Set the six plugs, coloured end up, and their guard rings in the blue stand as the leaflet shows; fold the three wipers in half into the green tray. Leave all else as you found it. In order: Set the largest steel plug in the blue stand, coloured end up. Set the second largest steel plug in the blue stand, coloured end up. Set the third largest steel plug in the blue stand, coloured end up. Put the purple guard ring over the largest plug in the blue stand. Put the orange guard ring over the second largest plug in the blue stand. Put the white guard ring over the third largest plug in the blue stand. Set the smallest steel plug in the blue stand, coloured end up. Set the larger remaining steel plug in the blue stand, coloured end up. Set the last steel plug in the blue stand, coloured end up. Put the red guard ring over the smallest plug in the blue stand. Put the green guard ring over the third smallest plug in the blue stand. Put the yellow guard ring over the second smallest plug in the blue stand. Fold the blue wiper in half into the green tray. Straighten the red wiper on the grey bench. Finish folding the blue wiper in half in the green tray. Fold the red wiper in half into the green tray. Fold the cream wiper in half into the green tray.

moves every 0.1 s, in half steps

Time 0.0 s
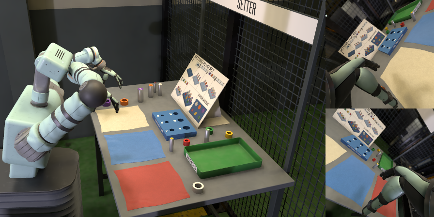C528 R441677579500600500600500509081t513490603i518589604m503590605e443624507 L434695679500600500400500491081t513510603i518411604m503410605e347682696

R498498498 L498496498
B502504505
B508515517
B516529532
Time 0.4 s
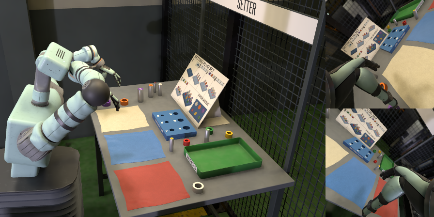C528 R441677585500600501599500513081t513490603i518589604m503590605e446624512 L431693684500600501401500487081t513510603i518411604m503410605e345682698

B521539544
B523544550
B522543548
B518536540
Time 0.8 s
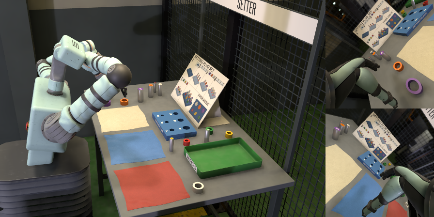C528 R446678621500600499596501527081t513490603i518589604m503590605e459624545 L421696718500600499404499473081t513510603i518411604m503410605e333683715

B512524528
B506510513
hold
hold
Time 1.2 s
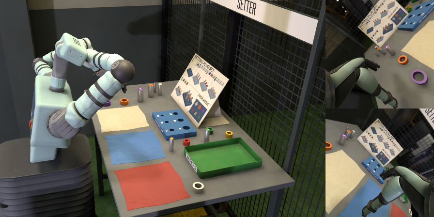C528 R445677625500600500595500531081t513490603i518589604m503590605e463624556 L417694721500600500405500470081t513510603i518411604m503410605e328682720

hold
hold
hold
R498496498
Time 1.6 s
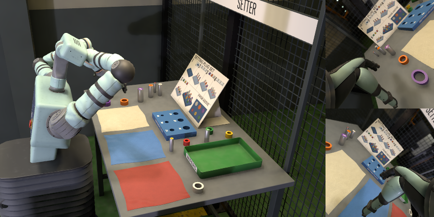C528 R445678627500600499595500531081t513490603i518589604m503590605e463624557 L417695723500600499405500470081t513510603i518411604m503410605e328683720

hold
hold
hold
R505500491t500502501i500498501m500497500 L502498500t500498501i500502501m500503500
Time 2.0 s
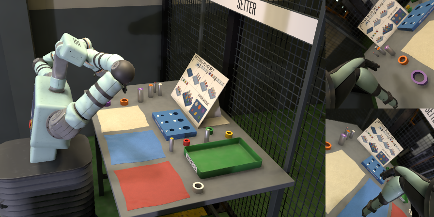C528 R445677626500600500595500531081t513490603i518589604m503590605e463624556 L417695722500600500405500470081t513510603i518411604m503411605e328682720

R514502482t500508501i500492501m500492500 L508500499t500492501i500508501m500508500
R526506467500502500500t500506501i500494501m500499500 L519500494500502500500t500489501i500511501m500512500
R538510451t500516503i500490502m500494500 L527502493500504500500t500488500i500512500m500512500
R551514437500502500500t500504500i500498500 L533504494t500496500i500501500m500501500
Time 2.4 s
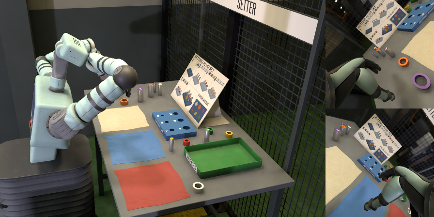C528 R452680618500600500595500530068t513501606i518580606m503584605e466627548 L422696722500600500404499471062t513498604i518424605m504423605e331680721

R556516433500504500500i500497500 L537504493502504500500t500485500i500509500m500505500
R558516432500504500500t500499500i500501500m500499500 L537504493t500496500i500504500m500504500
R558516430500504498500t500516500i500490500m500493500 L537504493500504498500t500488500i500507500
R556516431500504498500t500501500i500501500m500499500 L537504493500504498500t500503500i500499500
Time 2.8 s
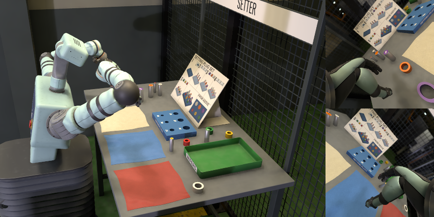C528 R466684603500600500596500527056t513508606i518574606m503578605e469633528 L431698721500600500403499474049t513489605i518429606m504427605e338676724

R556516431498504500500t500511500i500494500m500496500 L539506493500504498500i500499500
R558516430498504500500t500491499i500505499m500501500 L539506493
R558516430 L538504495502504500500
R558516430500504498500 L538504495502504500500
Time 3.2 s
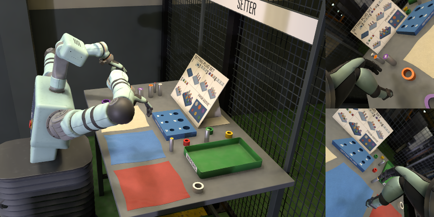C528 R479688587500600500597500525063t513503605i518578606m504578605e465641509 L440700720499600500403499477054t513494605i518427606m504427605e345670726

R558516430t500496499m500501500 L537504493500504498500
R558516432500504500500 L537506493500504498500
R558516432500504500500 L538506495
R558518430500504498500 L540504495500504498500
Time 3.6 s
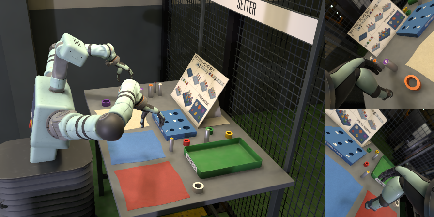C528 R492693572499600500598501522066t513500604i518579605m503579605e458648494 L450702719500600500402500479054t513494605i518427606m504427605e352662726

R558516430500504498500 L539504493
R556516433 L537506493502504500500
R556516433500504500500 L538506495
R556516433 L538506495500504498500
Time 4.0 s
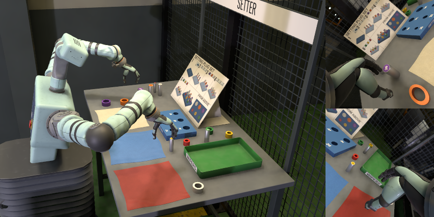C528 R506697557499600500598501520066t513500604i518579605m503579605e450653485 L459704718499600500402499482054t513494605i518427606m504427605e361654724

R558516432500504498500 L538504495500504498500
R558516432500504498500 L538506495500504500500
R556516431500504498500 L538506495
R556516433500504498500 L534504496500502498500
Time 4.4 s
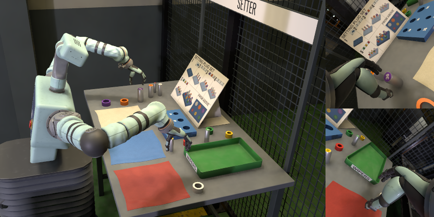C528 R519702542499600501599501517066t513500604i518579605m503579605e446655482 L468706717499600500401499485054t513494605i518427606m504427605e371648721

R556516433500504498500 L528502497502504498500
R556516433 L518502498
R556516434498504498500 L510500499
R551514441
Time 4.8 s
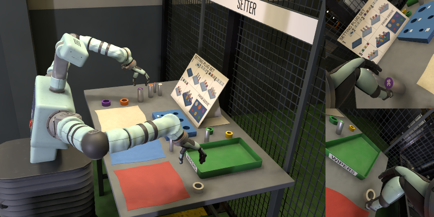C528 R532706527499600500599501515066t513500604i518579605m503579605e447657482 L472707717500600500401500487054t513494605i518427606m504427605e377646719

R542510450500502498500
R528506466 L498496500
R516502482500502498500
R507498491
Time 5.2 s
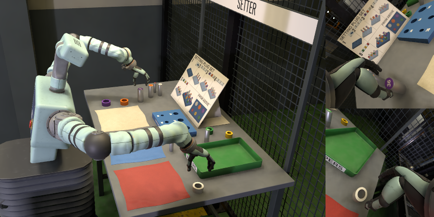C528 R538708520500600500599500513066t513500604i518579605m503579605e449658483 L472706717500600501401500487054t513494605i518427606m504427605e377646719

hold
hold
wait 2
R496496500 L496496499
R496494500 L494494499
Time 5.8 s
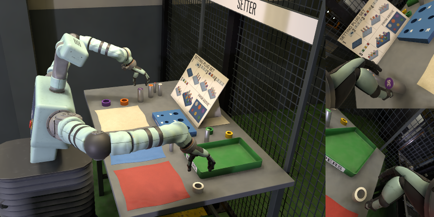C528 R538708520500600500599500513066t513500604i518579605m503579605e449658483 L472706717500600500401500487054t513494605i518427606m504427605e377646719

R496494500
hold
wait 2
L496496502
L491490511502498500500
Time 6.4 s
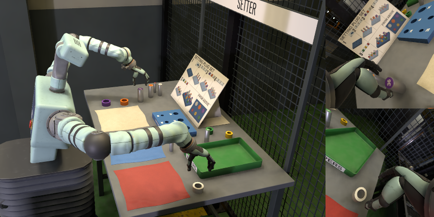C528 R538707520500600500599500513066t513500604i518579605m503579605e449658483 L472706717500600500401500487054t513494605i518427606m504427605e376646720

L483480524504494498500
L474474537504490498500
L468472546504488498500e468502504
Re507494505 L462470551506488497500e464504504
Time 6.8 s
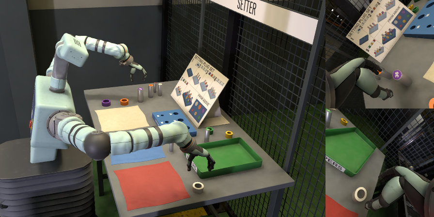C528 R538707520500600500599500513066t513500604i518579605m503579605e449658483 L467701725502600503402502480054t513494605i518427606m504427605e370647721

L458472552504486498500e461514509
L458480550501484496500e461524511
L459492541500486498500e466534514
L468500530496490499500e476542515
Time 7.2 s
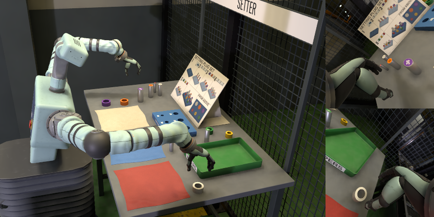C528 R538707520500600500599500513066t513500604i518579605m503579605e449657483 L458698736504600505405505470054t513494605i518427606m504427605e360654724

L480510517494494499500e488546518
L492518501494498501500e502552518
L508520483492504501500e514550516
L518522469494508503500e530552516
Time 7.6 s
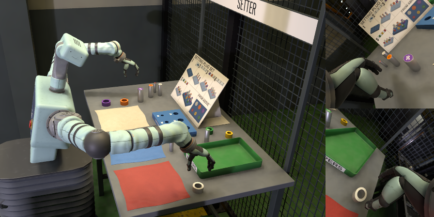C528 R538707520500600500599500513066t513500604i518579605m503579605e449657483 L457702737504600499405503468054t513494605i518427606m504427605e359666728

L529516458496510502500e540552515
L536510449498514502500e548544512
L538506447500516502500e551536508
L536500449502514502500e553526503
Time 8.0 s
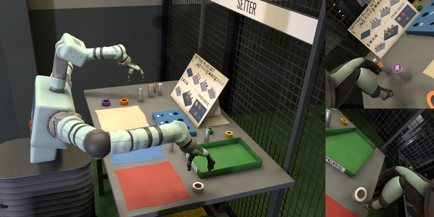C528 R538707520500600500599500513066t513500604i518579605m503579605e449657483 L465705726501600497403500478054t513494605i518427606m504427605e369675731

Re506502503 L530496454502514502500e549520502
L523492461502512500500e540516501
Re506506503 L517496472502508500500e530512500
L508492485502504500500
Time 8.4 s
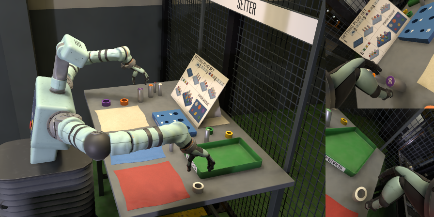C528 R538708520500600500599500513066t513500604i518579605m503579605e449658483 L471705718499600500401499486054t513494605i518427606m504427605e377677731

L500494496
hold
hold
hold
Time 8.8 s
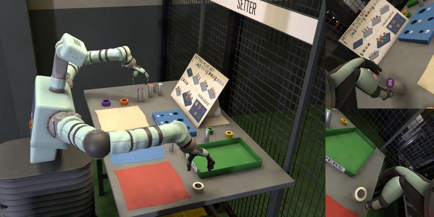C528 R538707520500600500599500513066t513500604i518579605m503579605e449657483 L471705717500600500401500487054t513494605i518427606m504427605e378677731

hold
Li500499500
L496500499t500498500i500501500m500501500
L496506499t500489500i500506500m500504500
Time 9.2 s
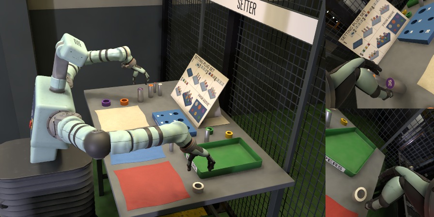C528 R538707520500600500599500513066t513500604i518579605m503579605e449657483 L471705717500600500401500487054t513494605i518427606m504427605e378677731

L498516500t500499500i500500499m500501500
L500524500t501489499i500507500m500505500
L498528500t500504500i500499500m500501500
L496532500m499500500
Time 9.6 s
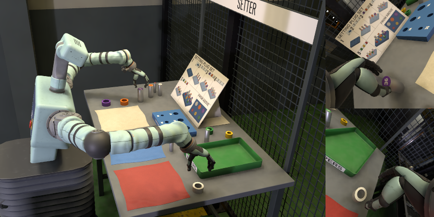C528 R538707520500600500599500513066t513500604i518579605m503579605e449657483 L472710717500600500401500487042t513486605i518432605m504431605e377679731

L498534498m500498500
L498534498m500499500
L498532498
L498526500
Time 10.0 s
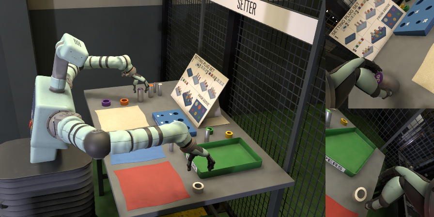C528 R538707520500600500599500513066t513500604i518579605m503579605e449657483 L472719717500600500401500487050t513492605i518430605m503430605e376683731

L498518500
L498508500
L498502498500500498500
hold
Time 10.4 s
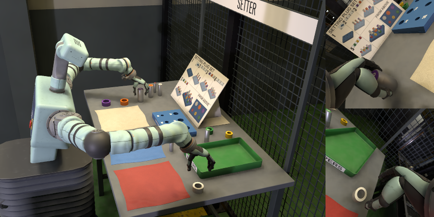C528 R538707520500600500599500513066t513500604i518579605m503579605e449657483 L472722717500600500401500487050t513492605i518430605m503430605e376684731

hold
Lt500499500i500503500m500503500
L498496502t500497500i500505500m500505500
Li500504500
Lt500496500
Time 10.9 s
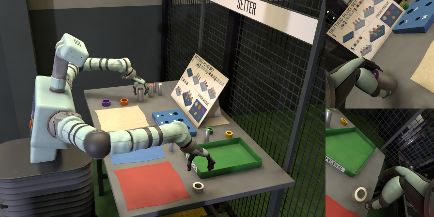C528 R538707520500600500599500513066t513500604i518579605m503579605e449657483 L472722717500600500401500487043t513489605i518434605m503434605e376684731

Li500502500
Lt500490498i500508499m500504499
Lt500497500i500503500m500503500
Lt500495500i500505500m500505500
Lt500502500i500499500m500504500
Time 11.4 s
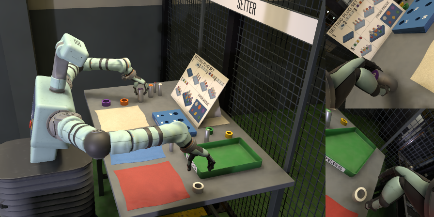C528 R538707520500600500599500513066t513500604i518579605m503579605e449657483 L472722717500600500401500487034t513484605i518438605m503438605e376684731

Lt500501500m500505500
L496498500t500494499i500504499m500501499
Lt501481496i500513497m500505498
Lt502479495i499514497m500506498
Lt502478494i499515496m500508498
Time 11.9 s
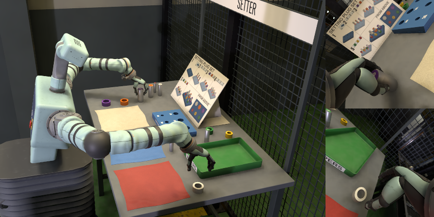C528 R538707520500600500599500513066t513500604i518579605m503579605e449657483 L472722717500600500401500487029t513481604i518440605m503440605e376684731

Lt502477493i499516496m500509498
Lt502476492i499518495
Lt502475492m501509497
L498496500i499518495m501510497
L498488500t502474491i499519495
L498478500t502473490
L498462498t503469488i500521493m501511496
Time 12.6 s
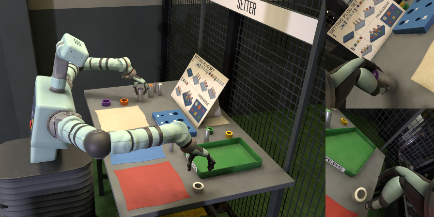C528 R538707520500600500599500513066t513500604i518579605m503579605e449657483 L472720717500600500401500487028t513481604i517440605m503440605e376683731

L499448494t503467487i500523492m501512496
L511438476502502500500
L527442460500504500500
L536458451500506500500m500512495
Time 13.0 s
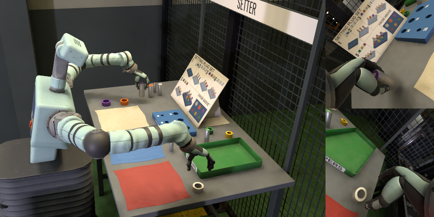C528 R538707520500600500599500513066t513500604i518579605m503579605e449657483 L475710713500600500401500488028t512481604i520441605m504440605e382681730

L537474445500506500500
L537484445500504500500
L536490447500504500500
L534492447500506498500t506467487
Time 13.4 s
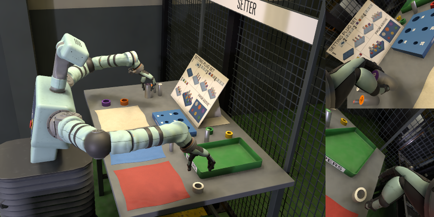C528 R538707520500600500599500513066t513500604i518579605m503579605e449657483 L484707701499600500400499492028t512481604i520441605m504440605e395683728

L535492445500506498500
L535494445500504500500
L537494443500504498500
L537492443500506498500
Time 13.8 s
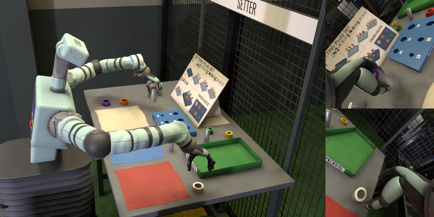C528 R538707520500600500599500513066t513500604i518579605m503579605e449657483 L493707689500600500400500496028t513481605i520441605m504441605e407685723

L537492443
L537494443500504498500
L537492441500506498500
L537492443
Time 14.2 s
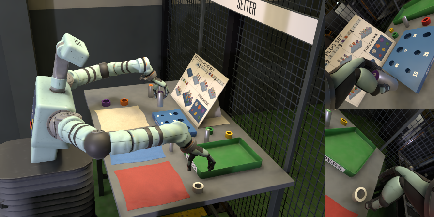C528 R538707520500600500599500513066t513500604i518579605m503579605e449657483 L502707676499600500400499500028t513481605i520441605m504441605e419686715

L537492443500504498500
L537492441500506498500
L537494441
L537494443500504498500
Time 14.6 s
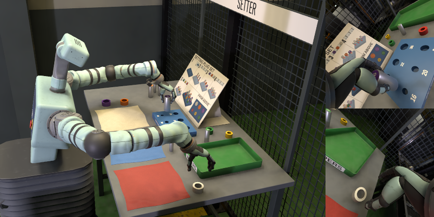C528 R538707520500600500599500513066t513500604i518579605m503579605e449657483 L511707663499600500400499503028t513481605i520441605m504441605e430686705

L537494443500506498500
L537492443
L537492443500504498500
L535494445500506498500
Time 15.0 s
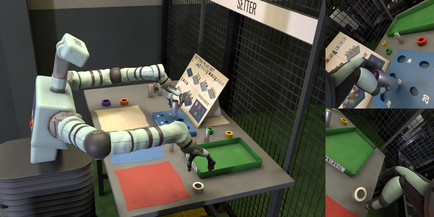C528 R538708520500600500599500513066t513500604i518579605m503579605e448657483 L521708650499600500400499506028t513481605i520441605m504441605e439685692

L535494445500506498500
L533496445500504498500
L532500448500504498500
L528504452498504498500t505466486i497522491m500510497
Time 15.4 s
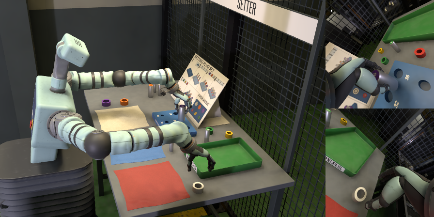C528 R538708520500600500599500513066t513500604i518579605m503579605e448657483 L529709637499600501401499510028t513481605i520441605m504441605e445683678

L523508461498504498500
L517504474
L508500485500502498500
hold
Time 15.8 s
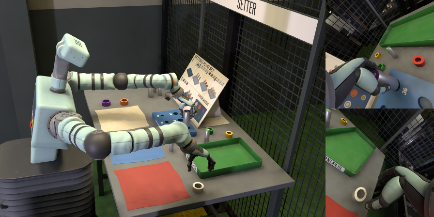C528 R539708520500600500599500513066t513500604i518579605m503579605e448657483 L534711630499600500401499513028t515481605i518441605m503441605e448682670

L496494500
hold
hold
Lt502467486m501510496
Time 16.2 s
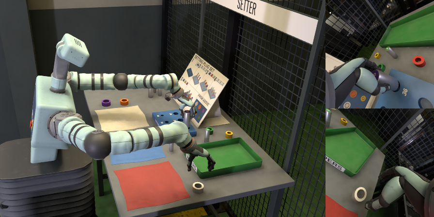C528 R538708520500600500599500513066t513500604i518579605m503579605e448657483 L534711630500600500401500513028t515481605i518441605m503441605e448682669

hold
L494490503
hold
hold
hold
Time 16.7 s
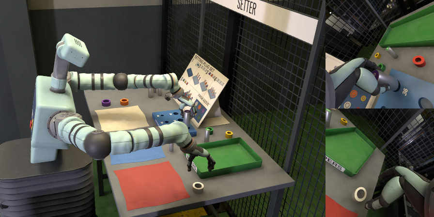C528 R538708520500600500599500513066t513500604i518579605m503579605e448657483 L534711630500600500401500513028t515481604i518441605m503441605e448682670

L494492501502500500500
L494496503504500500500
L494498503
L494498503
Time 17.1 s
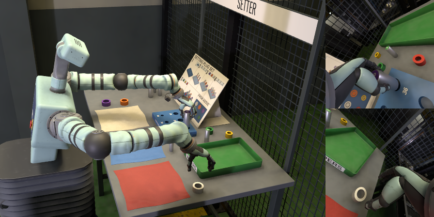C528 R538708520500600500599500513066t513500604i518579605m503579605e448657483 L534712630500600502401500513028t515481604i518441605m503441605e448683670

L494500503500500498500t501467486
L496502500
L496502500
L494502501
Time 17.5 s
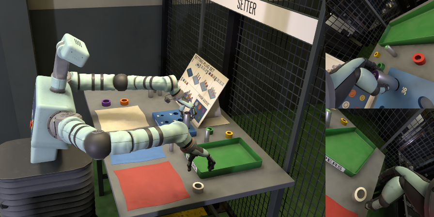C528 R538708520500600500599500513066t513500604i518579605m503579605e448657483 L534714631500600502401500513028t513481604i518441605m503441605e448684670

L494502501
L494504503
L496504502
L496502502
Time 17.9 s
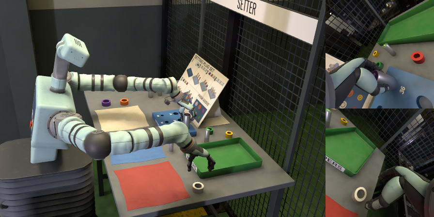C528 R538708520500600500599500513066t513500604i518579605m503579605e448657483 L534717631500600502401500513028t513481604i518441605m503440605e447685670

L494502501
L494502501
L494504501
L494504503
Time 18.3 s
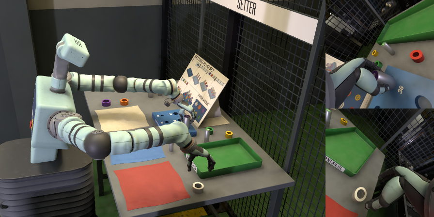C528 R538708520500600500599500513066t513500604i518579605m503579605e448657483 L534719630501600502401500513028t513481604i518441605m503440605e447687671

L496504502
L496504502
L496506502
L496492502
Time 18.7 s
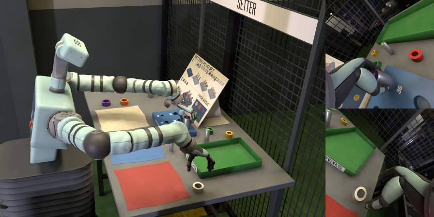C528 R538707520500600500599500513066t513500604i518579605m503579605e449657483 L534720630501600502401501513028t513481604i518440605m503440605e447687670

hold
L496494502
hold
hold
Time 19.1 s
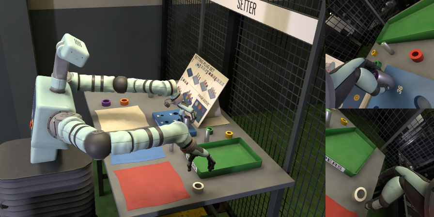C528 R538708520500600500599500513066t513500604i518579605m503579605e449657483 L534720630500600502401500513028t513481604i518440605m503440605e447687670

hold
L497498504t501480494i499515496m501507498
Lt500496500i500503500m500501500
Lt500501500i500499500m500499500
Lt500501500i500499500m500498500
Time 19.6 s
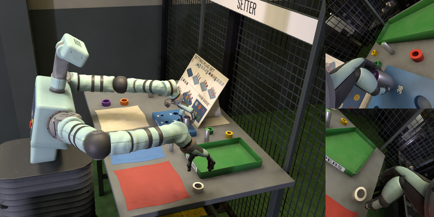C528 R538707520500600500599500513066t513500604i518579605m503579605e449657483 L534720630501600502401500513032t513483605i519439606m503439605e447687670

L494498503t500501500i500498500m500498500
Lt499502500i500498500m500497500
Lt499508500i499493500m500493500
Lt500510500i499488500m500491500
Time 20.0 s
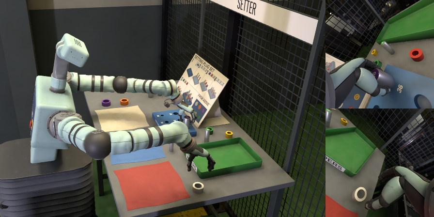C528 R538707520500600500599500513066t513500604i518579605m503579605e449657483 L534720631501600502401500513041t513487605i518434606m503434605e447687671

Lt500507500i499491500m500494500
Li500497500
Li500502500
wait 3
L496486500
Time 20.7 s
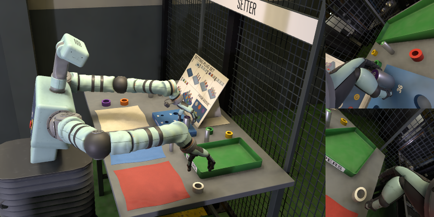C528 R538707520500600500599500513066t513500604i518579605m503579605e449657483 L534720631501600502401500513051t513492605i518429606m503430605e447687670

L496474502498500500500
L496460502
L495446505498500500500
L486438520
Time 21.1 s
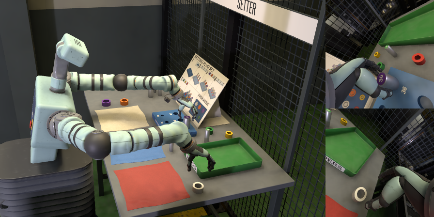C528 R538707520500600500599500513066t513500604i518579605m503579605e449657483 L534712631500600501401500513051t513492605i518429606m503430605e448683670

L477442539
L472464552
L469486558
L467496561
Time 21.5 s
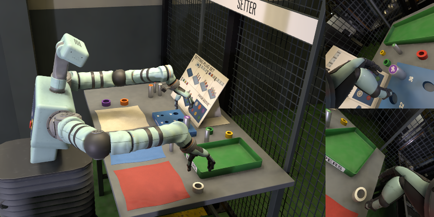C528 R538707520500600500599500513066t513500604i518579605m503579605e449657483 L529704641501600500401501513051t513492605i518429606m503430605e445682681

L468498563500502502500
L466498567
L466498569498502502500
L465498571498504500500
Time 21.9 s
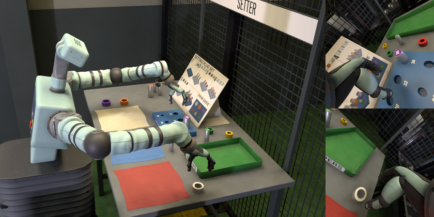C528 R538707520500600500599500513066t513500604i518579605m503579605e449657483 L522704655500600500401500514051t513492605i518429606m503430605e438685694

L463498575
L463498577500502502500
L463498577500504502500t500498500i500501500m500501500
L461500577t500497500
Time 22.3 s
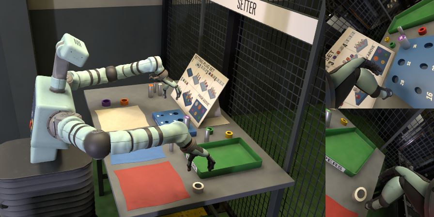C528 R538707520500600500599500513066t513500604i518579605m503579605e449657483 L514704672500600500401500517050t513492605i518429606m503430605e429687706

L462498579500502500500t500489499i500506499m500504499
L462498579500504500500t500499500i500500499m500501500
L462498579i500500499
L462498579500502502500i500498500
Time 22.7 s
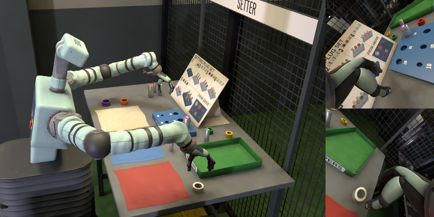C528 R538707520500600500599500513066t513500604i518579605m503579605e449657483 L506705690501600500402501519044t513488605i518431605m503432605e418688716

L462498579500502502500
L462498579500502502500
L461498577500502500500
L463498575500502500500
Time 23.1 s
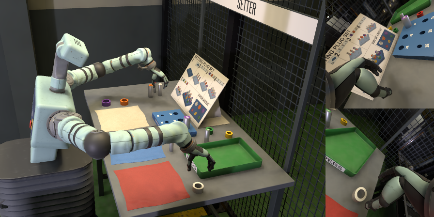C528 R538707520500600500599500513066t513500604i518579605m503579605e449657483 L498705708500600500402500521046t513490605i518431605m503431605e408688722

L463500575
L463500573
L464502569
L468506563
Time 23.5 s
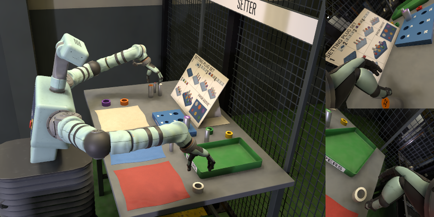C528 R538707520500600500599500513066t513500604i518579605m503579605e449657483 L490705724500600500402500521046t513490605i518431605m503431605e400687726

L472512552
L480510537
L489506522
L493500509
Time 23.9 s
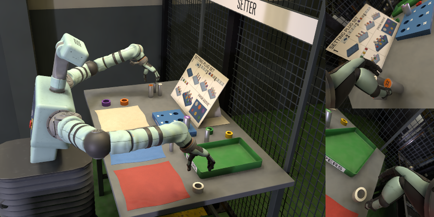C528 R538707520500600500599500513066t513500604i518579605m503579605e449657483 L486708733500600500402500521046t513490605i518431605m503431605e396688727

hold
hold
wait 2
L500498498
hold
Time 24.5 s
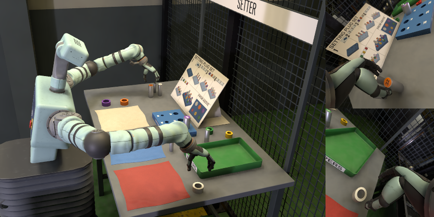C528 R538707520500600500599500513066t513500604i518579605m503579605e449657483 L486708733500600500402500521046t513490605i518431605m503431605e396688727

L500498498
hold
hold
L498500498
L498506500
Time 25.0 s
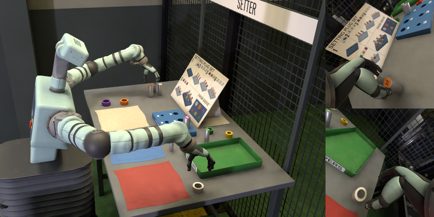C528 R538707520500600500599500513066t513500604i518579605m503579605e449657483 L486709733500600500402500521046t513490605i518431605m503431605e396688727

L496516502
L496526502
L498532500
L498534498
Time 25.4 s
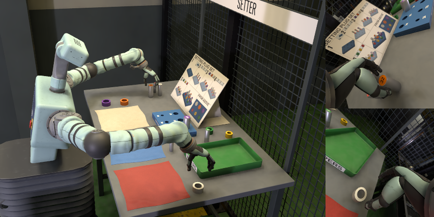C528 R538707520500600500599500513066t513500604i518579605m503579605e449657483 L486716733500600500402500521046t513490605i518431605m503431605e395691727

L498534498
L498528500
L498518500
L498510498
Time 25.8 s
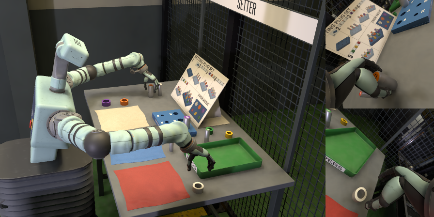C528 R538707520500600500599500513066t513500604i518579605m503579605e449657483 L486721733500600500402500521046t513490605i518431605m503431605e395695726

hold
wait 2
Lt500495500i500505500m500505500
L498498500
Lt500499500i500502500m500501500
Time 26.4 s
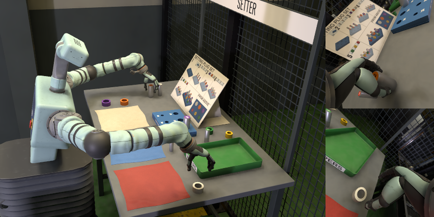C528 R538707520500600500599500513066t513500604i518579605m503579605e449657483 L486722733500600500402500521040t513487605i518434605m503435605e395695726

Lt500493499i500504500m500502500
Lt500499500i500502500
Lt500494499i500504500m500503499
Lt500499500i500501500m500502500
Lt500496500i500504500m500505500
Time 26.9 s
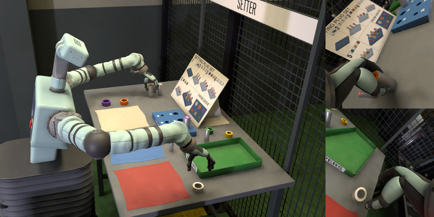C528 R538707520500600500599500513066t513500604i518579605m503579605e449657483 L486722733500600500402500521032t513482604i518438605m503437605e395695726

Lt500497500i500504500
Lt500496500i500504500m500505500
Lt500501500i500504500m500502500
Lt500492498i500504499m500502499
Lt501483495i500509497m501505498
Lt502475492i499514496m501507497
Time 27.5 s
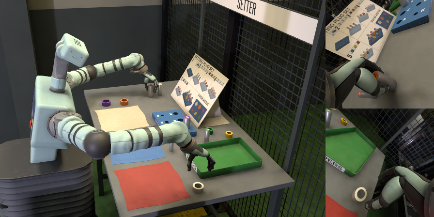C528 R538707520500600500599500513066t513500604i518579605m503579605e449657483 L486722733500600500402500521026t513480604i518442605m503441605e395695726

hold
Li499514496m500508497
Lt501481495i500512497m500508498
Lt501485496i500510498m500506499
hold
L498492498t501484496
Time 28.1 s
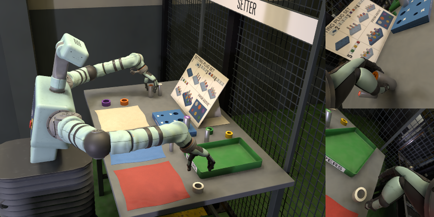C528 R538707520500600500599500513066t513500604i518579605m503579605e449657483 L486722733500600500402500521025t513479604i518442605m503441605e395695726

L498484498
L498470498500502498500t501483495i499510497m500507498
L496454499t501481494i499512496m501508497
L498442484t502478493i499514496
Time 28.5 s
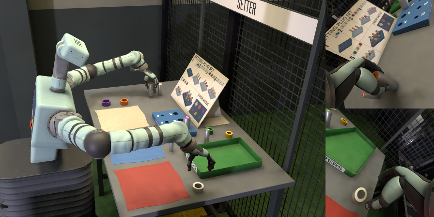C528 R538707520500600500599500513066t513500604i518579605m503579605e449657483 L486717733500600500402500522025t513479604i518442605m503441606e395693727

L505440459500498500500t502477492i499514495m501509496
L511452440500496500500
L512470434
L514484436500496500500
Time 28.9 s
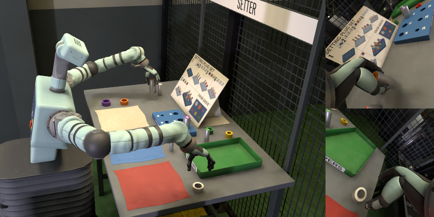C528 R538707520500600500599500513066t513500604i518579605m503579605e449657483 L489708722500600500402500520025t513479604i518442605m504441605e397689726

L518490437
L520494437500496498500
L523494439500496498500
L527494438500496500500
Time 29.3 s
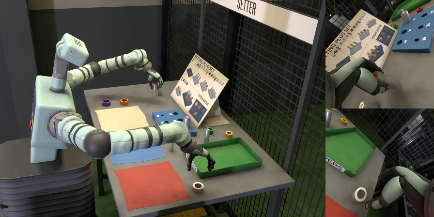C528 R538707520500600500599500513066t513500604i518579605m503579605e449657483 L494708708500600500401500517025t513479604i518442605m504441605e403689724

L529492438500496500500
L530492436500496498500
L532494435500496498500
L532494437500496500500
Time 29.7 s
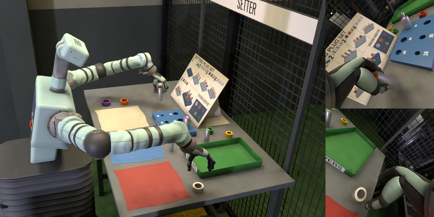C528 R538707520500600500599500513066t513500604i518579605m503579605e449657483 L502708694500600500401500514025t513479604i518442605m504441605e412689719

L534494437500496500500
L534494437500496498500
L534494437500496498500
L534494437500496498500
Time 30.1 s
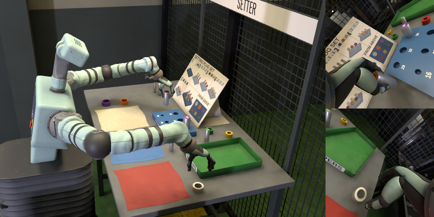C528 R538707520500600500599500513066t513500604i518579605m503579605e449657483 L510708680500600500401500510025t513479604i518442605m504441605e423688711

L534492437
L534492437500498500500
L533494439
L531496440500498498500
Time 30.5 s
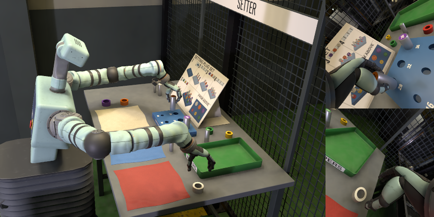C528 R538707520500600500599500513066t513500604i518579605m503579605e449657483 L519708666500600500400499508025t513479604i518442605m504441605e433687701

L531498440
L528502446
L522508453
L516510464
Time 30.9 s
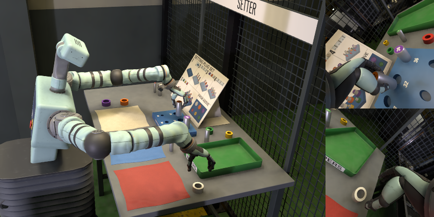C528 R538708520500600500599500513066t513500604i518579605m503579605e449657483 L526710653500600500400500508025t513479604i518442605m504441605e440686690

L509504477
L504498487
hold
hold
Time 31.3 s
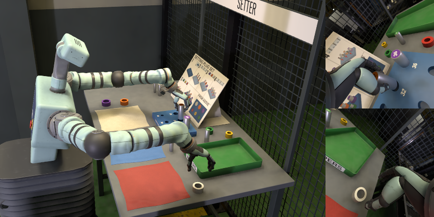C528 R538707520500600500599500513066t513500604i518579605m503579605e448657483 L528712649500600500400500508025t513479604i518442605m504441605e442687687

hold
hold
hold
L494492503
hold
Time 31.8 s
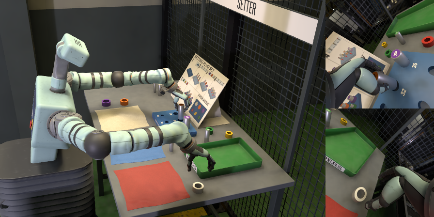C528 R538708520500600500599500513066t513500604i518579605m503579605e448657483 L528712650500600500400500508025t513479604i518442605m504441605e442687687

hold
hold
L496496500
L496498502502500502500
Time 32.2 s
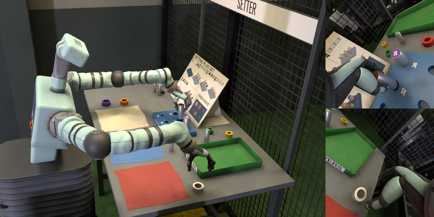C528 R538707520500600500599500513066t513500604i518579605m503579605e448657483 L528712650500600500400500508025t513479604i518442605m504441605e441687687

L496500502504500503500
L496500502
L496500500
L496502500t503477492i499514496m500509497
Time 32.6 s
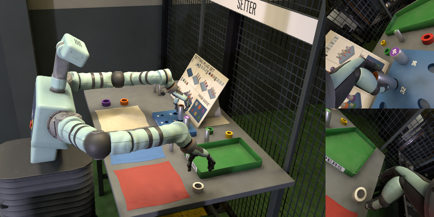C528 R538708520500600500599500513066t513500604i518579605m503579605e448657483 L528713650499600502400498508025t513479604i518442605m504441605e442687687

L496504500
L496504502
L496504500
L496506500
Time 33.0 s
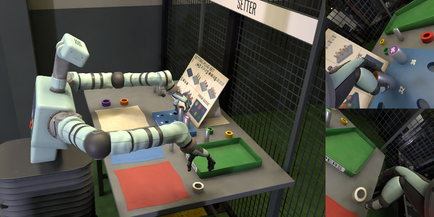C528 R538708520500600500599500513066t513500604i518579605m503579605e448657483 L528716650499600502400499508025t514479604i518442605m503442605e442688687

L496504502
L496504502
L496504500
L496504500
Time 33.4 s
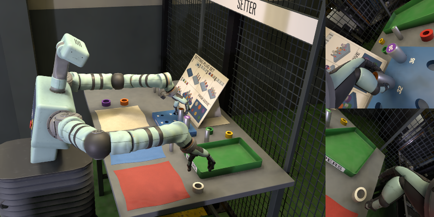C528 R538707520500600500599500513066t513500604i518579605m503579605e448657483 L528718650499600502400499508025t514479604i518442605m503442605e441690687

L494504501
L494504501
L496502502
L496502502
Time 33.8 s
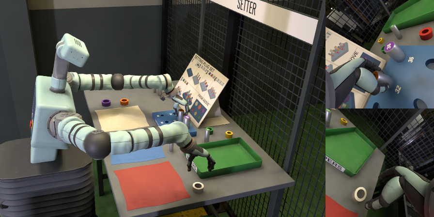C528 R538707520500600500599500513066t513500604i518579605m503579605e448657483 L528720650499600502400499508024t514479604i518442605m503442605e441691687

hold
L496494502
Lt501478493
hold
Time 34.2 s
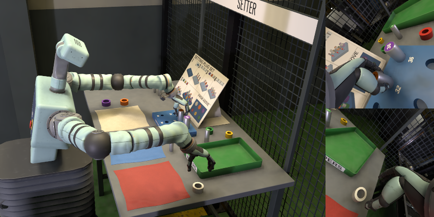C528 R538708520500600500599500513066t513500604i518579605m503579605e449657483 L528720650499600502400499508024t514479604i518442605m503442605e441691687

hold
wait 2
L496498502t500482495i499512497m501507498
Lt500493498i500504499m500503499
Lt500501500i500499500m500499500
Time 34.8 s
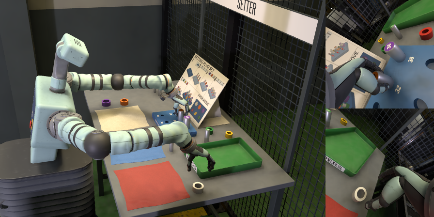C528 R538707520500600500599500513066t513500604i518579605m503579605e449657483 L528720650499600502400499508026t514479604i518441605m503441605e441691687

Lt500501500i500499500m500499500
Lt500502500i500499500m500498500
Lt500502500i500498500m500498500
Lt500506500i500495500m500495500
Lt499510500i500489500m500492500
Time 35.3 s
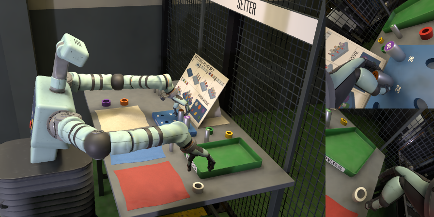C528 R538707520500600500599500513066t513500604i518579605m503579605e449657483 L528720650499600502400499508035t514484604i518436605m503437605e441691687

Lt499508500i500492500
Li500497500
Lt499501500
hold
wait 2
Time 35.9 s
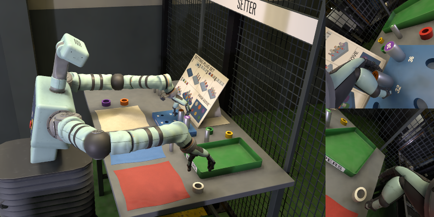C528 R538707520500600500599500513066t513500604i518579605m503579605e449657483 L528720650499600502400499508046t513490605i518431605m503431605e441691687

L496488500498500498500
L496476500
L496460502498500498500
L495446505498500498500
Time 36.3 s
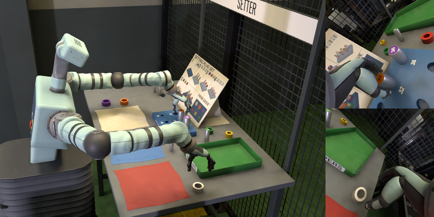C528 R538707520500600500599500513066t513500604i518579605m503579605e449657483 L528714650500600501400500508046t513490605i518431605m503431605e441689687

L486440520498496498500
L477444539498492500500
L474466554500490500500
L473488560500490500500
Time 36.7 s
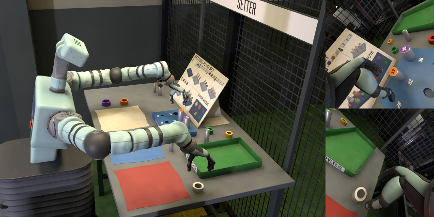C528 R538707520500600500599500513066t513500604i518579605m503579605e449657483 L523705659501600500400501502046t513490605i518431605m503431605e439684693

L474496564500490500500
L474498568500490500500
L474498570500488502500
L473496572500488502500
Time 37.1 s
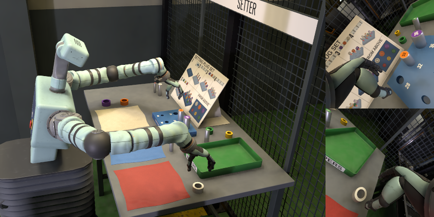C528 R538707520500600500599500513066t513500604i518579605m503579605e449657483 L518705674500600500400500493046t513490605i518431605m503431605e432685703

L473496576500490500500
L473498578500490500500t500499500
L474498580500488500500t500495500i500503500m500502500
L474498582500488500500t500499500i500502500
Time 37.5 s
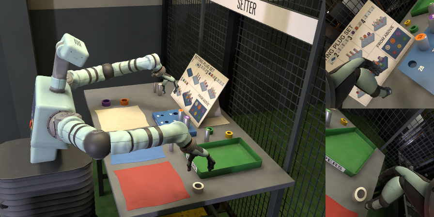C528 R538707520500600500599500513066t513500604i518579605m503579605e449657483 L513705692501600500401501484043t513488605i518433605m503432605e424685711

L474498582500488500500t500495500i500503500
L474498584500488500500t500501500i499500500
L476498584500488500500i500499500
L476498582500488500500i500499500
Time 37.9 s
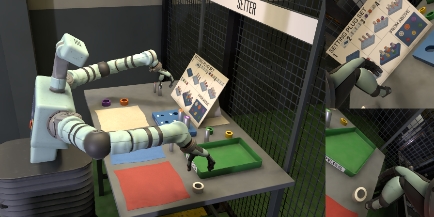C528 R538707520500600500599500513066t513500604i518579605m503579605e449657483 L508705710501600499403501476042t513488605i518433605m503433605e416685717

L476498580502490502500
L476498580502490502500
L477498577500488500500
L479500575500488498500
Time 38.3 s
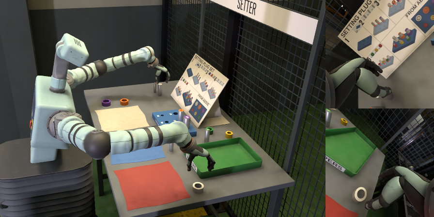C528 R538707520500600500599500513066t513500604i518579605m503579605e449657483 L503706728500600499405500467043t513488605i518433605m503433605e411684721

L482506567500490500500
L485512554500492500500
L491510537502494500500
L493506523502496500500
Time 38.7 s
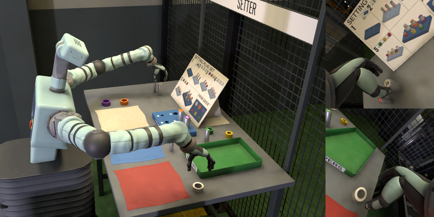C528 R538707520500600500599500513066t513500604i518579605m503579605e449657483 L501708739500600500407500462043t513488605i518433605m503433605e408685722

hold
hold
hold
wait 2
L500498498
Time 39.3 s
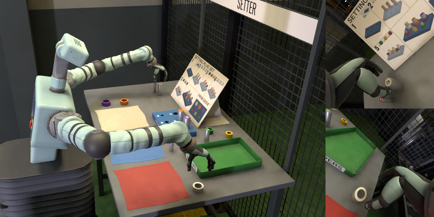C528 R538707520500600500599500513066t513500604i518579605m503579605e449657483 L501709740500600500408500462043t513488605i518433605m503433605e408685722

hold
hold
hold
L498500500
L498506500
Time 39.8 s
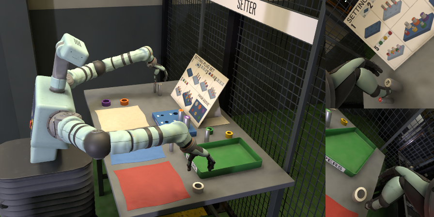C528 R538707520500600500599500513066t513500604i518579605m503579605e449657483 L501709740500600500408500462043t513488605i518433605m503433605e408685722

L498516500500498500500
L498524500
L496532500
L496534500
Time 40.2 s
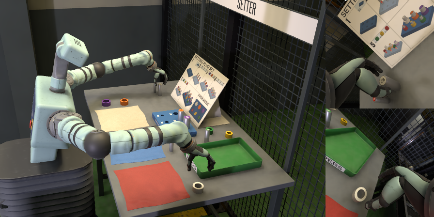C528 R538707520500600500599500513066t513500604i518579605m503579605e449657483 L501716740500600500408500461043t513488605i518433605m503433605e408688722

L498532498
L498526498
L496518500
L498510500
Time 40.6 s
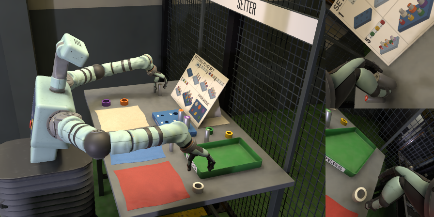C528 R538707520500600500599500513066t513500604i518579605m503579605e449657483 L501722740500600500408500461043t513488605i518433605m503433605e407691722

L498502498
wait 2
Lt500497500i500503500m500503500
Lt500495500i500505500m500505500
Lt500498500i500502500m500502500
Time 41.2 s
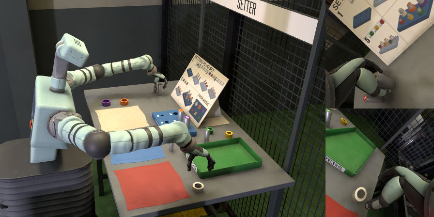C528 R538707520500600500599500513066t513500604i518579605m503579605e449657483 L501722740500600500408500461039t513486605i518435605m503435605e407691722

Lt500493499i500504499m500502499
Lt500498500i500502500m500502500
Lt500494499i500504499m500503499
Lt501489498i500508499m500505499
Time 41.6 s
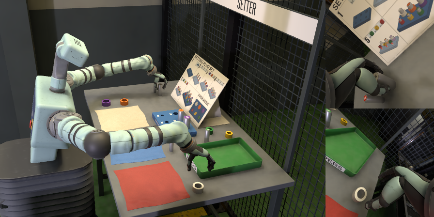C528 R538707520500600500599500513066t513500604i518579605m503579605e449657483 L501722740500600500408500461031t513482604i518439605m503438605e407691722

Lt500497500i500503500m500504500
Lt500503501i500502501m500504501
Li500497501m500503501
hold
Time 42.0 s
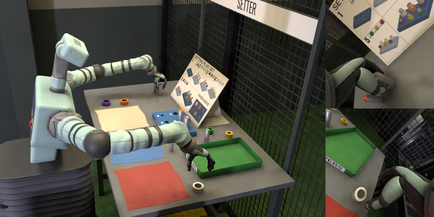C528 R538707520500600500599500513066t513500604i518579605m503579605e449657483 L501722740500600500408500461026t513481605i518442605m503442605e407691722

Lt500491498i500505499m500502499
Lt501481495i499512497m501505498
Lt502476492i499516495m501507497
Lt501485496i499509498m500505498
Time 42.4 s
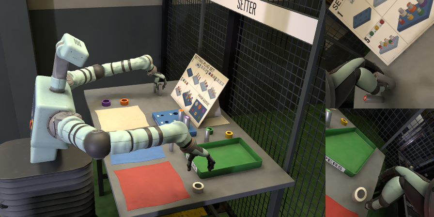C528 R538707520500600500599500513066t513500604i518579605m503579605e449657483 L501722740500600500408500461021t513477604i518444605m503443605e407691722

Lt501485496i500510498m500507498
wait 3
L498488500
L498478500
L498464498t501483495i499510497
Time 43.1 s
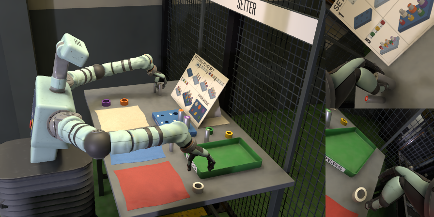C528 R538707520500600500599500513066t513500604i518579605m503579605e449657483 L501721740500600500408500461021t513477604i518445605m503443605e407691722

L497452492t501481494i499511496m501507497
L499446472500504500500t502479492i499513495m501508496
L504448451500506500500t502478492i499514495m501509497
L509462440500506500500i499513495
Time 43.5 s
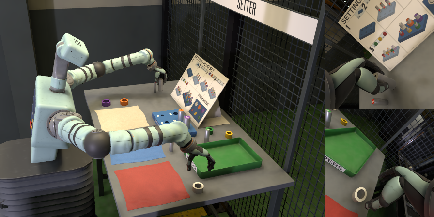C528 R538707520500600500599500513066t513500604i518579605m503579605e449657483 L502711734500600500407500463020t513477604i518445605m504443605e408687722

L510478434500506500500m500509497
L510488434500506500500
L512492436500508500500
L514494436498508500500
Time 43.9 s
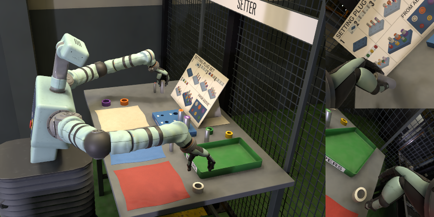C528 R538707520500600500599500513066t513500604i518579605m503579605e449657483 L505709720500600501405500468020t513476604i518445605m503443605e412686720

L516494434498508498500
L516494434500510498500
L516494434500510500500
L518494433500510500500
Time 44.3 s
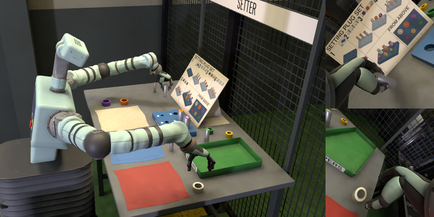C528 R538707520500600500599500513066t513500604i518579605m503579605e449657483 L509709705500600500403500475020t513476604i518445605m503443605e417687716

L520494431500510500500
L520494433500510500500
L520494435500508498500
L520494435498508498500
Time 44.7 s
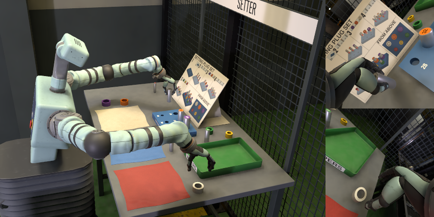C528 R538707520500600500599500513066t513500604i518579605m503579605e449657483 L514709690500600500402500482020t513476604i518445605m503443605e424687710

L518494435498508500500
L518498437500508500500
L519500439500508498500
L515506446
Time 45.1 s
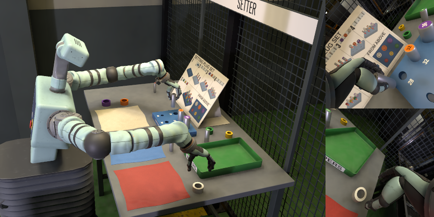C528 R538707520500600500599500513066t513500604i518579605m503579605e449657483 L519709675500600500401500488020t513476604i518445605m503443605e431687703

L513508456500504500500
L508506469
L504504481
hold
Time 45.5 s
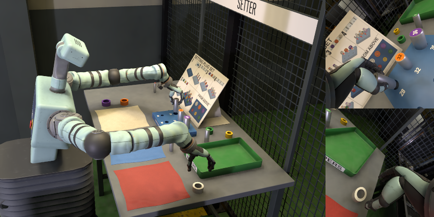C528 R538708520500600500599500513066t513500604i518579605m503579605e449657483 L522712668500600500401500490020t513476604i518445605m503443605e435688698

hold
L496494500
hold
hold
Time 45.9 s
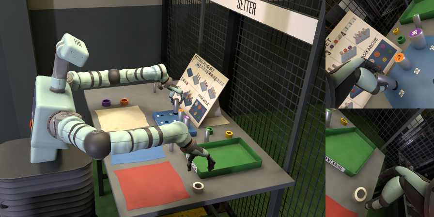C528 R538707520500600500599500513066t513500604i518579605m503579605e448657483 L522712667500600500401500490020t513476604i518445605m503443605e435688698

L496498499504500500500
L496500499508500499500
L496500500
L496500500
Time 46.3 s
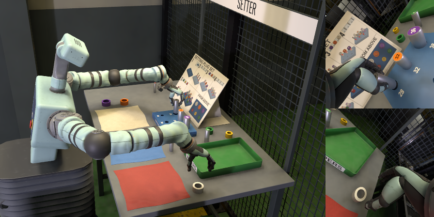C528 R538708520500600500599500513066t513500604i518579605m503579605e449657483 L522713667500600503401501490020t513476604i518445605m503443605e435689698

L496504500502500500500
L496506502
L496504502
L496504500
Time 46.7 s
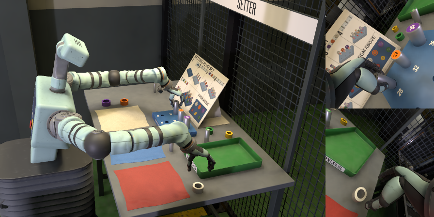C528 R538707520500600500599500513066t513500604i518579605m503579605e449657483 L522715667500600504401500490020t513476604i518445605m503443605e435690698

L496506500
L496506500
L496504500
L496504500
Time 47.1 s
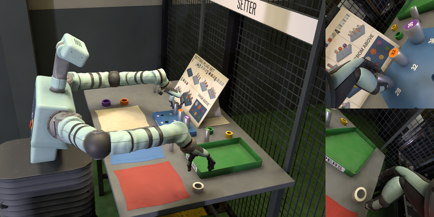C528 R538707520500600500599500513066t513500604i518579605m503579605e449657483 L522718667500600504401501490020t513476604i518445605m503443605e435691698

L496506500
L496506500
L498504500
L498504500
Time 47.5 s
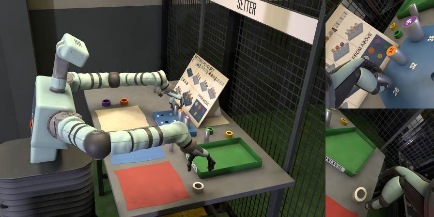C528 R538707520500600500599500513066t513500604i518579605m503579605e449657483 L522720667500600504401501490020t513476604i518445605m503443605e434693698

L496502500
hold
hold
L498496502
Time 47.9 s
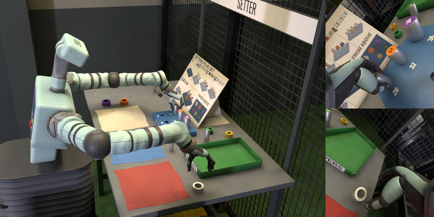C528 R538708520500600500599500513066t513500604i518579605m503579605e449657483 L522720667500600504401501490020t513476604i518445605m503443605e434693698

hold
hold
hold
L496494500
hold
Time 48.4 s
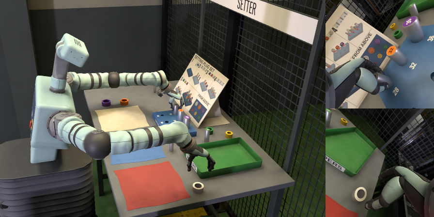C528 R538708520500600500599500513066t513500604i518579605m503579605e449657483 L522720667500600504401500490020t513476604i518445605m503443605e434693698

hold
hold
Lt503479493i499512496m501509496
L498498500t501490497i499506498m500505498
Lt499500500i500499500m499500500
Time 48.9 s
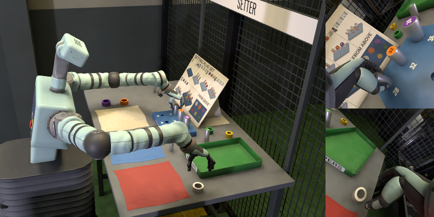C528 R538707520500600500599500513066t513500604i518579605m503579605e449657483 L522720667500600504401501490021t513477604i518445605m503443605e435693698

Lt500501500m500499500
Lt500501500i500499500m500498500
Lt500501500i500498500m501498500
L496496502t500503500i500497500m500496500
Lt500510500i500491500m500492500
Lm500493500
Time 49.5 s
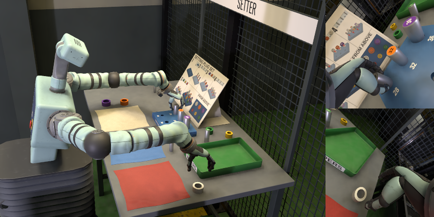C528 R538707520500600500599500513066t513500604i518579605m503579605e449657483 L522720667500600504401501490031t513482604i518440605m503438605e434693698

Lt500506500
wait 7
L496498502
hold
L496496502
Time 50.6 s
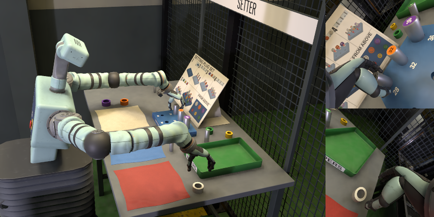C528 R538707520500600500599500513066t513500604i518579605m503579605e449657483 L522720668500600504401501490042t513488604i518434605m503433605e434693698

hold
hold
L496492500
L496486500496500499500
L496472502494502499500
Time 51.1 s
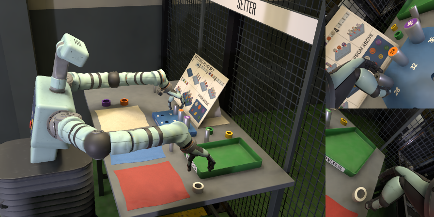C528 R538707520500600500599500513066t513500604i518579605m503579605e449657483 L522718668501600502401501490042t513488604i518434605m503433605e434692698

L496456502494502501500
L480452502496504500500
L452458504498508500500
L435472508500512500500
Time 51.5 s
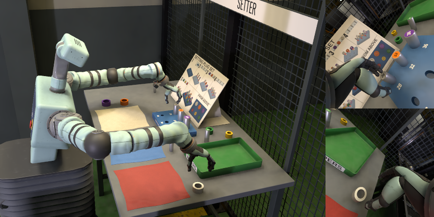C528 R538708520500600500599500513066t513500604i518579605m503579605e449657483 L516709668501600500400501495042t513488604i518434605m503433605e432689702

L429488515500516500500
L430500519498518502500t500506500i499494501m500494500
L430508523498520502500t500511500i499488501m500489500
L429512527500520502500t500511500m501489500
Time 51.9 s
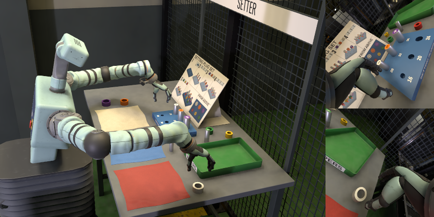C528 R538707520500600500599500513066t513500604i518579605m503579605e449657483 L501710672501600500400501509057t513495605i517425606m503426606e421691713

L427512529500520502500
L428514533498520502500i500498499
L428514535498522502500m500499500
L428514535500520502500
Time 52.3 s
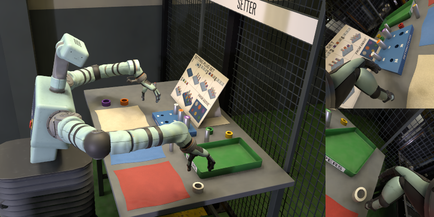C528 R538707520500600500599500513066t513500604i518579605m503579605e449657483 L485713679501600500403501524066t513500604i517422605m504421606e405692723

L428514535500518502500
L428512533500518502500
L429510529498518502500
L429508527498516502500e425494515
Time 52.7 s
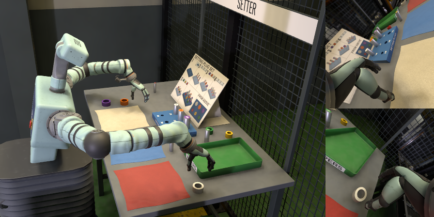C528 R538707520500600500599500513066t513500604i518579605m503579605e449657483 L470716686501600500407501537066t513500604i517422605m504421606e387691729

L427508529500514502500
L427508529500514502500
L427506527500514502500
L427506527500514502500e419474500
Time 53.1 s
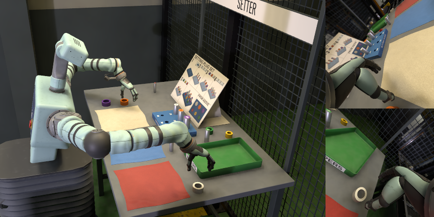C528 R538707520500600500599500513066t513500604i518579605m503579605e449657483 L454718692501600500411501546066t513500604i517422605m504421606e368686731

L427506527500512502500e427484493
L429506525500512502500e430504489
Re504498503 L427504525498512502500e432528484
L425506526498512502500
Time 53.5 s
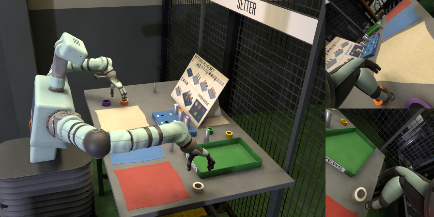C528 R538708520500600500599500513066t513500604i518579605m503579605e449656483 L438720698501600499416501554066t513500604i517422605m504421606e351688728

L427506525500512502500
L433502525502510502500
L438502522502508502500
L452500516
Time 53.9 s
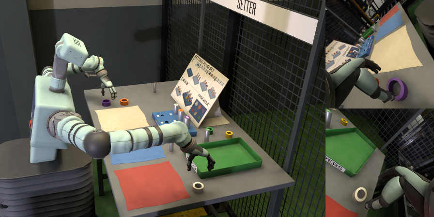C528 R538707520500600500599500513066t513500604i518579605m503579605e449657483 L424720703501600499420501560066t513500604i517422605m504421606e338696723

L467500510500504502500
L482498504
L492498501
hold
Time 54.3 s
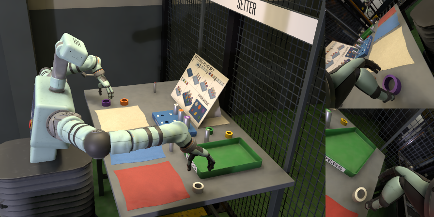C528 R538707520500600500599500513066t513500604i518579605m503579605e449657483 L421721704501600500421501561066t513500604i517422605m504421606e335698721

hold
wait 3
L500498498
hold
hold
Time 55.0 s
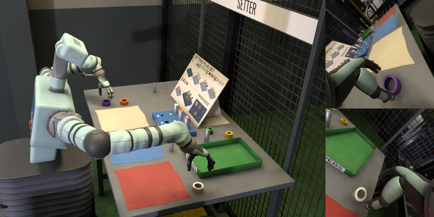C528 R538707520500600500599500513066t513500604i518579605m503579605e449657483 L421721704500600500421500561066t513500604i517422605m504421606e335698721

L498498500
L498502500
L498508500
L498516500
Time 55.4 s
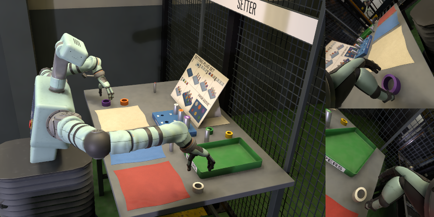C528 R538707520500600500599500513066t513500604i518579605m503579605e449657483 L422722704500600500421500561066t513500604i517422605m504421606e335698721

L498524500500498502500
L498528500
L498528498
L498520498
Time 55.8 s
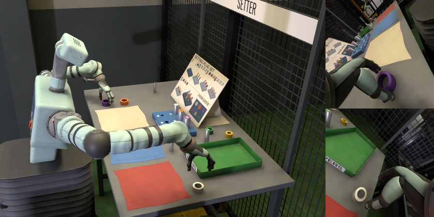C528 R538707520500600500599500513066t513500604i518579605m503579605e449657483 L422729704499600500420500560066t513500604i517422605m504421606e334701720

L498510500
hold
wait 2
Lt500495500i500505500m500505500
hold
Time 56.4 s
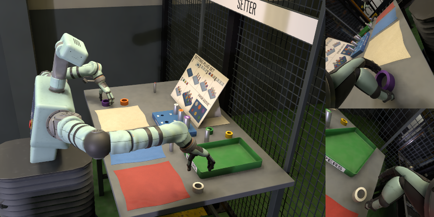C528 R538707520500600500599500513066t513500604i518579605m503579605e449657483 L422730704499600500420500560062t513498604i517424605m504424606e334702720

Lt500499500i500502500m500500499
Lt500493500i500505500m500502499
Lt500498500i500503500m500502500
Lt500495500i500506500m500505500
Lt500496500i500506500m500505500
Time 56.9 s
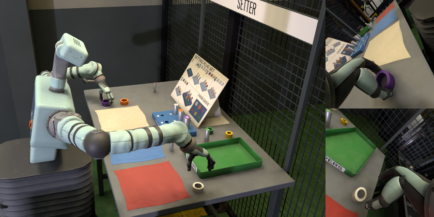C528 R538707520500600500599500513066t513500604i518579605m503579605e449657483 L422730704499600500420500560052t513493604i517429605m504427605e334702720

Lt500495500m500505500
Lt500501500i501500500m500505500
Lt500501500i500499500m500505500
Lt500495500i500503500m500501500
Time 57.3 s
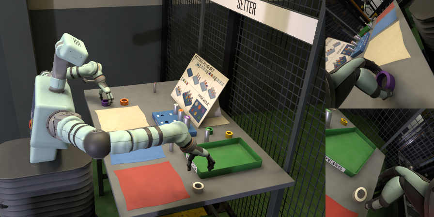C528 R538707520500600500599500513066t513500604i518579605m503579605e449657483 L422730704499600500420500560049t513493604i518431605m504432605e334702720

Lt501485499i500509500m500502500
Lt501477497i500514498m500504499
Lm500506499
Lt501478496i499515497m500508498
Li499514498
hold
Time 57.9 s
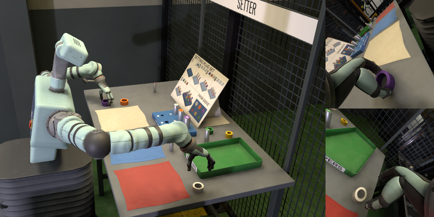C528 R538707520500600500599500513066t513500604i518579605m503579605e449657483 L422730704499600500420500560045t513490605i518433605m503432605e334702720

hold
L498488498
L498478498
L500472500502500498500
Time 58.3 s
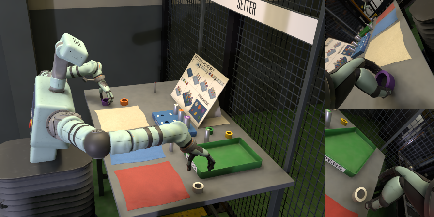C528 R538707520500600500599500513066t513500604i518579605m503579605e449657483 L422728704499600500420500560045t513490605i518433605m503432605e334701720

L506470499
L523476493
L545484486e545484525
L566490480500496500500
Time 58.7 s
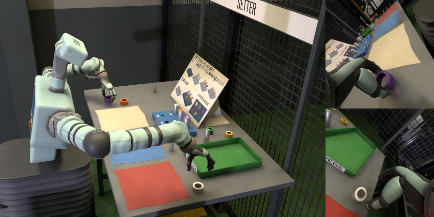C528 R538707520500600500599500513066t513500604i518579605m503579605e449657483 L427723703500600501420500560045t513490605i518433605m503432605e340697724

L580492476
L583492471500496498500
L581492470500494496500
L571490469500492496500
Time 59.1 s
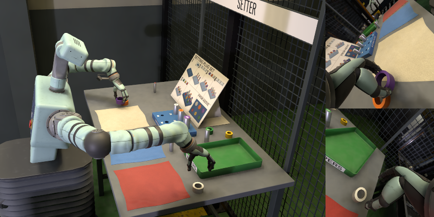C528 R538707520500600500599500513066t513500604i518579605m503579605e449657483 L446722697499600501418499557045t513490605i518433605m503432605e358687730

L562488466498492498500e577512506
L558488463498492498500
L557490459500492496500
L555490455500492496500
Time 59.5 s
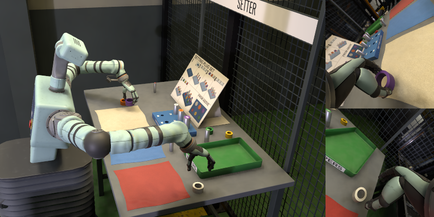C528 R538707520500600500599500513066t513500604i518579605m503579605e449657483 L459721689499600500415499552045t513490605i518433605m503432605e374690730

L554488451500490498500
L554488449500488498500
L554486449500490498500
L552486449500490498500
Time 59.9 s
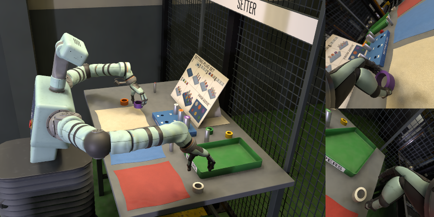C528 R538707520500600500599500513066t513500604i518579605m503579605e449657483 L472719678499600500411499545045t513490605i518433605m503432605e392693727

L552488447500490498500
L552486449500490498500
L550484449500490498500e574510465
L548482448500490498500
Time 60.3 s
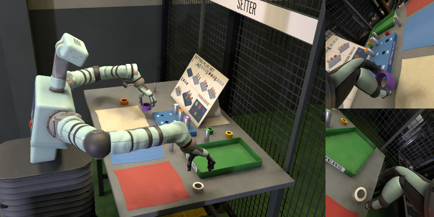C528 R538707520500600500599500513066t513500604i518579605m503579605e449657483 L484716667499600500408499538045t513490605i518433605m503432605e408694721

L548480448500490498500
L547478444500490498500
L545476442500490498500
L545474442500490498500
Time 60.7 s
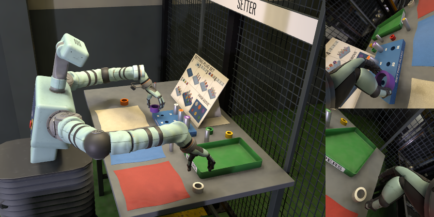C528 R538707520500600500599500513066t513500604i518579605m503579605e449657483 L495712655499600500405499530045t513490605i518433605m503432605e422691712

L545474442500490498500
L546476446500490498500
L546476448500490498500
L546478450500492498500
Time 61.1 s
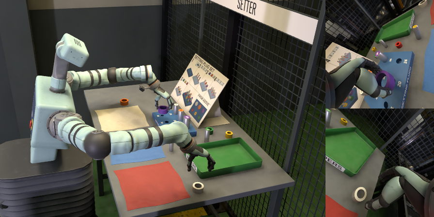C528 R538707520500600500599500513066t513500604i518579605m503579605e449657483 L506707643499600500403499523045t513490605i518433605m503432605e434687700

L549480454500492498500
L551486459500492498500
L552490463500492498500
L557494471500494496500
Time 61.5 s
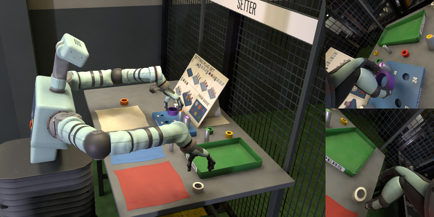C528 R538707520500600500599500513066t513500604i518579605m503579605e449657483 L518705634499600500401499517045t513490605i518433605m503432605e443683686

L560496478500496496500
L556496483500496498500
L551496488502496498500
L535498492
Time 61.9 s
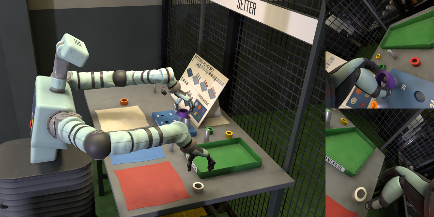C528 R538707520500600500599500513066t513500604i518579605m503579605e449657483 L531705630499600500401499514045t513490605i518433605m503432605e447679672

L520498496
L508496499
hold
hold
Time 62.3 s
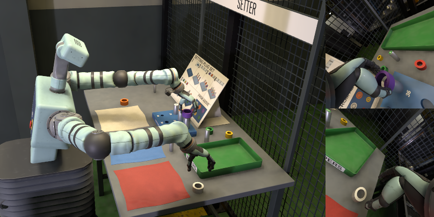C528 R538707520500600500599500513066t513500604i518579605m503579605e449657483 L534705630500600501401500513045t513490605i518433605m503432605e448678668

hold
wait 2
L494496503
hold
hold
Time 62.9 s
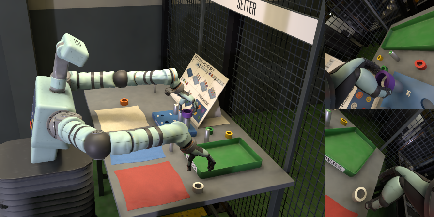C528 R538707520500600500599500513066t513500604i518579605m503579605e449657483 L534704630500600501401500513045t513490605i518433605m503432605e448678669

hold
L494498501498500500500
L494502503496500499500
L496502502
L496502502
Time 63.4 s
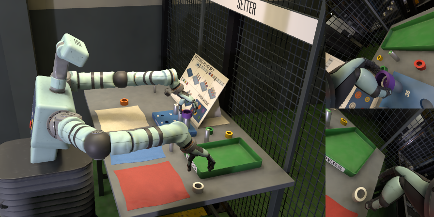C528 R538707520500600500599500513066t513500604i518579605m503579605e449657483 L534705630501600499401501513045t513490605i518433605m503432605e448679670

L496502500
L496504500
L496506502
L496508502
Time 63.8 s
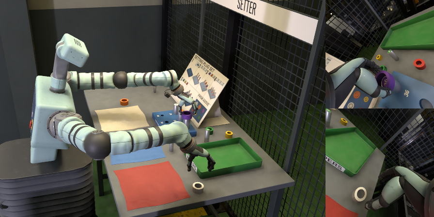C528 R538707520500600500599500513066t513500604i518579605m503579605e449657483 L534707630501600499401501513045t513490605i518433605m503432605e448680670

L494508501
L494508501
L496508502
L496508500
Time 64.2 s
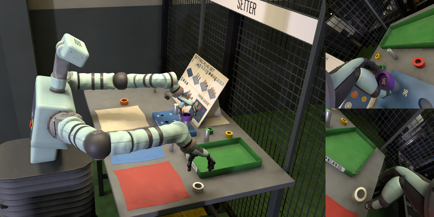C528 R538707520500600500599500513066t513500604i518579605m503579605e449657483 L534710630501600499401501513045t513489605i518433605m503432605e448682670

L494508501
L494508501
L496508500
L496508500
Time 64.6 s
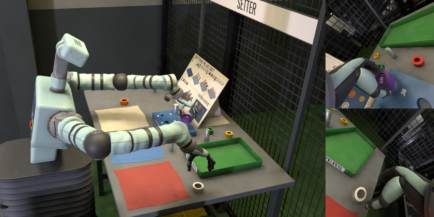C528 R538707520500600500599500513066t513500604i518579605m503579605e449657483 L534713630501600499401501513045t513489605i518433605m503431605e448684670

L496508502
L496508500
L494508501
L494506501
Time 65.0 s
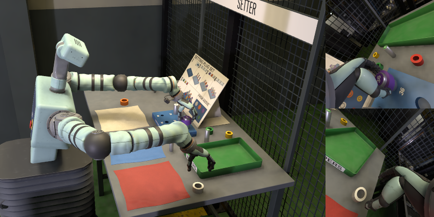C528 R538707520500600500599500513066t513500604i518579605m503579605e449657483 L534715630501600499401501513045t513489605i518433605m503431605e447685671

L496506502
L496508500
L496508500
L496508500
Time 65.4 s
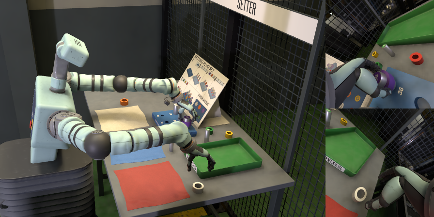C528 R538707520500600500599500513066t513500604i518579605m503579605e449657483 L534718630501600499401501513045t512489604i518433605m503431605e447686671

L494508501
L494506501
L496506500i499515497m501508499
L496508500
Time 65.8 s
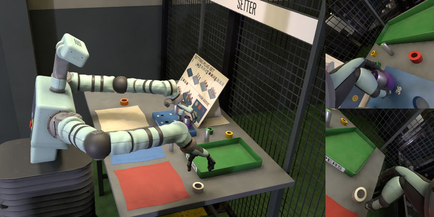C528 R538707520500600500599500513066t513500604i518579605m503579605e449657483 L534720630501600499401501513045t512489604i518433605m504431605e447688671

L496508500
L494508501
L494506501
L496506502
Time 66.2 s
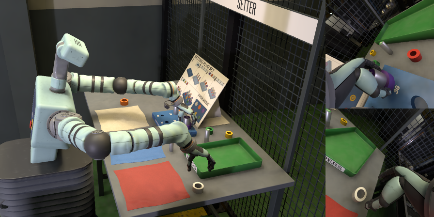C528 R538707520500600500599500513066t513500604i518579605m503579605e449657483 L534722630501600499401501513045t512489604i518433605m504431605e447689671

L496504502
hold
L496496500
hold
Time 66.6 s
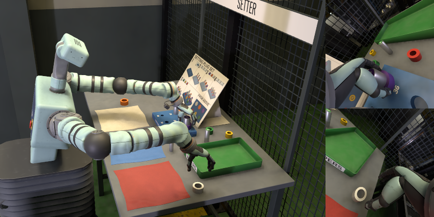C528 R538708520500600500599500513066t513500604i518579605m503579605e449657483 L534722630501600499401501513045t512489604i518433605m504431605e447689671

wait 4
Lt501489499i499508499m500504499
Lt500499500i500501500m500501500
Lt500501500i500499500m500499500
Lt500501500i500499500m500498500
Lt500502500i500498500m500498500
Lt500502500i500497500m500497500
Lt501508500i500492500m500493500
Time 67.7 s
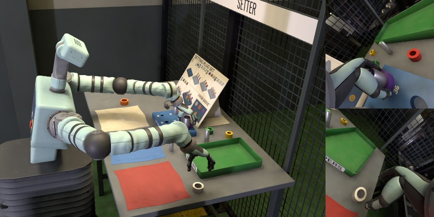C528 R538707520500600500599500513066t513500604i518579605m503579605e449657483 L534722630501600499401501513051t512492604i518430605m504428605e447689671

Lt501506500i500494500m500495500
hold
hold
hold
hold
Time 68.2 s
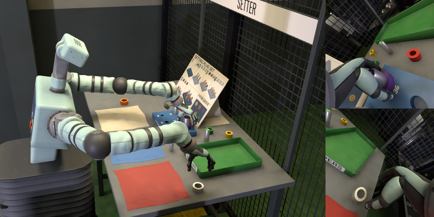C528 R538707520500600500599500513066t513500604i518579605m503579605e449657483 L534722630501600499401501513062t513498605i518424605m504423605e447689671

L496488502
L496476502500498500500
L496458500
L492442501500500502500
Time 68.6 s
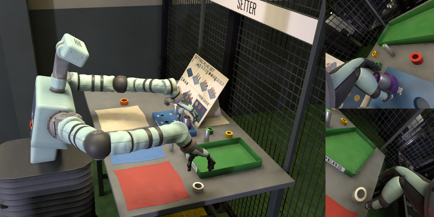C528 R538707520500600500599500513066t513500604i518579605m503579605e449657483 L534716630500600499401500513062t513498605i518424605m504423605e447687671

L478434503
L462434503
L449458510
L442486519
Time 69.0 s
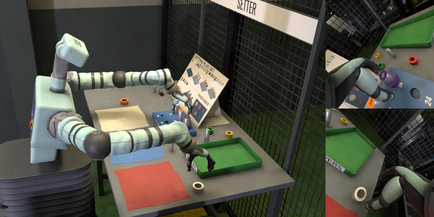C528 R538707520500600500599500513066t513500604i518579605m503579605e449657483 L525706631500600499401500513062t513498605i518424605m504423605e446683677

L439498530500502500500
L436504538500504502500
L436506550500504502500
L435508557500506502500
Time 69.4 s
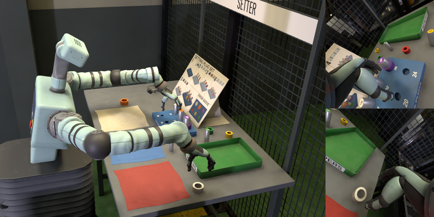C528 R538707520500600500599500513066t513500604i518579605m503579605e449657483 L512707640501600500401501515062t513498605i518424605m504423605e439687692

L433508561500506502500
L434508565500506502500
L436510565498506502500
L436510565498506502500
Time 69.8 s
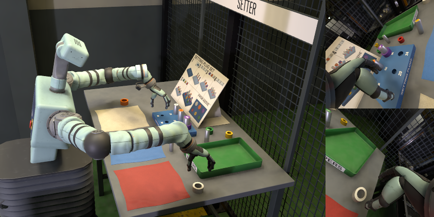C528 R538707520500600500599500513066t513500604i518579605m503579605e449657483 L498709654501600499402501520062t513498605i518424605m504423605e427690707

L437508560
L438508556500504504500
L440506556500506502500
L440506556500506502500
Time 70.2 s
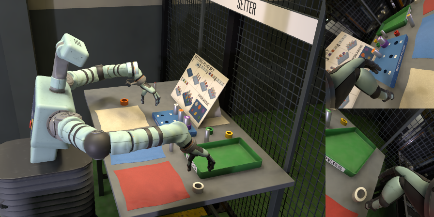C528 R538707520500600500599500513066t513500604i518579605m503579605e449657483 L485711666501600499403501524062t513498605i518424605m504423605e412691719

L438508556500504502500
L438508556500504502500
L441508558500504502500
L443508558500504502500
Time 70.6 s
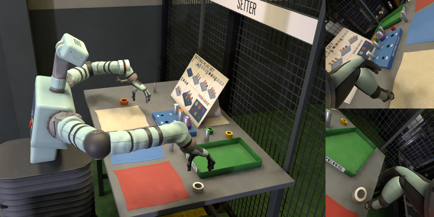C528 R538707520500600500599500513066t513500604i518579605m503579605e449657483 L472713679500600500404501526062t513498605i518424605m504423605e394689727

L443508558500504502500
L443508560500504502500e413484517
L443510560
L445510559500502500500
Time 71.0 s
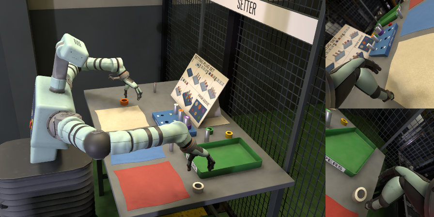C528 R538707520500600500599500513066t513500604i518579605m503579605e449658483 L460716692500600500404500529062t513498605i518424605m504423605e375684731

L447510559
L451512559e433466494
L458514554500500502500
L464516547
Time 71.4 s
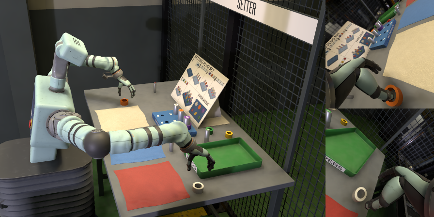C528 R538707520500600500599500513066t513500604i518579605m503579605e449657483 L451719704501600499404501530062t513498605i518424605m504423605e358676730

L474512533
L482506520
L491502509
hold
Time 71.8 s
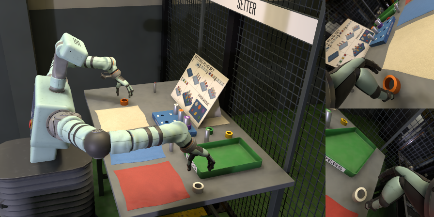C528 R538707520500600500599500513066t513500604i518579605m503579605e449657483 L448721708500600499404500529062t513498605i518424605m504423605e354679729

hold
hold
hold
L496502500
L496508500
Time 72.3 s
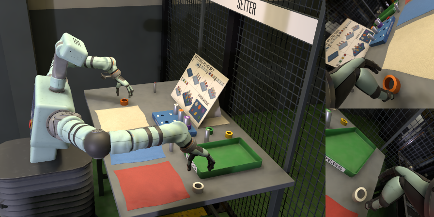C528 R538707520500600500599500513066t513500604i518579605m503579605e449657483 L448721708500600500404500529062t513498605i518424605m504423605e354679729

L496516500
L496522500
L496526499
L498526498
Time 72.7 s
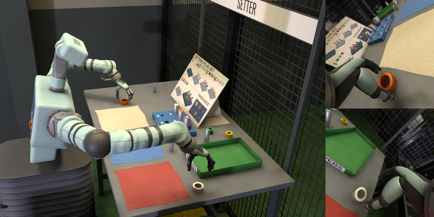C528 R538707520500600500599500513066t513500604i518579605m503579605e449657483 L448727708500600500404500529062t513498605i518424605m504423605e354682729

L498518500
L498510500
hold
hold
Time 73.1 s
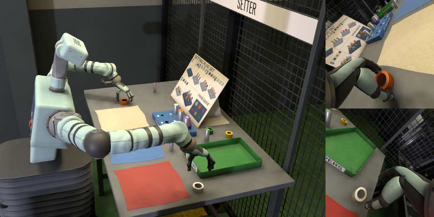C528 R538707520500600500599500513066t513500604i518579605m503579605e449657483 L448730708500600500404500529062t513498605i518424605m504423605e354683729

L496498499
hold
Lt500497500i500503500m500503500
L498496500i500502500m500501500
Lt500491500i500506500m500503500
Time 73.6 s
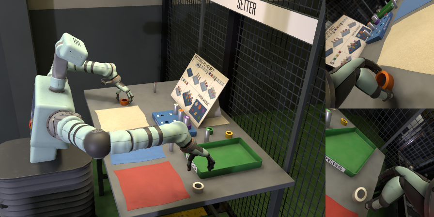C528 R538707520500600500599500513066t513500604i518579605m503579605e449657483 L448730708500600500404500529058t513496605i518426605m504425605e354683729

Lt500497500i500503500m500503500
Lt500493500i500505500
Lt500501500i501500500m500502500
Lt500499500i500503500m500503500
Lt500496500i500505500m500505500
Lt500496500m500505500
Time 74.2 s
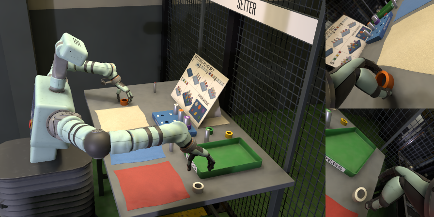C528 R538707520500600500599500513066t513500604i518579605m503579605e449657483 L448730708500600500404500529047t513491605i518432605m504430605e354683729

Lt500496500i500505500m500505500
Lt500501500i500499500m500505500
Lt500497500i500502500m500501500
Lt500488498i500507499m500502499
Lt501479496i499512498m500505498
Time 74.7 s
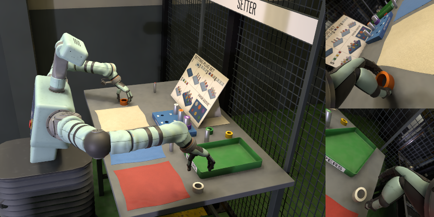C528 R538707520500600500599500513066t513500604i518579605m503579605e449657483 L448730708500600500404500529043t513489605i518434605m504433605e354683729

Lt501479496i499513498m500506498
Lt502479496i499515497m500509498
hold
hold
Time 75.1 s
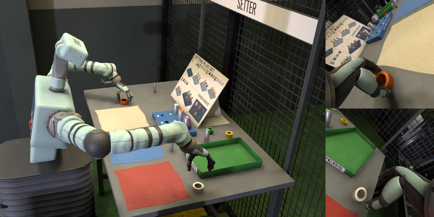C528 R538707520500600500599500513066t513500604i518579605m503579605e449657483 L448730708500600500404500529041t513488604i517435605m503434605e354683729

hold
hold
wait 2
L498488498
L498478498500502500500
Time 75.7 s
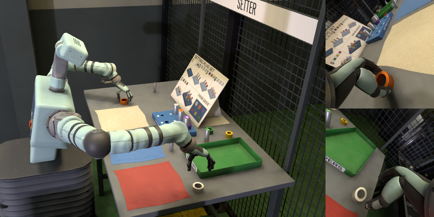C528 R538707520500600500599500513066t513500604i518579605m503579605e449657483 L448729708500600500404500529041t513488604i517435605m503434605e354683729

L502474498
L509476495500502498500
L533482488500504498500
L556490479500506500500
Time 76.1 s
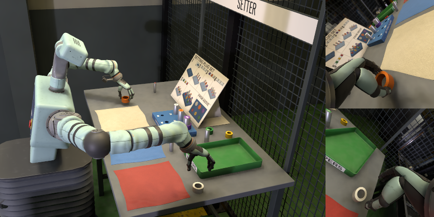C528 R538707520500600500599500513066t513500604i518579605m503579605e449657483 L452725707500600500405500532041t513488604i517435605m503434605e358681730

L571492471500506500500
L576492464500504498500
L567488459502502498500
L557484457
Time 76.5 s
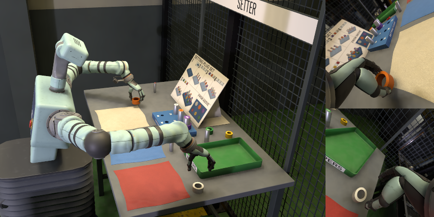C528 R538707520500600500599500513066t513500604i518579605m503579605e449657483 L468724700499600500406499535041t513488604i517435605m503434605e377689730

L551480453500498498500
L544478452500496498500t500479496i500514498m500507499
L542476450500494498500e568516483
L542476448500494498500
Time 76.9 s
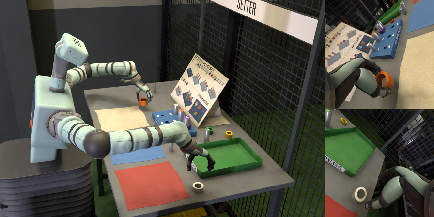C528 R538707520500600500599500513066t513500604i518579605m503579605e449657483 L479720689500600500405500532041t512488604i518435605m503434605e392693727

L542474446500492498500
L541472444500492498500
L539476445500492500500
L540476447500492500500
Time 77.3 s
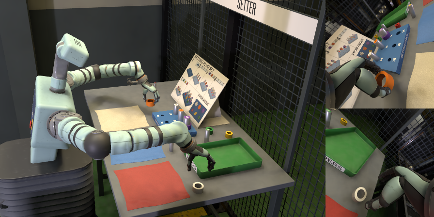C528 R538707520500600500599500513066t513500604i518579605m503579605e449657483 L489715677500600500403499526041t511488604i518435605m503434605e407692722

L541474444500492498500
L541474442500490498500t503479495m501508498
L539474441500488498500
L539474441500488498500
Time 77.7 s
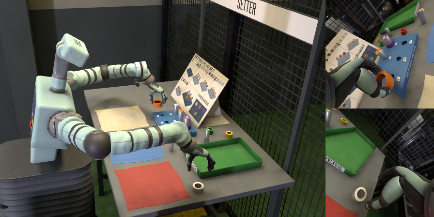C528 R538707520500600500599500513066t513500604i518579605m503579605e449657483 L498710664500600500402500518041t512488604i518435605m504434605e421688713

L541476444500488498500
L542478450500490498500
L543484460500490498500
L547490470500492498500
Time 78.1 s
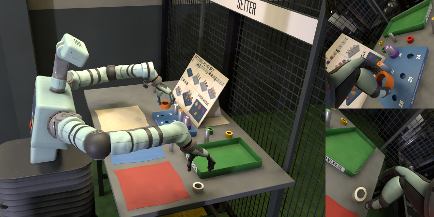C528 R538707520500600500599500513066t513500604i518579605m503579605e449657483 L509706652500600500401500510041t513488604i518435605m504434605e432684702

L554494481500494498500
L559496489500494498500
L558496495500496498500
L550498498500496498500
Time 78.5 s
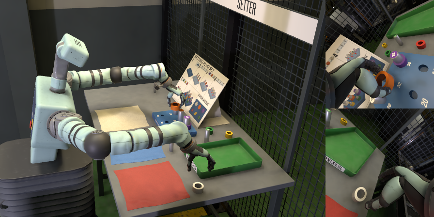C528 R538707520500600500599500513066t513500604i518579605m503579605e449657483 L522705649499600500400499506041t513488604i518435605m504434605e440682691

L537498503
L521496505
L507496505
hold
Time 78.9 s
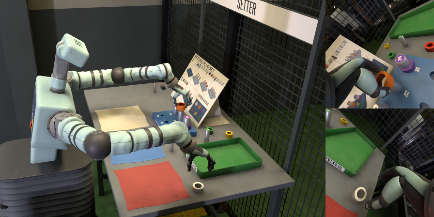C528 R538707520500600500599500513066t513500604i518579605m503579605e449657483 L528705649500600500400500505041t513488604i518435605m504434605e443681686

hold
hold
hold
L498498502
L498502502498500498500
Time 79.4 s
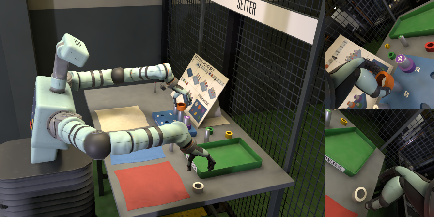C528 R538707520500600500599500513066t513500604i518579605m503579605e449657483 L528705649500600500400500505041t513488604i518435605m504434605e443682686

L496502502
L496502502t503479496i499514497
L496502500
L496504500
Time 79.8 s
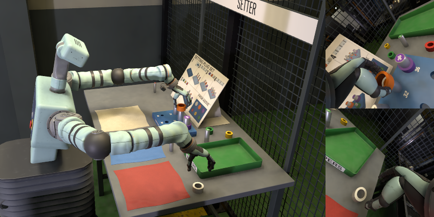C528 R538707520500600500599500513066t513500604i518579605m503579605e449657483 L528707649501600500400501505041t513488604i518435605m504434605e442683687

L496508502
L496508502
L496508500
L496508500
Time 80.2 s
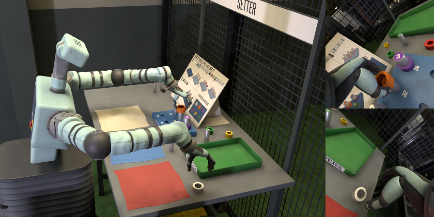C528 R538707520500600500599500513066t513500604i518579605m503579605e449657483 L528709649501600500400501505041t514488604i518435605m504434605e442684687

L496508500
L496508500
L498508500
L498506500
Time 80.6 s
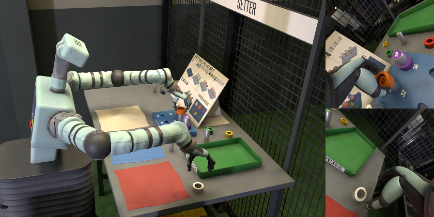C528 R538707520500600500599500513066t513500604i518579605m503579605e449657483 L528712649501600500400501505041t514488604i518435605m504434605e442686687

L496506500
L496508500
L496510500
L496508500
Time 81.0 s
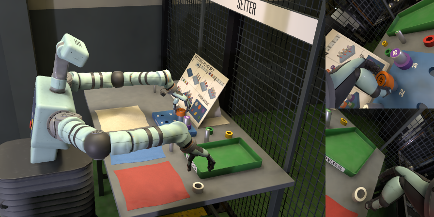C528 R538707520500600500599500513066t513500604i518579605m503579605e449657483 L528714649501600500400501505041t514488604i518435605m504434605e442687687

L496508500t501478496
L496508500
L496506500
L498508500
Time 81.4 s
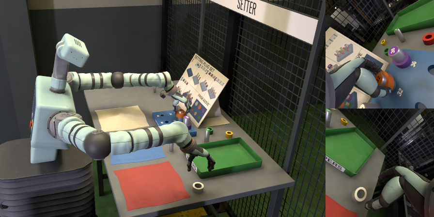C528 R538707520500600500599500513066t513500604i518579605m503579605e449657483 L528716649501600500400501505041t513488604i518435605m504434605e441688688

L498508500
L496508500
L496508500
L496508500
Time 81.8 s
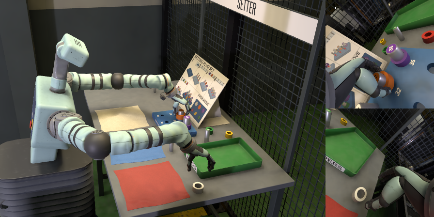C528 R538707520500600500599500513066t513500604i518579605m503579605e449657483 L528719649501600500400501505041t513488604i518435605m504434605e441690688

L496508500
L496506500
L496506500
L496508500
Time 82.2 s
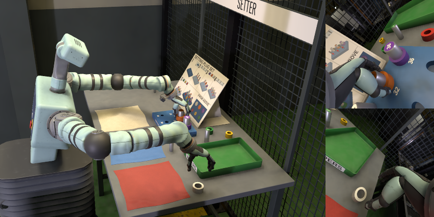C528 R538707520500600500599500513066t513500604i518579605m503579605e449657483 L528721649501600500400501505041t513488604i518435605m504434605e441691688

L498508500
L498504500
hold
hold
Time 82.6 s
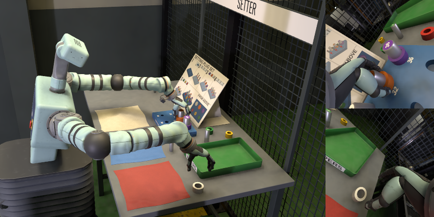C528 R538707520500600500599500513066t513500604i518579605m503579605e449657483 L528723649501600500400501505041t512488604i518436605m504434605e441692687

L498498500
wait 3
Lt502481497i499511498m500506499
Lt501492499i500505499m500502499
Lt500501500i500499500m500499500
Lt500501500
Lt500501500i500498500m500498500
Lt500502500i500498500m500498500
L496496502t501504500i500495500m500495500
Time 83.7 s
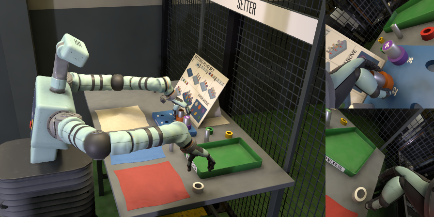C528 R538707520500600500599500513066t513500604i518579605m503579605e449657483 L528723649501600500400501505046t512491604i518433605m503432605e441692687

Lt501507500i500492500m500493500
Lt501505500m500495500
Lm500497500
hold
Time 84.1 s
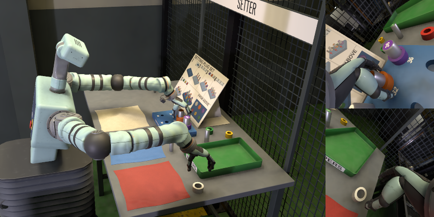C528 R538707520500600500599500513066t513500604i518579605m503579605e449657483 L528723649501600500400501505058t513497604i518426605m503426605e441692688

hold
L496490500t500499500
L496478500
L496462502
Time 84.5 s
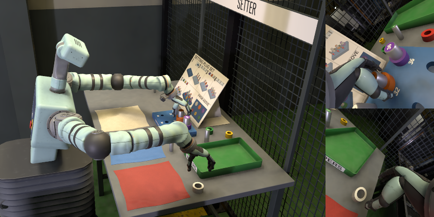C528 R538707520500600500599500513066t513500604i518579605m503579605e449657483 L528720649501600500400501505058t513496604i518425605m503426605e441691688

L494446503
L486436514500498500500
L475438527500496502500
L471458540500494502500
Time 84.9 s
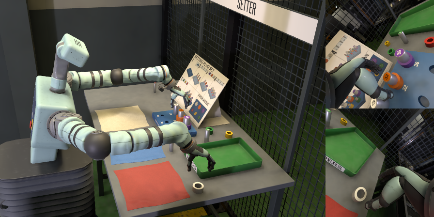C528 R538707520500600500599500513066t513500604i518579605m503579605e449657483 L525707653500600500400500502058t513496604i518425605m503426605e440685690

L468482550500494500500
L467496557500494500500
L467498561500492500500
L468498565500492500500
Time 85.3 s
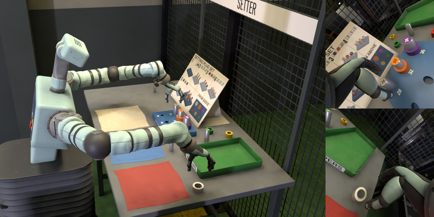C528 R538707520500600500599500513066t513500604i518579605m503579605e449657483 L518707666501600500400501497058t513496604i518425605m503426605e434685701

L468496566500492502500
L468498568498490502500
L469498572500490500500t500497500i500504500m500503500
L469498574500490500500t500491500i500509500m500508500
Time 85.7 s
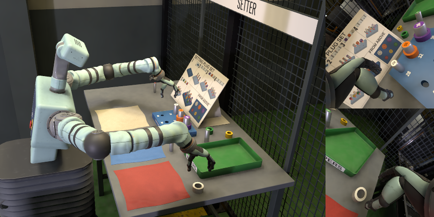C528 R538707520500600500599500513066t513500604i518579605m503579605e449657483 L512707682501600500401501490055t513495604i518427605m503427605e425686710

L469498576500490502500t500488500i500512500m500512500
L470498578500490502500t500496500i500502500m500501500
L470498578500490500500t500490499i500506500m500502500
L470498578500488500500t500498500i500503500m500504500
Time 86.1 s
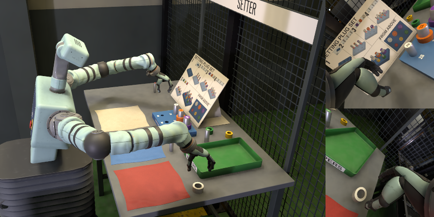C528 R538707520500600500599500513066t513500604i518579605m503579605e449657483 L505707699501600499402501482037t513484604i518436605m503433605e416685718

L472500580500488500500t500497500i500504500m500505500
L474500582500490500500t500501500i500501500m500501500
L474498580500490500500t500492499i500506499m500501500
L475498578500490500500t500499500i500501500m500501500
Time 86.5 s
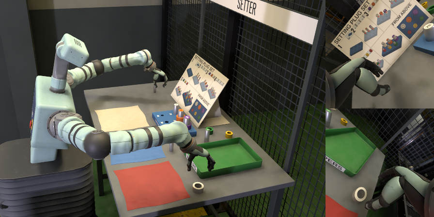C528 R538707520500600500599500513066t513500604i518579605m503579605e449657483 L500707717501600499404500474029t513481604i518440605m503437605e407685723

L477500577502490500500t500495500i500504500m500503500
L477500577502490500500t500503500i500497500m500501500
L479500577500490500500t500503500i500498500
L481504575500492500500
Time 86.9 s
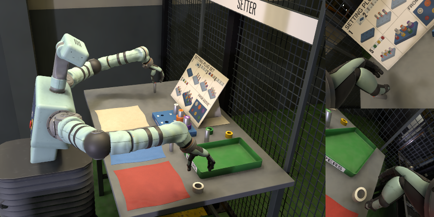C528 R538707520500600500599500513066t513500604i518579605m503579605e449657483 L496708734501600499406500467031t513482604i518439605m503438605e402684725

L483508571502492500500
L486510564502492500500
L489510556500494500500
L491508539
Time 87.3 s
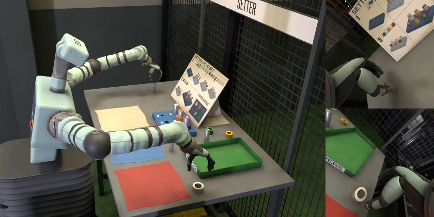C528 R538707520500600500599500513066t513500604i518579605m503579605e449658483 L493711748500600499407500462032t513483604i518439605m503438605e401685726

L495504521502498500500
L497500508
hold
hold
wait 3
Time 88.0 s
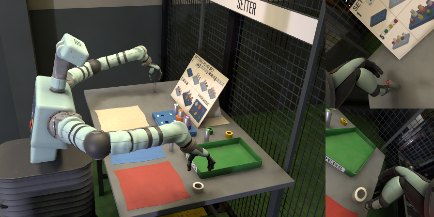C528 R538707520500600500599500513066t513500604i518579605m503579605e449657483 L493712750501600500408500462032t513483604i518439605m503438605e401685726

R497496506506504501500
R494496519518508502500
R494494531531514504500
R493490541541520509500
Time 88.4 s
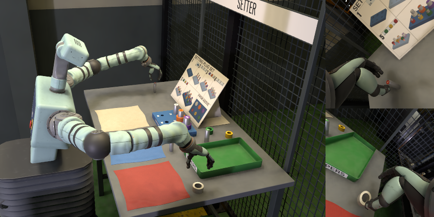C528 R538707525499599513600500507066t513500604i518579605m503579605e449658483 L493712750501600500408500462032t513483604i518439605m503438605e401685726

R492484551552526512500
R491476560565534516500
R492466564575540523500
R496456565586546529500
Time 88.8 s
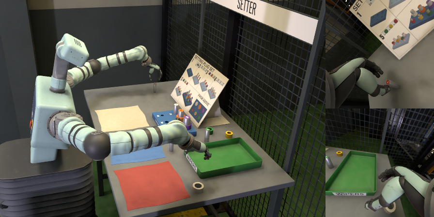C528 R536702539496581558598516485066t513500604i518579605m503579605e448658482 L493712750501600500408500462032t513483604i518439605m503438605e401685726

R502444562595550536500
R507434554602554546500
R513426541610560557500
R519424524615562566500
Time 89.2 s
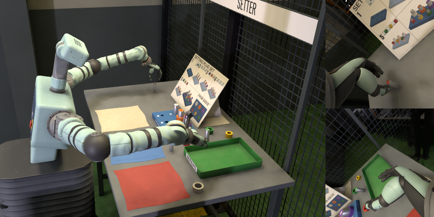C528 R539686553514518597573565478066t513500604i518579605m503579605e448659482 L493712750500600500408500462032t513483604i518439605m503438605e401685726

R525428507620562574500
R533436490623560581500
R539446473625558583500
R543458460625556581500
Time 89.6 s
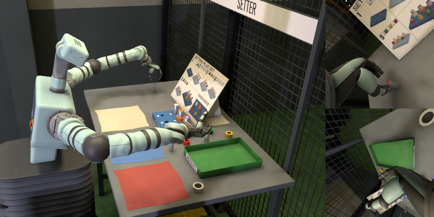C528 R548670550565459564522591536066t513500604i518579605m503579605e448660481 L493712750501600500408500462032t513483604i518439605m503438605e401685726

R544474452625554581500
R538494449623552581500
R528514452623550583500
R515530460621548584500
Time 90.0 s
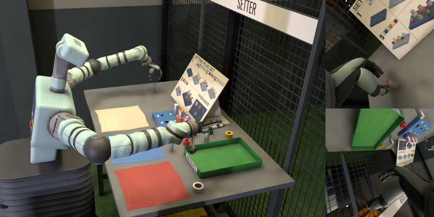C528 R558670537599487496507530595066t513500604i518579605m503579605e449661481 L493712750501600500408500462032t513483604i518439605m503438605e401685726

R504544467615546580500
R497552472606546577500
R488560469590548573500e508514501
R481568462569550570500e508516501
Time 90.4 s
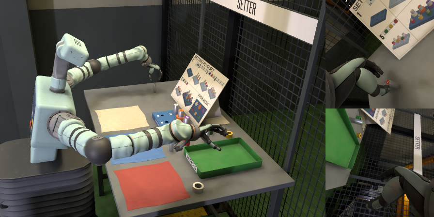C528 R558685529580557479545467583066t513500604i518579605m503579605e449663481 L493712750501600500408500462032t513483604i518439605m503438605e401685726

R473570459553550568500e508510503
R464564466542544563500e508510503
R457554477535538558500
R454544488529532553500
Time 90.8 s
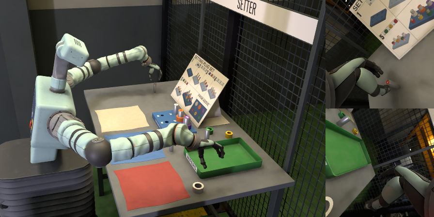C528 R549701522535593486584476549066t513500604i518579605m503579605e449664481 L493712750500600500408500462032t513483604i518439605m503438605e401685726

R457534495524526545500
R462524499519520536500
R468516500514514529500
R478510499509508521500e508510503
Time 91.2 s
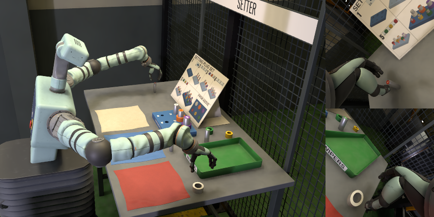C528 R540708521505600498595496532066t513500604i518579605m503579605e450664481 L493712750501600500408500462032t513483604i518439605m503438605e401685726

R486504500505504511500e506512501
hold
hold
hold
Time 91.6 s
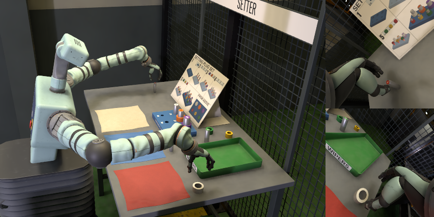C528 R539709522500600500595500531066t513500604i518579605m503579605e450665481 L493712750500600500408500462032t513483604i518439605m503438605e401685726

R498502500t500504500i500496500m500496500
R496508500t500509501i500495501m500497500
R494518501t500502500i500499500m500498500
R494528501500502500500t500506500i500497500m500498500
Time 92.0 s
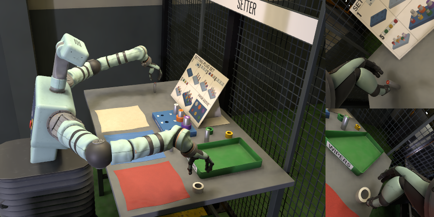C528 R538713522500600500595500530058t513505605i518576606m504576605e450665481 L493712750501600500408500462032t513483604i518439605m503438605e401685726

R496536500t501515499i500490500m500494500
R496542500t500499500i500501500m500499500
R496544500i500502500
R496542500
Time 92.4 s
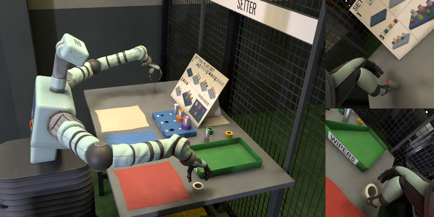C528 R538723522500600500595500530054t513507605i518574606m504574605e450668481 L493712750501600500408500462032t513483604i518439605m503438605e401685726

R498538500
R498532498
R498522498
R496512500
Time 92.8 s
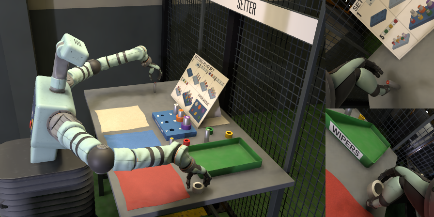C528 R538729522500600500595500530057t513505605i518574606m504575605e451670481 L493712750501600500408500462032t513483604i518439605m503438605e401685726

hold
R498498500
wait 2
R496496499t500502500m500497500
R492496497t500504500i500497500m500495500
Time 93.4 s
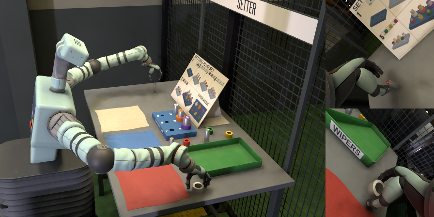C528 R537730522500600500595500530056t513505605i518574606m504573605e451670481 L493712750500600500408500462032t513483604i518439605m503438605e401685726

Rm500495500
Rt500503500m500495500
Rt500503500i500497500m500495500
Rt500503500m500495500
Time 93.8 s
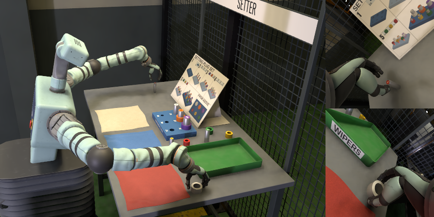C528 R537730522500600500595500530047t513509605i518571606m504567605e450670480 L493712750501600500408500462032t513483604i518439605m503438605e401685726

Rt500504500i500497500m500495500
Rt500504500i500496500m500495500
Rt500504500m500495500
Rt500499500i500495500m500500499
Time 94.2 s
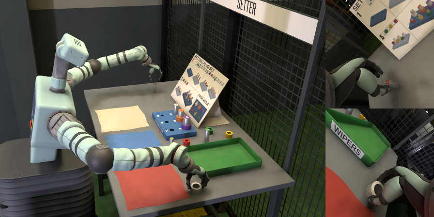C528 R537730522500600500595500530041t513512605i518567606m504564606e450670480 L493712750501600500408500462032t513483604i518439605m503438605e401685726

Ri500494500
Ri500494500
Ri500493499
Rt500504499i500496499
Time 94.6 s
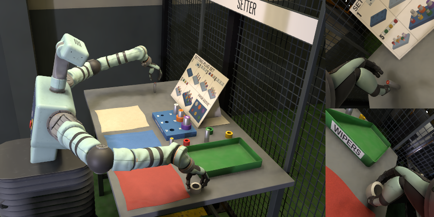C528 R537730522500600500595500530040t513509605i518561606m504564605e450670480 L493712750501600500408500462032t513483604i518439605m503438605e401685726

Rt500511499i500494499m500498500
Rt501517497i500492498m500496499
Rt501516498i500490498
Rt502516497i499488497m500494499
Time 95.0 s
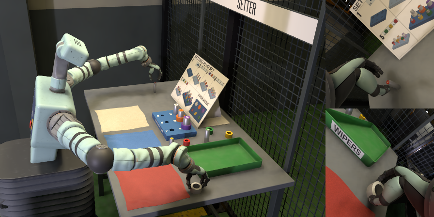C528 R537730522500600500595500530037t513513604i518561606m503564605e450670480 L493712750501600500408500462032t513483604i518439605m503438605e401685726

Rt502516497
Ri499488497
Rt501517497
Ri500487497
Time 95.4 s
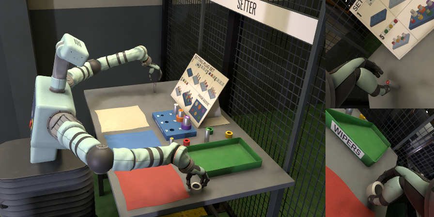C528 R537730522500600500595500530036t513513604i518560605m503563605e450670480 L493712750501600500408500462032t513483604i518439605m503438605e401685726

Rt501518497
R498488500i499487497
R498476500t501519497m500494499
R496462500500498500500
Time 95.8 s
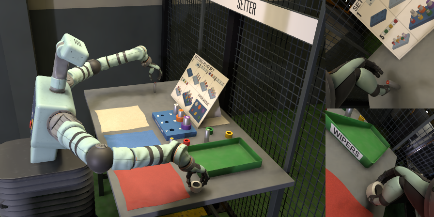C528 R537727522500600500595500530036t513513604i518560605m503563605e450669480 L493712750500600500408500462032t513483604i518439605m503438605e401685726

R495454507t501520496i499486496
R483452526500494500500
R472456548500492500500m501493498
R466462563500490500500t501521495
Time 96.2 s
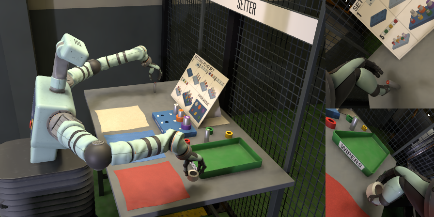C528 R533717529500600500594500535036t513513604i518560605m503563605e449666480 L493712750501600500408500462032t513483604i518439605m503438605e401685726

R461466573500490500500
R463472573500490500500
R468474568500490500500
R468476566500492502500
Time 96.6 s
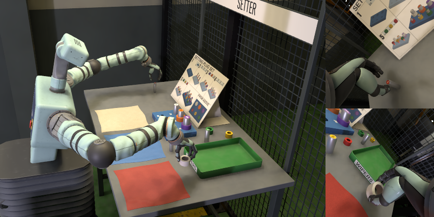C528 R525712545500600499591500541036t513513604i518560605m503563605e451666482 L493712750500600500408500462032t513483604i518439605m503438605e401685726

R468478566500492502500
R468478568502492500500
R469478570502492500500
R469480570500492500500
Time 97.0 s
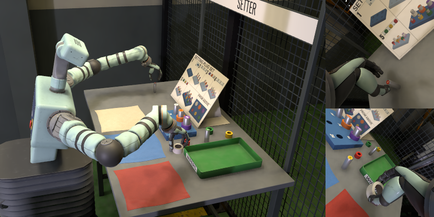C528 R518707561500600499588500547036t513513604i518560605m503563605e457668486 L493712750500600500408500462032t513483604i518439605m503438605e401685726

R471482572500494500500e541504535
R475484572502494502500
R475486572502492502500
R479488573500492500500
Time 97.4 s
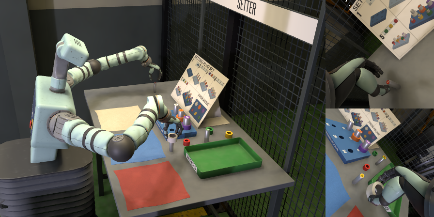C528 R513705577500600500586501551036t513513604i518560605m503563605e466669494 L493712750500600500408500462032t513483604i518439605m503438605e401685726

R483490573500492500500
R487494572502492500500
R489494574502492500500
R493494573500492500500
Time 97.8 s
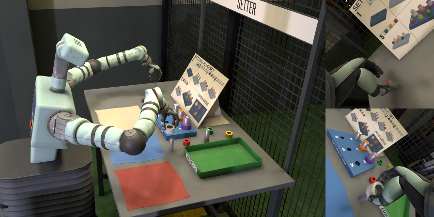C528 R511704594499600499583501556036t513513604i518560605m503563605e475671507 L493712750500600500408500462032t513483604i518439605m503438605e401685726

R495496573500492498500
R497496575502492498500
R497496575502492500500
R499496575502492500500
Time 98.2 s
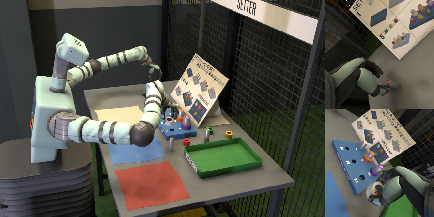C528 R511704611499600499579501561036t513513604i518560605m503563605e481672522 L493712750501600500408500462032t513483604i518439605m503438605e401685726

R501496574502492498500
R503496574502492498500
R503496574502490500500
R503496574502492500500
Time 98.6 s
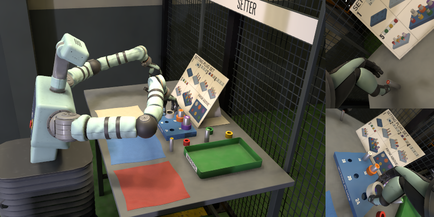C528 R512703629499600499575501567036t513513604i518560605m503563605e485673538 L493712750501600500408500462032t513483604i518439605m503438605e401685726

R505496574502492498500
R507496574502492498500
R509496571502494500500
R511498569502494500500
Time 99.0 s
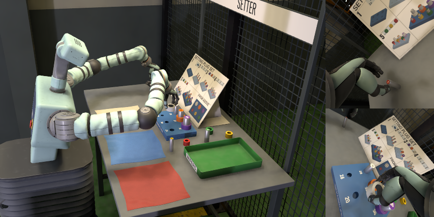C528 R514703646499600499571502570036t513513604i518560605m503563605e484673555 L493712750501600500408500462032t513483604i518439605m503438605e401685726

R513500569502494498500
R519502568502496498500
R525504567502496498500
R524506562502496498500
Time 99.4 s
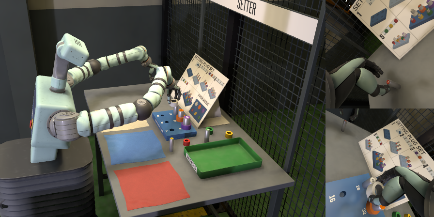C528 R518705662499600499568502573036t513513604i518560605m503563605e479673574 L493712750501600500408500462032t513483604i518439605m503438605e401685726

R522504550504498498500
R516502532504498498500
R508500517
R504498503t501521496m501492497
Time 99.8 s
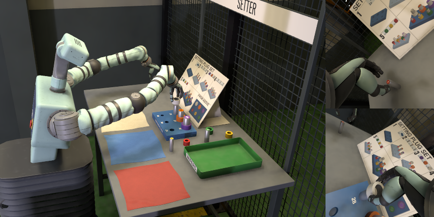C528 R521706670499600500567501574036t513513604i518560605m503563605e471673587 L493712750501600500408500462032t513483604i518439605m503438605e401685726

hold
hold
hold
hold
hold
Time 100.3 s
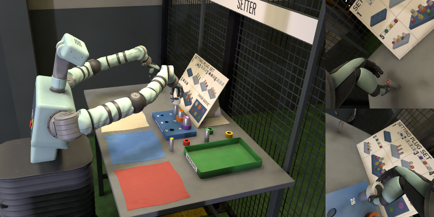C528 R522706670500600500567500574036t513512604i518559605m504562604e471673587 L493712750501600500408500462032t513483604i518439605m503438605e401685726

R495498493
R495498491
R495496491
hold
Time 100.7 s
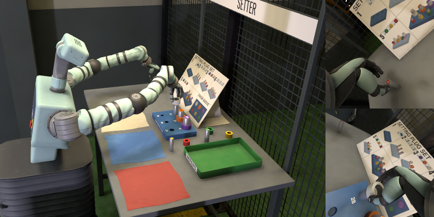C528 R521706669500600500567500574036t513512604i518559605m504562604e472673586 L493712750501600500408500462032t513483604i518439605m503438605e401685726

hold
hold
R498500498498500498500
R498502500496500497500
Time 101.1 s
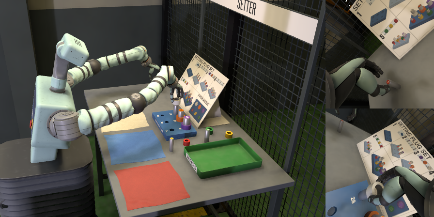C528 R522706669500600499567501574036t513512604i518559605m504562604e471673587 L493712750501600500408500462032t513483604i518439605m503438605e401685726

R496502499
R496500497
R497504494
R495506495
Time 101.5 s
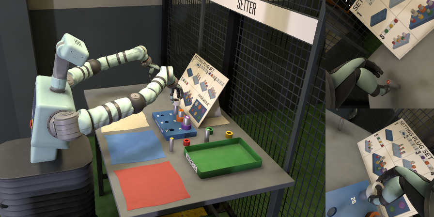C528 R522708670501600498567501574036t513512604i518559605m504562604e471673588 L493712750501600500408500462032t513483604i518439605m503438605e401685726

R495508495
R495508495
R497508494
R497508494
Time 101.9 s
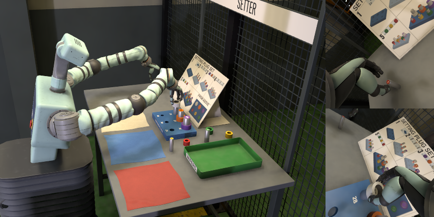C528 R522710670501600498567501574036t513512604i518559605m504562604e471675587 L493712750501600500408500462032t513483604i518439605m503438605e401685726

R495508495
R497506494t502522496i499487497m500493498
R497506494
R495508495
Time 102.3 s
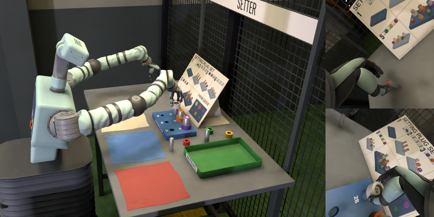C528 R522713669501600498567501574036t513513605i518560605m504562604e471676587 L493712750501600500408500462032t513483604i518439605m503438605e401685726

R495508495
R498508496
R498508496
R495508495
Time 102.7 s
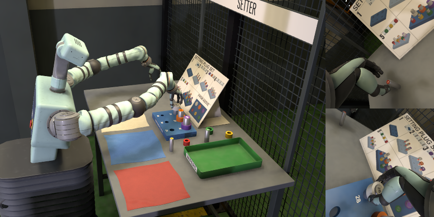C528 R522715670501600498567501574036t514513605i518560605m504562604e471678587 L493712750501600500408500462032t513483604i518439605m503438605e401685726

R495506495
R497506494
R497508494
R495508495
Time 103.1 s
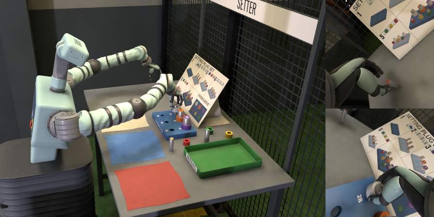C528 R522718670501600498567501574036t514513605i518560605m504562604e472679587 L493712750501600500408500462032t513483604i518439605m503438605e401685726

R495508495
R497508494
R498508496
R498506496
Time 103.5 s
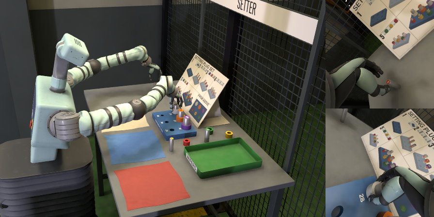C528 R522720670501600498567501574036t514513605i518560605m504562604e472680587 L493712750501600500408500462032t513483604i518439605m503438605e401685726

R495506495
R495508495
R497508494
R497506494
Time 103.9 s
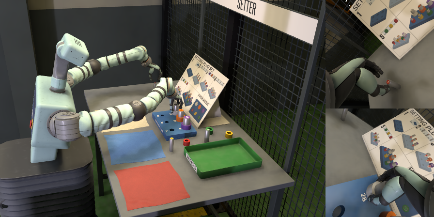C528 R522723670501600498567501574036t514513605i518560605m504562604e472682586 L493712750501600500408500462032t513483604i518439605m503438605e401685726

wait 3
R497498494
Rt500521496
hold
hold
R497496494
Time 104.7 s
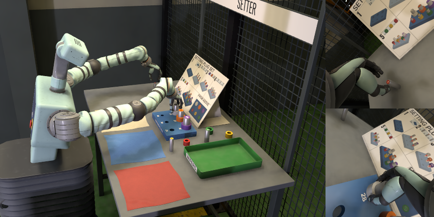C528 R522722669501600498567501574036t514513605i518560605m504562604e472682586 L493712750501600500408500462032t513483604i518439605m503438605e401685726

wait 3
Rt500516497i499489497m500494498
Rt500505499i500496499m500498499
Rt500499500i500501500m500501500
Rt500499500i500501500m500501500
Rt500499500i500502500m500502500
Rt500498500i500502500m500502500
Rt500495500i500507500m500506500
Rt499492500i500512500m500509501
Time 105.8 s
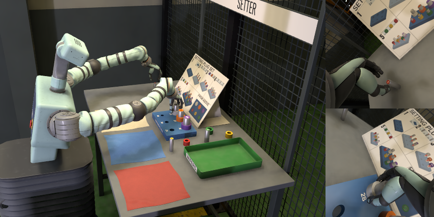C528 R522722669501600498567501574044t514509605i518564606m503566604e472682586 L493712750501600500408500462032t513483604i518439605m503438605e401685726

Rt499495500i500510500m500507501
R496496497t499498500i500505500
hold
hold
R495492495 L498498496
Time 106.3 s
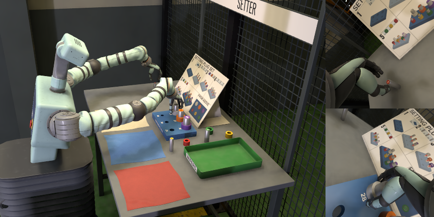C528 R522722669501600498567501574056t513504605i518574606m503573605e472682586 L493712750501600500408500462032t513483604i518439605m503438605e401685726

R495482495 L498500496
R497466494502500502500 L498504496
R497450494504500503500 L498508496
R492438485502502502500 L497510494
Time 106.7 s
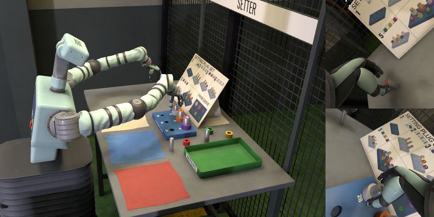C528 R522716669500600500567500574056t513504605i518574606m503573605e472679586 L493714750500600500408500462032t513483604i518439605m503438605e400686726

R489438473500504500500 L497512494500498500500
R493452457502508500500 L498512496
R499472444500510500500 L498514496
R508486436500510502500 L500514496
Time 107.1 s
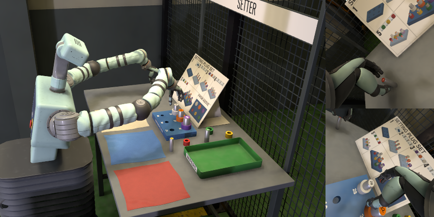C528 R521706661501600500571500570056t513504605i518574606m503573605e478676576 L492717750500600500408500461032t513483604i518439605m503438605e400687726

R516494435500512502500 L500514498
R522496433500514500500 L498514498
R528496430500514500500t500503500i500499500m500497500e516498450 L496514499
R531496428498512502500t500505500i500496500m500495500 L498510496
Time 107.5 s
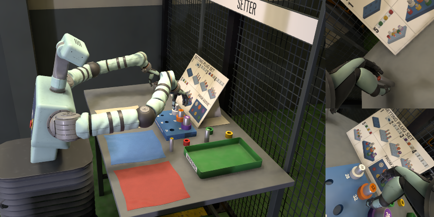C528 R526706647501600501578499563056t513505605i518574606m503573605e483676562 L493722750500600499408500461032t513483604i518439605m503438605e399689726

R535496427498512502500m500495500 L498508496
R538496431500514500500t500504500i500496500m500495500 L498506496
R538496435500514500500t500504500i500496500 L498502498
R539498439500510500500t500500499i500499500m500499500
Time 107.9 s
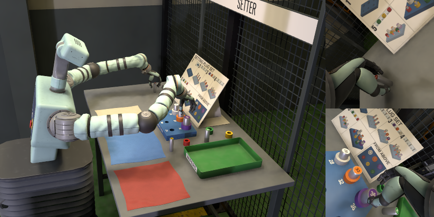C528 R535705632500600500584500555045t513510605i518569606m503567605e484676552 L493724750500600500408500461032t513483604i518439605m503438605e399690726

R539498441500510500500t500505499i500497499m500498499
R541502444500510500500t500501500i500498500m500499500
R542508446500508500500t500505500i500497500m500498500
R546510448500508500500t501511499i500493499m500496499
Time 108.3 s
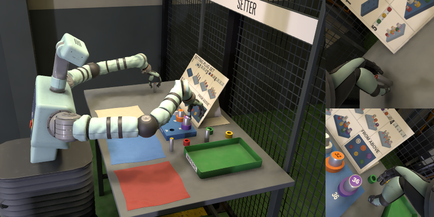C528 R544707620500600500587500549040t513513604i518566605m503565605e485677546 L493724750500600500408500461032t513483604i518439605m503438605e399690726

R549512454500508500500t500500501i500499500m500501500
R545514460500506500500t500497500
R540512465500506498500
R527508474i500502500m500501500
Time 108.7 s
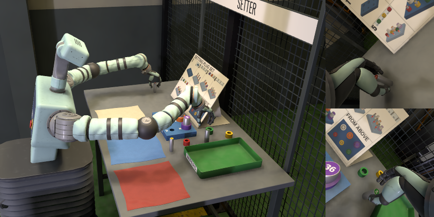C528 R555710611499600500590500544039t513514604i518565605m503566605e485679546 L493724750500600500408500461032t513483604i518439605m503438605e399690726

R514502484t500499500
R505498491
hold
hold
hold
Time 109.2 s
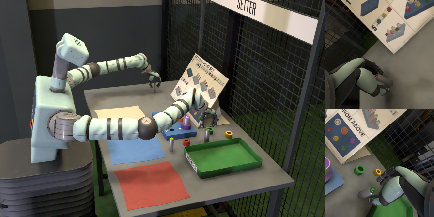C528 R557711609500600500590500544040t513513604i518566605m503566605e485679546 L493724750500600500408500461032t513483604i518439605m503438605e399690726

hold
R498496500 L499496494
hold
hold
R498498498
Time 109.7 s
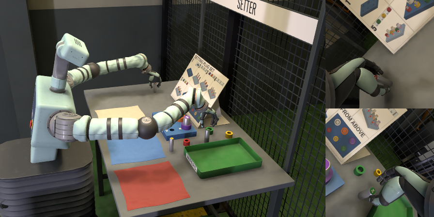C528 R558711609500600500590500544040t513513604i518566605m503566605e485679546 L493724750500600500408500461032t513483604i518439605m503438605e399690726

hold
hold
R498498496500502500500 Lt500496500i500504500m500505500
R498502496 L498494498
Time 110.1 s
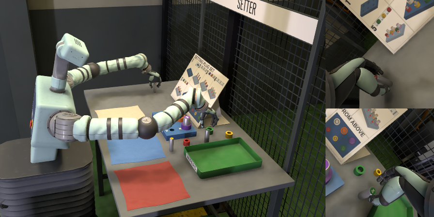C528 R558711610500600500590500543040t513513604i518566605m503566605e485679547 L493724750500600500408500461029t513481604i518440605m504440605e399690726

R498510496 Lt500496500i500504500m500505500
R498516496 L498496498t500501500i500500501m500501500
R498518496 Lt500495499i500503499m500502499
R498522496 Lt500499500i500501500m500501500
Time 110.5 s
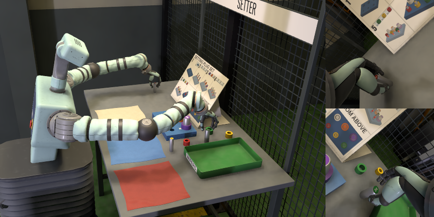C528 R558716609500600500590500543040t513513604i518566605m503566605e485681546 L493724750500600500408500461022t513478604i518444605m504444605e399690726

R498524496 Lt500497500i500504499m500501500
R496522499500500500500 Lt501492498i500507498m500503499
R496520499 Lt500500501i500500501m500499500
R498518496 Li500497501
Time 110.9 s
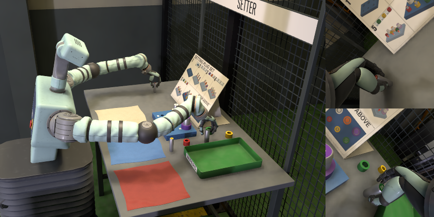C528 R558721609500600500590500543040t513513604i518566605m503566605e485684546 L493724750500600500408500461016t513475604i518447605m504445605e399690726

R498510496 Li500496501m500498501
R496504499
hold
R498498496
hold
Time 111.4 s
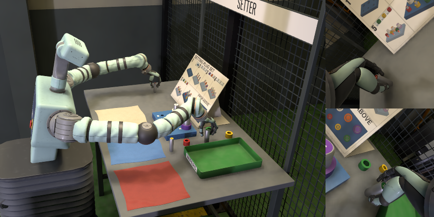C528 R558723609500600500590500543040t513513604i518566605m503566605e485685546 L493724750500600500408500461021t513477605i518444605m504443605e399690726

hold
Lt500496500i500502500m500503500
Lt500493500i500504500m500505500
Li500504500m500505500
Lt500494500i500505500m500505500
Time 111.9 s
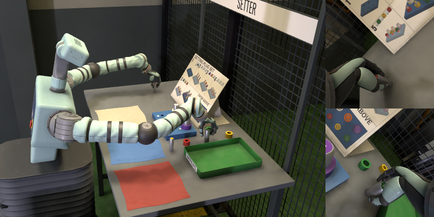C528 R558723609500600500590500543040t513513604i518566605m503566605e485685546 L493724750500600500408500461013t513472605i518447605m504447605e399690726

Li500505500m500505500
Lt500499499i500503500m500500499
Lt500493498i500502499m500502499
Lt501487496i499505498m500503498
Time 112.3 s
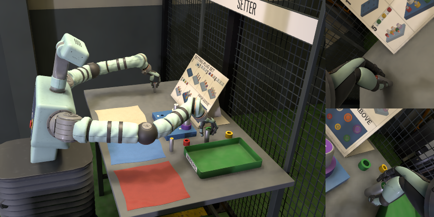C528 R558723609500600500590500543040t513513604i518566605m503566605e485685546 L493724750500600500408500461011t513472605i518449606m503449605e399690726

hold
Lm500505498
Lt500490497i500506498
hold
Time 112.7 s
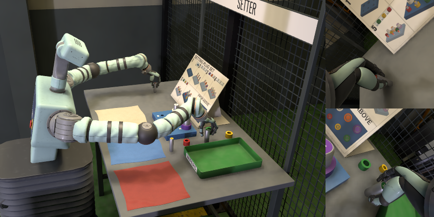C528 R558723609500600500590500543040t513513604i518566605m503566605e485685546 L493724750500600500408500461009t513470605i518449605m503449605e399690726

hold
L498488498
L498478498502500502500
L498464496502502502500
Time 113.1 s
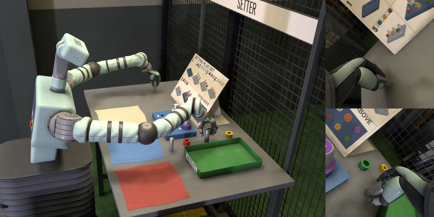C528 R558723609500600500590500543040t513513604i518566605m503566605e485685546 L493721750499600500408500461009t513470605i518449605m503449605e399689726

L497452490
L494448470500502500500t501488496i499506498
L494452450500504500500t501487495i499507497m501505498
L494466438500506500500t501486495i499508497m501506498
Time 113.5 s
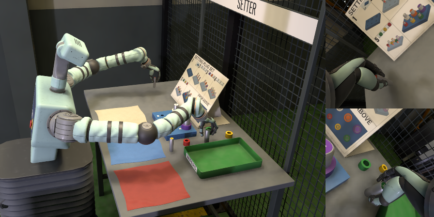C528 R558723609500600500590500543040t513513604i518566605m503566605e485685546 L492711743500600501407500463008t513470605i517449605m503449605e399685726

L497478432500506500500
L502488433500506500500
L504494435500508500500
L506496433498508500500
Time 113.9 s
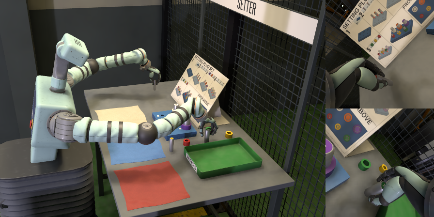C528 R558723609500600500590500543040t513513604i518566605m503566605e485685546 L493710728500600501405500468008t513470605i517449605m504449606e398685726

L505494431498508500500
L505494431500508500500
L505496431500510500500
L505496431498510500500
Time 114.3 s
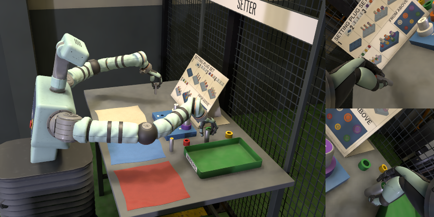C528 R558723609500600500590500543040t513513604i518566605m503566605e485685546 L494710713500600501403500475008t513470605i517449605m504449606e401685725

L507494429498508500500
L507494429500508500500
L507496429500510500500
L505496431500510500500
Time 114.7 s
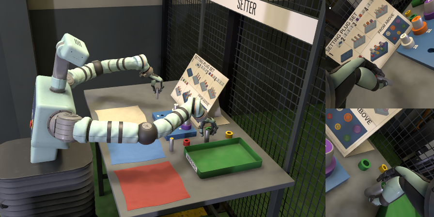C528 R558723609500600500590500543040t513513604i518566605m503566605e485685546 L496710697500600501402500482008t513470605i517449605m504449606e407685723

L505496429500510500500
L507494431500508500500
L507496431500508500500
L507496431498508500500
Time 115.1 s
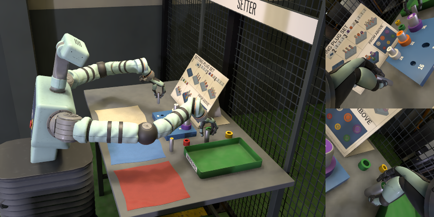C528 R558723609500600500590500543040t513513604i518566605m503566605e485685546 L498710682499600501401500488008t513470605i517449605m504449606e414686719

L508496433498508500500
L510498434500508498500
L512502438500506498500
L513508444500506500500
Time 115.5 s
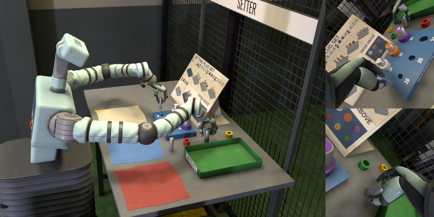C528 R558723609500600500590500543040t513513604i518566605m503566605e485685546 L501711668500600501400500493008t513470605i517449605m504449606e422686713

L512512452
L508508467498502500500
L504504481
L501500490500502498500
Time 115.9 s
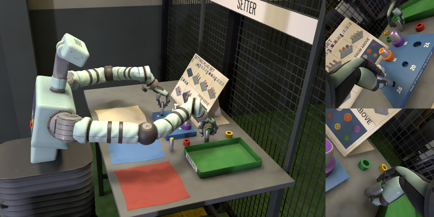C528 R558723609500600500590500543040t513513604i518566605m503566605e485685546 L504713662499600500400499495008t513470605i517449605m504449606e426688709

hold
hold
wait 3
L496496502
hold
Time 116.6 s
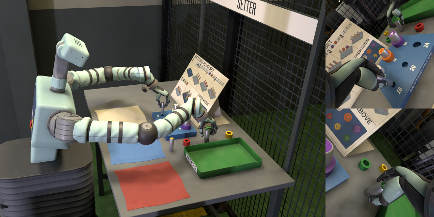C528 R558723609500600500590500543040t513513604i518566605m503566605e485685546 L504713662500600500400500496008t513470605i517449605m504449606e426688709

hold
Lm500507497
hold
hold
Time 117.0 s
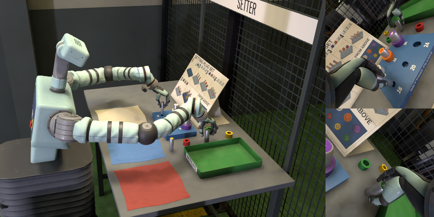C528 R558723609500600500590500543040t513513604i518566605m503566605e485685546 L503713662500600500400500496008t513470605i517450605m503449606e426688709

L498500498504500500500
L496504497508500497500
L496502497506500497500
L498502496
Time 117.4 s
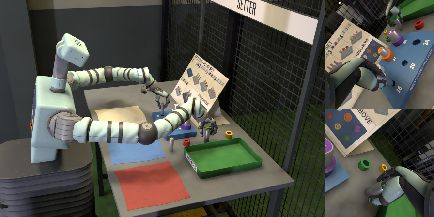C528 R558723609500600500590500543040t513513604i518566605m503566605e485685546 L503715662501600504400501496008t513470605i517450605m503449606e426689709

L498504498
L498506498
L498506498t500487496
L498506498
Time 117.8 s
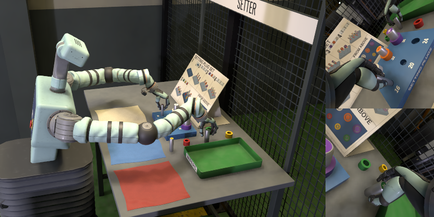C528 R558723609500600500590500543040t513513604i518566605m503566605e485685546 L503717661501600504400501496008t513470605i517450605m503449606e426690709

L498508500
L498508500
L496506499
L496506499
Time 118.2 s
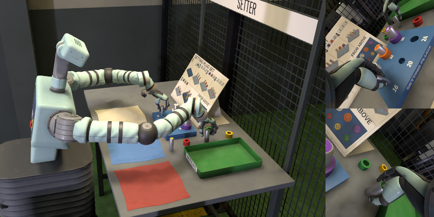C528 R558723609500600500590500543040t513513604i518566605m503566605e485685546 L503719661501600504400501496008t513470605i517450605m503449606e426691709

L498508498
L498508498
L498506500
L498506500
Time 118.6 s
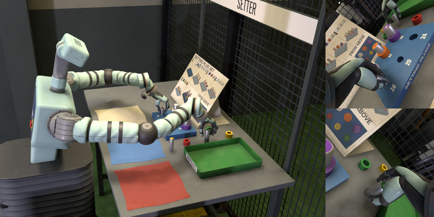C528 R558723609500600500590500543040t513513604i518566605m503566605e485685546 L503722662501600504400501496008t513470605i517450605m503449606e425693709

L498504498
hold
L498502500
hold
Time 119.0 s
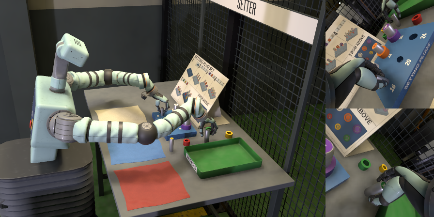C528 R558723609500600500590500543040t513513604i518566605m503566605e485685546 L503722661501600504400502496008t513470605i517450605m503449605e425693708

hold
L498496500
hold
hold
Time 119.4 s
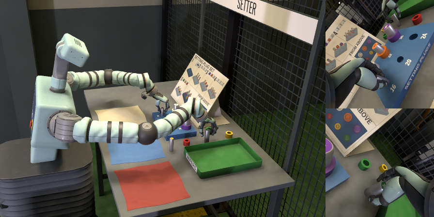C528 R558723609500600500590500543040t513513604i518566605m503566605e485685546 L503722661501600504400501496008t513470605i517450605m503449605e425693708

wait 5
Lt500487495i500507498
Lt500494498i500503499m500503499
Lt500501500i499500500m500499500
Li500499500
Lt500501500i500498500m500498500
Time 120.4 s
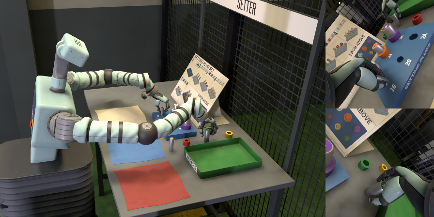C528 R558723609500600500590500543040t513513604i518566605m503566605e485685546 L503722661501600504400501496011t513472605i517448605m503448606e425693709

Lt500502500i500498500m500498500
Lt500503500i500497500m500497500
Lt500510500i500491500m500492500
hold
Li500495500
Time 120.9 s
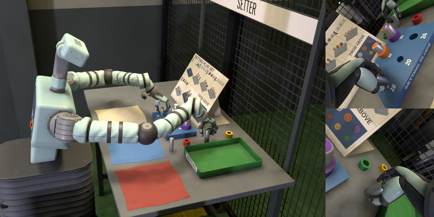C528 R558723609500600500590500543040t513513604i518566605m503566605e485685546 L503722662501600504400501496026t513479605i517441605m503441606e425693709

hold
hold
Lm501500499
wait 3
Rt500504500i500497500m500497500
Rt500505500i500495500m500495500
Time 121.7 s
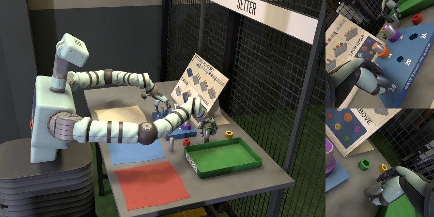C528 R558723609500600500590500543037t513514604i518565605m503565605e485685546 L503722662501600504400501496031t513482605i517439605m504439605e425693709

hold
Rt500501500i500499500m501500500
Rt500506499i500496499m500499499
Rt500501500i500498500m500498500
Rt500504500i500497500m500498500
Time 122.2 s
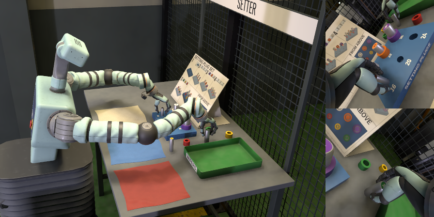C528 R558723609500600500590500543028t513520604i518559605m504561605e485685546 L503722662501600504400501496031t513482605i517439605m504439605e425693709

Rt501510498i499493499m500496500
Rt500503500i500497500m500496500
Rt499500500i500496500m500496500
Rt499496501i500502501m500496501
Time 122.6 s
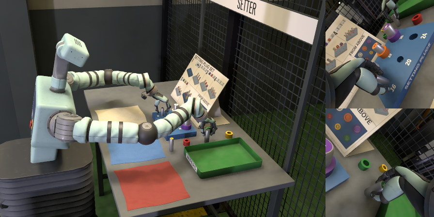C528 R558723609500600500590500543021t513522604i518556605m504557605e485685546 L503722662501600504400501496031t513482605i517439605m504439605e425693709

Rm500496500
Rm500495500
Rt500502500i500498500m500499500
Rt501510498i500492498m500498499
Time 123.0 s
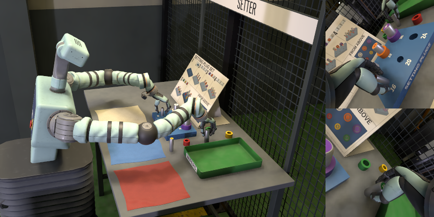C528 R558723609500600500590500543023t513520605i518558606m504553605e485685546 L503722662501600504400501496031t513482605i517439605m504439605e425693709

Rt501515496i500490497m500497498
Rt501507498i500495498m500497498
Rt500508498i500495499m500496499
Rt501510498i500494499m500496499
Rt501511497i499493498
Rt501512497i499492498m500494498
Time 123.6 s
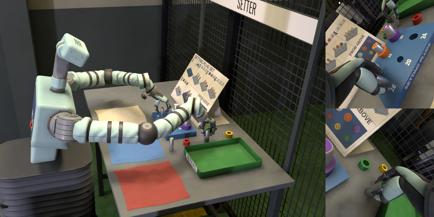C528 R558723609500600500590500543018t513524604i518554605m503554605e485685546 L503722662501600504400501496031t513482605i517439605m504439605e425693709

R496494499i499491498 L498496498
R496488499 L498492498498500500500
R496480500 L496484500
R496468500 L496466500496500500500
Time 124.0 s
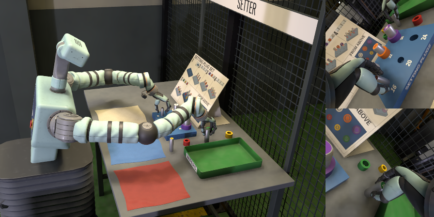C528 R558721609500600500590500543017t513523604i517554606m503553605e485684546 L503721662501600503400501496031t513482605i517439605m504439605e425692709

R492458499 L494452501494500501500
R481452492500498500500t501515496i500491497m501494498 L485446508496502502500
R470452488t501517495i500490496 L476446517498506502500
R456460487500498500500t501518494i500488496m501493497 L465456527500510500500
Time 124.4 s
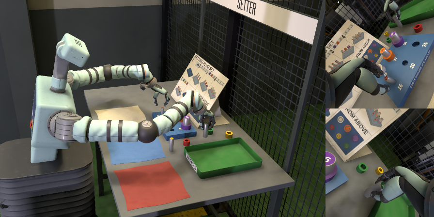C528 R555713608500600500590500544017t513523604i518553605m503553605e485681542 L501710663500600500400500498031t513482605i517439605m504439605e424686711

R448472488500496500500 L458468535500510500500
R445482493i499489496 L457478540500512500500
R443490495500496502500 L457484542500512500500
R441492495500494502500 L457486542500512500500
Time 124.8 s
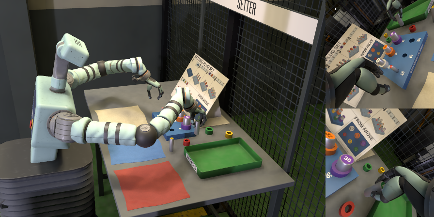C528 R543709606500600500589500546017t513524604i518553605m504553605e484680533 L492705672501600500400501507031t513482605i517439605m504439605e414684719

R441494497 L457486542500514502500
R443496497498496500500 L455488546500514502500
R446496501498494500500 L456490548500512500500
R449496512500494502500 L454492550500514500500
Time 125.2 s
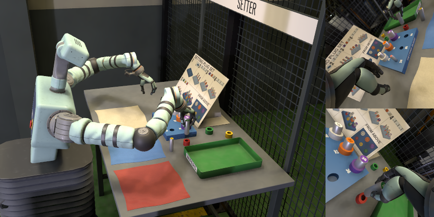C528 R531709606501600499587499549017t513524604i518553605m504553605e483680526 L482703682501600500401501517031t513482605i517439605m504439605e400682726

R453498524500494502500 L454494552500514502500
R454500534500494502500 L458496550500514502500e449502514
R457502542500494502500 L465496543500512502500
R463504545500496500500 L475496529500508502500
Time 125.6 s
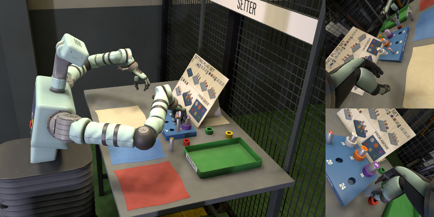C528 R521710614500600500585500553017t513524604i518553605m504553605e484680530 L473702693500600500404500528031t513482605i517439605m504439605e388681730

R469504542 L484496516500504500500
R476504537 L491498507500502500500
R482504533 L496496500
R487504522
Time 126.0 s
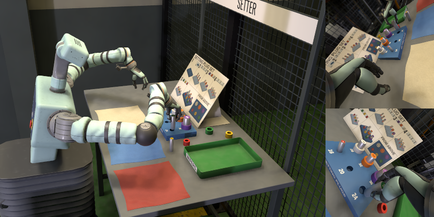C528 R516712623500600499584500554017t513524604i518553605m504553605e485680537 L471702696500600500405500530031t513482605i517439605m504439605e385681730

R493500511
R497498504
hold
hold
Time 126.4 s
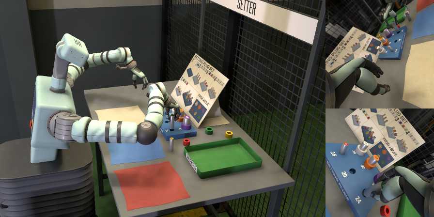C528 R515713625500600500584500554017t513524604i518553605m504553605e485681539 L471702696500600500404500530031t513482605i517439605m504439605e385681730

hold
hold
hold
L500496496
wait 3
R498496498
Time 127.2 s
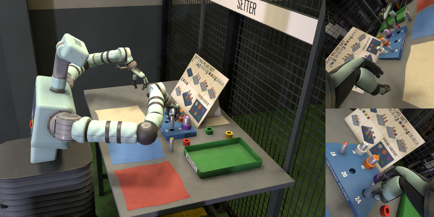C528 R515713625500600500584500554017t513524604i518553605m504553605e485681539 L472702696500600500404500530031t513482605i517439605m504439605e385681730

R498500500500500498500
R498502500
R498502498
R498502496
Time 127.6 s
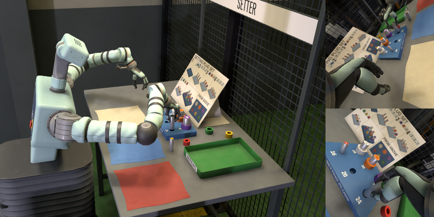C528 R515714625501600499584500554017t513524604i518553605m504553605e485681539 L472702696500600500404500530031t513482605i517439605m504439605e385681730

R498504496
R498506498
R498506498
R500508498t501517495i499491497m500490497
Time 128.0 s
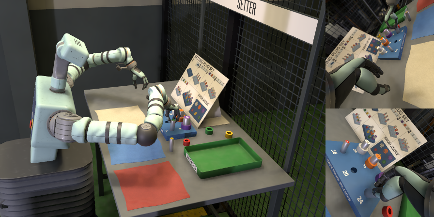C528 R515715625501600500584499554002t516534601i517544602m504553605e485683539 L472702696500600500404500530031t513482605i517439605m504439605e385681730

R498496496m500492497
R499490492t498506498i500496499m500494498
Rt498506498i500494499m500495499
Rt498507498i500493498
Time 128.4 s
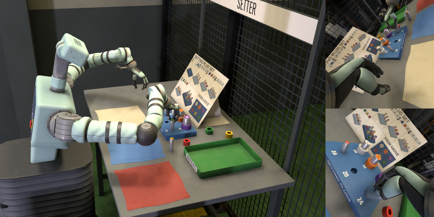C528 R515715626501600500584499554000t517537601i517546604m504549605e485682539 L472702696500600500404500530031t513482605i517439605m504439605e385681730

Rm500494498
Rt498508497i500492497m500493497
Ri500491497
R499500494t497505498i500495498m500496498
R498500496t496492502i500506501m500505500
R496500499t496479503i500517501m500515500
R496500500t496475503i501520501
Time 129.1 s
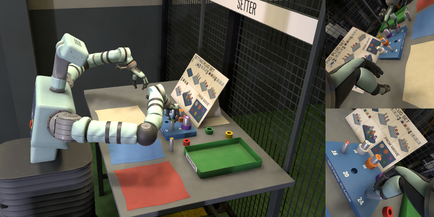C528 R515715626501600499584499554007t516533603i518551605m503554605e485682539 L472702696500600500404500530031t513482605i517439605m504439605e385681730

Rt496475502i500515501m500514501
R498496500t498488500m500507500
Rt499496500
Rm500501500
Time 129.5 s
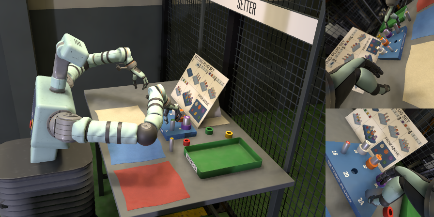C528 R515715626501600499584500554043t512511604i518566606m503566605e485682540 L472702696500600500404500530031t513482605i517439605m504439605e385681730

Rt500501500
hold
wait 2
R498498496500496500500
R498498496502492500500
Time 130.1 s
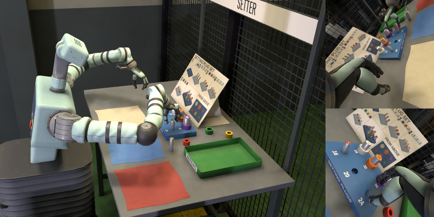C528 R515716626501600499584500555042t512512604i518566606m503567605e485683540 L472702696500600500404500530031t513482605i517439605m504439605e385681730

R499498494506488499500
R499498492508482499500
R501500490508476499500
R501500490508474499500
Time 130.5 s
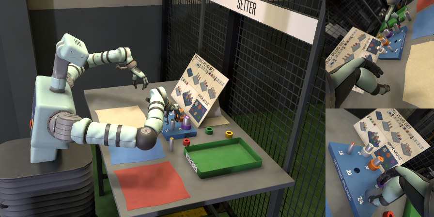C528 R515716625501600504575496566042t512512604i518566606m503567605e484686535 L472702696500600500404500530031t513482605i517439605m504439605e385681730

R499500490510474501500
R499500490510472501500
R501500492510472501500
R501500492510474501500
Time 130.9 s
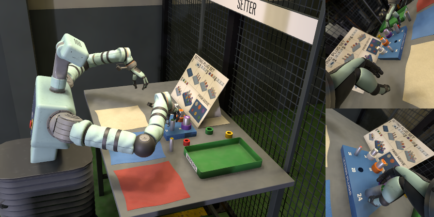C528 R515717624499599512560491580042t512512604i518566606m503567605e483690530 L472702696500600500404500530031t513482605i517439605m504439605e385681730

R501500492508478499500
R499500492508480499500
R497498494506486501500
R498498496502492502500
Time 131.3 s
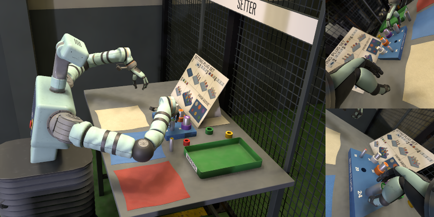C528 R515717623497599517547486587042t512512604i518566606m503567605e482693527 L472702696500600500404500530031t513482605i517439605m504439605e385681730

hold
R500498498
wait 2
Rt500504500i500495500m500497500
Rt500505500i500494500m500495500
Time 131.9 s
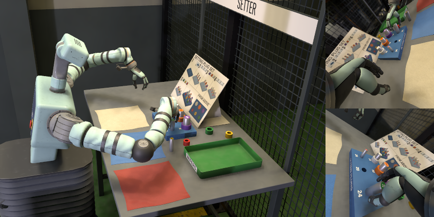C528 R516717623497598517546486588041t513512604i518565606m503566605e482693527 L472702696500600500404500530031t513482605i517439605m504439605e385681730

R500496498t500505500i500494500m500495500
Rt500504500i500493500m500495500
Rt500504500i500493500m500495500
Rt500504500i500493499m500495500
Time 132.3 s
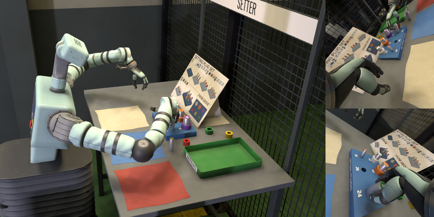C528 R516717623497598517546486588028t513518604i518556606m503560605e482693527 L472702696500600500404500530031t513482605i517439605m504439605e385681730

Rt500504500i500493499m500495500
Rt500504500i500498499m500495500
R498498498t500505500m500495500
Rt500500499m500495500
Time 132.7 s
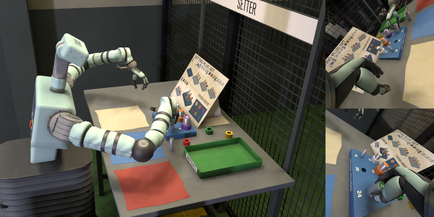C528 R516717623497598517546486588020t513521605i518554605m503554605e482693527 L472702696500600500404500530031t513482605i517439605m504439605e385681730

Rt500499500m500495500
Rt500504499i499497499m500499499
Rt501510498i499495499m500499499
Rt501511498i499494499
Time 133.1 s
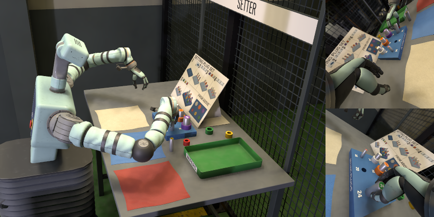C528 R516717623497598517546486588019t513522604i518554605m503553605e482693527 L472702696500600500404500530031t513482605i517439605m504439605e385681730

Rm500498499
hold
Rt500508498i500493498m500497499
hold
Rt500509498i500492498
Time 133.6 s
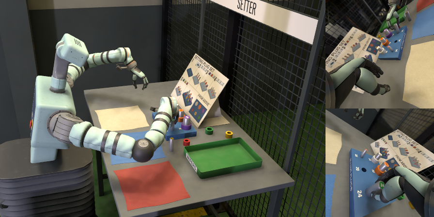C528 R516717623497598517546486588018t513523604i518554606m503553605e482693527 L472702696500600500404500530031t513482605i517439605m504439605e385681730

hold
R498496498498500498500
R498496500496500499500
R498496500494500499500t500510497m501497498
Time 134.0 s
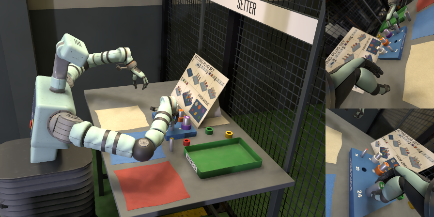C528 R516717623497599515546488588018t512523604i518554606m503553605e482693528 L472702696500600500404500530031t513482605i517439605m504439605e385681730

R498494502494500499500i499492497
R496494502492500497500
R496494502492500497500t501511497
R496494502492500499500m500497499
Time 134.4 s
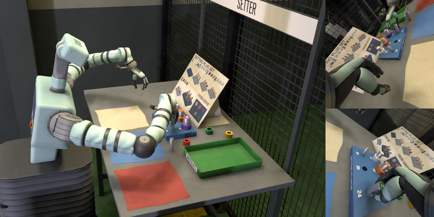C528 R516717624499600508546493588018t512523604i518554605m504552605e483691530 L472702696500600500404500530031t513482605i517439605m504439605e385681730

R496494502492500499500
R496494502492500497500
R496494502492500497500t502512497
R498494500494500499500
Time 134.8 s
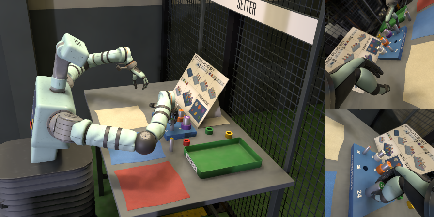C528 R515717625500600502546498589017t512523604i517554605m503552605e484688533 L472702696500600500404500530031t513482605i517439605m504439605e385681730

R498496500496500499500
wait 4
R498494498
hold
R498494498
hold
hold
hold
R498496498
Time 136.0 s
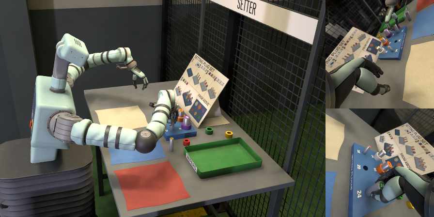C528 R515717625501600501546499589017t513523604i517554605m503552605e484688534 L472702696500600500404500530031t513482605i517439605m504439605e385681730

R498498498
R498502496
R498502496
R498502498
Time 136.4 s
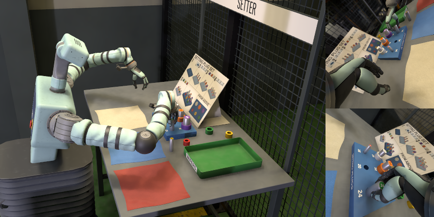C528 R515718625501600501546499589017t513523604i517554605m503552605e484688534 L472702696500600500404500530031t513482605i517439605m504439605e385681730

R498502498
R498502498
R498502498
R498500498
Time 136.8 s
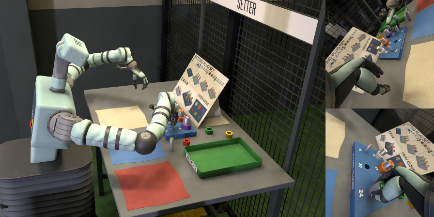C528 R515720625501600501546499589017t513523604i517554605m503552605e484689534 L472702696500600500404500530031t513482605i517439605m504439605e385681730

R498500498
R498500498
R498500496
hold
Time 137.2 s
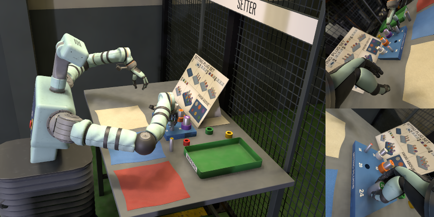C528 R515720625501600501546499589017t513523604i517554605m503552605e484689534 L472702696500600500404500530031t513482605i517439605m504439605e385681730

R498500498
hold
hold
R498498498
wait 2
Rt500511497
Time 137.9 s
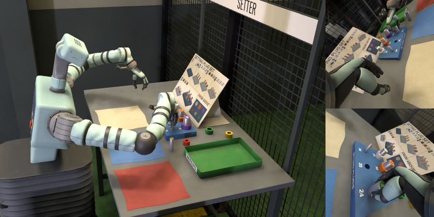C528 R515720625501600501546499589017t512523604i517554605m503552605e484689534 L472702696500600500404500530031t513482605i517439605m504439605e385681730

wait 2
Rt501506499i500495499m500498500
Rt500501500i500499500m500499500
Rt500499500i500501500m500501500
Rt500498500i500502500m500502500
Rt500498500i500502500m500503500
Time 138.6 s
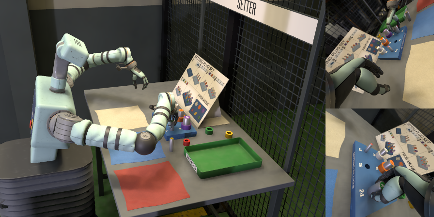C528 R515720625501600501546499589021t512521604i518556605m503554605e484690534 L472702696500600500404500530031t513482605i517439605m504439605e385681730

R498496498t500498500i500503500m500503500
Rt501493500i500508500m500510500
Rm500510500
Rm500507500
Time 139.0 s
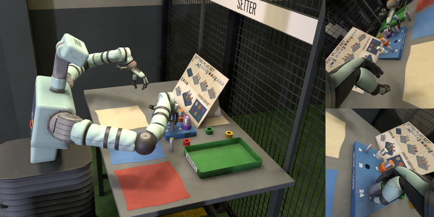C528 R515720625501600501546499589035t512515604i518563605m503564605e484689534 L472702696500600500404500530031t513482605i517439605m504439605e385681730

hold
Ri500501500
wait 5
R500498498
hold
R498498498
hold
hold
R498490496
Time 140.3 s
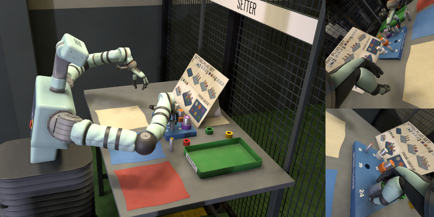C528 R515720625501600501546499589038t513514604i518564605m503565605e484690534 L472702696500600500404500530031t513482605i517439605m504439605e385681730

R498482496498500500500
R498472498
R500462498
R499454488500504502500
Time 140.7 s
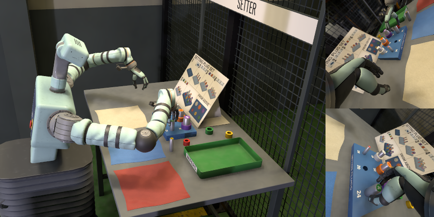C528 R515715625500600500546500589038t513514604i518564605m503565605e484686535 L472702696500600500404500530031t513482605i517439605m504439605e385681730

R497454476500508502500
R496464464500514500500
R495478456500518500500
R494488452500520500500
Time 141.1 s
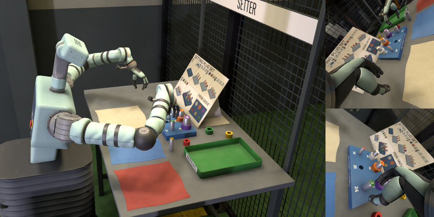C528 R515708618500600500555500584038t513514604i518564605m503565605e483681529 L472702696500600500404500530031t513482605i517439605m504439605e385681730

R496496450500520500500
R498498448500518500500
R498498448498518500500t500501500i500499500
R496498448498518500500m500499500
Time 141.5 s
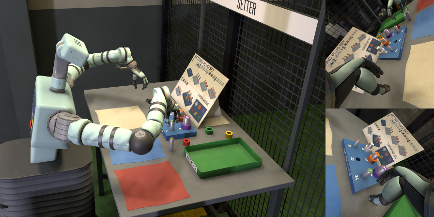C528 R514707607500600500567500575038t513514604i518564605m503565605e481679519 L472702695500600500404500530031t513482605i517439605m504439605e385681730

R495498446500518500500
R497500446500516502500
R498502450500514502500
R498508456500512500500
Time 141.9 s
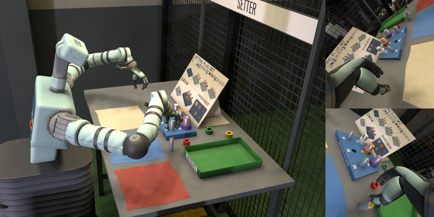C528 R514708595500600500575500566036t513515604i518563605m503564605e477677509 L472702695500600500404500530031t513482605i517439605m504439605e385681730

R497512462498510500500
R497510474498506500500
R498506484
hold
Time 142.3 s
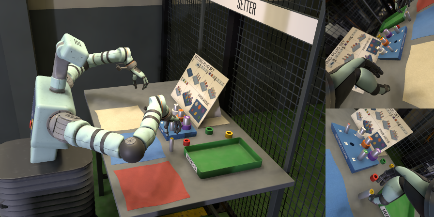C528 R514711589500600500579500562036t513515604i518563605m503564605e474677504 L472702695500600500404500530031t513482605i517439605m504439605e385681730

R498498496
hold
hold
R498500500500502500500
R498506498
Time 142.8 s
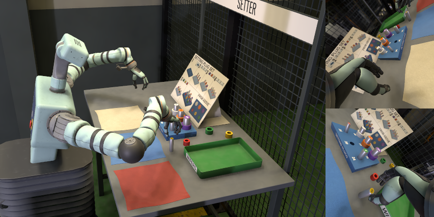C528 R514711589500600499579501561036t513515604i518563605m503564605e474677504 L472702695500600500404500530031t513482605i517439605m504439605e385681730

R498514498
R498522498502500500500
R498528498
R500532498
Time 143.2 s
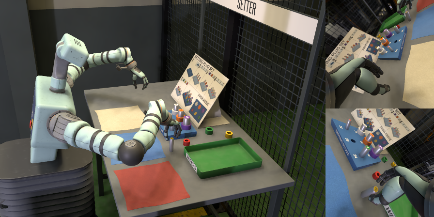C528 R514717589500600500579500561036t513515604i518563605m503564605e473680503 L472702695500600500404500530031t513482605i517439605m504439605e385681730

R500528498
R498524498
R496516500
R498508498
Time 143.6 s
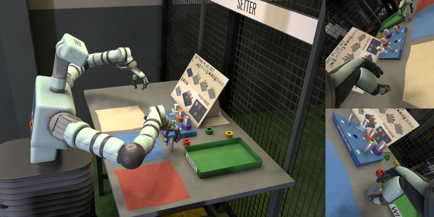C528 R514723589500600500579500561036t513515604i518563605m503564605e473683503 L472702695500600500404500530031t513482605i517439605m504439605e385681730

R498502498
hold
hold
Rt500503500i500497500m500497500
Rt500505500i500495500m500495500
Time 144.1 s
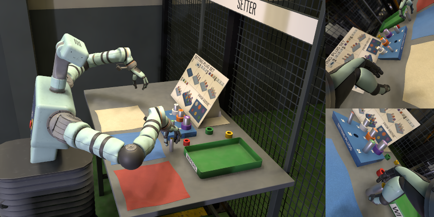C528 R514723589500600500579500561034t513516604i518562605m503562605e473683503 L472702695500600500404500530031t513482605i517439605m504439605e385681730

Ri500495500m500495500
Rt500502500i500499500m500499500
Rt500504499i500497499m500499499
Rt500501500i500499500m500499500
Rt500502500i500498500
Rt500505499i500496499m500498500
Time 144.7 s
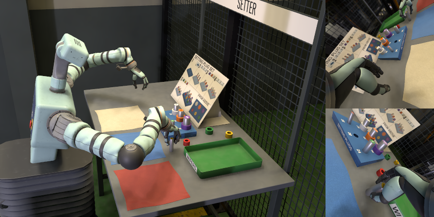C528 R514723589500600500579500561024t513521604i518557605m503558605e473683503 L472702695500600500404500530031t513482605i517439605m504439605e385681730

Rt500501500i500499500
Rt500503500i500496500m500495500
Rt500502501
Rt500503500i500496500m500496500
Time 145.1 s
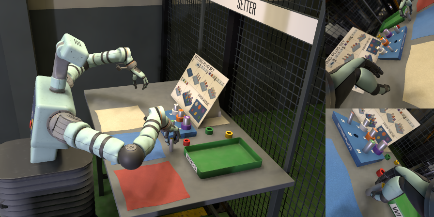C528 R514723589500600500579500561017t513524604i518554605m503554605e473683503 L472702695500600500404500530031t513482605i517439605m504439605e385681730

Rt500504500i500496500m500495500
Rt499500500i500501500m500495500
Ri500499500m501500500
Rt500505498i500497499m500500499
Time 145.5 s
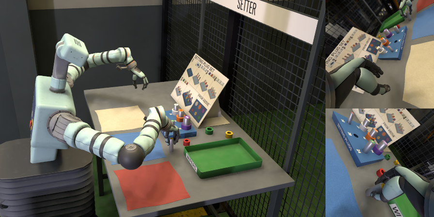C528 R514723589500600500579500561016t513524605i518553605m504552606e473683503 L472702695500600500404500530031t513482605i517439605m504439605e385681730

Rt501510497i500494498m500499498
Rt501508498i500496499m500498499
Rt500507498i500495498m500497499
hold
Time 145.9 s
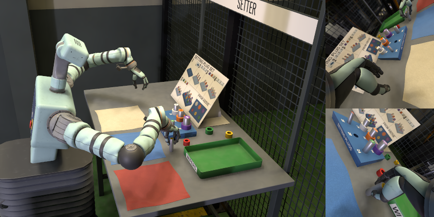C528 R514723589500600500579500561014t513526604i518552605m503553605e473683503 L472702695500600500404500530031t513482605i517439605m504439605e385681730

hold
R500490498
R498480498
R498468500
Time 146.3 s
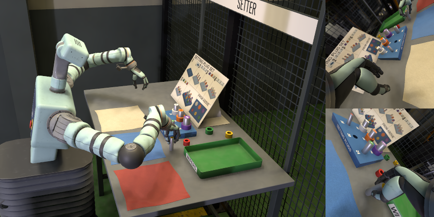C528 R514721589500600500579500561014t513526604i518552605m503552605e473683503 L472702695500600500404500530031t513482605i517439605m504439605e385681730

R496458502
R486454514t501509498i499495499
R475458525t502510498i499494499m501496499
R469466538t502511497i499493498
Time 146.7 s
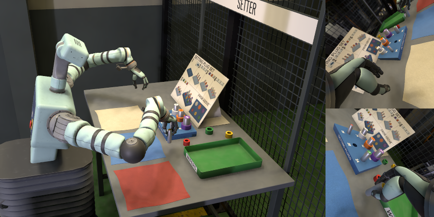C528 R510712593500600500579500561013t513526604i518552605m503553605e475678505 L472702695500600500404500530031t513482605i517439605m504439605e385681730

R464474547i499492498m500495498
R464482549t501511497m500495498
R468488548
R470490550
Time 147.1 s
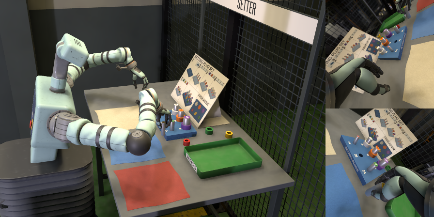C528 R503709604500600500579500561013t514526604i517551605m503552605e479676514 L472702695500600500404500530031t513482605i517439605m504439605e385681730

R470492552
R472492554
R477494555
R483496555
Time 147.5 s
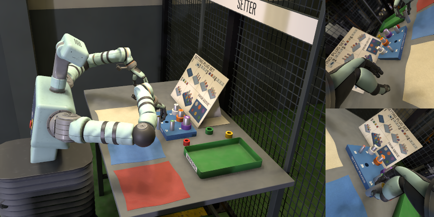C528 R498709617500600500579500561013t514526604i517551605m503552605e483675527 L472702696500600500404500530031t513482605i517439605m504439605e385681730

R489496556
R499496557
R505498558
R511500557
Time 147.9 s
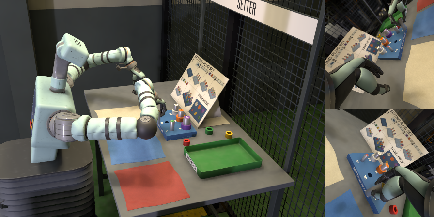C528 R498709631499600500579501561013t514526604i517551605m503552605e485675540 L472702696500600500404500530031t513482605i517439605m504439605e385681730

R515500555502500498500
R520502548
R525504539
R530506531
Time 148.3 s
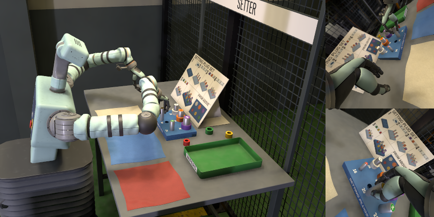C528 R504711641500600500579500561013t514526604i517551605m503552605e485677551 L472702696500600500404500530031t513482605i517439605m504439605e385681730

R533508522
R526506513
R517504506
Rt500511496
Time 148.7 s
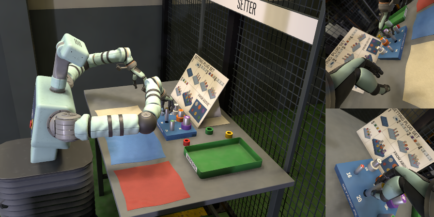C528 R509713645500600500579500561013t514526604i517551605m503552605e484679556 L472702696500600500404500530031t513482605i517439605m504439605e385681730

hold
hold
R500498498
R502502500
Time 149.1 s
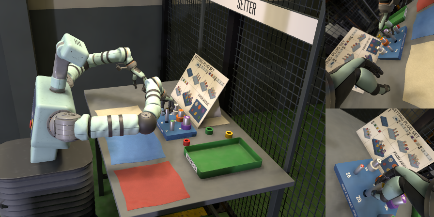C528 R509713645500600500579500561013t513526604i517551605m503552605e484679556 L472702696500600500404500530031t513482605i517439605m504439605e385681730

R502504500
R500504500
hold
hold
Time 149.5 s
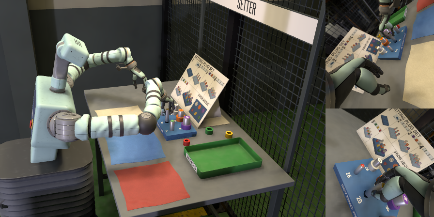C528 R509715645500600500579500561013t513526604i517551605m503552605e484680556 L472702696500600500404500530031t513482605i517439605m504439605e385681730

hold
hold
R500496496
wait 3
R496496497
R493496495502500498500
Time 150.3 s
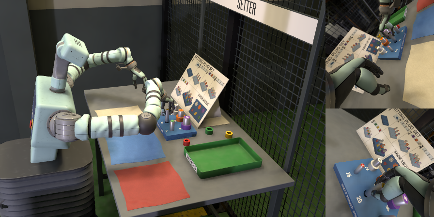C528 R509715645500600500579499561013t513526604i517551605m503552605e484680556 L472702696500600500404500530031t513482605i517439605m504439605e385681730

R493496495504500498500
Rt499511497
hold
R498498498
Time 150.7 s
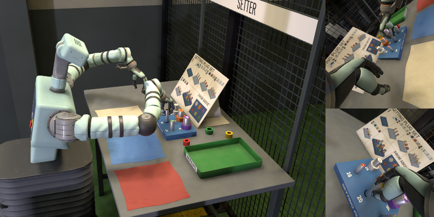C528 R509715645501600502579498561013t512526604i517551605m503552605e484681555 L472702696500600500404500530031t513482605i517439605m504439605e385681730

R498500498
R498500496
R498502496
R498502498
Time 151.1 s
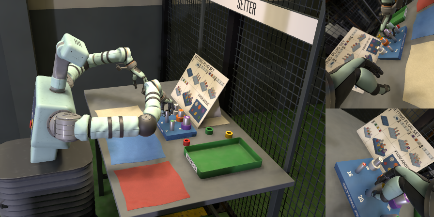C528 R509716645501600502579498561013t512526604i517551605m503552605e484681555 L472702696500600500404500530031t513482605i517439605m504439605e385681730

R498502498
R498504496t502511497
R498504496
R498506498
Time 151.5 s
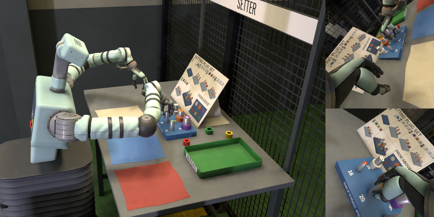C528 R509718645501600502579498561013t513526604i517551605m503552605e484682555 L472702696500600500404500530031t513482605i517439605m504439605e385681730

R498506498
R498506496
R498506496
R498506498
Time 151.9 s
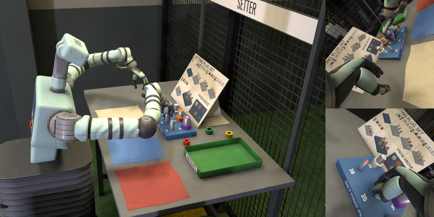C528 R509721645501600502579498561013t513526604i517551605m503552605e484684555 L472702696500600500404500530031t513482605i517439605m504439605e385681730

R498506498
hold
hold
hold
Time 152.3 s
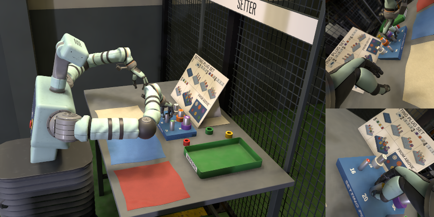C528 R509721645501600502579498561013t513526604i517551605m503552605e484684555 L472702696500600500404500530031t513482605i517439605m504439605e385681730

R500500496t501506499i500496499m500497499
Rt500501500i500499500m500499500
Rt500499500i500501500m500501500
Rt500499500i500502500m500502500
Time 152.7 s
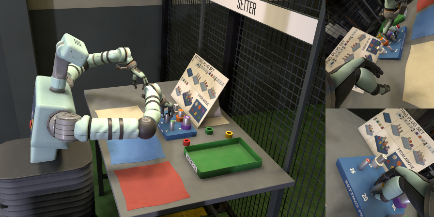C528 R509721645501600502579498561016t513524604i518552606m503553605e484685555 L472702696500600500404500530031t513482605i517439605m504439605e385681730

Rt500498500i500502500m500503500
Rt500497500i500503500m500503500
Rt500492500i500509500m500508500
Rt500492500i500510500m500508500
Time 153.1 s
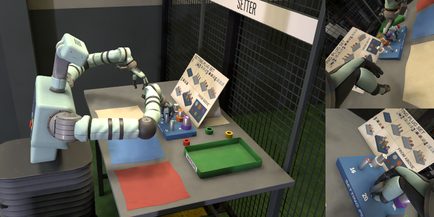C528 R509722645501600502579498561026t512519605i518558606m503559605e484685555 L472702696500600500404500530031t513482605i517439605m504439605e385681730

R498496498
hold
hold
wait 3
R498490496
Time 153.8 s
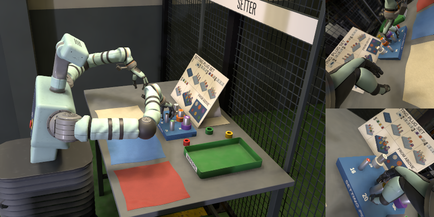C528 R509722645501600502579498561035t512515604i518564606m503563605e484685555 L472702696500600500404500530031t513482605i517439605m504439605e385681730

R498480498498500502500
R498468498
R500458496498500500500
R502450486498500500500
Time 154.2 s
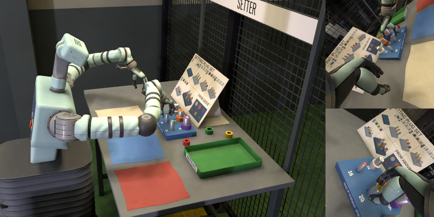C528 R509716645500600500579500561035t512515604i518564606m503563605e484681556 L472702696500600500404500530031t513482605i517439605m504439605e385681730

R503450475
R505464461
R508480453500502500500t500498500i500501500m500502500
R516490448t500494500i500506500m500507500
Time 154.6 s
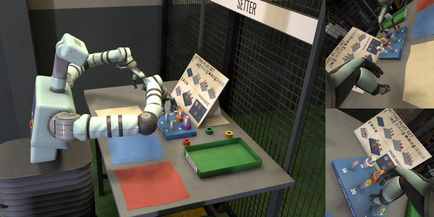C528 R510708637500600500580500560036t512515604i518564606m503563605e485677549 L472702696500600500404500530031t513482605i517439605m504439605e385681730

R522496447500504502500
R526498446500506502500
R528496446500506500500
R530496446498506500500
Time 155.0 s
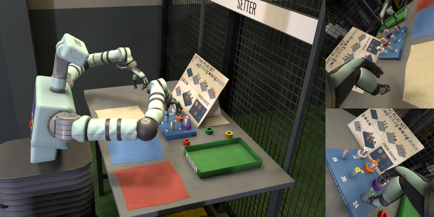C528 R516708626500600501582500558047t512510604i518570606m503570605e485677539 L472702696500600500404500530031t513482605i517439605m504439605e385681730

R531498446498506500500
R532498448500506500500
R532500452500506500500
R537506455500508500500
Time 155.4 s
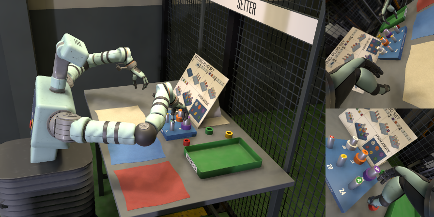C528 R524708615499600500584500554048t512510604i518570606m503570605e484678531 L472702696500600500404500530031t513482605i517439605m504439605e385681730

R539516457500508500500
R535524459500506498500
R528530464500504498500
R515534472
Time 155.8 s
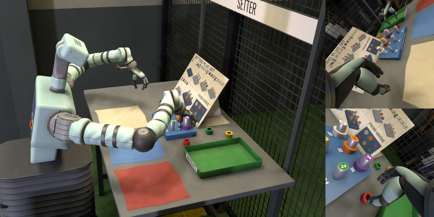C528 R532714606500600500587500550048t512510604i518570606m503570605e483681526 L472702696500600500404500530031t513482605i517439605m504439605e385681730

R504532481500502500500
R499524490
R498516496
R498506498
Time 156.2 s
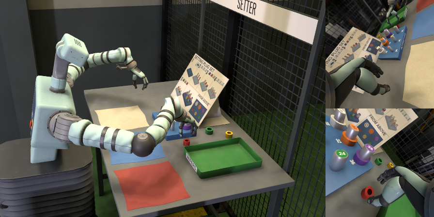C528 R533720604500600500587500549048t512510604i518570606m503570605e482684524 L472702695500600500404500530031t513482605i517439605m504439605e385681730

hold
hold
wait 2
R498502498
R496508499
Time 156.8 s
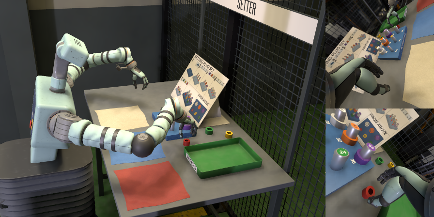C528 R532721604500600500587500549048t512510604i518570606m503570605e482685524 L472702696500600500404500530031t513482605i517439605m504439605e385681730

R496516499
R498522498500498500500
R498526498
R498526498
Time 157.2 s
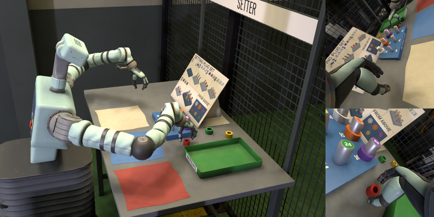C528 R532727604499600500587500550048t512510604i518570606m503570605e482688523 L472702696500600500404500530031t513482605i517439605m504439605e385681730

R498518498
R498510498
R498504498
hold
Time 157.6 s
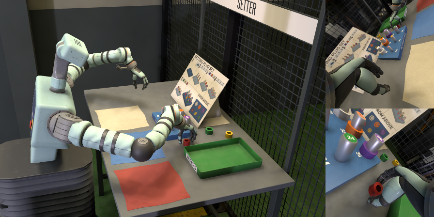C528 R532730604500600500587500550048t512510604i518570606m503570605e482689523 L472702696500600500404500530031t513482605i517439605m504439605e385681730

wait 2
Rt500505500i500496500m500495500
hold
Ri500496500m500495500
Rm500499500
Rt501507499i500495499m501498499
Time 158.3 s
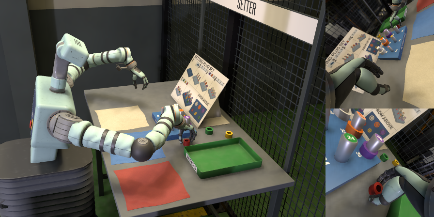C528 R532730604500600500587500550039t512514604i518566606m503565605e482690523 L472702696500600500404500530031t513482605i517439605m504439605e385681730

Rt500501500i500498500m500499500
Rt501505499i500495499m500497499
Rt500502500i500496500m500496500
Rt500503500i500495500m500495500
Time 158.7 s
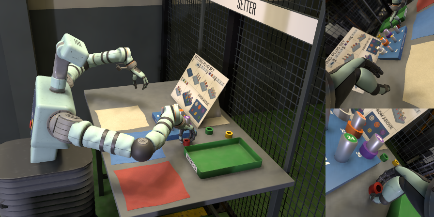C528 R532730604500600500587500550030t513519604i518561605m503562605e482690523 L472702696500600500404500530031t513482605i517439605m504439605e385681730

Rt500502501i500496501
Rt500500501i500496500m500501500
Rt500504499i500498499m500500499
Rt501510497i500495498m500497499
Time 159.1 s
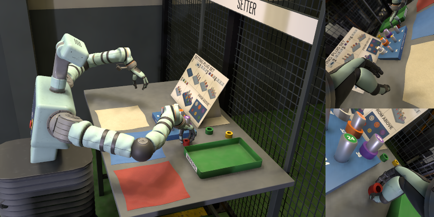C528 R532730604500600500587500550028t513519605i518558606m503561605e482689523 L472702696500600500404500530031t513482605i517439605m504439605e385681730

hold
Rt500504499i500497499m500498500
Rt500505499i500496499
Rt500507499i500495499m500497500
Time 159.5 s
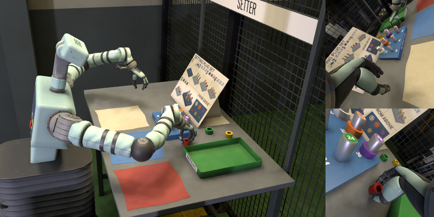C528 R532730604500600500587500550026t513520604i518558605m503560605e482690523 L472702696500600500404500530031t513482605i517439605m504439605e385681730

hold
Rt500509498i499494499m500496499
R498492498
R498486498i499494499
R498474498
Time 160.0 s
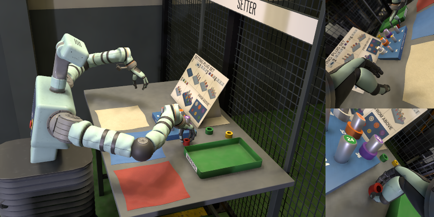C528 R532729604500600500587500550025t513521604i517558605m503560605e482689523 L472702696500600500404500530031t513482605i517439605m504439605e385681730

R498460498500502498500
R492448499500500498500
R480442499
R468444498500496500500
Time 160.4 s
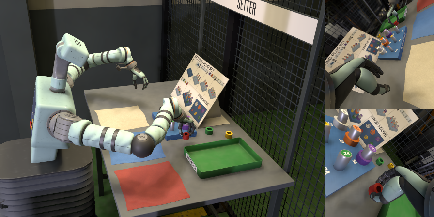C528 R530719604501600500587499550025t513521604i517558605m503560605e482684523 L472702696500600500404500530031t513482605i517439605m504439605e385681730

R460448499500494500500t501510498i500493498m501496499
R459452509500494502500t501512498i500492498m501495499
R461458523500494502500t501513497i500491498
R463464539t500512497i500493498
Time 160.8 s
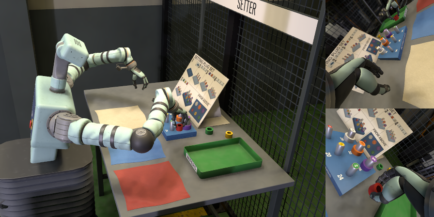C528 R522708606500600500584500554025t513521604i518557605m504559605e482678522 L472702695500600500404500530031t513482605i517439605m504439605e385681730

R466470553500496500500t500509498i500494499m500496499
R467478559500494500500
R471488558500494500500
R477494557500494500500t501510498
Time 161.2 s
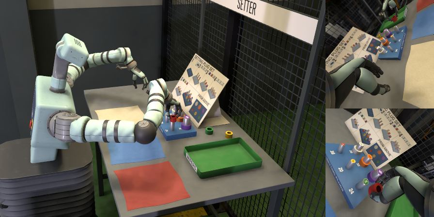C528 R515704619500600500582500557025t513521604i518557605m503560605e484675533 L472702696500600500404500530031t513482605i517439605m504439605e385681730

R479496557502492500500t501509498
R481498559502494500500
R483498561500494500500
R481498561500494500500t500510497i499494498
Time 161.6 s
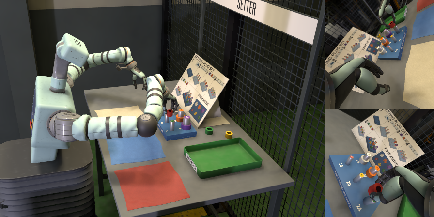C528 R511704633500600499579500561025t513520604i518557605m503559605e485675545 L472702696500600500404500530031t513482605i517439605m504439605e385681730

R481498561502494500500t500512497i499493498m500495498
R483498561502494500500t500513497i499492498
R483498559502494498500t501514497
R481500557502494498500
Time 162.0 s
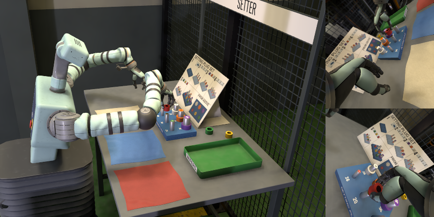C528 R508705647500600500577500564025t513521604i518557605m503559605e483675558 L472702696500600500404500530031t513482605i517439605m504439605e385681730

R481506557502494500500
R482510553
R484514546502498500500
R486512534502496500500
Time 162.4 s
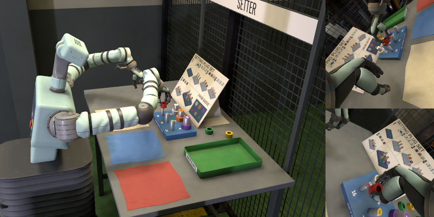C528 R504708659499600500575501567024t513521604i518557605m503559605e480676570 L472702696500600500404500530031t513482605i517439605m504439605e385681730

R491506521
R495502509t500511497i499493498
R498498500t500509498i500494499m501496499
R498496498500500498500
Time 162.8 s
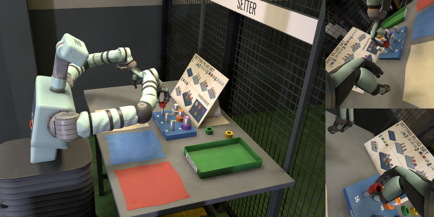C528 R503709663500600500574500568025t513521604i518557605m503559605e479677573 L472702696500600500404500530031t513482605i517439605m504439605e385681730

hold
hold
hold
hold
R496498497502500498500
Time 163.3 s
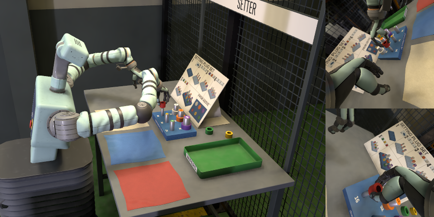C528 R503709663500600500574500568025t513521604i518557606m504560605e479677573 L472702696500600500404500530031t513482605i517439605m504439605e385681730

R496498497504500498500
R498498496502500498500
R498500498
R498504498
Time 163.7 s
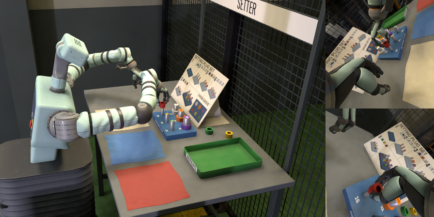C528 R503709663502600501574498568025t513521604i518557606m504560605e479677572 L472702696500600500404500530031t513482605i517439605m504439605e385681730

R498504496
R498502496
R500504496
R500504498
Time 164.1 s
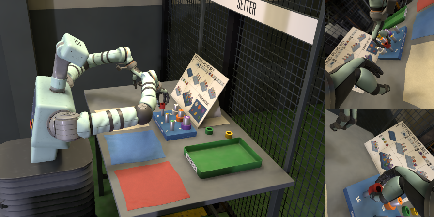C528 R503711663502600501574498568025t513521604i518557606m504560605e479678572 L472702696500600500404500530031t513482605i517439605m504439605e385681730

R498504498
R498504496
R498506496
R498508496
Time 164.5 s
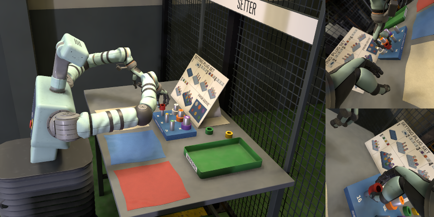C528 R503713663502600501574498568025t513521604i518557606m504560605e479679572 L472702696500600500404500530031t513482605i517439605m504439605e385681730

R498508498
R498508498
R498508496
R498506496
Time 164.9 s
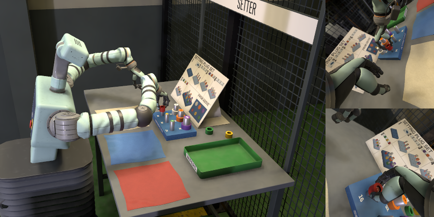C528 R503716663502600501574498568025t513521604i518557606m504560605e479681572 L472702696500600500404500530031t513482605i517439605m504439605e385681730

R500506498
R498508498
R498508496
R498508496
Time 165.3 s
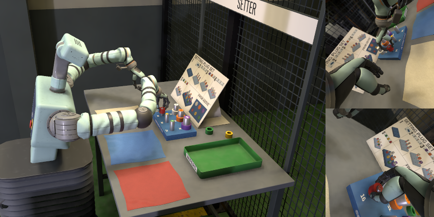C528 R503718663502600501574498568025t513521604i518557606m504560605e479682572 L472702696500600500404500530031t513482605i517439605m504439605e385681730

R498508496
R498508498
R500508498
R500506496
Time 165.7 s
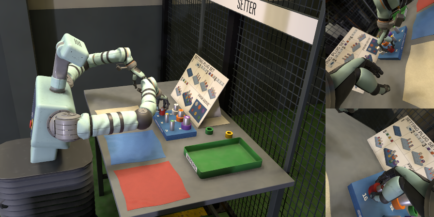C528 R503721663502600501574498568025t513521604i518557606m504560605e479684572 L472702696500600500404500530031t513482605i517439605m504439605e385681730

R498506496
R498506498
R498504498
hold
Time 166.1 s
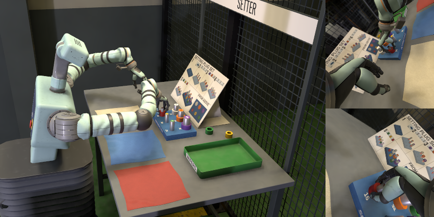C528 R503722663502600501574498568025t513521604i518557606m504560605e479685572 L472702696500600500404500530031t513482605i517439605m504439605e385681730

hold
Rt500507499i499495499m500497499
Rt500503500i500498500m500499500
Rt500499500i500501500m500501500
Rt500499500i500501500m500501500
Rt500498500i500502500m500502500
Rt500498500i500502500m500503500
Rt500494500i500507500m500506500
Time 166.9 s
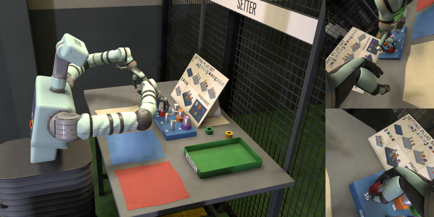C528 R503723663502600501574498568030t513518605i518560606m504562605e479685572 L472702696500600500404500530031t513482605i517439605m504439605e385681730

Rt500493500i500508500m500506500
Rm500504500
hold
hold
hold
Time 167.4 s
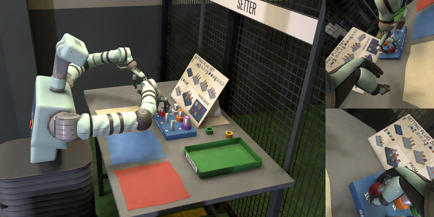C528 R503723663502600501574498568043t513512605i518568606m503568605e479685572 L472702696500600500404500530031t513482605i517439605m504439605e385681730

hold
hold
R498488496
R498478496500500502500
R500464498498500502500
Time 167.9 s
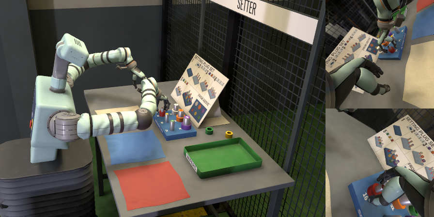C528 R503720663501600501574499568043t513512605i518568606m503568605e479684572 L472702696500600500404500530031t513482605i517439605m504439605e385681730

R500450496498500502500
R504444485
R512442470500502500500
R521452455
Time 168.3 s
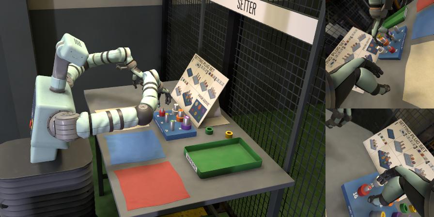C528 R505708659500600500574500567043t513512605i518568606m503568605e480678570 L472702696500600500404500530031t513482605i517439605m504439605e385681730

R526462446500504500500t500498500i499502500m500501500
R529472444500506502500t500493500i499506500m500506500
R533478443t500494500
R537482441500504500500
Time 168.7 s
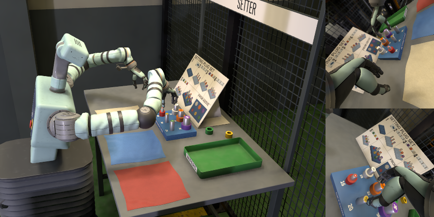C528 R512703647500600501576500565054t513506605i517573606m503573605e483675560 L472702696500600500404500530031t513482605i517439605m504439605e385681730

R541484438498508500500
R543486440498508500500
R546490446500508500500
R548492452500508500500
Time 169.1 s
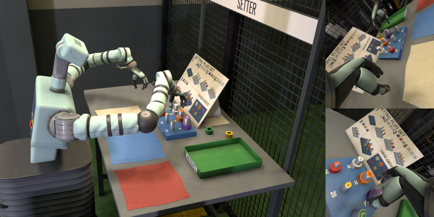C528 R522701635500600500580500560055t513506605i517573606m503574605e485675551 L472702696500600500404500530031t513482605i517439605m504439605e385681730

R549494458500508500500
R552496463500508500500
R557498469500510498500
R559498472500512498500
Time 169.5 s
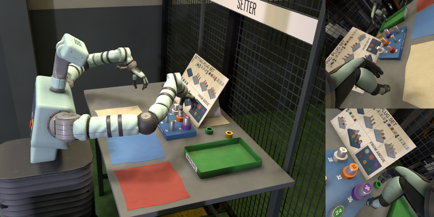C528 R535701627500600500584500554055t513506605i517573606m503574605e485675548 L472702696500600500404500530031t513482605i517439605m504439605e385681730

R561498474500512500500
R558500481500510498500
R551500486500510498500
R535498490
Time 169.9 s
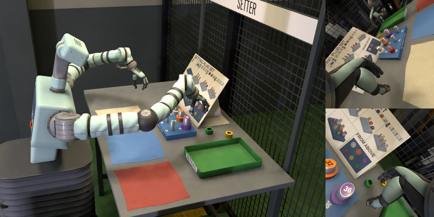C528 R548701624499600500588501548055t513506605i517573606m503574605e484674553 L472702696500600500404500530031t513482605i517439605m504439605e385681730

R519498494500504498500
R508498497
hold
hold
hold
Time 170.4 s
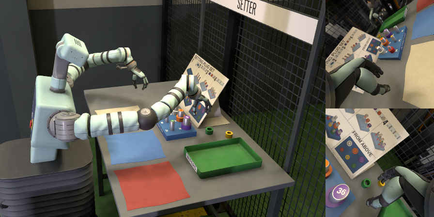C528 R550701623500600500589500547055t513506605i517573606m503574605e484674555 L472702696500600500404500530031t513482605i517439605m504439605e385681730

R498496496
R498494496 L498494498
R496492497e504502501 Le508508501
Re508510499 Le510514503
Re510518503 L500496496e512516502
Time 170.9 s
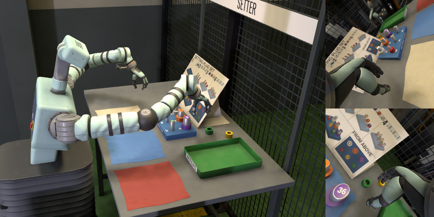C528 R549701623500600500589500546055t513506605i517573606m503574605e485675555 L471702696500600500404500530031t513482605i517439605m504439605e385682730

R500492498e512518502 Le514516502
Re514522502 Le515522504
Re516526502 L496494499e517526504
Re515526504 Le519526504
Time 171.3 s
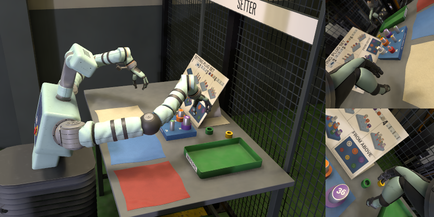C528 R550701623500600500589500546055t513506605i517573606m503574605e488680554 L472702696500600500404500530031t513482605i517439605m504439605e388686731

Re515530506 Le521528503
Re515528506 Le523528503
R496496497e515528508 Le525532503
Re513526508 L500496498e525530503
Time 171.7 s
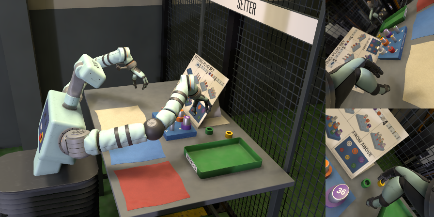C528 R550701623500600500588500547055t513506605i517573606m503574605e492686554 L472702696500600500404500530031t513482605i517439605m504439605e391692732

R498496498e509522509 Le525526503
Re509522511 L498498496e522526501
R496498497 Le518520502
R498502496 L498500498
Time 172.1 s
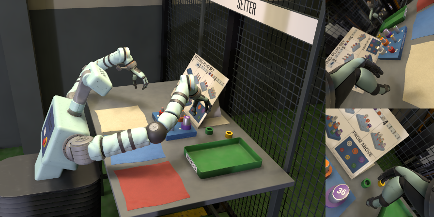C528 R550701623500600500589500546055t513506605i517573606m503574605e494690555 L472702695500600500404500530031t513482605i517439605m504439605e394696733

Re503508508 L498498498e510508501
hold
hold
hold
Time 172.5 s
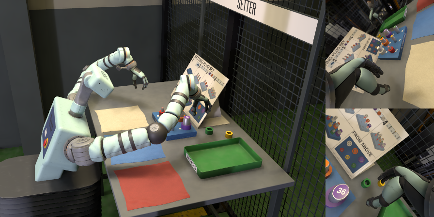C528 R550701623500600500589500547055t513506605i517573606m503574605e495690555 L472702696500600500404500530031t513482605i517439605m504439605e395697733

hold
hold
B505500500
B517500499
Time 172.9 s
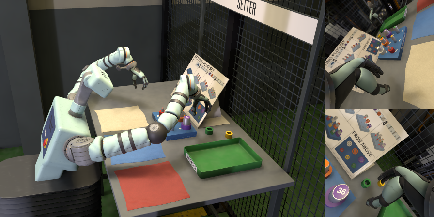C528 R550701623500600500589500547055t513506605i517573606m503574605e496690555 L472702696501600500404501530031t513482605i517439605m504439605e395697733

B529500499
R510508501 B534501499
B532501498
B522500498
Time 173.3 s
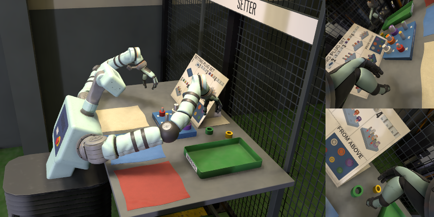C528 R565703628499600500589501546055t513506605i517573606m503574605e508691559 L487703700500600500405500530031t513482605i517439605m504439605e409697737

R485486492502500498500
hold
hold
hold
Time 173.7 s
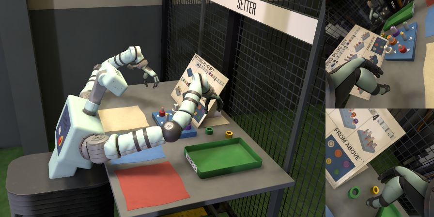C528 R564700627501600500589499546055t513506605i517573606m503574605e510690559 L486701700501600500405501530031t513482605i517439605m504439605e410696738

R508508503
hold
hold
hold
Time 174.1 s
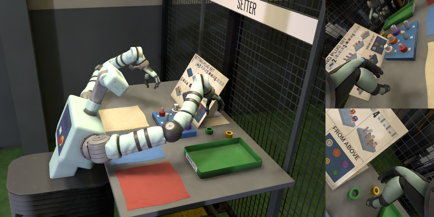C528 R566701628500600500589500546055t513506605i517573606m503574605e510690559 L488702700500600500405500530031t513482605i517439605m504439605e411697738

hold
hold
R498502500 L500498498
R495506505500498500500
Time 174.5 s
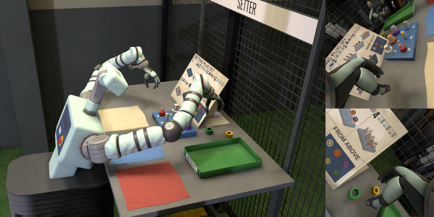C528 R566702628500600500589500546055t513506605i517573606m503574605e510691559 L488702700500600500405500530031t513482605i517439605m504439605e411697738

R491514509500496500500
R490522513500496500500
R492532515500496500500
R492538513500496500500
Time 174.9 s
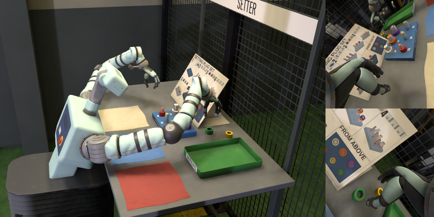C528 R564707631500600500587500549055t513506605i517573606m503574605e511694560 L488702700500600500405500530031t513482605i517439605m504439605e411697738

R495538505
R496538500
R498534498
R498530496
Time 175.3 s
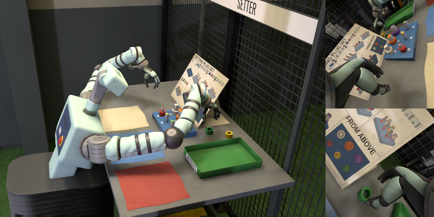C528 R564716632500600500587500549055t513506605i517573606m503574605e512699558 L488702700500600500405500530031t513482605i517439605m504439605e411697738

R498522496
R498512496
R498504498
hold
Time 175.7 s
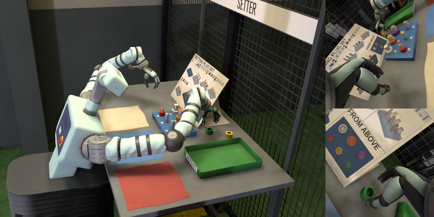C528 R564720632500600500587500549055t513506605i517573606m503574605e512701557 L488702700500600500405500530031t513482605i517439605m504439605e411697738

hold
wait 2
R498502496
R498508496
R500516496
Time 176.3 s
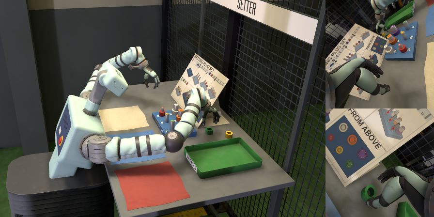C528 R563721632500600500587500549055t513506605i517573606m503574605e512702557 L488702700500600500405500530031t513482605i517439605m504439605e411697738

R500524496
R498530496
R498530498
R498520498
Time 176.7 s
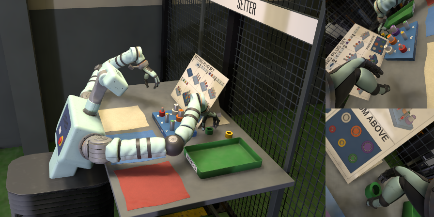C528 R564728632500600500587500549055t513506605i517573606m503574605e513706555 L488702700500600500405500530031t513482605i517439605m504439605e411697738

R498510498
R498502496
hold
R498496498
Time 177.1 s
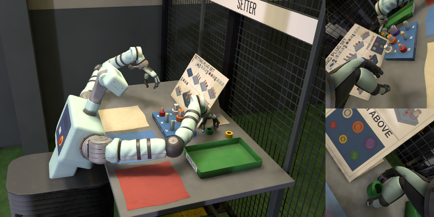C528 R564730632500600500587500549055t513506605i517573606m503574605e513707555 L488702700500600500405500530031t513482605i517439605m504439605e411697738

hold
Rt500503500m500497500
Rt500505500i500498500m500495500
R498496498t500505500m500495500
Rt500505500m500495500
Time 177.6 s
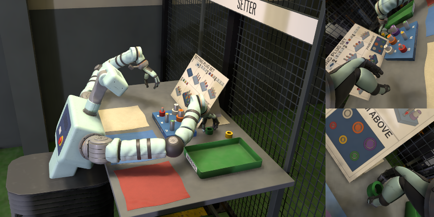C528 R564730632500600500587500549048t513510605i517572606m503569605e513707555 L488702700500600500405500530031t513482605i517439605m504439605e411697738

R498498498t500504500i500497500m500495500
Rt500504500m500495500
Rt500504500i500497500m500495500
R498496498t500504500i500496500m500495500
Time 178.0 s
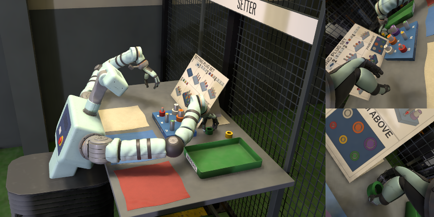C528 R564730632500600500587500549040t513514605i517569606m503564605e513707555 L488702700500600500405500530031t513482605i517439605m504439605e411697738

Rt500504500m500495500
Rt500499500i500495500m500500499
Ri501494500m500501500
Ri501494500
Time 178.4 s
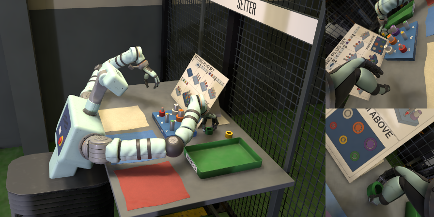C528 R564730632500600500587500549037t513513605i518563606m503564605e513707555 L488702700500600500405500530031t513482605i517439605m504439605e411697738

Ri500493500
Ri500493500
Rt500504499i500497499m500498499
Rt500510499i500496498m500497499
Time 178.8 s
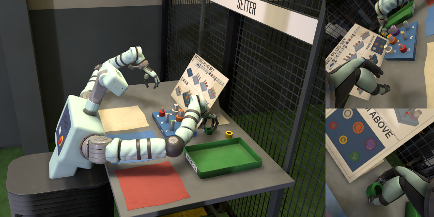C528 R564730632500600500587500549036t513513605i518559606m503563605e513707555 L488702700500600500405500530031t513482605i517439605m504439605e411697738

Rt501515498i499494498m500496499
Ri499492498m500496499
Rt501513498i499490498
Rm500495499
Ri500490498
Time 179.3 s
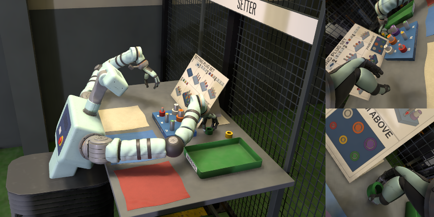C528 R564730632500600500587500549033t513515605i517559605m503562605e513707555 L488702700500600500405500530031t513482605i517439605m504439605e411697738

hold
hold
R498490498
R498482498502500500500
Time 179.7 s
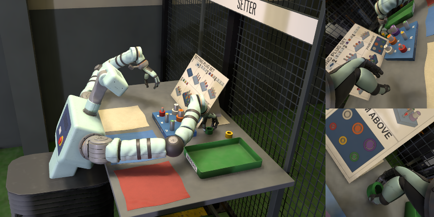C528 R564729632500600500587500549033t513515605i518559605m503561605e513706556 L488702700500600500405500530031t513482605i517439605m504439605e411697738

R498468496
R498458496
R498448496
R495440495500498500500
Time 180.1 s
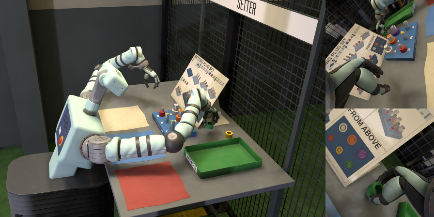C528 R564719632500600500587500550033t513515605i518559605m503561605e512702557 L488702700500600500405500530031t513482605i517439605m504439605e411697738

R494438485
R491438477500498498500
R486448471
R482460470500498500500
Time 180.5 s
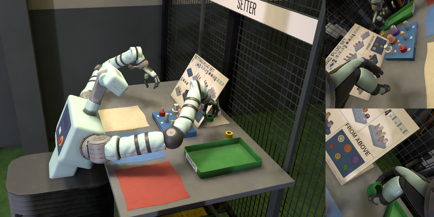C528 R561708627501600500586499551033t513515605i518559605m503561605e512696555 L488702700500600500405500530031t513482605i517439605m504439605e411697738

R474470467500496500500
R465478464500496500500t501514497
R455484461500496502500t501515497i499490498
R447486462500496502500t501517496i499489497
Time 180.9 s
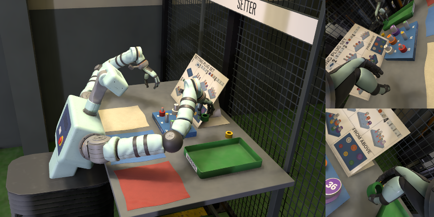C528 R553704620501600501584499554033t513515605i518559606m503561605e511694546 L488702700500600500405500530031t513482605i517439605m504439605e411697738

R442490469500496502500i499488497m501495498 L498496498
R441492477500496502500
R442496487498496502500
R441498497498494502500
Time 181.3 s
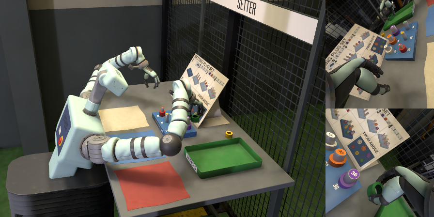C528 R540703616501600500583499556033t513515604i518559606m504561605e509692537 L488702700500600500405500530031t513482605i517439605m504439605e411697738

R438500504
R438502506500496502500
R439502510500496502500
R441502513500496500500
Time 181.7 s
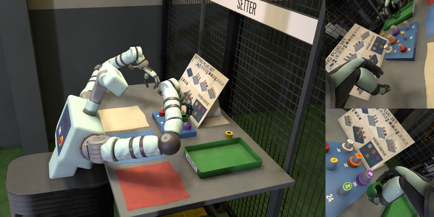C528 R527704618501600501581499559033t513515604i518559606m504561605e508689535 L488702700500600500405500530031t513482605i517439605m504439605e411697738

R448504517500496500500
R452506520500496502500
R459508525500496502500
R467508526
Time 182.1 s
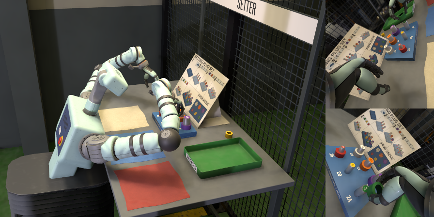C528 R517706623500600500579499561033t513515604i518559606m504561605e508687538 L488702700500600500405500530031t513482605i517439605m504439605e411697738

R478506521
R487504512
R493500505
hold
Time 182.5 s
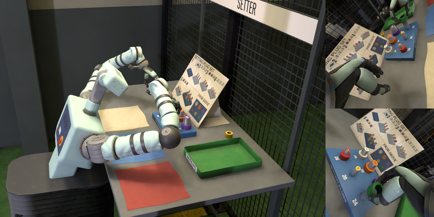C528 R515707626500600500579500561033t513515604i518559606m504561605e508686541 L488702700500600500405500530031t513482605i517439605m504439605e411697738

hold
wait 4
R498498496500498502500
R498500496
R500502498500500500500
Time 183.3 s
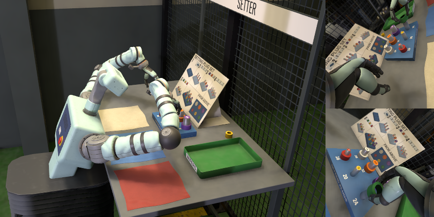C528 R515708626499600500579500562033t513515604i518559606m504561605e508687541 L488702700500600500405500530031t513482605i517439605m504439605e411697738

R500504498t502517497m499495499
R498504498
R498502498
R498502498
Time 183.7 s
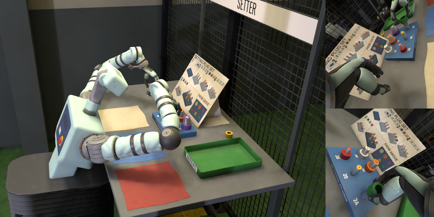C528 R515709626499600500579500561033t513515604i517559606m503561605e508688541 L488702700500600500405500530031t513482605i517439605m504439605e411697738

R498504498
R498504498
R498506498
R498508496
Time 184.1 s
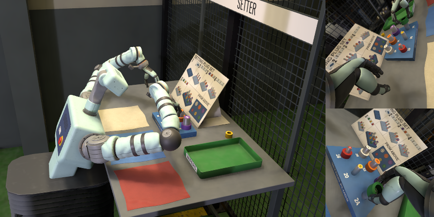C528 R515711626499600500579500561033t513515605i517559606m503561605e509688541 L488702700500600500405500530031t513482605i517439605m504439605e411697738

R498508496
R500506498
R500508498
R498508498
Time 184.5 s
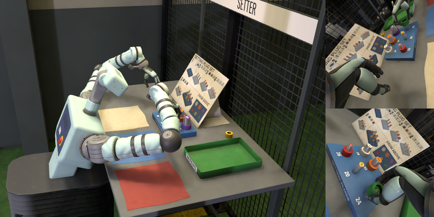C528 R515713626499600500579500561033t513515605i517559606m503561605e509690540 L488702700500600500405500530031t513482605i517439605m504439605e411697738

R498508498
R498508498
R498508498
R498508496
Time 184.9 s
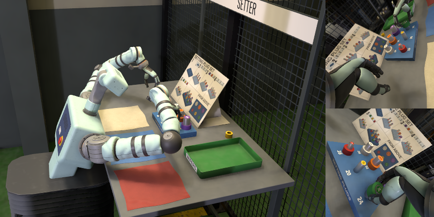C528 R515716626499600500579500562033t513515605i517559606m503561605e509691540 L488702700500600500405500530031t513482605i517439605m504439605e411697738

R498508496
R498506498
R498506498
R498508498
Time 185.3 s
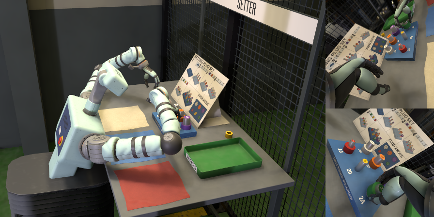C528 R515718626499600500579500561032t513515605i517559606m503561605e510693540 L488702700500600500405500530031t513482605i517439605m504439605e411697738

R498508498t500517497i500488497m501495499
R498508498
R498508496
R498508496
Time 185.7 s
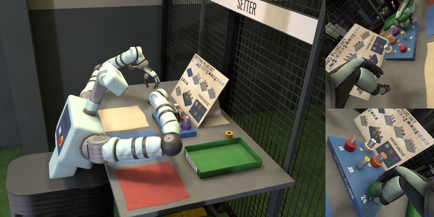C528 R515721626499600500579500561033t512515605i518559606m503562605e510694539 L488702700500600500405500530031t513482605i517439605m504439605e411697738

R500508498
R500508498
R498506498
hold
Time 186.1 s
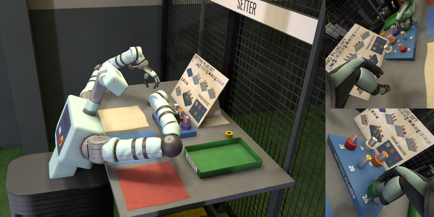C528 R515722626500600500579500561033t512515605i518559606m503562605e510695539 L488702700500600500405500530031t513482605i517439605m504439605e411697738

hold
Rt502513498i500491498m500495499
Rt501504500i500497500m500498500
Rt500499500i500501500m500501500
Rt500499500i500501500
Rt500498500i500502500m500502500
Rt500498500i500502500m500503500
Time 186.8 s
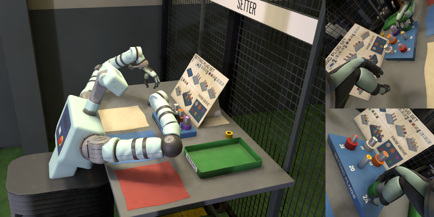C528 R515723626499600500579500561037t512513605i518561606m503564605e510695539 L488702700500600500405500530031t513482605i517439605m504439605e411697738

Rt500495500i500507500m500506500
Rt501494500i500509500m500507500
Rt501496500m500505500
hold
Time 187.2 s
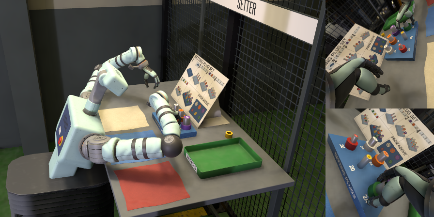C528 R515723626499600500579500561050t512508605i518570606m503571605e510695539 L488702700500600500405500530031t513482605i517439605m504439605e411697738

hold
Ri499501500
hold
Rt500501500
hold
Rt500499500m500501500
R498490498t500499500
R498478498
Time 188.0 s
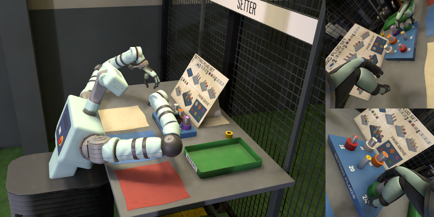C528 R515722626499600500579500562051t512507605i517571606m503571605e510695539 L488702700500600500405500530031t513482605i517439605m504439605e411697738

R500462498500500498500
R500450496500502498500
R504444485
R515442472500502500500
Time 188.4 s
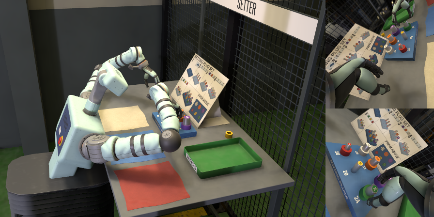C528 R516711624500600500579500561051t512507605i517571606m503571605e509689539 L488702700500600500405500530031t513482605i517439605m504439605e411697738

R528454466500504500500e495498478
R540472465500506500500
R553484469500506500500
R560490476500506498500
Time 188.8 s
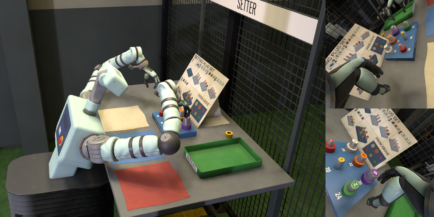C528 R527706617500600500582500557051t512507605i517571606m503571605e507689534 L488702700500600500405500530031t513482605i517439605m504439605e411697738

R566492482500506498500
R573494485500506500500
R573494489500506498500
R572496495500506498500
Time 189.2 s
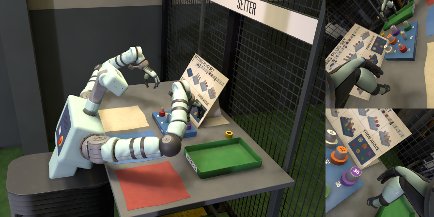C528 R543705615500600500584500554051t512507605i517571606m503572605e508692535 L488702700500600500405500530031t513482605i517439605m504439605e411697738

R571498501500506498500
R569500505500506498500
R569504507500506498500
R570506509502506498500
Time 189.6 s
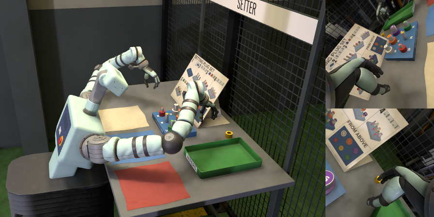C528 R559706616499600499587501550051t512507605i517571606m503572605e510694543 L488702700500600500405500530031t513482605i517439605m504439605e411697738

R570508511502506498500
R570510513501506496500
R566512514500506496500
R560516515
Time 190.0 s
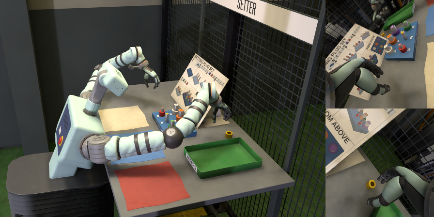C528 R575709619499600499589501546052t512507605i517571606m503572605e511695555 L488702700500600500405500530031t513482605i517439605m504439605e411697738

R554520513500504498500
R546524512501506496500
R536532512
R526538511500502496500
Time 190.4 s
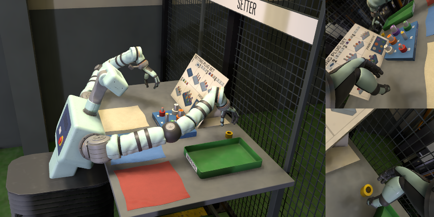C528 R585716622500600500590500544052t512507605i517571606m503572605e510696566 L488702700500600500405500530031t513482605i517439605m504439605e411697738

R515530508500502498500
R507518505
R500506502
hold
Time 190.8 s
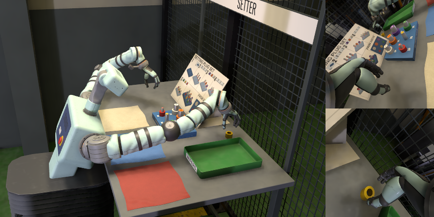C528 R588720624500600500590500543052t512507605i517571606m503572605e510697571 L488702700500600500405500530031t513482605i517439605m504439605e411697738

hold
hold
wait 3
R491498495
hold
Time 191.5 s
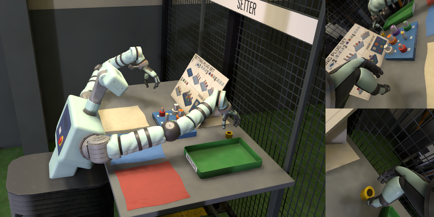C528 R587720624500600500590500544052t512507605i517571606m503572605e510697570 L488702700500600500405500530031t513482605i517439605m504439605e411697738

hold
hold
hold
R496502497
R495508495
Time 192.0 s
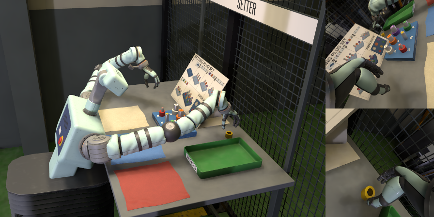C528 R587720624500600500590500543052t512507605i517571606m503572605e510698570 L488702700500600500405500530031t513482605i517439605m504439605e411697738

R495518495
R495526495
R495532495
R496528497
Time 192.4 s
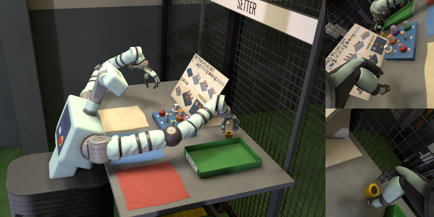C528 R587726623500600500590500543052t512507605i517571606m503572605e511702567 L488702700500600500405500530031t513482605i517439605m504439605e411697738

R496520497
R496512497
hold
hold
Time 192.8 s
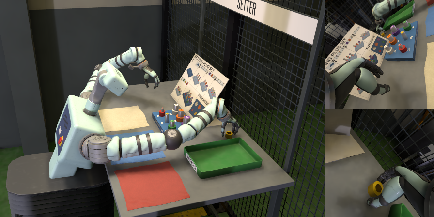C528 R587730623500600500590500543052t512507605i517571606m503572605e512704565 L488702700500600500405500530031t513482605i517439605m504439605e411697738

hold
Rt500504500i500497500m500495500
hold
R498496498m500495500
Rt500499500i500500499m501500500
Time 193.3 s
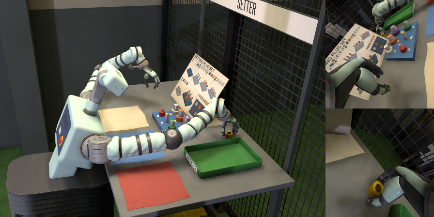C528 R587730623500600500590500543045t513510605i517568606m503567605e512704566 L488702700500600500405500530031t513482605i517439605m504439605e411697738

Rt500504500i500497500m500498500
Rt500501500i500498500m500499500
Rt500503500i500498500
R496498497t501509499i500494499m500497499
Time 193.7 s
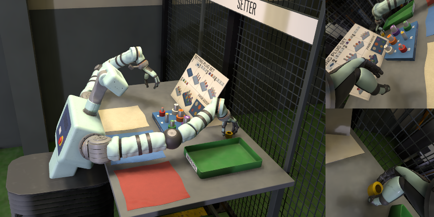C528 R588730623500600500590500543041t513512605i517566605m503566605e512704566 L488702700500600500405500530031t513482605i517439605m504439605e411697738

Rt500505500i500495500m500495500
Rt500505500i500495500
Rt500504500i500496500m500496500
Rt500499500i500495500m500501500
Rt500505499i500497500m500499500
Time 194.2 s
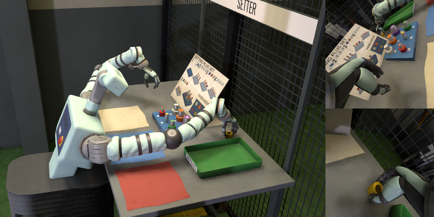C528 R587730623500600500590500543032t513517605i517560605m503562605e512704566 L488702700500600500405500530031t513482605i517439605m504439605e411697738

Rt500511498i500494499m500497499
Rt501517496i500492498m500495499
hold
Ri500490497m500493498
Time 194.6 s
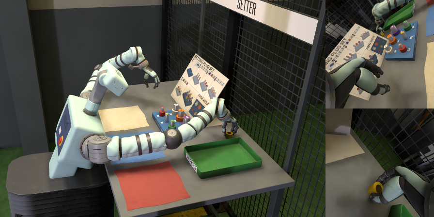C528 R587730623500600500590500543029t513519604i518560605m503562605e512704566 L488702700500600500405500530031t513482605i517439605m504439605e411697738

hold
Rt501510498i499493498m501495499
hold
hold
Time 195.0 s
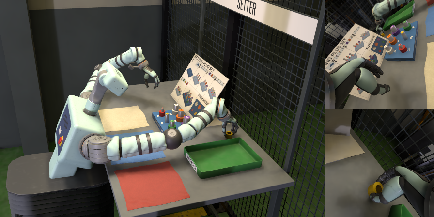C528 R587730623500600500590500543029t513519604i518560605m504561605e512704566 L488702700500600500405500530031t513482605i517439605m504439605e411697738

R496490497i500493499
R496480497
R496466497502502500500
R494454497
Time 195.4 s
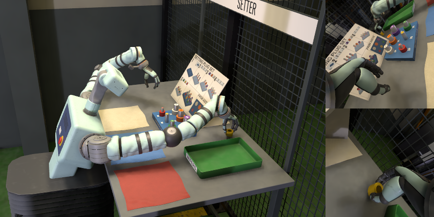C528 R588725623500600500590500543028t513519604i518558605m504561605e511702567 L488702700500600500405500530031t513482605i517439605m504439605e411697738

R483448492500500500500
R472446487500498500500
R461448481500498500500t501512498
R449454480t501513497i499494498m500494498
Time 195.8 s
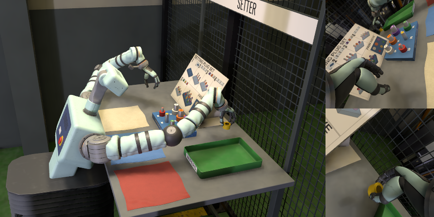C528 R581714621501600500590499544028t513519604i518558605m504561605e511698563 L488702700500600500405500530031t513482605i517439605m504439605e411697738

R445462483500496502500t501515496i499493498e500490454
R446466485i499492498m500493498e499490462
R442470487500496502500e500494466
R438474488500494502500
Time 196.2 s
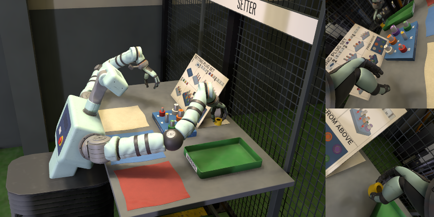C528 R569707618501600500589499546028t513520604i518558605m503561605e512696552 L488702700500600500405500530031t513482605i517439605m504439605e411697738

R436476488500494502500
R434476488500494502500
R434480488500494502500
R434484490500494502500
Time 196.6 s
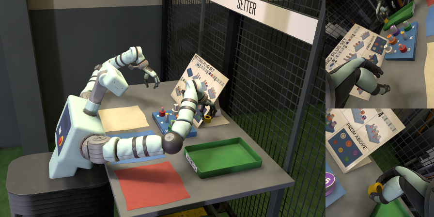C528 R555703616501600501587499550028t513520604i518558605m503561605e510694543 L488702700500600500405500530031t513482605i517439605m504439605e411697738

R436488492
R439492496498496502500
R438496502500494502500
R436498508500494502500
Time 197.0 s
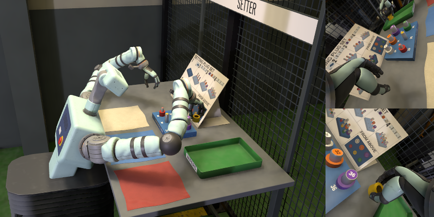C528 R541702616501600501585499553028t513520604i518558605m503561605e509691537 L488702700500600500405500530031t513482605i517439605m504439605e411697738

R438498518500494502500
R439496526500494502500
R437498532
R440498536500496502500
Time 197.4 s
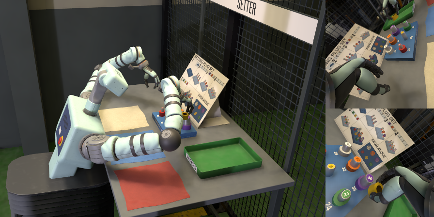C528 R528702622500600500583499556028t513520604i518558605m503561605e508688539 L488702700500600500405500530031t513482605i517439605m504439605e411697738

R444498537500494502500
R448498539500494500500
R453500540500492500500
R457502544500492502500
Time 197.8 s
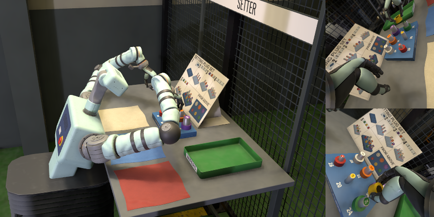C528 R517703631500600500580500560028t513520604i518558605m503561605e508684546 L488702700500600500405500530031t513482605i517439605m504439605e411697738

R462504549500492502500t500512497i500493498
R466508551502494500500t500513497e504510552
R469512544502496500500t500510498i500495499m501494498
R476514533
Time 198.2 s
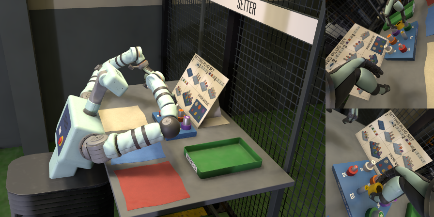C528 R510706642499600500577500563028t513519604i518558605m504561605e508684557 L488702700500600500405500530031t513482605i517439605m504439605e411697738

R482512520
R489508511m500495499
R494502503
hold
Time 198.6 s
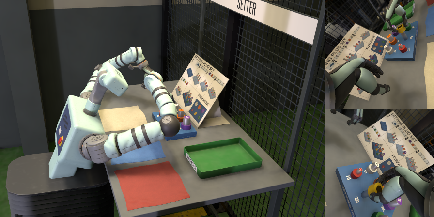C528 R508708645499600500577500563028t513519604i518558605m503561605e508684560 L488702700500600500405500530031t513482605i517439605m504439605e411697738

hold
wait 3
R500498498
R502498498
R502496498
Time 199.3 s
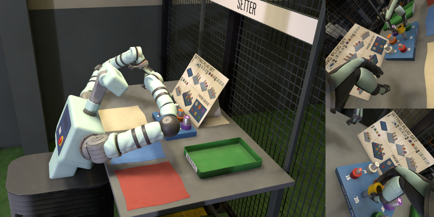C528 R508708645499600500577500563028t513519604i518558605m503561605e508685560 L488702700500600500405500530031t513482605i517439605m504439605e411697738

hold
hold
hold
R498498498498500496500
R498500500495500495500
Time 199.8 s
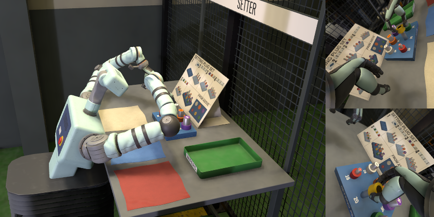C528 R509708645501600499577500563028t513519604i518558605m503561605e508684560 L488702700500600500405500530031t513482605i517439605m504439605e411697738

R498500500495500495500
R498498500495500495500
R498498498495500495500
R498498498497500494500
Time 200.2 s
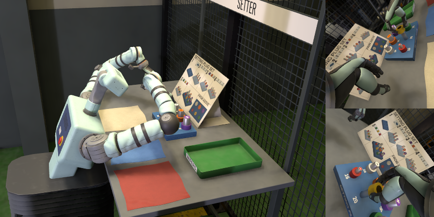C528 R509709645505600495577499563028t513519604i518558605m503561605e507683562 L488702700500600500405500530031t513482605i517439605m504439605e411697738

hold
hold
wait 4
R498498498
R496500499
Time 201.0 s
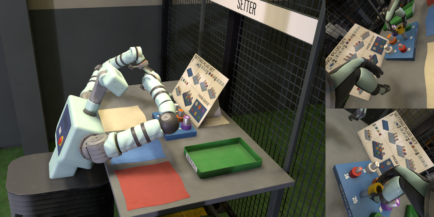C528 R508709646506600495577498563028t513519604i518558605m503561605e507683563 L488702700500600500405500530031t513482605i517439605m504439605e411697738

hold
R498500496
R500502496
R500504498
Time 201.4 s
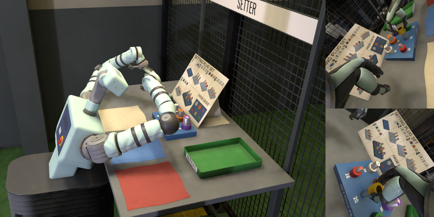C528 R508710646506600495577499563028t513519604i518558605m503561605e508683562 L488702700500600500405500530031t513482605i517439605m504439605e411697738

R498504498
R498502498
R498502496
R498504496
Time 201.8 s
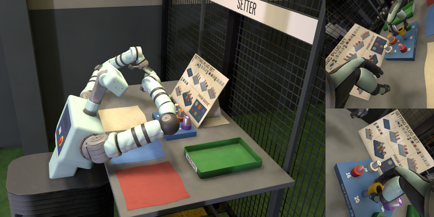C528 R508711646506600495577498564028t513519604i518558605m503561605e508684562 L488702700500600500405500530031t513482605i517439605m504439605e411697738

R500506498t501510498i499495499m501494498
R500508498
R498508496
R498508496
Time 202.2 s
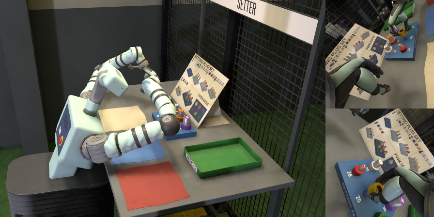C528 R508714646506600495577498564028t514519604i518558605m504561605e508685562 L488702700500600500405500530031t513482605i517439605m504439605e411697738

R498508498
R498508498
R498508498
R500506498
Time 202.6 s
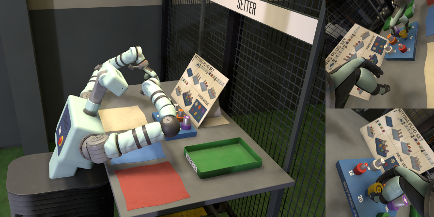C528 R508716646506600495577498563028t514519604i518558605m504561605e509687562 L488702700500600500405500530031t513482605i517439605m504439605e411697738

R500506498
R498508496
R498508496
R500508498
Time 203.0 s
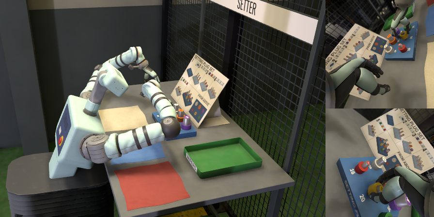C528 R508719646506600495577498563028t514519604i518558605m504561605e509688562 L488702700500600500405500530031t513482605i517439605m504439605e411697738

R498508498
R498508498
R498508498
R498508496
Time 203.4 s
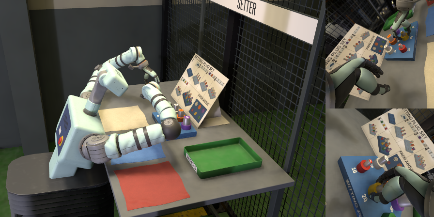C528 R508721646506600495577498564028t514519604i518558605m504561605e510690562 L488702700500600500405500530031t513482605i517439605m504439605e411697738

R500508496
R500506498e504518501
R498504498e503516506
Rt500511498m500494498
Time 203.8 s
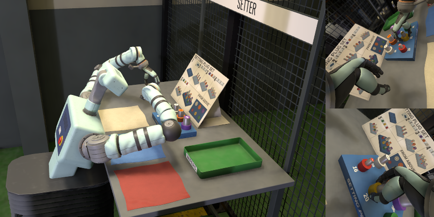C528 R508723646506600495577498564028t514519604i518558605m504561605e510691562 L488702700500600500405500530031t513482605i517439605m504439605e411697738

R498496498t500513497i500494499
R500496498t500514497i500493499m500493498
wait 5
Rt500506499i500497499m500497499
Rt500499500i500501500m500501500
hold
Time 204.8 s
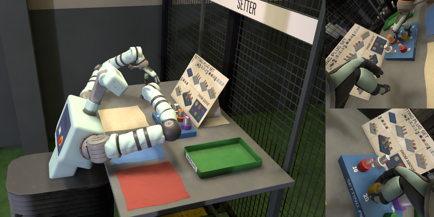C528 R508722646506600495577499563031t513517604i518559605m503562605e510691562 L488702700500600500405500530031t513482605i517439605m504439605e411697738

Rt500499500i500502500m500502500
Rt500498500i500502500m500502500
Rt500497500i500504500m500503500
Rt500493500i500509500m500506500
Rm500504500
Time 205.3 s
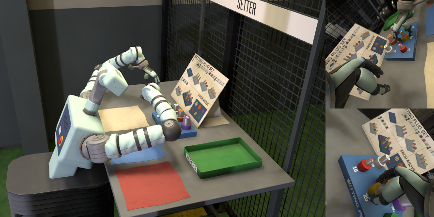C528 R508723646506600495577499564041t513513605i518566605m503567605e510691562 L488702700500600500405500530031t513482605i517439605m504439605e411697738

Rm500503500
hold
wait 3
R498492496t499500500
R498486496
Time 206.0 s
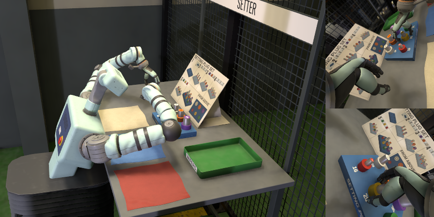C528 R508722646506600495577498564046t513510605i518569605m503569605e510691562 L488702700500600500405500530031t513482605i517439605m504439605e411697738

R498476498
R498466498
R498460498
R498456498
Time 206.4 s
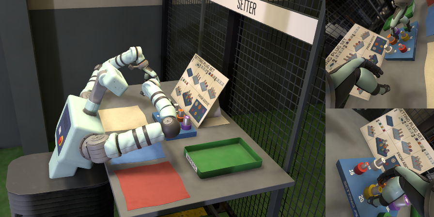C528 R508716646506600495577499563046t512510605i518569605m503569605e509687562 L488702700500600500405500530031t513482605i517439605m504439605e411697738

R498452496
R500452496
R500458498
R498464498
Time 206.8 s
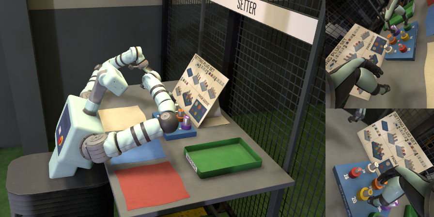C528 R508706646506600495577499563046t512510605i518569605m503569605e507681563 L488702700500600500405500530031t513482605i517439605m504439605e411697738

R498472498
R498482498
hold
R500496496
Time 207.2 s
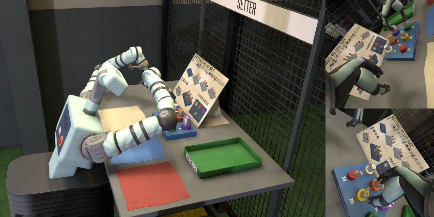C528 R508703646506600495577499563046t512510605i518569605m503569605e506679563 L488702700500600500405500530031t513482605i517439605m504439605e411697738

hold
hold
B499500500
B493496500
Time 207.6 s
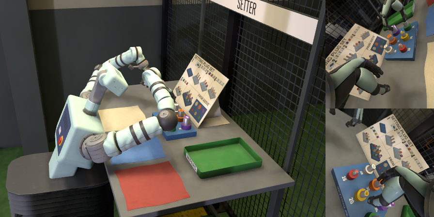C528 R508703646506600495577499563046t512510605i518569605m503569605e506679563 L488702700500600500405500530031t513482605i517439605m504439605e411697737

B481490500
R493492491 B468484501
B458479501
B452476501
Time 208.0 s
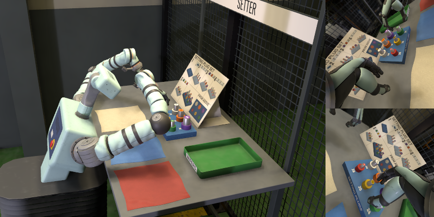C528 R498702636506600495577498564046t512510605i518569605m503569605e495679552 L477702690500600500405500530031t513482605i517439605m504439605e400696727

B451476501
R502502502498500500500 B454477501
B461481501
B472486501
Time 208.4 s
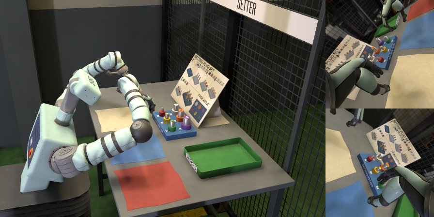C528 R481702620506600495577499564046t512510605i518569605m503569605e479679538 L460702674500600500405500530031t513482605i517439605m504439605e384697712

B485492500
R504500503
hold
hold
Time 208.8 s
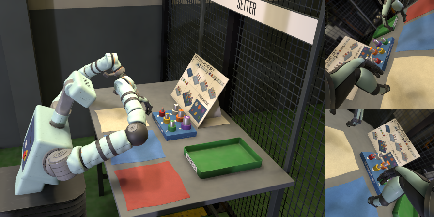C528 R479703618506600494577499564046t512510605i518569605m503569605e476679535 L458703672500600500405500530031t513482605i517439605m504439605e381697709

hold
hold
hold
hold
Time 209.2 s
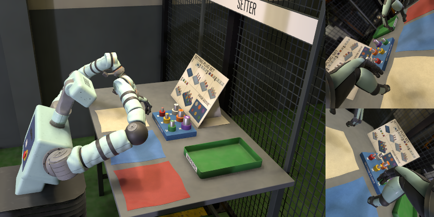C528 R478702617506600494577499564046t512510605i518569605m503569605e476679535 L457702672500600500405500530031t513482605i517439605m504439605e380697709

hold
hold
hold
R498498496500498500500
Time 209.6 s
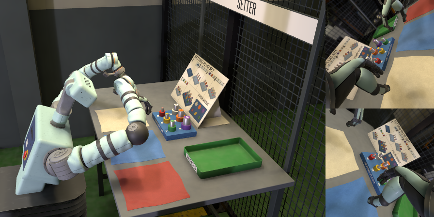C528 R478703618506600494577499564046t512510605i518569605m503569605e476679535 L457702672500600500405500530031t513482605i517439605m504439605e381697709

R501504492496492502500
R504514485489482507500e507512491
R505524479485472512500e508514483
R507530475484460514500e511522478
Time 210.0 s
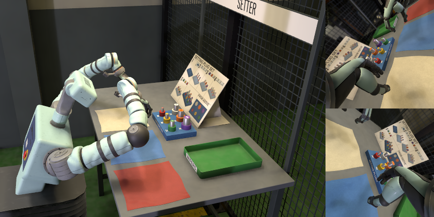C528 R479706615502599488567508573046t512510605i518569605m503569605e477681532 L458702672500600500405500530031t513482605i517439605m504439605e381697709

R508534471484450516500e512526470
R510536468488442518500e512528468
R512532468496438517500e511530462
R516530470504438516500e509528461
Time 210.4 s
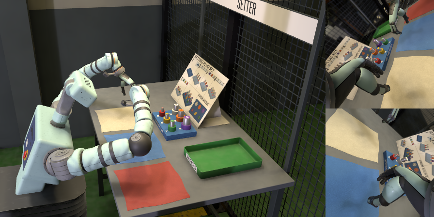C528 R482714608498598479529521594046t512510605i518569605m503569605e480686524 L458702672500600500405500530031t513482605i517439605m504439605e380697709

R519526473512440513500e507528463
R519520477517446508500e506528465
R520514481521454503500e504526467
R520512483520464499500e503522473
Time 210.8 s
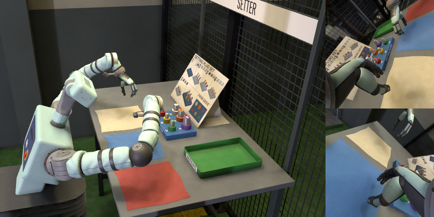C528 R486720604498599490487510599046t512510605i518569605m503569605e481691516 L458702672500600500405500530031t513482605i517439605m504439605e381697709

R517508488518474498500e501518480
R511502493514482498500e500512488
hold
R500498498502498500500
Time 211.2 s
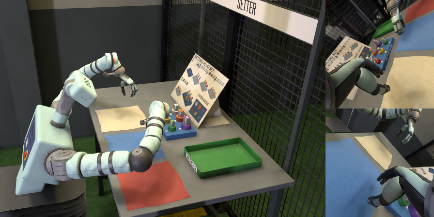C528 R489721603500600500473500596046t512510605i518569605m503569605e480693512 L457702672500600500405500530031t513482605i517439605m504439605e380697709

hold
hold
hold
L499498494500502500500
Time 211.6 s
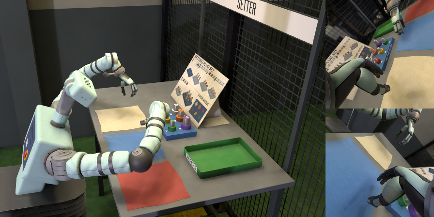C528 R489721603500600500473500596046t512510605i518569605m503569605e480693512 L458702672500600500405500530031t513482605i517439605m504439605e380697709

L508504471498510498500
L521512427494524499500e548508496
L529520375492542497500e571502487
L527522327491558495500e594496476
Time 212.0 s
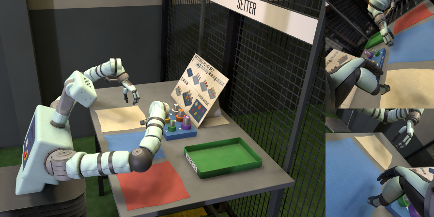C528 R489722603500600500473500596046t512510605i518569605m503569605e481693512 L463706651501600495415503552031t513482605i517439605m504439605e390697707

L509526295491570495500e612484458
L481532283496574497500e614470441
L454540294501570496500e604456429
L438544328506562497500e582448427
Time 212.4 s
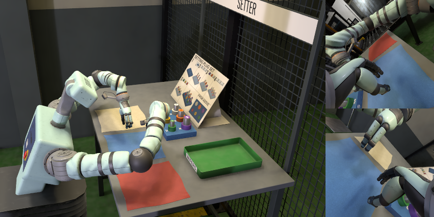C528 R489722603500600500473500596046t512510605i518569605m503569605e481693512 L457715606500600496453503588031t513482605i517439605m504439605e414690695

L440542374508550497500e558450434
L452532421506532497500e534464449
L471518461502516500500e519486473
L489504489e507502493
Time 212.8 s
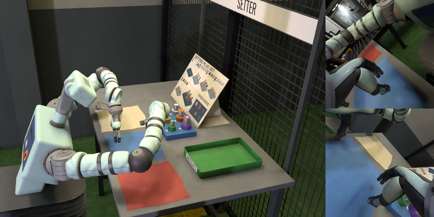C528 R489721603500600500473500596046t512510605i518569605m503569605e480693512 L449721592500600501472499596031t513482605i517439605m504439605e422680684

L498498498498502500500e502506502
L498498500
hold
Rt500498500i500502500m500502500 Lt500504499i500496500m500496500
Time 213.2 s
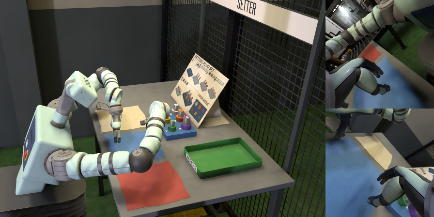C528 R489721603500600500473500596046t512510605i518569605m503569605e481693512 L449721592500600500473500596031t513482605i517439605m504439605e422681684

R498500498 L498500500t500509499i500490500m500491500
R498508498 L498506500t500509499
R498514500 L498514500t500507500m500494500
R498518500 L498520498
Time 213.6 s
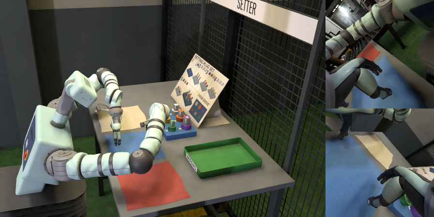C528 R489724603500600500473500596050t512508605i518571605m503570605e481695512 L449724592500600500473500596049t512491604i517430605m504430605e423682684

R496522500 L496524500
R496524499 L496524500
R496522499 L498522500
R498516500500500498500 L498518500
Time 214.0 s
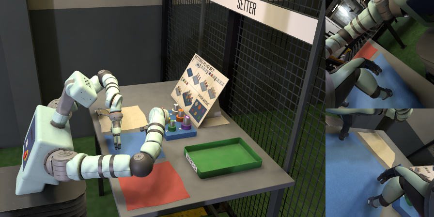C528 R489730603500600500473500596050t512508605i518571605m503570605e481698511 L449730592500600500473500596051t512493604i517430605m504430605e424685685

R498510500 L498512500
R498504498 L498504500
R498500498 L496500499
hold
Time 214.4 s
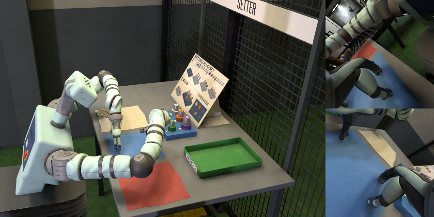C528 R489731603500600500473500596050t512508605i518571605m503570605e481699511 L449731592500600500473500596051t512493604i517430605m504429605e424686685

hold
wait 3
R496496502 L498498502
hold
hold
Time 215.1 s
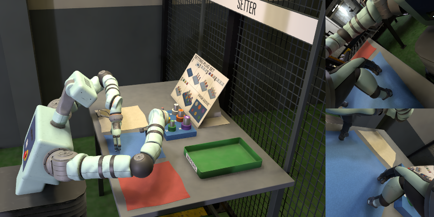C528 R489731603500600500473500596050t512508605i518571605m503570605e481698511 L449732592500600500473500596051t512493604i517430605m504429605e424686685

hold
R498498498
R498500498 L498500498
L498502498
R498498500 L498502500
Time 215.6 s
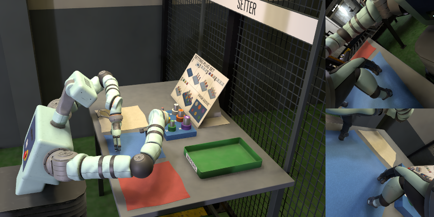C528 R489732603500600500473500596050t512508605i518571605m503570605e481699511 L449732592500600500473500596051t512493604i517430605m504429605e424686685

R498500500 L498502500
L498502500
hold
R498500500 L498500498t500499500
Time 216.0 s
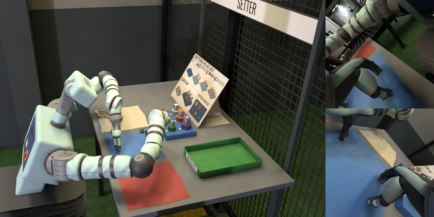C528 R489732603501600500473500596050t512508605i518571605m503570605e481699511 L449733592500600500473500596051t512493604i517430605m504430605e424686685

L498502498m500500501
R498500498
R498500498t500501500i499499500 Lt501497500i500502500
R498502500t501507500i499495500m500498500 Lt501490500i500506500m500503500
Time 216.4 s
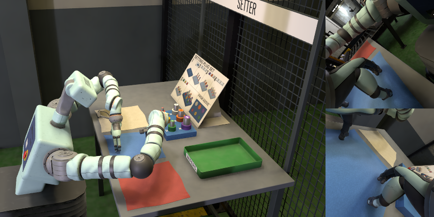C528 R489733603501600500473500596049t512508605i518571605m503571605e481699511 L449733592500600500473501596050t512492604i517430605m503430605e424686685

R498504500t500502500i500499500m500499500 Lt501483498i500511499m500505499
Rt501509499i500494500m500497500 L498502500t501481498i500512499m500506499
Rt501516498i500489499m500495499 Lt501486498i500509499m500505499
R500502498t501517498m500494499 Lt501494499m500504500
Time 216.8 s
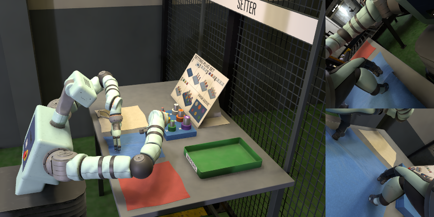C528 R489733603500600501473500596037t513517604i518568605m503567604e482700511 L449733592500600500473500596028t513477603i517438605m503435604e424687685

Rt501518497i500485498m500493499 Li500505500
Rt501509499i500488499m500494500 Lt500504501i500502500m500501501
Rt499487501i500502500m500502501 Lt500508502i500497501m500499501
Rt499483502i500506501 Lt500510501i500495500m500498500
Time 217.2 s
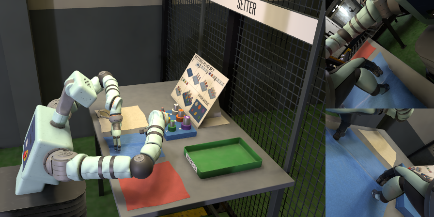C528 R489733603500600501473500596027t513523603i518562605m503563605e482700511 L449733592500600499473501596031t513480604i517438605m503436605e424687685

R498498500500500500500i500507501 L498498500500500500500t500509501m500497500
Rt500492501i499507501m500503501 Lt500509500i501494500
Rt500495501 Lt500507500
Ri499506500 L498498500t499507500i500499500
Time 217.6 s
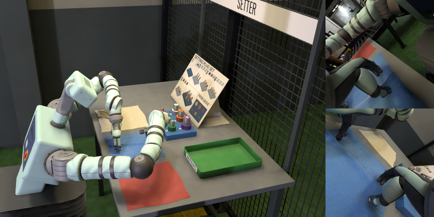C528 R489732603500600501473499596041t513512605i517566606m503566605e482700511 L449733592500600499473501596043t513488604i518433605m503433605e424687685

Ri500505500
hold
Ri500499500 Lt500500501
Ri500497500 Lt501493500i500503500m500501500
Rt500500499i500499500 Lt501487499i500507500m500503500
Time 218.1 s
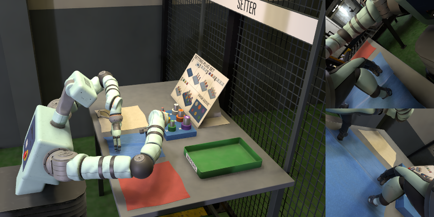C528 R489732603500600501473500596043t513512605i517569606m503566605e482700511 L449732592500600499473501596045t512490605i518433605m503433605e424687685

Rt500502500m500499500 L498500498t501479496i500511498m500506499
R500502498t501509499i500496499m500497499 L498502498t501479496i500512498m500507499
Rt501514498i500492499m500495499 Lt501489498i500508499m500506499
R498504500t501516497i500491499m500494499 L498500500t500499500i500503500
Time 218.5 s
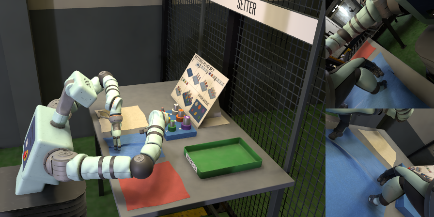C528 R489733603500600501473500596037t513515604i517565605m503563605e481700511 L449733592500600499473501596015t514470601i518446603m503439604e424687685

Rt501512499 L498502502t500504502i500499501m500504501
R498502500t500505500i500497500 L498502502t499505502
Rt499491502i501501501m500503501 Lt500505502i500498501
Rt499487502i501504501m500506501
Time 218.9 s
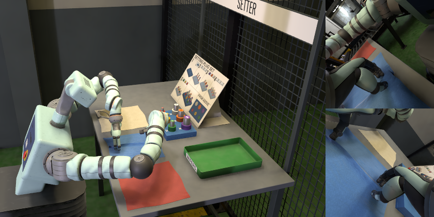C528 R489733603500600501473499596024t513524603i517562605m503560604e482700511 L449733592500600499473501596019t513474603i518445604m503440605e424687685

R498498500500500500500t499487501i501505501 L498498500500500500500
Rt499487500 Lm500503500
Rt500488500 Lt500501500i500501500m500503500
Rt500491500i500503500
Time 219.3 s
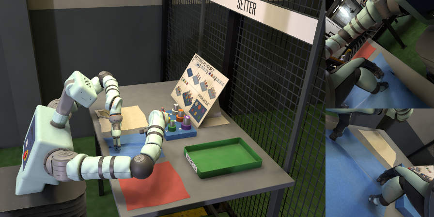C528 R489733603500600501473499596041t512512604i518565606m503565605e482700511 L449733592500600499473501596019t513475604i518444605m503442605e424687685

hold
Rt500502500
Li500499500
Rt500504500 Lt500501500
R498500500t500504500 L498500500t500494499i500504499m500504499
R498502500t500504500 L498502500t501482494i500512496m500508497
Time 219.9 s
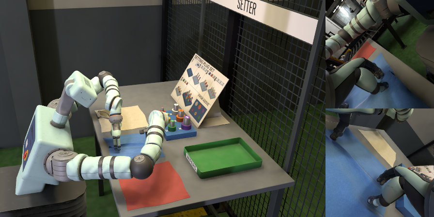C528 R489733603500600501473499596043t513510604i518566605m503566605e482700511 L449733591501600499473501596016t513473603i518447604m503443605e424687685

Rt500505500 Lt503472488i499518493m501512496
Rm501500500 L498502502t503475487i499516493m501512496
Rt500505500 Li499515494
Rt500505500 Lt503480489m500506498
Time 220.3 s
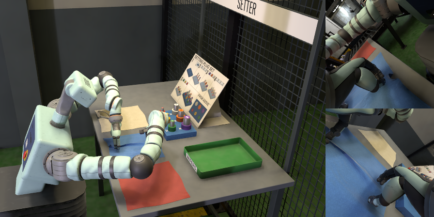C528 R489733603500600501473499596042t512511604i518566605m504566605e481700511 L449733592500600499473501596000t512464601i515452603m504452602e424687685

Rt500506500m500499500 Lt504479489i501516494m500506498
Ri500501499 Li502517493m500506498
Lt505477488m500507497
Li499518492m500508497
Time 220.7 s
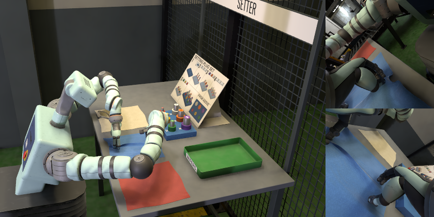C528 R489733603500600501473499596042t512511605i518567605m504566605e482700511 L449733592500600499473501596000t512463601i520454603m504452603e424687685

Rt501506500i500499500
Rt501507500 Lt505477487m500509497
Lt505476487
Ri500499501 Lm501509497
Lt506475487i497514493
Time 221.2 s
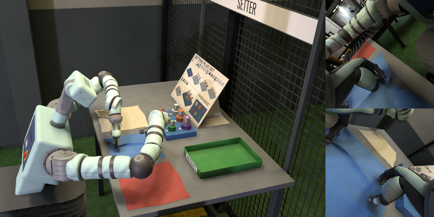C528 R489732603500600501473500596041t512512605i518566605m504566605e482700511 L449733592501600499473501596000t511463601i520457603m503453603e424687685

Rt501507499 Lt506475486
Li497515492m500509496
Rt501507499 Li499516491m500509496
hold
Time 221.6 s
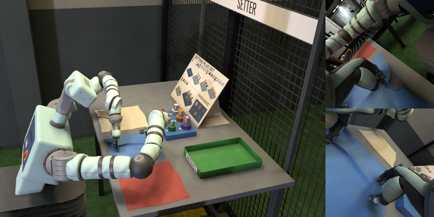C528 R489733603500600501473499596038t513515604i518565606m504565605e482700511 L449733592501600499473501596000t510463602i518457603m503454603e424687685

hold
R500498500t500502500i500501500m500501501
R498494502t500501500i500502499m500502500
R497492506498496500500t500495500i500505499m500505500
R497494510498492500500t500493501i500504500
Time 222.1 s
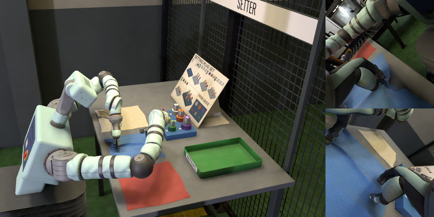C528 R488732604500600500472500596038t513517604i518567605m504567605e482700512 L449733592501600499473501596000t510463602i518457603m503454603e424687685

R499496508t500493500
R498498502
R498500498 Lt507475486
R500502498
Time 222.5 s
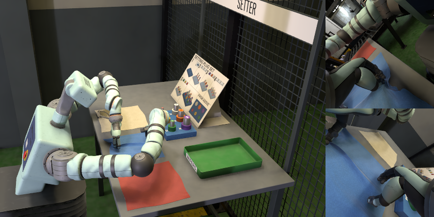C528 R488732605500600500470500595048t513510604i518570605m504570605e482700513 L449733592501600499473501596000t510463602i518457603m503454603e424687685

Rt500499500m500499500
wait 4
R500500498
hold
hold
hold
R500502500m499499500
hold
R500502498
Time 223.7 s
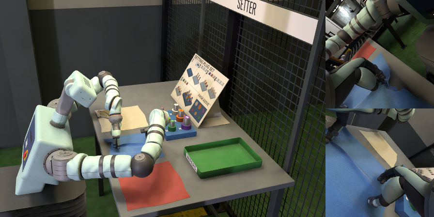C528 R488733605500600500469500595048t513509604i518570605m503570605e482700513 L449732592501600499473501596000t510463602i518457603m503454603e424687685

Lt507474485
Ri500499500
hold
R500504498
Rt500505500i500495500m500495500
hold
R500502498
Rt500505500i500495500m500495500
Rt500505500i500495500m500495500
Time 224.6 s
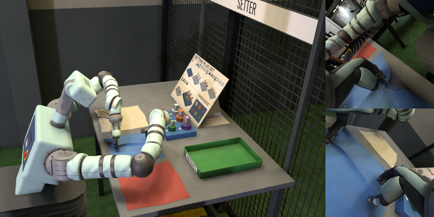C528 R488733605500600500470499595042t513512604i518567605m503567605e482700513 L449732592501600499473501596000t510463602i518457603m503454603e424687685

Ri500495500m500495500
Rt500504500i500495500m500495500
Rt500504500i500495500m500495500
Rt500504500i500494500m500495500
Rt500505500m500495500
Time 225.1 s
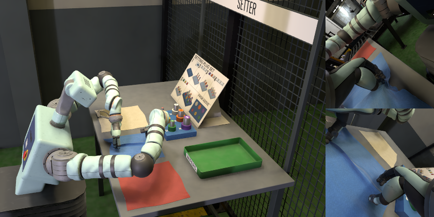C528 R488732605500600501470499595036t513515605i518565606m503563606e482700513 L449732592501600499473501596000t510463602i518457603m503454603e424687685

Ri500493500m500494500
Rt500505500i500498500m500494500
Rt500505500m500494500
Rt500505500i500499499m500498499
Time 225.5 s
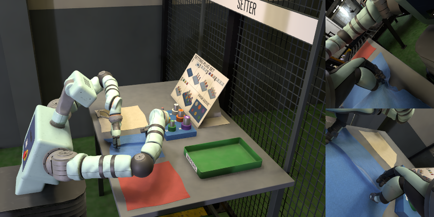C528 R488732605500600501470499595029t513520605i518563606m503560606e482700513 L449732592501600499473501596000t510463602i518457603m503454603e424687685

Rt500505500
Rt500505499
Rt500505500m500499500
R500502500 Lm501510496
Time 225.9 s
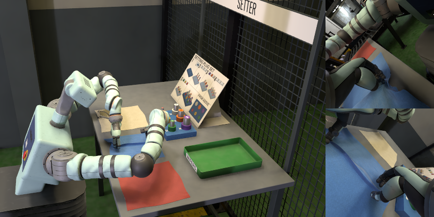C528 R489732605500600500470500595024t513523605i518562605m503559605e482700513 L449732592501600499473501596000t510463602i518457603m503454603e424687685

Rt500504500
Rt500506499
R500504500t500505499
Rt501514496i500492499m500495499 Li499516491
Rt502526489i499484496m500491497
R498504502t504535482i499479493m501488495
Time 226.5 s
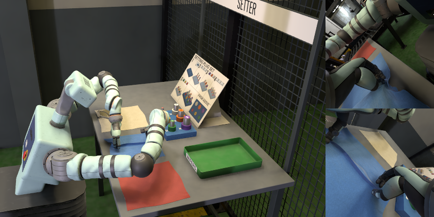C528 R489733605500600500470500595008t514535602i517555604m503556605e482700513 L449732592501600499473501596000t510463602i517457603m503454603e424687685

Rt503524486i499484494m501489496
R500502498t503517490i500487495
Rt503517490i500486495m500495499
Rt503518490
Ri500485495m500494498
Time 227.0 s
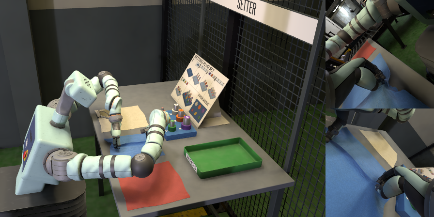C528 R489733605500600500470500595000t514542599i517552603m504549603e482700513 L449732592501600499473501596000t510463602i517457603m503454603e424687685

Rt503519489i500484494m500493497
hold
Rt502519489
R496502499m500493498
Rt502520488i498483493
Rm500493497
hold
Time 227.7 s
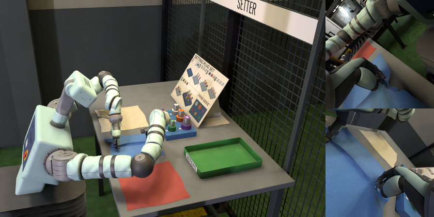C528 R489733605500600500470500595000t515543600i518552604m503548603e482700513 L449732592501600499473501596000t510463602i517457603m503454603e424687685

Ri498482493
hold
hold
R500502500t503520488
Rm501493497
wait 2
Rt503521487i500481492
hold
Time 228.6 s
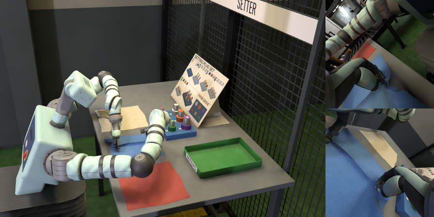C528 R488733605500600500470500595000t514543600i516553604m504548604e482700513 L449732592501600499473501596000t510463602i517457603m503454603e424687685

R500498500 L500500498
R502492500 L500494498
R500482500 L500486498i499517491
R496472500 L498474498
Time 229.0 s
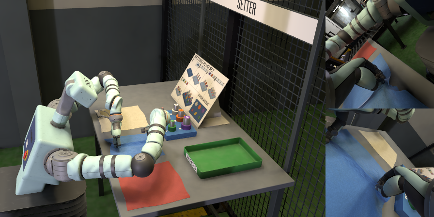C528 R489731605500600500470500595000t513543600i514553604m503547603e482700514 L449731592500600499473501596000t510462602i517457603m503455604e424686685

R496466499 L498466500
R498464498 L498464500500498500500m501510495
R498462500 L498464498
R498462500 L498462498m501511495
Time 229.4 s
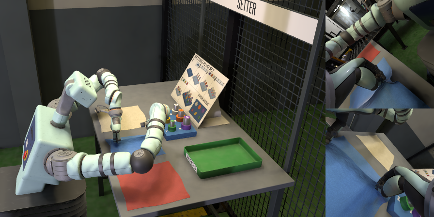C528 R489724605500600500470500595000t513543600i514553604m503547603e481696514 L449724592500600499472501596000t509461601i518459603m503454604e423682684

R498462500 L498462500t508475486
R498464498 L498462500
R498462498 L498464498500498500500
R498462500 L500464498t508475485i498516491
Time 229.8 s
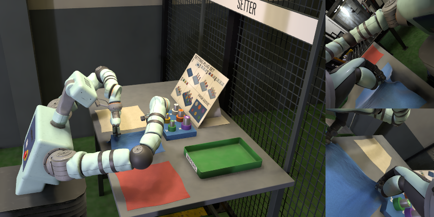C528 R489716605500600500470500595000t513543600i514553604m503547603e481692516 L449716592500600499472501596000t509460602i518459603m502455605e421679684

R498462500 L498462500i498517491
R498462500 L498462500
R496464500 L498464500
R498464500 L498464498502498500500t508474484m502511494
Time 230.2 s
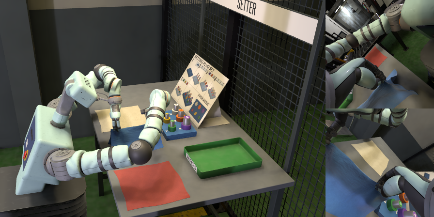C528 R489708605500600500470500595000t513543600i514553604m503547603e480688517 L449708592500600499471501596000t509461602i518459604m502455605e420675683

R498462498 L498462498
R498462498 L498462498
R498462500 L498464500i498517490
R498462500 L498464500500498502500
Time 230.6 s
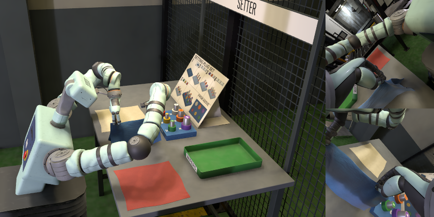C528 R489700605500600500470500595000t513543600i514553604m503547604e478684519 L449700592500600500471500596000t509461602i518459604m501455604e419672681

R498466500 L498466500e495486493
R498472498e493482511 L498472498e495488495
R498480498e495486507 L498480498
R498486498 L498486498
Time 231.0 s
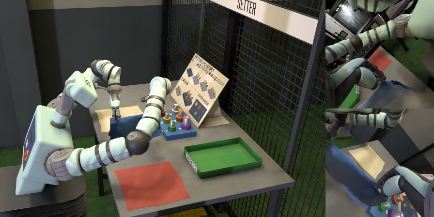C528 R489694605500600500470500595000t513543600i514553604m503547604e477680521 L449694592499600500470500595000t509461602i518459603m501455604e418668680

R498492500
L500496500
hold
hold
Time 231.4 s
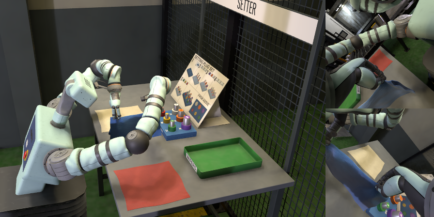C528 R489693605500600500470500595000t513543600i514553604m503547604e477679521 L449693592499600500470500595000t509461602i518459603m501455604e418668679

hold
hold
hold
L498498500
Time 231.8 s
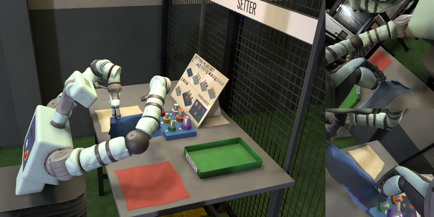C528 R489693605500600500470500595000t513543600i514553604m503547604e477679521 L449693592499600500470500595000t509461602i518459603m501455604e418668679

hold
hold
hold
hold
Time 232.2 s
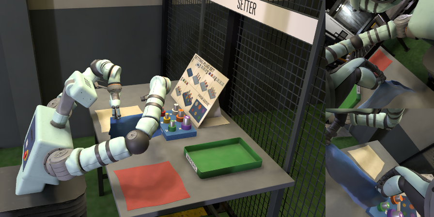C528 R489693605500600500470500595000t513543600i514553604m503547604e477679521 L449693592499600500470500595000t509461602i518459603m501455604e418668679

hold
hold
hold
hold
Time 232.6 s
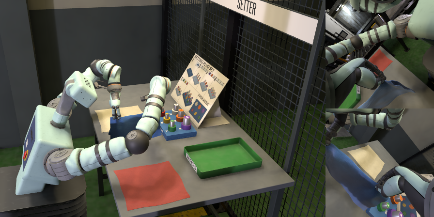C528 R489693605500600500470500595000t513543600i514553604m503547604e477679521 L449693592499600500470500595000t509461602i518459603m501455604e418668679

hold
hold
hold
B503495500
B509485500
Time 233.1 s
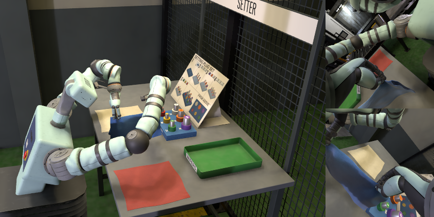C528 R489693605500600500470500595000t513543600i514553604m503547604e478679520 L450693591500600500470500595000t509461602i518459603m501455604e418668679

B516474500
B518470500
B514476500
B508488499
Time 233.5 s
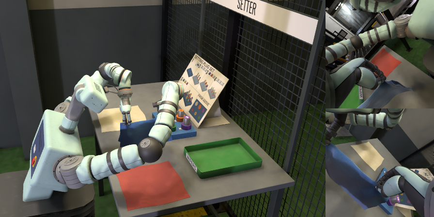C528 R502694594499600501470499595000t513543600i514553604m503547604e487679512 L462694580499600501470499595000t509461602i518459603m501455604e428668670

B509495500
R483492512498500498500 B519492501
B531486501
B540482500
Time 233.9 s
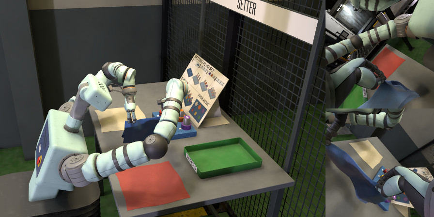C528 R510693595500600499470501595000t513543600i514553604m503547604e497679511 L470693582500600500470500595000t509461602i518459603m501455604e437668669

B545480500
B544480500
B538483501
B528488501
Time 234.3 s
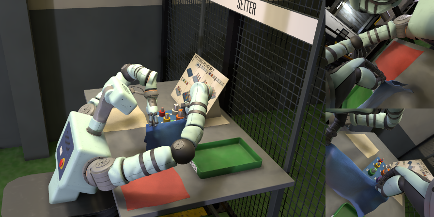C528 R531694592500600500469500595000t513543600i514553604m503547604e517679508 L492694579499600500470500595000t509461602i518459603m501455604e458668667

B514493500
hold
hold
hold
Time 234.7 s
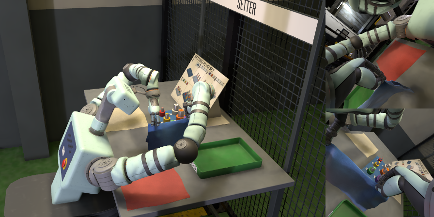C528 R532693591500600500470500595000t513543600i514553604m503547604e521679507 L492693578500600500470500595000t509461602i518459603m501455604e461668666

hold
hold
hold
hold
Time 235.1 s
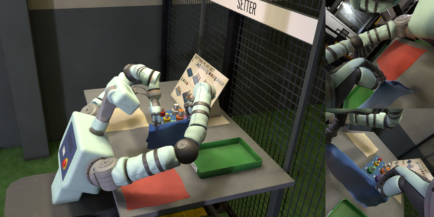C528 R533693592500600500470500595000t513543600i514553604m503547604e521679508 L494694578499600500470500595000t509461602i518459603m501455604e462668666

hold
hold
hold
hold
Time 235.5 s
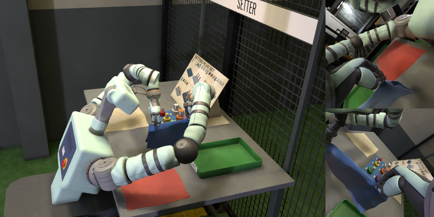C528 R533693592500600500470500595000t513543600i514553604m503547604e521679508 L493694578499600500470500595000t509461602i518459603m501455604e462668666

hold
hold
hold
hold
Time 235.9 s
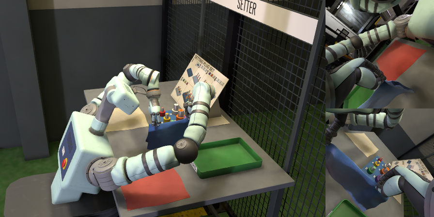C528 R533693592500600500470500595000t513543600i514553604m503547604e521679508 L493693578499600500470500595000t509461602i518459603m501455604e462668666

hold
hold
hold
hold
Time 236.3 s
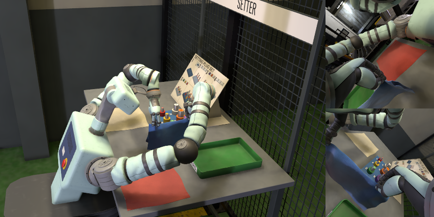C528 R533693592500600500470500595000t513543600i514553604m503547604e521679508 L493694578499600500470500595000t509461602i518459603m501455604e462668666

hold
hold
hold
hold
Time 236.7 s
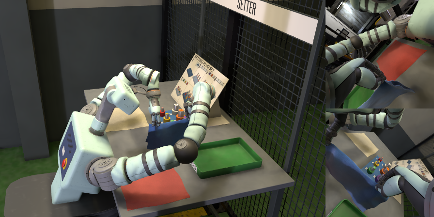C528 R533693592500600500470500595000t513543600i514553604m503547604e521679508 L493694578499600500470500595000t509461602i518459603m501455604e462668666

hold
hold
hold
hold
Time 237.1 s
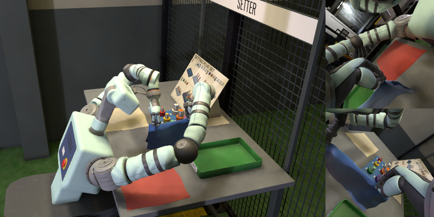C528 R533693592500600500470500595000t513543600i514553604m503547604e521679508 L493694578499600500470500595000t509461602i518459603m501455604e462668666

hold
hold
hold
hold
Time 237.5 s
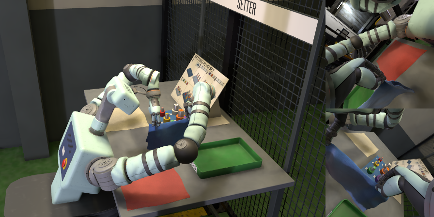C528 R533693592500600500470500595000t513543600i514553604m503547604e521679508 L493694578499600500470500595000t509461602i518459603m501455604e462668666

hold
hold
R502498502 L502498502
R510498503502502498500 L511498505
R521498505503504494500 L523500507
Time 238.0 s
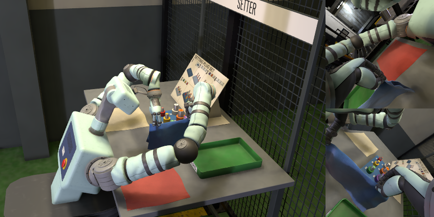C528 R534693592500600500470500595000t513543600i514553604m503547604e521679508 L495694579499600500470500595000t509461602i518459603m501455604e462669666

R532500510503506492500 L532500510
R542502513503506492500 L540500515
R546502514505508489500 L547502518
R546502514504508487500 L549502518
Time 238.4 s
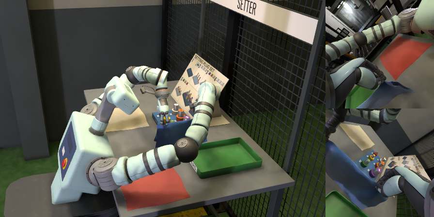C528 R544694595507600503475499597000t513543600i514553604m503547604e522681512 L504694582499600500470500595000t509461602i518459603m501455604e465672665

R548500512505508489500 L548502516
R548500514507508489500 L548500516
R546502514506508487500 L548502516
R546502514504508487500 L549502518
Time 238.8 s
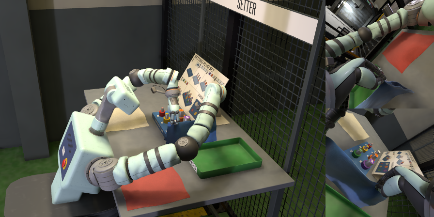C528 R555695598515599506480497598000t513543600i514553604m504547604e522682516 L516695586499600500470500595000t509461602i518460603m501455604e469675663

R548502514504508487500 L548502516e518512486
R548502514504508487500 L548500516e516508484
R546500516507508489500 L548500516
R546500516507508489500 L547502518
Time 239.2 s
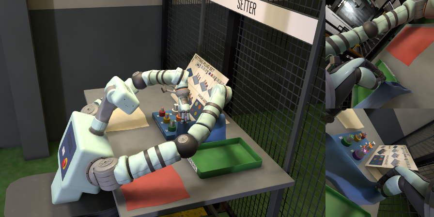C528 R567696602523597508486495599000t514543600i514553604m504547604e522683523 L527696590499600500470500595000t509461602i518460603m501455604e473677660

R546502514504510487500 L546502516
R542502513504508487500 L542500515
R533500510505506489500 L536500512e526524479
R523498507e488500536 L525500507e522522485
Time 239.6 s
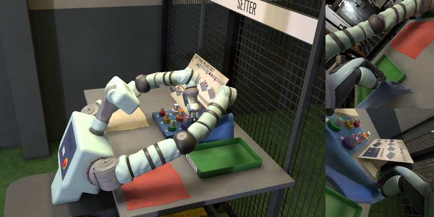C528 R577697605530595510491492599000t514543600i514553604m504547604e521685530 L537697594499600500470500595000t509461602i518460603m501455605e477680655

R513498504501504496500e489496524 L515500506
Re496500515 Le505504493
R494494497
R496502497500500498500 L496500499500500498500
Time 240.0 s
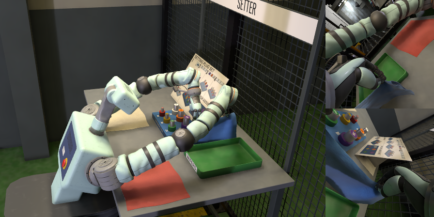C528 R579697606532594510493492599000t514543600i514553604m504547604e520684532 L539697594500600500470500595000t509461602i518460603m501455604e478681654

hold
hold
hold
hold
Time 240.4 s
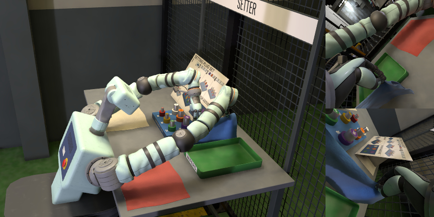C528 R580697606533594510492492599000t514543600i514553604m504547604e520684532 L540697595500600500470500595000t509461602i518460603m501455604e478681654

hold
R494498497
R492498497 L498496498
R494496497
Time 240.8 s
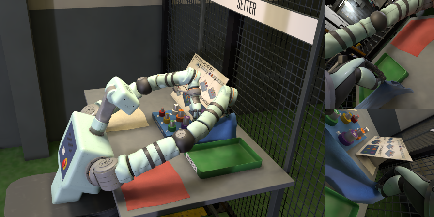C528 R579697606533594510492492599000t514543600i514553604m504547604e520684531 L539697594500600500470500595000t509461602i518460603m501455604e478681654

L496496499
hold
hold
hold
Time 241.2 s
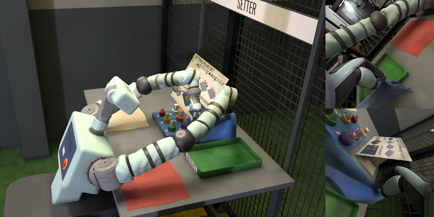C528 R579697606533594510492492599000t514543600i514553604m504547604e520684532 L539697594500600500470500595000t509461602i518460603m501455604e478681654

hold
hold
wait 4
R495498495 L498498496
R497500490 L499500492e515516488
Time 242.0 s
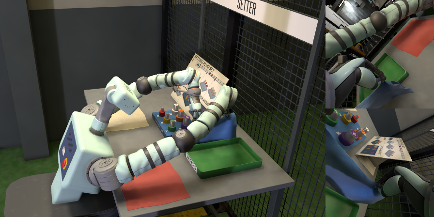C528 R579697606533594510492492599000t514543600i514553604m504547604e520684531 L539697594500600500470500595000t509461602i518460603m501455604e478681654

R500502484 L502502486
R501504478 L503504479
R502506471 L505506473
R504506471 L506506471
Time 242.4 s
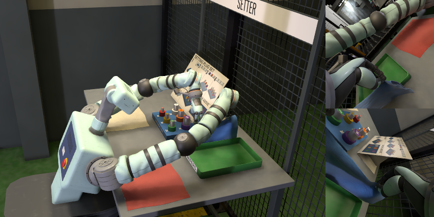C528 R580699602533594510492492599000t514543600i514553604m504547604e522685526 L541699590500600500470500595000t509461602i518460603m501455604e481683651

R506508471500498500500 L506508471
R504510471 L505508473
R502510471 L505508473500500500500
R504510471 L505510473
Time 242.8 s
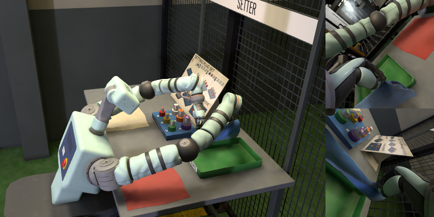C528 R582701595533594510492492599000t514543600i514553604m504547604e524687520 L543701584500600500470500595000t509461602i518460603m501455604e483684646

R505510473500498502500 L505510475
R503510475 L505510475
R503512475 L505512475
R505510475500498500500 L505512475
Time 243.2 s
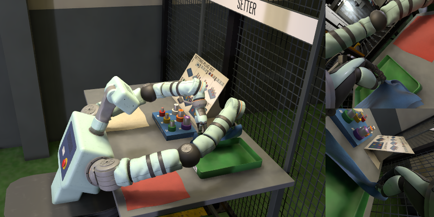C528 R584704590532594511491492599000t514543600i514553604m504547604e525690515 L545704578500600500470500595000t509461602i518460603m501455604e485685642

R503512475498498500500 L503512477
R503516475498498500500 L503514479
R503516477498498502500 L503516479
R503516479498498502500 L503518477t506480488i499511494m503509496
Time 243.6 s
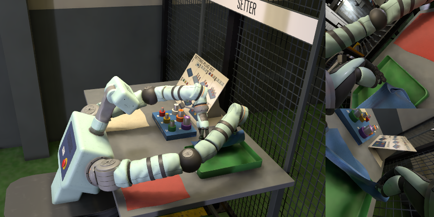C528 R586708584531595510489493599000t514543600i514553604m504547604e526692512 L546708573500600500470500595000t511452598i517465600m502459603e487687638

R503516479498498502500 L503518479t506484490
R503518479498496502500 L503518479i499510494
R503518479498496502500 L504518481i499512493
R501518480496498502500 L503518479m500508495
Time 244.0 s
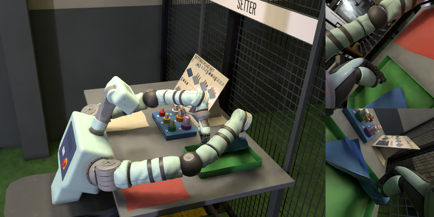C528 R587713580529595510487494599000t514543600i514553604m504547604e526695509 L548713568500600500470500595000t512452599i517465601m504459604e488689634

R501518480496498502500 L503518479i499511493
R503518479498496502500 L501518480t504486491i499510494m500507496
R503518477499496504500 L503518479t502493497i500504497m499504499
R503516477 L503516479t501500501i501499499m499501500
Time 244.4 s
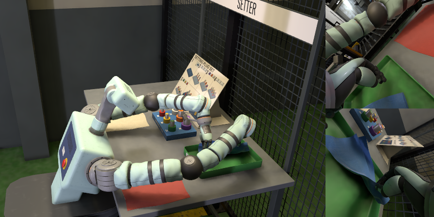C528 R589718575526596509484495599000t514543600i514553604m504547604e527697508 L549718563500600500470500595000t513452599i518465601m504459604e490692630

R503516477498498502500 L503516479t499508505i501494500m498498501
R503514479498498502500 L503516477t499511506i500492502m499498501
R503516479496498502500 L503514479t499511505
R501516478496498502500e500504504 L503514479t499510504i501496502
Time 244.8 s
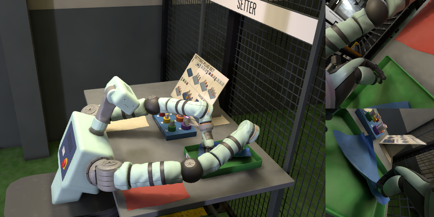C528 R591722570524597508483496598000t514543600i514553604m504547604e527699506 L551722558500600500470500595000t512452601i519460601m502458605e491694625

R503514477498498502500 L503516477
R503512477498498502500 L503514477t499510503
R501512480498498502500 L502512482t498510503
R500510484498498502500 L500510484i502498501m501500500
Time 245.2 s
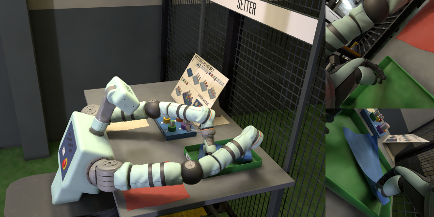C528 R592726564522597507481497598000t514543600i514553604m504547604e527700505 L553726553500600500470500595000t512453601i519459602m502458605e491696619

R499506490 L501506490t498510503i502498502
R497502494 L499502494
R496500497 Lt497510503i501497502
Li501497501
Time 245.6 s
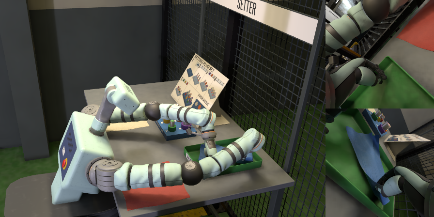C528 R593727563521597507481497598000t514543600i514553604m504547604e527701505 L553727551500600500470500595000t512454601i520460603m503458605e491697617

hold
Lt496509503
Li502497502
hold
Lt496510503i502497502
hold
R496496502 L494496503
R497496504 L495496505
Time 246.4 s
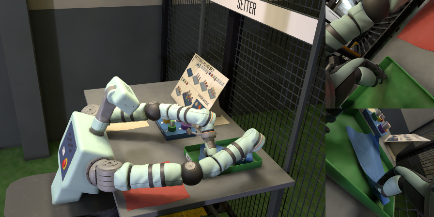C528 R593727563521597507481497598000t514543600i514553604m504547604e527701505 L553727551500600500470500595000t513456601i522458604m503459604e491697617

hold
hold
hold
L495496507t495509502i501497500m499497501
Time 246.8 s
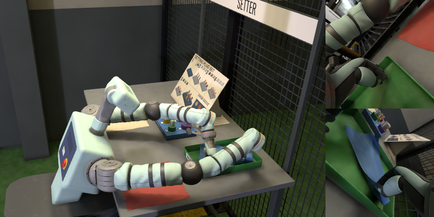C528 R593727563521597507481497598000t514543600i514553604m504547604e527701506 L553727551500600500470500595000t513456601i522458604m503459604e491697617

R494496501 L494496515t495514503i501494501m499493502
L491496525t495520503i502489501m499488502
L490494533t496520503i501488501
L489494540t499512501i500492500m500492500
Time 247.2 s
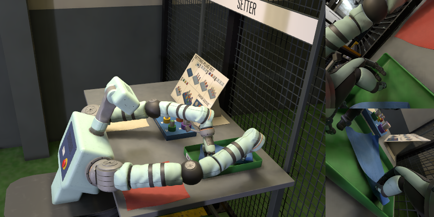C528 R593727563521597507481497598000t514543600i514553604m504547604e527701506 L552727557500600500470500595014t508474604i523447605m502448606e491697624

L490494546t501505501i499496501e499498538
L490496548t502501500i498500500
L490496548i498501500m501500500
L490500550t502499500i498501500
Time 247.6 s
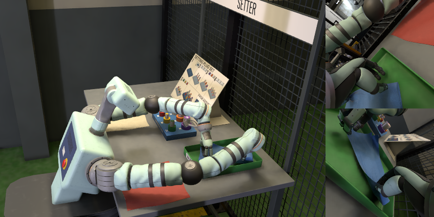C528 R593727563521597507481497598000t514543600i514553604m504547604e527701506 L551727568500600500470500595018t510476604i521446605m503446606e490697634

L490504550
L493508541i498500500
L494512529t501499500
L494512515i498501500
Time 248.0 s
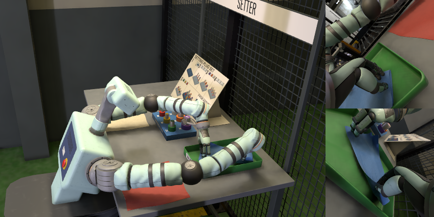C528 R593727563521597507481497598000t514543600i514553604m504547604e527701506 L550730575500600500470500595017t511476604i519446605m503446606e489699642

L497508504
L496504500t501500500i499501500
hold
Lt501500500
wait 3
L498496500
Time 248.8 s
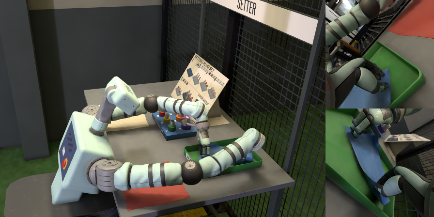C528 R593727563521597507481497598000t514543600i514553604m504547604e527701506 L549731575500600500470500595016t512475604i518447605m503446606e489700643

hold
L498498500
hold
hold
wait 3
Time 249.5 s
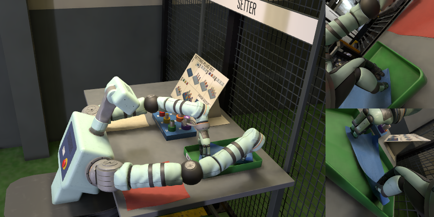C528 R593727563521597507481497598000t514543600i514553604m504547604e527701506 L550731575500600500470500595016t512475604i518447605m503446606e489700643

L496500500
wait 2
Lm500500499
L498500500
L498500498i499499500
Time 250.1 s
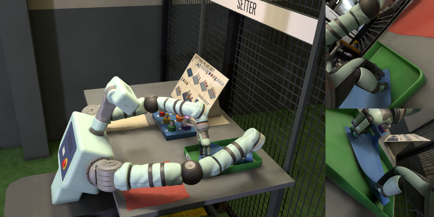C528 R593727563521597507481497598000t514543600i514553604m504547604e527701506 L550731575500600500470500595016t512475604i518447605m503447605e489701643

L495500495
L495500489t501499500
L496500484
L496500482
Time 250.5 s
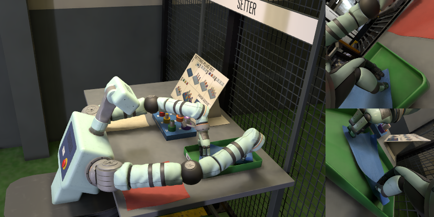C528 R593727563521597507481497598000t514543600i514553604m504547604e527701506 L549731573500600500470500595016t513475604i517447605m503447605e489700641

L496500480i501498500
L496500480
L496500480
L498500480i500499501m500500501
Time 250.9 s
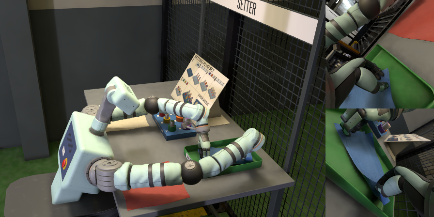C528 R593727563522597507481497598000t514543600i514553604m504547604e527701506 L549731569500600500470500595016t513475604i518446605m503447605e490700638

L498500480i500499501
L498502480
L499502480m500499500
L499500480
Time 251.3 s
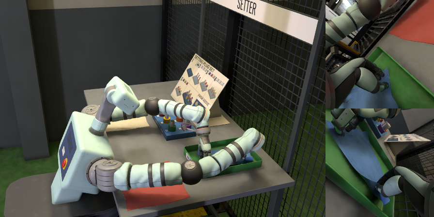C528 R593727563522597507481497598000t514543600i514553604m504547604e527701506 L549731564500600500470500595016t513475604i518447605m503447605e491700634

L499500480
L499500480
L500500482
L498500482t500499500
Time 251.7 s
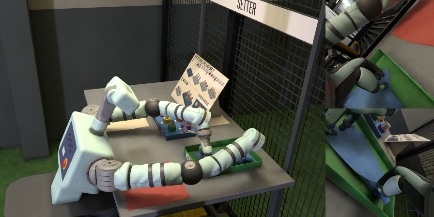C528 R593727563522597507481497598000t514543600i514553604m504547604e527701506 L550731560500600500470500595016t513475604i518447605m503446605e491700630

L499500488
L499500492
hold
Lt499500500
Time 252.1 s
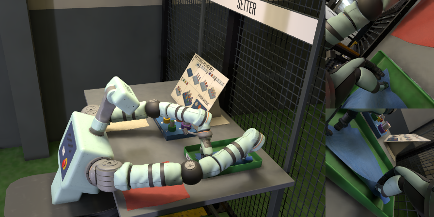C528 R593727563522597507481497598000t514543600i514553604m504547604e527701506 L550731558500600500470500595015t513474604i518447605m503446605e491700628

L496500500i500498500
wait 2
Rt503520487
R496494500t502511493i503485495m500497498 Li501498501
Rt500493502i503495499m500504501 Lt500501500
R494494501t499480504i502503501m500510502
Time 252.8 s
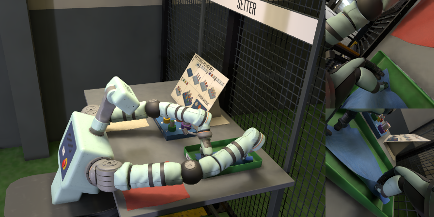C528 R593727563521597507481497598000t515542601i517552604m503548604e527701506 L550731558500600500470500595016t513474604i518446605m503446605e491700628

Rt497478504i501506501m500510502
R496492500t498481503
R496490500t499492501
R494490501t500498500i500501500 L498498500
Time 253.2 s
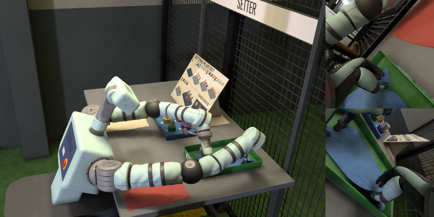C528 R593726563521597507481497598025t512520605i518558605m503558606e527700506 L550731557500600500470500595016t513475604i518446605m503446605e491700628

R494488501 L498494500i500499500
R496484499 L496486500
R496478500 L496476502
R494474501 L496466502i499501500
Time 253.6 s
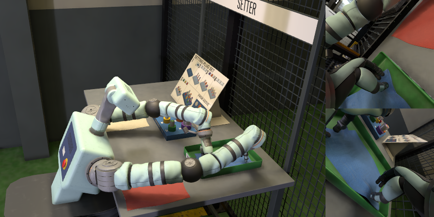C528 R593723563521597507481497598025t513521604i518558605m503558606e527699507 L550729557500600500470500595017t513475604i518445606m503446605e491698627

R490468499 L492458503
R488462500 L487452506
R484460500 L483446508
R478460503 L479444511
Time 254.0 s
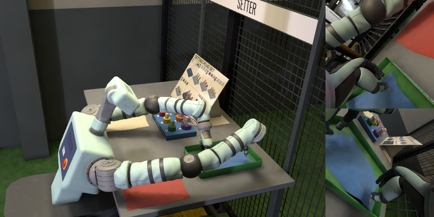C528 R592716563522597507481497598025t513521604i518558605m503558606e526695508 L548719558500600500470500595017t513475604i517446606m503446605e490693628

R474462501 L473448513
R472466503 L470454516
R474474505 L471466514
R478482505 L477476511
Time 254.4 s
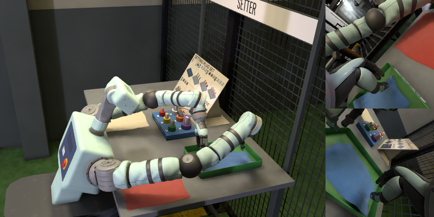C528 R587709564522597507481497598025t513521604i518558605m503558606e525692505 L543709561500600500470500595017t513475604i517446606m503446605e488688632

R486490504500500502500 L487486508
hold
hold
hold
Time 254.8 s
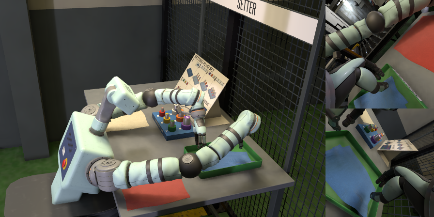C528 R586708564521598507481497598025t513521604i518558605m503558606e525692504 L542708562500600500470500595017t513475604i517446606m503446605e488687633

hold
R496500502
R499506506
R504514514500502498500
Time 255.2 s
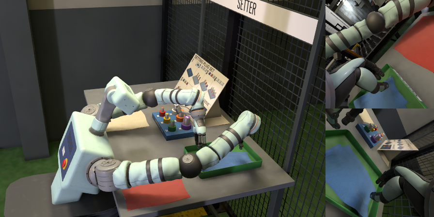C528 R586709565521598507481497598025t513521604i518558605m503558606e525692505 L542708562500600500470500595017t513475604i517446606m503446605e488687633

R506522519
R509530523502500498500
R511534523502502498500
R509536521
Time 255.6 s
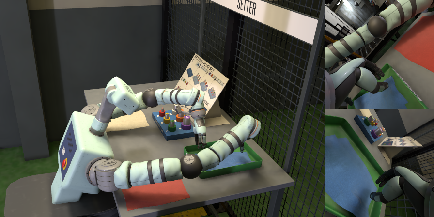C528 R589717570522597507483497598025t513521604i518558605m503558606e526696508 L542708562500600500470500595017t513475604i517446606m503446605e488687633

R506536517500502498500
R506536513
R505536509500500498500
R503534508
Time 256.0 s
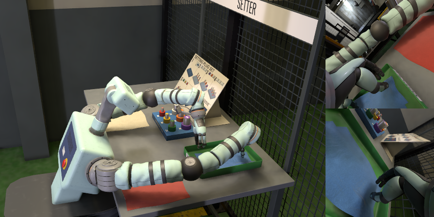C528 R592726572523597507483497598025t513521604i518558605m503558606e527700511 L542708562500600500470500595017t513475604i517446606m503446605e488687633

R501530506
R499520504
R496512500
hold
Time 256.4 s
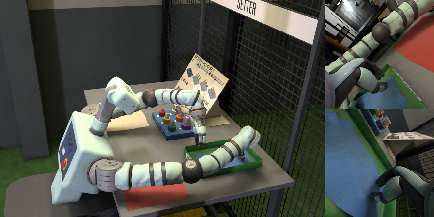C528 R592731573523597507483497598025t513521604i518558605m503558606e528704511 L542708562500600500470500595017t513475604i517446606m503446605e488687633

hold
R496496500
hold
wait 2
R494498501
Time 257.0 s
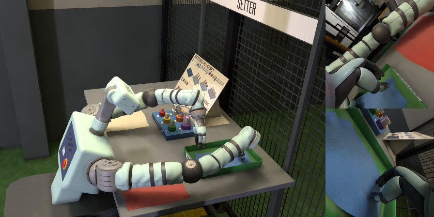C528 R593731573523597507483497598025t513521604i518558605m503558606e528704511 L542708562500600500470500595017t513475604i517446606m503446605e488687633

hold
R496498500
R496498500
R496500500
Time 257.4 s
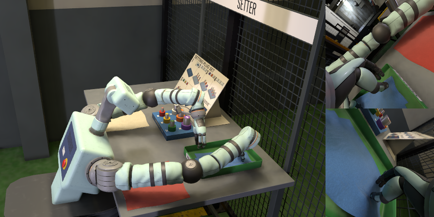C528 R593731573523597507483497598025t513521604i518558605m503558606e528704511 L542708562500600500470500595017t513475604i517446606m503446605e488687633

hold
R494498503
R495500505
R493500507
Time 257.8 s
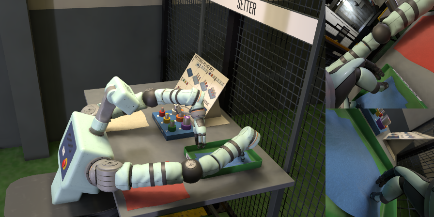C528 R593731573523597507483497598024t513521604i518557605m503558606e528704512 L542708562500600500470500595017t513475604i517446606m503446605e488687633

R491500509
R492500513t500501500
R492500515
R492500515t501501500
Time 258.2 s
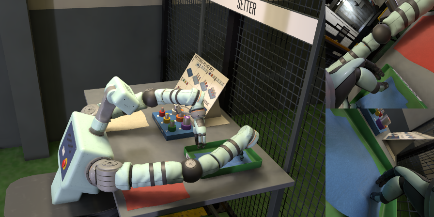C528 R592731576523597507483497598024t512521605i518557605m503558606e528704513 L542708562500600500470500595017t513475604i517446606m503446605e488687633

R492500513
R491500511
R491500511i500502501
R493500509
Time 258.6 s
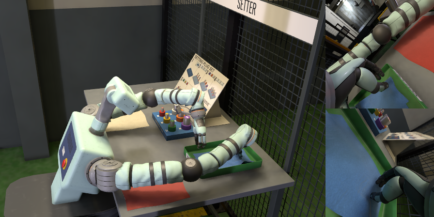C528 R591731578523597507483497598024t512521605i518557605m503558606e528704514 L542708562500600500470500595017t513475604i517446606m503446605e488687633

R495502505
Rt501501500
hold
R496500500i501503501
R496500500500500500500
Rt501501500i501503500
hold
Lt500503500i500497500m500497500
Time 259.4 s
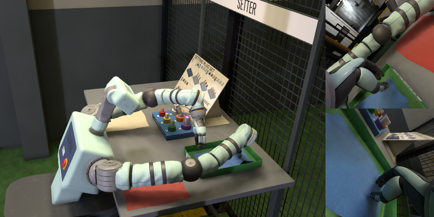C528 R591731579523597508483496598023t513522605i518558605m503558606e528704514 L542708562500600500470500595017t513475604i517446606m503446605e488687633

R494492501 L490496503t500508500i500492500m500492500
R494482501t501500500 L485498506t500513500i500486500m500487500
R494464501 L473498509t500513500i500487500m500487500e495496523
R488450501t500497500i500501500m500502500 L461498511
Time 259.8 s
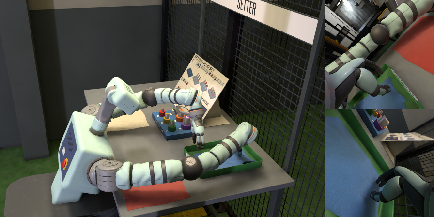C528 R591728579523597507483496598024t514522605i518559605m503558606e527702515 L539708563500600500470500595039t513486605i517434606m503434605e487687637

R472444503500500500500t499491500i499506500m500508500 L453498514
R459444507499498504500t499488500i499510500m500511500 L447500515
R445448511497496506500 L447502515
R433456514497496506500 L448502517
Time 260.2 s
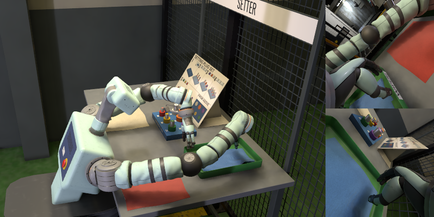C528 R583716580521598507481497598043t513512605i517568606m503568606e527697512 L528709566501600500469500595048t513491604i517431606m503430605e484686646

R429470515497496508500 L448500517
R429484515497496508500 L448500517
R431494515497496508500e500494488 L447500515
R433496512497494510500e499494488 L447500515
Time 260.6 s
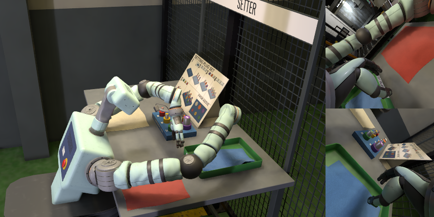C528 R568712584516599504479499598047t512510605i517569605m503569606e526695506 L517710569501600500470500595048t513491604i517431606m503430605e480685655

R431496513497494510500 L447500515
R431498513497496508500 L448502517
R431498513497496508500 L448500517502500500500
R429498513497494510500 L447500515
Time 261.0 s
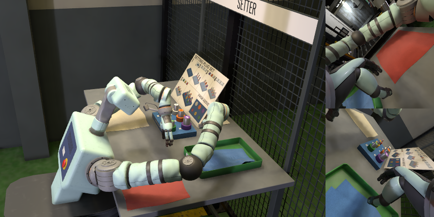C528 R552712586509600502476500597047t512509605i517569605m503569606e526694503 L505710573501600500469500595048t513491604i517431606m503430605e475684662

R425498511497494510500 L447500515
R425498511497494508500 L449500514
R433496512499494508500 L453500514
R441496509499496508500 L459500511
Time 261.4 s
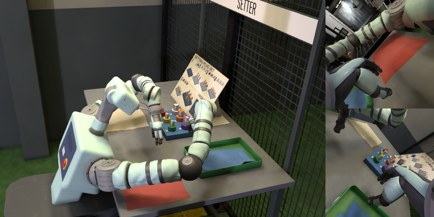C528 R537712589503600501471500596047t512509605i517569605m503569606e525693501 L495711576501600500469500595048t513491604i517431606m503430605e470682667

R456498505499496506500 L471500508
R474498503 L482498504
R488498501
hold
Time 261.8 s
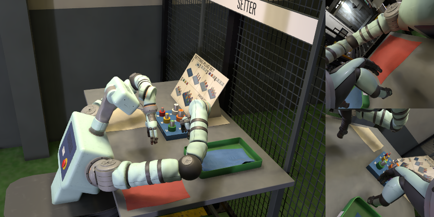C528 R530712590501600500470500595047t512509605i517569605m503569606e525693501 L490711577501600500469500595048t513491604i517431606m503430605e468682669

L498498498
hold
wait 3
R500498498
hold
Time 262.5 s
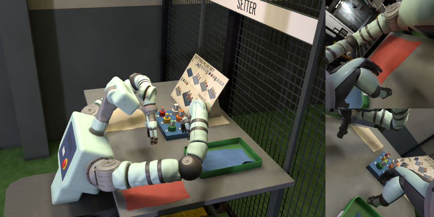C528 R531712590500600500470500595047t512509605i517569605m503569606e525693501 L490711577501600501470500595048t513491604i517431606m503430605e468682669

hold
R498496500
hold
B498498500
B492490500
R496496497500500500500 B483480500
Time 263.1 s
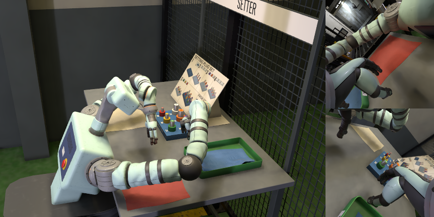C528 R530713589500600500470500595047t512509605i517569605m503569606e524693499 L490712576500600500470500595048t513491604i517431606m503430605e468682667

B475472500
B468464499
B463458499
B461456500
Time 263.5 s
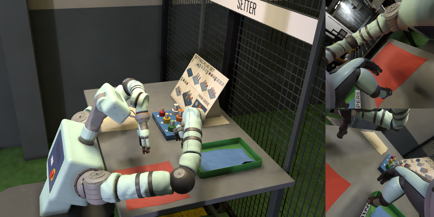C528 R521712568500600500470500595047t512509605i517569605m503569606e516692480 L481711556501600501470500595048t513491604i517431606m503430605e459682648

B461456500
B463458499
B468463499
B474470499
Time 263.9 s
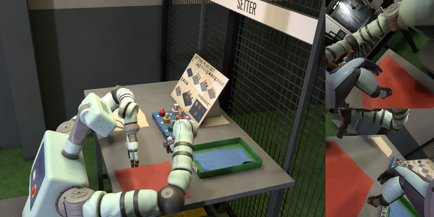C528 R511712545500600500470500595047t512509605i517569605m503569606e506693458 L471711533501600501470499595048t513491604i517431606m503430605e450682625

B481478500
B489488500
hold
hold
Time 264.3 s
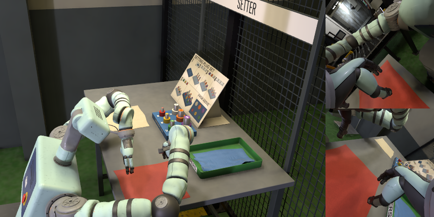C528 R508712538500600500470500595047t512509605i517569605m503569606e503693450 L468711525501600501470499595048t513491604i517431606m503430605e446682618

hold
R498494496500500500500
R495494495
hold
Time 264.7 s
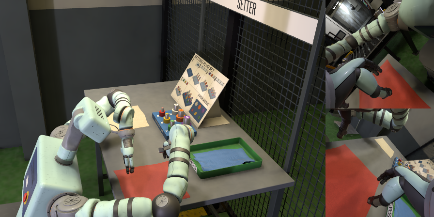C528 R508712538500600500470500595047t512509605i517569605m503569606e503692450 L468711526501600501470500595048t513491604i517431606m503430605e447682618

hold
hold
R498500500 L498502500
R496504499 L498506498
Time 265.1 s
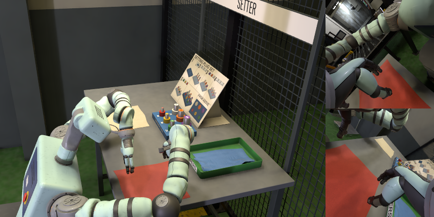C528 R509712538500600500470500595047t512509605i517569605m503569606e503693450 L468712526501600501470500595048t513491604i517431606m503430605e447682618

R496514499 L498514498
R498522498 L496520499
R498526500 L498526500
R498530500 L498532500
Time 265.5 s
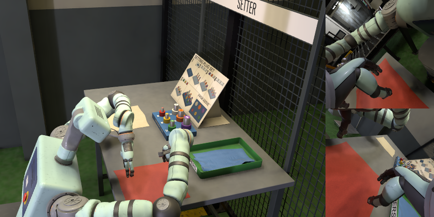C528 R508717538500600500470500595047t512509605i517569605m503569606e503696449 L468717526501600501470500595048t513491604i517431606m503430605e447685618

R498532500 L498534500
R496532499 L498534498
R496532499 L498532498
R498530500 L498532500
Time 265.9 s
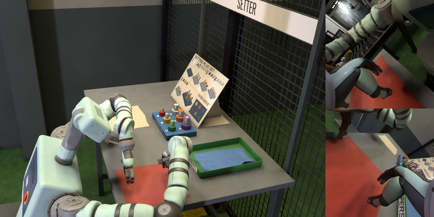C528 R508725538500600500470500595047t512509605i517569605m503569606e504700448 L468725526500600500470500595048t513491604i517431606m503430605e449689619

R498528500 L498530500
R496522500 L498524498
R496516499 L496516499498500500500
R498508498 L496508500
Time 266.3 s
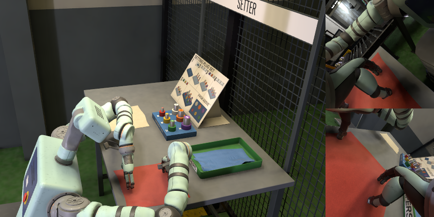C528 R508731538500600500470500595047t512509605i517569605m503569606e504703447 L468731526500600500470500595048t513491604i517431606m503430605e449693620

L498502500
R498498500
hold
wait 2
R498500500 L498498500
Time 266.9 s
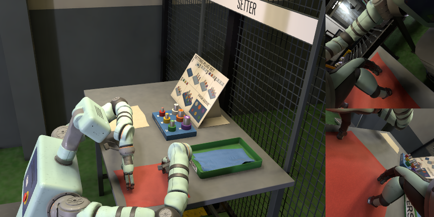C528 R508732538500600500470500595047t512509605i517569605m503569606e504704447 L468732526500600500470500595048t513491604i517431606m503430605e449694620

R498502500 L498500500
R498502498 L498502498
R498502498 L498502498
R498504500 L498502500
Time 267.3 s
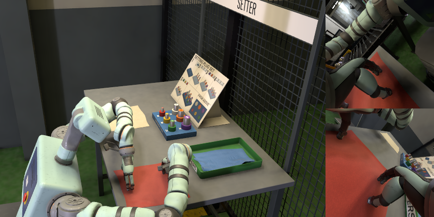C528 R508732538500600500470500595047t512509605i517570605m503570605e504704447 L468732526500600500470500595048t513491604i517431606m503430605e450694620

L498502500
Rm500501500 L498504500
Rt500504500i500497500m500497500 Lt500496500i501502500m500503500
Rt500506500i500495500m500495500 Lt500494500i501505500m500505500
R498502498 L498502500
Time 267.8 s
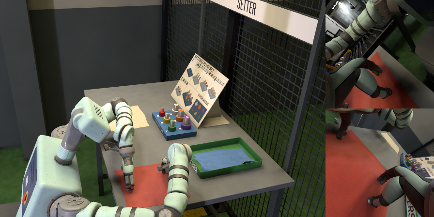C528 R508733538500600501470500595046t512510605i517569605m503568605e504705447 L468733526501600499470501595047t512490604i517431605m503431605e450695620

Rm500495500 Lm500505500
Ri501495500m500495500 Li500505500m500505500
Rt501505500m500495500 Lt500499500m500505500
R500500498i500495500 L500500498m500505500
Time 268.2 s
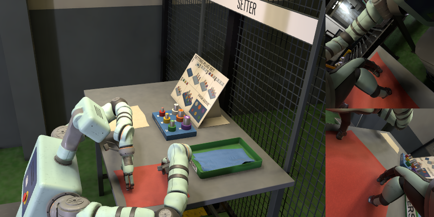C528 R508732539500600501470500595041t512512605i518566606m503566605e504705447 L468732526500600499470501595043t512490605i518432606m503437605e450694620

Rt500505500i500494500m500495500 Li500500499m500505500
Rt500505500i500494500m500495500 L498502500i500499500m500505500
R498502498t500505500i500493500m500495500 Lt500499500i500499500m500505500
Rt500505500i500493500m500495500 Li500501500m500501500
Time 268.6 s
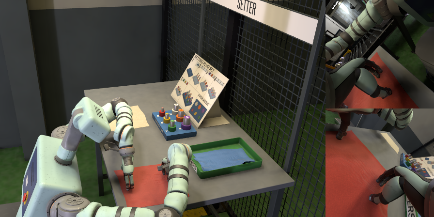C528 R508732538500600501470500595033t512516605i518563606m503561605e504704447 L468732526501600499470501595042t512490605i518432605m503439606e450694620

Rt500505500i500497500m500495500 Lt501491499i500506499m500503499
Rt500506500i500498499m500494500 Lt501484498i500510499m501506498
Rt500506500m500494500 Lt502479496i500513498m501508497
R500504498t500506499m500494499 Lt502480496i500511498m500508498
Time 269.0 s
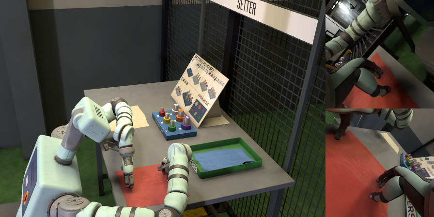C528 R508732538500600500470500595025t512520605i518562606m503554606e504704447 L468733526500600500470500595026t513481604i518441604m504445604e450694620

Rt500507500m500494500 L500502498t501484496i499509498m500507499
Rt500505499m500495500 Lt501490498i499507499m500506500
Rt500501499m500495500 Lm500505500
Rm500494500 L498500500t500495499i500505499m500505499
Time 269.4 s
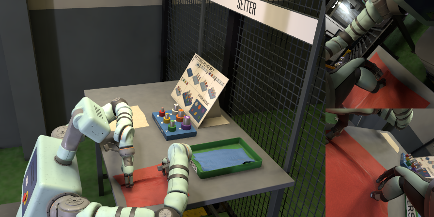C528 R508732538500600500470500595020t513522605i518561605m503548606e504704447 L468733526500600500470500595002t514465600i517449603m504452603e450695620

Rm500494500 L498502502t500495499i500506499m500505499
R498504500t500502500i500499500m500499500 Lt501494498m500505499
Rt501509498i500495499m501498498 Li500505499m500506499
Rt501516496i500490498m501496497 L500504500t501493498i500506499m500507499
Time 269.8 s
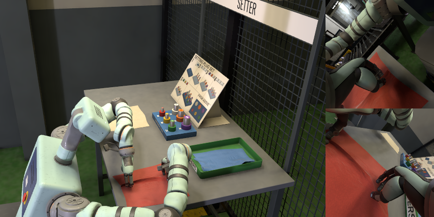C528 R508732539500600500470500595018t513523604i518561605m503545605e504705447 L468733526500600499470501595000t514465601i517452603m503453604e450695620

Rt502520494i500487497m501494497
L498502502t501492497i500506498m501507498
Rt501510496i500491497m500496498 Lt501491497i500507498m501507498
Ri500495499m500495499
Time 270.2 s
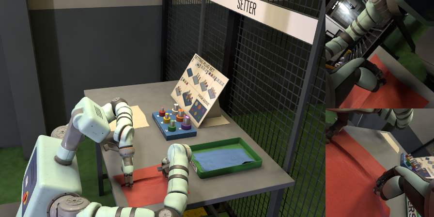C528 R508733538500600500470500595000t514535602i518550603m504543604e504705447 L468733526501600499470501595000t514465601i517453604m504454604e450695620

R500502500t500509496i500496499m500494498 Lm500507498
L498502500t501489496i500507497m500508497
R500504500t501510496i499495499m500493498
hold
Rt501511496 L498502502i499508497
Ri500495498m500493497
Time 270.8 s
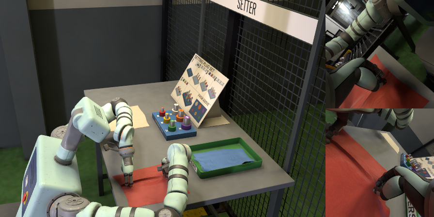C528 R508733539500600500470500595000t514534602i517549603m504542604e504705447 L468733526501600500470501595000t514465602i518453604m504455605e450695620

R502506498t501512495
hold
R502504498 Lm500508497
Rt500513495m501493498 L500500500
hold
Lt501488496i500509497
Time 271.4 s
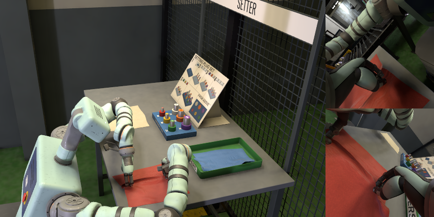C528 R508733539500600500470500595000t514535602i517549603m504541605e504705447 L468733526500600499470501595000t514465602i517453604m502457605e450695620

R500504498i500494498
hold
L498502500t501487495m501507497
Li499510496
Rm500493497 Lm502508497
hold
R500502498 L500500500
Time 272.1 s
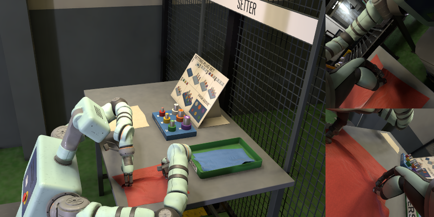C528 R508733539500600500470500595000t514534603i517549604m502541604e504705447 L468732526501600500470501595000t514465603i518453605m504458606e450694620

R502498498 L498498500
R502492498t500514494 L498490500
R498480498 L498480498
R496470500t500513495i500493498m502494498 L496470499t500486494m499507496
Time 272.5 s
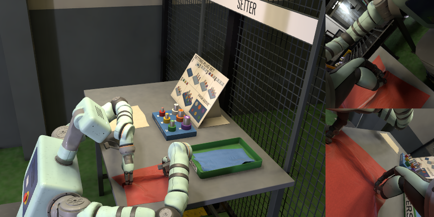C528 R508730538500600500470500595000t514538601i517549604m503536603e504704447 L468730526500600500470500595000t515465603i518453605m505458606e449693620

R498464500 L496466499i499510496
R498462500 L498464500
R498464500i499491497 L498464500
R498464500m499497498 L498464500i500511496m502506497
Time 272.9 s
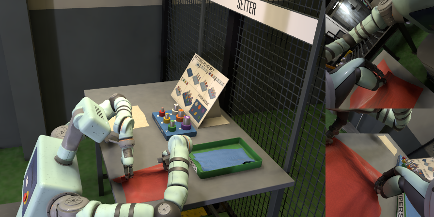C528 R508723538500600500470500595000t514539602i517549604m505536604e504699448 L468722526500600500470500595000t514465603i517453605m502460605e448689619

R498462498 L498462500
R498462498t501511495m500497498 L498462500
R498462500 L498464498m500507496
R500464500 L498464498
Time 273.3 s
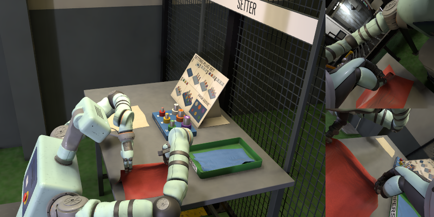C528 R508714538500600500470500595000t514539602i517549604m505535603e503695450 L468714526500600500470500595000t515465603i518454605m504459606e447684618

R498464500 L498464500502500502500
R498464500m499497499 L498464500
R498462498 L498462498
R498468498t498496503i501500501m499503502 L498468498
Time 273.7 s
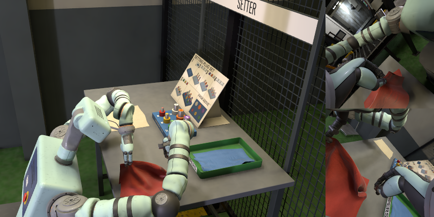C528 R508707538500600500470500595000t514541601i517548604m504534603e502691451 L468706526500600501470499595000t515465603i518454605m504459605e446680617

Rt498496503i501499501m499508502 L498484500
R498496500i501498501
Ri500496500 L500498500
Ri500494500m500503501
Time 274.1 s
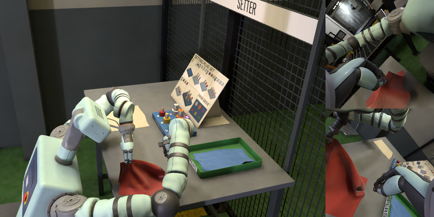C528 R508706538500600500470500595000t514537604i518547606m503541605e502690452 L468705526499600501470499595000t515465603i518454605m504459605e446679616

hold
Rt499503499i499497498m500499500
Ri499497498
Rt500504499
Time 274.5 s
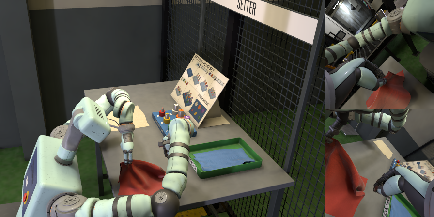C528 R508706538500600500470500595000t513537604i517545605m503541605e502690452 L468705526500600501470499595000t515465603i518454605m504459605e446679616

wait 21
Ri500498499
hold
hold
Ri500497499
Rt500503499
hold
hold
hold
hold
hold
hold
hold
hold
hold
hold
hold
hold
R500500496
R501502492500498500500 L498500498
R504508483500496500500 L498506498
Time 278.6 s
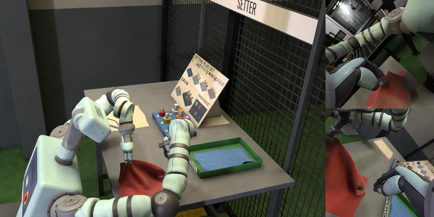C528 R508706537500600500469500595000t513538604i518546605m503541605e502690451 L468706526500600501470499595000t515465603i518454605m504459605e446679616

R505514479500496500500 L498510498
R507518475500494500500 L500512496
R507522475500494500500 L500514496
R507524477500494500500 L500514496
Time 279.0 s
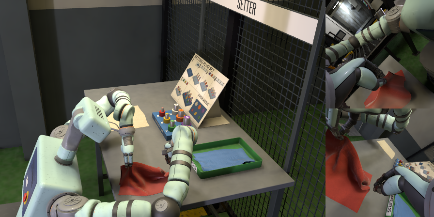C528 R510711532500600500466500594000t513538604i518546605m503541605e502694446 L468709525500600501470499595000t515465603i518454605m504459605e447681617

R504526481 L498514496
R502528486500496500500 L498514498
R501528490 L498514498
R497530492 L500516496
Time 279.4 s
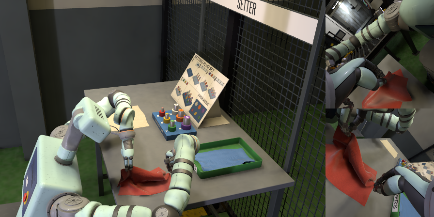C528 R511718529500600501463499593000t513538604i518546605m503541605e503699443 L469713525500600501470499595000t515465603i518454605m504459605e448683617

R497532492500498500500 L500514496
R497532494 L498514496
R495532495 L498514496
R496530497 L500512498498500498500
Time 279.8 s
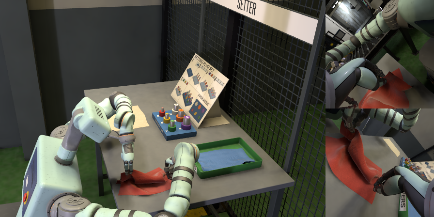C528 R511726528500600501462499593000t513538604i518546605m503541605e503703440 L469717524500600501470499595000t515465603i518454605m504459605e449685616

R496526497498498500500 L498510498
R496520499 L498506498
R496510500 L498502500
R496502500 L498500500
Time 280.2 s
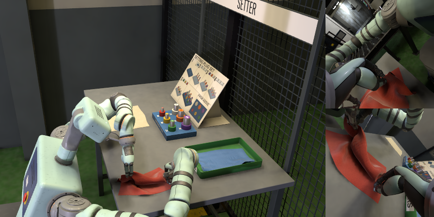C528 R511731527500600500461500592000t513538604i518546605m503541605e503706439 L469719523500600500470500595000t515465603i518454605m504460605e449686617

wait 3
R498498500
hold
hold
R498498500
hold
R498500498
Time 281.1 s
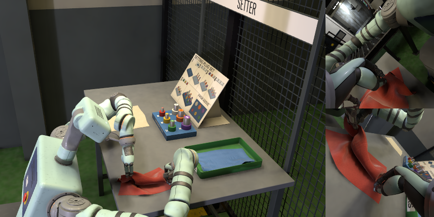C528 R511731527500600500461500592000t513538604i518546605m503541605e503706439 L469719523500600500470500595000t515465603i518454605m504460605e450686617

hold
R500498498
R501498494500502498500
R505498489500504498500
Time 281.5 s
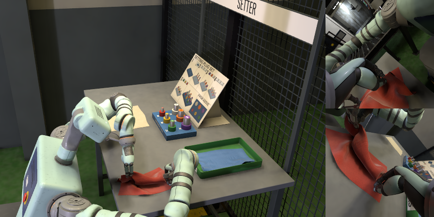C528 R511732527500600500462500592000t513538604i518546605m503541605e502706439 L469719523500600500470500595000t515465603i518454605m504460605e450686617

R506498485500504500500t500509497i499493498m501496499
R506500483500504500500t501515493i499489495m501494497
R508502481500506500500t502517492i499487495m501494497
R510502481500506500500t502517492i499487494m500494496
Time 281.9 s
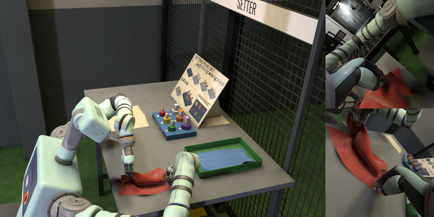C528 R513732523500600500465500594000t513540603i518546605m504539605e501707435 L469719523500600500470500595000t515465603i518454605m504460605e450686617

R508502481500506500500m500495497
R509502479500506500500t501515493
R511502478500504500500
R511502478500504500500
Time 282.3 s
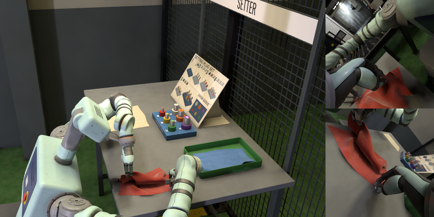C528 R515732519500600501469499595000t513542603i519546606m504538604e500707431 L469719524500600500470500595000t515465603i518454605m504460605e450686617

R511502478498506498500
R509502479498506498500
R509502479
R510502481500504500500
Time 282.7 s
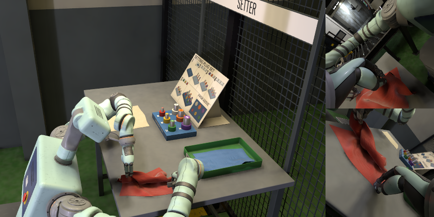C528 R518732515500600500473500596000t513542603i519546606m504538604e498706428 L469719524500600500470500595000t515465603i518454605m504460605e450686617

R508502485
R505502489
R501500494498502498500
hold
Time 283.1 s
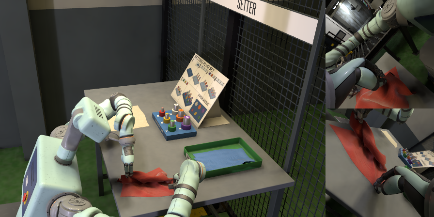C528 R519732513500600500475500597000t513542603i519546606m504538604e498706426 L469719523500600500470500595000t515465603i518454605m504460605e450686617

hold
R500500498500500500500
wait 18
Rt502512494
R498498498t501506496i498491496m500501499
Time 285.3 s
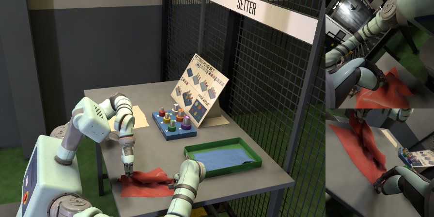C528 R519732512500600500475500597000t513542603i519546606m504538604e498706426 L469719523500600500470500595000t515465603i518454605m504460605e450686617

R498494498t500493500i499499498m500509501
R498488500t499485502i499506500m500514502
R496476502t499485502i500506500m500512502
R495466505i499505501m500509501
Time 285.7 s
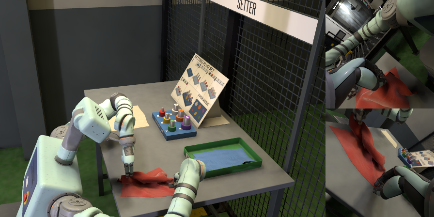C528 R519730512500600500475500597006t513531604i519550605m504549605e498705426 L469719523500600500470500595000t515465603i518454605m504460605e450686617

R495462509
R494462515500498500500i499501500
R489462524500494500500
R484464532500492500500
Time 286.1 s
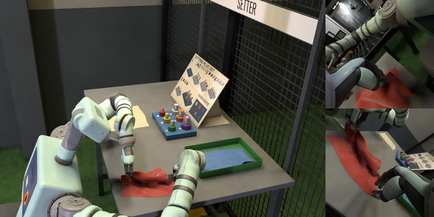C528 R518722516500600500473500596014t512526604i518552605m504553605e499701431 L469719523500600500470500595000t515465603i518454605m504460605e450686617

R481470539500492500500
R479476541500492498500
R479482541500492500500
R479490539500492500500
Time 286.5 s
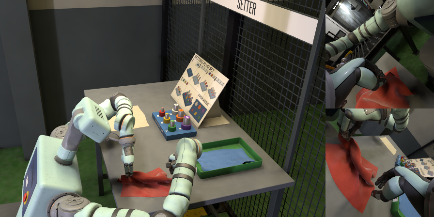C528 R514717524500600500467500594014t512526604i518552605m504553605e502699439 L469719523500600500470500595000t515465603i518454605m504460605e450686617

R477496539500492500500
R475496539500492500500
R475498541502492500500
R475498541502494500500
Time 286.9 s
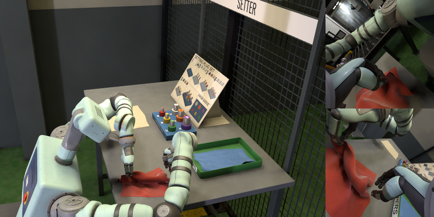C528 R509717534500600500461500592014t512526604i518552605m504553605e504699447 L469719523500600500470500595000t515465603i518454605m504460605e450686617

R475496539500494500500
R474496537500494500500
R476500535502494500500
R476504531502494498500
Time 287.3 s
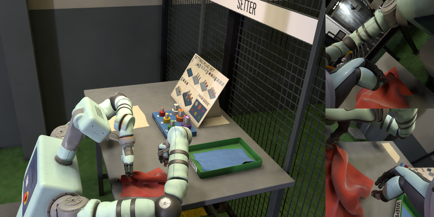C528 R504717542500600500457500590014t512526604i518552605m504553605e504698455 L469719523500600500470500595000t515465603i518454605m504460605e450686617

R475514527
R477528525500496500500
R480536521
R486540514500498500500
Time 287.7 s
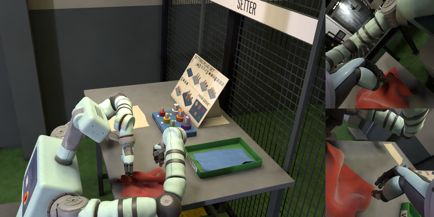C528 R499723548500600500454501589014t512526604i518552605m504553605e505702460 L469719523500600500470500595000t515465603i518454605m504460605e450686617

R493538507
R496532500
R496520499
R498512498
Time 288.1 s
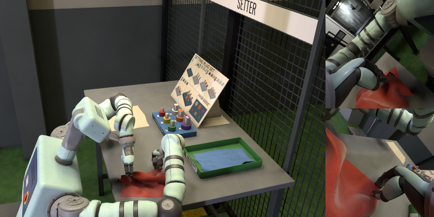C528 R498731549501600500454501589014t512526604i518552605m504553605e505706460 L469719523500600500470500595000t515465603i518454605m504460605e450686617

R498504500
hold
hold
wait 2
R498498498
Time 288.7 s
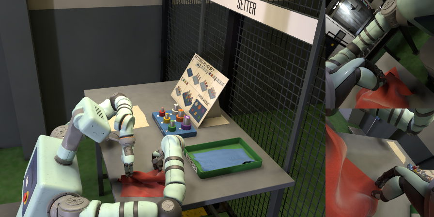C528 R498732549500600500454501589014t512526604i518552605m504553605e506707460 L469719523500600500470500595000t515465603i518454605m504460605e450686617

R498500498
R498500500
R498502500
hold
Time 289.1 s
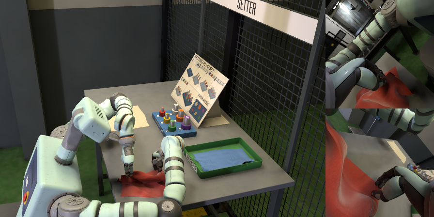C528 R498732549500600500454500589014t512526604i518552605m504553605e506707460 L469719523500600500470500595000t515465603i518454605m504460605e450686617

hold
R500500500
R500502502
R501502506500502500500
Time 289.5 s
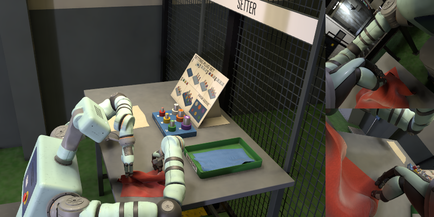C528 R498732549500600500454500589014t513525604i518552605m504553605e506707460 L469719523500600500470500595000t515465603i518454605m504460605e450686617

R503500512500506500500
R504500518500508500500i500502501
R504502520500508500500t499502500
R504502520500508500500t499503500
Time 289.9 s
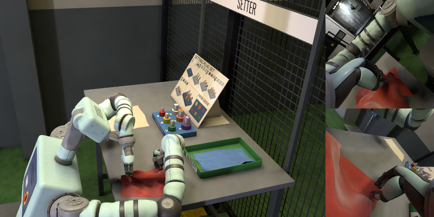C528 R499732553500600500459500591016t514523605i518551605m504553605e505707463 L469719523500600500470500595000t515465603i518454605m504460605e450686617

R504502520502508500500i500503501
R504502520502508500500t498505499
R504502520500508498500t497506499
R504502520500508498500i500502500
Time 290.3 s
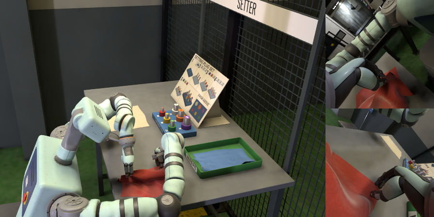C528 R501732557500600499464501593015t513525605i518552606m504553605e505706466 L469719523500600500470500595000t515465603i518454605m504460605e450686617

R504502520502508500500t497506499
R504500520502508500500
R504500520500508500500t497505498
R502500518500506500500
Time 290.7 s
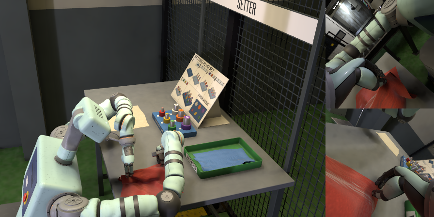C528 R502732561500600500470500595012t511528604i518552605m504553605e505706469 L469719523500600500470500595000t515465603i518454605m504460605e450686617

R502500516502506500500t499503499
R501500510t501498500
R501500506500504500500t502497501
R500502504t502496501
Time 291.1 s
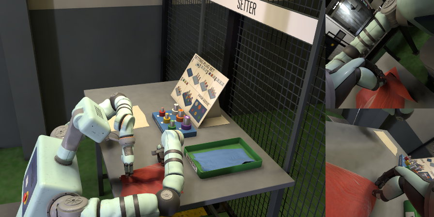C528 R502733563499600500473500596012t512528604i518553605m504553605e505706471 L469719523500600500470500595000t515465603i518454605m504460605e450686617

Ri500503501
Rt501497501i500501500m499500501
Ri500499500
hold
Rt502497501
Rm500501501
R500498498t502497501
R500492498m500502501
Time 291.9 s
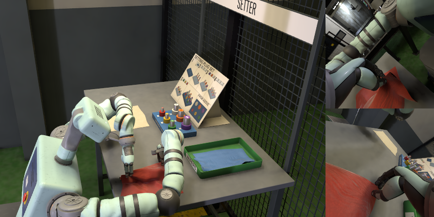C528 R502732563500600500473500596013t513526605i518553606m503552605e505705471 L469719524500600500470500595000t515465603i518454605m504460605e450686617

R500482498
R498472496t500499500m500502500
R497468492t499495499i500506499m500506499
R499466488500498498500t499490499i500511499m500511499
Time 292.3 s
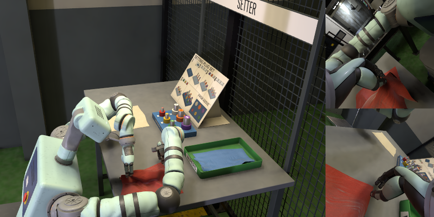C528 R503728563500600500473500596018t514523605i518554605m503555606e504703471 L469719524500600500470500595000t515465603i518454605m504460605e450686617

R499468480t499485500i500516500m500515500
R500470470500498500500t499482500i500518500m500517500
R499474464500496500500t500485500i500515500m500514500
R499480460i500509500
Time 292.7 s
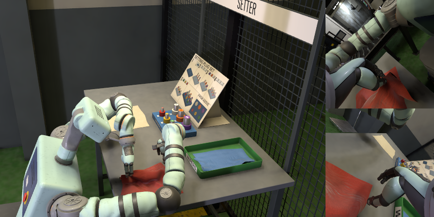C528 R503722557501600500471500596055t512505605i518574605m503573606e504700466 L469719524500600500470500595000t515465603i518454605m504460605e450686617

R499488460500498500500
R499494462
R499496462
R497496462
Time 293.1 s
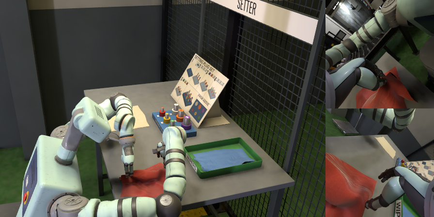C528 R503720548501600501470499595064t513501605i518578605m503577605e505700458 L469719523500600500470500595000t515465603i518454605m504460605e449686617

R497498462
R497498460
R496496464
R496496468
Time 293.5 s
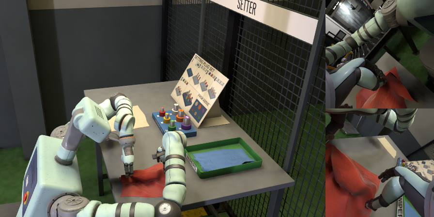C528 R503720540501600501470499595064t513501605i518578605m503577605e504700450 L469719523500600500470500595000t515465603i518454605m504460605e449686617

R497498476
R498498484
hold
hold
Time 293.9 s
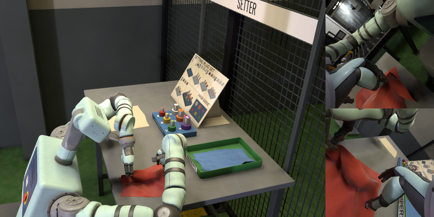C528 R503720536501600501470500595064t513501605i518578605m503577605e504700446 L469719523500600500470500595000t515465603i518454605m504460605e450686617

hold
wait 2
R496500499
R496504499
R494510501500498500500
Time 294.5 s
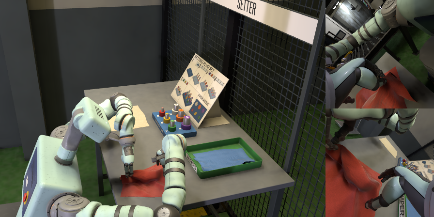C528 R502721536501600500470500595064t513501605i518578605m503577605e504701446 L469719523500600500470500595000t515465603i518454605m504460605e450686617

R492516501
R490522501498496500500
R488524501
R488522501500498502500
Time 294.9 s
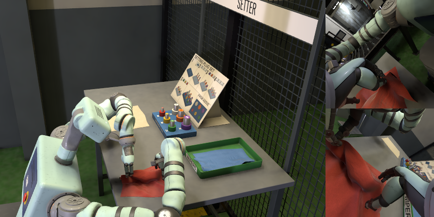C528 R501726536501600500468501595064t513501605i518578605m503577605e504703446 L469719523500600500470500595000t515465603i518454605m504460605e450686617

R490520499500498502500
R494512499500498500500
R496506500
R496502500
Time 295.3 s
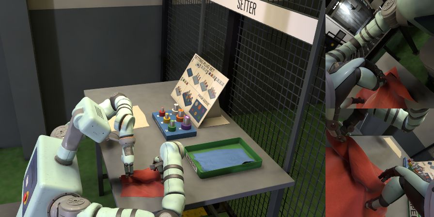C528 R500730536500600500466500594064t513501605i518578605m503577605e504706446 L469719523500600500470500595000t515465603i518454605m504460605e450686617

hold
hold
Rt500503500i500497500m500497500
Rt500505500i500495500m500495500
Rt500505500
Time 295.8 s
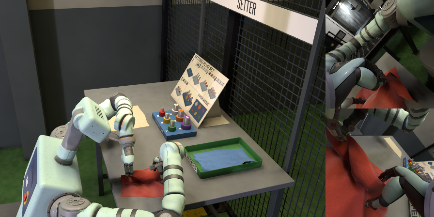C528 R499730536500600500466500594057t513504605i518574605m503574605e504706446 L469719523500600500470500595000t515465603i518454605m504460605e450686617

Rt500505500i500495500m500495500
Rt500505500i500495500m500495500
Ri500495500m500495500
Rt500504500i500495500m500495500
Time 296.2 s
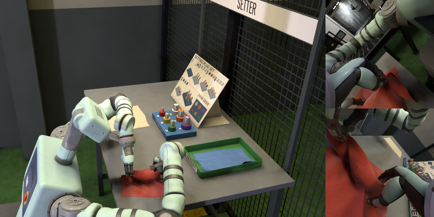C528 R499730536500600500466500594047t513509605i518569605m503568605e504706446 L469719523500600500470500595000t515465603i518454605m504460605e450686617

Rt500504500i500495500m500495500
Rt500504500i500495500m500495500
Rt500504500i500495500m500495500
Rt500504500i500495500m500495500
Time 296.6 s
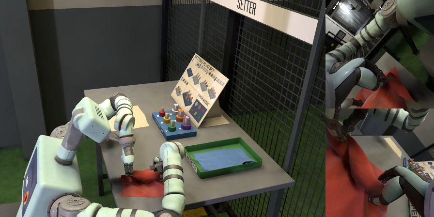C528 R499730536500600500466500594036t513513605i518563605m503562605e504706446 L469719523500600500470500595000t515465603i518454605m504460605e450686617

Rt500504500i500495500m500495500
Rt500504500i500495500m500495500
Rt500504500i500495500m500494500
Rt500505500i500495500m500494500
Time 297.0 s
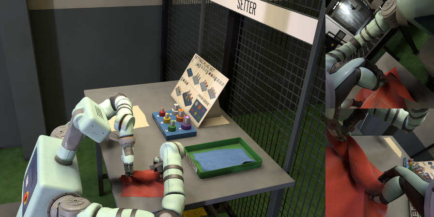C528 R499730536500600500466500594026t513518605i518557605m503556606e504706446 L469719523500600500470500595000t515465603i518454605m504460605e450686617

Rt500505500i500495500m500494500
Rt500505500i500495500m500494500
Rt500505500i500494500m500494500
Rt499505500i500494500m500494500
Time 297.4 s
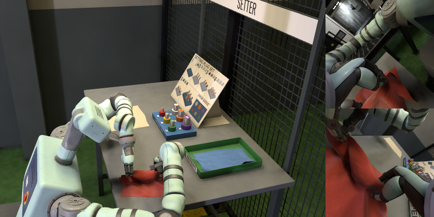C528 R499730536500600500466500594013t513523605i518550606m503549606e504706446 L469719523500600500470500595000t515465603i518454605m504460605e450686617

Rt499505500i500494500m500494500
Rt500505500i500494500m500494500
Rt500505500i500494500m500494500
Rt500506500i500494499m500493499
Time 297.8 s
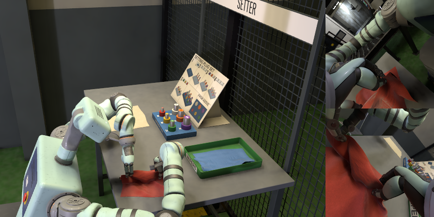C528 R499730536500600500466500594001t513529605i518544606m503542606e504706446 L469719523500600500470500595000t515465603i518454605m504460605e450686617

Rt500506500i500494498
Rt500506499
Rt500508499
Rt501511497i499495498m501496498
Rt502518493i498490496m501493496
Rt503524489i498485493m502491495
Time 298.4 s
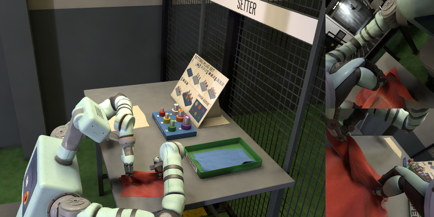C528 R499730536500600500466500594000t512531605i518542605m502540606e504706446 L469719523500600500470500595000t515465603i518454605m504460605e450686617

hold
hold
hold
Rt503524490
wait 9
R498494500 L498494500
R498490500 L498492500
R498484500 L498486500
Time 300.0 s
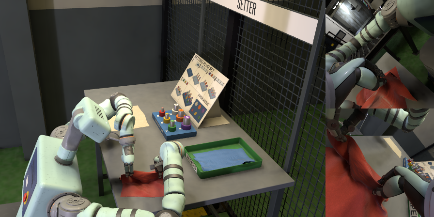C528 R499729536500600500466500594000t512531605i517541605m502539606e504705446 L469718524500600500470500595000t515465603i518454605m504460605e449686617

R500478500 L496482500
R502472500 L496478500
R500470502 L496474500
R500470502500502500500 L498474502
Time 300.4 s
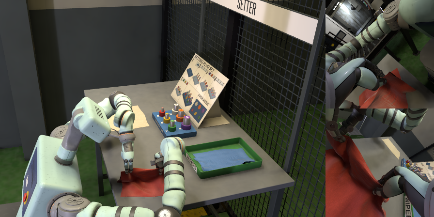C528 R500724536500600500466500594000t512531605i517541605m502539606e504703447 L469714524500600500470500595000t515465603i518454605m504460605e449684616

R500468500 L498474502
R502468500 L496474500
R502468502 L496474500
R500468502 L498476502
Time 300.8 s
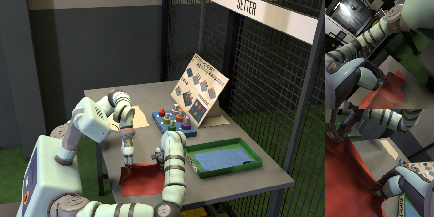C528 R501718537500600500467500594000t512531605i517541605m502539606e504699448 L469709524500600500470500595000t515465603i518454605m504460605e448681616

R500470500500502498500 L498476502
R500470500 L496474500
R500468500 L496474500502500500500
R500468500 L496474502
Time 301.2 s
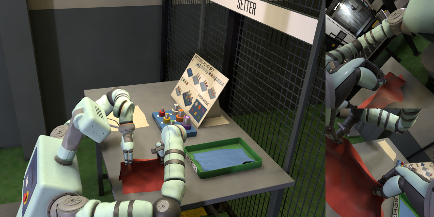C528 R501711537500600500468501595000t512531605i517541605m502539606e503695449 L468704525500600500470500595000t515465603i518454605m504460605e447679615

R502470502 L498474502
R502470502502502500500 L498474500
R502470500 L496476500
R500468500 L496486500
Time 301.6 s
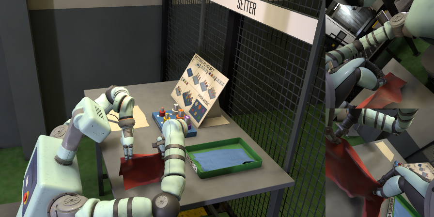C528 R502705537500600500469500595000t512531605i517541605m502539606e502692450 L468699525500600500470500595000t515465603i518454605m504460605e446676615

R500470502 L498494500
R500482502
hold
R498496498
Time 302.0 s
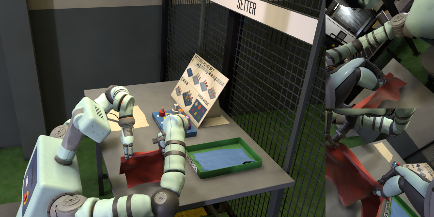C528 R503701537500600500469500595000t512531605i517541605m502539606e502690452 L469698525500600500470500595000t515465603i518454605m504460605e446676615

hold
hold
R498498500
hold
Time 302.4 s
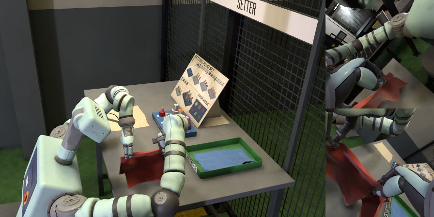C528 R502701537500600500469500595000t512531605i517541605m502539606e502689451 L468698525500600500470500595000t515465603i518454605m504460605e446676615

hold
hold
hold
hold
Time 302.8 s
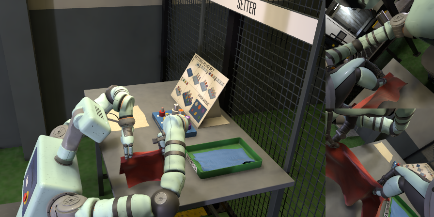C528 R502701537500600500469500595000t512531605i517541605m502539606e502689451 L469698525500600500470500595000t515465603i518454605m504460605e446676615

hold
hold
hold
hold
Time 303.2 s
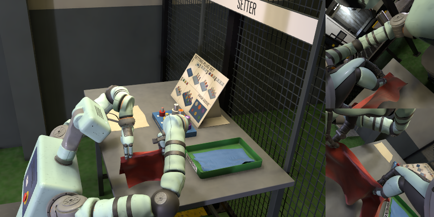C528 R502701537500600500469500595000t512531605i517541605m502539606e502689451 L469698525500600500470500595000t515465603i518454605m504460605e446676615

hold
hold
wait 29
R496498502 L496500502
R495502505 L495502505
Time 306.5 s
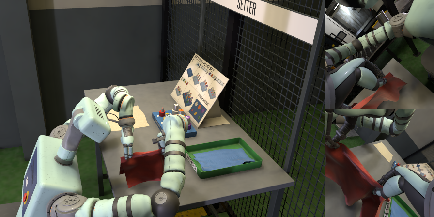C528 R502702538500600500469500595000t512531605i517541605m502539606e502690452 L468699526500600500470500595000t515465603i518454605m504460605e446676615

R493506509 L493506511
R492508513498502500500 L494508517
R490512519 L495510521498498500500
R489512522 L491512521
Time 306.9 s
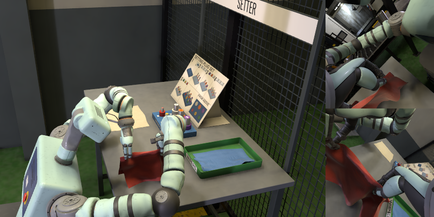C528 R501705541500600499470501595000t512531605i517541605m502539606e502690454 L467701529500600499469501595000t515465603i518454605m504460605e444678618

R489512522 L491512523
R489512522 L491512523
R489512522 L491512523
R489510522 L491510525
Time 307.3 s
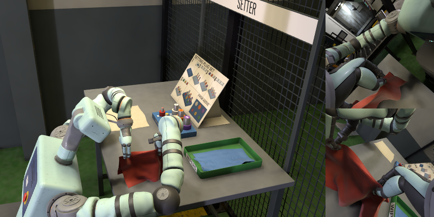C528 R499708546500600499470501595000t512531605i517541605m502539606e503692458 L466705535500600499469501595000t515465603i518454605m504460605e440681624

R489508524 L491510525
R489508526 L491510523
R491508525 L489508524
R491508523 L489508526
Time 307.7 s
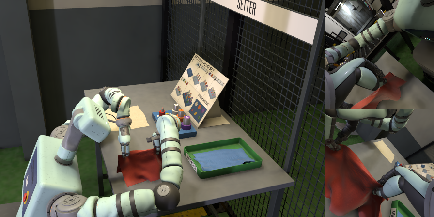C528 R497710552500600499470501595000t512531605i517541605m502539606e503693463 L464707541500600499469501595000t515465603i518454605m504460605e435684628

R489506524 L489506526
R489504526 L489504524
R491500523 L491502523
R492500519 L492500519
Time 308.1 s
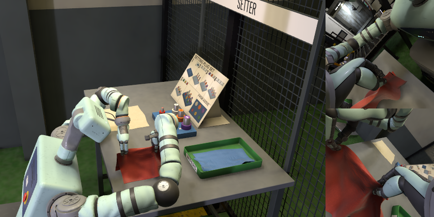C528 R495712558500600499470501595000t512531605i517541605m502539606e503693468 L462709547500600499469501595000t515465603i518454605m504460605e430686633

R493500511 L494500513
R497498504 L495498507
R498496502
hold
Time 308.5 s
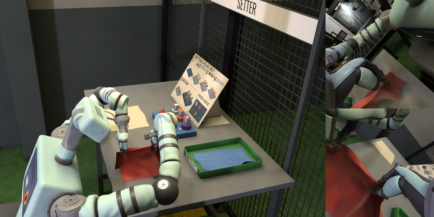C528 R495712560500600499470501595000t512531605i517541605m502539606e503693470 L461709548500600499469501595000t515465603i518454605m504460605e428687634

hold
hold
hold
R498496496
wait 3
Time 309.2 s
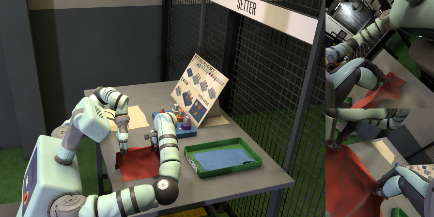C528 R494712559500600499470501595000t512531605i517541605m502539606e503693470 L462709548500600500469500595000t515465603i518454605m504460605e428687634

R500500496 L500500498
R499502494 L500504496
R499506494e501504494 L501508494
R501512492 L503510492502500500500
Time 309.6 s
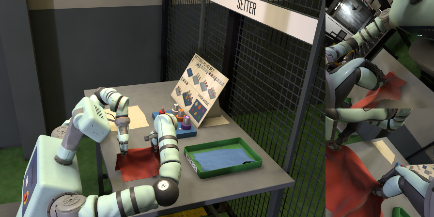C528 R495713559500600500470500595000t512531605i517541605m502539606e503693469 L462711548500600500469500595000t515465603i518454605m504460605e428687634

R502516488 L502514488
R502516486 L502516486500502500500
R502516486 L502516486
R502516486 L502516484
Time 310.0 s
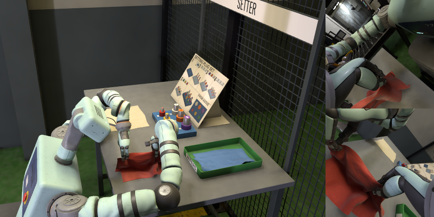C528 R496718556500600500470500595000t512531605i517541605m502539606e504696466 L463715545500600500470500595000t515465603i518454605m504460605e431689633

R502514486 L502516484
R502514484 L504516483
R504516483 L504516483
R504516483 L502516484
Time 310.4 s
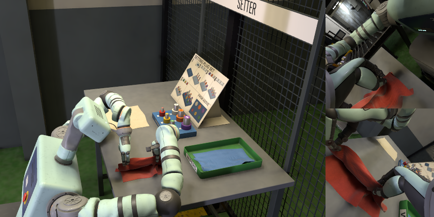C528 R497722553500600500470500595000t512531605i517541605m502539606e505699462 L464719541500600500470500595000t515465603i518454605m504460605e435690631

R502516486500500502500 L502516486
R502516486 L502518486
R502516486 L500518488e509506495
R500516488 L501518490
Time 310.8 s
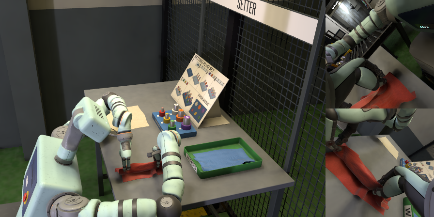C528 R498726550499600500470500595000t512531605i517541605m502539606e505702459 L465724539500600500470500595000t515465603i518454605m504460605e438692630

R499514492 L501516492
R499514494 L499514494
R500510496 L498510496
R500504498 L498506498
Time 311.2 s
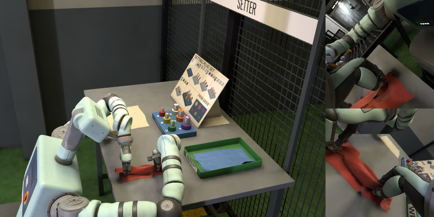C528 R498729549499600500470500595000t512531605i517541605m502539606e505704457 L465728538500600500470500595000t515465603i518454605m504460605e439693629

R500500498 L498500498
hold
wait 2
Rt503521492i499488495m502495497 Lt500488495i499509496m500505497
Rt502510496i500499499m501503499 Lt499497499i500501499m499496499
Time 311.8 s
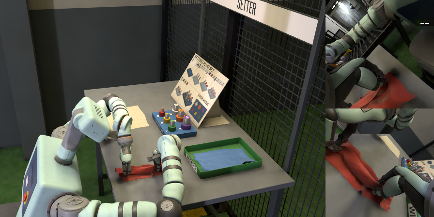C528 R498730549499600500470500595000t513531605i519541605m503539606e505704457 L465728538500600500470500595000t515465603i518454605m504460605e439694629

Rt501496499i500511500m501514500 Lt498509501i500492500m499488500
Rt500491499i499515501m500514500 Lt498513502i500490501m500484501
Rt500489500i499517500m501514500 Lt498514502i500490501m500487501
Rt500492500i500510499 Lt499508501i500495500
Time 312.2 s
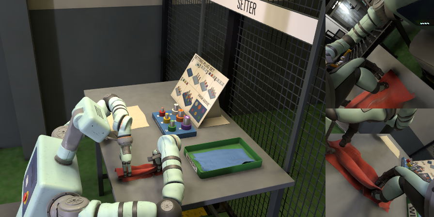C528 R498730549499600500470500595019t513523604i518556606m503554605e505704457 L465728538500600500470500595021t512477605i518444606m503444606e439694629

Rt500497500i500503499m500504500 Lt500503500
hold
R498496498
R498494498 L498494498
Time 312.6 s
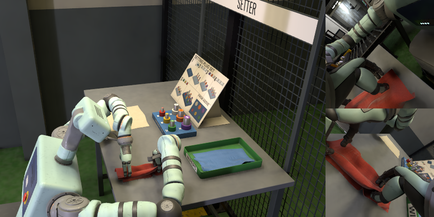C528 R498730549499600500470500595022t513522604i518557605m503556605e505704457 L465728538500600500470500595023t513478604i518443605m503443606e439694629

R498492498 L498492498
R498490498 L498492498
R498488500 L498488498
R498482500 L500484500
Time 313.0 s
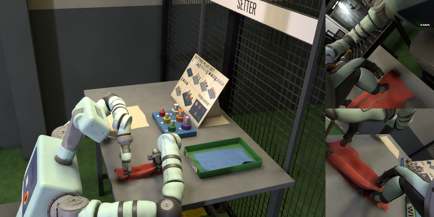C528 R498728549499600500470500595022t513522604i518557605m503557605e505703457 L465726538500600500470500595023t513478604i518443605m503443606e439693629

R498474498 L500478500
R498466498 L498472498
R500462498 L498470496
R503462496 L499470494
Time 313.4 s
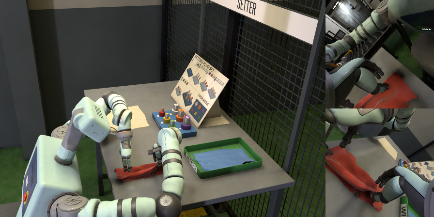C528 R498721549499600500470500595022t513522604i518557605m503557605e505700458 L465720537500600500470500595023t513478604i518443605m503443606e439690628

R509468493 L501474490
R515474490 L502480484
R521482487 L503486479
R524488485 L503492477
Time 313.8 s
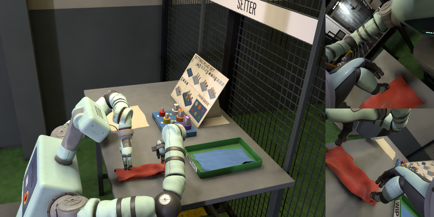C528 R502716546499600500470500595022t513522604i518557605m503557605e504697457 L466717534500600500470500595023t513478604i518443605m503443606e441687625

R523494487 L501494480
R517496490 L500496486
R509496493 L499498492
hold
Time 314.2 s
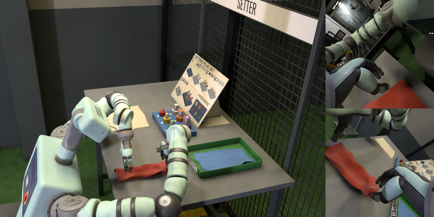C528 R506716544499600500470500595022t513522604i518557605m503557605e504697456 L467717531500600500470500595023t513478604i518443605m503443606e444686623

hold
L498496500
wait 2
R497498506t500503500i500499500m500497500
R496498515t500505500i500497500m500495500
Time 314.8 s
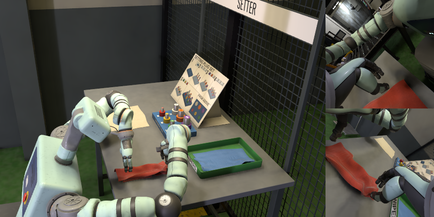C528 R506716546499600500470500595020t513523604i518556605m503555605e504697457 L467716531500600500470500595023t513478604i518443605m503443606e444686623

R491500527502500498500m500495500
R489504538t500504500i500497500m500495500
R489508544t500504500i500496500m500495500
R489512544t500504500
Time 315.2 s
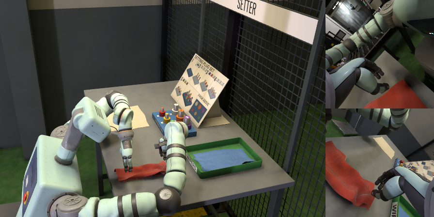C528 R504718554500600500470500595010t513528604i518552605m503549606e504698464 L467716531500600500470500595023t513478604i518443605m503443606e444686623

R491516537t500504500i500496500
R492518531i500496500
R495524523t499500500i500501500m500499500
R496530517t500505498i500498499m500497499
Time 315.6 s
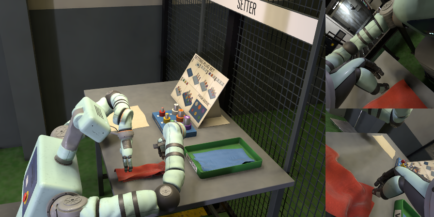C528 R503724561500600500470500595005t513531604i518549605m503547605e504700470 L467716531500600500470500595023t513478604i518443605m503443606e444686623

R496534513t500501500i500499500m500499500
R497536508t500504499i500498500m500499499
R497526504t501508497i499494498m500498498
R498514500t502515494i499490496m501495497
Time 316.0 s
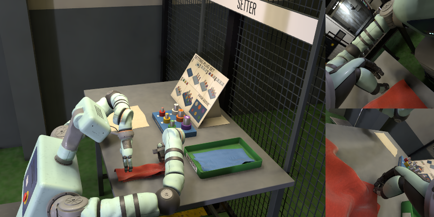C528 R503731563500600500470500595000t513537602i517546604m503545604e504705471 L467716532500600500470500595023t513478604i518443605m503443606e444686623

R498504498t501511496i499493498m500497499
Rt501505498i500497499m500499500
Rt500496502i500501501m500503502
Rt500492502i501502501m500504501
Rt500494502i500501501m500503501
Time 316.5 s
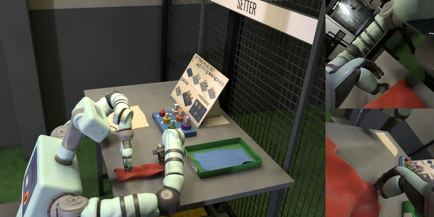C528 R503731563500600500470500595000t513536603i518547605m504546605e505706471 L467716531500600500470500595023t513478604i518443605m503443606e444686623

R498498498
R498500498
R498502498
R498502498
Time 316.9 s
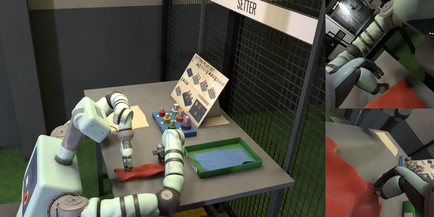C528 R503732563500600501470500595003t513532604i518547605m503547605e505706471 L467716531500600500470500595023t513478604i518443605m503443606e444686623

R498502498
R498502498
R498502502
R497502506
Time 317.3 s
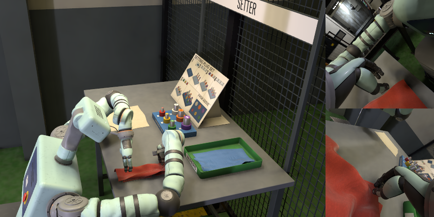C528 R503732563500600501470499595003t513531604i517546605m503547605e505707471 L467716531500600500470500595023t513478604i518443605m503443606e444686623

R495502511500502498500
R494504519
R493504525500504500500
R494502529t500508499
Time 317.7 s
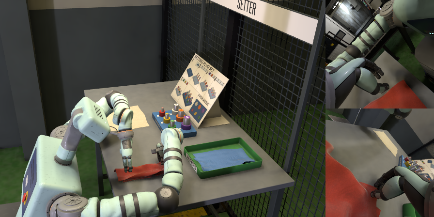C528 R502732566501600500472500596010t513524606i517547605m503547605e504706475 L467716531500600500470500595023t513478604i518443605m503443606e444687623

R492502531500504500500t500511498
R492502531500506500500t500512498
R492502529502506500500t500513497
R492502529502504500500t500513497
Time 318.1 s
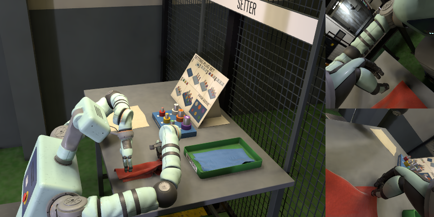C528 R501732573501600500475500597006t512529606i517547605m503547605e503705480 L467716531500600500470500595023t513478604i518443605m503443606e444687623

R492500529502504500500t501511497
R492500529502504500500t501508497
R491500527500504500500
R491500525500506500500t501502499
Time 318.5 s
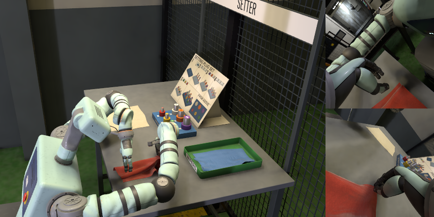C528 R500733579500600500478500598000t513538603i517546605m503546604e501704486 L467716532500600500470500595023t513478604i518443605m503443606e444686623

R491500525t500497501m500501501
R491500527502504500500t500495501
R491502527502506500500t500495501
R491502527t500498500
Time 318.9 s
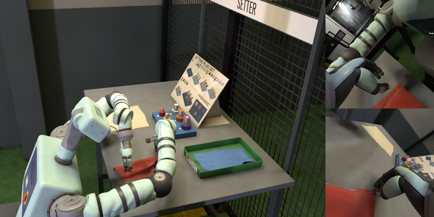C528 R498732585500600500482500598006t512528605i517547605m503547605e498704491 L467716531500600500470500595023t513478604i518443605m503443606e444686623

R492504529500504500500
R492504531500506500500t501506499
R492502529t502509499
R492502529502504498500t502513498
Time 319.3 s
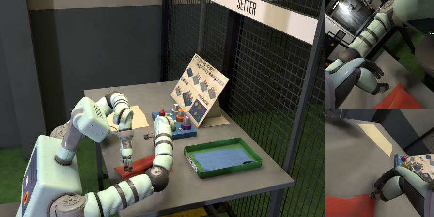C528 R497732591500600499485501599011t511523606i517547605m503547605e495703498 L467716531500600500470500595023t513478604i518443605m503443606e444687623

R492502529502506498500t503514497
R491502527502506500500t503514497
R493502525t503512497
R493500521502502500500t502510497
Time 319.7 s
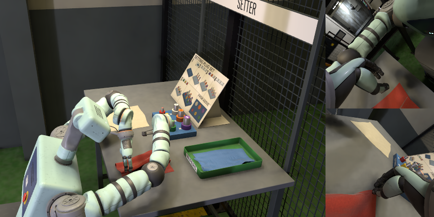C528 R496732597500600500488501599002t513532605i517547605m503547605e492702503 L467716531500600500470500595023t513478604i518443605m503443606e444687623

R494500515500502500500
R495500509500502500500t501504498
R496500502t500501499
Rt499496501
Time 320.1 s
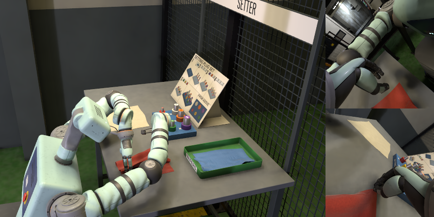C528 R495733599500600499490501599000t514537603i517546605m504547605e490702506 L467716532500600500470500595023t513478604i518443605m503443606e444686623

R498502498t499495501
Rt499495501
Rt499496501i501502500
Rt499496502i501503501
Rt499495502
R500498496m500502501 Lt500494500i500504500m500506499
R500492496t499494501m500501500 L500500500
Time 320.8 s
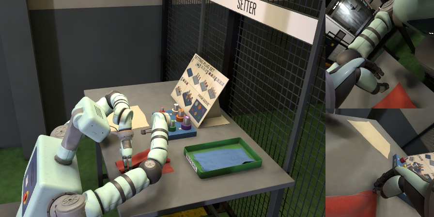C528 R495732600500600500490500599002t513533604i518548606m504547606e490702506 L467717532500600500470500595018t513476605i518445605m503446605e444687623

R500480496t499494502 L498502502m500505500
R500468496t500497501i499500500 L497502504t500495500i500504500m500504500
R499462492t501501500i499499500 L495504507t500496500i500504500m500504500
R500462484t501503499 L495506509t500496500i500504500m500504500
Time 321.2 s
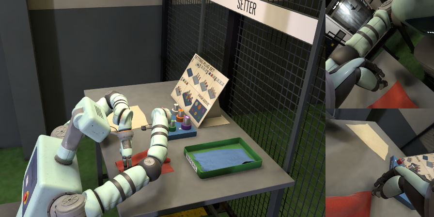C528 R495726599500600500490500599006t512529605i517548606m504548605e489699506 L466718534500600500470500595007t513470605i518450605m503451605e442688624

R504466471502496500500 L497506508t500499500i499500500m500501500
R511470456502494500500 L497508508t500494498i500503499m500502499
R515476446500494500500 L497510508t500499500i500502500m500501500
R515484444500492500500 L497508506t500496499i500502500m500501500
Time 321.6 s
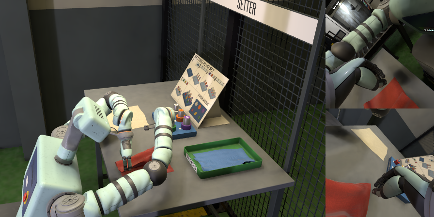C528 R498721589501600501485499599003t513531605i517547606m504548605e494697498 L466720536500600500470500595002t513467604i518452605m503453605e441689627

R513490446500492500500 L497508506t501491497i500505498m500503499
R514494448498492502500 L499508506t500502500i500501500m500500501
R514498448498490502500 L499508504m500499501
R516498448498490500500 L496510502i500499501
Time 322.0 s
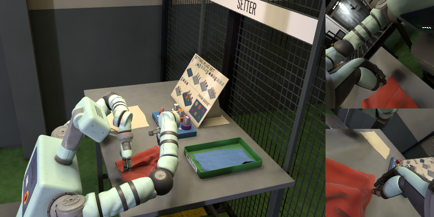C528 R502720578501600501479500598003t513531605i517547606m504548605e499699488 L466723538500600500470500595001t513467604i518453605m503453606e439691628

R515500446498490500500 L496510502t500502501m500499500
R513498446500490500500 L498508502
R514500448500492502500 L498508500
R514500450498492502500 L498510498
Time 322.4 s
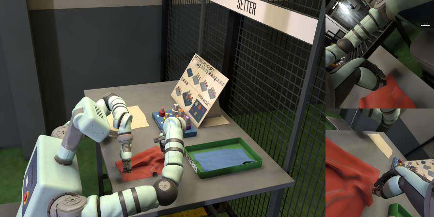C528 R505721567500600501472499596003t513531605i517547606m504548605e503701478 L465725538500600500470500595003t513468604i518453605m503453605e439693629

R512500452498494500500e509504463 L498512498
R511502456 L498510500
R509512461 L498510500
R507526463 L498510498
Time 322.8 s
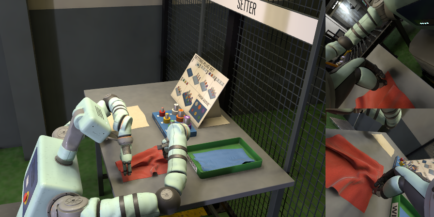C528 R508723558501600501470500596003t513531605i517547606m504548605e505703469 L465729538500600500470500595003t513468604i518453605m503453605e439695630

R506534471 L498510498
R502536484 L500510498500498500500
R499530494 L498508498
R498518498 L498504498
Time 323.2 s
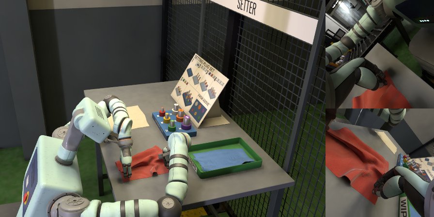C528 R509731555500600500470500596003t513531605i517547606m504548605e506708464 L465731538500600500469500595003t513468604i518453605m503453605e439696630

R498508500500498500500
hold
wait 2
R498498498 L498498500
R498500498 L498500500
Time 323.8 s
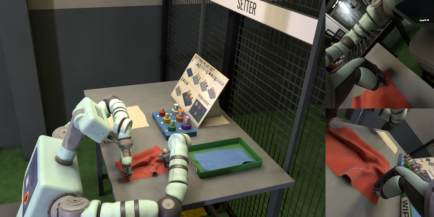C528 R509732555500600500470500595003t513531605i517547606m504548605e506709465 L465731538500600500469500595003t513468604i518453605m503453605e439696630

L498500498
hold
R498500498 L498500498
hold
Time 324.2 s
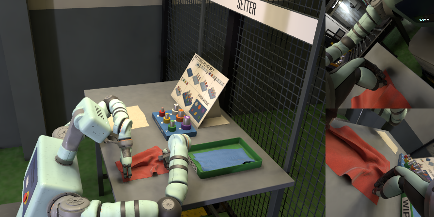C528 R509732555500600500470500595003t513531605i517547606m504548605e506709465 L465732538500600500469500595003t513468604i518453605m503453605e439697630

R500502496 L500500498
R499502494i501500499 L499502494
R503502490 L501502490
R504502483 L502502484
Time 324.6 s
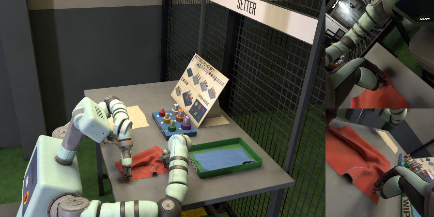C528 R509732554500600501470500595003t513532604i518549606m504548605e506710464 L465732538500600500469500595004t513469605i518453605m503453605e440697629

R507502477i500498499m500499500 L503502477
R509502473 L507502473
R510502470 L508502471t501492498
R510502470t499498501i500500501 L506502471t501490498
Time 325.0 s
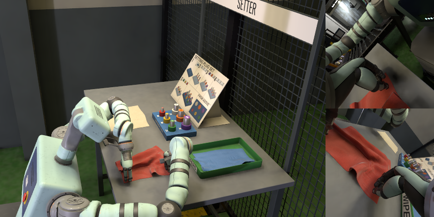C528 R510732550500600501469499595003t513533604i518547605m503549606e506710460 L467732533500600500469499595010t512476606i518453605m503453605e445696625

R510504470m500497500 L506500471t502488497
R510502470 L506500471t502488497
R510502468t500497500m500496499 L504500471t502491497
R510504470t500497500m500495499 L504500471
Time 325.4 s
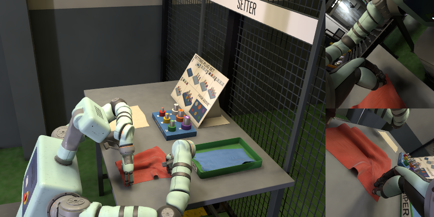C528 R512732544501600501469499595004t512532605i518547606m503550606e506711455 L468733527500600500469500595000t513465603i518454605m503454605e449696621

R510502470t500499500m500494498 L507498473t500501501
R510502470 L505500473t499504502i500498501
R510502470t500501500m500495498 L505500473m500498501
R508500471 L505500473t500502500i500497501
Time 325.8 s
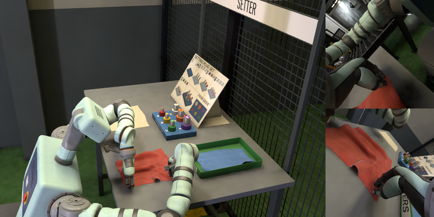C528 R514732539500600501470499595003t512531605i518550606m503545605e505711450 L469732522500600500469500595005t512471605i518453605m503453605e453695616

R508502471m500501500 L506502471i500499500
R511502472i499496498m500503501 L506502471t501494499
R511504472i499494498 L505502473t501492498i500501500m500501500
R510504470i499493498 L505502473500502500500t502490498
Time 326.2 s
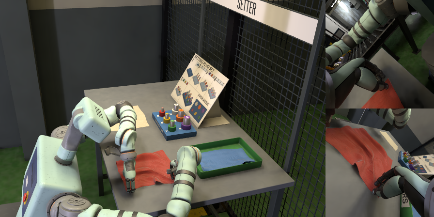C528 R516732533500600501470499595005t512531605i518552606m503546605e504711446 L470732517500600501469499595011t511476606i518452605m503452606e457694611

R510502470498500500500i499492497 L506502471t503488497
R510502470i499491497 L506502471t503489497
R508502471i499492497 L507500473t502489497
R506500471 L505500473
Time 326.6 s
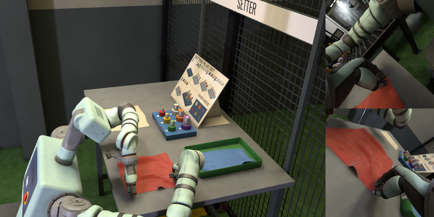C528 R519732528500600501470499595002t512531605i517545604m503548605e504711441 L472733511499600501470499595001t513467604i517453606m503453606e460694605

R509502473i500499500 L505500473
R509502473i501504502 L505498473t500502501m500499500
R509502473 L505498475t499504501
R509502473m501497499 L505500475t499505501i500499500
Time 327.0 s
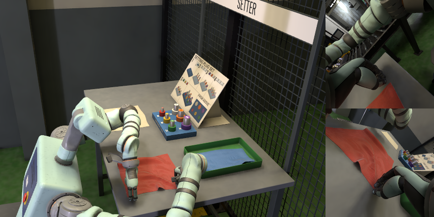C528 R520732522500600501469499595004t512531605i518546605m503550606e502711437 L473733505499600501470499595000t513465604i517454605m503453605e462694600

R509502473m501496499 L505500475
R509502473 L503500475i501497500
R509502475m500496499 L503502477
R509504477 L503502477
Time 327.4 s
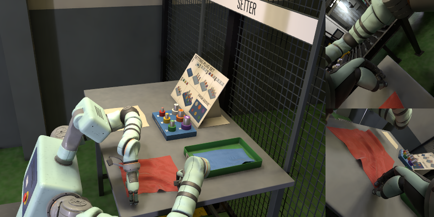C528 R522732517500600501470499595004t512531605i518550606m504546605e501711434 L475733500499600501470499595007t512472605i518452605m503453605e464693595

R506504481m500501500 L504502481t501496500i500500501
R504504485i499493498 L504502487t501494499i499501500
R505504489i499491498 Lt502493499
Ri499490497 L500502496t501491498
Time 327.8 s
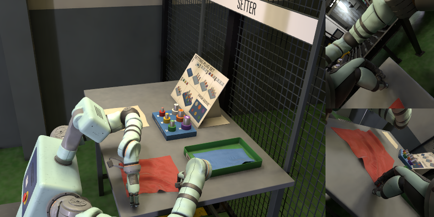C528 R523732515500600501470499595006t512532605i518553607m504547605e501711432 L475732498499600501470499595009t512474606i518453605m503453605e465693592

Ri499490497 Lt502490498
Ri499489496 Lt501491498
Lt501492498
Ri500492497
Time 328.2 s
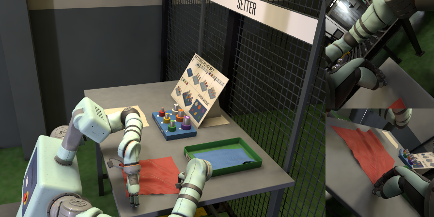C528 R524733514500600500470500595001t512532604i517544604m504547605e501711432 L475733497499600501470499595002t513468605i517453605m503453605e465693592

Ri500498499
Ri501503501
R498498498i500504502m499500501 Lt500502501
R498492498t500498501i500504502 L498494500t500504501i501499501
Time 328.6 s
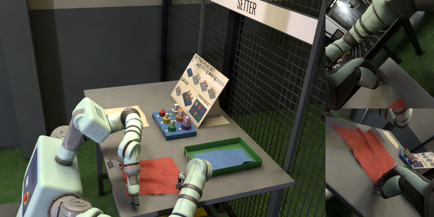C528 R524733514500600500470500595001t512533604i518546605m503547605e500711432 L475733497499600500470499595000t513465604i517454605m503454605e465693592

R498484500t500494501i500505501m499503501 L498486502
R498474502t500490500i500509500m500509500 L497476504
R495466505t500486500i500514500m500513500 L495472509
R490464513t500484499i500517500m501516499 L495474521500500498500
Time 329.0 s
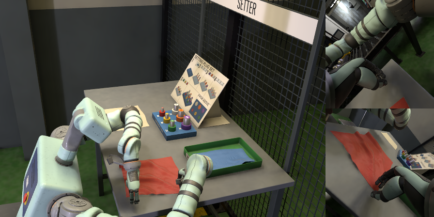C528 R523727515500600500470500595023t512521605i517557605m503557606e501709433 L475728499500600500470499595003t513468605i518453606m503453605e464691593

R485468526t500482500i500518500m500518500 L492480535500502498500t500501500
R481474543t500481500i500518500m500517500 L490488548
R476480553t500483500i500516500m500517500 L491490556498504500500
R474486554 L491492556
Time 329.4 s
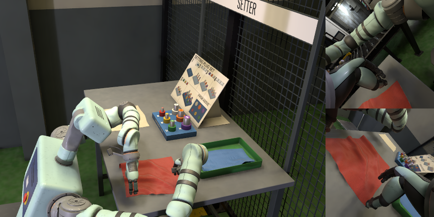C528 R519722524500600500470500595065t512500605i518578606m503578606e503705440 L474726509501600499472501596003t513469605i518453606m503453605e460691603

R474492550 L489498554500504500500
R476496547 L488504552502506500500
R478498547500500500500 L490510548502506502500
R479498543 L492516533
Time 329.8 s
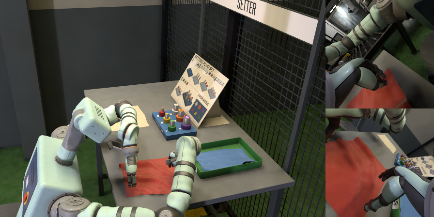C528 R514722535500600499470501595072t512497605i518581606m503582605e504704448 L472728520501600499476501597004t513469605i518453606m503453605e455694613

R482498536 L494520519500502500500
R487498524 L497518506
R492496513 L498512500
R495496505
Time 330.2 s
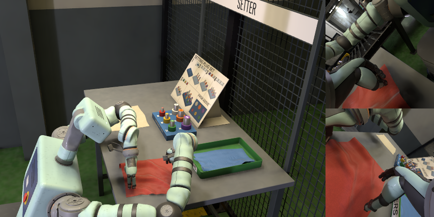C528 R512722540500600499470500595072t512497605i518581606m503582605e505704453 L471731522501600499476501597004t513469605i518453606m503453605e454697616

L498500498
R498498500
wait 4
L498498500
L498500500
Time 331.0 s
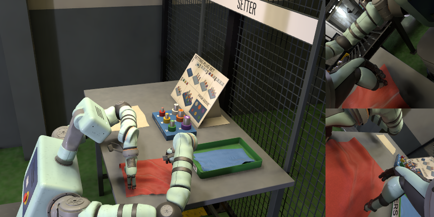C528 R512722540500600500470500595072t512497605i518581606m503582605e505704453 L471732522501600500476501597004t513469605i518453606m503453605e454697616

hold
hold
L498498498
L498500498
L500500496
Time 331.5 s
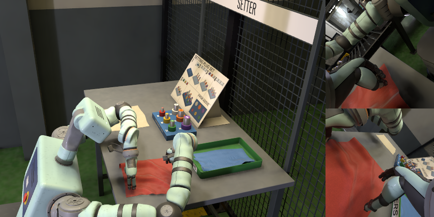C528 R512722540500600500470500595072t512497605i518581606m503582605e505704453 L471732522501600500476501597003t513469605i518453606m503453605e454698616

L499498492
L500500488i499500500
L502500482500498500500
L503500479
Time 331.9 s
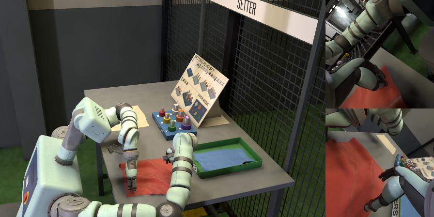C528 R512722540500600500470500595072t512497605i518581606m503582605e505704453 L472732519500600500476501597004t513470605i517454605m503453605e456697613

L503500477500498500500t500498500i500499500
L503500475t500496499
L503500475500498500500t500494499
L503500475500496500500t500493498
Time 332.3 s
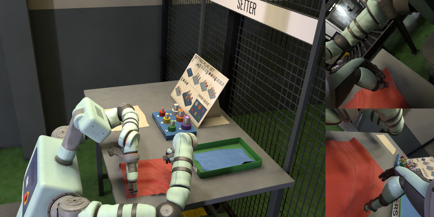C528 R512722540500600500470500595072t512497605i518581606m503582605e505704453 L473732514500600500474500597007t512472605i517453605m503453605e459696609

L503500475t500493498
L503500477t501493498
L501500478500498500500
L503500477t501496499
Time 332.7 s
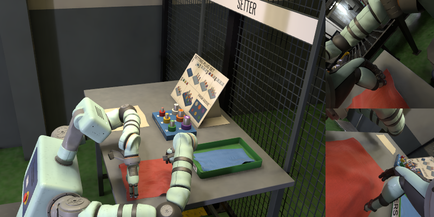C528 R512722540500600500470500595072t512497605i518581606m503582605e505704453 L474733509500600500472499596000t513466604i517454605m503454605e461695604

L503500477500498498500t501499500
L501500478t500501501i501497501
L501500478500498500500t500502501m500498501
L501500480t500502500i501496501
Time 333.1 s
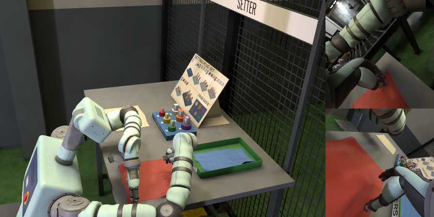C528 R512722540500600500470500595072t512497605i518581606m503582605e505704453 L475732505500600501471499596004t512470605i518454605m503453605e463694599

L502502484498498500500m500499500
L503502490t502495498i500499500
L499500494t502492498i499500500
Lt502491498i499501500
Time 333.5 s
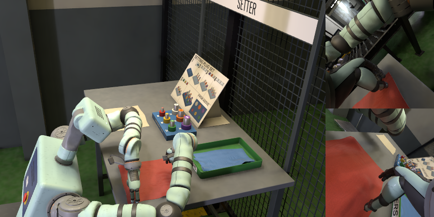C528 R512722540500600500470500595072t512497605i518581606m503582605e505704453 L475732502500600500470500595008t512472605i518452605m503452605e464694597

Lt501494499
Lt501493498i500503499m500502499
Lt501491497i500506498m500503499
Lt501492497m500503499
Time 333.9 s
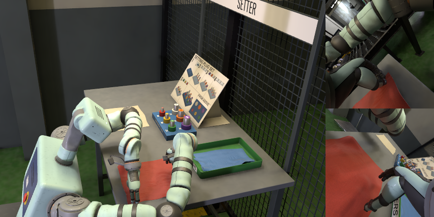C528 R512722540500600500470500595072t512497605i518581606m503582605e505704453 L475733502500600500470500595000t513465603i518454605m503454604e464694597

L498498500t500496499
Rt500502500i500499500m500498500 Lt499505502i500498501m500498501
Rt500507500i500493500m500493500 L498492500i500497501
R496500500t500511500i500489500m500488500 L498486502t500507501i500494501m500495501
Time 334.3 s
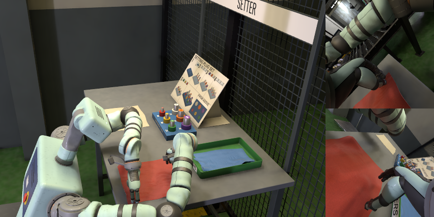C528 R512722540500600500470500595064t512501605i518577606m503578605e505704453 L476732502500600500470500595001t512467604i518453605m503453605e464694597

R496502502t500511500i500490500m500488500 L496478502t500510500i500490500m500491500
R497506504t500511500i500490500m500488500 L495472507t500513500i500487500m500487500
R495508505t500510500i500489500m500489500 L494474519t500511500i500490500
R495508505t500509500i500496500m500495500 L492480531502498500500
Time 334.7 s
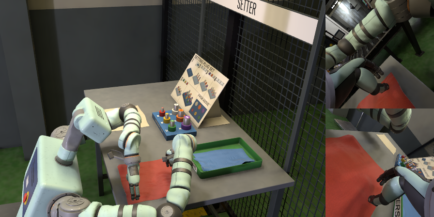C528 R512724541500600500470500595037t512514605i518564606m503563606e505705453 L475727505500600500470500595026t512480604i518441605m503441605e462691599

R495510505t500503500i500495500m500496500 L489484542
R495510505t500503500 L490488548
R495510505t501503499i500495499m500497499 L488494550500500500500
R495508505t500501500i500498500m500499500 L488498550
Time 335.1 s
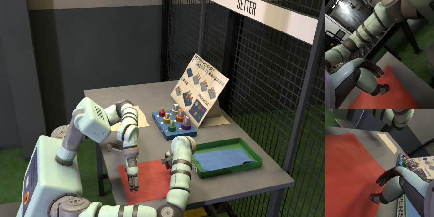C528 R511727542500600500470500595029t513518604i517560605m503560605e505707454 L473725516500600500469500595029t512481604i518440606m503440605e457691608

R495508505t500501500 L488500550
R495510505i500501500 L488502550
R495510505 L489504544
R495508505 L490508535
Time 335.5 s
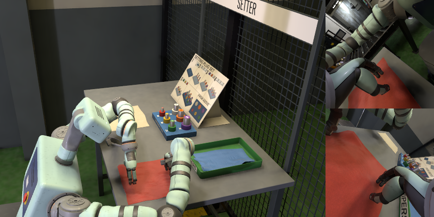C528 R510729543500600500470500595029t513518605i517560605m503560605e506709454 L471727526500600500469500595029t512481604i518440606m503440605e451693618

R497508504 L491514523
R496508502 L494518513
R496504502 L497518506
L498512502
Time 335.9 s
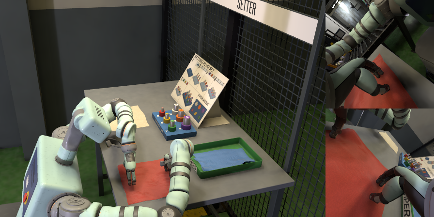C528 R510731544500600500470500595029t513518605i518560605m503560605e506710455 L470731529500600500469500595029t512481604i518440606m503440605e448696622

R498498500 L498506498
R498498498 L498500498
hold
hold
hold
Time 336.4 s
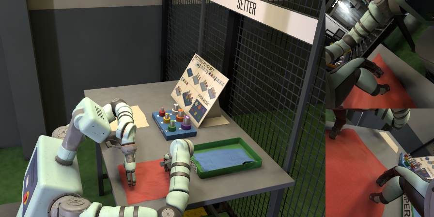C528 R510731544500600500470500595029t513518605i518560605m503560605e506710455 L470732529500600500469500595029t512481604i518440606m503440605e449697622

R498500500
R498502500 L498500498
R498502498
R498502498 L498500500
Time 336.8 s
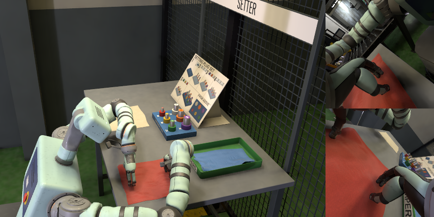C528 R510732544500600500470500595029t513518605i518560605m503560605e506710455 L470732529500600500469500595029t512481604i518440606m503440605e449697622

R498502498
R498504500
L498500498
Rt500503500i500498500m500498500 L498502498t500498500i500503500m500502500
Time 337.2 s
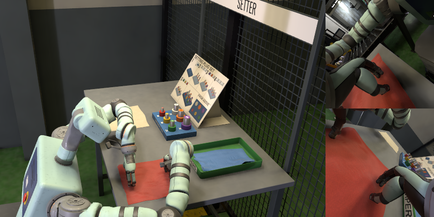C528 R510732544500600500470500595029t512518605i517560605m503560605e506711455 L470732529500600500469500595029t512481604i518440605m503440605e449697622

Rt500506500i500496500m500495500 Lt500495500i500506500m500505500
R498502498 L500500500
Rt500507500i500495500m500495500 L500502500t500496500i500507499m500505500
R500500500t501501499i500495500m500494499 Lt500496500i500503499m500505500
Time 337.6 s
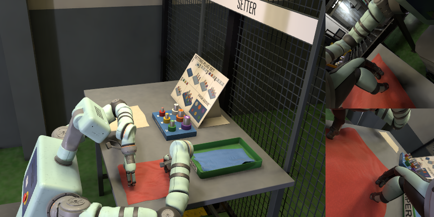C528 R510732544500600500470500595024t512520605i517555605m503557606e506711455 L470732529500600500469500595020t513476604i518442606m503445605e449698622

Ri500495500 L498502502m500505500
R498502500i500495500m500494500 Lt500497500m500505500
Rt500501500i500495500 Lt500496500i500501500m500505500
Ri500494500m500496500 Lt500496500i500501500m500505500
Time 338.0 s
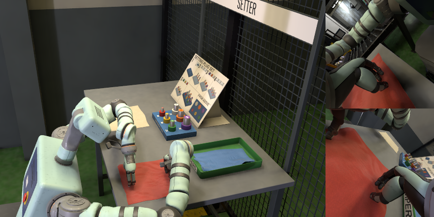C528 R510732544500600500470500595018t513520604i517552606m503551605e506711455 L470732529500600500469500595015t513474605i518441606m503451605e449698622

Rt500500501i500493500m500495500 Lt500496500m500505500
R500502498i500498499m500495500 Lt500495500m500505500
Rm500495500 Lt500495500m500505500
Rm500494500 Lt500494500m500505500
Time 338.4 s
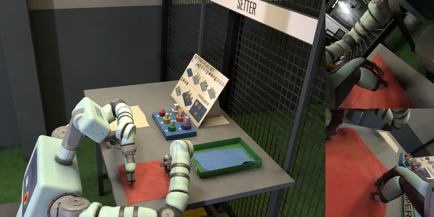C528 R510732544500600500470500595015t513520605i517551606m503545605e506711455 L470732529500600500469500595010t513472605i518441606m503457605e449698622

Rt500500499m500494499 Lt500498500m500505500
Rm500494500 Lt501491497i499506499m500502499
Rt500507499i500498499m500498499 L500502498t501482493i499511497m500504497
R500502498t501515497i500493498m501498498 Lt502475490i499515496m501506496
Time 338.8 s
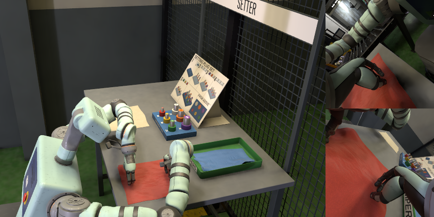C528 R510732544500600500470500595009t513523604i517549605m503541605e506711455 L470733529500600500469500595000t513464603i517448604m503461604e449697622

Rt502521494i500489496m501496496 Lt502481492
Rt502521493i500489496m501495497
Rm500496498
R498498498m500496499 Lt498507503i500497502m499497502
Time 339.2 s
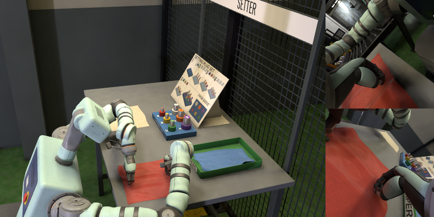C528 R510733544500600500470500595000t514536601i518542603m504538603e506711455 L470733529500600500469500595000t515458602i517451604m505463603e449698622

R498496498t501510496i499493497 Lt498504503i500500501m499499502
Rt501510496m500496499 Li500501501
R498498500t501511496i499492497 Lt499499501i501503501m499500501
Ri499491497m501496499 Lt499498500
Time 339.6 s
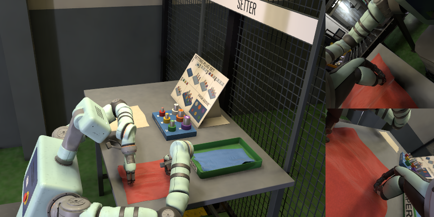C528 R510733544500600500470500595000t513537601i518543603m503536603e506711455 L470732529500600500469500595000t514461604i518452606m504463605e449697622

Rt501511496 Li500505500
Ri499491496 Lt499501501m500493501
R498496498t501508497i499494497m500499499 L496498500t499510500i500498499m499488500
R498494498t500501501i499500500m499506501 L496496500t499503500i500503499m500495500
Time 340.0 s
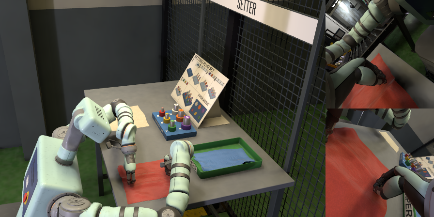C528 R510733544500600500470500595000t514536602i518543604m505536604e506711455 L470732529500600500469500595000t513465605i518453606m503456605e449697622

R498490500t499490502i500509501m499515502 L498490498t499507499i500498499m500493500
R498484500t499483502i500515501m500523503 L498484498t500510500i500492500m501491500
R498482496t499479502i500516501m499522502 L496486500t500515500i500486500m500485500
R499484494t499479501i499521501m499518500 L496488502t500518500i500483500m500484500
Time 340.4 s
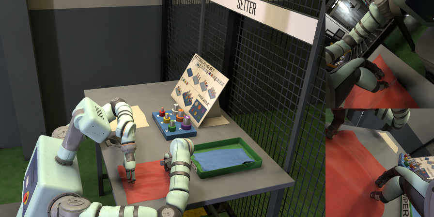C528 R510730543500600500470500595027t513519605i518558605m504559606e506709455 L470730529500600500469500595020t513476605i518444605m503444605e448696622

R500488496t500485500i499516500m499515499 L496490502t500519500i500482500m500482500
Li500487500m500487500
R498496498
hold
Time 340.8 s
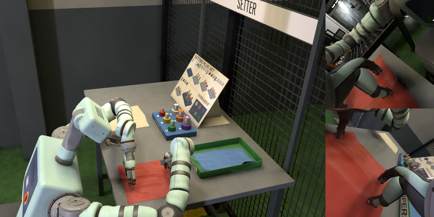C528 R510729543500600500470500595051t513508605i517571605m503571605e506709454 L469729530500600500469500595050t513492605i518429605m503429605e448695622

Rt500499500m500501500
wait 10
R498500500t500501500i500499500 L498500500i500501500
R498502500t500506500i500496500m500498500 L498502500t500494500i500504500m500502500
R498506498t500502500i500498500 L498504498t500499500i500502500
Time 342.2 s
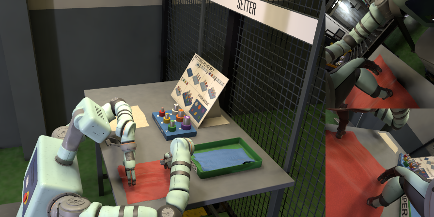C528 R510730543500600500470500595050t513508605i517570605m503571605e506709454 L469730530500600500469500595050t513492605i518430605m503429605e448696622

R498508498t500505500i500497500m500497500 L500508498500502500500t500496500i500503500
R498506500t499500500i501500500 L500508500t500489499i500508500m500505500
R498504500t500499500m500499500 L498504500t500498500i500502500m500501500
Rt500499500 Lt500502500i500498500
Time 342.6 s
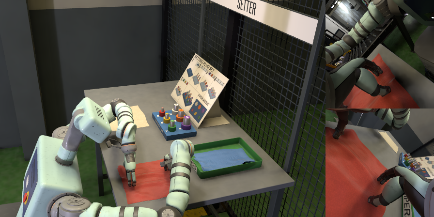C528 R510732543500600500470500595045t512511605i518569605m503568605e506710454 L470732530500600500470500595037t513484605i518436605m503433605e448697623

R498498498
hold
hold
hold
R498500500 L498498498
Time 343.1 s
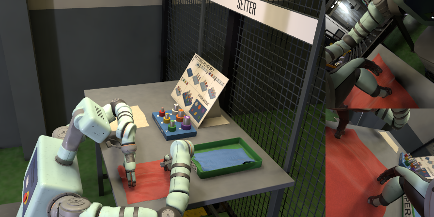C528 R510732543500600500470500595046t513510605i518569605m503569605e506710454 L470732530500600500470500595045t513489605i518432605m503432605e448697623

R498502498 L498500498
R498504498
R498504500 L498500500
R498504500
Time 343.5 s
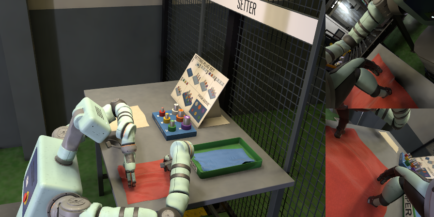C528 R510733543500600500470500595046t513510605i518569605m503569605e506711454 L470732530500600500470500595045t513489605i518432605m503432605e448697623

R498504498500500500500i499500500 L498500500
hold
Rt500503500i500497500m501497500 L500500498t500497500i500503500m500503500
R498502502t500508500i500491500m501492500 L500500496t500492500i500509500m500508500
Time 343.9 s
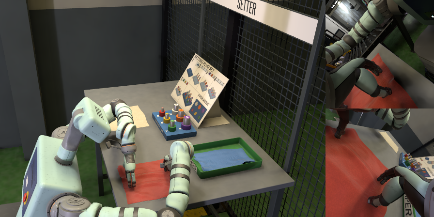C528 R510733543500600500470500595046t512510605i518569605m503568605e506711454 L470732530500600500470500595045t513489605i518432605m503432605e448698623

R497502504t501503500i500498500m501499500 L501500494t500497500i500502500m500501500
R497502504t501512498i500493499m500497499 L501502494500500500500t501488498i500507499m500503499
R497502504t502520496i500489498m500495499 L501502496t501480496i500512498m500505499
R497502506t502523495i500487498m500494499 L501500494t502477495i500513498m500507499
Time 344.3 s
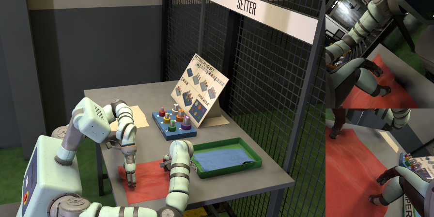C528 R510733544500600500470500595032t513518604i518562605m504564604e506711455 L470733529500600500470500595032t513482604i518439605m503437604e449698622

R497502504t502518496i500488498m500493499 L501500494t502481495i500512498m500507499
R496502502t501511497i500488498m500494499 L501500494t501488497i499511498m500507499
R496502502i499490498m500494500 L501498494t500494498m500506499
Rm500495500 L500500496t500499501i500503500m500504500
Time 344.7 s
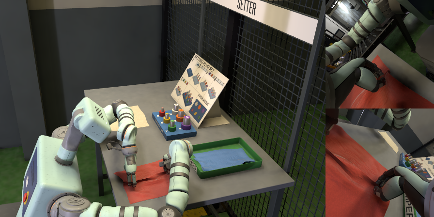C528 R509733546500600500470500595005t515536599i518552603m504556603e506711456 L471733527500600500470500595003t514463600i517451603m503446603e450698621

Rt499500501 Lt500503502
Rt499496503i500499501 Lt500505502i500499501
Rt499494503i501501501m500499501 Lt500505502m500500501
Rt499494502 L498500498t500505502i500498501
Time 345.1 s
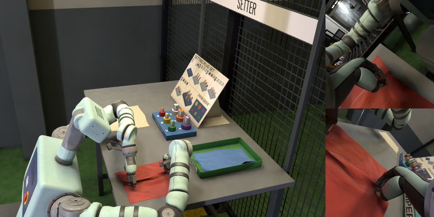C528 R509733546500600500470500595005t514534602i517549604m504553604e506711456 L471733527500600500470500595006t513467602i517451604m503447604e450698620

Rt499495502m500499501 Lt500504502i500497501
Ri500502501
Rt500497501m500500501 Lt500503501
Lm500500501
R498502500t500503499i500498500m500498500 Lt500498499i500501500m500502500
R498502502t501511497i500494498m500495499 Lt501491497i500505499m500504499
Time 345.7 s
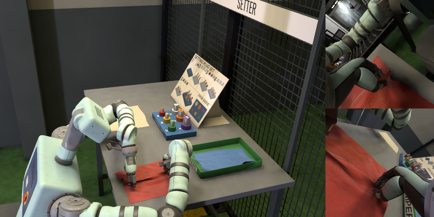C528 R509733546500600500470500595009t513529603i518550604m504553604e506711456 L471733527500600500470500595007t513469603i517451604m503448604e450698620

R497502504t502516494i500491497m500494498 L498500500t501485494i500509497m500506498
R497502504i499491497m500494498 L498498500
R496500502t501510496 Li500508497
R496500502 L498500500t502490496i500509497
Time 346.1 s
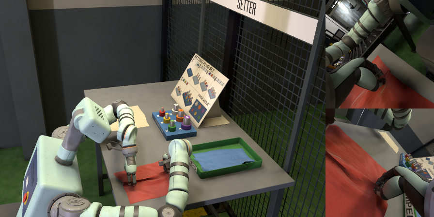C528 R509733547500600500470500595000t513536602i517546603m503547603e506711457 L471733527500600500470500595000t513463601i517453604m503452603e450698620

R497502504t501511495i500492497m500498500 L498500500m500502500
Rt502512495m500498500 Lt502489496m500503500
R498500502i500492497m500498500
Rm500498500 Lt501488495i499510496m501503499
Rt501513495i499491497 Lm501503499
Rm500498499 Lt501488495
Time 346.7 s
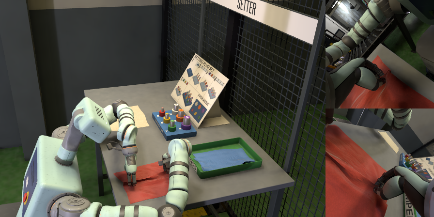C528 R508733547500600500470500595000t513535602i518546604m503545603e506711457 L471733527500600500470500595000t514463602i518453604m504454604e450698620

hold
Rt502514494m500497499
Ri500491496
Rt501510496i500494497m501500500 Lm500503498
R498498500t500499500i500502500m500506501
Rt499488502i500510501m500511502
R498496500t499485502i500511501m500511501 Lm500503499
R498494500t499485502i500512502m500509501 Li499511496
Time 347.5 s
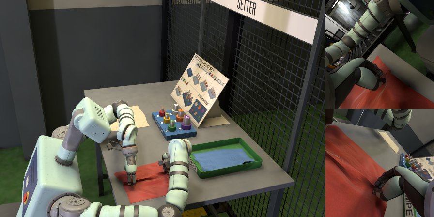C528 R508733547500600500470500595012t513528604i518552604m503553604e506711457 L471733527500600500470500595000t514463602i518453604m504454603e450698620

R498494500t500489501i500508501
R498492500t500495501i500503501m500502501
R498490500t501500500i500499500 Lt501487495
R498480500t500502500 Lm500503499
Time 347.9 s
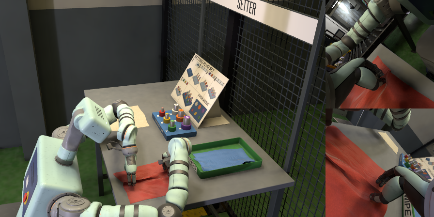C528 R508731547500600500470500595028t513518605i518559606m504558605e506710458 L471733527500600500470500595000t514463602i518453604m504454604e450698620

R498468498m500499500 Lm500504499
R500462500 Lt501487494i499512495
R502460502t500501500
R511460511500504500500 Lm500504498
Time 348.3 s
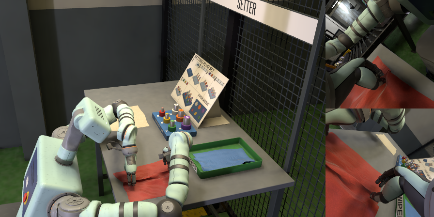C528 R509724547500600500470500595025t513520605i518558605m504558605e506705459 L471733527500600500470500595000t513463602i518453605m504454604e450698620

R523464521500508500500
R532470530500510498500
R538476533500512498500
R539484535500514500500
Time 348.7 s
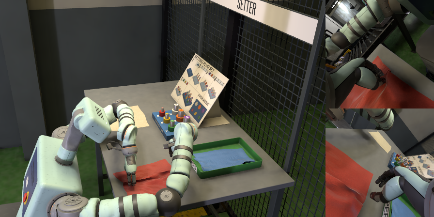C528 R516718554500600499477500597024t513521605i518558605m504558605e505700467 L471733527500600500470500595000t513463602i517453604m504454604e450698620

R538492533502514498500
R536498534502514498500
R537500536500516498500
R537498538500518498500
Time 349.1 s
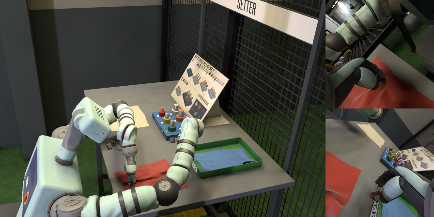C528 R525717562499600499488501599024t513521605i518558605m504558605e503699477 L471733527500600500470500595000t513463602i517453604m504454604e450698620

R537498538502518498500
R537500536502516498500
R536500534502514498500
R532502530502514498500
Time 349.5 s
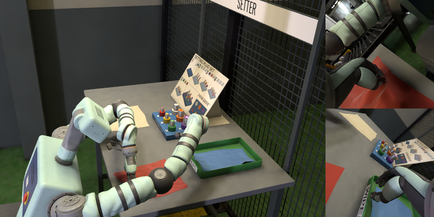C528 R534717570499600500500500600024t513521605i518558605m504558605e498696489 L471733527500600500470500595000t513463602i517453604m504454604e450698620

R529506525500512498500
R525514519500508498500
R518526514
R511526507501502496500
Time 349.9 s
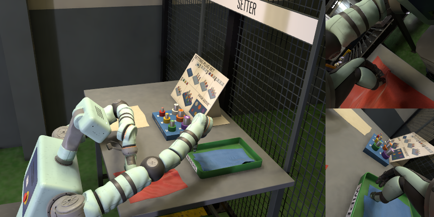C528 R540721575499600500506501600024t513521605i518558605m504558605e490694502 L471733527500600500470500595000t513463602i517453604m504454604e450698620

R502518502
R500510498500502498500
hold
hold
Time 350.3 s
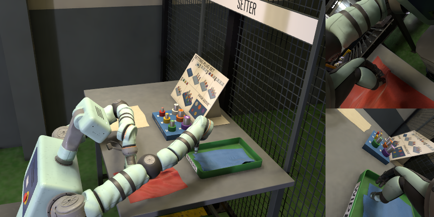C528 R541724576500600500507500600024t513521605i518558605m504558605e489695505 L471733527500600500470500595000t513463602i517453605m504454604e450698620

hold
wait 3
R493502495
R495506495
R495512495
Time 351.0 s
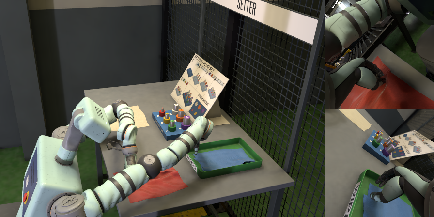C528 R541725576501600500507500600024t513521605i518558605m504558605e489695505 L471733527500600500470500595000t513463602i517453605m504454604e450698620

R493518495
R493522493
R495522493
R495516495
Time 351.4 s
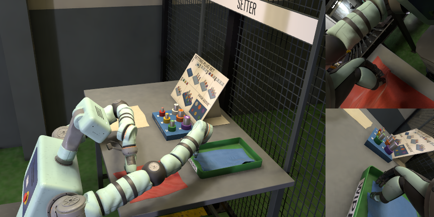C528 R541730576501600499507501600024t513521605i518558605m504558605e493700500 L471733527500600500470500595000t513463602i517453604m504454604e450698620

R494508497
hold
hold
hold
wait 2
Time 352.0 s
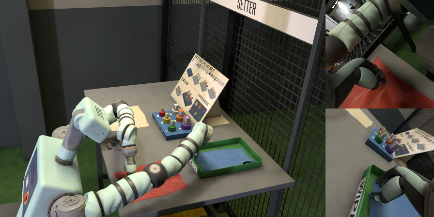C528 R541731576501600500507500600024t513521605i518558605m504558605e494701500 L471733527500600500470500595000t513463602i517453604m504454604e450698620

R495500495
hold
hold
R493498495
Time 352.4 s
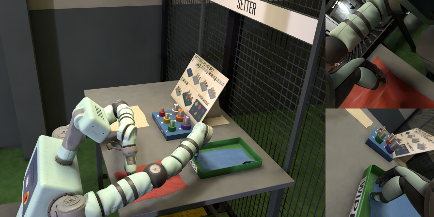C528 R541731576500600500507500600024t513521605i518558605m504558605e494701500 L471733527500600500470500595000t513463602i517453605m504454604e450698620

hold
R495500495
hold
R496500497t500503500i500497500m500497500
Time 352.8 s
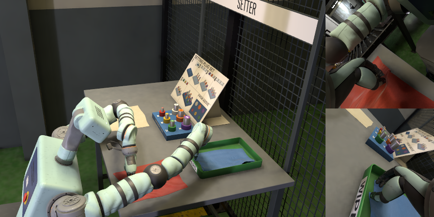C528 R541731576501600500507500600024t513521605i518557605m504557605e494701499 L471733527500600500470500595000t513463602i517453604m504454604e450698620

R496502499t500505500i500495500m500495500
R496502500t500505500i500495500m500495500
R496502500t500505500i500494500m500495500
R496504500t500505500i500494500m500495500
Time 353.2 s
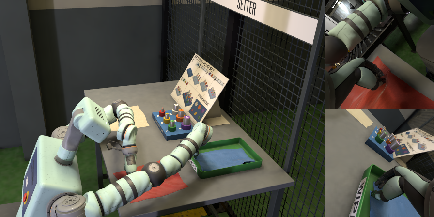C528 R541731577501600500507500600013t513525605i518551606m504552605e493701501 L471733527500600500470500595000t513463602i517453604m504454604e450698620

R496502500t500505500i500495500m500495500
R496504500t500503500i500498500m500499500
R494504503t501510497i499494498m500497499
R494502501t502517494i499489496m500494498
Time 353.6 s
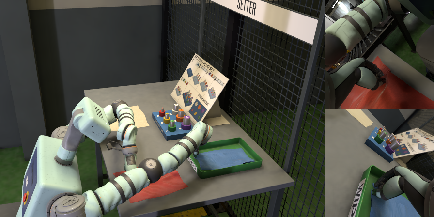C528 R541731578500600500507500600002t512532604i517546605m504548605e490699505 L471733527500600500470500595000t513463602i517453604m504454604e450698620

Rt502518493i499488495m500494497
Rt502511495i500493497
Rt501509497
Rt501507497i500496498m500497499
Rt501506498i500496499
Rt501505498i499497499
Rt501504499m500498499e490498513
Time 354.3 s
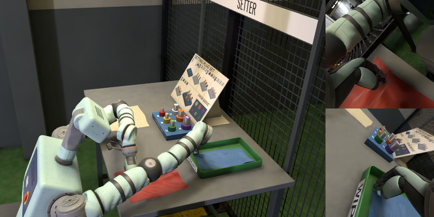C528 R541732578501600500507500600000t513536602i518543604m503546604e489699506 L471733527500600500470500595000t513463602i517453604m504454604e450698620

R493498495t501502500i500499500m500499500
R493496495t500496501i500504500m500502500e504504498
R493492493t500487502i501513501m500510501e507504495
R493488491t500485502i500513501m500511501e502498502
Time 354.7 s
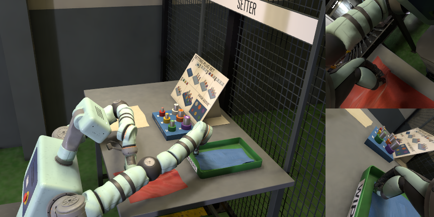C528 R542731578500600499507501600003t513532604i518547604m503548605e489699506 L471733527500600500470500595000t513463602i517453604m504454604e450698620

R493484491t500489501e498494500
R493484491t500495500
R495478489
R494474485e509494489
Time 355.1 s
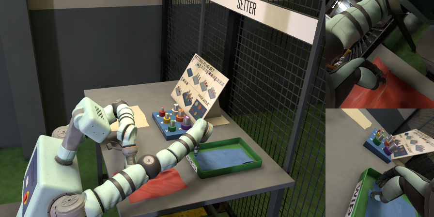C528 R542727577501600500507500600022t513522604i518557606m503557606e488696507 L471733527500600500470500595000t513463602i517453604m504454604e450698620

R490472481e528502462
R487476479e533504456
R488480481
R488488485
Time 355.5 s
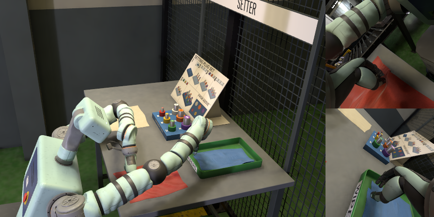C528 R540722574501600499507501600022t513522604i518557606m503557606e494696498 L471733527500600500470500595000t513463602i517453604m504454604e450698620

hold
hold
hold
hold
hold
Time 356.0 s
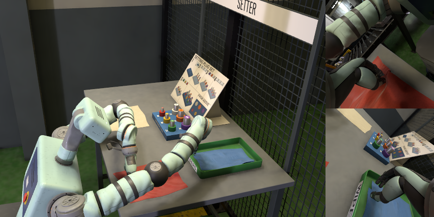C528 R540722574501600500507500600022t513522604i518557606m503557606e495696496 L471733527500600500470500595000t513463602i517453604m504454604e450698620

R493498495
hold
hold
hold
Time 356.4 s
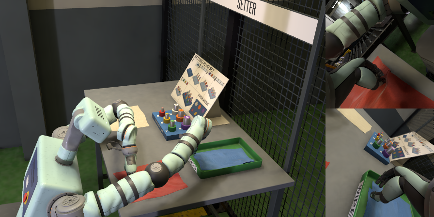C528 R539722573501600500507500600022t513522604i518557606m503557606e496696495 L471733527500600500470500595000t513463602i517453604m504454604e450698620

R498498496502502500500
R498498496502506500500
R500498498502512498500
R502498500504518498500
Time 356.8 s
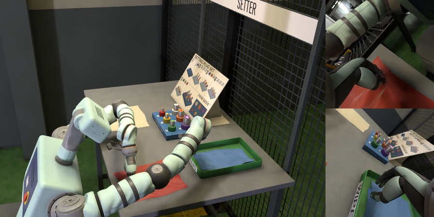C528 R540722573501600501512499599022t513522604i518557606m503557606e497697493 L471733527500600500470500595000t513463602i517453604m504454604e450698620

R502498500505522495500
R502496500507524495500
R502496500508526497500
R502498500506526497500
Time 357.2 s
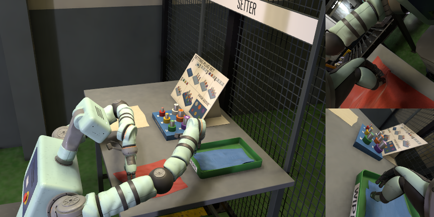C528 R541722574505600505530494595022t513522604i518557606m503557606e499697487 L471733527500600500470500595000t513463602i517453604m504454604e450698620

R504498500506526497500
R504498500507526495500
R502498502507526495500
R500496502508526497500
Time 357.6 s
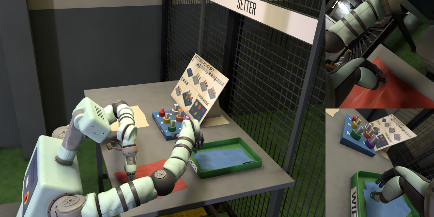C528 R542722575509599508548488587022t513522604i518557606m503557606e500695484 L471733527500600500470500595000t513463602i517453604m504454604e450698620

R500496500506526499500
R500498500506524497500e496486500
R500498502508524497500
R500496500508526499500
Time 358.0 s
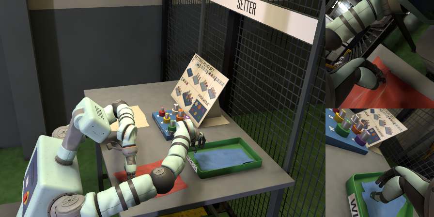C528 R543722576512599512564483575022t513522604i518557606m503557606e500692482 L471733527500600500470500595000t513463602i517453604m504454604e450698620

R498498500506526499500
R498498500506526497500
R498500500508526499500
R498504500508526499500
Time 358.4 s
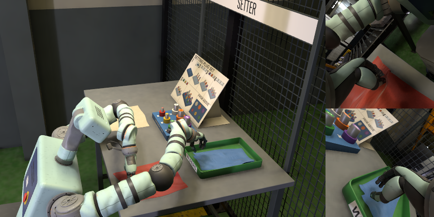C528 R543722576515598514578479559022t513522604i518557606m503557606e499690483 L471733527500600500470500595000t513463602i517453604m504454604e450698620

R496512500508524499500
R496518500508524499500
R496520500506522499500
R496520500504520500500
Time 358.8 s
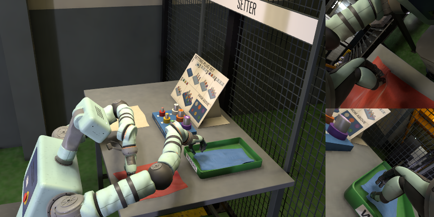C528 R543727577519597517587476542022t513522604i518557606m503557606e498690485 L471733527500600500470500595000t513463602i517453604m504454604e450698620

R498514500504514500500
R498508498502508500500
hold
hold
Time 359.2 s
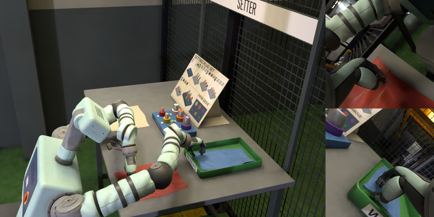C528 R543729577520597517590475535022t513522604i518557606m503557606e498691487 L471733527500600500470500595000t513463602i517453604m504454604e450698620

R498496498
hold
hold
hold
R500496500
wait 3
R500498498
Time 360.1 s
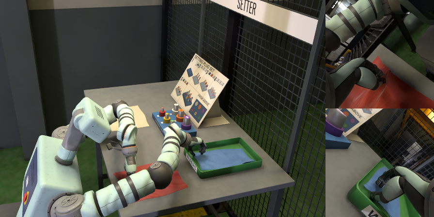C528 R543729577520597517590475536022t513522604i518557606m503557606e498691487 L471733527500600500470500595000t513463602i517453604m504454604e450698620

R502502498
R500502498
R500502498
hold
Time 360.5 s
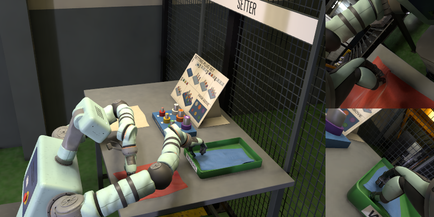C528 R544730577520597517590475536022t513522604i518557606m503557606e498692487 L471733527500600500470500595000t513463602i517453604m504454604e450698620

hold
R498498498
R498500498
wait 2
R498500498
R496500502
R497500504
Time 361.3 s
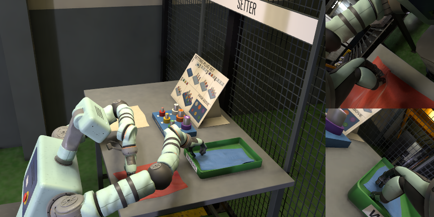C528 R543730577520597517590475536021t512523604i518557606m503557606e498692488 L471733527500600500470500595000t513463602i517453604m504454604e450698620

R497500506
R495500507
R495500507
R497500506
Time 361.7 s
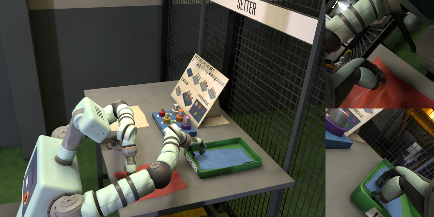C528 R543731579520597517590475536021t512523604i518557606m503557606e497692489 L471733527500600500470500595000t513463602i517453604m504454604e450698620

R497500506t501498501
R495500507t501497501
R495502505
R497502504
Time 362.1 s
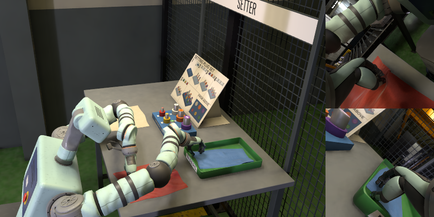C528 R542731580520597517590475536020t512524604i518557606m503557606e497693491 L471733527500600500470500595000t513463602i517453604m504454604e450698620

Rt501496501
hold
Rt501495501
hold
R498502500
R496500502t502494502
R497500506
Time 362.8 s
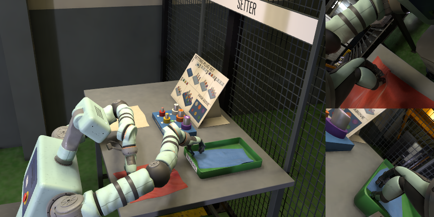C528 R542730581520597517590475536021t512523605i518557606m503557606e496693491 L471733527500600500470500595000t513463602i517453604m504454604e450698620

R497502506t502494501
R495502507
R495502507
R497500504
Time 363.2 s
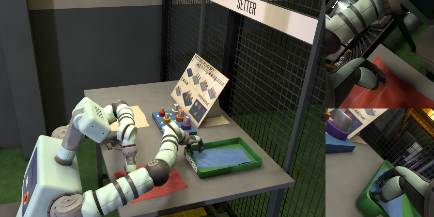C528 R542730582520597517590475536023t513521605i518557606m503557606e496693493 L471733527500600500470500595000t513463602i517453604m504454604e450698620

Rt501496500
hold
Rt501497500
R498500500t501498500
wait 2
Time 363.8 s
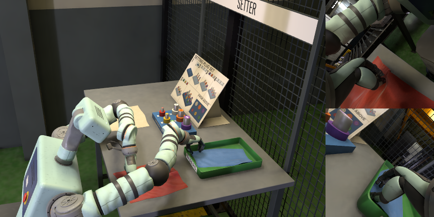C528 R542730583520597517590475536024t513520604i518557606m503557606e496693493 L471733527500600500470500595000t513463602i517453604m504454604e450698620

R498494498t501499501
R498486498
R501480494t500501500
R504480487498496500500t499502500
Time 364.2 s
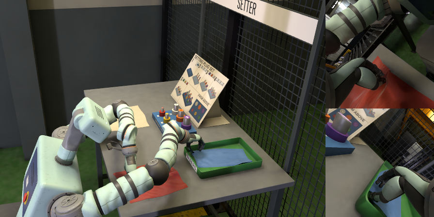C528 R542728583520597517590475536025t514519605i518557606m503557606e496692493 L471733527500600500470500595000t513463602i517453605m504454604e450698620

R510482481494488501500
R517486474492482499500t499502500
R519492471492482501500
R517496472490484501500
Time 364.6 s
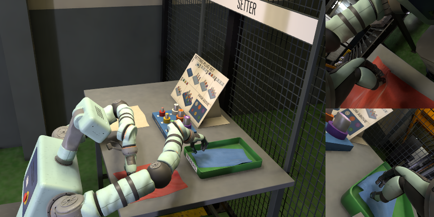C528 R546726578518597514585478547023t513522605i518557606m503557606e498692488 L471733527500600500470500595000t513463602i517453604m504454604e450698620

R515496474490484501500
R517498474492484501500
R517500474492484501500
R515502474492484503500
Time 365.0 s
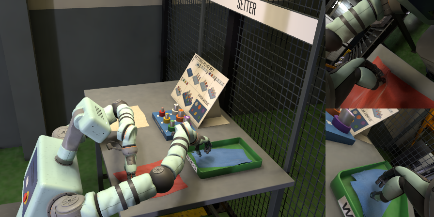C528 R550726572516598509579482559022t513522605i518557606m503557606e500693484 L471733527500600500470500595000t513463602i517453605m504454604e450698620

R513504476492486503500
R511502478494488501500
R506502485496492500500
R503502490496496502500
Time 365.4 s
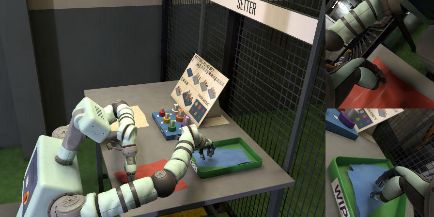C528 R552727568514599506573486567022t513522605i518557606m503557606e501695481 L471733527500600500470500595000t513463602i517453604m504454604e450698620

hold
hold
hold
R496492499500498500500t500496500i500504500m500504500
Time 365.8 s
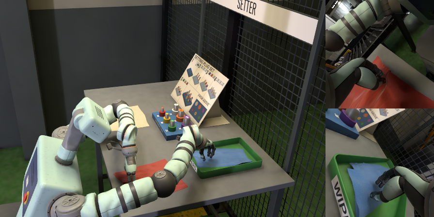C528 R553727567513599505573487567022t513522605i518557606m503557606e501695481 L471733527500600500470500595000t513463602i517453605m504454604e450698620

R494486497500494500500t500495500i500505500m500505500
R489478493498488500500
R485470492496484502500
R481470490497480504500
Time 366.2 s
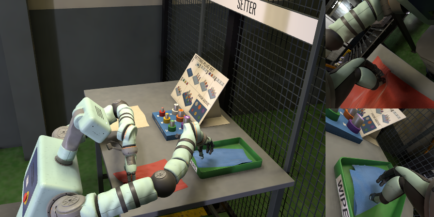C528 R550722566511599504566489575032t513517605i518562606m503562606e501693480 L471733527500600500470500595000t513463602i517453605m504454604e450698620

R478474489496478502500
R476480489496476502500
R474486487497476504500
R472490485497476504500
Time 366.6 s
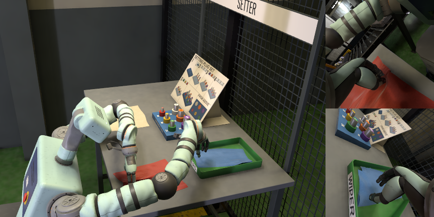C528 R545719564509600503551493586032t513517605i518562606m503562606e502693476 L471733527500600500470500595000t513463602i517453605m504454604e450698620

R470490484496476502500
R468490484498476502500e504500483
R468492484499476504500
R466492482497476504500
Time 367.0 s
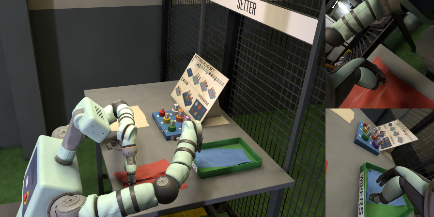C528 R538718560506600503534495594032t513517605i518562606m503562606e503693471 L471733527500600500470500595000t513463602i517453605m504454604e450698620

R466494482497476504500
R466496482499476504500
R464496482498474502500
R464498484498474502500
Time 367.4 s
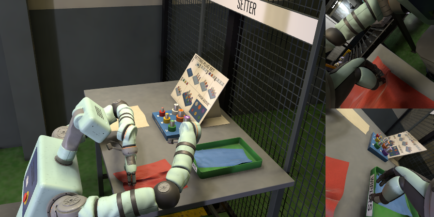C528 R530717556505600502515497599032t513517605i518562606m503562606e503694467 L471733527500600500470500595000t513463602i517453605m504454604e450698620

R464498484497476504500
R462500483497476504500
R460504483498476502500
R459508481498476502500
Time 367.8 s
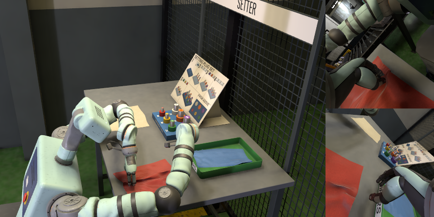C528 R522718553503600501497499600032t513517605i518562606m503562606e504696463 L471733527500600500470500595000t513463602i517453605m504454604e450698620

R459510481498476502500
R458512483499476504500
R458514483499476504500
R462512483498478502500
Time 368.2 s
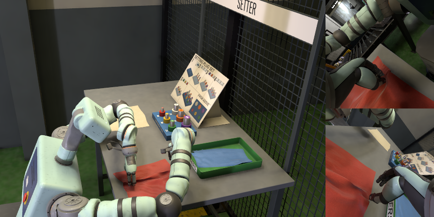C528 R513721549501600501478500598032t513517605i518562606m503562606e505699459 L471733527500600500470500595000t513463602i517453605m504454604e450698620

R466512486498482502500
R475508491500486502500
R485504494500492502500
hold
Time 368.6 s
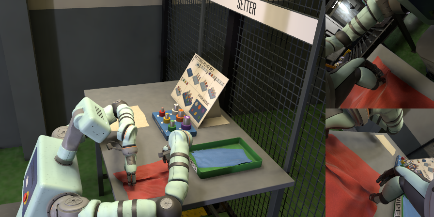C528 R508723547500600501470499595032t513517605i518562606m503562606e505702457 L471733527500600500470500595000t513463602i517453605m504454604e450698620

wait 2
R498498498
Rt500499500i500501500m500501500
R500500498t500497500i500503500m500503500
R500502496
R499508494500498498500
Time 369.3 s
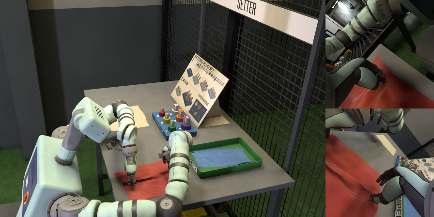C528 R508724547500600500470499595036t512515605i518564606m503564606e505702457 L471733527500600500470500595000t513462602i517453605m504454604e450698620

R501514492
R501518492
R499520494
R498520496
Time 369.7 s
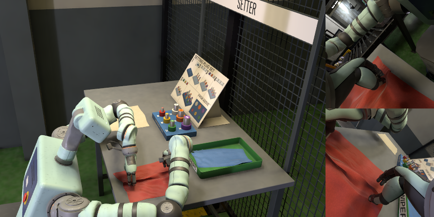C528 R509728545500600500469500595038t512514605i518565606m503565606e505705455 L471733527500600500470500595000t513462602i517453605m504454604e450698620

R498518498
R500510500
R500506500
hold
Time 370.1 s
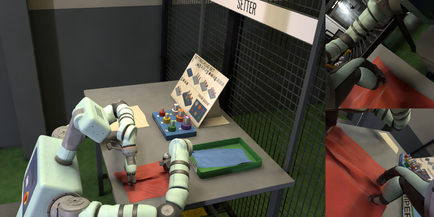C528 R509732545500600500469500595038t512514605i518565606m503565606e505707455 L471733527500600500470500595000t513462602i517453605m504454604e450698620

hold
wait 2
R498498498
R498500498
hold
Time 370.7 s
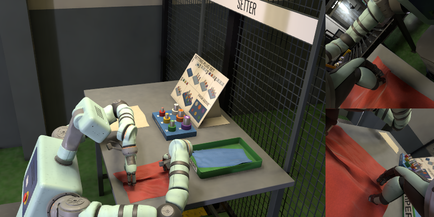C528 R509732545500600500469500595038t512514605i518565606m503565606e505707454 L471733527500600500470500595000t513462602i517453605m504454604e450698620

R498498500
R498500500
Rt500507500i500494500m500494500
hold
R498500500t500508500i500494500
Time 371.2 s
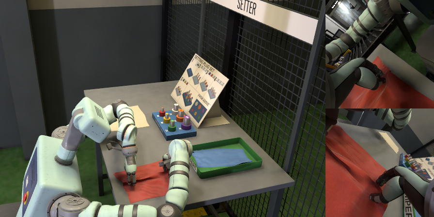C528 R509732545500600500469500595029t512519605i518560606m503561606e505707454 L471733527500600500470500595000t513462602i517453605m504454604e450698620

R498502498t500507499i500494499m501494499
Rt500507499i500494499m501493499
Ri500495500
Rt501501499i500496500m500495500
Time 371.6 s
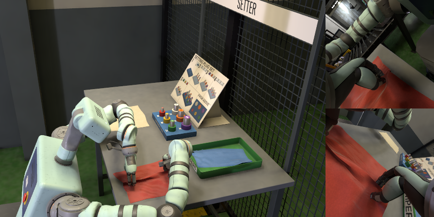C528 R509732545501600500469500595021t512521605i518554605m504555605e505707454 L471733527500600500470500595000t513462602i517453605m504454604e450698620

Ri500496500m500496500
R498500502i500495500m500495500
Rm500495500
Ri500495500m500495500
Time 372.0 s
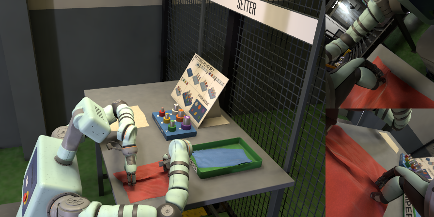C528 R509732545500600500469500595016t513521604i518551606m504550605e505707455 L471733527500600500470500595000t513462602i517453605m504454604e450698620

Ri500494500m500495500
Ri500493500m500495500
Ri500497499m500495500
Rm500494500
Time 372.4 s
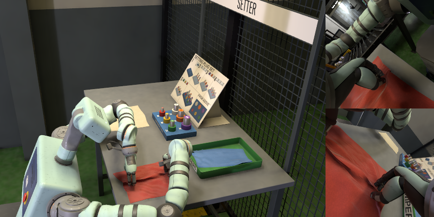C528 R509732545500600501469499595012t513522604i518548607m504544606e505707455 L471733527500600500470500595000t513462602i517453605m504454604e450698620

Rm500494499
Ri500499499m500498499
Rt500508499i500493498m500498498
Rt501516496i499489496m500496497
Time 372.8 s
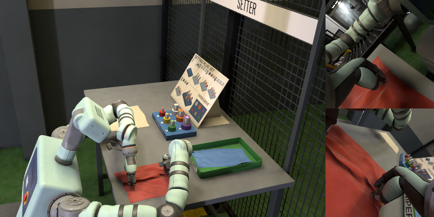C528 R509733545500600500469500595005t513525604i518543604m504542605e505707455 L471733527500600500470500595000t513462602i517453605m504454604e450698620

Rt502520494i499486495m500494497
Rt502517494
R500502498i498488495m501493497
Rt501516494
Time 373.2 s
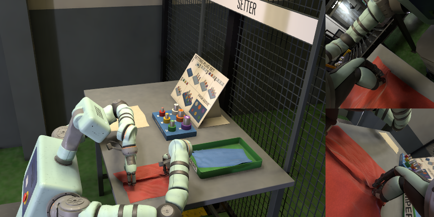C528 R509732545500600501469500595000t514528603i521540604m504542605e505707455 L471733527500600500470500595000t513462602i517453605m504454604e450698620

Rt501517494m501492496
R500502498
Ri495490496
hold
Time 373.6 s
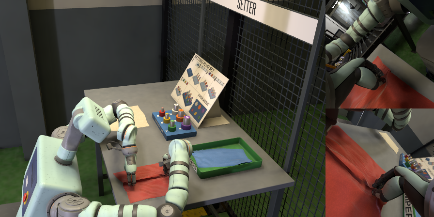C528 R509732545500600501469500595000t514528603i521540605m506541605e505707455 L471733527500600500470500595000t513462602i517453605m504454604e450698620

hold
R500502498t501520493i495488494m499491496
hold
R500500498i496488494m499491496
Rm499491496
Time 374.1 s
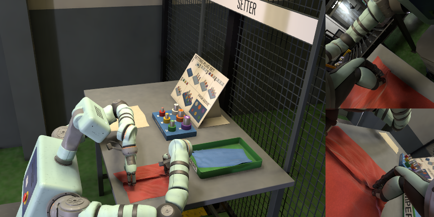C528 R509732545500600500469500595000t512528604i519540605m503540605e505707455 L471733527500600500470500595000t513462602i517453605m504454604e450698620

R500502498t502521493i497487494
Ri498486493
hold
Rt504521492i498485493
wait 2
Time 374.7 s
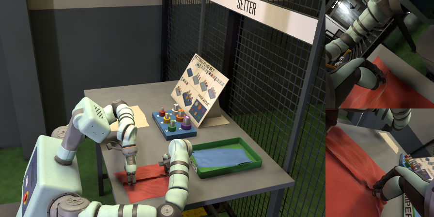C528 R509732545500600501469500595000t511528604i518539604m502538605e505707455 L471733527500600500470500595000t513462602i517453605m504454604e450698620

Rt504522492
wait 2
R500500498 L498498500
R500496498 L500496500
R498490496 L500490500
R495484495 L500482500
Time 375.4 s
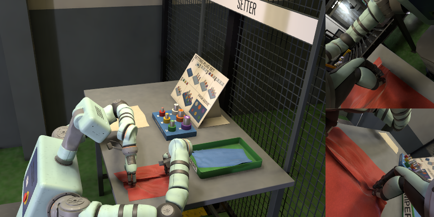C528 R509731545500600500469500595000t512529604i518539605m502538605e505707454 L471732527500600500470500595000t513462602i517453605m504454604e450697620

R495478495 L500476498
R497474494 L498474498
R498474496 L498476500
R500476496 L500476500
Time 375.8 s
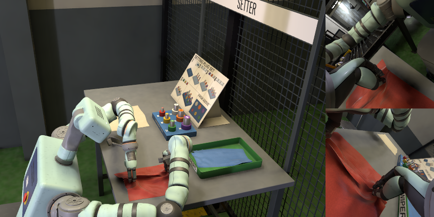C528 R508726544500600500469500595000t512529604i518539605m502538605e505704454 L471727527500600500470500595000t513462602i517453605m504454604e450694620

R500476496 L500474498
R499474494498500500500 L498474498
R499474494 L498476500
R500476496 L498476500
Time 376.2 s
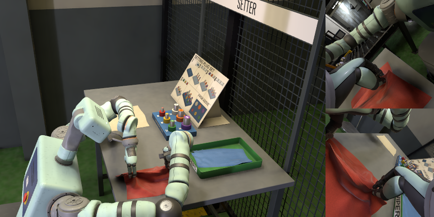C528 R509721543500600499469501595000t512529604i518539605m502538605e505701454 L471722527500600500470500595000t513462602i517453605m504454604e449691619

R500476496 L500474498500498500500
R500476496 L500474498
R499474494 L498474498
R499474494 L498474500
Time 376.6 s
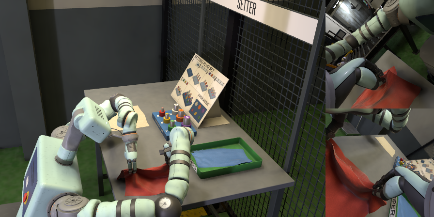C528 R509716542500600499469501595000t512529604i518539605m502538605e504698454 L471717527500600500469500595000t513462602i517453605m504454604e449688618

R500474496 L498476500
R500476496500502500500 L498476498
R500476496 L498474498
R500474496 L498474500
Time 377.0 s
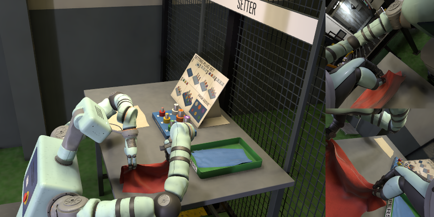C528 R509711541500600499470501595000t511529604i518539605m502538605e504695455 L471711527500600500469500595000t513462602i517453605m504454604e448685618

R500474496 L500474500
R500474496 L500476500
R500474496 L498476498
R500476496 L498474498
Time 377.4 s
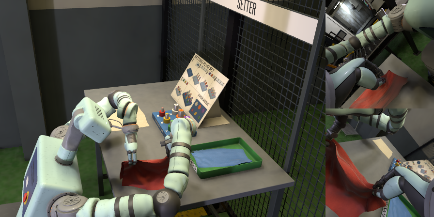C528 R510706540500600499470501595000t511529604i518539605m502538605e503692455 L472706527500600500469500595000t513462602i517453605m504454604e448682617

R500474496 L498474498
R500474496 L498474500
R500476496 L498474500
R500476496 L498476498
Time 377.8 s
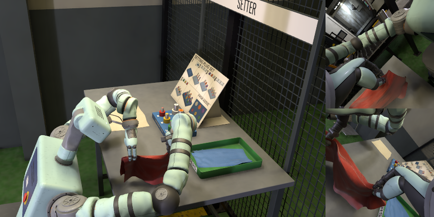C528 R510701540500600499470501595000t511529604i518539604m502538605e502689456 L472701527500600500469500595000t513462602i517453605m504454604e447680616

R500476496 L498478498
R500480496 L498480498
R500486498 L498484500
R498490498 L498490500
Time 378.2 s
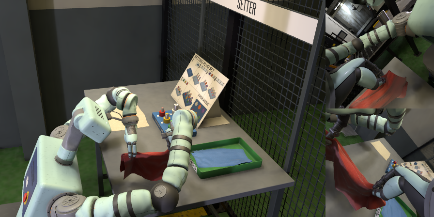C528 R511697539500600500470500595000t511529604i518539604m502538605e502687456 L472697527500600500469500595000t513462602i517453605m504454604e447678615

hold
hold
hold
hold
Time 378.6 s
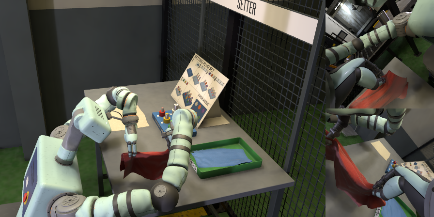C528 R511697539500600499470501595000t511529604i518539604m502538605e502687456 L472697527500600500469500595000t513462602i517453605m504454604e447678615

hold
R498498500
hold
hold
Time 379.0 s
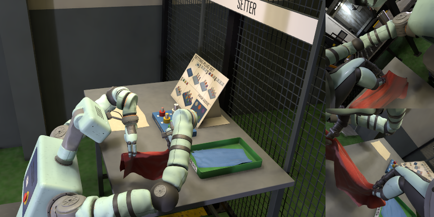C528 R511697539500600499470501595000t511529604i518539604m502538605e502687456 L472697527500600500469500595000t513462602i517453605m504454604e447678615

hold
hold
hold
hold
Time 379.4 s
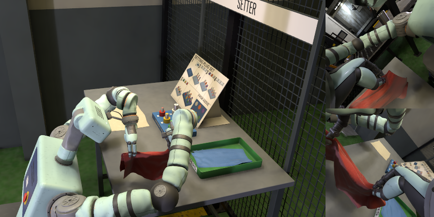C528 R511697539500600499470501595000t511529604i518539604m502538605e502687456 L472697527500600500469500595000t513462602i517453605m504454604e447678615

hold
hold
hold
hold
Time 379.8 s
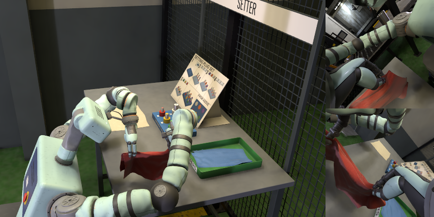C528 R511697539500600499470501595000t511529604i518539604m502538605e502687456 L472697527500600500469500595000t513462602i517453605m504454604e447678615

hold
B502506500
B506518500
R497498508 B510531500
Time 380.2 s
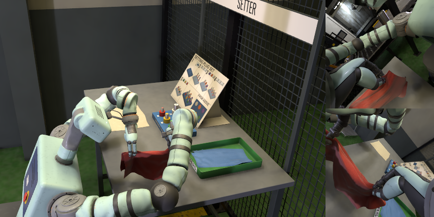C528 R511697541500600500470500595000t511529604i518539604m502538605e502687460 L472697529500600501469499595000t513462602i517453605m504454604e447678619

L498498514 B514542500
B516549500
B517553500
B517551500
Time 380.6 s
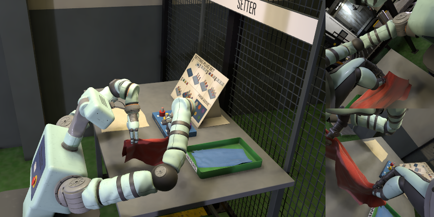C528 R511697565500600499470501595000t511529604i518539604m502538605e502687483 L472697553500600500469500595000t513462602i517453605m504454604e447678641

B515545501
B512536501
B508524500
B504511500
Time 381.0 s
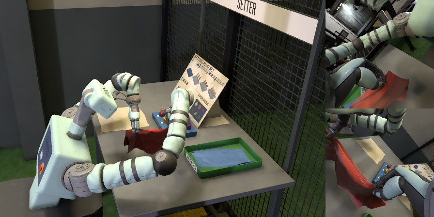C528 R511697583500600499470501595000t511529604i518539604m502538605e502687499 L472697571500600499469500595000t513462602i517453605m504454604e447677657

B508502500
B520500500
B532501500
B539502500
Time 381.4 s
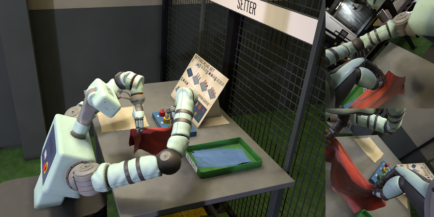C528 R518696584501600500470500595000t511529604i518539604m502538605e510687503 L479696572500600500469500595000t513462602i517453605m504454604e455678661

B540502500
B535502500
B523501500
hold
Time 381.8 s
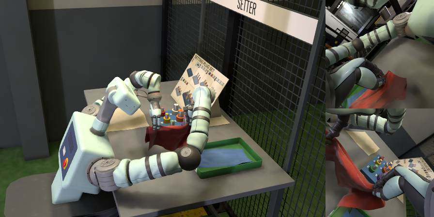C528 R534698591500600499470501595000t511529604i518539604m502538605e524687508 L495697579499600500469500595000t513462602i517453605m504454604e468677666

hold
hold
hold
hold
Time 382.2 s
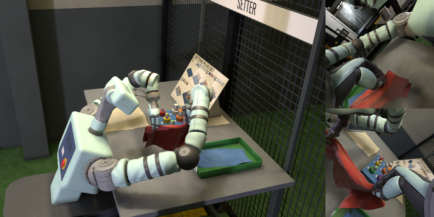C528 R532696591500600500470501595000t511529604i518539604m502538605e524687508 L493696578500600500469500595000t513462602i517453605m504454604e468677666

hold
hold
hold
hold
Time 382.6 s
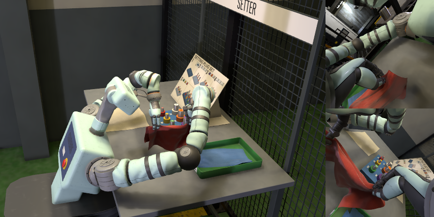C528 R533697591500600499470501595000t511529604i518539604m502538605e524687508 L494697578500600500469500595000t513462602i517453605m504454604e469677666

hold
hold
hold
hold
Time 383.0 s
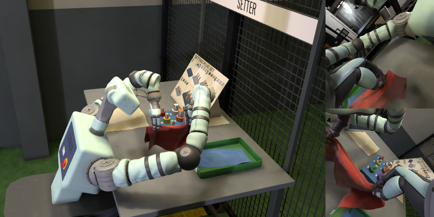C528 R533697591500600499470501595000t511529604i518539604m502538605e524687508 L494697579500600500469500595000t513462602i517453605m504454604e469678666

hold
hold
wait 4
R496494502 L496494502
R497490508 L497490508
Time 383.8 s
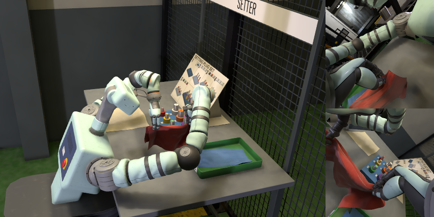C528 R533697591500600499470501595000t511529604i518539604m502538605e524687508 L494696579500600500469500595000t513462602i517453605m504454604e468677666

R498482516502502498500 L498484516
R499476524501504496500 L499478524
R499476526501504496500 L503476528
R503480526501504496500 L505478528
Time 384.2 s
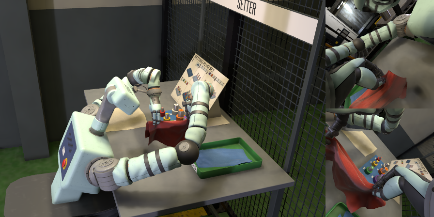C528 R533693596502600500472500596000t511529604i518539604m502538605e523684513 L494693584500600500469500595000t513462602i517453605m504454604e466677669

R509486523503504496500 L509486523
R512492519503504494500 L515492520
R518494516503504494500 L522494517
R524494517503506494500 L526494517
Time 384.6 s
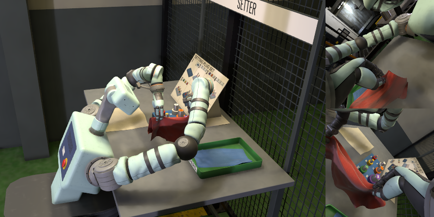C528 R536691601506600502475500597000t511529604i518539604m502538605e522683518 L498691589500600500469500595000t513462602i517453605m504454604e465678670

R530494516503506492500 L530496516
R534496514503504492500 L534496516
R538496511503506492500 L538496515
R540496511503506492500 L540496513
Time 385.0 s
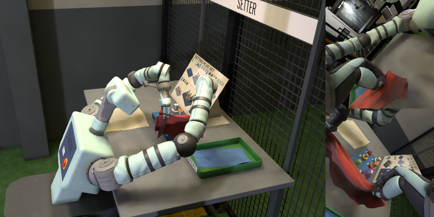C528 R545691605511599503479499598000t511529604i518539604m502538605e521683523 L506691593499600500469500595000t513462602i517453605m504454604e467680670

R540496511503506492500 L542496511
R537496509505506491500 L540496511
R537496507505504491500 L537496509
R535498508503504492500 L535498508
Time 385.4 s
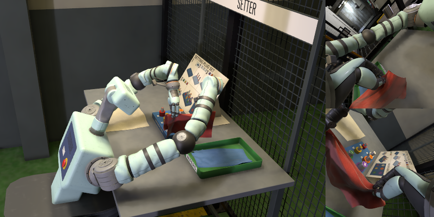C528 R554690607517598506482497598000t511529604i518539604m502538605e520683528 L516690595499600500470500595000t513462602i517453605m504454604e470681667

R533498506503506492500 L535498508
R533498504503506492500 L535500508
R533500504503506492500 L533500506
R533502506505506491500 L533502506
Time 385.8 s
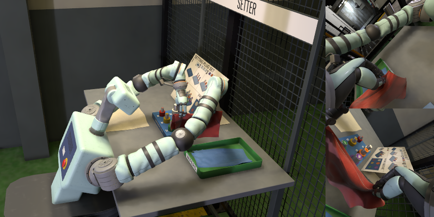C528 R563691609522597507486496599000t511529604i518539604m502538605e519683533 L524691597499600500470500595000t513462602i517453605m504454604e473682663

R533504504505504491500 L535502506
R533504504503504492500 L535504506
R532504502503506492500 L535504506
R531504502505506491500 L535504504
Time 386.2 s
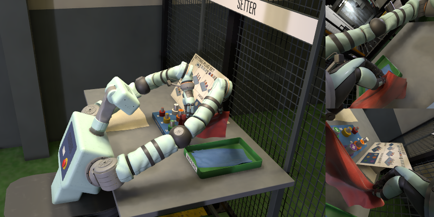C528 R571692610528596509490494599000t511529604i518539604m502538605e518683537 L533692599499600500469500595000t513462602i517453605m504454604e477683659

R529504502503504494500 L531504502
R524504501503504494500 L525504503
R512504499 L516502502
R503504496501502496500 L510500499
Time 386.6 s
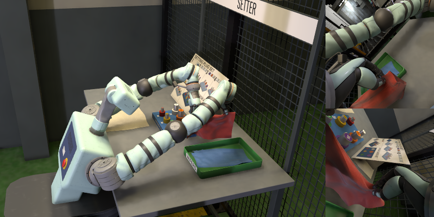C528 R578694611532594510492492599000t511529604i518539604m502538605e513681545 L539694600499600500469500595000t513462602i517453605m504454604e479684655

hold
hold
hold
hold
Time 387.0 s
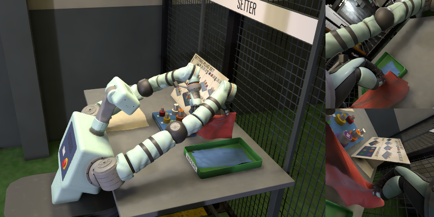C528 R579694611533594510492492599000t511529604i518539604m502538605e514682544 L540694600500600500469500595000t513462602i517453605m504454604e480684655

hold
hold
R491496495
hold
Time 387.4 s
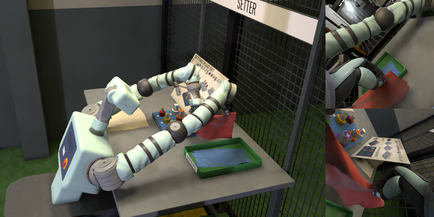C528 R579694611533594510492492599000t511529604i518539604m502538605e514682544 L540694600500600500469500595000t513462602i517453605m504454604e480684655

R491498495
hold
hold
hold
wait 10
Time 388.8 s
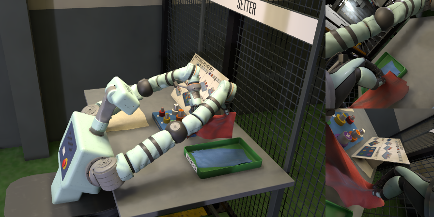C528 R579694611533594510492492599000t511529604i518539604m502538605e514682544 L540694600500600500469500595000t513462602i517453605m504454604e480684655

R493502493 L500500496
R495504489 L499502494
R496508484 L500506488
R498512480 L502508482
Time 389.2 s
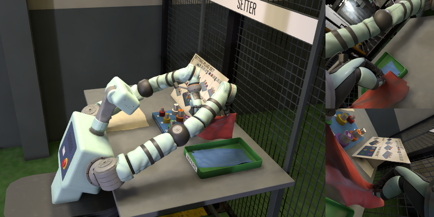C528 R579695610533594510492492599000t511529604i518539604m502538605e517684540 L540695598500600500469500595000t513462602i517453605m504454604e480685654

R499514474 L503512479500502500500
R499514472e518514466 L505512475
R500514472 L505512473
R502510471 L503510475500500498500
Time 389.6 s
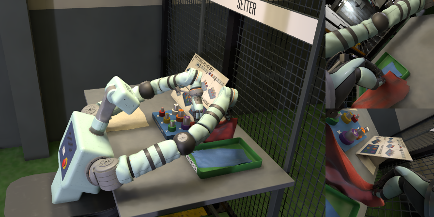C528 R580698605533594510492492599000t511529604i518539604m502538605e521687530 L542698593500600500470500595000t513462602i517453605m504455604e482686651

R502510471 L505510473
R504508471 L507506473
R504506471 L506506471
R504506471498498500500 L504506471
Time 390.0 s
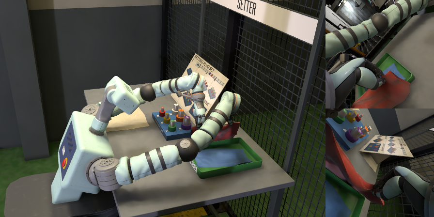C528 R582701598533594510492492599000t511529604i518539604m502538605e524690524 L544701587500600500470500595000t513462602i517453605m504455604e484687647

R504506471 L505504473
R504504471 L507504473
R504506471500498500500 L507506473
R504508471 L505508475
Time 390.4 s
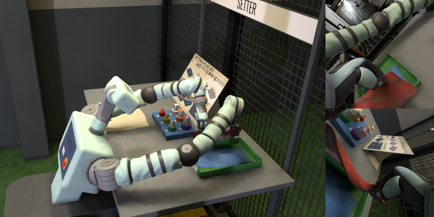C528 R584703592533594510491492599000t511529604i518539604m502538605e525691519 L546702581500600500470500595000t513462602i517453605m504455604e486687642

R503508475 L503510475
R503510475498498500500 L503510477
R503512477 L503512477
R503512477498498502500 L503514477
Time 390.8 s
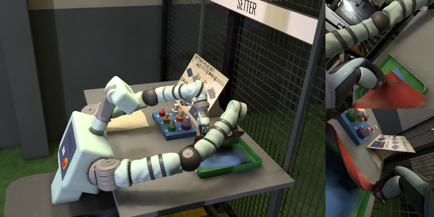C528 R585706587532594510490493599000t511529604i518539604m502538605e526694515 L547706576500600500470500595000t513462602i517453605m504455604e488689638

R503516477 L503516479
R503518479498498502500 L504518481
R503518479498496502500 L503518479
R503518479498496502500 L504518481e506506481
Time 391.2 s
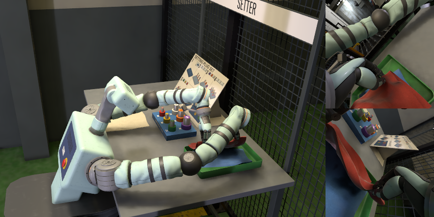C528 R587710582530595510488494599000t511529604i518539604m502538605e526696512 L549710571500600500470500595000t513462602i517453605m504455604e489691634

R501518480498498502500 L501518480
R501518480498498502500 L502518482
R501518480496498502500e502504502 L504518481
R504518481497498504500e499502504 L503518479
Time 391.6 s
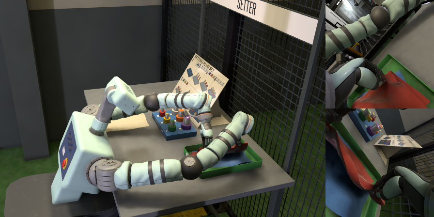C528 R588715577528596509486495599000t511529604i518539604m502538605e527698510 L550715566500600500470500595000t513462602i517453605m504455604e490692631

R503516479498496502500 L503518479
R503516479498496502500 L503518479
R503516479498498502500 L501516480
R501516480498498502500 L501514480
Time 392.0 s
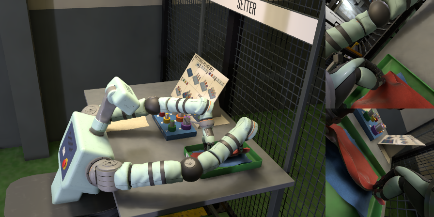C528 R590720572526596508484496599000t511529604i518539604m502538605e527700508 L552720561500600500470500595000t513462602i517453605m504455604e491695626

R501514478498498502500 L503514479
R503514477498498502500 L503514479
R503514477499498504500 L503514479
R501514480 L503514479
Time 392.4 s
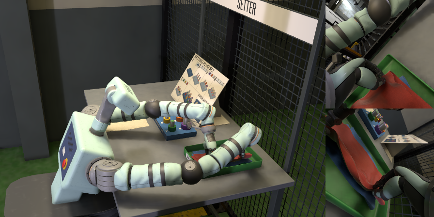C528 R592724567523597508482496598000t511529604i518539604m502538605e527702507 L554724556500600500470500595000t513462602i517453605m504455604e491697621

R502514482496498502500 L502512482
R502510482 L500510484
R499504488 L499506490
R497502494 L497502494
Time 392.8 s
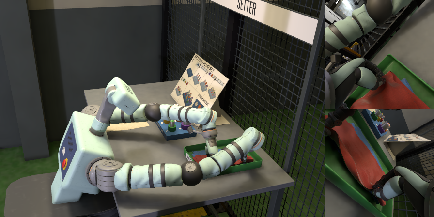C528 R593727563522597507481497598000t511529604i518539604m502538605e527703507 L555727552500600500470500595000t513462602i517453605m504455604e491698616

R496498499
L496496500
hold
R494496501500500502500
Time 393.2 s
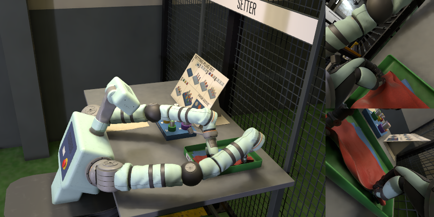C528 R593727563522597507481498598000t511529604i518539604m502538605e527703507 L555727552500600500470500595000t513462602i517453605m504455604e491698615

hold
hold
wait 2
L495496505
R496496502 L493496505
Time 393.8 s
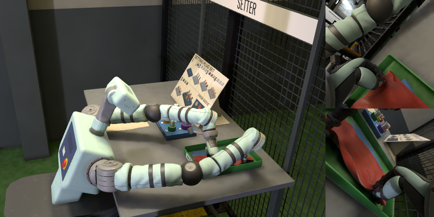C528 R593727563521598507481497598000t511529604i518539604m502538605e527703507 L555727552500600500470500595000t513462602i517453605m504455604e491698615

hold
hold
hold
R494498501502500500500
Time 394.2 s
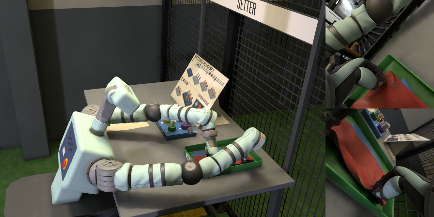C528 R593727563521598507481497598000t511529604i518539604m502538605e527703508 L555727552500600500470500595000t513462602i517453605m504455604e491698616

R492498503504500500500 L494498503
R493498505506500501500 L494500503
R495498505510500503500 L494500503
R493500505513500504500 L494500503
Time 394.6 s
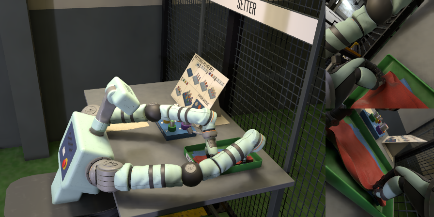C528 R593727564520597512481492598000t511529604i518539604m502538605e527704507 L554727552500600500470500595000t513462602i517453605m504455604e491698616

R491502507515500504500 L494500503
R493502507517500504500 L495500505
R493502507517500504500 L497500504500498500500
R493500507515500504500 L496500502
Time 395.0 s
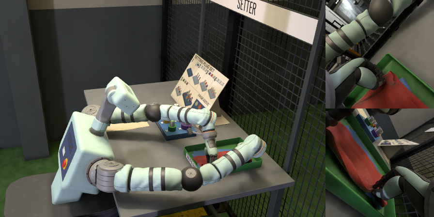C528 R592728566516596524482480596000t511529604i518539604m502538605e527708504 L554728553500600500470500595000t513462602i517453605m504455604e492699617

R493500505515500504500 L494502503
R493500507515500504500
R493502505512500502500 L494500503
R493498505508500503500
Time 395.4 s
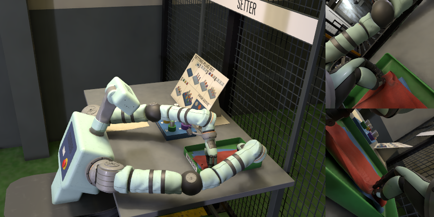C528 R591729568514593533483469594000t511529604i518539604m502538605e527711503 L554729553500600500469500595000t513462602i517453605m504455604e492699618

R494498503504500501500
R494498503502500500500
L496498502
hold
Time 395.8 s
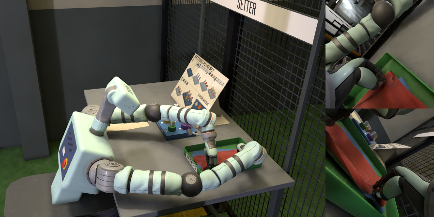C528 R591729568513593535483467593000t511529604i518539604m502538605e527712502 L554729553500600500469500595000t513462602i517453605m504455604e492700618

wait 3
Rt503518493i498490495m502496497 Lt501490496i500510497m500502499
R496496500t502507497i499504500m501506499 L494496503t500501500i500501499m500496500
Rt501496500i500514501m500514501 Lt499513502i500493500m500490501
Rt501491501i501517501m500516501 L496496502t499516502i500490500m500489501
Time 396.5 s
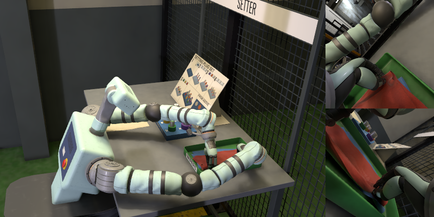C528 R591729568513593535483467593000t512531603i517544605m504543604e527712503 L554729553500600500469500595002t513465603i518451605m504451604e492700619

Rt501489501i500516500m500515500 Lt500516502i500490501m500491501
Ri500508500m500509500 Lt500508501i500495501
Rt500497500m500504500
hold
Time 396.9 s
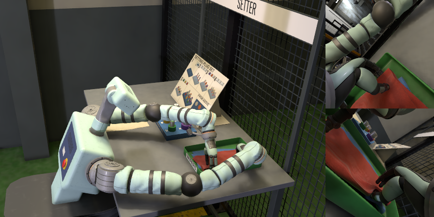C528 R591729568513593535483467593024t513521604i518558605m503558605e527712503 L554729553500600500469500595025t513479605i518442606m504442605e492700618

hold
R494494501
Rt500501500 L496494502
R496492500 L496492502
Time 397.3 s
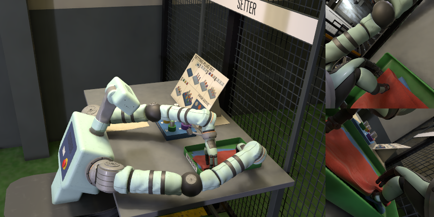C528 R591729568513593535483467593025t512521605i518558605m503558605e527712502 L554729553500600500469500595025t513480605i518442606m504442605e492699618

R496492500 L494492501
R494492501 L494490501
R494488501 L496488502
R494484503498500498500 L496486502
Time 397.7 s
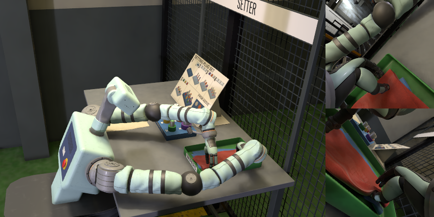C528 R591727568513593535483467593024t512521605i518558605m503558605e527711503 L554727553500600500469500595025t513480605i518442606m504442605e492699618

R494482503496502499500 L494482503
R494478503496502499500 L494478503
R494472503494502497500 L495474505
R495472505489504495500 L495474505
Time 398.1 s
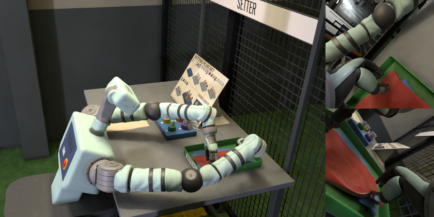C528 R591722568515594530484472595024t512521605i518558605m503558605e527708504 L554722553500600500469500595025t513480605i518442606m504442605e491696617

R493474505487504494500 L495474505
R493474505485504494500 L495474505
R495476505487504494500 L495478505
R493480507489504493500 L493482505
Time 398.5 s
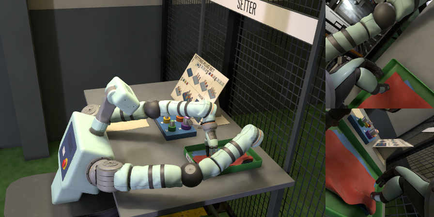C528 R591718569521596520486482597024t512521605i518558605m503558605e527703505 L554718554500600500469500595025t513480605i518442606m504442605e490694616

R495486505492502497500 L494488503
hold
R494496501
hold
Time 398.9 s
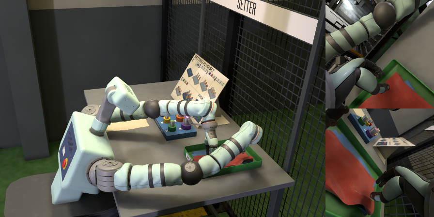C528 R591717569521596518486485598024t512521605i518558605m503558605e527702506 L554717554500600500469500595025t513480605i518442606m504442605e490693615

Rt500501500m500499500 L494496503
R497496504500502498500t500505500i500495500m500495500
R497496508
R500498514498504500500t500505500i500495500m500495500
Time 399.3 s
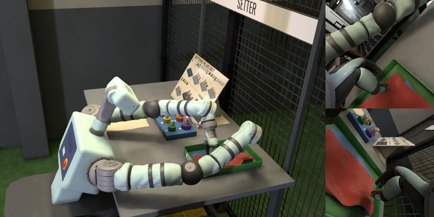C528 R591717570522596517487485598016t513525605i518554605m503554605e527702506 L554717554500600500469500595025t513480605i518442606m504442605e490693616

R502500520498508500500t500505500i500495500m500495500
R505504526498510498500t500501500i500499500m500499500
R505508528496510499500t501506498i500495499m500498499
R505510524496510499500t500502500i500497500m500498500
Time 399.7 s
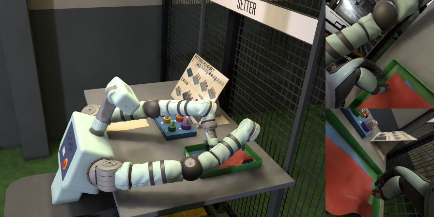C528 R593719576523596513494488599008t513530604i518550605m503551605e527701511 L554717554500600500469500595025t513480605i518442606m504442605e490693616

R506512519496510499500t501507498i500495498m500497499
R506516515498508498500t501512496i499492497m500495498
R503520512498508498500t500498500i500501500m500501500
R503524508498506498500t500501500i500499500m500499500
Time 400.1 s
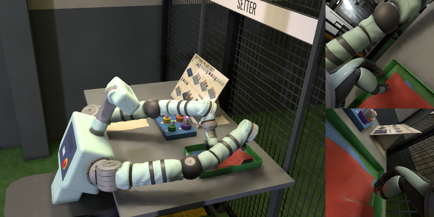C528 R596724579524597509501490600000t513534603i517546604m503548604e527702515 L554717554500600500469500595025t513480605i518442606m504442605e490693616

R503524506498506498500t500499501i500500501m500501501
R500518504t500507498i500495499m500498500
R498512500t499496501i500503501m500501501
hold
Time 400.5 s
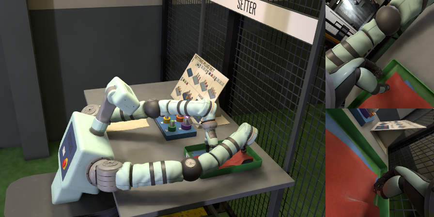C528 R597728579525597508503491600000t513534603i518546605m503548605e527704515 L554717554500600500469500595025t513480605i518442606m504442605e490693616

hold
R494498501t500497501
R494498501
hold
R494498501
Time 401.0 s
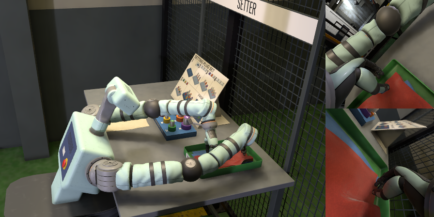C528 R597728579525597508503491600006t512530604i518549605m503549605e527705515 L554717554500600500469500595025t513480605i518442606m504442605e490693616

R494500501
hold
R494500501
hold
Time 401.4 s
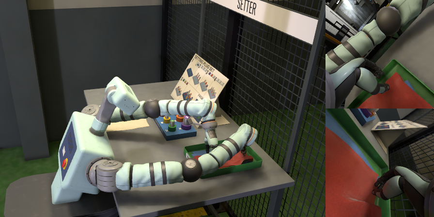C528 R597729579525597508503491600006t512530604i518549605m503549605e528705514 L554717554500600500469500595025t513480605i518442606m504442605e490693616

R496496499
hold
R494498501
hold
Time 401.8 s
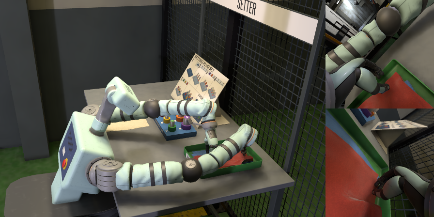C528 R597729579525597508503491600006t512530604i518549605m503549605e528705514 L554717554500600500469500595025t513480605i518442606m504442605e490693616

R494498501
R494498503
R495498505
R493496507
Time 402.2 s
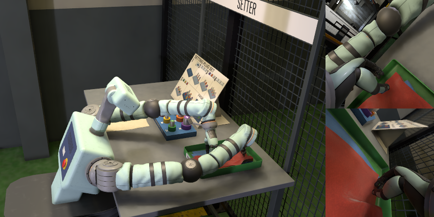C528 R597730580525597508503491600006t512530604i518549605m503549605e528705515 L554717554500600500469500595025t513480605i518442606m504442605e490693616

R493496507
R493496505
R493496505
R493498507
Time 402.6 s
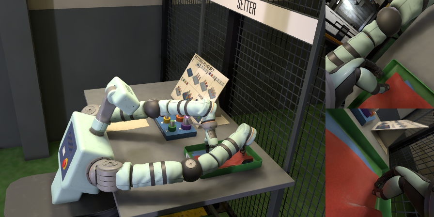C528 R596730581525597508503491600006t512530604i518549605m503549605e527705515 L554717554500600500469500595025t513480605i518442606m504442605e490693616

R493498507
R493498507
R493498507
R493498505
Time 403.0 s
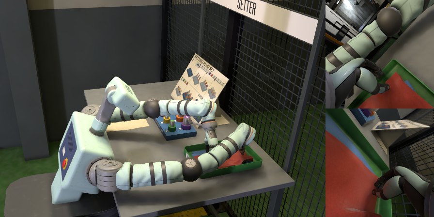C528 R596730582525597508503491600006t512530604i518549605m503549605e527706516 L554717554500600500469500595025t513480605i518442606m504442605e490693616

hold
hold
hold
R496496499506506503500
R498496498519514508500
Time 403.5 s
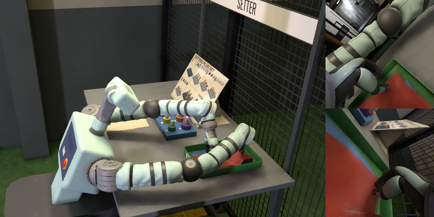C528 R596730583524597510505489599006t512530604i518549605m503549605e528706515 L554717554500600500469500595025t513480605i518442606m504442605e490693616

R500498496528516511500
R500498496530516510500
R500500496521512507500
R498502500510506503500
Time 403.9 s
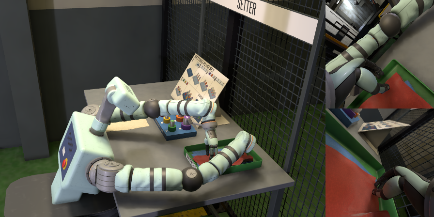C528 R596730582519595525517471594006t512530604i518549605m503549605e528711508 L554717554500600500469500595025t513480605i518442606m504442605e490693616

hold
hold
hold
Rt501498501
R494502503
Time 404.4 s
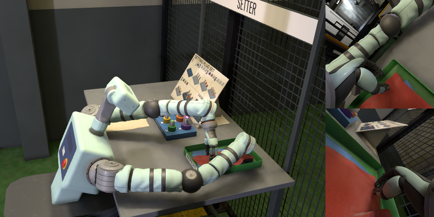C528 R596730582519594527518470594005t512531604i518549605m503549605e528712507 L554717554500600500469500595025t513480605i518442606m504442605e490693616

R495502507
R495500509
R493500511t502497501
R493502511t502497501
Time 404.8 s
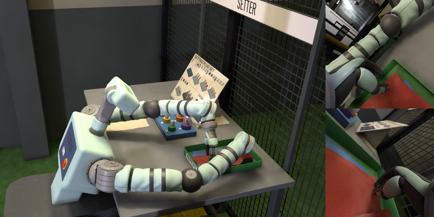C528 R596730584519594527518470593005t512531604i518549605m503549605e528712508 L554717554500600500469500595025t513480605i518442606m504442605e490693616

R495500509
R495500509t502496501
R493500509
R493502509t502497501
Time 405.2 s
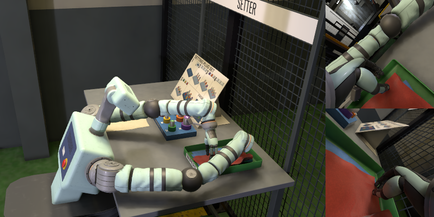C528 R595730585519594527518470593006t512530605i518549605m503549605e528712509 L554717554500600500469500595025t513480605i518442606m504442605e490693616

R493502509
R495502507t503497500
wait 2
Rt502498501
Lt500499500m500501500
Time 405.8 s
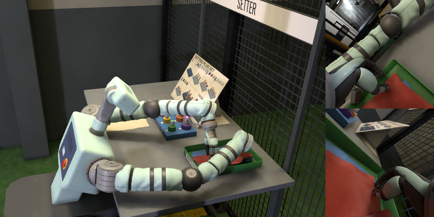C528 R595730586519594527518470593007t513529604i518549605m503549605e528712509 L554717554500600500469500595025t513480605i518442606m504442605e490693616

R494498503 L494494503t500505500i500495500m500495500
R494492501 L490492503t500510500i500489500m500489500
R494480499 L482484504t500510500m500490500
R492468499498498500500 L473476507
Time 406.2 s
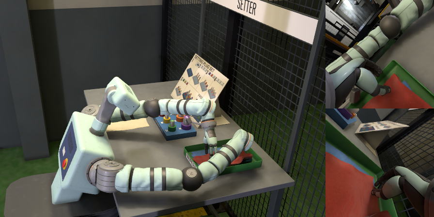C528 R595728586519595527518470594008t514528605i518549605m503549605e528711509 L552716554500600500469500595041t513487605i518434606m504433605e490692618

R486458498496496499500t499501500 L465470508e498486531
R481454496491492495500 L461466511e494482533
R479456495487490494500t498496499i500506500m500506500 L459468513
R475458495483488494500t499490499i500512500m500512500 L457472513500502502500
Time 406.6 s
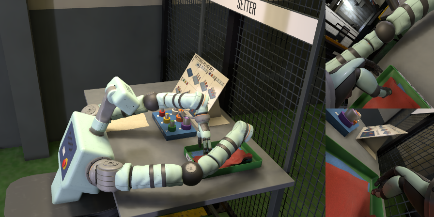C528 R592719585520595522512475596009t513528605i518550605m503550605e527705510 L545709556501600500469500595046t513490605i518432606m504432605e489688627

R469464498483486496500t499484500i500516500m500516500 L457480513
R466466500486486498500t500485500i500515500m500515500 L457486513
R460466501488486501500 L458490515
R454466502488486503500 L458492515
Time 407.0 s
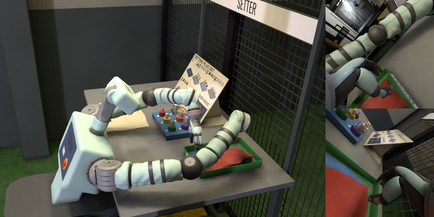C528 R585712584520597513501486599042t513512605i518567605m503567605e527699511 L536706559500600500470500595046t513490605i518432606m504432605e487687635

R450470504486486504500 L458494515
R446472507486488504500 L458494515
R444474507489488505500t500499500 L456492518
R444478505491486507500 L456492518
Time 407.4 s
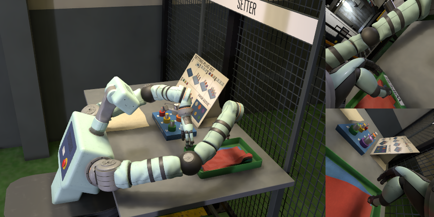C528 R574707585516599506492495600045t513511605i518568605m503569605e526695512 L527705563500600500470500595046t513490605i518432606m504432605e485686643

R444482505493488507500 L456494516
R446484505495490507500 L456494518
R446486505497490506500 L456494518e484494532
R446488507499490506500 L454494518
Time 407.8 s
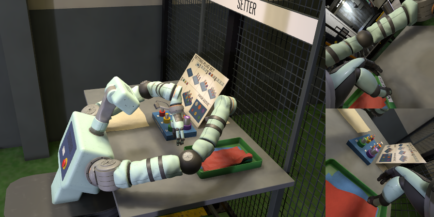C528 R562703586512599503484499599046t513510605i518568605m503569605e525693510 L517705567500600500470500595046t513490605i518432606m504432605e481684651

R446490507497490506500 L454494518
R446490507497490506500e498492498 L454496520
R446490507497492508500 L454496522
R446490507499492508500 L454496520
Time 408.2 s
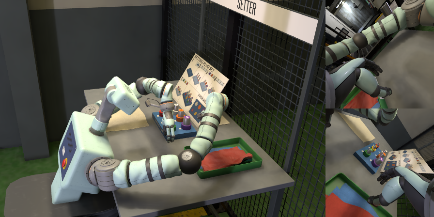C528 R550702588507600501477500597046t513510605i518568605m503569605e525691508 L507704571500600500470500595046t513490605i518432606m504432605e477682658

R446492507499492506500 L452496520
R446494507497492506500 L452496522
R449494508497494506500 L454496522
R453494508499496506500 L460496519
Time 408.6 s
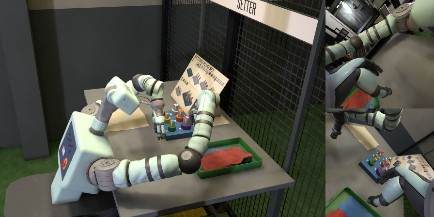C528 R539701589503600500471501596046t513510605i518568605m503569605e525690507 L497704576500600500470500595046t513490605i518432606m504432605e472681665

R464496504499496506500 L469496514
R478498503 L479496507
R488498501 L488498503
R494496499
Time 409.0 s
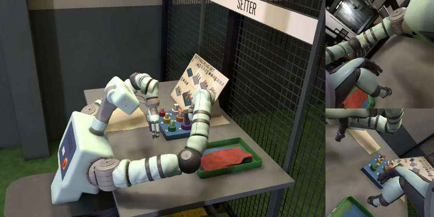C528 R533701590500600499470501595046t513510605i518568605m503569605e525690507 L492704578500600500470500595046t513490605i518432606m504432605e469681668

hold
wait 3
R498498500
R500498500 L500498498
R500498498 L501498496
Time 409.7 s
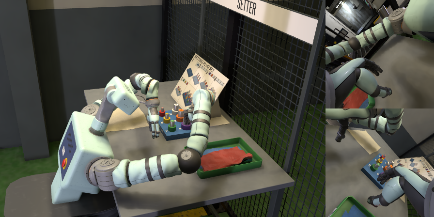C528 R533701590500600499470501595046t513510605i518568605m503569605e525690507 L492704578500600500470500595046t513490605i518432606m504432605e469681668

hold
L498496500
hold
hold
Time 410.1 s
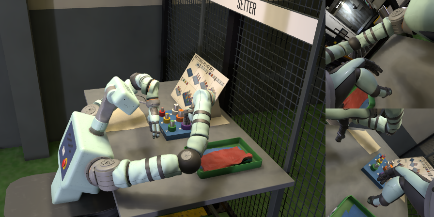C528 R533701590500600499470501595046t513510605i518568605m503569605e525690507 L493704578500600500470500595046t513490605i518432606m504432605e470681667

B498505500
B495514500
B491522500
B488530500
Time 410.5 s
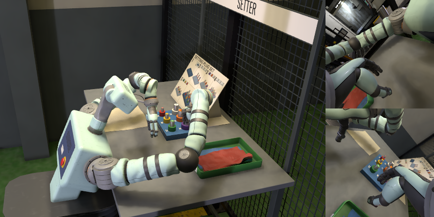C528 R530701594500600499470500595046t513510605i518568605m503569605e521690512 L489704582499600500470499595046t513490605i518432606m504432605e466681672

B485538500
B483545500
B481550500
B478555500
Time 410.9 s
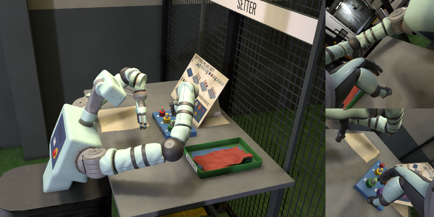C528 R517701611500600499470501595046t513510605i518568605m503569605e508690528 L476704598499600500470500595046t513490605i518432606m504432605e453681688

B477559501
B476561501
B476562500
B476562500
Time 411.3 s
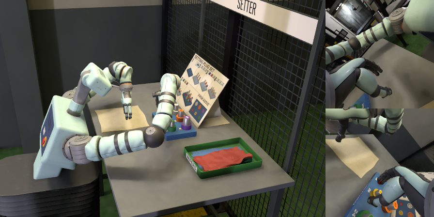C528 R498701634500600499470501595046t513510605i518568605m503569605e489690550 L457704621500600500470500595046t513490605i518432606m504432605e434681711

B476561500
B477558500
B479554500
B481549501
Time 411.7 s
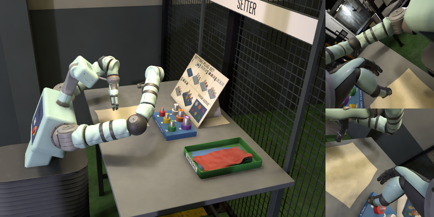C528 R480701656500600499470501595046t513510605i518568605m503569605e472690572 L439704643500600500470500595046t513490605i518432606m504432605e417681733

B483542500
B486535500
B490528500
B493519500
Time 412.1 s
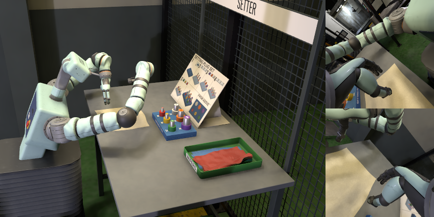C528 R469701669500600499470501595046t513510605i518568605m503569605e461690586 L428704657500600500470500595046t513490605i518432606m504432605e406681746

B496510500
hold
hold
hold
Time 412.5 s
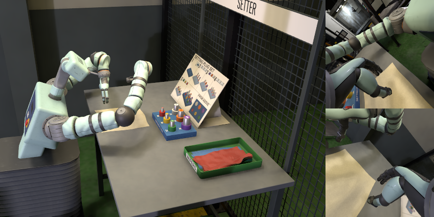C528 R468701671500600499470501595046t513510605i518568605m503569605e459690588 L427704659499600500470500595046t513490605i518432606m504432605e404681748

hold
hold
R496502500 L496502500
R498510498 L498508498
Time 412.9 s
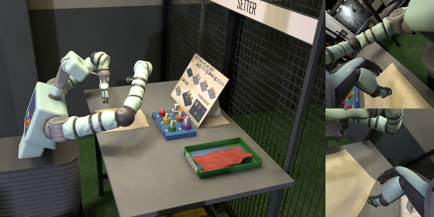C528 R468701671500600499470501595046t513510605i518568605m503569605e459690588 L427704659500600500470500595046t513490605i518432606m504432605e404681748

R500520498 L500516498
R500528500 L498526500
R498534500 L498532500
R496540500 L496536500
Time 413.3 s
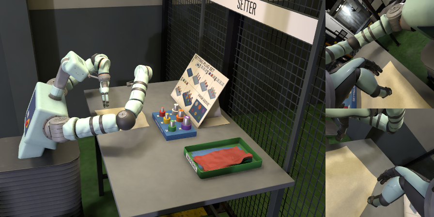C528 R468708671500600499470501595046t513510605i518568605m503569605e460694586 L427710659500600500470500595046t513490605i518432606m504432605e405684749

R496542499 L496538500
R498542498 L498538500
R498542500 L498538500
R498542500 L498538500
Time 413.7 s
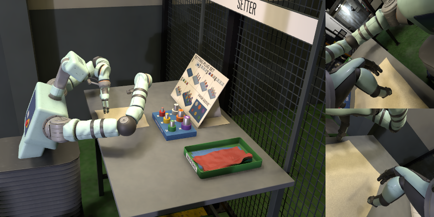C528 R468718671500600499470501595046t513510605i518568605m503569605e461700584 L427720659500600500470500595046t513490605i518432606m504432605e406690751

R496542500502500500500 L498538500
R498542500 L498538498
R498538498 L498534498500500498500
R498532498 L498528500
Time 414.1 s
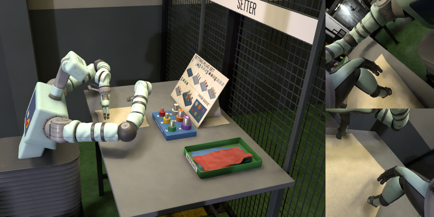C528 R468728671500600500470500595046t513510605i518568605m503569605e462707582 L427728659500600500470500595046t513490605i518432606m504432605e407695752

R498522500 L498518500
R498512500 L496510500
hold
hold
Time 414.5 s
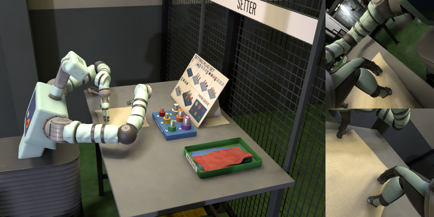C528 R468732671500600500470500595046t513510605i518568605m503569605e462709582 L427732659500600500470500595046t513490605i518432606m504432605e407697752

hold
R498498500 L500498500
R498500500 L500500500
R498502500 L498500498
R498502498
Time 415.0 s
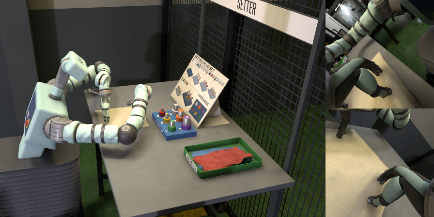C528 R468732671500600500470500595046t513510605i518568605m503569605e462709582 L427732659500600500470500595046t513490605i518432606m504432605e407697752

R498502498 L498500500
L498500500
R498502500
L498500500
R498502500t500506500i500494500m500495500 L500502498t500493500i500505500m500506500
R496502502t500511500i500489500m500489500 L500500496i500511500m500511500
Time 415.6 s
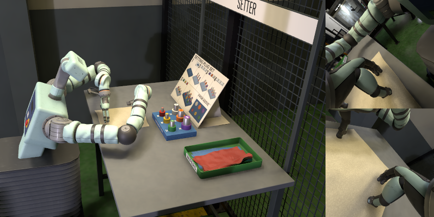C528 R468733671500600500470500595045t513510604i518568605m503568605e462710582 L427732659501600500470500595045t513489605i518432606m504432605e407698752

R495502505t500508500i500496500m500498500 L501502494m500507500
R497502504t501516497i500491498m501496499 L501502494t500494500i500506500m500505500
R497502504t502523494i500487497m501494498 L501502496t500494499i500500499m500503500
R497502506 L501502496t500497499i500502499m500501500
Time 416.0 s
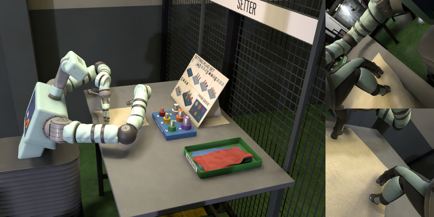C528 R467733672500600500470500595026t512521603i517557604m504562604e462710583 L427732657500600500470500595032t513484605i518438606m504441605e408698751

R497500508t502517496i500492499m500493499 L501500496t501491498i499508498m500502499
R497500506t501509498i500495499m500494500 L501500494t501483496i499513497m500504498
R496500502i500496499 L501500494t502479495i499515497m500506498
Rt500501500i500498500 L500500496t501482495
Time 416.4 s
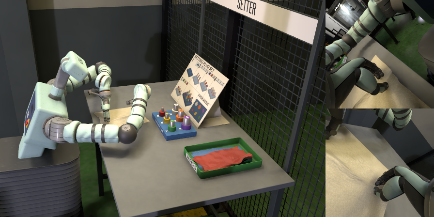C528 R467733673500600500470500595005t514535600i518549603m504555604e462710584 L428733657500600500470500595012t514472602i517449603m504445604e409698750

Rt499498502i500500501 Lt501490497i500506499m500505499
R498502500t499496502i500501501 Lt500500501i500501501m500503501
R498502500t499495502i500502501m500499501 Lt499505502i500499501
L498498498t499506503i500498501
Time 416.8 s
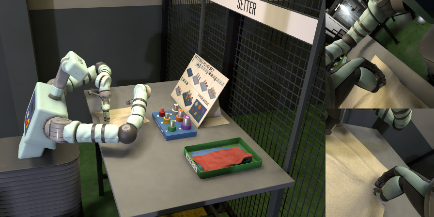C528 R467733674500600500470500595007t513531602i518549603m504554604e462710584 L428733657500600500470500595003t514466601i517453603m504449604e409698750

Rt499496501i500503501 Lt499505502i500498501
Rt500496501i500503501 Lt499504502
Ri500503501 Lt500503501i500498501m500500501
Rt500496501i500504501 Lt500503501
L498498500
Rm500501501 L498496500t500503501
L498492500t500503501i501498501
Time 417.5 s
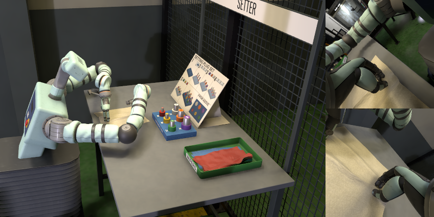C528 R467733674500600500470500595011t513529603i517551604m504554604e462710584 L428732656500600500470500595010t513472604i517451604m503450605e409698750

L498486500t500507501i501493502m500494501
L498484500t500514501i501485501m500486501
Rt500496501 L498486500t500517500i500481500m500483500
L498486502t500514500m500485500
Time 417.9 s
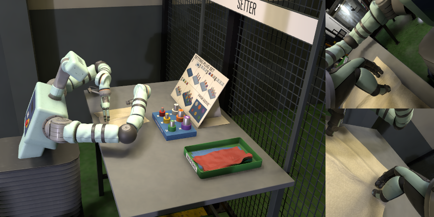C528 R467733674500600500470500595011t513528603i517551604m504554604e462710584 L428730657500600500470500595039t513486605i518435606m503435606e408696750

L498488502
L498490502500498502500i500497500m500496500
hold
L498496500500500500500
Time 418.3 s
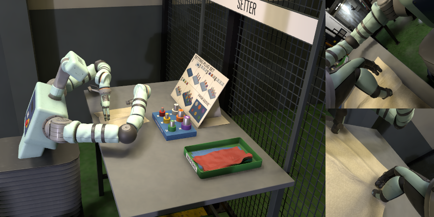C528 R467733674500600500470500595012t513528603i517551604m504554604e462710584 L428728657500600500469500595050t513492605i518430605m503429606e408695750

hold
L498498498
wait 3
L500498498
L501500494500498500500
L505504489
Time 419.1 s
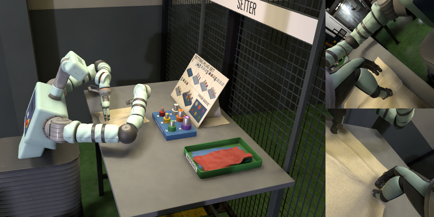C528 R467733674500600500470500595012t513528603i517551604m504554604e462710584 L428729657500600500469500595050t513492605i518430605m503429606e408695750

L506506487500496500500
L505508489500494500500
L501510492
L500508496500496498500
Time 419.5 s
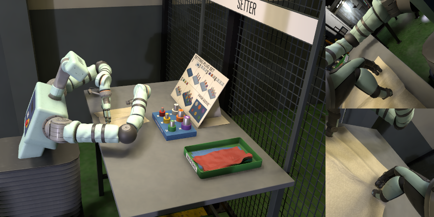C528 R467733674500600500470500595012t513528603i517551604m504554604e462710584 L429731654499600500466500594050t513492605i518430605m503429606e410695748

L500506498
hold
hold
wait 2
L498500500
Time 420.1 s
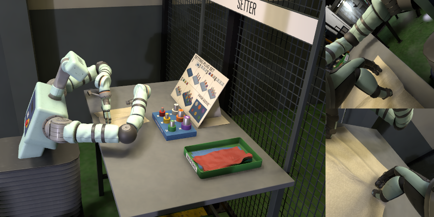C528 R467733674500600500470500595012t513528603i517551604m504554604e462710584 L429732654500600500465500594050t513492605i518430605m503429606e410696748

L498504500
L500504500
L500504500
Ri500502501
hold
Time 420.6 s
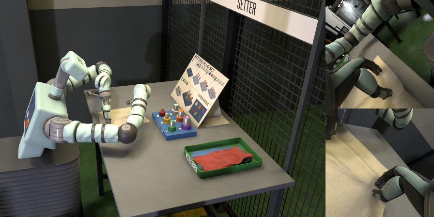C528 R467733674500600500470500595012t513527603i517551604m504554604e462710584 L429733654500600499465501594050t513492605i518430605m504429605e410696748

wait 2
L498502500
L500502498t500494500i500505500m500506500
L501502496t500488500i500511500m500511500
L501504494t500494500i500503500m500501500
L501504494t501486498i499508499m500504499
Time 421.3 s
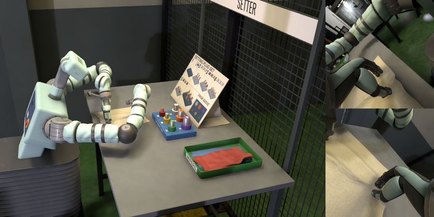C528 R467733674500600500470500595013t513527603i517551604m504554605e462710584 L430732653500600500465500594042t513489605i518435606m503435605e411696747

L501504494t501478495i499512497m500505498
L501502492t502477495i499513497
L501502494t501482496i500513498m500507499
L501500494t501490497i500510498m500507499
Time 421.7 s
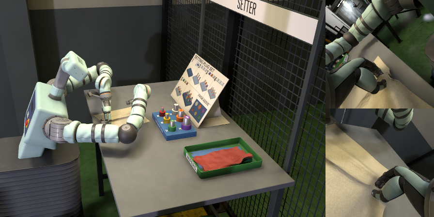C528 R467733674500600500470500595013t513527603i517551604m504554605e462710584 L430733652500600500465500594012t513468601i517447603m504441604e412696746

L501500496t501493498i500507499m500507499
L500502498t501496500i500504500m500505500
L498502498t500501502i500501501m500502501
Lt500504502i500499501
Lt500504502i500499501
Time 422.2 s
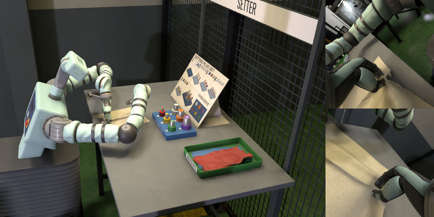C528 R467733674500600500470500595013t513527603i517551604m504554605e462710584 L430733651500600500465500594005t513466601i517450603m504447604e412696745

Lt500505502m500500501
Lt500506502i500498501
Li500497501
Lt501505502
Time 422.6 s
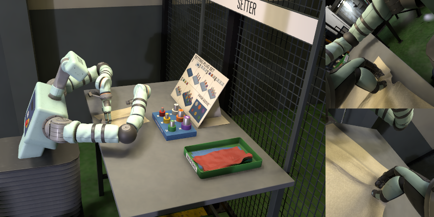C528 R467733674500600500470500595013t513527603i517551604m504554605e462710584 L430733651501600500465500594010t512470603i517450604m503447604e412696745

hold
Rt500500501i500501500m500500501 Lt501501501i500498501
Rt500506499i500497500m500498500 L498502500t501495499i500502500m500502500
Rt501513496i500493498m500496499 Lt502488496i500507498m500505499
Rt502518494i500490497m500494498 Lt503485494i500509497m500506498
R498502498i500491496m500493498 L498500500t502487495i500509497m500506498
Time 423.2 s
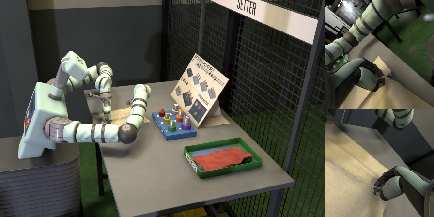C528 R467733673500600500470500595003t514534602i518548604m504551604e462710584 L430733651500600500465500594000t512464601i518453603m503451603e412696745

Rt501513495 Lm500505499
R498500502i499491497m500496499 Li499508497
R498500502t501512495 Lt502489496i499509497m500503500
Rt501513495 Lm500503499
Ri500490496m500497499 Li500510497m500503499
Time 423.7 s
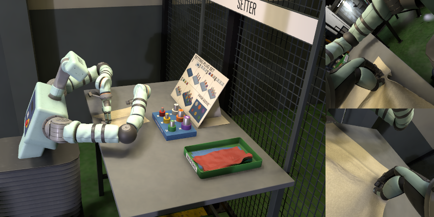C528 R467733673500600500470500595001t513534602i518548604m504548603e462709584 L430733651500600500465500594000t512464602i518453604m503453604e412696745

Rt502514494 L498502500t502488495m500504499
Rm500496499 Li500511496
Lt502487495
Ri498489496
Lm501504498
Lt502486494i498511496
Rt502515494
hold
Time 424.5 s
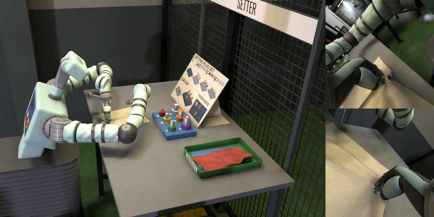C528 R467733674500600500470500595000t513534603i517547604m503547604e462709584 L430733651500600500465500594000t512464602i517453605m504454604e412696745

hold
Li500512495
R500500500 L500500502
R498496500i500488496m500496499 L500496502
R498490498 L500490502
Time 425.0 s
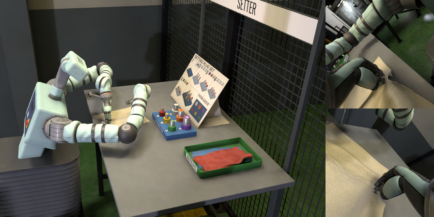C528 R467732673500600500470500595000t513534603i517547605m503547604e462709584 L431732651500600500465500594000t513464603i518454605m504454604e412696745

R496482499 L500482502
R496476499t502516493i500489495m500496498 L498476502
R496472499i500489495 L496472502
R498472498 L497472504
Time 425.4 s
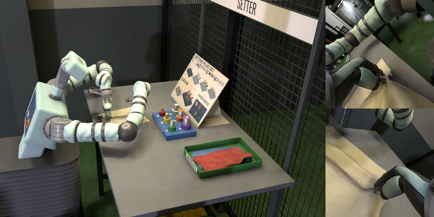C528 R466728673500600500470500595000t513534603i517546605m503546604e462707584 L431728652500600500465500594000t513464603i518454605m504454604e411693745

R500474498m501496498 L497474506
R500474498 L497474506
R500474498 L497474506500502502500
R500472498 L497474506
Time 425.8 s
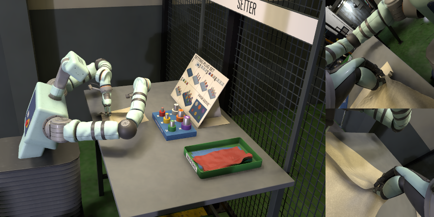C528 R467723673500600500470500595000t513534603i518546605m504546604e462703585 L430723653500600500465500594000t513464603i518454605m504454604e410690746

R500472498 L497474506
R500474500 L497474506
R498474500 L497474506500502500500
R498474498 L497474504
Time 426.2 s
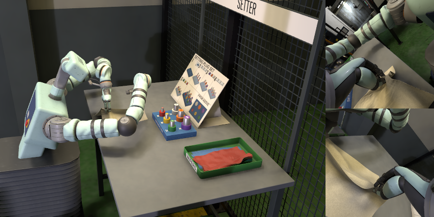C528 R467717673500600500470500595000t513534603i518546605m504546604e461700586 L430717655499600500466500594000t513464603i518454605m504454604e408688747

R500474498 L497474504
R500472498 L497472504
R500474498 L495472505
R498474498 L497474504500502500500
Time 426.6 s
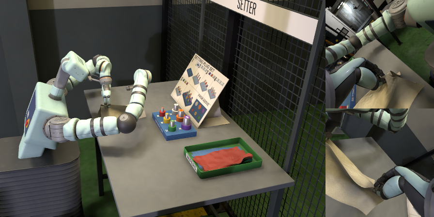C528 R467712672500600500470500595000t513534603i518546605m504546604e461697586 L430712656499600500467500594000t513464603i518454605m504454604e407685747

R498474498 L497474504
R500472500 L497474506
R498472500 L497474506
R498474498 L497472504500502500500m500504498
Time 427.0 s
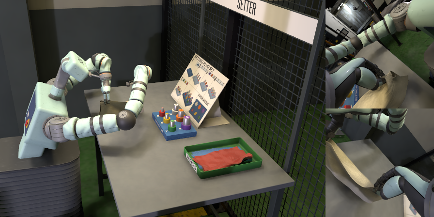C528 R468706672500600500470500595000t513534603i518546605m504546604e460694588 L429706657499600500467500595000t513464603i518454605m504454604e405682747

R498472498 L496472502
R498472498 L496474502
R500474498 L497474504
R498474498 L497474504502502500500
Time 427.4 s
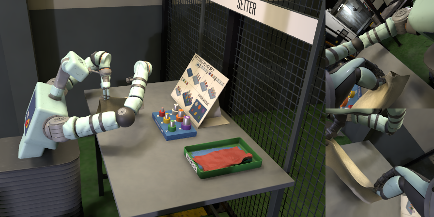C528 R468700672500600500470500595000t513534603i518546605m504546604e459690589 L429701658499600500468500595000t513464603i518454605m504454604e404680747

R498474498 L497474504
R498476498 L496474502
R498478500 L496478502
R498484500 L498486502
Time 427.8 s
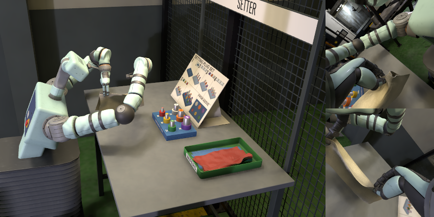C528 R468696672500600500470500595000t513534603i518546605m504546604e459687590 L429696659499600501469499595000t513464603i518454605m504454604e403677746

R498490500 L498490500
R498494498
R498496498
hold
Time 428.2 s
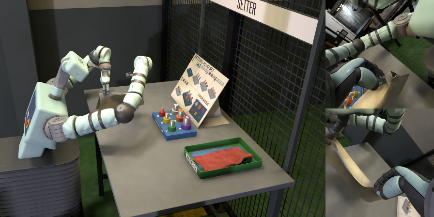C528 R468695672500600500470500595000t513534603i518546605m504546604e458687590 L429695659499600501469499595000t513464603i518454605m504454604e403677746

hold
hold
hold
hold
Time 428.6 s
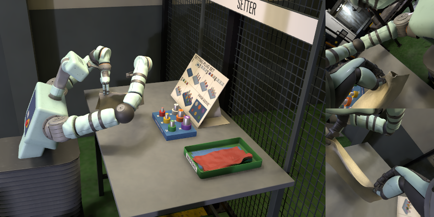C528 R468695672500600500470500595000t513534603i518546605m504546604e458687590 L429695659499600501469499595000t513464603i518454605m504454604e403677746

hold
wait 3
B500495500
B500486500
L499496494500502500500 B500476500
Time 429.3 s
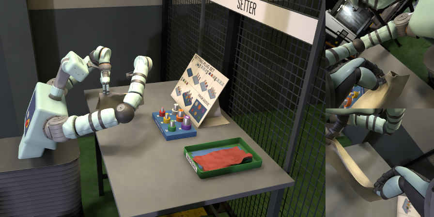C528 R468695670500600499470501595000t513534603i518546605m504546604e459687588 L429695658499600500469500595000t513464603i518454605m504454604e404677743

B500466500
B501457500
B501449501
B501443501
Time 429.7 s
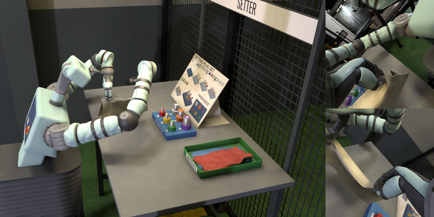C528 R475695652500600500470500595000t513534603i518546605m504546604e465687570 L435695639499600500470499595000t513464603i518454605m504454604e410677726

B500439500
B500436500
B501435500
B501435500
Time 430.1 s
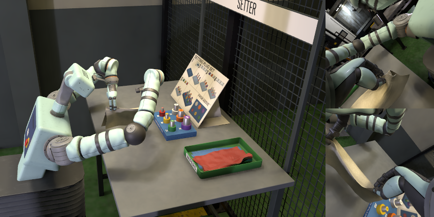C528 R483695625500600500470500595000t513534603i518546605m504546604e474687544 L444695612499600500470499595000t513464603i518454605m504454604e419677699

B501437500
L498498500 B501441500
B500448500
B500455500
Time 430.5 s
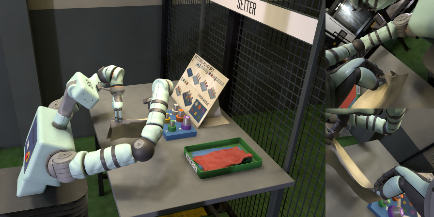C528 R492695599500600500470500595000t513534603i518546605m504546604e482687519 L453695587499600501470499595000t513464603i518454605m504454604e427677674

B500463500
B500473500
B501483500
hold
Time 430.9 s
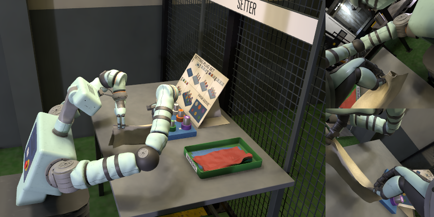C528 R496695587500600500470500595000t513534603i518546605m504546604e487687507 L457695575499600501470499595000t513464603i518454605m504454604e431677663

B507498500
B518497500
B530495501
B539493500
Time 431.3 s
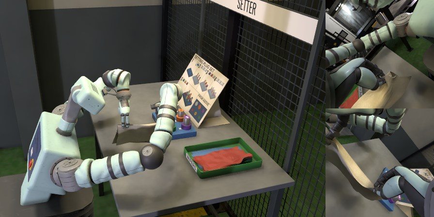C528 R502694589501600500469500595000t513534603i518546605m504546604e494687508 L463694577500600500470500595000t513464603i518454605m504454604e439677663

B545491500
B548490500
B546491500
B540492500
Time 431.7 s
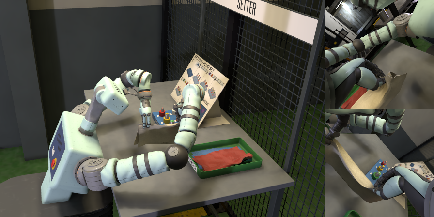C528 R525695591500600500469500595000t513534603i518546605m504546604e515687510 L486695579499600500470499595000t513464603i518454605m504454604e460677665

B532494500
B521496500
B509498500
hold
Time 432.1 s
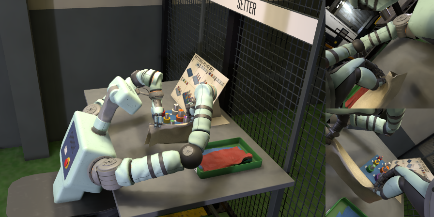C528 R535695592500600500470500595000t513534603i518546605m504546604e525687511 L496695580499600500470499595000t513464603i518454605m504454604e469677667

hold
hold
hold
hold
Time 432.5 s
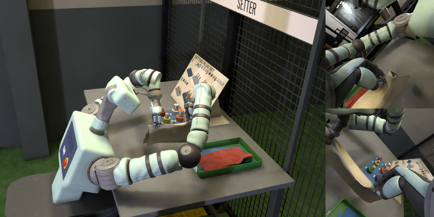C528 R534695592500600500469500595000t513534603i518546605m504546604e525687511 L495695580499600500470499595000t513464603i518454605m504454604e470677667

hold
hold
hold
hold
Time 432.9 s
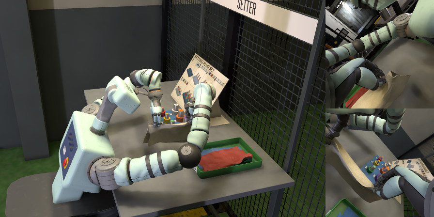C528 R534695592500600500469500595000t513534603i518546605m504546604e525687511 L495695580499600500470499595000t513464603i518454605m504454604e469677667

hold
hold
hold
hold
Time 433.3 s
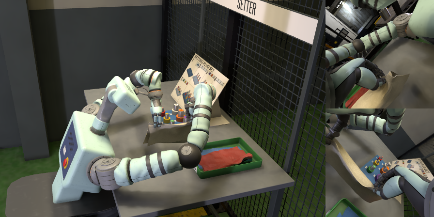C528 R534695592500600500469500595000t513534603i518546605m504546604e525687511 L495695580499600500470499595000t513464603i518454605m504454604e469677667

hold
hold
hold
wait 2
R500496502 L502496502
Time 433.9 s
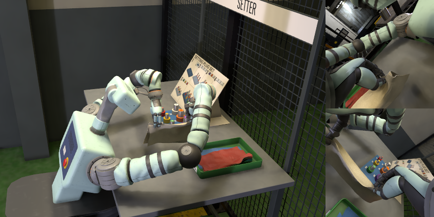C528 R534695592500600500469500595000t513534603i518546605m504546604e525687511 L495695580499600500470499595000t513464603i518454605m504454604e469677667

R506496503500502498500 L507496505
R515498506501504496500 L515498508
R522498511503504494500 L524498511
R528498515503504492500 L528498515
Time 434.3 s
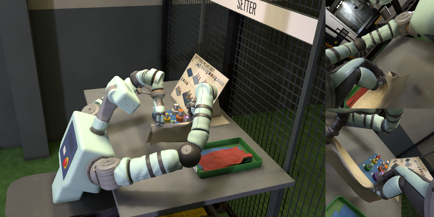C528 R538695594502600501472500596000t513534603i518546605m504546604e525687513 L499695582499600500470499595000t513464603i518454605m504454604e470678667

R532498516503506492500 L533498518500500498500
R534498516503506492500 L534498518
R532498514503506492500 L534498516
R534498514503506492500 L534498516
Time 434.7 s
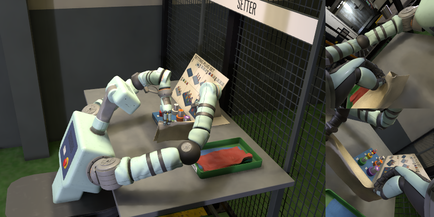C528 R546695598508600503476499597000t513534603i518546605m504546604e525687517 L507695586500600500470500595000t513464603i518454605m504454604e471681667

R534498514503506492500 L534498516
R534498512503506492500 L536498516
R532498512503506492500 L536498514
R534498512505506489500 L534500514
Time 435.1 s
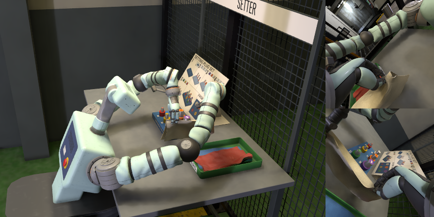C528 R554695601514599504480499598000t513534603i518546605m504546604e524687522 L515695589500600500470500595000t513464603i518454605m504454604e473682665

R534498512505506489500 L534500514
R534500512503506492500 L536500514
R534502512503506492500 L536500512
R533504510505506491500 L534502512
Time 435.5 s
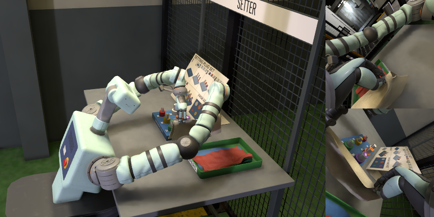C528 R563696604520598506484497599000t513534603i518546605m504546604e524688526 L524696592499600500470500595000t513464603i518454605m504454604e476684663

R533504510505506491500 L534504512
R533504510503506492500 L535506510
R532506510505506491500 L536506512
R531508508505506491500 L536506512
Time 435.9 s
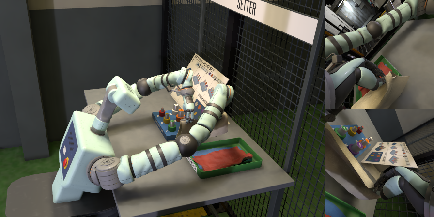C528 R571698607526596508488495599000t513534603i518546605m504546604e523688531 L533698595499600500470500595000t513464603i518454605m504454604e479686660

R533508508503506492500 L533508510
R529506508503504492500 L531508508
R523504505505504491500 L525504507
R516502502 L517502504
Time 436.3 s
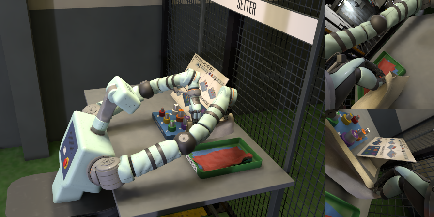C528 R579700609531594510491492599000t513534603i518546605m504546604e522689535 L540700597499600500470500595000t513464603i518454605m504454604e481687656

R508502499502502498500 L508500501
R500500500 L502498502
hold
hold
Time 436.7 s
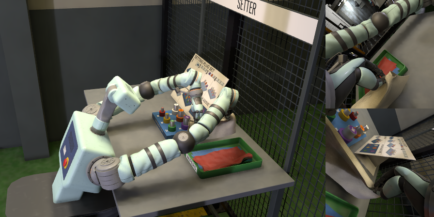C528 R581700609532594510492492599000t513534603i518546605m504546604e521689537 L542700598500600500470500595000t513464603i518454605m504454604e482688656

hold
hold
hold
R493498495
hold
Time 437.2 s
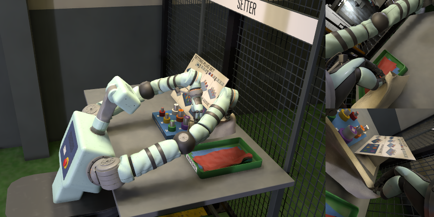C528 R581700609532594510492492599000t513534603i518546605m504546604e522689536 L542700598500600500470500595000t513464603i518454605m504454604e482688656

R494498497
hold
hold
hold
hold
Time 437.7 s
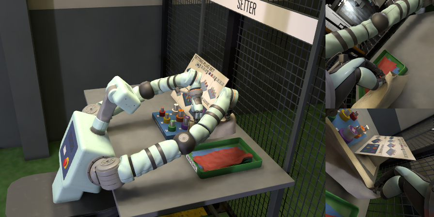C528 R581700609532594510492492599000t513534603i518546605m504546604e522689536 L542700598500600500470500595000t513464603i518454605m504454604e482688656

hold
hold
hold
hold
R495498495 L498500496
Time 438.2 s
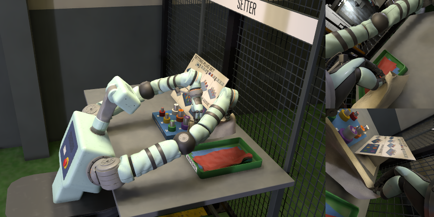C528 R581700609532594510492492599000t513534603i518546605m504546604e522689536 L542700598500600500470500595000t513464603i518454605m504454604e482688656

R497502492 L499502492
R498506486 L500504488
R498508482 L502508486
R499508478 L502510482
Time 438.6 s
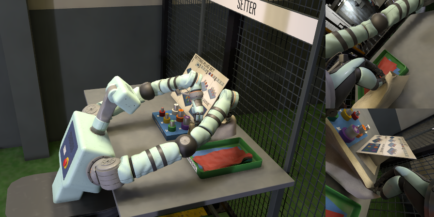C528 R581702607532594510492492599000t513534603i518546605m504546604e523691532 L542702596500600500470500595000t513464603i518454605m504454604e483689654

R501510476 L503510477
R503508475500502498500 L503510475
R503508475 L503508475
R503506475500500500500 L505508475
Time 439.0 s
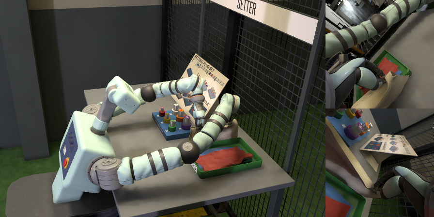C528 R582705602533594510493492599000t513534603i518546605m504546604e526694526 L544705591500600500470500595000t513464603i518454605m504454604e484690651

R505506475e502504488 L505506475
R503506475500498500500 L505506475
R503504473 L505506475
R503504475 L505506475
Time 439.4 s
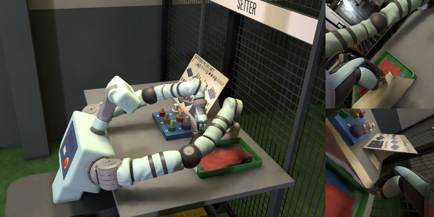C528 R584707596533594510492492599000t513534603i518546605m504546604e527695521 L546707585500600500470500595000t513464603i518454605m504454604e486691647

R505504475498498500500 L505506475
R505506475 L505506477
R505506475 L503506477
R503506475500498500500 L503506477
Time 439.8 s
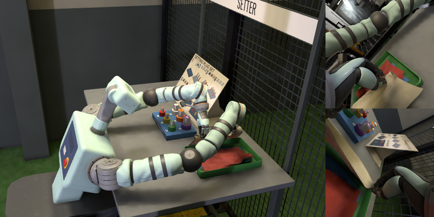C528 R586708591533594510491493599000t513534603i518546605m504546604e527697518 L547709579500600500470499595000t513464603i518454605m504454604e488691642

R503508477 L503508477
R503508477500498502500 L503510477
R503508477500498504500 L505510477
R503510477 L503510477
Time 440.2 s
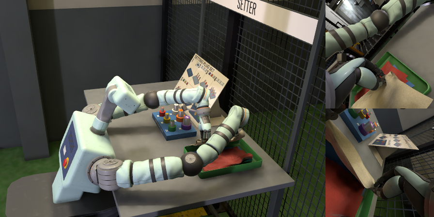C528 R588711586531594511489492599000t513534603i518546605m504546604e528699514 L549712574500600500470499595000t513464603i518454605m504454604e489692637

R503510477500498502500 L503510479
R503510477500496504500 L503512479e503504479
R503510479500496504500 L503512479
R503510479500496504500 L503512479
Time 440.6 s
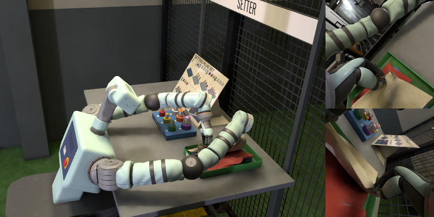C528 R589714581529595512487491599000t513534603i518546605m504546604e528701512 L551715569500600500470500595000t513464603i518454605m504454604e490693633

R503512477 L503512479
R503510479500498504500 L503512479
R503510479500496504500 L501512480
R501510480 L502512482
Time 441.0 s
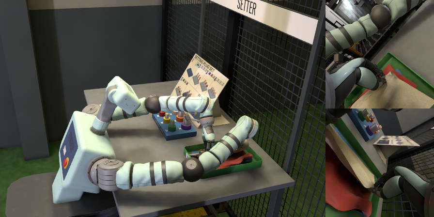C528 R591717576526596513485490598000t513534603i518546605m504546604e528702511 L552718564500600500470500595000t513464603i518454605m504454604e491694629

R501510480500498504500 L502514482
R503510477502498504500 L503514479
R503512479502498504500 L503512479
R503512477504498503500 L501512480
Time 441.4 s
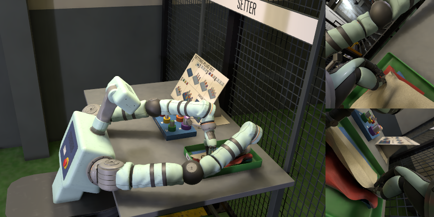C528 R593720571523596515484488598000t513534603i518546605m504546604e528704509 L554722559499600500470500595000t513464603i518454605m504454604e492696623

R501510480504498503500 L502512484
R500508482504498503500 L502512484
R500508484504498501500 L500510486
R499504488502498502500 L499506490
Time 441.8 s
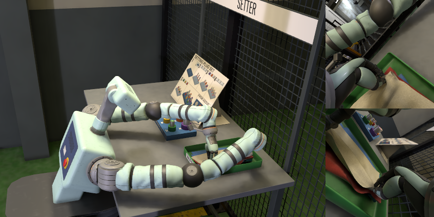C528 R594723567520596519482484597000t513534603i518546605m504546604e528706507 L555726555500600500470500595000t513464603i518454605m504454604e492698618

R497500494 L498502496
hold
hold
hold
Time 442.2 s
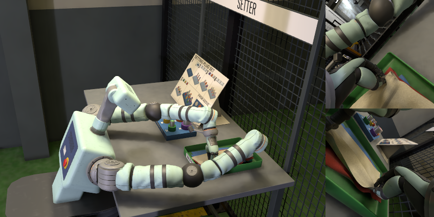C528 R594724566519596520482484597000t513534603i518546605m504546604e528706508 L555726555500600500470500595000t513464603i518454605m504454604e492698618

R496498499502500500500
R496498497504500500500
R496498497504500501500
R497498494506500501500
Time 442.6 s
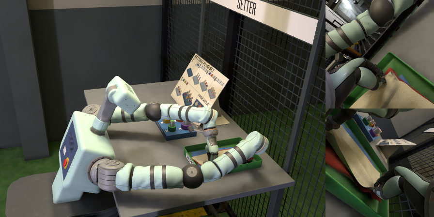C528 R594724565518596522482481596000t513534603i518546605m504546604e528707507 L555726555500600500470500595000t513464603i518454605m504454604e492698618

R497500492508500501500
R497500492508500503500
R497500492508500503500
R495500493508500503500
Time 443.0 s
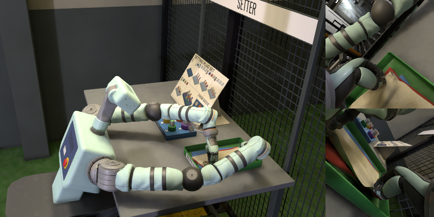C528 R595725563517594529482474595000t513534603i518546605m504546604e528708506 L556726555500600500470500595000t513464603i518454605m504454604e492698618

R497502490508500503500
R497500490508500501500
R497500492508500501500
R497500492506500501500
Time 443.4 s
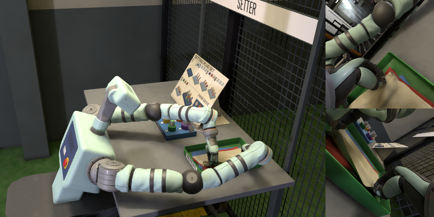C528 R595726561515593535483468593000t513534603i518546605m504546604e528710504 L555726555500600500470500595000t513464603i518454605m504454604e492698618

R496498497504500501500
R494498499
R494498499502500500500
R494496501
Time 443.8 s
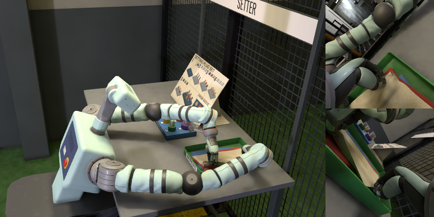C528 R595726561514592537483466592000t513534603i518546605m504546604e528711503 L555726555500600500470500595000t513464603i518454605m504454604e492698618

hold
R494496501
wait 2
R494496503
hold
R492496503
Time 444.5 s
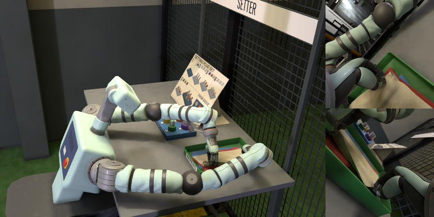C528 R595726561514592537483466592000t513534603i518546605m504546604e528711504 L556726555500600500470500595000t513464603i518454605m504454604e492698618

hold
hold
R494494501
R494494503t501509496i499494497m500499499
R494494503t500497500i500504499m500506500
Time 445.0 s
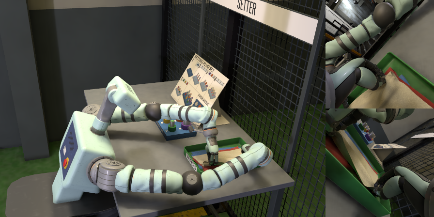C528 R595725562514592537483466592000t513534603i518546605m504547604e528711504 L555726555500600500470500595000t513464603i518454605m504454604e492698618

R494492503t500488502i500511501m500510501
R494490503t500485502i501512501m500511501
R494490503t500488501i500508501m500507501
R494488503t500495500
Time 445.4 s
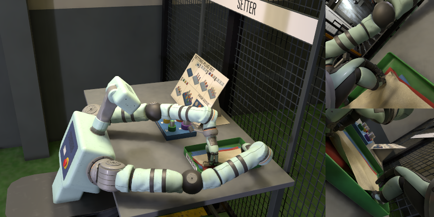C528 R595724562514592537483466592023t513522604i518557605m504558605e528710504 L555726555500600500470500595000t513464603i518454605m504454604e492698618

R492488503
R492484501496500500500
R492480501494500499500
R490476503494500497500
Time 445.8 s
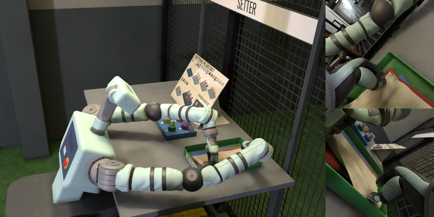C528 R595721562515593534483468593024t513521604i517558605m504558605e528708505 L556726555500600500470500595000t513464603i518454605m504454604e492698618

R490474503492502497500
R488472503488502498500
R489472505485500496500
R489474505485500496500
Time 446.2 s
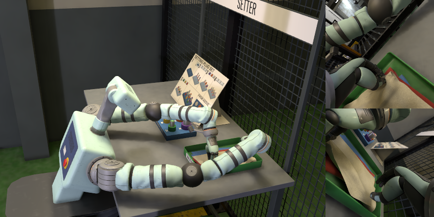C528 R594716563517595526483477596024t513521604i517558605m504558605e528703507 L555726555500600500470500595000t513464603i518454605m504454604e492698618

R487478506485502496500
R489482505490502497500
R490484503492500497500
hold
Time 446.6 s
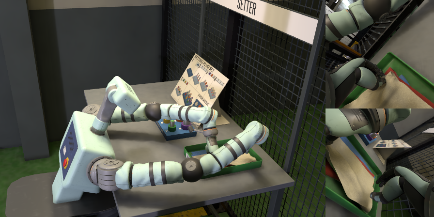C528 R593713563520596518483486598024t513521604i517558605m504558605e528700508 L555726555500600500470500595000t513464603i518454605m504454604e492698618

hold
hold
R494496501 L496498499
L496500499
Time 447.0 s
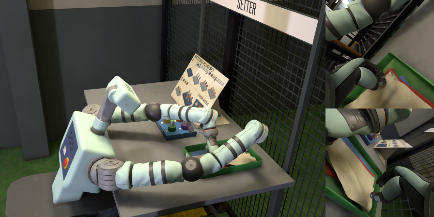C528 R593713563520597517483486598024t513521604i517558605m504558605e528699509 L556726554500600500470500595000t513464603i518454605m504454604e492698617

L496502499
L496504497
L496502499
L496500499i498511495
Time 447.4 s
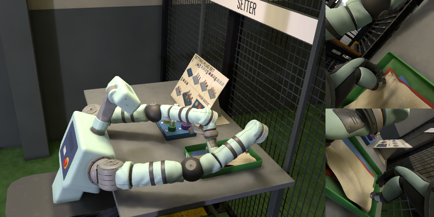C528 R593713563520597517483486598024t513521604i517558605m504558605e528699509 L556728553500600500470500595000t513464603i518454605m504454604e492699616

Lt501493496i499506497m500500499
Lt501505501i499496500m500493501
Lt500514502i500490501m500489502
Lt501516503i500489501m500489502
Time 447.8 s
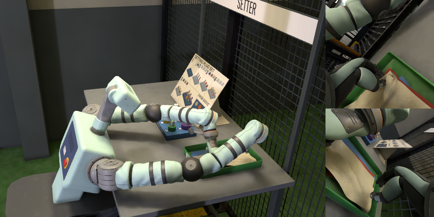C528 R593712563520597517483486598024t513521604i517558605m504558605e528699509 L556728553500600500470500595011t513471604i517448605m504446605e492699616

hold
Lt500506500i500497500
Lt500501500
hold
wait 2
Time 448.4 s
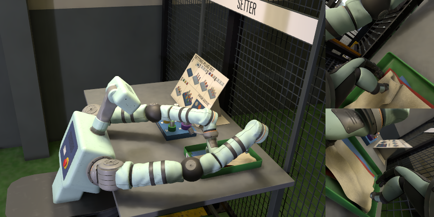C528 R593713563520597517483486598024t513521604i517558605m504558605e528699509 L556728553500600500470500595024t513479605i517442605m504442606e492699616

L496496502
L496494502
L494492503
L494490503
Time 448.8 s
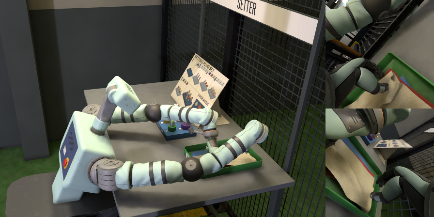C528 R593713563520597517483486598024t513521604i517558605m504558605e528699509 L556727553500600500470500595024t513479605i517442605m504442606e492698616

L494486503
L494484503
L495480505
L493474507
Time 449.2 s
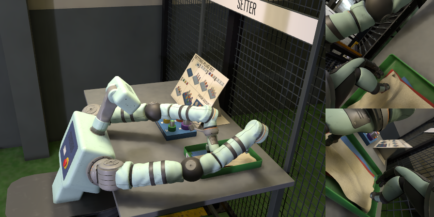C528 R593713563520597517483486598024t513521604i517558605m504558605e528699509 L556724554500600500470500595024t513479605i517442605m504442606e491697615

L491466511
L488462516
L485462522
L482462531
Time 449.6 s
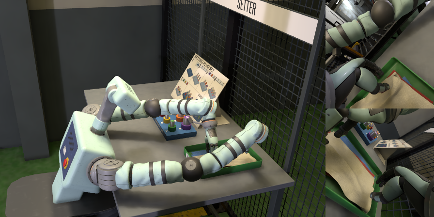C528 R593712563520597517483486598024t513521604i517558605m504558605e528699509 L554716557500600500470500595024t513479605i517442605m504442606e491693618

L477464541
L473466546e495488553
L474470550e493488553
L474474552
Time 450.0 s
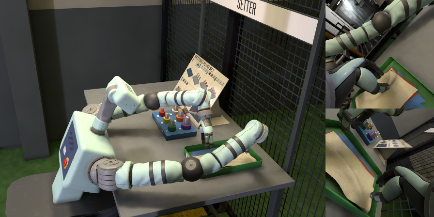C528 R593713563520597517483486598024t513521604i517558605m504558605e528699509 L549709568501600500470500595024t513479605i517442605m504442606e490690631

L474480550
L475484545
L480488537
L487490526
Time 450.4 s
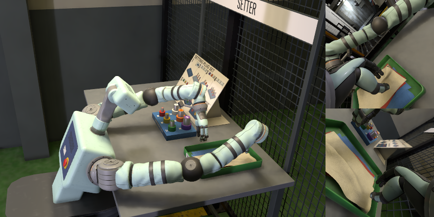C528 R593712563520597517483486598024t513521604i517558605m504558605e528699508 L545707576500600500470500595024t513479605i517442605m504442606e488690641

L492494513
hold
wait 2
Rt512504501i501509501m500504501
Rt533521494i502530498m499519503
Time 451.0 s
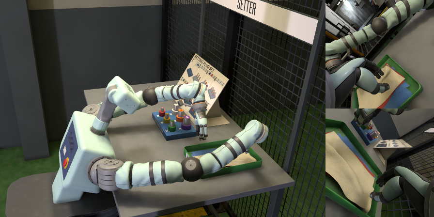C528 R593713563520597517483486598025t515521605i518559605m504559605e528699508 L545707577500600500470500595024t513479605i517442605m504442606e487689643

Rt542537481i504550487m499548497
Rt531550467i504548479m500558485
Rt503551462i503531482m501548479
Ri501514489m501524485
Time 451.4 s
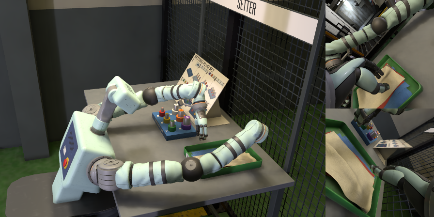C528 R593713563520597517483486598032t560570575i522613589m503617596e528699508 L545707577500600500470500595024t513479605i517442605m504442606e487689643

Rt491515488i500506494m500509492
Rt498500500i497494506m500498501
Rt498488508i492469520m499464516
Rt491477511i493441522m500425504
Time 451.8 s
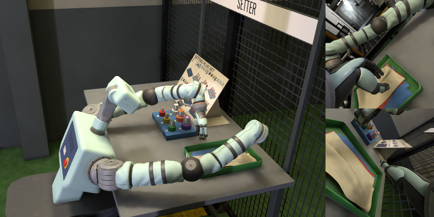C528 R593713563520597517483486598018t550582566i519609593m503617596e528699508 L545707577500600500470500595024t513479605i517442605m504442606e487689643

Rt480467508i496433512m501420474
Rt471462496i499455502m502448458
Rt479472494
Rt488485495i500493498
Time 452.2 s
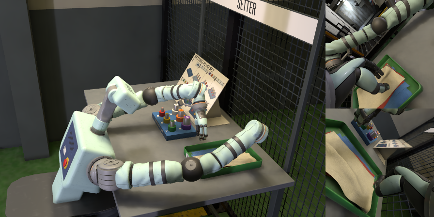C528 R593713563520597517483486598000t524544570i514544606m505537566e528699508 L545707577500600500470500595024t513479605i517442605m504442606e487689643

Rt495494499i500497499
Rt498499499
R497498506500502500500t499499499i500498499
R501498512500506498500t498499499i500499500
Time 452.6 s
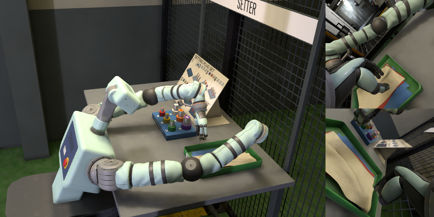C528 R593713564520597517483486598000t519538568i514541605m505537563e528699509 L545707577500600500470500595024t513479605i517442605m504442606e487689643

R505498522498508496500
R510502529497510494500
R512506535497514492500
R513510537497514492500
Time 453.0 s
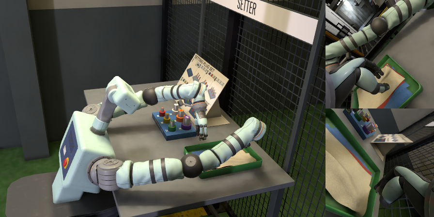C528 R596714570524596513491489599000t518538568i514540605m505537563e528699513 L545707577500600500470500595024t513479605i517442605m504442606e487689643

R512512533497512494500
R510516531497510494500
R507518527499508494500
R507520523500506496500
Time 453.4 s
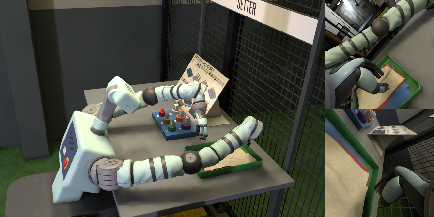C528 R600718577529595510498490600000t518538568i514540605m505537563e528700519 L545707577500600500470500595024t513479605i517442605m504442606e487689643

R504522520
R502526516
R500528512
R497526508
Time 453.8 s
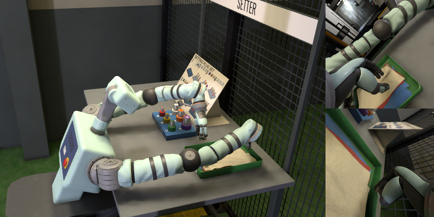C528 R602724581529595509499491600000t518538568i514540605m505537563e527701525 L545707577500600500470500595024t513479605i517442605m504442606e487689643

R495518505
R494510501
R492504499
hold
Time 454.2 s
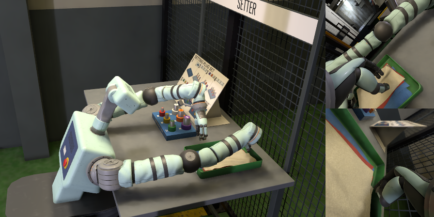C528 R603728581529595509499491600000t518538568i514540605m505537563e527703525 L545706577500600500470500595024t513479605i517442605m504442606e487689643

hold
hold
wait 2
R490498497
hold
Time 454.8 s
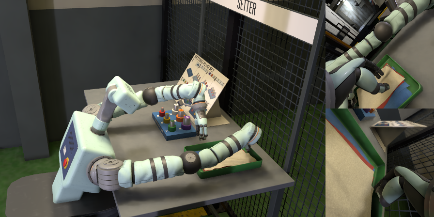C528 R602728581529595509499491600000t518538568i514540605m505537563e528703524 L545707577500600500470500595024t513479605i517442605m504442606e487689643

hold
hold
hold
R496500499
R498506498
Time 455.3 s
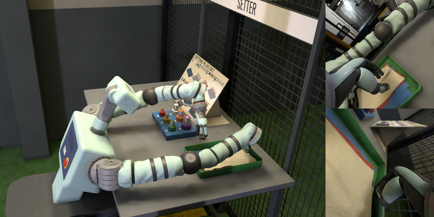C528 R603728581529595509499490600000t518538568i514540605m505537563e527703525 L545706577500600500470500595024t513479605i517442605m504442606e487689643

R498506498
R496504499
R492502499
hold
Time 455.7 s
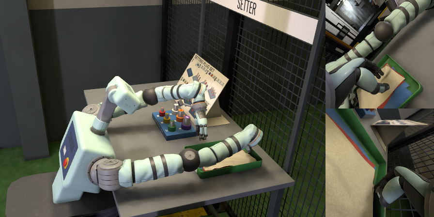C528 R604730581529595509499490600000t518538568i514540605m505537563e527703527 L545707577500600500470500595024t513479605i517442605m504442606e487689643

R492500497
R492500497
hold
R490500497
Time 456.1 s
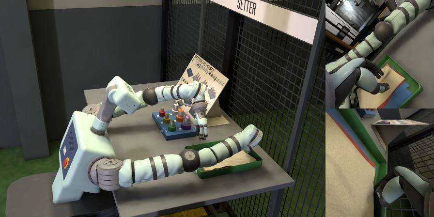C528 R604730581529595509499491600000t518538568i514540605m505537563e527703527 L545707577500600500470500595024t513479605i517442605m504442606e487689643

hold
hold
R490498501
R489498505
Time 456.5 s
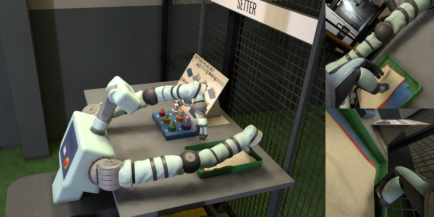C528 R604731581529595509499491600000t518538568i514540605m505537563e527704526 L545707577500600500470500595024t513479605i517442605m504442606e487689643

R489498505
R489498505
R489500505m500500499
R489498505
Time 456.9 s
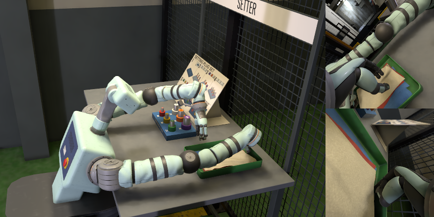C528 R603731583530595509499490600000t518538568i514540605m505537563e527704526 L544706577500600500470500595024t513479605i517442605m504442606e487689643

R489498505
R489500505
R491500505
R491498505
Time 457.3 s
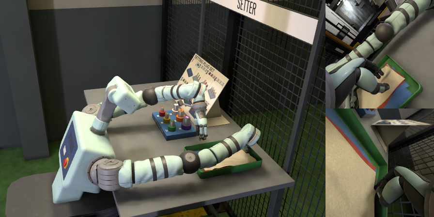C528 R603731584530595509499490600000t518538568i514540605m505537562e527705527 L544706577500600500470500595024t513479605i517442605m504442606e487689643

hold
Rm500500501
hold
hold
R492496499500498498500
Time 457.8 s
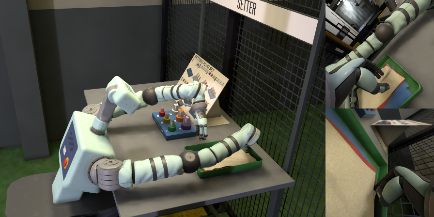C528 R602731585530595509499490600000t518538568i514540605m505536562e527705527 L544707577500600500470500595024t513479605i517442605m504442606e487689643

R492494499500496498500m501500501
R490488497497494494500
R488484498497490490500
R489488493497486488500m499500500
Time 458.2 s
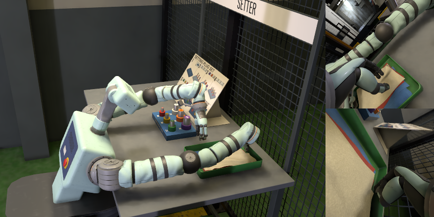C528 R602729585534593510492492599000t518538568i514540605m506536563e527704526 L545706577500600500470500595024t513479605i517442605m504442606e487689643

R491494493497484488500
R493498491497482488500
R495498489497482488500
R495496489499486488500
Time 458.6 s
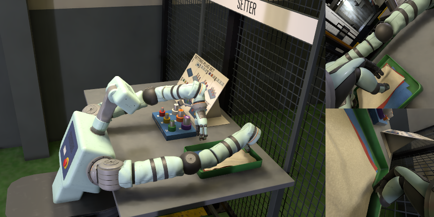C528 R603729583541590513479496598000t518538568i514540605m505536563e528705525 L545707577500600500470500595024t513479605i517442605m504442606e487689643

R493496489499488490500
R495498491497492492500
R495496495500494496500
R494496497500498498500
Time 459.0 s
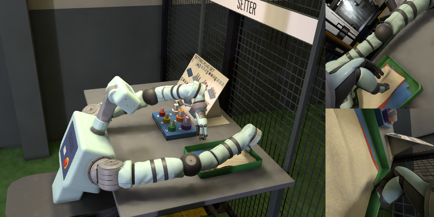C528 R603729581544588515473498596000t518538568i514540605m505536563e528705523 L545706577500600500470500595024t513479605i517442605m504442606e487689643

hold
R492498499500500500500
hold
hold
R494500499
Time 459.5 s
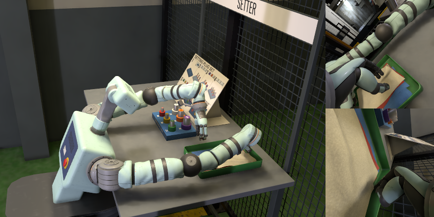C528 R603729581545588514473498596000t518538568i514540605m505536563e528706523 L545706577500600500470500595024t513479605i517442605m504442606e487689643

R496504499
R496504499
hold
R492500499
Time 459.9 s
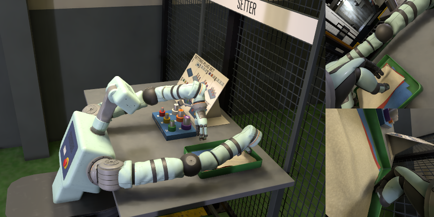C528 R603730581545588514473498596000t518538568i514540605m505536563e528706524 L545707577500600500470500595024t513479605i517442605m504442606e487689643

hold
R494498497
R494498497
R492500499
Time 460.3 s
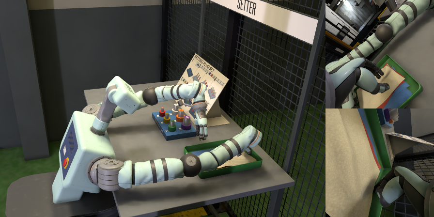C528 R603730581545588514473498596000t518538568i514540605m505536563e528706523 L545706577500600500470500595024t513479605i517442605m504442606e487689643

hold
R492500499
R492500499
hold
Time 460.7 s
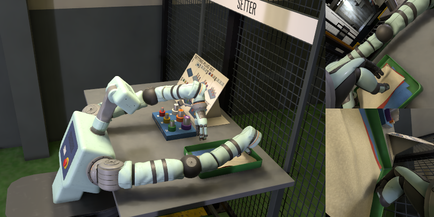C528 R603731581545588514473498596000t518538568i514540605m505536563e528707523 L545707577500600500470500595024t513479605i517442605m504442606e487689643

R494498499
hold
hold
hold
R492498499
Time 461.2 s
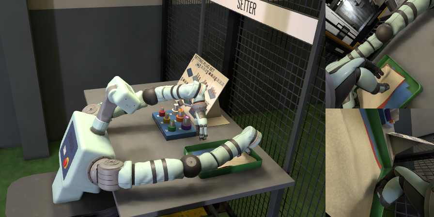C528 R603731581545588514473498596000t518538568i514540605m505536563e528707523 L545707577500600500470500595024t513479605i517442605m504442606e487689643

R492500499
R494502499
hold
hold
hold
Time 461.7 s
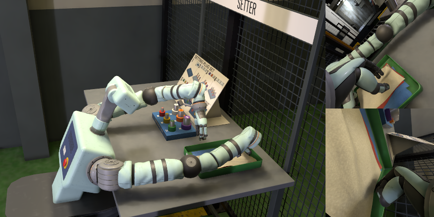C528 R603732581545588514473498596000t518538568i514540605m505536563e528707523 L544706577500600500470500595024t513479605i517442605m504442606e487689643

R494502499
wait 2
R494500499
hold
R492502503i500501500
R493500505
R493500505
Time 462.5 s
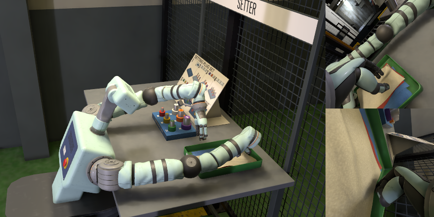C528 R603732582545588514473498596000t518538568i515538604m505536563e528707523 L544707577500600500470500595024t513479605i517442605m504442606e487690643

R491500505i500501501
R491500507
R491500507
R491500507i499505502
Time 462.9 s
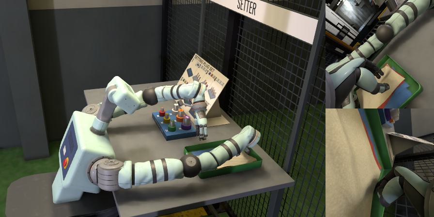C528 R603732583545588514473498596000t518538568i515537604m505536563e528707524 L544706577500600500470500595024t513479605i517442605m504442606e487689643

R491502505i499504501
R491502505i499505501
R493502507i499505501
R493502507i499505501
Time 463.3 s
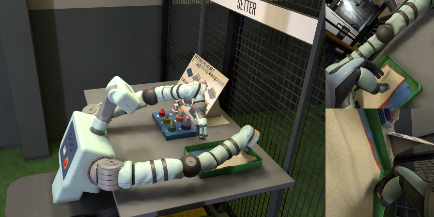C528 R602732584545588514473498596000t518537567i515538604m505536563e528707524 L544706577500600500470500595024t513479605i517442605m504442606e487689643

R491502507
hold
Ri499506502
hold
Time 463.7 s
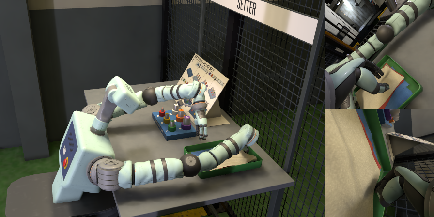C528 R602732585545588514473498596000t518537567i515538604m505536563e528707525 L544706577500600500470500595024t513479605i517442605m504442606e487690643

hold
Ri499506502
Re498506516
Re497512523
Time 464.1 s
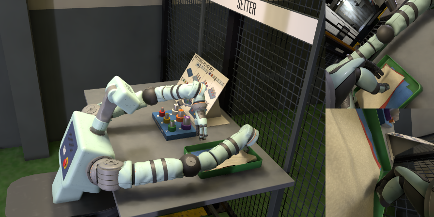C528 R602732585545588514473498596000t518537568i514541605m505536563e528708525 L544706577500600500470500595024t513479605i517442605m504442606e487689643

Ri499505501
Re497510521
R494500499i499504501
R494496501
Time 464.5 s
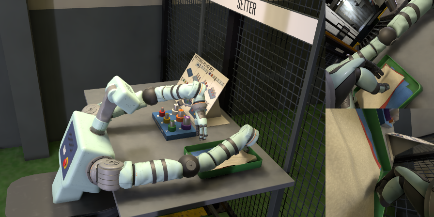C528 R602732585544588515473498596000t518537568i514541605m505536563e527710527 L544707577500600500470500595024t513479605i517442605m504442606e487689643

R494488499i499505501
R492478499i499503501
R489470495500500502500i500499500
R487466492504500503500i500498499
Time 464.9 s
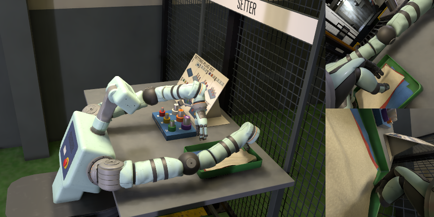C528 R602728585544589514473498596000t518537568i514543605m505536563e527707528 L545706577500600500470500595024t513479605i517442605m504442606e487689643

R488466487507500507500
R492468483509500511500
R488472481510500513500
R483482480509502511500
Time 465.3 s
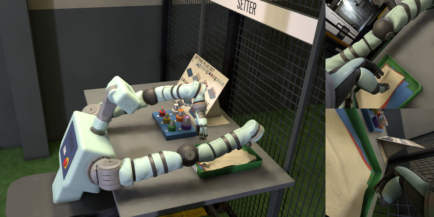C528 R601721582537591521473489596000t518537568i514541604m505536563e525698531 L545706577500600500470500595024t513479605i517442605m504442606e487689643

R483488478509502511500e500486498
R487494473509500511500e500486496
R485494474507500509500e506504487
R485498474507500511500e509520479
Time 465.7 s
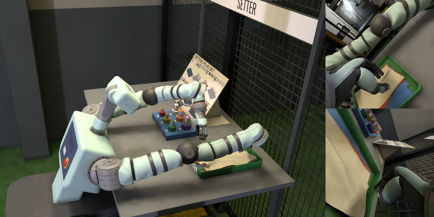C528 R600720577529592527475480595000t518537568i514541604m505536563e526696528 L544707577500600500470500595024t513479605i517442605m504442606e487690643

R486496469509500511500e505518475
R486496466507500509500e505512479
R484496472507500507500e506508487
R486498486e505508495
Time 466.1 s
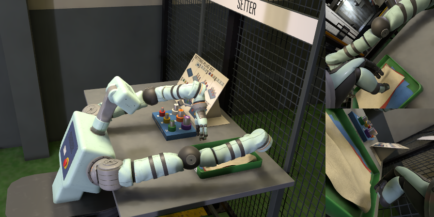C528 R599719571523592533476472593000t518537568i514541604m505536563e527698523 L545706577500600500470500595024t513479605i517442605m504442606e487689643

R487500496500500502500
hold
hold
hold
hold
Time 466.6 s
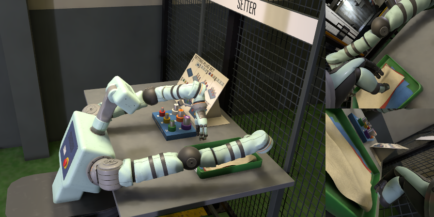C528 R599719570522592533477472593000t518537568i514541604m505536563e527698523 L545706577500600500470500595024t513479605i517442605m504442606e487689643

R490498499500504498500e509540495
R492500497500506498500e508568487
R493504493501510496500e508574481
R495506489501514494500e503572477
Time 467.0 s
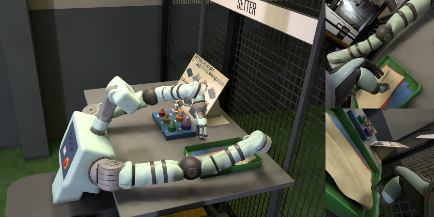C528 R599720570525591532481473594000t518537568i514541604m505536563e529710520 L545707577500600500470500595024t513479605i517442605m504442606e488690643

R494504487501518492500e499564476
R496504486501522490500e497556476
R496504486501520490500
R496498500500500500500
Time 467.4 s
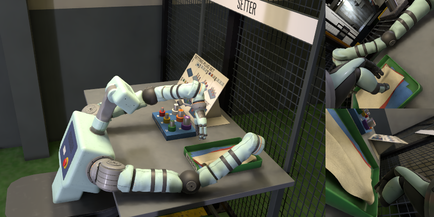C528 R599721568533590529490473596000t518537568i514541604m505536563e528721516 L544706577500600500470500595024t513479605i517442605m504442606e487690643

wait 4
R498498498
R498500498
R498500498
R500504498500502500500
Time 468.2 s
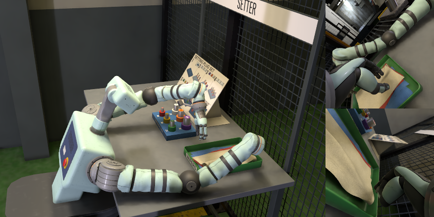C528 R599720568533590529490473596000t518537568i514541604m505536563e528721515 L544706577500600500470500595024t513479605i517442605m504442606e487690643

R501508496
R501514494500504500500
R496498499500500500500
hold
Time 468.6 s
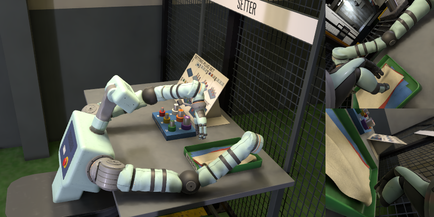C528 R598718568535589529490473596000t518537568i514541604m505536563e528721515 L544706578500600500470500595024t513479605i517442605m504442606e487689643

R511520493
hold
hold
R496496499500500500500
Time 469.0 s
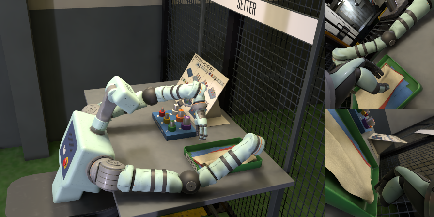C528 R600720567534589529490473596000t518537568i514541604m505536563e528721515 L544707578500600500470500595024t513479605i517442605m504442606e487690643

R498490498
R498484496
R496478499
R494484501
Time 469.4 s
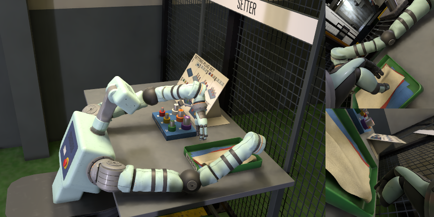C528 R600718567534590529490473596000t518537568i514541604m505536563e528719516 L545706577500600500470500595024t513479605i517442605m504442606e487689642

L496498502
hold
R496500500
R496496500
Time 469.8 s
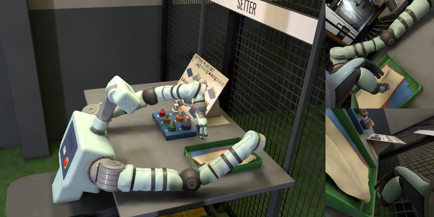C528 R600717567534590529490473596000t518537568i514541604m505536563e528718516 L545706577500600500470500595024t513479605i517442605m504442606e487689643

Re501490490
R494496501e503484473
Re500478468
Re500472470
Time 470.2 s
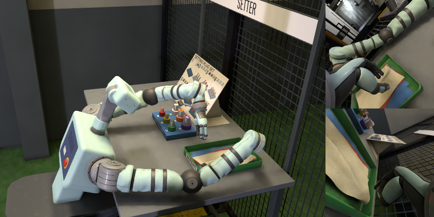C528 R600717567534590529490473596000t518537568i514541604m505536563e529715510 L545706577500600500470500595024t513479605i517442605m504442606e487689643

Re499470474
Re498468480
Re498466484
Re497466488
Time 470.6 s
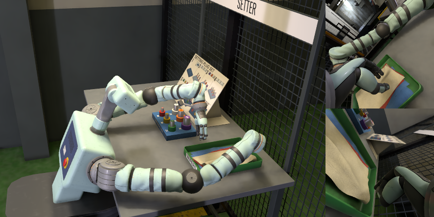C528 R600717567534590529490473596000t518537568i514541604m505536563e528708503 L545706577500600500470500595024t513479605i517442605m504442606e487689643

Re497466492
Re496466497
Re496468500
Re497466506
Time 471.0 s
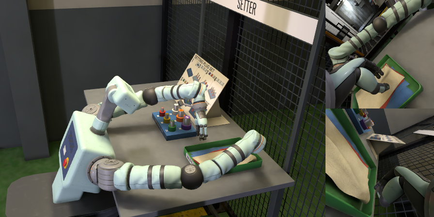C528 R600717567534589529490473596000t518537568i514541604m505536563e527700499 L545707577500600500470500595024t513479605i517442605m504442606e487689643

Re495468509
hold
hold
R496500500
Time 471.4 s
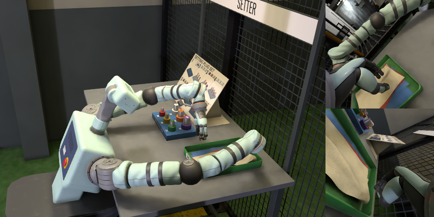C528 R600717567534589529490473596000t518537568i514541604m505536563e526695499 L545707577500600500470500595024t513479605i517442605m504442606e487689643

hold
hold
hold
R496498500
R496500500
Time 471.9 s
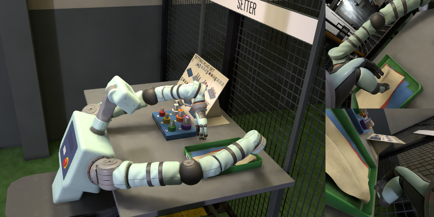C528 R600717567534590529490473596000t518537568i514541604m505536563e526695499 L545706577500600500470500595024t513479605i517442605m504442606e487689643

R496502500498502500500
R498504498498504500500
R498506498498504500500
R498506500498504500500e503518508
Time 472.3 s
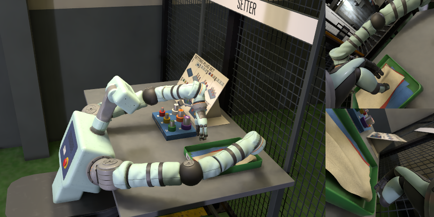C528 R600719567534590527493474596000t518537568i514541604m505536563e526696498 L545707577500600500470500595024t513479605i517442605m504442606e487689643

R498506500498504500500e505518509
R498508500498504500500e505514509
R498506498e503514508
R498506498498502498500e505516511
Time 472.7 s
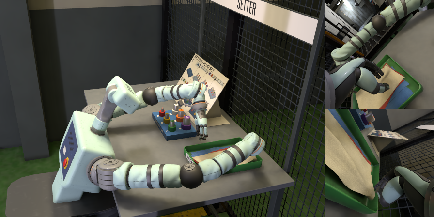C528 R601721566535590525495475597000t518537568i514541604m505536563e526698498 L545707577500600500470500595024t513479605i517442605m504442606e487689643

R498506500
R498508500
R498508500
R498508500e508520515
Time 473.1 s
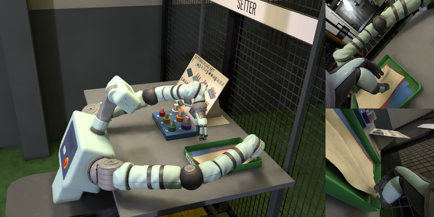C528 R602724566535590524495476597000t518537568i514541604m505536563e526700498 L545707577500600500470500595024t513479605i517442605m504442606e487689643

R498506500e506522515
R498506500
R498506500
R498508500
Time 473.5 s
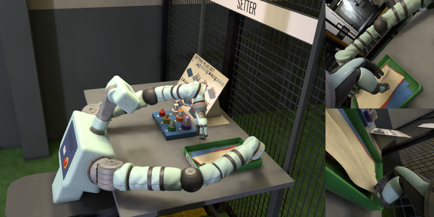C528 R602726566535590524495476597000t518537568i514541604m505536563e527703498 L545707577500600500470500595024t513479605i517442605m504442606e487689643

R500508500
R500506500
R498504500
R496504500
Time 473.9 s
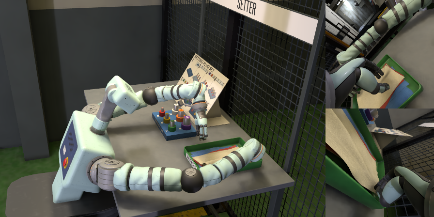C528 R603728566535590524496476597000t518537568i514541604m505536563e527704499 L545707577500600500470500595024t513479605i517442605m504442606e487689643

R496502500500500500500
hold
hold
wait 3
R498496502
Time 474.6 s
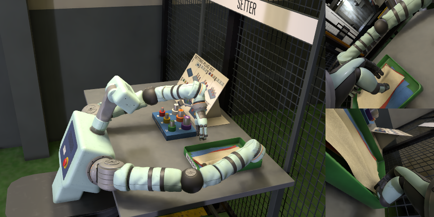C528 R603729566535590524496476597000t518537568i514541604m505536563e527705499 L545707577500600500470500595024t513479605i517442605m504442606e487689643

hold
hold
hold
R494490501
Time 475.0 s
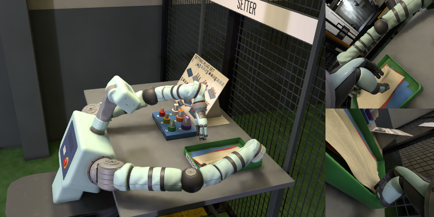C528 R603729566535590524495476597000t518537568i514541604m505536563e527705499 L545707577500600500470500595024t513479605i517442605m504442606e487689643

R490482503498500498500
R487472508494498497500
R483466510491498495500
R482470514489498493500
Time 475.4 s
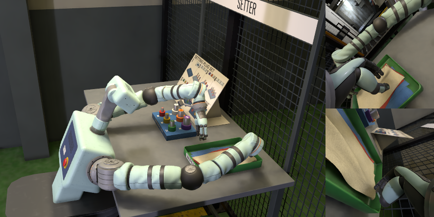C528 R601723567537590520494481598000t518537568i514541604m505536563e527702499 L545707577500600500470500595024t513479605i517442605m504442606e487689643

R484474518487498492500
R487480522487498492500
R487486526487498492500
R488486530487500492500
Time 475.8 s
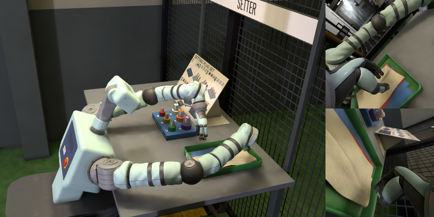C528 R599720572543590512491491599000t518537568i514541604m505536563e527697502 L545707577500600500470500595024t513479605i517442605m504442606e487689643

R490488530487500492500
R490490530487498492500
R491494527489500493500
R495496521493500495500
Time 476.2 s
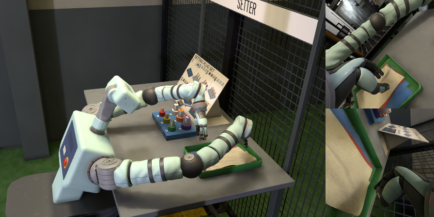C528 R598719578548588504491501600000t518537568i514541604m505536563e527695507 L545707577500600500470500595024t513479605i517442605m504442606e487689643

R494496513496500497500
R495496505
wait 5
R496498500
hold
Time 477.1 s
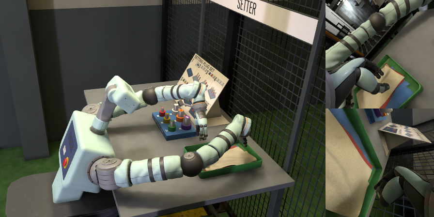C528 R598719579549587503491502600000t518537568i514541604m505536563e527694509 L545707577500600500470500595024t513479605i517442605m504442606e487689643

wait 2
Rt500500502i500502501
Rt499498515i498514504
Rt497484532i498531503
Rt496464534i499540499
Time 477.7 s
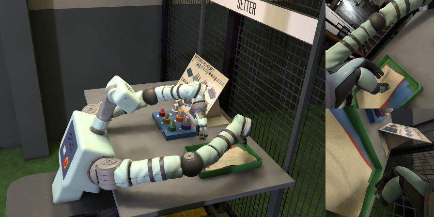C528 R598719579549587503491502600000t517535582i513554608m505536563e527694509 L545707577500600500470500595024t513479605i517442605m504442606e487689643

Rt496456521i499535496
Ri501521496
Rt499481499
hold
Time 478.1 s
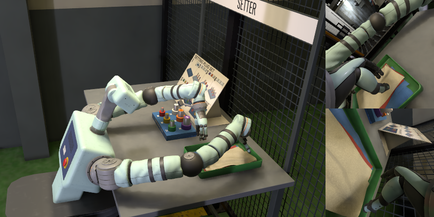C528 R598719579549587503491502600059t513491604i513589604m505536563e527694509 L545707577500600500470500595024t513479605i517442605m504442606e487689643

hold
R496496500498500500500t500510501i499495501
R496496500496504500500t500516501i499489501
R496496502494508501500i500489501
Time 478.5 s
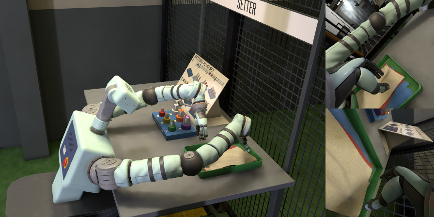C528 R598719579548588500493504600045t513501605i512581605m505536563e527694509 L545707577500600500470500595024t513479605i517442605m504442606e487689643

R497496504492508503500t500511500i500488500
R497498504490510503500t500512500i500488500
R497498504488514503500t500514500i500488500
R497498506488512503500t500512500i500488500
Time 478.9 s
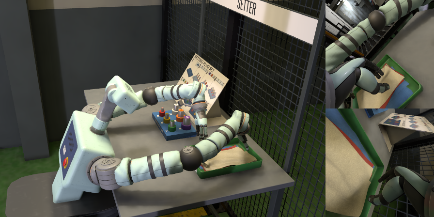C528 R598719580545589489502511599023t513515605i513567605m505536563e526692514 L545707577500600500470500595024t513479605i517442605m504442606e487689643

R497496506490512503500t500509500i500488500
R497498504492512501500t500498500i500498500m500500499
R496498502492510501500t501506498i501491498m500500498
R498498502492508503500t500503500i500496500m500501500
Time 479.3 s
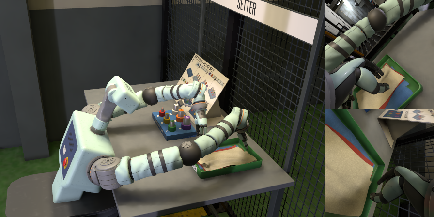C528 R599720580542589480509518598013t513521604i513557605m505536562e525690520 L545707577500600500470500595024t513479605i517442605m504442606e487689643

R499498504492508501500
R497500504494508501500t500499500i500501500m500500501
R496500502496506500500t501509498i501491498m500500499
R496500500496506500500t500501500i500499500m501500500
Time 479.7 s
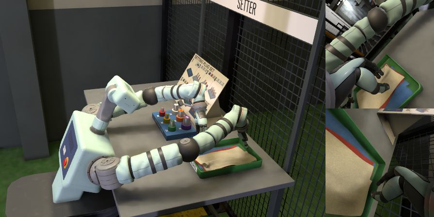C528 R599720581540588474514522596006t513526604i514552604m505537562e525690525 L545707577500600500470500595024t513479605i517442605m504442606e487689643

R496502502496504500500t500505499i500496499m500500499
R498504502496502500500t500510497i501491497m500500498
R498504500498502500500t499498501i499502501m500500501
R496506500m500500501
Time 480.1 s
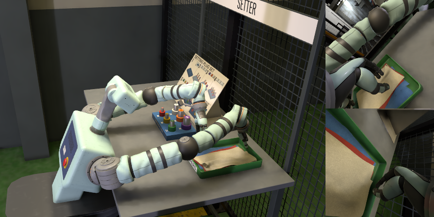C528 R600722582538588472516524596001t513529603i513550604m505537561e524690528 L545707577500600500470500595024t513479605i517442605m504442606e487689643

R498512500
R498518500
R498522500
R498518498
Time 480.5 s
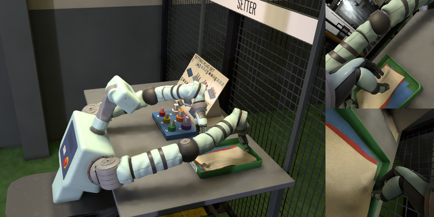C528 R601727582538588471516524596008t512524605i513554605m505537562e525692528 L545707577500600500470500595024t513479605i517442605m504442606e487689643

R496510499
hold
hold
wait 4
R494496497
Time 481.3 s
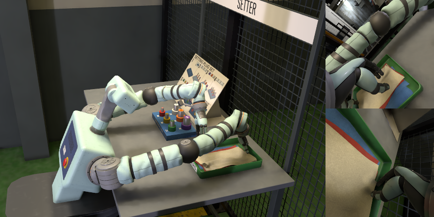C528 R601728582538588472516524596008t512524605i513554605m505537562e525693528 L545707577500600500470500595024t513479605i517442605m504442606e487689643

hold
hold
R494498499
hold
R494502501
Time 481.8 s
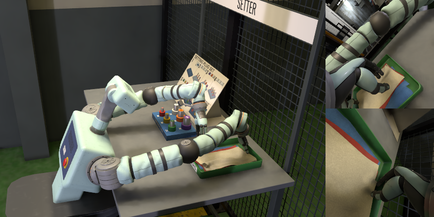C528 R601728582538588472516524596008t512524605i513554605m505537562e525693528 L545707577500600500470500595024t513479605i517442605m504442606e487689643

R494506503
R494506501
R494504499
R496504499
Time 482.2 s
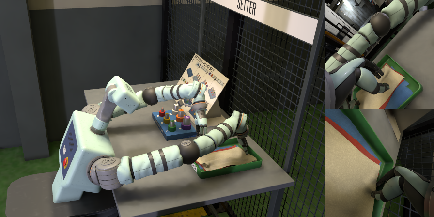C528 R601729582538588472516524596008t512524605i513554605m505537562e525694527 L545707577500600500470500595024t513479605i517442605m504442606e487689643

R496504499
R496504499
R496504499
R496502499m500500501
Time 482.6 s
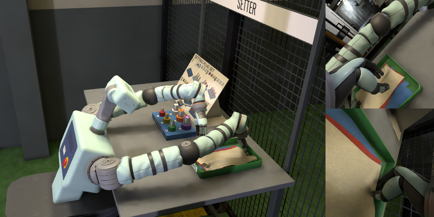C528 R601730582539588472516524596008t512524605i513554605m505536562e525695527 L545707577500600500470500595024t513479605i517442605m504442606e487689643

hold
R496502499i500501500
hold
hold
R496502499i500502500
hold
hold
R496502499m500501500
Ri500503501
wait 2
R496502499498500496500
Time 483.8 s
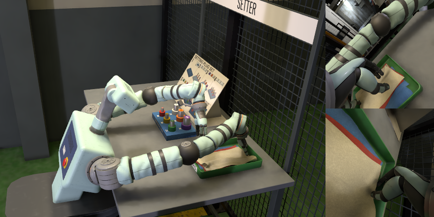C528 R601731582539588472516524596009t512524605i513554605m505537562e526695527 L544707577500600500470500595024t513479605i517442605m504442606e487689643

R494504499497496490500
R494504499496494486500
R494502499496494482500
R496502499496494482500m500499500
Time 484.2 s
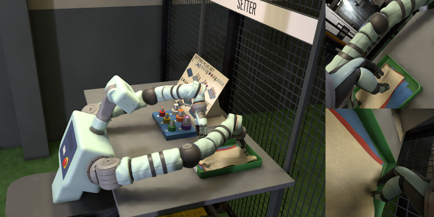C528 R600731582549582471515524596009t512524605i513554605m505537563e526694521 L544707577500600500470500595024t513479605i517442605m504442606e487689643

R496502499496494486500i500504501
R496502499497496492500
hold
hold
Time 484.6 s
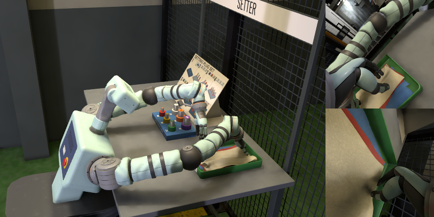C528 R600731582555579472514524596009t512524605i513555605m505536563e527694518 L544706577500600500470500595024t513479605i517442605m504442606e487689643

hold
R498504500
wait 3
R498502496500494500500t501495500i501509501
R499502494504486498500t500489500i501516500
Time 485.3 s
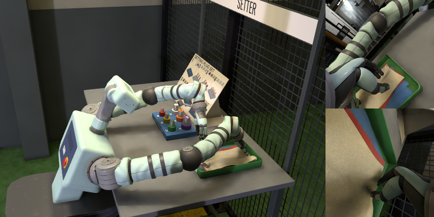C528 R600731582556578474511524597011t513522605i513556605m505536563e527694517 L544707577500600500470500595024t513479605i517442605m504442606e487689642

R499504492506482499500i501518500
R499504490506482499500i501517499
R499504492506484499500i501514499
R501504492504486501500t501497499i502511499
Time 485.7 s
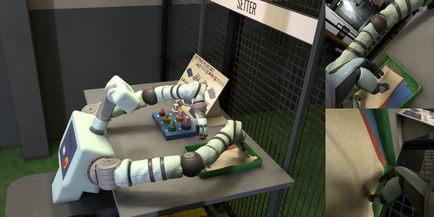C528 R601731580560579486499518598026t512514605i512569604m505536563e527696511 L544707577500600500470500595024t513479605i517442605m504442606e487689642

R499504494504488501500i502508500
R499502494504490500500t501498500i502505501
R499502494502492500500t501505500i501497501
Rt501513499i501486500m500500498
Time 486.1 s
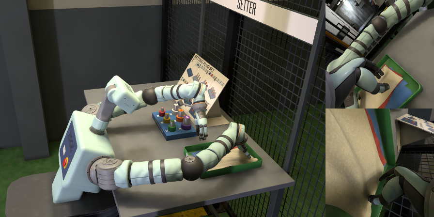C528 R601731579560579492493515599027t513515604i512572605m505536562e527698508 L544707577500600500470500595024t513479605i517442605m504442606e487689643

Rt501520496i502478498m500500497
Rt501519495i502479497
Rt500511497i501489498m500500497
Rt500503500i500498500m500500497
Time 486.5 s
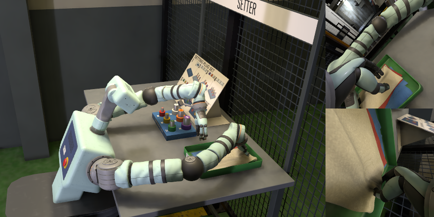C528 R601731579560579492493516599000t513533601i514552603m505536559e528699508 L545707577500600500470500595024t513479605i517442605m504442606e487689643

Rt500498502i500502501
Rt500496502i499504501m500500497
R496500500t500497502i499503501
R496502500m500501499
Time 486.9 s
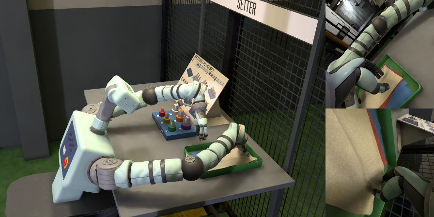C528 R601731579560579492493516598003t513530603i513555604m505536556e527699508 L545706577500600500470500595024t513479605i517442605m504442606e487689643

R498502500t500498501i500502501
R498502500m500500502
Rt501498501i500502501
R498504500t501498501m500500503
Ri500503501
Ri500503501m500500503
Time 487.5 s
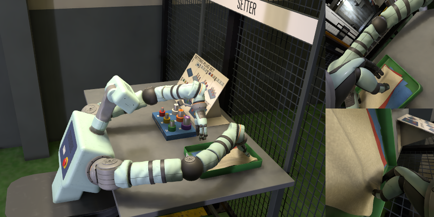C528 R601731579560579492493515599004t512529604i513555604m505536559e528699508 L544706577500600500470500595024t513479605i517442605m504442606e487689643

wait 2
R498498500m500500501
R498492500
R498482500
R498472498m500500501
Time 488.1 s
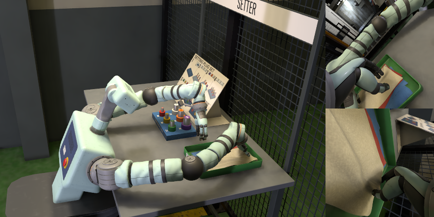C528 R601730579560579492492516598006t513528604i513557605m505536561e527698509 L545707577500600500470500595024t513479605i517442605m504442606e487689643

R494466499502498502500
R492466499504498503500
R494470497507500505500t500493500m500500501
R493472495509498509500t500488500i500506500
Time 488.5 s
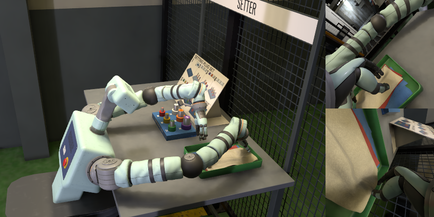C528 R601723579558581495491512599008t513527604i513557605m506536561e527696509 L545706577500600500470500595024t513479605i517442605m504442606e487689643

R491476493511496511500t500487500i500508500
R491480491514498512500
R491484491514498512500
R491490491513498510500
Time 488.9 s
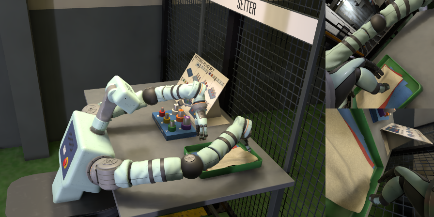C528 R599720578550586504488502599024t513514604i513565605m506536562e527696508 L545707577500600500470500595024t513479605i517442605m504442606e487689643

R493494493509498509500
R494496497507498505500
R494496501
hold
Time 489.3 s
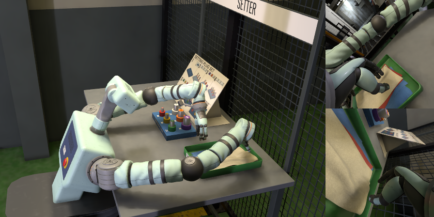C528 R599719577546588510487495599024t513514604i513565605m506536562e527697506 L545707577500600500470500595024t513479605i517442605m504442606e487689643

hold
hold
hold
R496498502
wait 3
Rt503501501i500503500m500500501
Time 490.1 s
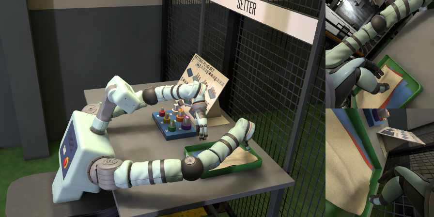C528 R599719577546588510487496599024t513514604i513565605m506536562e527697507 L545707577500600500470500595024t513479605i517442605m504442606e487689643

Rt523512499i501516499m499502515
Rt541531489i504535492m498523538
Rt541549474i506544483m498567537
Rt520557463i507536480m499584513
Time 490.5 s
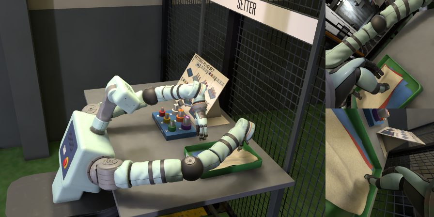C528 R599719577546588510487496599029t558548590i517605595m503575606e527697507 L545707577500600500470500595024t513479605i517442605m504442606e487689643

Rt497548466i506521484m500571486
Rt486529480i504510490
Rt489511494i501501499m500511490
Rt494496505i495482515m500484511
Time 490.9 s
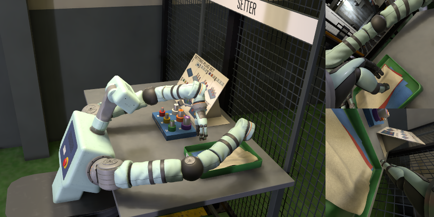C528 R599719577546588510487496599024t550585564i522617584m503627588e527697507 L545707577500600500470500595024t513479605i517442605m504442606e487689643

Rt494482510i492454525m500440516
Rt486470510i493432519m501415488
Rt476462501i498440507m502431463
Rt477469495m502467460
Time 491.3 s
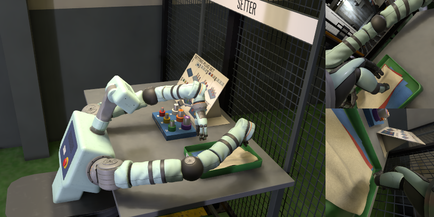C528 R599719577546588510487496599000t532553573i514550607m504539575e527697507 L545707577500600500470500595024t513479605i517442605m504442606e487689643

Rt482479494i501486497
Rt492491497i500494498m500499493
Rt497497499i500496499
R498498496t498497499
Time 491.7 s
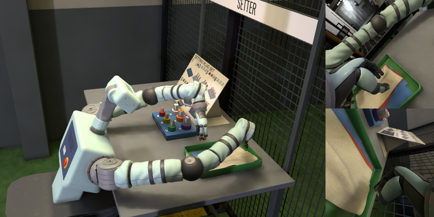C528 R599719577546588510487496599000t520539569i514541605m505537563e527697507 L545707577500600500470500595024t513479605i517442605m504442606e487689643

R501500490498504500500t499498499
R505504479496508500500i500499500
R512508466496510500500t499500499
R512510464496510500500
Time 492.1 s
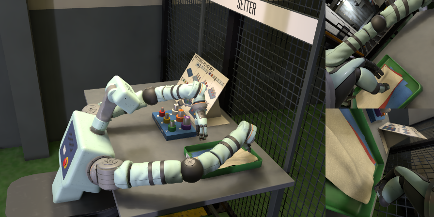C528 R601721571546589505493498600000t518537568i515539604m505537563e527698505 L545707577500600500470500595024t513479605i517442605m504442606e487689643

R507506473496510500500t499500500
R502502486
hold
hold
hold
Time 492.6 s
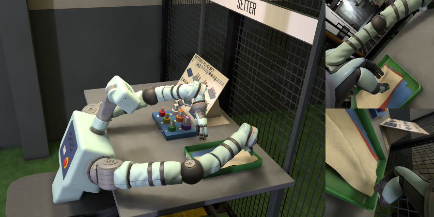C528 R603723568546589502497499600000t518537567i515539604m505537563e527698503 L545707577500600500470500595024t513479605i517442605m504442606e487689643

R496498500
R496504500500500498500
R496508500
R498508498
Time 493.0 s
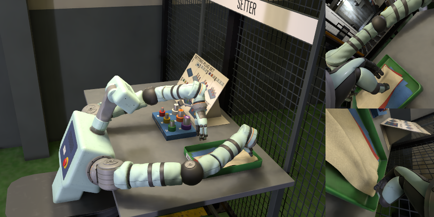C528 R603724568547588502497499600000t518537567i515539604m505537563e527699502 L545707577500600500470500595024t513479605i517442605m504442606e487689643

R498506498
R498506500
R498506500
R496508500
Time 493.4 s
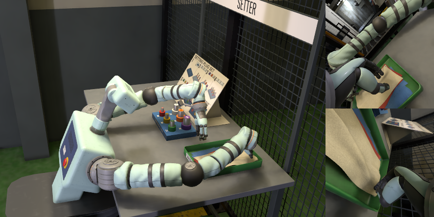C528 R603727568547588502497499600000t518537567i515539604m505537563e527700502 L545707577500600500470500595024t513479605i517442605m504442606e487689643

R496508500
R498508500e499502506
R498508500e499502506
R498506498500500498500
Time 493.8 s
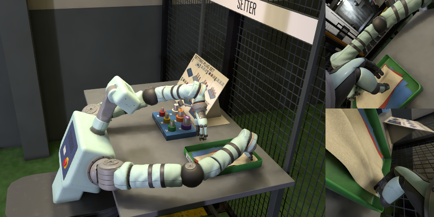C528 R604729568547588502497499600000t518537567i515539604m505537563e527700501 L545707577500600500470500595024t513479605i517442605m504442606e487689643

R496504500
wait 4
R496498500
hold
R496498500
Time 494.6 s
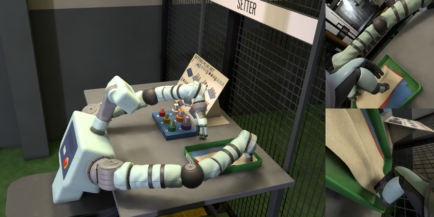C528 R604730568547588502497499600000t518537567i515539604m505537563e527701501 L545707577500600500470500595024t513479605i517442605m504442606e487689643

hold
R496498500
Ri500501500
R496498500
R496500500i500502501
R498498498i500502501
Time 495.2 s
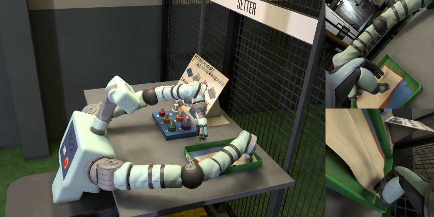C528 R604731567547588502497499600000t518537568i515538604m505537563e527701501 L545707577500600500470500595024t513479605i517442605m504442606e487689643

R498496496
R497498494i499502501
R497498494
R497498494
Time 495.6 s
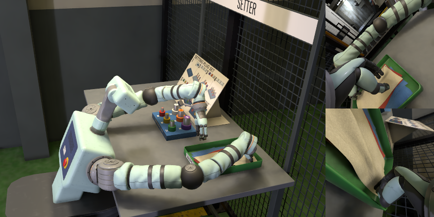C528 R604731566547588502497499600000t518537568i514540605m505537563e527701500 L545707577500600500470500595024t513479605i517442605m504442606e487689643

R499498494i500501500
R499496494i500501500
R497498494
R497498494i500501500
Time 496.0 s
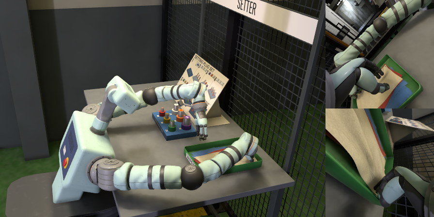C528 R604731565547588502497499600000t518537568i515539604m505537563e527702499 L545707577500600500470500595024t513479605i517442605m504442606e487689643

R499498494i500501500
R499500494
R499500492i500501500
R501500490
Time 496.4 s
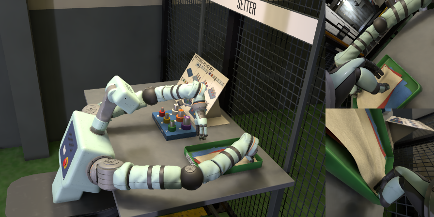C528 R605732564548588502497500600000t517537567i515538604m505537563e527702499 L544707577500600500470500595024t513479605i517442605m504442606e487689643

R501500492i500501500
R499500492i500501500
hold
hold
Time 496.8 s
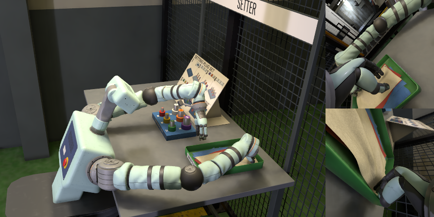C528 R605732563547588502497500600000t517537567i515538604m505537563e527702499 L544707577500600500470500595024t513479605i517442605m504442606e487689643

hold
R498498498500500500500
R498498498496500499500
R498498498488500498500t501499501i499501500
R496498500480498499500i499503501
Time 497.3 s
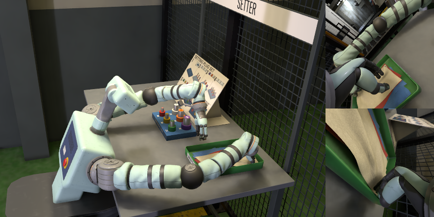C528 R605732562548588495497507600000t518537567i515538604m505537563e527701500 L545707577500600500470500595024t513479605i517442605m504442606e487689643

R496498502473498497500
R494498503471500498500
R494500503475500497500t499501500i499503501
R496500502484498498500i499503501
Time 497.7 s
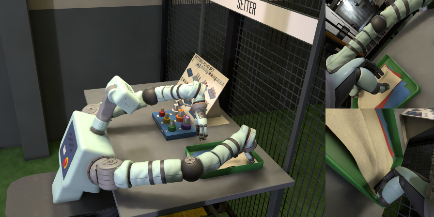C528 R605732562550584480496526597000t518537568i515539604m505537563e527698506 L544707577500600500470500595024t513479605i517442605m504442606e487689643

R498498500490500499500i499504501
R498498496
R497498494
R499498494i499504501
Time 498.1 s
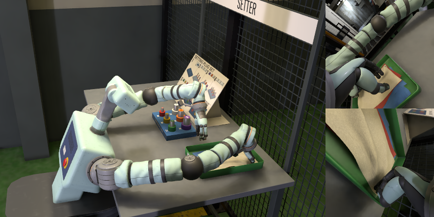C528 R605732561550584477497529596000t517537568i515540604m505537563e527697508 L545707577500600500470500595024t513479605i517442605m504442606e487689643

R499498494
R497498494i499505501
R497500492
R499498492
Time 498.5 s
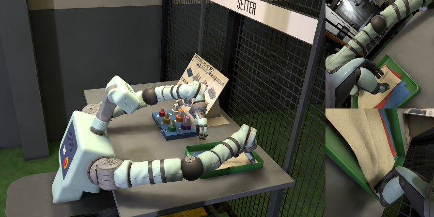C528 R606732560550583477497529596000t517537568i514540605m505537563e527697507 L544706577500600500470500595024t513479605i517442605m504442606e487689643

Ri499505501
hold
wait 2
R496492500
R496484500t500499500
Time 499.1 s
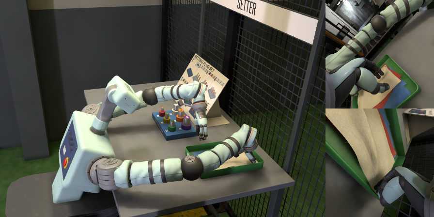C528 R606731560550583477497529596000t517537567i514541605m505537563e527697507 L545707577500600500470500595024t513479605i517442605m504442606e487689643

R493468505i499503501
R489454511502498500500i500501500
R481446512508498503500i500499500
R475444513513498508500
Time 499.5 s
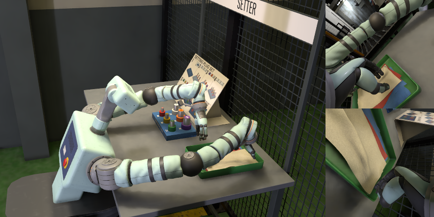C528 R603721562548585481495524597000t517537567i514542605m505537563e527694509 L545706577500600500470500595024t513479605i517442605m504442606e487689643

R475452509515498510500
R475460509517498510500
R481472506515498508500i500499500
R486482502511498507500
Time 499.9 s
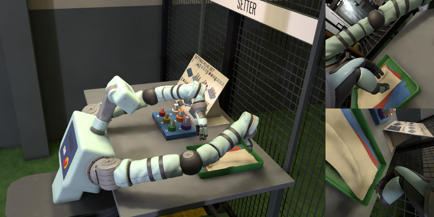C528 R599714564542590492492513599000t517537568i514541605m505537563e526691508 L545707577500600500470500595024t513479605i517442605m504442606e487689643

R490490501
hold
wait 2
Rt500501502i500503501
Rt500499515i499515504m500500510
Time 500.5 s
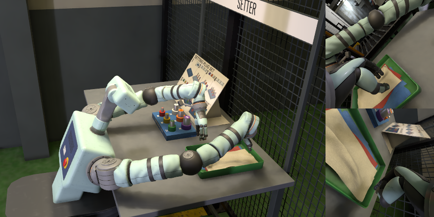C528 R599714564541591493492511599000t517537568i515540604m505537563e526691507 L545707577500600500470500595024t513479605i517442605m504442606e487689643

Rt498484532i500529504m499510527
Rt496464534i501543500m498535540
Rt496456521i503534498m499546532
Rt498469507i503520497m500539515
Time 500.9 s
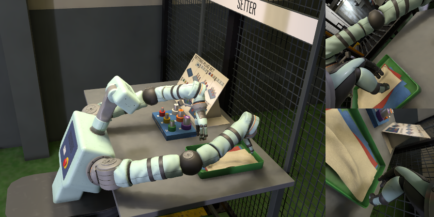C528 R599714564541591493492511599050t514508605i515578607m503564603e526691507 L545707577500600500470500595024t513479605i517442605m504442606e487689643

Rt499483499i503511497
Rt500493499m500512500
Rt499495499m500507500
Rt500497499
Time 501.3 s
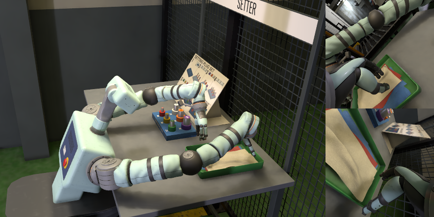C528 R599714564541591493492511599081t513491604i518588605m504588606e526691507 L545707577500600500470500595024t513479605i517442605m504442606e487689643

R492496499 L494496501t500504500i500496500m500497500
R485494496502502500500 L488496501500498500500t500510500i500490500m500491500
R474492489502506502500 L480494502500496500500t500515500i500485500m500486500
R459488481504508503500 L470492506500494500500t500518500i500483500m500483500
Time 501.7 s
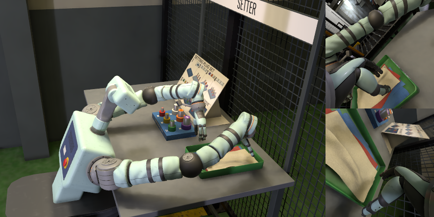C528 R596713563541591493494510599081t513489603i518588605m504589605e525691503 L543706577500600500468499595041t513487605i517434606m504434606e487689645

R447482476507510505500e484492437 L463490507500492500500t500519500i500482500m500482500
R436480472507510507500 L456488505500492500500t500518498i500483499m500482499
R432480468507512509500 L450488506498492500500t500512498
R431480466507512509500 L449488508500490500500
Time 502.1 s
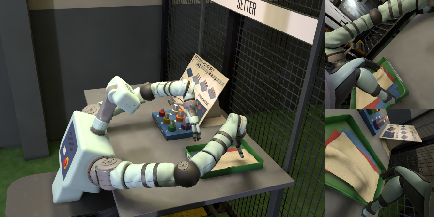C528 R583710557537593495502505600081t513489603i518588605m504589605e520689486 L534705578500600500462500593081t513508604i518412605m503413605e483687653

R432480468507512509500 L451488508500490502500
R432480468507514509500 L450488506500490502500
R432480468507514509500 L450488506500490500500
R432480468509512509500 L451488508500490500500
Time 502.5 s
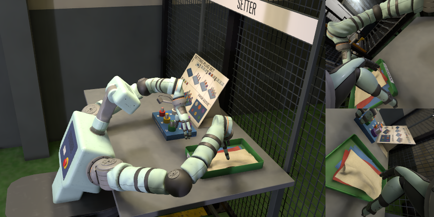C528 R569707549531595496512500599081t513489603i518588605m504589605e512687472 L523703580501600500455500589081t513510603i518411604m503411605e478684659

R432480468509512509500 L453488508498492502500
R431480466507512509500 L452488506498492502500
R432480468507512509500 L450488506500490500500
R432480468507512509500 L451488508500490500500
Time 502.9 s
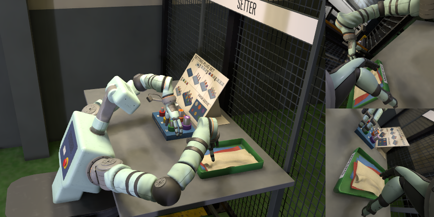C528 R553703542526597500522494597081t513489603i518588605m504589605e502686461 L512701581501600500448501585081t513510603i518411604m503411605e473680665

R431478466507514509500 L451488508500490502500
R432478468507514509500 L450488506500490502500
R436480470507512509500 L452490506500492500500
R442482473505510509500 L458490505500492500500
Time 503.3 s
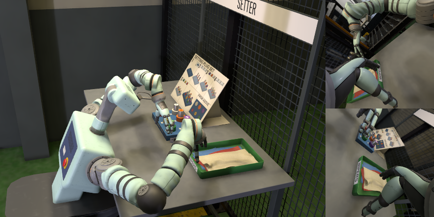C528 R539700535520598503533490594081t513489603i518588605m504589605e491686452 L502699582501600500442501581081t513510603i518411604m503411605e467676669

R453486478505508507500 L468490506500494502500
R468488486 L480494504500496502500
R483492492500502502500 L490496501
R492496499500502502500
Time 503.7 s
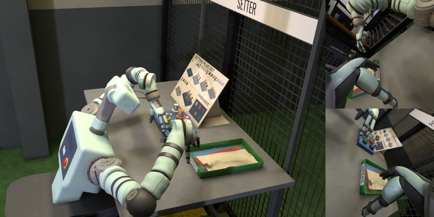C528 R532698531517598505537489592081t513489603i518588605m504589605e485686448 L497698583500600500439500579081t513510603i518411604m503411605e464674670

hold
R498496500
hold
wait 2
R500496502 L496498502
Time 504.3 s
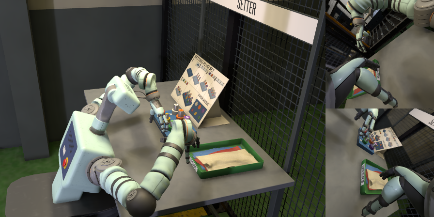C528 R531698531517598505537489592081t513489603i518588605m504589605e484686448 L497698583500600500439500579081t513510603i518411604m503411605e465674670

hold
hold
R496496500
hold
hold
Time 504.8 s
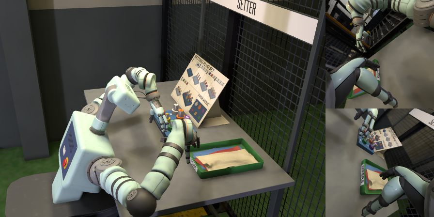C528 R532698531517598505537489592081t513489603i518588605m504589605e485686448 L497698583500600500439500579081t513510603i518411604m503411605e464674670

hold
hold
hold
hold
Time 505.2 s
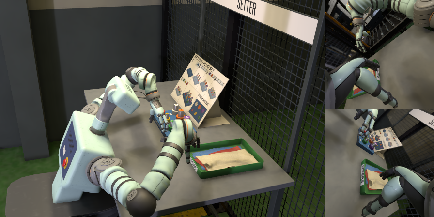C528 R532698531517598505537489592081t513489603i518588605m504589605e485686448 L497698583500600500439500579081t513510603i518411604m503411605e464674670

hold
hold
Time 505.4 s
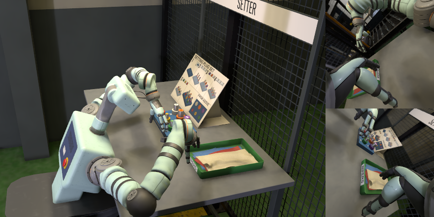C528 R532698531517598505537489592081t513489603i518588605m504589605e485686448 L497698583500600500439500579081t513510603i518411604m503411605e464674670

hold
hold
hold
hold
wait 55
done
